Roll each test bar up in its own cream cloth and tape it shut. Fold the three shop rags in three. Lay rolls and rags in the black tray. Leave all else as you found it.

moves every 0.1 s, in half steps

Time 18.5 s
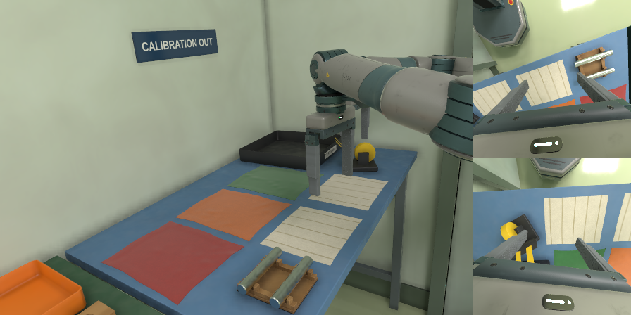C518 R599592547500600500428500431128e682536567 L550581436500600500428500431128e580528357

R504498500 L504498500
B501504502
B502513507
L500498498 B504526515
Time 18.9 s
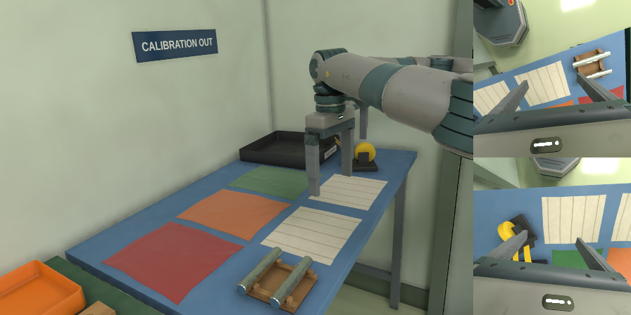C518 R596592544500600500428500430128e679536566 L549581432500600500429500430128e579528355

B505538522
B507549527
B507555531
B508558533
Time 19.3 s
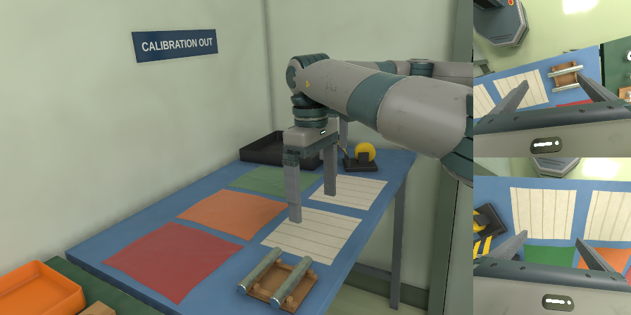C518 R570592519500600500434500424128e654536551 L532582404500600500435501424128e571528333

B507557533
B507554530
B506547527
B505537522
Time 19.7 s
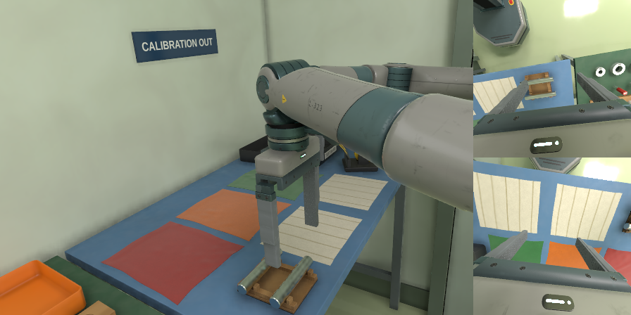C518 R549592495501600500440501420128e627536530 L519582378500600501441501420128e563527305

B503525515
B502512507
hold
hold
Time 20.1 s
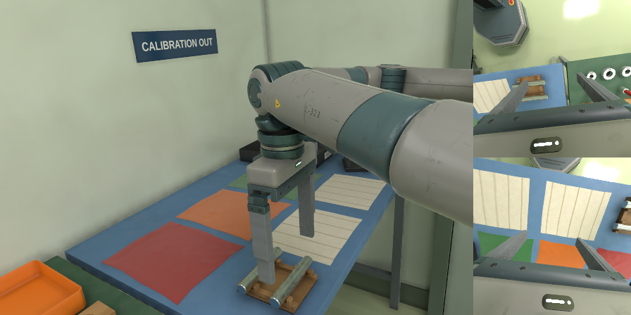C518 R542592487500600500443501418128e619536524 L516581368500600501443501418128e561527297

hold
hold
hold
hold
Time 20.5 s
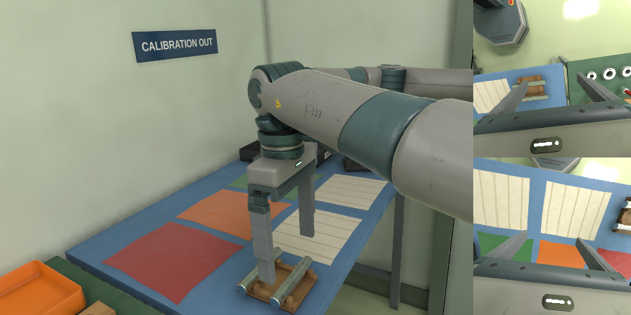C518 R542592487500600500443500418128e619536523 L516582368500600501443501418128e561528297

hold
hold
hold
hold
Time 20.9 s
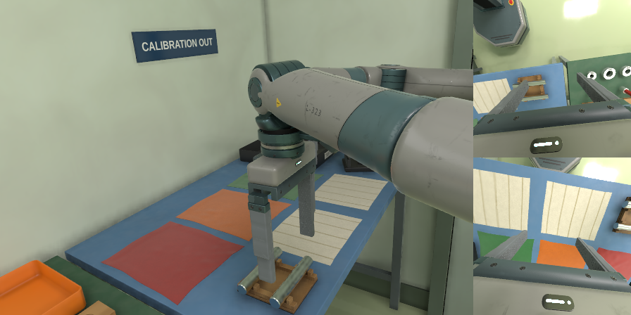C518 R542592487500600500443500418128e619536524 L516581369500600500443500418128e561527297

R502498498
hold
hold
R520502502500516500492 L505506513500516500493
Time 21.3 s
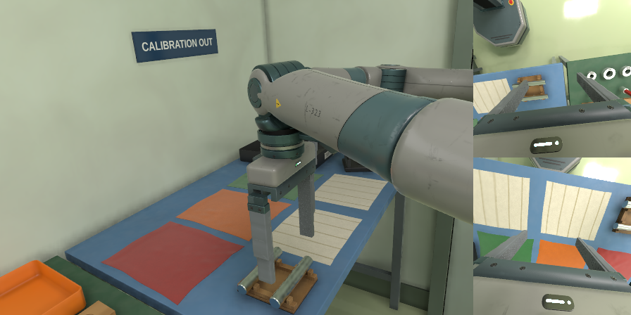C518 R542592487500600500442500418128e619536524 L516581369500600500443501418128e561527297

R536506504500532500484 L507516525500532500486
R550510505500546500500 L508524535500546500500
R555510508500552500492 L510526539500552500493
R558512506500552500500 L508526541500554500500
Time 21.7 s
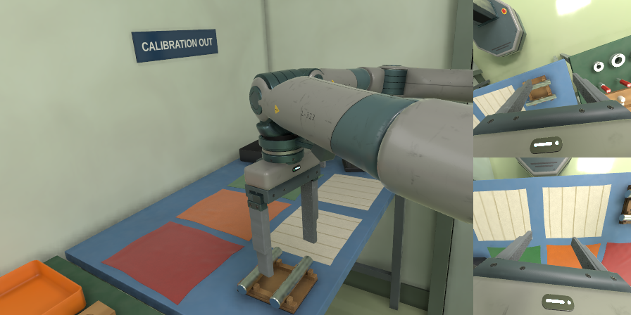C518 R549594488500600500426500433104e622537528 L517585373501600500426501433107e559527299

R560512506500554500492 L508528539500554500493
R560512504500554500500 L508528541500554502500
R558512504498554500492 L508528539500554502493e481490528
R558510506498554500500 L510528541502554502500e481490530
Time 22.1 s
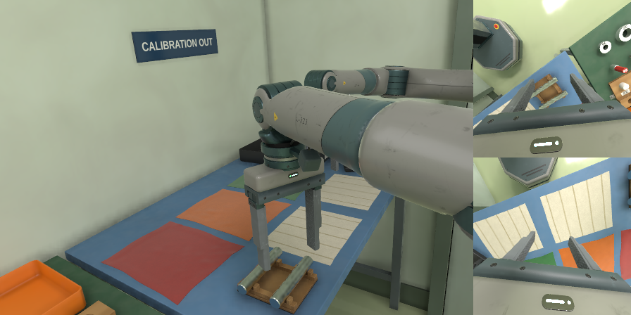C518 R556596488500600500411500454088e627538535 L517589379500600500411500454093e556526303

R558510506498554500492 L510528541500554500494e481488530
R558510506500554500500 L510528541500554500500e481490530
R558512506500554500492 L508528541500554500493
R558512506500554500500 L508528539500552500500
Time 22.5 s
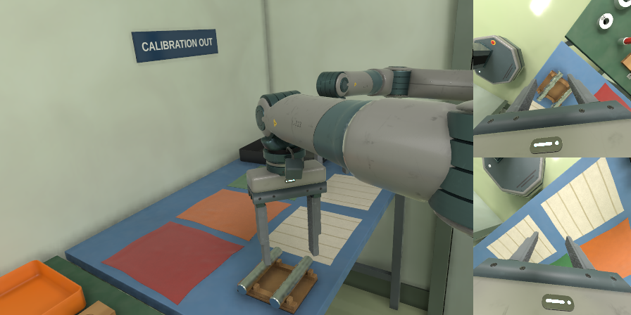C518 R564598489500600500402500481072e632540541 L518594385500600499402500481080e553524308

R560512506500554500492 L508528541502552500493
R558512504500554500500 L510528541500554500500
R558512506498554498492 L510528541502554500493
R558512506498554498500 L510528541500554500500
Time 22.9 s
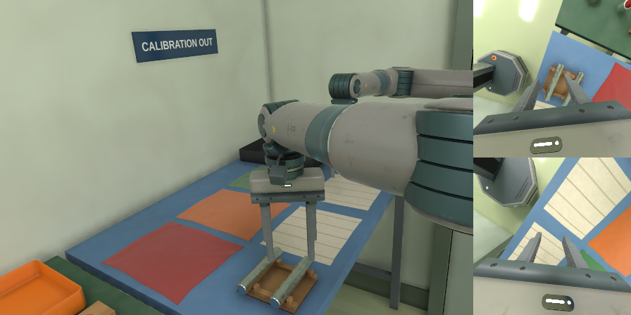C518 R573600490499600500400499509056e637541546 L519598391500600500400500509066e550524312

R558512506498554500492 L508528539500554500493e480496536
R560512504500554500500 L508528541500554500500e480494538
R560512506500554500492 L508528539500554500493
R560512506500554500500 L508528541502554500500
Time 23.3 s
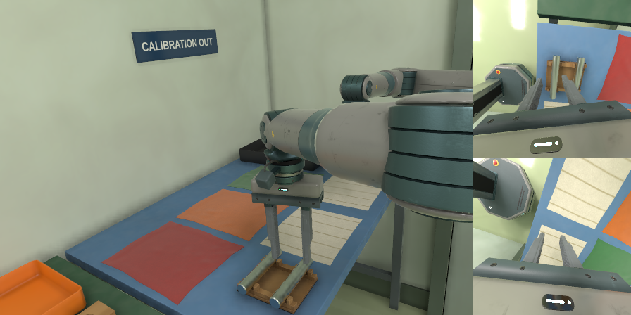C518 R581602491499600500407499537040e642542550 L520603397500600500407500537052e547524318

R556510506500550500500 L508526537500550502500
R542508504500538498500 L507520529502538502500
hold
hold
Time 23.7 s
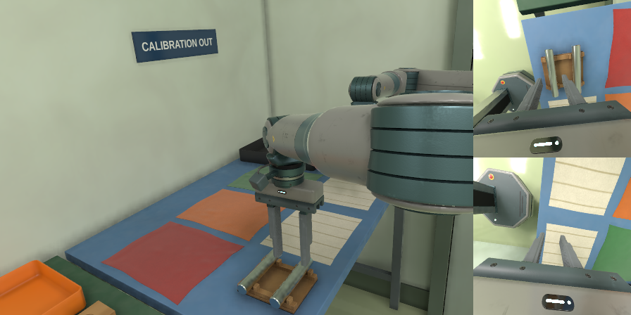C518 R588603492500600500418500557040e646543553 L521607402500600500418500557052e545524322

hold
L502498500500500500500
hold
hold
hold
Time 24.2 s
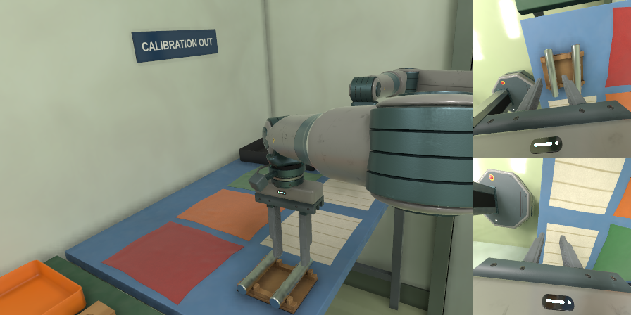C518 R588603492500600500419500558040e646543553 L520607402500600500418500558052e545524322

R504496500 L504496500
R506496501 L504494500
hold
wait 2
L504498500
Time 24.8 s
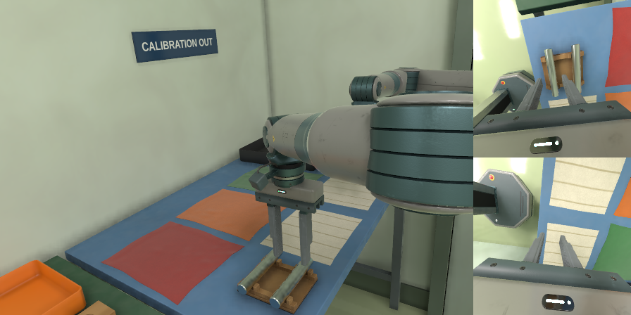C518 R589603492500600500419500558040e647543553 L521607402500600500418500558052e545524322

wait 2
L504524502
L504552502
L504576502e486526521
L504584502e486526519
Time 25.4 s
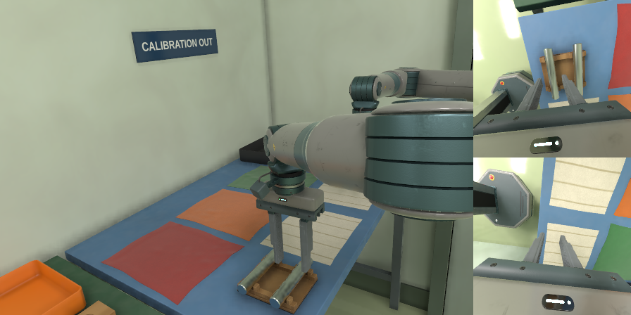C518 R589603492500600500419500558040e647543553 L521611403500600500418500558052e544527323

L504572502
L504554500
L504532500
hold
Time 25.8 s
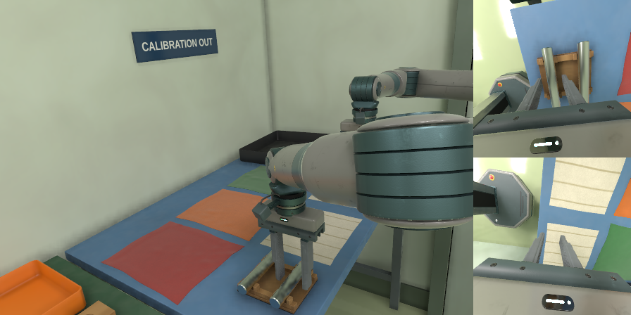C518 R589603492500600500419500558040e647543553 L521622403500600500418500558052e543530324

hold
L502500500500500500460
L502498500500500498460
L502496500500500500466
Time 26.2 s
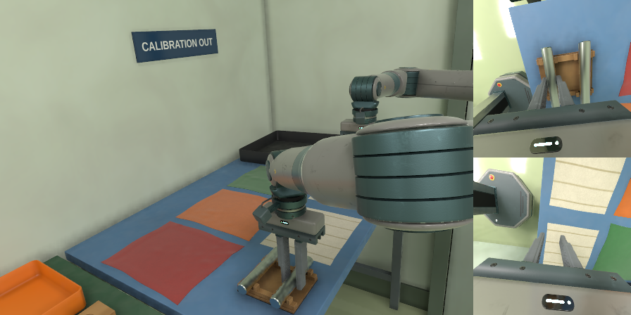C518 R589603492500600500419500558040e647543553 L521624403500600500418500558024e543530325

hold
hold
hold
L502480500
L502462500
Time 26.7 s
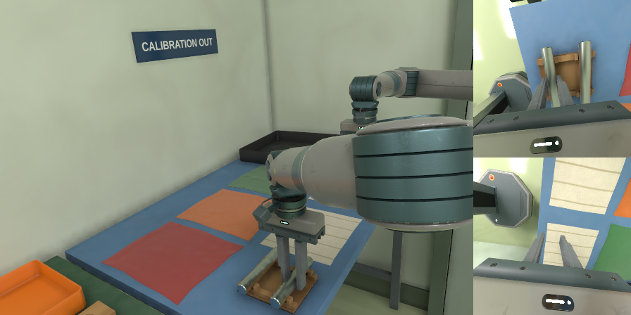C518 R589603492501600500419500558040e647543553 L521623403500600500418500558024e543530324

L502444502
L504438502
L504448502
L504466500
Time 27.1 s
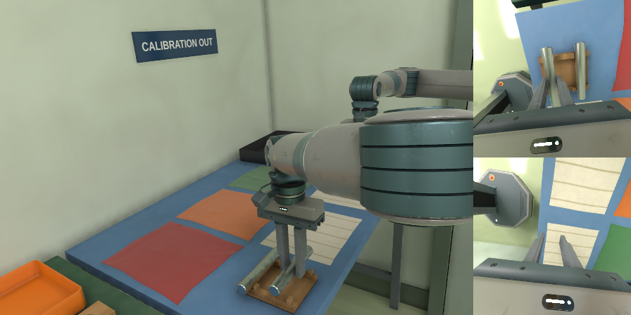C518 R589603492500600500419500558040e647543553 L521616403500600500418500558024e544528323

hold
hold
hold
hold
L520494534e488486535
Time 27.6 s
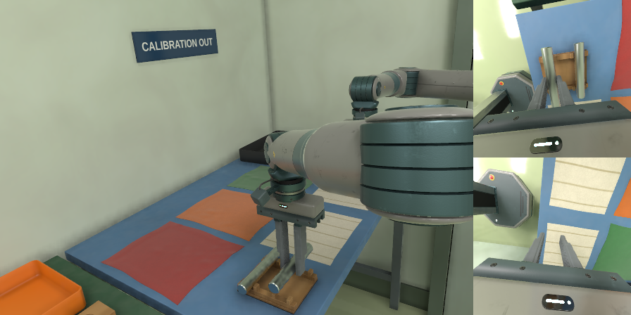C518 R589603492501600500419500558040e647543553 L521615403500600500418500558024e544527323

L537496570e477480568
L552496600e469474597
L558496615e468476611
L560498617e469482615
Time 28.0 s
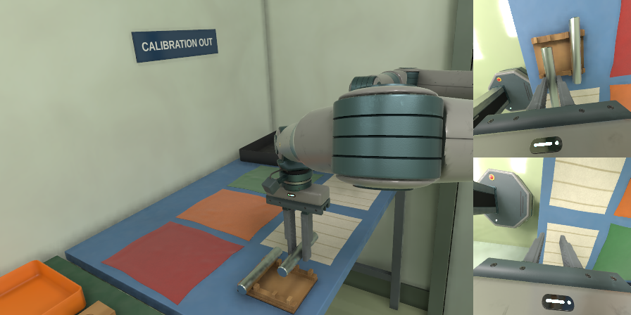C518 R589603492501600500419500558040e647543553 L528615417500600499418500558024e540524334

L562496617e473486616
L562496617e479484622
L562498617e483490623
L562498617e488490627
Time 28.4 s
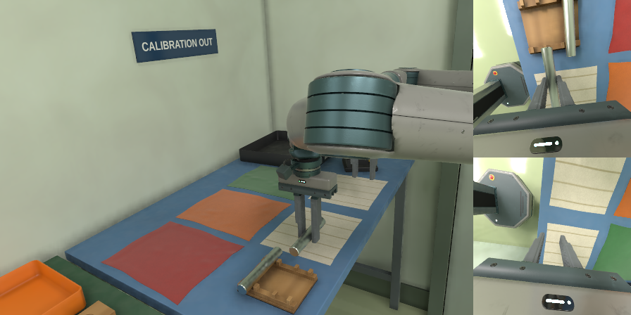C518 R589603492501600500419500558040e647543553 L536616435500600500418500558024e537521352

L560498617e492494626
L555506605e497500618
L546516592e499508602
L542524581e500516591
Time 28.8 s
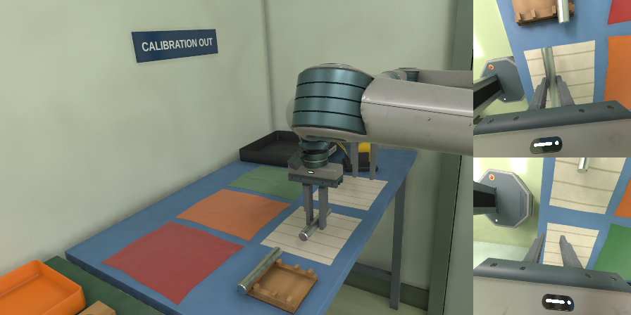C518 R589603492501600500419500558040e647543553 L544618451500600499418500558024e536521370

L534528572e501520581
L527528551e501520563
L517526530e500520538
L509524511e499520524
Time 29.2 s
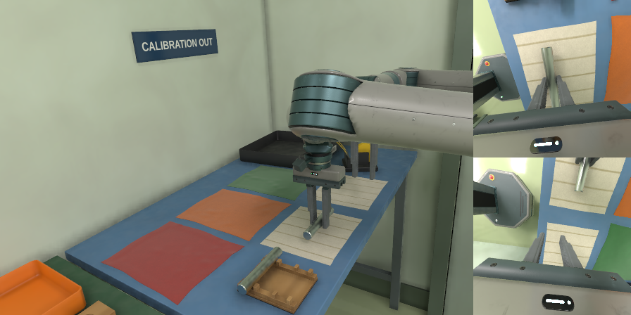C518 R589603492500600500419500558040e647542553 L547623459500600500418500558024e536524380

L504522502e499518514
L502516498e499514510
L502512498e499510508
L502506498
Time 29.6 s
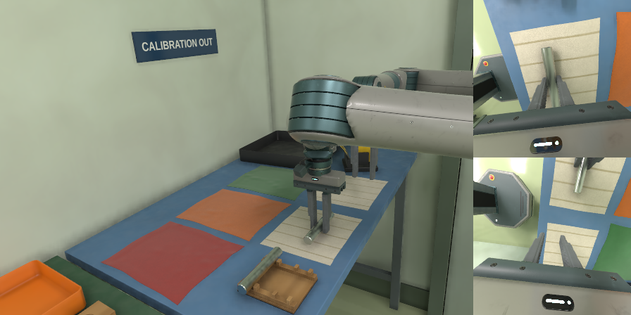C518 R589603492500600500419500558040e647543553 L547626459500600500418500558024e535526382

L502504500
hold
hold
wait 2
L504496498
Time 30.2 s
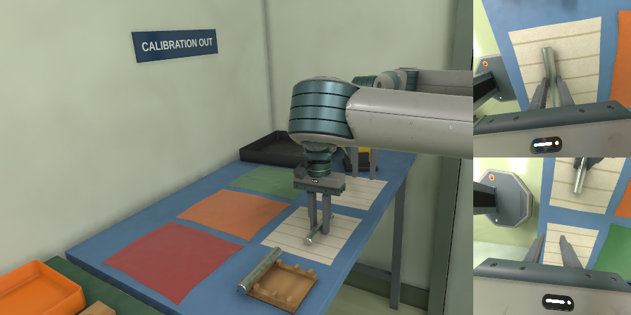C518 R589603492500600500419500558040e647543553 L547627459500600500418500558024e535526382

hold
hold
hold
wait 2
L502498500500500500510
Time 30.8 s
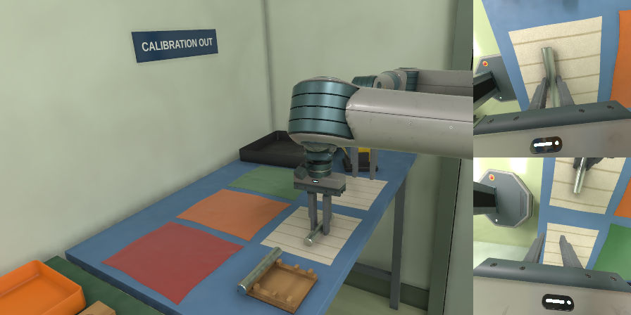C518 R589603492500600500419500558040e647543553 L548627459500600500418500558024e535526382

L502498500500500500505
hold
hold
L502500498500500500510
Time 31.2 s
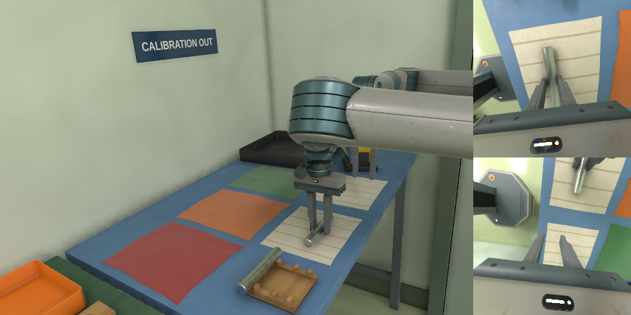C518 R589603492500600500419500558040e647543553 L548627459500600500418500558032e535526382

hold
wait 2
L502496500
L500480500
L500464500
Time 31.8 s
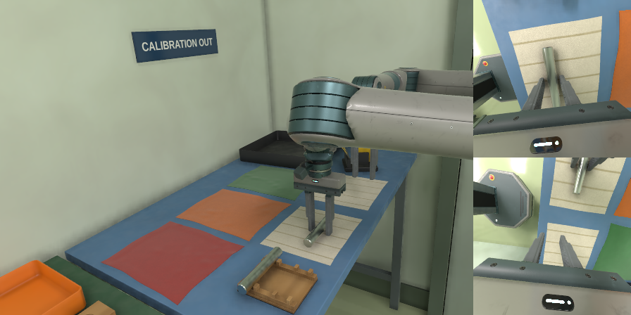C518 R589603492500600500419500558040e647543553 L548627459500600500418500558039e535526382

L500448498
L502444498
L504456498
hold
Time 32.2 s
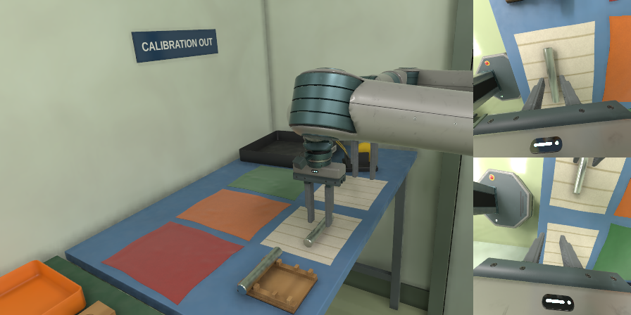C518 R589603492500600500419500558040e647543553 L548619459500600500418500558039e536523380

hold
hold
hold
R486514478500500502497 L497500472e498498478
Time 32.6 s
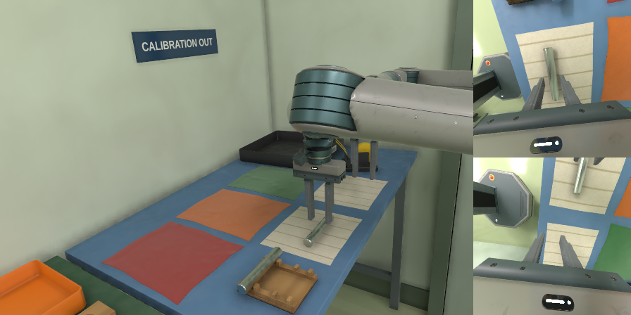C518 R589603492500600500419500558040e647543553 L548618459500600500418500558039e536522380

R472532459500500502496 L494502443500500500497e495498449
R458548439 L491504419e494500425
R451552432 L488506408500500500497e495504417
R449554430 L488506406e497508413
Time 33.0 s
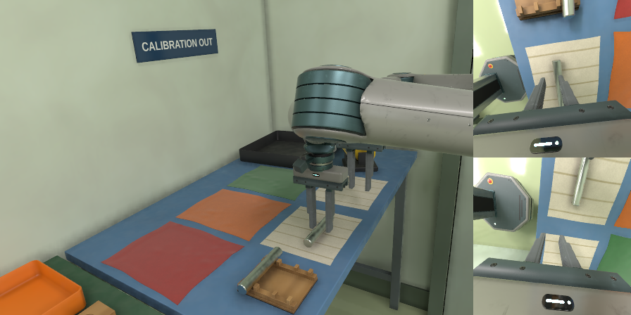C518 R582610484500600500419500558036e640546548 L546619448500600500418500558034e535521371

R449556432500500502496 L490506406e499510411
R451556430 L492506407e502512408
R453554435 L491508413e505510416
R467550450 L495514435
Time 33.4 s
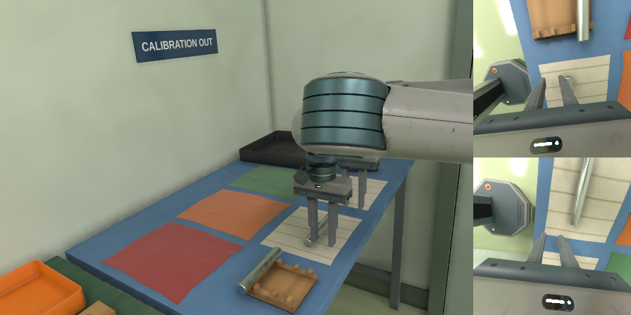C518 R575619474500600500419500558032e631551539 L544621434500600500418500558034e536523356

R481542472 L498522462500502500497
R495538487 L502528484
R500534498 L504530496
R502526500 L504526498
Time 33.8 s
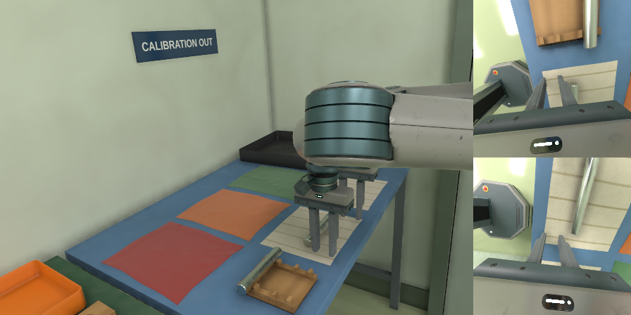C518 R573624471500600500419500558032e628556536 L544624431500600500419500559031e536525352

R502520498 L502520498
R502512498 L502514498
R502510500 L502508498
L502504500
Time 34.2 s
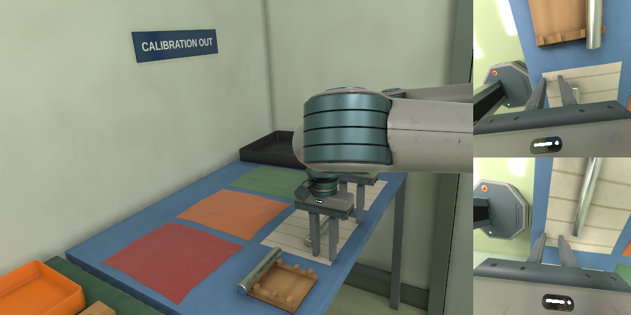C518 R573627471499600500419500558032e628557536 L544628430500600500419500559031e535527352

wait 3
R502500500 L502500500
R502502500 L502504500
R502504500
hold
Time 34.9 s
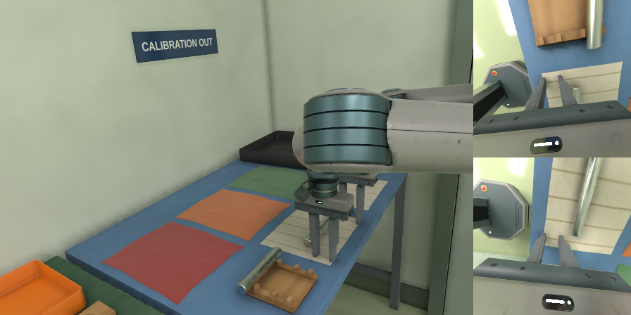C518 R573628471499600500419499558032e628558536 L544628430500600500419500559031e535527352

hold
R502502502500500500494 L500502502500500500495
R500502502500500500490 L500502504500500500490
R498502504 L498502504500500500490
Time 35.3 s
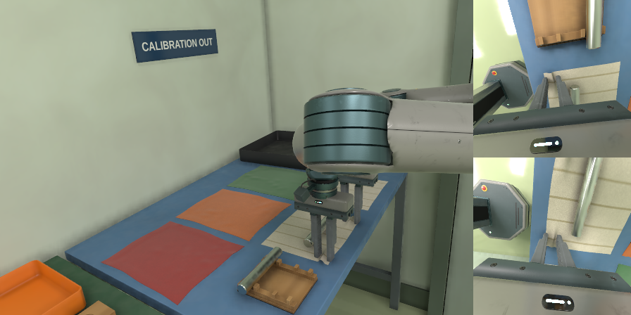C518 R573628471500600500419500558022e628558536 L544628431500600500419500559021e535527353

R495502506500500500495 L498502504500500500496
R495502506 L496502504
R495502506500500500495 L495502506500500500495
R495502506 L495502506
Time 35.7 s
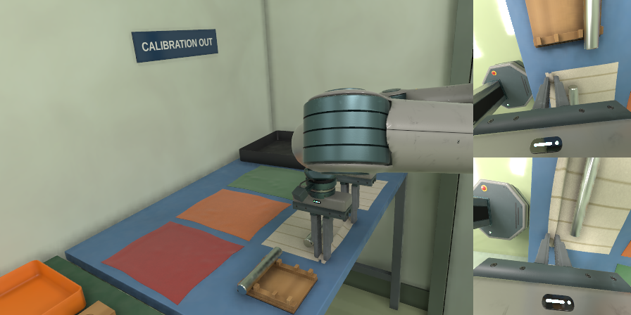C518 R572628472500600500419500558013e628558536 L543628431500600500419500559012e535527353

R495502506500500500497 L497502506500500500497
R495502506 L498502504
R495502506500500502497 L498502504500500500497
R495502506 L496502504
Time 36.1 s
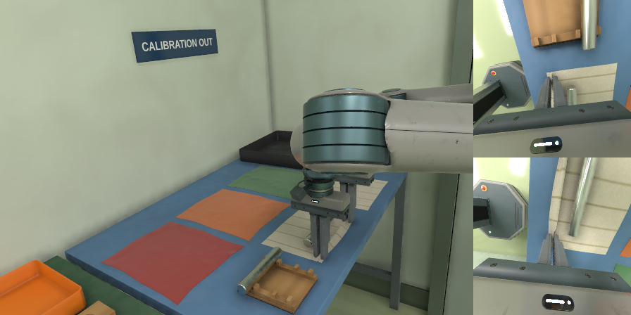C518 R571628472500600500419500558006e628558536 L542628432500600500419500559007e535527354

R497502506 L495502506
R497502506
hold
R500502504500500500490
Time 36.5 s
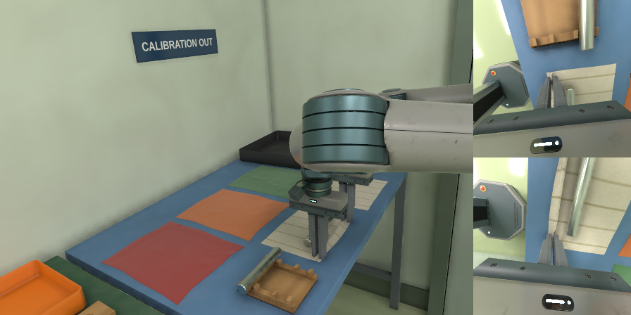C518 R570628473499600500418500558006e628558536 L541628432500600500419500559007e535528354

hold
hold
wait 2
R502496502498500498500 L502496500496500498500
R502492502496500496500 L502492502496500496500
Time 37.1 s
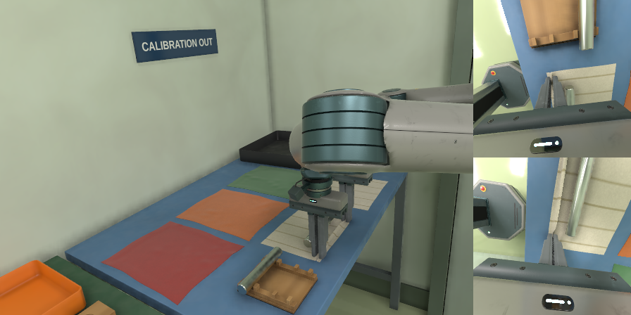C518 R570628473500600499418500558002e628558536 L541628432501600500419500559007e535528354

R502486504497500494500 L500486502495500493500
R502482504495500491500 L500482502493500491500
R500478502491500487500 L500476502489500487500
R498476504486500480500 L498474504486500482500
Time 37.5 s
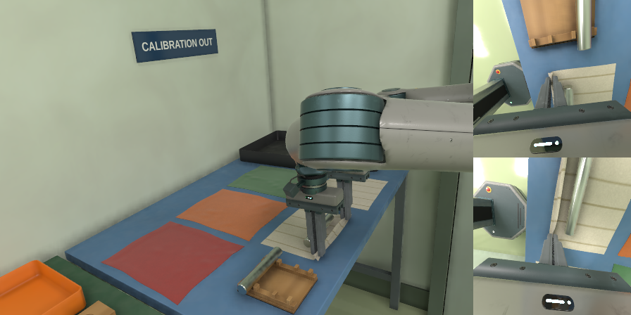C518 R570626473504600496419505558002e628557535 L541626433505600497419506558007e535527356

R493474507481500474500 L493474505480500476500e496498552
R491474511477500467500 L489474509477500469500e495506568
R487476513476500465500 L487476513474500465500e495510580
R484478514474500463500 L484478514474500463500
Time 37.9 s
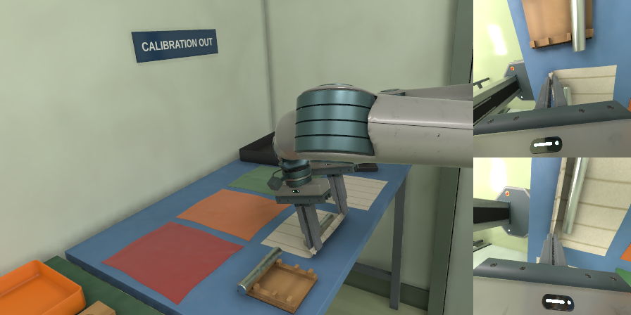C518 R568623474517598487420521557002e625557533 L539623434517598488421521557007e534527364

R482482514474500463500 L484482514472500463500
R484488514474500463500 L484486516474500463500
R484494514476498465500e455504431 L484492516474500465500
R486498515475498467500e450500422 L484496514475500467500
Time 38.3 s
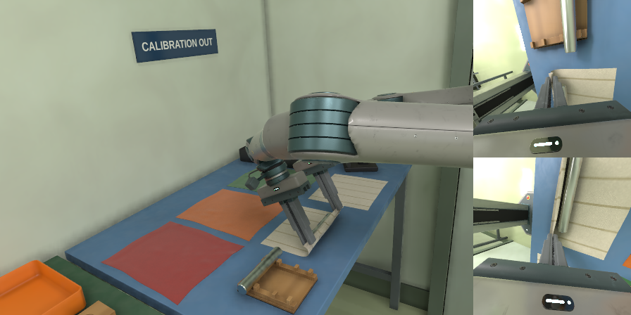C518 R565620477538588473428547551002e620559525 L536620436538588473428547552007e534532377

R487500513477498469500e449494412 L487500513477500469500
R487500511481500474500e450496406 L487502511481500474500
R491500507488500483500e460498423 L493502507486500482500
hold
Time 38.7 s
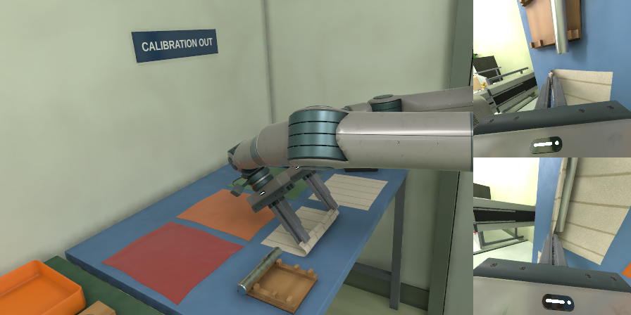C518 R562621478550579464436562545002e613558513 L533621438550579465436562546007e535539390

R502498502498500496500 L502498502
hold
hold
hold
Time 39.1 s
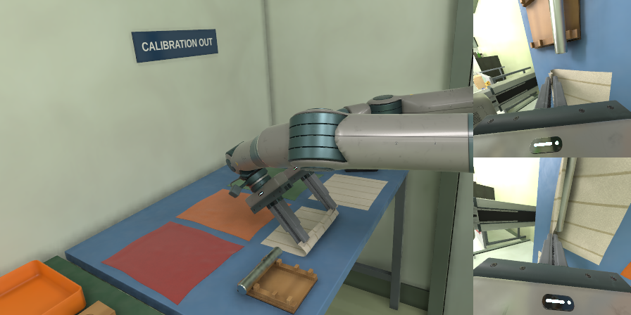C518 R562621479552577463437564544002e612558510 L533621438552577463438564545007e535540392

hold
R499500506 L496498504
R493500509 L491500509
R489502513 L487500513
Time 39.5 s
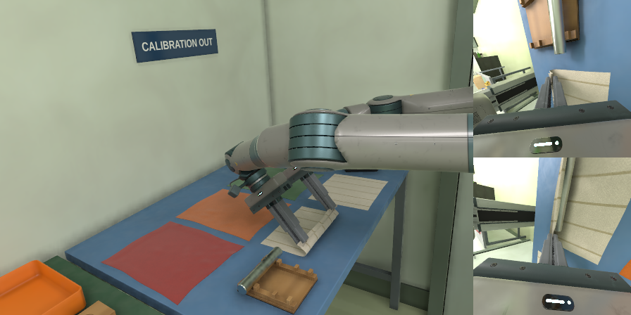C518 R561621479552577462437564544002e611558509 L532621439552577463438564545007e536541393

R487502513500500500510 L485504512500500500505
R491504511500500500507 L487504511
R495504508500500500512 L491504509500500500507
R499504506 L495504508
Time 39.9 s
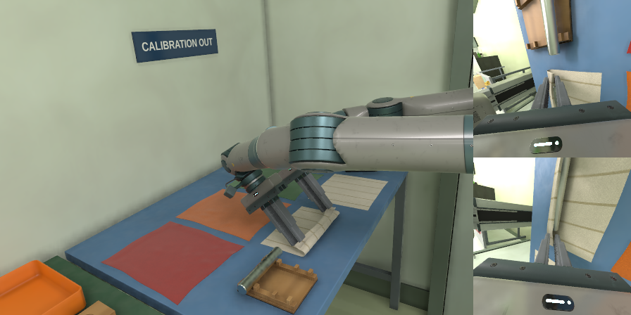C518 R558622481552576462438565544012e608559502 L530622440553577463438564545016e536543396

R502506504500498500508 L497504506500500500508
R506508503 L498504504
R506506501e483508438 L498504504
R506502501502500502500e487508450 L498502502
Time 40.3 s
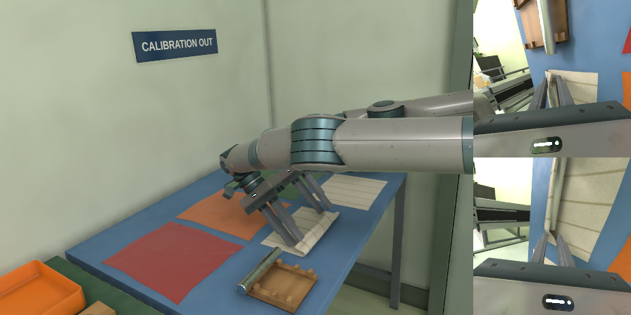C518 R557623482553576462438565544024e606560494 L529623441553576463438565544024e537544397

hold
R506494501
hold
R510496499
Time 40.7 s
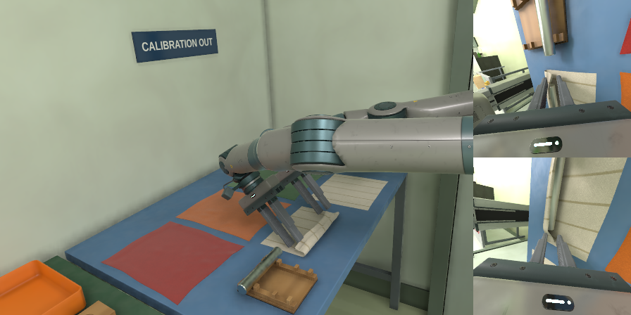C518 R556623482552577463437564544024e605560489 L528623441553576463438564545024e537544398

hold
L504498500
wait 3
R506488501504500504500e511486551 L498488504
R504478502505500509500e519472587 L493478507
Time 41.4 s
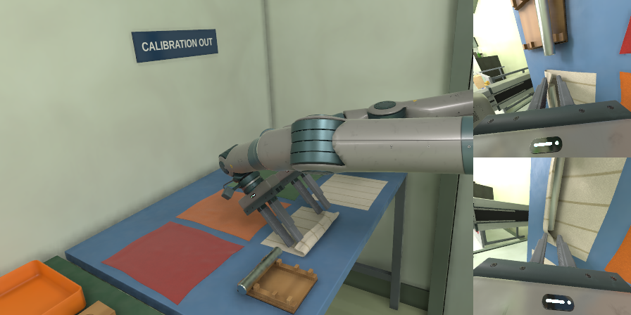C518 R556623482552577463437563545024e605559490 L528623442553576463438564545024e537544398

R501468506507500511500 L489470511
R501460508508500515500 L486462515
R499456510510502515500 L484458514500502502505
R496456522512502517500 L493462513511508507500
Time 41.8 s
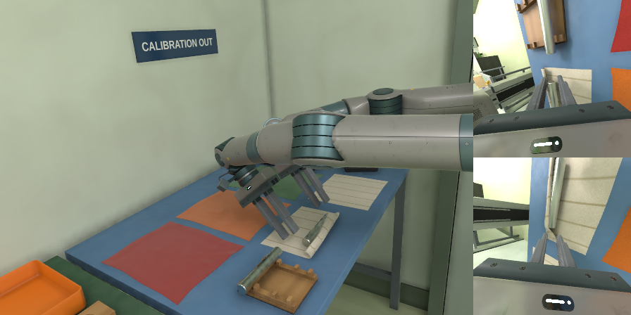C518 R555618483547582467433557547024e609552506 L526618444553577463438564545029e538543401

R494464534512502517500 L503470512523516513504
R495468546512500517500 L513476509532522518500
R495472550512500517500 L517478510536526522505e486442428
R495472550512500517500 L519478510536528524500
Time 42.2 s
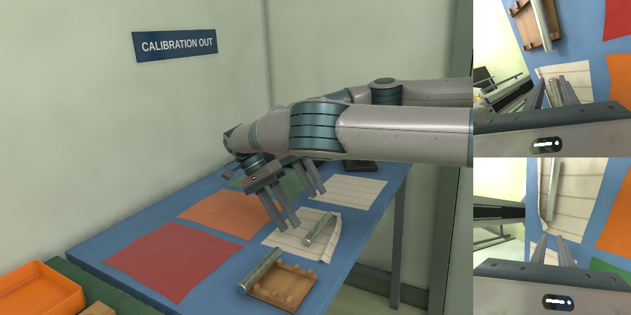C518 R554613490538588473428547551024e613546514 L526614445541586470438550561038e536536393

R496472552512500517500 L519480512536530524505
R494472554512500519500 L521482512536530524500
R495474550510500517500 L519482512534530524505
R496480538509500513500 L519482512531530526500
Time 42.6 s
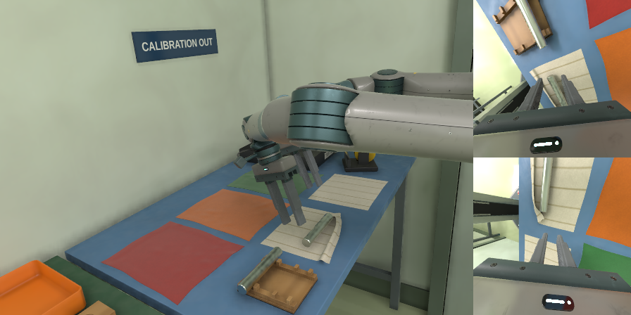C518 R552609498530593479424537554024e617540521 L529612447525595481444530578048e535528381

L519482512531532526504e500470444
L519484512529532527500
L519486512529532529505
L521488512527532529500
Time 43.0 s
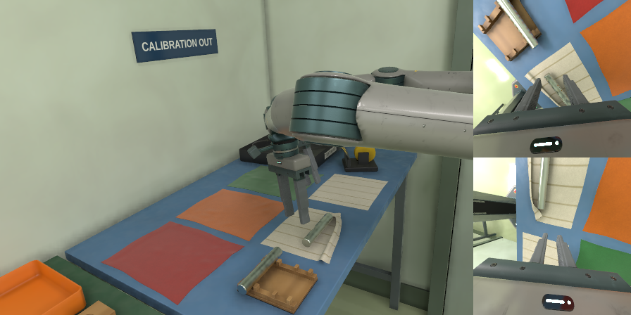C518 R552608500528594480423534555024e618539523 L531610449508599494455509589057e535523372

L519488512525534531505
L521490512523534531500
L519490512523534533505
L521492512520532534500e503488472
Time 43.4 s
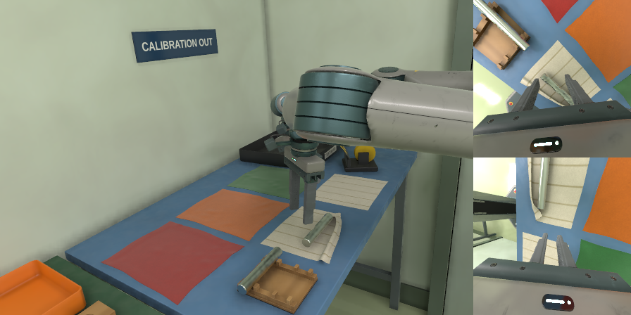C518 R552608500528594480423534555024e618539523 L533609451493600504470494595067e536521365

L519492512520532536505e503490474
L519494512518532536500e504488484
L519496512516532536504e501498488
L519498512514532538500
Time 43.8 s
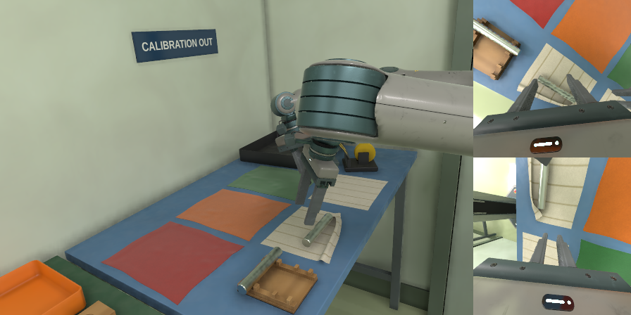C518 R552608500528594480423534554024e618539523 L536608452474595518491479597076e536519361

L521500512514530540505
L521500512512530539500
R504498500 L521502512512530541505
L519502512510528541500
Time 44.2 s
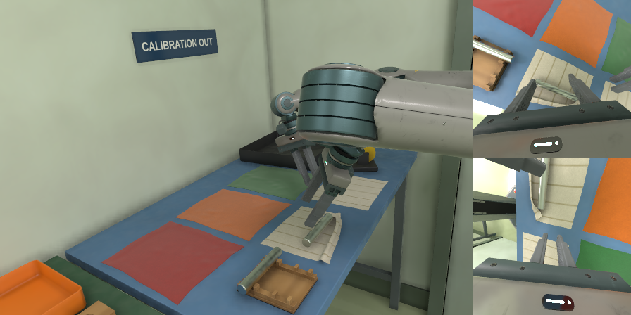C518 R552608500528594480423534554024e618539523 L538609454458586529512474596086e536520361

L519504512509528543505
L519504514507526543500
L521506512507526545504
L521508514507524545500
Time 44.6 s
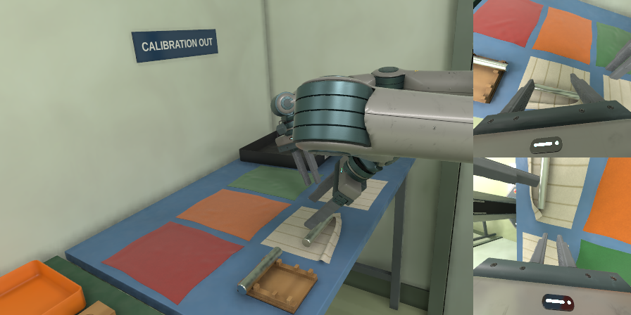C518 R552608500528594480423534554024e618539523 L541610456444573539531475592095e535524365

L521508512505524547505
L519508514505522547500e494564556
L521508512503520549505e492574555
L519510512503518549500e496582558
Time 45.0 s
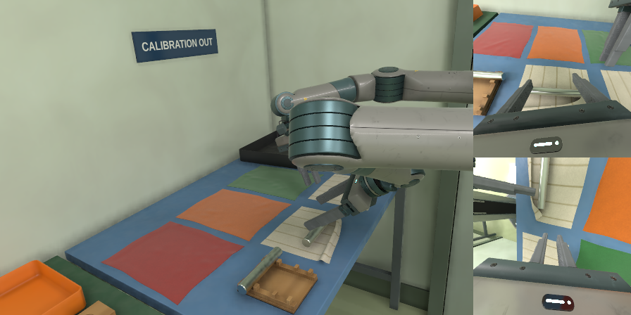C518 R552608500528594480423534555024e618539523 L543612458433557547547484587105e533533373

L521510512503518549505e500592554
Re497506494 L521512512501516550500e503600549
L519510510501514548500e504602539
Re497500494 L515506508500508536500e505578531
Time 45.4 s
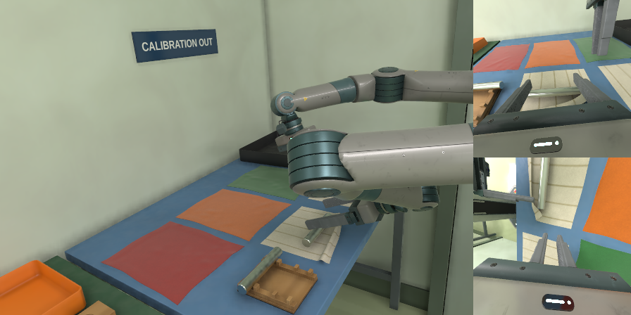C518 R552608500528594480423534554024e618539523 L545614459425539554557497582110e533547381

hold
hold
L504498500
hold
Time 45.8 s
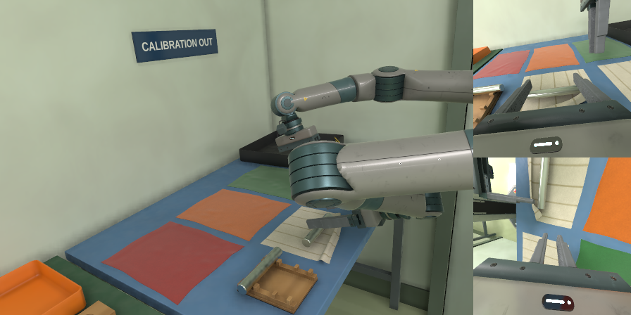C518 R552608500528594480423534554024e618538523 L546614460423534554558500582110e534553384

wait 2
R504500500 L502500500
Re496502496 Le498496498
Re496498496 Le500494500
Re494492495 Le500492500
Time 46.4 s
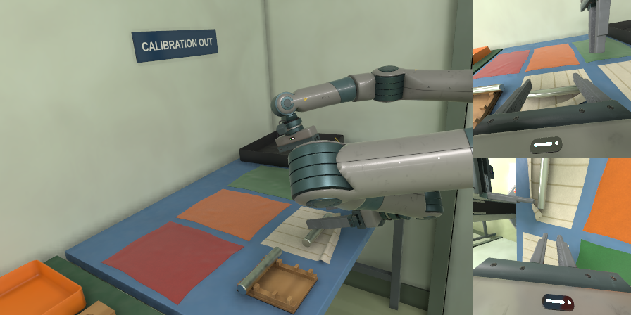C518 R552608500528594480423534554024e618538523 L546614460423534554558500582110e534553384

Re495490493 L504500500e502490502
Re495488493 Le502490500
Re493486491 Le504486502
Re493482491 Le506484505
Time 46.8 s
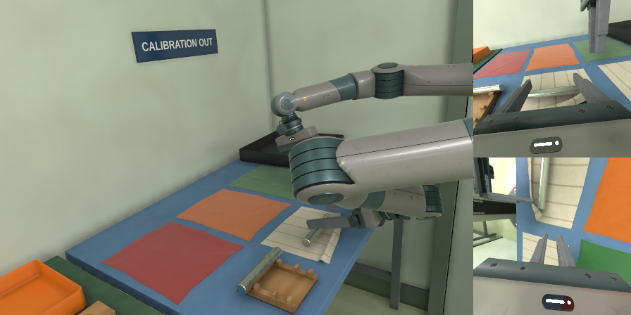C518 R552608500528594480423534554024e618535523 L546614460423534554558500582110e535552384

Re493480489 Le505480507
Re493480489 Le508480505
Re493480489 Le508480505
Re493480487 Le508480503
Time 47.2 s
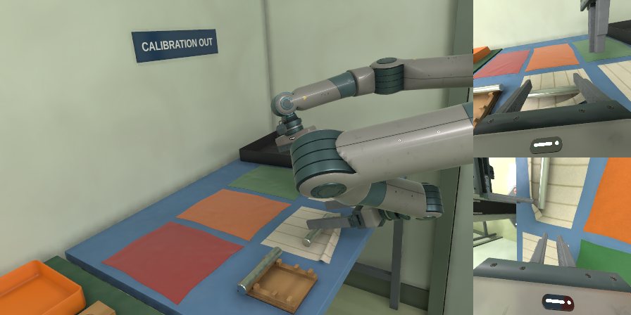C518 R552608500528594480423534554024e617532522 L546614460423534554558500582110e536549385

Re493482487 Le508480503
Re493484487 L504498500e506482503
Re493488487 Le506484505
Re495490487 L504496500e504484502
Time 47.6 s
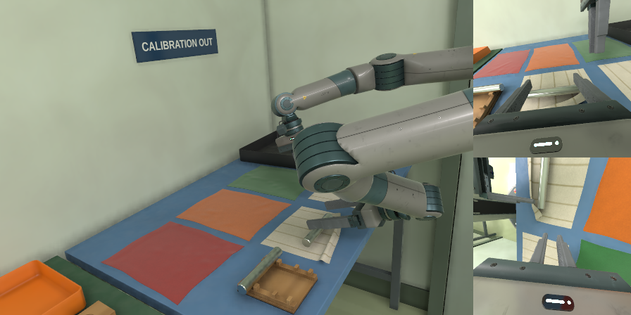C518 R552609500528594480423534554024e617528521 L546614460423534554558500582110e537547386

R502496500 Le504488502
hold
R504496498
hold
hold
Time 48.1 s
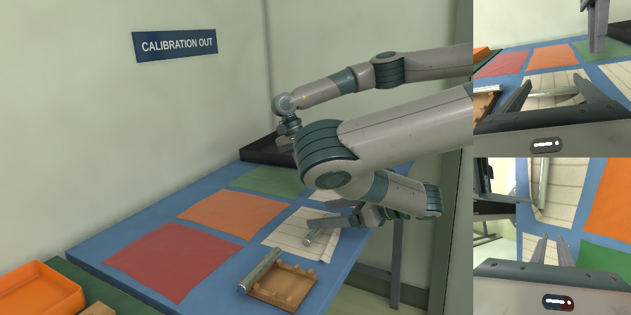C518 R552608500528594480423534555024e617527521 L546614460423534554558500582110e538545387

hold
R499496468503500506504 L526498483500500500491e503526476
R497496437509500513508 L548500465500500500482e511558455
R494496411512500519500 L570502449e519586438
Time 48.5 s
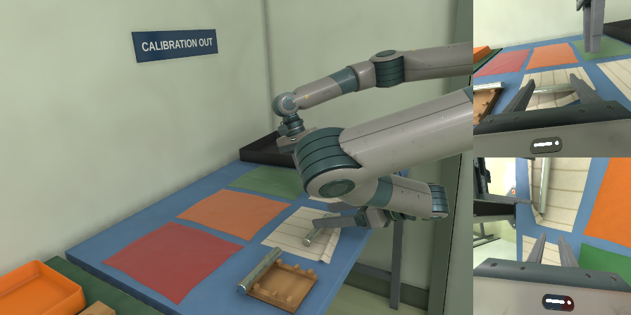C518 R551608495525595483422530555032e617526521 L550614457424535554558500581092e538548384

R493496399514500522500 L576500444502500500492e526598430
R500502389514500522500 L579500442e534604427
R510508384514500522500 L574500446e538598432
R519514381514500522500 L555500460e530570449
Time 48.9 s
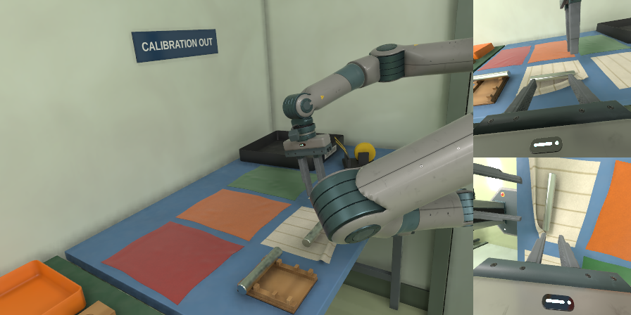C518 R551609478514599491420517557032e617522521 L562615449424535554558500581084e543564374

R521514378514500522500 Le517540470
R523516378514500522500
R523518382512500521500
R520524408508500515500
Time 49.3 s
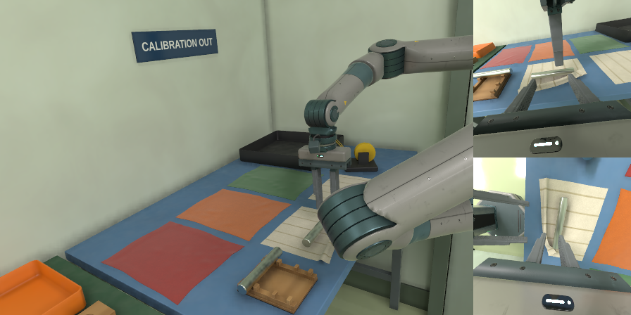C518 R554612460502600498418503558032e614518516 L564615447424534555558500581084e545569370

R517532437
R514536461502500504500
R511538477
R510528485
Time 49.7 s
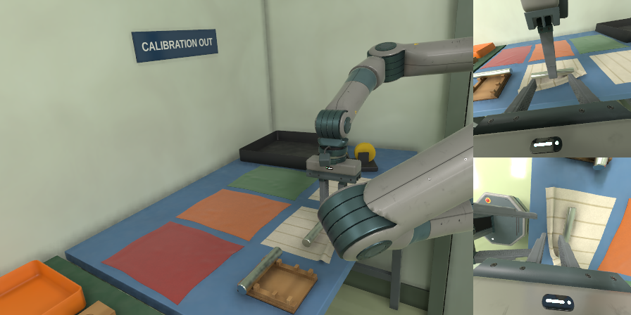C518 R556618453500600500418500558032e611520512 L564615447424534555558500581084e545569370

hold
hold
hold
hold
hold
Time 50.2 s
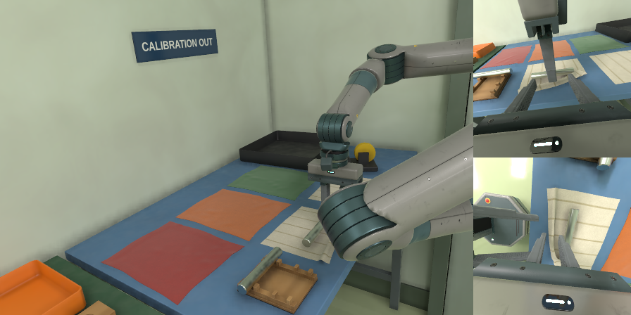C518 R556619453500600500418500558032e611522511 L564615447424534555558500581084e545569370

R502518502
R502536502
R504542502
R502534502
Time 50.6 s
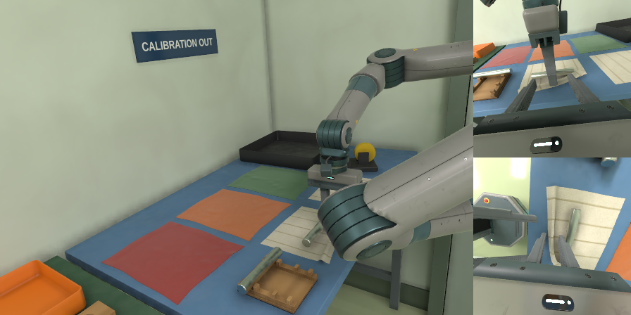C518 R556624453500600500418500558032e611524510 L564615447424534555558500581084e545569370

R504526500
R504520500500502500493
R502512500
R500506502500500500488
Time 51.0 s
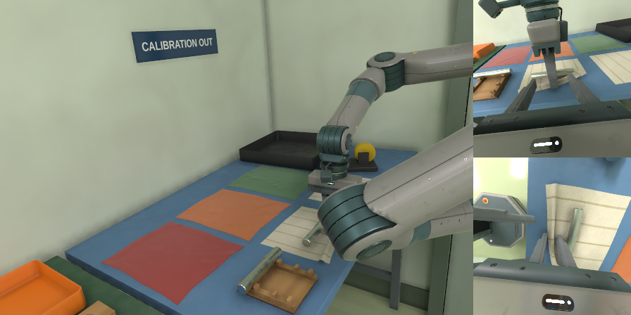C518 R556627453500600500419500558019e611527510 L564615447424534555558500581084e545569370

hold
R500498502500500500493
hold
R500496502500500500494
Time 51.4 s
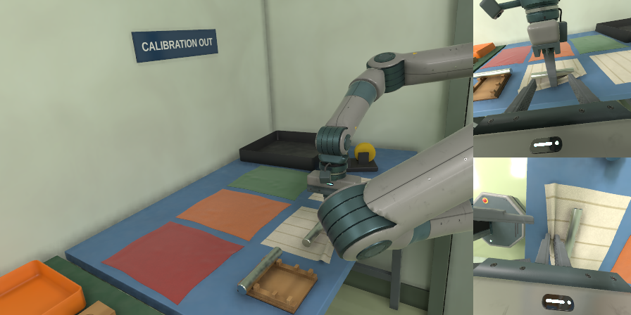C518 R556627453500600500419500558002e611527510 L564615447424534555558500581084e545569370

R500498502500500500494
R500498502
hold
hold
hold
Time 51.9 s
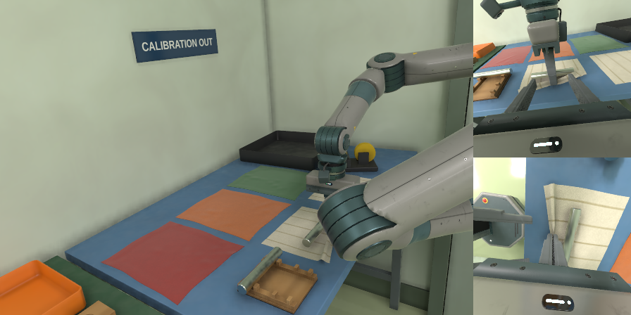C518 R555627453500600500419500558002e611527509 L564615447424534555558500581084e545569370

hold
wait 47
R502488500498500498500
R500476502497500494500
R493466507493500491500
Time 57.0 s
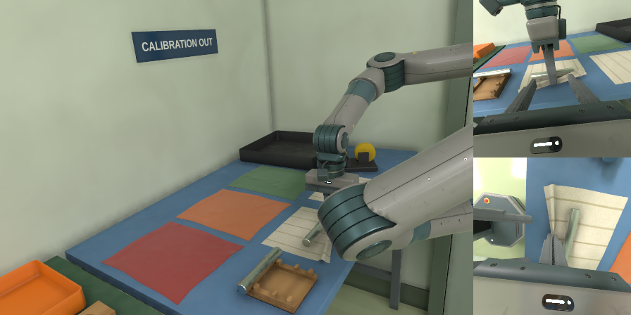C518 R555626453501600499419502558002e611527509 L564615447424534555558500581084e545569370

R489462511493500489500
R484466514493500491500
R480470516493500489500
R478480520491500489500
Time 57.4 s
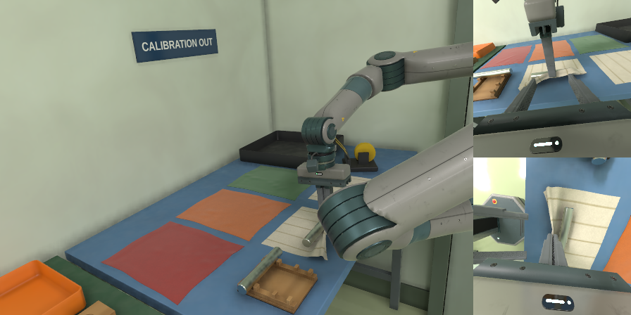C518 R552621456508600495419509558002e611526509 L564615447424534555558500581084e545569370

R474486521489500487500
R471494523489500487500
R471500523490500485500
R480502518
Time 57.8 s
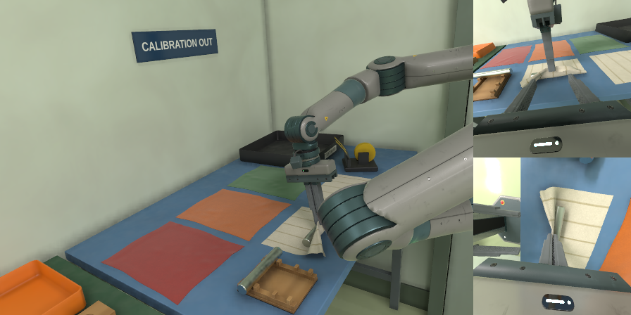C518 R547620459515598489420519557002e610530506 L564615447424534555558500581084e545569370

hold
hold
hold
hold
hold
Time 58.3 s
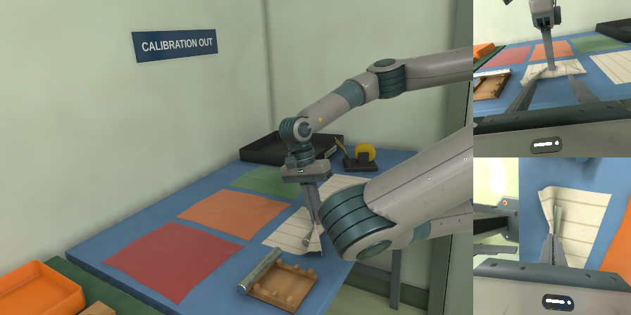C518 R546621460517598488420521557002e609531504 L564615447424534555558500581084e545569370

hold
hold
R493498507496500498500
R485498512495500493500
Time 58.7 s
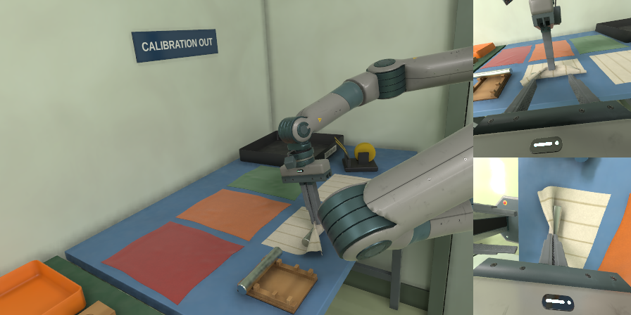C518 R546621460517598488421521557002e609531504 L564615447424534555558500581084e545569370

R478500518493500491500
R476500520493500491500
R485500512495500493500
R493500509
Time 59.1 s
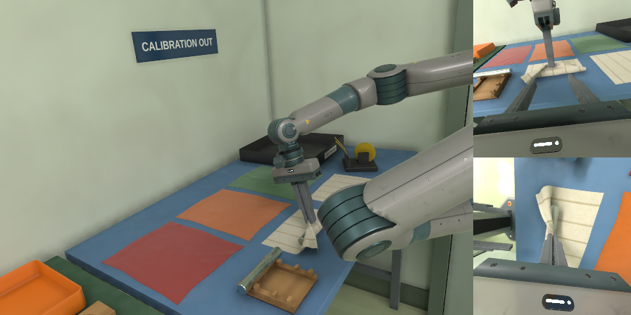C518 R542621463522596484422527556002e607535497 L564615447424534555558500581084e545569370

hold
hold
hold
hold
L488500499509496495514e502504464
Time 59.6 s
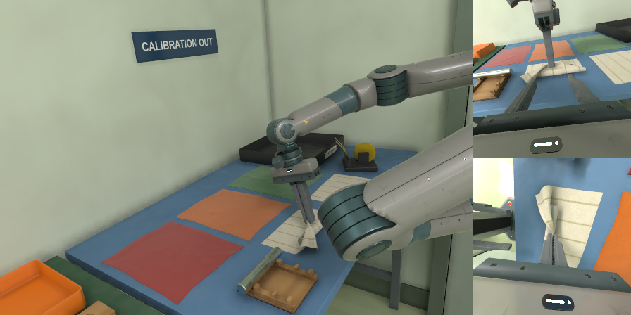C518 R542621463522596484422528556002e607535496 L564615447424534555558500581084e545569370

L474502497517494488529e505506434
L462504494524490482500e510512411
L456506493526488481515e512512405
L452506493528488481500
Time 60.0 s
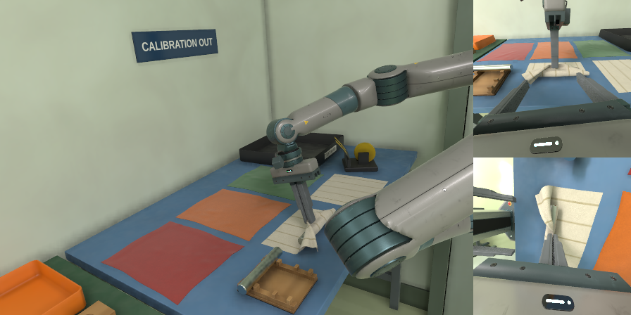C518 R542621463522596484422527556002e607535496 L559616446424535555554487583128e546571360

L452506495526488483500
L458508499519492488500
L465510504
L471514509
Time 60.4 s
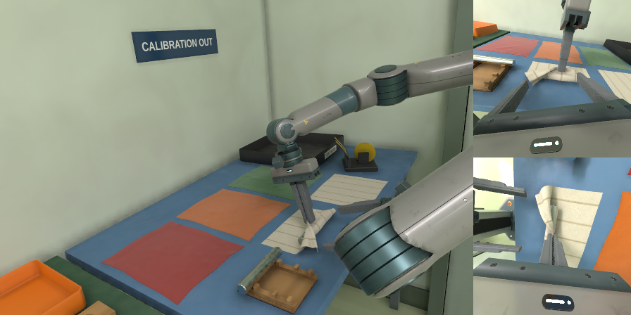C518 R542621463522596484422527556002e607535496 L552617446423534555548474584128e547570352

L473514511502500498500
L474510513
L474504513
L476498516
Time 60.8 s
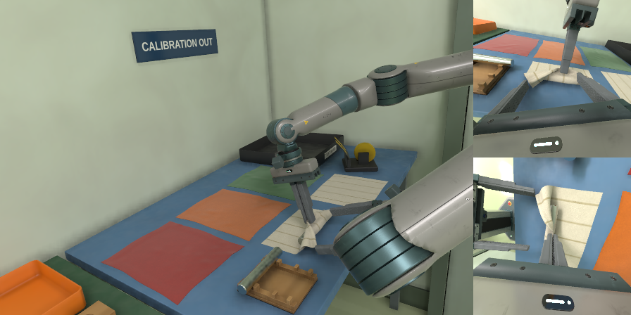C518 R542621463522596484422527556002e607535496 L548619448424534555548472583128e547569351

L476496518
L476494520
L474492519
L474490519
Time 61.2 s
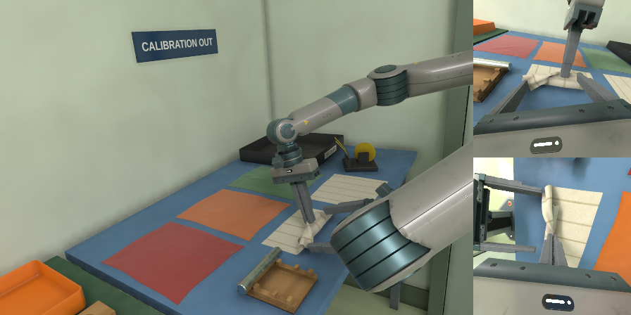C518 R542621463522596484422527556002e607535496 L543619450424534555548472583128e546567351

L472488521e489480511
L471486523e487478513
L469486525e486476515
L469490525
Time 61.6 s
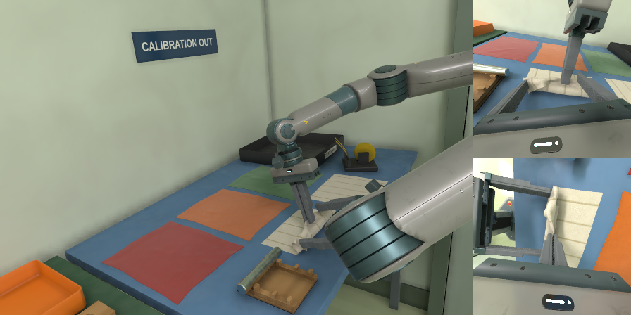C518 R542621463522596484422527556002e607535496 L539618454424534555548472583128e544564353

L465492526
L465496528
L465496528
L476496522
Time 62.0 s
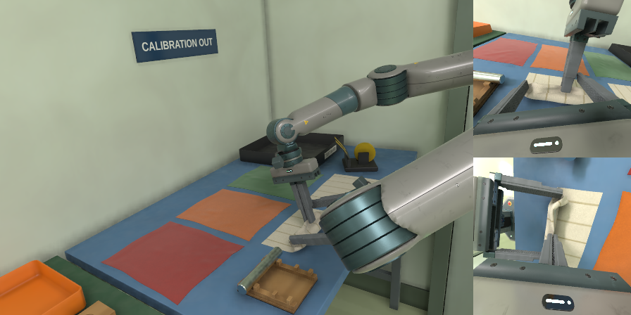C518 R542621463522596484422527556002e607535496 L533617458424534555548472583128e543562355

hold
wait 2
L502498500
hold
L502496500
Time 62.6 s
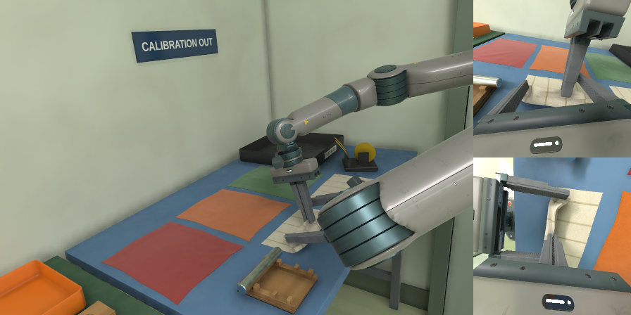C518 R542621463522596484422527556002e607535496 L531617459424534555548472583128e542562355

L502486500
L502474500
L502464500
L506462501498500502496
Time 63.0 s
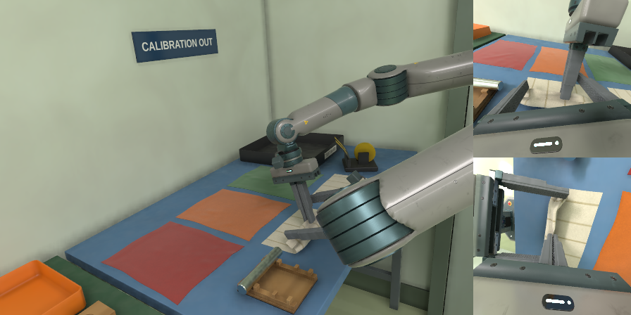C518 R542621463522596484422527556002e607535496 L531614459424534555548472583128e542560355

L524476503493502505500
L544492505487506511495
L560508506482508514500e503516543
L564516505478508516495
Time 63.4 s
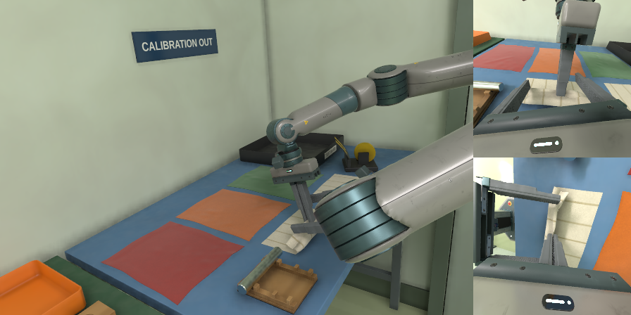C518 R542621463522596484422527556002e607535496 L535612459424534555550479584120e542561357

L556516506478510516500
L542516506478508516495
L529514507480510516500
L523514509482508514500
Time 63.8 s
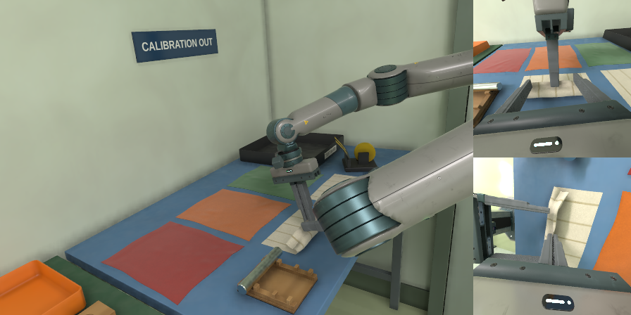C518 R542621463522596484422527556002e607535496 L543615461424534555556494582110e542563364

L511516509487506511500
L501518510
L497514508
hold
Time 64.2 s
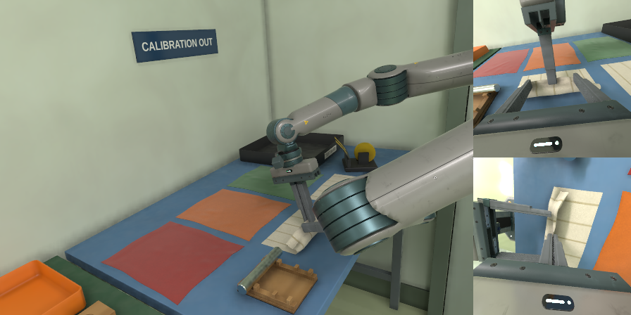C518 R542621463522596484422527556002e607535496 L543618462423534555558500582110e543564366

L500502502
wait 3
L502500502
L500504502
L500506502
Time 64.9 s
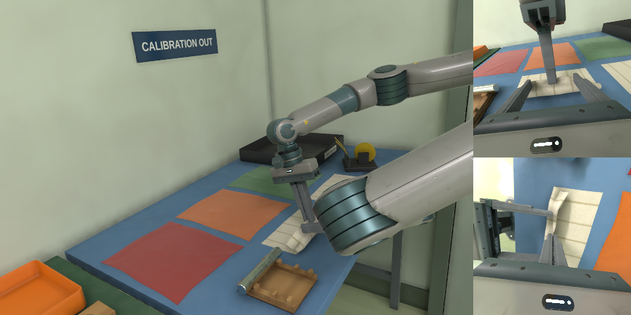C518 R542621463522596484422527556002e607535496 L543618462423534555558500582110e543564367

L500506502
hold
hold
hold
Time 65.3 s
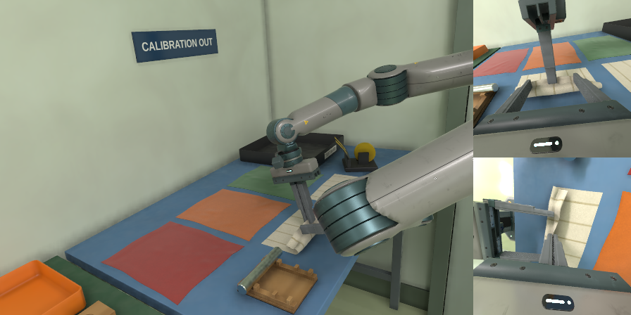C518 R542621463522596484422527556002e607535496 L542619463423534555558500582110e543565367

hold
L502500500
R502498500500500500507
R500498502
R498498504500500500508
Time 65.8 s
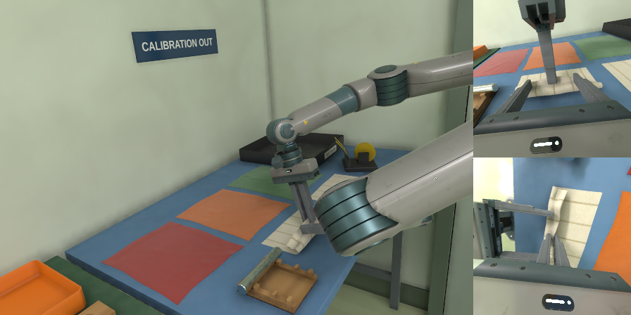C518 R542621463522596484422528556008e607535495 L542619463423534555558500581110e543565367

R495498506
R493496507
R489496511504500504500
R484494514505500509500
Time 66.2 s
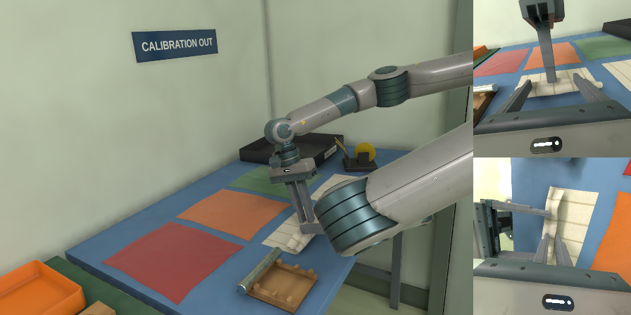C518 R540621464522596485422527556016e606535493 L542619463423534555558500581110e543565367

R482492518507498511500
R484482520507500511500
R485466525507500511500
R489452527507500511500
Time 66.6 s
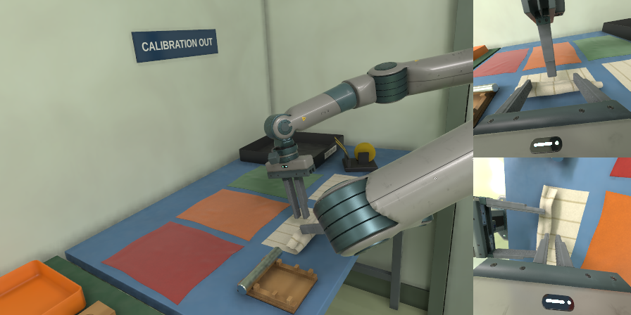C518 R537618467516598488420520557016e606533495 L542619463423534555558500581110e543565367

R493442529507500511500
R502448540505500509504
R514462556502500504500
R525476569498500498500
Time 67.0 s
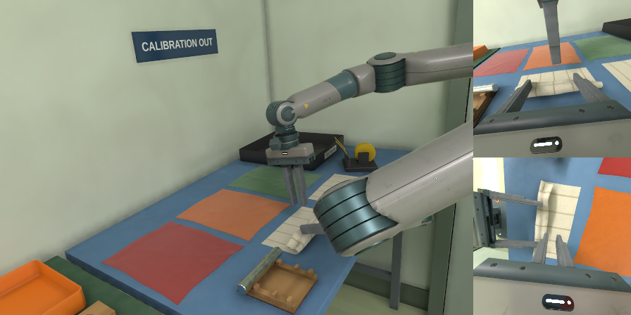C518 R536611474512599491419515557020e608527502 L542619462423534555558500581110e543565367

R532486580497500494500
R535490584495500493504
R537492584495500493500
R533494570497500494500
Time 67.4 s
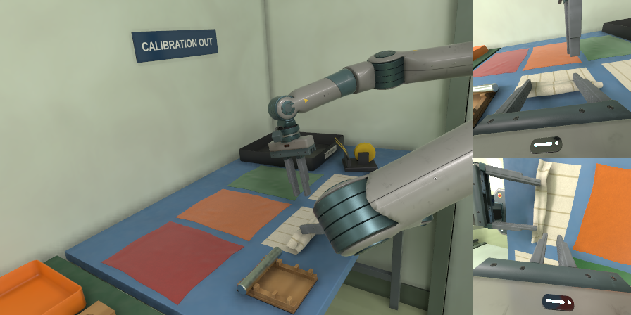C518 R540610485515598489420519557024e612526512 L542619463423534555558500581110e543565367

hold
R514496522
hold
R504498502500500500500
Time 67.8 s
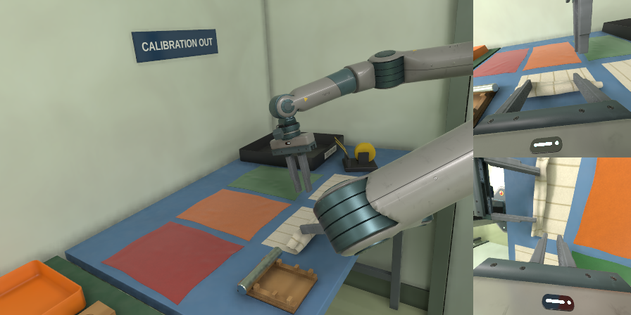C518 R543610490517598488420521557024e613526515 L542619462423534555558500581110e543565367

hold
hold
L495502506
L489502511
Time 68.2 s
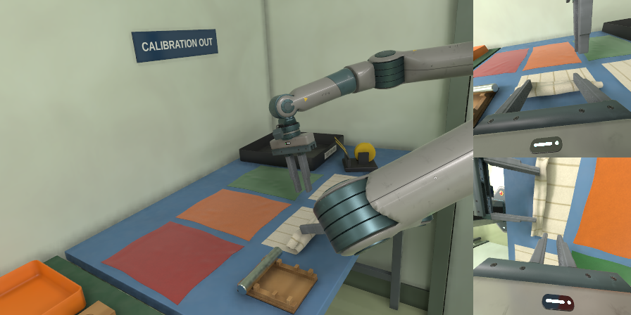C518 R543610491517598488420521557024e613526515 L542619463423534555558500581110e543565367

L482504516
L480506518
L480506518
L480506516
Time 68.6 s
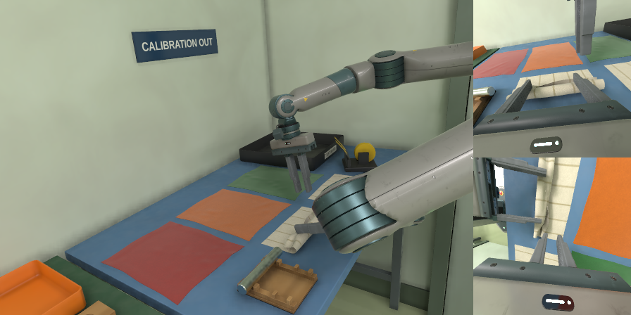C518 R543610490517598488420521557024e613526515 L538620465423533555558500582110e543564367

L487504513
hold
hold
hold
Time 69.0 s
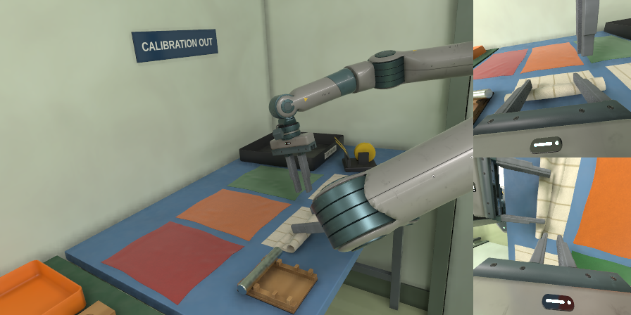C518 R543610490517598488420521557024e613526515 L537621467423533555558500582110e542564368

hold
L502500500
hold
hold
R501498492502514500503 L508500497e498496504
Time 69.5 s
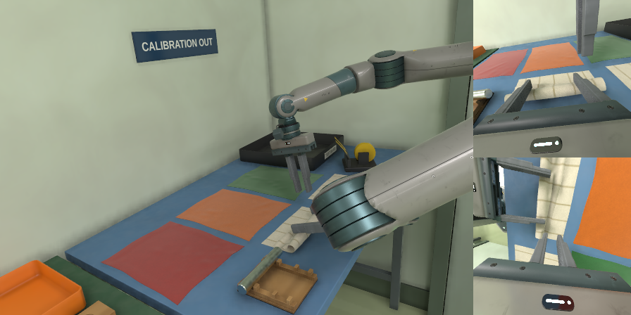C518 R543610490517598488420521557024e613526515 L537621467423534555558500581110e542564368

R498498484504528500504 L513498491
R494498477508542501500 L517496488
R493498475508546501500 L520496486
R491498473510548501500 L522496486
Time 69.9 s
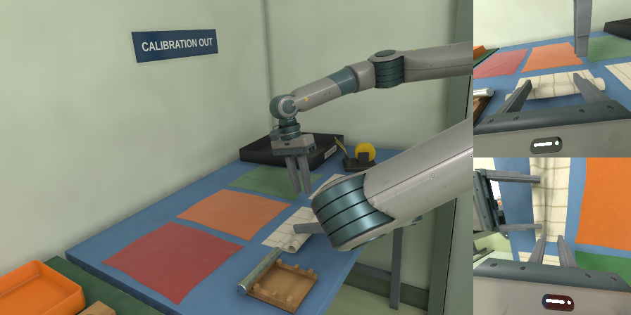C518 R542610488516598488429520568028e613525514 L538620466423534555558500581110e542563368

R491498473510548501505 L522496486
R491498473510548501500 L522496486
R491498475510550503500 L519496488
R491500473508550503500 L515498492
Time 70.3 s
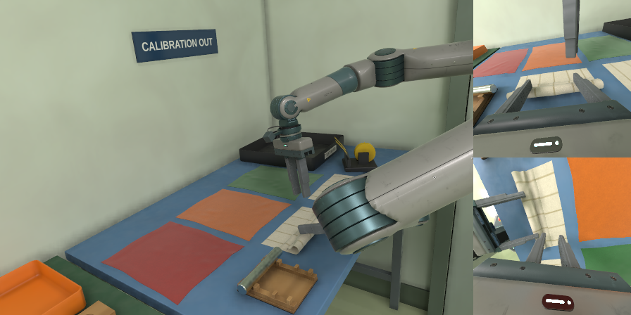C518 R540610484512599490451515586033e612524513 L541620463423534555558500581110e543564367

R493500473508550503504e488490483 L511498495
R493500473508548501500
R493498473510548501500
R491498473510548501500
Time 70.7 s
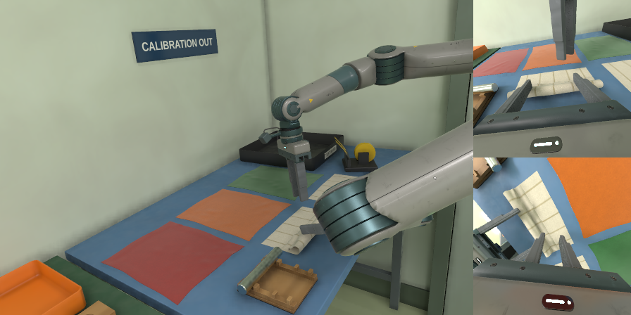C518 R538610479509599492475510596037e611522511 L542619463423534555558500582110e543565367

R491498475510548501505
R493498475508548501500
R493500475508548503500
R495506475508550503500
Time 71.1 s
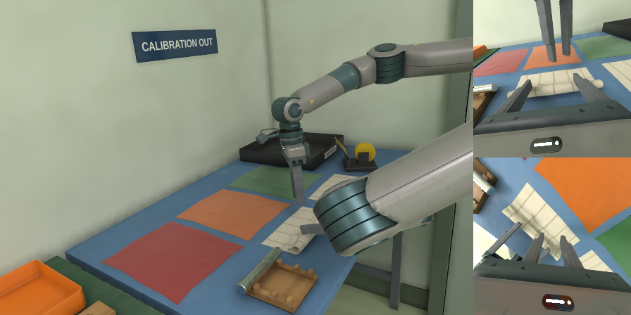C518 R536610475507600495501505600042e610520507 L542619463423534555558500581110e543565367

R498512478508550503504
R500516478506550503500
R502518478506548505500
R502518478506548505500
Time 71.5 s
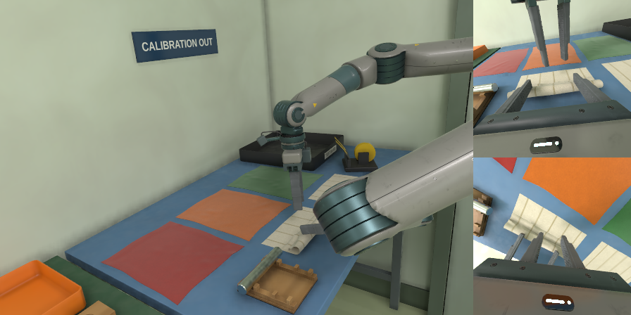C518 R536613472504600497527502596046e609520505 L542619463423534555558500581110e543565367

R502520478506548505504
R502520478506550505500
R502518480504548504500
R503514486504534504500
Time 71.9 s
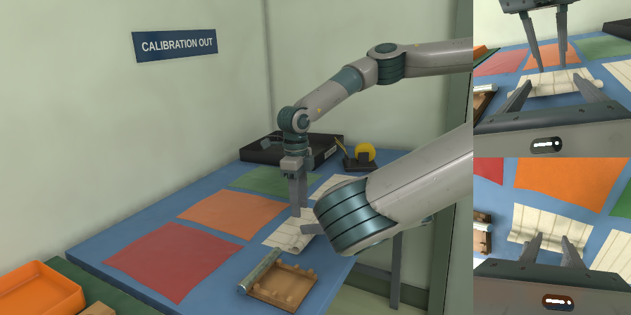C518 R536616468501600499551500586050e608521503 L542619463423534555558500582110e543565367

R503506492502520502500
hold
hold
hold
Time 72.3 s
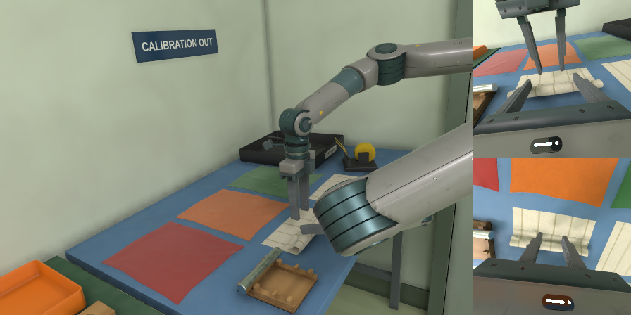C518 R535617467500600500558500581050e608521503 L542619463423534555558500582110e543565367

hold
R504514500
R502530500
R502546502
R500550502500500502500
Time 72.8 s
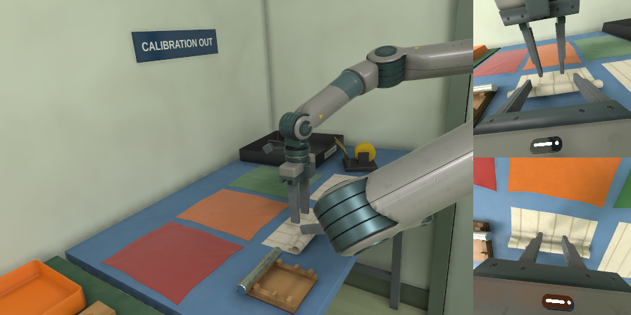C518 R535620467500600500558500581050e608523502 L542619463423534555558500582110e543565367

R502540502
R502528502
R502516500
R502512500
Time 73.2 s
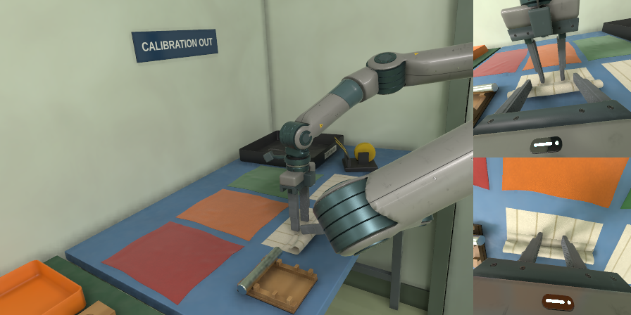C518 R535626468500600500558500581050e608527501 L542619463423534555558500582110e543565367

R504510500
R504510500
hold
hold
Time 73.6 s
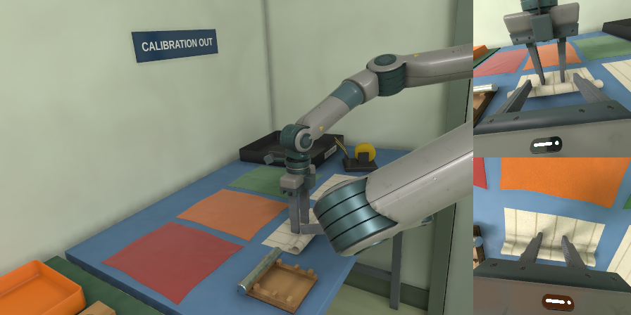C518 R535628468500600500558500581050e608528501 L542619463423534555558500582110e543565367

hold
hold
hold
L498500504
L491502507
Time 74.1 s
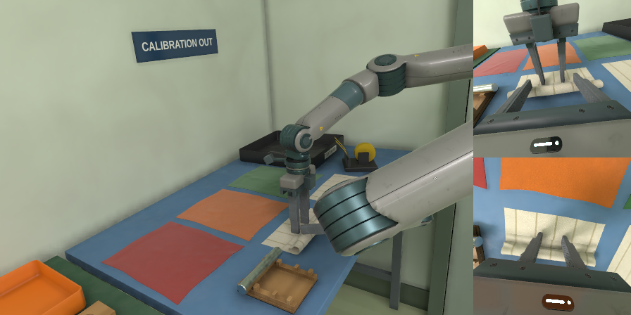C518 R535628468500600500558500581050e607528501 L542620463423534555558500581110e543565367

L487504513
L484504514
L482504514
L482504514
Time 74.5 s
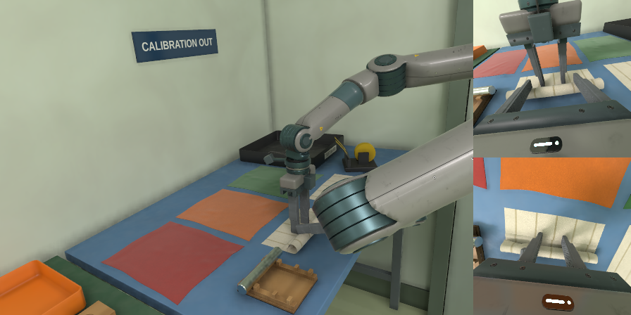C518 R535628468500600500558500581050e607528501 L539620465423533555558500582110e543564367

L482504514
L485504512
L489504511
hold
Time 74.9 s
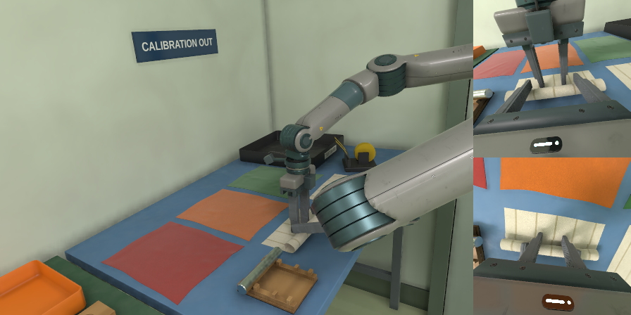C518 R535628468500600500558500581050e607528501 L537621467423533555558500581110e542564368

hold
hold
hold
R502494500
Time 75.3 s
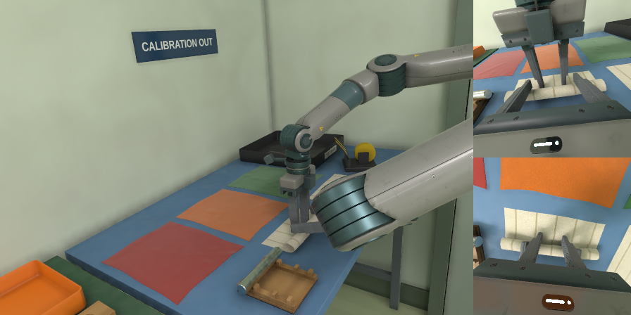C518 R535628468500600500558500581050e607528501 L536621467423533555558500581110e542563368

R500484502
R491466509
R484448516 L502502500
R481442524 L498502504
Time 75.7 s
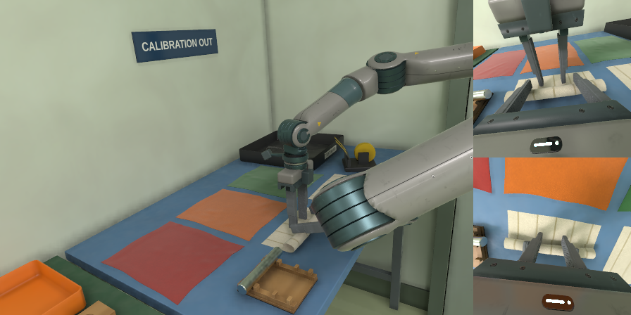C518 R533623469500600500558500582050e607526501 L536621467423533555558500581110e542563368

R483444530 L493502507
R484450533 L487504511e495490508
R486452535 L485504512
R486454535 L485504512
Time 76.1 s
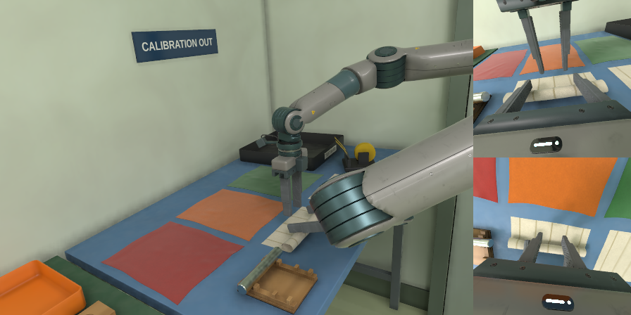C518 R531616474500600500558500581050e607523502 L534621468423534555558500581110e542563369

R488456533 L485504512
R493468523 L484504514
R497480514 L484504514
L489504511
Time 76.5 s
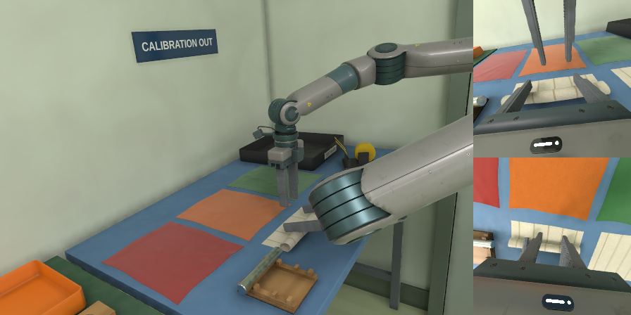C518 R529611477500600500558500581050e608520503 L531621470423534555558500582110e542562370

hold
hold
hold
hold
R519472528500486500497 L495502506
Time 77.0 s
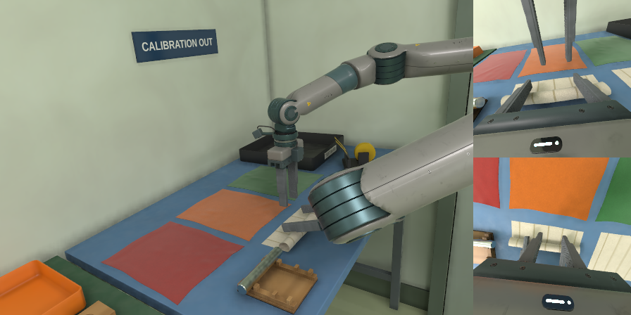C518 R529611477500600500558500581050e608520503 L531622471423534555558500581110e541562370

R536444556500472500500 L487504511
R550420582500458500497 L482504516
R559416589500454500497 L480506518
R561432583500450498500 L480506518
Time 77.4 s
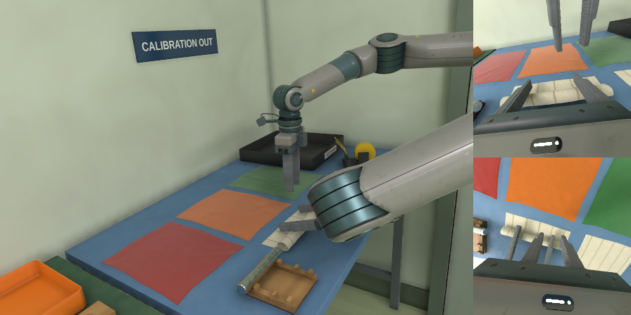C518 R534602487499600500543500590044e613512514 L528622473423534554558500582110e541561371

R565452571500448498500 L478506516
R566470563500446498500 L478506518
R566478561500446498496e551480570 L478508518
R566484561498448498500e555482568 L478508518
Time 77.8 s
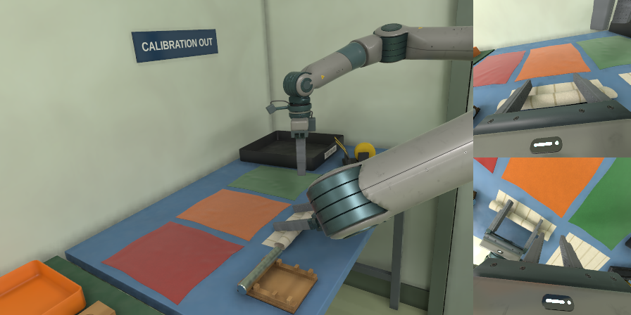C518 R544596497500600500516500599040e621507527 L524623475423534554558500582110e541561372

R568484562498448500500 L478506518
R568484560498448500500 L478506516
R568484560500446500496 L478508518
R566484559500446498500 L478508518
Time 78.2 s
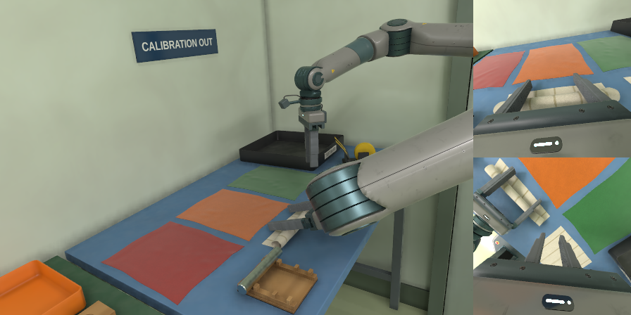C518 R553593507499600500489500599036e630504538 L521624478423534554558500581110e541560373

R566484559500446498500 L480508516500500500500
R566484559500448498500 L487506513
R566484559500448500496
R566484559500448500500
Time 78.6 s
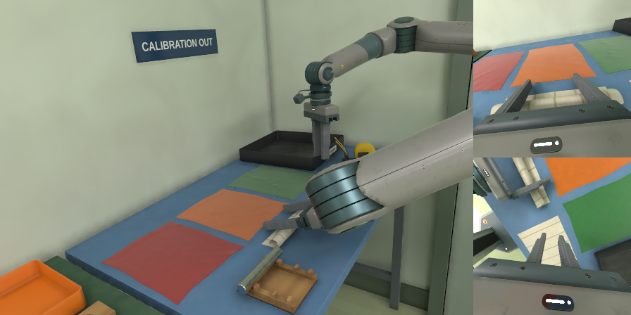C518 R563591516500600500461500592032e640503547 L518624480423534554558500582110e541560375

R566484559500446500500
R566484559500446500500
R562486557500450498500
R546488541500462498500
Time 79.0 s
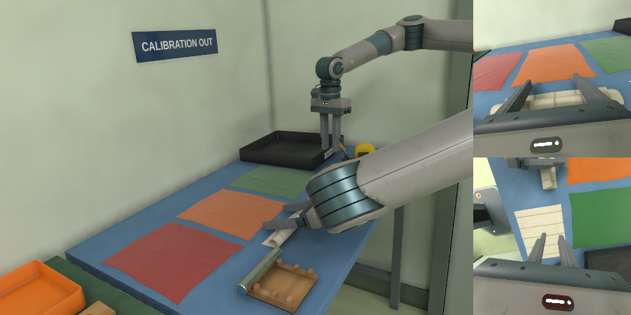C518 R572589524499600500440500580032e651502555 L518624480424534554558500581110e541560375

R528492523500478498497
hold
hold
hold
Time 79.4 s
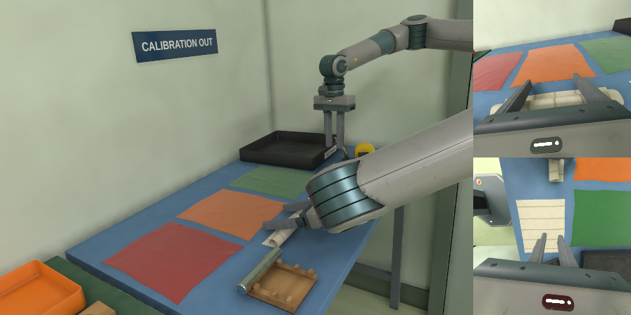C518 R576588528500600500430500571029e654502557 L518624480424534554558500581110e541560375

R502500500
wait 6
R500498498
hold
hold
L500494502e497492508
L500486500
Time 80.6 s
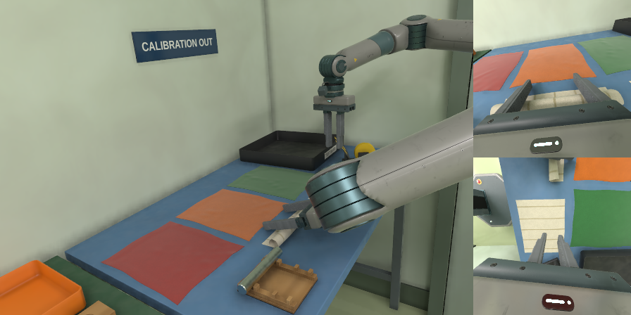C518 R576588528500600500430500571029e654502557 L518624480424535554558500582110e541560375

L519476488
L541466470
L563462455
L568462451
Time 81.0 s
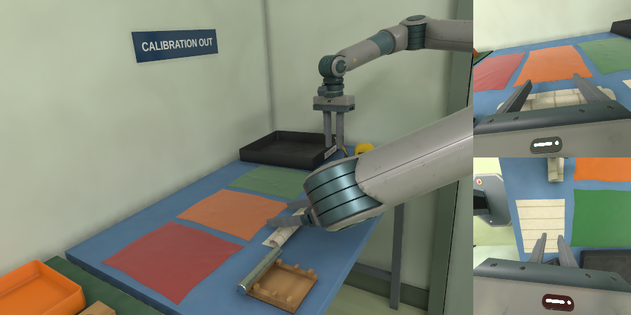C518 R576588528501600500430500571029e654502557 L522621477424534555558500581110e540558373

L552472461
hold
hold
hold
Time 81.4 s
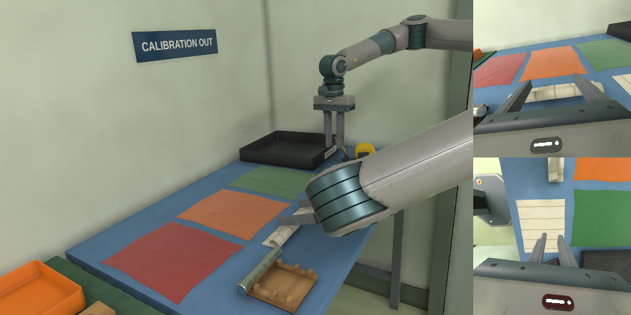C518 R576588528500600500430500571029e654502557 L528618473423534555558500581110e540559370

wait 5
L500498498
hold
hold
R504498498 L502498498
L504498498
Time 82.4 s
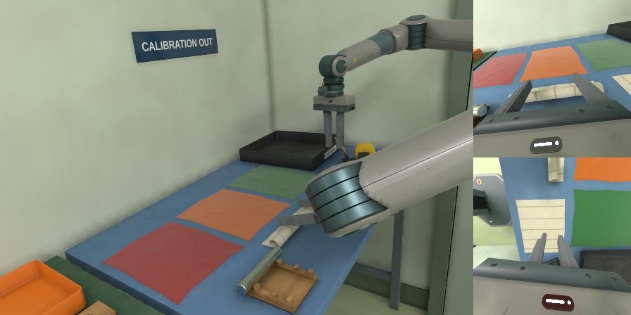C518 R576588528500600500430500571029e654502557 L528617472423534554558500581110e540559370

R506498499e502498500 L506498499 B502501500
R508498499e502496500 L510498499 B503502500
R510498497 L510500499 B504502500
R512500497 L512500497 B504503500
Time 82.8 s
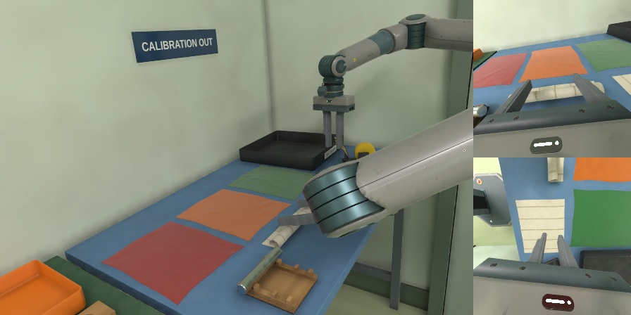C518 R575588528500600500430500571029e653501557 L528617472423534554558500581110e539559370

R516498498 L516498498 B505503500
R520498498 L520498498 B506504500
R523498496 L523498496 B507504500
R525498497 L524498499e503504512 B508505500
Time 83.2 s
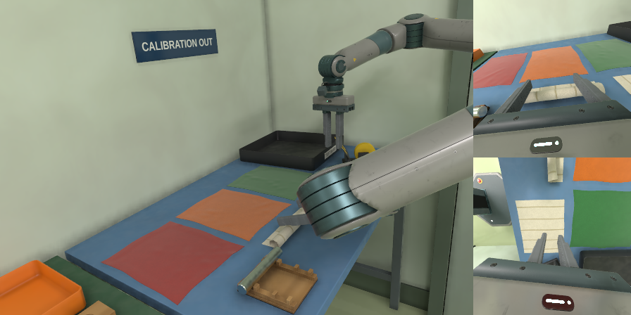C518 R575588528500600500430500571029e652501558 L528617472423534554558500582110e537560371

R526498497 L526500497e502504514 B508505500
R528498497 L530498497 B509506500
R533498495 L533498495 B510506500
R535498496 L535498496 B511507499
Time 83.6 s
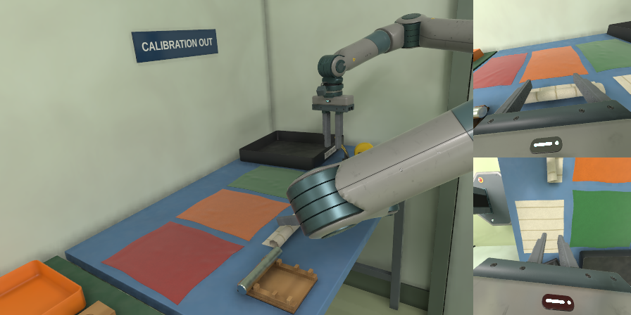C518 R575588528500600500430500571029e651500560 L527617472423534555558500581110e533561373

R535500496 L535500496 B511507499
R539500496 L537500496 B511507500
R539498496 L539498494 B512507500
R543498495 L541496496 B513508500
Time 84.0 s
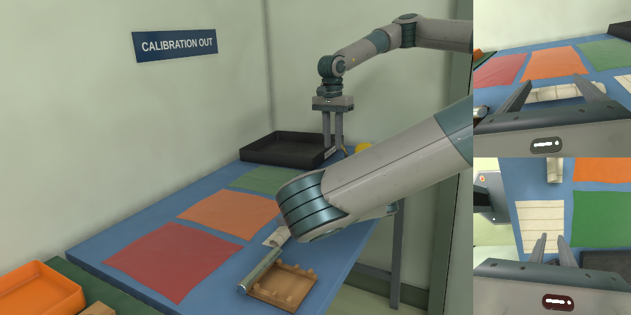C518 R575588528500600500430500571029e650500562 L527617472424534555558500581110e529563375

R543498497 L543498497 B513508500
R543498495 L543500497 B513509500
R545498495 L545498495 B514509500
R547496495 L547496495 B515509499
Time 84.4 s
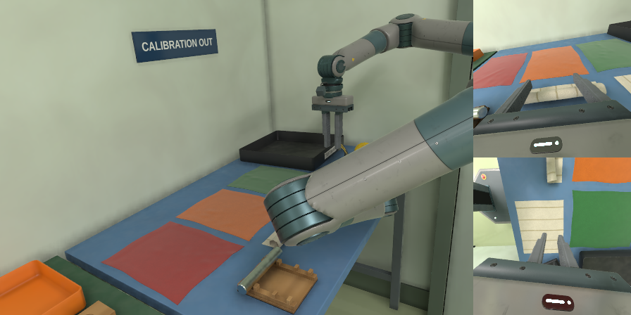C518 R574588528500600500430500571029e648500565 L527617472423534555558500581110e523566378

R547498495e533494512 L547498493 B515509500
R547498497 L547500495 B515509500
R549498495 L549498495 B515509500
R549498493 L549498495e515520528 B515509499
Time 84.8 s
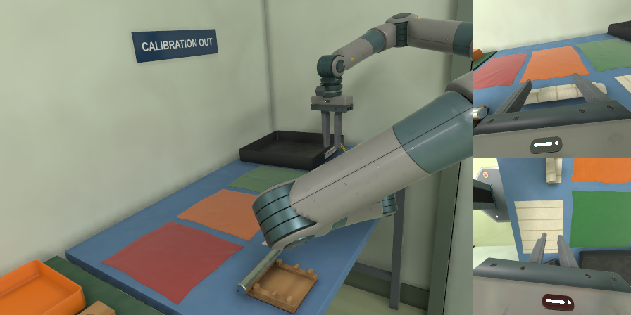C518 R574588528500600500430500571029e646499567 L527618472424534555558500581110e518570381

R551498493 L549498495 B515510500
R549498493 L549498493 B515510500
R549498493 L549498493 B515510500
R549498493 L549498493 B515510499
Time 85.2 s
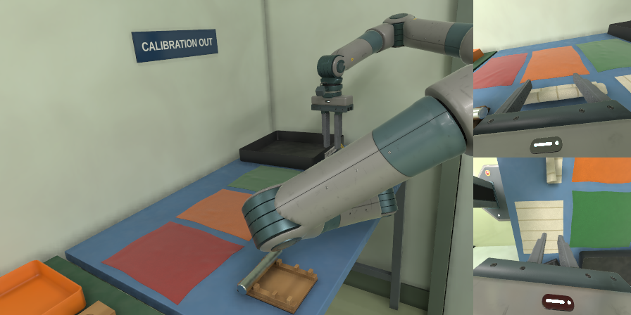C518 R574588528500600500430500571029e645499569 L527617472424534555558500581110e513573385

R549498495 L549498495 B515509500
R549498495500498500500 L549498493500498500500 B515509500
R547498495 L547500493 B515509500
R547498493 L547498495 B515509499
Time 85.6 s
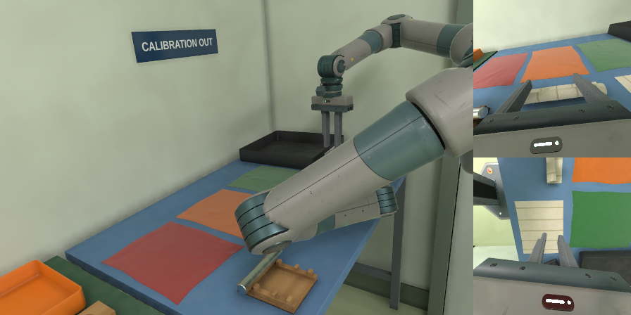C518 R574588528500600500430500571029e644499571 L527617472423534554558500582110e509578390

R545498493 L545498495 B514509500
R545498493e534498506 L545498495 B514509500
R545498495e534498506 L545498495e532542501 B513509500
R543498495e532498503 L543498493e538554484 B513508500
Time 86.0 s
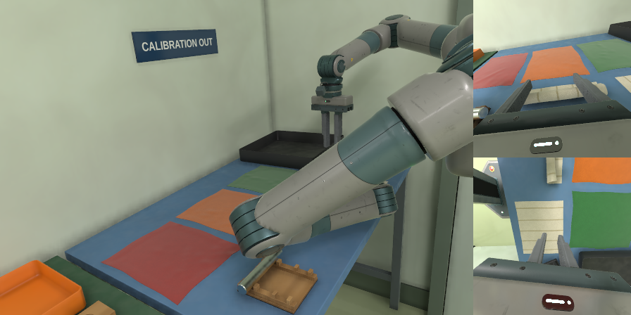C518 R574588528500600500430500571029e643499573 L527617472423534554558500582110e506582394

R541498494 L541500494e543562474 B512507500
R539498494 L539498494e543558474 B512507500
R537498494 L537498496e543552476 B511507499
R535498496 L535498496e541548478 B511507500
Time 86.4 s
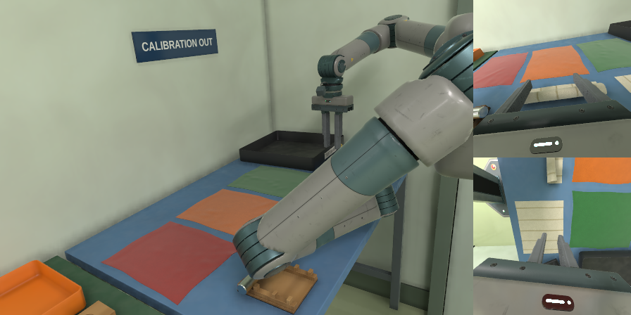C518 R574588528500600500430500571029e642499574 L527617472423535554558500582110e507591391

R533498493 L531498493e538542482 B510506500
R531498495 L529498493e536538484 B509506500
R529498495 L527498495e534534488 B508505499
R527498495 L527498495e531530489 B508505500
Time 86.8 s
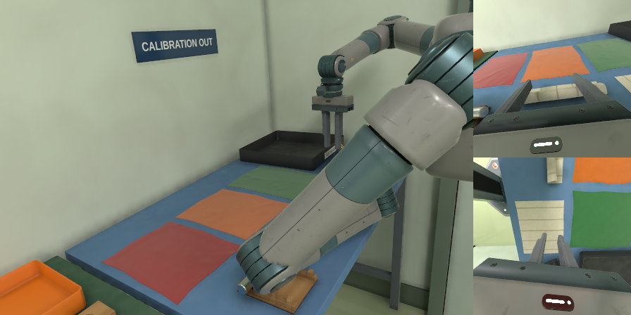C518 R574588528500600500430500571029e642500574 L527617472423534554558500582110e509597388

R523498494 L525498497e527526491 B507504500
R521498496 L523498496e525522493 B506504500
R519498496 L519498496e521518494 B506503500
R517498496 L517498496e519516496 B505503500
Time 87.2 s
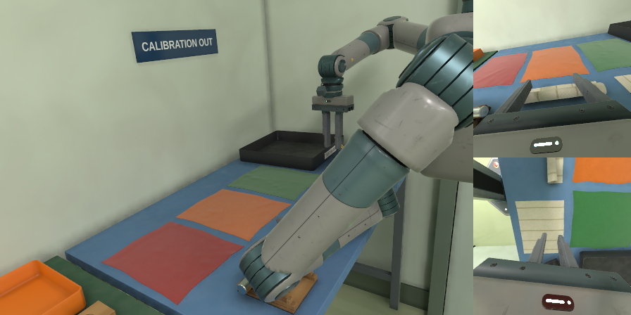C518 R574588528500600500430500571029e642500575 L527617472423534554558500582110e510601388

R512498497 L512498497e515512496 B504502500
R510498497 L510500497 B502502500
L508498497 B502501500
R506498497 L506498497
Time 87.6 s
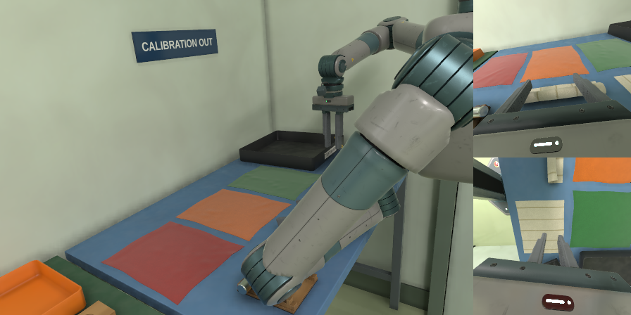C518 R575588528500600500430500571029e642500575 L528617472423534554558500582110e510603387

hold
hold
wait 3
L500500498
R500500498e496496502 Le503490494
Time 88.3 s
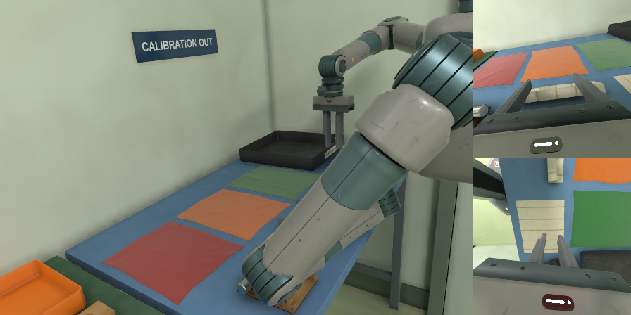C518 R575588528500600500430500571029e642500575 L528617472423534554558500581110e511603387

Re492490501 Le503480488
Re490484503 Le506470485
Re488480503 Le506464483
Re488478503 Le508460483
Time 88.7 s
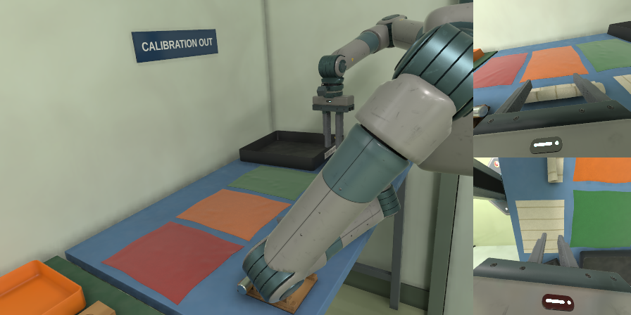C518 R575589528500600500430500571029e641498575 L528617472423534554558500582110e511600386

Re488476503 Le508456485
Re488476503 Le507456487
R500498496e488478503 Le507458489
Re490482503 Le507464489
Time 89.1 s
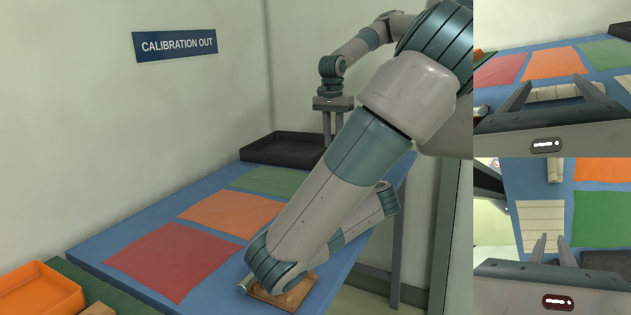C518 R575589528500600500430500571029e640495576 L528617472423534554558500582110e513593384

R500496496 L500498496
hold
hold
R500496498 L500496498
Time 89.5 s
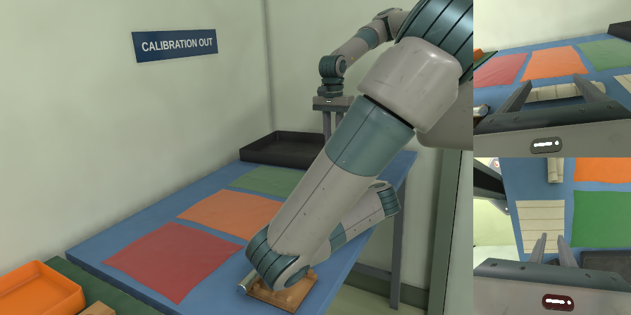C518 R575588528500600500430500571029e639493576 L528618472423534554558500581110e514591383

hold
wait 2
R503490525496490496500 L515498492e517508488
R505482551491480491500 L526498485e533520473
R508474575487472487500 L528500485e540524468
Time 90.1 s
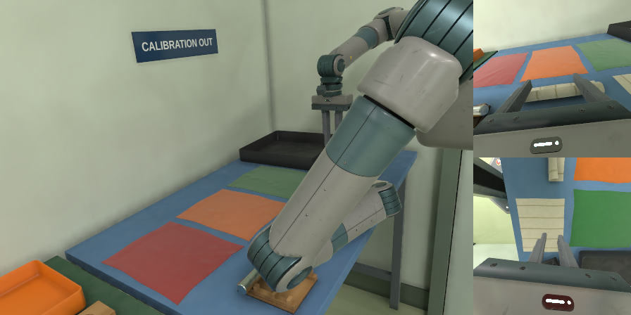C518 R575588531502600499427502568029e641492576 L529617471423534554558500581110e515591381

R509472583486470484500 L519504488e533522469
R509470585486468484500 L509506493e525518473
R507470583486470484500 L502508496e521514476
R506476561489476489500 L500506496
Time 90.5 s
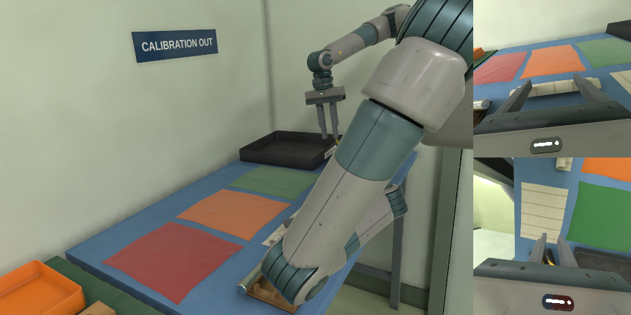C518 R576584544511599492418514555029e645490576 L532618470423534554558500582110e520595377

hold
R503492512498494498500
hold
hold
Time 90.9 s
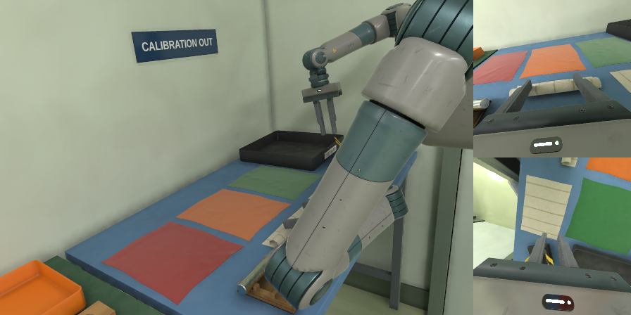C518 R577582549514598490415518550029e646490576 L532619470423534554558500581110e521595376

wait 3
L498498496
R500498496
hold
hold
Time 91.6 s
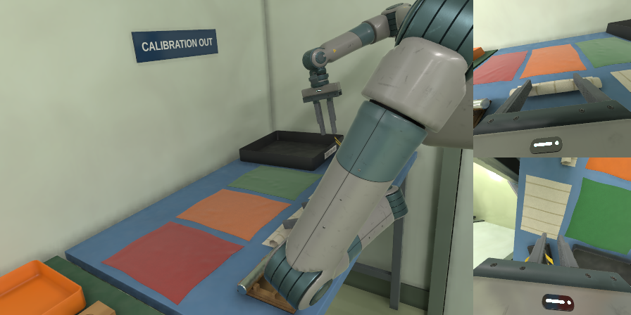C518 R577582549514598490415517550029e646490576 L531619470423534554558500581110e521595375

hold
R503498508499494494500 L494500503e501502494
R504498521497490488500 L485500508e503502490
R507498533496486483500 L476504514e508504485
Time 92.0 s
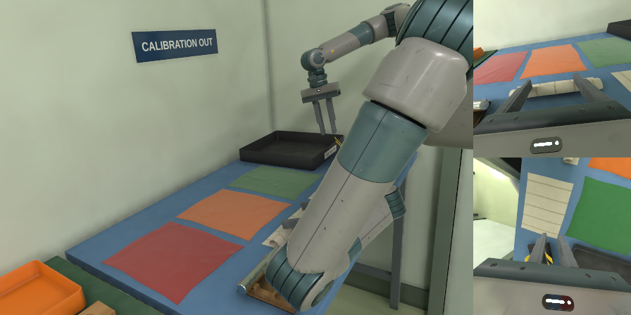C518 R577582551518598489414521547029e644490576 L530619471423534554558500582110e521596375

R508498537494484481500 L470504519e501502488
R508498539494482479500 L468506521e494498495
R510498539494482479500 L467506523
R510498541494482479500 L465506522
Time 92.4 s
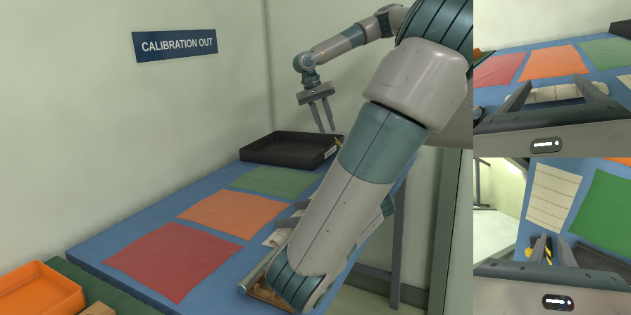C518 R578582556527595488413530540029e639490576 L526620474423534554558500582110e521596374

R510498541494482479500 L465506524
R508496541494482479500 L463504524
R508496539494482479500 L465506524
R508496541494484479500 L465506522
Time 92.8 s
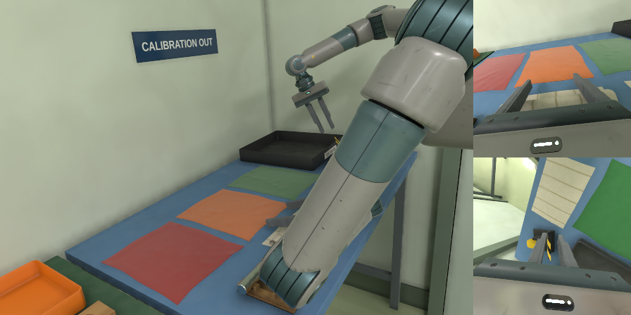C518 R579582564540591488414542529029e633491575 L520621478423534554558500582110e519594375

R508498541494484479500 L465506522
R510498541494484479500 L465504522
R508496541494482479500 L467504523
R510496541494482479500 L470504521
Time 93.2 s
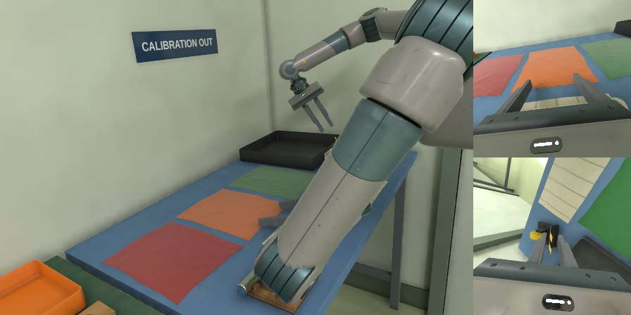C518 R580582570550586488417551521029e626492575 L515622482423534554558500582110e517593377

R508496539494482481500 L470504519
R507496529496488485500 L470504519
R502496514499492492500 L470504519e482486514
R502496504 L470504521
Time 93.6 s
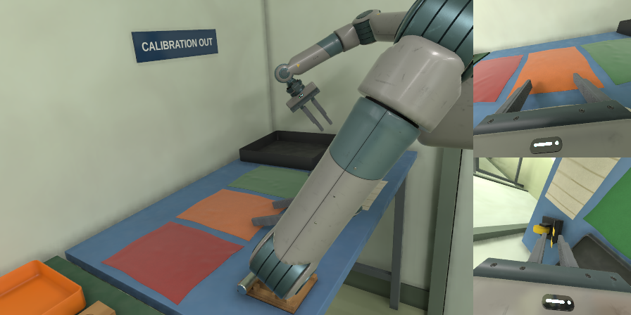C518 R581582575558581490420559513029e620493574 L509623485423534554558500582110e515591378

L470504521
L470506519
L472504519
L478502514
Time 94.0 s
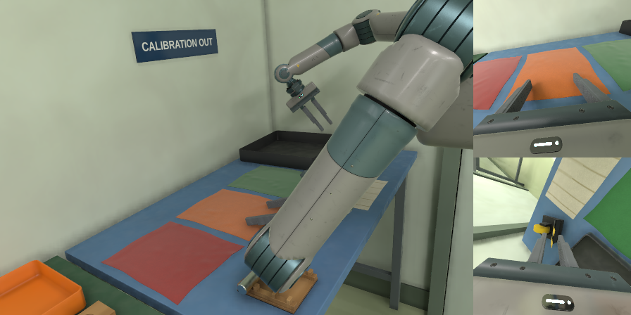C518 R581582576558581491420559513029e620493574 L505624488423534554558500582110e513590380

hold
hold
hold
hold
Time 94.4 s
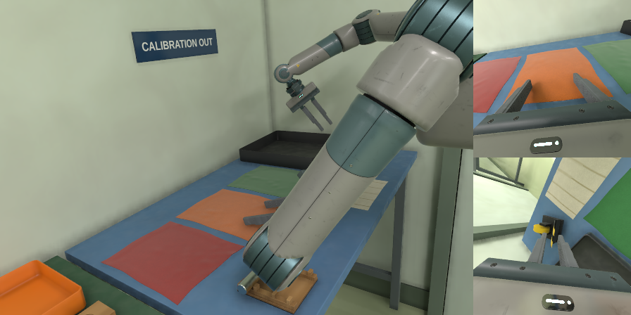C518 R581582576558581491420559513029e620493574 L504624490423534554558500582110e513589381

hold
hold
L509482493
L520464486
L548452467502500500500
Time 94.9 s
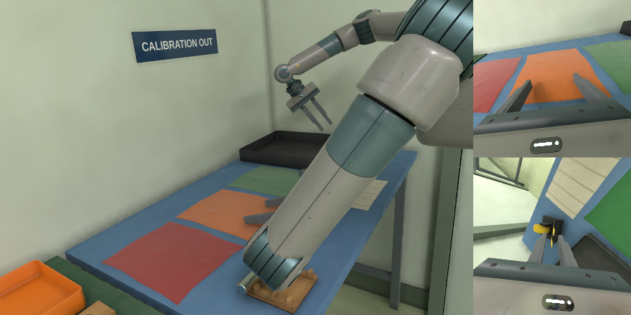C518 R581582576558581491420559513029e620493574 L505623489423534554558500581110e512589380

L574452446
L592466431e529522475
L594480428e535526476
L592492429
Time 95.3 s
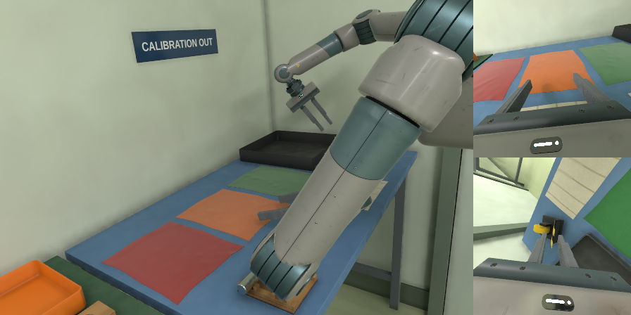C518 R581582575558581491420559513029e620493574 L517617481424534555558500581110e516592377

R500498498 L585498435e552532467
L563498453e545528471
hold
L516498486500500500500
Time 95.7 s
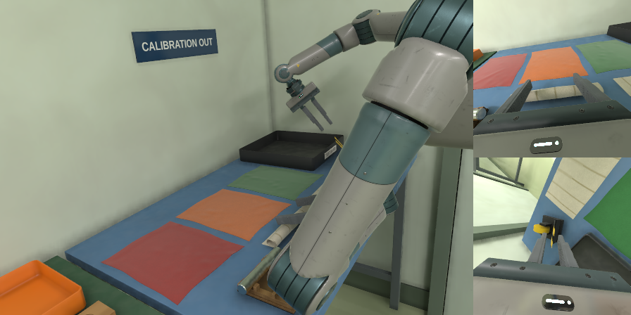C518 R581582576558581491420559513029e620493574 L528617473424534555558500581110e523596373

hold
hold
hold
L502504498
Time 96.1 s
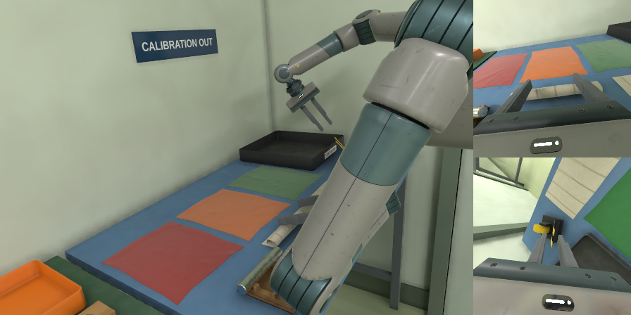C518 R581582576558581491420559513029e620493574 L528617472424534555558500581110e524597372

L502508496
L504514496
L502516496
L502512496
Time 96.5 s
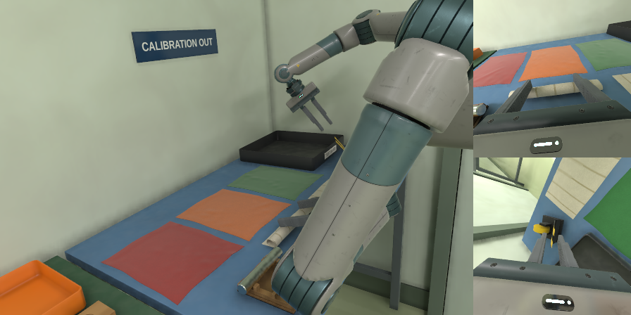C518 R581582576558581491420559513029e620493573 L529619472424534555558500581110e524597372

hold
hold
hold
L492504503
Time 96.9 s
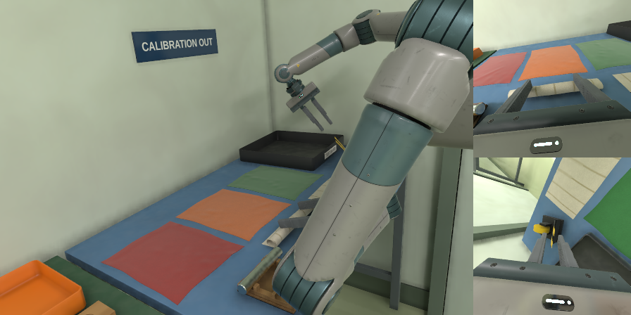C518 R581582576558581491420559513029e620493574 L529619472423534555558500581110e524597372

L481506510
L472508515
L470510519
L468510521
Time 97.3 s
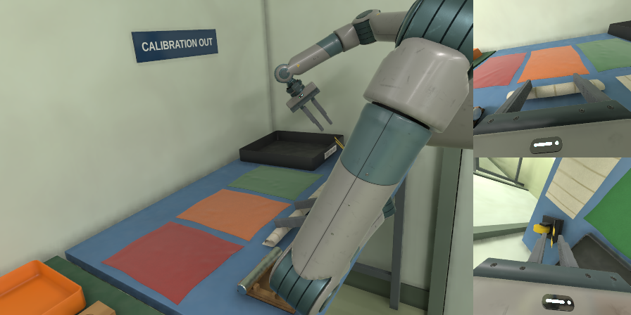C518 R581582576558581491420559513029e620493573 L526620474423533555558500581110e523596372

L468510521
L468510521
L470510519
L479508512
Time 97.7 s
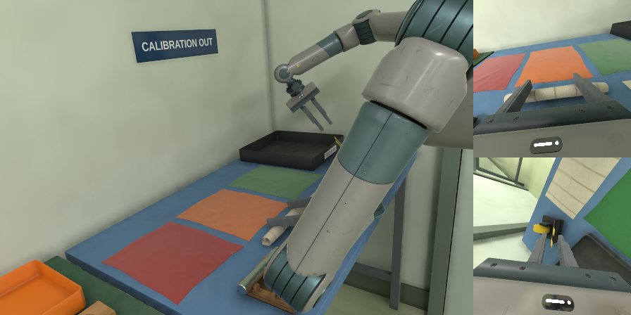C518 R581582576558581491420559513029e620493573 L520621478423534555558500581110e521595374

L487506507
hold
hold
hold
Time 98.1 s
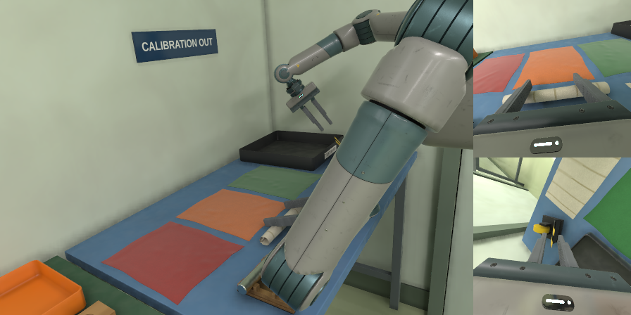C518 R581582576558581491420559513029e620493574 L519621479424534555558500581110e520595374

L492504503
L481506510
L472508517
L468510521e482488514
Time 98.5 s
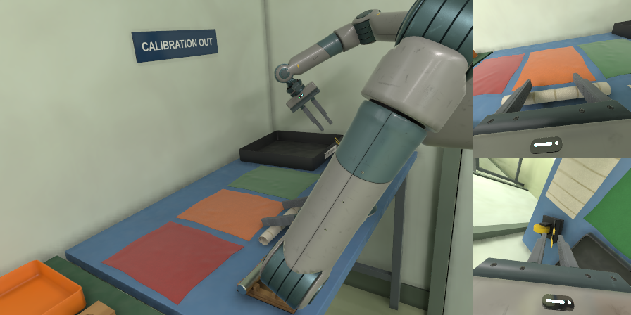C518 R581582576558581491420559513029e620493574 L517621480423534555558500581110e519594375

L468510521e480488516
L468510521
L468510521
L468510521
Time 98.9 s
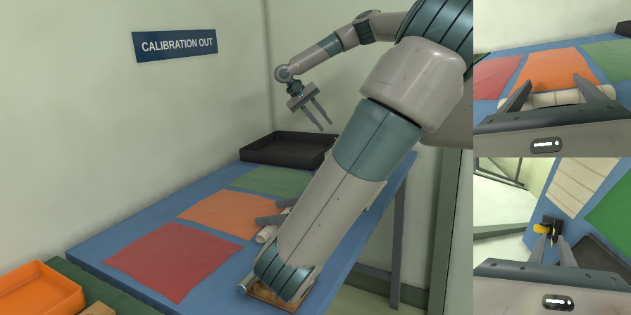C518 R581582576558581491420559513029e620493573 L512623484423534555558500581110e516592377

L468510521
L468510521
L468510521
L470510521
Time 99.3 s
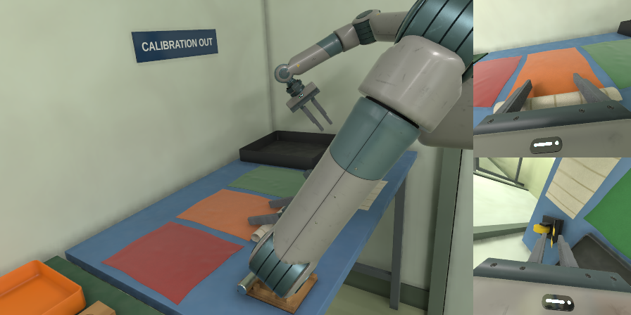C518 R581582576558581491420559513029e620493574 L507623487424534555558500581110e515591379

L478508514
hold
hold
hold
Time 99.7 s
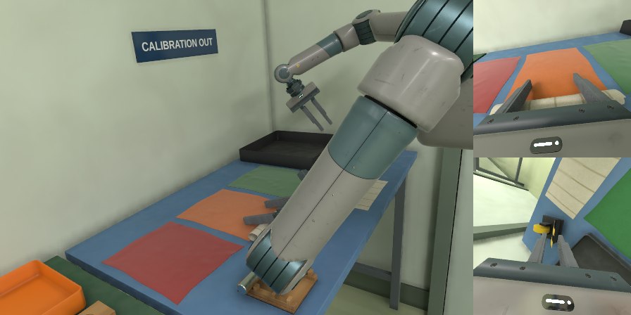C518 R581582576558581491420559513029e620493574 L504624490424534555558500581110e514590380

hold
R512520499498500496497e490506497
R522542502499500494493e488522499
R532562503499500492500e488532499
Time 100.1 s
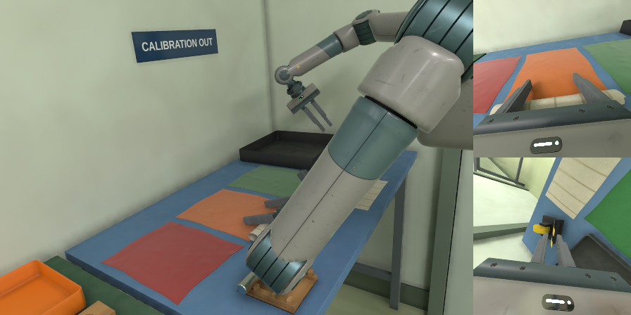C518 R582583576558581491420559513022e619494573 L504624490424534555558500581110e514591380

R534566504499500492500 Le500496502
R532558501499500494500
R530544497
R527536493500500498500
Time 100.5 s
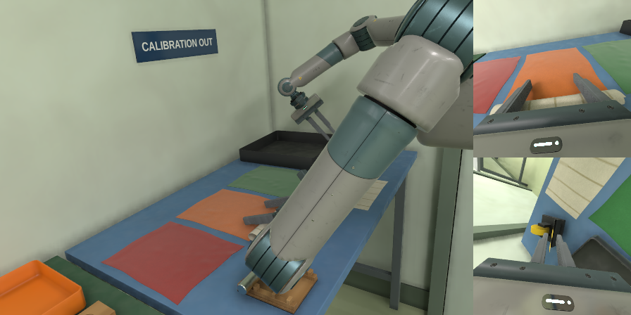C518 R586593577562578490423563512022e619499574 L504624490424535555558500581110e513590380

R527530493500500500497
R525528493
R523526494
R517518496
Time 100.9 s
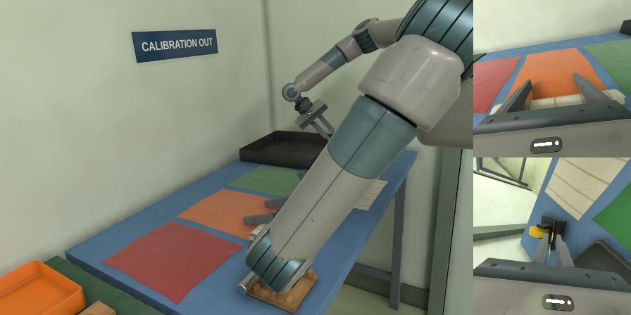C518 R591599576562578490423563512019e621501574 L504624490424534555558500581110e513590380

hold
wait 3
R500498496
hold
hold
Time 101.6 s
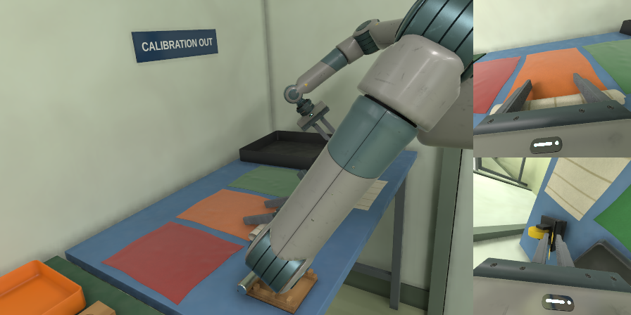C518 R592600576562578490423563512019e622502574 L504624490424534555558500581110e513590380

R500498496500500500481
hold
hold
hold
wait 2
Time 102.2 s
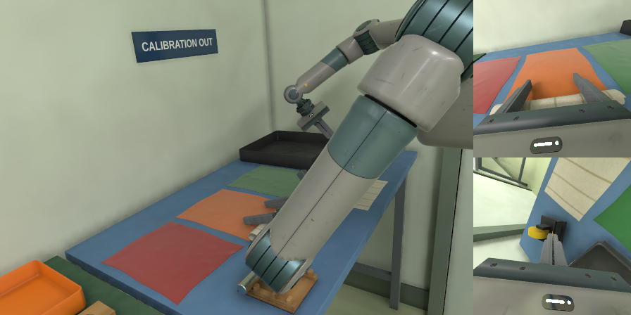C518 R592600576562578489423563512002e622502574 L504624490424534555558500581110e513590380

R504492496503500508500
R508488497504500519500
R513482495505500527500
R515480496507500531500
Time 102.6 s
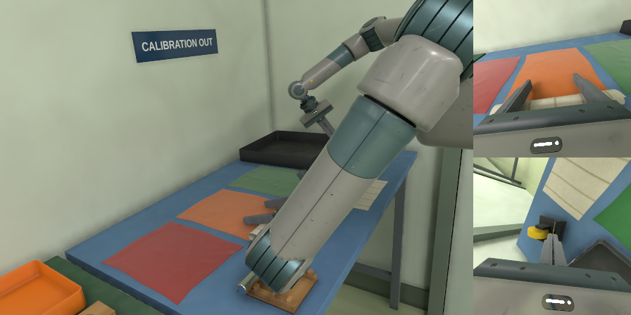C518 R593599576557582491419557513002e628500575 L504624490424535555558500581110e513590380

R515478494507500533500
R513476495507500533500
R511476495505500531500
R508476497505502529500
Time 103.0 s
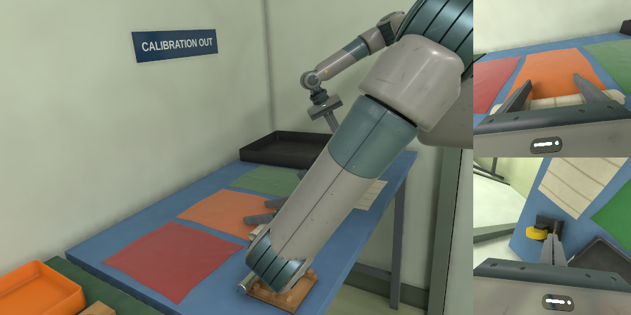C518 R596596575540591494410541514002e643497577 L504624490424534555558500581110e513590380

R506482497
R504488496
R500490496
R498492496500500502500 L500502498
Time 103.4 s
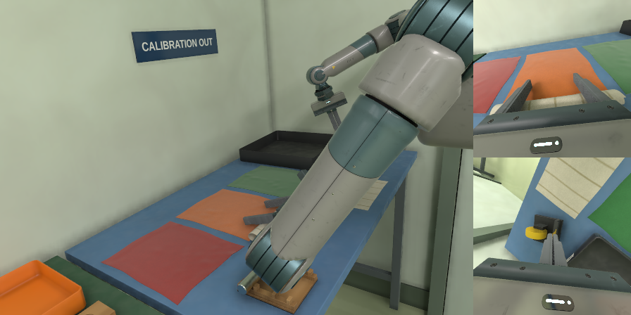C518 R596595575534594494408535516002e650496576 L504624490424534555558500581110e513590380

hold
hold
hold
R500476498
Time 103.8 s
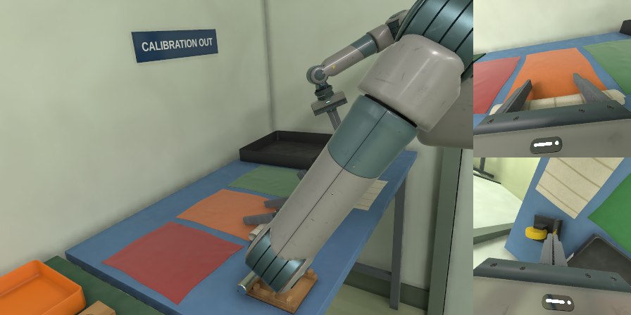C518 R596595575534594494407534515002e651496576 L504624490424534555558500581110e513590380

R497460494
R480458482496506500500
R460468463490512499500
R443478452486516499500
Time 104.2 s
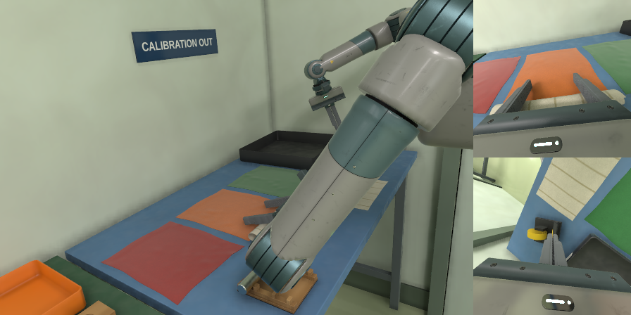C518 R594590573534594492408535517002e650494576 L504624490424534555558500581110e513590380

R432484444484520496500
R430486442482520496500
R434488443484520498500e432500499
R450490456488514499500
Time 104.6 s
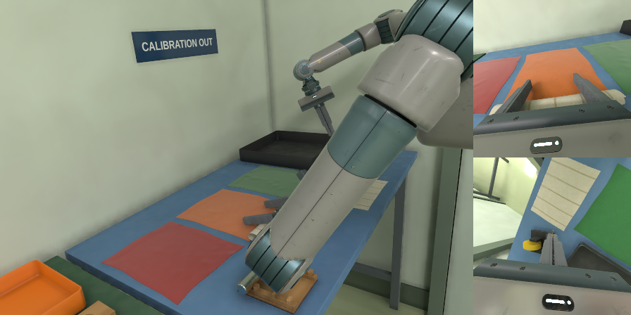C518 R584588565534592480411538523002e640495576 L503624490424534555558500581110e513590380

hold
hold
hold
R500498496500502502500
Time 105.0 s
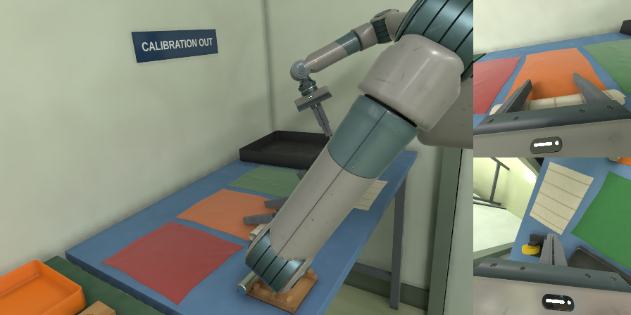C518 R580587562534591476411539525002e637494576 L504624490424534555558500581110e513590380

hold
hold
R475500473500504496500 L500496498
R447504450499506492500 L500490498
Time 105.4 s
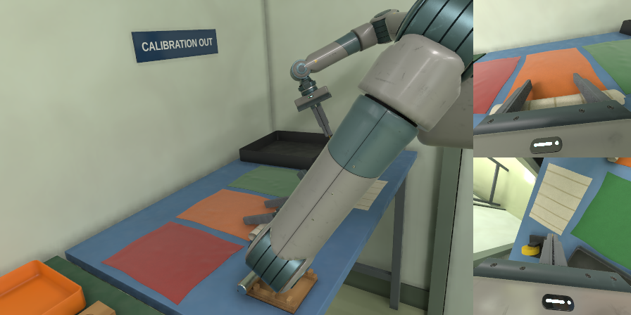C518 R579587561534591476412539526002e637494576 L504624490424535555558500581110e513590380

R425506428499510488500 L505480492
R414508418499510488500 L516468486502500500490
R415508414499512488500e384512477 L542456466502500500470
R415506414497512488500e380510471 L568450449502500500460
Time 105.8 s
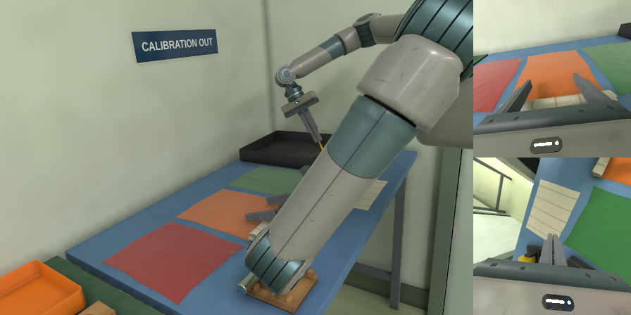C518 R566589549539588473416546530002e621496574 L507620488424534555558499581110e513590379

R415508414497512488500 L576458444500500500460
R415508414497512488500 L570474447500500500460
R413508414499512488500 L557488454
R413508412499512488500 L553494459500498502460
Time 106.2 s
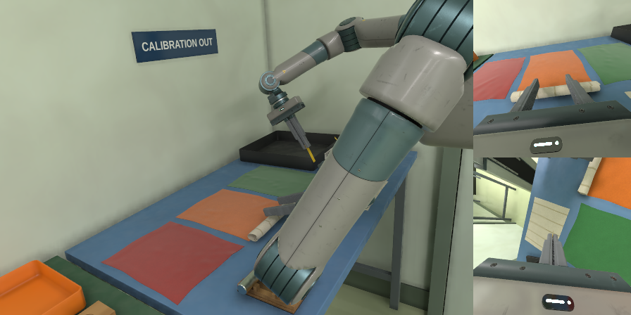C518 R553590537543585470422552535002e603498569 L517616480424535555559499581055e517593376

R415512412499510488500 L551496459500500502460
R417516411499510488500 L548496463500500500461
R419520409497510488500e394534436 L537496472502500500500
R419520409497510488500
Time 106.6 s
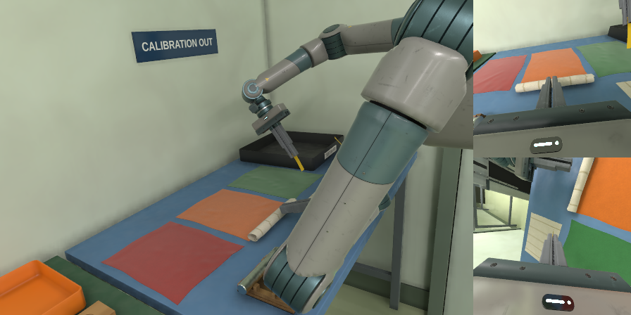C518 R540593523547582467428557538002e587503560 L524615475424534555558500581004e521595373

R421522411497508488500
R421522411499508488500
R421522411499508488500
R421522409499510488500
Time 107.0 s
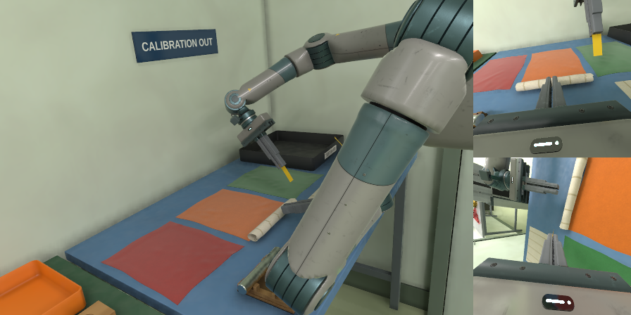C518 R528596510551578464434563541002e572509549 L525615475424534555558499581004e522596373

R421520409499508488500
R423522411499508488500
R431524416497506490500
R440528421497504492500
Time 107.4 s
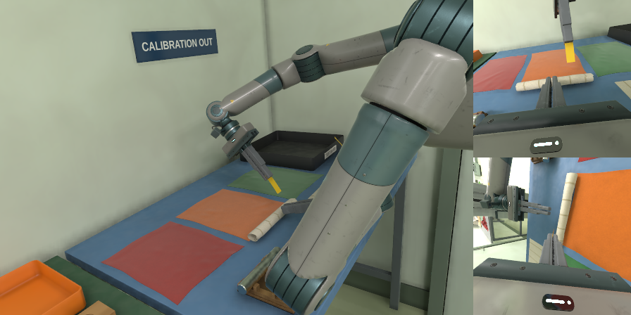C518 R516600497555574461440567543002e559517533 L525615475424534555558499581004e522596373

R450530426495502491500
R455530431495500493500
R469520448496500496500
hold
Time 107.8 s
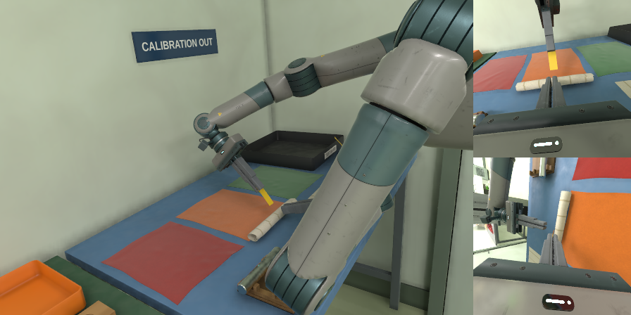C518 R509604487558571459442571541002e550525516 L525615475424534555558499581004e522596373

R495502487
hold
hold
hold
hold
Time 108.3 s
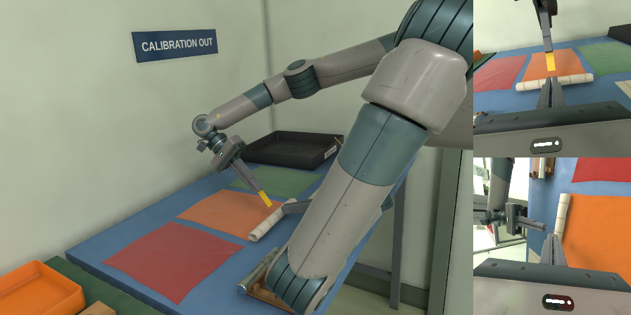C518 R508605486558571459442571541002e549526514 L525615475424534555558499581004e522596373

hold
R506498501
R508498501 L504498502
hold
hold
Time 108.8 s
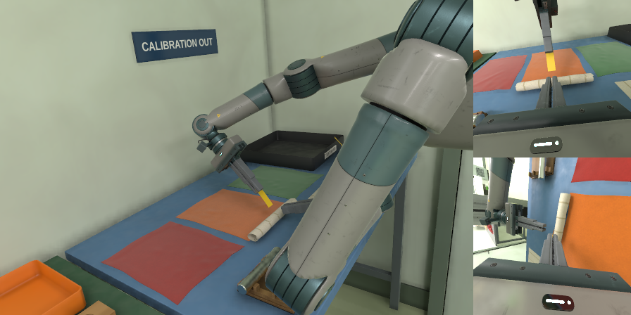C518 R508605487558571459442571541002e550526515 L525615475424534555558499581004e522596373

hold
hold
R515512492 L500500502498500500495e493494507
R526526485 L498500504e491494509
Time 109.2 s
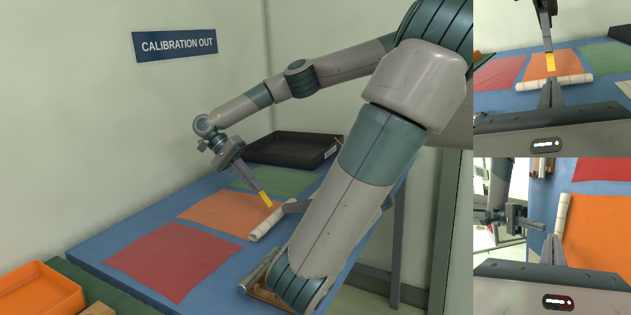C518 R509605486558571459442571541002e550526515 L525615475424534555558499581000e522596374

R535538478 L493500505
R537542476e510516515 L493500505498498500500
R532538479
R526530483
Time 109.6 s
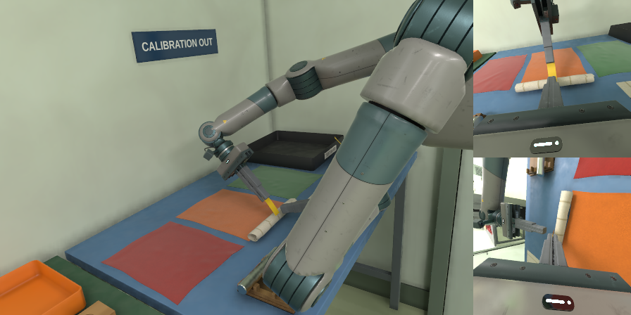C518 R513611483558571459442571541002e552528518 L524616476424535554558500582000e521595375

R520526486
R515522490
R511518495
R504512498
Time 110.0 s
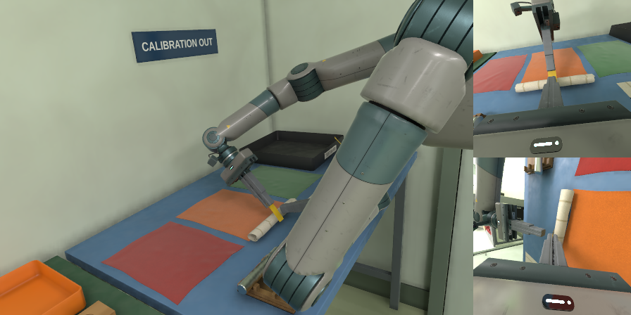C518 R516615481558571459442571541002e553530519 L524616476423535554558500582000e521595375

R500508502
R498506502
hold
L502500500
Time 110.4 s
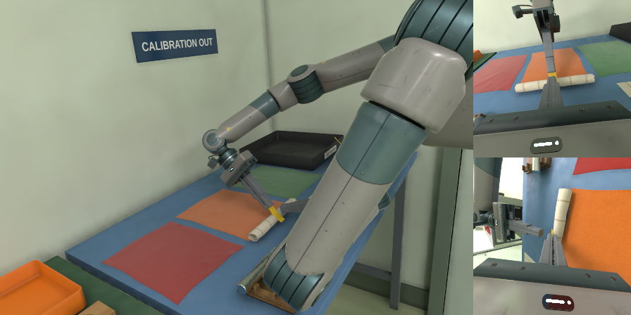C518 R515617482558571459442571541002e553531518 L524616476423535554558500582000e521595375

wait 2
L502498500
hold
L500498502
R502500500 L489500511
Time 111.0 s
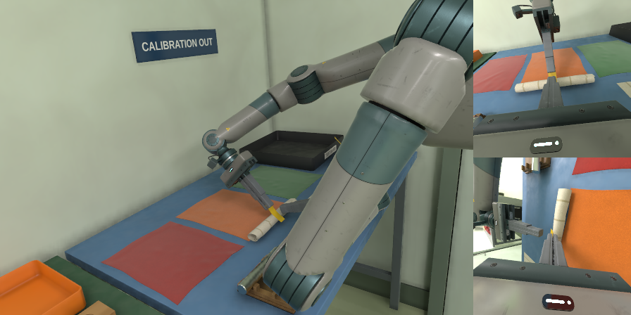C518 R515617482558571459442571541002e553531517 L523616476423535554558500582000e521595375

R502500502 L478502520
R500502502 L476506520
L482508516
L489510509
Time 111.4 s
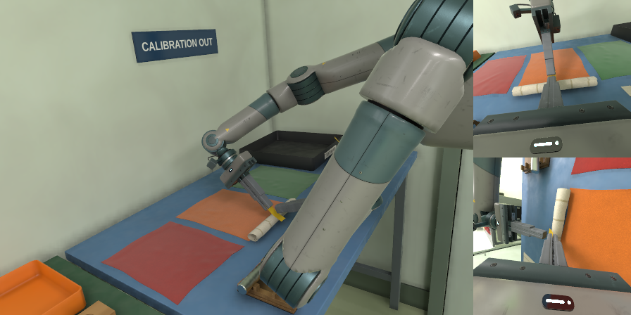C518 R515617482558571459442571541002e552532517 L520617479423535554558500582000e520594376

R502498500 L493510505
L496510504
L496510504
hold
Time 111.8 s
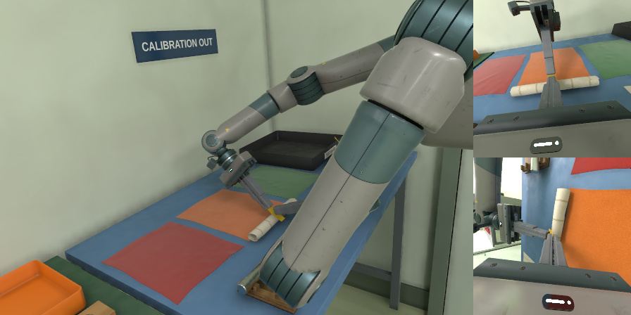C518 R515617482558571459442571541002e552532516 L519619480423535554558500582000e519594376

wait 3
L502500500
hold
L502502500
hold
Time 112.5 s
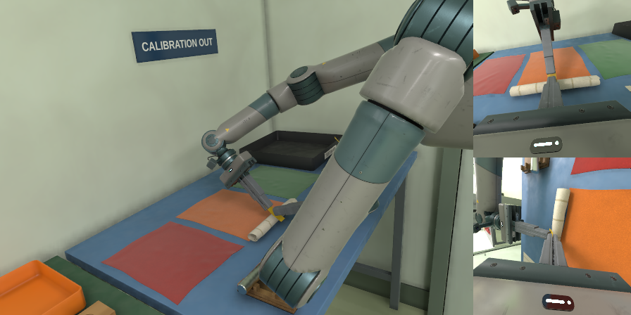C518 R514617482558571459442571541002e552532516 L518619480423535554558500582000e519594376

L502500500
L502500500
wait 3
L500500500
L500502502
hold
hold
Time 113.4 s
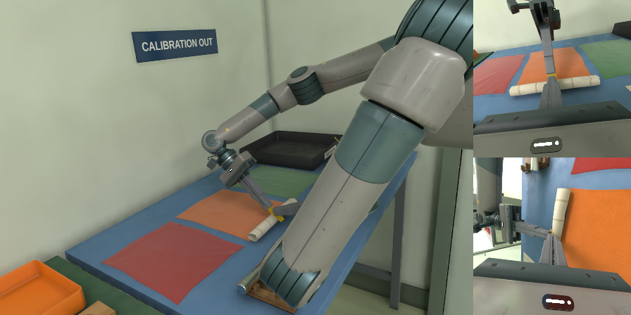C518 R515617482558571459442571541002e552532516 L518620480423535554558500582000e519594376

hold
R502498500500500500511
hold
hold
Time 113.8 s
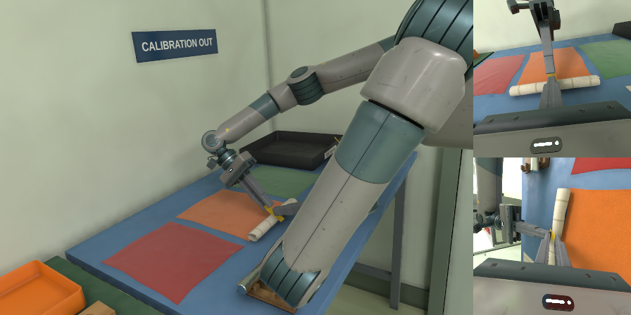C518 R514617482558571459442571541013e552532516 L518620480423534554558500582000e519594376

hold
R502496500
R497490506
R491484509
R485478512
R480472516
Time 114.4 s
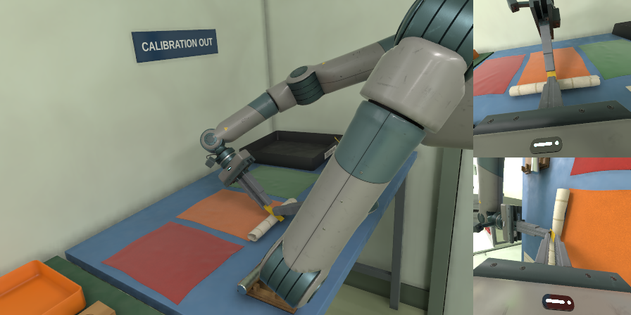C518 R513616483558571459442571541013e551532515 L518620480423534554558500582000e519594376

R471464523503500506500
R467458527507500509500
R474466521
hold
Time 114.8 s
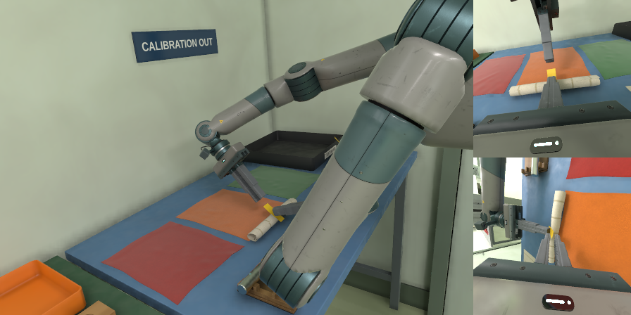C518 R508610487555573461440568543013e550528514 L518620480423534554558500582000e519594376

hold
hold
hold
R504496500505500507504 L504498498
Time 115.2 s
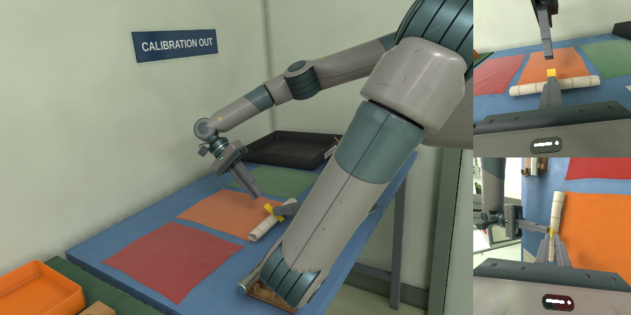C518 R507610487555574461440567543013e550527514 L518620480423534554558500582000e519594376

R506494499511500513508 L506492497
R513494495516500522500 L509488495
R519496490519500528505 L513484493
R524498484521500532500 L528482481
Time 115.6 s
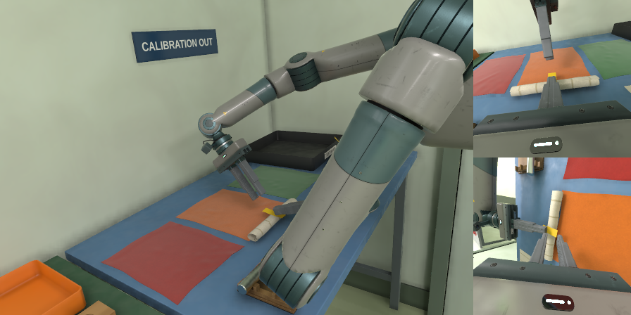C518 R508609487548581467434559547026e553520523 L519619479423535554558500582000e520594376

R526500483522500535504e531424566 L546482469
R526502481522500535500 L559482458e541524472
R524500480522500535505 L563482456e550528467
R526500483522500535500 L548486465e543524472
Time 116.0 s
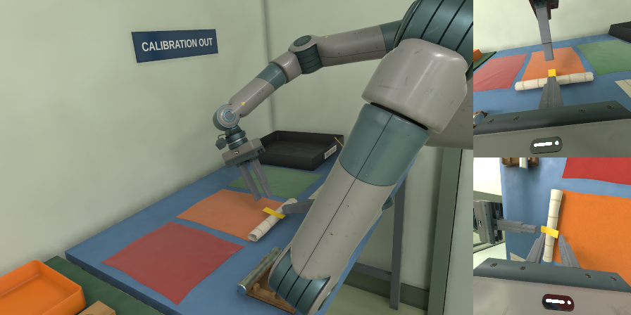C518 R512610484532592478425539553035e558508533 L526616474424535554558500582000e524597373

R524500482522500535505
R524500482523500533500
R522500484523500533505
R524498484523500533500
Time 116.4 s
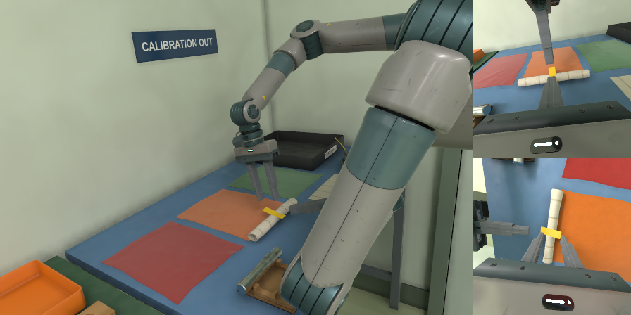C518 R515610482515598490420518557045e559497535 L530615472423535554558500582000e528599371

R524496484523500533500e495450487
R518496486516500524500
hold
hold
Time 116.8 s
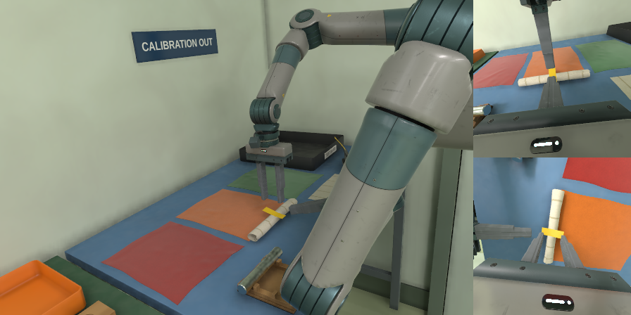C518 R517610480501600500419501558045e559491533 L530615472423535554558500582000e528599371

R504500498
hold
hold
R504516500500500500491
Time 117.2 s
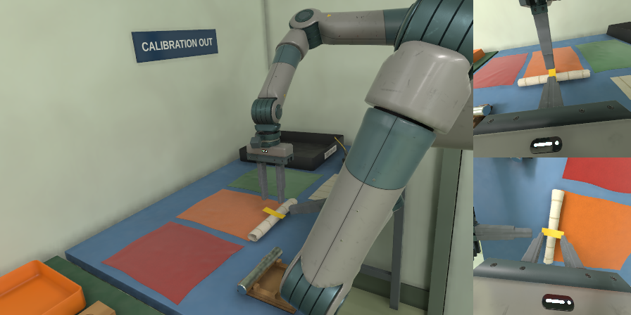C518 R518610480500600500419500558045e558491533 L530615472423535554558500582000e528599371

R506530501
R506538501500500502500
R504536500e500542504
R502530500e503546508
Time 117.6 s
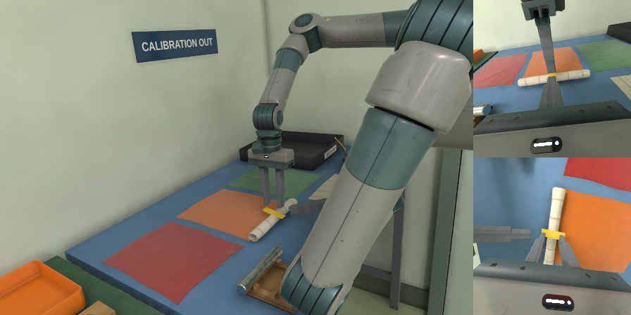C518 R518614480500600500419500558036e558494533 L530615472423535554558500582000e528599371

R502526498e507550513
R502524500e505544511
R502526498
R502526500
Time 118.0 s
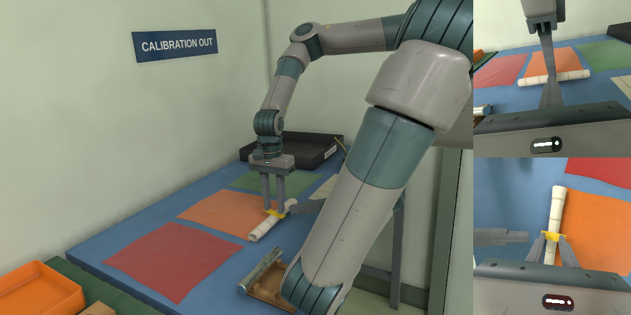C518 R518619480500600500419500558036e559501535 L530615472423535554558500582000e528599371

R502526500
R502524498
R502524498
R502524498
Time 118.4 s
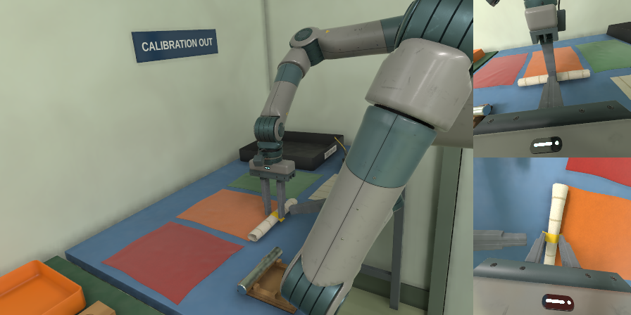C518 R518624480500600500419500558036e559505534 L530615472423535554558500582000e528598371

R502524500
hold
R502510498
hold
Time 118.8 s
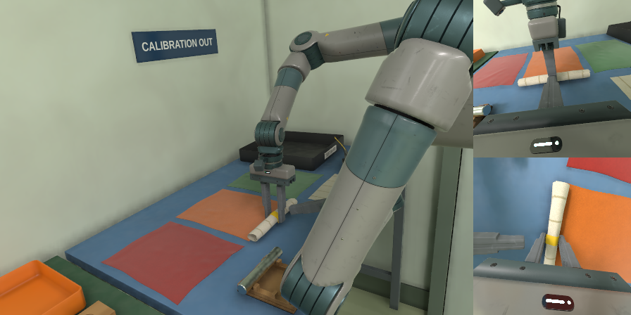C518 R518627480500600500419500558036e559507534 L530615472423535554558500582000e528598371

hold
hold
R502498500
hold
hold
R500498500
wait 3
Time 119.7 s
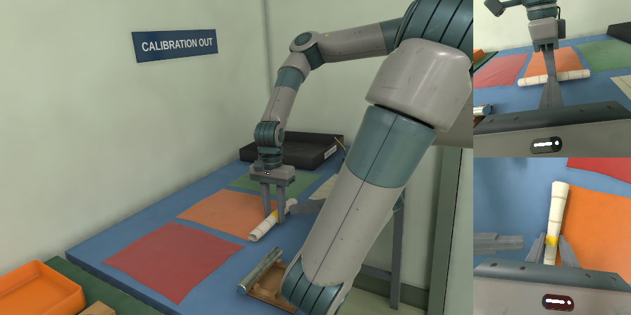C518 R518627480500600500419500558036e558507534 L530615472423535554558500582000e528598371

R502498500500500500465
hold
hold
hold
hold
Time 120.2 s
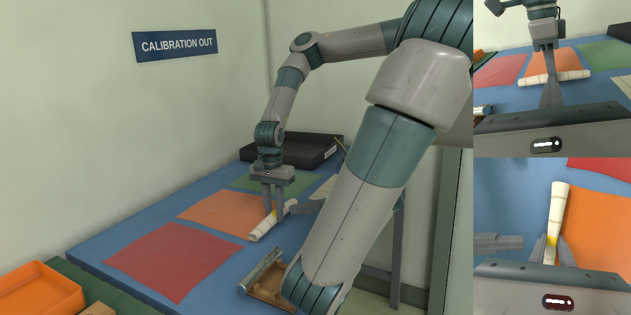C518 R518627480500600500419500558028e558507534 L530615472423535554558500582000e528598371

hold
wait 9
R502498500500500500518
hold
hold
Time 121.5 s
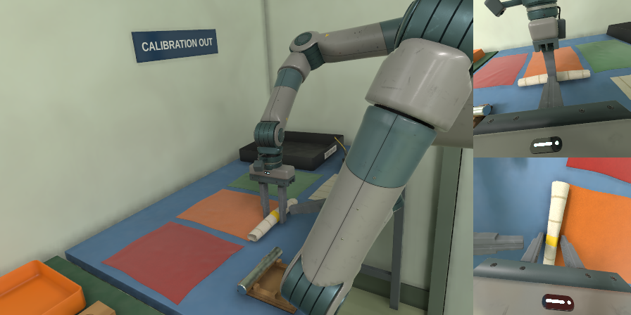C518 R518627480500600500419500558046e559507534 L530615472423535554558500582000e528598371

hold
R502488498
R502470498
R502452498
R502442498
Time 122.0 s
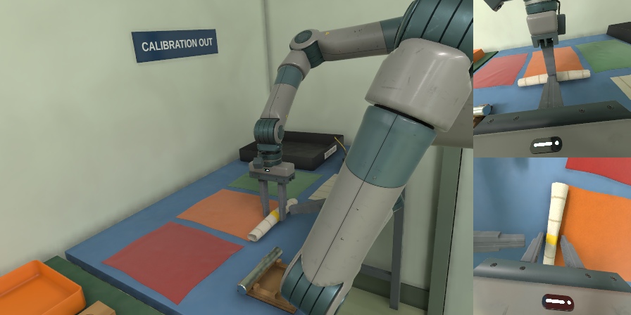C518 R518624480500600500419500558046e559505534 L530615472423535554558500582000e528598371

R502448500
R502464500
hold
hold
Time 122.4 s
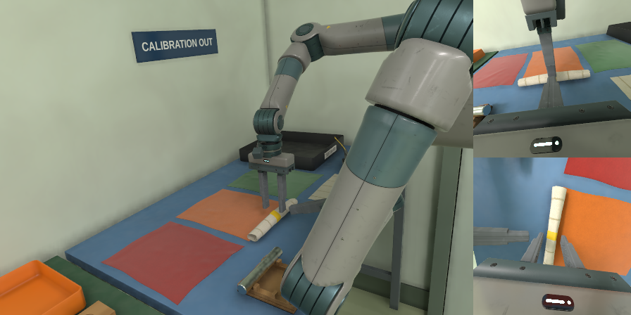C518 R518618480500600500419500558046e560501536 L530615472423535554558500582000e528598371

hold
hold
R504458517e511466511 L502498500
R510424535502500500497e527436527
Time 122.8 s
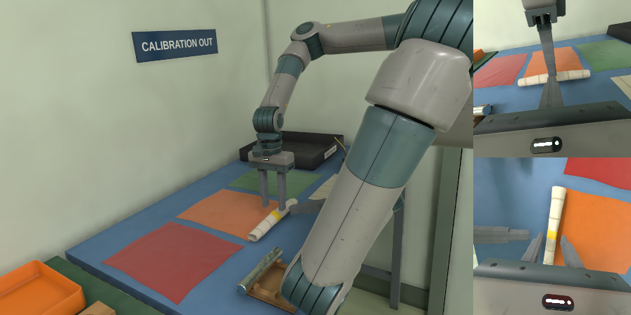C518 R518617480500600500419500558046e560500536 L530615472423535554558500582000e528598371

R530416558e547428547 L500498502502500502500
R555434572e564440561
R572456582 L500498502
R579468587 L493498507
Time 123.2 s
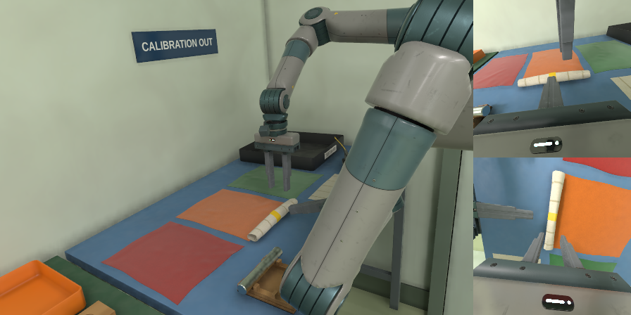C518 R525605492499600500419499558043e568489544 L529615472423534554558500582000e528599371

R581472587 L463496528
R581474587500500498497e607498586 L428498553
R581474587 L404508570
R577476585 L395518577500502500500
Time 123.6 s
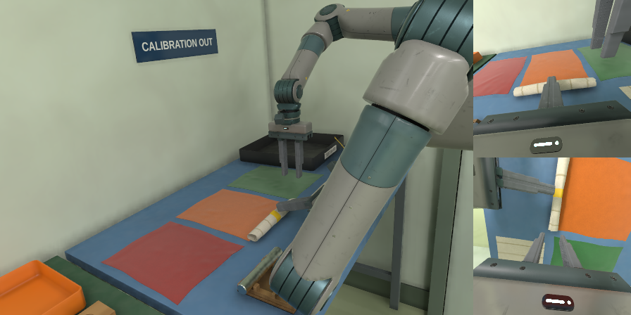C518 R537601506500600500419500558040e583487556 L519616480423534554558500582000e523597374

R558482563 L397534575
R537488534 L402544568e458470532
L429542547
R506496501 L459532526
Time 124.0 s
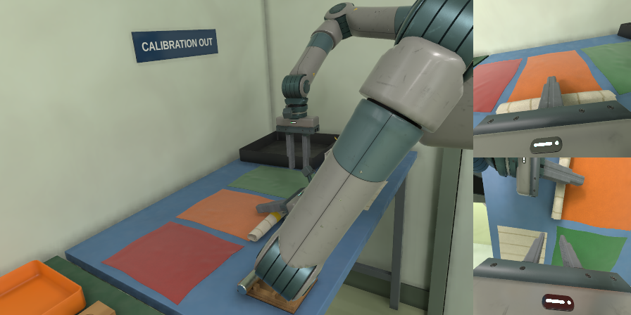C518 R543599512500600500419500558040e593486562 L506621489423533554558500582000e517593378

L487522507
L500514500
L504508496
hold
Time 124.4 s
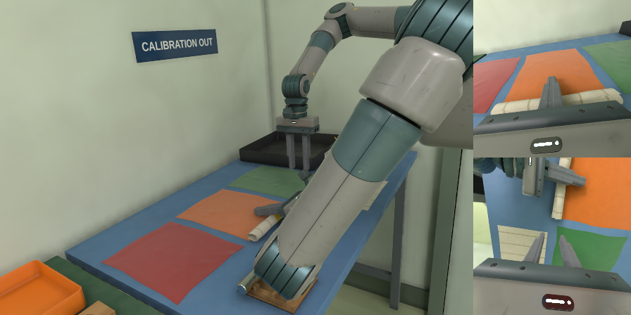C518 R543599512500600500419500558040e593486562 L504624490423534555558500581000e517592379

hold
hold
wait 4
L513500489
R500500498 L524496482
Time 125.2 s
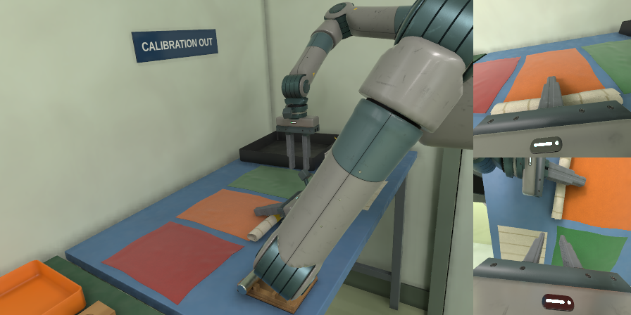C518 R543599512500600500419500558040e593486562 L504624490424534555558500581000e517592378

L533494475
L537494472
L539494470
L539494470
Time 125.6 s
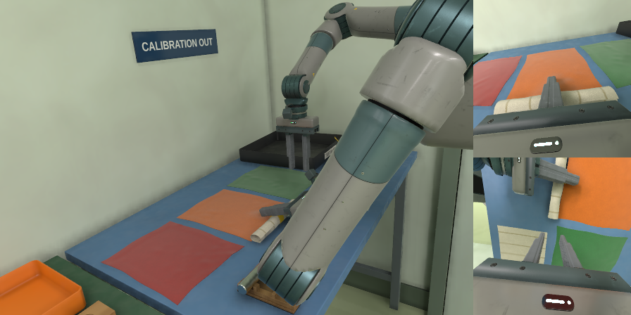C518 R543600512500600500419500558040e593486562 L509623487424534555558500581000e519594376

R500498498 L537494472
L537494472
L526496479
L518498486
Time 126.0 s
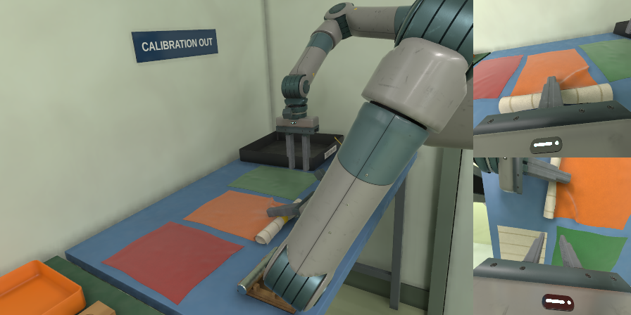C518 R543600512500600500419500558040e593486562 L514622483424534555558500581000e521595374

hold
hold
hold
R466506500502500504490 L498502500
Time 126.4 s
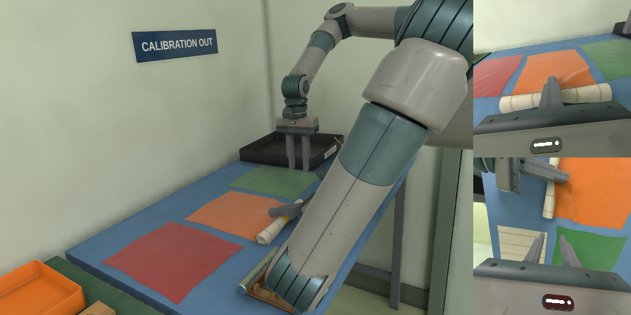C518 R543600512500600500419500558040e593486562 L515622482423534555558500581000e521596374

R427512502503500506480 L494504503
R395518505505500511500 L489504507
R381522505507500511490 L487504509
R377522507509500511500e432526458
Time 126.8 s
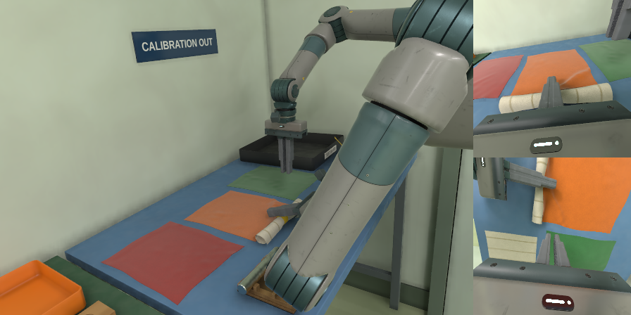C518 R532601513497600502419497558009e586489559 L514622483423534555558500581000e521595374

R377522507509500513491e430526454
R377522507509500513500e433528453
R379524507509500513500e435530451
R381528505509500513500
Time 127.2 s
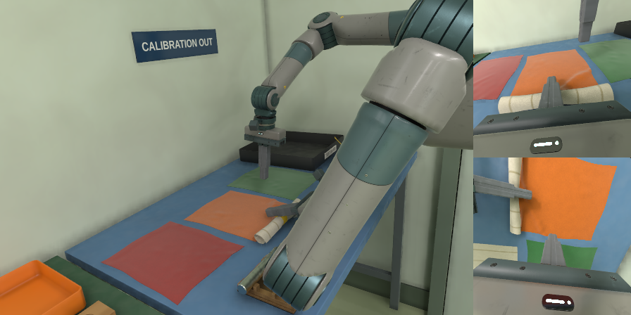C518 R511606514491599506419489558000e576493552 L513622484423534555558500581000e521595375

R383534503510500515500
R383538500512500517500
R385540500512500517500
R385542500512500519500
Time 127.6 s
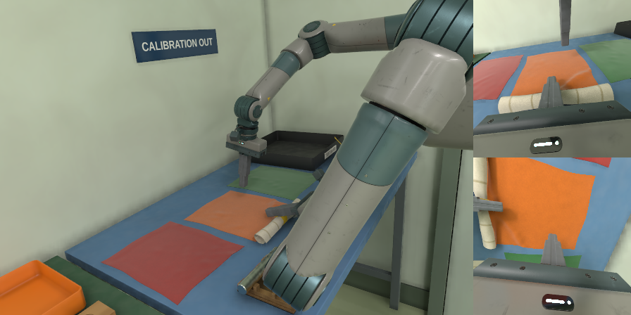C518 R493612514484598512420480557000e566500543 L513622484423534555558500581000e521595375

R385542500512498519500
R385542500512498519500
R391542500512500517500
R417540501509500513500
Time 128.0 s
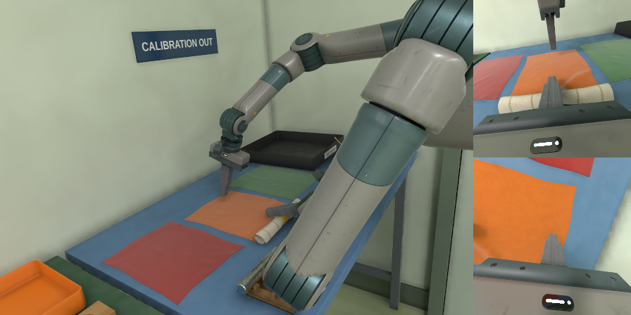C518 R475618514475595517422470555000e558509533 L513622484423534555558500581000e521595375

R449536503
R475534503
R489532505
R496526504
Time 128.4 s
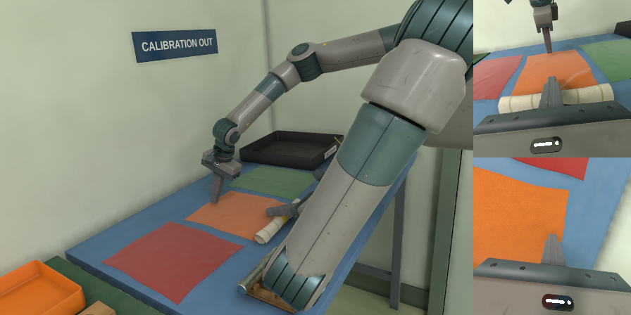C518 R469624515472594519423466555000e555516528 L513622484423534555558500581000e521595375

R500518502
R502514500
R502510498
hold
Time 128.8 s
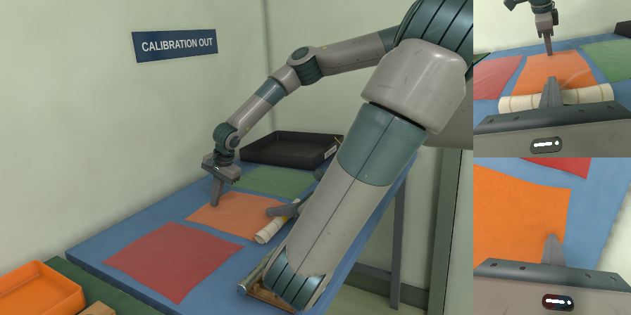C518 R468627515472594519423466555000e555518527 L513622484423534555558500581000e521595375

hold
hold
R498502502
R493502505
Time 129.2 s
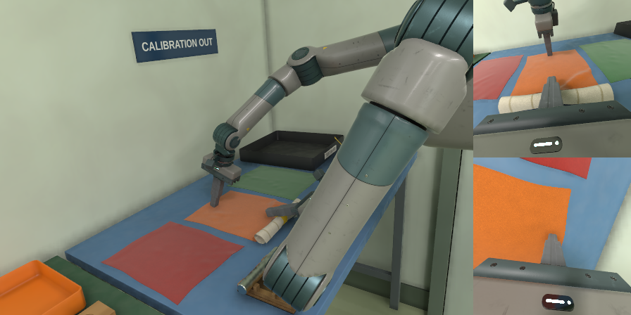C518 R468627515472594519423466554000e555518527 L513622484423534555558500581000e521595375

R491502507
R489502509
R489502511
R489502511
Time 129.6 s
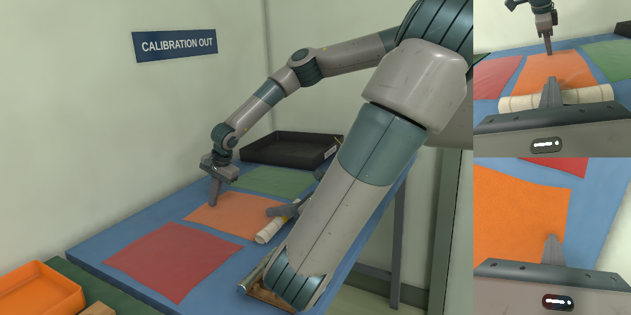C518 R466627516472594519423466554000e554519526 L513622484423534555558500581000e521595375

R489502511
R489502509
R489502511
R489502511
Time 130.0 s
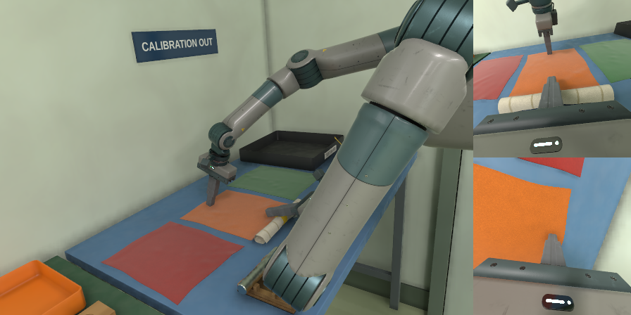C518 R464627518472594519423466555000e554520525 L513622484423534555558500581000e521595375

R489502509
R491502509
R493502505
hold
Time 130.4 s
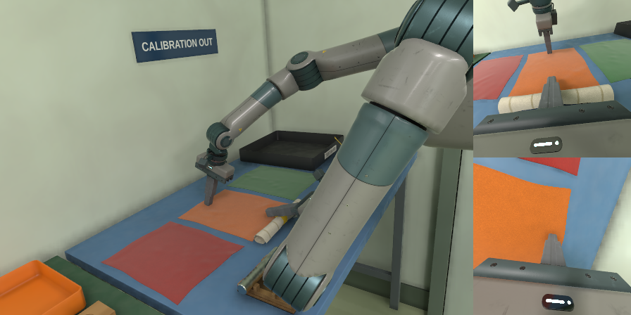C518 R462627519472594519423466555000e553522524 L513622484423534555558500581000e521595375

R500502502
hold
hold
L511500493
L520498486
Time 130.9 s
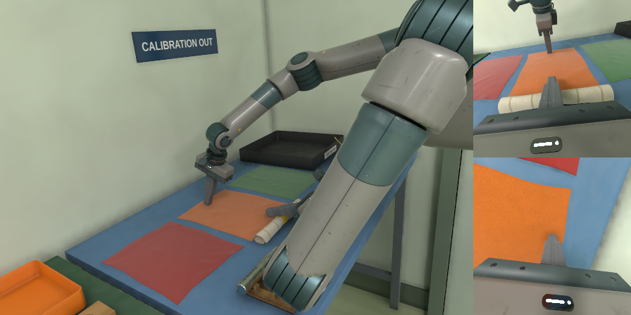C518 R462627519472594519423466554000e553522523 L513622484423534555558500581000e521595375

L528496479e507502495
L533494475
L533494475
L533494475
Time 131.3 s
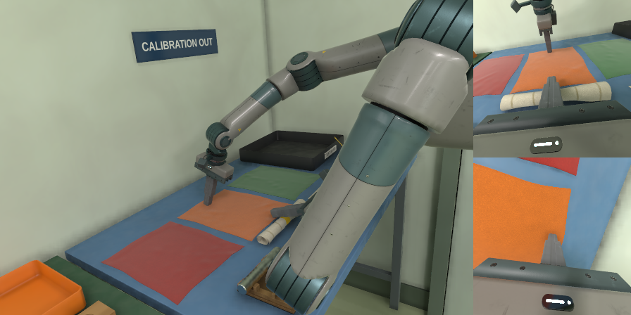C518 R462627519472594519423466554000e553522523 L517621481424534555558500581000e522596373

L535494476
L535492476
L535494476
L535494478
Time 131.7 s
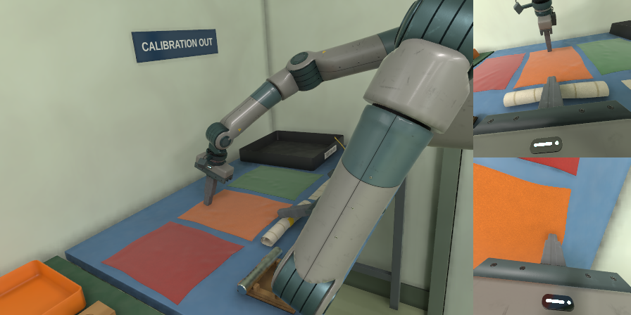C518 R462627519472594519423466554000e553522523 L522620477424534555558500581000e524597372

L535494478
L533494477
L524496482
hold
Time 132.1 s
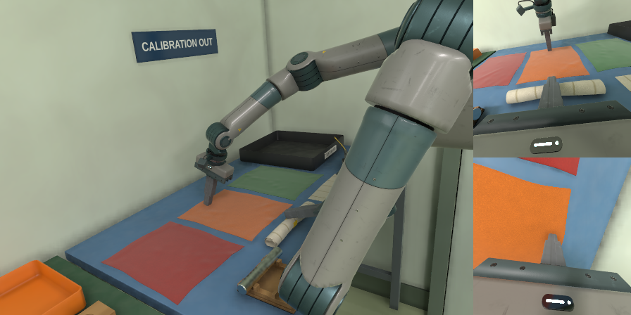C518 R462627519472594519423466554000e553522523 L527619474423533555558500581000e527598370

L509500495
hold
hold
hold
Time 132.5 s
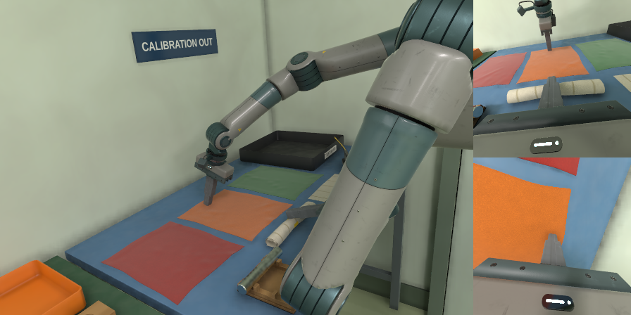C518 R462627519472594519423466554000e553522523 L528619473423533555558500581000e527599370

R502484500 L502494500
R506466501 L502486498498500500525
R518448500498500498500 L507476495
R535436496495500493500e509444531 L513470491500500500540
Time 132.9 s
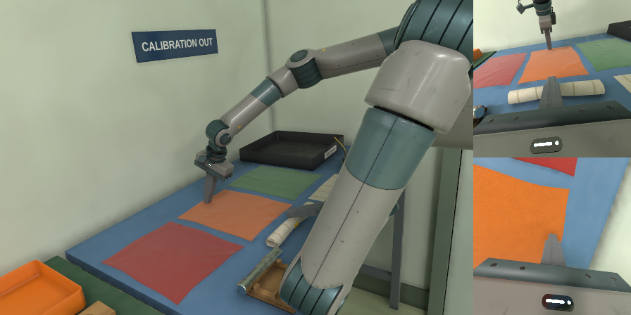C518 R462625519472594519423466555000e554519525 L527619473423534555558500581000e527599370

R549434493493500489500 L519468490500500500540
R553434494491500487500 L519470488500500500540e515506496
R543452495 L515478492500500500540
L509486495500500500532
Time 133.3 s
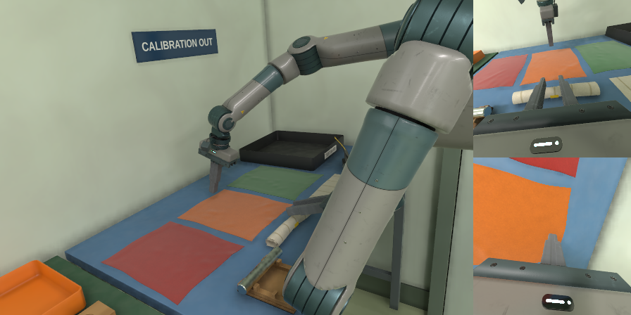C518 R469614519477596516422472556000e556509531 L530614472424534555558500581040e529599369

hold
hold
hold
hold
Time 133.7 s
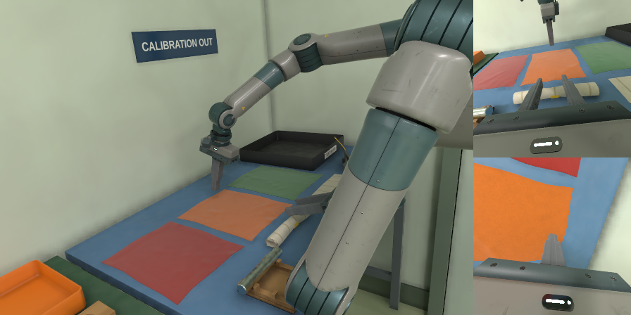C518 R471613518478596515421474556000e557508532 L530613471424534555558500581050e529600369

hold
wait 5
R504496500 B499497500
B495486500
B490472500
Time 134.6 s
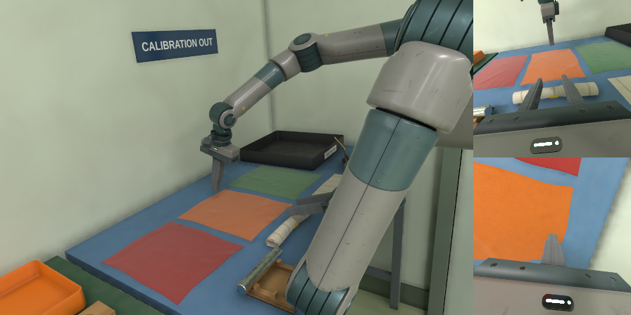C518 R471613519479597515421474556000e559508533 L531613472424534555558500581050e531600370

R510496505 B485458500
B482449499
L508498503500498502500 B480443499
B480444500
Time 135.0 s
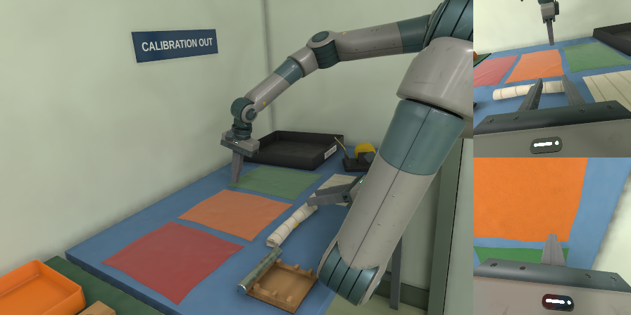C518 R490613533478596515421474556000e577508546 L550613485424534555559500581050e549600383

B482449500
B486459500
B490471500
B495486500
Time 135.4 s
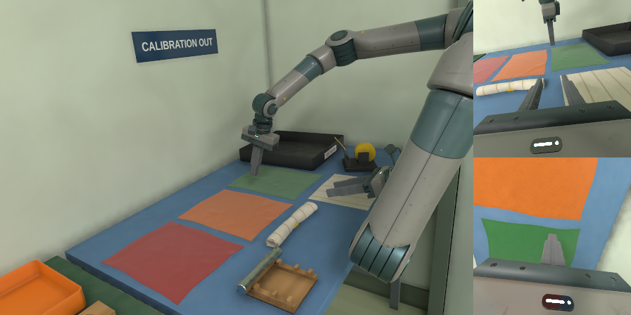C518 R506613544478596515421474556000e592508556 L566613496423534554558501582050e564600394

hold
hold
hold
hold
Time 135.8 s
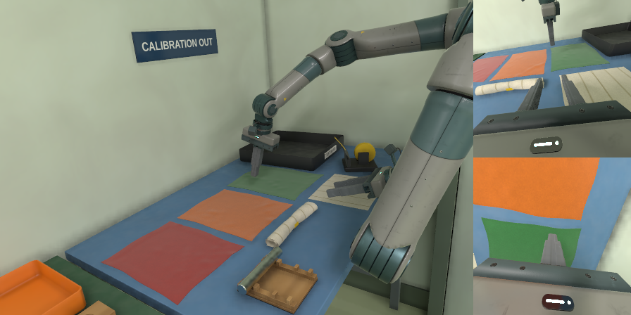C518 R505613543479597515421474556000e592508557 L565613496423534554558500582050e565600394

hold
hold
hold
R500498498
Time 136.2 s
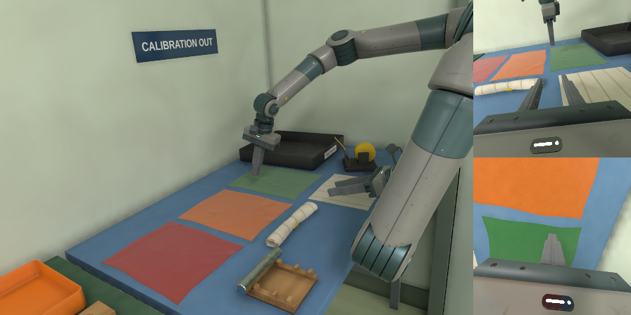C518 R506613544478596515421474556000e593508557 L566613497423534555558500581050e565600394

hold
hold
hold
R522490516500500498500 L487488509501496488500
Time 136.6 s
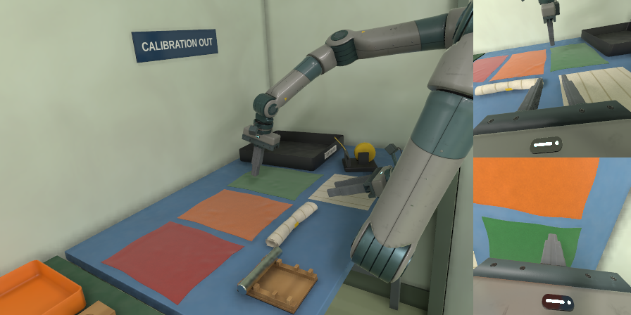C518 R506613544478596515421474556000e592508557 L566613496423534555558500581050e565600394

R541484533498500498500 L470476519503494476500
R559478547498500496500 L455466527504490466500
R567478551496500496500 L451464529504488462500
R569478550496500496500 L451462527504486460500
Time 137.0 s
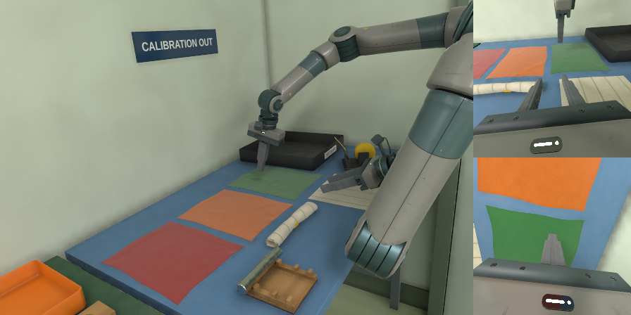C518 R513611549480597514421475556000e598505564 L560609500427544552554491584050e563599397

R569476548496500496500 L449462523504486460500
R570476542496500496500 L448464517504484460500
R572478538497500494500 L446464512504484462500
R573480532497500494500 L445466506502482462500
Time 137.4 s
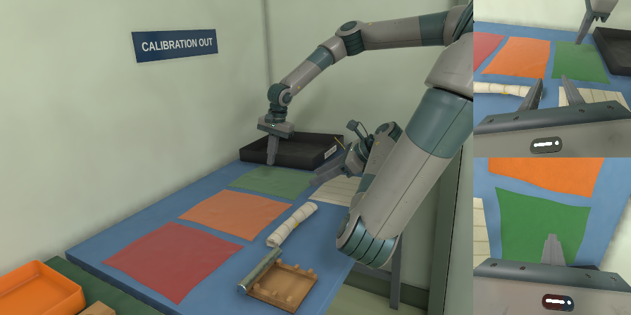C518 R522608556482597513421478556000e606501572 L553605502432556548545480587050e559597402

R572482526497500494500 L446466500502480462500
R575484516496500496500e546476537 L445470490500478462500
R575484510496500496500 L444470482500478462500
R576486500496500496500 L443474472500478462500
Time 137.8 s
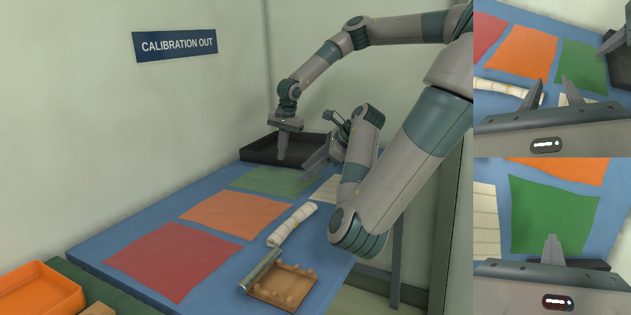C518 R534605560484598511420481557000e614497579 L543600502442570541529471591050e556595406

R579488492495500493500 L440476461500476462500
R578492482495500493500 L439478449498474462500
R579492476495500493500 L436480439498472462500e447468488
R582496467497500494500 L435484429496470461500e408440462
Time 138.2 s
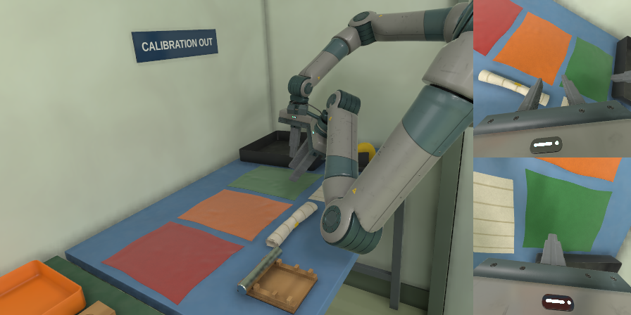C518 R545604559487599509419484557000e621494584 L534597496453582534510467594050e553592406

R583498461497500494500 L435488417496470463500e390422442
R584500453497500494500 L436490407494468463500e397420427
R582504446497500494500 L436494399494468463500e416428419
R583506443495500493500 L441496393492466465500e424424405
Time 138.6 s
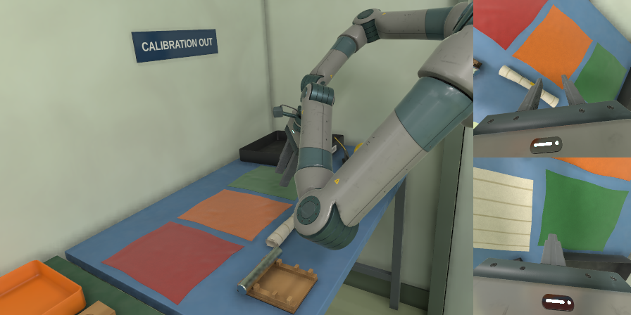C518 R556604553490599507419487557000e626492586 L525595485463589526491469595050e537581396

R585510441495500493500 L444500389491466467500e427414392
R583514439495500493500 L446504386491466469500e430400380
R583518435497500494500e517536512 L450510382491464469500e437392373
R582522432497500494500e515546512 L455512380493464471500e448386370
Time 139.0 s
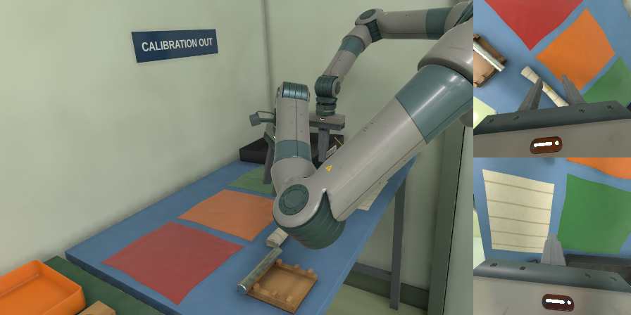C518 R569606545493600505419491558000e628493588 L516596468476596517470476592050e527568379

R582526432497500494500e511548509 L461516379493462473500e462388371
R580528434496500496500e504542504 L467520380492462477500e483410379
R580532432496500496500e496540500 L473524380494462479500e502432390
R580534432496500496500e494544497 L477528379494462481500
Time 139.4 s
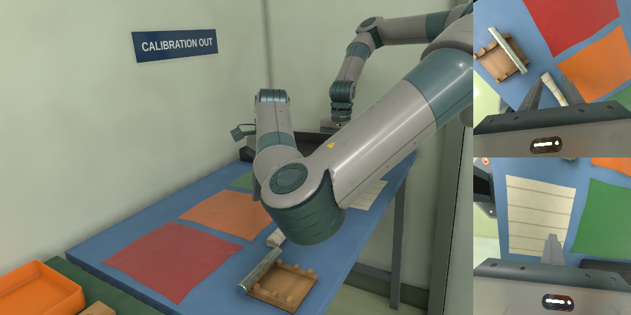C518 R582610533496600503418494558000e630500589 L509599448488599509447486583050e523553359

R578536432496500496500e490548495 L481530379494462483500
R578538432496500496500e487554491 L483532381494460485500
R578540432496500496500e485558488 L487534382493462487500
R578542432496500496500e483560486 L491538382493462487500
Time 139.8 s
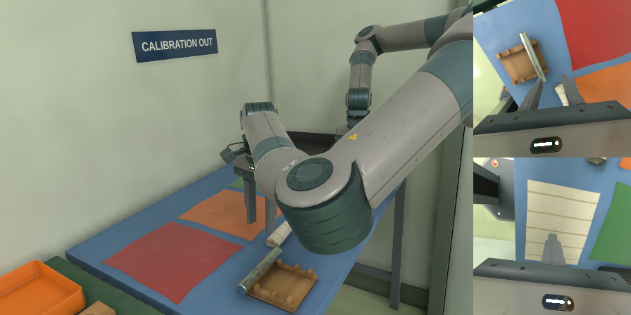C518 R594616523498600502418497558000e628508588 L506605429495600504430494571050e527546344

R574542433496500496500e482562484 L490536386493464489500
R555530452 L495526417495472493500
R533518471 L497514451
hold
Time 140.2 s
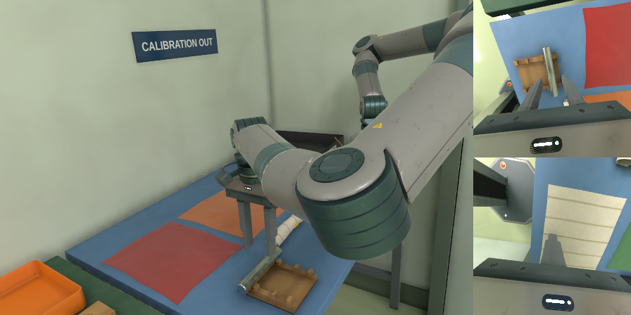C518 R603622515500600501418499558000e626516586 L504609415499600501419499559050e532541334

L503500494498498500500
hold
hold
R504518498 L502516500
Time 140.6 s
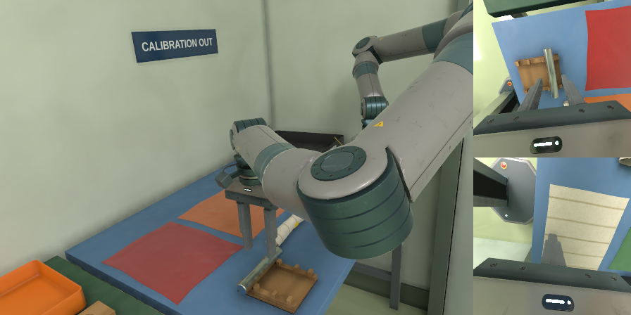C518 R603622514500600500418500558000e626516586 L504610414500600500419500558050e532541333

R506534497 L502536500
R506538499 L504554500
R504528498e512534501 L504558502500500500497
R504516498 L502550502
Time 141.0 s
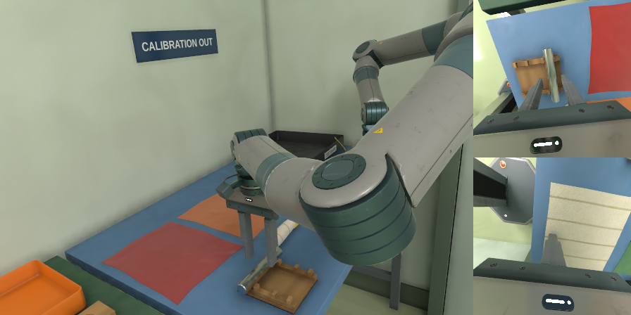C518 R604627514500600500418500558000e626521586 L504616414500600500419500558047e533543334

R504510498 L502538500500500500497
R508506497 L502530498
R513504493 L502524500500500500489
R515502492 L502518500
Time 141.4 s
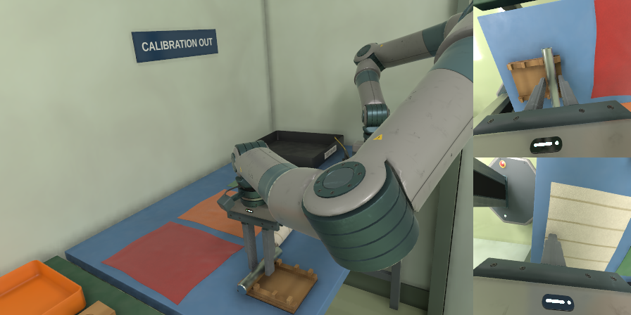C518 R604628514500600500418500558000e627523586 L504622414500600500419500558034e534546335

R517502490 L502510502500500502489
R519502490
R519502490 L502500500500500502490
R517502490 L502500500500500500490
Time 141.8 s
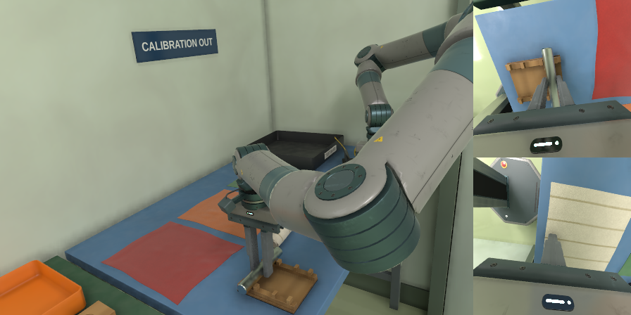C518 R606628512500600500418500558000e627524585 L504623414500600500418500558025e534546335

R517502490 L502500500500500500490
R515498492
R513490495
R513470505
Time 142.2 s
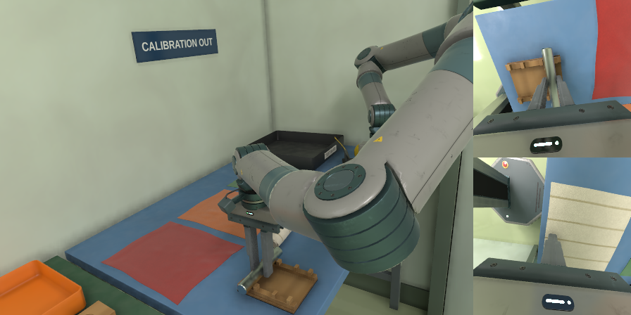C518 R608628511500600500418500558000e627526585 L504623414500600500418500558024e534546335

R515452514
R512456515e514458518
R509470511
hold
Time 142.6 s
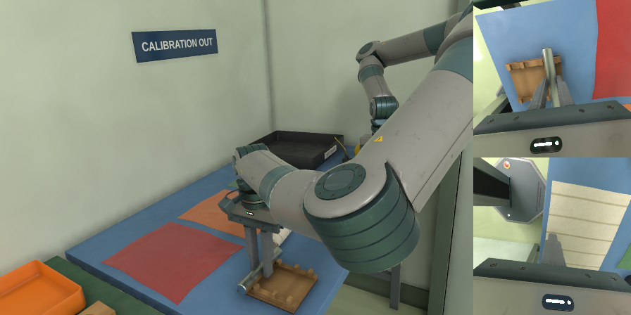C518 R610622512500600500418500558000e629521587 L504623414500600500418500558024e534546335

hold
hold
hold
R518496522500500500510e536498520 L502488500
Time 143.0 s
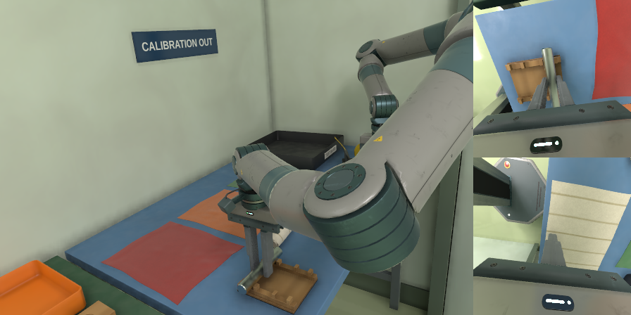C518 R610621513500600500418500558000e629520587 L504623414500600500418500558024e534546335

R533492544e579504537 L502478500
R547488563e608500546 L504466500
R555488570500500500506 L506454505
R557486572e628492544 L518444518
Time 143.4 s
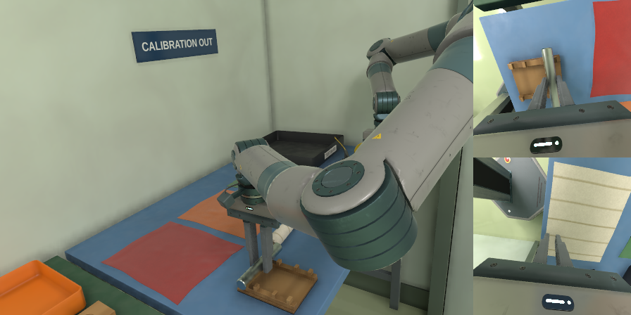C518 R616620522500600500418500558016e642520593 L505619414500600500418500558024e533545334

R557488572500500500505e631490538 L532438536
R554488574e631482534 L556448562
R554488574500500500506e634480528 L575464587
R554488574 L590480602
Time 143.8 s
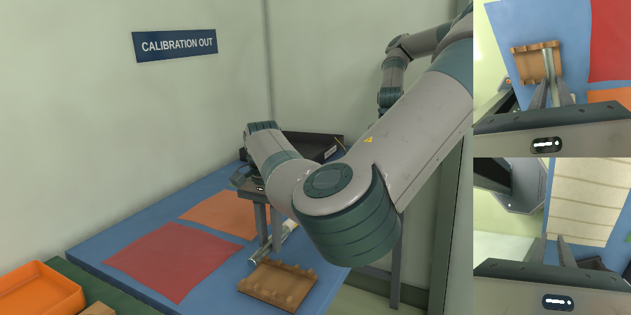C518 R624618533500600500418500558027e662518599 L512613424500600500418500558024e531547339

R556488574500500500505 L595486611
R556488574e634482506 L596488613e478566612
R553488570e629486500 L596488615e465542617
R541490553 L598488613e453514620
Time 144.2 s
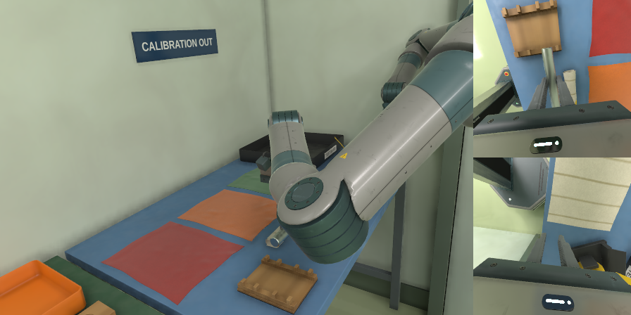C518 R631616543500600500418500557032e683515601 L526612441500600500418500558024e528557355

L596488613e452504630
R502498500 L482496476e511498477
L454498441e527500439
L438500419e531496415
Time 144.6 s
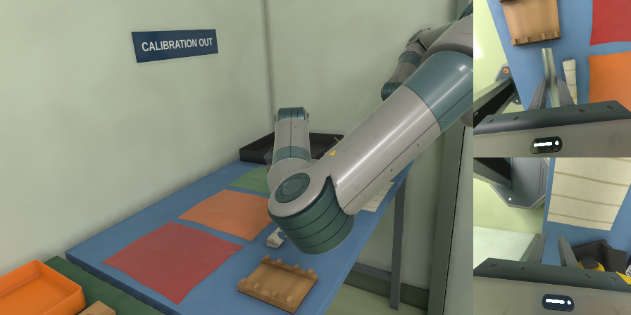C518 R631616543500600500418500558032e683515601 L528612443500600500418500558024e525558362

Le517496458
hold
R502504502 L506494505e495500510
R502512498 L529494531e482498536
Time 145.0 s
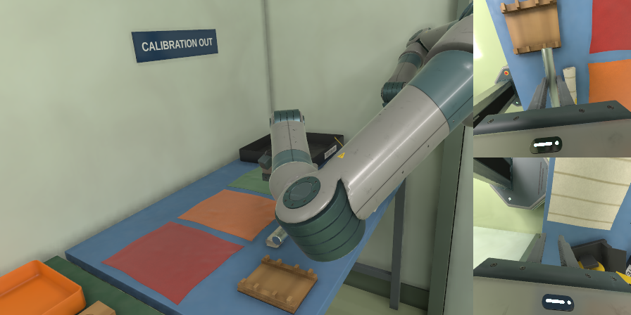C518 R631616543500600500418500558032e683514601 L526612441500600500419500558024e527558357

R500520496 L550492558500500502500e469494567
R501524494 L566492578e460490590
R499526494 L573492586e461494604
R499528494 L575492587e464494611
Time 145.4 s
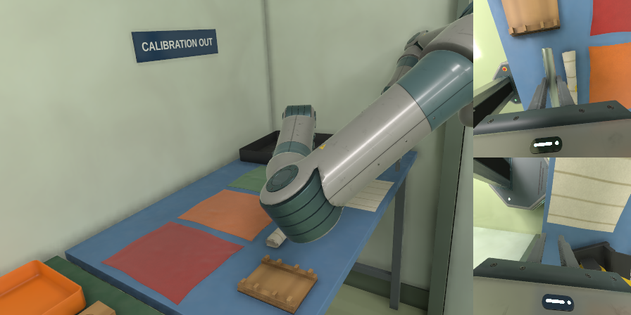C518 R631620543500600500418500558032e682517601 L536612452499600499418499558024e522557368

R499524494 L579492589e467490619
R501516494 L584496594e472488630
L592498598e481492641
L598502601e488494648
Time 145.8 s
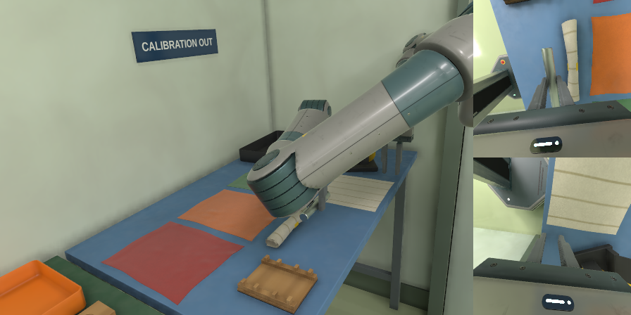C518 R631623542500600500418500558032e680519600 L548612467499600499418499558024e518556387

L600502603e498496653
L599504605e505490655
L601504605e520498653
R500498498 L601504605e528498650
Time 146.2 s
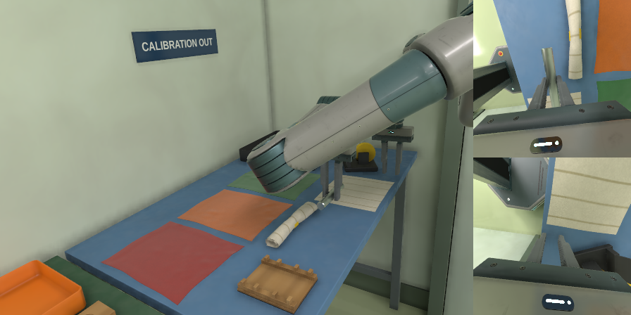C518 R631623542500600500418500558032e680519600 L563613483499600499418500558024e518556410

L602504603e534490651
L600504603e543492645
L600504603e555498639
L600504603
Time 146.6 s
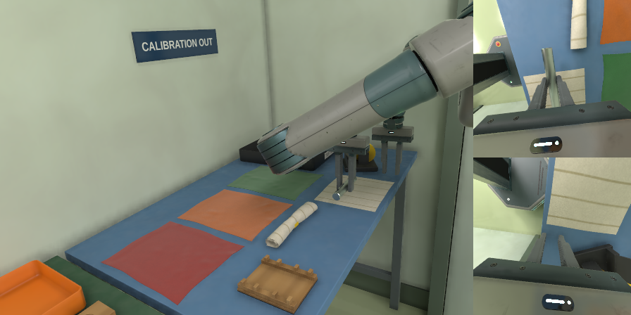C518 R631623542500600500418500558032e680519600 L578615500499600499418500558024e524556433

L598510601
L594524595
L580538581
L556540556
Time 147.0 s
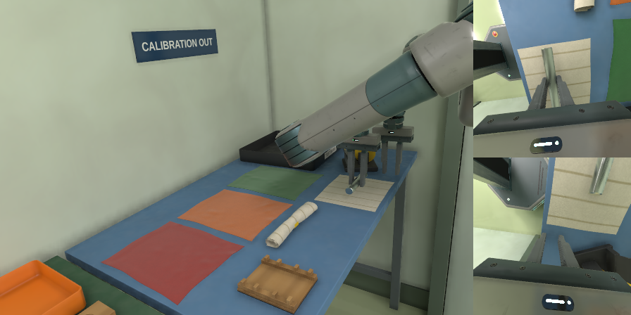C518 R631623542500600500418500558032e680519600 L592620514499600499418500558024e536558450

L533538532
L516534516
L509528507
hold
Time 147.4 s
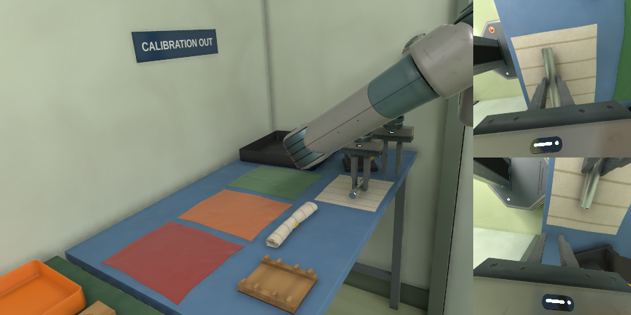C518 R631623542500600500418500558032e680519600 L595625518499600499418500558024e541561453

L504506500
hold
hold
hold
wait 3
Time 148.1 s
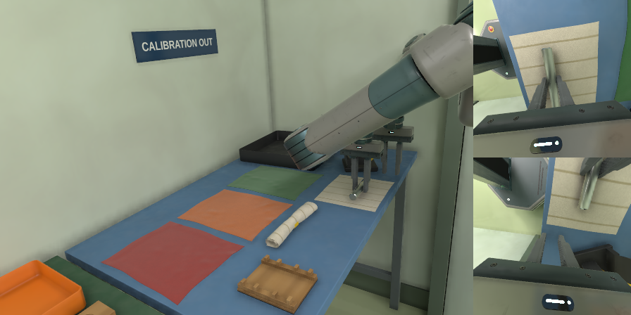C518 R631623542500600500418500558032e680519600 L595627518499600499418499558024e541562453

R498498496 L498494496
hold
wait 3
L500494496500500500504
hold
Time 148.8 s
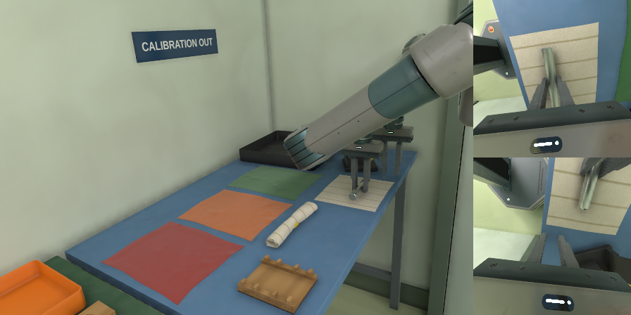C518 R630623542500600500418500558032e679519600 L595626518499600499418500558024e541562453

L500498496500500500515
hold
hold
L500488498
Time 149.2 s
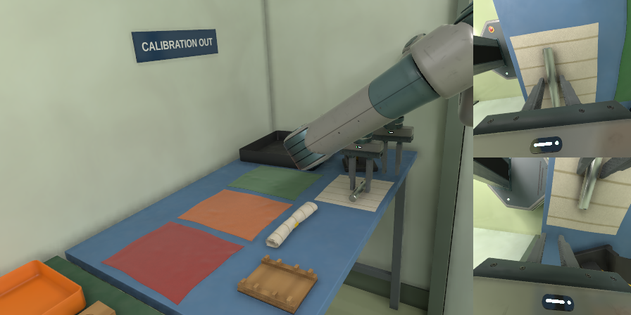C518 R631623542500600500418500558032e679519600 L595626518499600499418500558039e541562453

L500472498
L500456496
L499450488
L494460459
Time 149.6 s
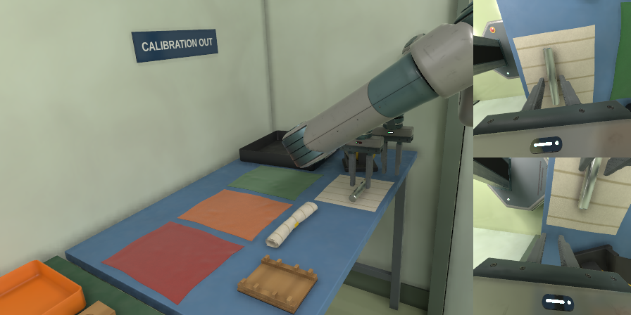C518 R630623542500600500418500558032e679519600 L595622518499600499419500558039e540560454

R500498496 L488476424500500500497
R492498485 L485490394
R481498472 L485498380e448502422
R470500461 L487506392e455496433
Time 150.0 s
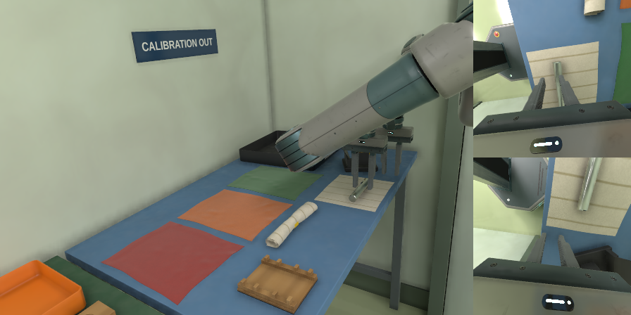C518 R630623541500600500418500558032e677520600 L593619507499600500419499558036e534561445

R467502456 L493516415498500500496
R465504454 L501524438
R467504454 L505528450
R474502463 L506522464
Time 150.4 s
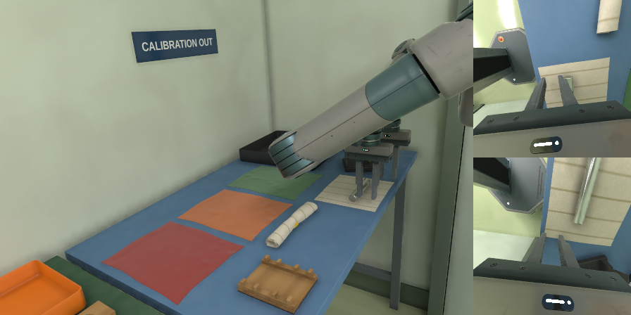C518 R624624534500600500418500558032e668523599 L592622494499600499418499558032e530561438

hold
hold
R499498494 L501500494
hold
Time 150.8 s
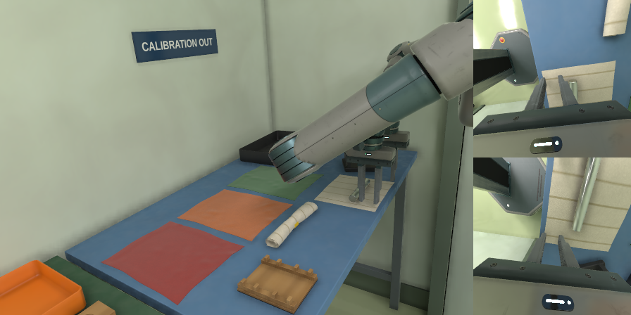C518 R622624532500600500418500558032e664525598 L593624491499600499418500558032e530563436

hold
R498510498 L498512496
R498520498 L499524494502500498500
R498522500 L499528494
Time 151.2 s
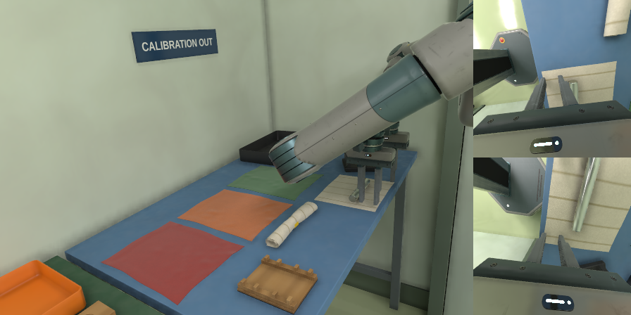C518 R622625532500600500418500558032e664526598 L593625491499600499419500558032e530563435

R500518498 L500522496
R500512498 L502514498
R500510498500502502496 L502510498500500500495
L500506498
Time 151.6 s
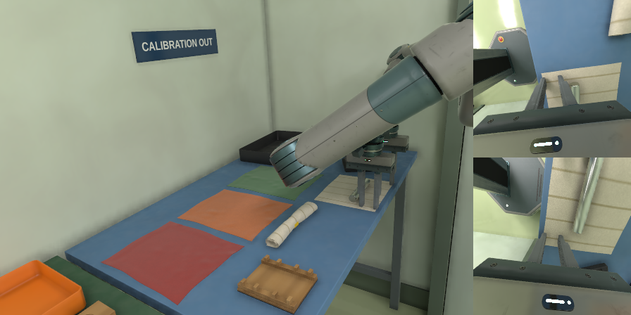C518 R622628532500600500418500558028e664527597 L593628491500600500418500558028e531565433

R498502500500500500493 L496502500500500500494
R496502502500500500500 L494502501
R494502503500500500496 L492502503502500500496
R494502503
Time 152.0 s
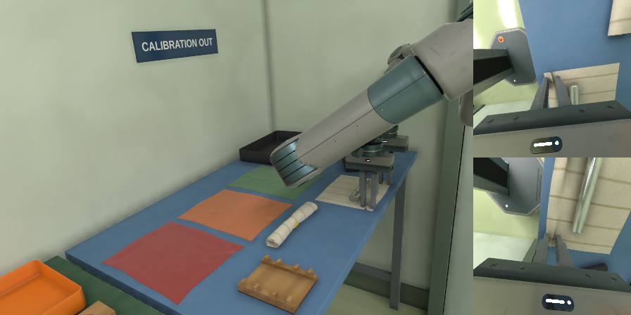C518 R621628532500600500419500558017e664527597 L592628491500600500419500558018e531564433

R494502503500500500495 L494502501500500500494
R494502503e494494501 L494502501
R494502503500500500497e492492501 L494502503500500500497
R494502503 L494502503
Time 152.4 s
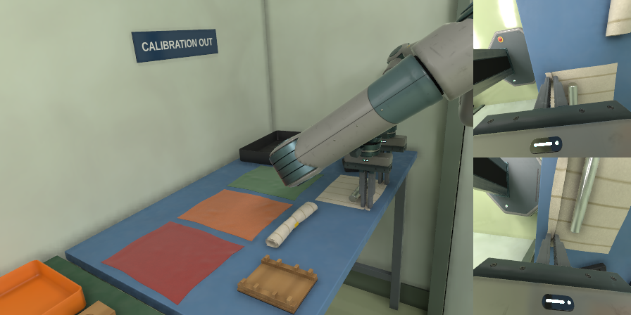C518 R621628533500600499419500558009e663526597 L591628492500600500419500558009e530564433

R494502503502500500497 L494502503500500500497
R494502503 L492502501
R494502503 L494502501
L494502501
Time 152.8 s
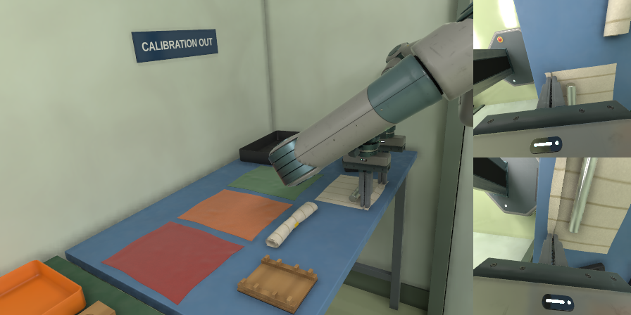C518 R620628533500600500419500558003e662526597 L590628492500600500419500558002e530564433

R496502504
hold
hold
L498502500
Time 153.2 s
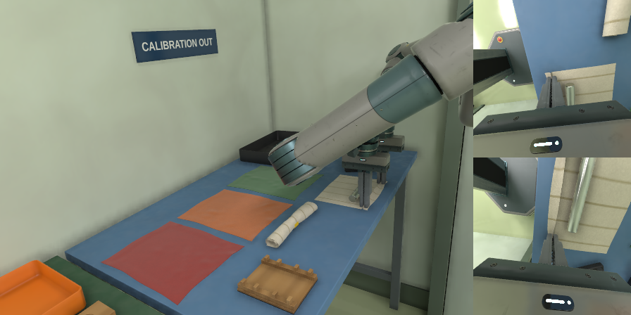C518 R619628534500600500419500558003e662526597 L590628493500600500419501558002e530563433

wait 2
R500496500498500498500 L498496500500500498500
R498492500496500496500 L498492500498500496500
R498486500495500493495 L498486500497500494500
R498482498493500491500 L498482498495500493500
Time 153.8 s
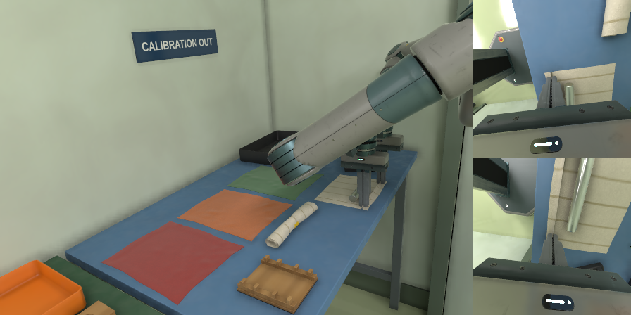C518 R619628534501600499419502558002e662525598 L590628493502600499419502558002e529563433

R498478500491500487500 L496478498491500487500
R496476502488500481500 L494476499486500482500
R491474505482500476500 L492474503482500476500
R487472507479500472500 L487474507479500472500
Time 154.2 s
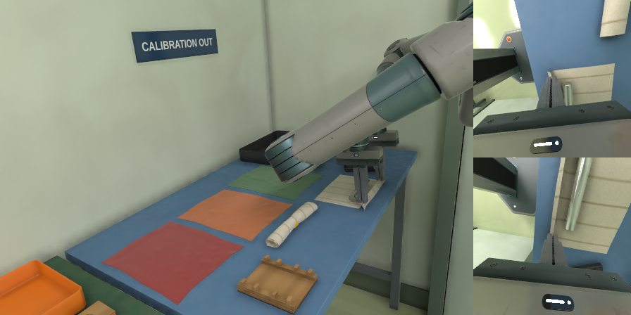C518 R618624535510599493419513557002e660521598 L589624493510599493419512558002e528561433

R483474510477500469500 L485476508477500469500
R481476510477500469500 L481476510477500467500
R481478512479500470500 L481480512479500470500
R478482514479500472500 L478482514481500472500
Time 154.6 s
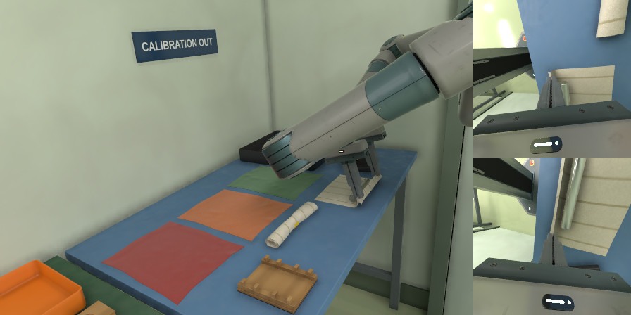C518 R616621537526595481423532555002e655517598 L586621495526595481423532555002e527559434

R476488514483500474500e455500489 L476490516481500474500
R474494515482500476500e451502487 L474494515482500476500
R474496515486500478500e451508485 L474498517484500478500
R472498517488500483500 L474500517488500483500
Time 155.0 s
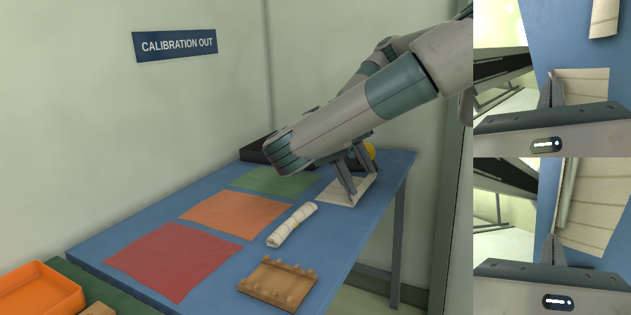C518 R612620539538588472428547551002e649518596 L582620498539588472428548551002e527558437

R472500517490500485500 L472500519490500485500
R472502519491500487500 L472502519491500489500
R470502519493500489500 L470502519493500491500
R470504521 L470504519495500493500
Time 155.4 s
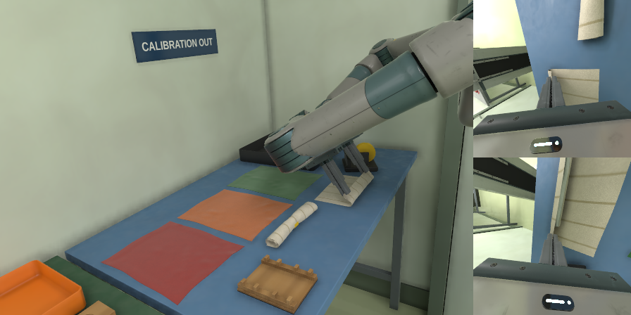C518 R607620542545583467432555548002e644520594 L578620501545583468432556548002e529557440

R470504521 L470504519
R470504519 L470504519
R474506517 L474506517
R476506516500500500500 L476506516
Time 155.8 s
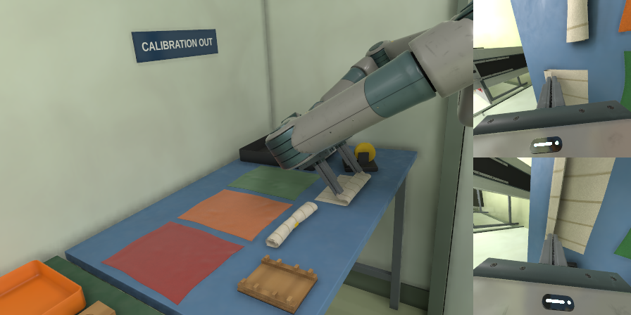C518 R602621546546582467433557548002e640521592 L573621505547582466433558547002e530556443

R483506510 L483506510
R487504507 L487504507
R492504503 L490504503
R494504501 L492504501
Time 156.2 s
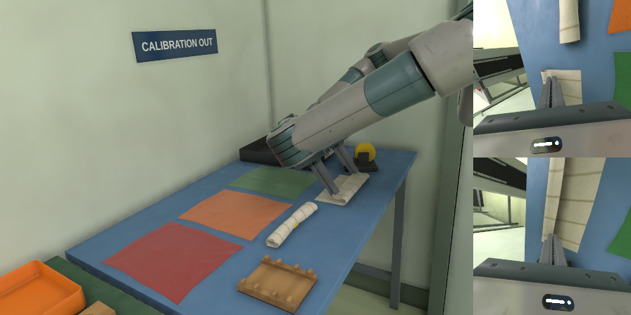C518 R600622548546582466433557548002e639522591 L571622506547582466433557547002e530556445

R496502502
R498500500 L498500500
hold
hold
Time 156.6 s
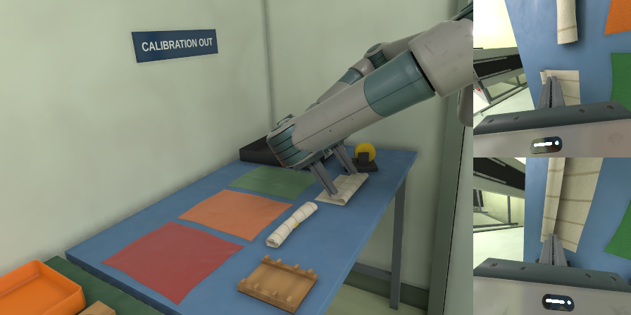C518 R599623548546582466433557548002e638523591 L570623507547582467433557547002e531556445

hold
R498502500 L498504500
R496506502500500500510 L494508501500500500507
R492508503500500500507 L492510503
R489508505500500500512 L491508505500500500510
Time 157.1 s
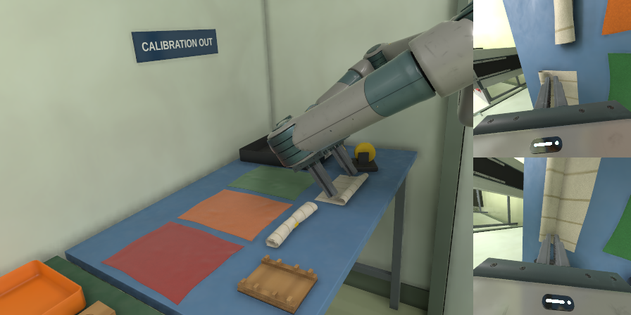C518 R599623548546582466433557548008e638523591 L569624507547582466433557547008e531556446

R489506505 L491506505
R489504505 L489504505502500500500
R487500509504500504500 L485500508505500507500
R481498512509500511504 L481498512509500511504
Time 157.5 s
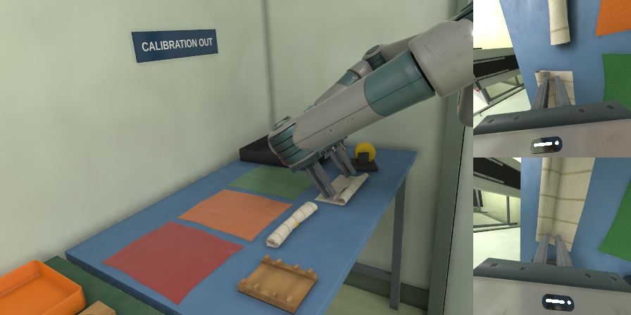C518 R597625550546582466433557548016e637524590 L568625509546582467433557548016e531556447

R476496516512500515500 L476496516512500515500
R474492515514500520500 L474492515514500518500
R474468517519500526500e518456516 L472470517519500526500
R472446517523500531500e530438521 L472446517523500531500e464456484
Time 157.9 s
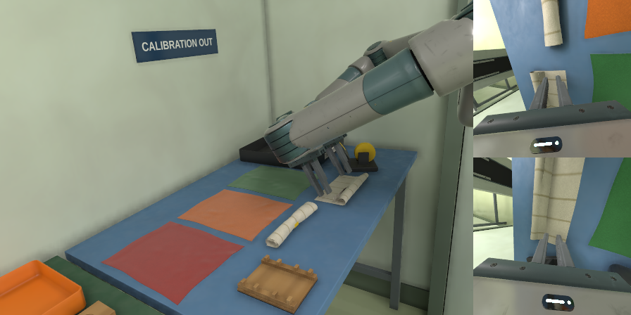C518 R593624552538588472428547551020e638521592 L564624511538588472428547551020e529553445

R478446514519500526500 L480446514519500526500
R487462505512500517503
hold
hold
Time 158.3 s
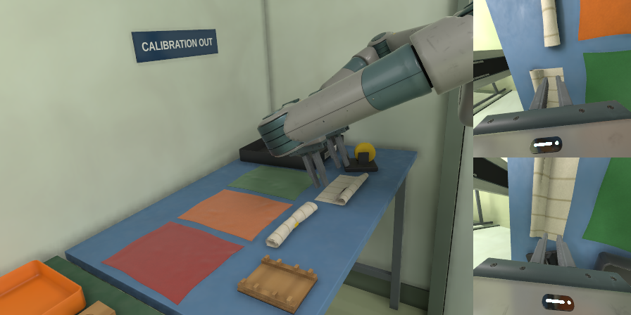C518 R591617554527594480423534555023e642513594 L562617513528594480424534555020e525548443

R500498498500500500500
hold
hold
hold
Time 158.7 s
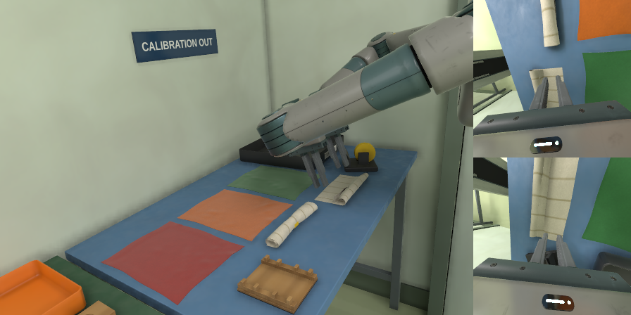C518 R590617554527594480423534555023e642513594 L561617513528594480424534555020e525548443

L500498496
R500498498
R502498500 L500498500 B499499502
R504498502500502500500 L500498504500502500500 B498498505
R505498507500504500500 L501498510500504500500 B497497509
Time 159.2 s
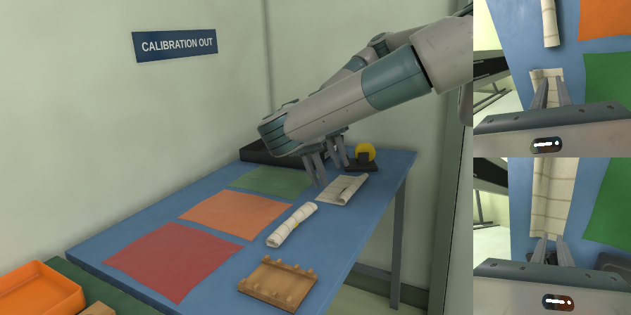C518 R590617554528594480423534554023e642513594 L561617513528594480423534554020e526548443

R509498509500506500500 L500498514500506500500 B495496512
R511498513500508500500 L502498520500508500500 B494494515
R514498516500508500500 L501498524502508500500 B493493517
R516498520500510500500 L503496530502510500500 B492492520
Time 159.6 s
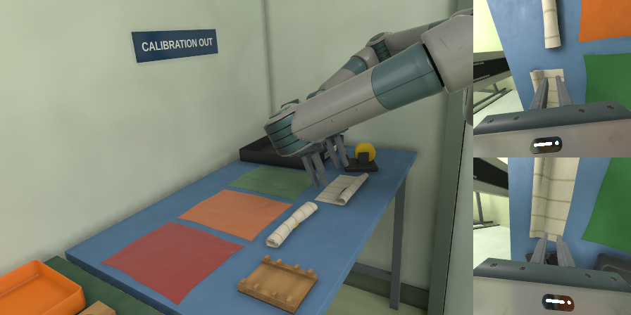C518 R590617554528594480423534554023e641513595 L561617512528594480423535554020e530547442

R516498522500510500500 L499498532502510502500 B491492521
R516498522500512500500 L500498534500512500500 B491491523
R518496522502512500500 L500498534500512500500 B491491523
R518498522502512500500 L500498534500512500500 B490491523
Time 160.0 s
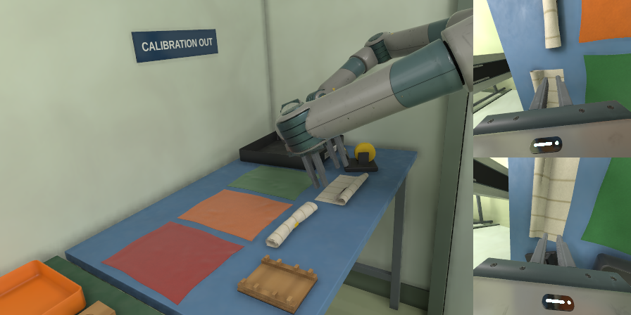C518 R590617554528594480422534553023e640513596 L561617512528594480423535553020e538546440

R518498522500512500500 L500498534500512500500 B490492522
R518498520500512500500 L501498532502512502500 B491492521
R516498518500512500500 L501498530502512502500 B493493520
R512498517500510500500 L499498528502510502500 B493493517
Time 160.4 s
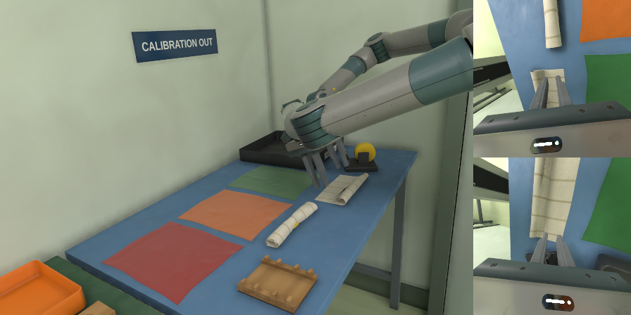C518 R590617554528594480423534553023e640513597 L561617512528594480423534554020e545545440

R510498515500508500500 L497498524500508500500 B494494514
R509498511500506500500 L500498518500506500500 B495495511
R509496507 L503496512500504500500 B497497508
R506498505 L501498506 B499499504
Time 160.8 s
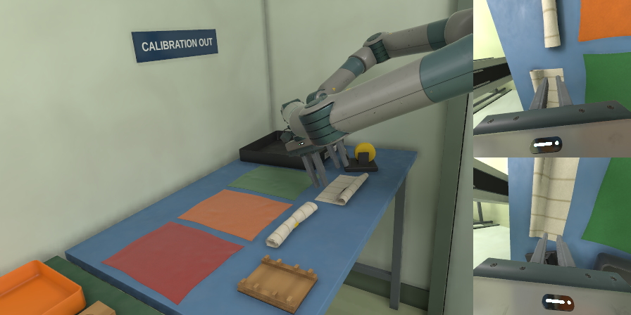C518 R590617554528594480423534554023e640513598 L561617513528594480423534554020e550544441

R502498500502502500500
hold
hold
R502496498500500500500 L502498498
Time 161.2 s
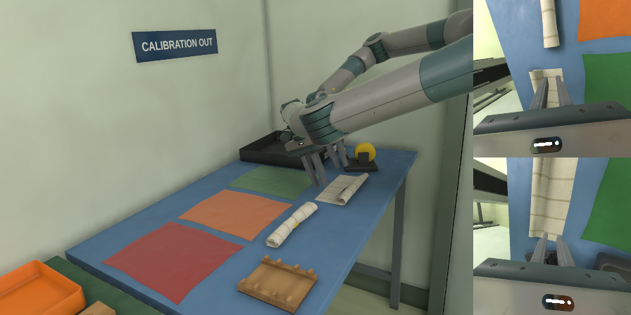C518 R590617554528594480423534554023e640513599 L561617513528594480423534554020e550543442

hold
hold
hold
hold
R502496500504506498500 L506494499509510507507
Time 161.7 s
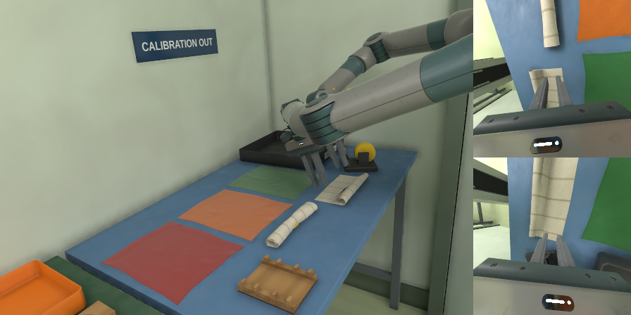C518 R590617554528594480423534554023e640513599 L561617513528594480423534554020e550543442

R502492504506514499500 L514490501517520514512
R501490506508520499500 L520486504524530519500
R501490506508522499503 L524484505526532521505
R501490506510522499500 L524484505526534523500
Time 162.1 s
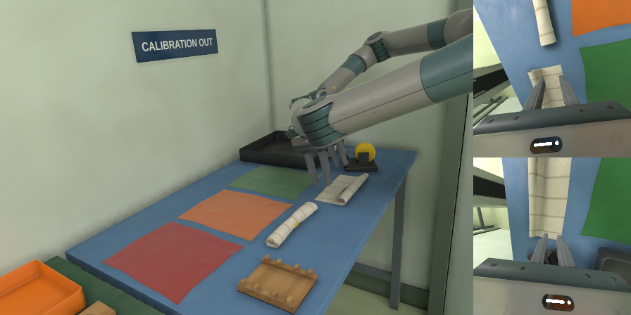C518 R590616555527594481428533561026e641512599 L563616514518597487428522566037e548543438

R501490506510522499500 L522484504525534525505
R501490506510524499500 L522486504523534525500
R501490506510524499500 L522486504523534527505
R500490504510526501500 L523486507521536526500
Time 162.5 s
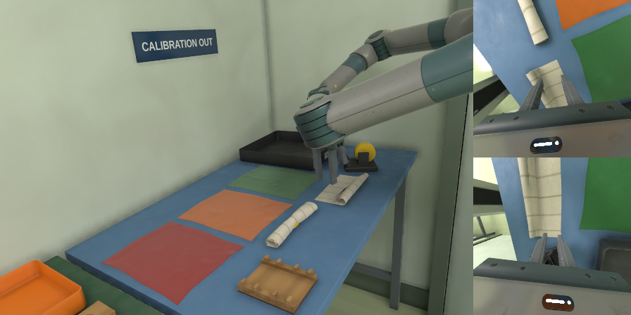C518 R590615557525595483436530571026e642511600 L566614515503600498440504580047e545542434

R500490502510526501503 L523488507519536528506
R500492500510526501500 L521488506519536530500
R500492500510528499500 L522490504517534530505
R498492498510528499500 L522492504515534530500
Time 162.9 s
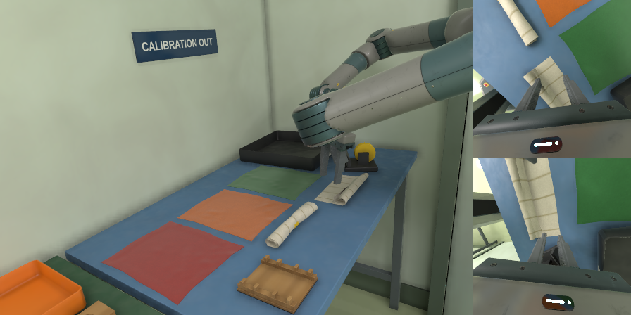C518 R590614557522596484445526580029e643510600 L569613516490599507454489588058e544541432

R496492496510530499503 L524492505515534532505
R495494493510532501500 L524494505512534534500
R495494493512534501500e496488500 L523494507512532534505
R495494489512536501500 L521494506510532535500
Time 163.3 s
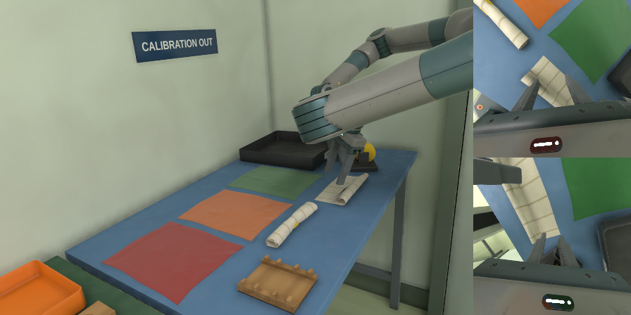C518 R589613557520597486459522589032e643509600 L572612517475595517474476594068e545540434

R493494487512536501504 L521496506510532535505
R492494483512538503500 L522498504508532537500
R490496483512540503500 L524500505508530537506
R490496479512542503500 L524500505506530539500
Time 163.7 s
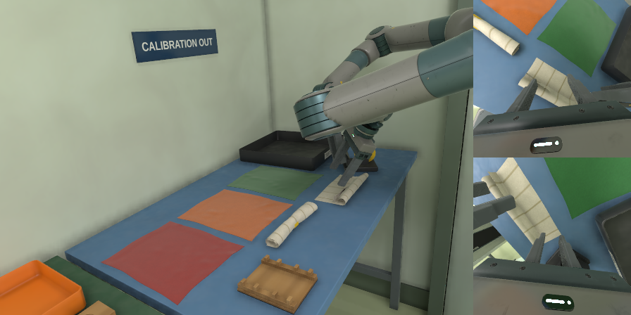C518 R588613555516598489480515597036e642507600 L575612519460587529498468595079e546539438

R488498477512542503504 L523500507506528539505e522490543
R487500472512544503500 L521502506504528541500
R487500472512544505500 L521504506502526540505
R487502468512544505500 L522506504501526542500
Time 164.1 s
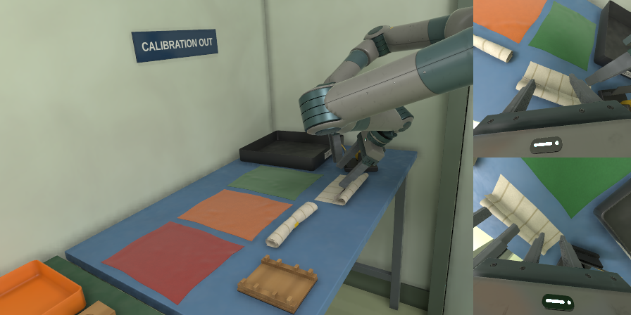C518 R586613552512599491502508600040e640507599 L579612520447576537519468593089e550538445

R486502466512544505504 L522506504501524542505
R484504464510542505500 L524506505499524542500
R484506460510540505500 L522508504499522542505
R484508458507538507500 L522508504497522544500e548526543
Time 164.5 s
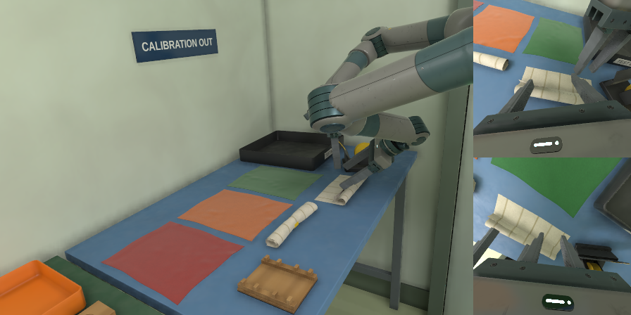C518 R584614548508599494522504597044e637508598 L581614521438565544535473590099e556539453

R483510456507536507503 L521508506497520546505e549542531
R483510454507534507500 L521508506497518546500e550556521
R483512454506532505500 L522510504497516546506e551562514
R483514452506530505500 L522510504495516546500e551564510
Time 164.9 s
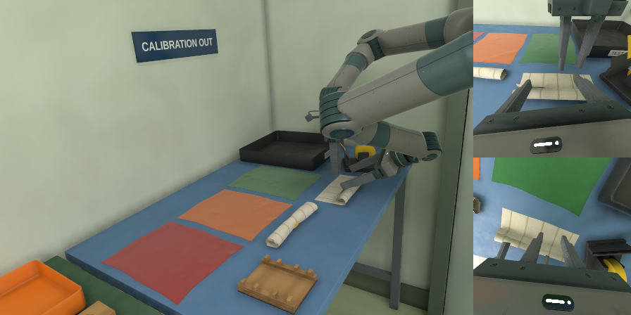C518 R581616541504600497542501591047e632510595 L585615522429548551551487585110e563546457

R483516450506528505503 L522510504495514544500e549560507
R483516448505526507500 L518506502496510534500e536542506
R483516450503522506500
R488510462504516504500e468512478
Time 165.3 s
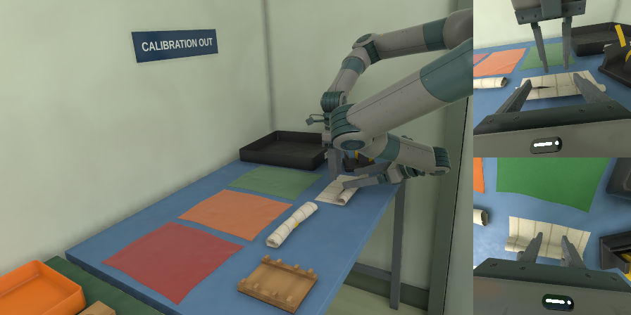C518 R578618533501600500555500584050e626513591 L587617523424535554558499582110e570554458

hold
hold
hold
hold
hold
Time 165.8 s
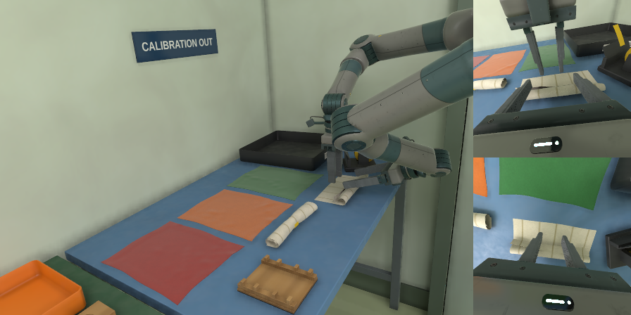C518 R577619531500600501558499582050e624514590 L588617523423534554558500581110e570554459

R505508494 L489500507e492508485
R509518491498500502500 L478504514e487516474
R513528489 L478510514e487524468
R513530487 L487516509e493528469
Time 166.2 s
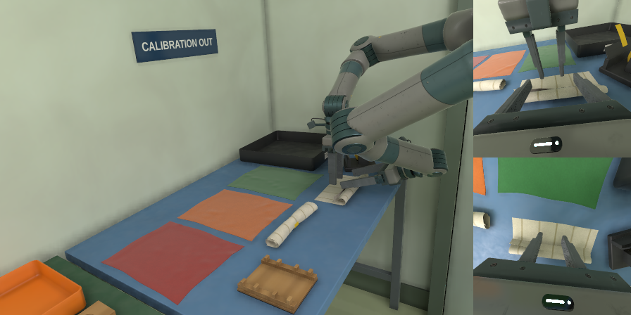C518 R578621530500600500558500582050e624516590 L586617525423534554558500582110e569556456

R513526489 L496516504e499530472
R511522489 L500512500e501528474
R511520491 L502510498e501526476
R509518493 Le500522478
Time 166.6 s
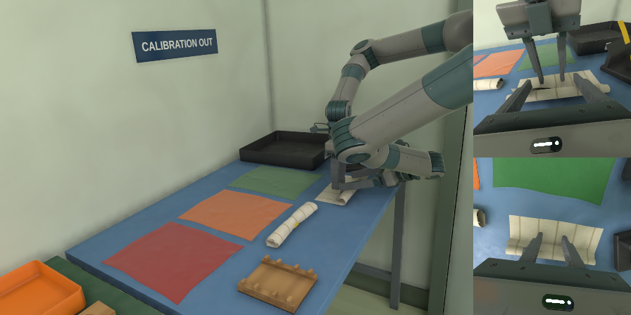C518 R580626529500600499558501582050e624518589 L585620526423534554558500582110e570561452

R507512495 L500504496
hold
R502502496
hold
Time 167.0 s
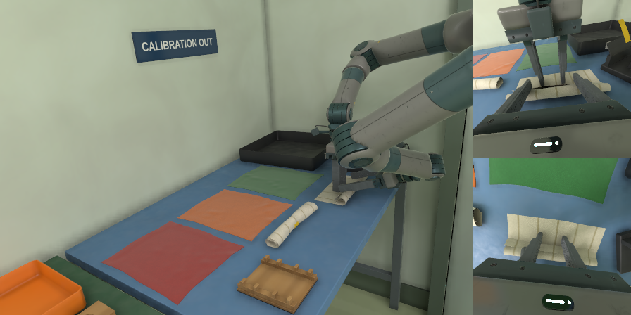C518 R580627529499600499558501582050e624520589 L585621526423534554558500581110e570563450

hold
hold
R505498494 L502502496e499508492
R507498493 Le500516486
R511498489 L507502493e502522480
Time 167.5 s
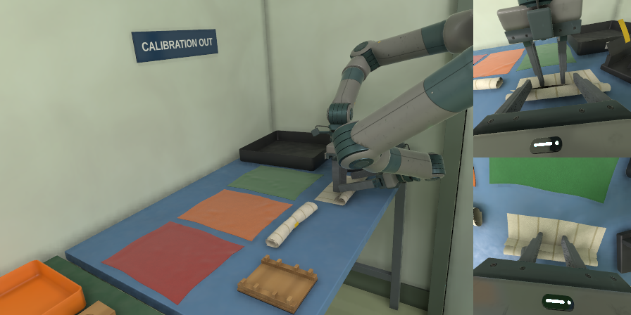C518 R580628528499600499558501582050e624520589 L585621526423534555558500581110e570564450

R513498489 L511502491e502524478
R515498488 L513500487e505524476
R515498488 L515500488e505526476
R515498488 L516500486500500498500e507526477
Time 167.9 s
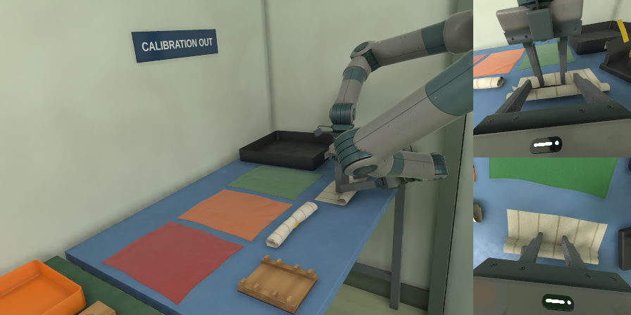C518 R582628527499600499558501582050e625520589 L586621525423534555558500581110e571567447

R515498488 L515500488e506524479
R513498489 L511500489e504518482
R511498491
R509498493
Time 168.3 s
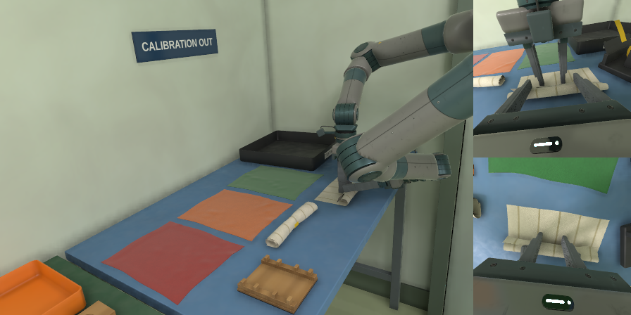C518 R584628525499600499558501582050e625521589 L588620523423534555558500581110e572570444

hold
R505498494
hold
hold
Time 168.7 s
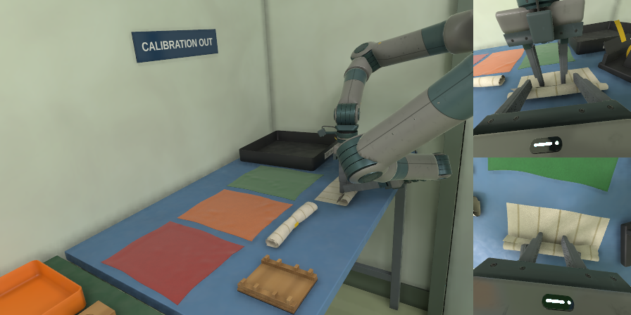C518 R585628525499600499558501582050e625521589 L588620523423534555558500581110e572570444

hold
R498498500 L498504500e499504492
R496498502 L492504503e500510486
R494498503 L487506507e498512482
R491498505 L485506508e498514480
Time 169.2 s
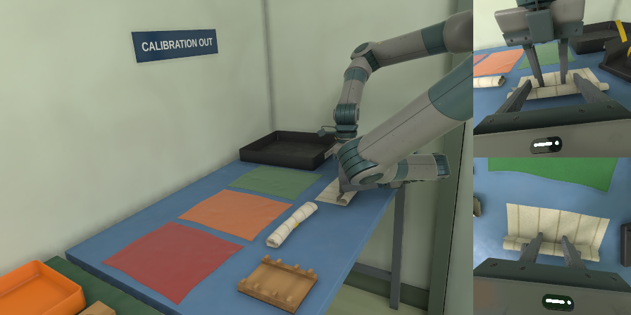C518 R585628525500600499558501582050e625521589 L587620524423534555558500581110e572571443

R491498505 L483506510e498514478
R491498505 L483506510e500516478
R491498505 L483506510e500516478
R491496505 L483506510e500516480
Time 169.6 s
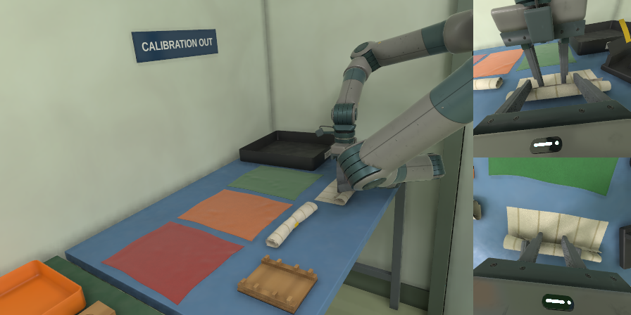C518 R583628526499600499558501582050e625521589 L584621526423534554558500582110e572573440

R491496505 L483506510e500510486
R489496505 L481506512
R489498507 L481506512
R489498507 L481506512
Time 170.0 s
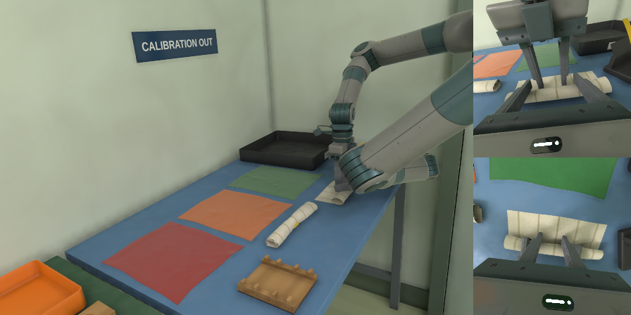C518 R582627527500600499558501582050e625520589 L581622528423534554558500582110e572574438

R491498505
hold
hold
hold
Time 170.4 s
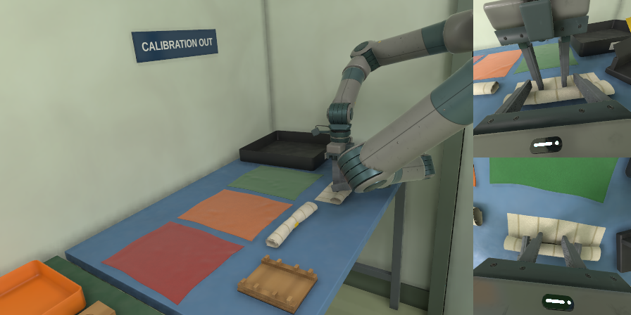C518 R580627528499600499558501582050e625520589 L579622529423534554558500581110e571574439

hold
R496486502500500498500 L494504501
R489474507498500498497 L487506507502500500500
R483458510498494496496 L481506512
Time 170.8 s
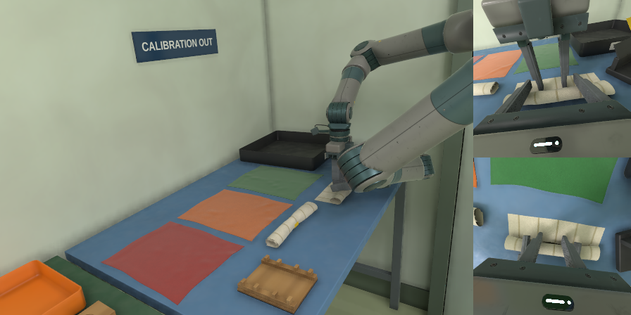C518 R580626529500600499558501582049e624519589 L579622530423534554558500581110e571574439

R480448514496488496500 L474508515504500502500
R478434516495476493500 L472508517
R478426518493468493500e499446506 L470508519504500502500
R480422520491460491500 L470510519
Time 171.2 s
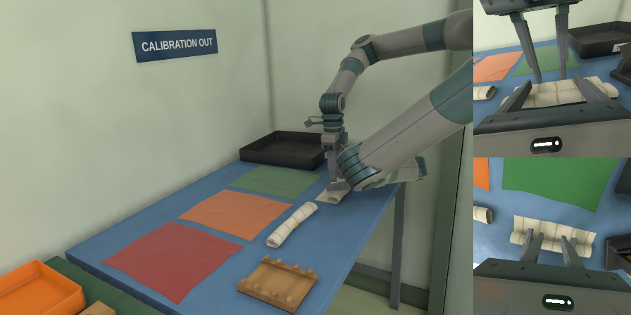C518 R577617531503600497550501587046e625513591 L575622533423532555558500581110e570573439

R483422524491456491496 L470510519502500502500
R487426529489452491500 L470510519
R492430533489452493500 L470510519
R498436540487450493500 L470510519
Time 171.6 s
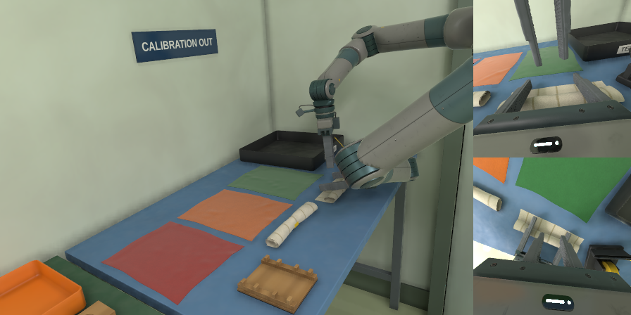C518 R574606536509599493528504596042e626505592 L570623536423531555558500582110e570572440

R505442545487452493496 L472510519
R511448547485452492500 L472510517
R515452550485454492500 L476508516
R519458552483454494500 L481508512
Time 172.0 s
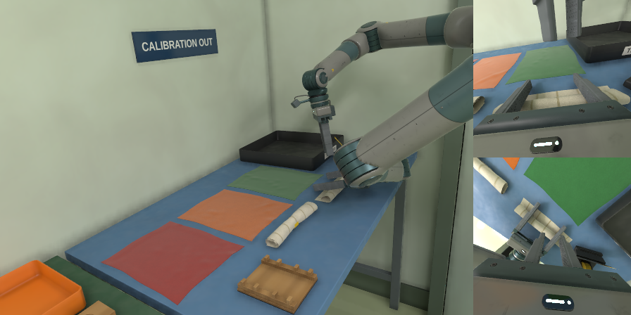C518 R575598543515598488503511599038e631502595 L565624539423532555558500582110e569571440

R521462551483456494500e531486515 L485506510
R516472538487468495500e521488510
R510482521492480497497e508494503 L496504502e502496504
R505492507498492498497
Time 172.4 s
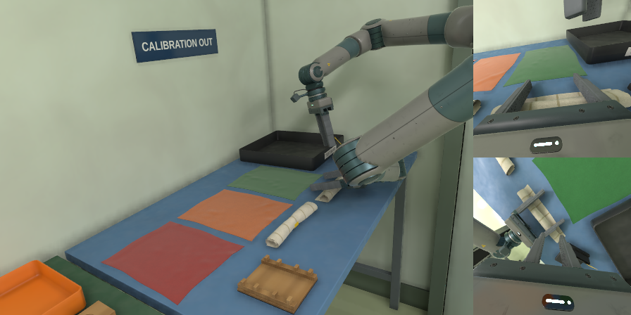C518 R578593550520597484485519597035e635500597 L563625541423532555558500582110e569570441

R502496500
hold
hold
hold
hold
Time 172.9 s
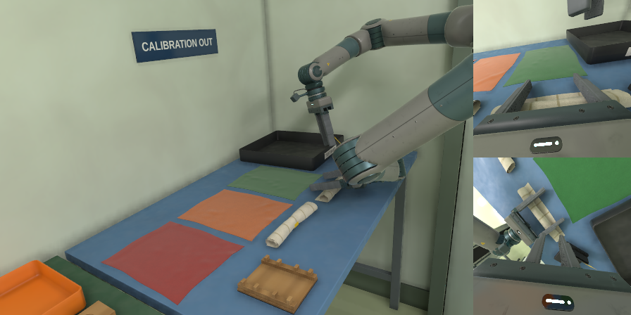C518 R578593550521597484484519597035e635500597 L563625541423532555558500582110e569570441

R504492515494486497500 L502496496
R507484531488472495500 L505488494
R509478547483460492500 L518480486502500502500
R511476551481454490497 L535470476
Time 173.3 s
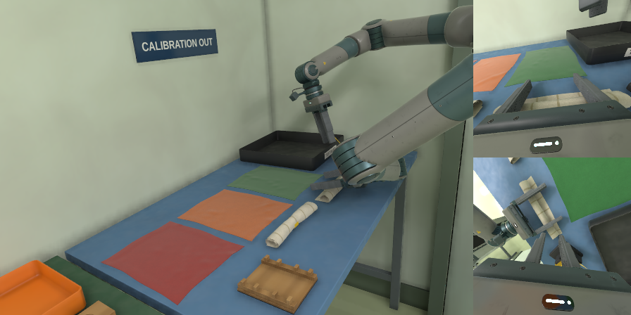C518 R578591555526595482471525592034e636500597 L564623540423532555558500581110e569569441

R510478553481452490500 L552468461504500502500
R510478553481452490500 L561468454
R510480553481452490500 L559474452
R512482554481452490497 L553480459502500502500
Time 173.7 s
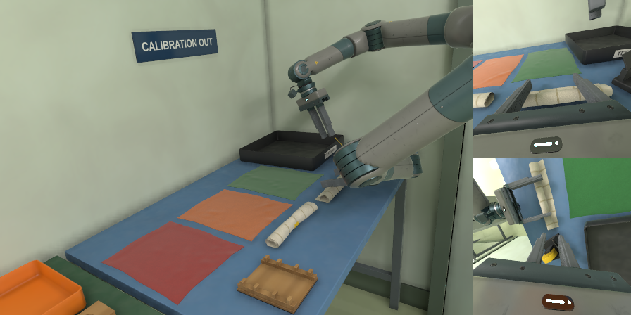C518 R580588564536591480451536579029e635501597 L573619534423530556558499581110e569571439

R512486554479452490500 L535488472
R512490556479452490500
R510492555481452490500
R510494553481452490500
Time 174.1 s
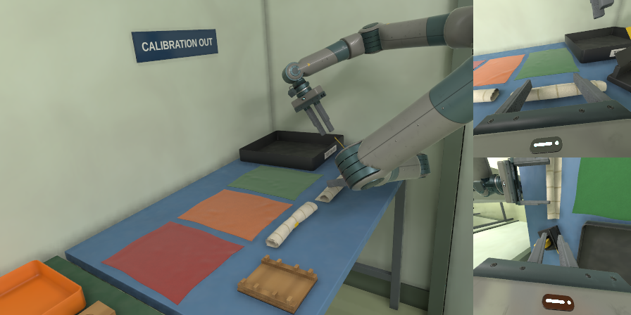C518 R581587573545587480436547560029e632503596 L576618531422530556558500581110e570572439

R510494553481452490500 L502498496
R512498554481452490496
R512500554481452490500
R512502554481452490500e460508476
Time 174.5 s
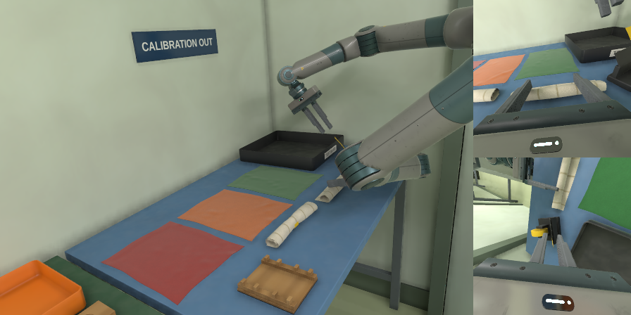C518 R582587580554583483427555540025e628505593 L576618531422530556558500581110e570572439

R512504554481452490500e455500473
R511504551483454490500e455494471
R508502539487466493500e466500478 Le497496506
hold
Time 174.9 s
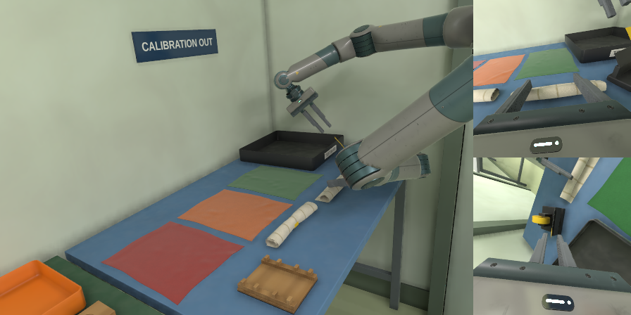C518 R584588589562578489423562515025e623505590 L576618531422530556558500581110e570572439

hold
hold
hold
hold
R509506495 L503502494
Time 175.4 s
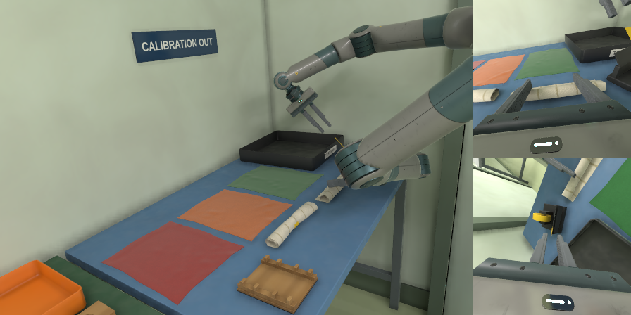C518 R584588590562578490423563512025e622505589 L576618531422530556558500581110e570572439

R517516496500500500497 L505506492500500502500
R523524496 L507508493
R526528497 L505508494
R526528497 L498506500
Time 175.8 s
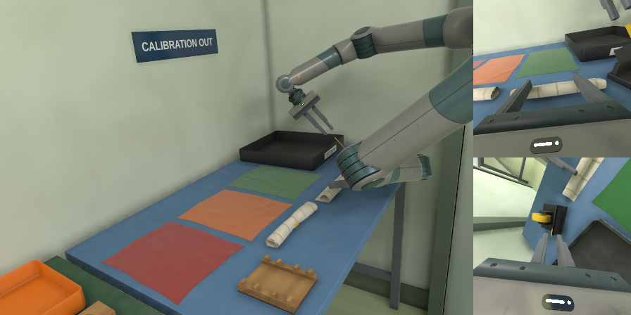C518 R587591590562578490423563512022e624506590 L577619531422529556558500581110e570573439

R527528495 L489506505
R525526495 L481506512
R523524494 L472508517
R521522494 L468508521
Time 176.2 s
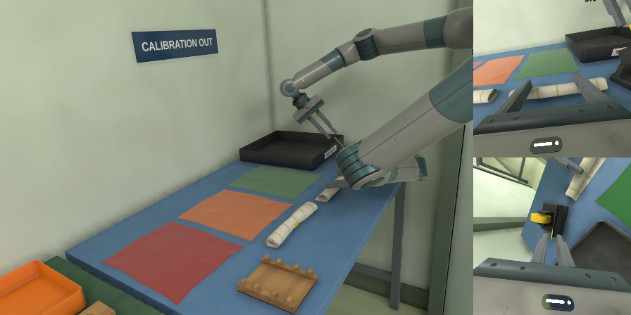C518 R591596589562578490423563512022e626508592 L574620533422528556558500581110e570572439

R521522496502500500497 L465510522
R519522496502500500497 L465510522
R519520494 L465510522
R515514494 L470510521
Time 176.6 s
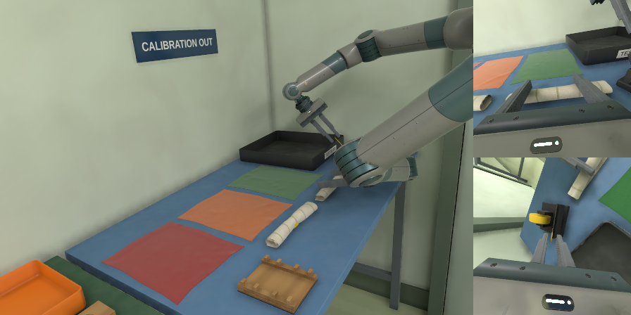C518 R593600589562578491423563513022e628510593 L569621537422528556558500581110e569571440

L472510517
R504502496500500502497
hold
L496506500
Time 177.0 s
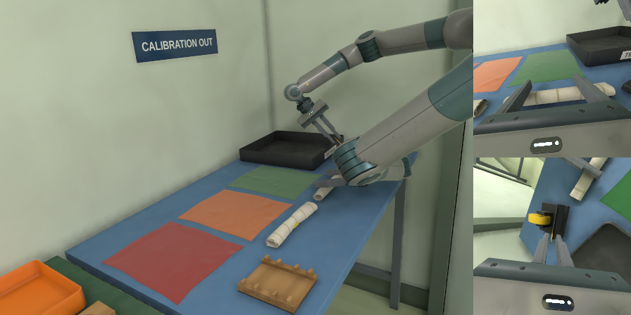C518 R594600589562578491423562513019e629510594 L566621539422529556558500581110e569570441

hold
hold
hold
hold
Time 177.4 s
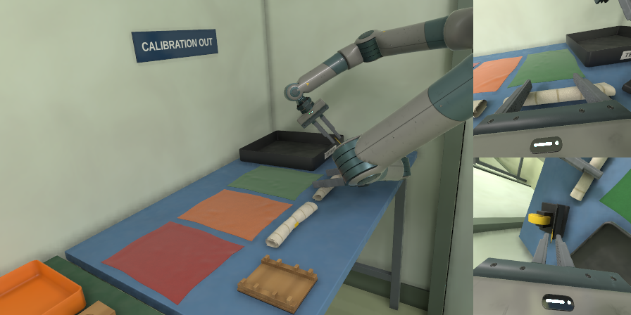C518 R594600589562578491423562513019e629510594 L565621539422529556558500581110e569570441

hold
L496506502
L489506505
L481506512
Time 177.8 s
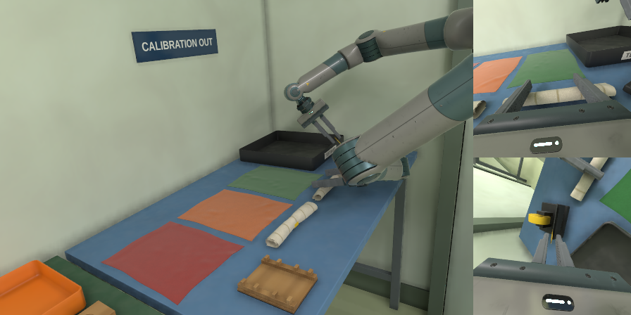C518 R594600589562578491423562513019e629510594 L564621540422529556558500581110e568570441

L472508517500500500500
L468508521
R502498498500500500494 L465508522
L465508522
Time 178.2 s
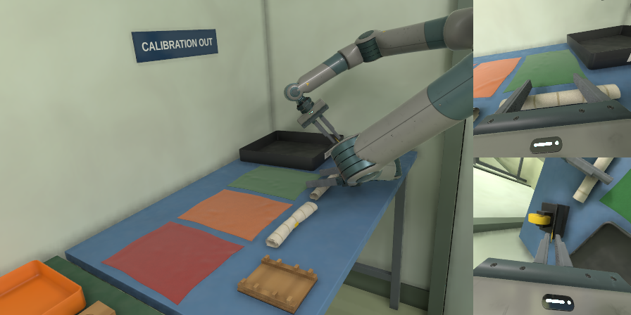C518 R594600589562578491423562513015e630510594 L560622543422529556558500581110e568569442

R502496498500500500493 L465508522e498488516
L465508522
R500496498500500500494 L465508524
L467508523
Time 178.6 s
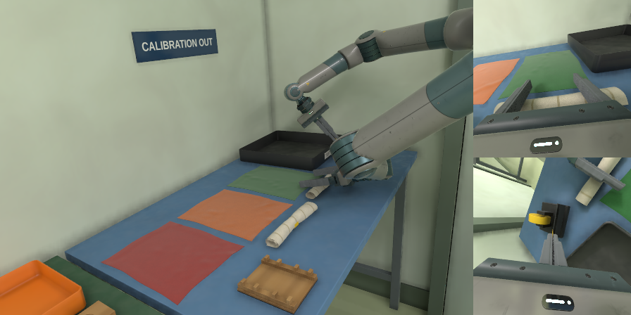C518 R594600589562578490423562512002e630510594 L554623547422529555558500582110e568567444

L468508521
L474508517
L476508516
hold
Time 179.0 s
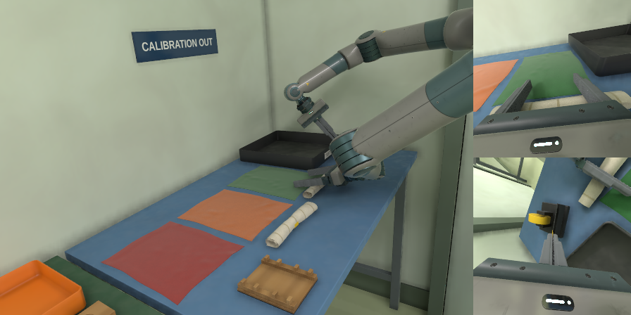C518 R594600589562578490423562512002e630510594 L550624550422529555558500582110e568566445

hold
hold
hold
hold
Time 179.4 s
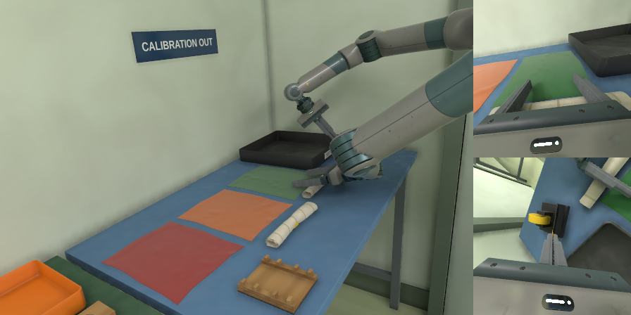C518 R594600589562578490423562512002e630510594 L549624551422529555558500581110e568566445

R504492496501500508500 L500496498
R508488497504500519500 L505490494500500500490
R513482495505500527500 L518480486
R515480496505500531500 L535468474498500498490
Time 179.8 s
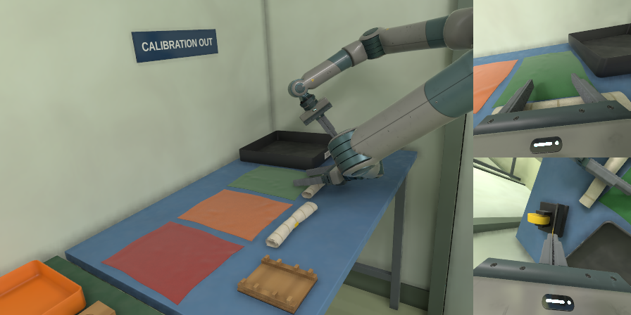C518 R595600589556582491419557513002e635508597 L549623550422530555558500581100e567565445

R517478494505500533500 L559460460498500496490
R515476494505500533500e579468533 L574458448498500496460
R511474495505500531500 L587462441496500496460
R509470495505500529500 L591468437496500496460e503508492
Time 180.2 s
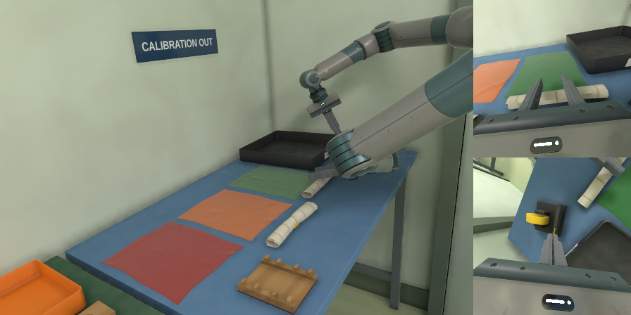C518 R598597588542591494411542514002e648503602 L559618544423532555558500581050e565565442

R507460495 L578480446498498498467
R503452494 L559488458500498498478
R489444489 L544496468
R478450484500500498500 L533498473500500500500
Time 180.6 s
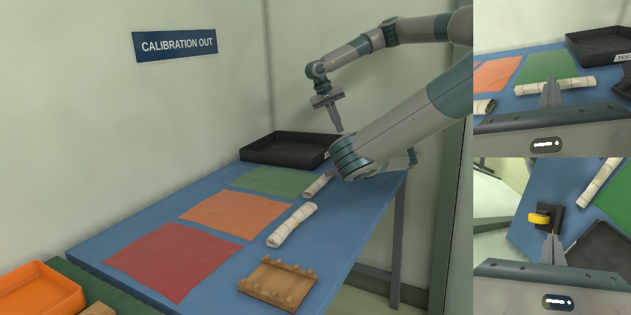C518 R597590588534594495407534515002e654500604 L571615537423534554558500582000e566567441

R478464484 L522498480
R485480486
hold
hold
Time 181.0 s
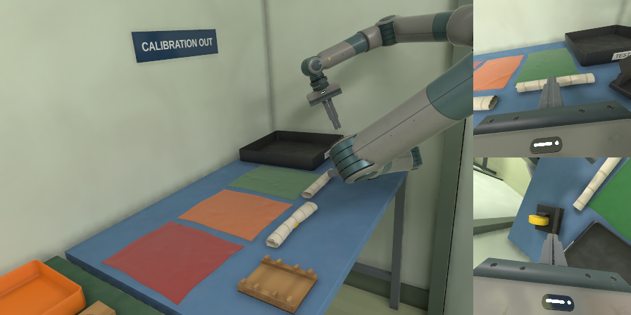C518 R595587586535593495408536515002e651498603 L572615535423534555558500581000e567568441

hold
hold
R484500480498506496500
R466500464495512491500
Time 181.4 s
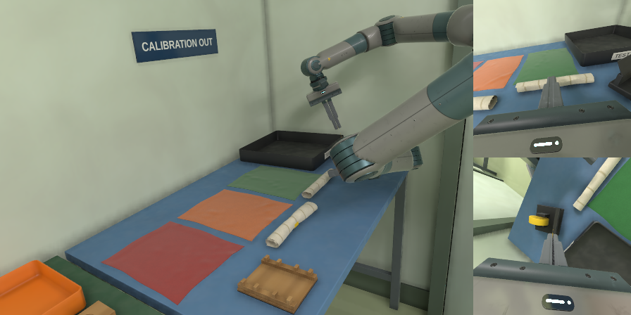C518 R595587586535593495408536515002e651498603 L573615535423534555558500581000e567568441

R451502450493516487500
R443504446494518485500
R442506443494520483500
R444508442494520483500e408520458
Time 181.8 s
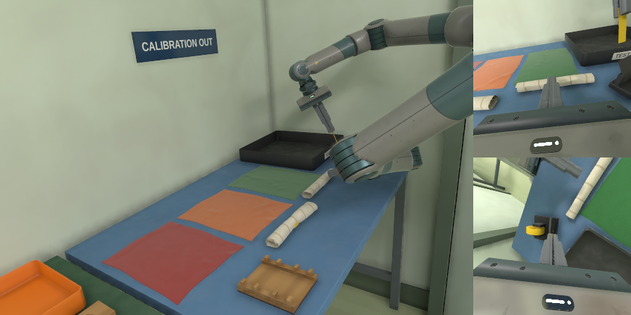C518 R586588577543589487414545523002e639500599 L573615535423534555558500581000e567568441

R444512442494520483500e407522452
R444514440494518485500
R444518440494518485500
R446522438494520485500
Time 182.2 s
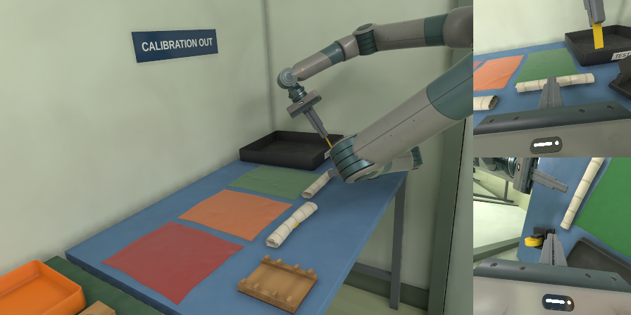C518 R577590569549585479420553529002e626504592 L573615535423534555558500581000e567568441

R446526438494520485500
R448532438494520485500
R451536436494520485500
R451540436494518483500
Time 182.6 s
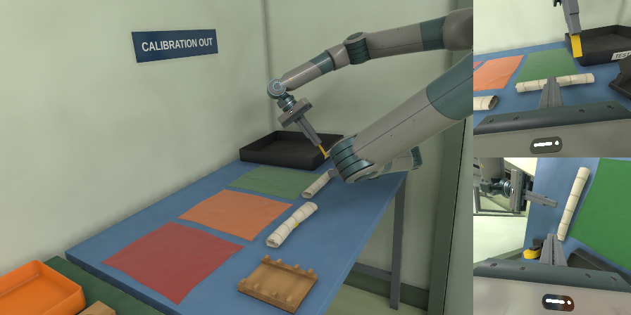C518 R570595561552580472428560535002e614511583 L573615535423534555558500581000e567568441

R453542437494518483500
R451544434494518485500
R453548435494520485500
R456548437494518485500
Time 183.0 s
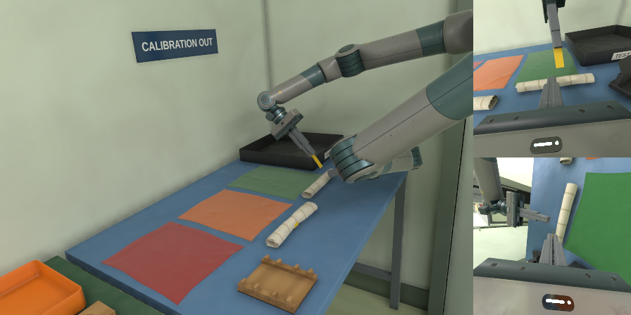C518 R561603550556573462438568539002e604520571 L573615535423534555558500581000e567568441

R469536452495514489500
hold
hold
hold
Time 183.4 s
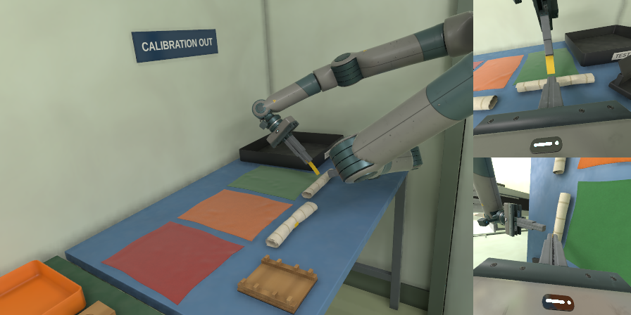C518 R558606546557571458442571541002e598527561 L573615535423534555558500581000e567568441

hold
hold
hold
hold
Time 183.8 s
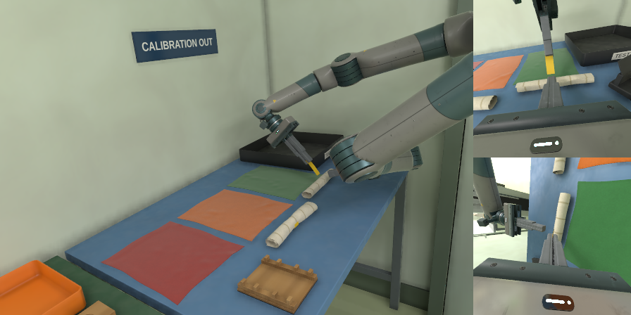C518 R558607546557571458442571541002e598527561 L573615535423534555558500581000e567568441

R505496494
hold
hold
hold
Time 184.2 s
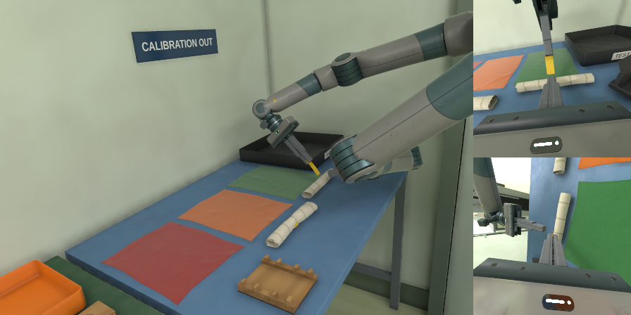C518 R558606546557571458442571541002e598527562 L573615535423534555558500581000e567568441

hold
R513508489 L500498498
R522518482
R531528477502500498500
R533530477
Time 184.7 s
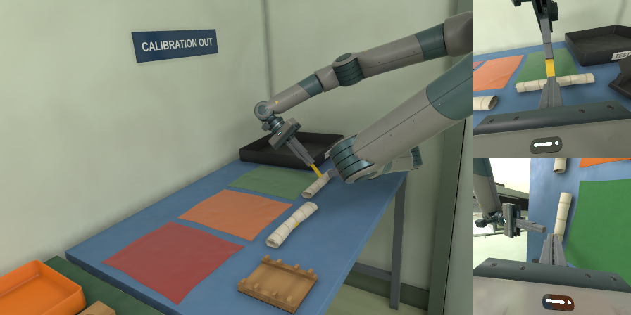C518 R560609544557571459442571541002e600528564 L573615535423534555558500581000e567568441

R528528479 L500498500
R522524482
R518522486500500500500
R515520490
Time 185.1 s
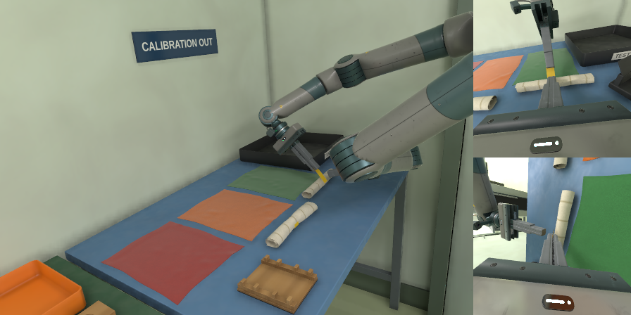C518 R563613542558571459443571541002e602529566 L572615535423534555558500581000e567568441

R511518493 L500498498
R504512496 L498498500
R498510498 L492500503
R496506500 L485502508
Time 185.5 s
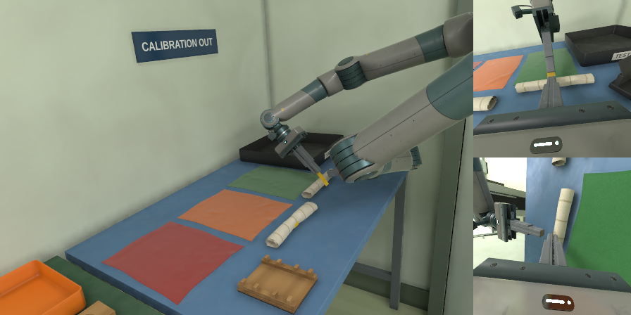C518 R564616541558570459443571541002e602531566 L572616536423534555558500581000e567568441

R496504500 L479502512
R498502502 L478502514
R498502502 L481506512
L485510510
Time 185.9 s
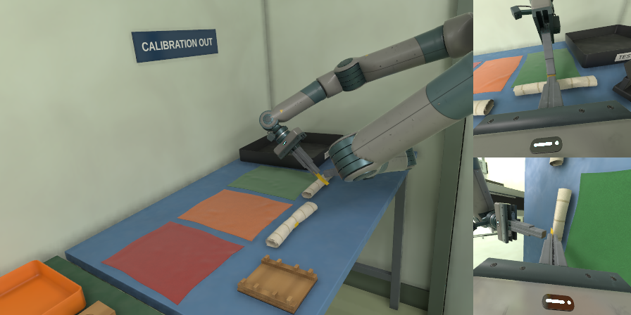C518 R563617542558571459443571541002e602532564 L569616538423534555558500581000e567567441

R500500498 L489512507
L491512505
L494510503
L496508502
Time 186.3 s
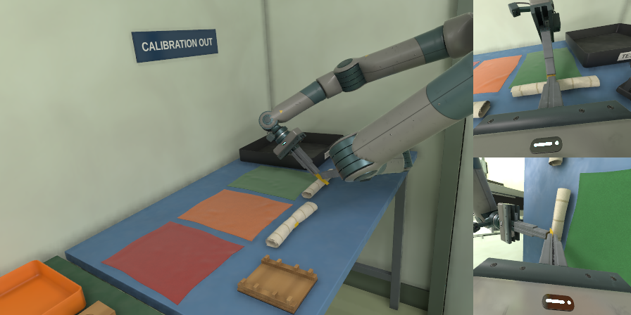C518 R563617542558571459443571541002e601532564 L567618539423534554558500581000e567568441

hold
L500504498
hold
hold
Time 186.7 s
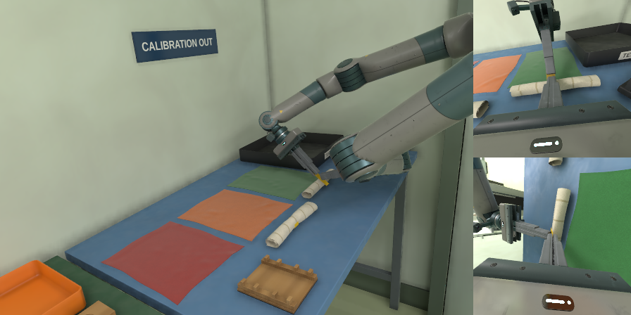C518 R563617542558571459443571541002e601532564 L567619539423534555558500581000e567568441

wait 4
L500498498
hold
hold
L500500498
L498500500
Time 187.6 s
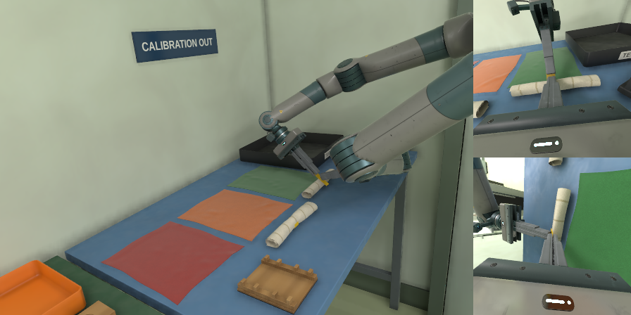C518 R563617542558571459443571541002e601532563 L567619539423534555558500581000e567568441

hold
L498502500
hold
hold
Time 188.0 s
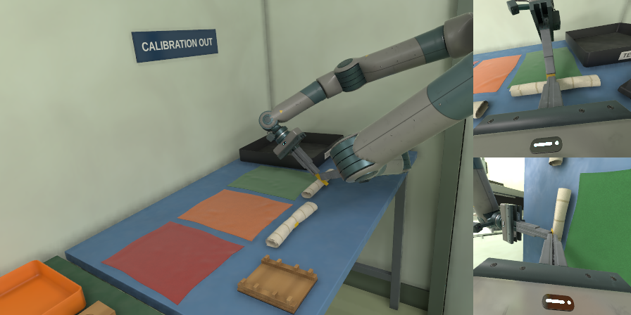C518 R563617542558571459443571541002e601532563 L566620540423533555558500581000e568568441

hold
R502498496500500500511
hold
hold
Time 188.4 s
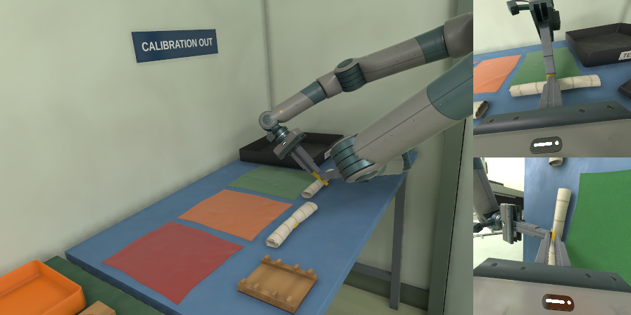C518 R563617542558571459443571541013e601532563 L566620540423533555558500581000e568568441

hold
R500496498
R496490502
R489484507
R485478510
R481474512
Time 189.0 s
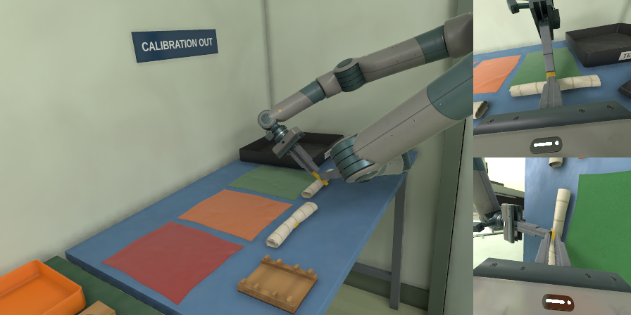C518 R562616543558570459443571541013e600532562 L566619540423533555558500581000e568568441

R474464517504500504500
R467458523507500509500
R472464519507500509500
hold
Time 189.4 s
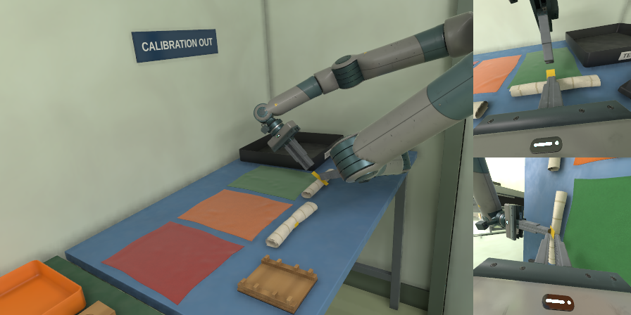C518 R557611546556573460441568543013e598529561 L566619540423533555558500581000e568568442

hold
hold
R502496498
hold
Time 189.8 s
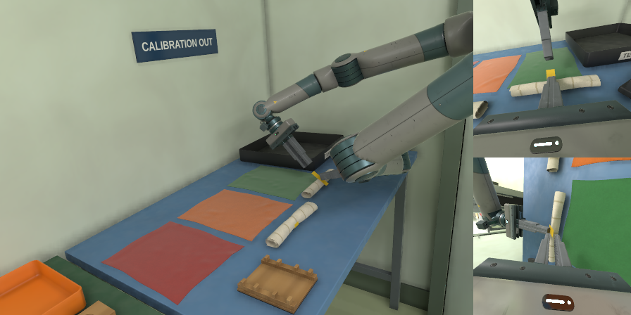C518 R556610547555574461440567543013e598528561 L566620540423533555558500581000e568568442

R502496498502500502504 L500500498
R502496498505500507500 L502496496
R502494496511500513504e522464541 L505492494
R511494493516500522500 L507488493
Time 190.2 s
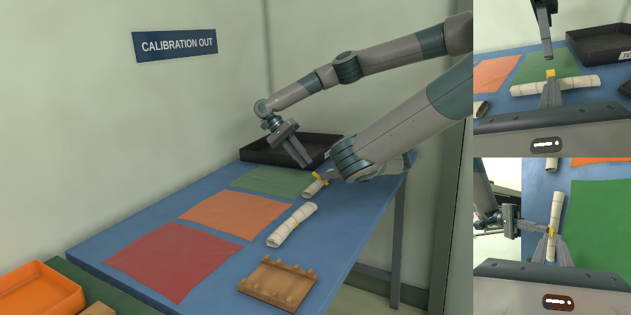C518 R556609547552577464437563545021e600526564 L567619539423534555558500581000e567568441

R517496488521500528505 L509484493
R524498480524500535500 L522482482
R529500477526500539505 L539482470
R529500477528500541500 L555482458e506508497
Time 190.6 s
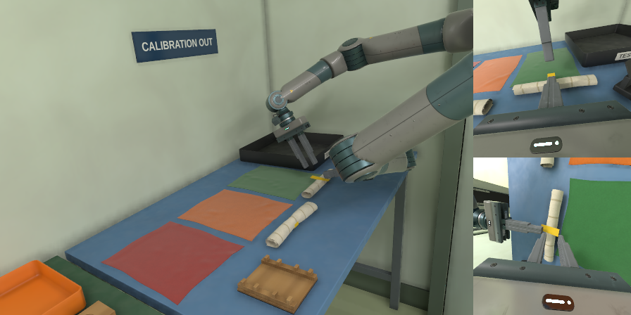C518 R559610545537589475427545552031e609515578 L570617537423534555558500581000e567568441

R529500475528500541505 L563482453e510512497
R527500475528500541500 L550486461e508510499
R527500477526500541504 L533490475e506508501
R527498477526500539500 Le504504500
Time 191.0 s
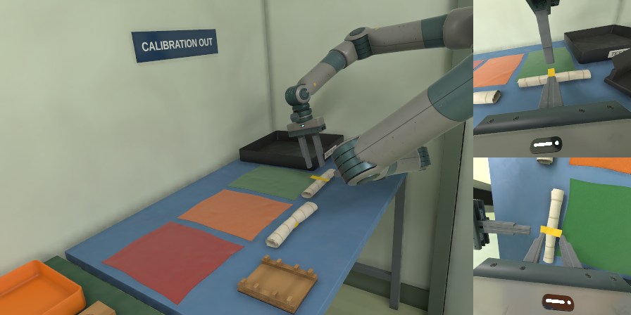C518 R563610542516598490420519557040e618507586 L577615532423534555558500581000e568570441

R527498477526500539500
R520496480521500530500 L502498496
R514496485512500519500
hold
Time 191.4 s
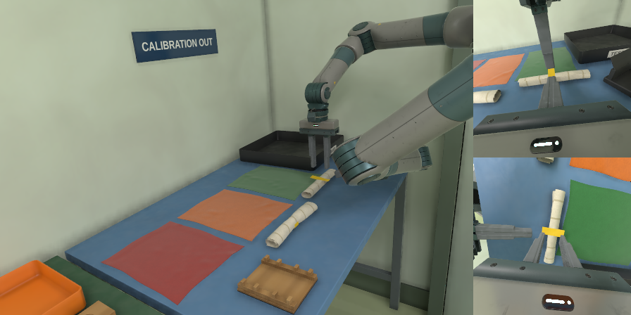C518 R566610540501600500419501558040e621502589 L578615532423534555558500581000e569570441

hold
hold
hold
R498520498500500500497
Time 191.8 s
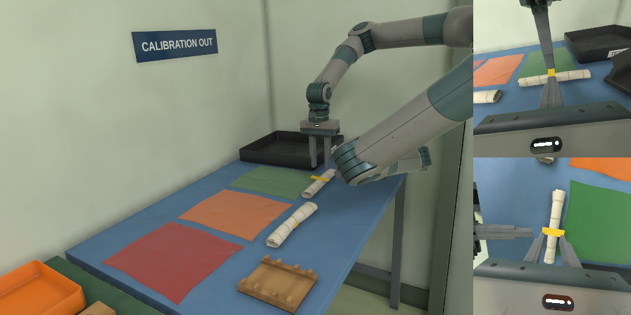C518 R566610540500600500419500558040e622502589 L578615532423534555558500581000e569570440

R496538498
R496546498500498500500
R496540498
R498530498
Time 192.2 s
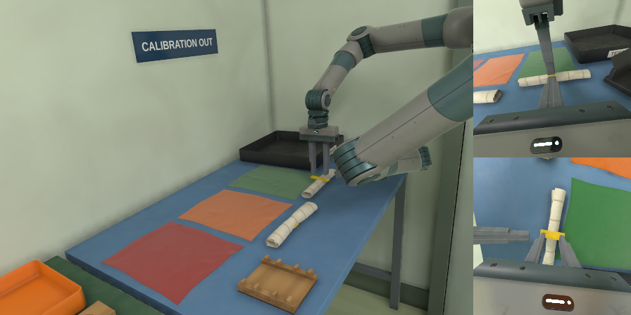C518 R565616540501600500418500558037e621506588 L578615532423534555558500581000e569570440

R500526498
R502522498
R500522498e494512495
R500522496e494512495
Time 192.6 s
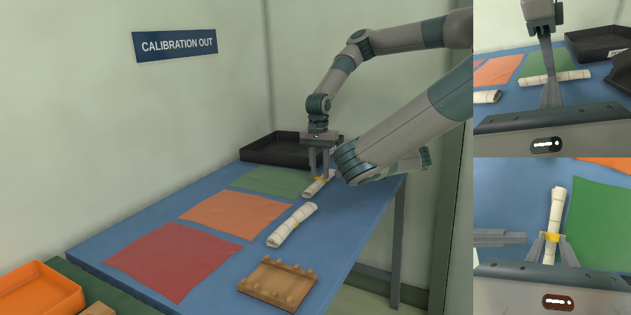C518 R565621540500600500418500558037e620509588 L578615532423534555558500581000e569570440

R500522496e494512495
R502522496e493514493
R502522498
R502522498
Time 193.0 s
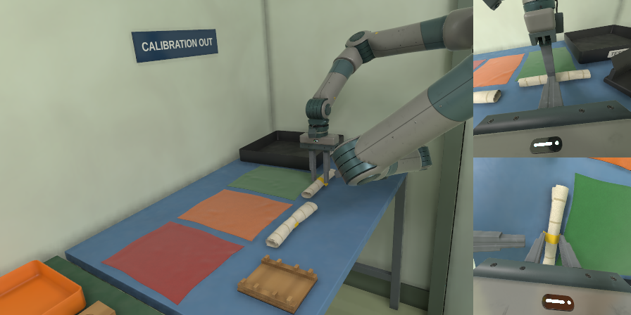C518 R565624540500600500418500558037e619510587 L578615532423534555558500581000e569570441

R500520498
R500514498
hold
hold
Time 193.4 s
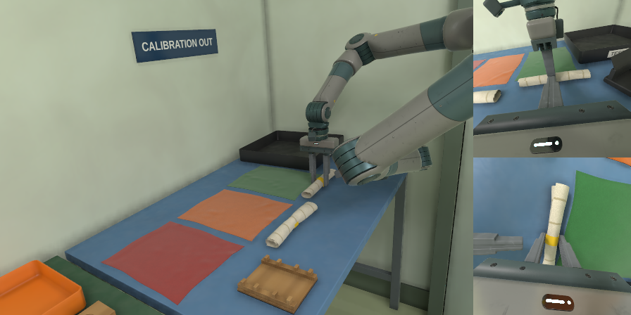C518 R565627540500600500418500558037e619512586 L578615532423534555558500581000e569570440

R502500496500500500490
R502498496500500500490
R502498498500500500490
hold
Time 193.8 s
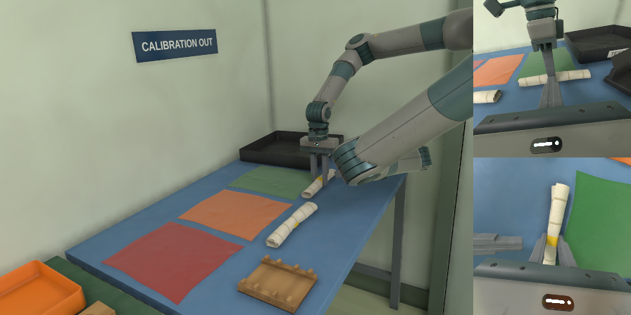C518 R565627540500600500418500558027e619512586 L578615532423534555558500581000e569570440

R502498498500500500490
R502498498500500500490
R502498498500500500490
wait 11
R500498498
hold
hold
R500496498 L481490470504494484500
R500494498 L462482442507490471510
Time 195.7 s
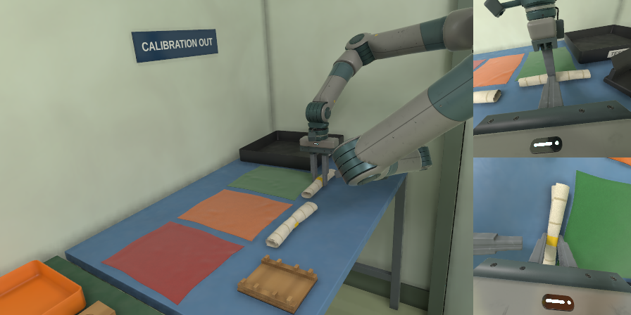C518 R565627540500600500418501558027e619512586 L578615531424535554558499582000e568570440

R500492498 L445476418510486461506
R502488496 L439472409511484457507
R509488491 L437472409511482457500e433482394
R518486486 L439472413511480457504
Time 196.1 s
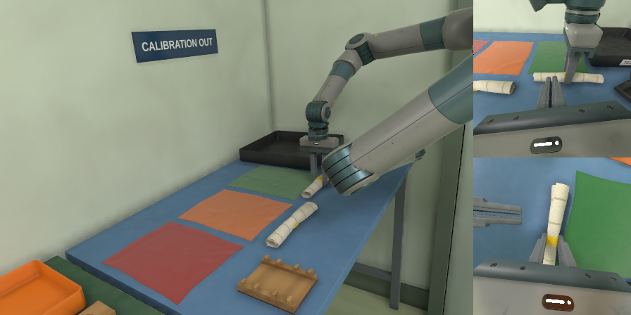C518 R565626540501600500418501558027e619512587 L569612519429548551549483585004e558568425

R526490481 L438476419509478457500
R531492477 L440478425509478457503
R533494475 L437480431509476457500
R531494475 L438482437508476459500
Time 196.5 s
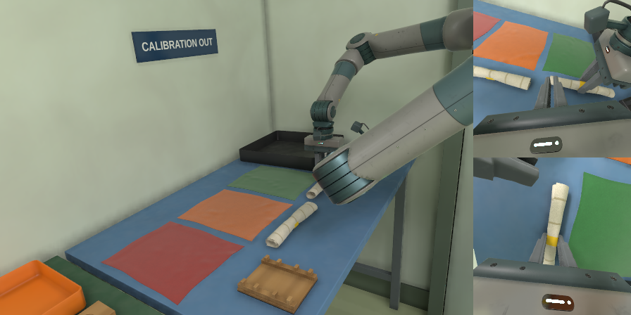C518 R570626537500600500418500558027e620512587 L559608507436562545534469589008e551566409

R526496479 L440486443506474458500
R520500484 L443488452506472460500
R513502489 L444492460504470460500
R507504493500500500517 L447494468504470460504
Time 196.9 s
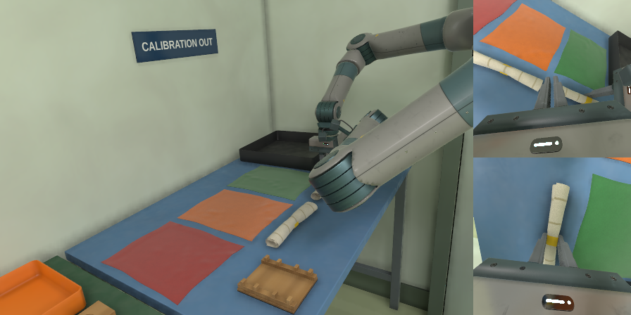C518 R573626535500600500418500558027e621513588 L550607499445574539513461591008e547563399

L448496476502468460500
R502498498 L451500485502468462504
R502484498 L453502491500468462500
R502466500e502474504 L456504499500466464500
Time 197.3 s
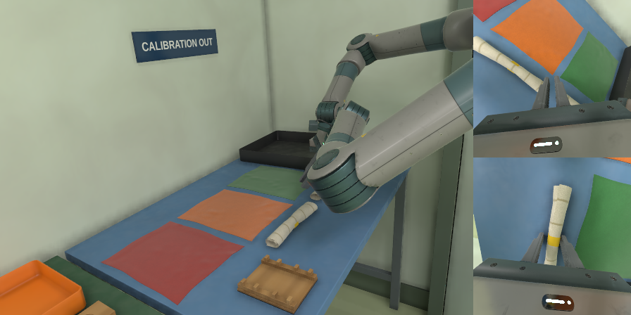C518 R573626534500600500418500558044e621513588 L542607496455584532489460591014e546561395

R502450498 L461506506498466464500
R502442504500500500494 L466508512498466466505
R497438528 L472510519496464465500
R490440557500500500494 L477512526495464467500
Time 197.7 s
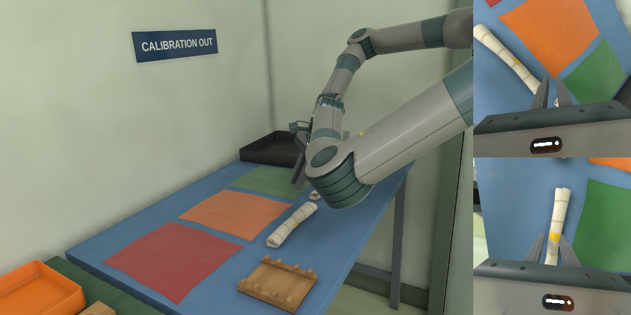C518 R573619535500600500418500558038e622507589 L536608498467591523466465587019e546560399

R486456577 L484514535493464467500
R486476589500500500495 L490516541493462469503
R486492591 L497518550491462471500
R488500589e530498517 L506520555491462471500
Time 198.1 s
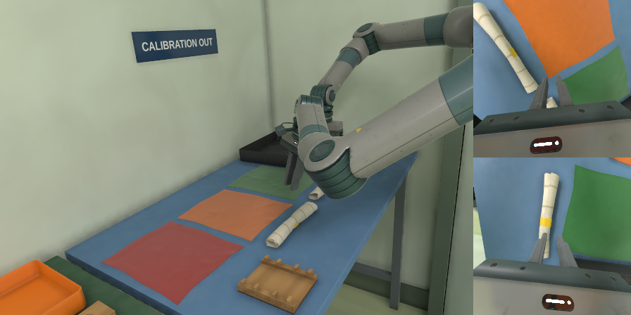C518 R571614546500600500418500557028e629504594 L534611503478596516446475580022e547560410

R488508573e517500510 L513522562489462471500
R492512557502502500496e510504505 L519522564487462472500
R491516543 L525524571487462474500
R492516535 L527524569486462476503
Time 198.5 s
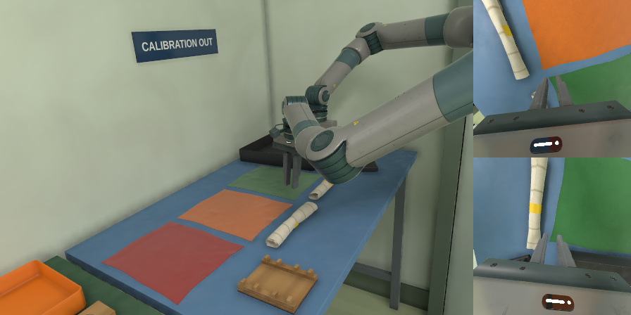C518 R569615558500600500418500558024e632504595 L535614513491599507428489569022e551559426

R493512525 L523518551490472483500
hold
hold
R500498498 L502498500
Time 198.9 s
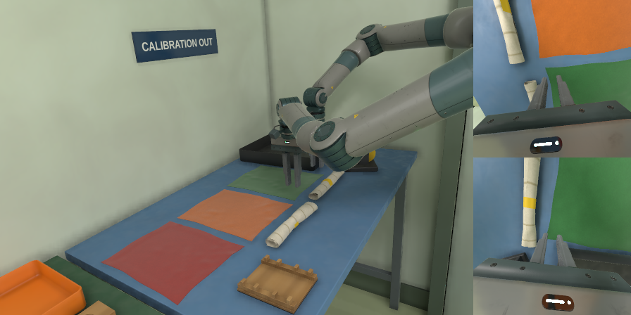C518 R568617562500600500419500558024e632505595 L538617521500600500418500558025e555557437

hold
hold
R502498498
L500498498500500500500
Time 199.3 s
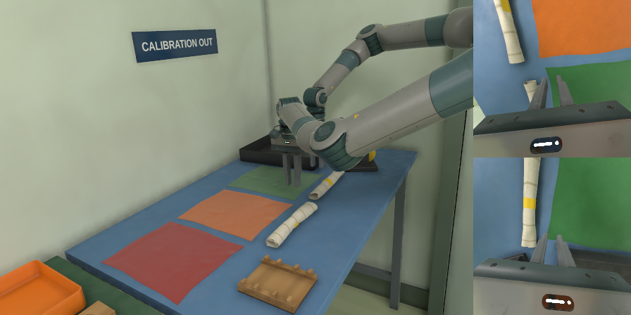C518 R568617562500600500419500558024e632505595 L538617521500600500418500558025e556557437

hold
hold
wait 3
R502498496 L502496496
R503498492500498500500 L503496492 B502500499
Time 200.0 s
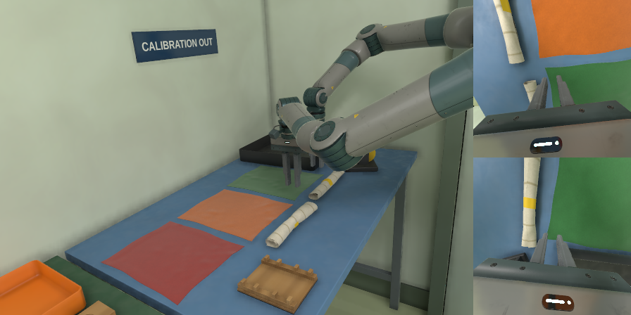C518 R568617562500600500419500558024e632505595 L538617521500600500418500558025e556557437

R503498488 L505496488500498500500 B504499498
R502498484 L506498483 B505499496
R502498482500498500500 L506500479 B506498496
R504498478500498500500 L509500475500498500500 B507498495
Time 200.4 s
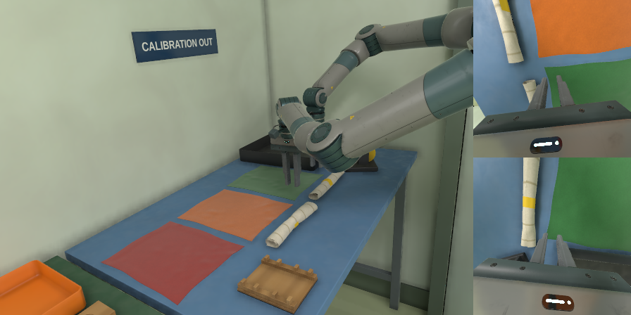C518 R567617562500600500419500558024e631505597 L538617522500600500418500558025e554558438

R507496473500496500500 L511498469500496500500 B509498494
R507498469 L512498465 B510498493
R508498465500496500500 L514498461500496500500 B511497492
R508498463500496500500 L513498457500496500500 B511497492
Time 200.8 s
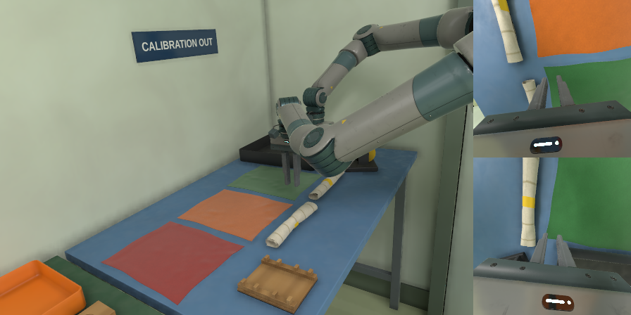C518 R567617563500600500419500558024e630505599 L538617522500600500419500558025e549561438

R510498461500496500500 L515498455500496500500 B512497491
R511498455500494500500 L517498452500494500500 B514497490
R509498453500494500500 L518498448 B515496490
R509498451500494500500 L518500446500494500500 B515496490
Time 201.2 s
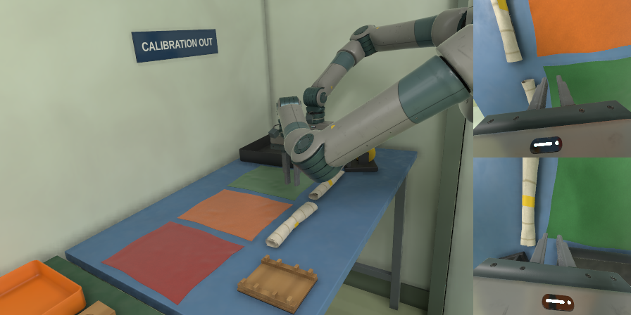C518 R567617563500600500419500558024e628505603 L538617523500600501419500558025e544564438

R509498451500494500500 L518500444500494500500 B516496489
R512496447500494500500 L523498440500494498500 B516496488
R512498445500494500500e475500487 L521498440500494498500 B517496488
R512498445500494500500e475500487 L521498438498494498500 B517496488
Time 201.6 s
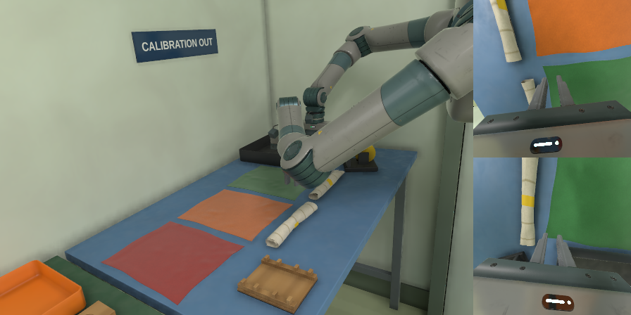C518 R567617563500600500419500558024e625506607 L538617523500600501419500558025e538567439

R512498445500494500500e471500485 L521498438498494500500 B517496488
R512498445500494500500 L521498438500494500500 B517495488
R514498445500494500500 L521498438500494500500 B517495488
R514498445500494500500 L521498438500494500500 B517496488
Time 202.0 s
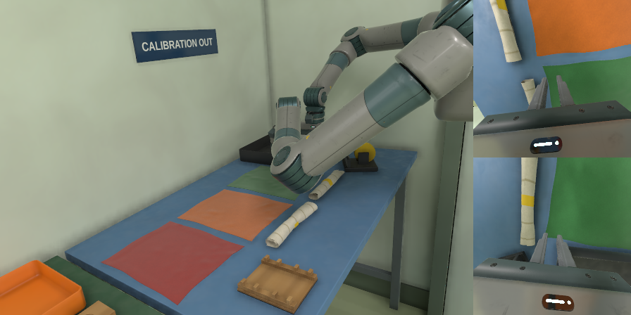C518 R568617564500600500419500559024e622506612 L538617523500600501419500558025e532571440

R512498445500494500500 L521498440500494500500 B516496489
R510498445500494500500 L521500440500492500500 B516496489
R512498447500494500500 L518498442 B516496489
R511498451500494500500 L518498444498494500500 B515496489
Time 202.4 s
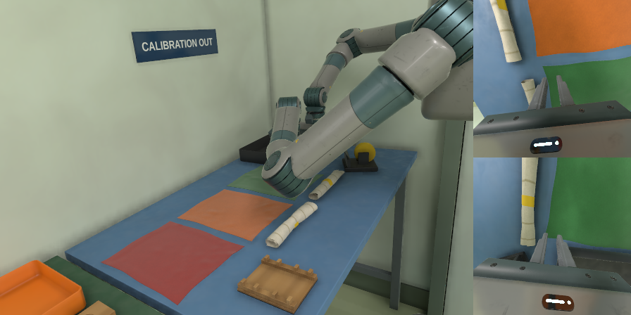C518 R568617563500600500419500559024e618507616 L538617523500600501419499558025e526573441

R511498453500494500500 L518498448498494500500 B514496490
R509498455500494500500 L518498450 B514497490
R511498457500494500500 L517498452500494500500 B513497491
R508498461 L515500453 B512497492
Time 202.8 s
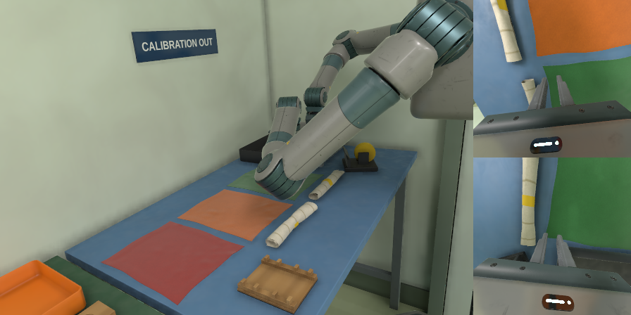C518 R568617563500600500419500558024e615508619 L538617523500600500419500558025e522575443

R508498465500496500500 L513500457500496498500 B510497493
R508498467500496500500 L514498463500496500500 B509498493
R507498471 L514498467 B508498494
R507498473e479500488 L511498471 B507498495
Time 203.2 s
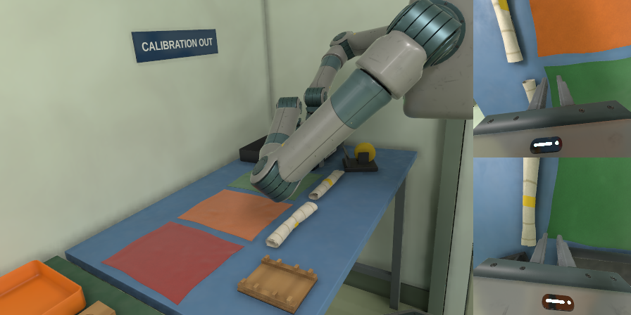C518 R568617563500600500419500558024e613509622 L538617522500600501419500558025e519577443

R504498478500498500500 L507498477500498500500 B506499496
R504498482 L506498481 B505499497
R503498486500498500500 L506498485 B504499498
hold
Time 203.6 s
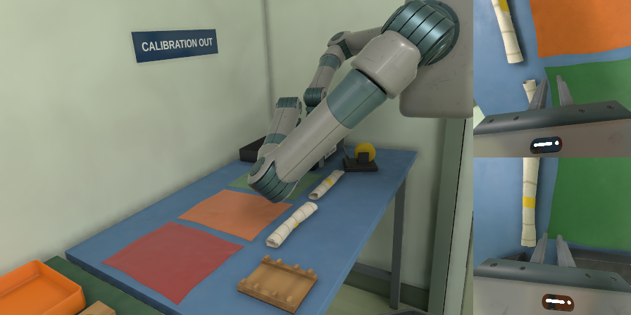C518 R568617562500600500419500558024e611509623 L538617522500600501419500558025e517577444

hold
hold
R502498496 L502498496500498500500
hold
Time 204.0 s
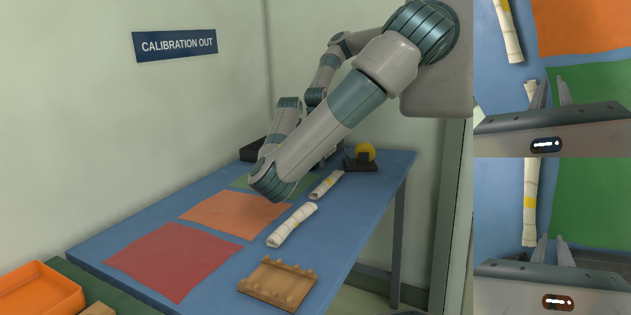C518 R568617562500600500419500558024e611509622 L538617521500600501419500558025e517577443

hold
hold
R500512498 L498512500e490490497
R498526496 L496526500e481480494
R496540496 L492538499e473472491
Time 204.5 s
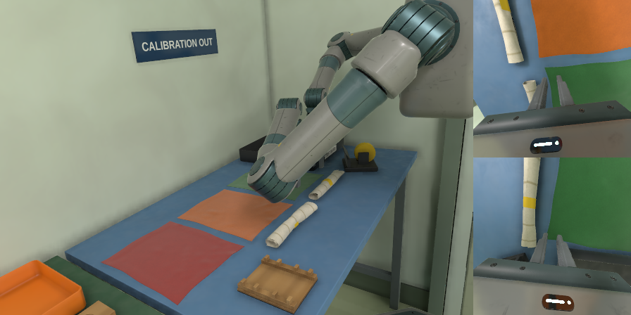C518 R568618562500600500419500558024e610510622 L538619521500600500418500557025e516576443

R494544495 L492544499500502500500e471470491
R494544497 L494542499e481480492
R498540498 L498540498e493492493
R500530498 L500528498500500500500
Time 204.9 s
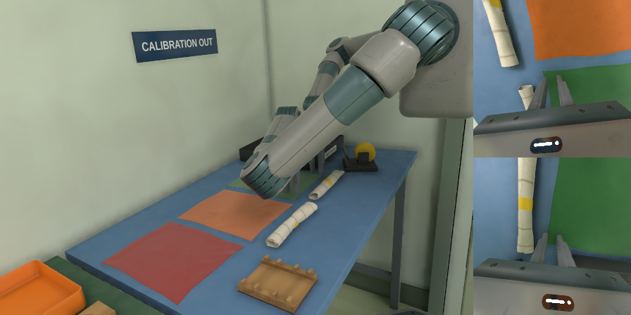C518 R567625561500600500419500558024e609515621 L537625521500600500419500558025e513573441

R502518498 L502518500
R502510498 L502512498
R502506498500500502496 L502508500500500500495
R500504500 L500504500
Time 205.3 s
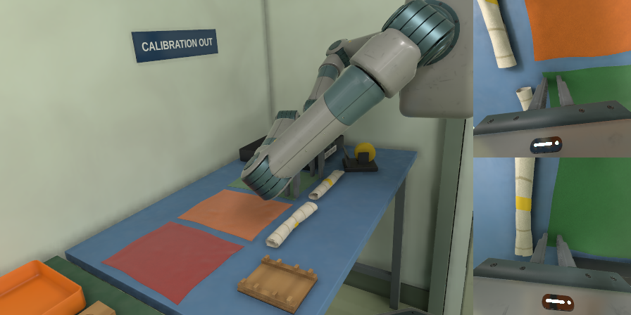C518 R567628561500600500419500558022e609516620 L537628521500600500418500558020e513574441

R498504502500500500491 L498502502500500500495
hold
R496504504500500500497 L496502504500500500495
R496504504 L496502504
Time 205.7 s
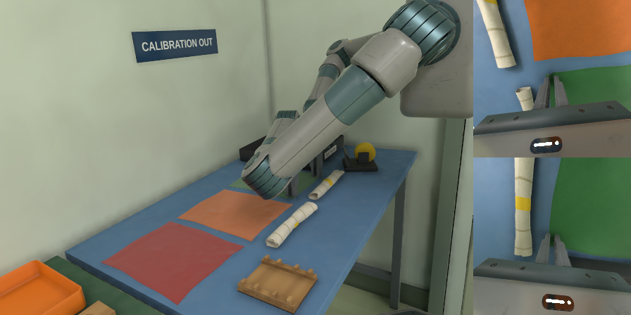C518 R566628562500600500418500558011e609517620 L537628522500600500419500558012e513573441

R495504506500500500497 L496502504500500500496
R495502506 L496502504
R495502506500500500497 L494502503500500500496
R495504506
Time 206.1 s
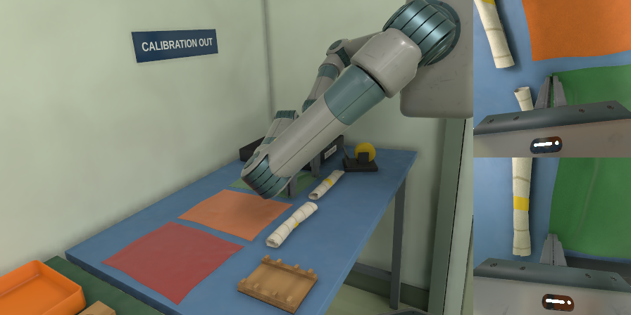C518 R566628562500600500419500558000e609516620 L536628522500600500419500558008e513573442

R496504504 L494502501
R496504504 L496502502
hold
hold
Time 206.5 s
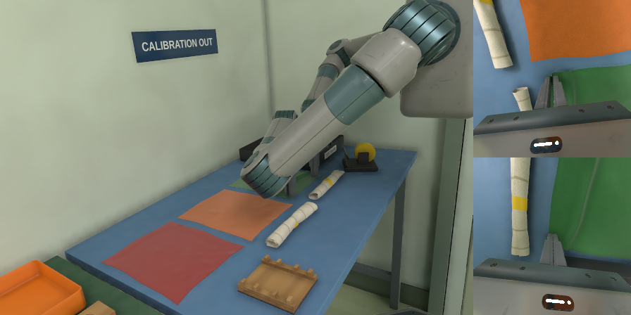C518 R565628563500600500418500558000e609516620 L535628523500600500419500558008e513573442

hold
hold
R500494502500500500508
R500488502500500500522
R495482506
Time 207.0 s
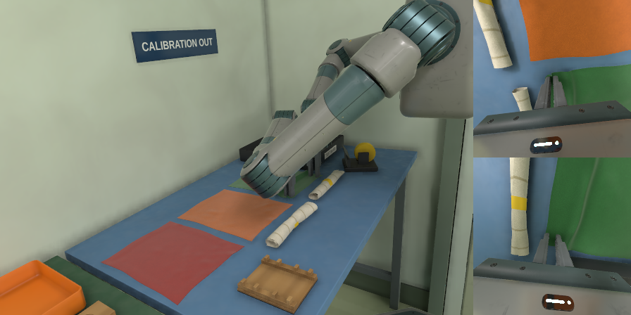C518 R565628563500600500418500558017e609516620 L535628523500600500419500558008e513573442

R493478505502500500516
R489480507
R489482507
R491492507500500500500
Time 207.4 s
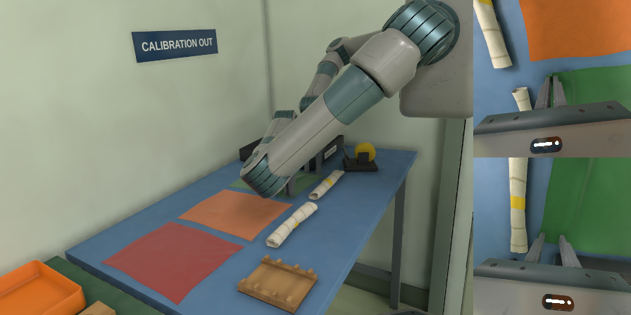C518 R563625564500600500418500558038e609514621 L535628523500600500419500558008e513573442

R493504505
R498514502
R498518500
R500516498
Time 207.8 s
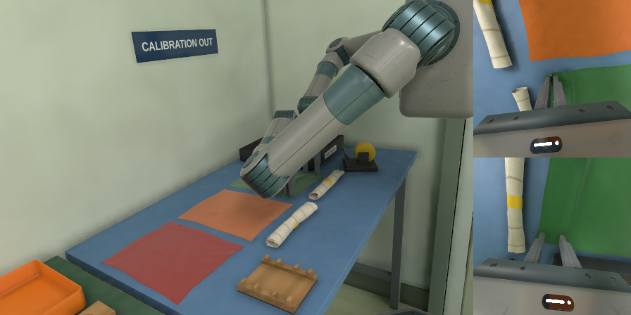C518 R562626565500600500418500558038e608515621 L535628523500600500419500558008e513573442

R500512498
R502510498
R502508500
hold
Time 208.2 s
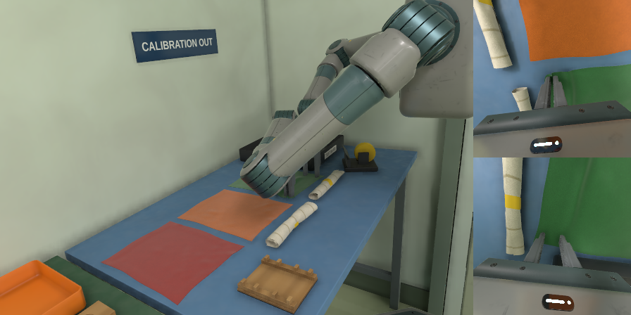C518 R562628565500600500418500558038e608516620 L535628523500600500419500558008e513573442

hold
R502504500500500500493
hold
hold
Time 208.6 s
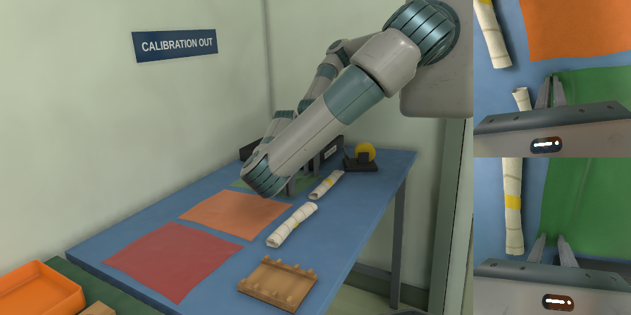C518 R562628565500600500418500558031e608516620 L535628523500600500419500558008e513573442

hold
R500504500500500500496
hold
hold
hold
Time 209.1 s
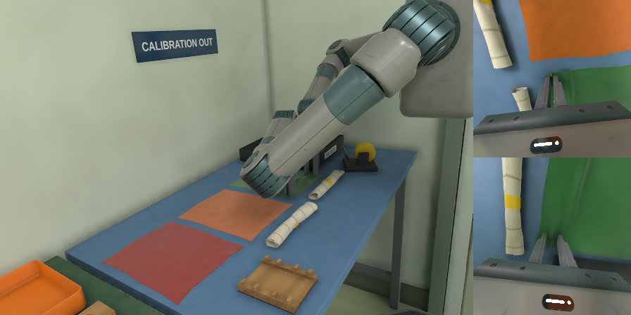C518 R562628565500600500418500558027e608516620 L535628523500600500419500558008e513573442

R502502500500500500495
hold
hold
hold
R502504500500500500495
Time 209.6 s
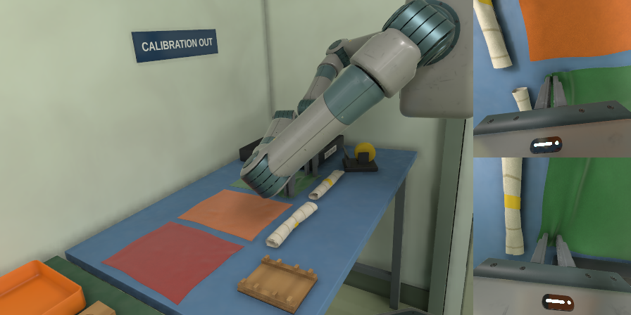C518 R562628565500600500418500558023e608516620 L535628523500600500419500558008e513573442

hold
hold
hold
R500502500500500500496
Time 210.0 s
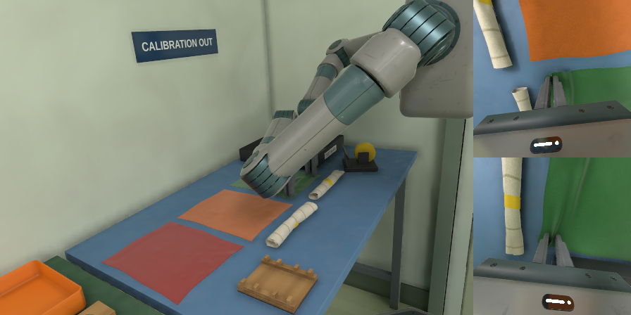C518 R562628565500600500418500558018e608516620 L535628523500600500419500558008e513573442

hold
hold
hold
R502502500500500500495
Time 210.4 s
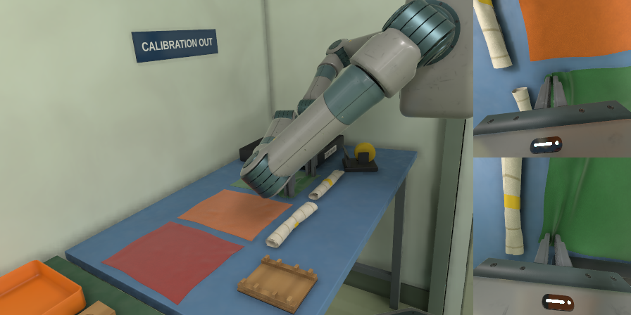C518 R562628565500600500418500558008e608516620 L535628523500600500419500558008e513573442

hold
hold
hold
R500502500502500500497
hold
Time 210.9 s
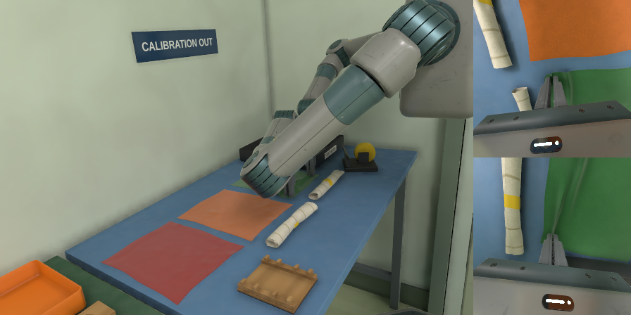C518 R562628565500600500418500558003e608516620 L535628523500600500419500558008e513573442

R500504500500500500505
hold
R502502500500500500497
hold
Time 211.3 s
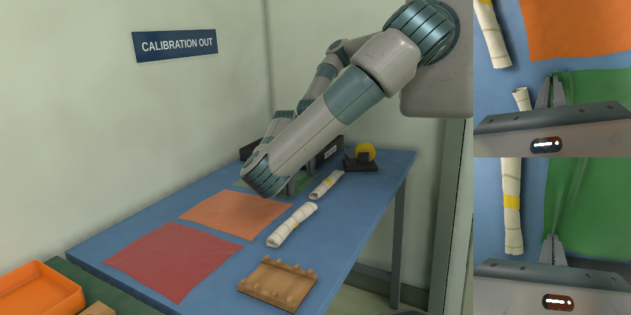C518 R562628565500600500418500558003e608516620 L535628523500600500419500558008e513573442

hold
R502502498500500500504
R502502498500500500495
hold
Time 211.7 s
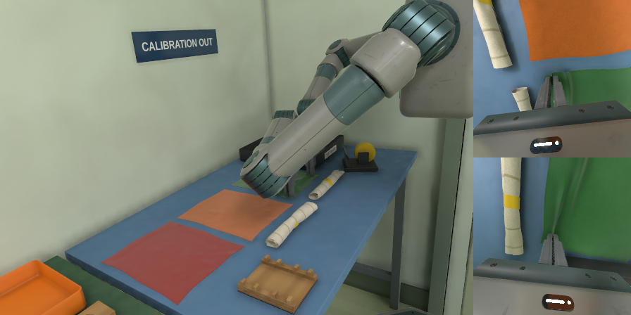C518 R562628565500600500418500558003e608516620 L535628523500600500419500558008e513573442

hold
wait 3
R502502498500500500510 L505502494
R502502498500500500505 L509502493500500500505
L511502489
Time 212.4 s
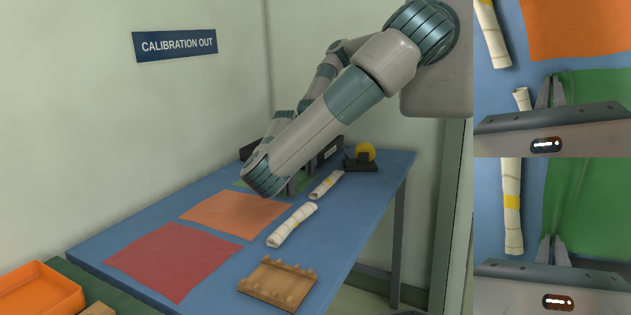C518 R562628565500600500418500558012e608516620 L535628523500600500419500558013e513573442

R504502498500500500494 L513502489
R506502497500500500507 L513502489
R509502495500500500516e500502500 L513502489500500500503
R511502493e496500498 L513502489
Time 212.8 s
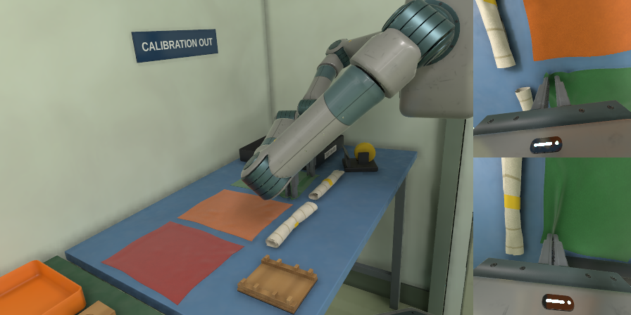C518 R562628565500600500418500558003e608516620 L537628522500600500419500558015e513573441

R513502491500500500523e496500498 L513502489500500500504
R513502491 L513502489
R513502491500500500518 L513502491500500500504
R513502491 L513502491e498496498
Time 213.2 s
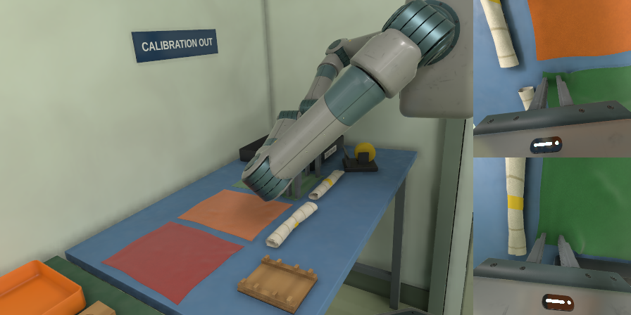C518 R563628564500600500418500558032e608516620 L538628520500600500419500558023e514574440

R513502491500500500508 L513502491500500500503e492492499
R513502491 L513502489e492492499
R513502491 L511500489500500500503e494494499
R511492493 L509492491e492490501
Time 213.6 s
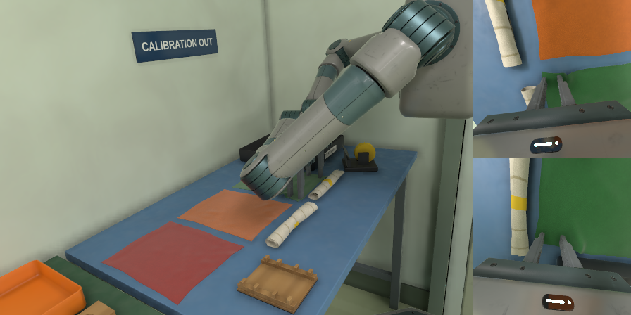C518 R565628563500600500418500558040e608516620 L540628519500600500419500558028e513573440

R504480498500500500497 L500480498500500500510e485480508
R478460518 L471458523e471458527
R450442539 L439442548e451428545
R423446558 L410446571e450420557
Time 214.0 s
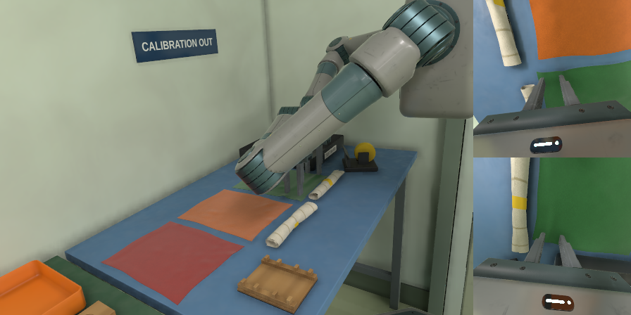C518 R563624564500600500418500558037e609513621 L537624522500600500419500558038e509568442

R408460571 L395460581e459428562
R399476576 L388474589
R399484576 L388482587
R412494567 L405492574
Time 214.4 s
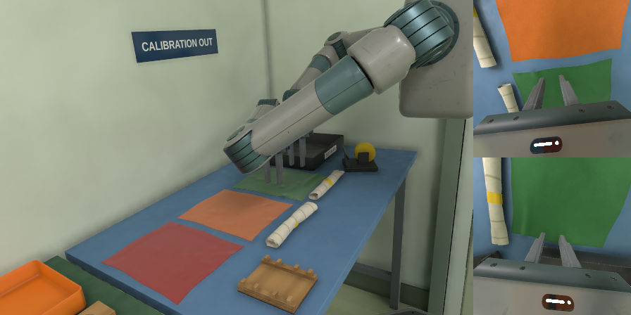C518 R548619575500600500418501558037e606508620 L520619534500600500419500558038e504558451

R430502557 L423504560
R443512546 L439512548
R452514539 L447516541
R465512526 L463510528
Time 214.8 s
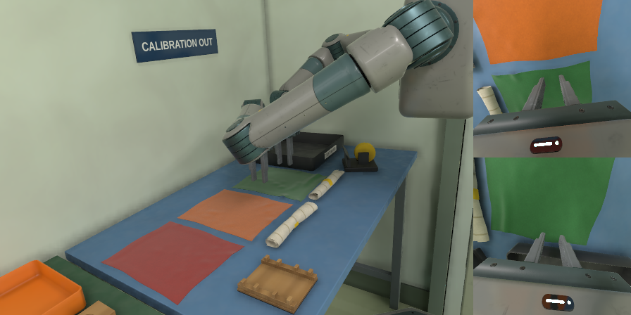C518 R538620584501600500418501558037e603510618 L509620543501600500419500558038e503555458

hold
hold
hold
hold
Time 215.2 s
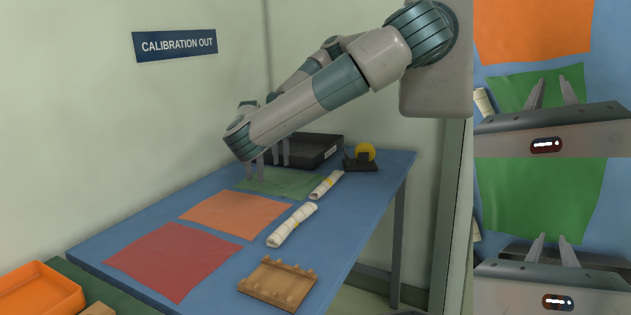C518 R535621586500600500418500558037e602511617 L506621545500600500419500558038e504555460

hold
hold
L502500500
L504500500
L504500500
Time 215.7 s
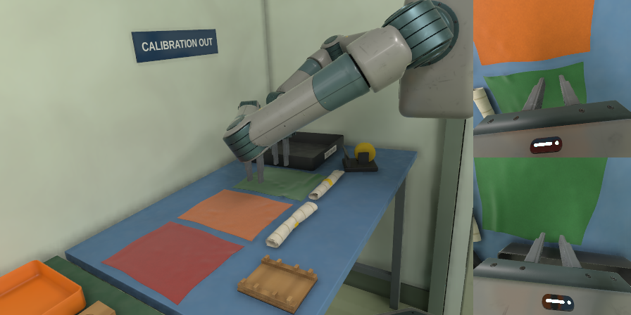C518 R535621586500600500418500558037e602511617 L506621545500600500419500558038e504555460

hold
hold
hold
R504514498 L504514498
R506528497 L506528499
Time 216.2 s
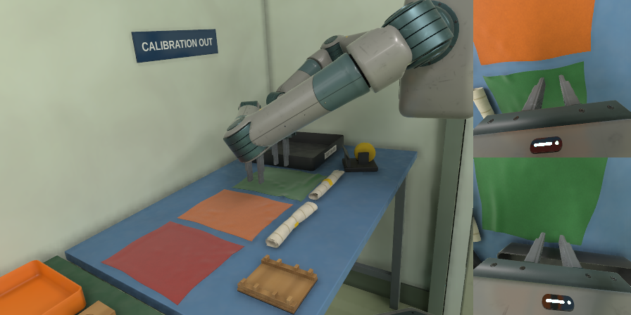C518 R535622586500600500418500558037e602512617 L507622545500600500419500558038e504555460

R508538497 L506538499
R504536496 L504536498
R502524498 L502526498
R502516498 L500516498
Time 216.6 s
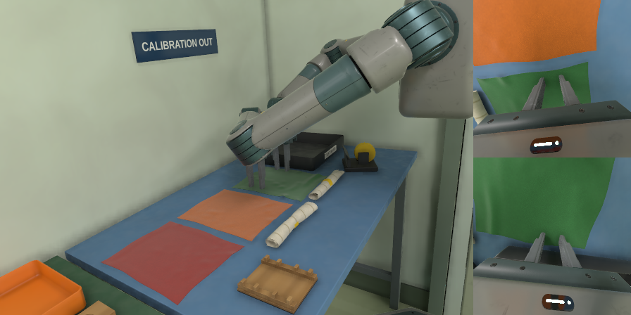C518 R536627585500600500418500558037e602515616 L507627546500600500419500558038e505558460

R502510498 L500510498
R502506498500500500496 L500506498500500500496
R500504500 L500504500
R498504502500500500493e491502493 L498504502500500500493
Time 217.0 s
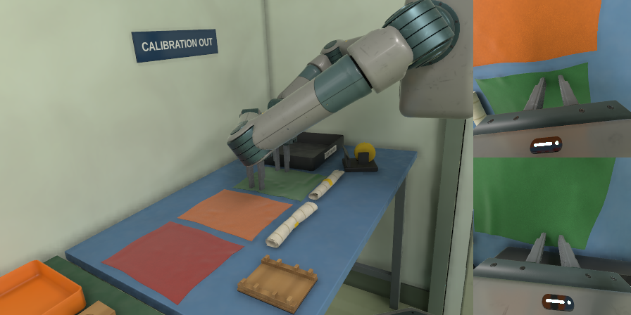C518 R536628585500600500418500558027e602516616 L507628546500600500419500558027e506558460

R496504504 L496504502
R496502504500500500495 L496504504500500500495
R495502506 L494504503
R495502506500500500496 L494504503500500500496
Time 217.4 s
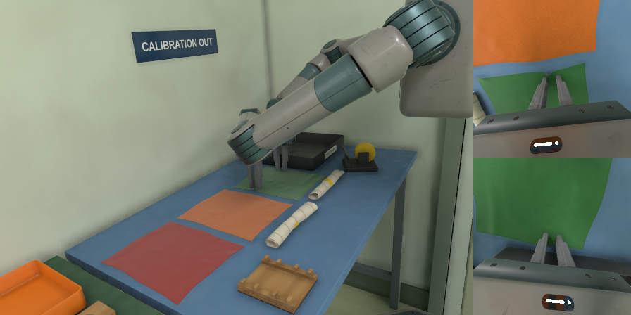C518 R535628586500600500418500558022e601516615 L506628546500600500419500558022e506557461

R495502506 L494504503
R496502504500500500494 L494504501500500500494
R496502504 L494502501
R496502504500500500497 L494502501500500500496
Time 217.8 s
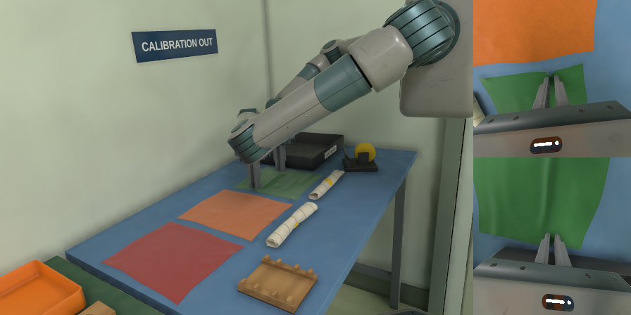C518 R534628586500600500418500558010e601516615 L505628547500600500419500558009e506557462

R495502506 L494502501
R495502506500500500497 L494502501500500500497
R495502506 L494502503
R497502506500500500495
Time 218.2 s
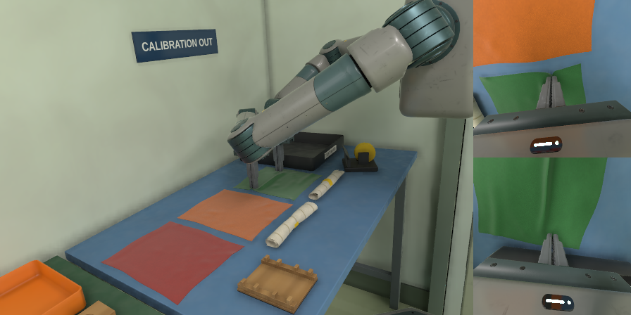C518 R533628587500600500418500558002e600516615 L504628548500600500419500558002e506557462

R497502506 L496502502
L496502502
hold
R500502502
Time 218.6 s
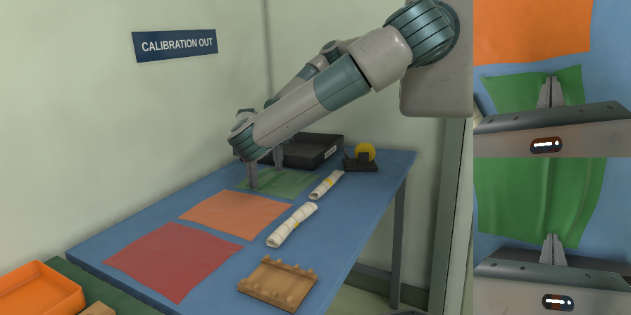C518 R532628588500600499418501558002e600516615 L504628548500600500419500558002e506557463

hold
hold
R506494499504500502500 L503494494502500502500
R511484493504500504500 L509484489504500504500
R520470486507500509500 L518470482505500509500
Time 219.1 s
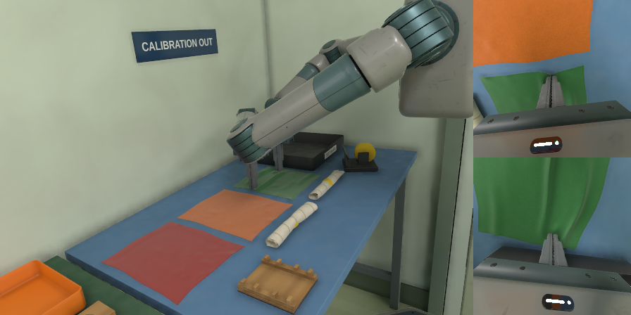C518 R533627587499600501418499558002e600516615 L504627548499600501419499558002e506557462

R529456477509500511500 L529458475507500511500
R542446468510500515500 L540446466510500515500
R548436461514500520500 L549438459514500520500
R555432456516500522500 L553432455516500524500
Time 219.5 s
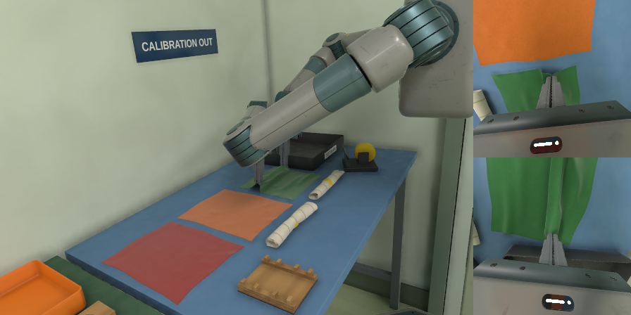C518 R538619583490599507419488557002e605509619 L510619543491599507419488558002e504557455

R555428452518500524500 L557428452517500526500
R557434454519500526500 L555434454519500526500
R555446454519500526500e515480510 L555446454519500526500
R553474457521500528500e506510503 L553474455519500528500
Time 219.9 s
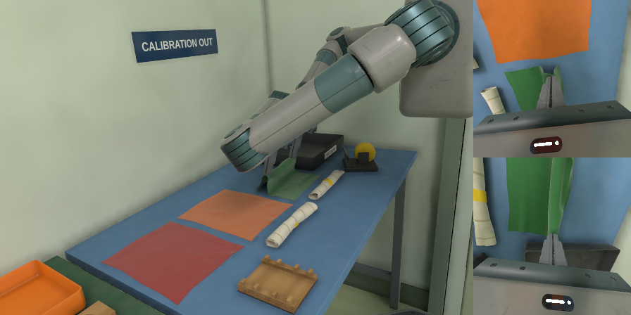C518 R546611577479597515421474556002e609504622 L517611537478596516422473556002e502557448

R551502457521500528500 L553502455521500528500
R553530455523500531500 L553530455521500530500
R553548455523500531500 L553548455521500530500
R553556453521502530500 L555556456521500528500
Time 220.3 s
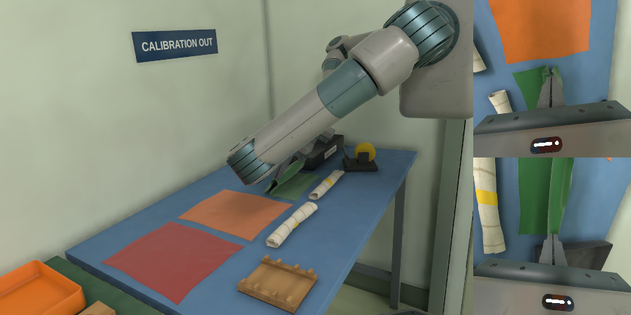C518 R555614570463589527427454551002e609513621 L526614530462588527428453552002e505564442

R551556455519500528500 L553558457519500526500e541554460
R545550459514500524500e484600466 L548552461516500520500e538546466
R540542464512500519500e458556457 L544542467512500515500e531538473
R531532471e442516456 L533532473
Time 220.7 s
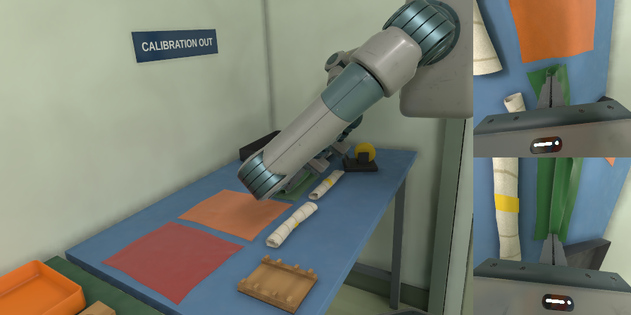C518 R562622564452581534434441547002e606528616 L533622524452581534434441547002e511572436

R524524478e438490459 L526524479503500506500
R515514488e457486471
Re475488485
hold
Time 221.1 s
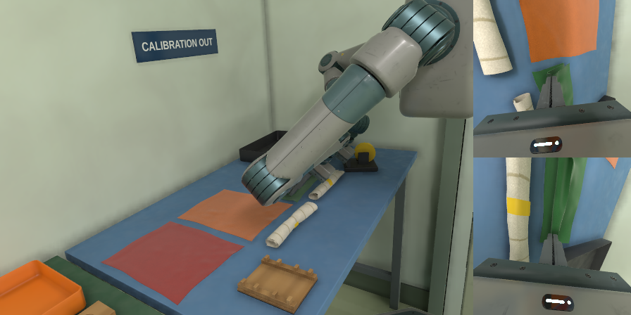C518 R564624562451580535435440546002e598528611 L535625522451580535435440547002e514574434

hold
hold
hold
R505498492500500498500e506508503 L509498489500500498500
R507498487498500498500e512516503 L518500482498500498500
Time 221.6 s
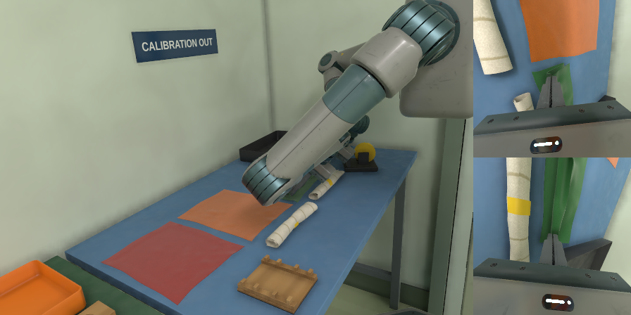C518 R564625562451580535435440546002e598527611 L536625522451580535435440547002e514575434

R512500485498500496500e515520506 L522500478498500496500
R511500489e519520508 L522502480
R511502491498500498500 L518502484498498498500
R511502491498500498510 L518502486498500498506
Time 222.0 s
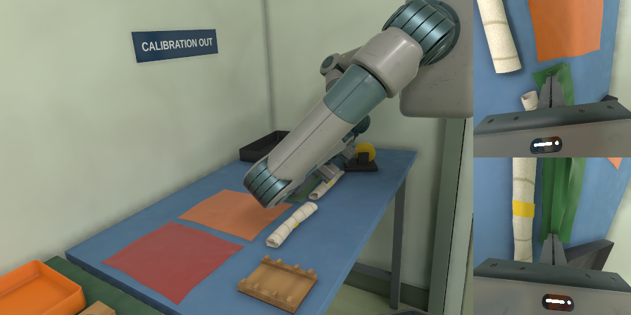C518 R565625560452581534434441547002e600530611 L538625519452581534434441547002e515575433

R509500491498500498506 L513500489496500498500
R509498493498500498500 L511498491496500498507
R509498493498500498505 L509498493
R511496491496500498506 L509496495498500496500
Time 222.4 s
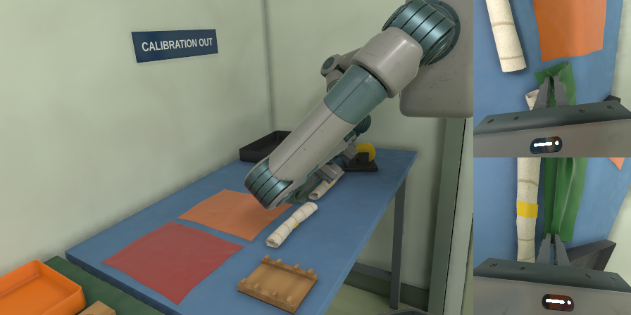C518 R567625559454582533433443547011e601531611 L540625517453582533433443548011e515576433

R515494488496500496500 L513490491497500494500
R522488484495500493500 L515482490495500491500
R522480484493500491500 L515472490493500491500
R519470488493500489500 L513466493493500491503
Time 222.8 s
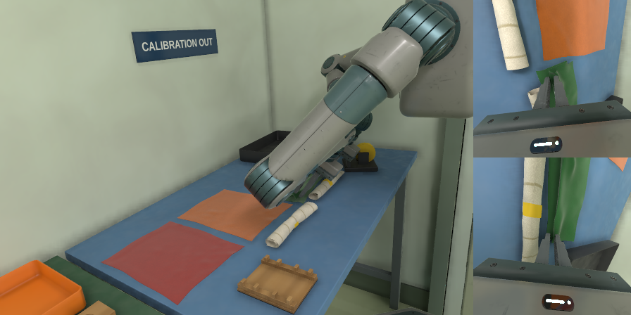C518 R569624557456584531432446549012e601531612 L542624516456584531431446549011e515576433

R515464490493500489500 L509462495493500491500
R511458493491500487508e512462519 L504460496491500489507
R496442498486500480500e515426530 L490446501486500480500
R486426502481500472500 L479432506481500474500e450438531
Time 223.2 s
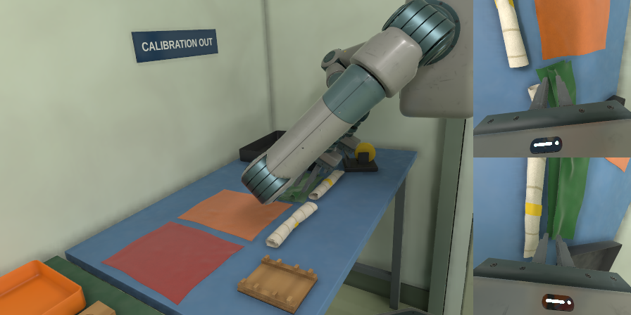C518 R571618556462589527428454551020e602525615 L543617516462588527428453552020e513573436

R481434504482500476500 L477438508482500476500e451438529
R488456503 Le466454520
hold
R500490498
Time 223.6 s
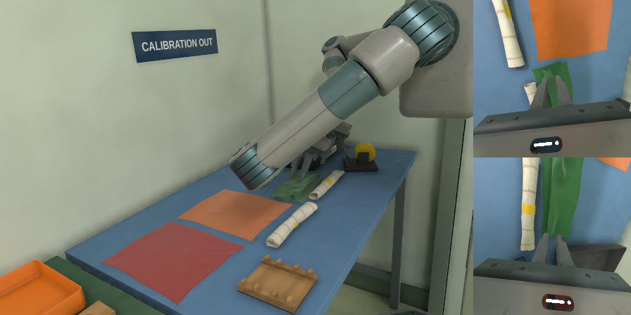C518 R568610557471594521424465554020e604512618 L540610517471594520424465554020e507566440

hold
hold
hold
hold
hold
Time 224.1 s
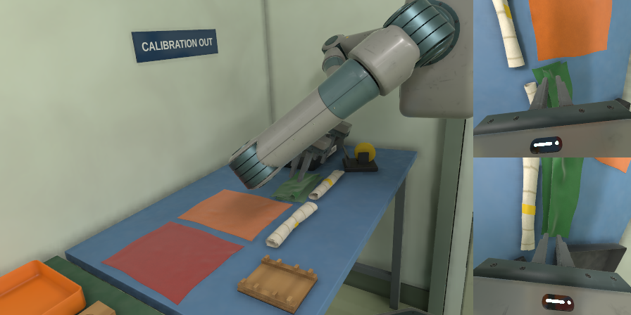C518 R568610556472594520423465554020e604512618 L540610517472594520424465555020e507566440

hold
hold
R502498500
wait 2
R485502508491500487496 L504502498500500500496e496494502
R468504519484500476492 L504504500502500502493e494490503
R453502527477500467500 L506506501e496492504
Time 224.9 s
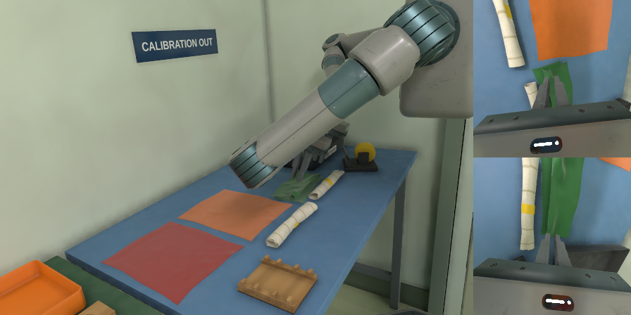C518 R567610558477596518422471555012e604509619 L540610517472594520424465555013e506565440

R445500528472500463497 L506508503502500502497e500498502
R441498528470502463500 L506508503502500502500e502504502
R439500524470502463500 L510510505504500504497e506508505
R431508505472502465500 L522516520503500506500
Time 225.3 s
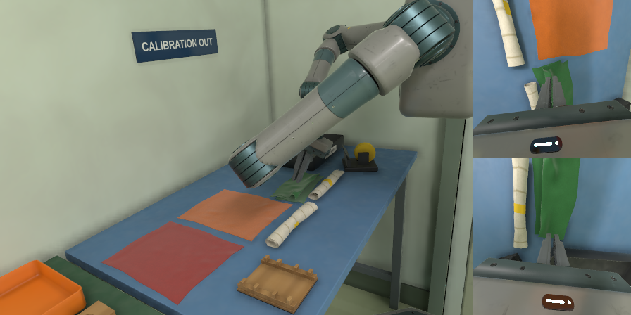C518 R558611563497600504419495558007e604502619 L541612517470593521424463554005e507565440

R423520486473500467493 L536520538505500507495
R417530469475500469500 L548524555505500507500
R418536461477500471500 L552528562505500507500
R430536454480500476500 L550530560
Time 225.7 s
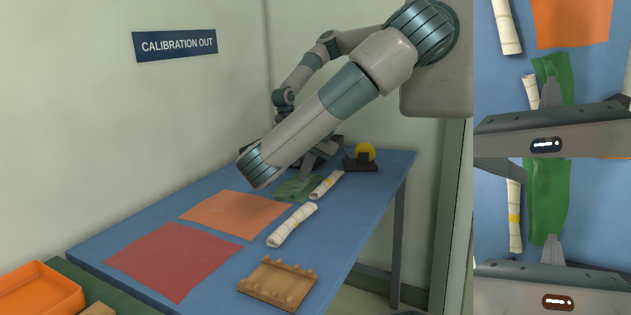C518 R546615560515598491420517557000e595507612 L546615524467591523426460553000e511570449

R447538450484500482500 L547534553504500504500
R461538448489500487500 L543536549
R469538448491500491500 L539538546
R478540457 L530540535
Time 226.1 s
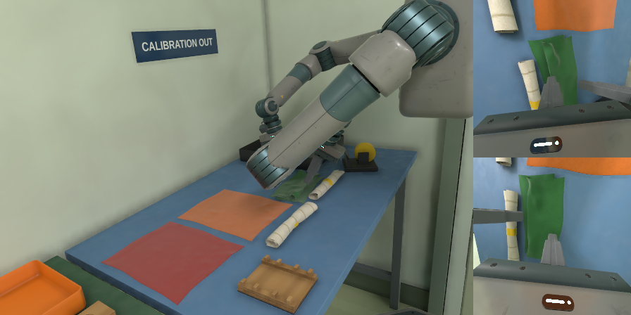C518 R538621552524596483422529556000e587517603 L553621532465591524426458553000e518574457

R489542473 L518540522
R496534485 L511532511
R499522492500500500500 L506522503
R500512496
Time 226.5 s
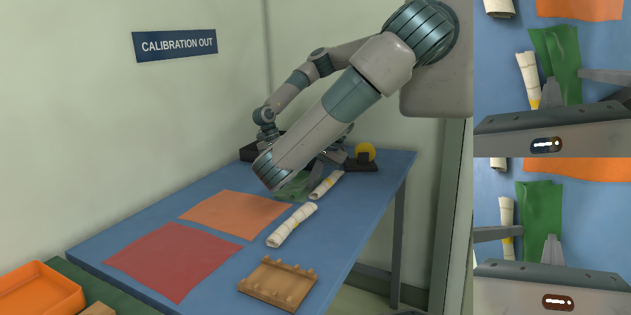C518 R536626549525595482422531555000e584522599 L555626535465590525426457553000e521577459

R500508500 L502506498
R493504505
R485502512
R476502518
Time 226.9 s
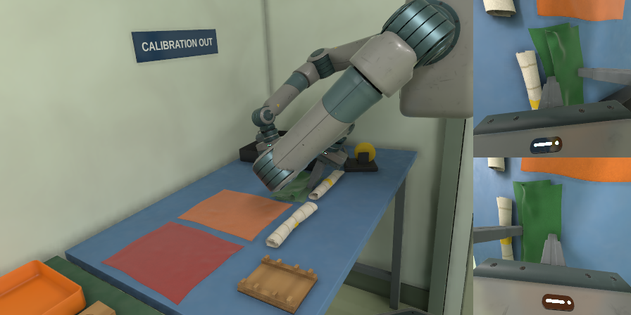C518 R536627549525595482422531555000e584522598 L555627535465590525426457552000e521577458

R472502521
R471502523
R471502523
R469502523
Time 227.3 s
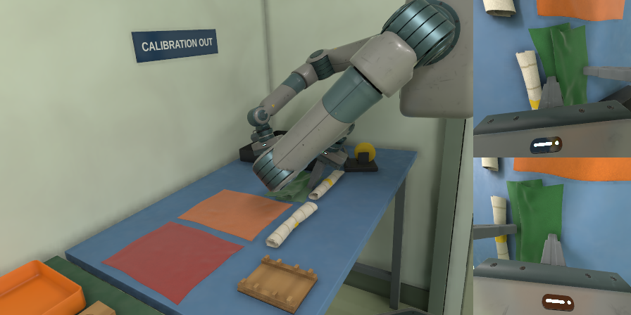C518 R531627553525595482423531555000e582523597 L555627535465590525426457552000e521577458

R469502523
R469502523
R471502523
R471502523
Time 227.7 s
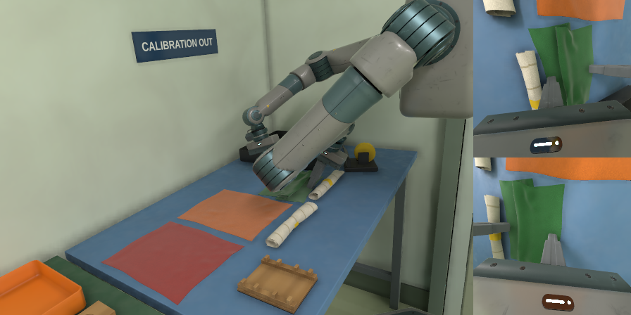C518 R527627556525595482423531555000e581525594 L555627535465590525426457552000e521577458

R472502521
R480502516
hold
hold
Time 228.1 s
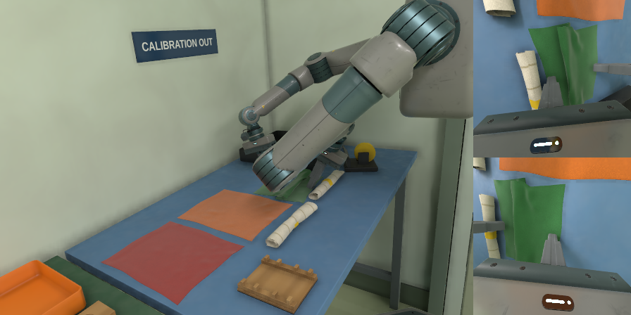C518 R522627559525595482423531555000e579526592 L555627535465590525426457552000e521577458

hold
hold
L498490498498500498510
R500502500 L494480495496500496513
R493502505 L483468486495500493500
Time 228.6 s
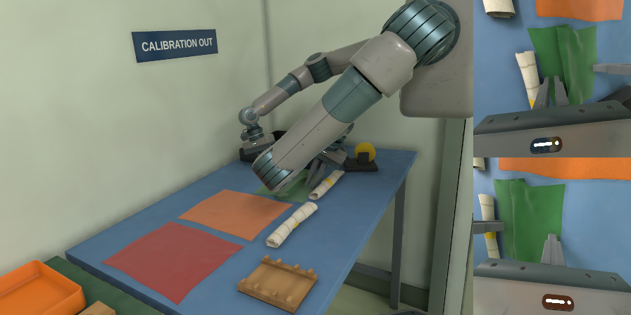C518 R522627559525595482423531555000e579526592 L555626535466591524426458553013e520576458

R489502509 L471464475493500491507
R483502512 L459460465491500489500
R480502514 L454460463489500487505
R480502514 L441466468490500485500
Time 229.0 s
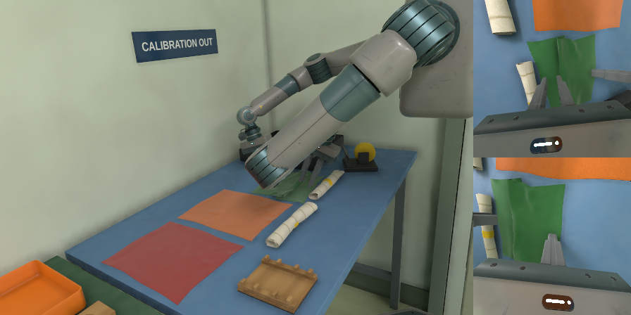C518 R520627560525595482423531555000e578526590 L550621531471593521424464554025e515572454

R482500514502500500510 L431472472490500485506e447450454
R489490513504500504508 L422478478490500485500e447448452
R497480514507500509513 L416480481488500485505e451448452
R512470523509500513500 L416482481488500485500e457450455
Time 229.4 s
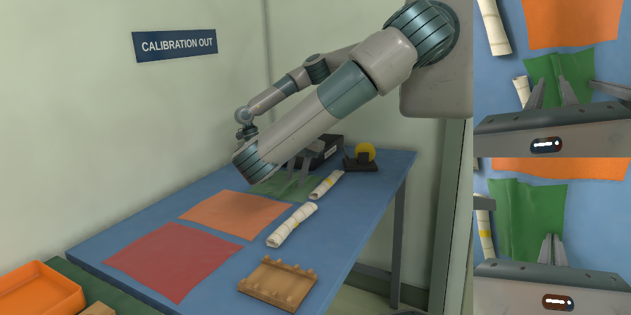C518 R517626562524596483422530555006e577526589 L538617527479597515421474556036e507565447

R528460535510500515524 L415482487488500485500e462452460
R543460545512500517500 L413488507488500485500
R549462550512500517503e554440574 L408496534488500483500
R549474550512500517500 L404504554488500483500
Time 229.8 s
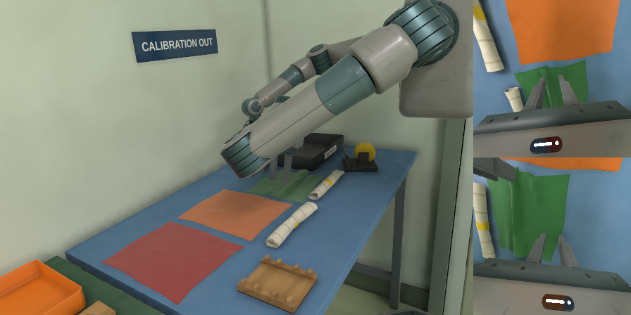C518 R522621568516598489420519557033e584517600 L525615527487599509420485558036e502558443

R547488547510500515500 L405508564488500483503
R546498543510500515500 L421512558490500485500
R546502541510500515505 L443516548493500489500
R546504541510500515500 L460520538495498491500
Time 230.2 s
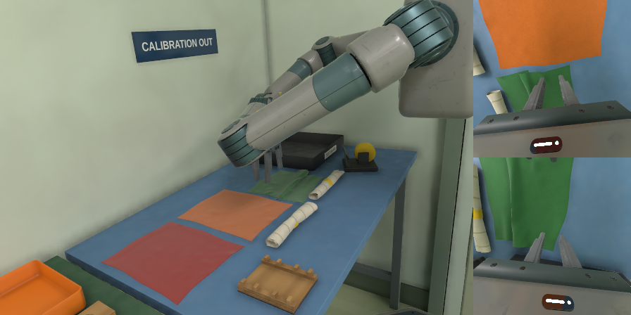C518 R528620576507600495419509558038e592511609 L511617536497600502419496558036e501554450

R544502537510500515500 L468520533497500494503
R531500528 L478516522496500496503
R520500516505500507500 L489510513
L495504506
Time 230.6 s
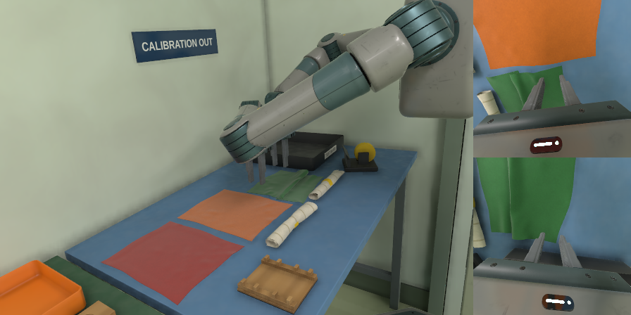C518 R534620581500600500418500558038e599509615 L507620540500600500419500558039e502554455

hold
hold
hold
hold
hold
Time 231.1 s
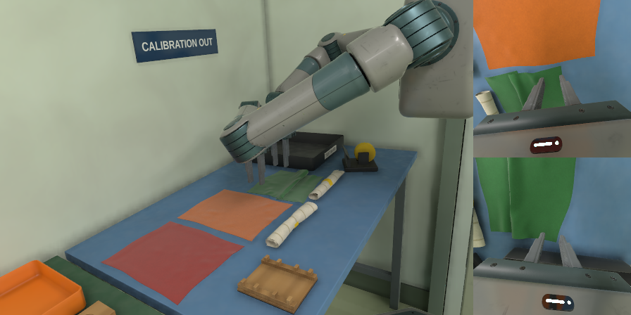C518 R534620581500600500418500558038e599509615 L507620541500600500419500558039e502554455

R507516493500500500497 L496516500500498500497
R512534485 L492532501
R512542485 L494542501
R509538491 L496538502
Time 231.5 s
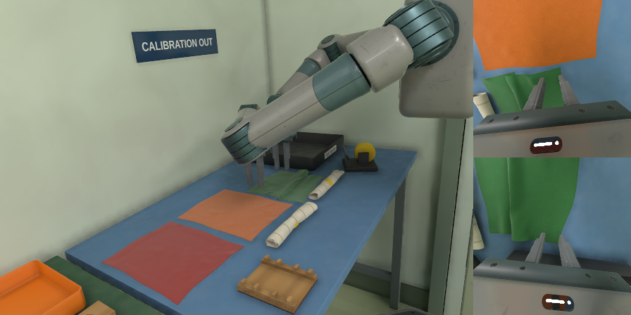C518 R535623580500600500418500558035e598511614 L506623541500600500418500558036e503555456

R504526496 L500526500
R504516498 L502516500
R502510498 L502510498
R502506498500500500497 L502506498500500500496
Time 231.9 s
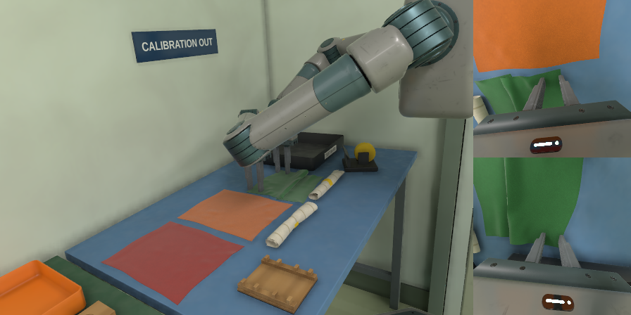C518 R535628579500600500418500558035e598514614 L506628541500600500418500557036e504557456

R504504496500500500505 L502504496
R506504497500500500492 L504504496500500500493
R507504495 L507502495
R509504495500500500497 L507502495500500500496
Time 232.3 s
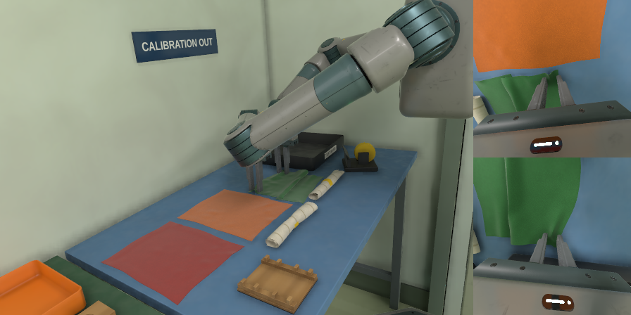C518 R536628579500600500418500558025e598514614 L506628541500600500418500557025e504557456

R509504493 L509502493
R509504493498500500495 L509502493500500500496
R511504493e496500498 L509502493
R511504495500502500496e496498498 L507502493500500500495
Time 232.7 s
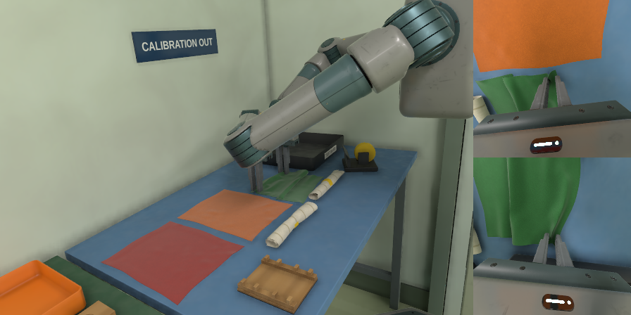C518 R536628578500600500418500558017e598514614 L507628540500600500418500558017e504557455

R511504495e496500498 L507502493
R509504495500500500496 L507502493500500500497
R511504493 L509502493
R511504493498500498497 L509502493500500500497
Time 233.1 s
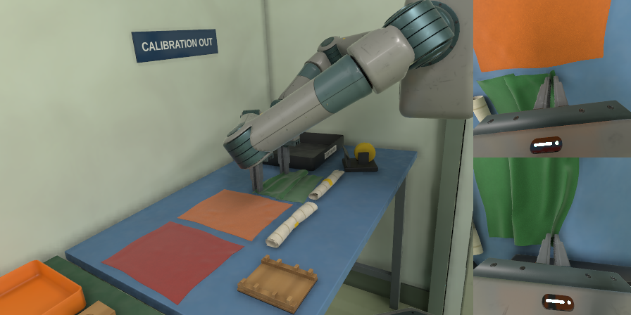C518 R537628578499600500419499558009e598513614 L508628540500600501418500558009e504558454

R511502493 L509502493
R511502495 L507502493500500500495
R509502495500500500500 L507502493
R508502497
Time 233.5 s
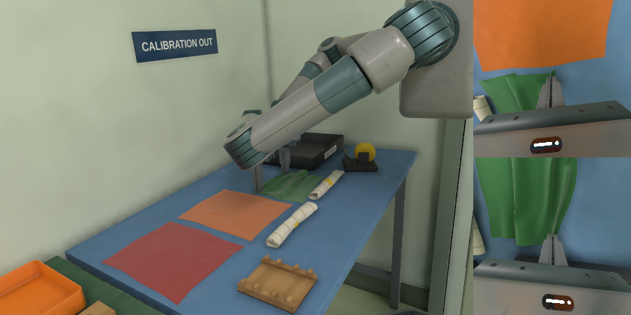C518 R538628577500600500419500558003e598513614 L509628539500600501418499558002e504558454

hold
hold
hold
R506494497 L505492492
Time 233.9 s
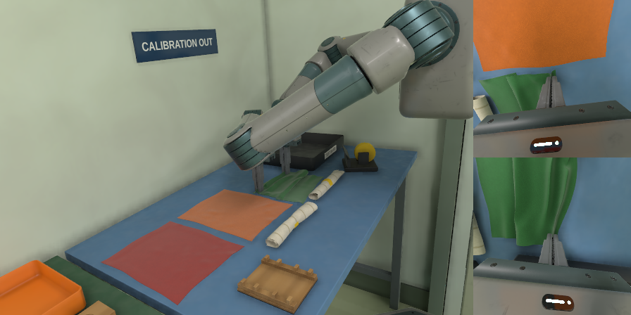C518 R538628577500600500419500558003e599513614 L509628539500600501418499558002e504558453

R509482495 L509482491
R517464490 L520464484
R524446484 L531446477
R533432477 L542432468
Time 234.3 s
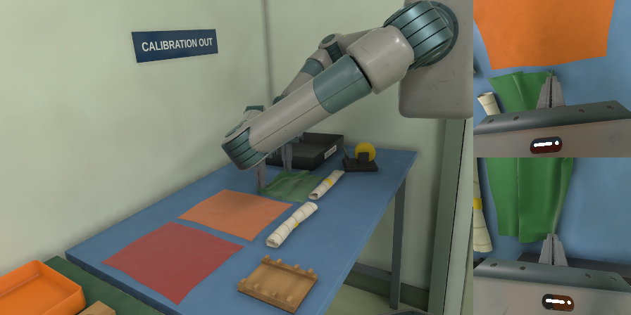C518 R541623576500600500419500558003e600510616 L512623537500600501418499558002e503557452

R537424470 L548424463
R542416468 L551418459
R542412468e517438512 L553412459e481468488
R539408470 L550408461e471446493
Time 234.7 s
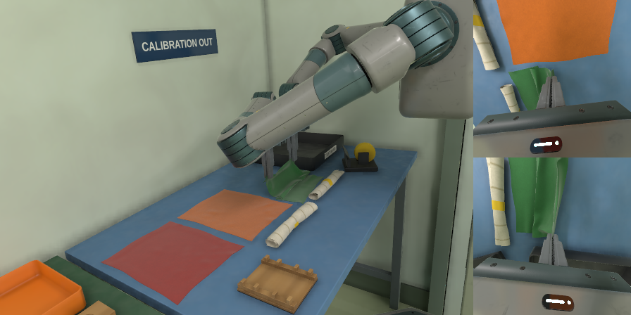C518 R547610571499600500419500558003e603502618 L519610531500600501418499558002e501554449

R537406472 L546406463e460420496
R531406477 L540406466e460410502
R524408482 L533408473e465416506
R515420490 L524420480e471424507
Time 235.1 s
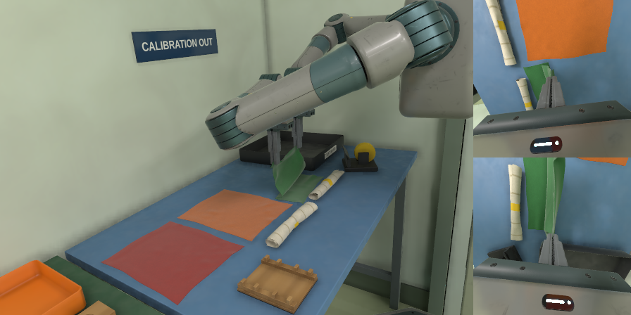C518 R551598568499600500419499558003e606491619 L525598527499600501418499558002e495542448

R509434495 L515434488e477428510
R504450496 L509450493e483444508
R502464498 L504464496
hold
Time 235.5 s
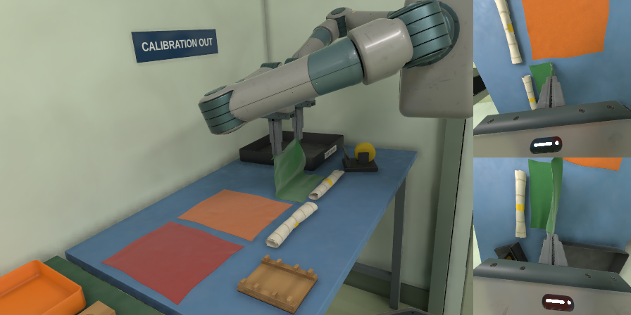C518 R551589567500600500419500558003e608485620 L526589526500600501418500558002e492533449

hold
hold
hold
hold
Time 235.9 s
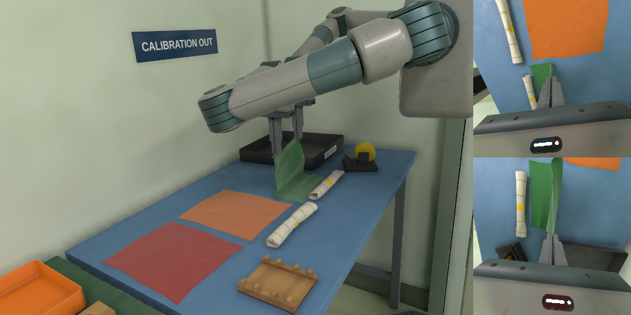C518 R551588567500600500419500558003e608485620 L526588526500600501418500558002e491532449

hold
hold
R506504497 L504502496
R511510493 L511510493
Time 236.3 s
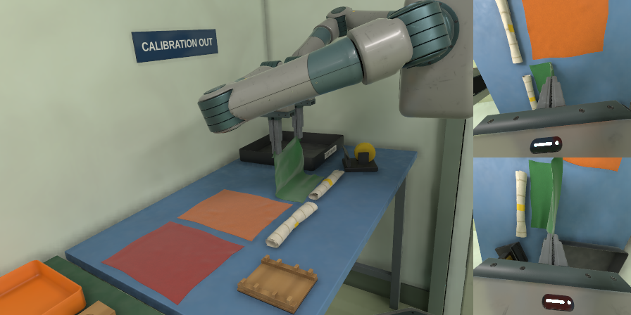C518 R551588567500600500419500558003e608485620 L527588525500600501418500558002e491532449

R522524484 L520524484
R531536477 L531538477
R539548472 L539548472
R546554469 L546552469
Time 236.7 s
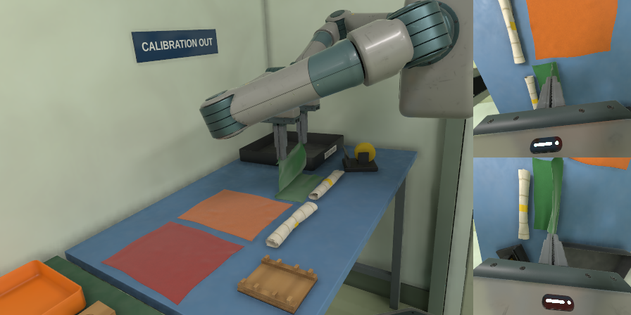C518 R556594564500600500419500558003e608488620 L531594522500600501418500558002e492536448

R550556465 L548556465
R550556465 L548556465
R550556463 L548558463
R548556465e485544492 L550556465
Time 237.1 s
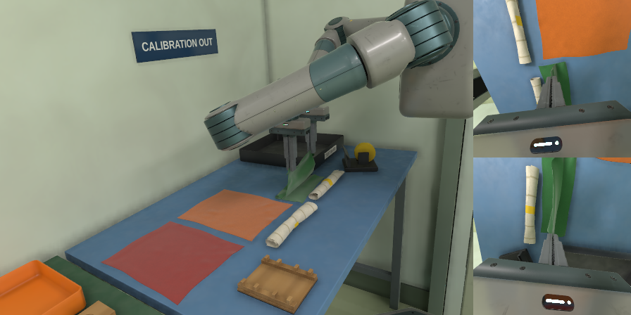C518 R563603559500600500419500558003e607494620 L538603517500600500418500558002e494542445

R546554467 L548554467
R542548468 L543548470
R535538476 L535538476
R528528481 L526528481
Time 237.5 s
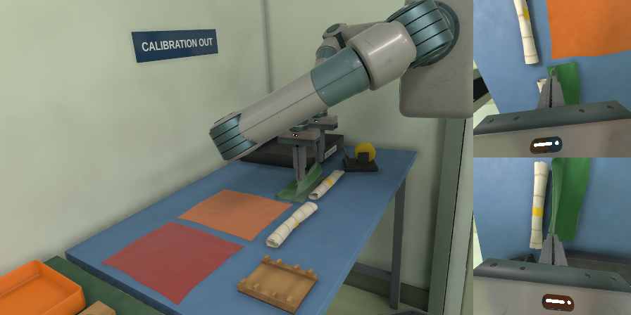C518 R568610555500600500419500558003e605500619 L544610514500600501418500558002e497548443

R517516488 L517516488
L509508493
R504502496
hold
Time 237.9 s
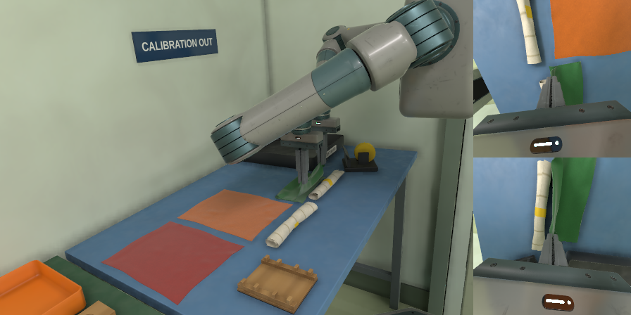C518 R570612554500600500419500558003e605503619 L545612512500600500418500558002e498550442

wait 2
R504504498 L502504498
R502510498 L502510498
R498518502 L498518502
R491524507 L491524505
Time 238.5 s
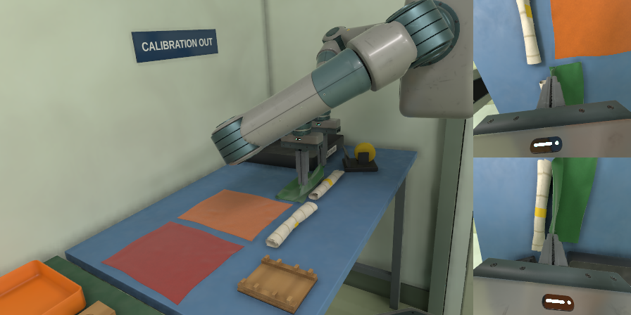C518 R571613554500600500419500558003e604504619 L546613512500600500418500558002e498551442

R482530514 L483530512
R474536519 L474536517
R469540523 L469540523
R467542525e491520493 L467542525
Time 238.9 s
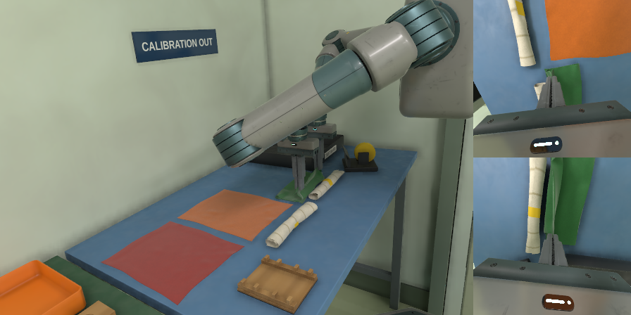C518 R567619556500600500419500558003e604507619 L542619514500600500418500558002e498552442

R469540525 L467538525
R469536523 L470534521
R476528518 L474528517
R480522514 L480522514
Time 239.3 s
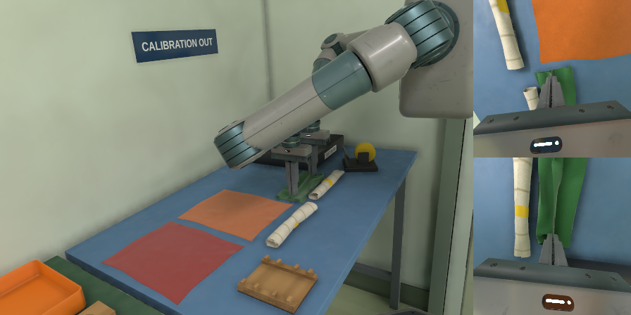C518 R562625560500600500419500558003e603510617 L537625518500600500418500558002e499553442

R487516509 L487516509
R491512507500500500506 L491512505500500500510
R493506505 L493506505500500500507
R493502505500500500512 L493502505500500500505
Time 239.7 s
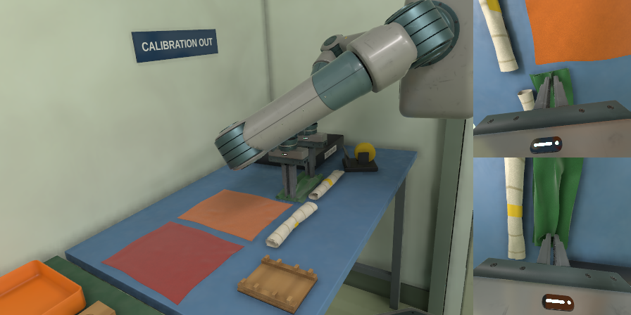C518 R560627561500600500419501558008e602512617 L535627519500600500418500558009e499554442

R493500505 L493500507
R491500505500500500509 L491498507500500500509
R491500507 L491498507
R491500507500500500509 L491498507500500500508
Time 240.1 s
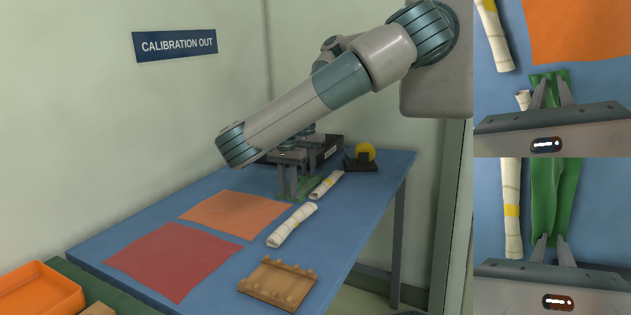C518 R559627562501600499419501558026e602512617 L534627521500600500418500558026e499554443

R491498507 L491500507
R491498507502500502508 L491500507500500500509
R491498507 L491500507
R491498505 L491498505
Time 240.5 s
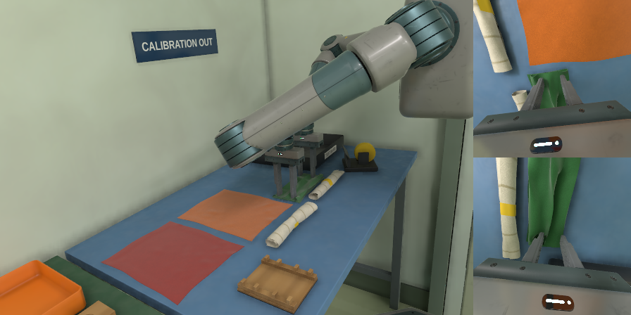C518 R557627563500600500419500558043e602511617 L532627522500600500418500558043e499553444

R493488505500500500500 L494488503
R494474499500500500496 L494472501500500502496
R481442490 L480440496
R468416476e477442487 L467416490
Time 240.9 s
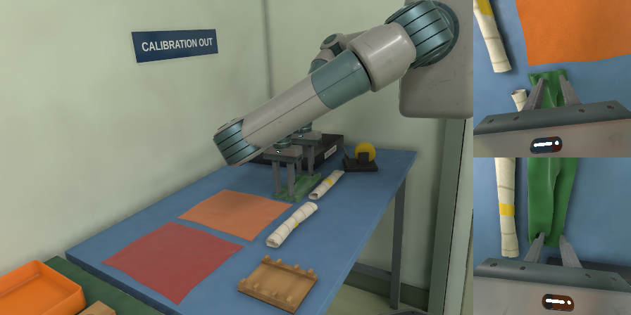C518 R556625564500600500419500558039e602509617 L531625522500600500418500558039e498551444

R470424477 L467424488
R480450482
R493478491 L493478493
R498492498
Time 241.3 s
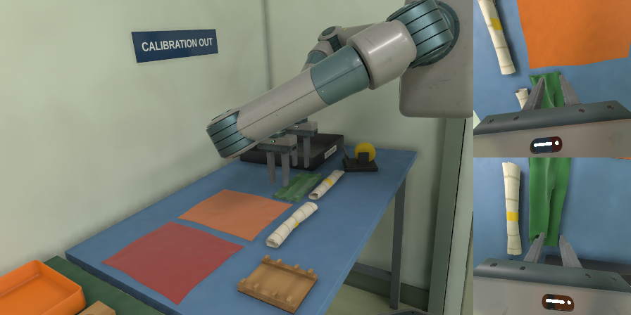C518 R551615561500600500419500558039e599503615 L526615521500600500418500558039e496546442

hold
hold
hold
hold
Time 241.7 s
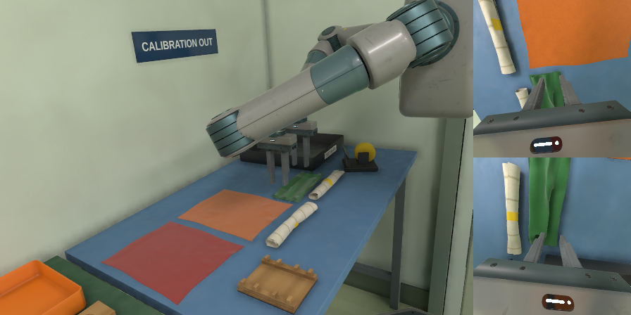C518 R551615561500600500419500558039e599502615 L526615521500600500418500558039e495546442

R523506490500500500496 L521506492502500500496
R546514483500500500491 L544514485502500500491
R565520475 L563520477
R573522472500500500496 L569524473500500500496
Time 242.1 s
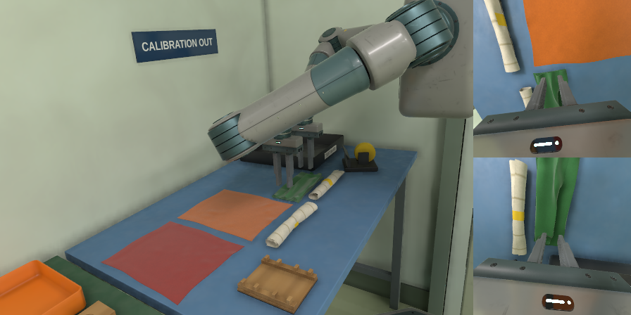C518 R556616559500600500419500558030e600504616 L531616519500600501418499558030e496548441

R571532473 L567532477
R563540477 L558540482e515530508
R544542485 L541540488
R525534491 L523534494
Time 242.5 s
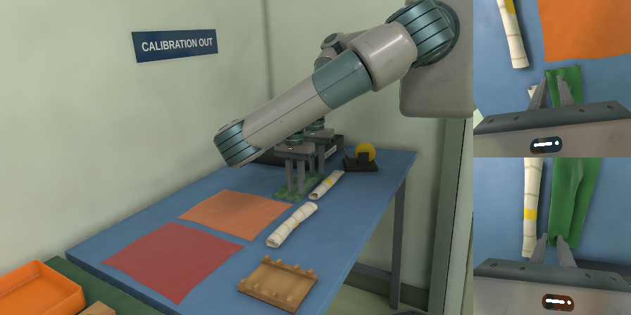C518 R566622556500600500419500558026e602509617 L540622516500600500418499558026e499553442

R513526495e496518496 L510526497
R506520497 L504522498
R502516498 L502516498
R502512498 L502512498
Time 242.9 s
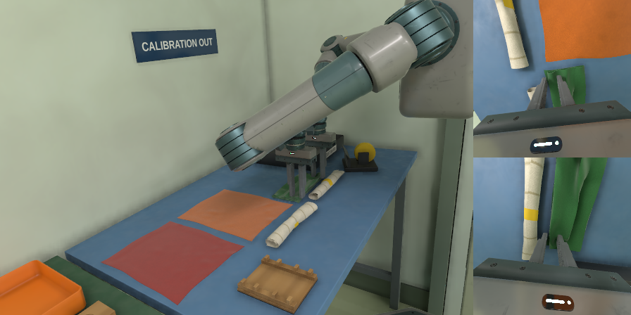C518 R567626555500600500419500558026e602512617 L541626516500600500418500558026e500555442

R502510500 L500508498
R502506500500500500496 L500506500500500500496
R500504500
R498502502500500500496 L498502502500500500496
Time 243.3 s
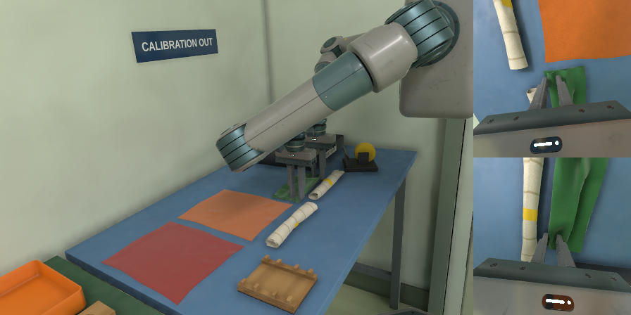C518 R567627555500600500419500558022e602513617 L541627516500600500418500558022e500555442

L498500502
R498500504500500500495 L496500504500500500494
R496500504
R496500504500500500497 L496500504500500500497
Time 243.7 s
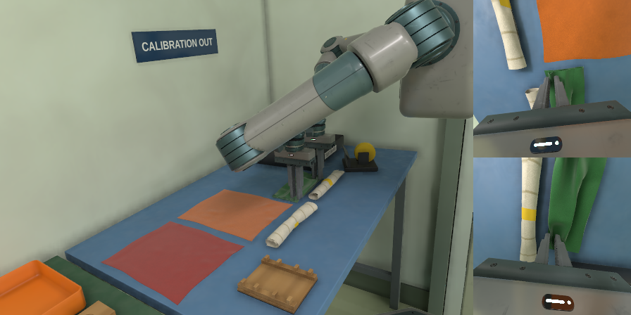C518 R566627556500600500419500558010e602513617 L540627517500600500418500558010e500555442

R496500504 L496500504
R496500504500500500497 L496500504500500500497
L496500504
R496500504500500500503 L496500502500500500503
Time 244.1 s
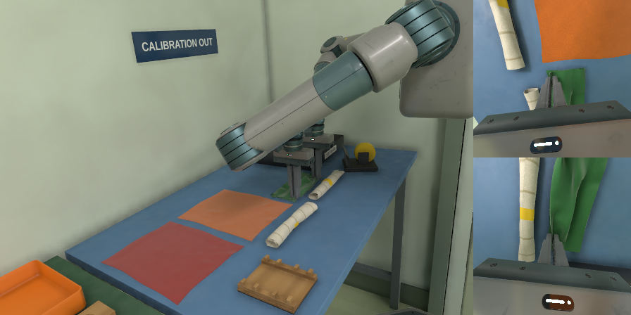C518 R565627556501600500419501558005e602513617 L539627517500600500418500558005e500555442

hold
R500500500500500502497 L500500500
hold
R502500498 L500500500500500500497
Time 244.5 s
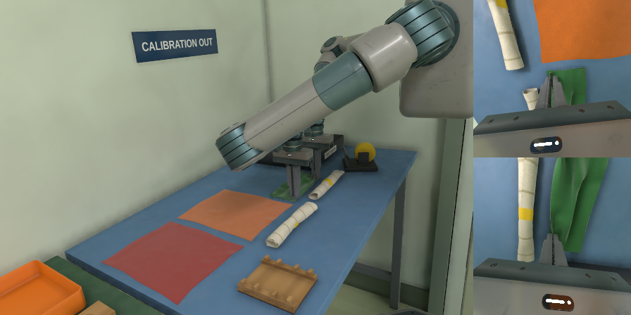C518 R565627557500600500419500558003e602513617 L539627518500600500418500558003e500555442

R502500500500500500504
L500500500500500500504
R500500500
R500500500500500500497
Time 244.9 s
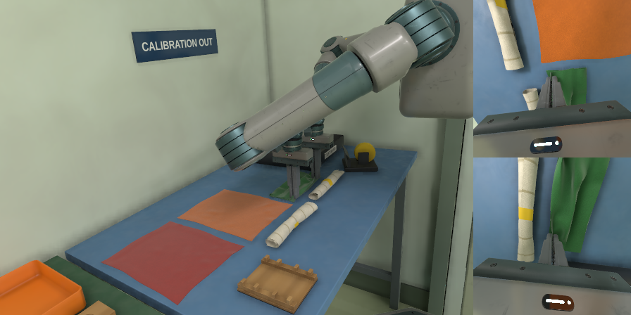C518 R565627557500600500419500558004e602513617 L539627518500600500418500558003e500554442

hold
L502500498500500502495
hold
L502500500
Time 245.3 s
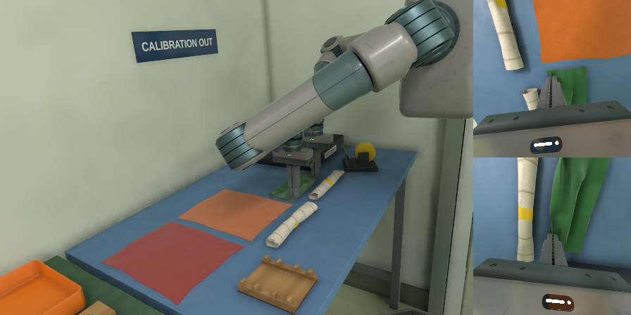C518 R565627557500600500419500558002e602513617 L539627518500600500418500558002e500555442

L500500500500500500500
hold
hold
hold
R496488504 L496488502
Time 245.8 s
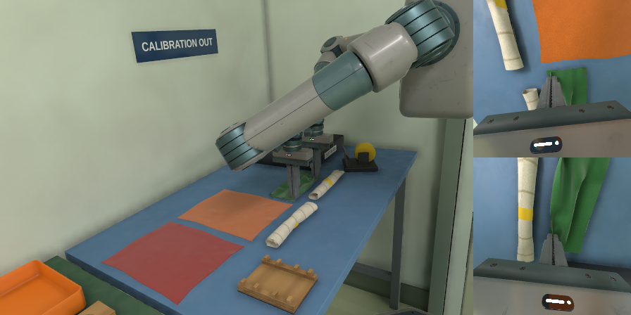C518 R565627557500600500419500558002e602513617 L538627518500600500418500558002e500554442

R491474507 L491474507
R478458516 L480458516
R469444523 L469444523
R456436532e500444502 L459436530e489474513
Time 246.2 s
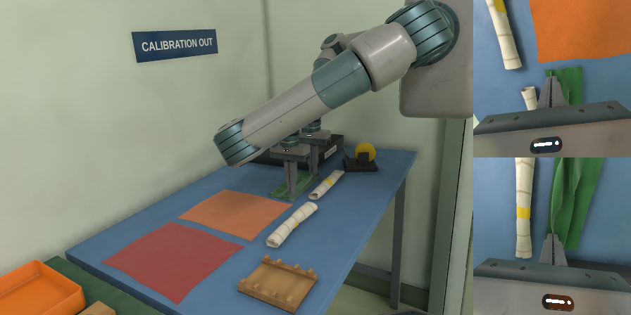C518 R562623559500600500419500558002e603509618 L536623519500600500418500558002e498552443

R450430535 L450430535e480452522
R446430538 L448430539
R448432539 L445430540
R456438532 L454438533
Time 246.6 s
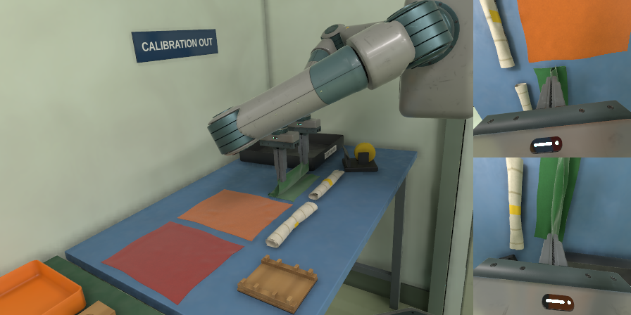C518 R554612564500600500419500558002e603500618 L528612525500600500418500558002e495545447

R467446525 L467446525
R482462514 L480462514
hold
hold
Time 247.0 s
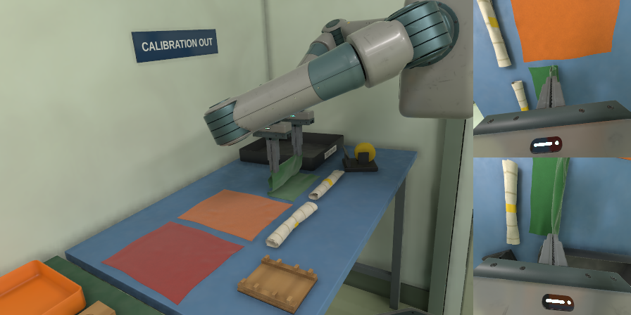C518 R550606568500600500419500558002e604496618 L523606528500600500418500558002e494540449

hold
hold
hold
hold
R517500488 L517500488
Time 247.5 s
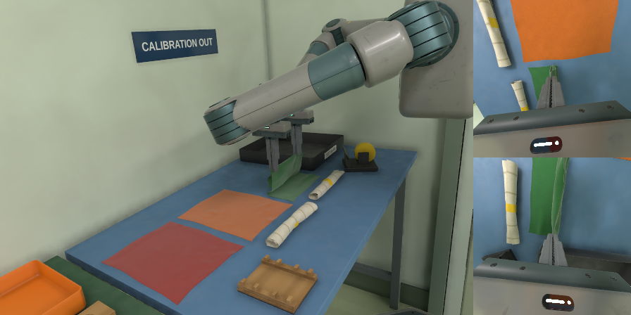C518 R550605568500600500419500558002e604496618 L523605528500600500418500558002e494540449

R533504475 L533504475
R548512465 L548514465
R555522460e498516500 L554522462
R555534460e494526497 L556534462
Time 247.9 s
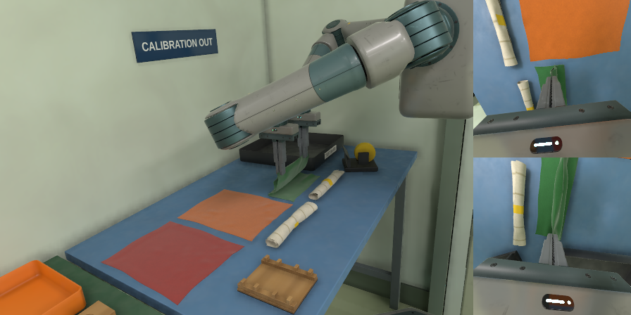C518 R556608563500600500419500558002e604497619 L530608524500600500418500558002e494542447

R552544461e490532495 L552544463
R548556465 L548556467
R541560470 L541562470
R533560477 L533560477
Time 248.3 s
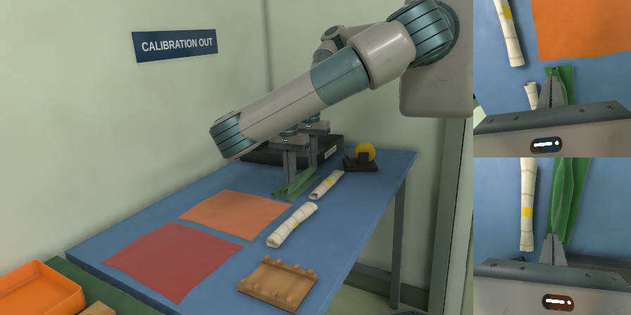C518 R562615558500600500419500558002e603502618 L536615520500600500418500558002e497548444

R522552484 L522550482
R513536489 L513534489
hold
hold
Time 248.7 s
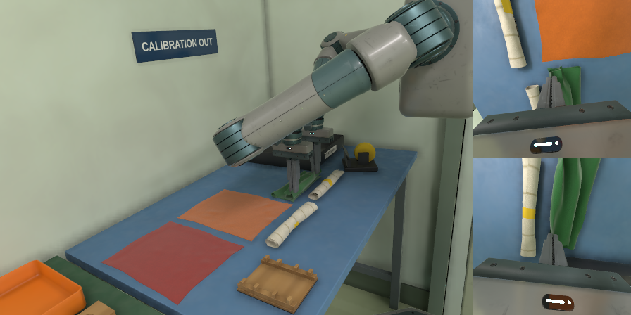C518 R565622557500600500419500558002e603508617 L539622517500600500418500558002e499552443

hold
hold
R487476511 L487476511
R469454523 L469456523
R452434537e502442502 L450434537e487472513
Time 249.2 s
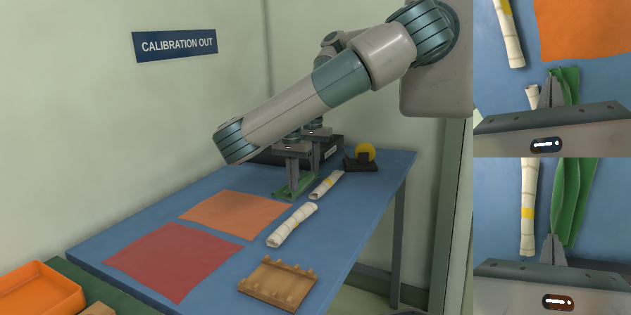C518 R564620558500600500419500558002e603507618 L537620519500600500418500558002e498550443

R441426542 L441426542e477446526
R437420545 L437420545
R437416545 L437416545
R441416544 L441414544
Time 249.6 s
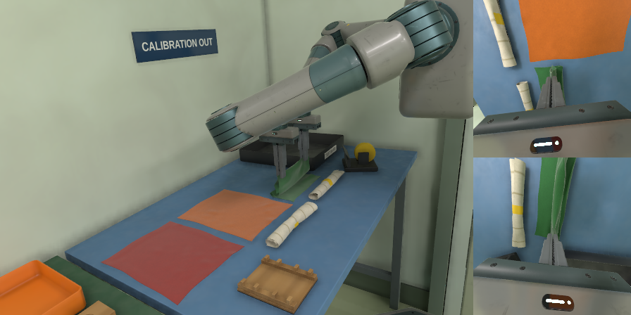C518 R554608564500600500419500558002e603497618 L527608525500600500418500558002e495542447

R448420539 L448420539
R463442526 L463440526
R480464514
hold
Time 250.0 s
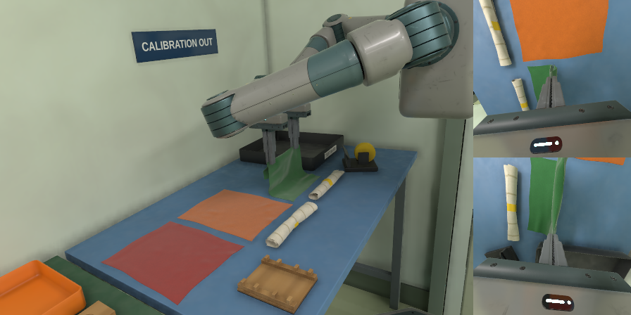C518 R547598569500600500419500558002e605491618 L521598530500600500418500558002e493536450

hold
hold
hold
hold
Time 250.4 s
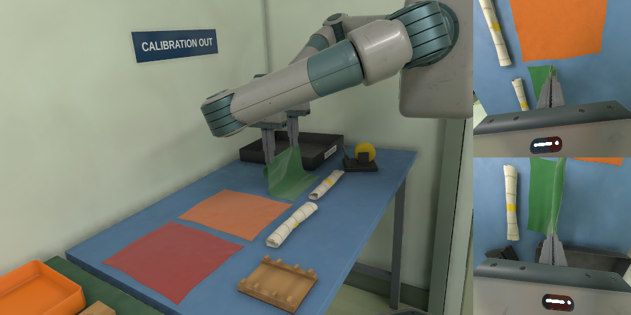C518 R547598570500600500419500558002e605491618 L520598530500600500418500558002e493535450

hold
hold
hold
hold
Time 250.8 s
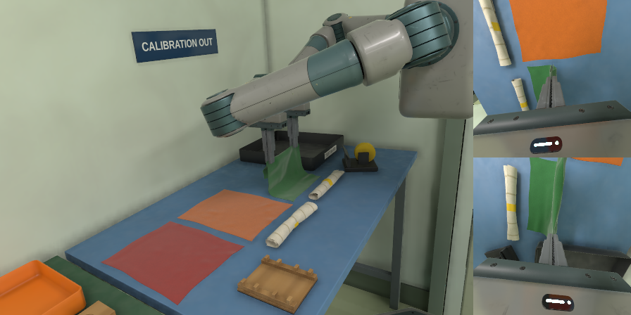C518 R547598570500600500419500558002e605491618 L520598530500600500418500558002e493535450

hold
hold
hold
hold
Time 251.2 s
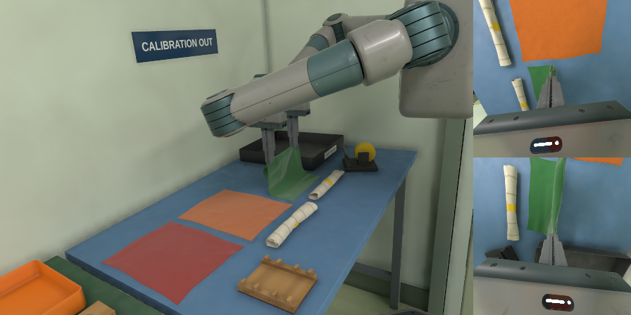C518 R547598570500600500419500558002e605491618 L520598530500600500418500558002e493535450

R489472509 L489472509
R476444518e500470496 L476444518
R463416526e503452494 L463416526
R459404530 L459402530
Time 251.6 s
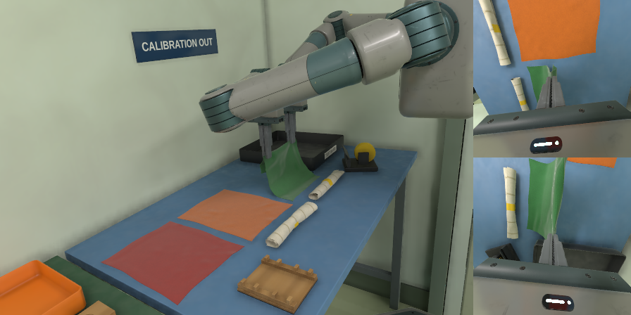C518 R544592572500600500419500558002e605487618 L517592533500600500418500558002e492532452

R461402528 L461402528
R465406526 L467406525
R474420519 L476420520
R483434512 L483434512
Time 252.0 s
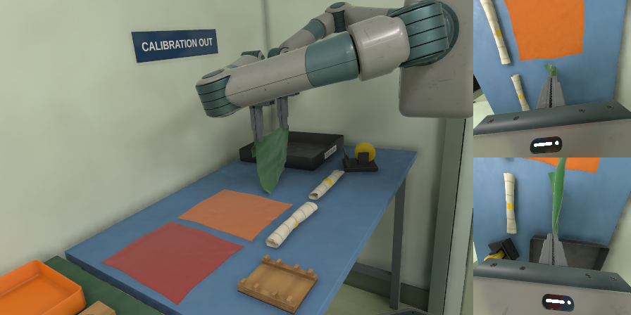C518 R538578576500600500419500558002e606480617 L511578537500600500418500558002e490523455

R491456507 L491456507
L496474502
R500488500
hold
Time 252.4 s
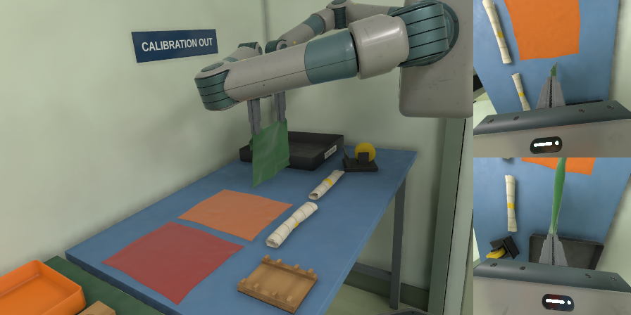C518 R537573577500600500419500558002e607477617 L510573538500600500418500558002e490520456

hold
hold
hold
hold
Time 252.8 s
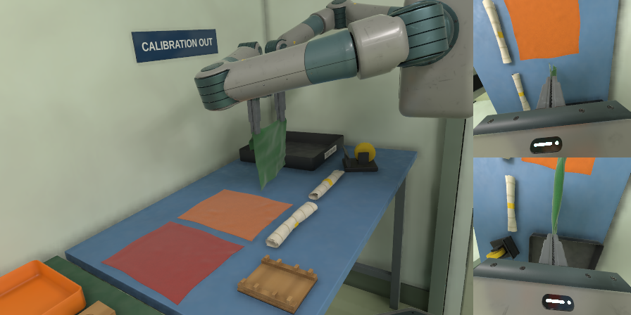C518 R537572577500600500419500558002e607477617 L510572538500600500418500558002e490520456

hold
hold
hold
hold
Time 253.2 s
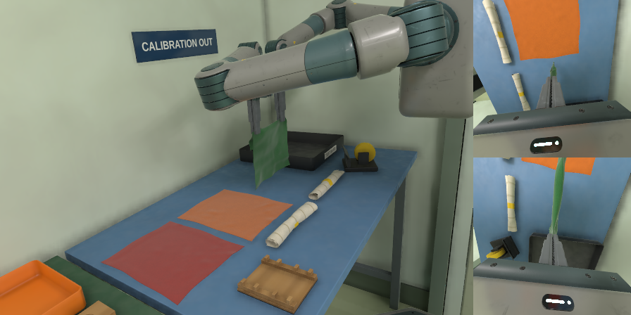C518 R537572577500600500419500558002e607477617 L510572538500600500418500558002e490520456

hold
hold
hold
hold
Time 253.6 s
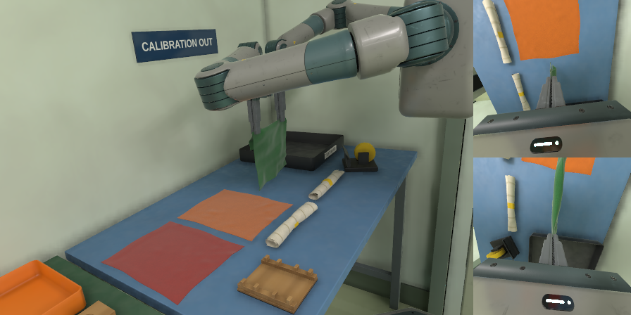C518 R537572577500600500419500558002e607477617 L510572538500600500418500558002e490520456

hold
hold
hold
hold
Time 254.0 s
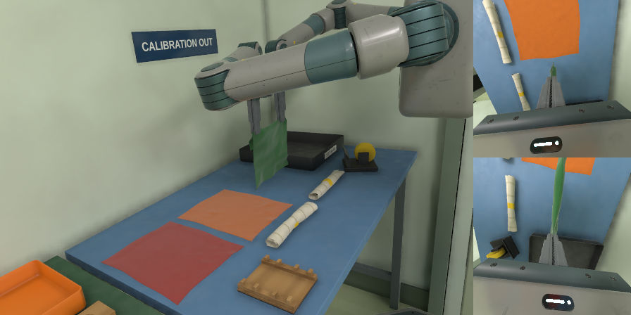C518 R537572577500600500419500558002e607477617 L510572538500600500418500558002e490520456

hold
hold
hold
hold
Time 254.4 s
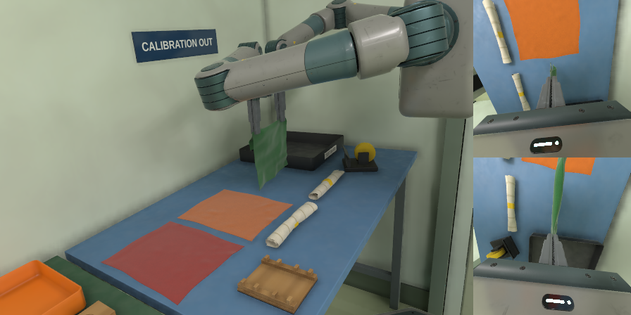C518 R537572577500600500419500558002e607477617 L510572538500600500418500558002e490520456

hold
hold
hold
hold
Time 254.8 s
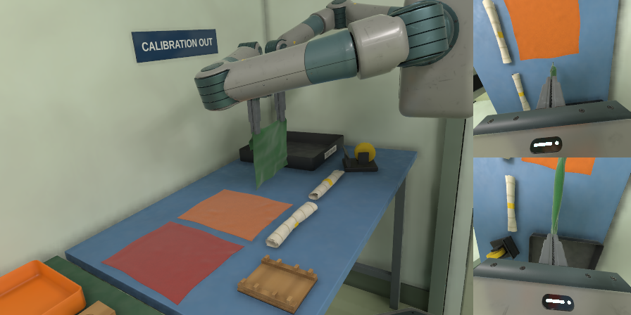C518 R537572577500600500419500558002e607477617 L510572538500600500418500558002e490520456

hold
hold
hold
hold
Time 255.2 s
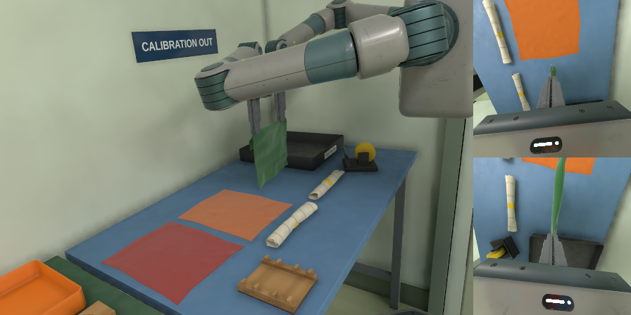C518 R537572577500600500419500558002e607477617 L510572538500600500418500558002e490520456

hold
hold
hold
R504500496 L504500498
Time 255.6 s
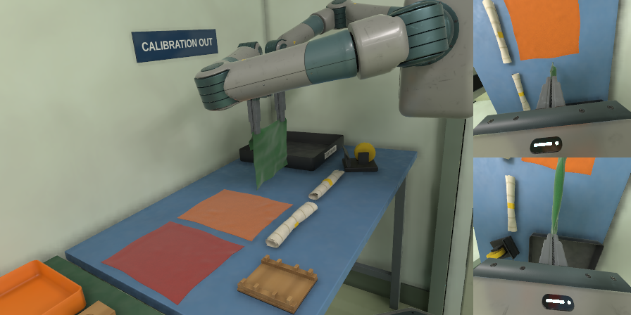C518 R537572577500600500419500558002e607477617 L510572538500600500418500558002e490520456

R515512488 L515510490
R531526477 L531526477
R550544463 L548544463
R563558455e501522506 L563558455
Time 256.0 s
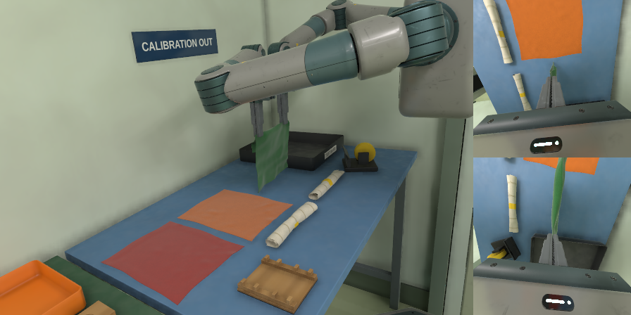C518 R540576575500600500419500558002e607478618 L513576535500600500418500558002e490522455

R574572448e499528506 L574572448
R578580444 L578582446
R581588442 L578588444
R574586446 L574588446
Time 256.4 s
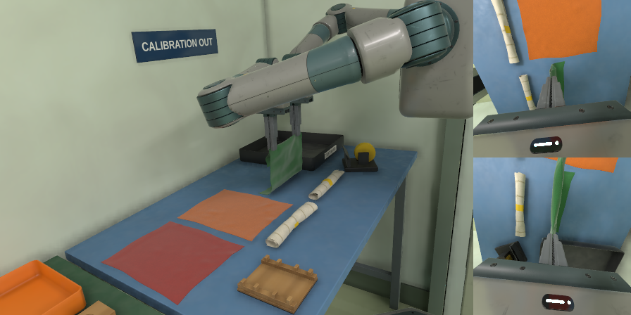C518 R549586568500600500419500558002e607483619 L523586529500600500418499558002e491531450

R557564460 L557564460
hold
hold
R507504495
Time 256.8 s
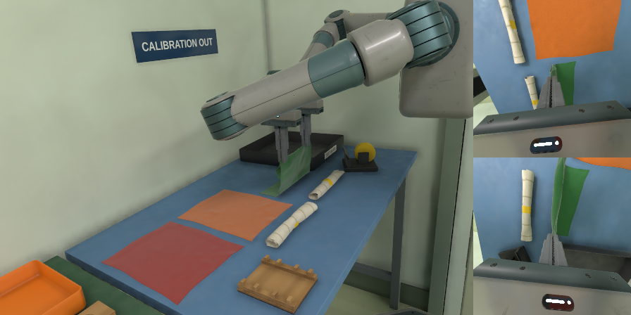C518 R557595562500600500419500558002e606488619 L531595523500600500418500558002e493537448

hold
hold
hold
hold
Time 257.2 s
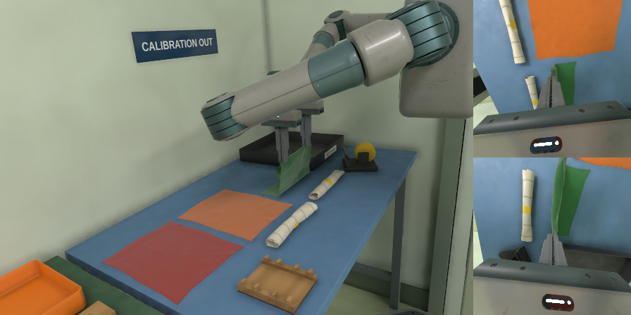C518 R558596562500600500419500558002e606488619 L531596523500600500418500558002e493537448

hold
hold
hold
hold
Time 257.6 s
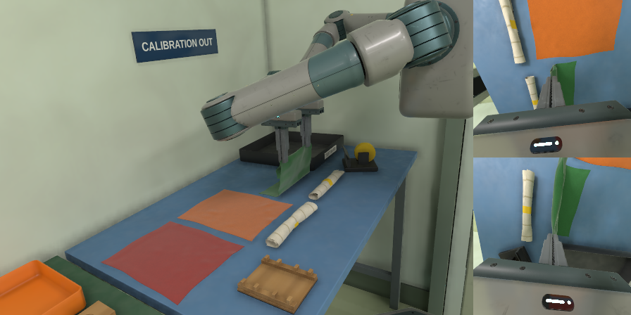C518 R558596562500600500419500558002e606488619 L531596523500600500418500558002e493537448

R520514486 L515516490
R537532474 L526532483
R548544467e487532495 L530546479
R541548470 L522548484
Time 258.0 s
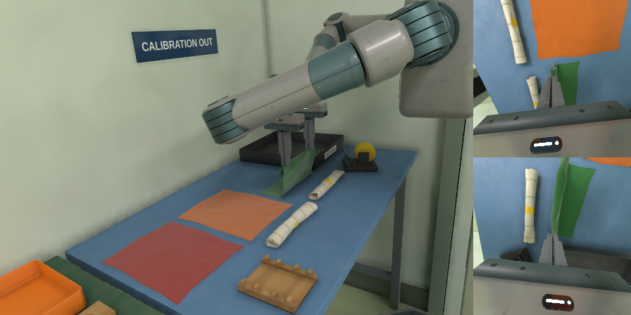C518 R562599559500600500419500558002e606491619 L534599521500600500418500558002e493539447

R520548486 L502548498
R496550504 L480548514
R469556523 L461556528
R452562535 L448564539
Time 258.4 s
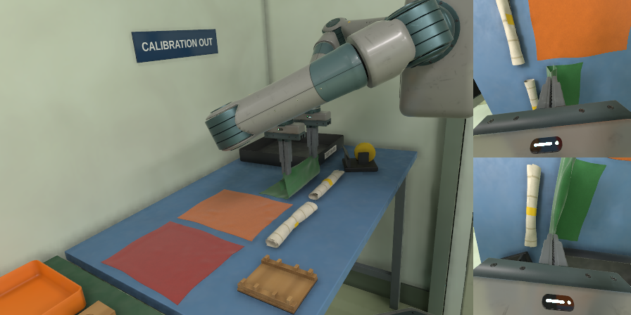C518 R562607558500600500419500558002e604496618 L532607522500600500418500558002e495543446

R443568542 L439568544
R439570544e479548488 L439570546e507514509
R445566540 L443564540e510516519
R454556533 L452556533
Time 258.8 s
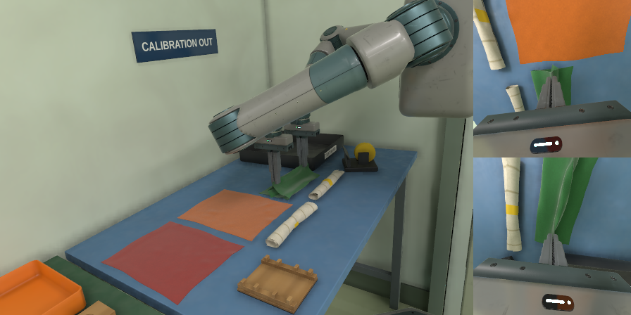C518 R553618565501600499419501558002e601503617 L523618529501600500418501558002e496546448

R469538523 L470536521
hold
L496506504
L500500500
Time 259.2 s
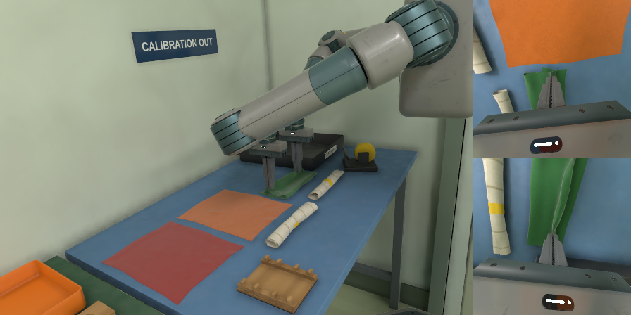C518 R549623568500600500419500558002e600507616 L519623531500600500418500558002e497547449

hold
L500498500
R500500500 L498500502
R493508505 L491508507
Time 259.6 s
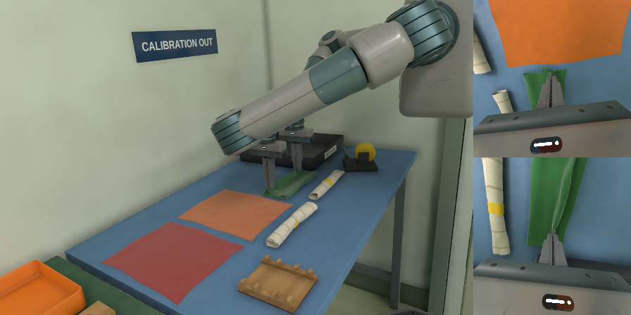C518 R549623568500600500419500558002e600507616 L519623531500600500418500558002e497547450

R487516509 L482516514
R485522512 L478522516
R485520512 L478520516
R489514509 L485514508
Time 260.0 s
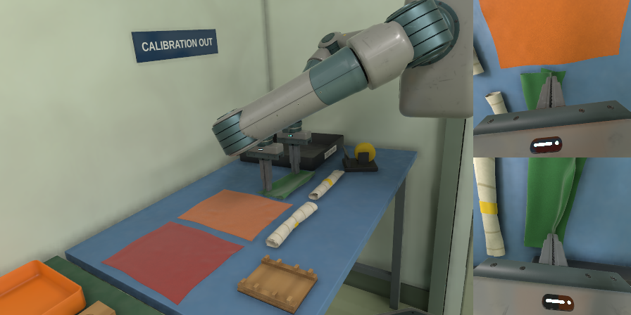C518 R547626570500600500419501558002e599509615 L516626534500600500418500558002e498548451

L494510503
hold
hold
hold
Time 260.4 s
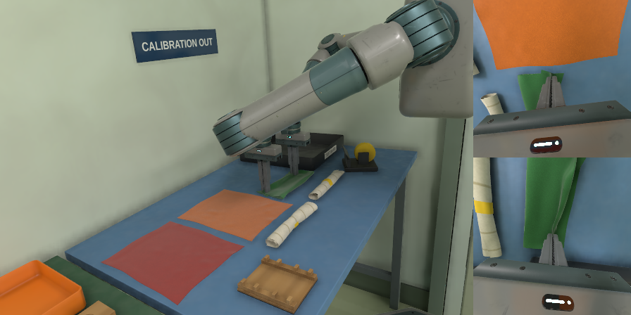C518 R546627570500600500419500558002e599510615 L515627534500600500418500558002e498548451

hold
R498500502500500500510 L498500500500500500510
R496500504500500500515 L496500504500500500515
R493498505 L493498505
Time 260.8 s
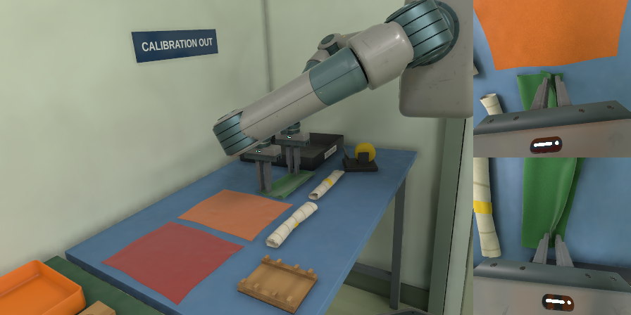C518 R546627571500600500419500558017e599510615 L514627535500600500418500558017e498548452

R493498505500500500509 L493496505500500500509
R491498505 L493496505
R493498505 L493498505
R496498504
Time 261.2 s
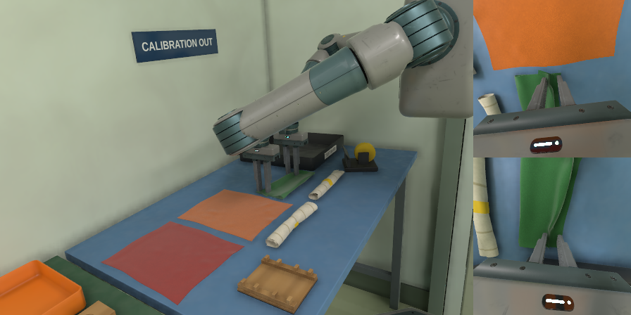C518 R544627572500600500419500558026e599510615 L513627536500600500418500558026e498548452

R498494502 L498494502
R500480500 L500480500
R500460498502500500506 L500460498500500500506
R501440494 L503440494
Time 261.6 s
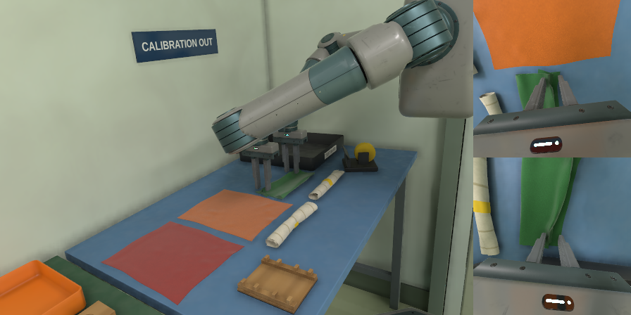C518 R544624572500600500419500558032e599509615 L512624536500600500418500558032e498547453

R500428486500500500504e496452500 L503428486500500500504
R496420481 L506422483
R496422477 L504422480
R498440484 L504440484
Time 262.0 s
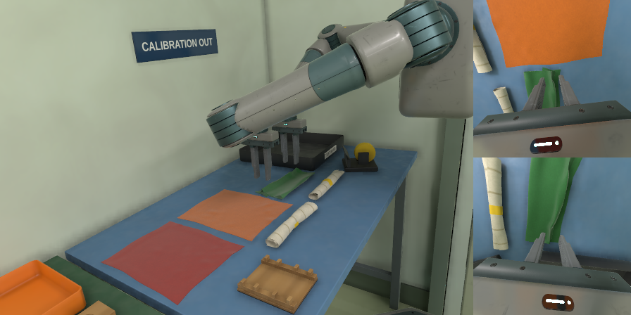C518 R543612569500600500419500558036e599501615 L513612534500600501418500558036e495542451

hold
hold
R502494498
hold
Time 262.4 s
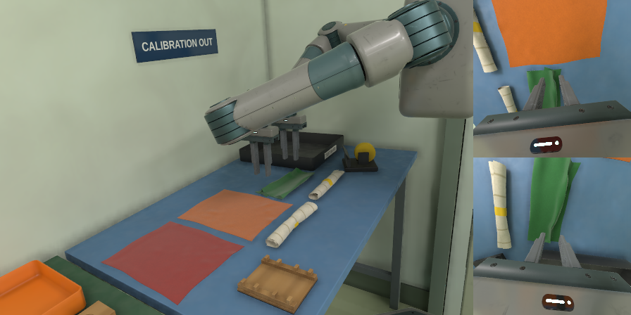C518 R543610569500600500419500558036e599498615 L513610533500600500418500558036e494540450

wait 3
R502498498
hold
hold
B500503500
B499511500
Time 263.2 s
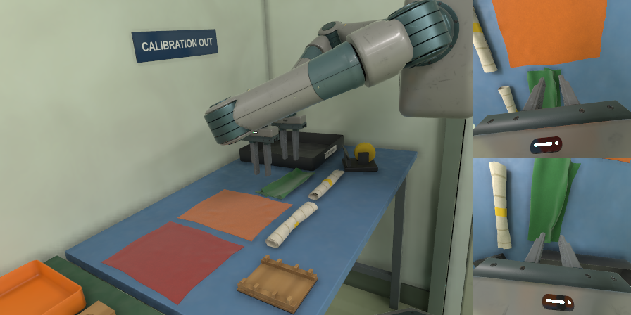C518 R543610568500600499419501558036e599498615 L513610533500600500418500558036e494540450

L502498498 B499523500
B498536500
B498547501
B497556501
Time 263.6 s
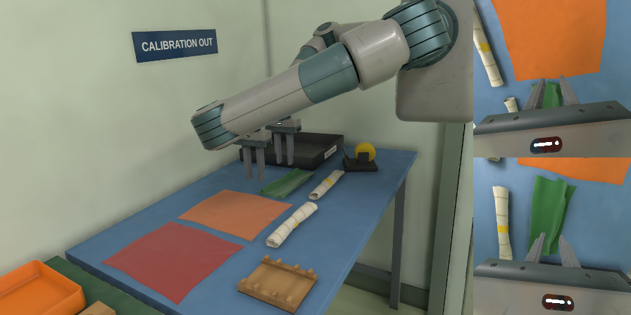C518 R534610555500600499419501558036e591498603 L504610519500600500418500557036e487540438

B496562501
B496566501
B496567501
B496566501
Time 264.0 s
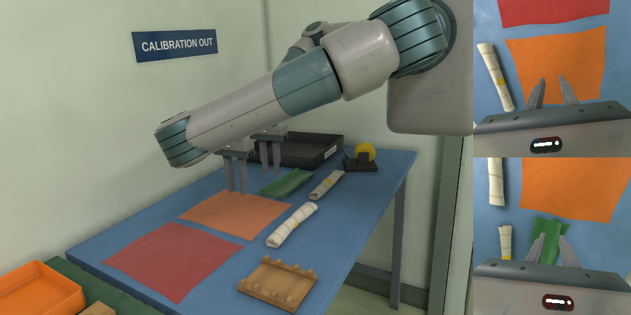C518 R519610531500600500419500558036e577498581 L489610495500600500418500557036e473540415

B496562501
R502498498 B497556501
B498548501
B498538501
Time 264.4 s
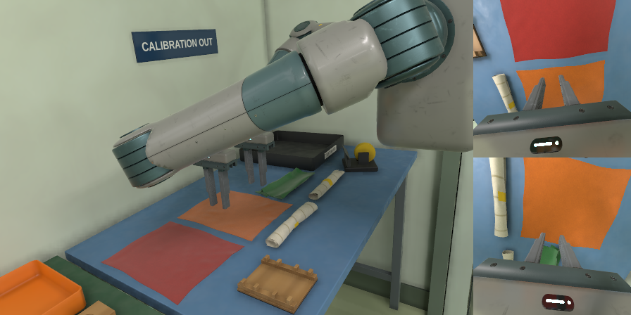C518 R506609511501600500418500558036e563498560 L477610475501600501418500557036e460540394

B498527500
B499514500
hold
hold
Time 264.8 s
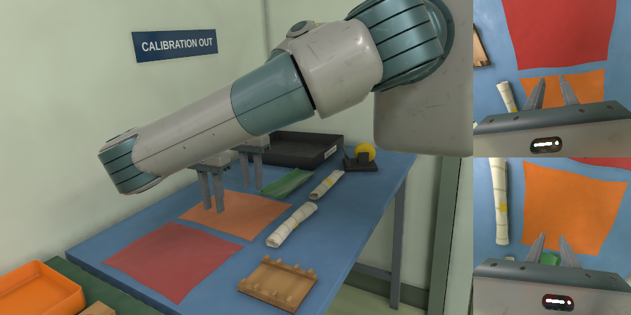C518 R504609506500600500418500558036e560498554 L474610471501600501418500557036e456540388

hold
hold
hold
hold
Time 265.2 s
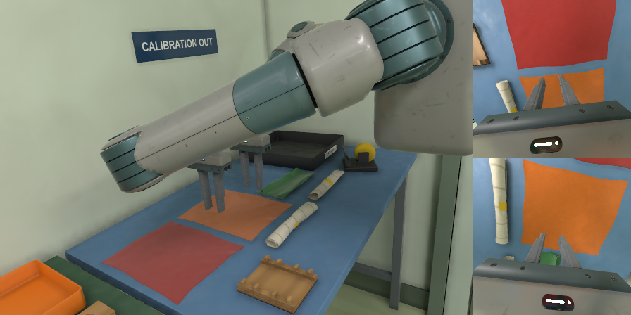C518 R504610507500600500418501558036e560498554 L474610471500600500418500557036e456540388

hold
hold
R506504505 L506504503
R524532521 L525532513
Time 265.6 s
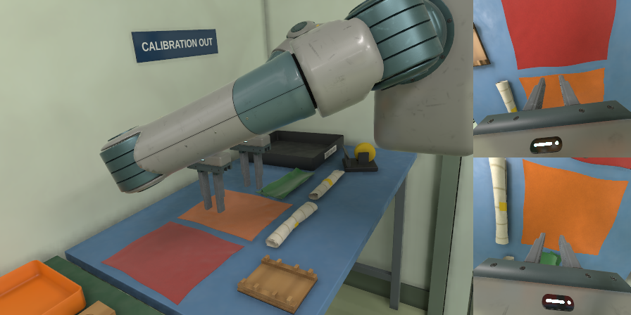C518 R504610507500600500418500558036e560498554 L475610472500600500418500557036e456540388

R542566537 L546564523500502500500
R551586546 L557584528
R546590543 L553586530
R531572529 L538570520500502502500
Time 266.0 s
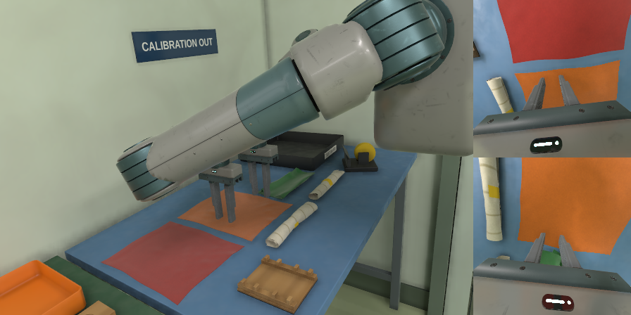C518 R510622514500600499418501558036e564505557 L482622476501600500418501558036e460547393

R519552514 L521552508
R508532503 L510532501
R502518498502500502500 L502518498
L500510498
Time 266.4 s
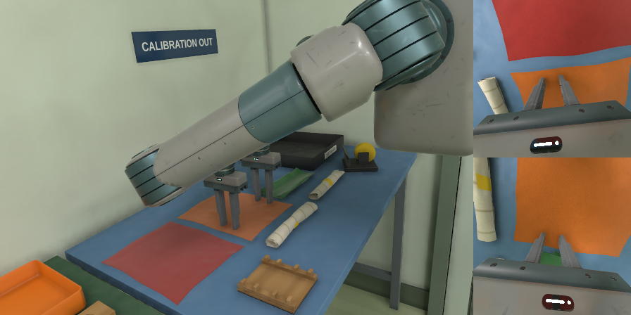C518 R512628515500600500418500558036e566510558 L483628477500600500419500558036e462551395

R500506498500500500497e492500495 L500506500500500500497
R500504500500500500500e492500495 L500504500
R498504502500500500493 L498502502500500500493
R496504504 L496502502
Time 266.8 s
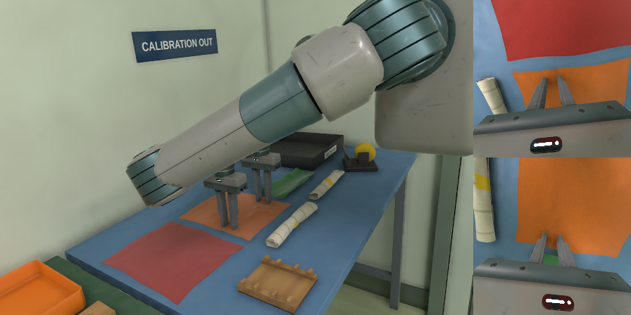C518 R512628515500600500418500558027e565510558 L483628477500600500419500558027e463551395

R496504504500500500496 L496502504500500500496
R495504506 L494502503
R495502506500500500495 L493502505500500500494
R495502506 L493502505
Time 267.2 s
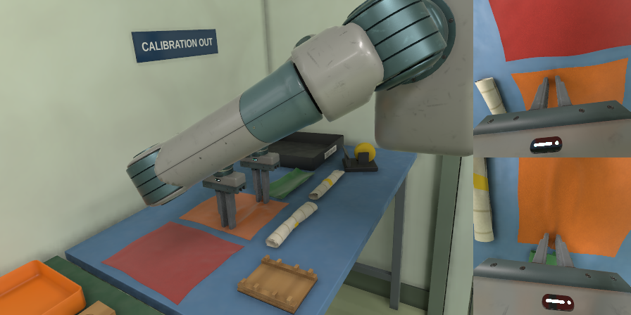C518 R511628515500600500418500558018e565510557 L483628477500600499419500558018e463551396

R496504504500502500495 L494502503502500500496
R496504504 L494502503
R496502504500500500496 L494502503500500500495
R495502506 L494502503500500500500
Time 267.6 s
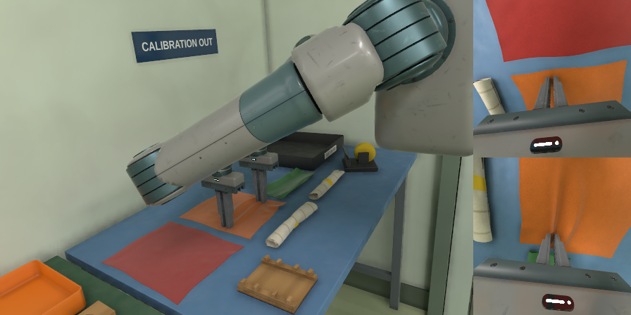C518 R510628516500600500419500558009e564510557 L482628478500600500419500558009e462551396

R495502506500500500497 L494502503500500500497
R495502506
R497502506502500500495 L496502502
R498502504 L496502502
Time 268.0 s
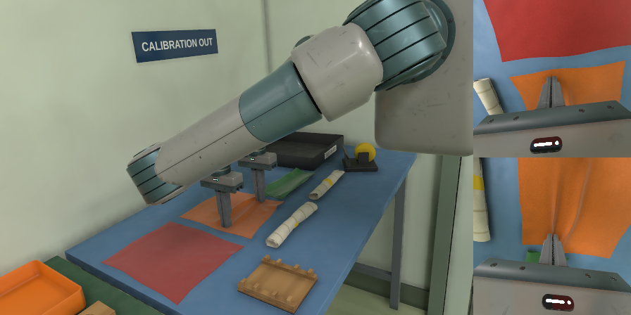C518 R509628517500600500418500558002e564510557 L481628479500600500419500558002e463550396

R498502504 L496502502
hold
L498502500
hold
hold
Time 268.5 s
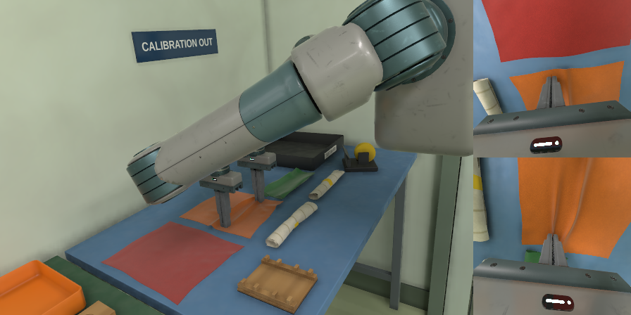C518 R508628517500600500418500558002e564510557 L480628479500600500419500558002e463550397

hold
L502492498500500500507
L502484498500500500524
L504480498
L504482500500500500518
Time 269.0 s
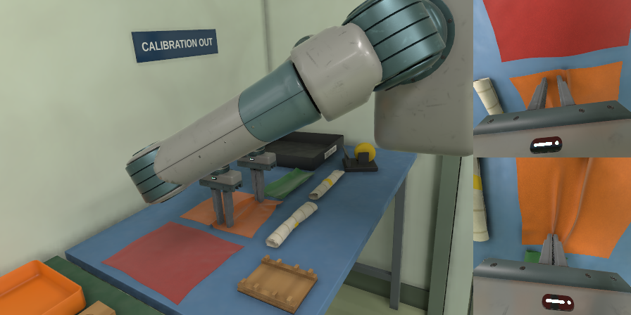C518 R508628517500600500418500558002e564510557 L480627479500600500419500558026e462550396

L506486499
hold
L504492498
hold
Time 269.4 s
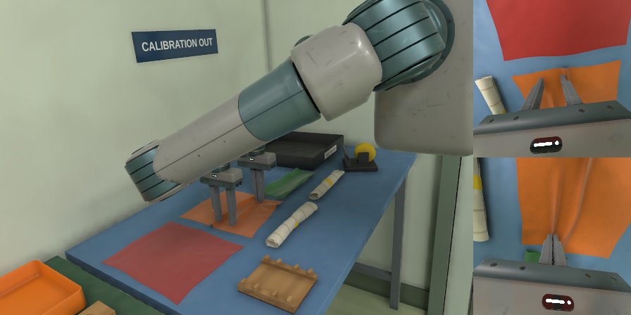C518 R508628517500600500418500558002e564510557 L481625479500600500419500558044e462549397

hold
hold
hold
L508508499500500500503
L514518498
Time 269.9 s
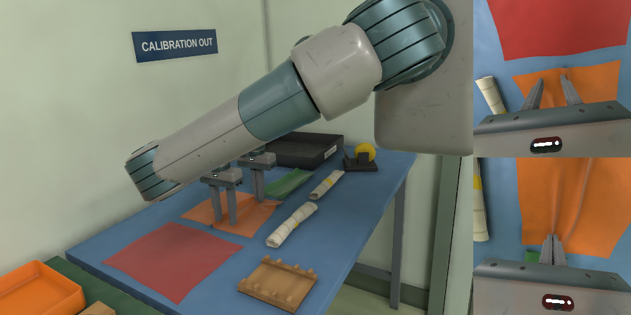C518 R508628517500600500418500558002e564510557 L481625479500600500419500558047e462549397

L514520498
L510516497
L504512498
L502508498
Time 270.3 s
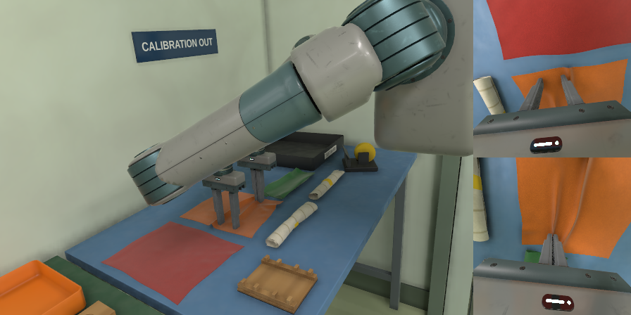C518 R508628517500600500418500558002e564510557 L482628479500600500419500558047e463551397

hold
L502504500500500500492
L500504500
hold
hold
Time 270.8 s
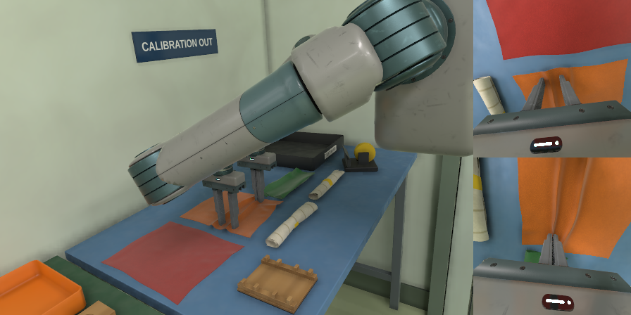C518 R508628517500600500418500558002e564510557 L482628479500600500419500558039e463551397

L500504500500500500496
hold
L500504500500500500494
hold
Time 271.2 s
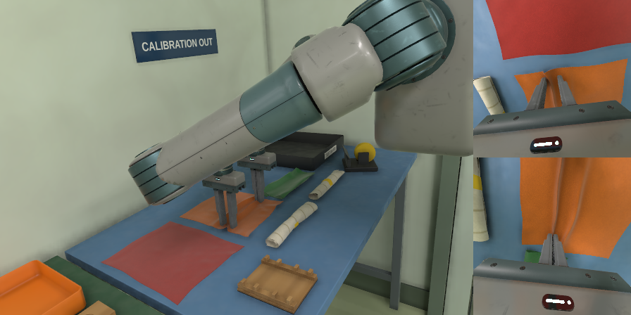C518 R508628517500600500418500558002e564510557 L482628479500600500419500558029e463551397

L498504500500500500496
hold
L498504500500500500494
L498504502
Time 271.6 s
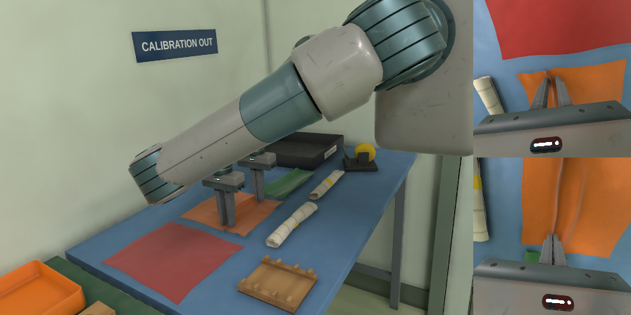C518 R508628517500600500418500558002e564510557 L482628479500600500419500558019e463551397

hold
L498504500500500500495
L498504500
L498504500
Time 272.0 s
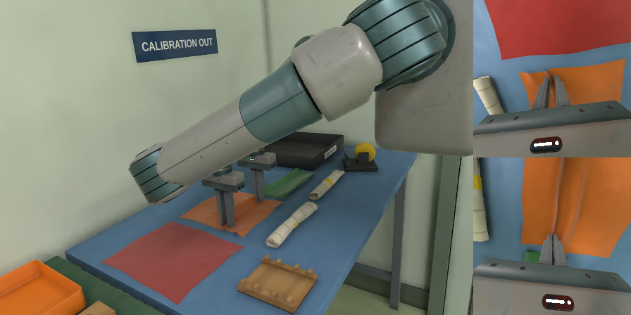C518 R508628517500600500418500558002e564510557 L482628480500600499419500558015e463551398

hold
L498504500502500500495
hold
hold
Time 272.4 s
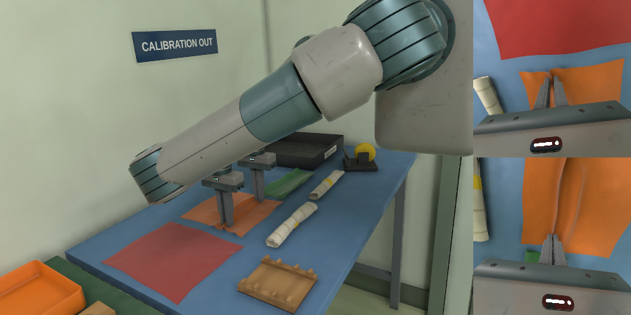C518 R508628517500600500418500558002e564510557 L481628480500600500419500558010e463551397

hold
L498504498500500500497
L498504500
hold
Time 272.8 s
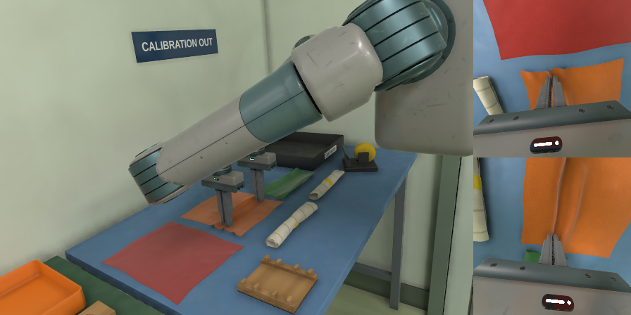C518 R508628517500600500418500558002e564510557 L481628480500600500419500558005e463551397

L498504500
L498504500
L498502500
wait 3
R502490500 L500488498
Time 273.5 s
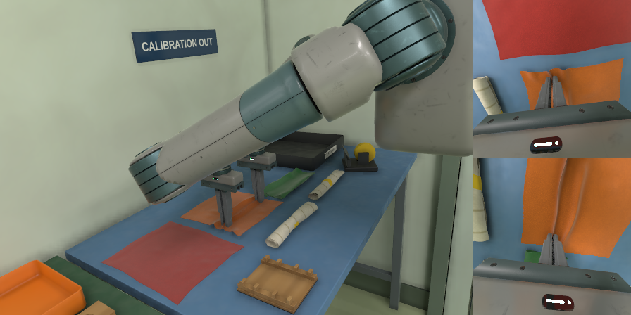C518 R508628517500600500418500558002e564510557 L481628480500600500419500558005e463551398

R504472500500502502500 L500472498502500502500
R504444500505502509500 L500442496505500509495
R506416499510500517500 L503416494512500515500e477460485
R509392495517500526500 L507392491517500526500
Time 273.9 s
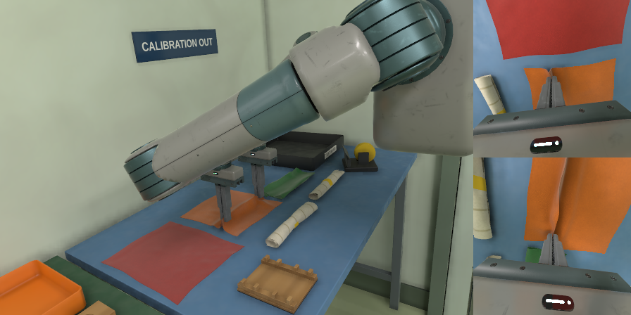C518 R508622518497600502419496558002e566505559 L481622480497600502419496558002e461548396

R511378493523500531500 L509378491523500531500
R511372493526500535500e527420511 L511372489524500535500
R509370493526500535500 L511370491526500535500
R507370493526500537500 L511370491526500537500
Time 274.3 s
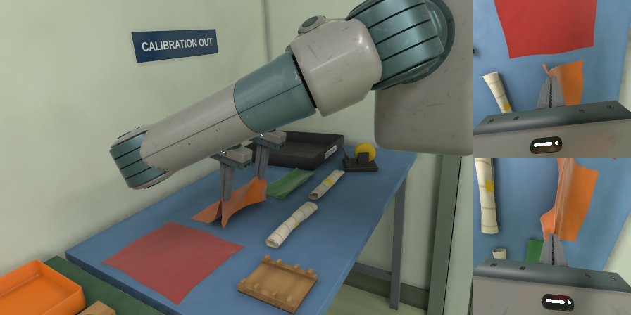C518 R510603517479597514421475556002e571493561 L482603479480597515421475557002e457540394

R507372493526500537500 L511374491526498537500
R509384493525500533500e514448500 L511384493523498533500
R509402495519500528500e509454495 L511402493519500528500
R506424497514500520500e504464496 L507424495514500520500e489460513
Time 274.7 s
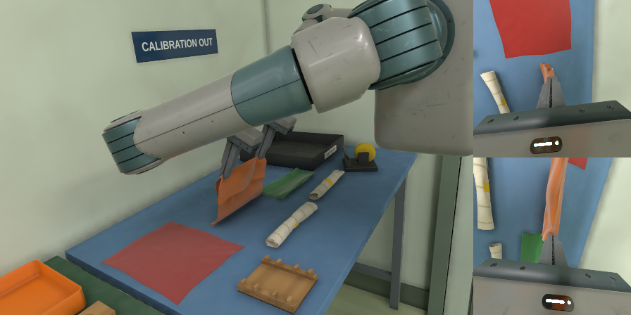C518 R511587516464590525427456552002e574484562 L483587478465590525427457552002e455534395

R502446496509500513500 L502446496509500513500e491458511
L500468498505500507500e493468507
R500482498 Le496480504
hold
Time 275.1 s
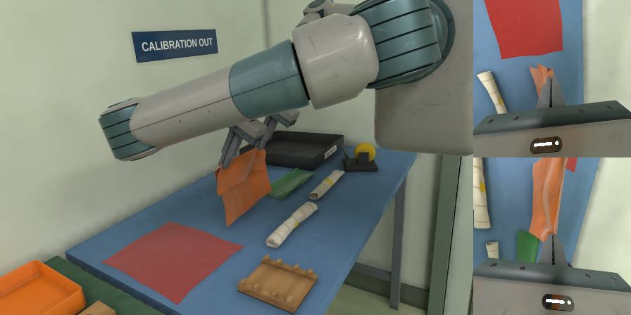C518 R511579516458586529430449550002e575481562 L484579478458586530430449550002e454528397

hold
R502498498
hold
hold
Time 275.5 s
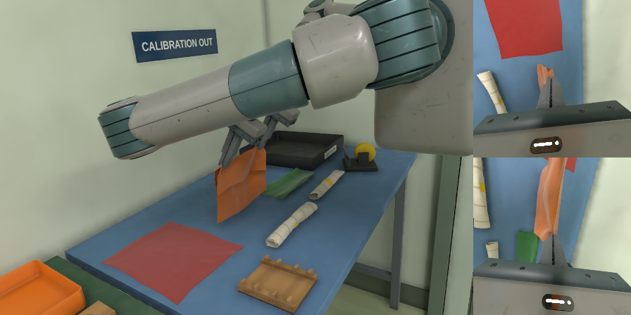C518 R511578516458586529430449550002e575481562 L484578478458586530430449550002e454528397

hold
hold
R500500498
hold
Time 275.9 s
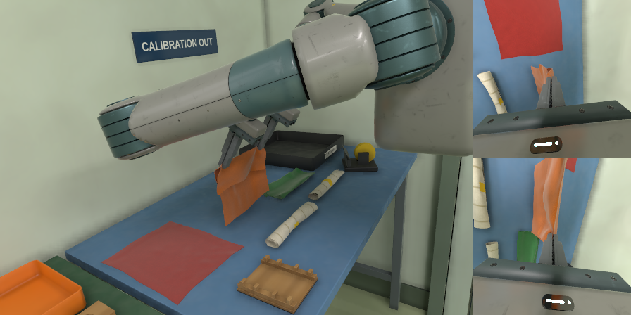C518 R511578516458586529430449550002e575481562 L484578478458586530430449550002e454528397

hold
hold
hold
hold
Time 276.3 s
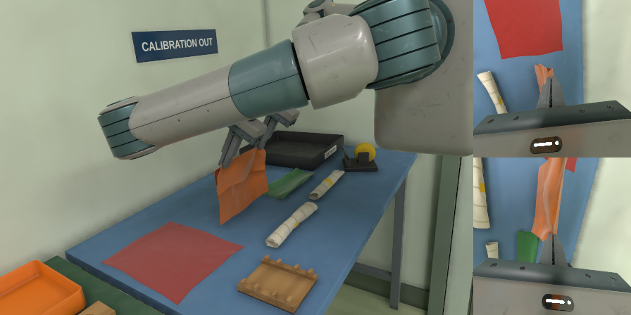C518 R511579516458586529430449550002e575481562 L484578478458586530430449550002e454528397

hold
hold
hold
hold
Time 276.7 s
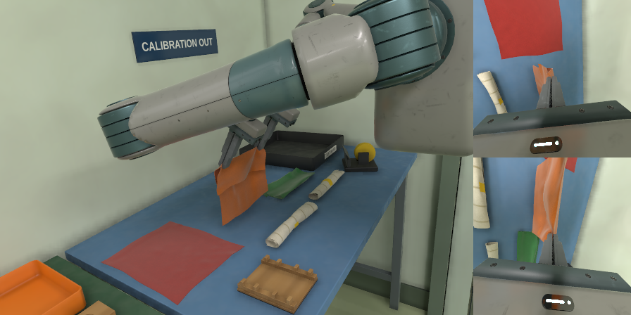C518 R511579516458586529430449550002e575481562 L484578478458586530430449550002e454528397

hold
hold
hold
hold
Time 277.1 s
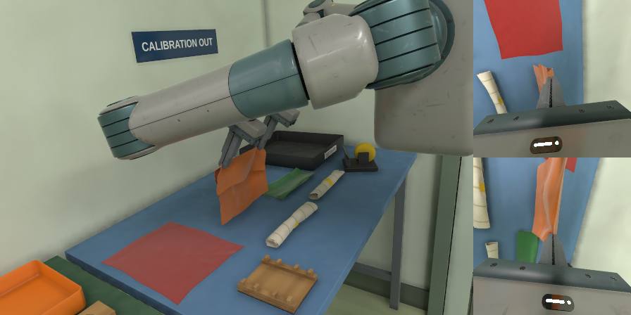C518 R511579516458586529430449550002e575481562 L484578478458586530430449550002e454528397

hold
hold
hold
hold
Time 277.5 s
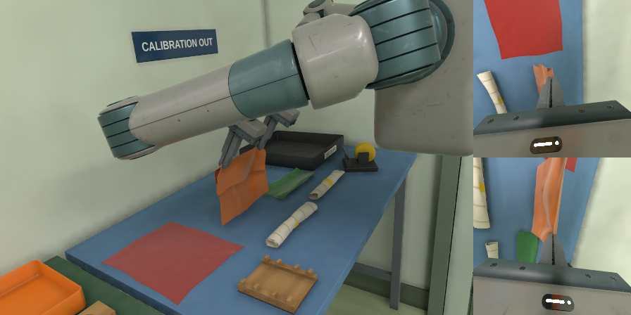C518 R511579516458586529430449550002e575481562 L484578478458586530430449550002e454528397

hold
hold
hold
hold
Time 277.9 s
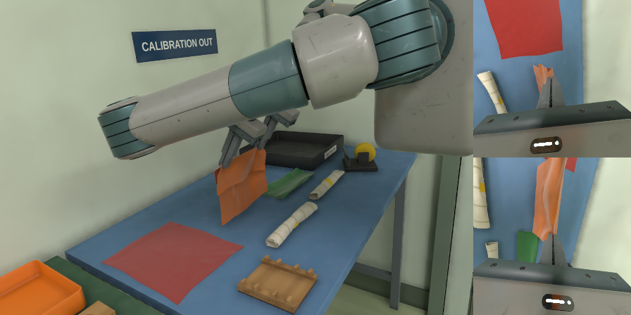C518 R511579516458586529430449550002e575481562 L484578478458586530430449550002e454528397

hold
hold
hold
hold
hold
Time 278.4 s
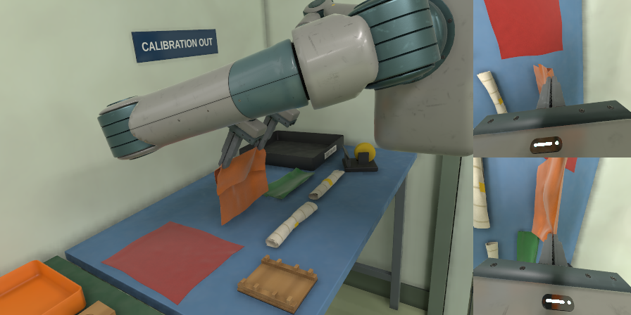C518 R511579516458586529430449550002e575481562 L484578478458586530430449550002e454528397

hold
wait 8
R487508509 L487508509
R472520521 L472520519
R454540533 L452540533
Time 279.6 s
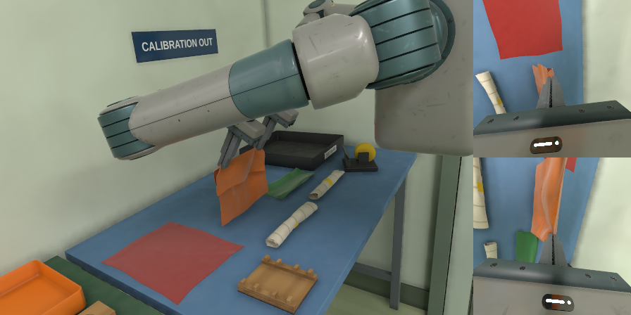C518 R510579516458586529430449550002e575482562 L483579478458586530430449550002e454528396

R441556544e486538499 L439554542
R432570549502500502500 L432568549502500502500
R428576551504500504500 L430576551504500504500
R430580549 L430580549
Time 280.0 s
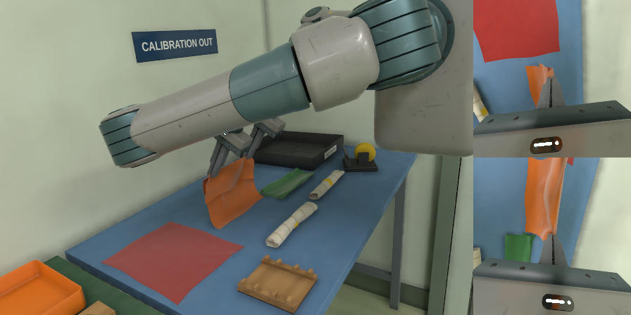C518 R499589524458586530430448550002e573488561 L472589486458586529430449550002e455532395

R439574546 L437576544
R456554532 L454554531
R476530518e485522492
hold
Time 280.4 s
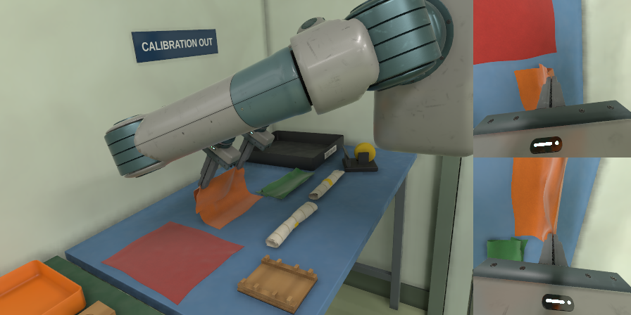C518 R492599529457585530431447549002e570496561 L464598491457585530431448549002e456536395

L500502500
hold
hold
hold
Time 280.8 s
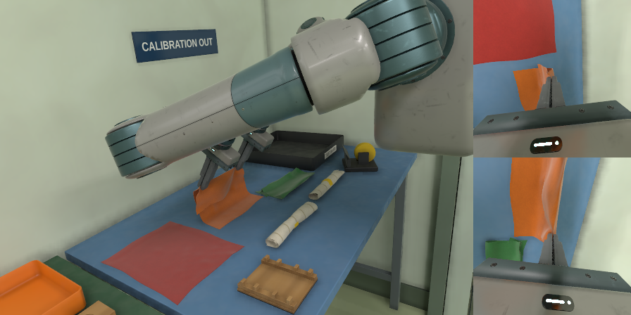C518 R491600530457585531431447549002e569496560 L464599492457585531431447549002e456537395

hold
hold
hold
R489514507 L489514509
R476530516 L476530518
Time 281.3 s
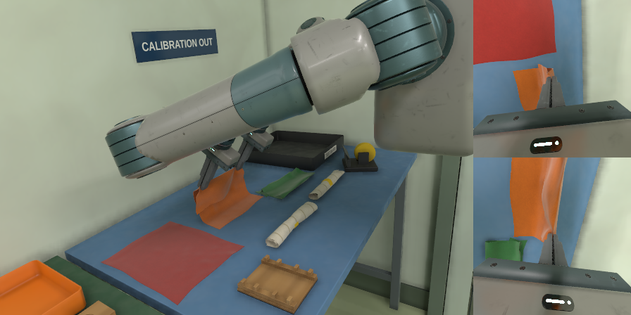C518 R491600530457585530431447549002e569496560 L464599492457585531431447549002e456537395

R474540519 L474540519
R481542512 L481540512
R502542498 L502542496
R524546482 L524546480e509528491
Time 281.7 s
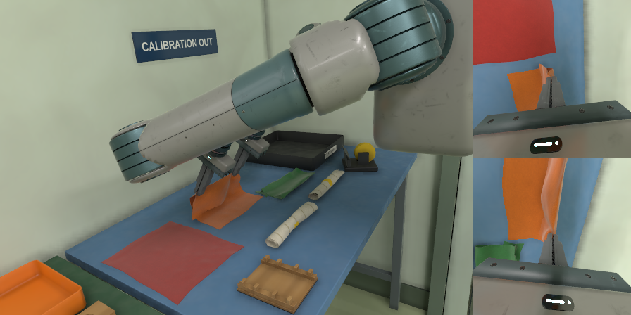C518 R487606532457585530431447549002e568501560 L460605495457585530431447549002e457540396

R544554468502500502500 L544556468502500502500e511536487
R554562462504500504500e512576503 L554562462504500504500
R559568458e520592504 L559568458
R555564460e520588502 L555564460
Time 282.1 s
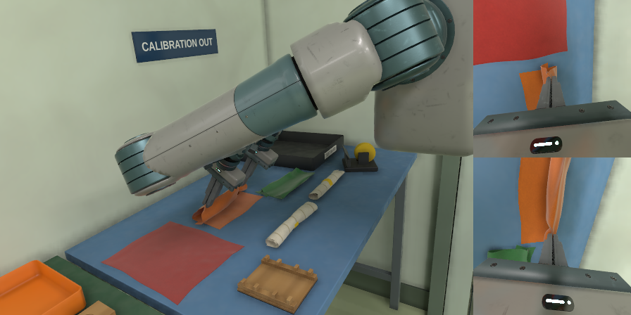C518 R494615528456584531431446548002e569511560 L467615489456584531432446549002e459546393

R541546470 L541546470
hold
hold
R505502494
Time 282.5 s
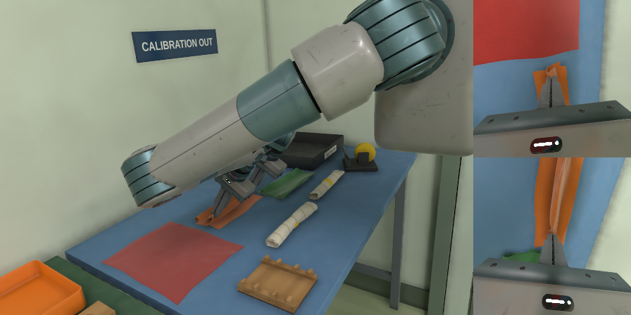C518 R499621524455584532432445548002e571518560 L472621486455584532432445549002e461550392

R502500496
hold
L502498498
R507502495 L507504495
R515514490 L515514488
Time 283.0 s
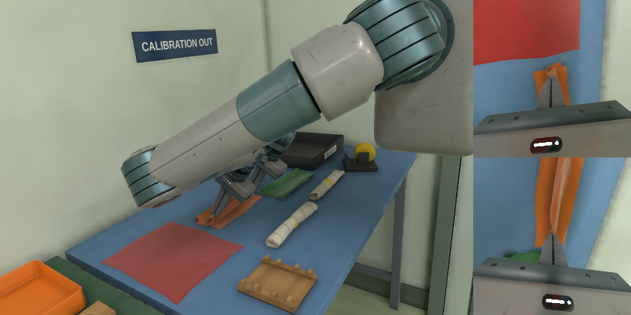C518 R499622524455584532432445548002e571519560 L472621486456584531432446549002e461550392

R524522484 L522522482
R524524482 L524524482
R520518486 L520518486
L513510491
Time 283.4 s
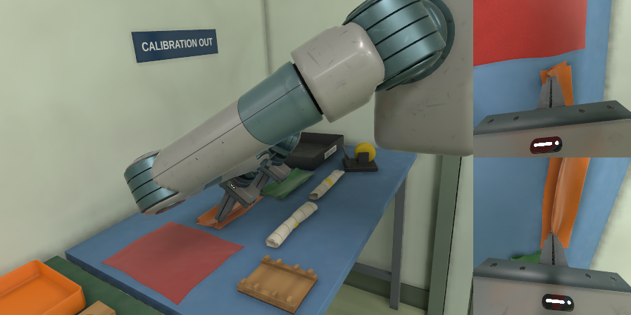C518 R502625522455584532432445548002e571522560 L475625484455584532432445549002e463553391

R507504495
hold
hold
hold
R500496500500500500510 L500496500500500500510
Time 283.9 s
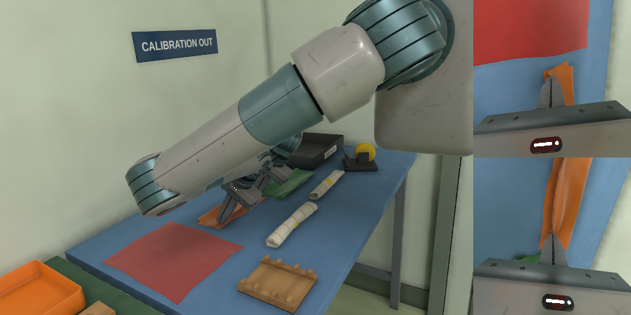C518 R503626521455584532432445548002e571523560 L476626483456584531432446549002e463554391

R498494502500500500514 L498494502500500500514
R494494503 L494492503
R494496503 L494494503
hold
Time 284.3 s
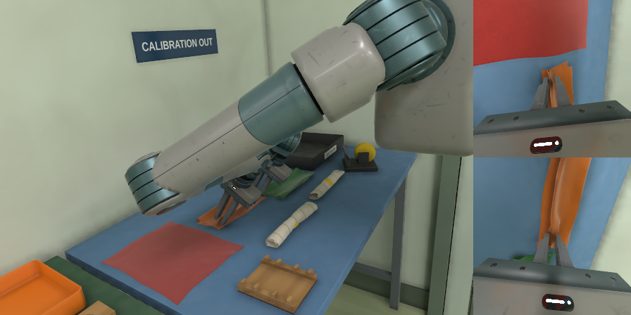C518 R503625522455584532432445548016e571522560 L476625484456584531432446549016e463553391

R500496500498500498500 L498496500498500498500
R511500493491500489500 L509500493491500489500
R520504486484500476504 L518502486484500478504
R526506483475500467500e484454498 L526506481477500467500
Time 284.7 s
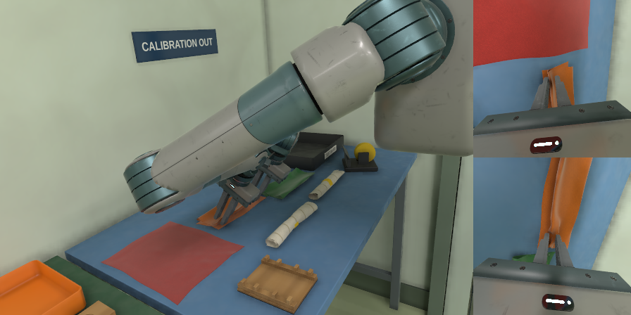C518 R503625522458585530430448549016e571521560 L476625483458586530430449550016e462552391

R528508479472500461500e478448496 L528506479472500461500
R528510479468500456500 L528506479470500457500
R526508481468500456500 L526504483468500456500
R520502484470500459500 L522500486470500459500
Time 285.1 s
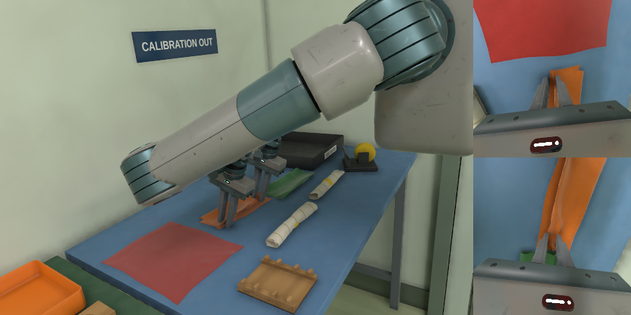C518 R506626519476595518422470555020e568513559 L479626480476596517422471555020e461549393

R514492485472502463512 L515488492474500463512
R505464487477500469500 L509462491479500470500
R498434482482500478522 L500434486484500476513
R485406468487500487500 L487408470490500485500
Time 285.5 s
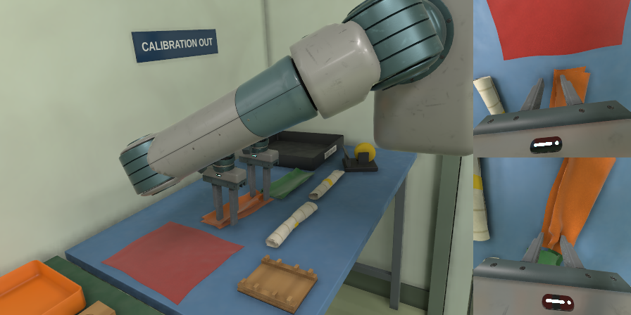C518 R508623517496600503419495558044e566508558 L481623479496600502419496558044e460545396

R476398457e475440485 L476398459e481464486
R478418461 L478420461e473450471
R487450474500500498500
R495478489
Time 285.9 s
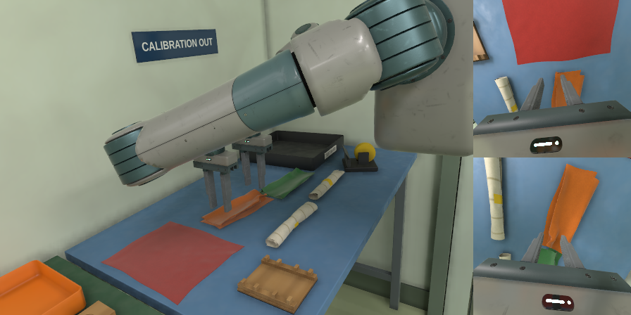C518 R505610512499600500419499558044e563499557 L478610474500600500419500558044e456538392

L498492496
hold
hold
hold
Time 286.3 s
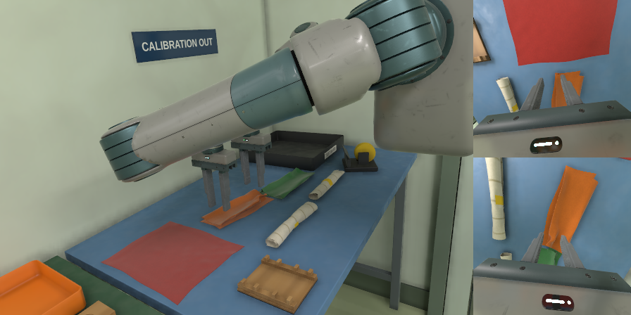C518 R505610512500600500419500558044e563499556 L478609473500600500419500558044e455537391

hold
hold
L500498498
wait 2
R478500463 L478498463
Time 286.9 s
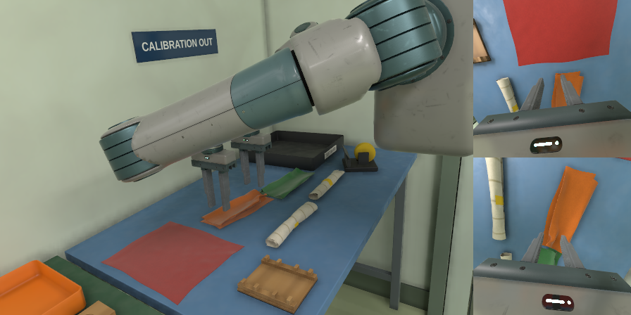C518 R505610511500600500419500558044e563499556 L477609473500600500419500558044e455537391

R453500429 L453498429
R433500396 L431500396
R424500383 L420502381
R421500377e401520407 L417502378
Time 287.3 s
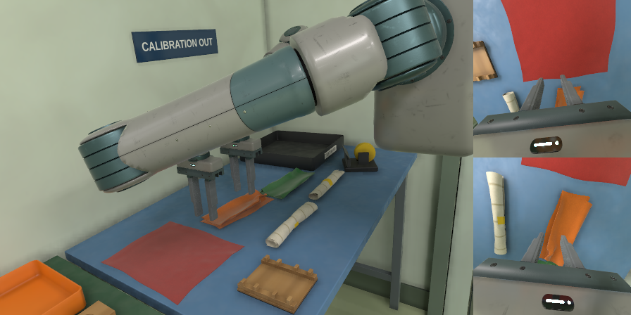C518 R495610497500600500419500558044e553501548 L467610459500600500419500558044e453535378

R423500379e404518401 L419500379
R422500381 L420500381
R424500381 L420500383
R422500381 L418500383e508470388
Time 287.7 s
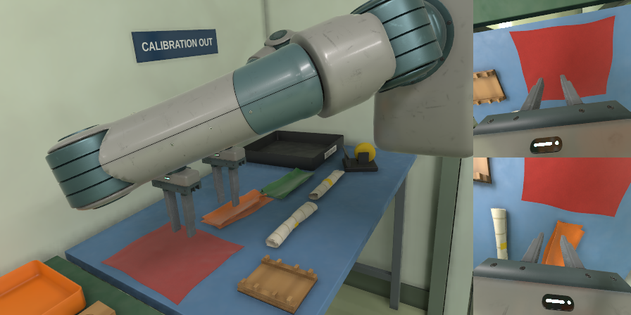C518 R483610479500600500419500558044e539504533 L455610440500600500419500558044e452532358

R424504383 L420502383
R429520392 L427520392
R440536405 L440536407
R461534435 L459534435
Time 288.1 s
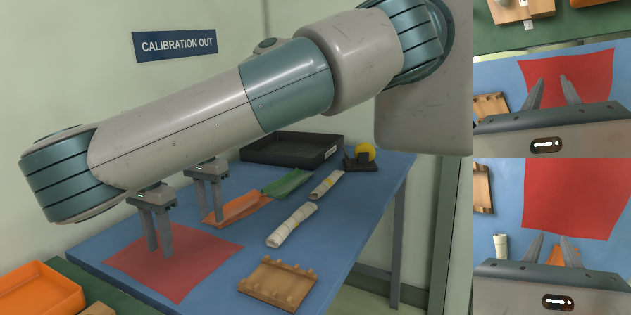C518 R473613464501600500419500558044e529509517 L445613426500600500418500558044e455529343

R480522466 L480522466
hold
L500500498
hold
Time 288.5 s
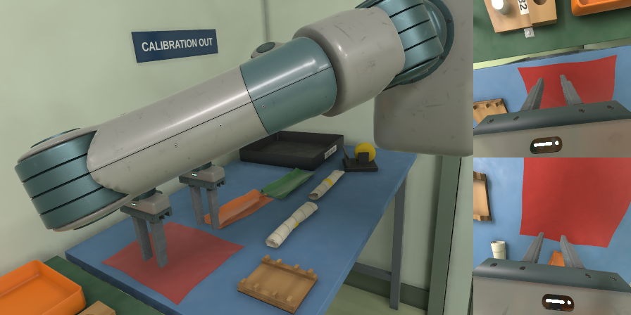C518 R470616460500600500419500558044e527512512 L442616421500600500419500558044e456529339

hold
hold
hold
L504498502
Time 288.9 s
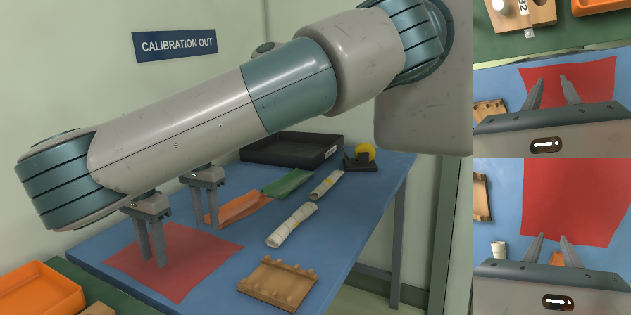C518 R470616459500600500419500558044e527512512 L441616421500600500418500558044e456529339

R504498502
hold
L504496502
hold
hold
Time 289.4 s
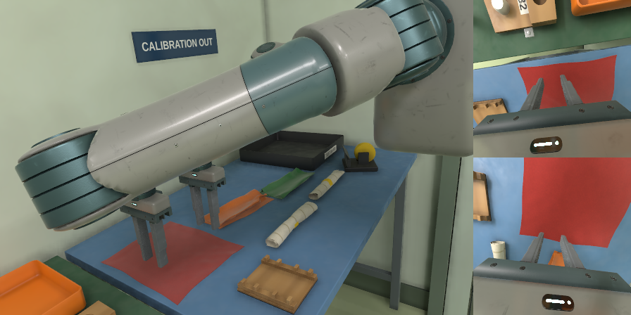C518 R470616460500600500419500558044e527512512 L442615421500600500418500558044e456529339

R502534498 L500534500
R502566498 L500566500
R502576496 L500576498
R500560498 L500562498
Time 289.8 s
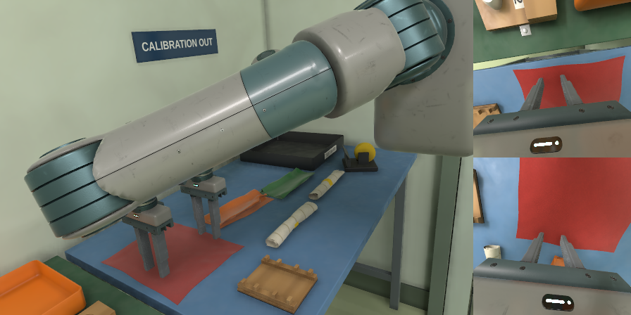C518 R470624459500600500419500558044e526517510 L441624422500600500419500558044e456533341

R502536500 L500536500
R504520500 L502520498
R504510500 L502510500
R502506500 L502508500
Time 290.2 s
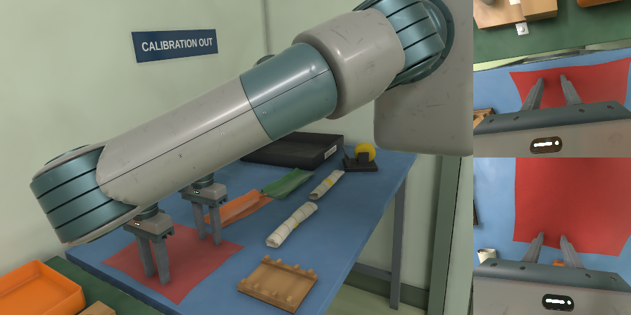C518 R470628459500600500419500558044e527521509 L441628421500600500419500558044e457535341

R502506500
hold
hold
R502506500500500500496 L502502500500500500496
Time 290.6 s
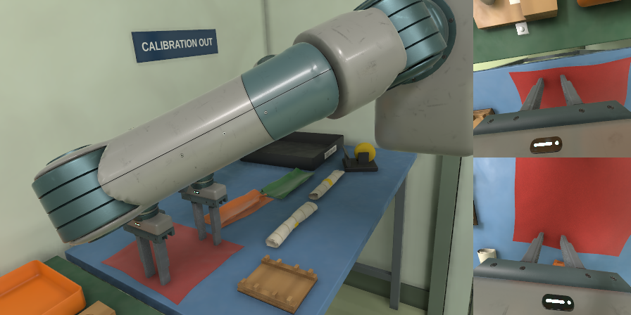C518 R470628459500600500419500558042e527521509 L441628421500600500418500558044e457535342

hold
R502506502
hold
R502504502500500502494 L502502500500500500494
hold
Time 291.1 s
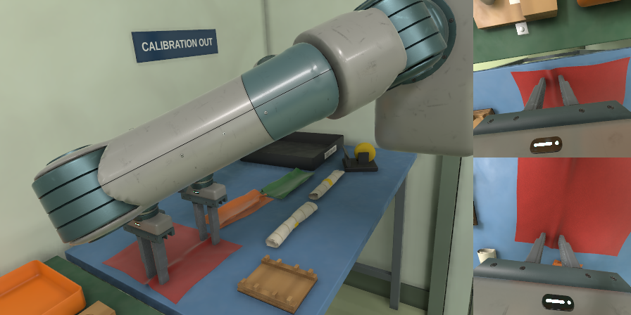C518 R470628459500600500419500558035e526521509 L441628421500600500418500558034e457535342

R500504502500500500495 L500502502500500500495
hold
R500504504500500500495 L500502502500500500495
L500502502
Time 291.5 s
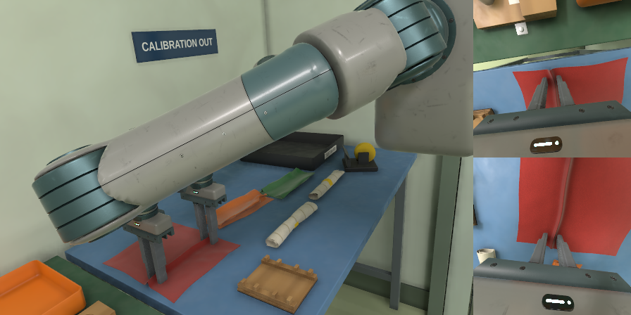C518 R469628459500600500419500558025e526521509 L441628421500600500418500558025e457535342

L500502502
R500504502500500502495 L500502502500500500495
R500504504 L500502502
hold
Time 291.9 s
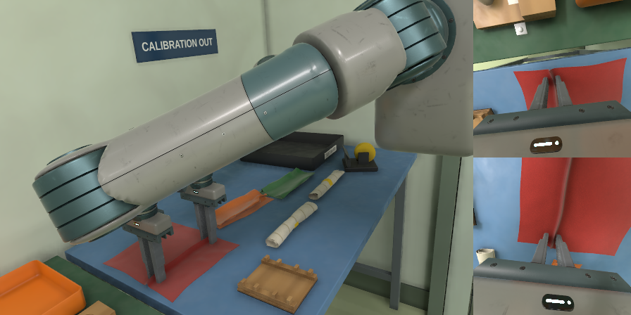C518 R469628460500600500419500558020e526521509 L440628422500600500418500558020e457535342

hold
R502504502500500500494 L500502502500500500495
R502504502
R502504502
hold
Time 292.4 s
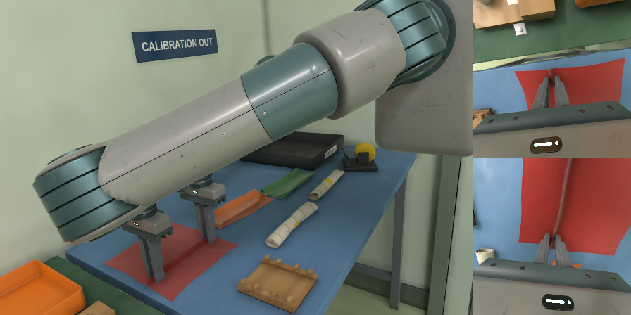C518 R469628460500600500419500558014e526521509 L440628422500600500418500558015e457535342

hold
R502504502500500500496 L502502502500502500495
hold
R502504502 L502502502
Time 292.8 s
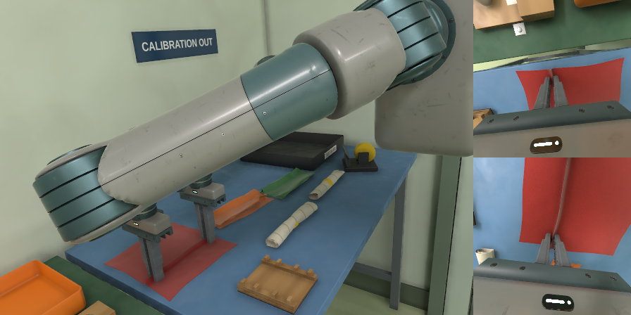C518 R469628460500600500419500558010e526521509 L440628422500600500419500558010e457535343

L502502502500500500500
R502504502500500500497 L502502502500500500497
R502504502500500500497
R502504502 L502502500500500500504
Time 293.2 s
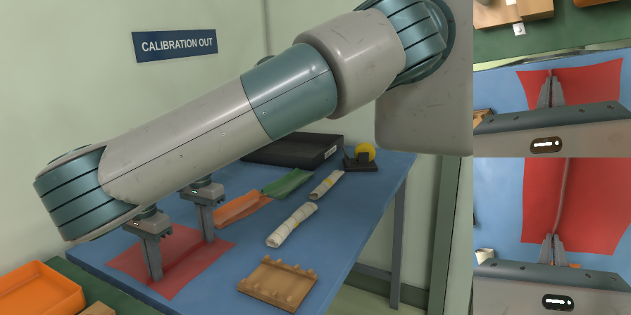C518 R468628460500600500419500558006e526521509 L440628422500600500419500558004e457535343

hold
R502504502500500502495 L500502502500500500495
R502504502
R502504502
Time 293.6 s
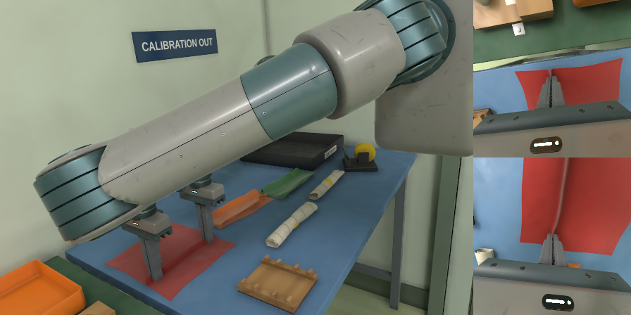C518 R468628460500600500419500558003e526521509 L440628422500600500419500558002e457535343

hold
R502504502500500500500
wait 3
R502490502 L502486500
R502472502502500502500 L502470500502500502500
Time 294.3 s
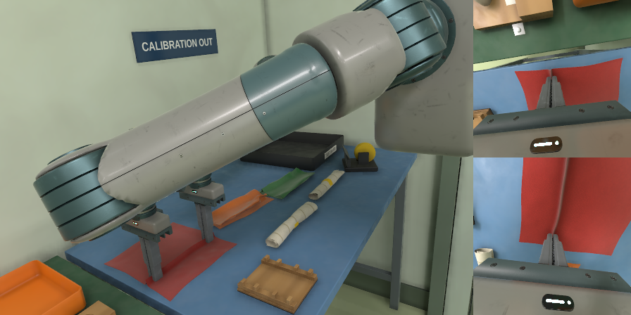C518 R468628460500600500419500558003e526521509 L440628422500600500419500558002e457535343

R502444502505500509500 L502442500505500509500
R502414502512500515500 L504414500512500517500e500460460
R504392502518500524500 L504390498517500526500e504450442
R504378502523500531500 L506378499523500531500e509446431
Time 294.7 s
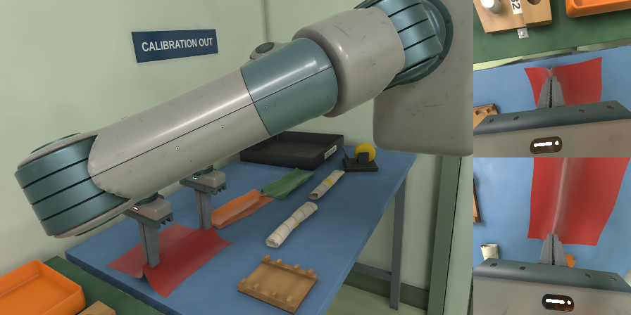C518 R468616461491599506419490558003e526512511 L439615422491599506419489558002e457530337

R502372502524500535500 L504370498525500533500
R502370502526500537500 L502370500526500535500
R500372502526500537500e498384478 L502372500526500537500
R500380502526500537500 L502380500526500537500
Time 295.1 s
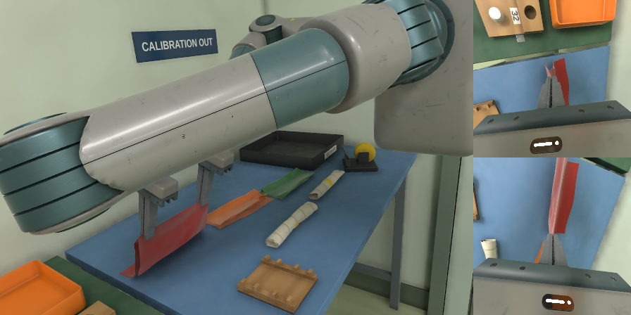C518 R467596461472594519423466555002e526493511 L439596422473594519423467555002e459523326

R500394502525500533500 L504394500525500533500
R502410502519500526500 L504408500521500528500
R502430502514500520500 L504430502514500520500
R502448502509500513500 L502448502509500513500
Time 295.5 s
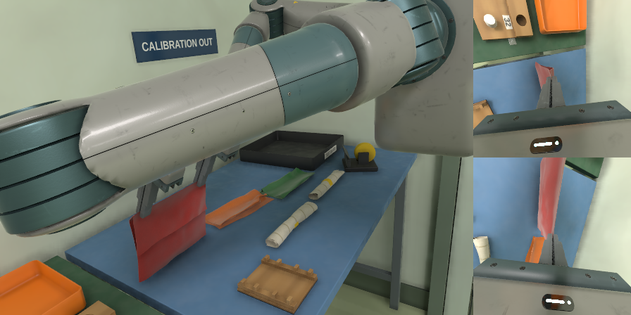C518 R467584461460588528429452551002e527480508 L440583422461588528429452551002e462519319

R502468502505500507500 L502468502
hold
hold
hold
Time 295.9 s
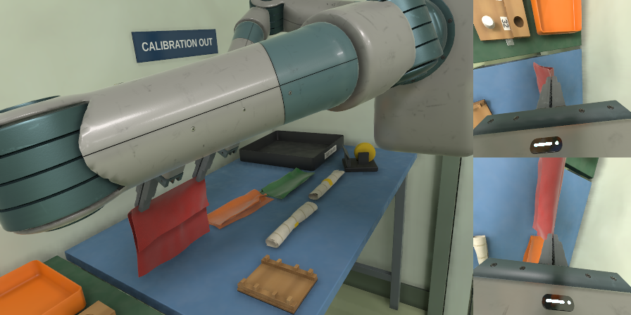C518 R467580461458586530430449550002e527478507 L440580422458586530430449550002e463518318

hold
R504498500
hold
hold
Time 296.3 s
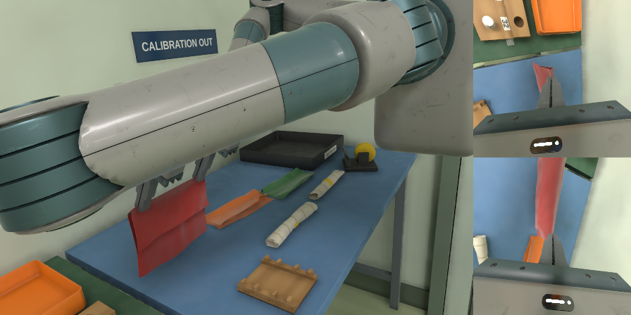C518 R467580461458586530430449550002e527478507 L440580422458586530430449550002e463518318

hold
hold
hold
hold
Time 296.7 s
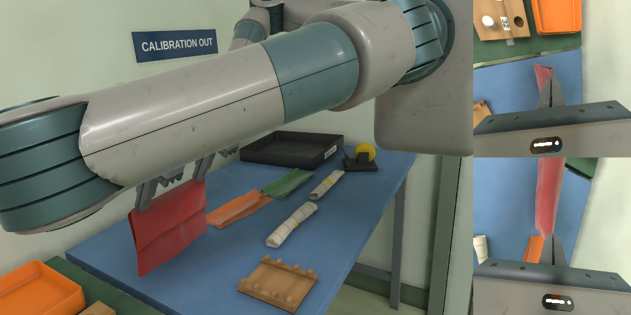C518 R467580461458586530430449550002e527478507 L440580422458586530430449550002e463518318

hold
hold
hold
hold
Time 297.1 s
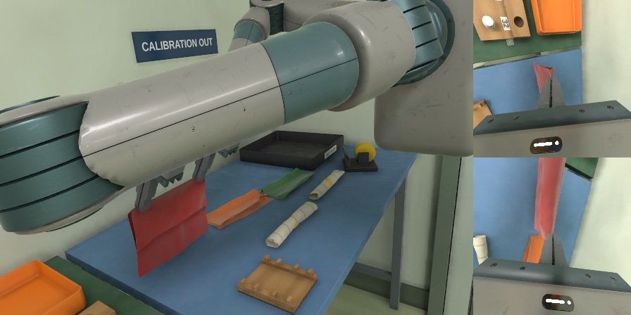C518 R467580461458586530430449550002e527478507 L440580422458586530430449550002e463518318

hold
hold
hold
hold
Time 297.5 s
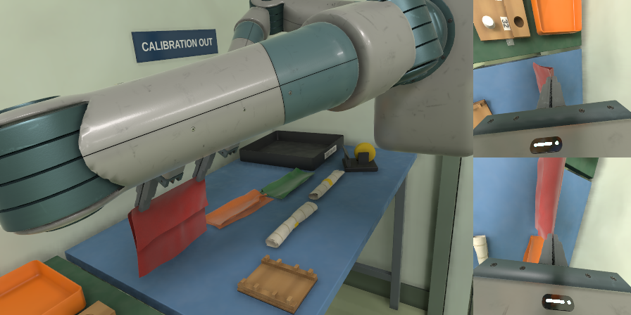C518 R467580461458586530430449550002e527478507 L440580422458586530430449550002e463518318

hold
hold
hold
hold
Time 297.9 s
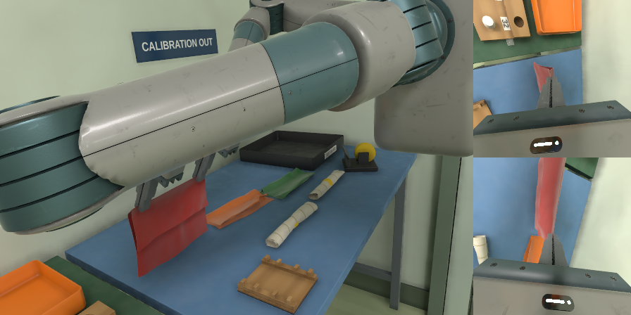C518 R467580461458586530430449550002e527478507 L440580422458586530430449550002e463518318

hold
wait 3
R491508511 L489508511
R475520523 L474520521
R456540537 L454540535
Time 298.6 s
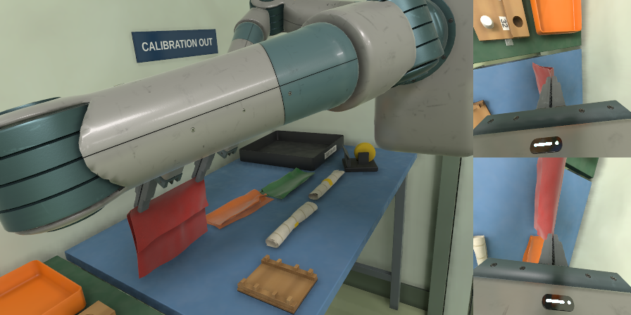C518 R466581462458586530430449550002e527479507 L438581423458586530430449550002e462518319

R441554546e491552505 L441554546502500502500
R434568551502500502500e488562499 L434566551
R434572551504500504500e488566497 L434572551504500504500
R439572546e493590509 L437572547
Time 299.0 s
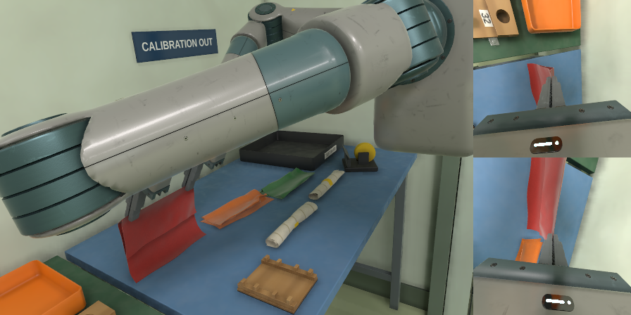C518 R457589468458586530430449550002e525487508 L430589430458586530430449550002e460523326

R445566542e497596514 L445566542
R462548532e500574514 L461546530
R480528520
R493510509
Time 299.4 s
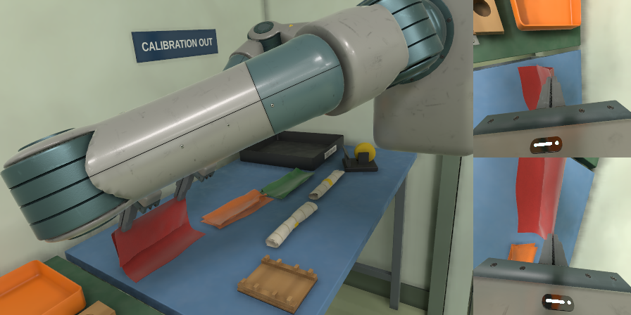C518 R449599474457585531431448549002e525498510 L421599436458585531431448549002e458528332

hold
hold
L502498500
hold
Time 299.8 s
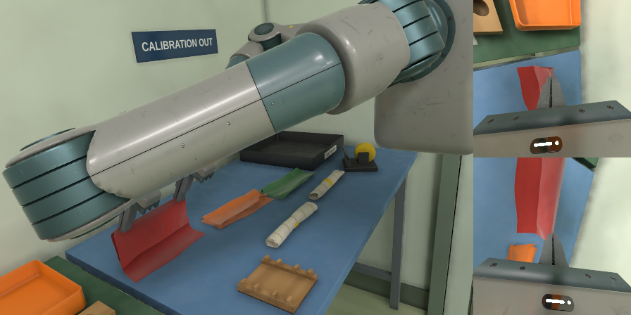C518 R448600475457585531431447549002e525499510 L421599436457585531431447549002e458528332

hold
hold
hold
hold
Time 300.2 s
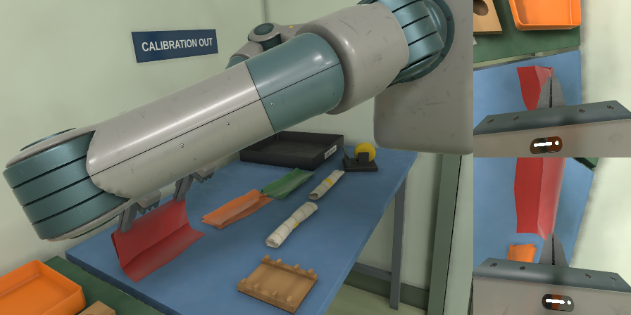C518 R448600475457585531431447549002e525499510 L420600436457585531431447549002e458528332

hold
R491512509 L489512509
R480526516 L476526518
R476534520 L471534523
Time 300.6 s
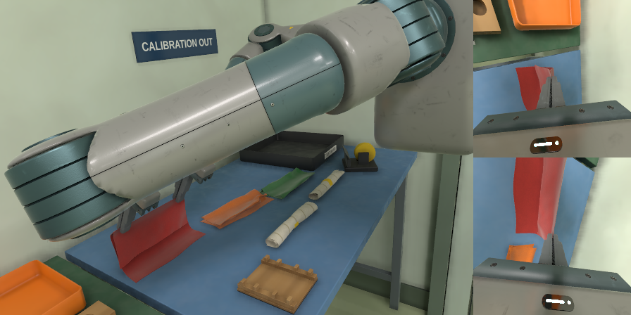C518 R447601476457585531431447549002e525500510 L419601437457585531431447549002e458528333

R480534516 L478534520
R498534504 L495534506
R517538492e502544500 L515538492
R537548478502500504500e506562503 L535548478502500504500e510520483
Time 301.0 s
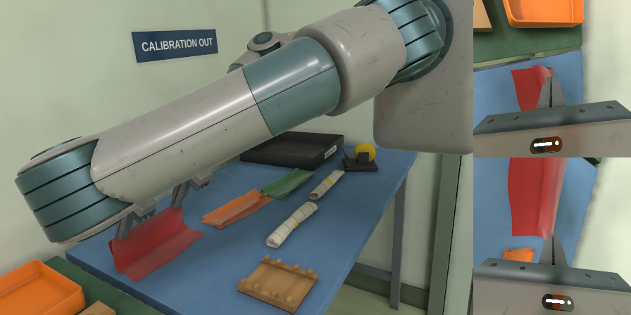C518 R445607477457585531431447549002e525505509 L417607439457585531431447549002e458531336

R550560467e504570500 L550558467e517526474
R559568460502500504500 L559566460502500504500
R561570458 L561568458
R559564460 L559564460
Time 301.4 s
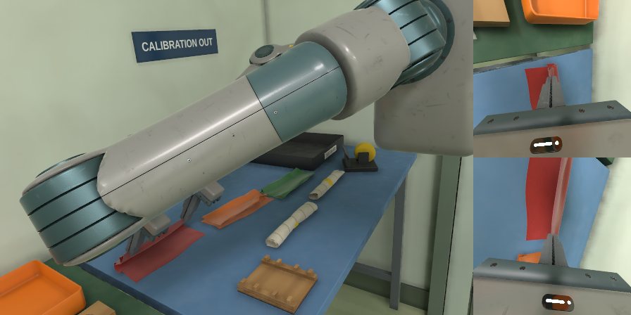C518 R452617472456584531432446549002e525515509 L424616433456584531432446549002e461536331

R552554465 L552554465
R541540472 L541540472
R530528481e505536494 L530528481
Re506528501 L519514488
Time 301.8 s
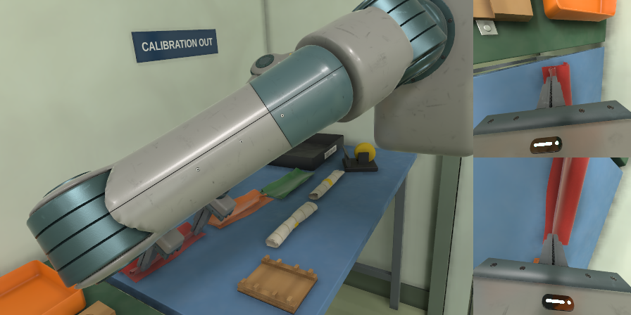C518 R459624467455584531432445549002e526521507 L431624429456584531432445549002e464539327

R511506495
hold
hold
L502498500
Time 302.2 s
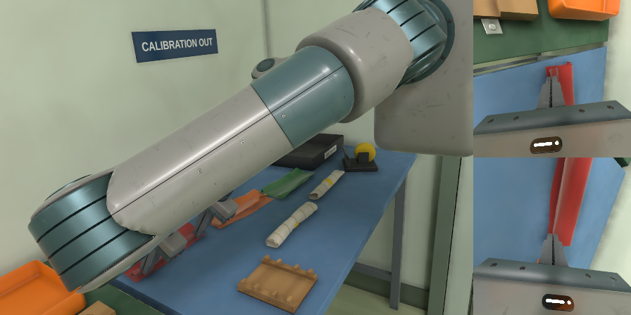C518 R460625466456584531432446549002e526523507 L432625428456584531432446549002e464539327

hold
R502498502500500500510 L502498502500500500510
R500496502500500500507 L500496502500500500507
R498494504500500500504 L498494504500500500514
R495492506 L495492506
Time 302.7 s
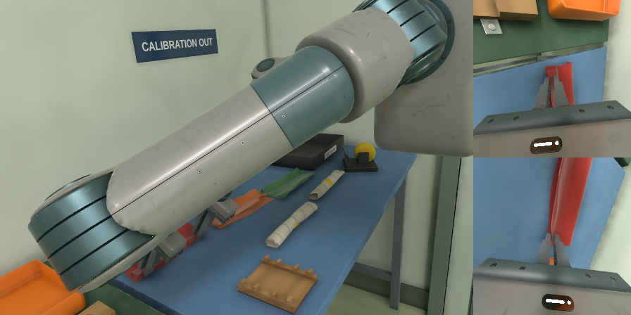C518 R460625467456584531432446549015e526523507 L432625428456584531432446549016e464539327

R495492506 L495492506
hold
R502496502498500498500 L502496502
R513500495493500489500 L511498495493500489500
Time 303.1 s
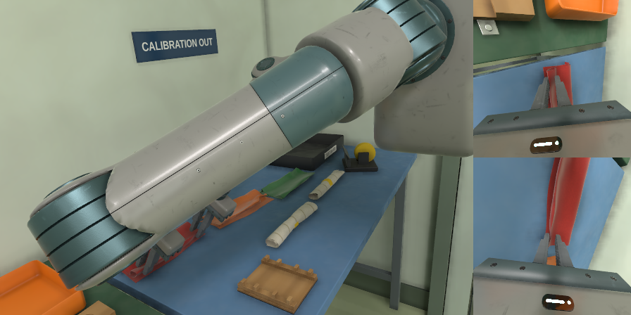C518 R459625467456584531431446549016e526522508 L431624429456584531432446549016e464539327

R521502488484500478504 L521502488484500478504
R528504481475500467500 L528504483475500467500
R528506479470500461500 L530506481470500461500
R528506481468500458500 L528506481468500456500
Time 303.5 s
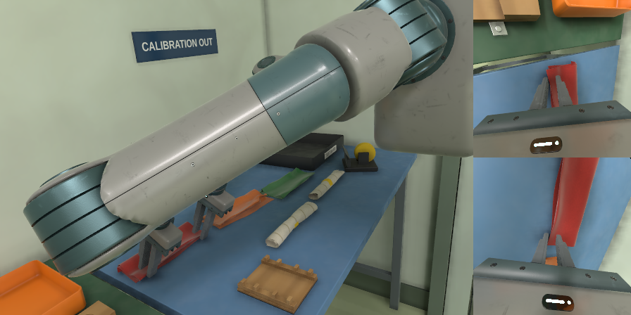C518 R462625465468592523425461553020e527522510 L434625426468592523425461553020e461537331

R526504483468500458500 L528504483468500456500
R520498486470500461500 L524498486470500459500
R515488490474500465508 L517486492474500463508
R507460493477500471500 L512458501479500470500e476474554
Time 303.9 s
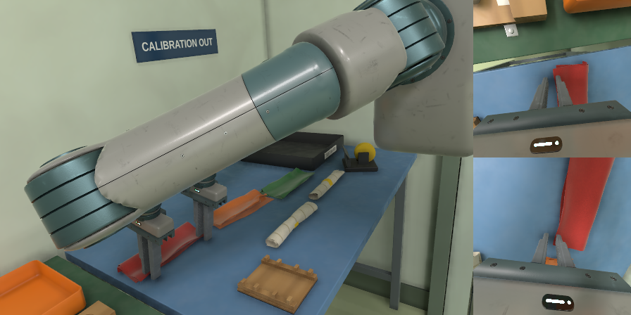C518 R465626463489599508419487558027e528523512 L437626424489599508419487557020e457534339

R499434494482500478500 L507432507482500476500e477466546
R496438498488500485500 L505436509e482470532
R498458498 L504456504
hold
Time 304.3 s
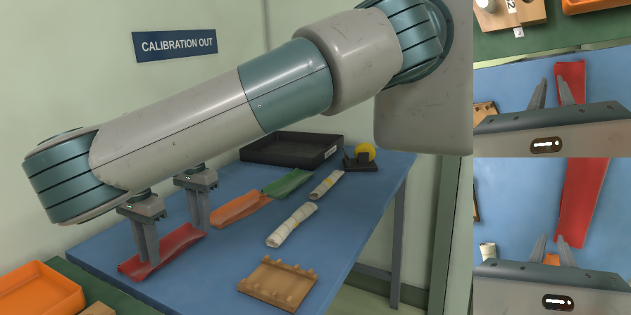C518 R464618462499600500419499558028e528520512 L437618425499600501419499558028e455530344

L502492500
hold
hold
R504496502
hold
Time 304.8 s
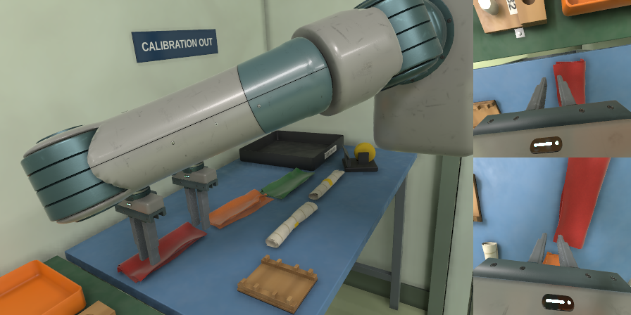C518 R464617462500600500419500558028e528520512 L437617425500600500419500558028e455529344

hold
R504498500
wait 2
B503499502
B513498505
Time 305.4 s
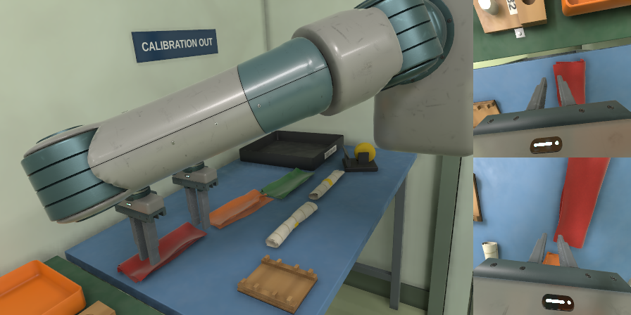C518 R465617462500600500419500558028e527520512 L437617425500600500419500558028e454529344

B525496509
B532495512
B530495512
B521497508
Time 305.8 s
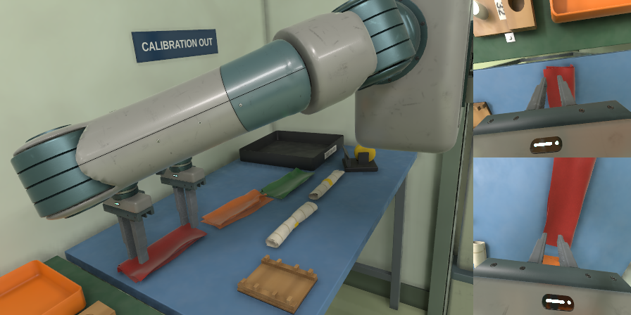C518 R456617466500600500417500556028e516521518 L429617428500600500417500556028e448529348

L509492495500500500500
hold
hold
hold
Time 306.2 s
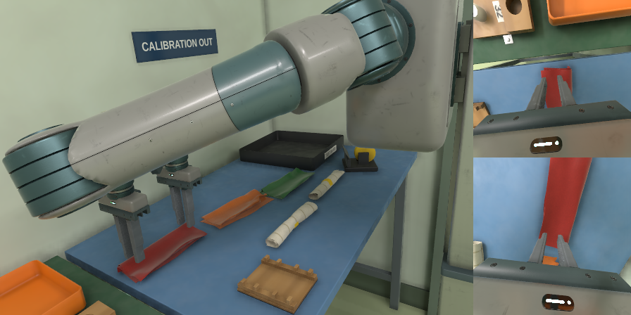C518 R453616466500600500416500555028e514520519 L427616428500600500416500555028e447529347

hold
hold
hold
R504496498
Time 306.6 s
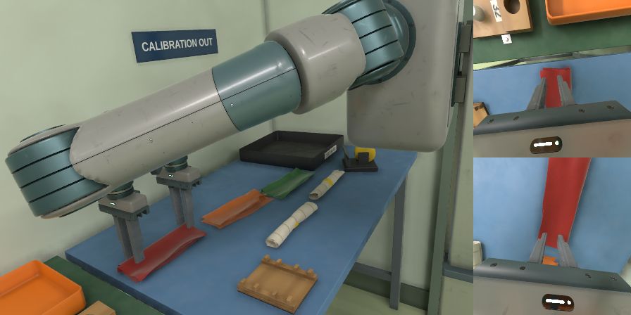C518 R452618467500600500417500555028e514520519 L426617429500600500416500555028e447529348

hold
hold
hold
hold
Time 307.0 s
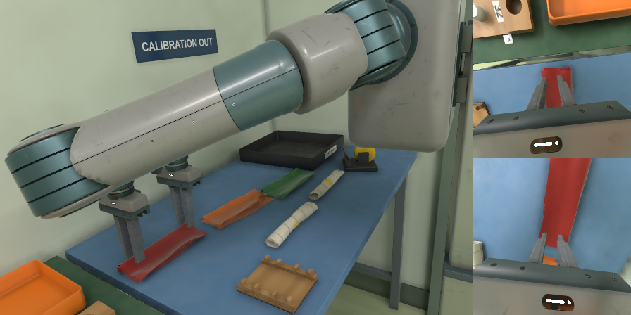C518 R453617466500600500417500555028e514520519 L427617428500600500416500555028e447529348

hold
hold
R490502515496502496500 L490502519496502496500
R475508529495504493503 L474508537495504493500
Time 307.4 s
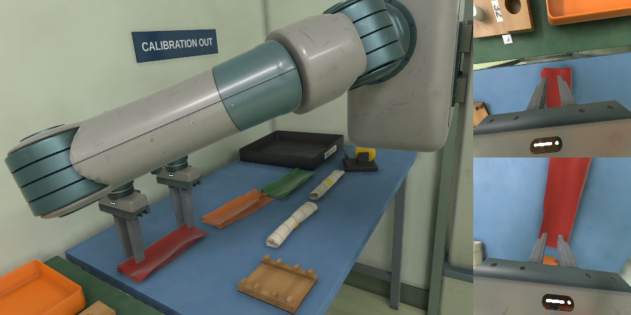C518 R453617467500600500417500555028e514520519 L427617428500600500416500555028e447529349

R461514544493506489500 L462514554493506489500
R457516548491506489500 L457516560491506489500
R468510535493504491500 L469510545493504491500
hold
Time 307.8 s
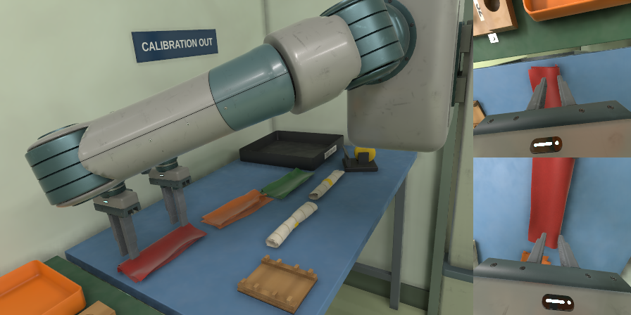C518 R446620473506600495419508558031e513525515 L420620437506600495418508557028e445532362

L497498510
hold
hold
R502498502
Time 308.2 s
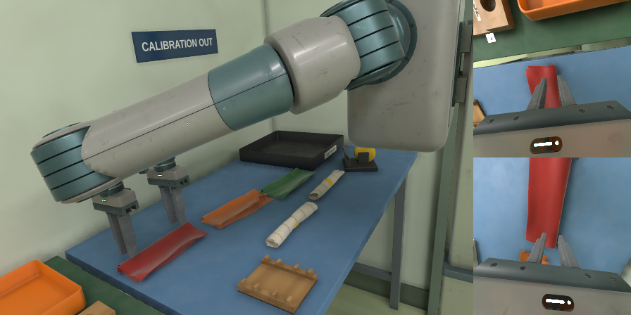C518 R445620474507600495419509558031e513525514 L419620438507600495419509557028e444532364

hold
hold
R502514502500500500503 L500516504500502500506
R500530504 L499530508
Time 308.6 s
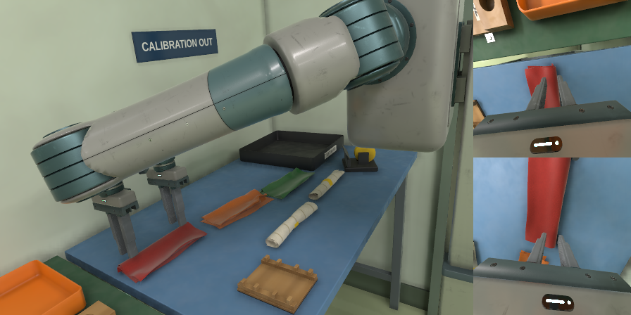C518 R445620474507600495419509558031e513525514 L419620438507600495419509557028e444532364

R500540504500500498500 L499540508500500498500
R500538502 L499536506
R502526502 L500524502
R502516500 L502516500
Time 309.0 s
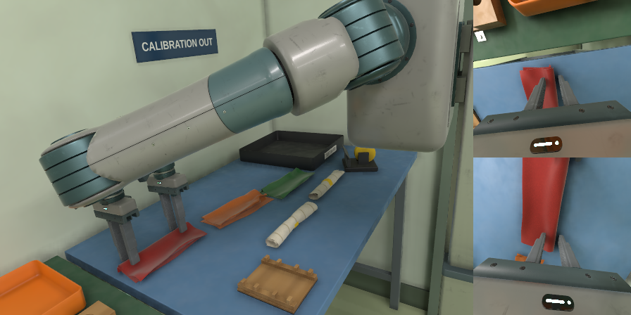C518 R444626475508600495419510558034e513529510 L419626439508600495419510558034e445535367

R504508500 L504508500
R504506500500500502496 L504506500500500502495
R504504498 L504504498
R506502499500500500495 L506502499500500500495
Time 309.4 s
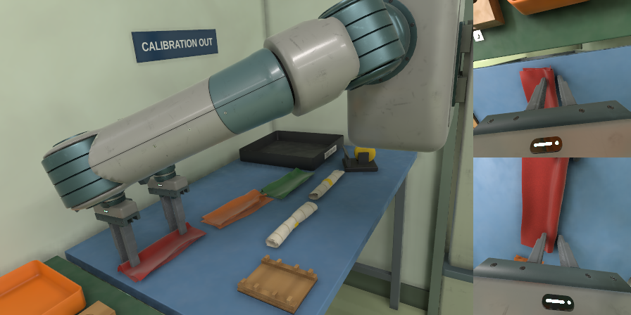C518 R444628474508600494419510558030e513530510 L419628439508600495419509558029e445536367

R508500497500500500500 L506500497
R508498497500500500494 L508498497500500500495
R511498495 L509498495
R510498497500500500496 L509498495500500500494
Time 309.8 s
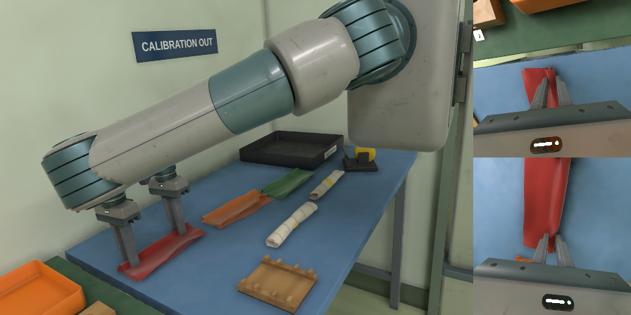C518 R445628474508600494419510558019e513530510 L420628438508600495419510558020e445536366

R510498497 L509498495
R510498497500500500495 L509498495500500500496
R508498497 L508498497
R510498497500500500495 L509498495500500502495
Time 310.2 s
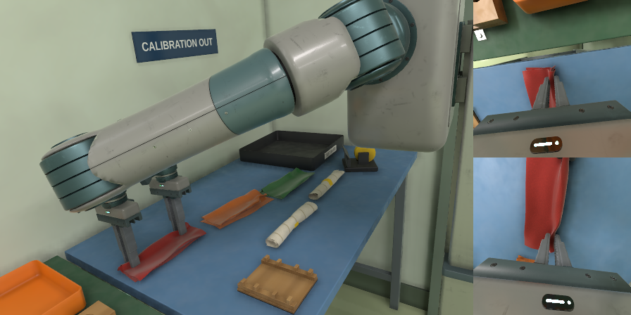C518 R446627473508600494419510558012e514530511 L420628438508600495419510558012e445536365

R510498497 L509498495
R510502497 L509498495500500500495
R510502497 L506498497500500500495
L506498497498500500495
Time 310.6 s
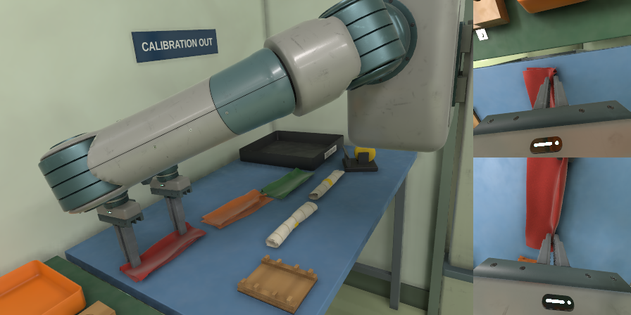C518 R447627473508600494419510557008e514530512 L421628437508600495419509558010e446536364

R508500499
L504496498
hold
hold
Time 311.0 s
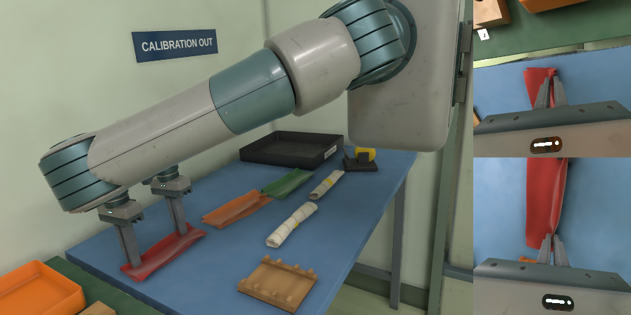C518 R447627472508600494419510558007e514530512 L422627437508600494419510558010e445536364

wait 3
R508486501503500506500 L504484498505500507500
R510470499509500513500 L509468495509500513500
R519448492516500522500 L517446488516500522500e504470430
R528428483521500528500 L528426481521500528500
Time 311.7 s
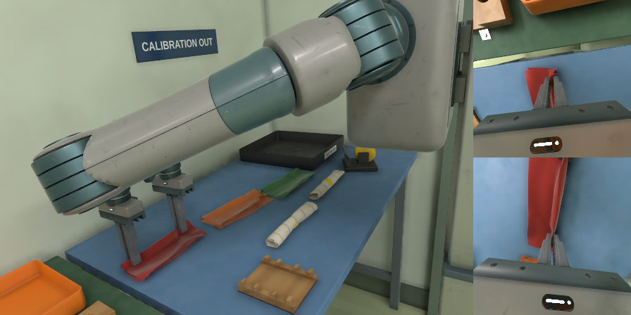C518 R448624472503600498418504558006e514526516 L422624436503600498418504558010e446534359

R539414478525500533500 L537412476525500533500
R541404474524500535495 L541404474526500535500
R539402478524500535500 L537402476526500535500
R532406481523500533500 L530404481525500533500
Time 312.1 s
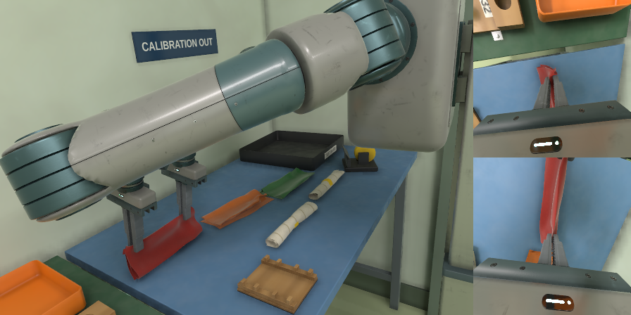C518 R453611468485598511420481557004e514512522 L427611432485598511420481557010e448528343

R521430488516500524500 L521428488
L513456493509500513500
hold
hold
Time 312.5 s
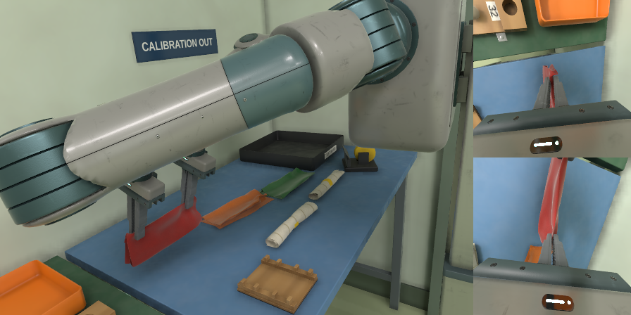C518 R455602467475595517422469555004e514504522 L430602431475595518422470555010e451525335

hold
hold
hold
hold
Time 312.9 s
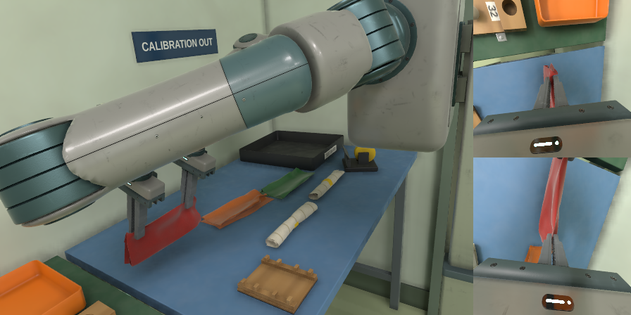C518 R455602467475595517422469555004e514504522 L430602431475595518422469555010e451525335

hold
hold
hold
hold
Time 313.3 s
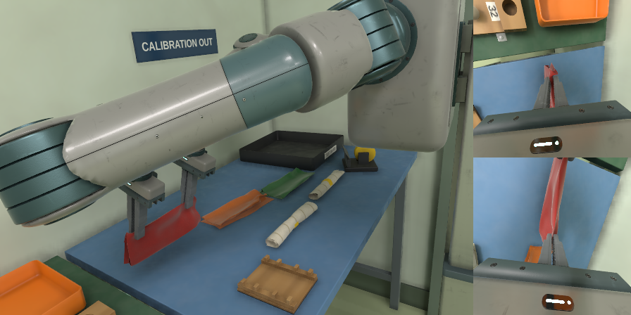C518 R455602467475595517422469555004e514504522 L430602431475595518422469555010e451525335

hold
hold
hold
hold
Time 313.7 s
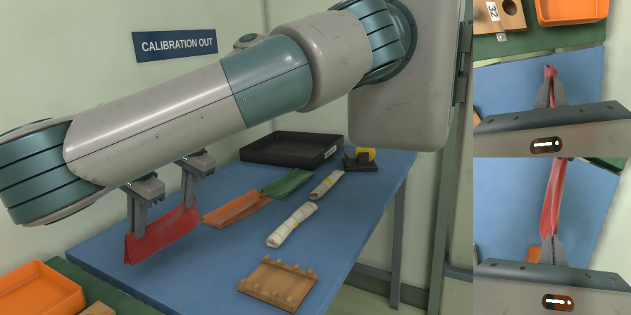C518 R455602467475595517422469555004e514504522 L430602431475595518422469555010e451525335

hold
hold
R513464513507500509500 L511464513507500509500
R523432529512502515500 L523432529512500515500
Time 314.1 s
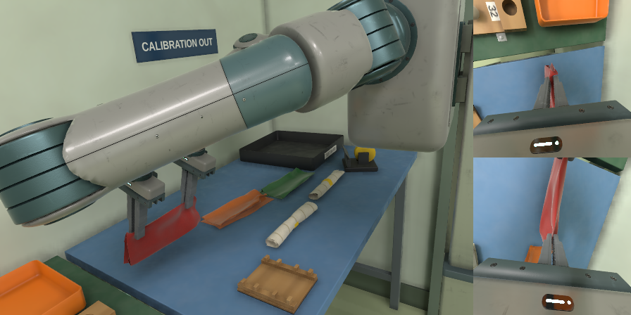C518 R455602467474595518423469555004e514504522 L430602431475595518422469555010e451525335

R541412553516500520500 L539412552514500520500
R553416568514500518500e532426556 L551414566512500519500
R546440559e527448545 L544440557509500513500
R528466539505502507500e517466526 L528466537
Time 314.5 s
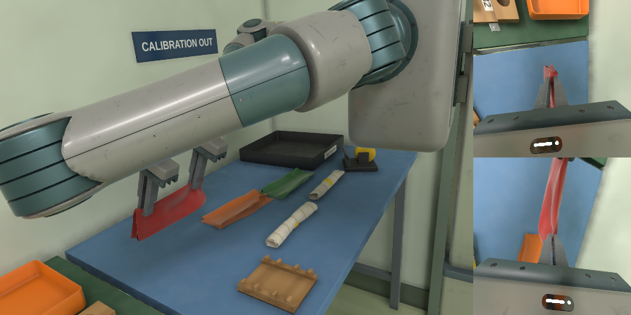C518 R462589475465590524426457552004e518493529 L436589439465591524426458552010e449524339

Re505488509 Le495498513
hold
L502496498
hold
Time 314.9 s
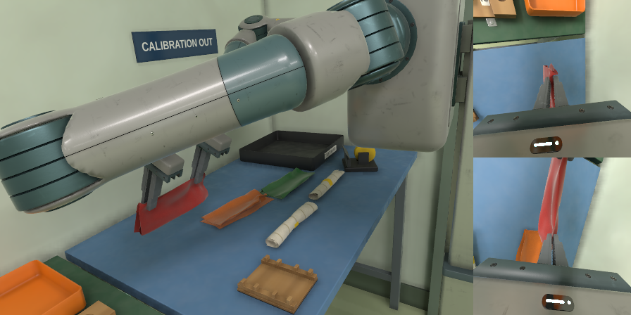C518 R462588477464590525427456552004e518491530 L437588441465590525426457552010e448524341

R506498503
hold
R506498505 L504498502
R506498505 L504498502
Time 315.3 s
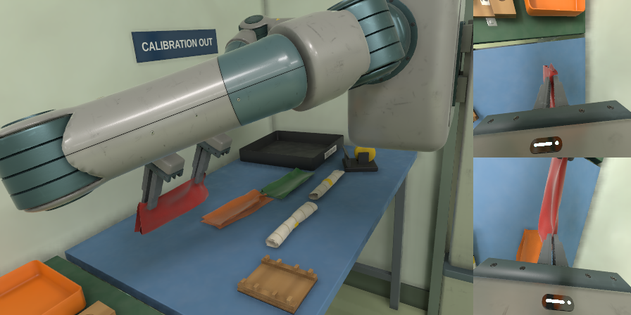C518 R463588477464590525427456552004e519491530 L437588442465590525426457552010e448524341

hold
hold
R504498502
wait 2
B501499496
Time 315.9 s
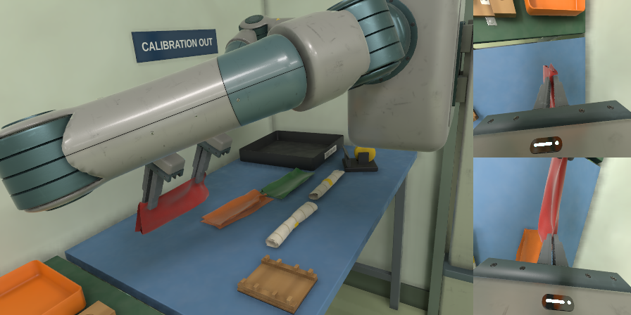C518 R463588478464590525427456552004e519491531 L437588442465590525426457552010e448524341

B504494486
B509488471
B513482456
L505498511498500502500 B516477442
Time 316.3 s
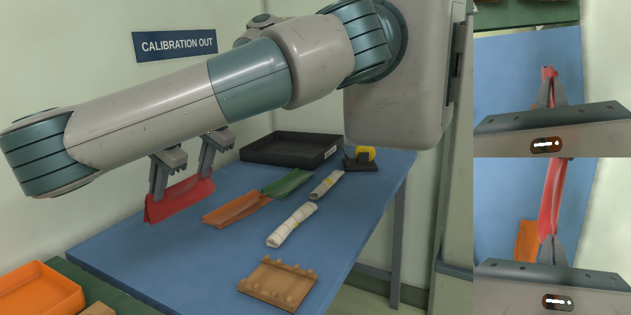C518 R466587487466590528430456556004e527491541 L439588453466590528429456556010e442524358

B519472433
B520470428
B520469426
B519470427
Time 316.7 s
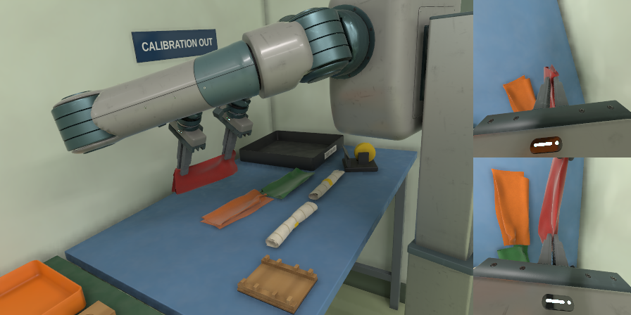C518 R485588532473590534444457571004e554491567 L451588504473590534444457570010e434524404

B518473433
B516477442
B513482454
B509488469
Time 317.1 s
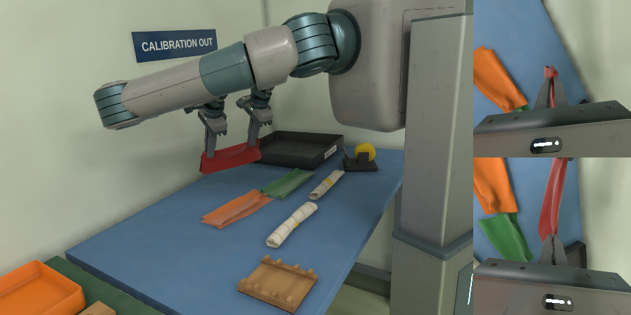C518 R507588561479590538457456579004e580491584 L468588539479590538457456579010e433524444

B504494485
hold
hold
hold
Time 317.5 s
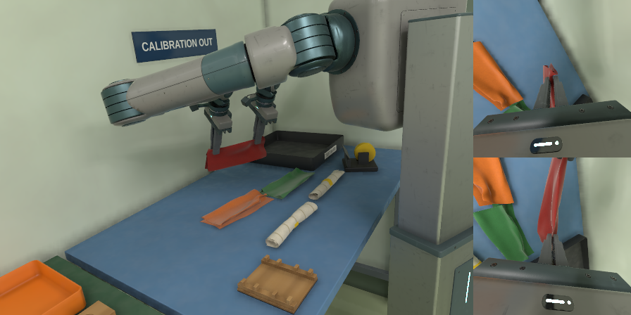C518 R510588564480590539459456580004e584491586 L471588544480590539459456580010e434524450

hold
hold
hold
hold
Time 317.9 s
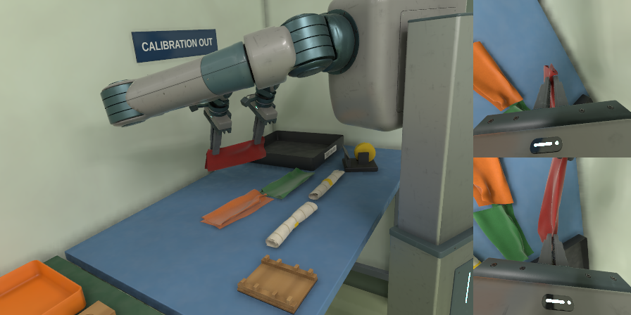C518 R510588564480590539459456580004e584491586 L471588544480590539459456580010e434524450

hold
R510498535502494500500 L515498530502496500500
R520500577502490500500 L527500563502490500500
R530500614502486502500 L540500593502486502500
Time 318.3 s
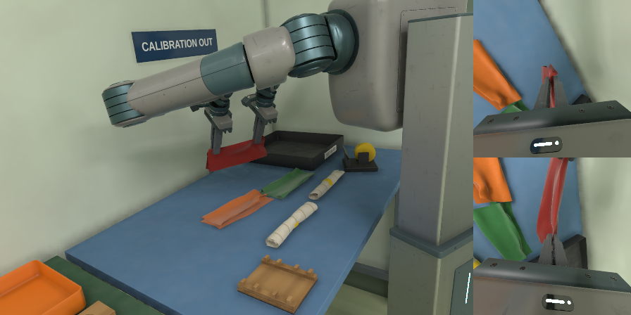C518 R511588567479590539457456579004e587491587 L472588547480590539457456579010e435525454

R534500628502486502500 L545500607502484502500
R534500630502484502500 L547498610502484502500
R533500626502484502500e586496537 L545498605504484502500
R529498624504484502500e583498533 L543498601504484502500
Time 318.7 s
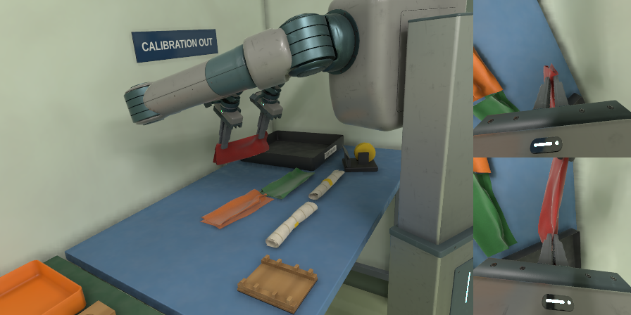C518 R515589587475589537451455575004e601490595 L479588564476589537451455575010e441528473

R529498626504484502500e579498529 L543500603504484502500
R530500628504484502500e572500524 L545500605504484502500
R532500630502484502500e570504522 L547500610502484502500
R532500630502484502500 L547498610502484502500
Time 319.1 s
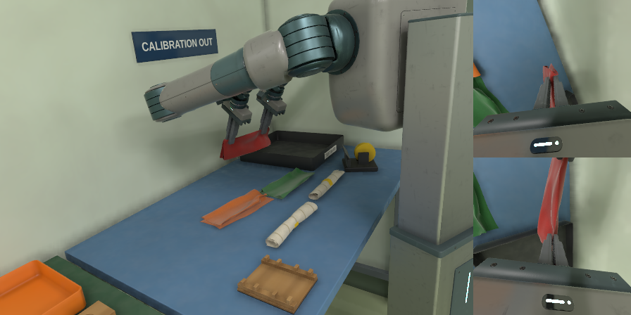C518 R519589607471589536445454570004e612489599 L485589580472589536445454570010e449531490

R532500628502484502500 L547498608504484502500
R531500626504484502500 L547498606504484502500
R529498626504484502500 L547498606504484502500
R529498626504484502500 L545498605504484502500
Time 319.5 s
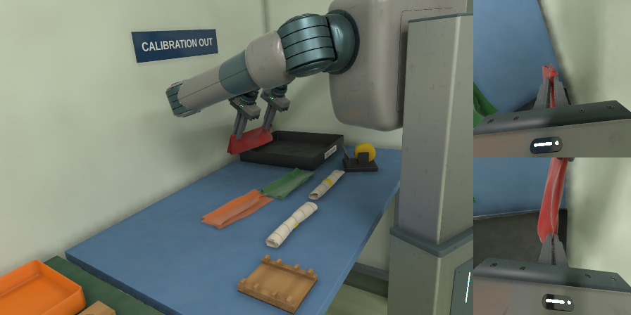C518 R523589626468588534440453565004e622491601 L491589597468588534440453565010e461531506

R529498626504484502500 L545500607504484502500e596492595
R529500626504484502500 L545500607504484502500
R529500626504484502500 L545500607504484502500
R527498626504484502500 L545498607502484502500
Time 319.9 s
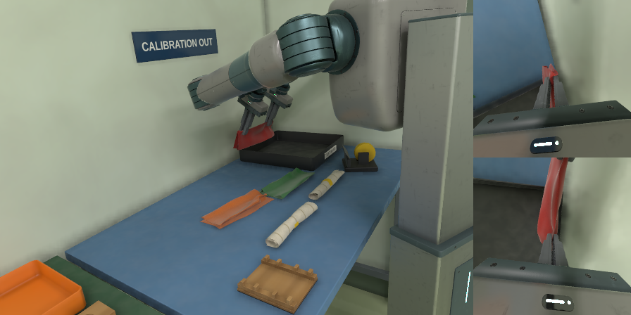C518 R527590644465588532436452560004e627495602 L497589612465588533436452559010e476530520

R527498626504484502500 L545500607502484502500
R527500624504484502500 L545500607504484502500
R526498617504484502500 L543500601504484502500
R519498587504488502500 L532498574
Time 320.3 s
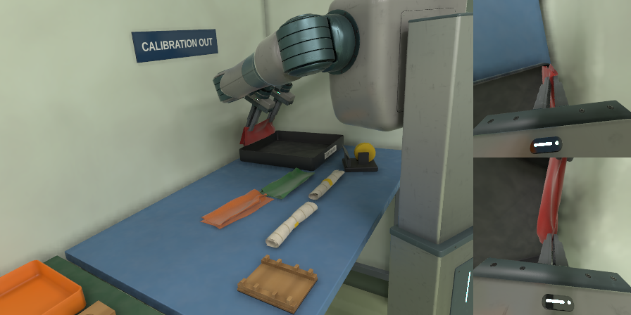C518 R531590666461587529431451553004e627503603 L505590631461587529430451553010e496528533

hold
hold
L498496500
hold
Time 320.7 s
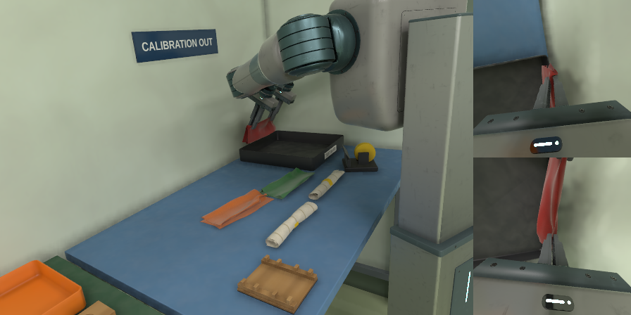C518 R532590672459587529430450551004e626507602 L507590636459587529429450550010e504526536

hold
hold
hold
hold
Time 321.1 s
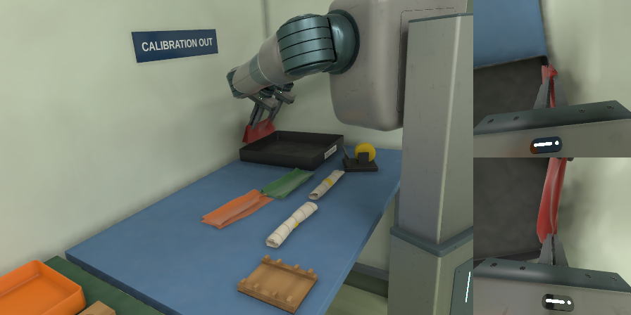C518 R533590672459586529430450551004e626507602 L507590637459587529429450550010e504526536

hold
hold
hold
hold
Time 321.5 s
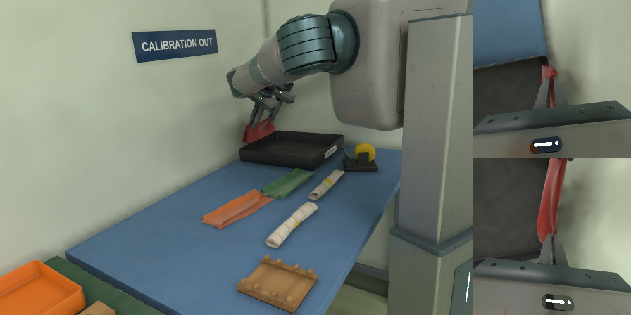C518 R532590672459587529430450551004e626507602 L507590636459587529429450550010e504526536

R496526496505500507500 L496526496505500507500
R493554493511500511500 L491554493509500513500
R489578493514500518500 L487578493512500519500
R485582492514500520500e503562494 L485582494514500520500
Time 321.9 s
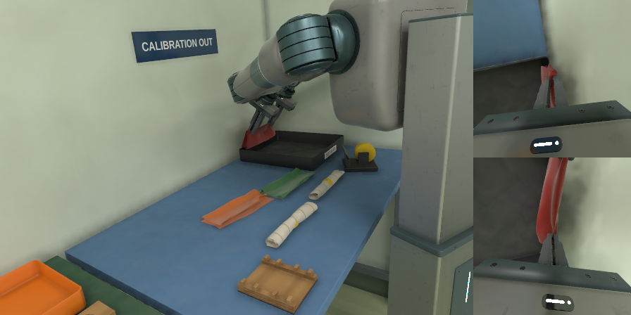C518 R532596672455584532432445549004e627511602 L506596636455584532432445549010e505530535

R491576493514500520500 L493578493514500518500
R503570486510500515500 L503570488512500515500
R523566474 L523566476e521540490
R542564464 L540564464
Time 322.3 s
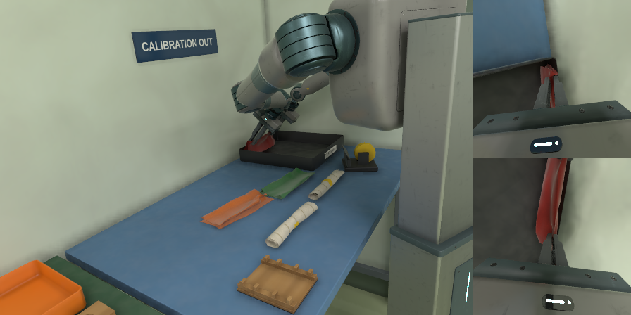C518 R531608671448577537437437545004e629517602 L506608635448577537437436545010e507538533

R553564457500500500500 L553564457500500500500
R557566454497500494500 L557566454495500493500
R551560457493500489500 L551562457491500489500
R544552463491500487500 L542552464489500487500
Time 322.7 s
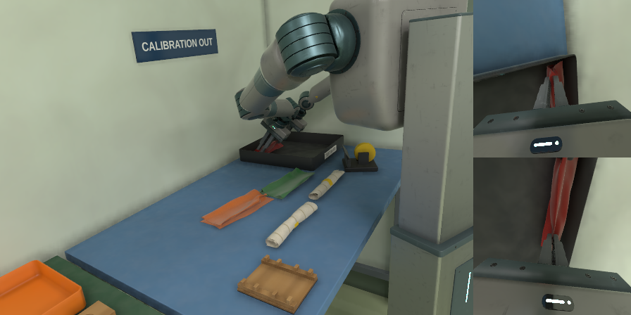C518 R540619665450579535436439546004e635520602 L515619629450579535436439546010e509544532

R531540471491500487500 L531540473489500487500
R522528478491500487500 L520528480491500487500
R514516485 L514516485
L507508491
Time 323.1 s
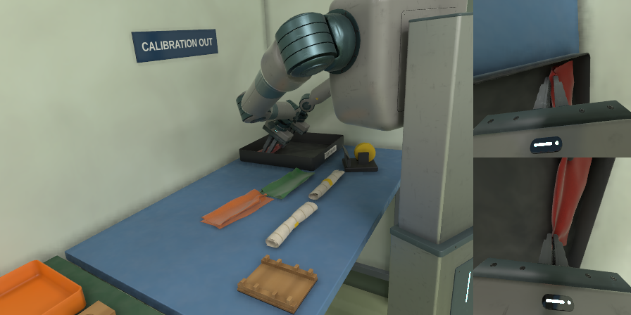C518 R544624662455583532432445549004e636522602 L519624626455583532432445549010e510547531

hold
hold
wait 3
L496498496
L493496493
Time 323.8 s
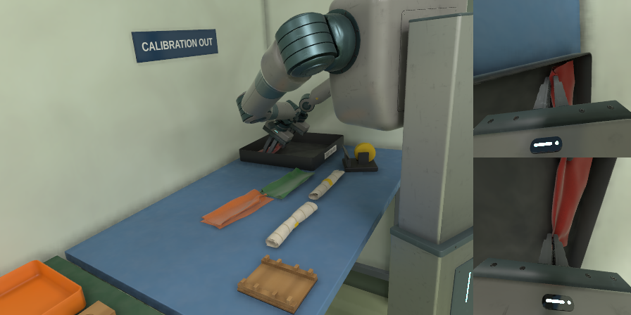C518 R544624662455584532432445549004e635522602 L519624626455584532432445549010e510547531

hold
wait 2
L496498496
hold
hold
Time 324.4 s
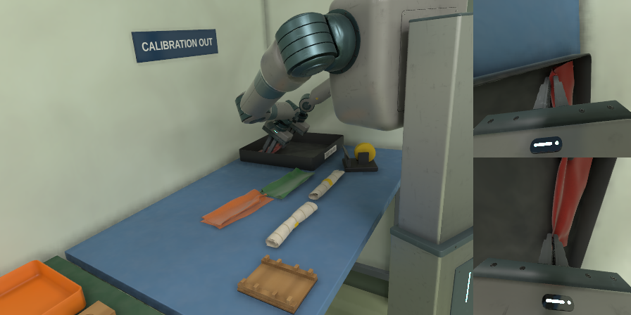C518 R544624662455584531432445549004e635522602 L518624626456584532432445549010e509547531

R498496498500500498510 L494496497500500500510
R496494500500500498518 L492494499500500500512
R492490501 L492492501
R492490501 L492492503
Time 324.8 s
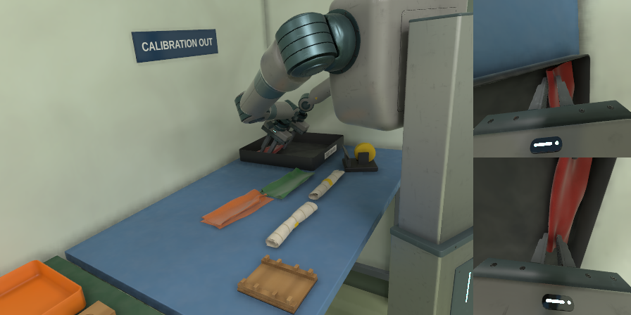C518 R544624662456584531432446549022e635522602 L517624626456584532432445549022e509547531

L494492501
L498494498498500498500
R507498491493500489500 L507498491491500489500
R518502484484500478500 L518502482484500478500
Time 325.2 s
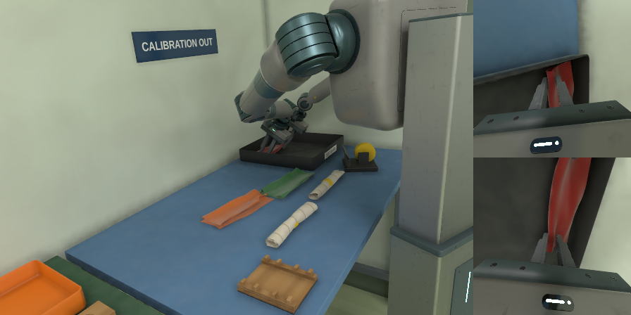C518 R544624662458585530431448550022e634521602 L517623626458585530431448550022e509546531

R525504477476500465500 L524506478476500465500
R529506473470500459500 L529508475472500459500
R527506473468500456500 L529506475468500456500
R525502475468500456503 L529504477470500457503
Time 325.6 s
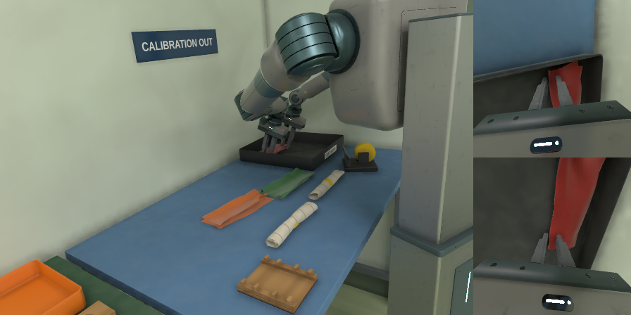C518 R547625660474595519423468555022e625521601 L521625623474595519423468555022e509545532

R520494478476500465500 L522494482476500465500
R514478481482500476504 L518482486483500474503
R514448483 L514450485491500487500
R514418483498500496506 L514418483498500496506
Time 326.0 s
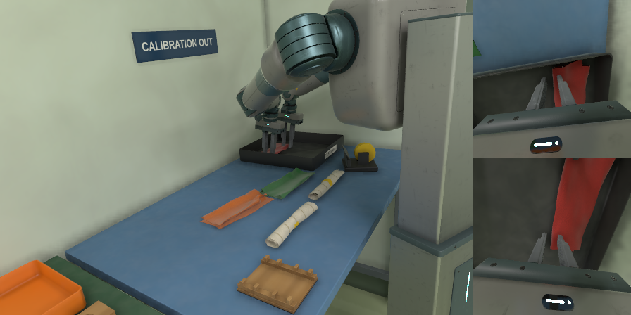C518 R550622658489599507419487558034e615522598 L524622621489599508419487558034e512542534

R511390473e548414523 L511390473e440464496
R508382463e554408520 L504384460502500502500
R504408464e535428512 L502410464
R503444474 L499446474
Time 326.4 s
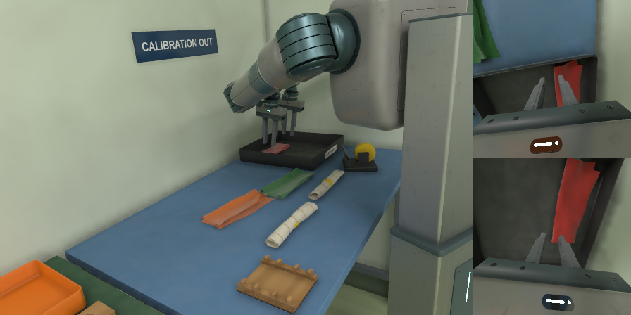C518 R551607654489599509419486557034e624508602 L525607618488599509420485558034e501537532

hold
hold
hold
L498496496
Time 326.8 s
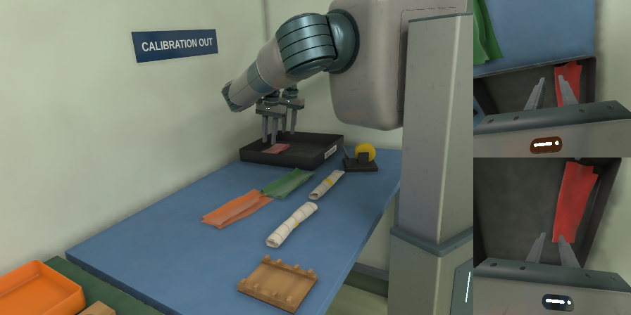C518 R552605653489599508419486558034e625505602 L525605617488599508420486558034e500536532

hold
hold
R499498494
R495496493
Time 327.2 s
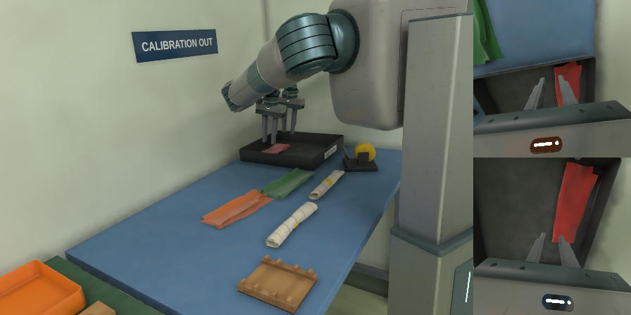C518 R552605652489599508419486558034e625505602 L525604616488599508420486558034e500536532

R493496491
hold
hold
hold
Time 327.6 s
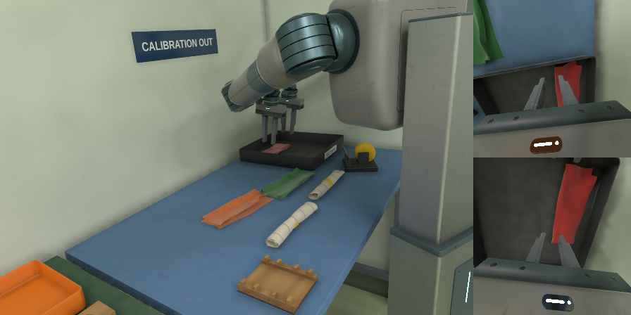C518 R551604652489599508419486558034e625505602 L525604616488599508420486558034e500536532

hold
R482498458498502500500 L480498458498502498500
R467498418498504498500 L460498419
R450498382496504496500 L442498385496504496500
R444496365497506494500 L436498370497506494503
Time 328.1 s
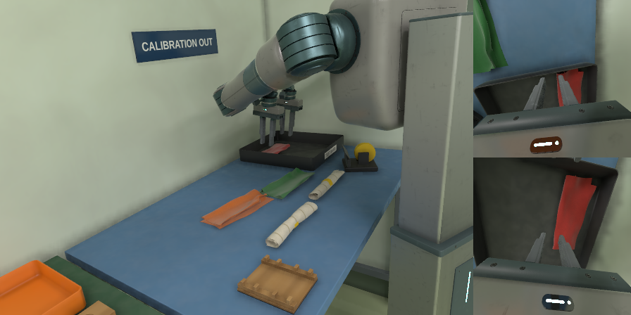C518 R547605643490599507420487559034e624503602 L521604608489599508420487559034e490539526

R443496361497506494500 L434498366495506493500
R447500361495506493500 L436500366495506493500
R446502363494506495500e441482486 L436502366493506493500
R444502363494506495503 L436504366493506493500
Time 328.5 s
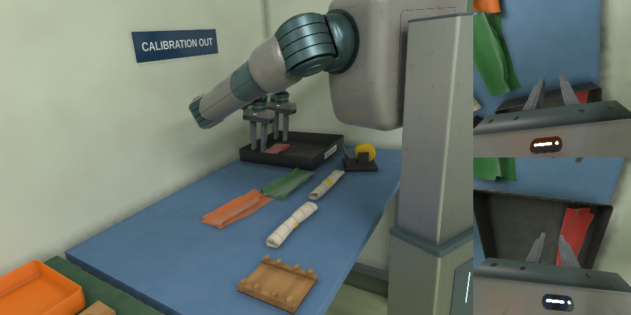C518 R538605623493600506422491562034e618499601 L511605588493600507422490561037e473544511

R445504361494506495500 L436506366493506493500
R445506361495506493500 L436506366495506493500e413506392
R445508361495506493500 L436508366494506495500
R444510363494506495504 L436510366494506495500
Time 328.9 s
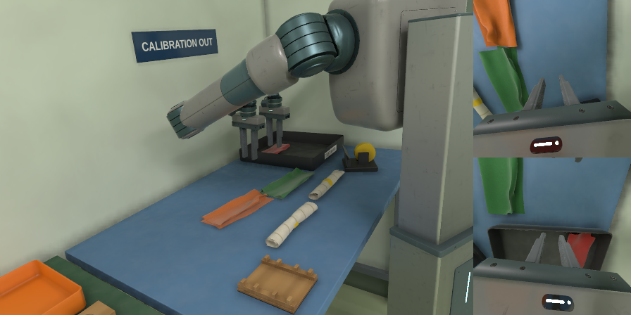C518 R531606604496600504423494564034e607497598 L503606571496600504423494564037e459546494

R444512363494506495500 L438512369492508495500
R444514363494506495500 L438514369493508493503
R444516363494506495500 L438516371
R446518363494506495500e412518454 L438518369492506495500
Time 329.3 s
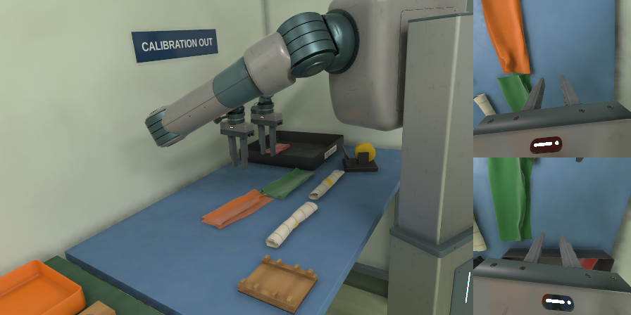C518 R521608581499600501426499567038e595498592 L491608549499600502426498567040e448546475

R447520361494506495500 L440520369494506495500
R447520361494506495503 L439520371492506495500
R446522363494506495500 L439522371494506495500
R446524363494506495500 L439524371494506495500
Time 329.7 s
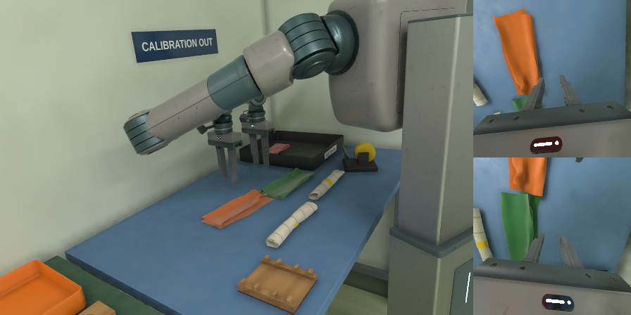C518 R512611560502600498428503569041e581501584 L482612529502600499428502569040e441543455

R446526363494506495500 L439526371494506495500
R446526363494506495500 L439526371494506495503
R446528363494506495500e424556425 L439526371492506495500
R449526372496506498500e433564428 L441526377494506495500
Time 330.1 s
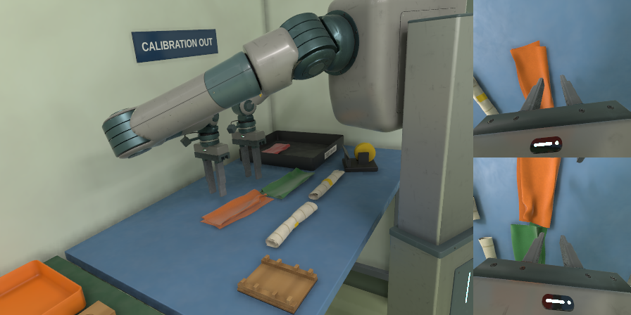C518 R504616540505600495430507571041e568507574 L472616509504600496430506571043e437538434

R464520404496504498500 L458518409
R480510444 L478510445496504498500
hold
hold
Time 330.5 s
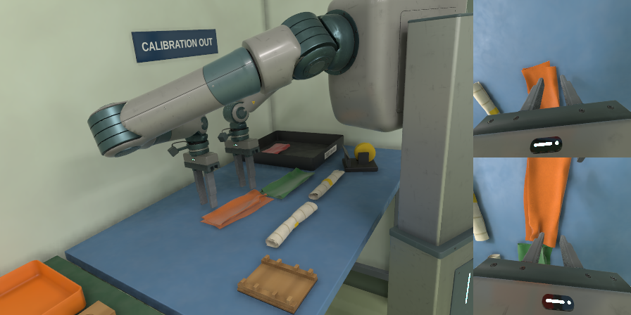C518 R499618527506600494432509572041e563513567 L467619498506600494432508573043e437533423

hold
hold
hold
hold
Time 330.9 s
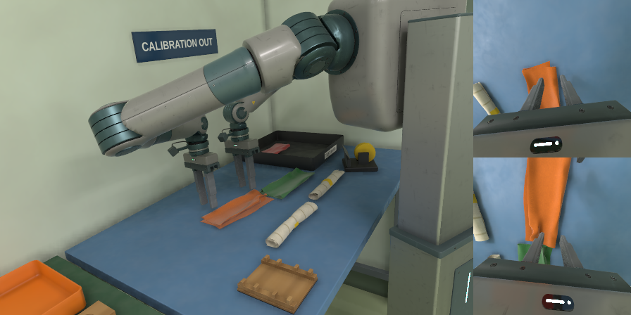C518 R499618528506600494432509573041e563513567 L467619498506600493432509573043e437533423

hold
hold
L502498500
hold
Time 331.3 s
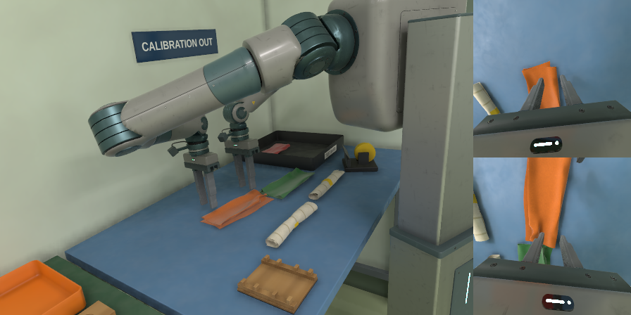C518 R499618528506600494432509572041e563513567 L467619498506600493432509573043e437533423

R504498500 L502498500
R506500503 L506500503
hold
hold
hold
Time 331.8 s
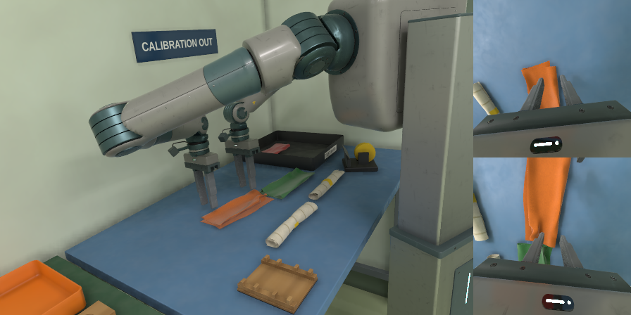C518 R499619528506600494432509573041e563513567 L467619498506600493432509573043e437534424

hold
hold
R500520502502498502500 L502518500502498500500
R498540504502496502500 L502538500502496502500
R498548504 L502548500
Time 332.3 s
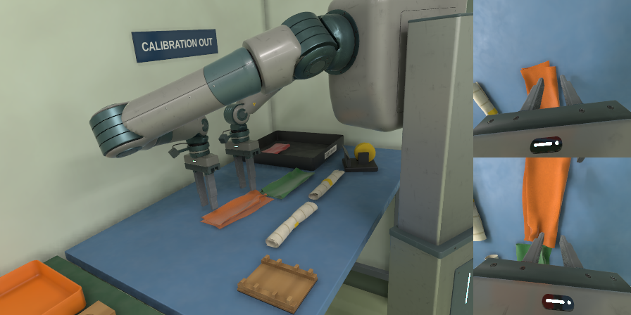C518 R499620528506600494431508572041e563515567 L467620498506600494432508573043e437535424

R498540502e501548490 L502542500
R500528502e505544494 L500528498502498500500
R502516500e510542499 L502516498
R504510500e506528499 L502510498
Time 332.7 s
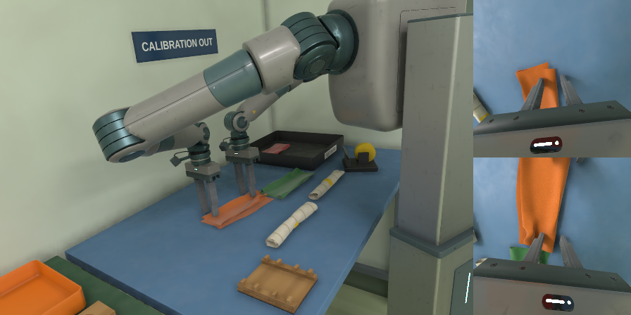C518 R498626529506600494430508571041e563521566 L467627498505600494431508572043e438537424

R504506498500500500496 L504506498500500500494
R504504498
R504502496500500500494 L506500497500500500496
R507500495 L507500495
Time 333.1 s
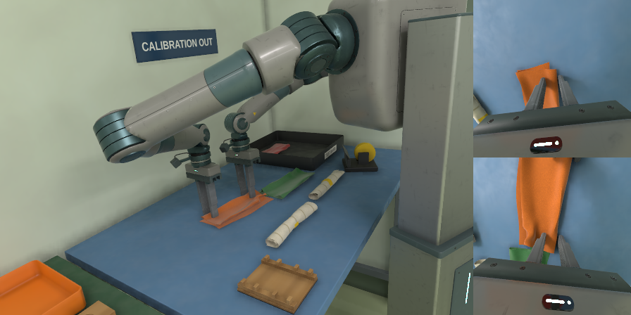C518 R499628529506600494430508571032e564523566 L467628498506600495431508572033e438537424

R509498493500500500496 L507500493500500500495
R509498493 L507500493
R509498493500500502493 L509498493500500500493
L509498493
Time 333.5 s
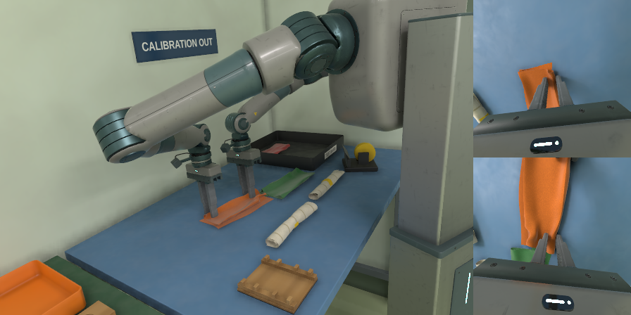C518 R499628528506600494430508571021e564523566 L468628498506600495431508572022e438537424

R509498495500500500496 L509500493500500502496
R509498493 L509500493
R509498493500500500495 L509500493500500500494
R507498493 L509498493
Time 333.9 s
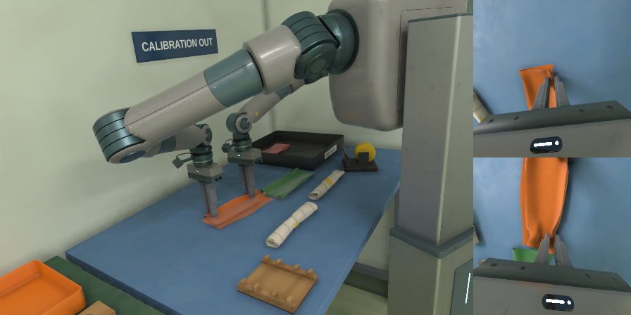C518 R500628527506600494430508571013e564523567 L468628497505600495431507572013e438537423

R507498493500500500496 L507498493500500500496
R509498493 L507498493
R509498493500500500495 L509500493500500500495
R509498495500500500495 L509498493
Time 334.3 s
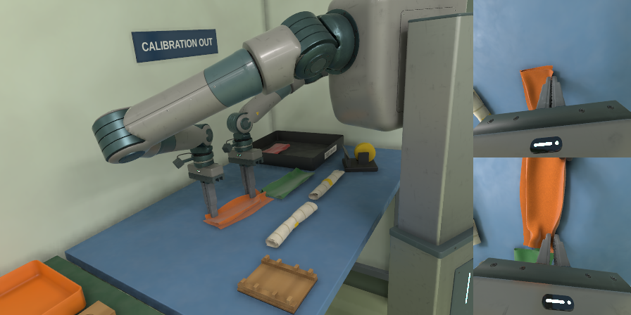C518 R501627526506600494430508571008e564522567 L469628496505600495431508572002e438537423

hold
R506500499
hold
R504500498
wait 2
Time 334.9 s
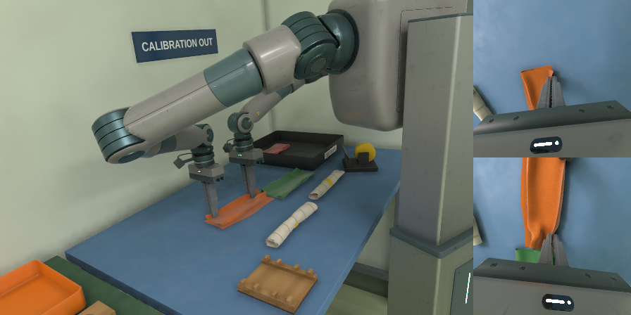C518 R501627526505600494430508571005e565522567 L470627495506600495431508572002e438537422

L495494506502500502522
L491490511504500502534
L491486511504500504500
L495486508504500504512
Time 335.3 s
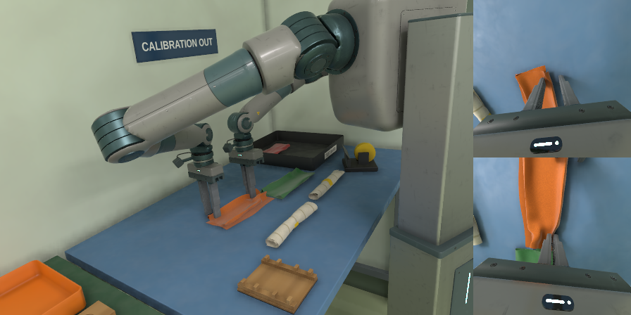C518 R501627526506600494430508571005e564522567 L469627496505600496431506572036e438537422

L500488502504500504500
L504490498
L507498495
L509506493
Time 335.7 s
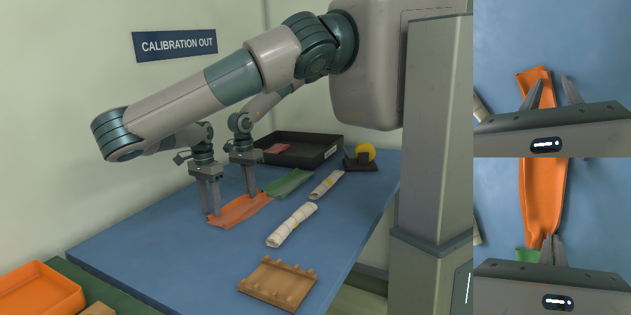C518 R501627526506600494430508571005e564522567 L469625496503600497430504572048e438536422

L507512495
L504512496
L502510498
L502508498502500502494
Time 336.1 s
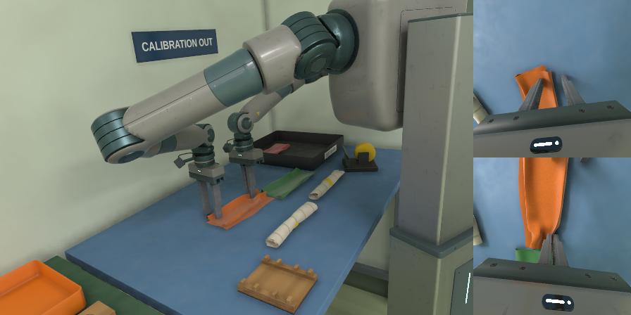C518 R501627526506600494430508571005e564522567 L469627496503600497430504572048e438537421

L504506498
L506502497500500500493
L509502495500500500500
L509502493500500500494
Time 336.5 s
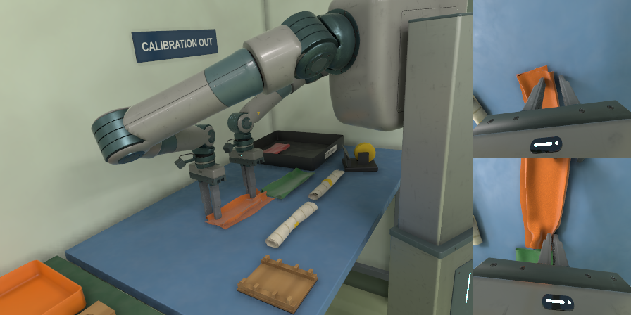C518 R502627526506600494430508571005e564522567 L469628496502600497430503572037e438537421

L511502491
L511502491500500500495
L511502491
L509502491500500500492
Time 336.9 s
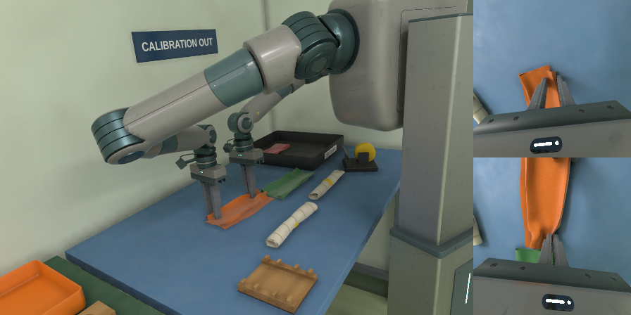C518 R502627526506600494430508571005e564522567 L470628495502600497430503572026e439537421

L509502491
L509502491500500500495
L509502491
L509502491500500500495
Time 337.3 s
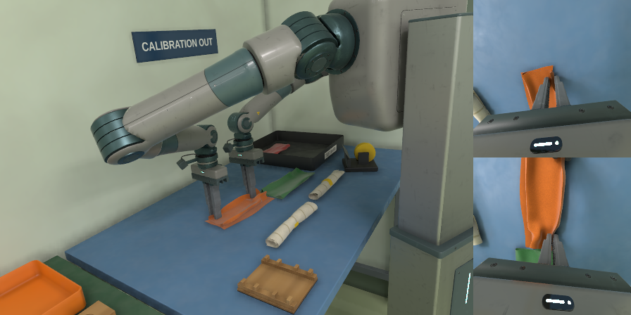C518 R501627526506600494430508571005e564522567 L471628494502600497430503572014e439537420

L509502491
L509502491500500500495
L509502491500500500495
L509504491
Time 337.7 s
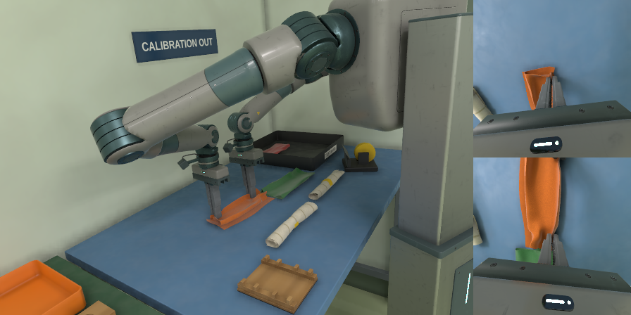C518 R502627526506600494430508571005e564522567 L472627493502600498430503572004e439537420

L507502493
hold
L504502496500500500490
hold
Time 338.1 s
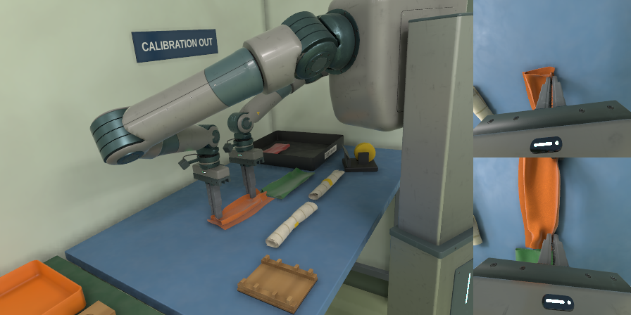C518 R501627526506600494430508571005e564522567 L473627492502600498430503572004e439537419

hold
L502502496
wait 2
R504486498507498507500 L504486496502496502500
R508470497515496514500 L507470495505494507500
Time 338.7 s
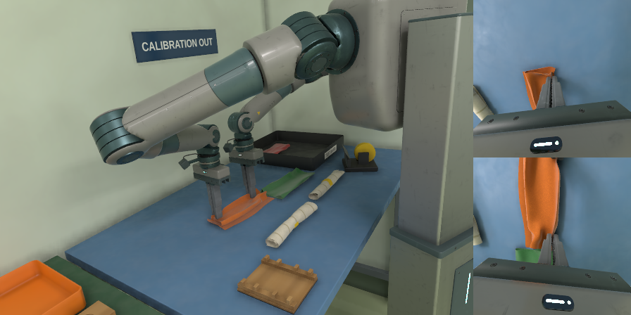C518 R502626525504600495430506571004e564522567 L473627492502600498430502571002e439536419

R515446492520492520500 L513448489513492513500
R522428486523492525500 L520428484520492520500
R524412484525490527500 L526414483525490525500
R526406485527490529500 L524410484525490525500
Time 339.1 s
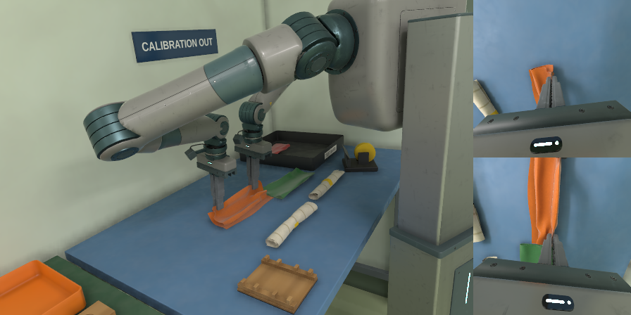C518 R504616524491599508427488568004e565511570 L475616490491599508427488568002e438533415

R523402494525490527500 L517430490518492520500
R520406504522492524500 L509456495
R513430507514496518500
L502492500502500502500
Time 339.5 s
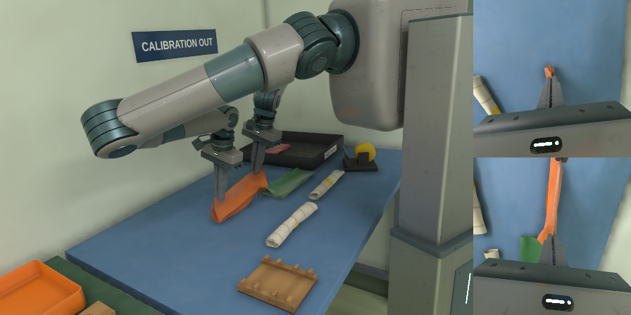C518 R506604524479596517427473563004e566498571 L477610489485598514427479565002e438531413

hold
hold
R506496503502500500500
hold
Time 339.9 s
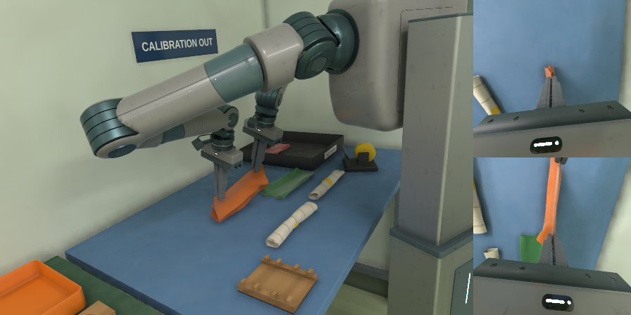C518 R507602524477596518427471562004e566497572 L477609490485598515427479565002e438531412

hold
hold
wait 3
R500488538502500498500 L498476534502498504500e496508540
R494478576 L496452572503496508500e490520575
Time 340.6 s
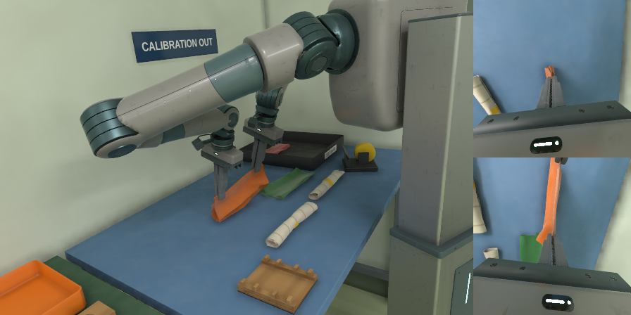C518 R507602524477595519427470562004e567496572 L477609490485598515427479565002e438531413

R488468609502498498500 L495430606507494513500
R490466626e557464546 L497422620506492515500
R506468629502498500500 L511434626507494513500
R523472627504498502500 L529452626507496511500
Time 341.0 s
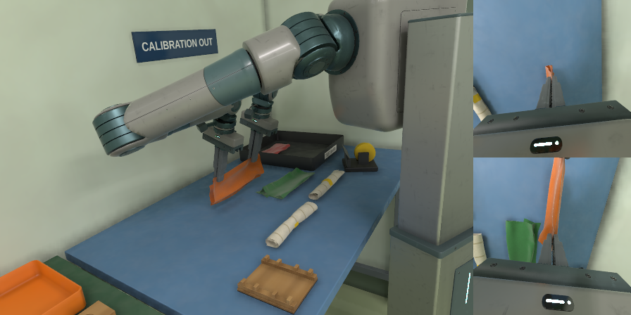C518 R505597542477595519426470561004e575491579 L476599507478596517426472561002e437536431

R539478625504498504500 L543468623
R547478626506498505500 L551478624505498507500
R553480628506498505500e597480555 L555482625505498507500e532520654
R553482626506498505500e595480550 L555484627505496507500e532498652
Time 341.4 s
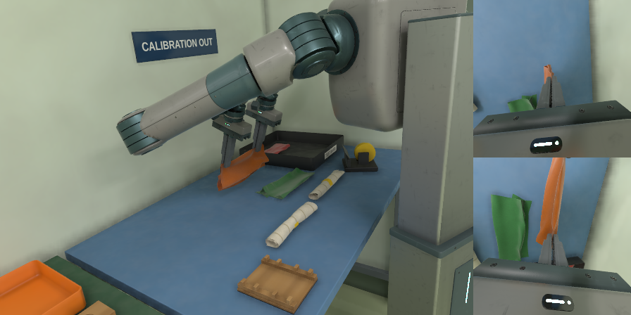C518 R509594559476595521426468560004e589487588 L481595524475595519426469560002e441542454

R553484628505498507500e598482547 L555484625505498507500e530470650
R553484626505498507500 L557484625505498507500e532454648
R555486625505498507500 L557486623507498507500e539452641
R557486623506498505500 L557486621e550466632
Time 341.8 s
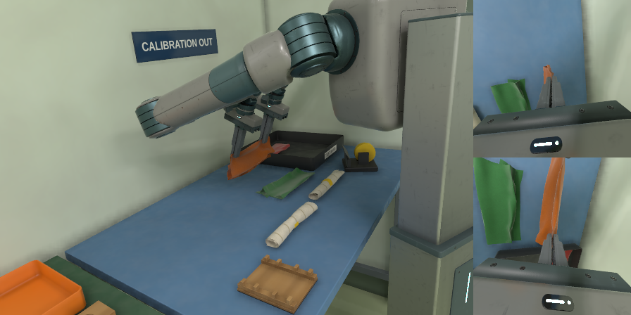C518 R518592581472593523427464558004e603485595 L490593546471593521427464558002e445537477

R557488623506498505500 L559488621506498505500e557482621
R559490621506498505500 L560490619506498505500
R559492621505498507500 L562492619507498507500
R562492619505498507500 L564494618507498507500
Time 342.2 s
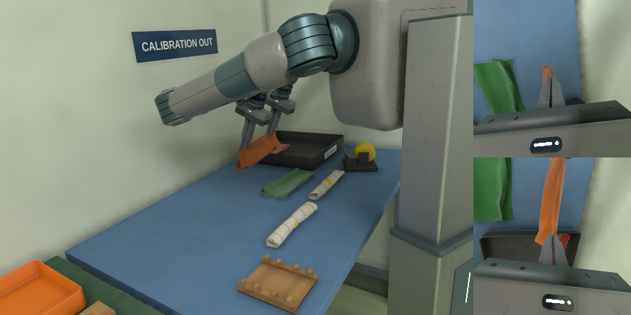C518 R525590597470592525427461556004e618484599 L498592562469592522427462556002e455535496

R562494619505498507500e594522520 L566496616507498507500
R564496618505498507500e597534518 L566498616505498507500
R564500618 L566500614505498507500
R566500616505498507500 L566502614505498507500
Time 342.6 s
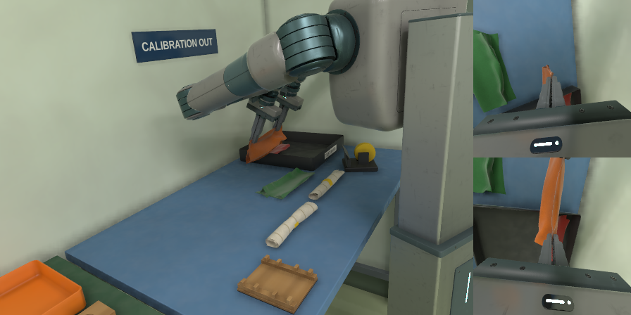C518 R536590618466590526428457554004e633487602 L508592582465590524428457554002e468535511

R566502616 L566504612
R566502614505498507500 L568504612508500505500
R568504612505498507500 L568506612508498505500
R568504612505498507500 L569506610507498507500e615486573
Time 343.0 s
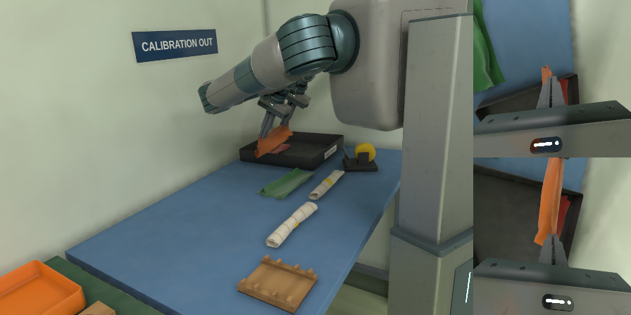C518 R544591634463589528428454553004e644490603 L517593598463589525428455553002e483534524

R568504612505498507500 L569508610507498507500
R565504606506498505500 L567506604
R548504578e522522500 L550504576506500505500
R527500545e506512501 L528500543
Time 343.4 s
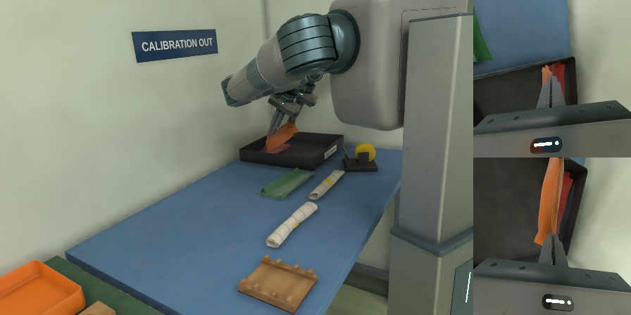C518 R554592651460587529429451551004e652494603 L528594615459587527429451551002e501532533

Re498504500
hold
R498496496502500500500
hold
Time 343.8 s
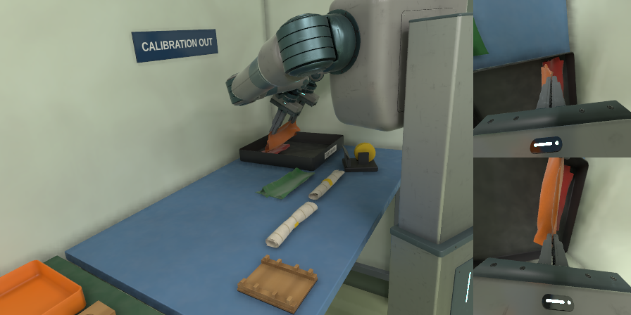C518 R556592655460587530429450550004e653494603 L530594619459587528430450550002e503532534

hold
R502498498
hold
L498498496
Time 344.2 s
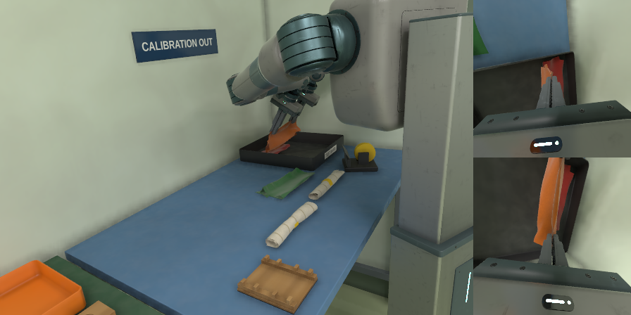C518 R557592655460586530429450550004e653494603 L530594619458586528430450550002e503532534

hold
hold
hold
hold
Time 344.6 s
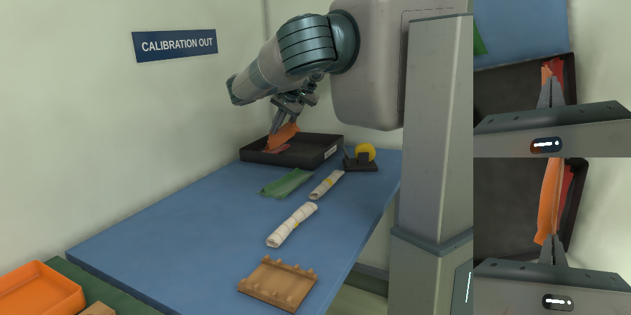C518 R557592655460587530429450550004e653494603 L530594619459586528430450550002e503532534

hold
R490526501503500506500 L492518503506500505500
R479556508507500513500 L485540510511500511500
R475576511510500517500 L478560514512500515500
R475580511512500517500 L478568514512502515500
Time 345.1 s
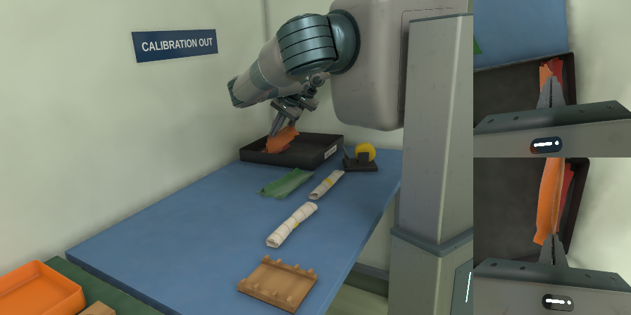C518 R555598657456584532432446549004e652499603 L528599620455584531432445549002e504535534

R485568504510500515500 L487564507511502513500
R499560494 L500558496509500509500
R523554476505500507500 L524556478505500507500
R546554463 L546554463
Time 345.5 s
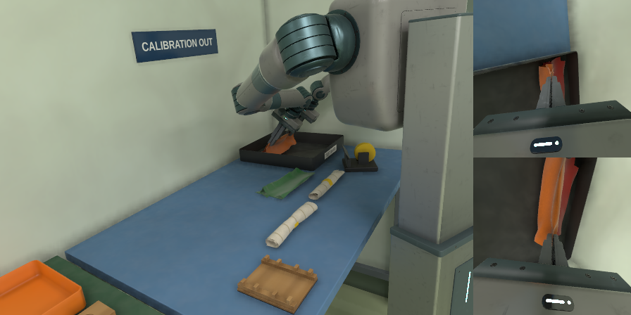C518 R553608658451580535435440547004e653509603 L527608621451580535435440546002e507541533

R559556452500500500500 L559558454500500498500e531536493
R564558451496500496500 L564558451497500494500
R555556456493500491500e517514496 L557556456493500489500
R544554463491500487500e492502501 L544552463489500487500
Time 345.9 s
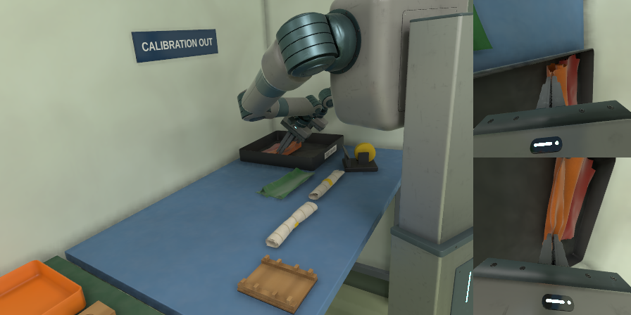C518 R562617652451580535435440547004e661515601 L536617615451580535435440546002e511546531

R531542473490500485500e479496504 L531542473490500485500
R522530480491500487500e479498504 L520532480491500487500
R513518487493500491500e484500502 L513518487
Re486502502
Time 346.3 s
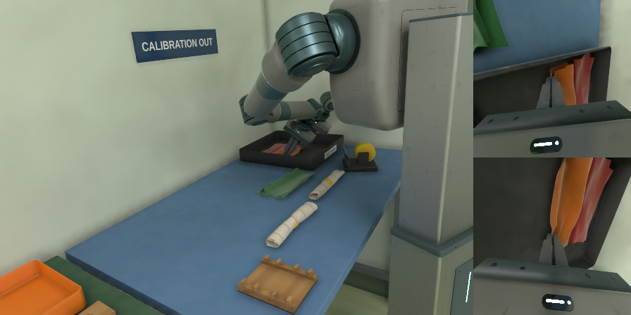C518 R567624648457585531431447550004e659515602 L541624611457585530431448549002e512549530

L503502494498500498500
hold
hold
L498498498
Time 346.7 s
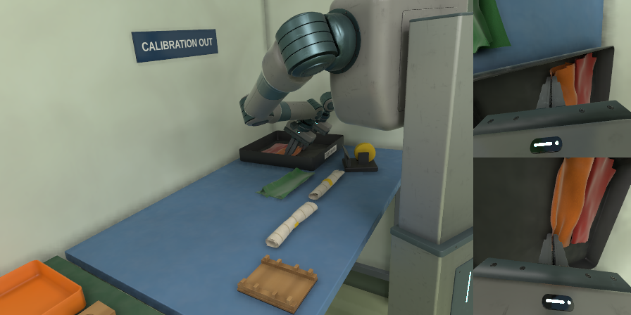C518 R568624647458586530431448550004e659515602 L542624611458586530430449550002e512549530

hold
hold
R499498494 L498498496
R497498492
L496498496
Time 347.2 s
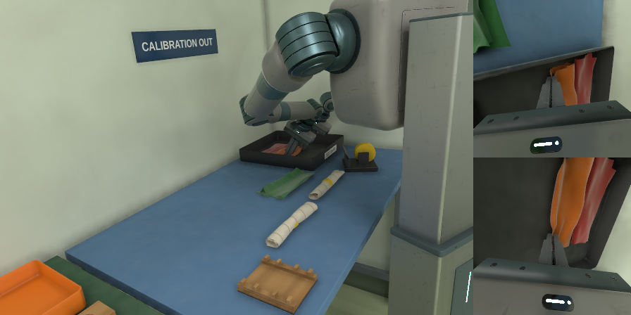C518 R567624647458586530431448550004e659515602 L542624611458586530430449550002e512549530

R497498494
hold
hold
R498498496500500498506 L498498496500500500510
R496496498 L496496498500500500508
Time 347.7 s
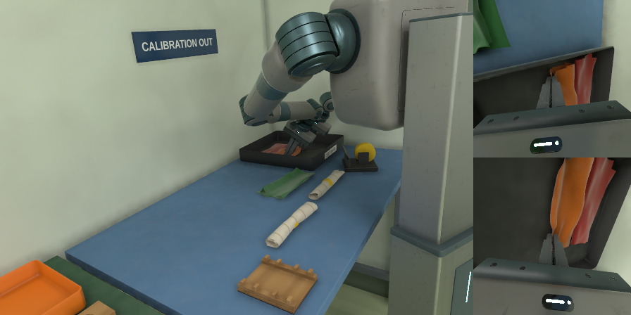C518 R567624647458586530431448550004e659515602 L541624611458586530430449550002e512549530

R494494499500500500516 L494494501500500500518
R492490503 L492492503
R492490503 L491490505
R492492501
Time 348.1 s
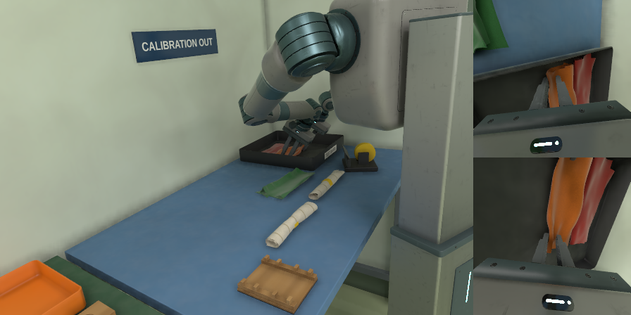C518 R566624648458586530431448550020e658514602 L540624611458586529430449550020e512549530

R496496498500500498500 L496494500500500498500
R507500491493500489500e479496504 L507500491493500489500
R520504484486500478500e471494505 L518504484486500478500
R526506479477500467500e453490507 L524506478477500467500
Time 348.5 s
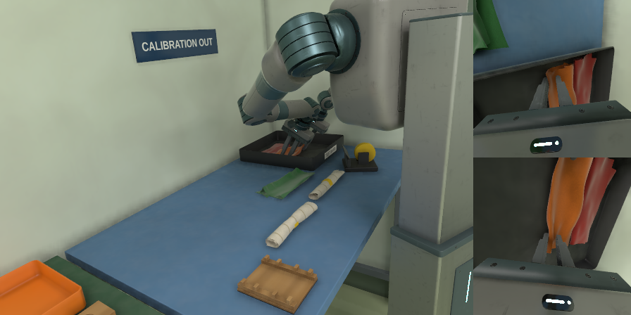C518 R567624647461588528429453551020e656513602 L541624611462588527428453551020e511549530

R529508475472500461500 L529508475472500463500
R527504475470498459500 L527506477470500459500
R525502475470498459503 L527504477472500459500
R518492478475498467500 L520494482477500467500
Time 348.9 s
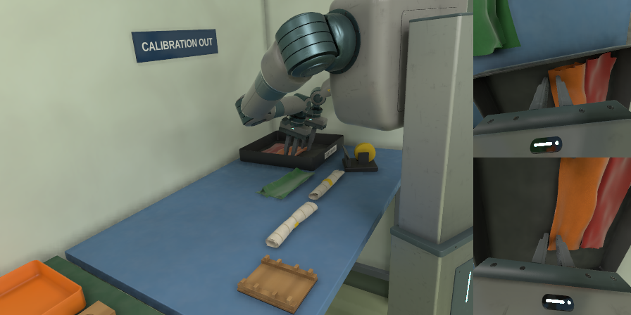C518 R571625645478596516422473556020e648512603 L545625608478596515422473556020e509549530

R514480481482500476503 L516480486484500476506
R514450485 L513450487
R512420483495500491500 L512420485495500491500
R503392474493500489500 L503394474493500489500
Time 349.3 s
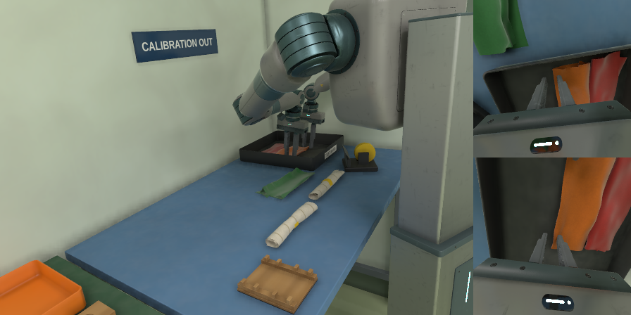C518 R573620642491599507419489558026e644508604 L548620606491599507419489558026e508547530

R494384461489500487500 L494384461489500487500
R488408464491500487500 L488408464491500489500
R491444475495500491503
hold
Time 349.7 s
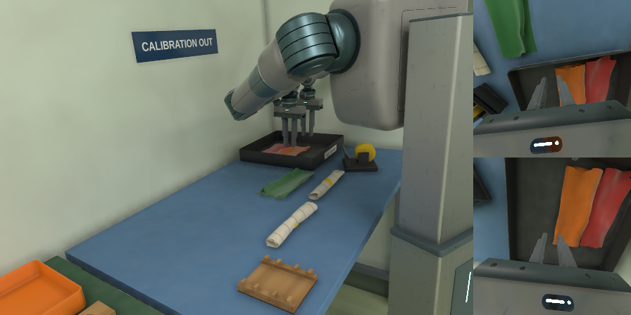C518 R572606638496600503419496558028e644499604 L547606602497600503419496558026e501543529

hold
hold
hold
hold
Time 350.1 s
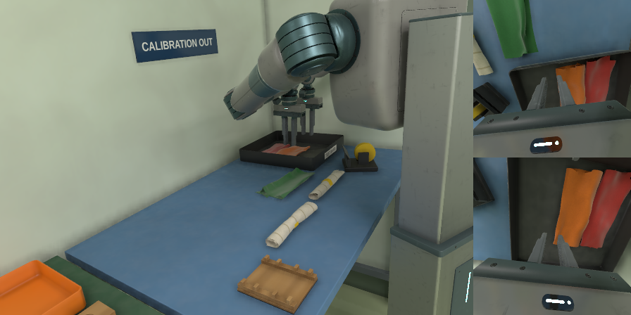C518 R573605638497600502419496558029e644499604 L547605602497600502419496558026e501542530

hold
hold
hold
hold
hold
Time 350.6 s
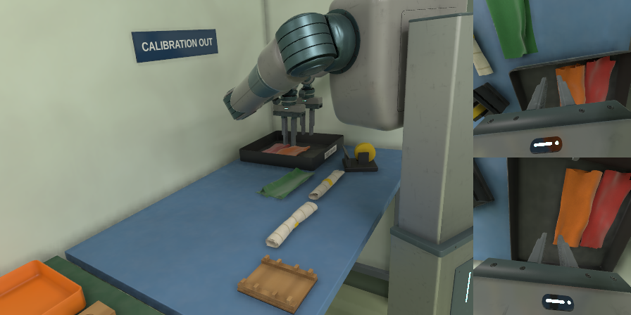C518 R572605637497600502418496558029e644499604 L547605601497600502419496558026e501542530

hold
R498502496 L498502496
R498514498e490518501 L498514496e502510504
R500534498e490536501 L498534498e502528504
R500552498e490556501 L498552498e502546502
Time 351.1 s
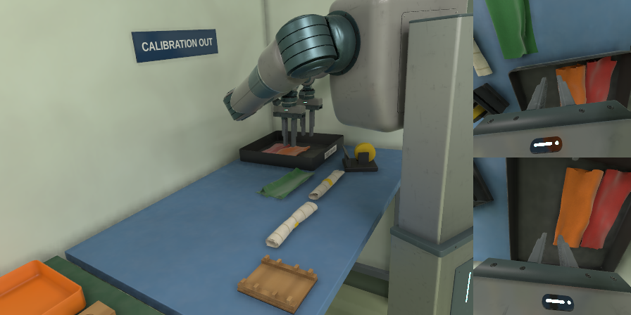C518 R572607637497600502418496558029e643500604 L547607601497600502419496558026e500544530

R500562498e490566501 L500564498e506558501
R500560498e492566501 L500562498e506558501
R498554496e492562501 L500556496e504556500
R500540496e496554500 L500540496e502548504
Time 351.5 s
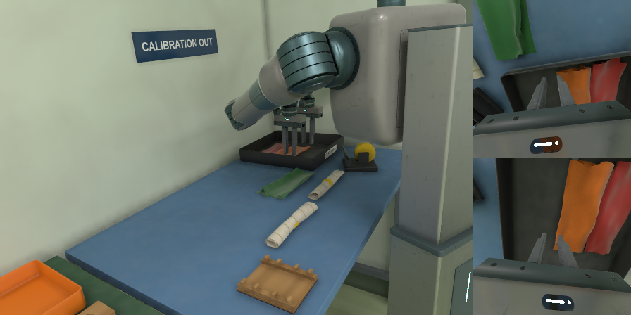C518 R572615638497600502418496558029e643509604 L547616601497600502419496558026e501552530

hold
R500508496
hold
hold
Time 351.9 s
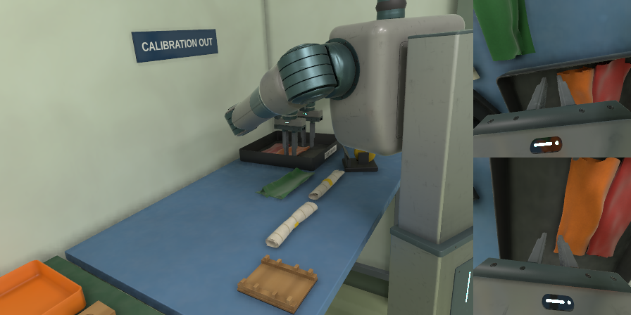C518 R572620637497600502419496558029e644513604 L547619601497600502419496558026e500556530

hold
R492516517500502500500 L494516521500502500504
R486532535500504502500 L489532543
R486540535 L489540545
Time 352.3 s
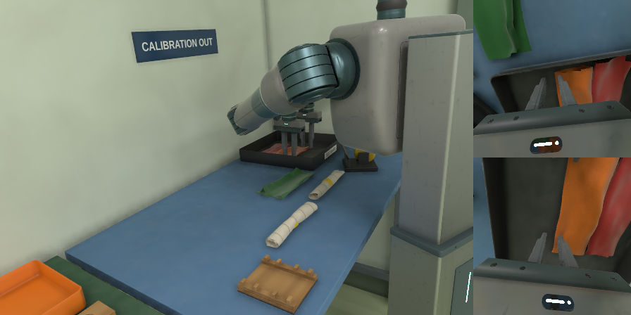C518 R572621639497600502419496558029e642515604 L546621604497600502419496559030e502556531

R491538523 L491536529
R495526508 L495526512502502500500
R498516498 L498516500
R500508496 L500510496
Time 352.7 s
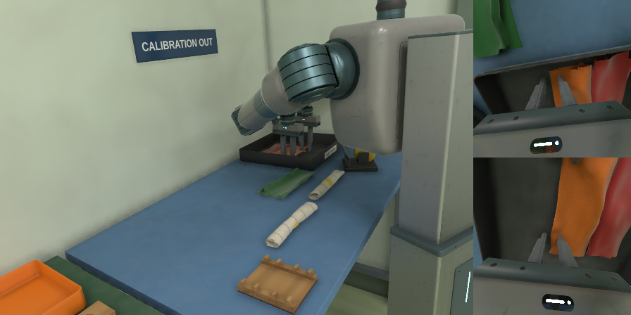C518 R570627642496600502420496559029e639519604 L545627608497600502420496559030e506557532

R500506496502500498497 L500506496502500500496
R500506498 L498504498
R498506500500500498497 L496504500500500500493
hold
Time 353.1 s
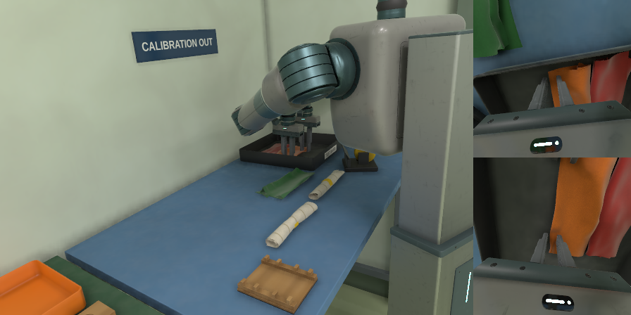C518 R570627643496600503420495559023e639519604 L545627608496600503420496559023e506557531

R498506500498500500496 L496504502498500500496
R496506502 L494504501
R496506502500500500496 L494504501500500500495
L494504501
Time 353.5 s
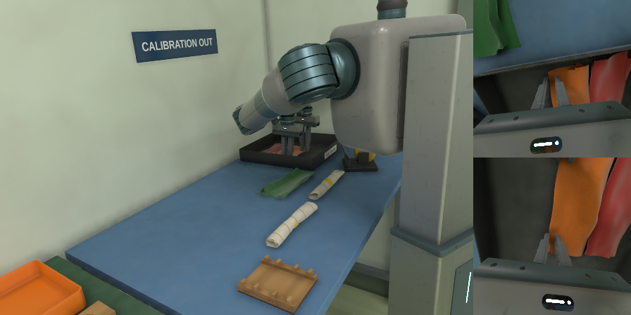C518 R570627643496600503420495559015e638520604 L544627608496600502420496559015e506557532

R496506500500500498496 L494504501500500498496
R496506500 L494504501
R496506500498500498497 L492504501500500498496
R496506500 L492504501500500500500
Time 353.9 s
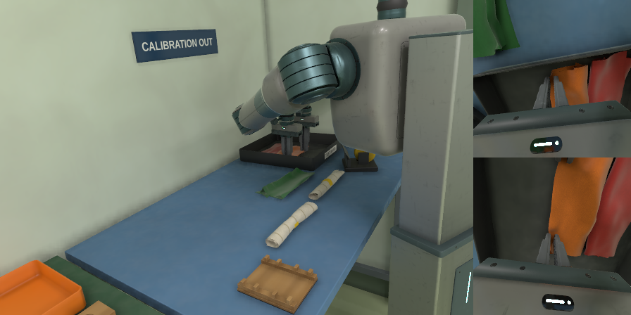C518 R569627644497600503420496559009e637520604 L544627609497600502420496559010e506557532

R496506500500500500495 L492504499500500500495
R494506501500500500495 L492504501500500500495
hold
L494504499
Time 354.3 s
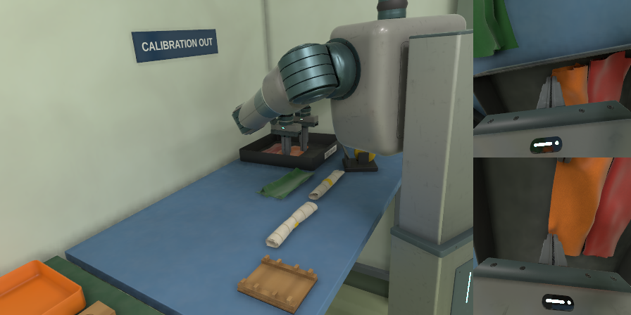C518 R568627644496600503420496559002e636520604 L543627609497600502420496560002e506556532

hold
hold
R500504498
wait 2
R500494496500500500508 L496492496500498500508
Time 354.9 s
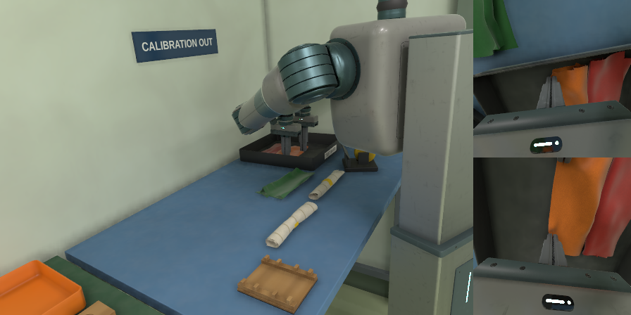C518 R568627644496600503420496559002e636521604 L543627610497600502420496560004e506556532

R500484496500500500523 L496482496500500500523
R500480496 L496478498
R500478496500502500515 L498478498500502500515
R500480496 L496482498
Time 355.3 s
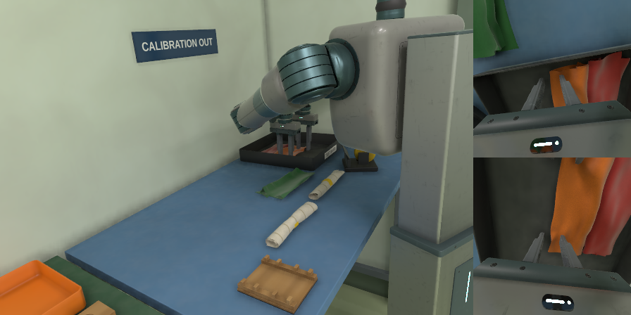C518 R568625644497600502420496560040e637519604 L542624610497600502420496560040e505555532

R498484496500504500500 L496486500500504500500
L496490500
R498494498
hold
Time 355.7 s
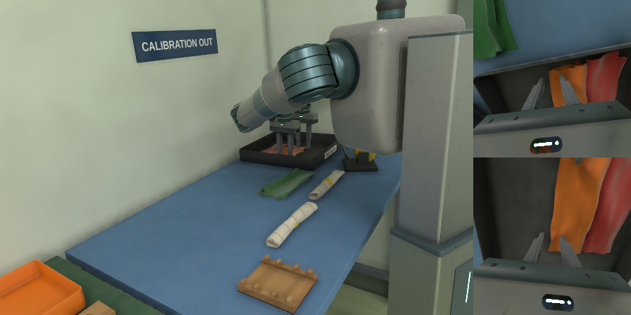C518 R568623644497600502421496561040e637518604 L542623610497600502421496561040e505555532

hold
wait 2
R498510498500498500500 L500510496500498500503
R498522498 L500522496500496500500
R496526498 L500526496
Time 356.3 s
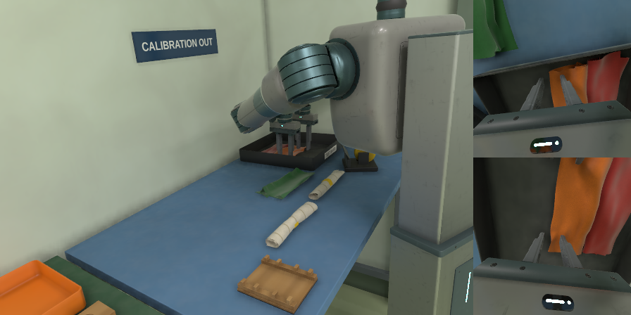C518 R568625644497600502420496560040e637519604 L542625610497600502420496560043e505555532

R498520500 L500520498
R498512498502498500500 L500512496
R500506498502498500497 L500508496502500500495
R500506498 L498504498
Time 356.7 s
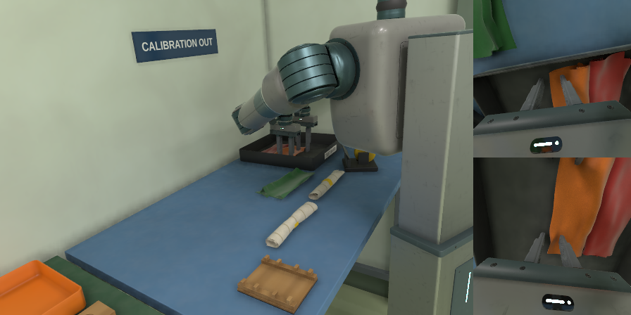C518 R568627645496600503420495560037e636521604 L542627610497600502420496560038e506556532

R498506500500500498495 L496504500500500500490
R496506500 L494504501
R496506500498500498496 L494504501500500500495
R494506501 L492504503
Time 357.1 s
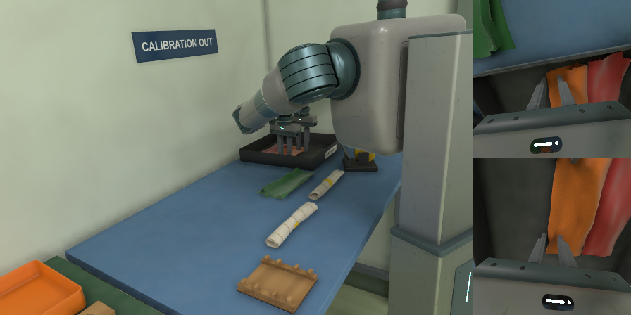C518 R567627645496600503420495560028e635521603 L542627610496600502420496560028e507556532

R494506501498500500493 L492504501500500500494
R494506501 L492504503
R496506502500500500496 L492504501500500498495
R494506501 L492504503
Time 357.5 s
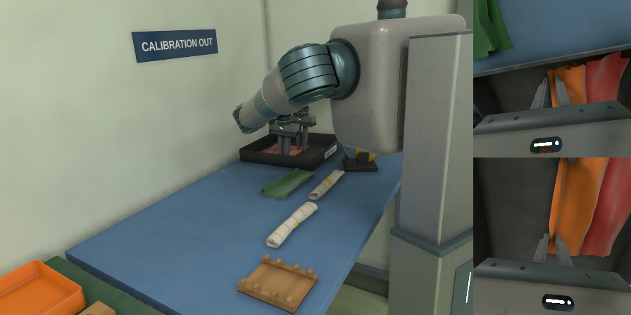C518 R566627646496600502420495560018e634522603 L541627611496600503420495560017e507556532

R494506501500500498494 L492504501500500498495
R494506501 L490504501
R494506501500500498495 L492504501498500500496
R496506504 L490504503
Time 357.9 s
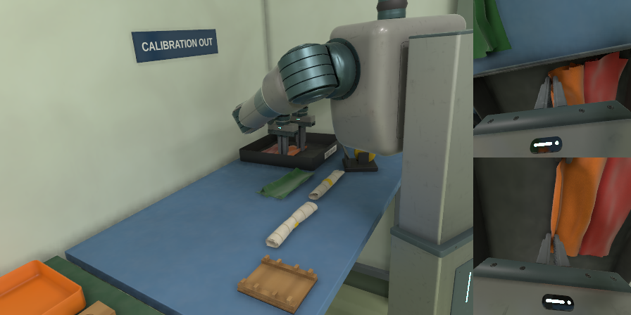C518 R565627646497600503420496560008e633522603 L540627612497600502420496560007e507556532

R496506504 L492504501500500500495
R496506502 L490504501
R496506502 L490504501
R498506500500500500500
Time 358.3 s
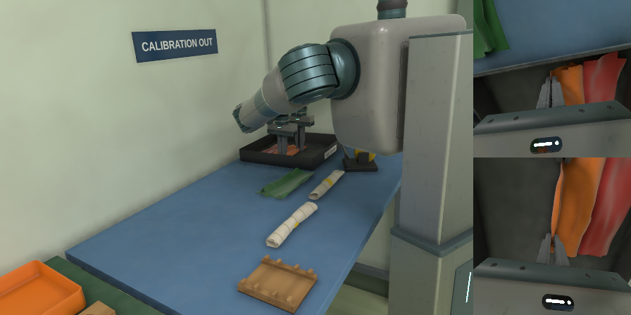C518 R564627647497600503420496560008e631523603 L539627612497600503420496560003e507555533

hold
hold
hold
R502504496500500500507
R505504494
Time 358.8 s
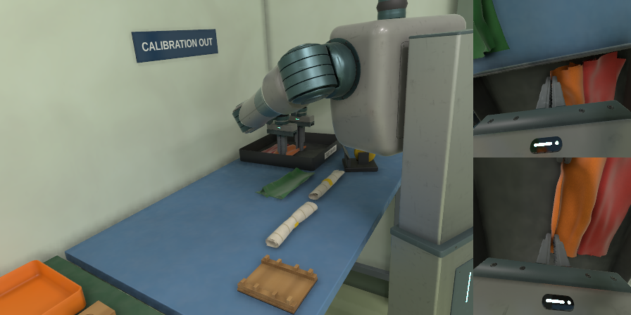C518 R564627647496600502420495560008e632523603 L539627613497600503420496560003e507555533

R505502494
R505500494
R504496496
R502492496
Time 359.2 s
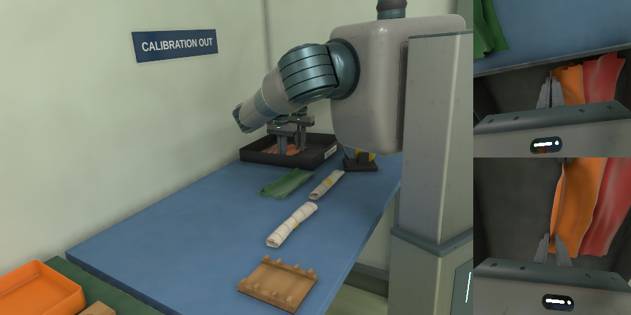C518 R565627647496600503420495560015e632522603 L539627613497600503420496560003e507555533

R502488498
R500486498
hold
hold
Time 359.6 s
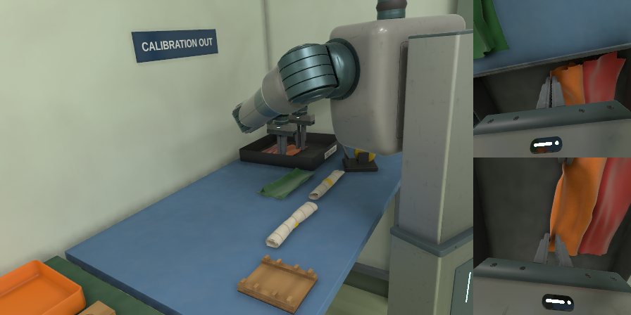C518 R565625647496600502420495560015e633521603 L539627613497600503420496560003e507555533

hold
hold
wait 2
R500498496500500500496
R500498496500500500494
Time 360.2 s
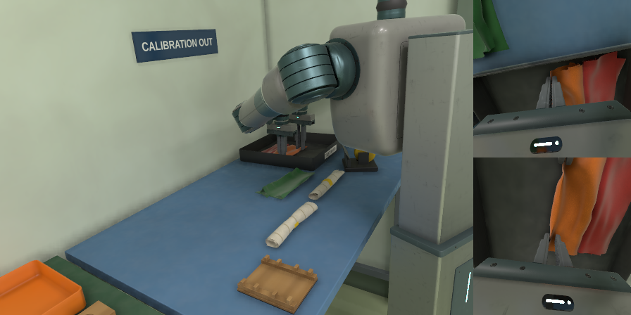C518 R565625647496600502420496560015e633521603 L539627613497600503420496560003e507555533

R502500496
R502500496500500500497
R502500496500500500491
hold
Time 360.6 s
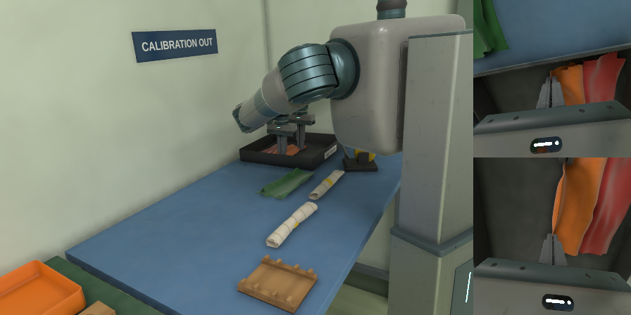C518 R565625647496600502420496560002e633521603 L539627613497600503420496560003e507555533

hold
R500498496
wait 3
R496486498 L496492498500498500500
R494472499 L496480498
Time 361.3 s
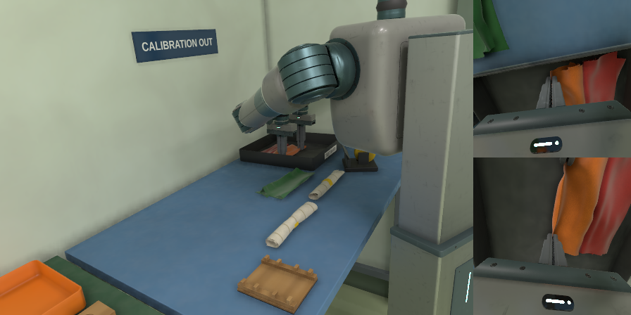C518 R565625646496600502420496560002e634521603 L539627613497600503420496560003e507555533

R487450505500498498500e484476498 L494458501
R483432506e482468498 L492438501500498500500
R481422508e476464497 L490428503500498500500
R483422508500498500500 L488428503
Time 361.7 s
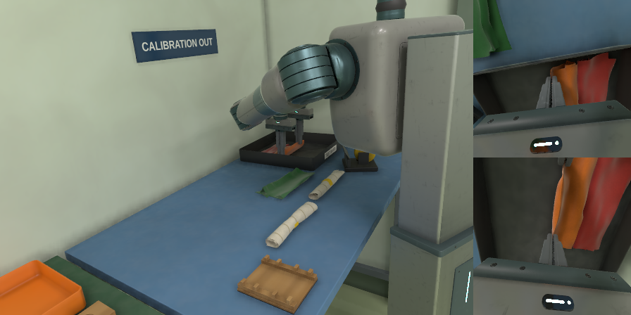C518 R564618647496600502419496559002e632516603 L538621613497600503420496559003e505552533

R483428508500498500500 L489430505500498500500
R485434508 L489434505
R487450505 L492452503500498500500
hold
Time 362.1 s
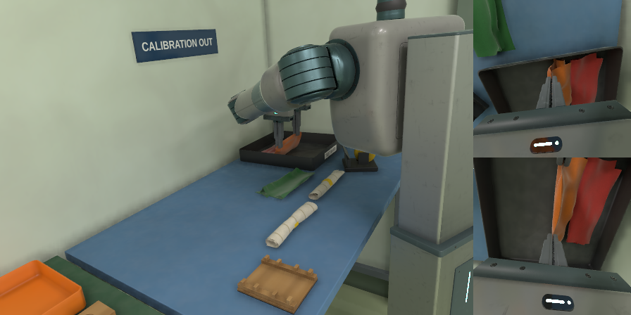C518 R561607649496600502419496558002e631511603 L536610615497600502419496558003e504547535

R496486498
hold
hold
hold
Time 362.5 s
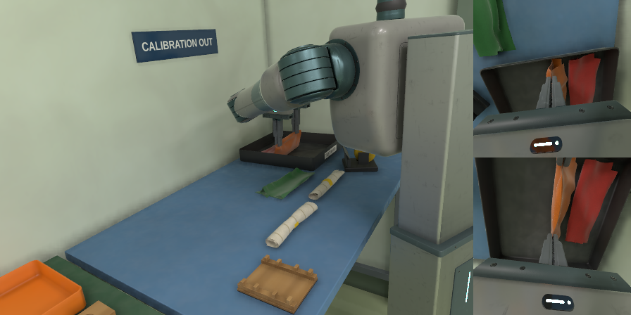C518 R561605649497600502419496558002e631510603 L536609615497600502419496558003e503546535

hold
hold
R498464498 L498464498e501474508
R496428500 L496428500
R496388500 L496388500
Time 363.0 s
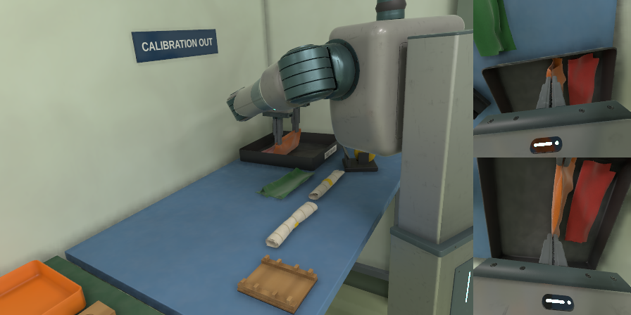C518 R560602650496600502419496558002e631508603 L536605615497600502419496558003e503544535

R498366498 L496368498
R500356496 L498356496
R500360496e497432488 L498360496
R500396496 L500394496
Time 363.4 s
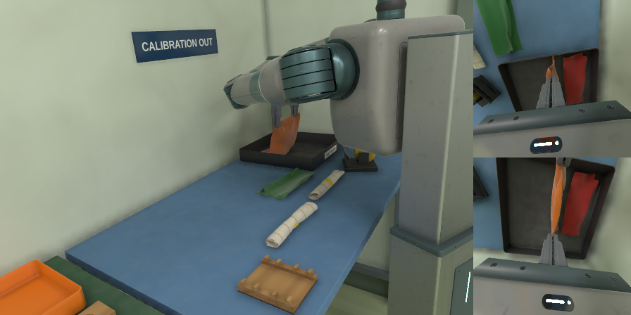C518 R560581650496600502419496558002e633498602 L535585615497600503419496558003e501533537

R500438496
hold
R498490498
hold
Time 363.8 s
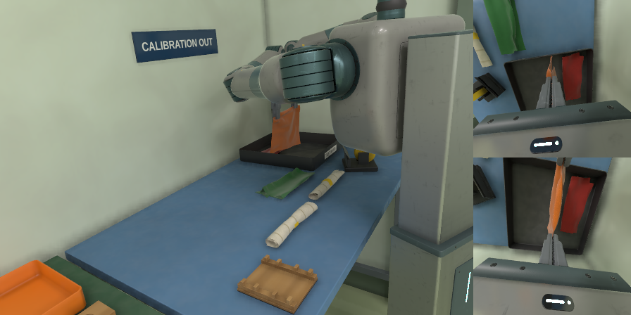C518 R560574650497600502419496558002e633494601 L535578615497600502419496558003e502528538

hold
hold
L498496496
R500496496 L498496496
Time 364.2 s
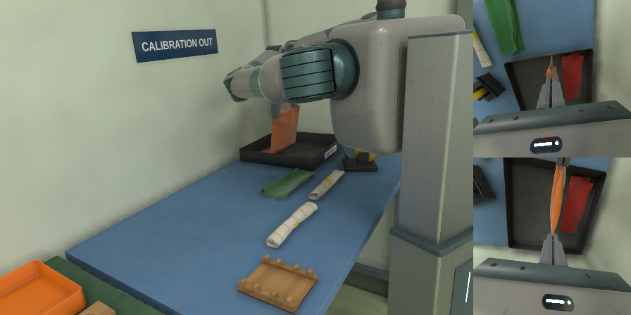C518 R560574650497600502419496558002e633494601 L535577615497600502419496558003e502528538

L498496496
hold
hold
hold
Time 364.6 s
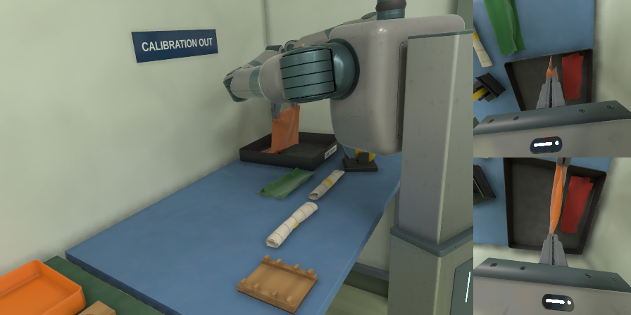C518 R560574650497600502419496558002e633493601 L535577615497600502419496558003e502528538

hold
L498498496
hold
hold
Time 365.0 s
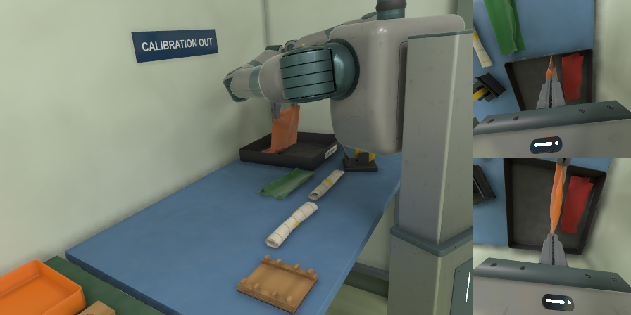C518 R560574650497600502419496558002e633493601 L535577615497600502419496558003e502528538

hold
hold
hold
hold
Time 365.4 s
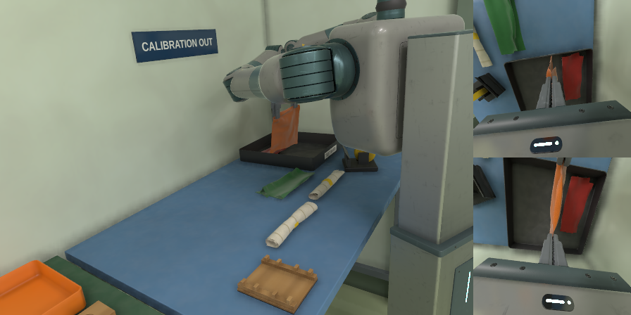C518 R560574650497600502419496558002e633493601 L535577615497600502419496558003e502528538

hold
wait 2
R487492509504500504500 L487494507504500504500
R474488519507500507500 L474490519505500509500
R463486530509500511500 L463488530507500511500
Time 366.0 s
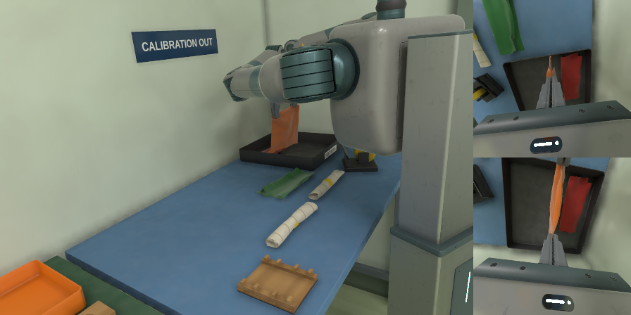C518 R559573651496600502419495558002e632494601 L535577616496600503419495558003e502528538

R460488532509500511500 L458490534507500511500
R465492526507500509500 L465496526507500509500
R476496518505500507500 L474498517
R485498510 L483500510506500505500
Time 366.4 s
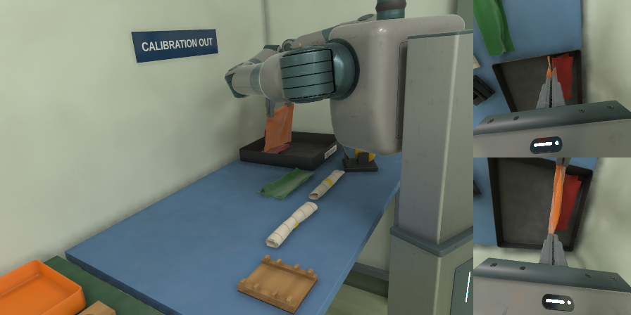C518 R554572656491599506419489558002e629495601 L529576621491599506419489558003e503525539

R489500507504500502500 L487500507
R492500503
R494500501502500502500 L494500499
R498500498 L498500498
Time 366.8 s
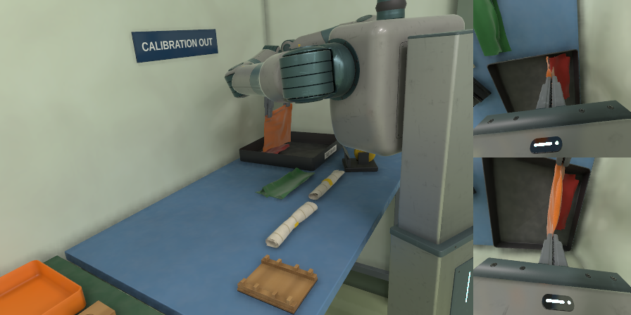C518 R552573657489599508420487558002e628496601 L527576622489599508419487558003e503525539

R500502496 L498502496
R505506492 L505508492
R511512489 L509512487
R516516486 L514516485
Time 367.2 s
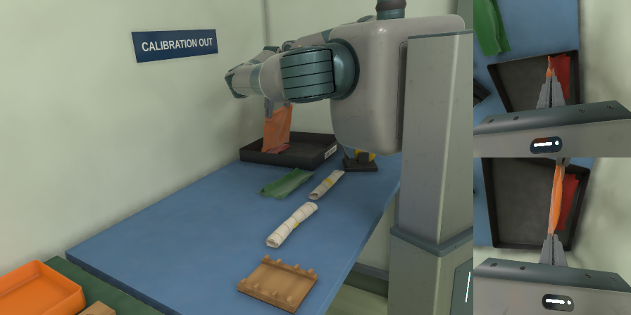C518 R553574657489599508420486558002e629496601 L528578622489599508419487558003e503526539

R518518484 L516518484
R518518484 L518520484
R518518482 L518520482
R520524480498500498500 L522524478
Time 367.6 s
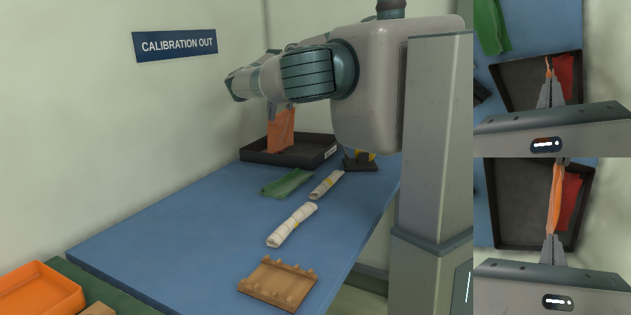C518 R555577655489599508420486558002e633497601 L530580620489599508419487558003e503529538

R527528477 L527530475498500498500e502522498
R531534473496500496500 L531534473496500496500e504522498
R533536471497500494500 L533536471495500493500
R533536471495500493500 L533536473495498493500
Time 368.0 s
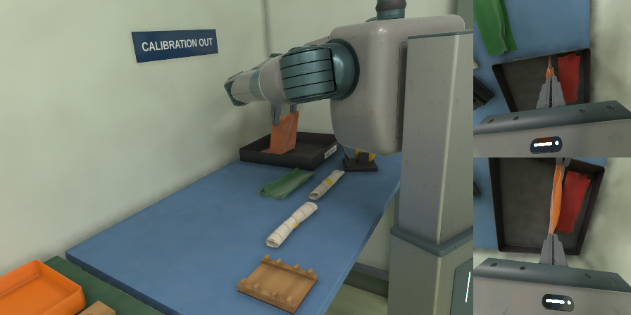C518 R559581652490599507419488558002e637498602 L534585617490599507419488558003e502532537

R533536471495500493500 L533538471495500491500
R533536471495500491500 L533538471495500491500
R531536473495500491500 L531534473495500491500
R524526480 L522524480
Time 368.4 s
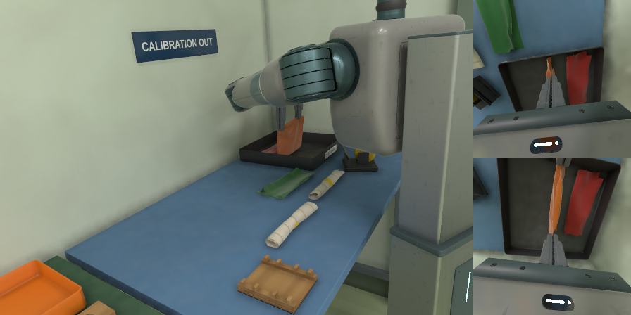C518 R565588648494600504419493558002e640500602 L540592613495600504419494558003e502537537

R513514487 L513514487
hold
hold
hold
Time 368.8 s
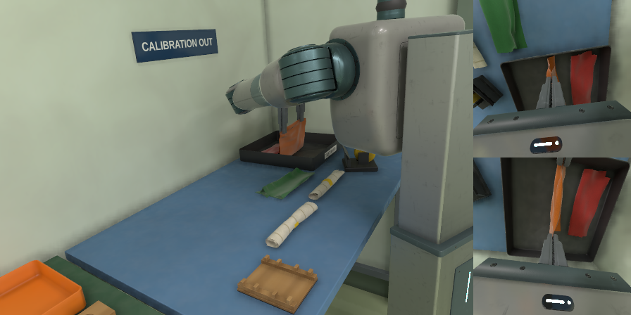C518 R566590647496600503419495558002e641501603 L542594612496600503419495558003e503539536

hold
hold
hold
L500498496
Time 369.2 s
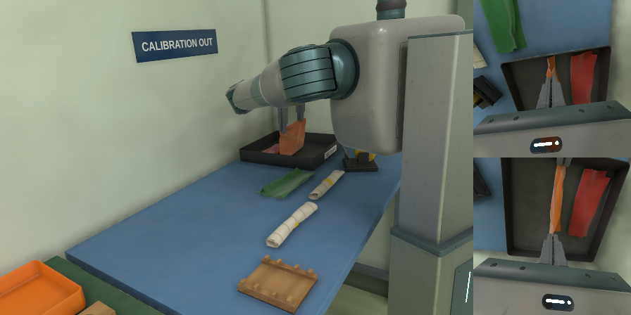C518 R566590647496600503419495558002e641501603 L542594612496600503419495558003e503539536

hold
hold
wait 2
R509506489496500496500 L509510491496500496500
R518518484493500491500 L518520484493500491500
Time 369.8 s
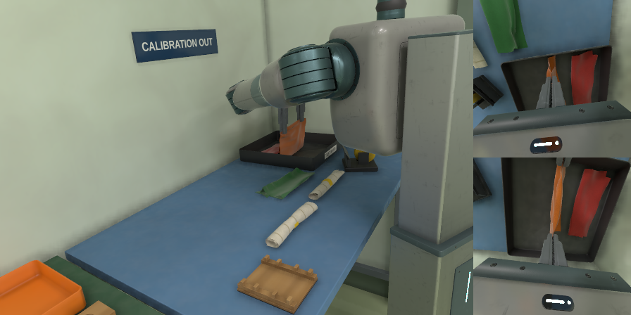C518 R567590647497600502419496558002e641501603 L542595612497600502419496558003e503539536

R527526477489500487500e476512501 L526530479489500487500
R529530475490500485500e472516503 L529532475490500485500
R529530475490500483500 L529530475490500483500
R527526477490500483500 L525528477490500483500
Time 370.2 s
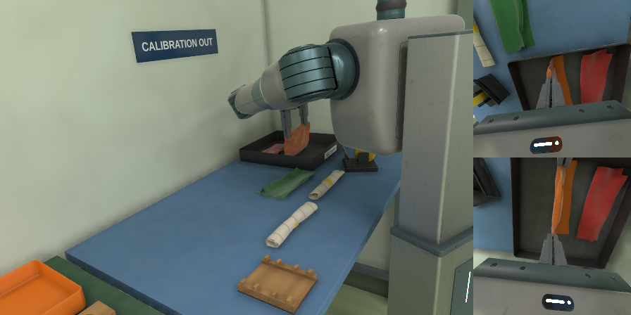C518 R571595643504600497419506558002e639502603 L547600609505600497419506558003e504543536

R527526477488500483500 L525528477488500483500
R524524478488500483500 L524526478488500485500
R520520482490500485500 L520522482489500487500
R513514487491500487500 L513518487491500487500
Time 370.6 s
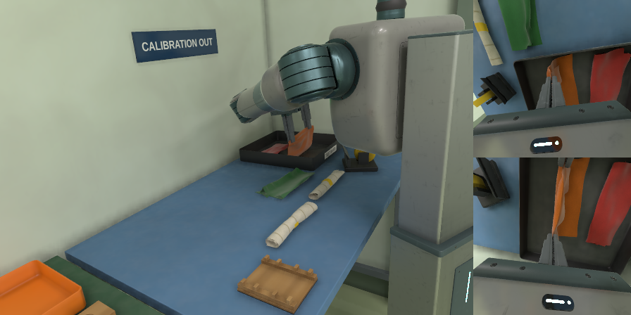C518 R575599641512599491420515558002e635505603 L550603606512599491420515557003e506547535

R500516496491498489500 L501516494493500489500
R488518503493500489500 L490518503493500489500
R479522510493500489500 L483520508493500489500
R474524515493500489500 L481524510493500489500
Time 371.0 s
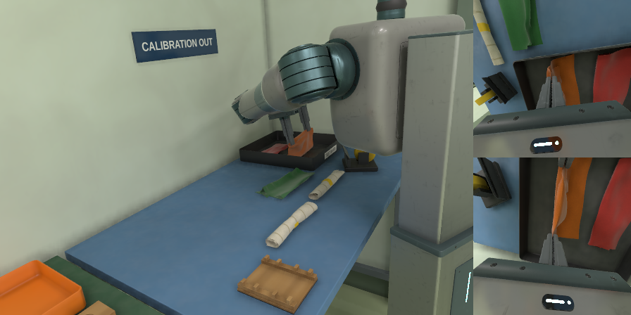C518 R573602642518597486421523557002e628509602 L549607607519597486421523557003e507548535

R472530517 L477526512
R470534519 L474528513
R468538519 L472530515
R466540520 L472532515
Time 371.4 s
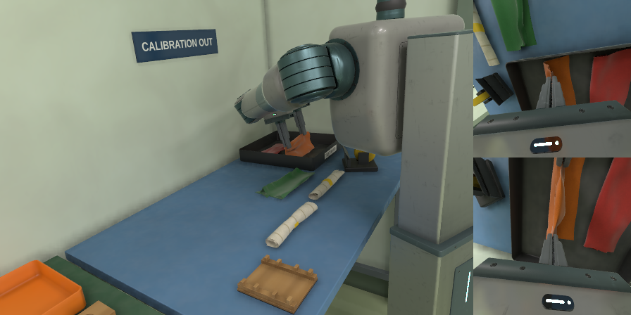C518 R569608645521597484421526556002e617516601 L545612610521597485422526556003e510547536

R466542520504500502500 L472532515502500504500
R468544521508500505500 L472534515505500507500
R468544521509500507500 L472534515507498509500
R470544521509500509500 L474534515509500511500
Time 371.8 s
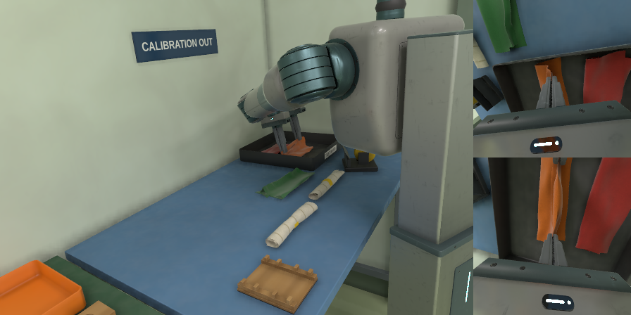C518 R563615649518597487421523557002e608524598 L541617613518597487421523557003e512547537

R468544519509500511500 L474534515509500511500
R470542517509500511500 L474534513509500511500
R470542517509500511500 L474532513509500511500
R472538515509500511500 L477530512507500511500
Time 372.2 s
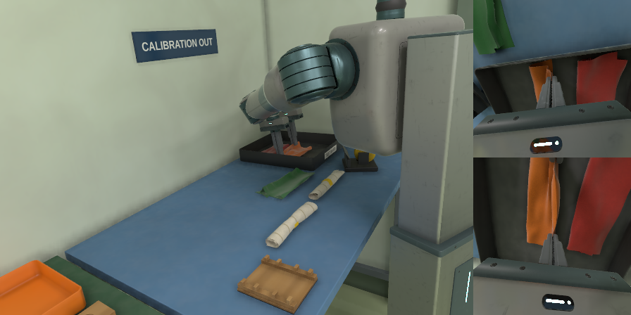C518 R559622653513599490420516558002e603530595 L537623615513599491420516557003e514548537

R479528510 L481522508
L488512503504500504500
hold
hold
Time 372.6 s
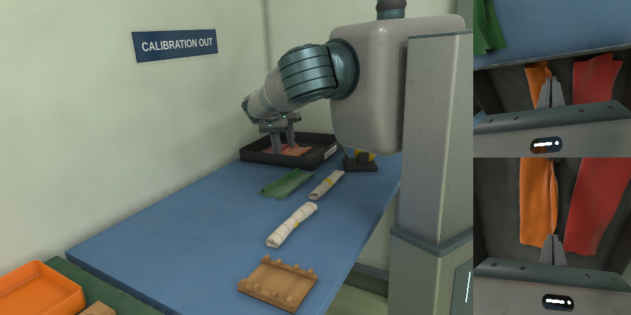C518 R556625654510599492419513558002e598535592 L535625617510599493419513558003e515549537

hold
hold
R503498494502500502510 L496500496502500502510
R500498496504500504512 L494500497504500504515
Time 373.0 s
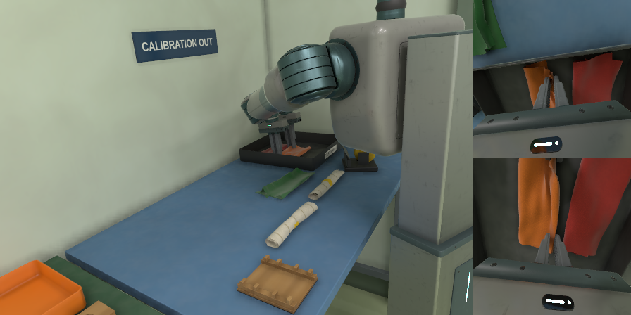C518 R556625654510599493419512558012e598535592 L535625617510599493419512558011e515549537

R498496498505500507500 L492500501505500507500
R496494498507500509500 L492498501505500509500
R498496496509500511500 L492498501507500511500
R498496496511500513500 L492498499509500513500
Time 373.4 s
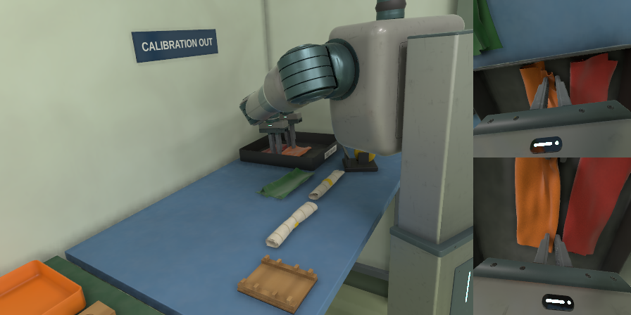C518 R555625655506600496419507558014e605532596 L534625618505600496419506558018e514549537

R496496498510500515500 L487498505511500513500
R492498499510500517500 L481498510512500515500
R490498499508500515500 L474498513511500513500
R490496501509500513500 L472498515511500511500
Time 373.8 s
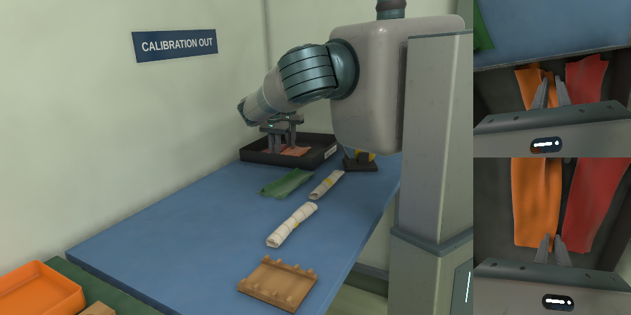C518 R554625656498600502419497558014e614528599 L531626620497600501419497558018e511551536

R492498501 L477500512507500509500
R494498499503500506500
R498490498503500506500 L494488501504500504500e504488504
R502474496505500507500 L500472496505500507500e490486503
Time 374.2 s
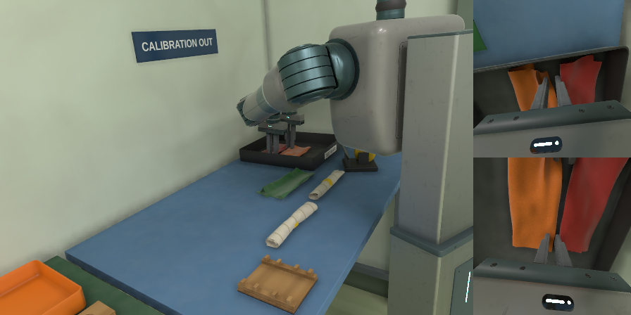C518 R553625656494600504419493558014e618527600 L529625621494600504419493558018e511550536

R511450489507500509500e547452513 L511448489507500509500e476480499
R518432482507500509500 L520434480507500509500
R518440482505500509500 L518442480505500507500
R512460485 L512462485504500504500
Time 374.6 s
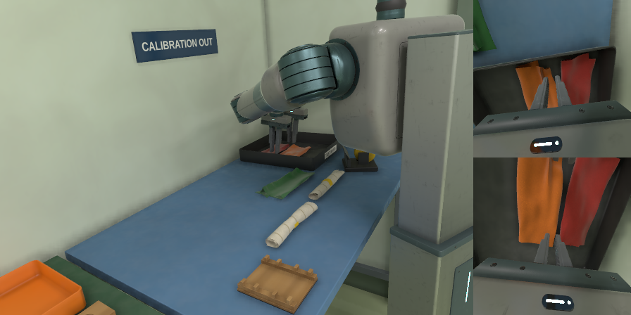C518 R556617654489599508419487558014e627518603 L531617619489599508419487558018e506547535

hold
L500494496
hold
hold
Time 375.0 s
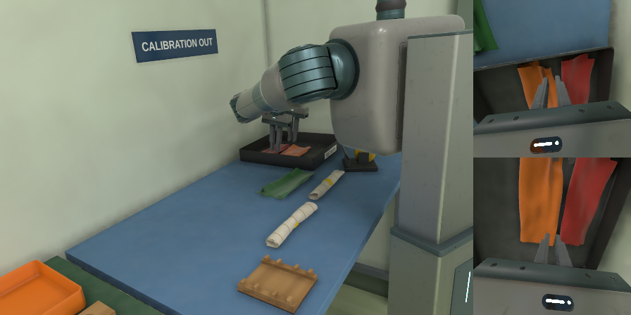C518 R556616654489599507420486558014e629516603 L532616619489599508419486558018e505547535

hold
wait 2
L500498496
hold
hold
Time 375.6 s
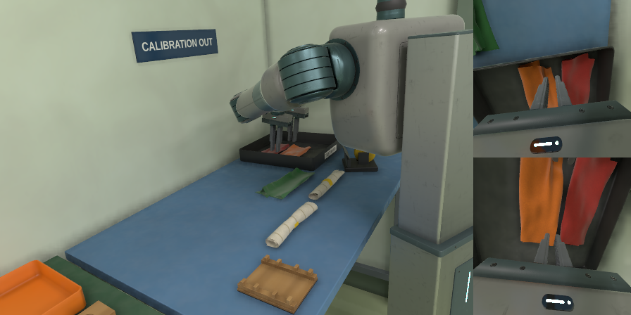C518 R556616654488599507420486558014e629516603 L532616619489599508419486558018e505547535

R498474478500500498505 L496474477498500498500
R494454459498500496506 L492454459498500498503
R491442435498502496500 L487442434498502496500
R489444416498502496500 L485444418498502496500
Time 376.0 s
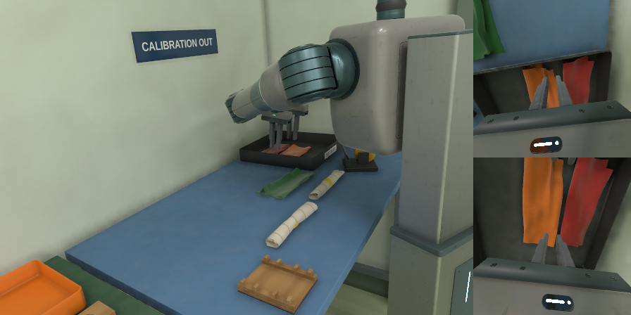C518 R555611650490599507420487558020e630512603 L531611615490599507419487558021e500546533

R487454400496502496500 L480454401496502496500
R486464390496502496503 L480464391494502495503
R485474378496502496500 L479474379494502495500
R484480372496502496500e489460493 L477482373494502495500e408510438
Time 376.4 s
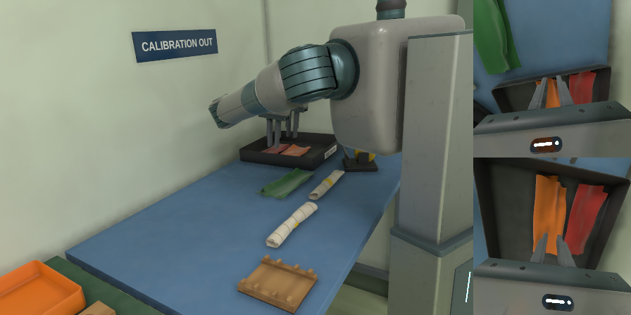C518 R553605635492599506420490559023e632504603 L529605600492599506420490559024e486549526

R481486361496502496500e481462492 L476488365e402492435
R481492357494502495503e473468491 L475494359494502495503e401480431
R479498355494502495500e467474492 L473498356494502495500e407490428
R481504355494502495500 L473504354494502495500e414504420
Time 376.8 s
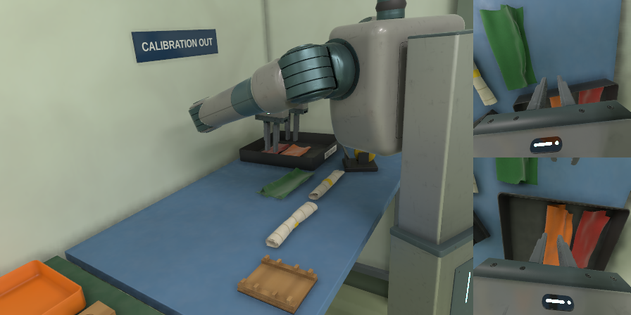C518 R550604614494600505421492560026e630497601 L525604580494600505420492560027e471547515

R481508357 L475510357494502495500
R483512359496502496503 L477514361494502495500e426510418
R484516366496502496500 L478518367494502495500e434506420
R484518372496502496500 L479520373494502495504
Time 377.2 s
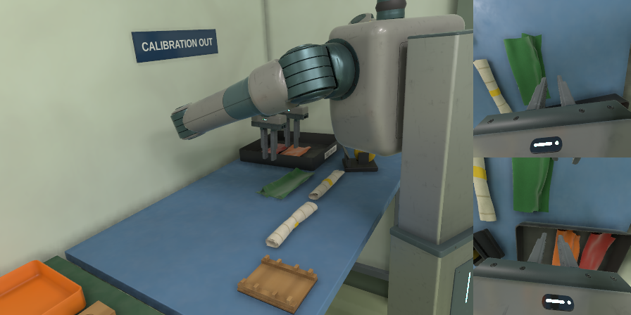C518 R548606593496600503421495561029e623494600 L521606559496600504421495561027e459549503

R487522382494502495500 L482524383494502495500
R487524394494502495503 L483524394494502495500
R490526408 L486526410494502495500
R492526425496502496500 L490526424494502495500
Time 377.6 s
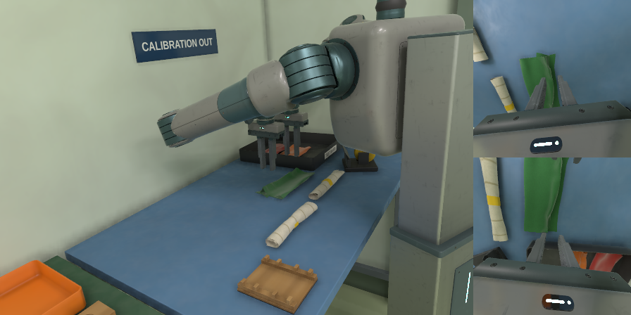C518 R545609576499600501422498562032e614496598 L518609542498600502421498562031e452551491

R496520447 L493518449
R497510470498500498500
hold
L503500494
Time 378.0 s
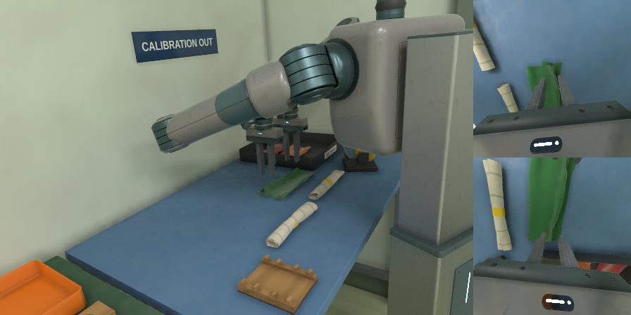C518 R544612569500600500422500562032e610497597 L517612536500600500422500562031e450553486

hold
hold
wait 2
R504500500 L502500500
R504500502 L502500502
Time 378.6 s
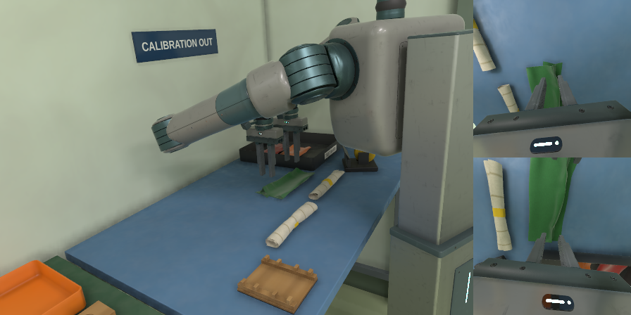C518 R544612569500600500422500562032e610497597 L517612536500600500422500562031e450553486

hold
hold
hold
hold
R506528497502500502500e496514502 L506526497502500500513
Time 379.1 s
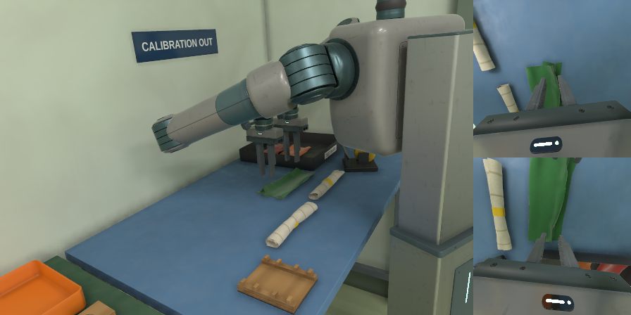C518 R545612570500600500422500562032e610498597 L517612536500600500422500562031e450553486

R509554495502500504500e492536503 L509554495502500502514
R511572493504500504500e495564508 L509572493504500504500
R507570495504500504500e509576513 L509572495504500504500
R504556496e511568511 L506556497
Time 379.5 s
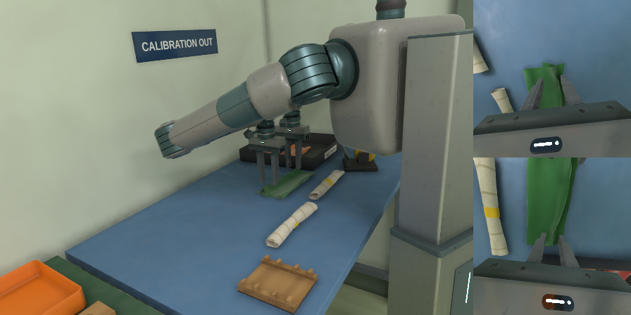C518 R546620569499600501422499562032e609504598 L518620536499600501422499562045e451558485

R504540496 L504542496
R502524498 L502524498
R502514498 L502514498
L502508498
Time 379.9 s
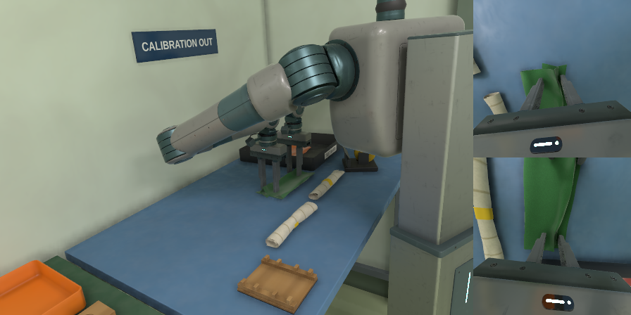C518 R546626569498600502422497562032e610510598 L519626536498600502422497562045e452561484

R502504500500500502497 L502506498500500500495
R500502500 L500502500
R500502500500500500497 L498500500500500502495
R500500500 L496500502
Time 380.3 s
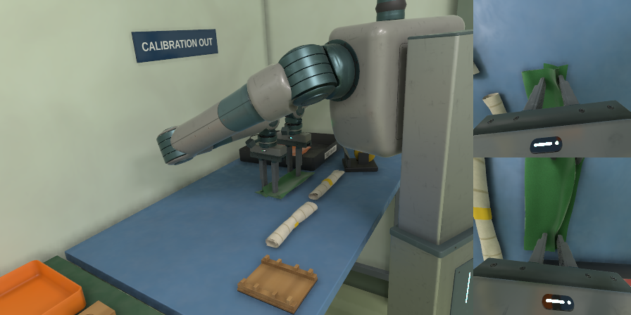C518 R546627569497600502422497562026e610511599 L519627535498600501422497562035e452562484

R498500500500500500494 L496500502500500502492
L496500504
R498498502500500500497 L496498504502500500496
L496498504
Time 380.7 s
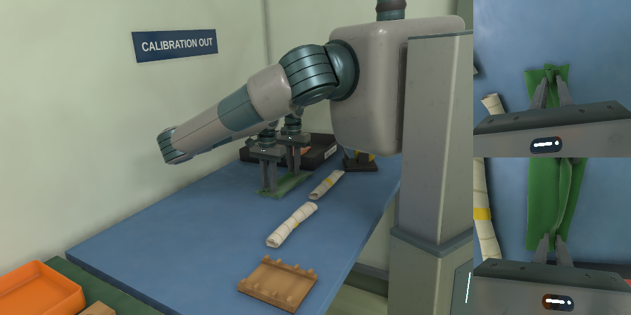C518 R545627569498600501422497562018e610511598 L518627536497600501422497562023e452561484

R498498502500500500497 L496498504502500500494
L496498502500500500500
R498498500502500500496 L496498502500500500495
L496498502
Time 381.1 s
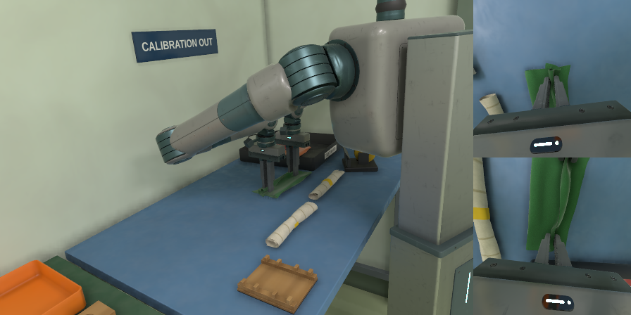C518 R545627570498600502422497562012e610511598 L517627537497600502422497562012e452561483

R498498500500500500496 L496500504500500500496
R498498502
R498500502500500502495 L498500504500500500495
R500500502500500502495 L498500502500500500495
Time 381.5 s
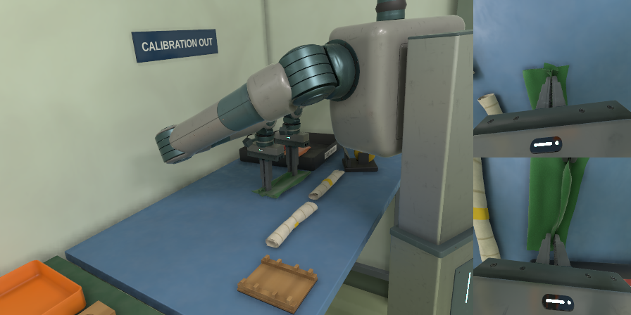C518 R544627570498600502422497562010e609511598 L516627537497600502422497562003e452560483

R500500502500500500495 L498504500
R500498500500500500495
R500498500
hold
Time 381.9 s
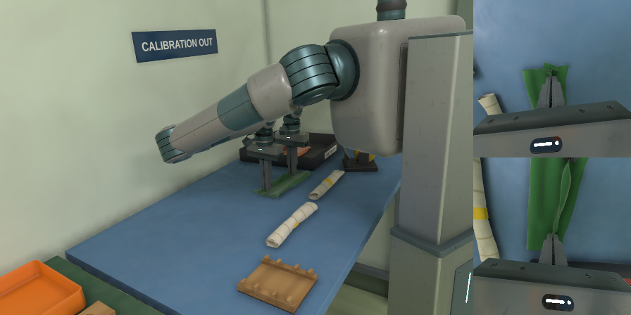C518 R544627570497600502422497562003e609511598 L516627538498600502422497562003e451560483

hold
hold
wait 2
R504484496 L502486496
R507466495 L505468494
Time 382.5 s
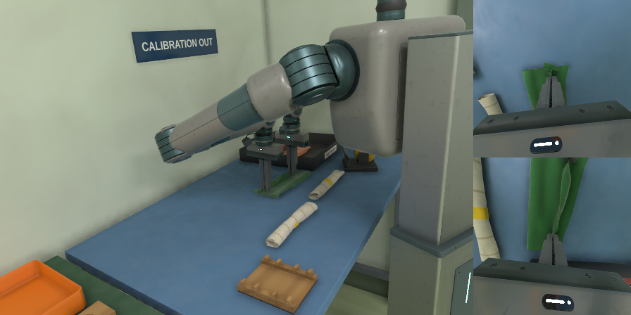C518 R544626570497600502422497562003e610511598 L516626538498600502422497562003e451560483

R509438493 L511440491
R511414491500498500500e520438500 L515414488500498500500
R511392493e521424496 L517392488
R509380495500496500500 L515380490500496500500e492430533
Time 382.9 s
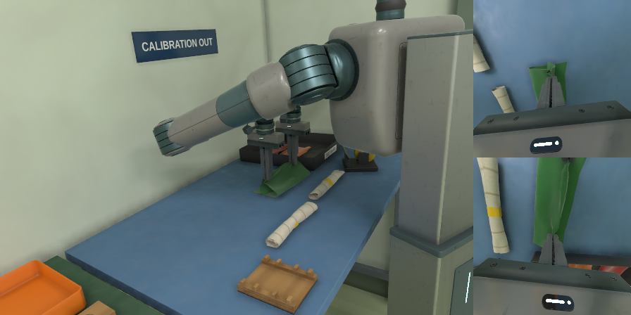C518 R545613569497600502421497562003e612503598 L517613536498600502421497561003e451555485

R500372502 L507372495e488402537
R493370507500496500500 L498370500e484390533
R485368512 L491368505498496500500e481374526
R480368514500496498500 L487368509e482370518
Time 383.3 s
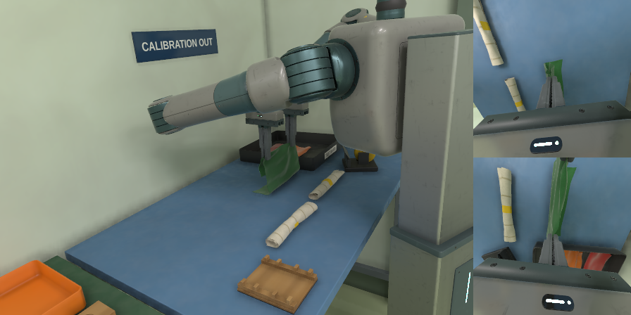C518 R544596570497600502420496560003e617490597 L517596536498600502420497560003e448540490

R476370518 L485370512500496500500e485380510
R476374522500496500500 L484374516e493394509
R477382526500496500500 L486382519500496500500e495394508
R481392530e507472491 L487392523e501398508
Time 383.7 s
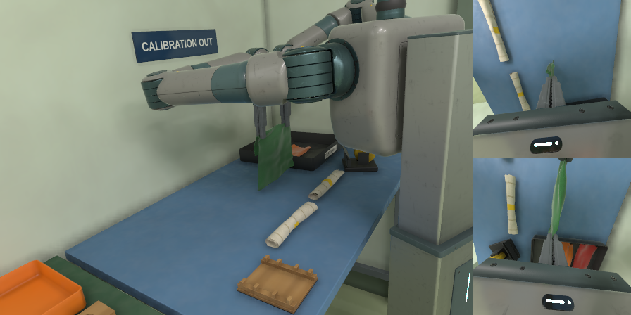C518 R540575574497600502419497559003e619479594 L514575539498600502419497559003e446522492

R491408529e513466489 L495408526e507416511
R499426528 L499426524
R502450520 L504450519
R503472510
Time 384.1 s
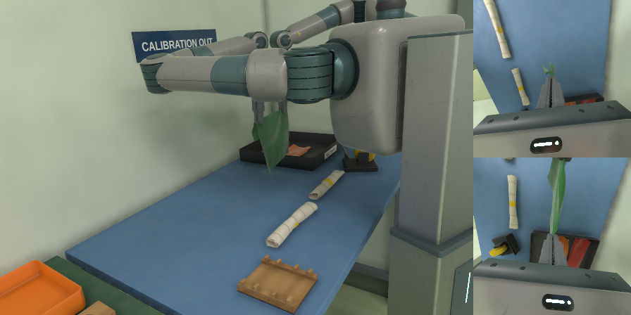C518 R539564578497600502419497558003e622474593 L514564543498600502419497558003e447511493

hold
hold
hold
hold
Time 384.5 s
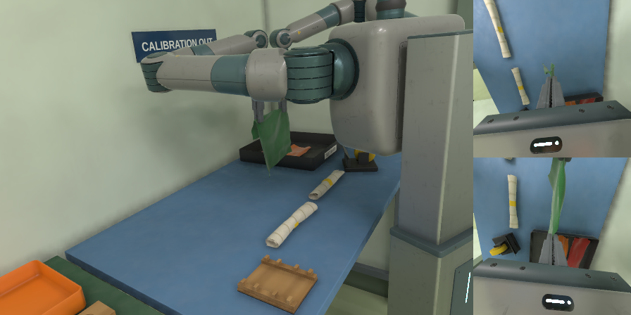C518 R539563579497600502419497558003e622474593 L514564543498600502419497558003e447510494

hold
hold
hold
hold
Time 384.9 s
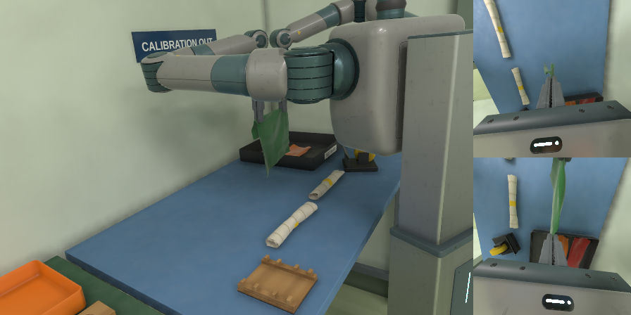C518 R539563579497600502419497558003e622474593 L514564543498600502419497558003e447510494

hold
hold
hold
hold
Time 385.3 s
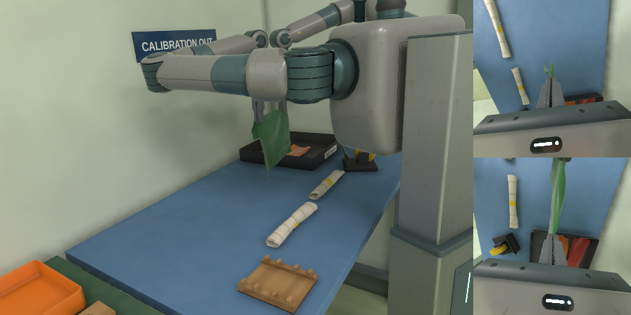C518 R539563579497600502419497558003e622474593 L514564543498600502419497558003e447510494

hold
hold
hold
hold
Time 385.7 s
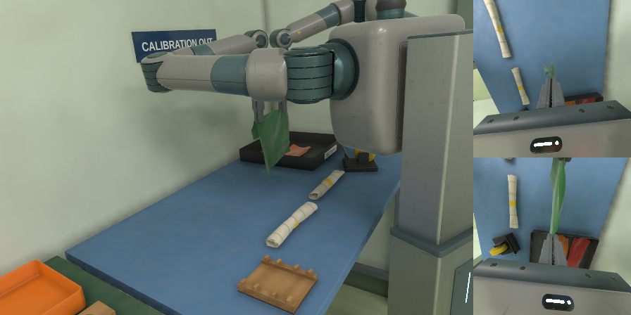C518 R539563579497600502419497558003e622474593 L514564543498600502419497558003e447510494

hold
R512498521 L510498519
R521500545 L520498542
R533500570 L531500570
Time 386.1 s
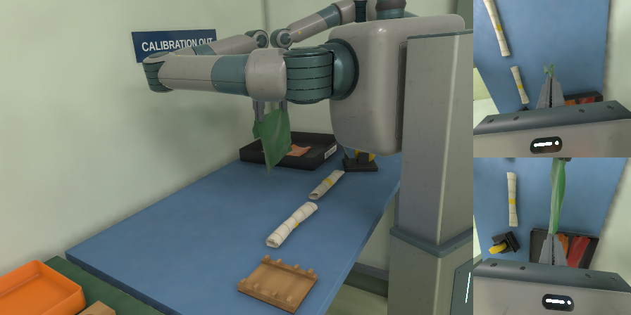C518 R540563582497600502419497558003e623474593 L515563546498600502419497558003e449510496

R541502589 L539500589
R545500603 L545500603
R550500614e549524515 L548500614
R553500620 L553500620
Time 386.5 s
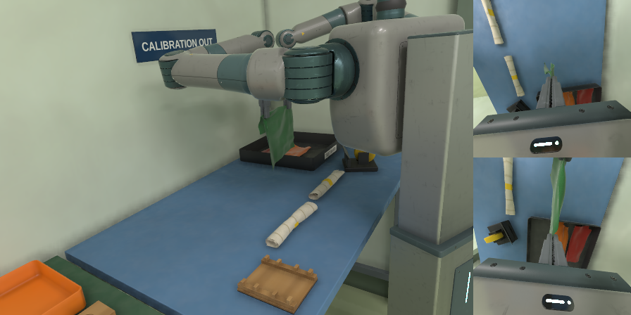C518 R547564598497600501419497558003e631478596 L522564562498600501419498558003e457510507

R555500627 L555500627
R554500631 L554500631
R556500631 L556500631
R555502629 L555500629
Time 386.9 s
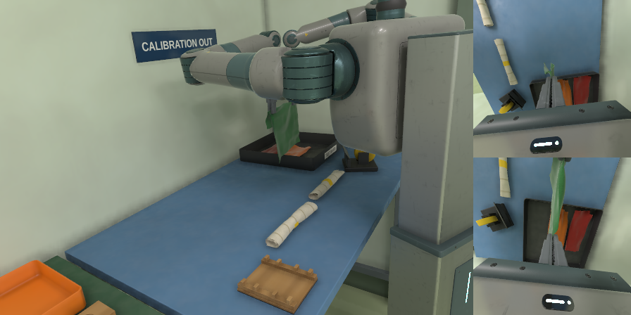C518 R554564615497600501419497558003e638482598 L529564580498600501419498558003e470510520

R553500624 L553500624e607492574
R550500616 L548500618e607490568
R547498608 L545498609
R542498595504500498500 L538498597
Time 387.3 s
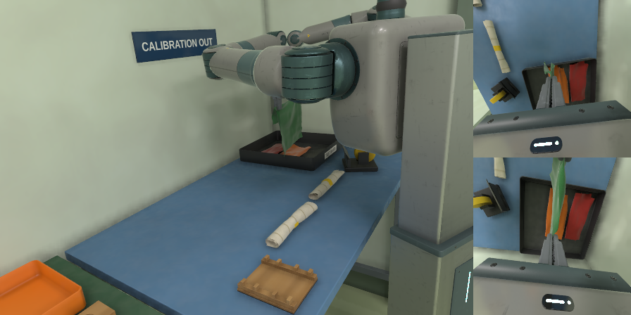C518 R561565634497600501419497558003e641487600 L536564599498600501419498558003e486508531

R536502580 L534502580
R524520557 L522520557
R514538536 L512540536
R504558517e483534508 L504560519
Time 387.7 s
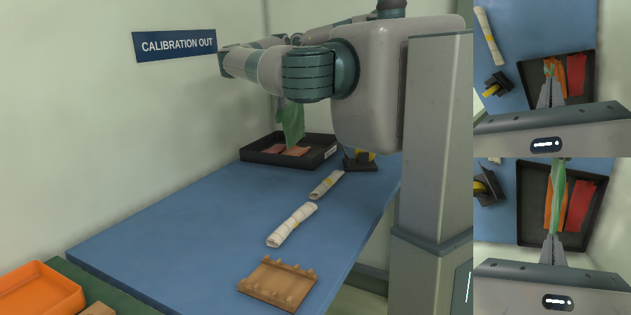C518 R566567645497600502419497558003e641490600 L541567610498600501419497558003e497509536

R499566506e483536508 L501568506
R498556500e487532507 L500556500
R500540498e489524505 L500540498
R500524496 L500524496
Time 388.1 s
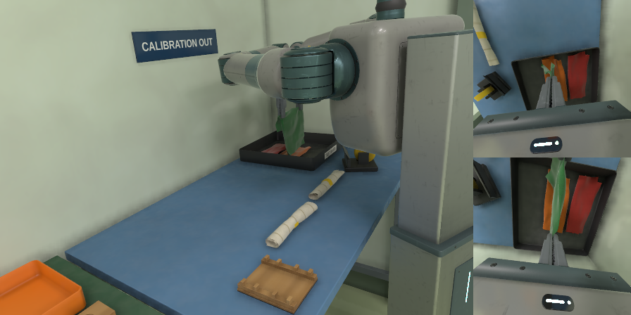C518 R566577646498600502419497558003e640494601 L541577611498600502419497558003e498515537

R502516496 L500518496
R500510496 L499512494
R500508496 L498508496
L498504496
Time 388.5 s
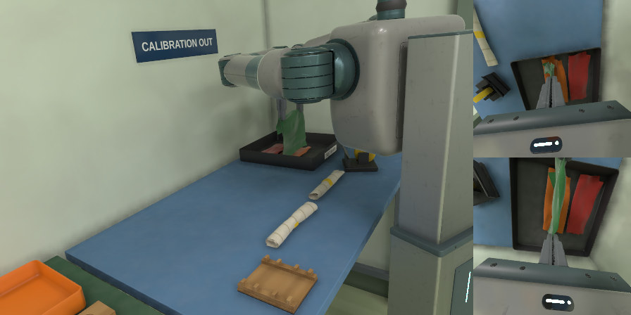C518 R566579646497600502419497558003e640495602 L541579611498600502419497558003e498516537

R502504496 L500504496
R507508493498500500500 L507508493
R511512487 L511512487498500500500
R516516486498500498500 L516516484498500498500
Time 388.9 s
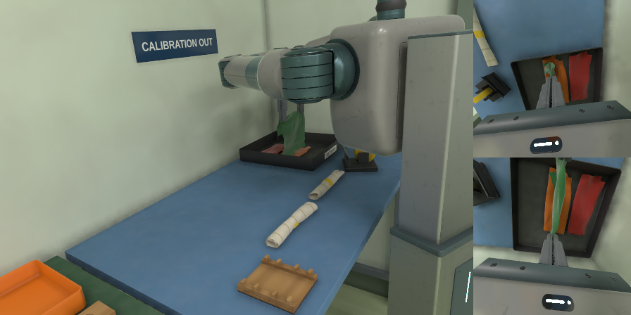C518 R567580646497600502419497558003e641496602 L542580611498600502419497558003e498517537

R518516484498500498500 L518516482
R522516480498500496500 L522516480496500496500
R527514477496500496500 L525514477496500496500e504510500
R531512473497500494500 L529512475496500496500
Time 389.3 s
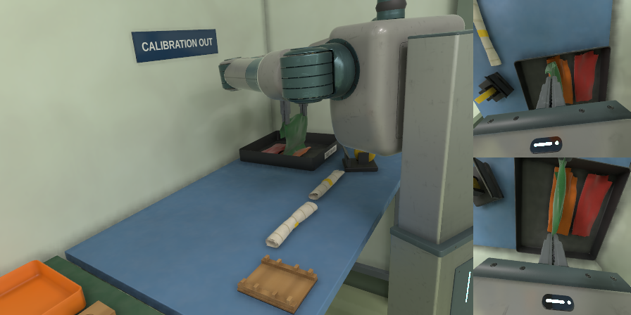C518 R570583644499600501419499558003e644497602 L545583608499600500419499558003e498519537

R533510473497500494500 L531512473496500496500
R533512471497500494500 L533512471497500494500
R531514473496500496500 L533514471495500493500
R531516473494500495500 L533516471495500493500
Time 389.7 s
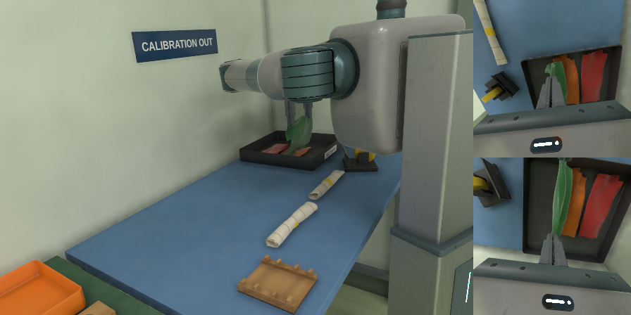C518 R575585640502600499419502558003e647497602 L550585605502600499419502558003e498521537

R533518473494500495500 L531518473495500493500
R533520473495500493500 L531520473
R531522475497500494500 L531524473497500494500
R529524475497500494500 L529524475496500496500
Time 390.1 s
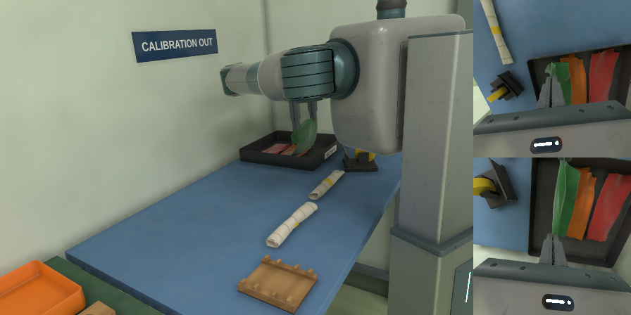C518 R580589636505600496419506558003e651498602 L555588601505600496419506558003e498524537

R527524477497500494500 L527526477497500494500
R520518482 L520518482496500496500
hold
hold
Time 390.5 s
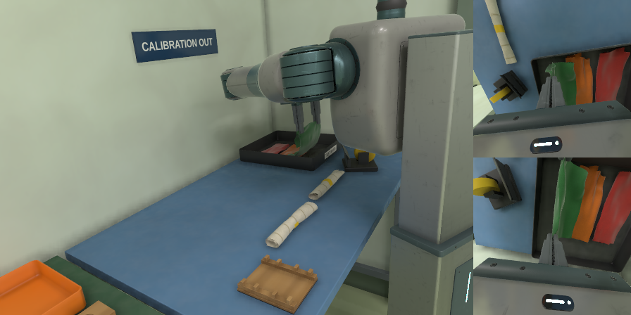C518 R584592634507600495419509558003e653499602 L559592599507600494419509558003e499527537

hold
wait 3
R498496496 L498498496
L499498494
hold
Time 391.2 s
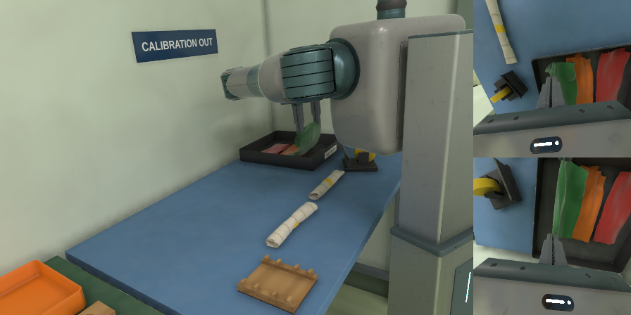C518 R584592634507600495419509558003e653499602 L559592598508600494419509558003e499527537

hold
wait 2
R507498489 L507498489
R516498482498500498500 L514498481498500498500
R525498477 L523498476
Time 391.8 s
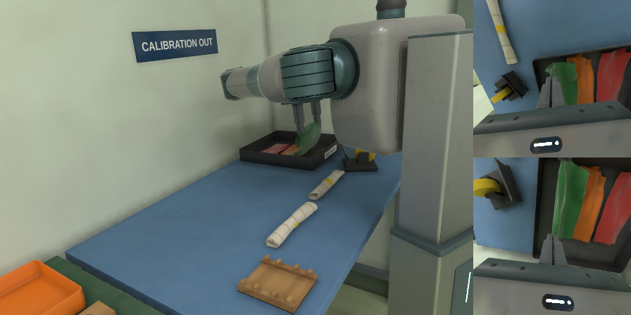C518 R584592633507600495419509558003e653499602 L559592598508600494419510558003e498528537

R527498475498500496500e512494497 L527498475498500496500
R529498475498500496500 L529500473
R527498475 L527500475496500496500
R520498480498500498500 L518500480
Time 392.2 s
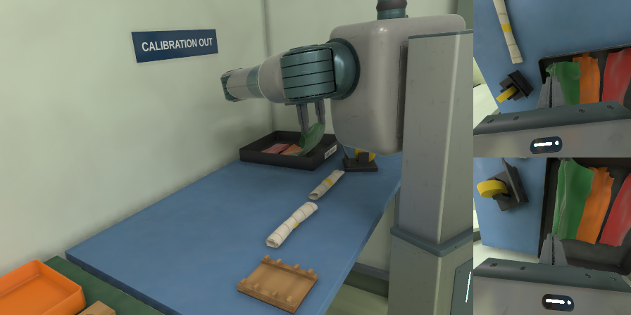C518 R589592629509599494419511558003e657498601 L564592594509599493419511558003e499529536

hold
L505498492
hold
hold
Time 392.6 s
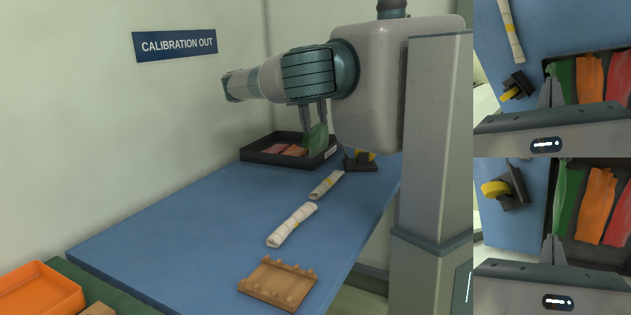C518 R590592628510599493419512558003e658498601 L565592593510599492419513558003e499529537

hold
hold
hold
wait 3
R496502500 L496502498
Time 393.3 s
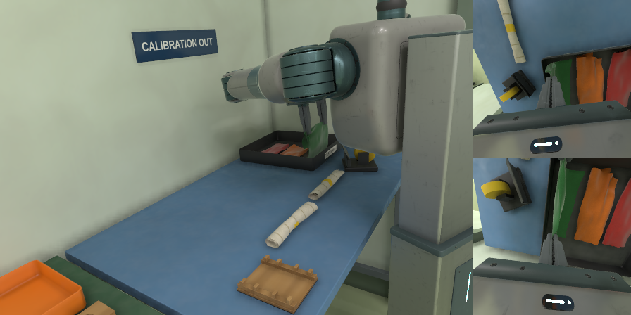C518 R590592628510599493419512558003e658498601 L565592593510599492419513558003e499529537

R492508501 L492508501e500498500
R489512505 L488512503
R489514505 L487514505
R492518503498500498500 L492518503
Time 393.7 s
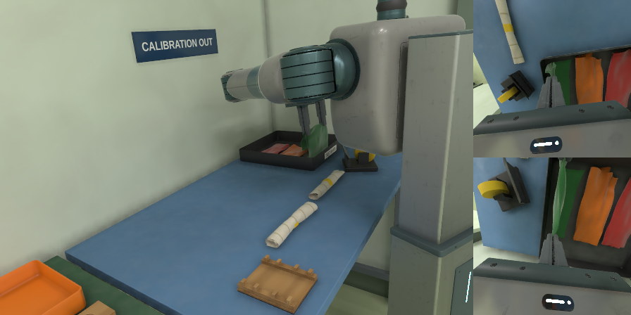C518 R589594629510599493419512558003e657499601 L564594594510599492419513558003e499529536

R496522498498500496500 L496522498498500498500
R500526496496500496500 L500526496498500496500
R503528494497500494500 L503528494496500496500
R509528491497500494500 L507530491497500494500
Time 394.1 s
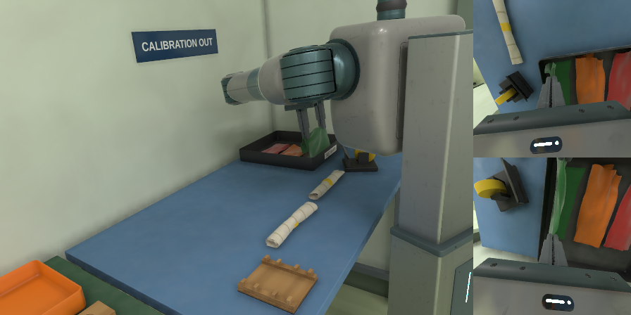C518 R589597629511599492419514557003e654501602 L564597594512599491419514557002e498532536

R513530487497500494500 L513532487495500493500
R518532484495500493500 L518532484495500491500
R518530484495500493500 L518530484495500491500
R515522488497500494500 L514522485
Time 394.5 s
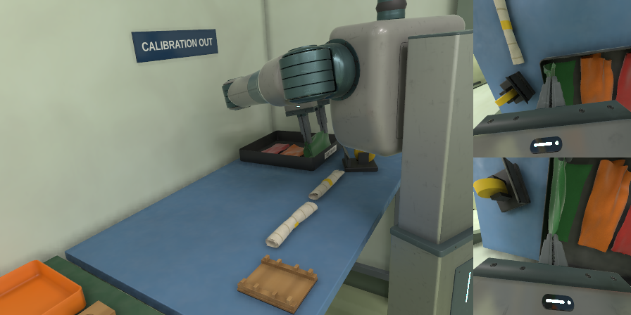C518 R591602628515598489420518557003e653504603 L566602593515598489420519557002e499536536

hold
hold
hold
hold
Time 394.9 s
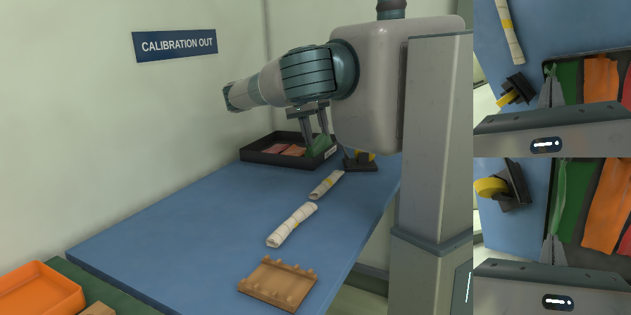C518 R592605627517598488420521557003e653505603 L567605591517598488421521557002e499538535

hold
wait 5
R498498496
R500508496496500496500 L500508496496500496500
R500518496493500491500 L500518496493500491500
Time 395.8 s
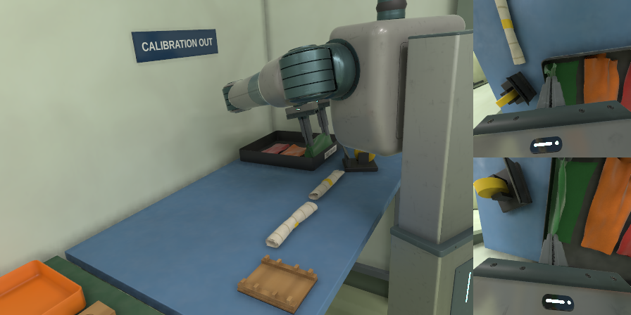C518 R592605627517598488420521557003e652505603 L567605591518598488421522557002e499538535

R502526496489500487500 L501528494489500487500
R500530496490500485500 L500530496490500485500
R496530500490500485500 L496530498490500485500
R492528503491500487500e433528503 L492530503491500487500
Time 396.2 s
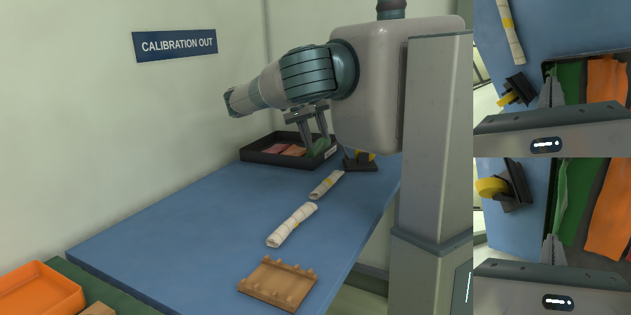C518 R592609627523596483422529556003e646509604 L567609591524596483422529556002e500543534

R487528507493500487500e432532501 L487528505491500489500
R485526508493500489500e434534499 L485528506493500489500
R483528508 L483528508
R481528510 L481528510
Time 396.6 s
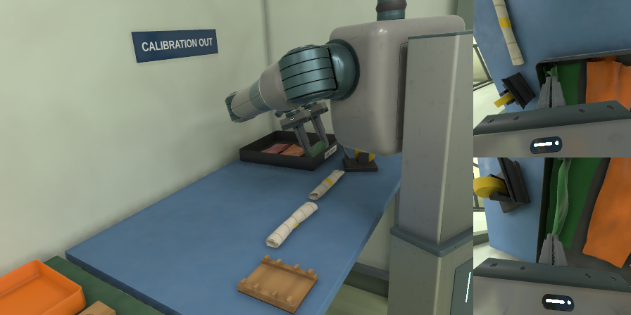C518 R590614628530593478424537554003e637514604 L565614593530593478424537554002e501547534

R479526512500500498500 L479526512
R479526512 L479526512
R481524510504500502500 L479524510502500502500
R481522512506500505500 L479524510504500504500
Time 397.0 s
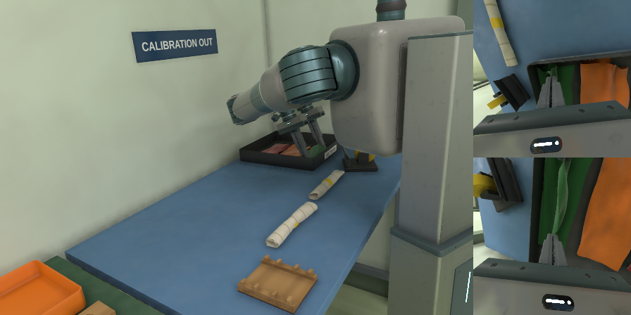C518 R587619630530593478425537554003e631518603 L562619595531593478425538554002e502548534

R481520512505500507500 L481522510505500507500
R481520510507500507500 L481522510505500509500
R483518508507500509500 L483518508507500511500e510494503
R483516508509500511500 L483516508509500511500
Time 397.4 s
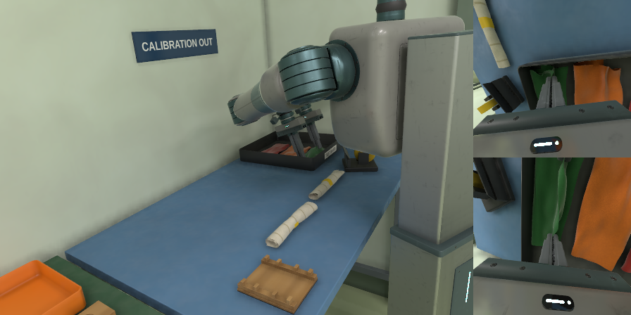C518 R584622632527594481423533555003e630520603 L559622597527594480423534555002e503549534

R485514508509500513500 L485514508511500513500
R487512507511500513500 L485512506509500513500
L490508503507500511500
R494502501
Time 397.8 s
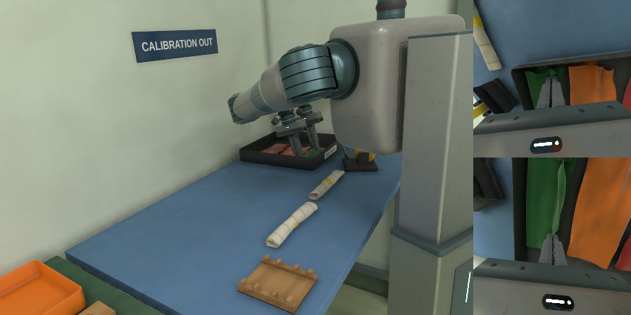C518 R582624634521596485422526556003e633520603 L557624598522596484422527556003e503548534

hold
hold
hold
hold
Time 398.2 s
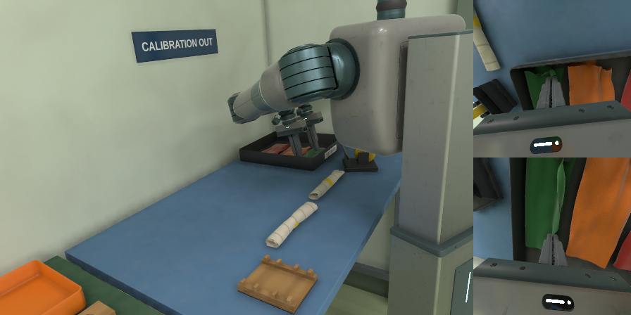C518 R582625634520597486421524557003e633520603 L557624599520597486421525556003e503547534

R498498500504500504507 L496502500504500504507
R496500502507500511515 L494502499507500509515
R494500503509500513500 L492504501511500513500
R494498501512500517500 L492498501512500515500
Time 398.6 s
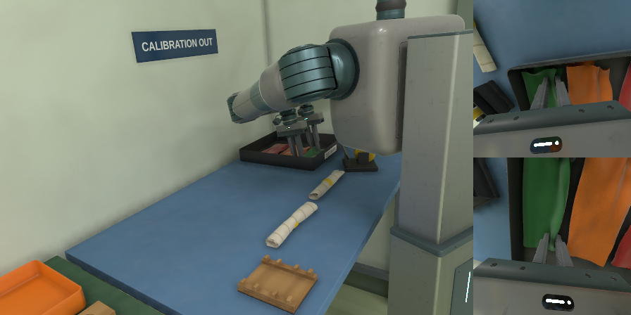C518 R581625635516598489420519557018e636519604 L556625599516598489420519557018e502547534

R494496501516500520500 L494496501516500520500
R494496499519500526500 L494496501520500524500
R490496503521500528500 L492498503521500528500
R485498506523500533500 L487498507523500531500
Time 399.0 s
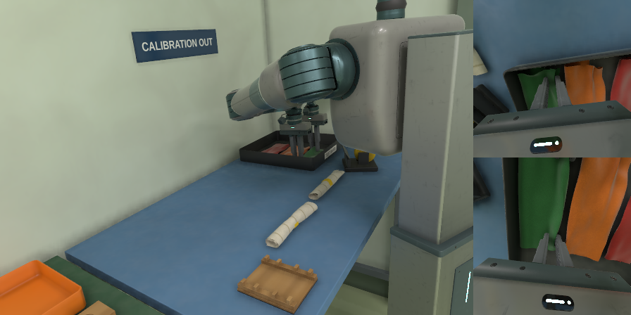C518 R580625635503600499419503558018e645517604 L555625600503600498419503558018e501545534

R481496510523500533500 L483496510523500533500
R479496512523500533500 L481494512523500531500e513476511
R479494510519500528500 L479496512519500528500e517478512
R481496508516500522500 L479498512516500522500
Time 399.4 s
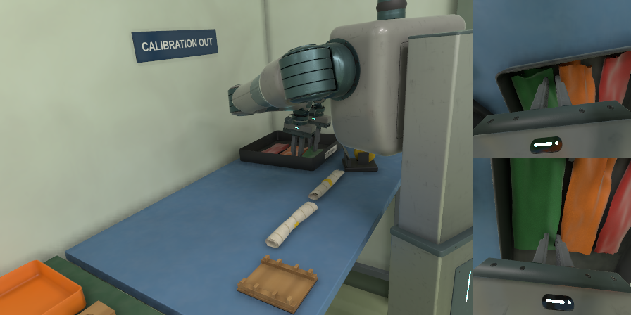C518 R578625637488599509420485558018e655517603 L553625602488599508419486558018e502542536

R485496504510500515500 L485498508512500515500
R492496501507500511500 L492496503
R496484498502500504500 L498484498502500502500
R503466494498500498503e494478499 L503466494498500498503
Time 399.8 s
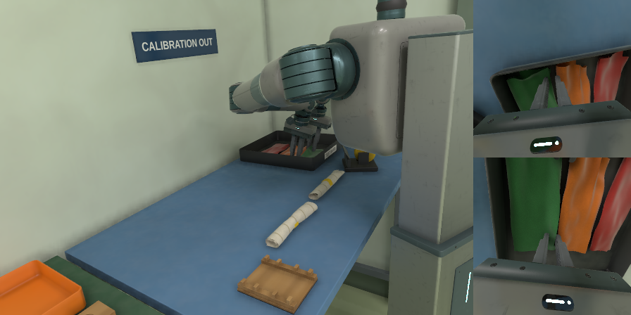C518 R576624638481597513421477557018e658517603 L551624603482597513421478557018e503540536

R511434489493500489500e490460501 L511436489493500491500
R520414482490498485500e494450499 L518416482490500485500
R518424484491498487500e494460499 L516424484
R513452487493500491500 L511452487
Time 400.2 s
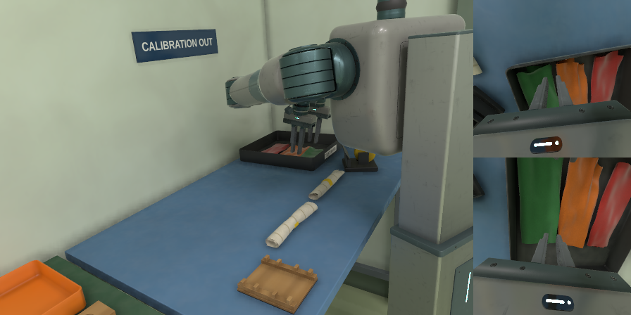C518 R578613637487599509419484557021e659510602 L553613601488599509420485557021e501535536

R505478492496500496500
R502492496 L502492496
hold
hold
hold
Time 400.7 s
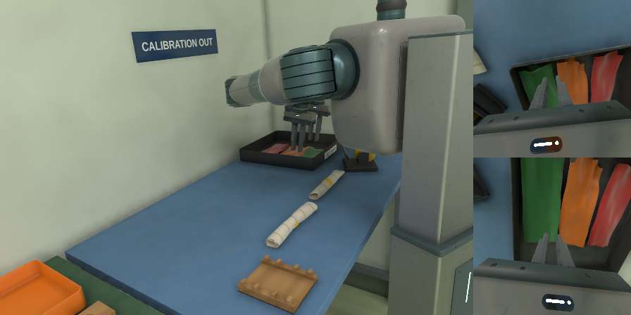C518 R579612636489599508419486558021e658508602 L554612601489599508419486558021e500534536

hold
hold
R495482487 L485476486498500498500
R490464479498500498504 L471452475496500496503
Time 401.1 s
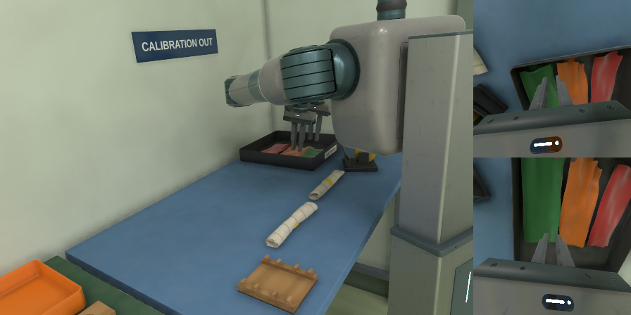C518 R579611636489599508419486558021e658508602 L553611600489599508419487558023e500534536

R484448466 L454432465497500494500
R480442458498500496503 L446424456497500494500
R479444451498500496500 L439430449495500493500
R480450448496500496503 L438436443495500493504e427466466
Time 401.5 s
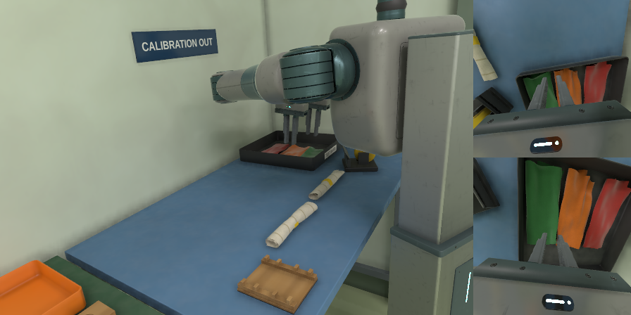C518 R576603630490599507419488558031e658503602 L545600594493600506419490558028e490529532

R480460442496500496500 L432446436
R479468435496500496500 L427450432496500496500
R476476425496500496500 L422456423496500496500
R475478419496500496505 L417460415494500495503
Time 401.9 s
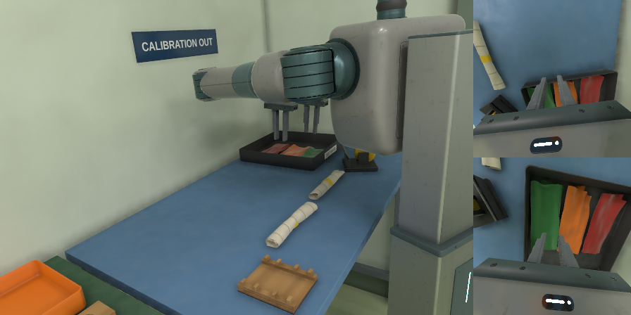C518 R573598620492600505419491558036e656499602 L534593584495600504419493558031e476525525

R474482409496500496500 L411462410494500495500
R474484403496500496500e460480500 L408464406494500495500
R475484397496500496500e458476499 L406468401494500495500e403484409
R475486393496500496504 L402470397496500496504e406484399
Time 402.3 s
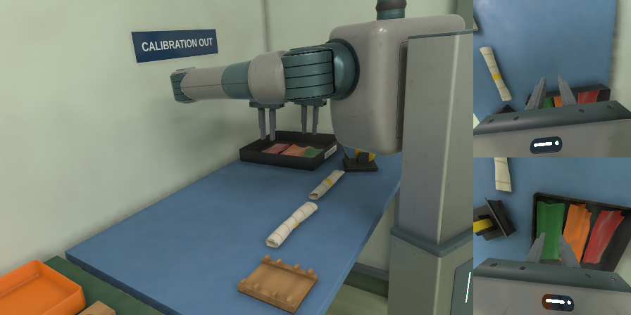C518 R569596606495600504419494558040e652496601 L520588570498600502419497558035e462523512

R478488389496500496500 L401472395496500496500e411484394
R480490387497500494500 L401474395496500496500
R482492389497500494500 L403476395494500495500
R486494392494500495505 L405478395494500495503
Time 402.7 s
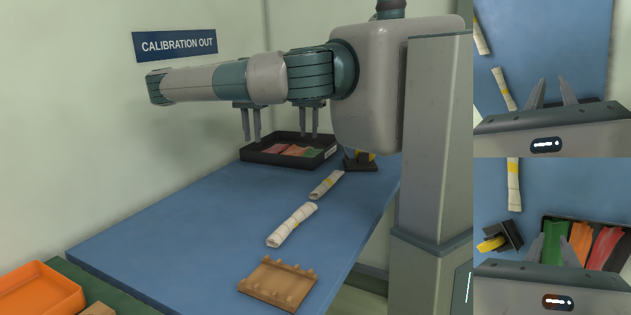C518 R565595589498600502419497558045e645493601 L505584554500600501419500558038e448520495

R489498392494500495500 L405478395
R496502391494500495500e446494496 L406480397496500498500
R500506389494500495500 L406480397496500498500
R504510390497500494504 L408480398496500496500
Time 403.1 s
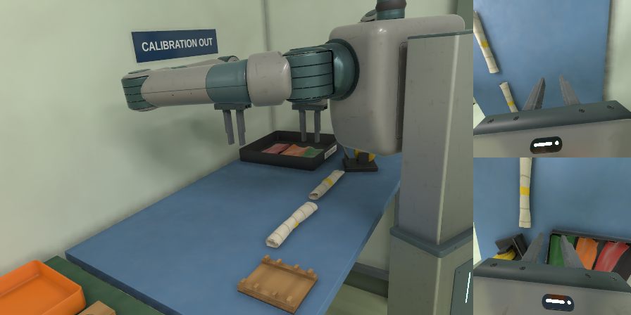C518 R564595573500600500419500558049e637491601 L491581539502600499419502558038e438519475

R508514390497500494500 L408482400496500496500
R512518393496500496500 L410482402496500496504e470490370
R515522397494500495500 L412484402496500498500e476486371
R516526403 L414484404496500498500
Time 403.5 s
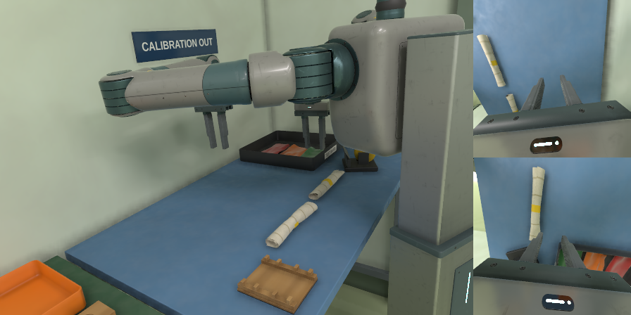C518 R566598557503600498419503558049e628492600 L477579524505600498419505558042e432518454

R518528411e444522494 L418486405496500498500
R517530419496500498500e446524494 L420488407496500498500
R516532429 L421488409
R515538437 L425490411496500498503
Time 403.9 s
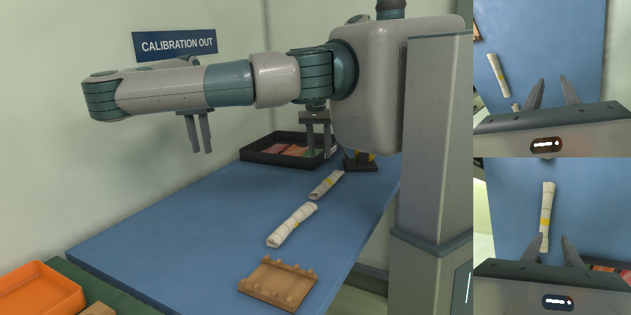C518 R568603545504600497419505558049e620495599 L464577509506600497419507558042e431517434

R516546447 L429490416
R515552453 L432492420
R514556459 L436494425498500500500
R512554465 L441496429
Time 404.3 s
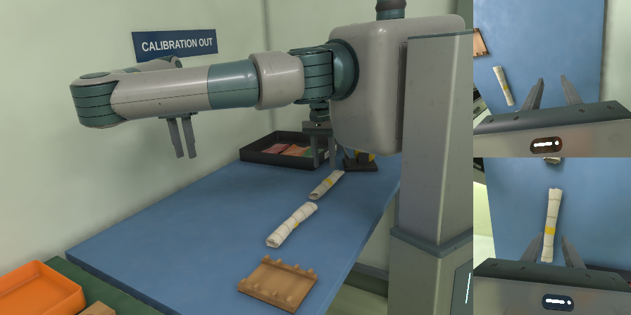C518 R570611538505600497419506558049e614503599 L453576497507600496419508558045e433517419

R509540477 L457496449498500500500
L475496469
R505508494
hold
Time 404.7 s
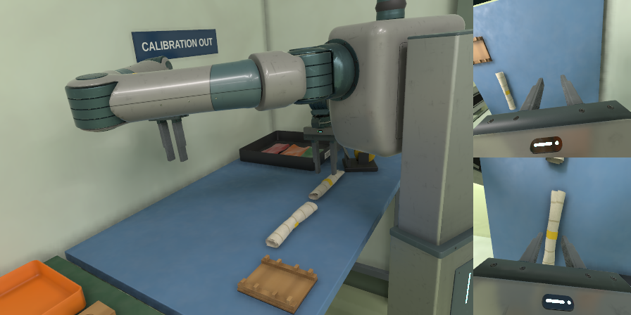C518 R570615536505600497419506558049e611508599 L448576492508600495419509558045e434517412

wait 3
L504498498
R504500500
hold
hold
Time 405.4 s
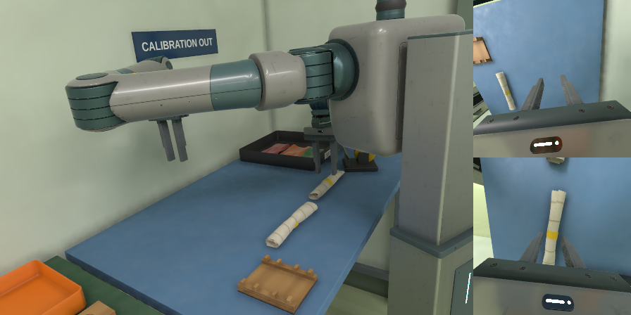C518 R571615536504600496419506558049e612508599 L448576492507600495419509558045e434517412

R506524501e494512499
R506544501500500500497e492532499
R508558499
R506556501
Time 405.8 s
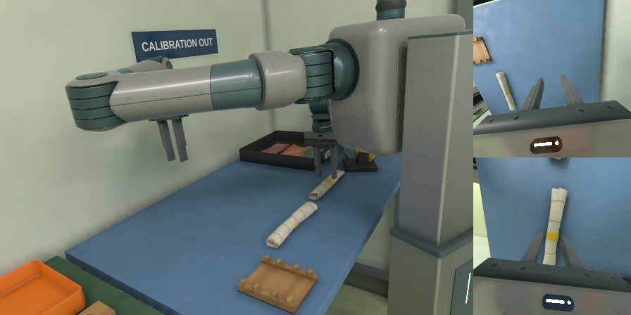C518 R571619536505600496419506558046e611512599 L449576492507600495419509558045e434517412

R506544501
R504530500
R502516498
hold
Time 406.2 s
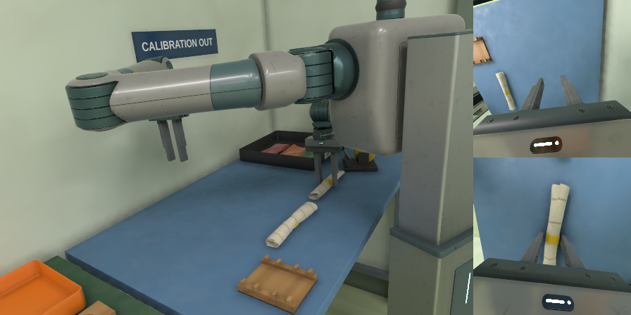C518 R571626536505600496419506558046e611517599 L449576492507600495419509558045e434517412

hold
R502500500502500500460
R502500500502500500460
R502500500500500500460
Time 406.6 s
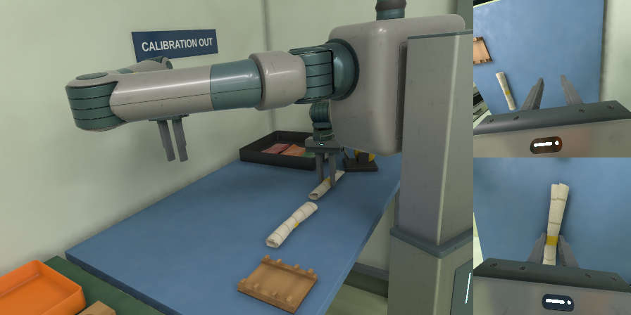C518 R571627536505600497419506558027e610518599 L449576492507600495419509558045e434517412

R502500500500500500490
R502500500500500502490
R502500500500500502490
hold
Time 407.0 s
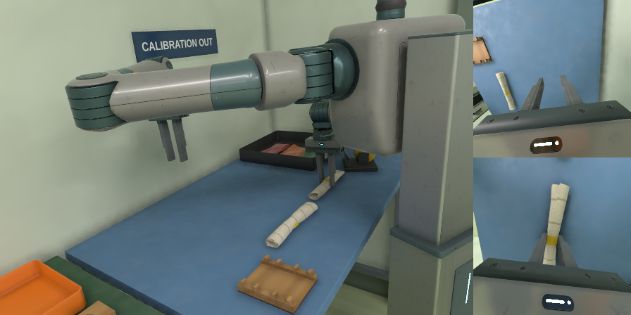C518 R571627536504600497419506558027e611518599 L449576492507600495419509558045e434517412

R502500498500500500500
hold
hold
hold
hold
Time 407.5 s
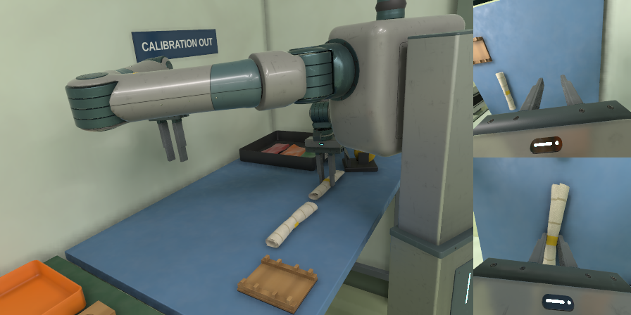C518 R571627536505600497419506558027e610518599 L449576492507600495419509558045e434517412

hold
R502480500
R502460500
R500440502e506444501
R498428502
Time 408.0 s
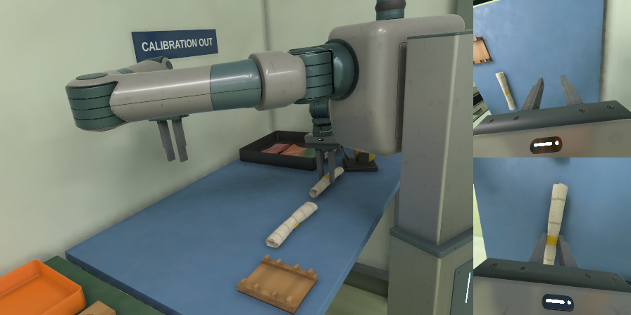C518 R571622536505600497419506558027e611515599 L449576492507600495419509558045e434517412

R493418505
R491416511502504500500
R482412522502508500500
R474414531502512500500e517424492
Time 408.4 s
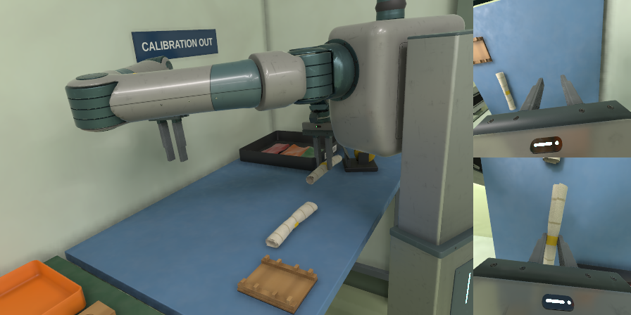C518 R569610538505600497420505560027e612504599 L449576492507600495419509558045e434517411

R465416543504514500500e521428494
R460422552504518500500e521434492
R460434558506522501500e519450494
R463446562506524501500e521460496
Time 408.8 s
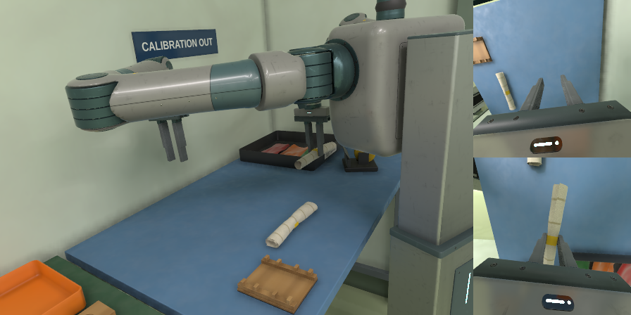C518 R563599546505600499426504568027e616494598 L449576492507600495419509558045e434517412

R470458571506530501500e524470499
R477464582508534501500e526474499
R484470595510540501500e532478501
R491472606512544501500e534482502
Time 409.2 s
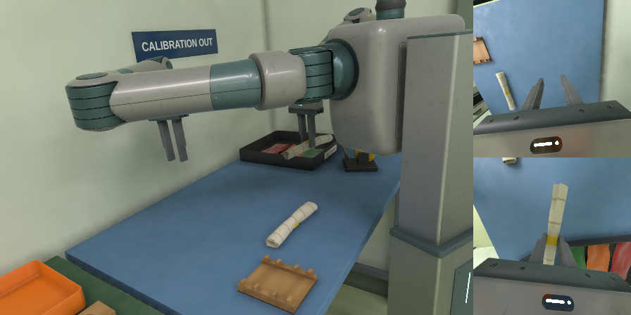C518 R559594559505600502440501580027e620489598 L449576492507600495419509558045e434517411

R496476616512548499500e534484502
R501478623514550500500e538490504
R505482623514550500500e534492504
R509486624514550500500e528496503
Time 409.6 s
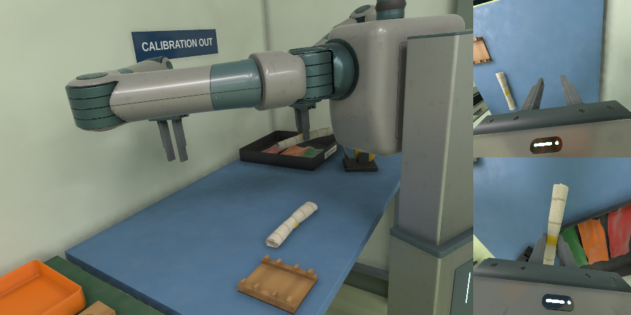C518 R558592575506600506459497591027e626487598 L449576492507600495419509558045e434517411

R511490622514550500500e524498503
R513494618512548499500e516500502
R514494616512548501500
R518496615514546501500
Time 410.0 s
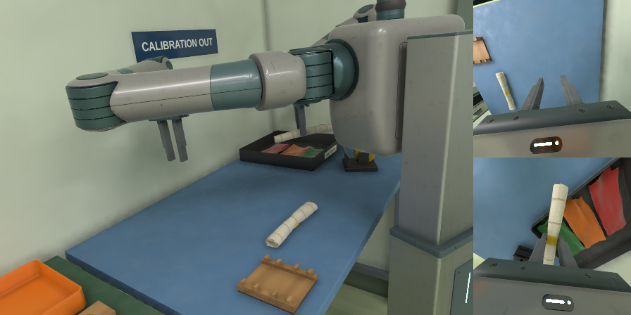C518 R559591596509599511487490599027e629487599 L449576492507600495419509558045e434517411

R520498615514546501500
R524500615514546501500
R526502615514546501500
R528504614514544501500
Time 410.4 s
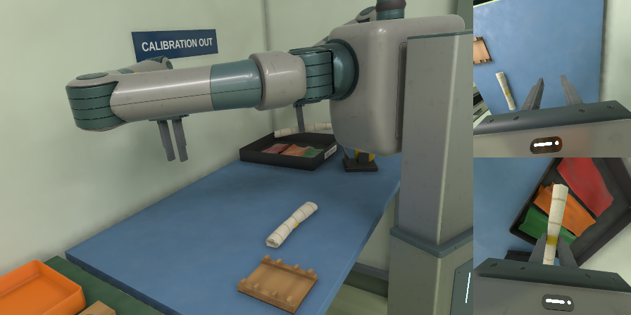C518 R562592613512598515511484598027e632489600 L449576492507600495419509558045e434517411

R528504612514542501500
R529504608514538501500
R531504606514536501500e496516504
R533506604514534501500e496518504
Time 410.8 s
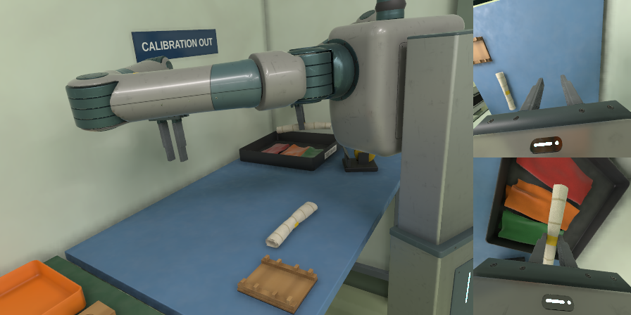C518 R566594630515597519531477592027e633492600 L449576492507600495419509558045e434517411

R533506600514530501500e501536508
R536508598514528501500e503546510
R538510597514526501500
R540512595514524501500
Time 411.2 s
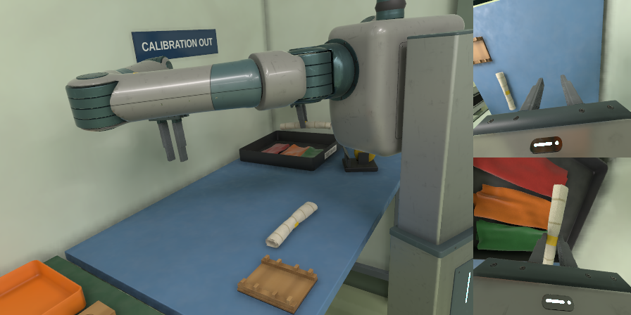C518 R571596646517596523545472585027e633497602 L449576492507600495419509558045e434517411

R541516591514522501500
R539520585514520501500
R536524574
R533528564508510501500
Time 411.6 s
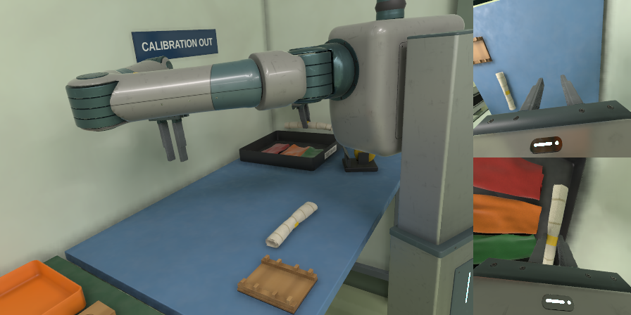C518 R577600659519595526553467578027e633502602 L449576492507600495419509558045e434517411

R529534551
R524542541504504500500
R519550532
R516552524
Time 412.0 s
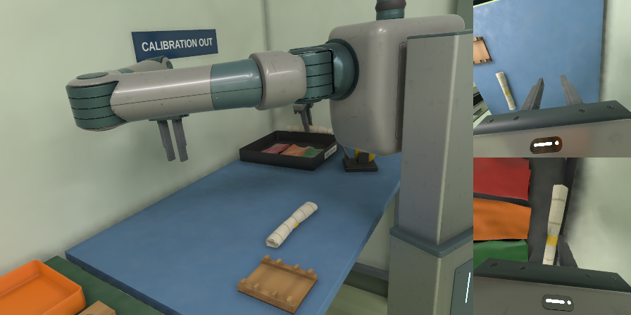C518 R580607665520594527555466577027e632509603 L449576492507600495419509558045e434517411

R512538515
R507520507
hold
hold
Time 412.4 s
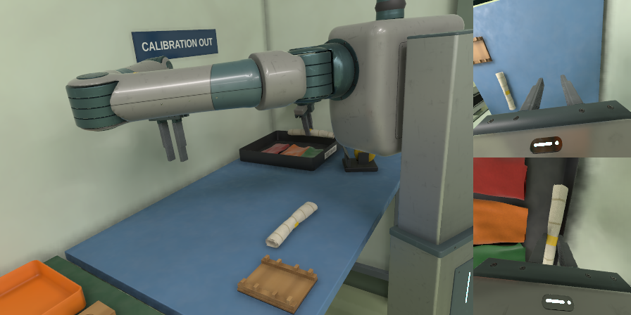C518 R581612667520594527555466577027e631513603 L449576492507600495419509558045e434517411

hold
hold
R504522500
R506548503
R506564503
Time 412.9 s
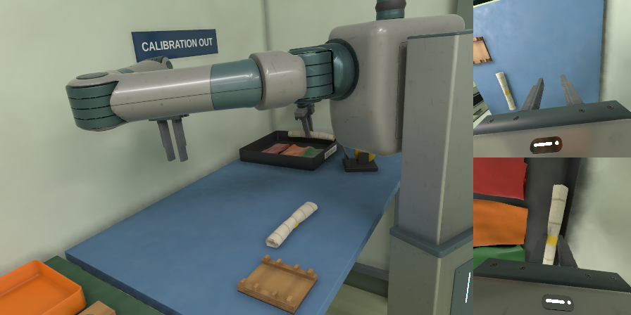C518 R581614667520594527555466577027e631515603 L449576492507600495419509558045e434517411

R506562503
R506544503
R504528500
R504514498
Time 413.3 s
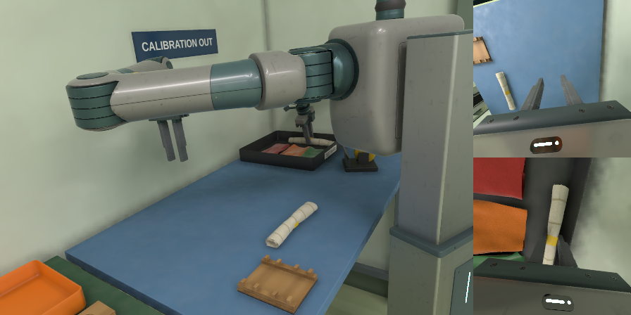C518 R582624668520594527555466576027e629521603 L449576492507600495419509558045e434517411

R502508496
R502504496
R502500498
hold
hold
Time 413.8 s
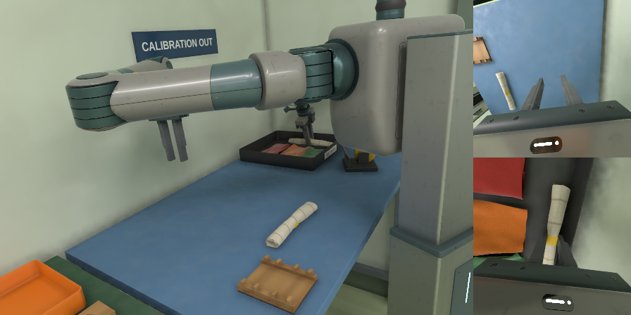C518 R582625668520594528555466576027e629522603 L449576492507600495419509558045e434517411

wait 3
R502498496500500500512
hold
R500496496
hold
R500490496
R497472490
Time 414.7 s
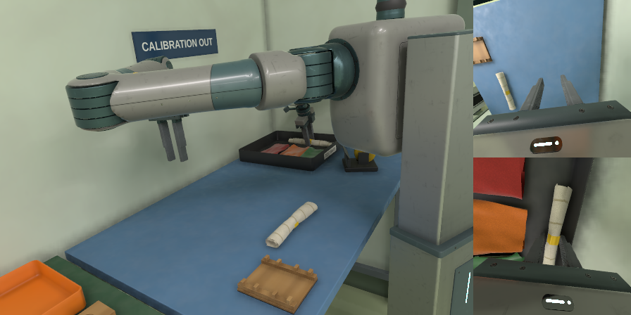C518 R581625668520594527555466577039e628522603 L449576492507600495419509558045e434517411

R492446485
R487416474e504440500 Le499498506
R485400468
R489418473
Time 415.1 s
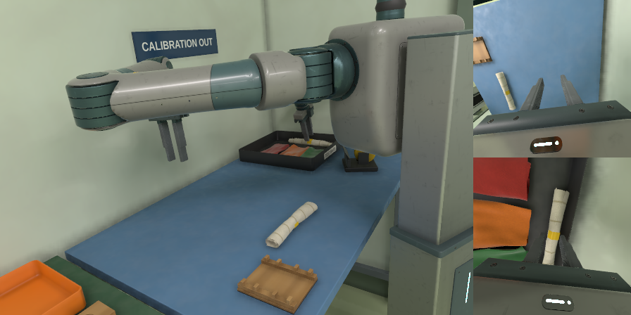C518 R579617665520594528555466576039e630514603 L449576492507600495419509558045e434517411

hold
R499480492
hold
hold
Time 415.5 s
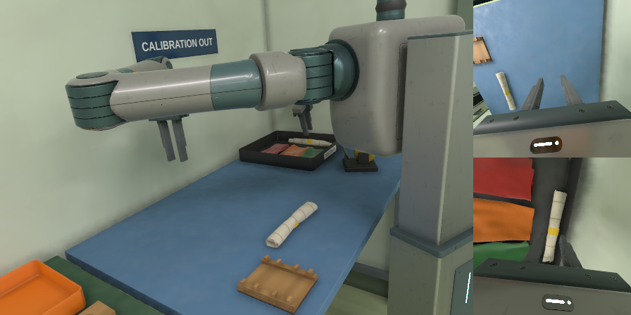C518 R578609663520594528555466576039e631509603 L449576492507600495419509558045e434516411

hold
R496478483498496500503
R489460469496494500500
R483442454494490501500
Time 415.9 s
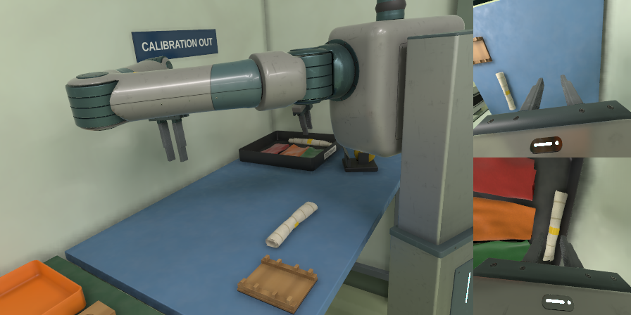C518 R577607661520594527554466577042e632508603 L449576492507600495419509558045e434516411

R480436446492490501500
R476438441490488501500
R477446435490486501500
R475460429488482501500
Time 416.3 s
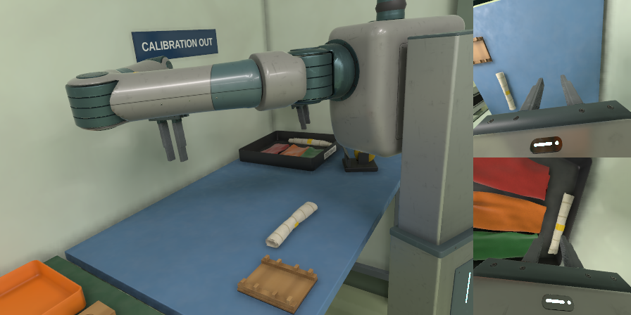C518 R574598653517595524549470582042e634501602 L449576492507600495419509558045e434516411

R474470425488480501500
R473480419488476501500
R471484412486474500503
R470486404486470500500
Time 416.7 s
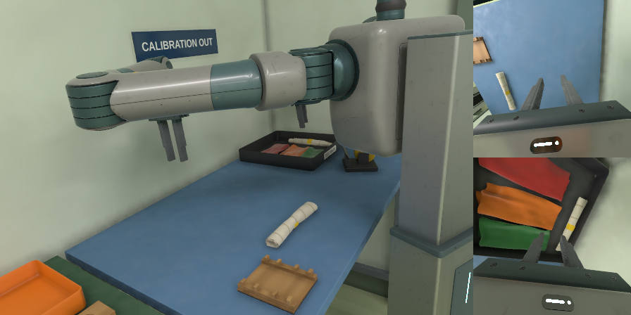C518 R569594641515597521539475589044e635498602 L449576492507600495419509558045e434516411

R469486400484468500500e490484497
R467488394484464498500
R466490390484462498500
R466492384482460500500
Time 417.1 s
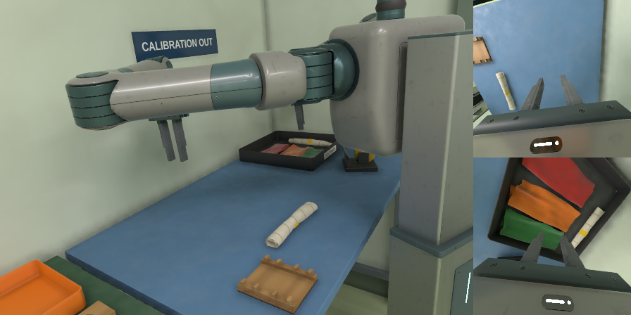C518 R564592625512598515522482596045e634495601 L449576492507600495419509558045e434516411

R466492382482458500500
R467492380482458502500
R467494378482458502500
R465494378484458502500
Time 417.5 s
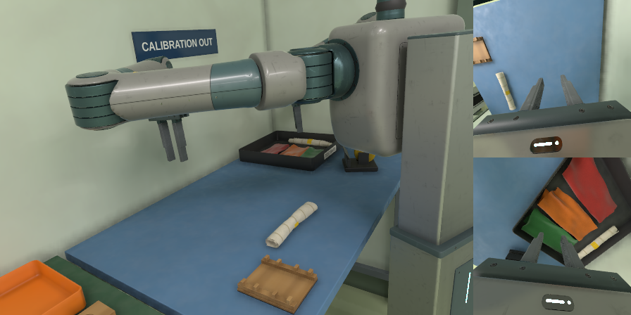C518 R558591607509599509500491600045e632494601 L449576492507600495419509558045e434516411

R465496378484460502503e464500496
R465498376483462504500e464502496
R465498376483464504500e460504496
R465500376483464506500e458510496
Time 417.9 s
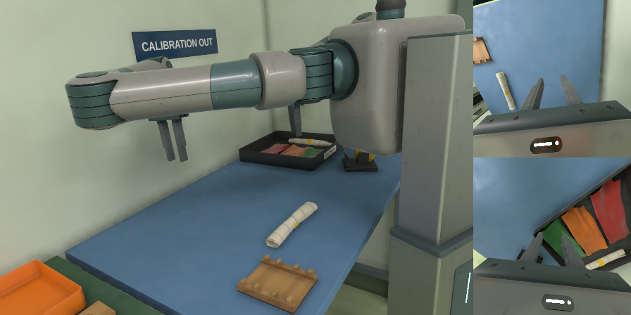C518 R553591589506600502480499598048e627494600 L448576492507600495419509558045e434516411

R465502376483466506500e456512495
R467502376483466506500
R467504376483466506500
R467504376483466506500
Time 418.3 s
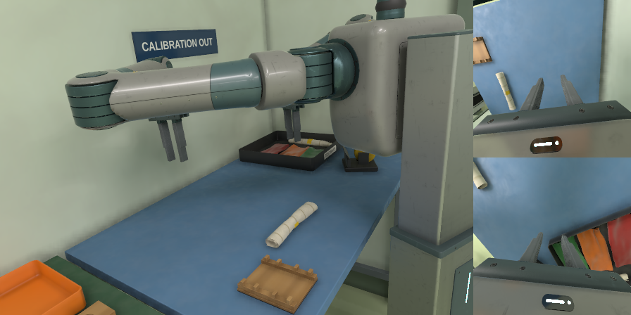C518 R547592570504600495462506592048e620495599 L449576492507600495419509558045e434516411

R467506374485468508500
R467506374485470508500
R469506374485470508500
R469506376487472509500e435520483
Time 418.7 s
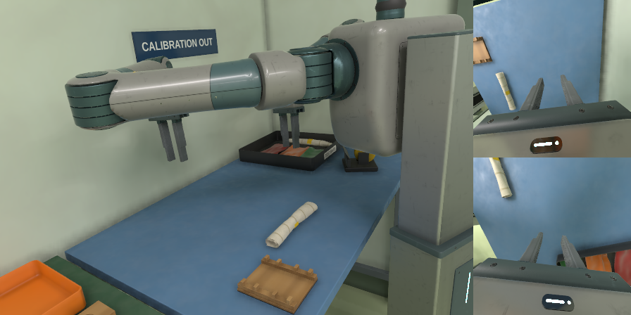C518 R542593553502599489448511585048e612499598 L449576492507600495419509558045e434516411

R471508378487472509500e434522481
R473508378487474509500e430522476
R475508379489476509500
R475508381489478509500
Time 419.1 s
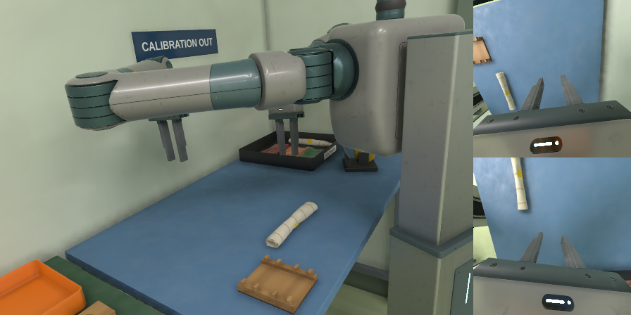C518 R537594533500598482435514575048e601501594 L449576492507600495419509558045e434516411

R477510381491480509500
R477514379491480509500
R479516381491480509500
R481516381493480509500
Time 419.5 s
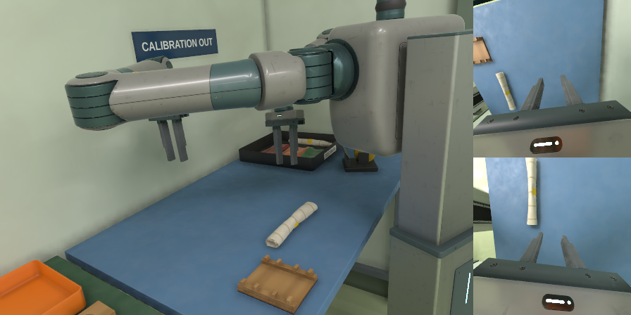C518 R533596514498597477427514566048e590506589 L449576492507600495419509558045e434516412

R482518383493482509500
R484520388493484507500e425526452
R485524394493486507500e429530450
R489526400495488506500
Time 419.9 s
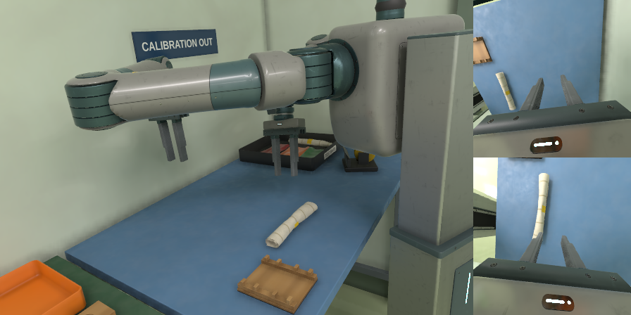C518 R530599499496597474421513560048e578510582 L449576492507600495419509558045e434516412

R492528407497490506500
R495530413498494504500
R501534420
R504542428
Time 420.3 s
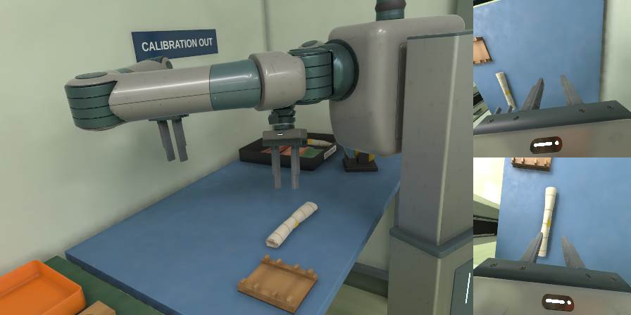C518 R529604485495596472418512555048e569515574 L449576492507600495419509558045e434516412

R505548436
R506556440
R508556449
R508544463
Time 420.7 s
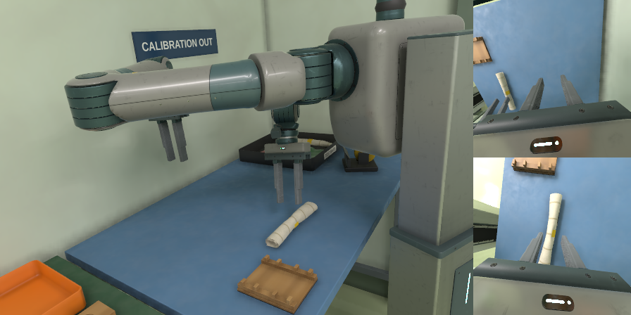C518 R529613474496596472418512555048e563522568 L449576492507600495419509558045e434516412

hold
hold
hold
hold
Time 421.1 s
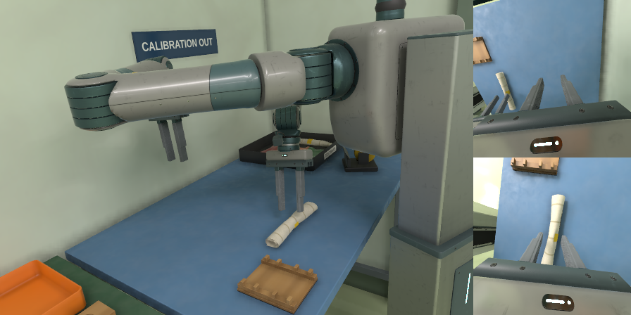C518 R529616472495596472418512555048e561525566 L449576492507600495419509558045e434516412

hold
R502520496502500502497
R502540496502500504500e501540494
R503552494504502504500e503556494
R502550496504502504500e508568497
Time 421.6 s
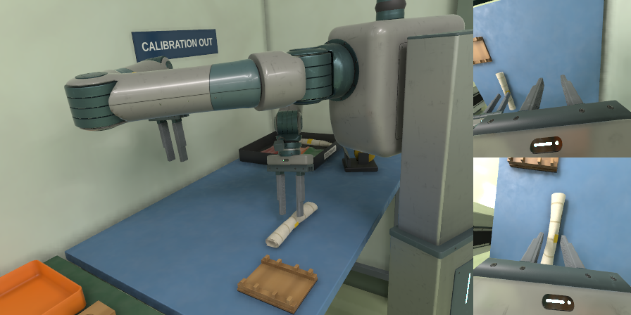C518 R529620471494596473417511555045e561529565 L449576492507600495419509558045e434516412

R502538496e512566499
R504528498e514558501
R502516498502500502497
hold
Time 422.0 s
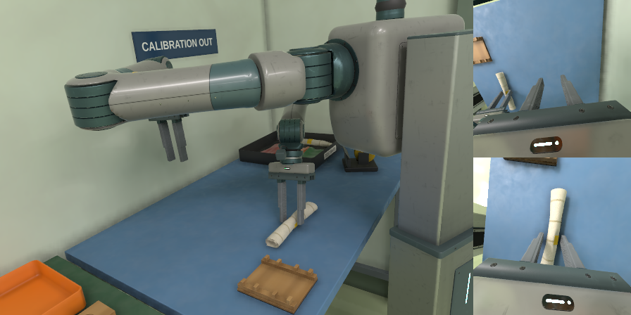C518 R530626471493596474418509556044e563538565 L449576492507600495419509558045e434516412

hold
R504500500500500500460
R504500500500500500460
R504500500500500500490
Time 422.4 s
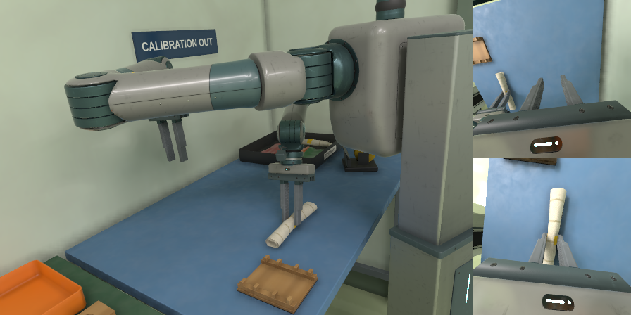C518 R529626471492596474418509556027e563539565 L449576492507600495419509558045e434516412

R504500500500500500490
R504500500500500500490
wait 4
R502476500
R502452504
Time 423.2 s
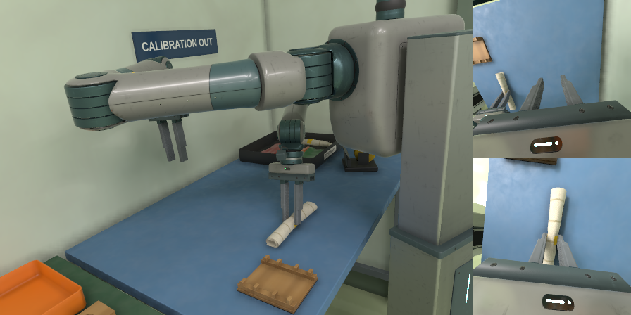C518 R530625471493596474418509556027e563538565 L449576492507600495419509558045e434516412

R499426510
R496412520
R494404538
R488404555
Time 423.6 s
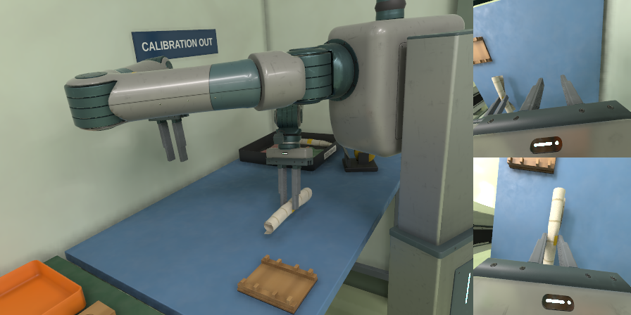C518 R529615474493596474418509556027e564531568 L449576492507600495419509558045e434516412

R489412569
R490422577500502502500
R493434582500504502500e553448552 Le498500502
R499444584500506502500e557452550
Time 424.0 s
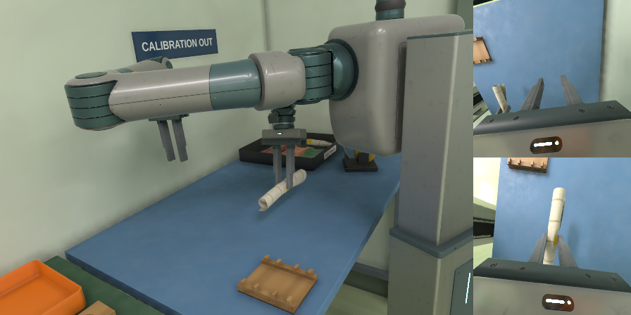C518 R527602486492596474418509557027e571521576 L449576492507600495419509558045e434516412

R503456585500508500500
R506464579
R504476559500506500500
hold
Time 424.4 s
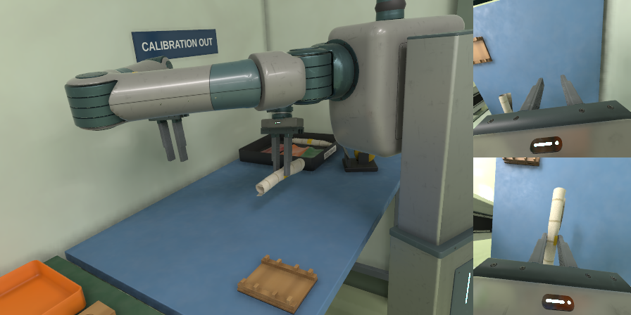C518 R527597498491596474420509559027e580516583 L449576492507600495419509558045e434516412

hold
L502498498
hold
hold
hold
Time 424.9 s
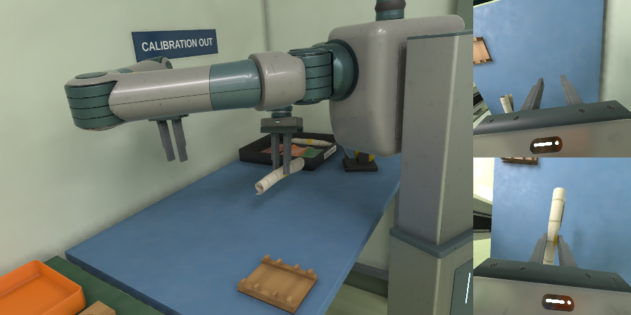C518 R526597499491596474420509560027e581516584 L448576492507600495419509558045e434516412

hold
hold
R504496500
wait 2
R508490523500504502500
R511486545502508502500
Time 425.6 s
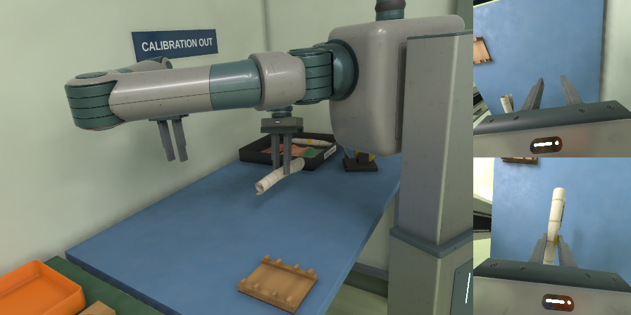C518 R527597499491596474421509560027e581516584 L448576492507600495419509558045e434516412

R515482570502512502500
R515480582502514502500
R516480590502516502500
R518480594502518502500
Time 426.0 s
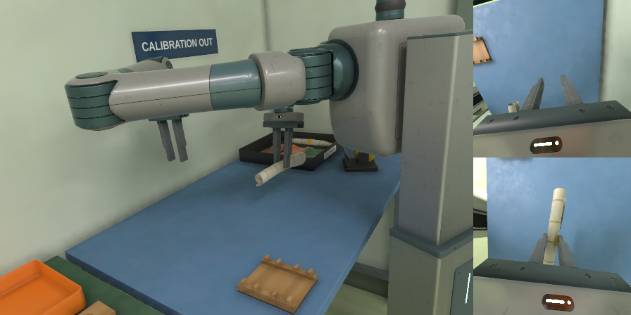C518 R528595511488596476425507565027e591514590 L449576492507600495419509558045e434516412

R520480599502520502500e581482537
R521482603502520502500e583482535
R523484607504522502500e585484533 Le500502504
R524486611504524502500e585488529
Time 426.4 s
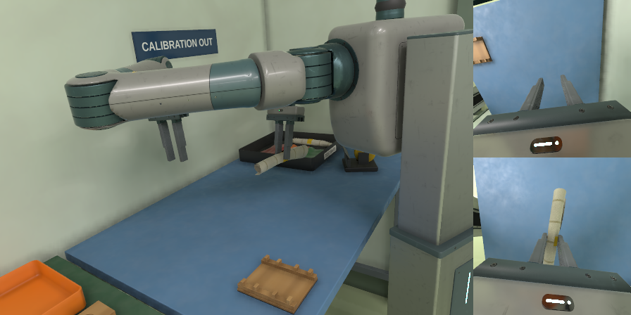C518 R531593526485596478432506573027e604512596 L448576492507600495419509558045e434516411

R526490613504528502500e590490528
R528490616504530502500e592494526
R530490618504532502500e590494522
R531492622504534502500e587494517
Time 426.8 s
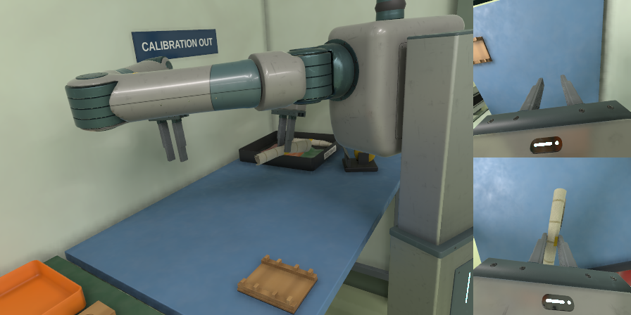C518 R534592544481596482444504582027e618511601 L448576492507600495419509558045e434516411

R533494624506538503500e589492516
R535494626506540503500e583492511
R535492626506542503500
R537492627506542501500
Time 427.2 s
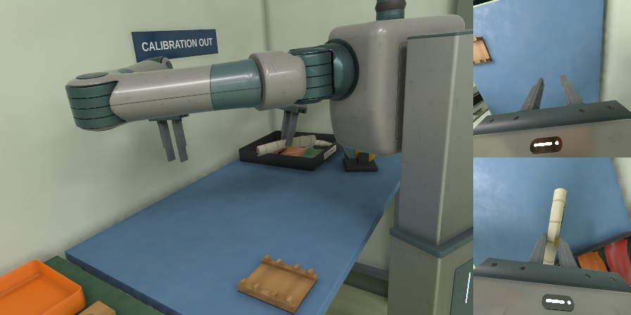C518 R539592563477597489461501592027e631510603 L449576492507600495419509558045e434517411

R538494629506544501500
R540494629508544501500
R542494629508544501500
R543494627506544501500e556500500
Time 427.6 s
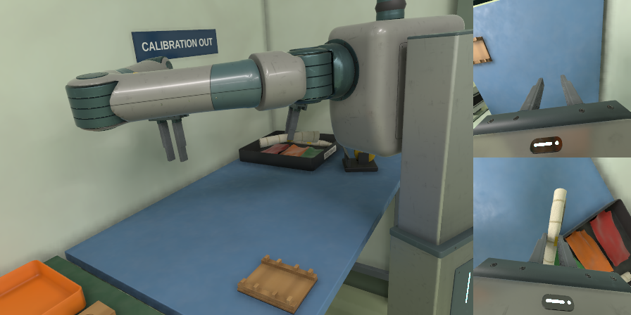C518 R544592583475597498483498599027e642510604 L449576492507600495419509558045e434517411

R545496628506542501500e553496498
R545496626506542501500e549496497
R547500626508544501500e543498497
R547500624508544501500e532502497
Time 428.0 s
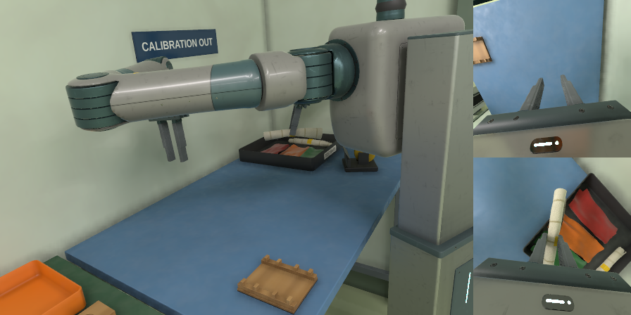C518 R550592602475597506506495600027e650509603 L449576492507600495419509558045e434517411

R547504624508544499500e524506499
R547506620506544499500e520506498
R550508618506542499500e512508499
R548510614506540499500e510508499
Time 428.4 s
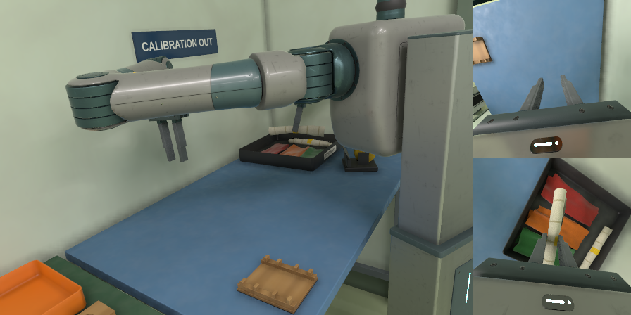C518 R557594621478596515529492595027e654510603 L449576492507600495419509558045e434517411

R546510612506536499500e504512500
R547512608506532499500e504516500
R547514604504528498500e502514500
R548516600504524498500e496516502
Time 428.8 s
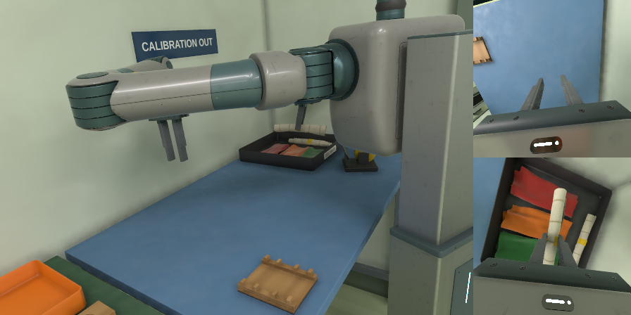C518 R563597638482596521545489589027e656512603 L449576492507600495419509558045e434517411

R548520598504522500500e496516502
R546526593504518500500
R542534581504514500500
R535542564502510500500
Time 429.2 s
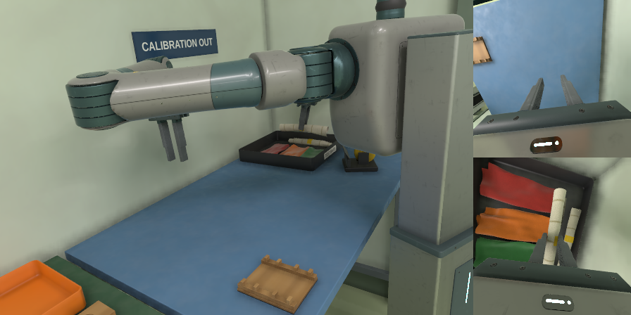C518 R569600651485596523553488584027e656515603 L449576492507600495419509558045e434516411

R527552545
R519558530
R512546515
R507526507
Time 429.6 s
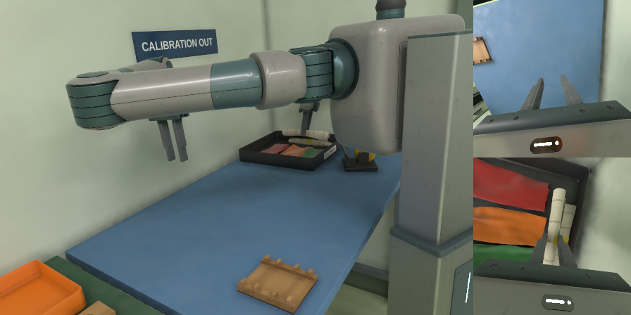C518 R573610659486596524556488582027e654520603 L449576492507600495419509558045e434516411

hold
hold
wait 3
R500494496
R500492496
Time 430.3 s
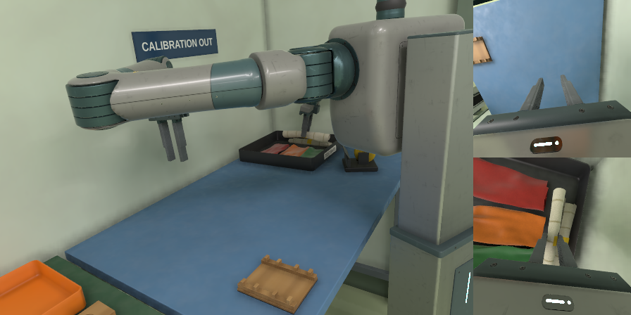C518 R573612660486596524556488582027e654521603 L449576492507600495419509558045e434516411

hold
hold
hold
R502516498
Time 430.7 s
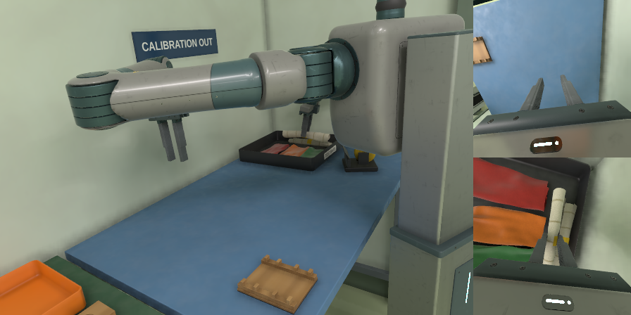C518 R573612660486596524556488582027e654521603 L449576492507600495419509558045e434516411

R502538498
R504554498
R504554500
R502542498
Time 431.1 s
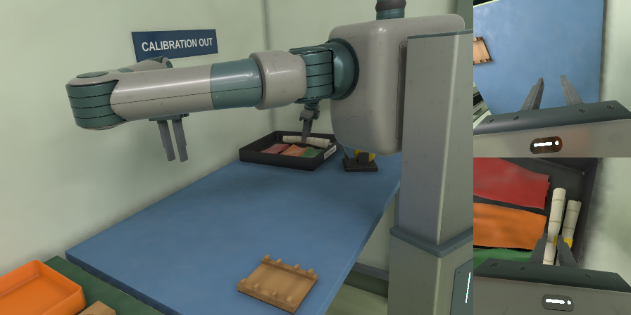C518 R573620660486596524556488582027e653525603 L449576493507600495419509558045e434516411

R502530496
R502520496
R502516496
R500510496
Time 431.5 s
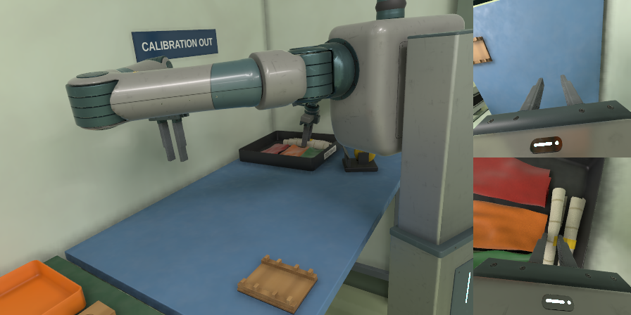C518 R573624660486596524556488582027e652528603 L449576492507600495419509558045e434516411

R500504498
hold
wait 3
R502496496
R502498498500500500510
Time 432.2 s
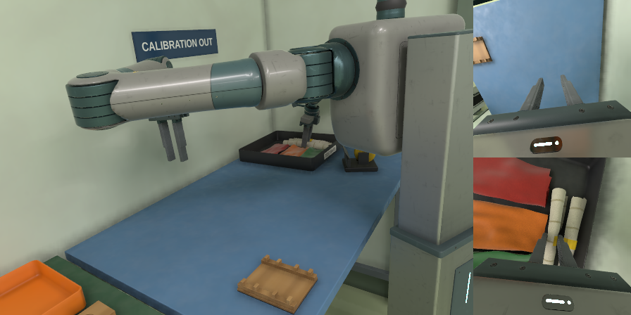C518 R573625660486596524556488582027e652529603 L449576492507600495419509558045e434516411

R502498498500500500509
hold
R502498498
R502498498
R502496496
R503486494
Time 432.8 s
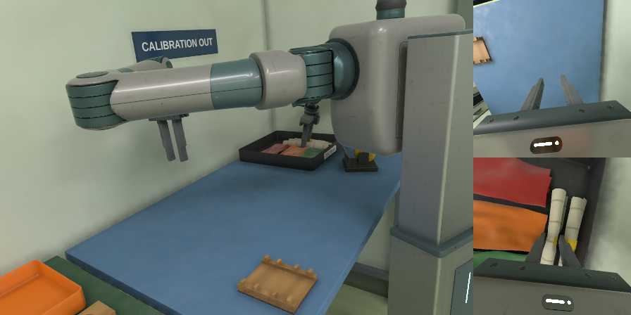C518 R573625660486596524556488582036e651529603 L449576492507600495419509558045e434516411

R507460489
R510432483500500500504e520458502
R509408477
R505394468496500498512
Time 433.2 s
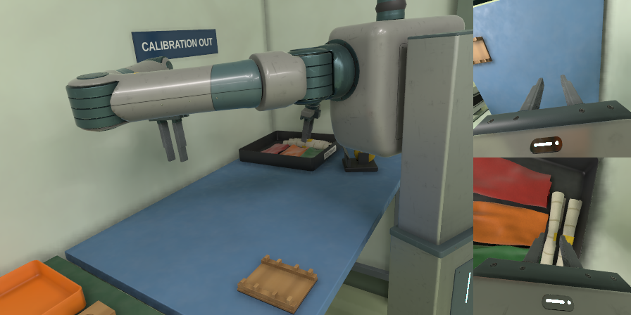C518 R574615657486596524556487582048e655524603 L449576492507600495419509558045e434517411

R497384457490502495500
R488382446483504490508
R477388435477506485500
R473404437478506484500
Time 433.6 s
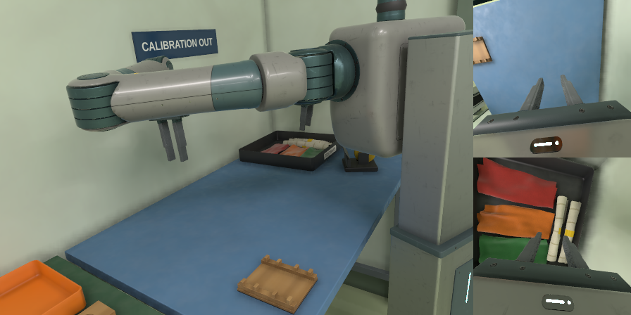C518 R572598649491598517557491582056e655514603 L449576492507600495419509558045e434517411

R481434454
R491464473
R499486488
hold
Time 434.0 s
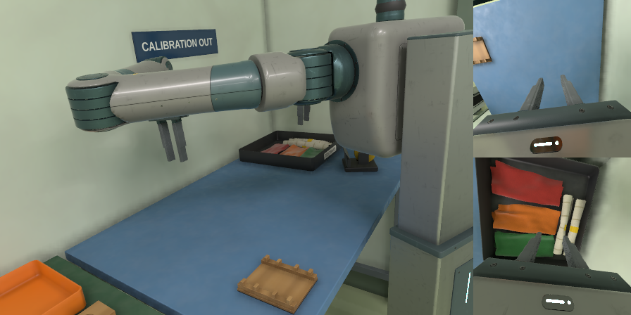C518 R570592645496599512558493581056e650510603 L448576492507600495419509558045e434517411

R502498498498500500500
hold
hold
hold
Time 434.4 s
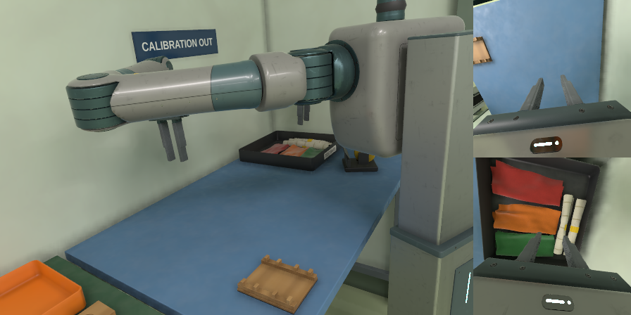C518 R569592645496599511558493581056e650510603 L449576492507600495419509558045e434517411

R494476483498500500520 L502498498500500500521
R486454466494500499538 L502498498500500500540
R477436451492500499500e482464498 L502498498500500500526
R472434441490500499517e478462498 L502498498500500500523
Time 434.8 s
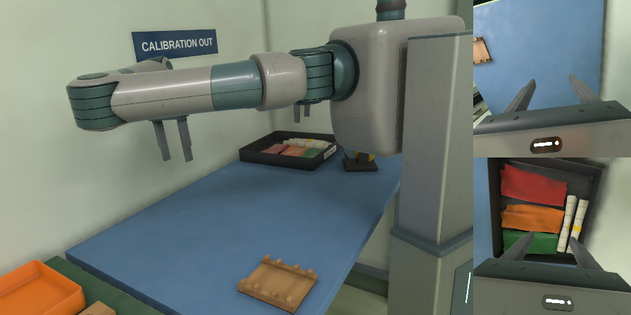C518 R567586640496600509558495581108e649507603 L449576492507600495419509558103e434517411

R471438436490500499500
R467442432492500499517 L504498500500500500520
R465448430492500499500
R465452430494500501500
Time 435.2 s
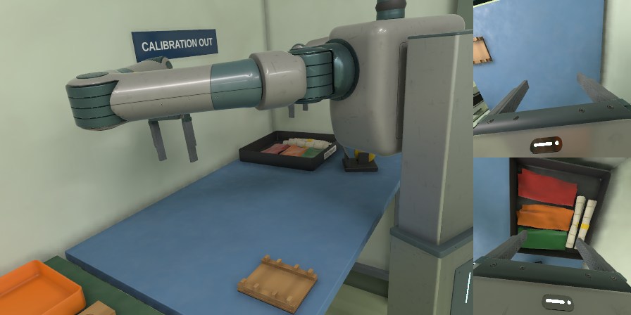C518 R562577630496600505558498581128e646501603 L449576492508600495419509558128e434517411

R474466445
hold
hold
hold
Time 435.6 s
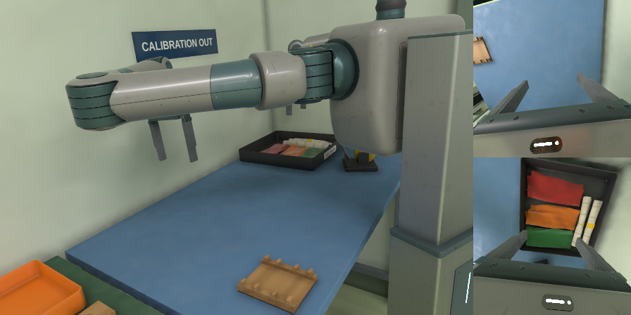C518 R559574625496600503558500581128e645499602 L449576492508600495419509558128e434517412

hold
L502498498
hold
hold
hold
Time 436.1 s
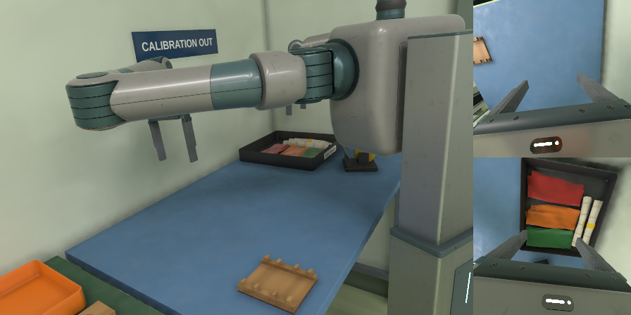C518 R559574625496600503558500581128e644499602 L449576492508600495419509558128e434517411

L506498501
hold
hold
hold
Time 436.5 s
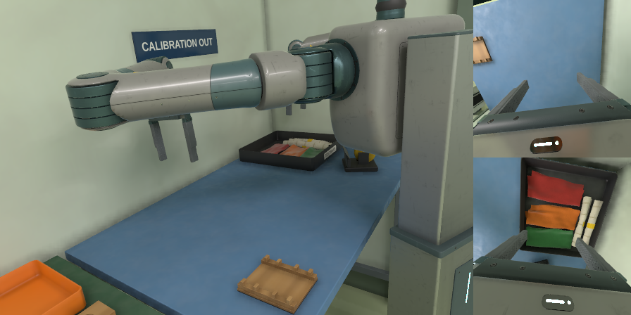C518 R559574625496600503558500581128e644499602 L449576492508600495419509558128e434517412

hold
hold
hold
hold
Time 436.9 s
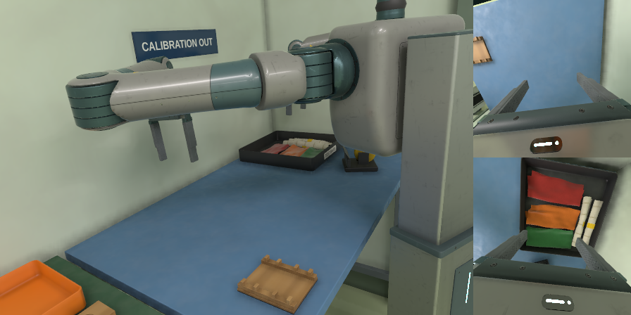C518 R559574625496600503558500581128e644499602 L449576492508600495419509558128e434517412

hold
hold
hold
hold
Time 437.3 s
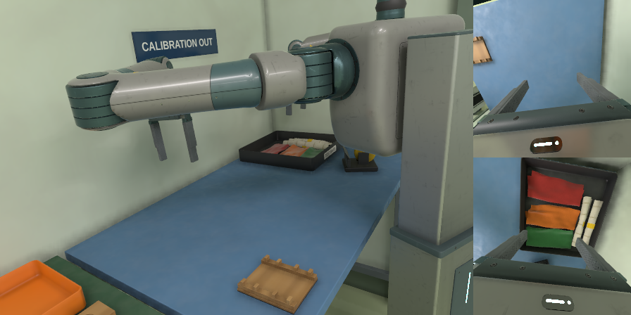C518 R559574625496600503558500581128e644499602 L449576492508600495419509558128e434517412

done
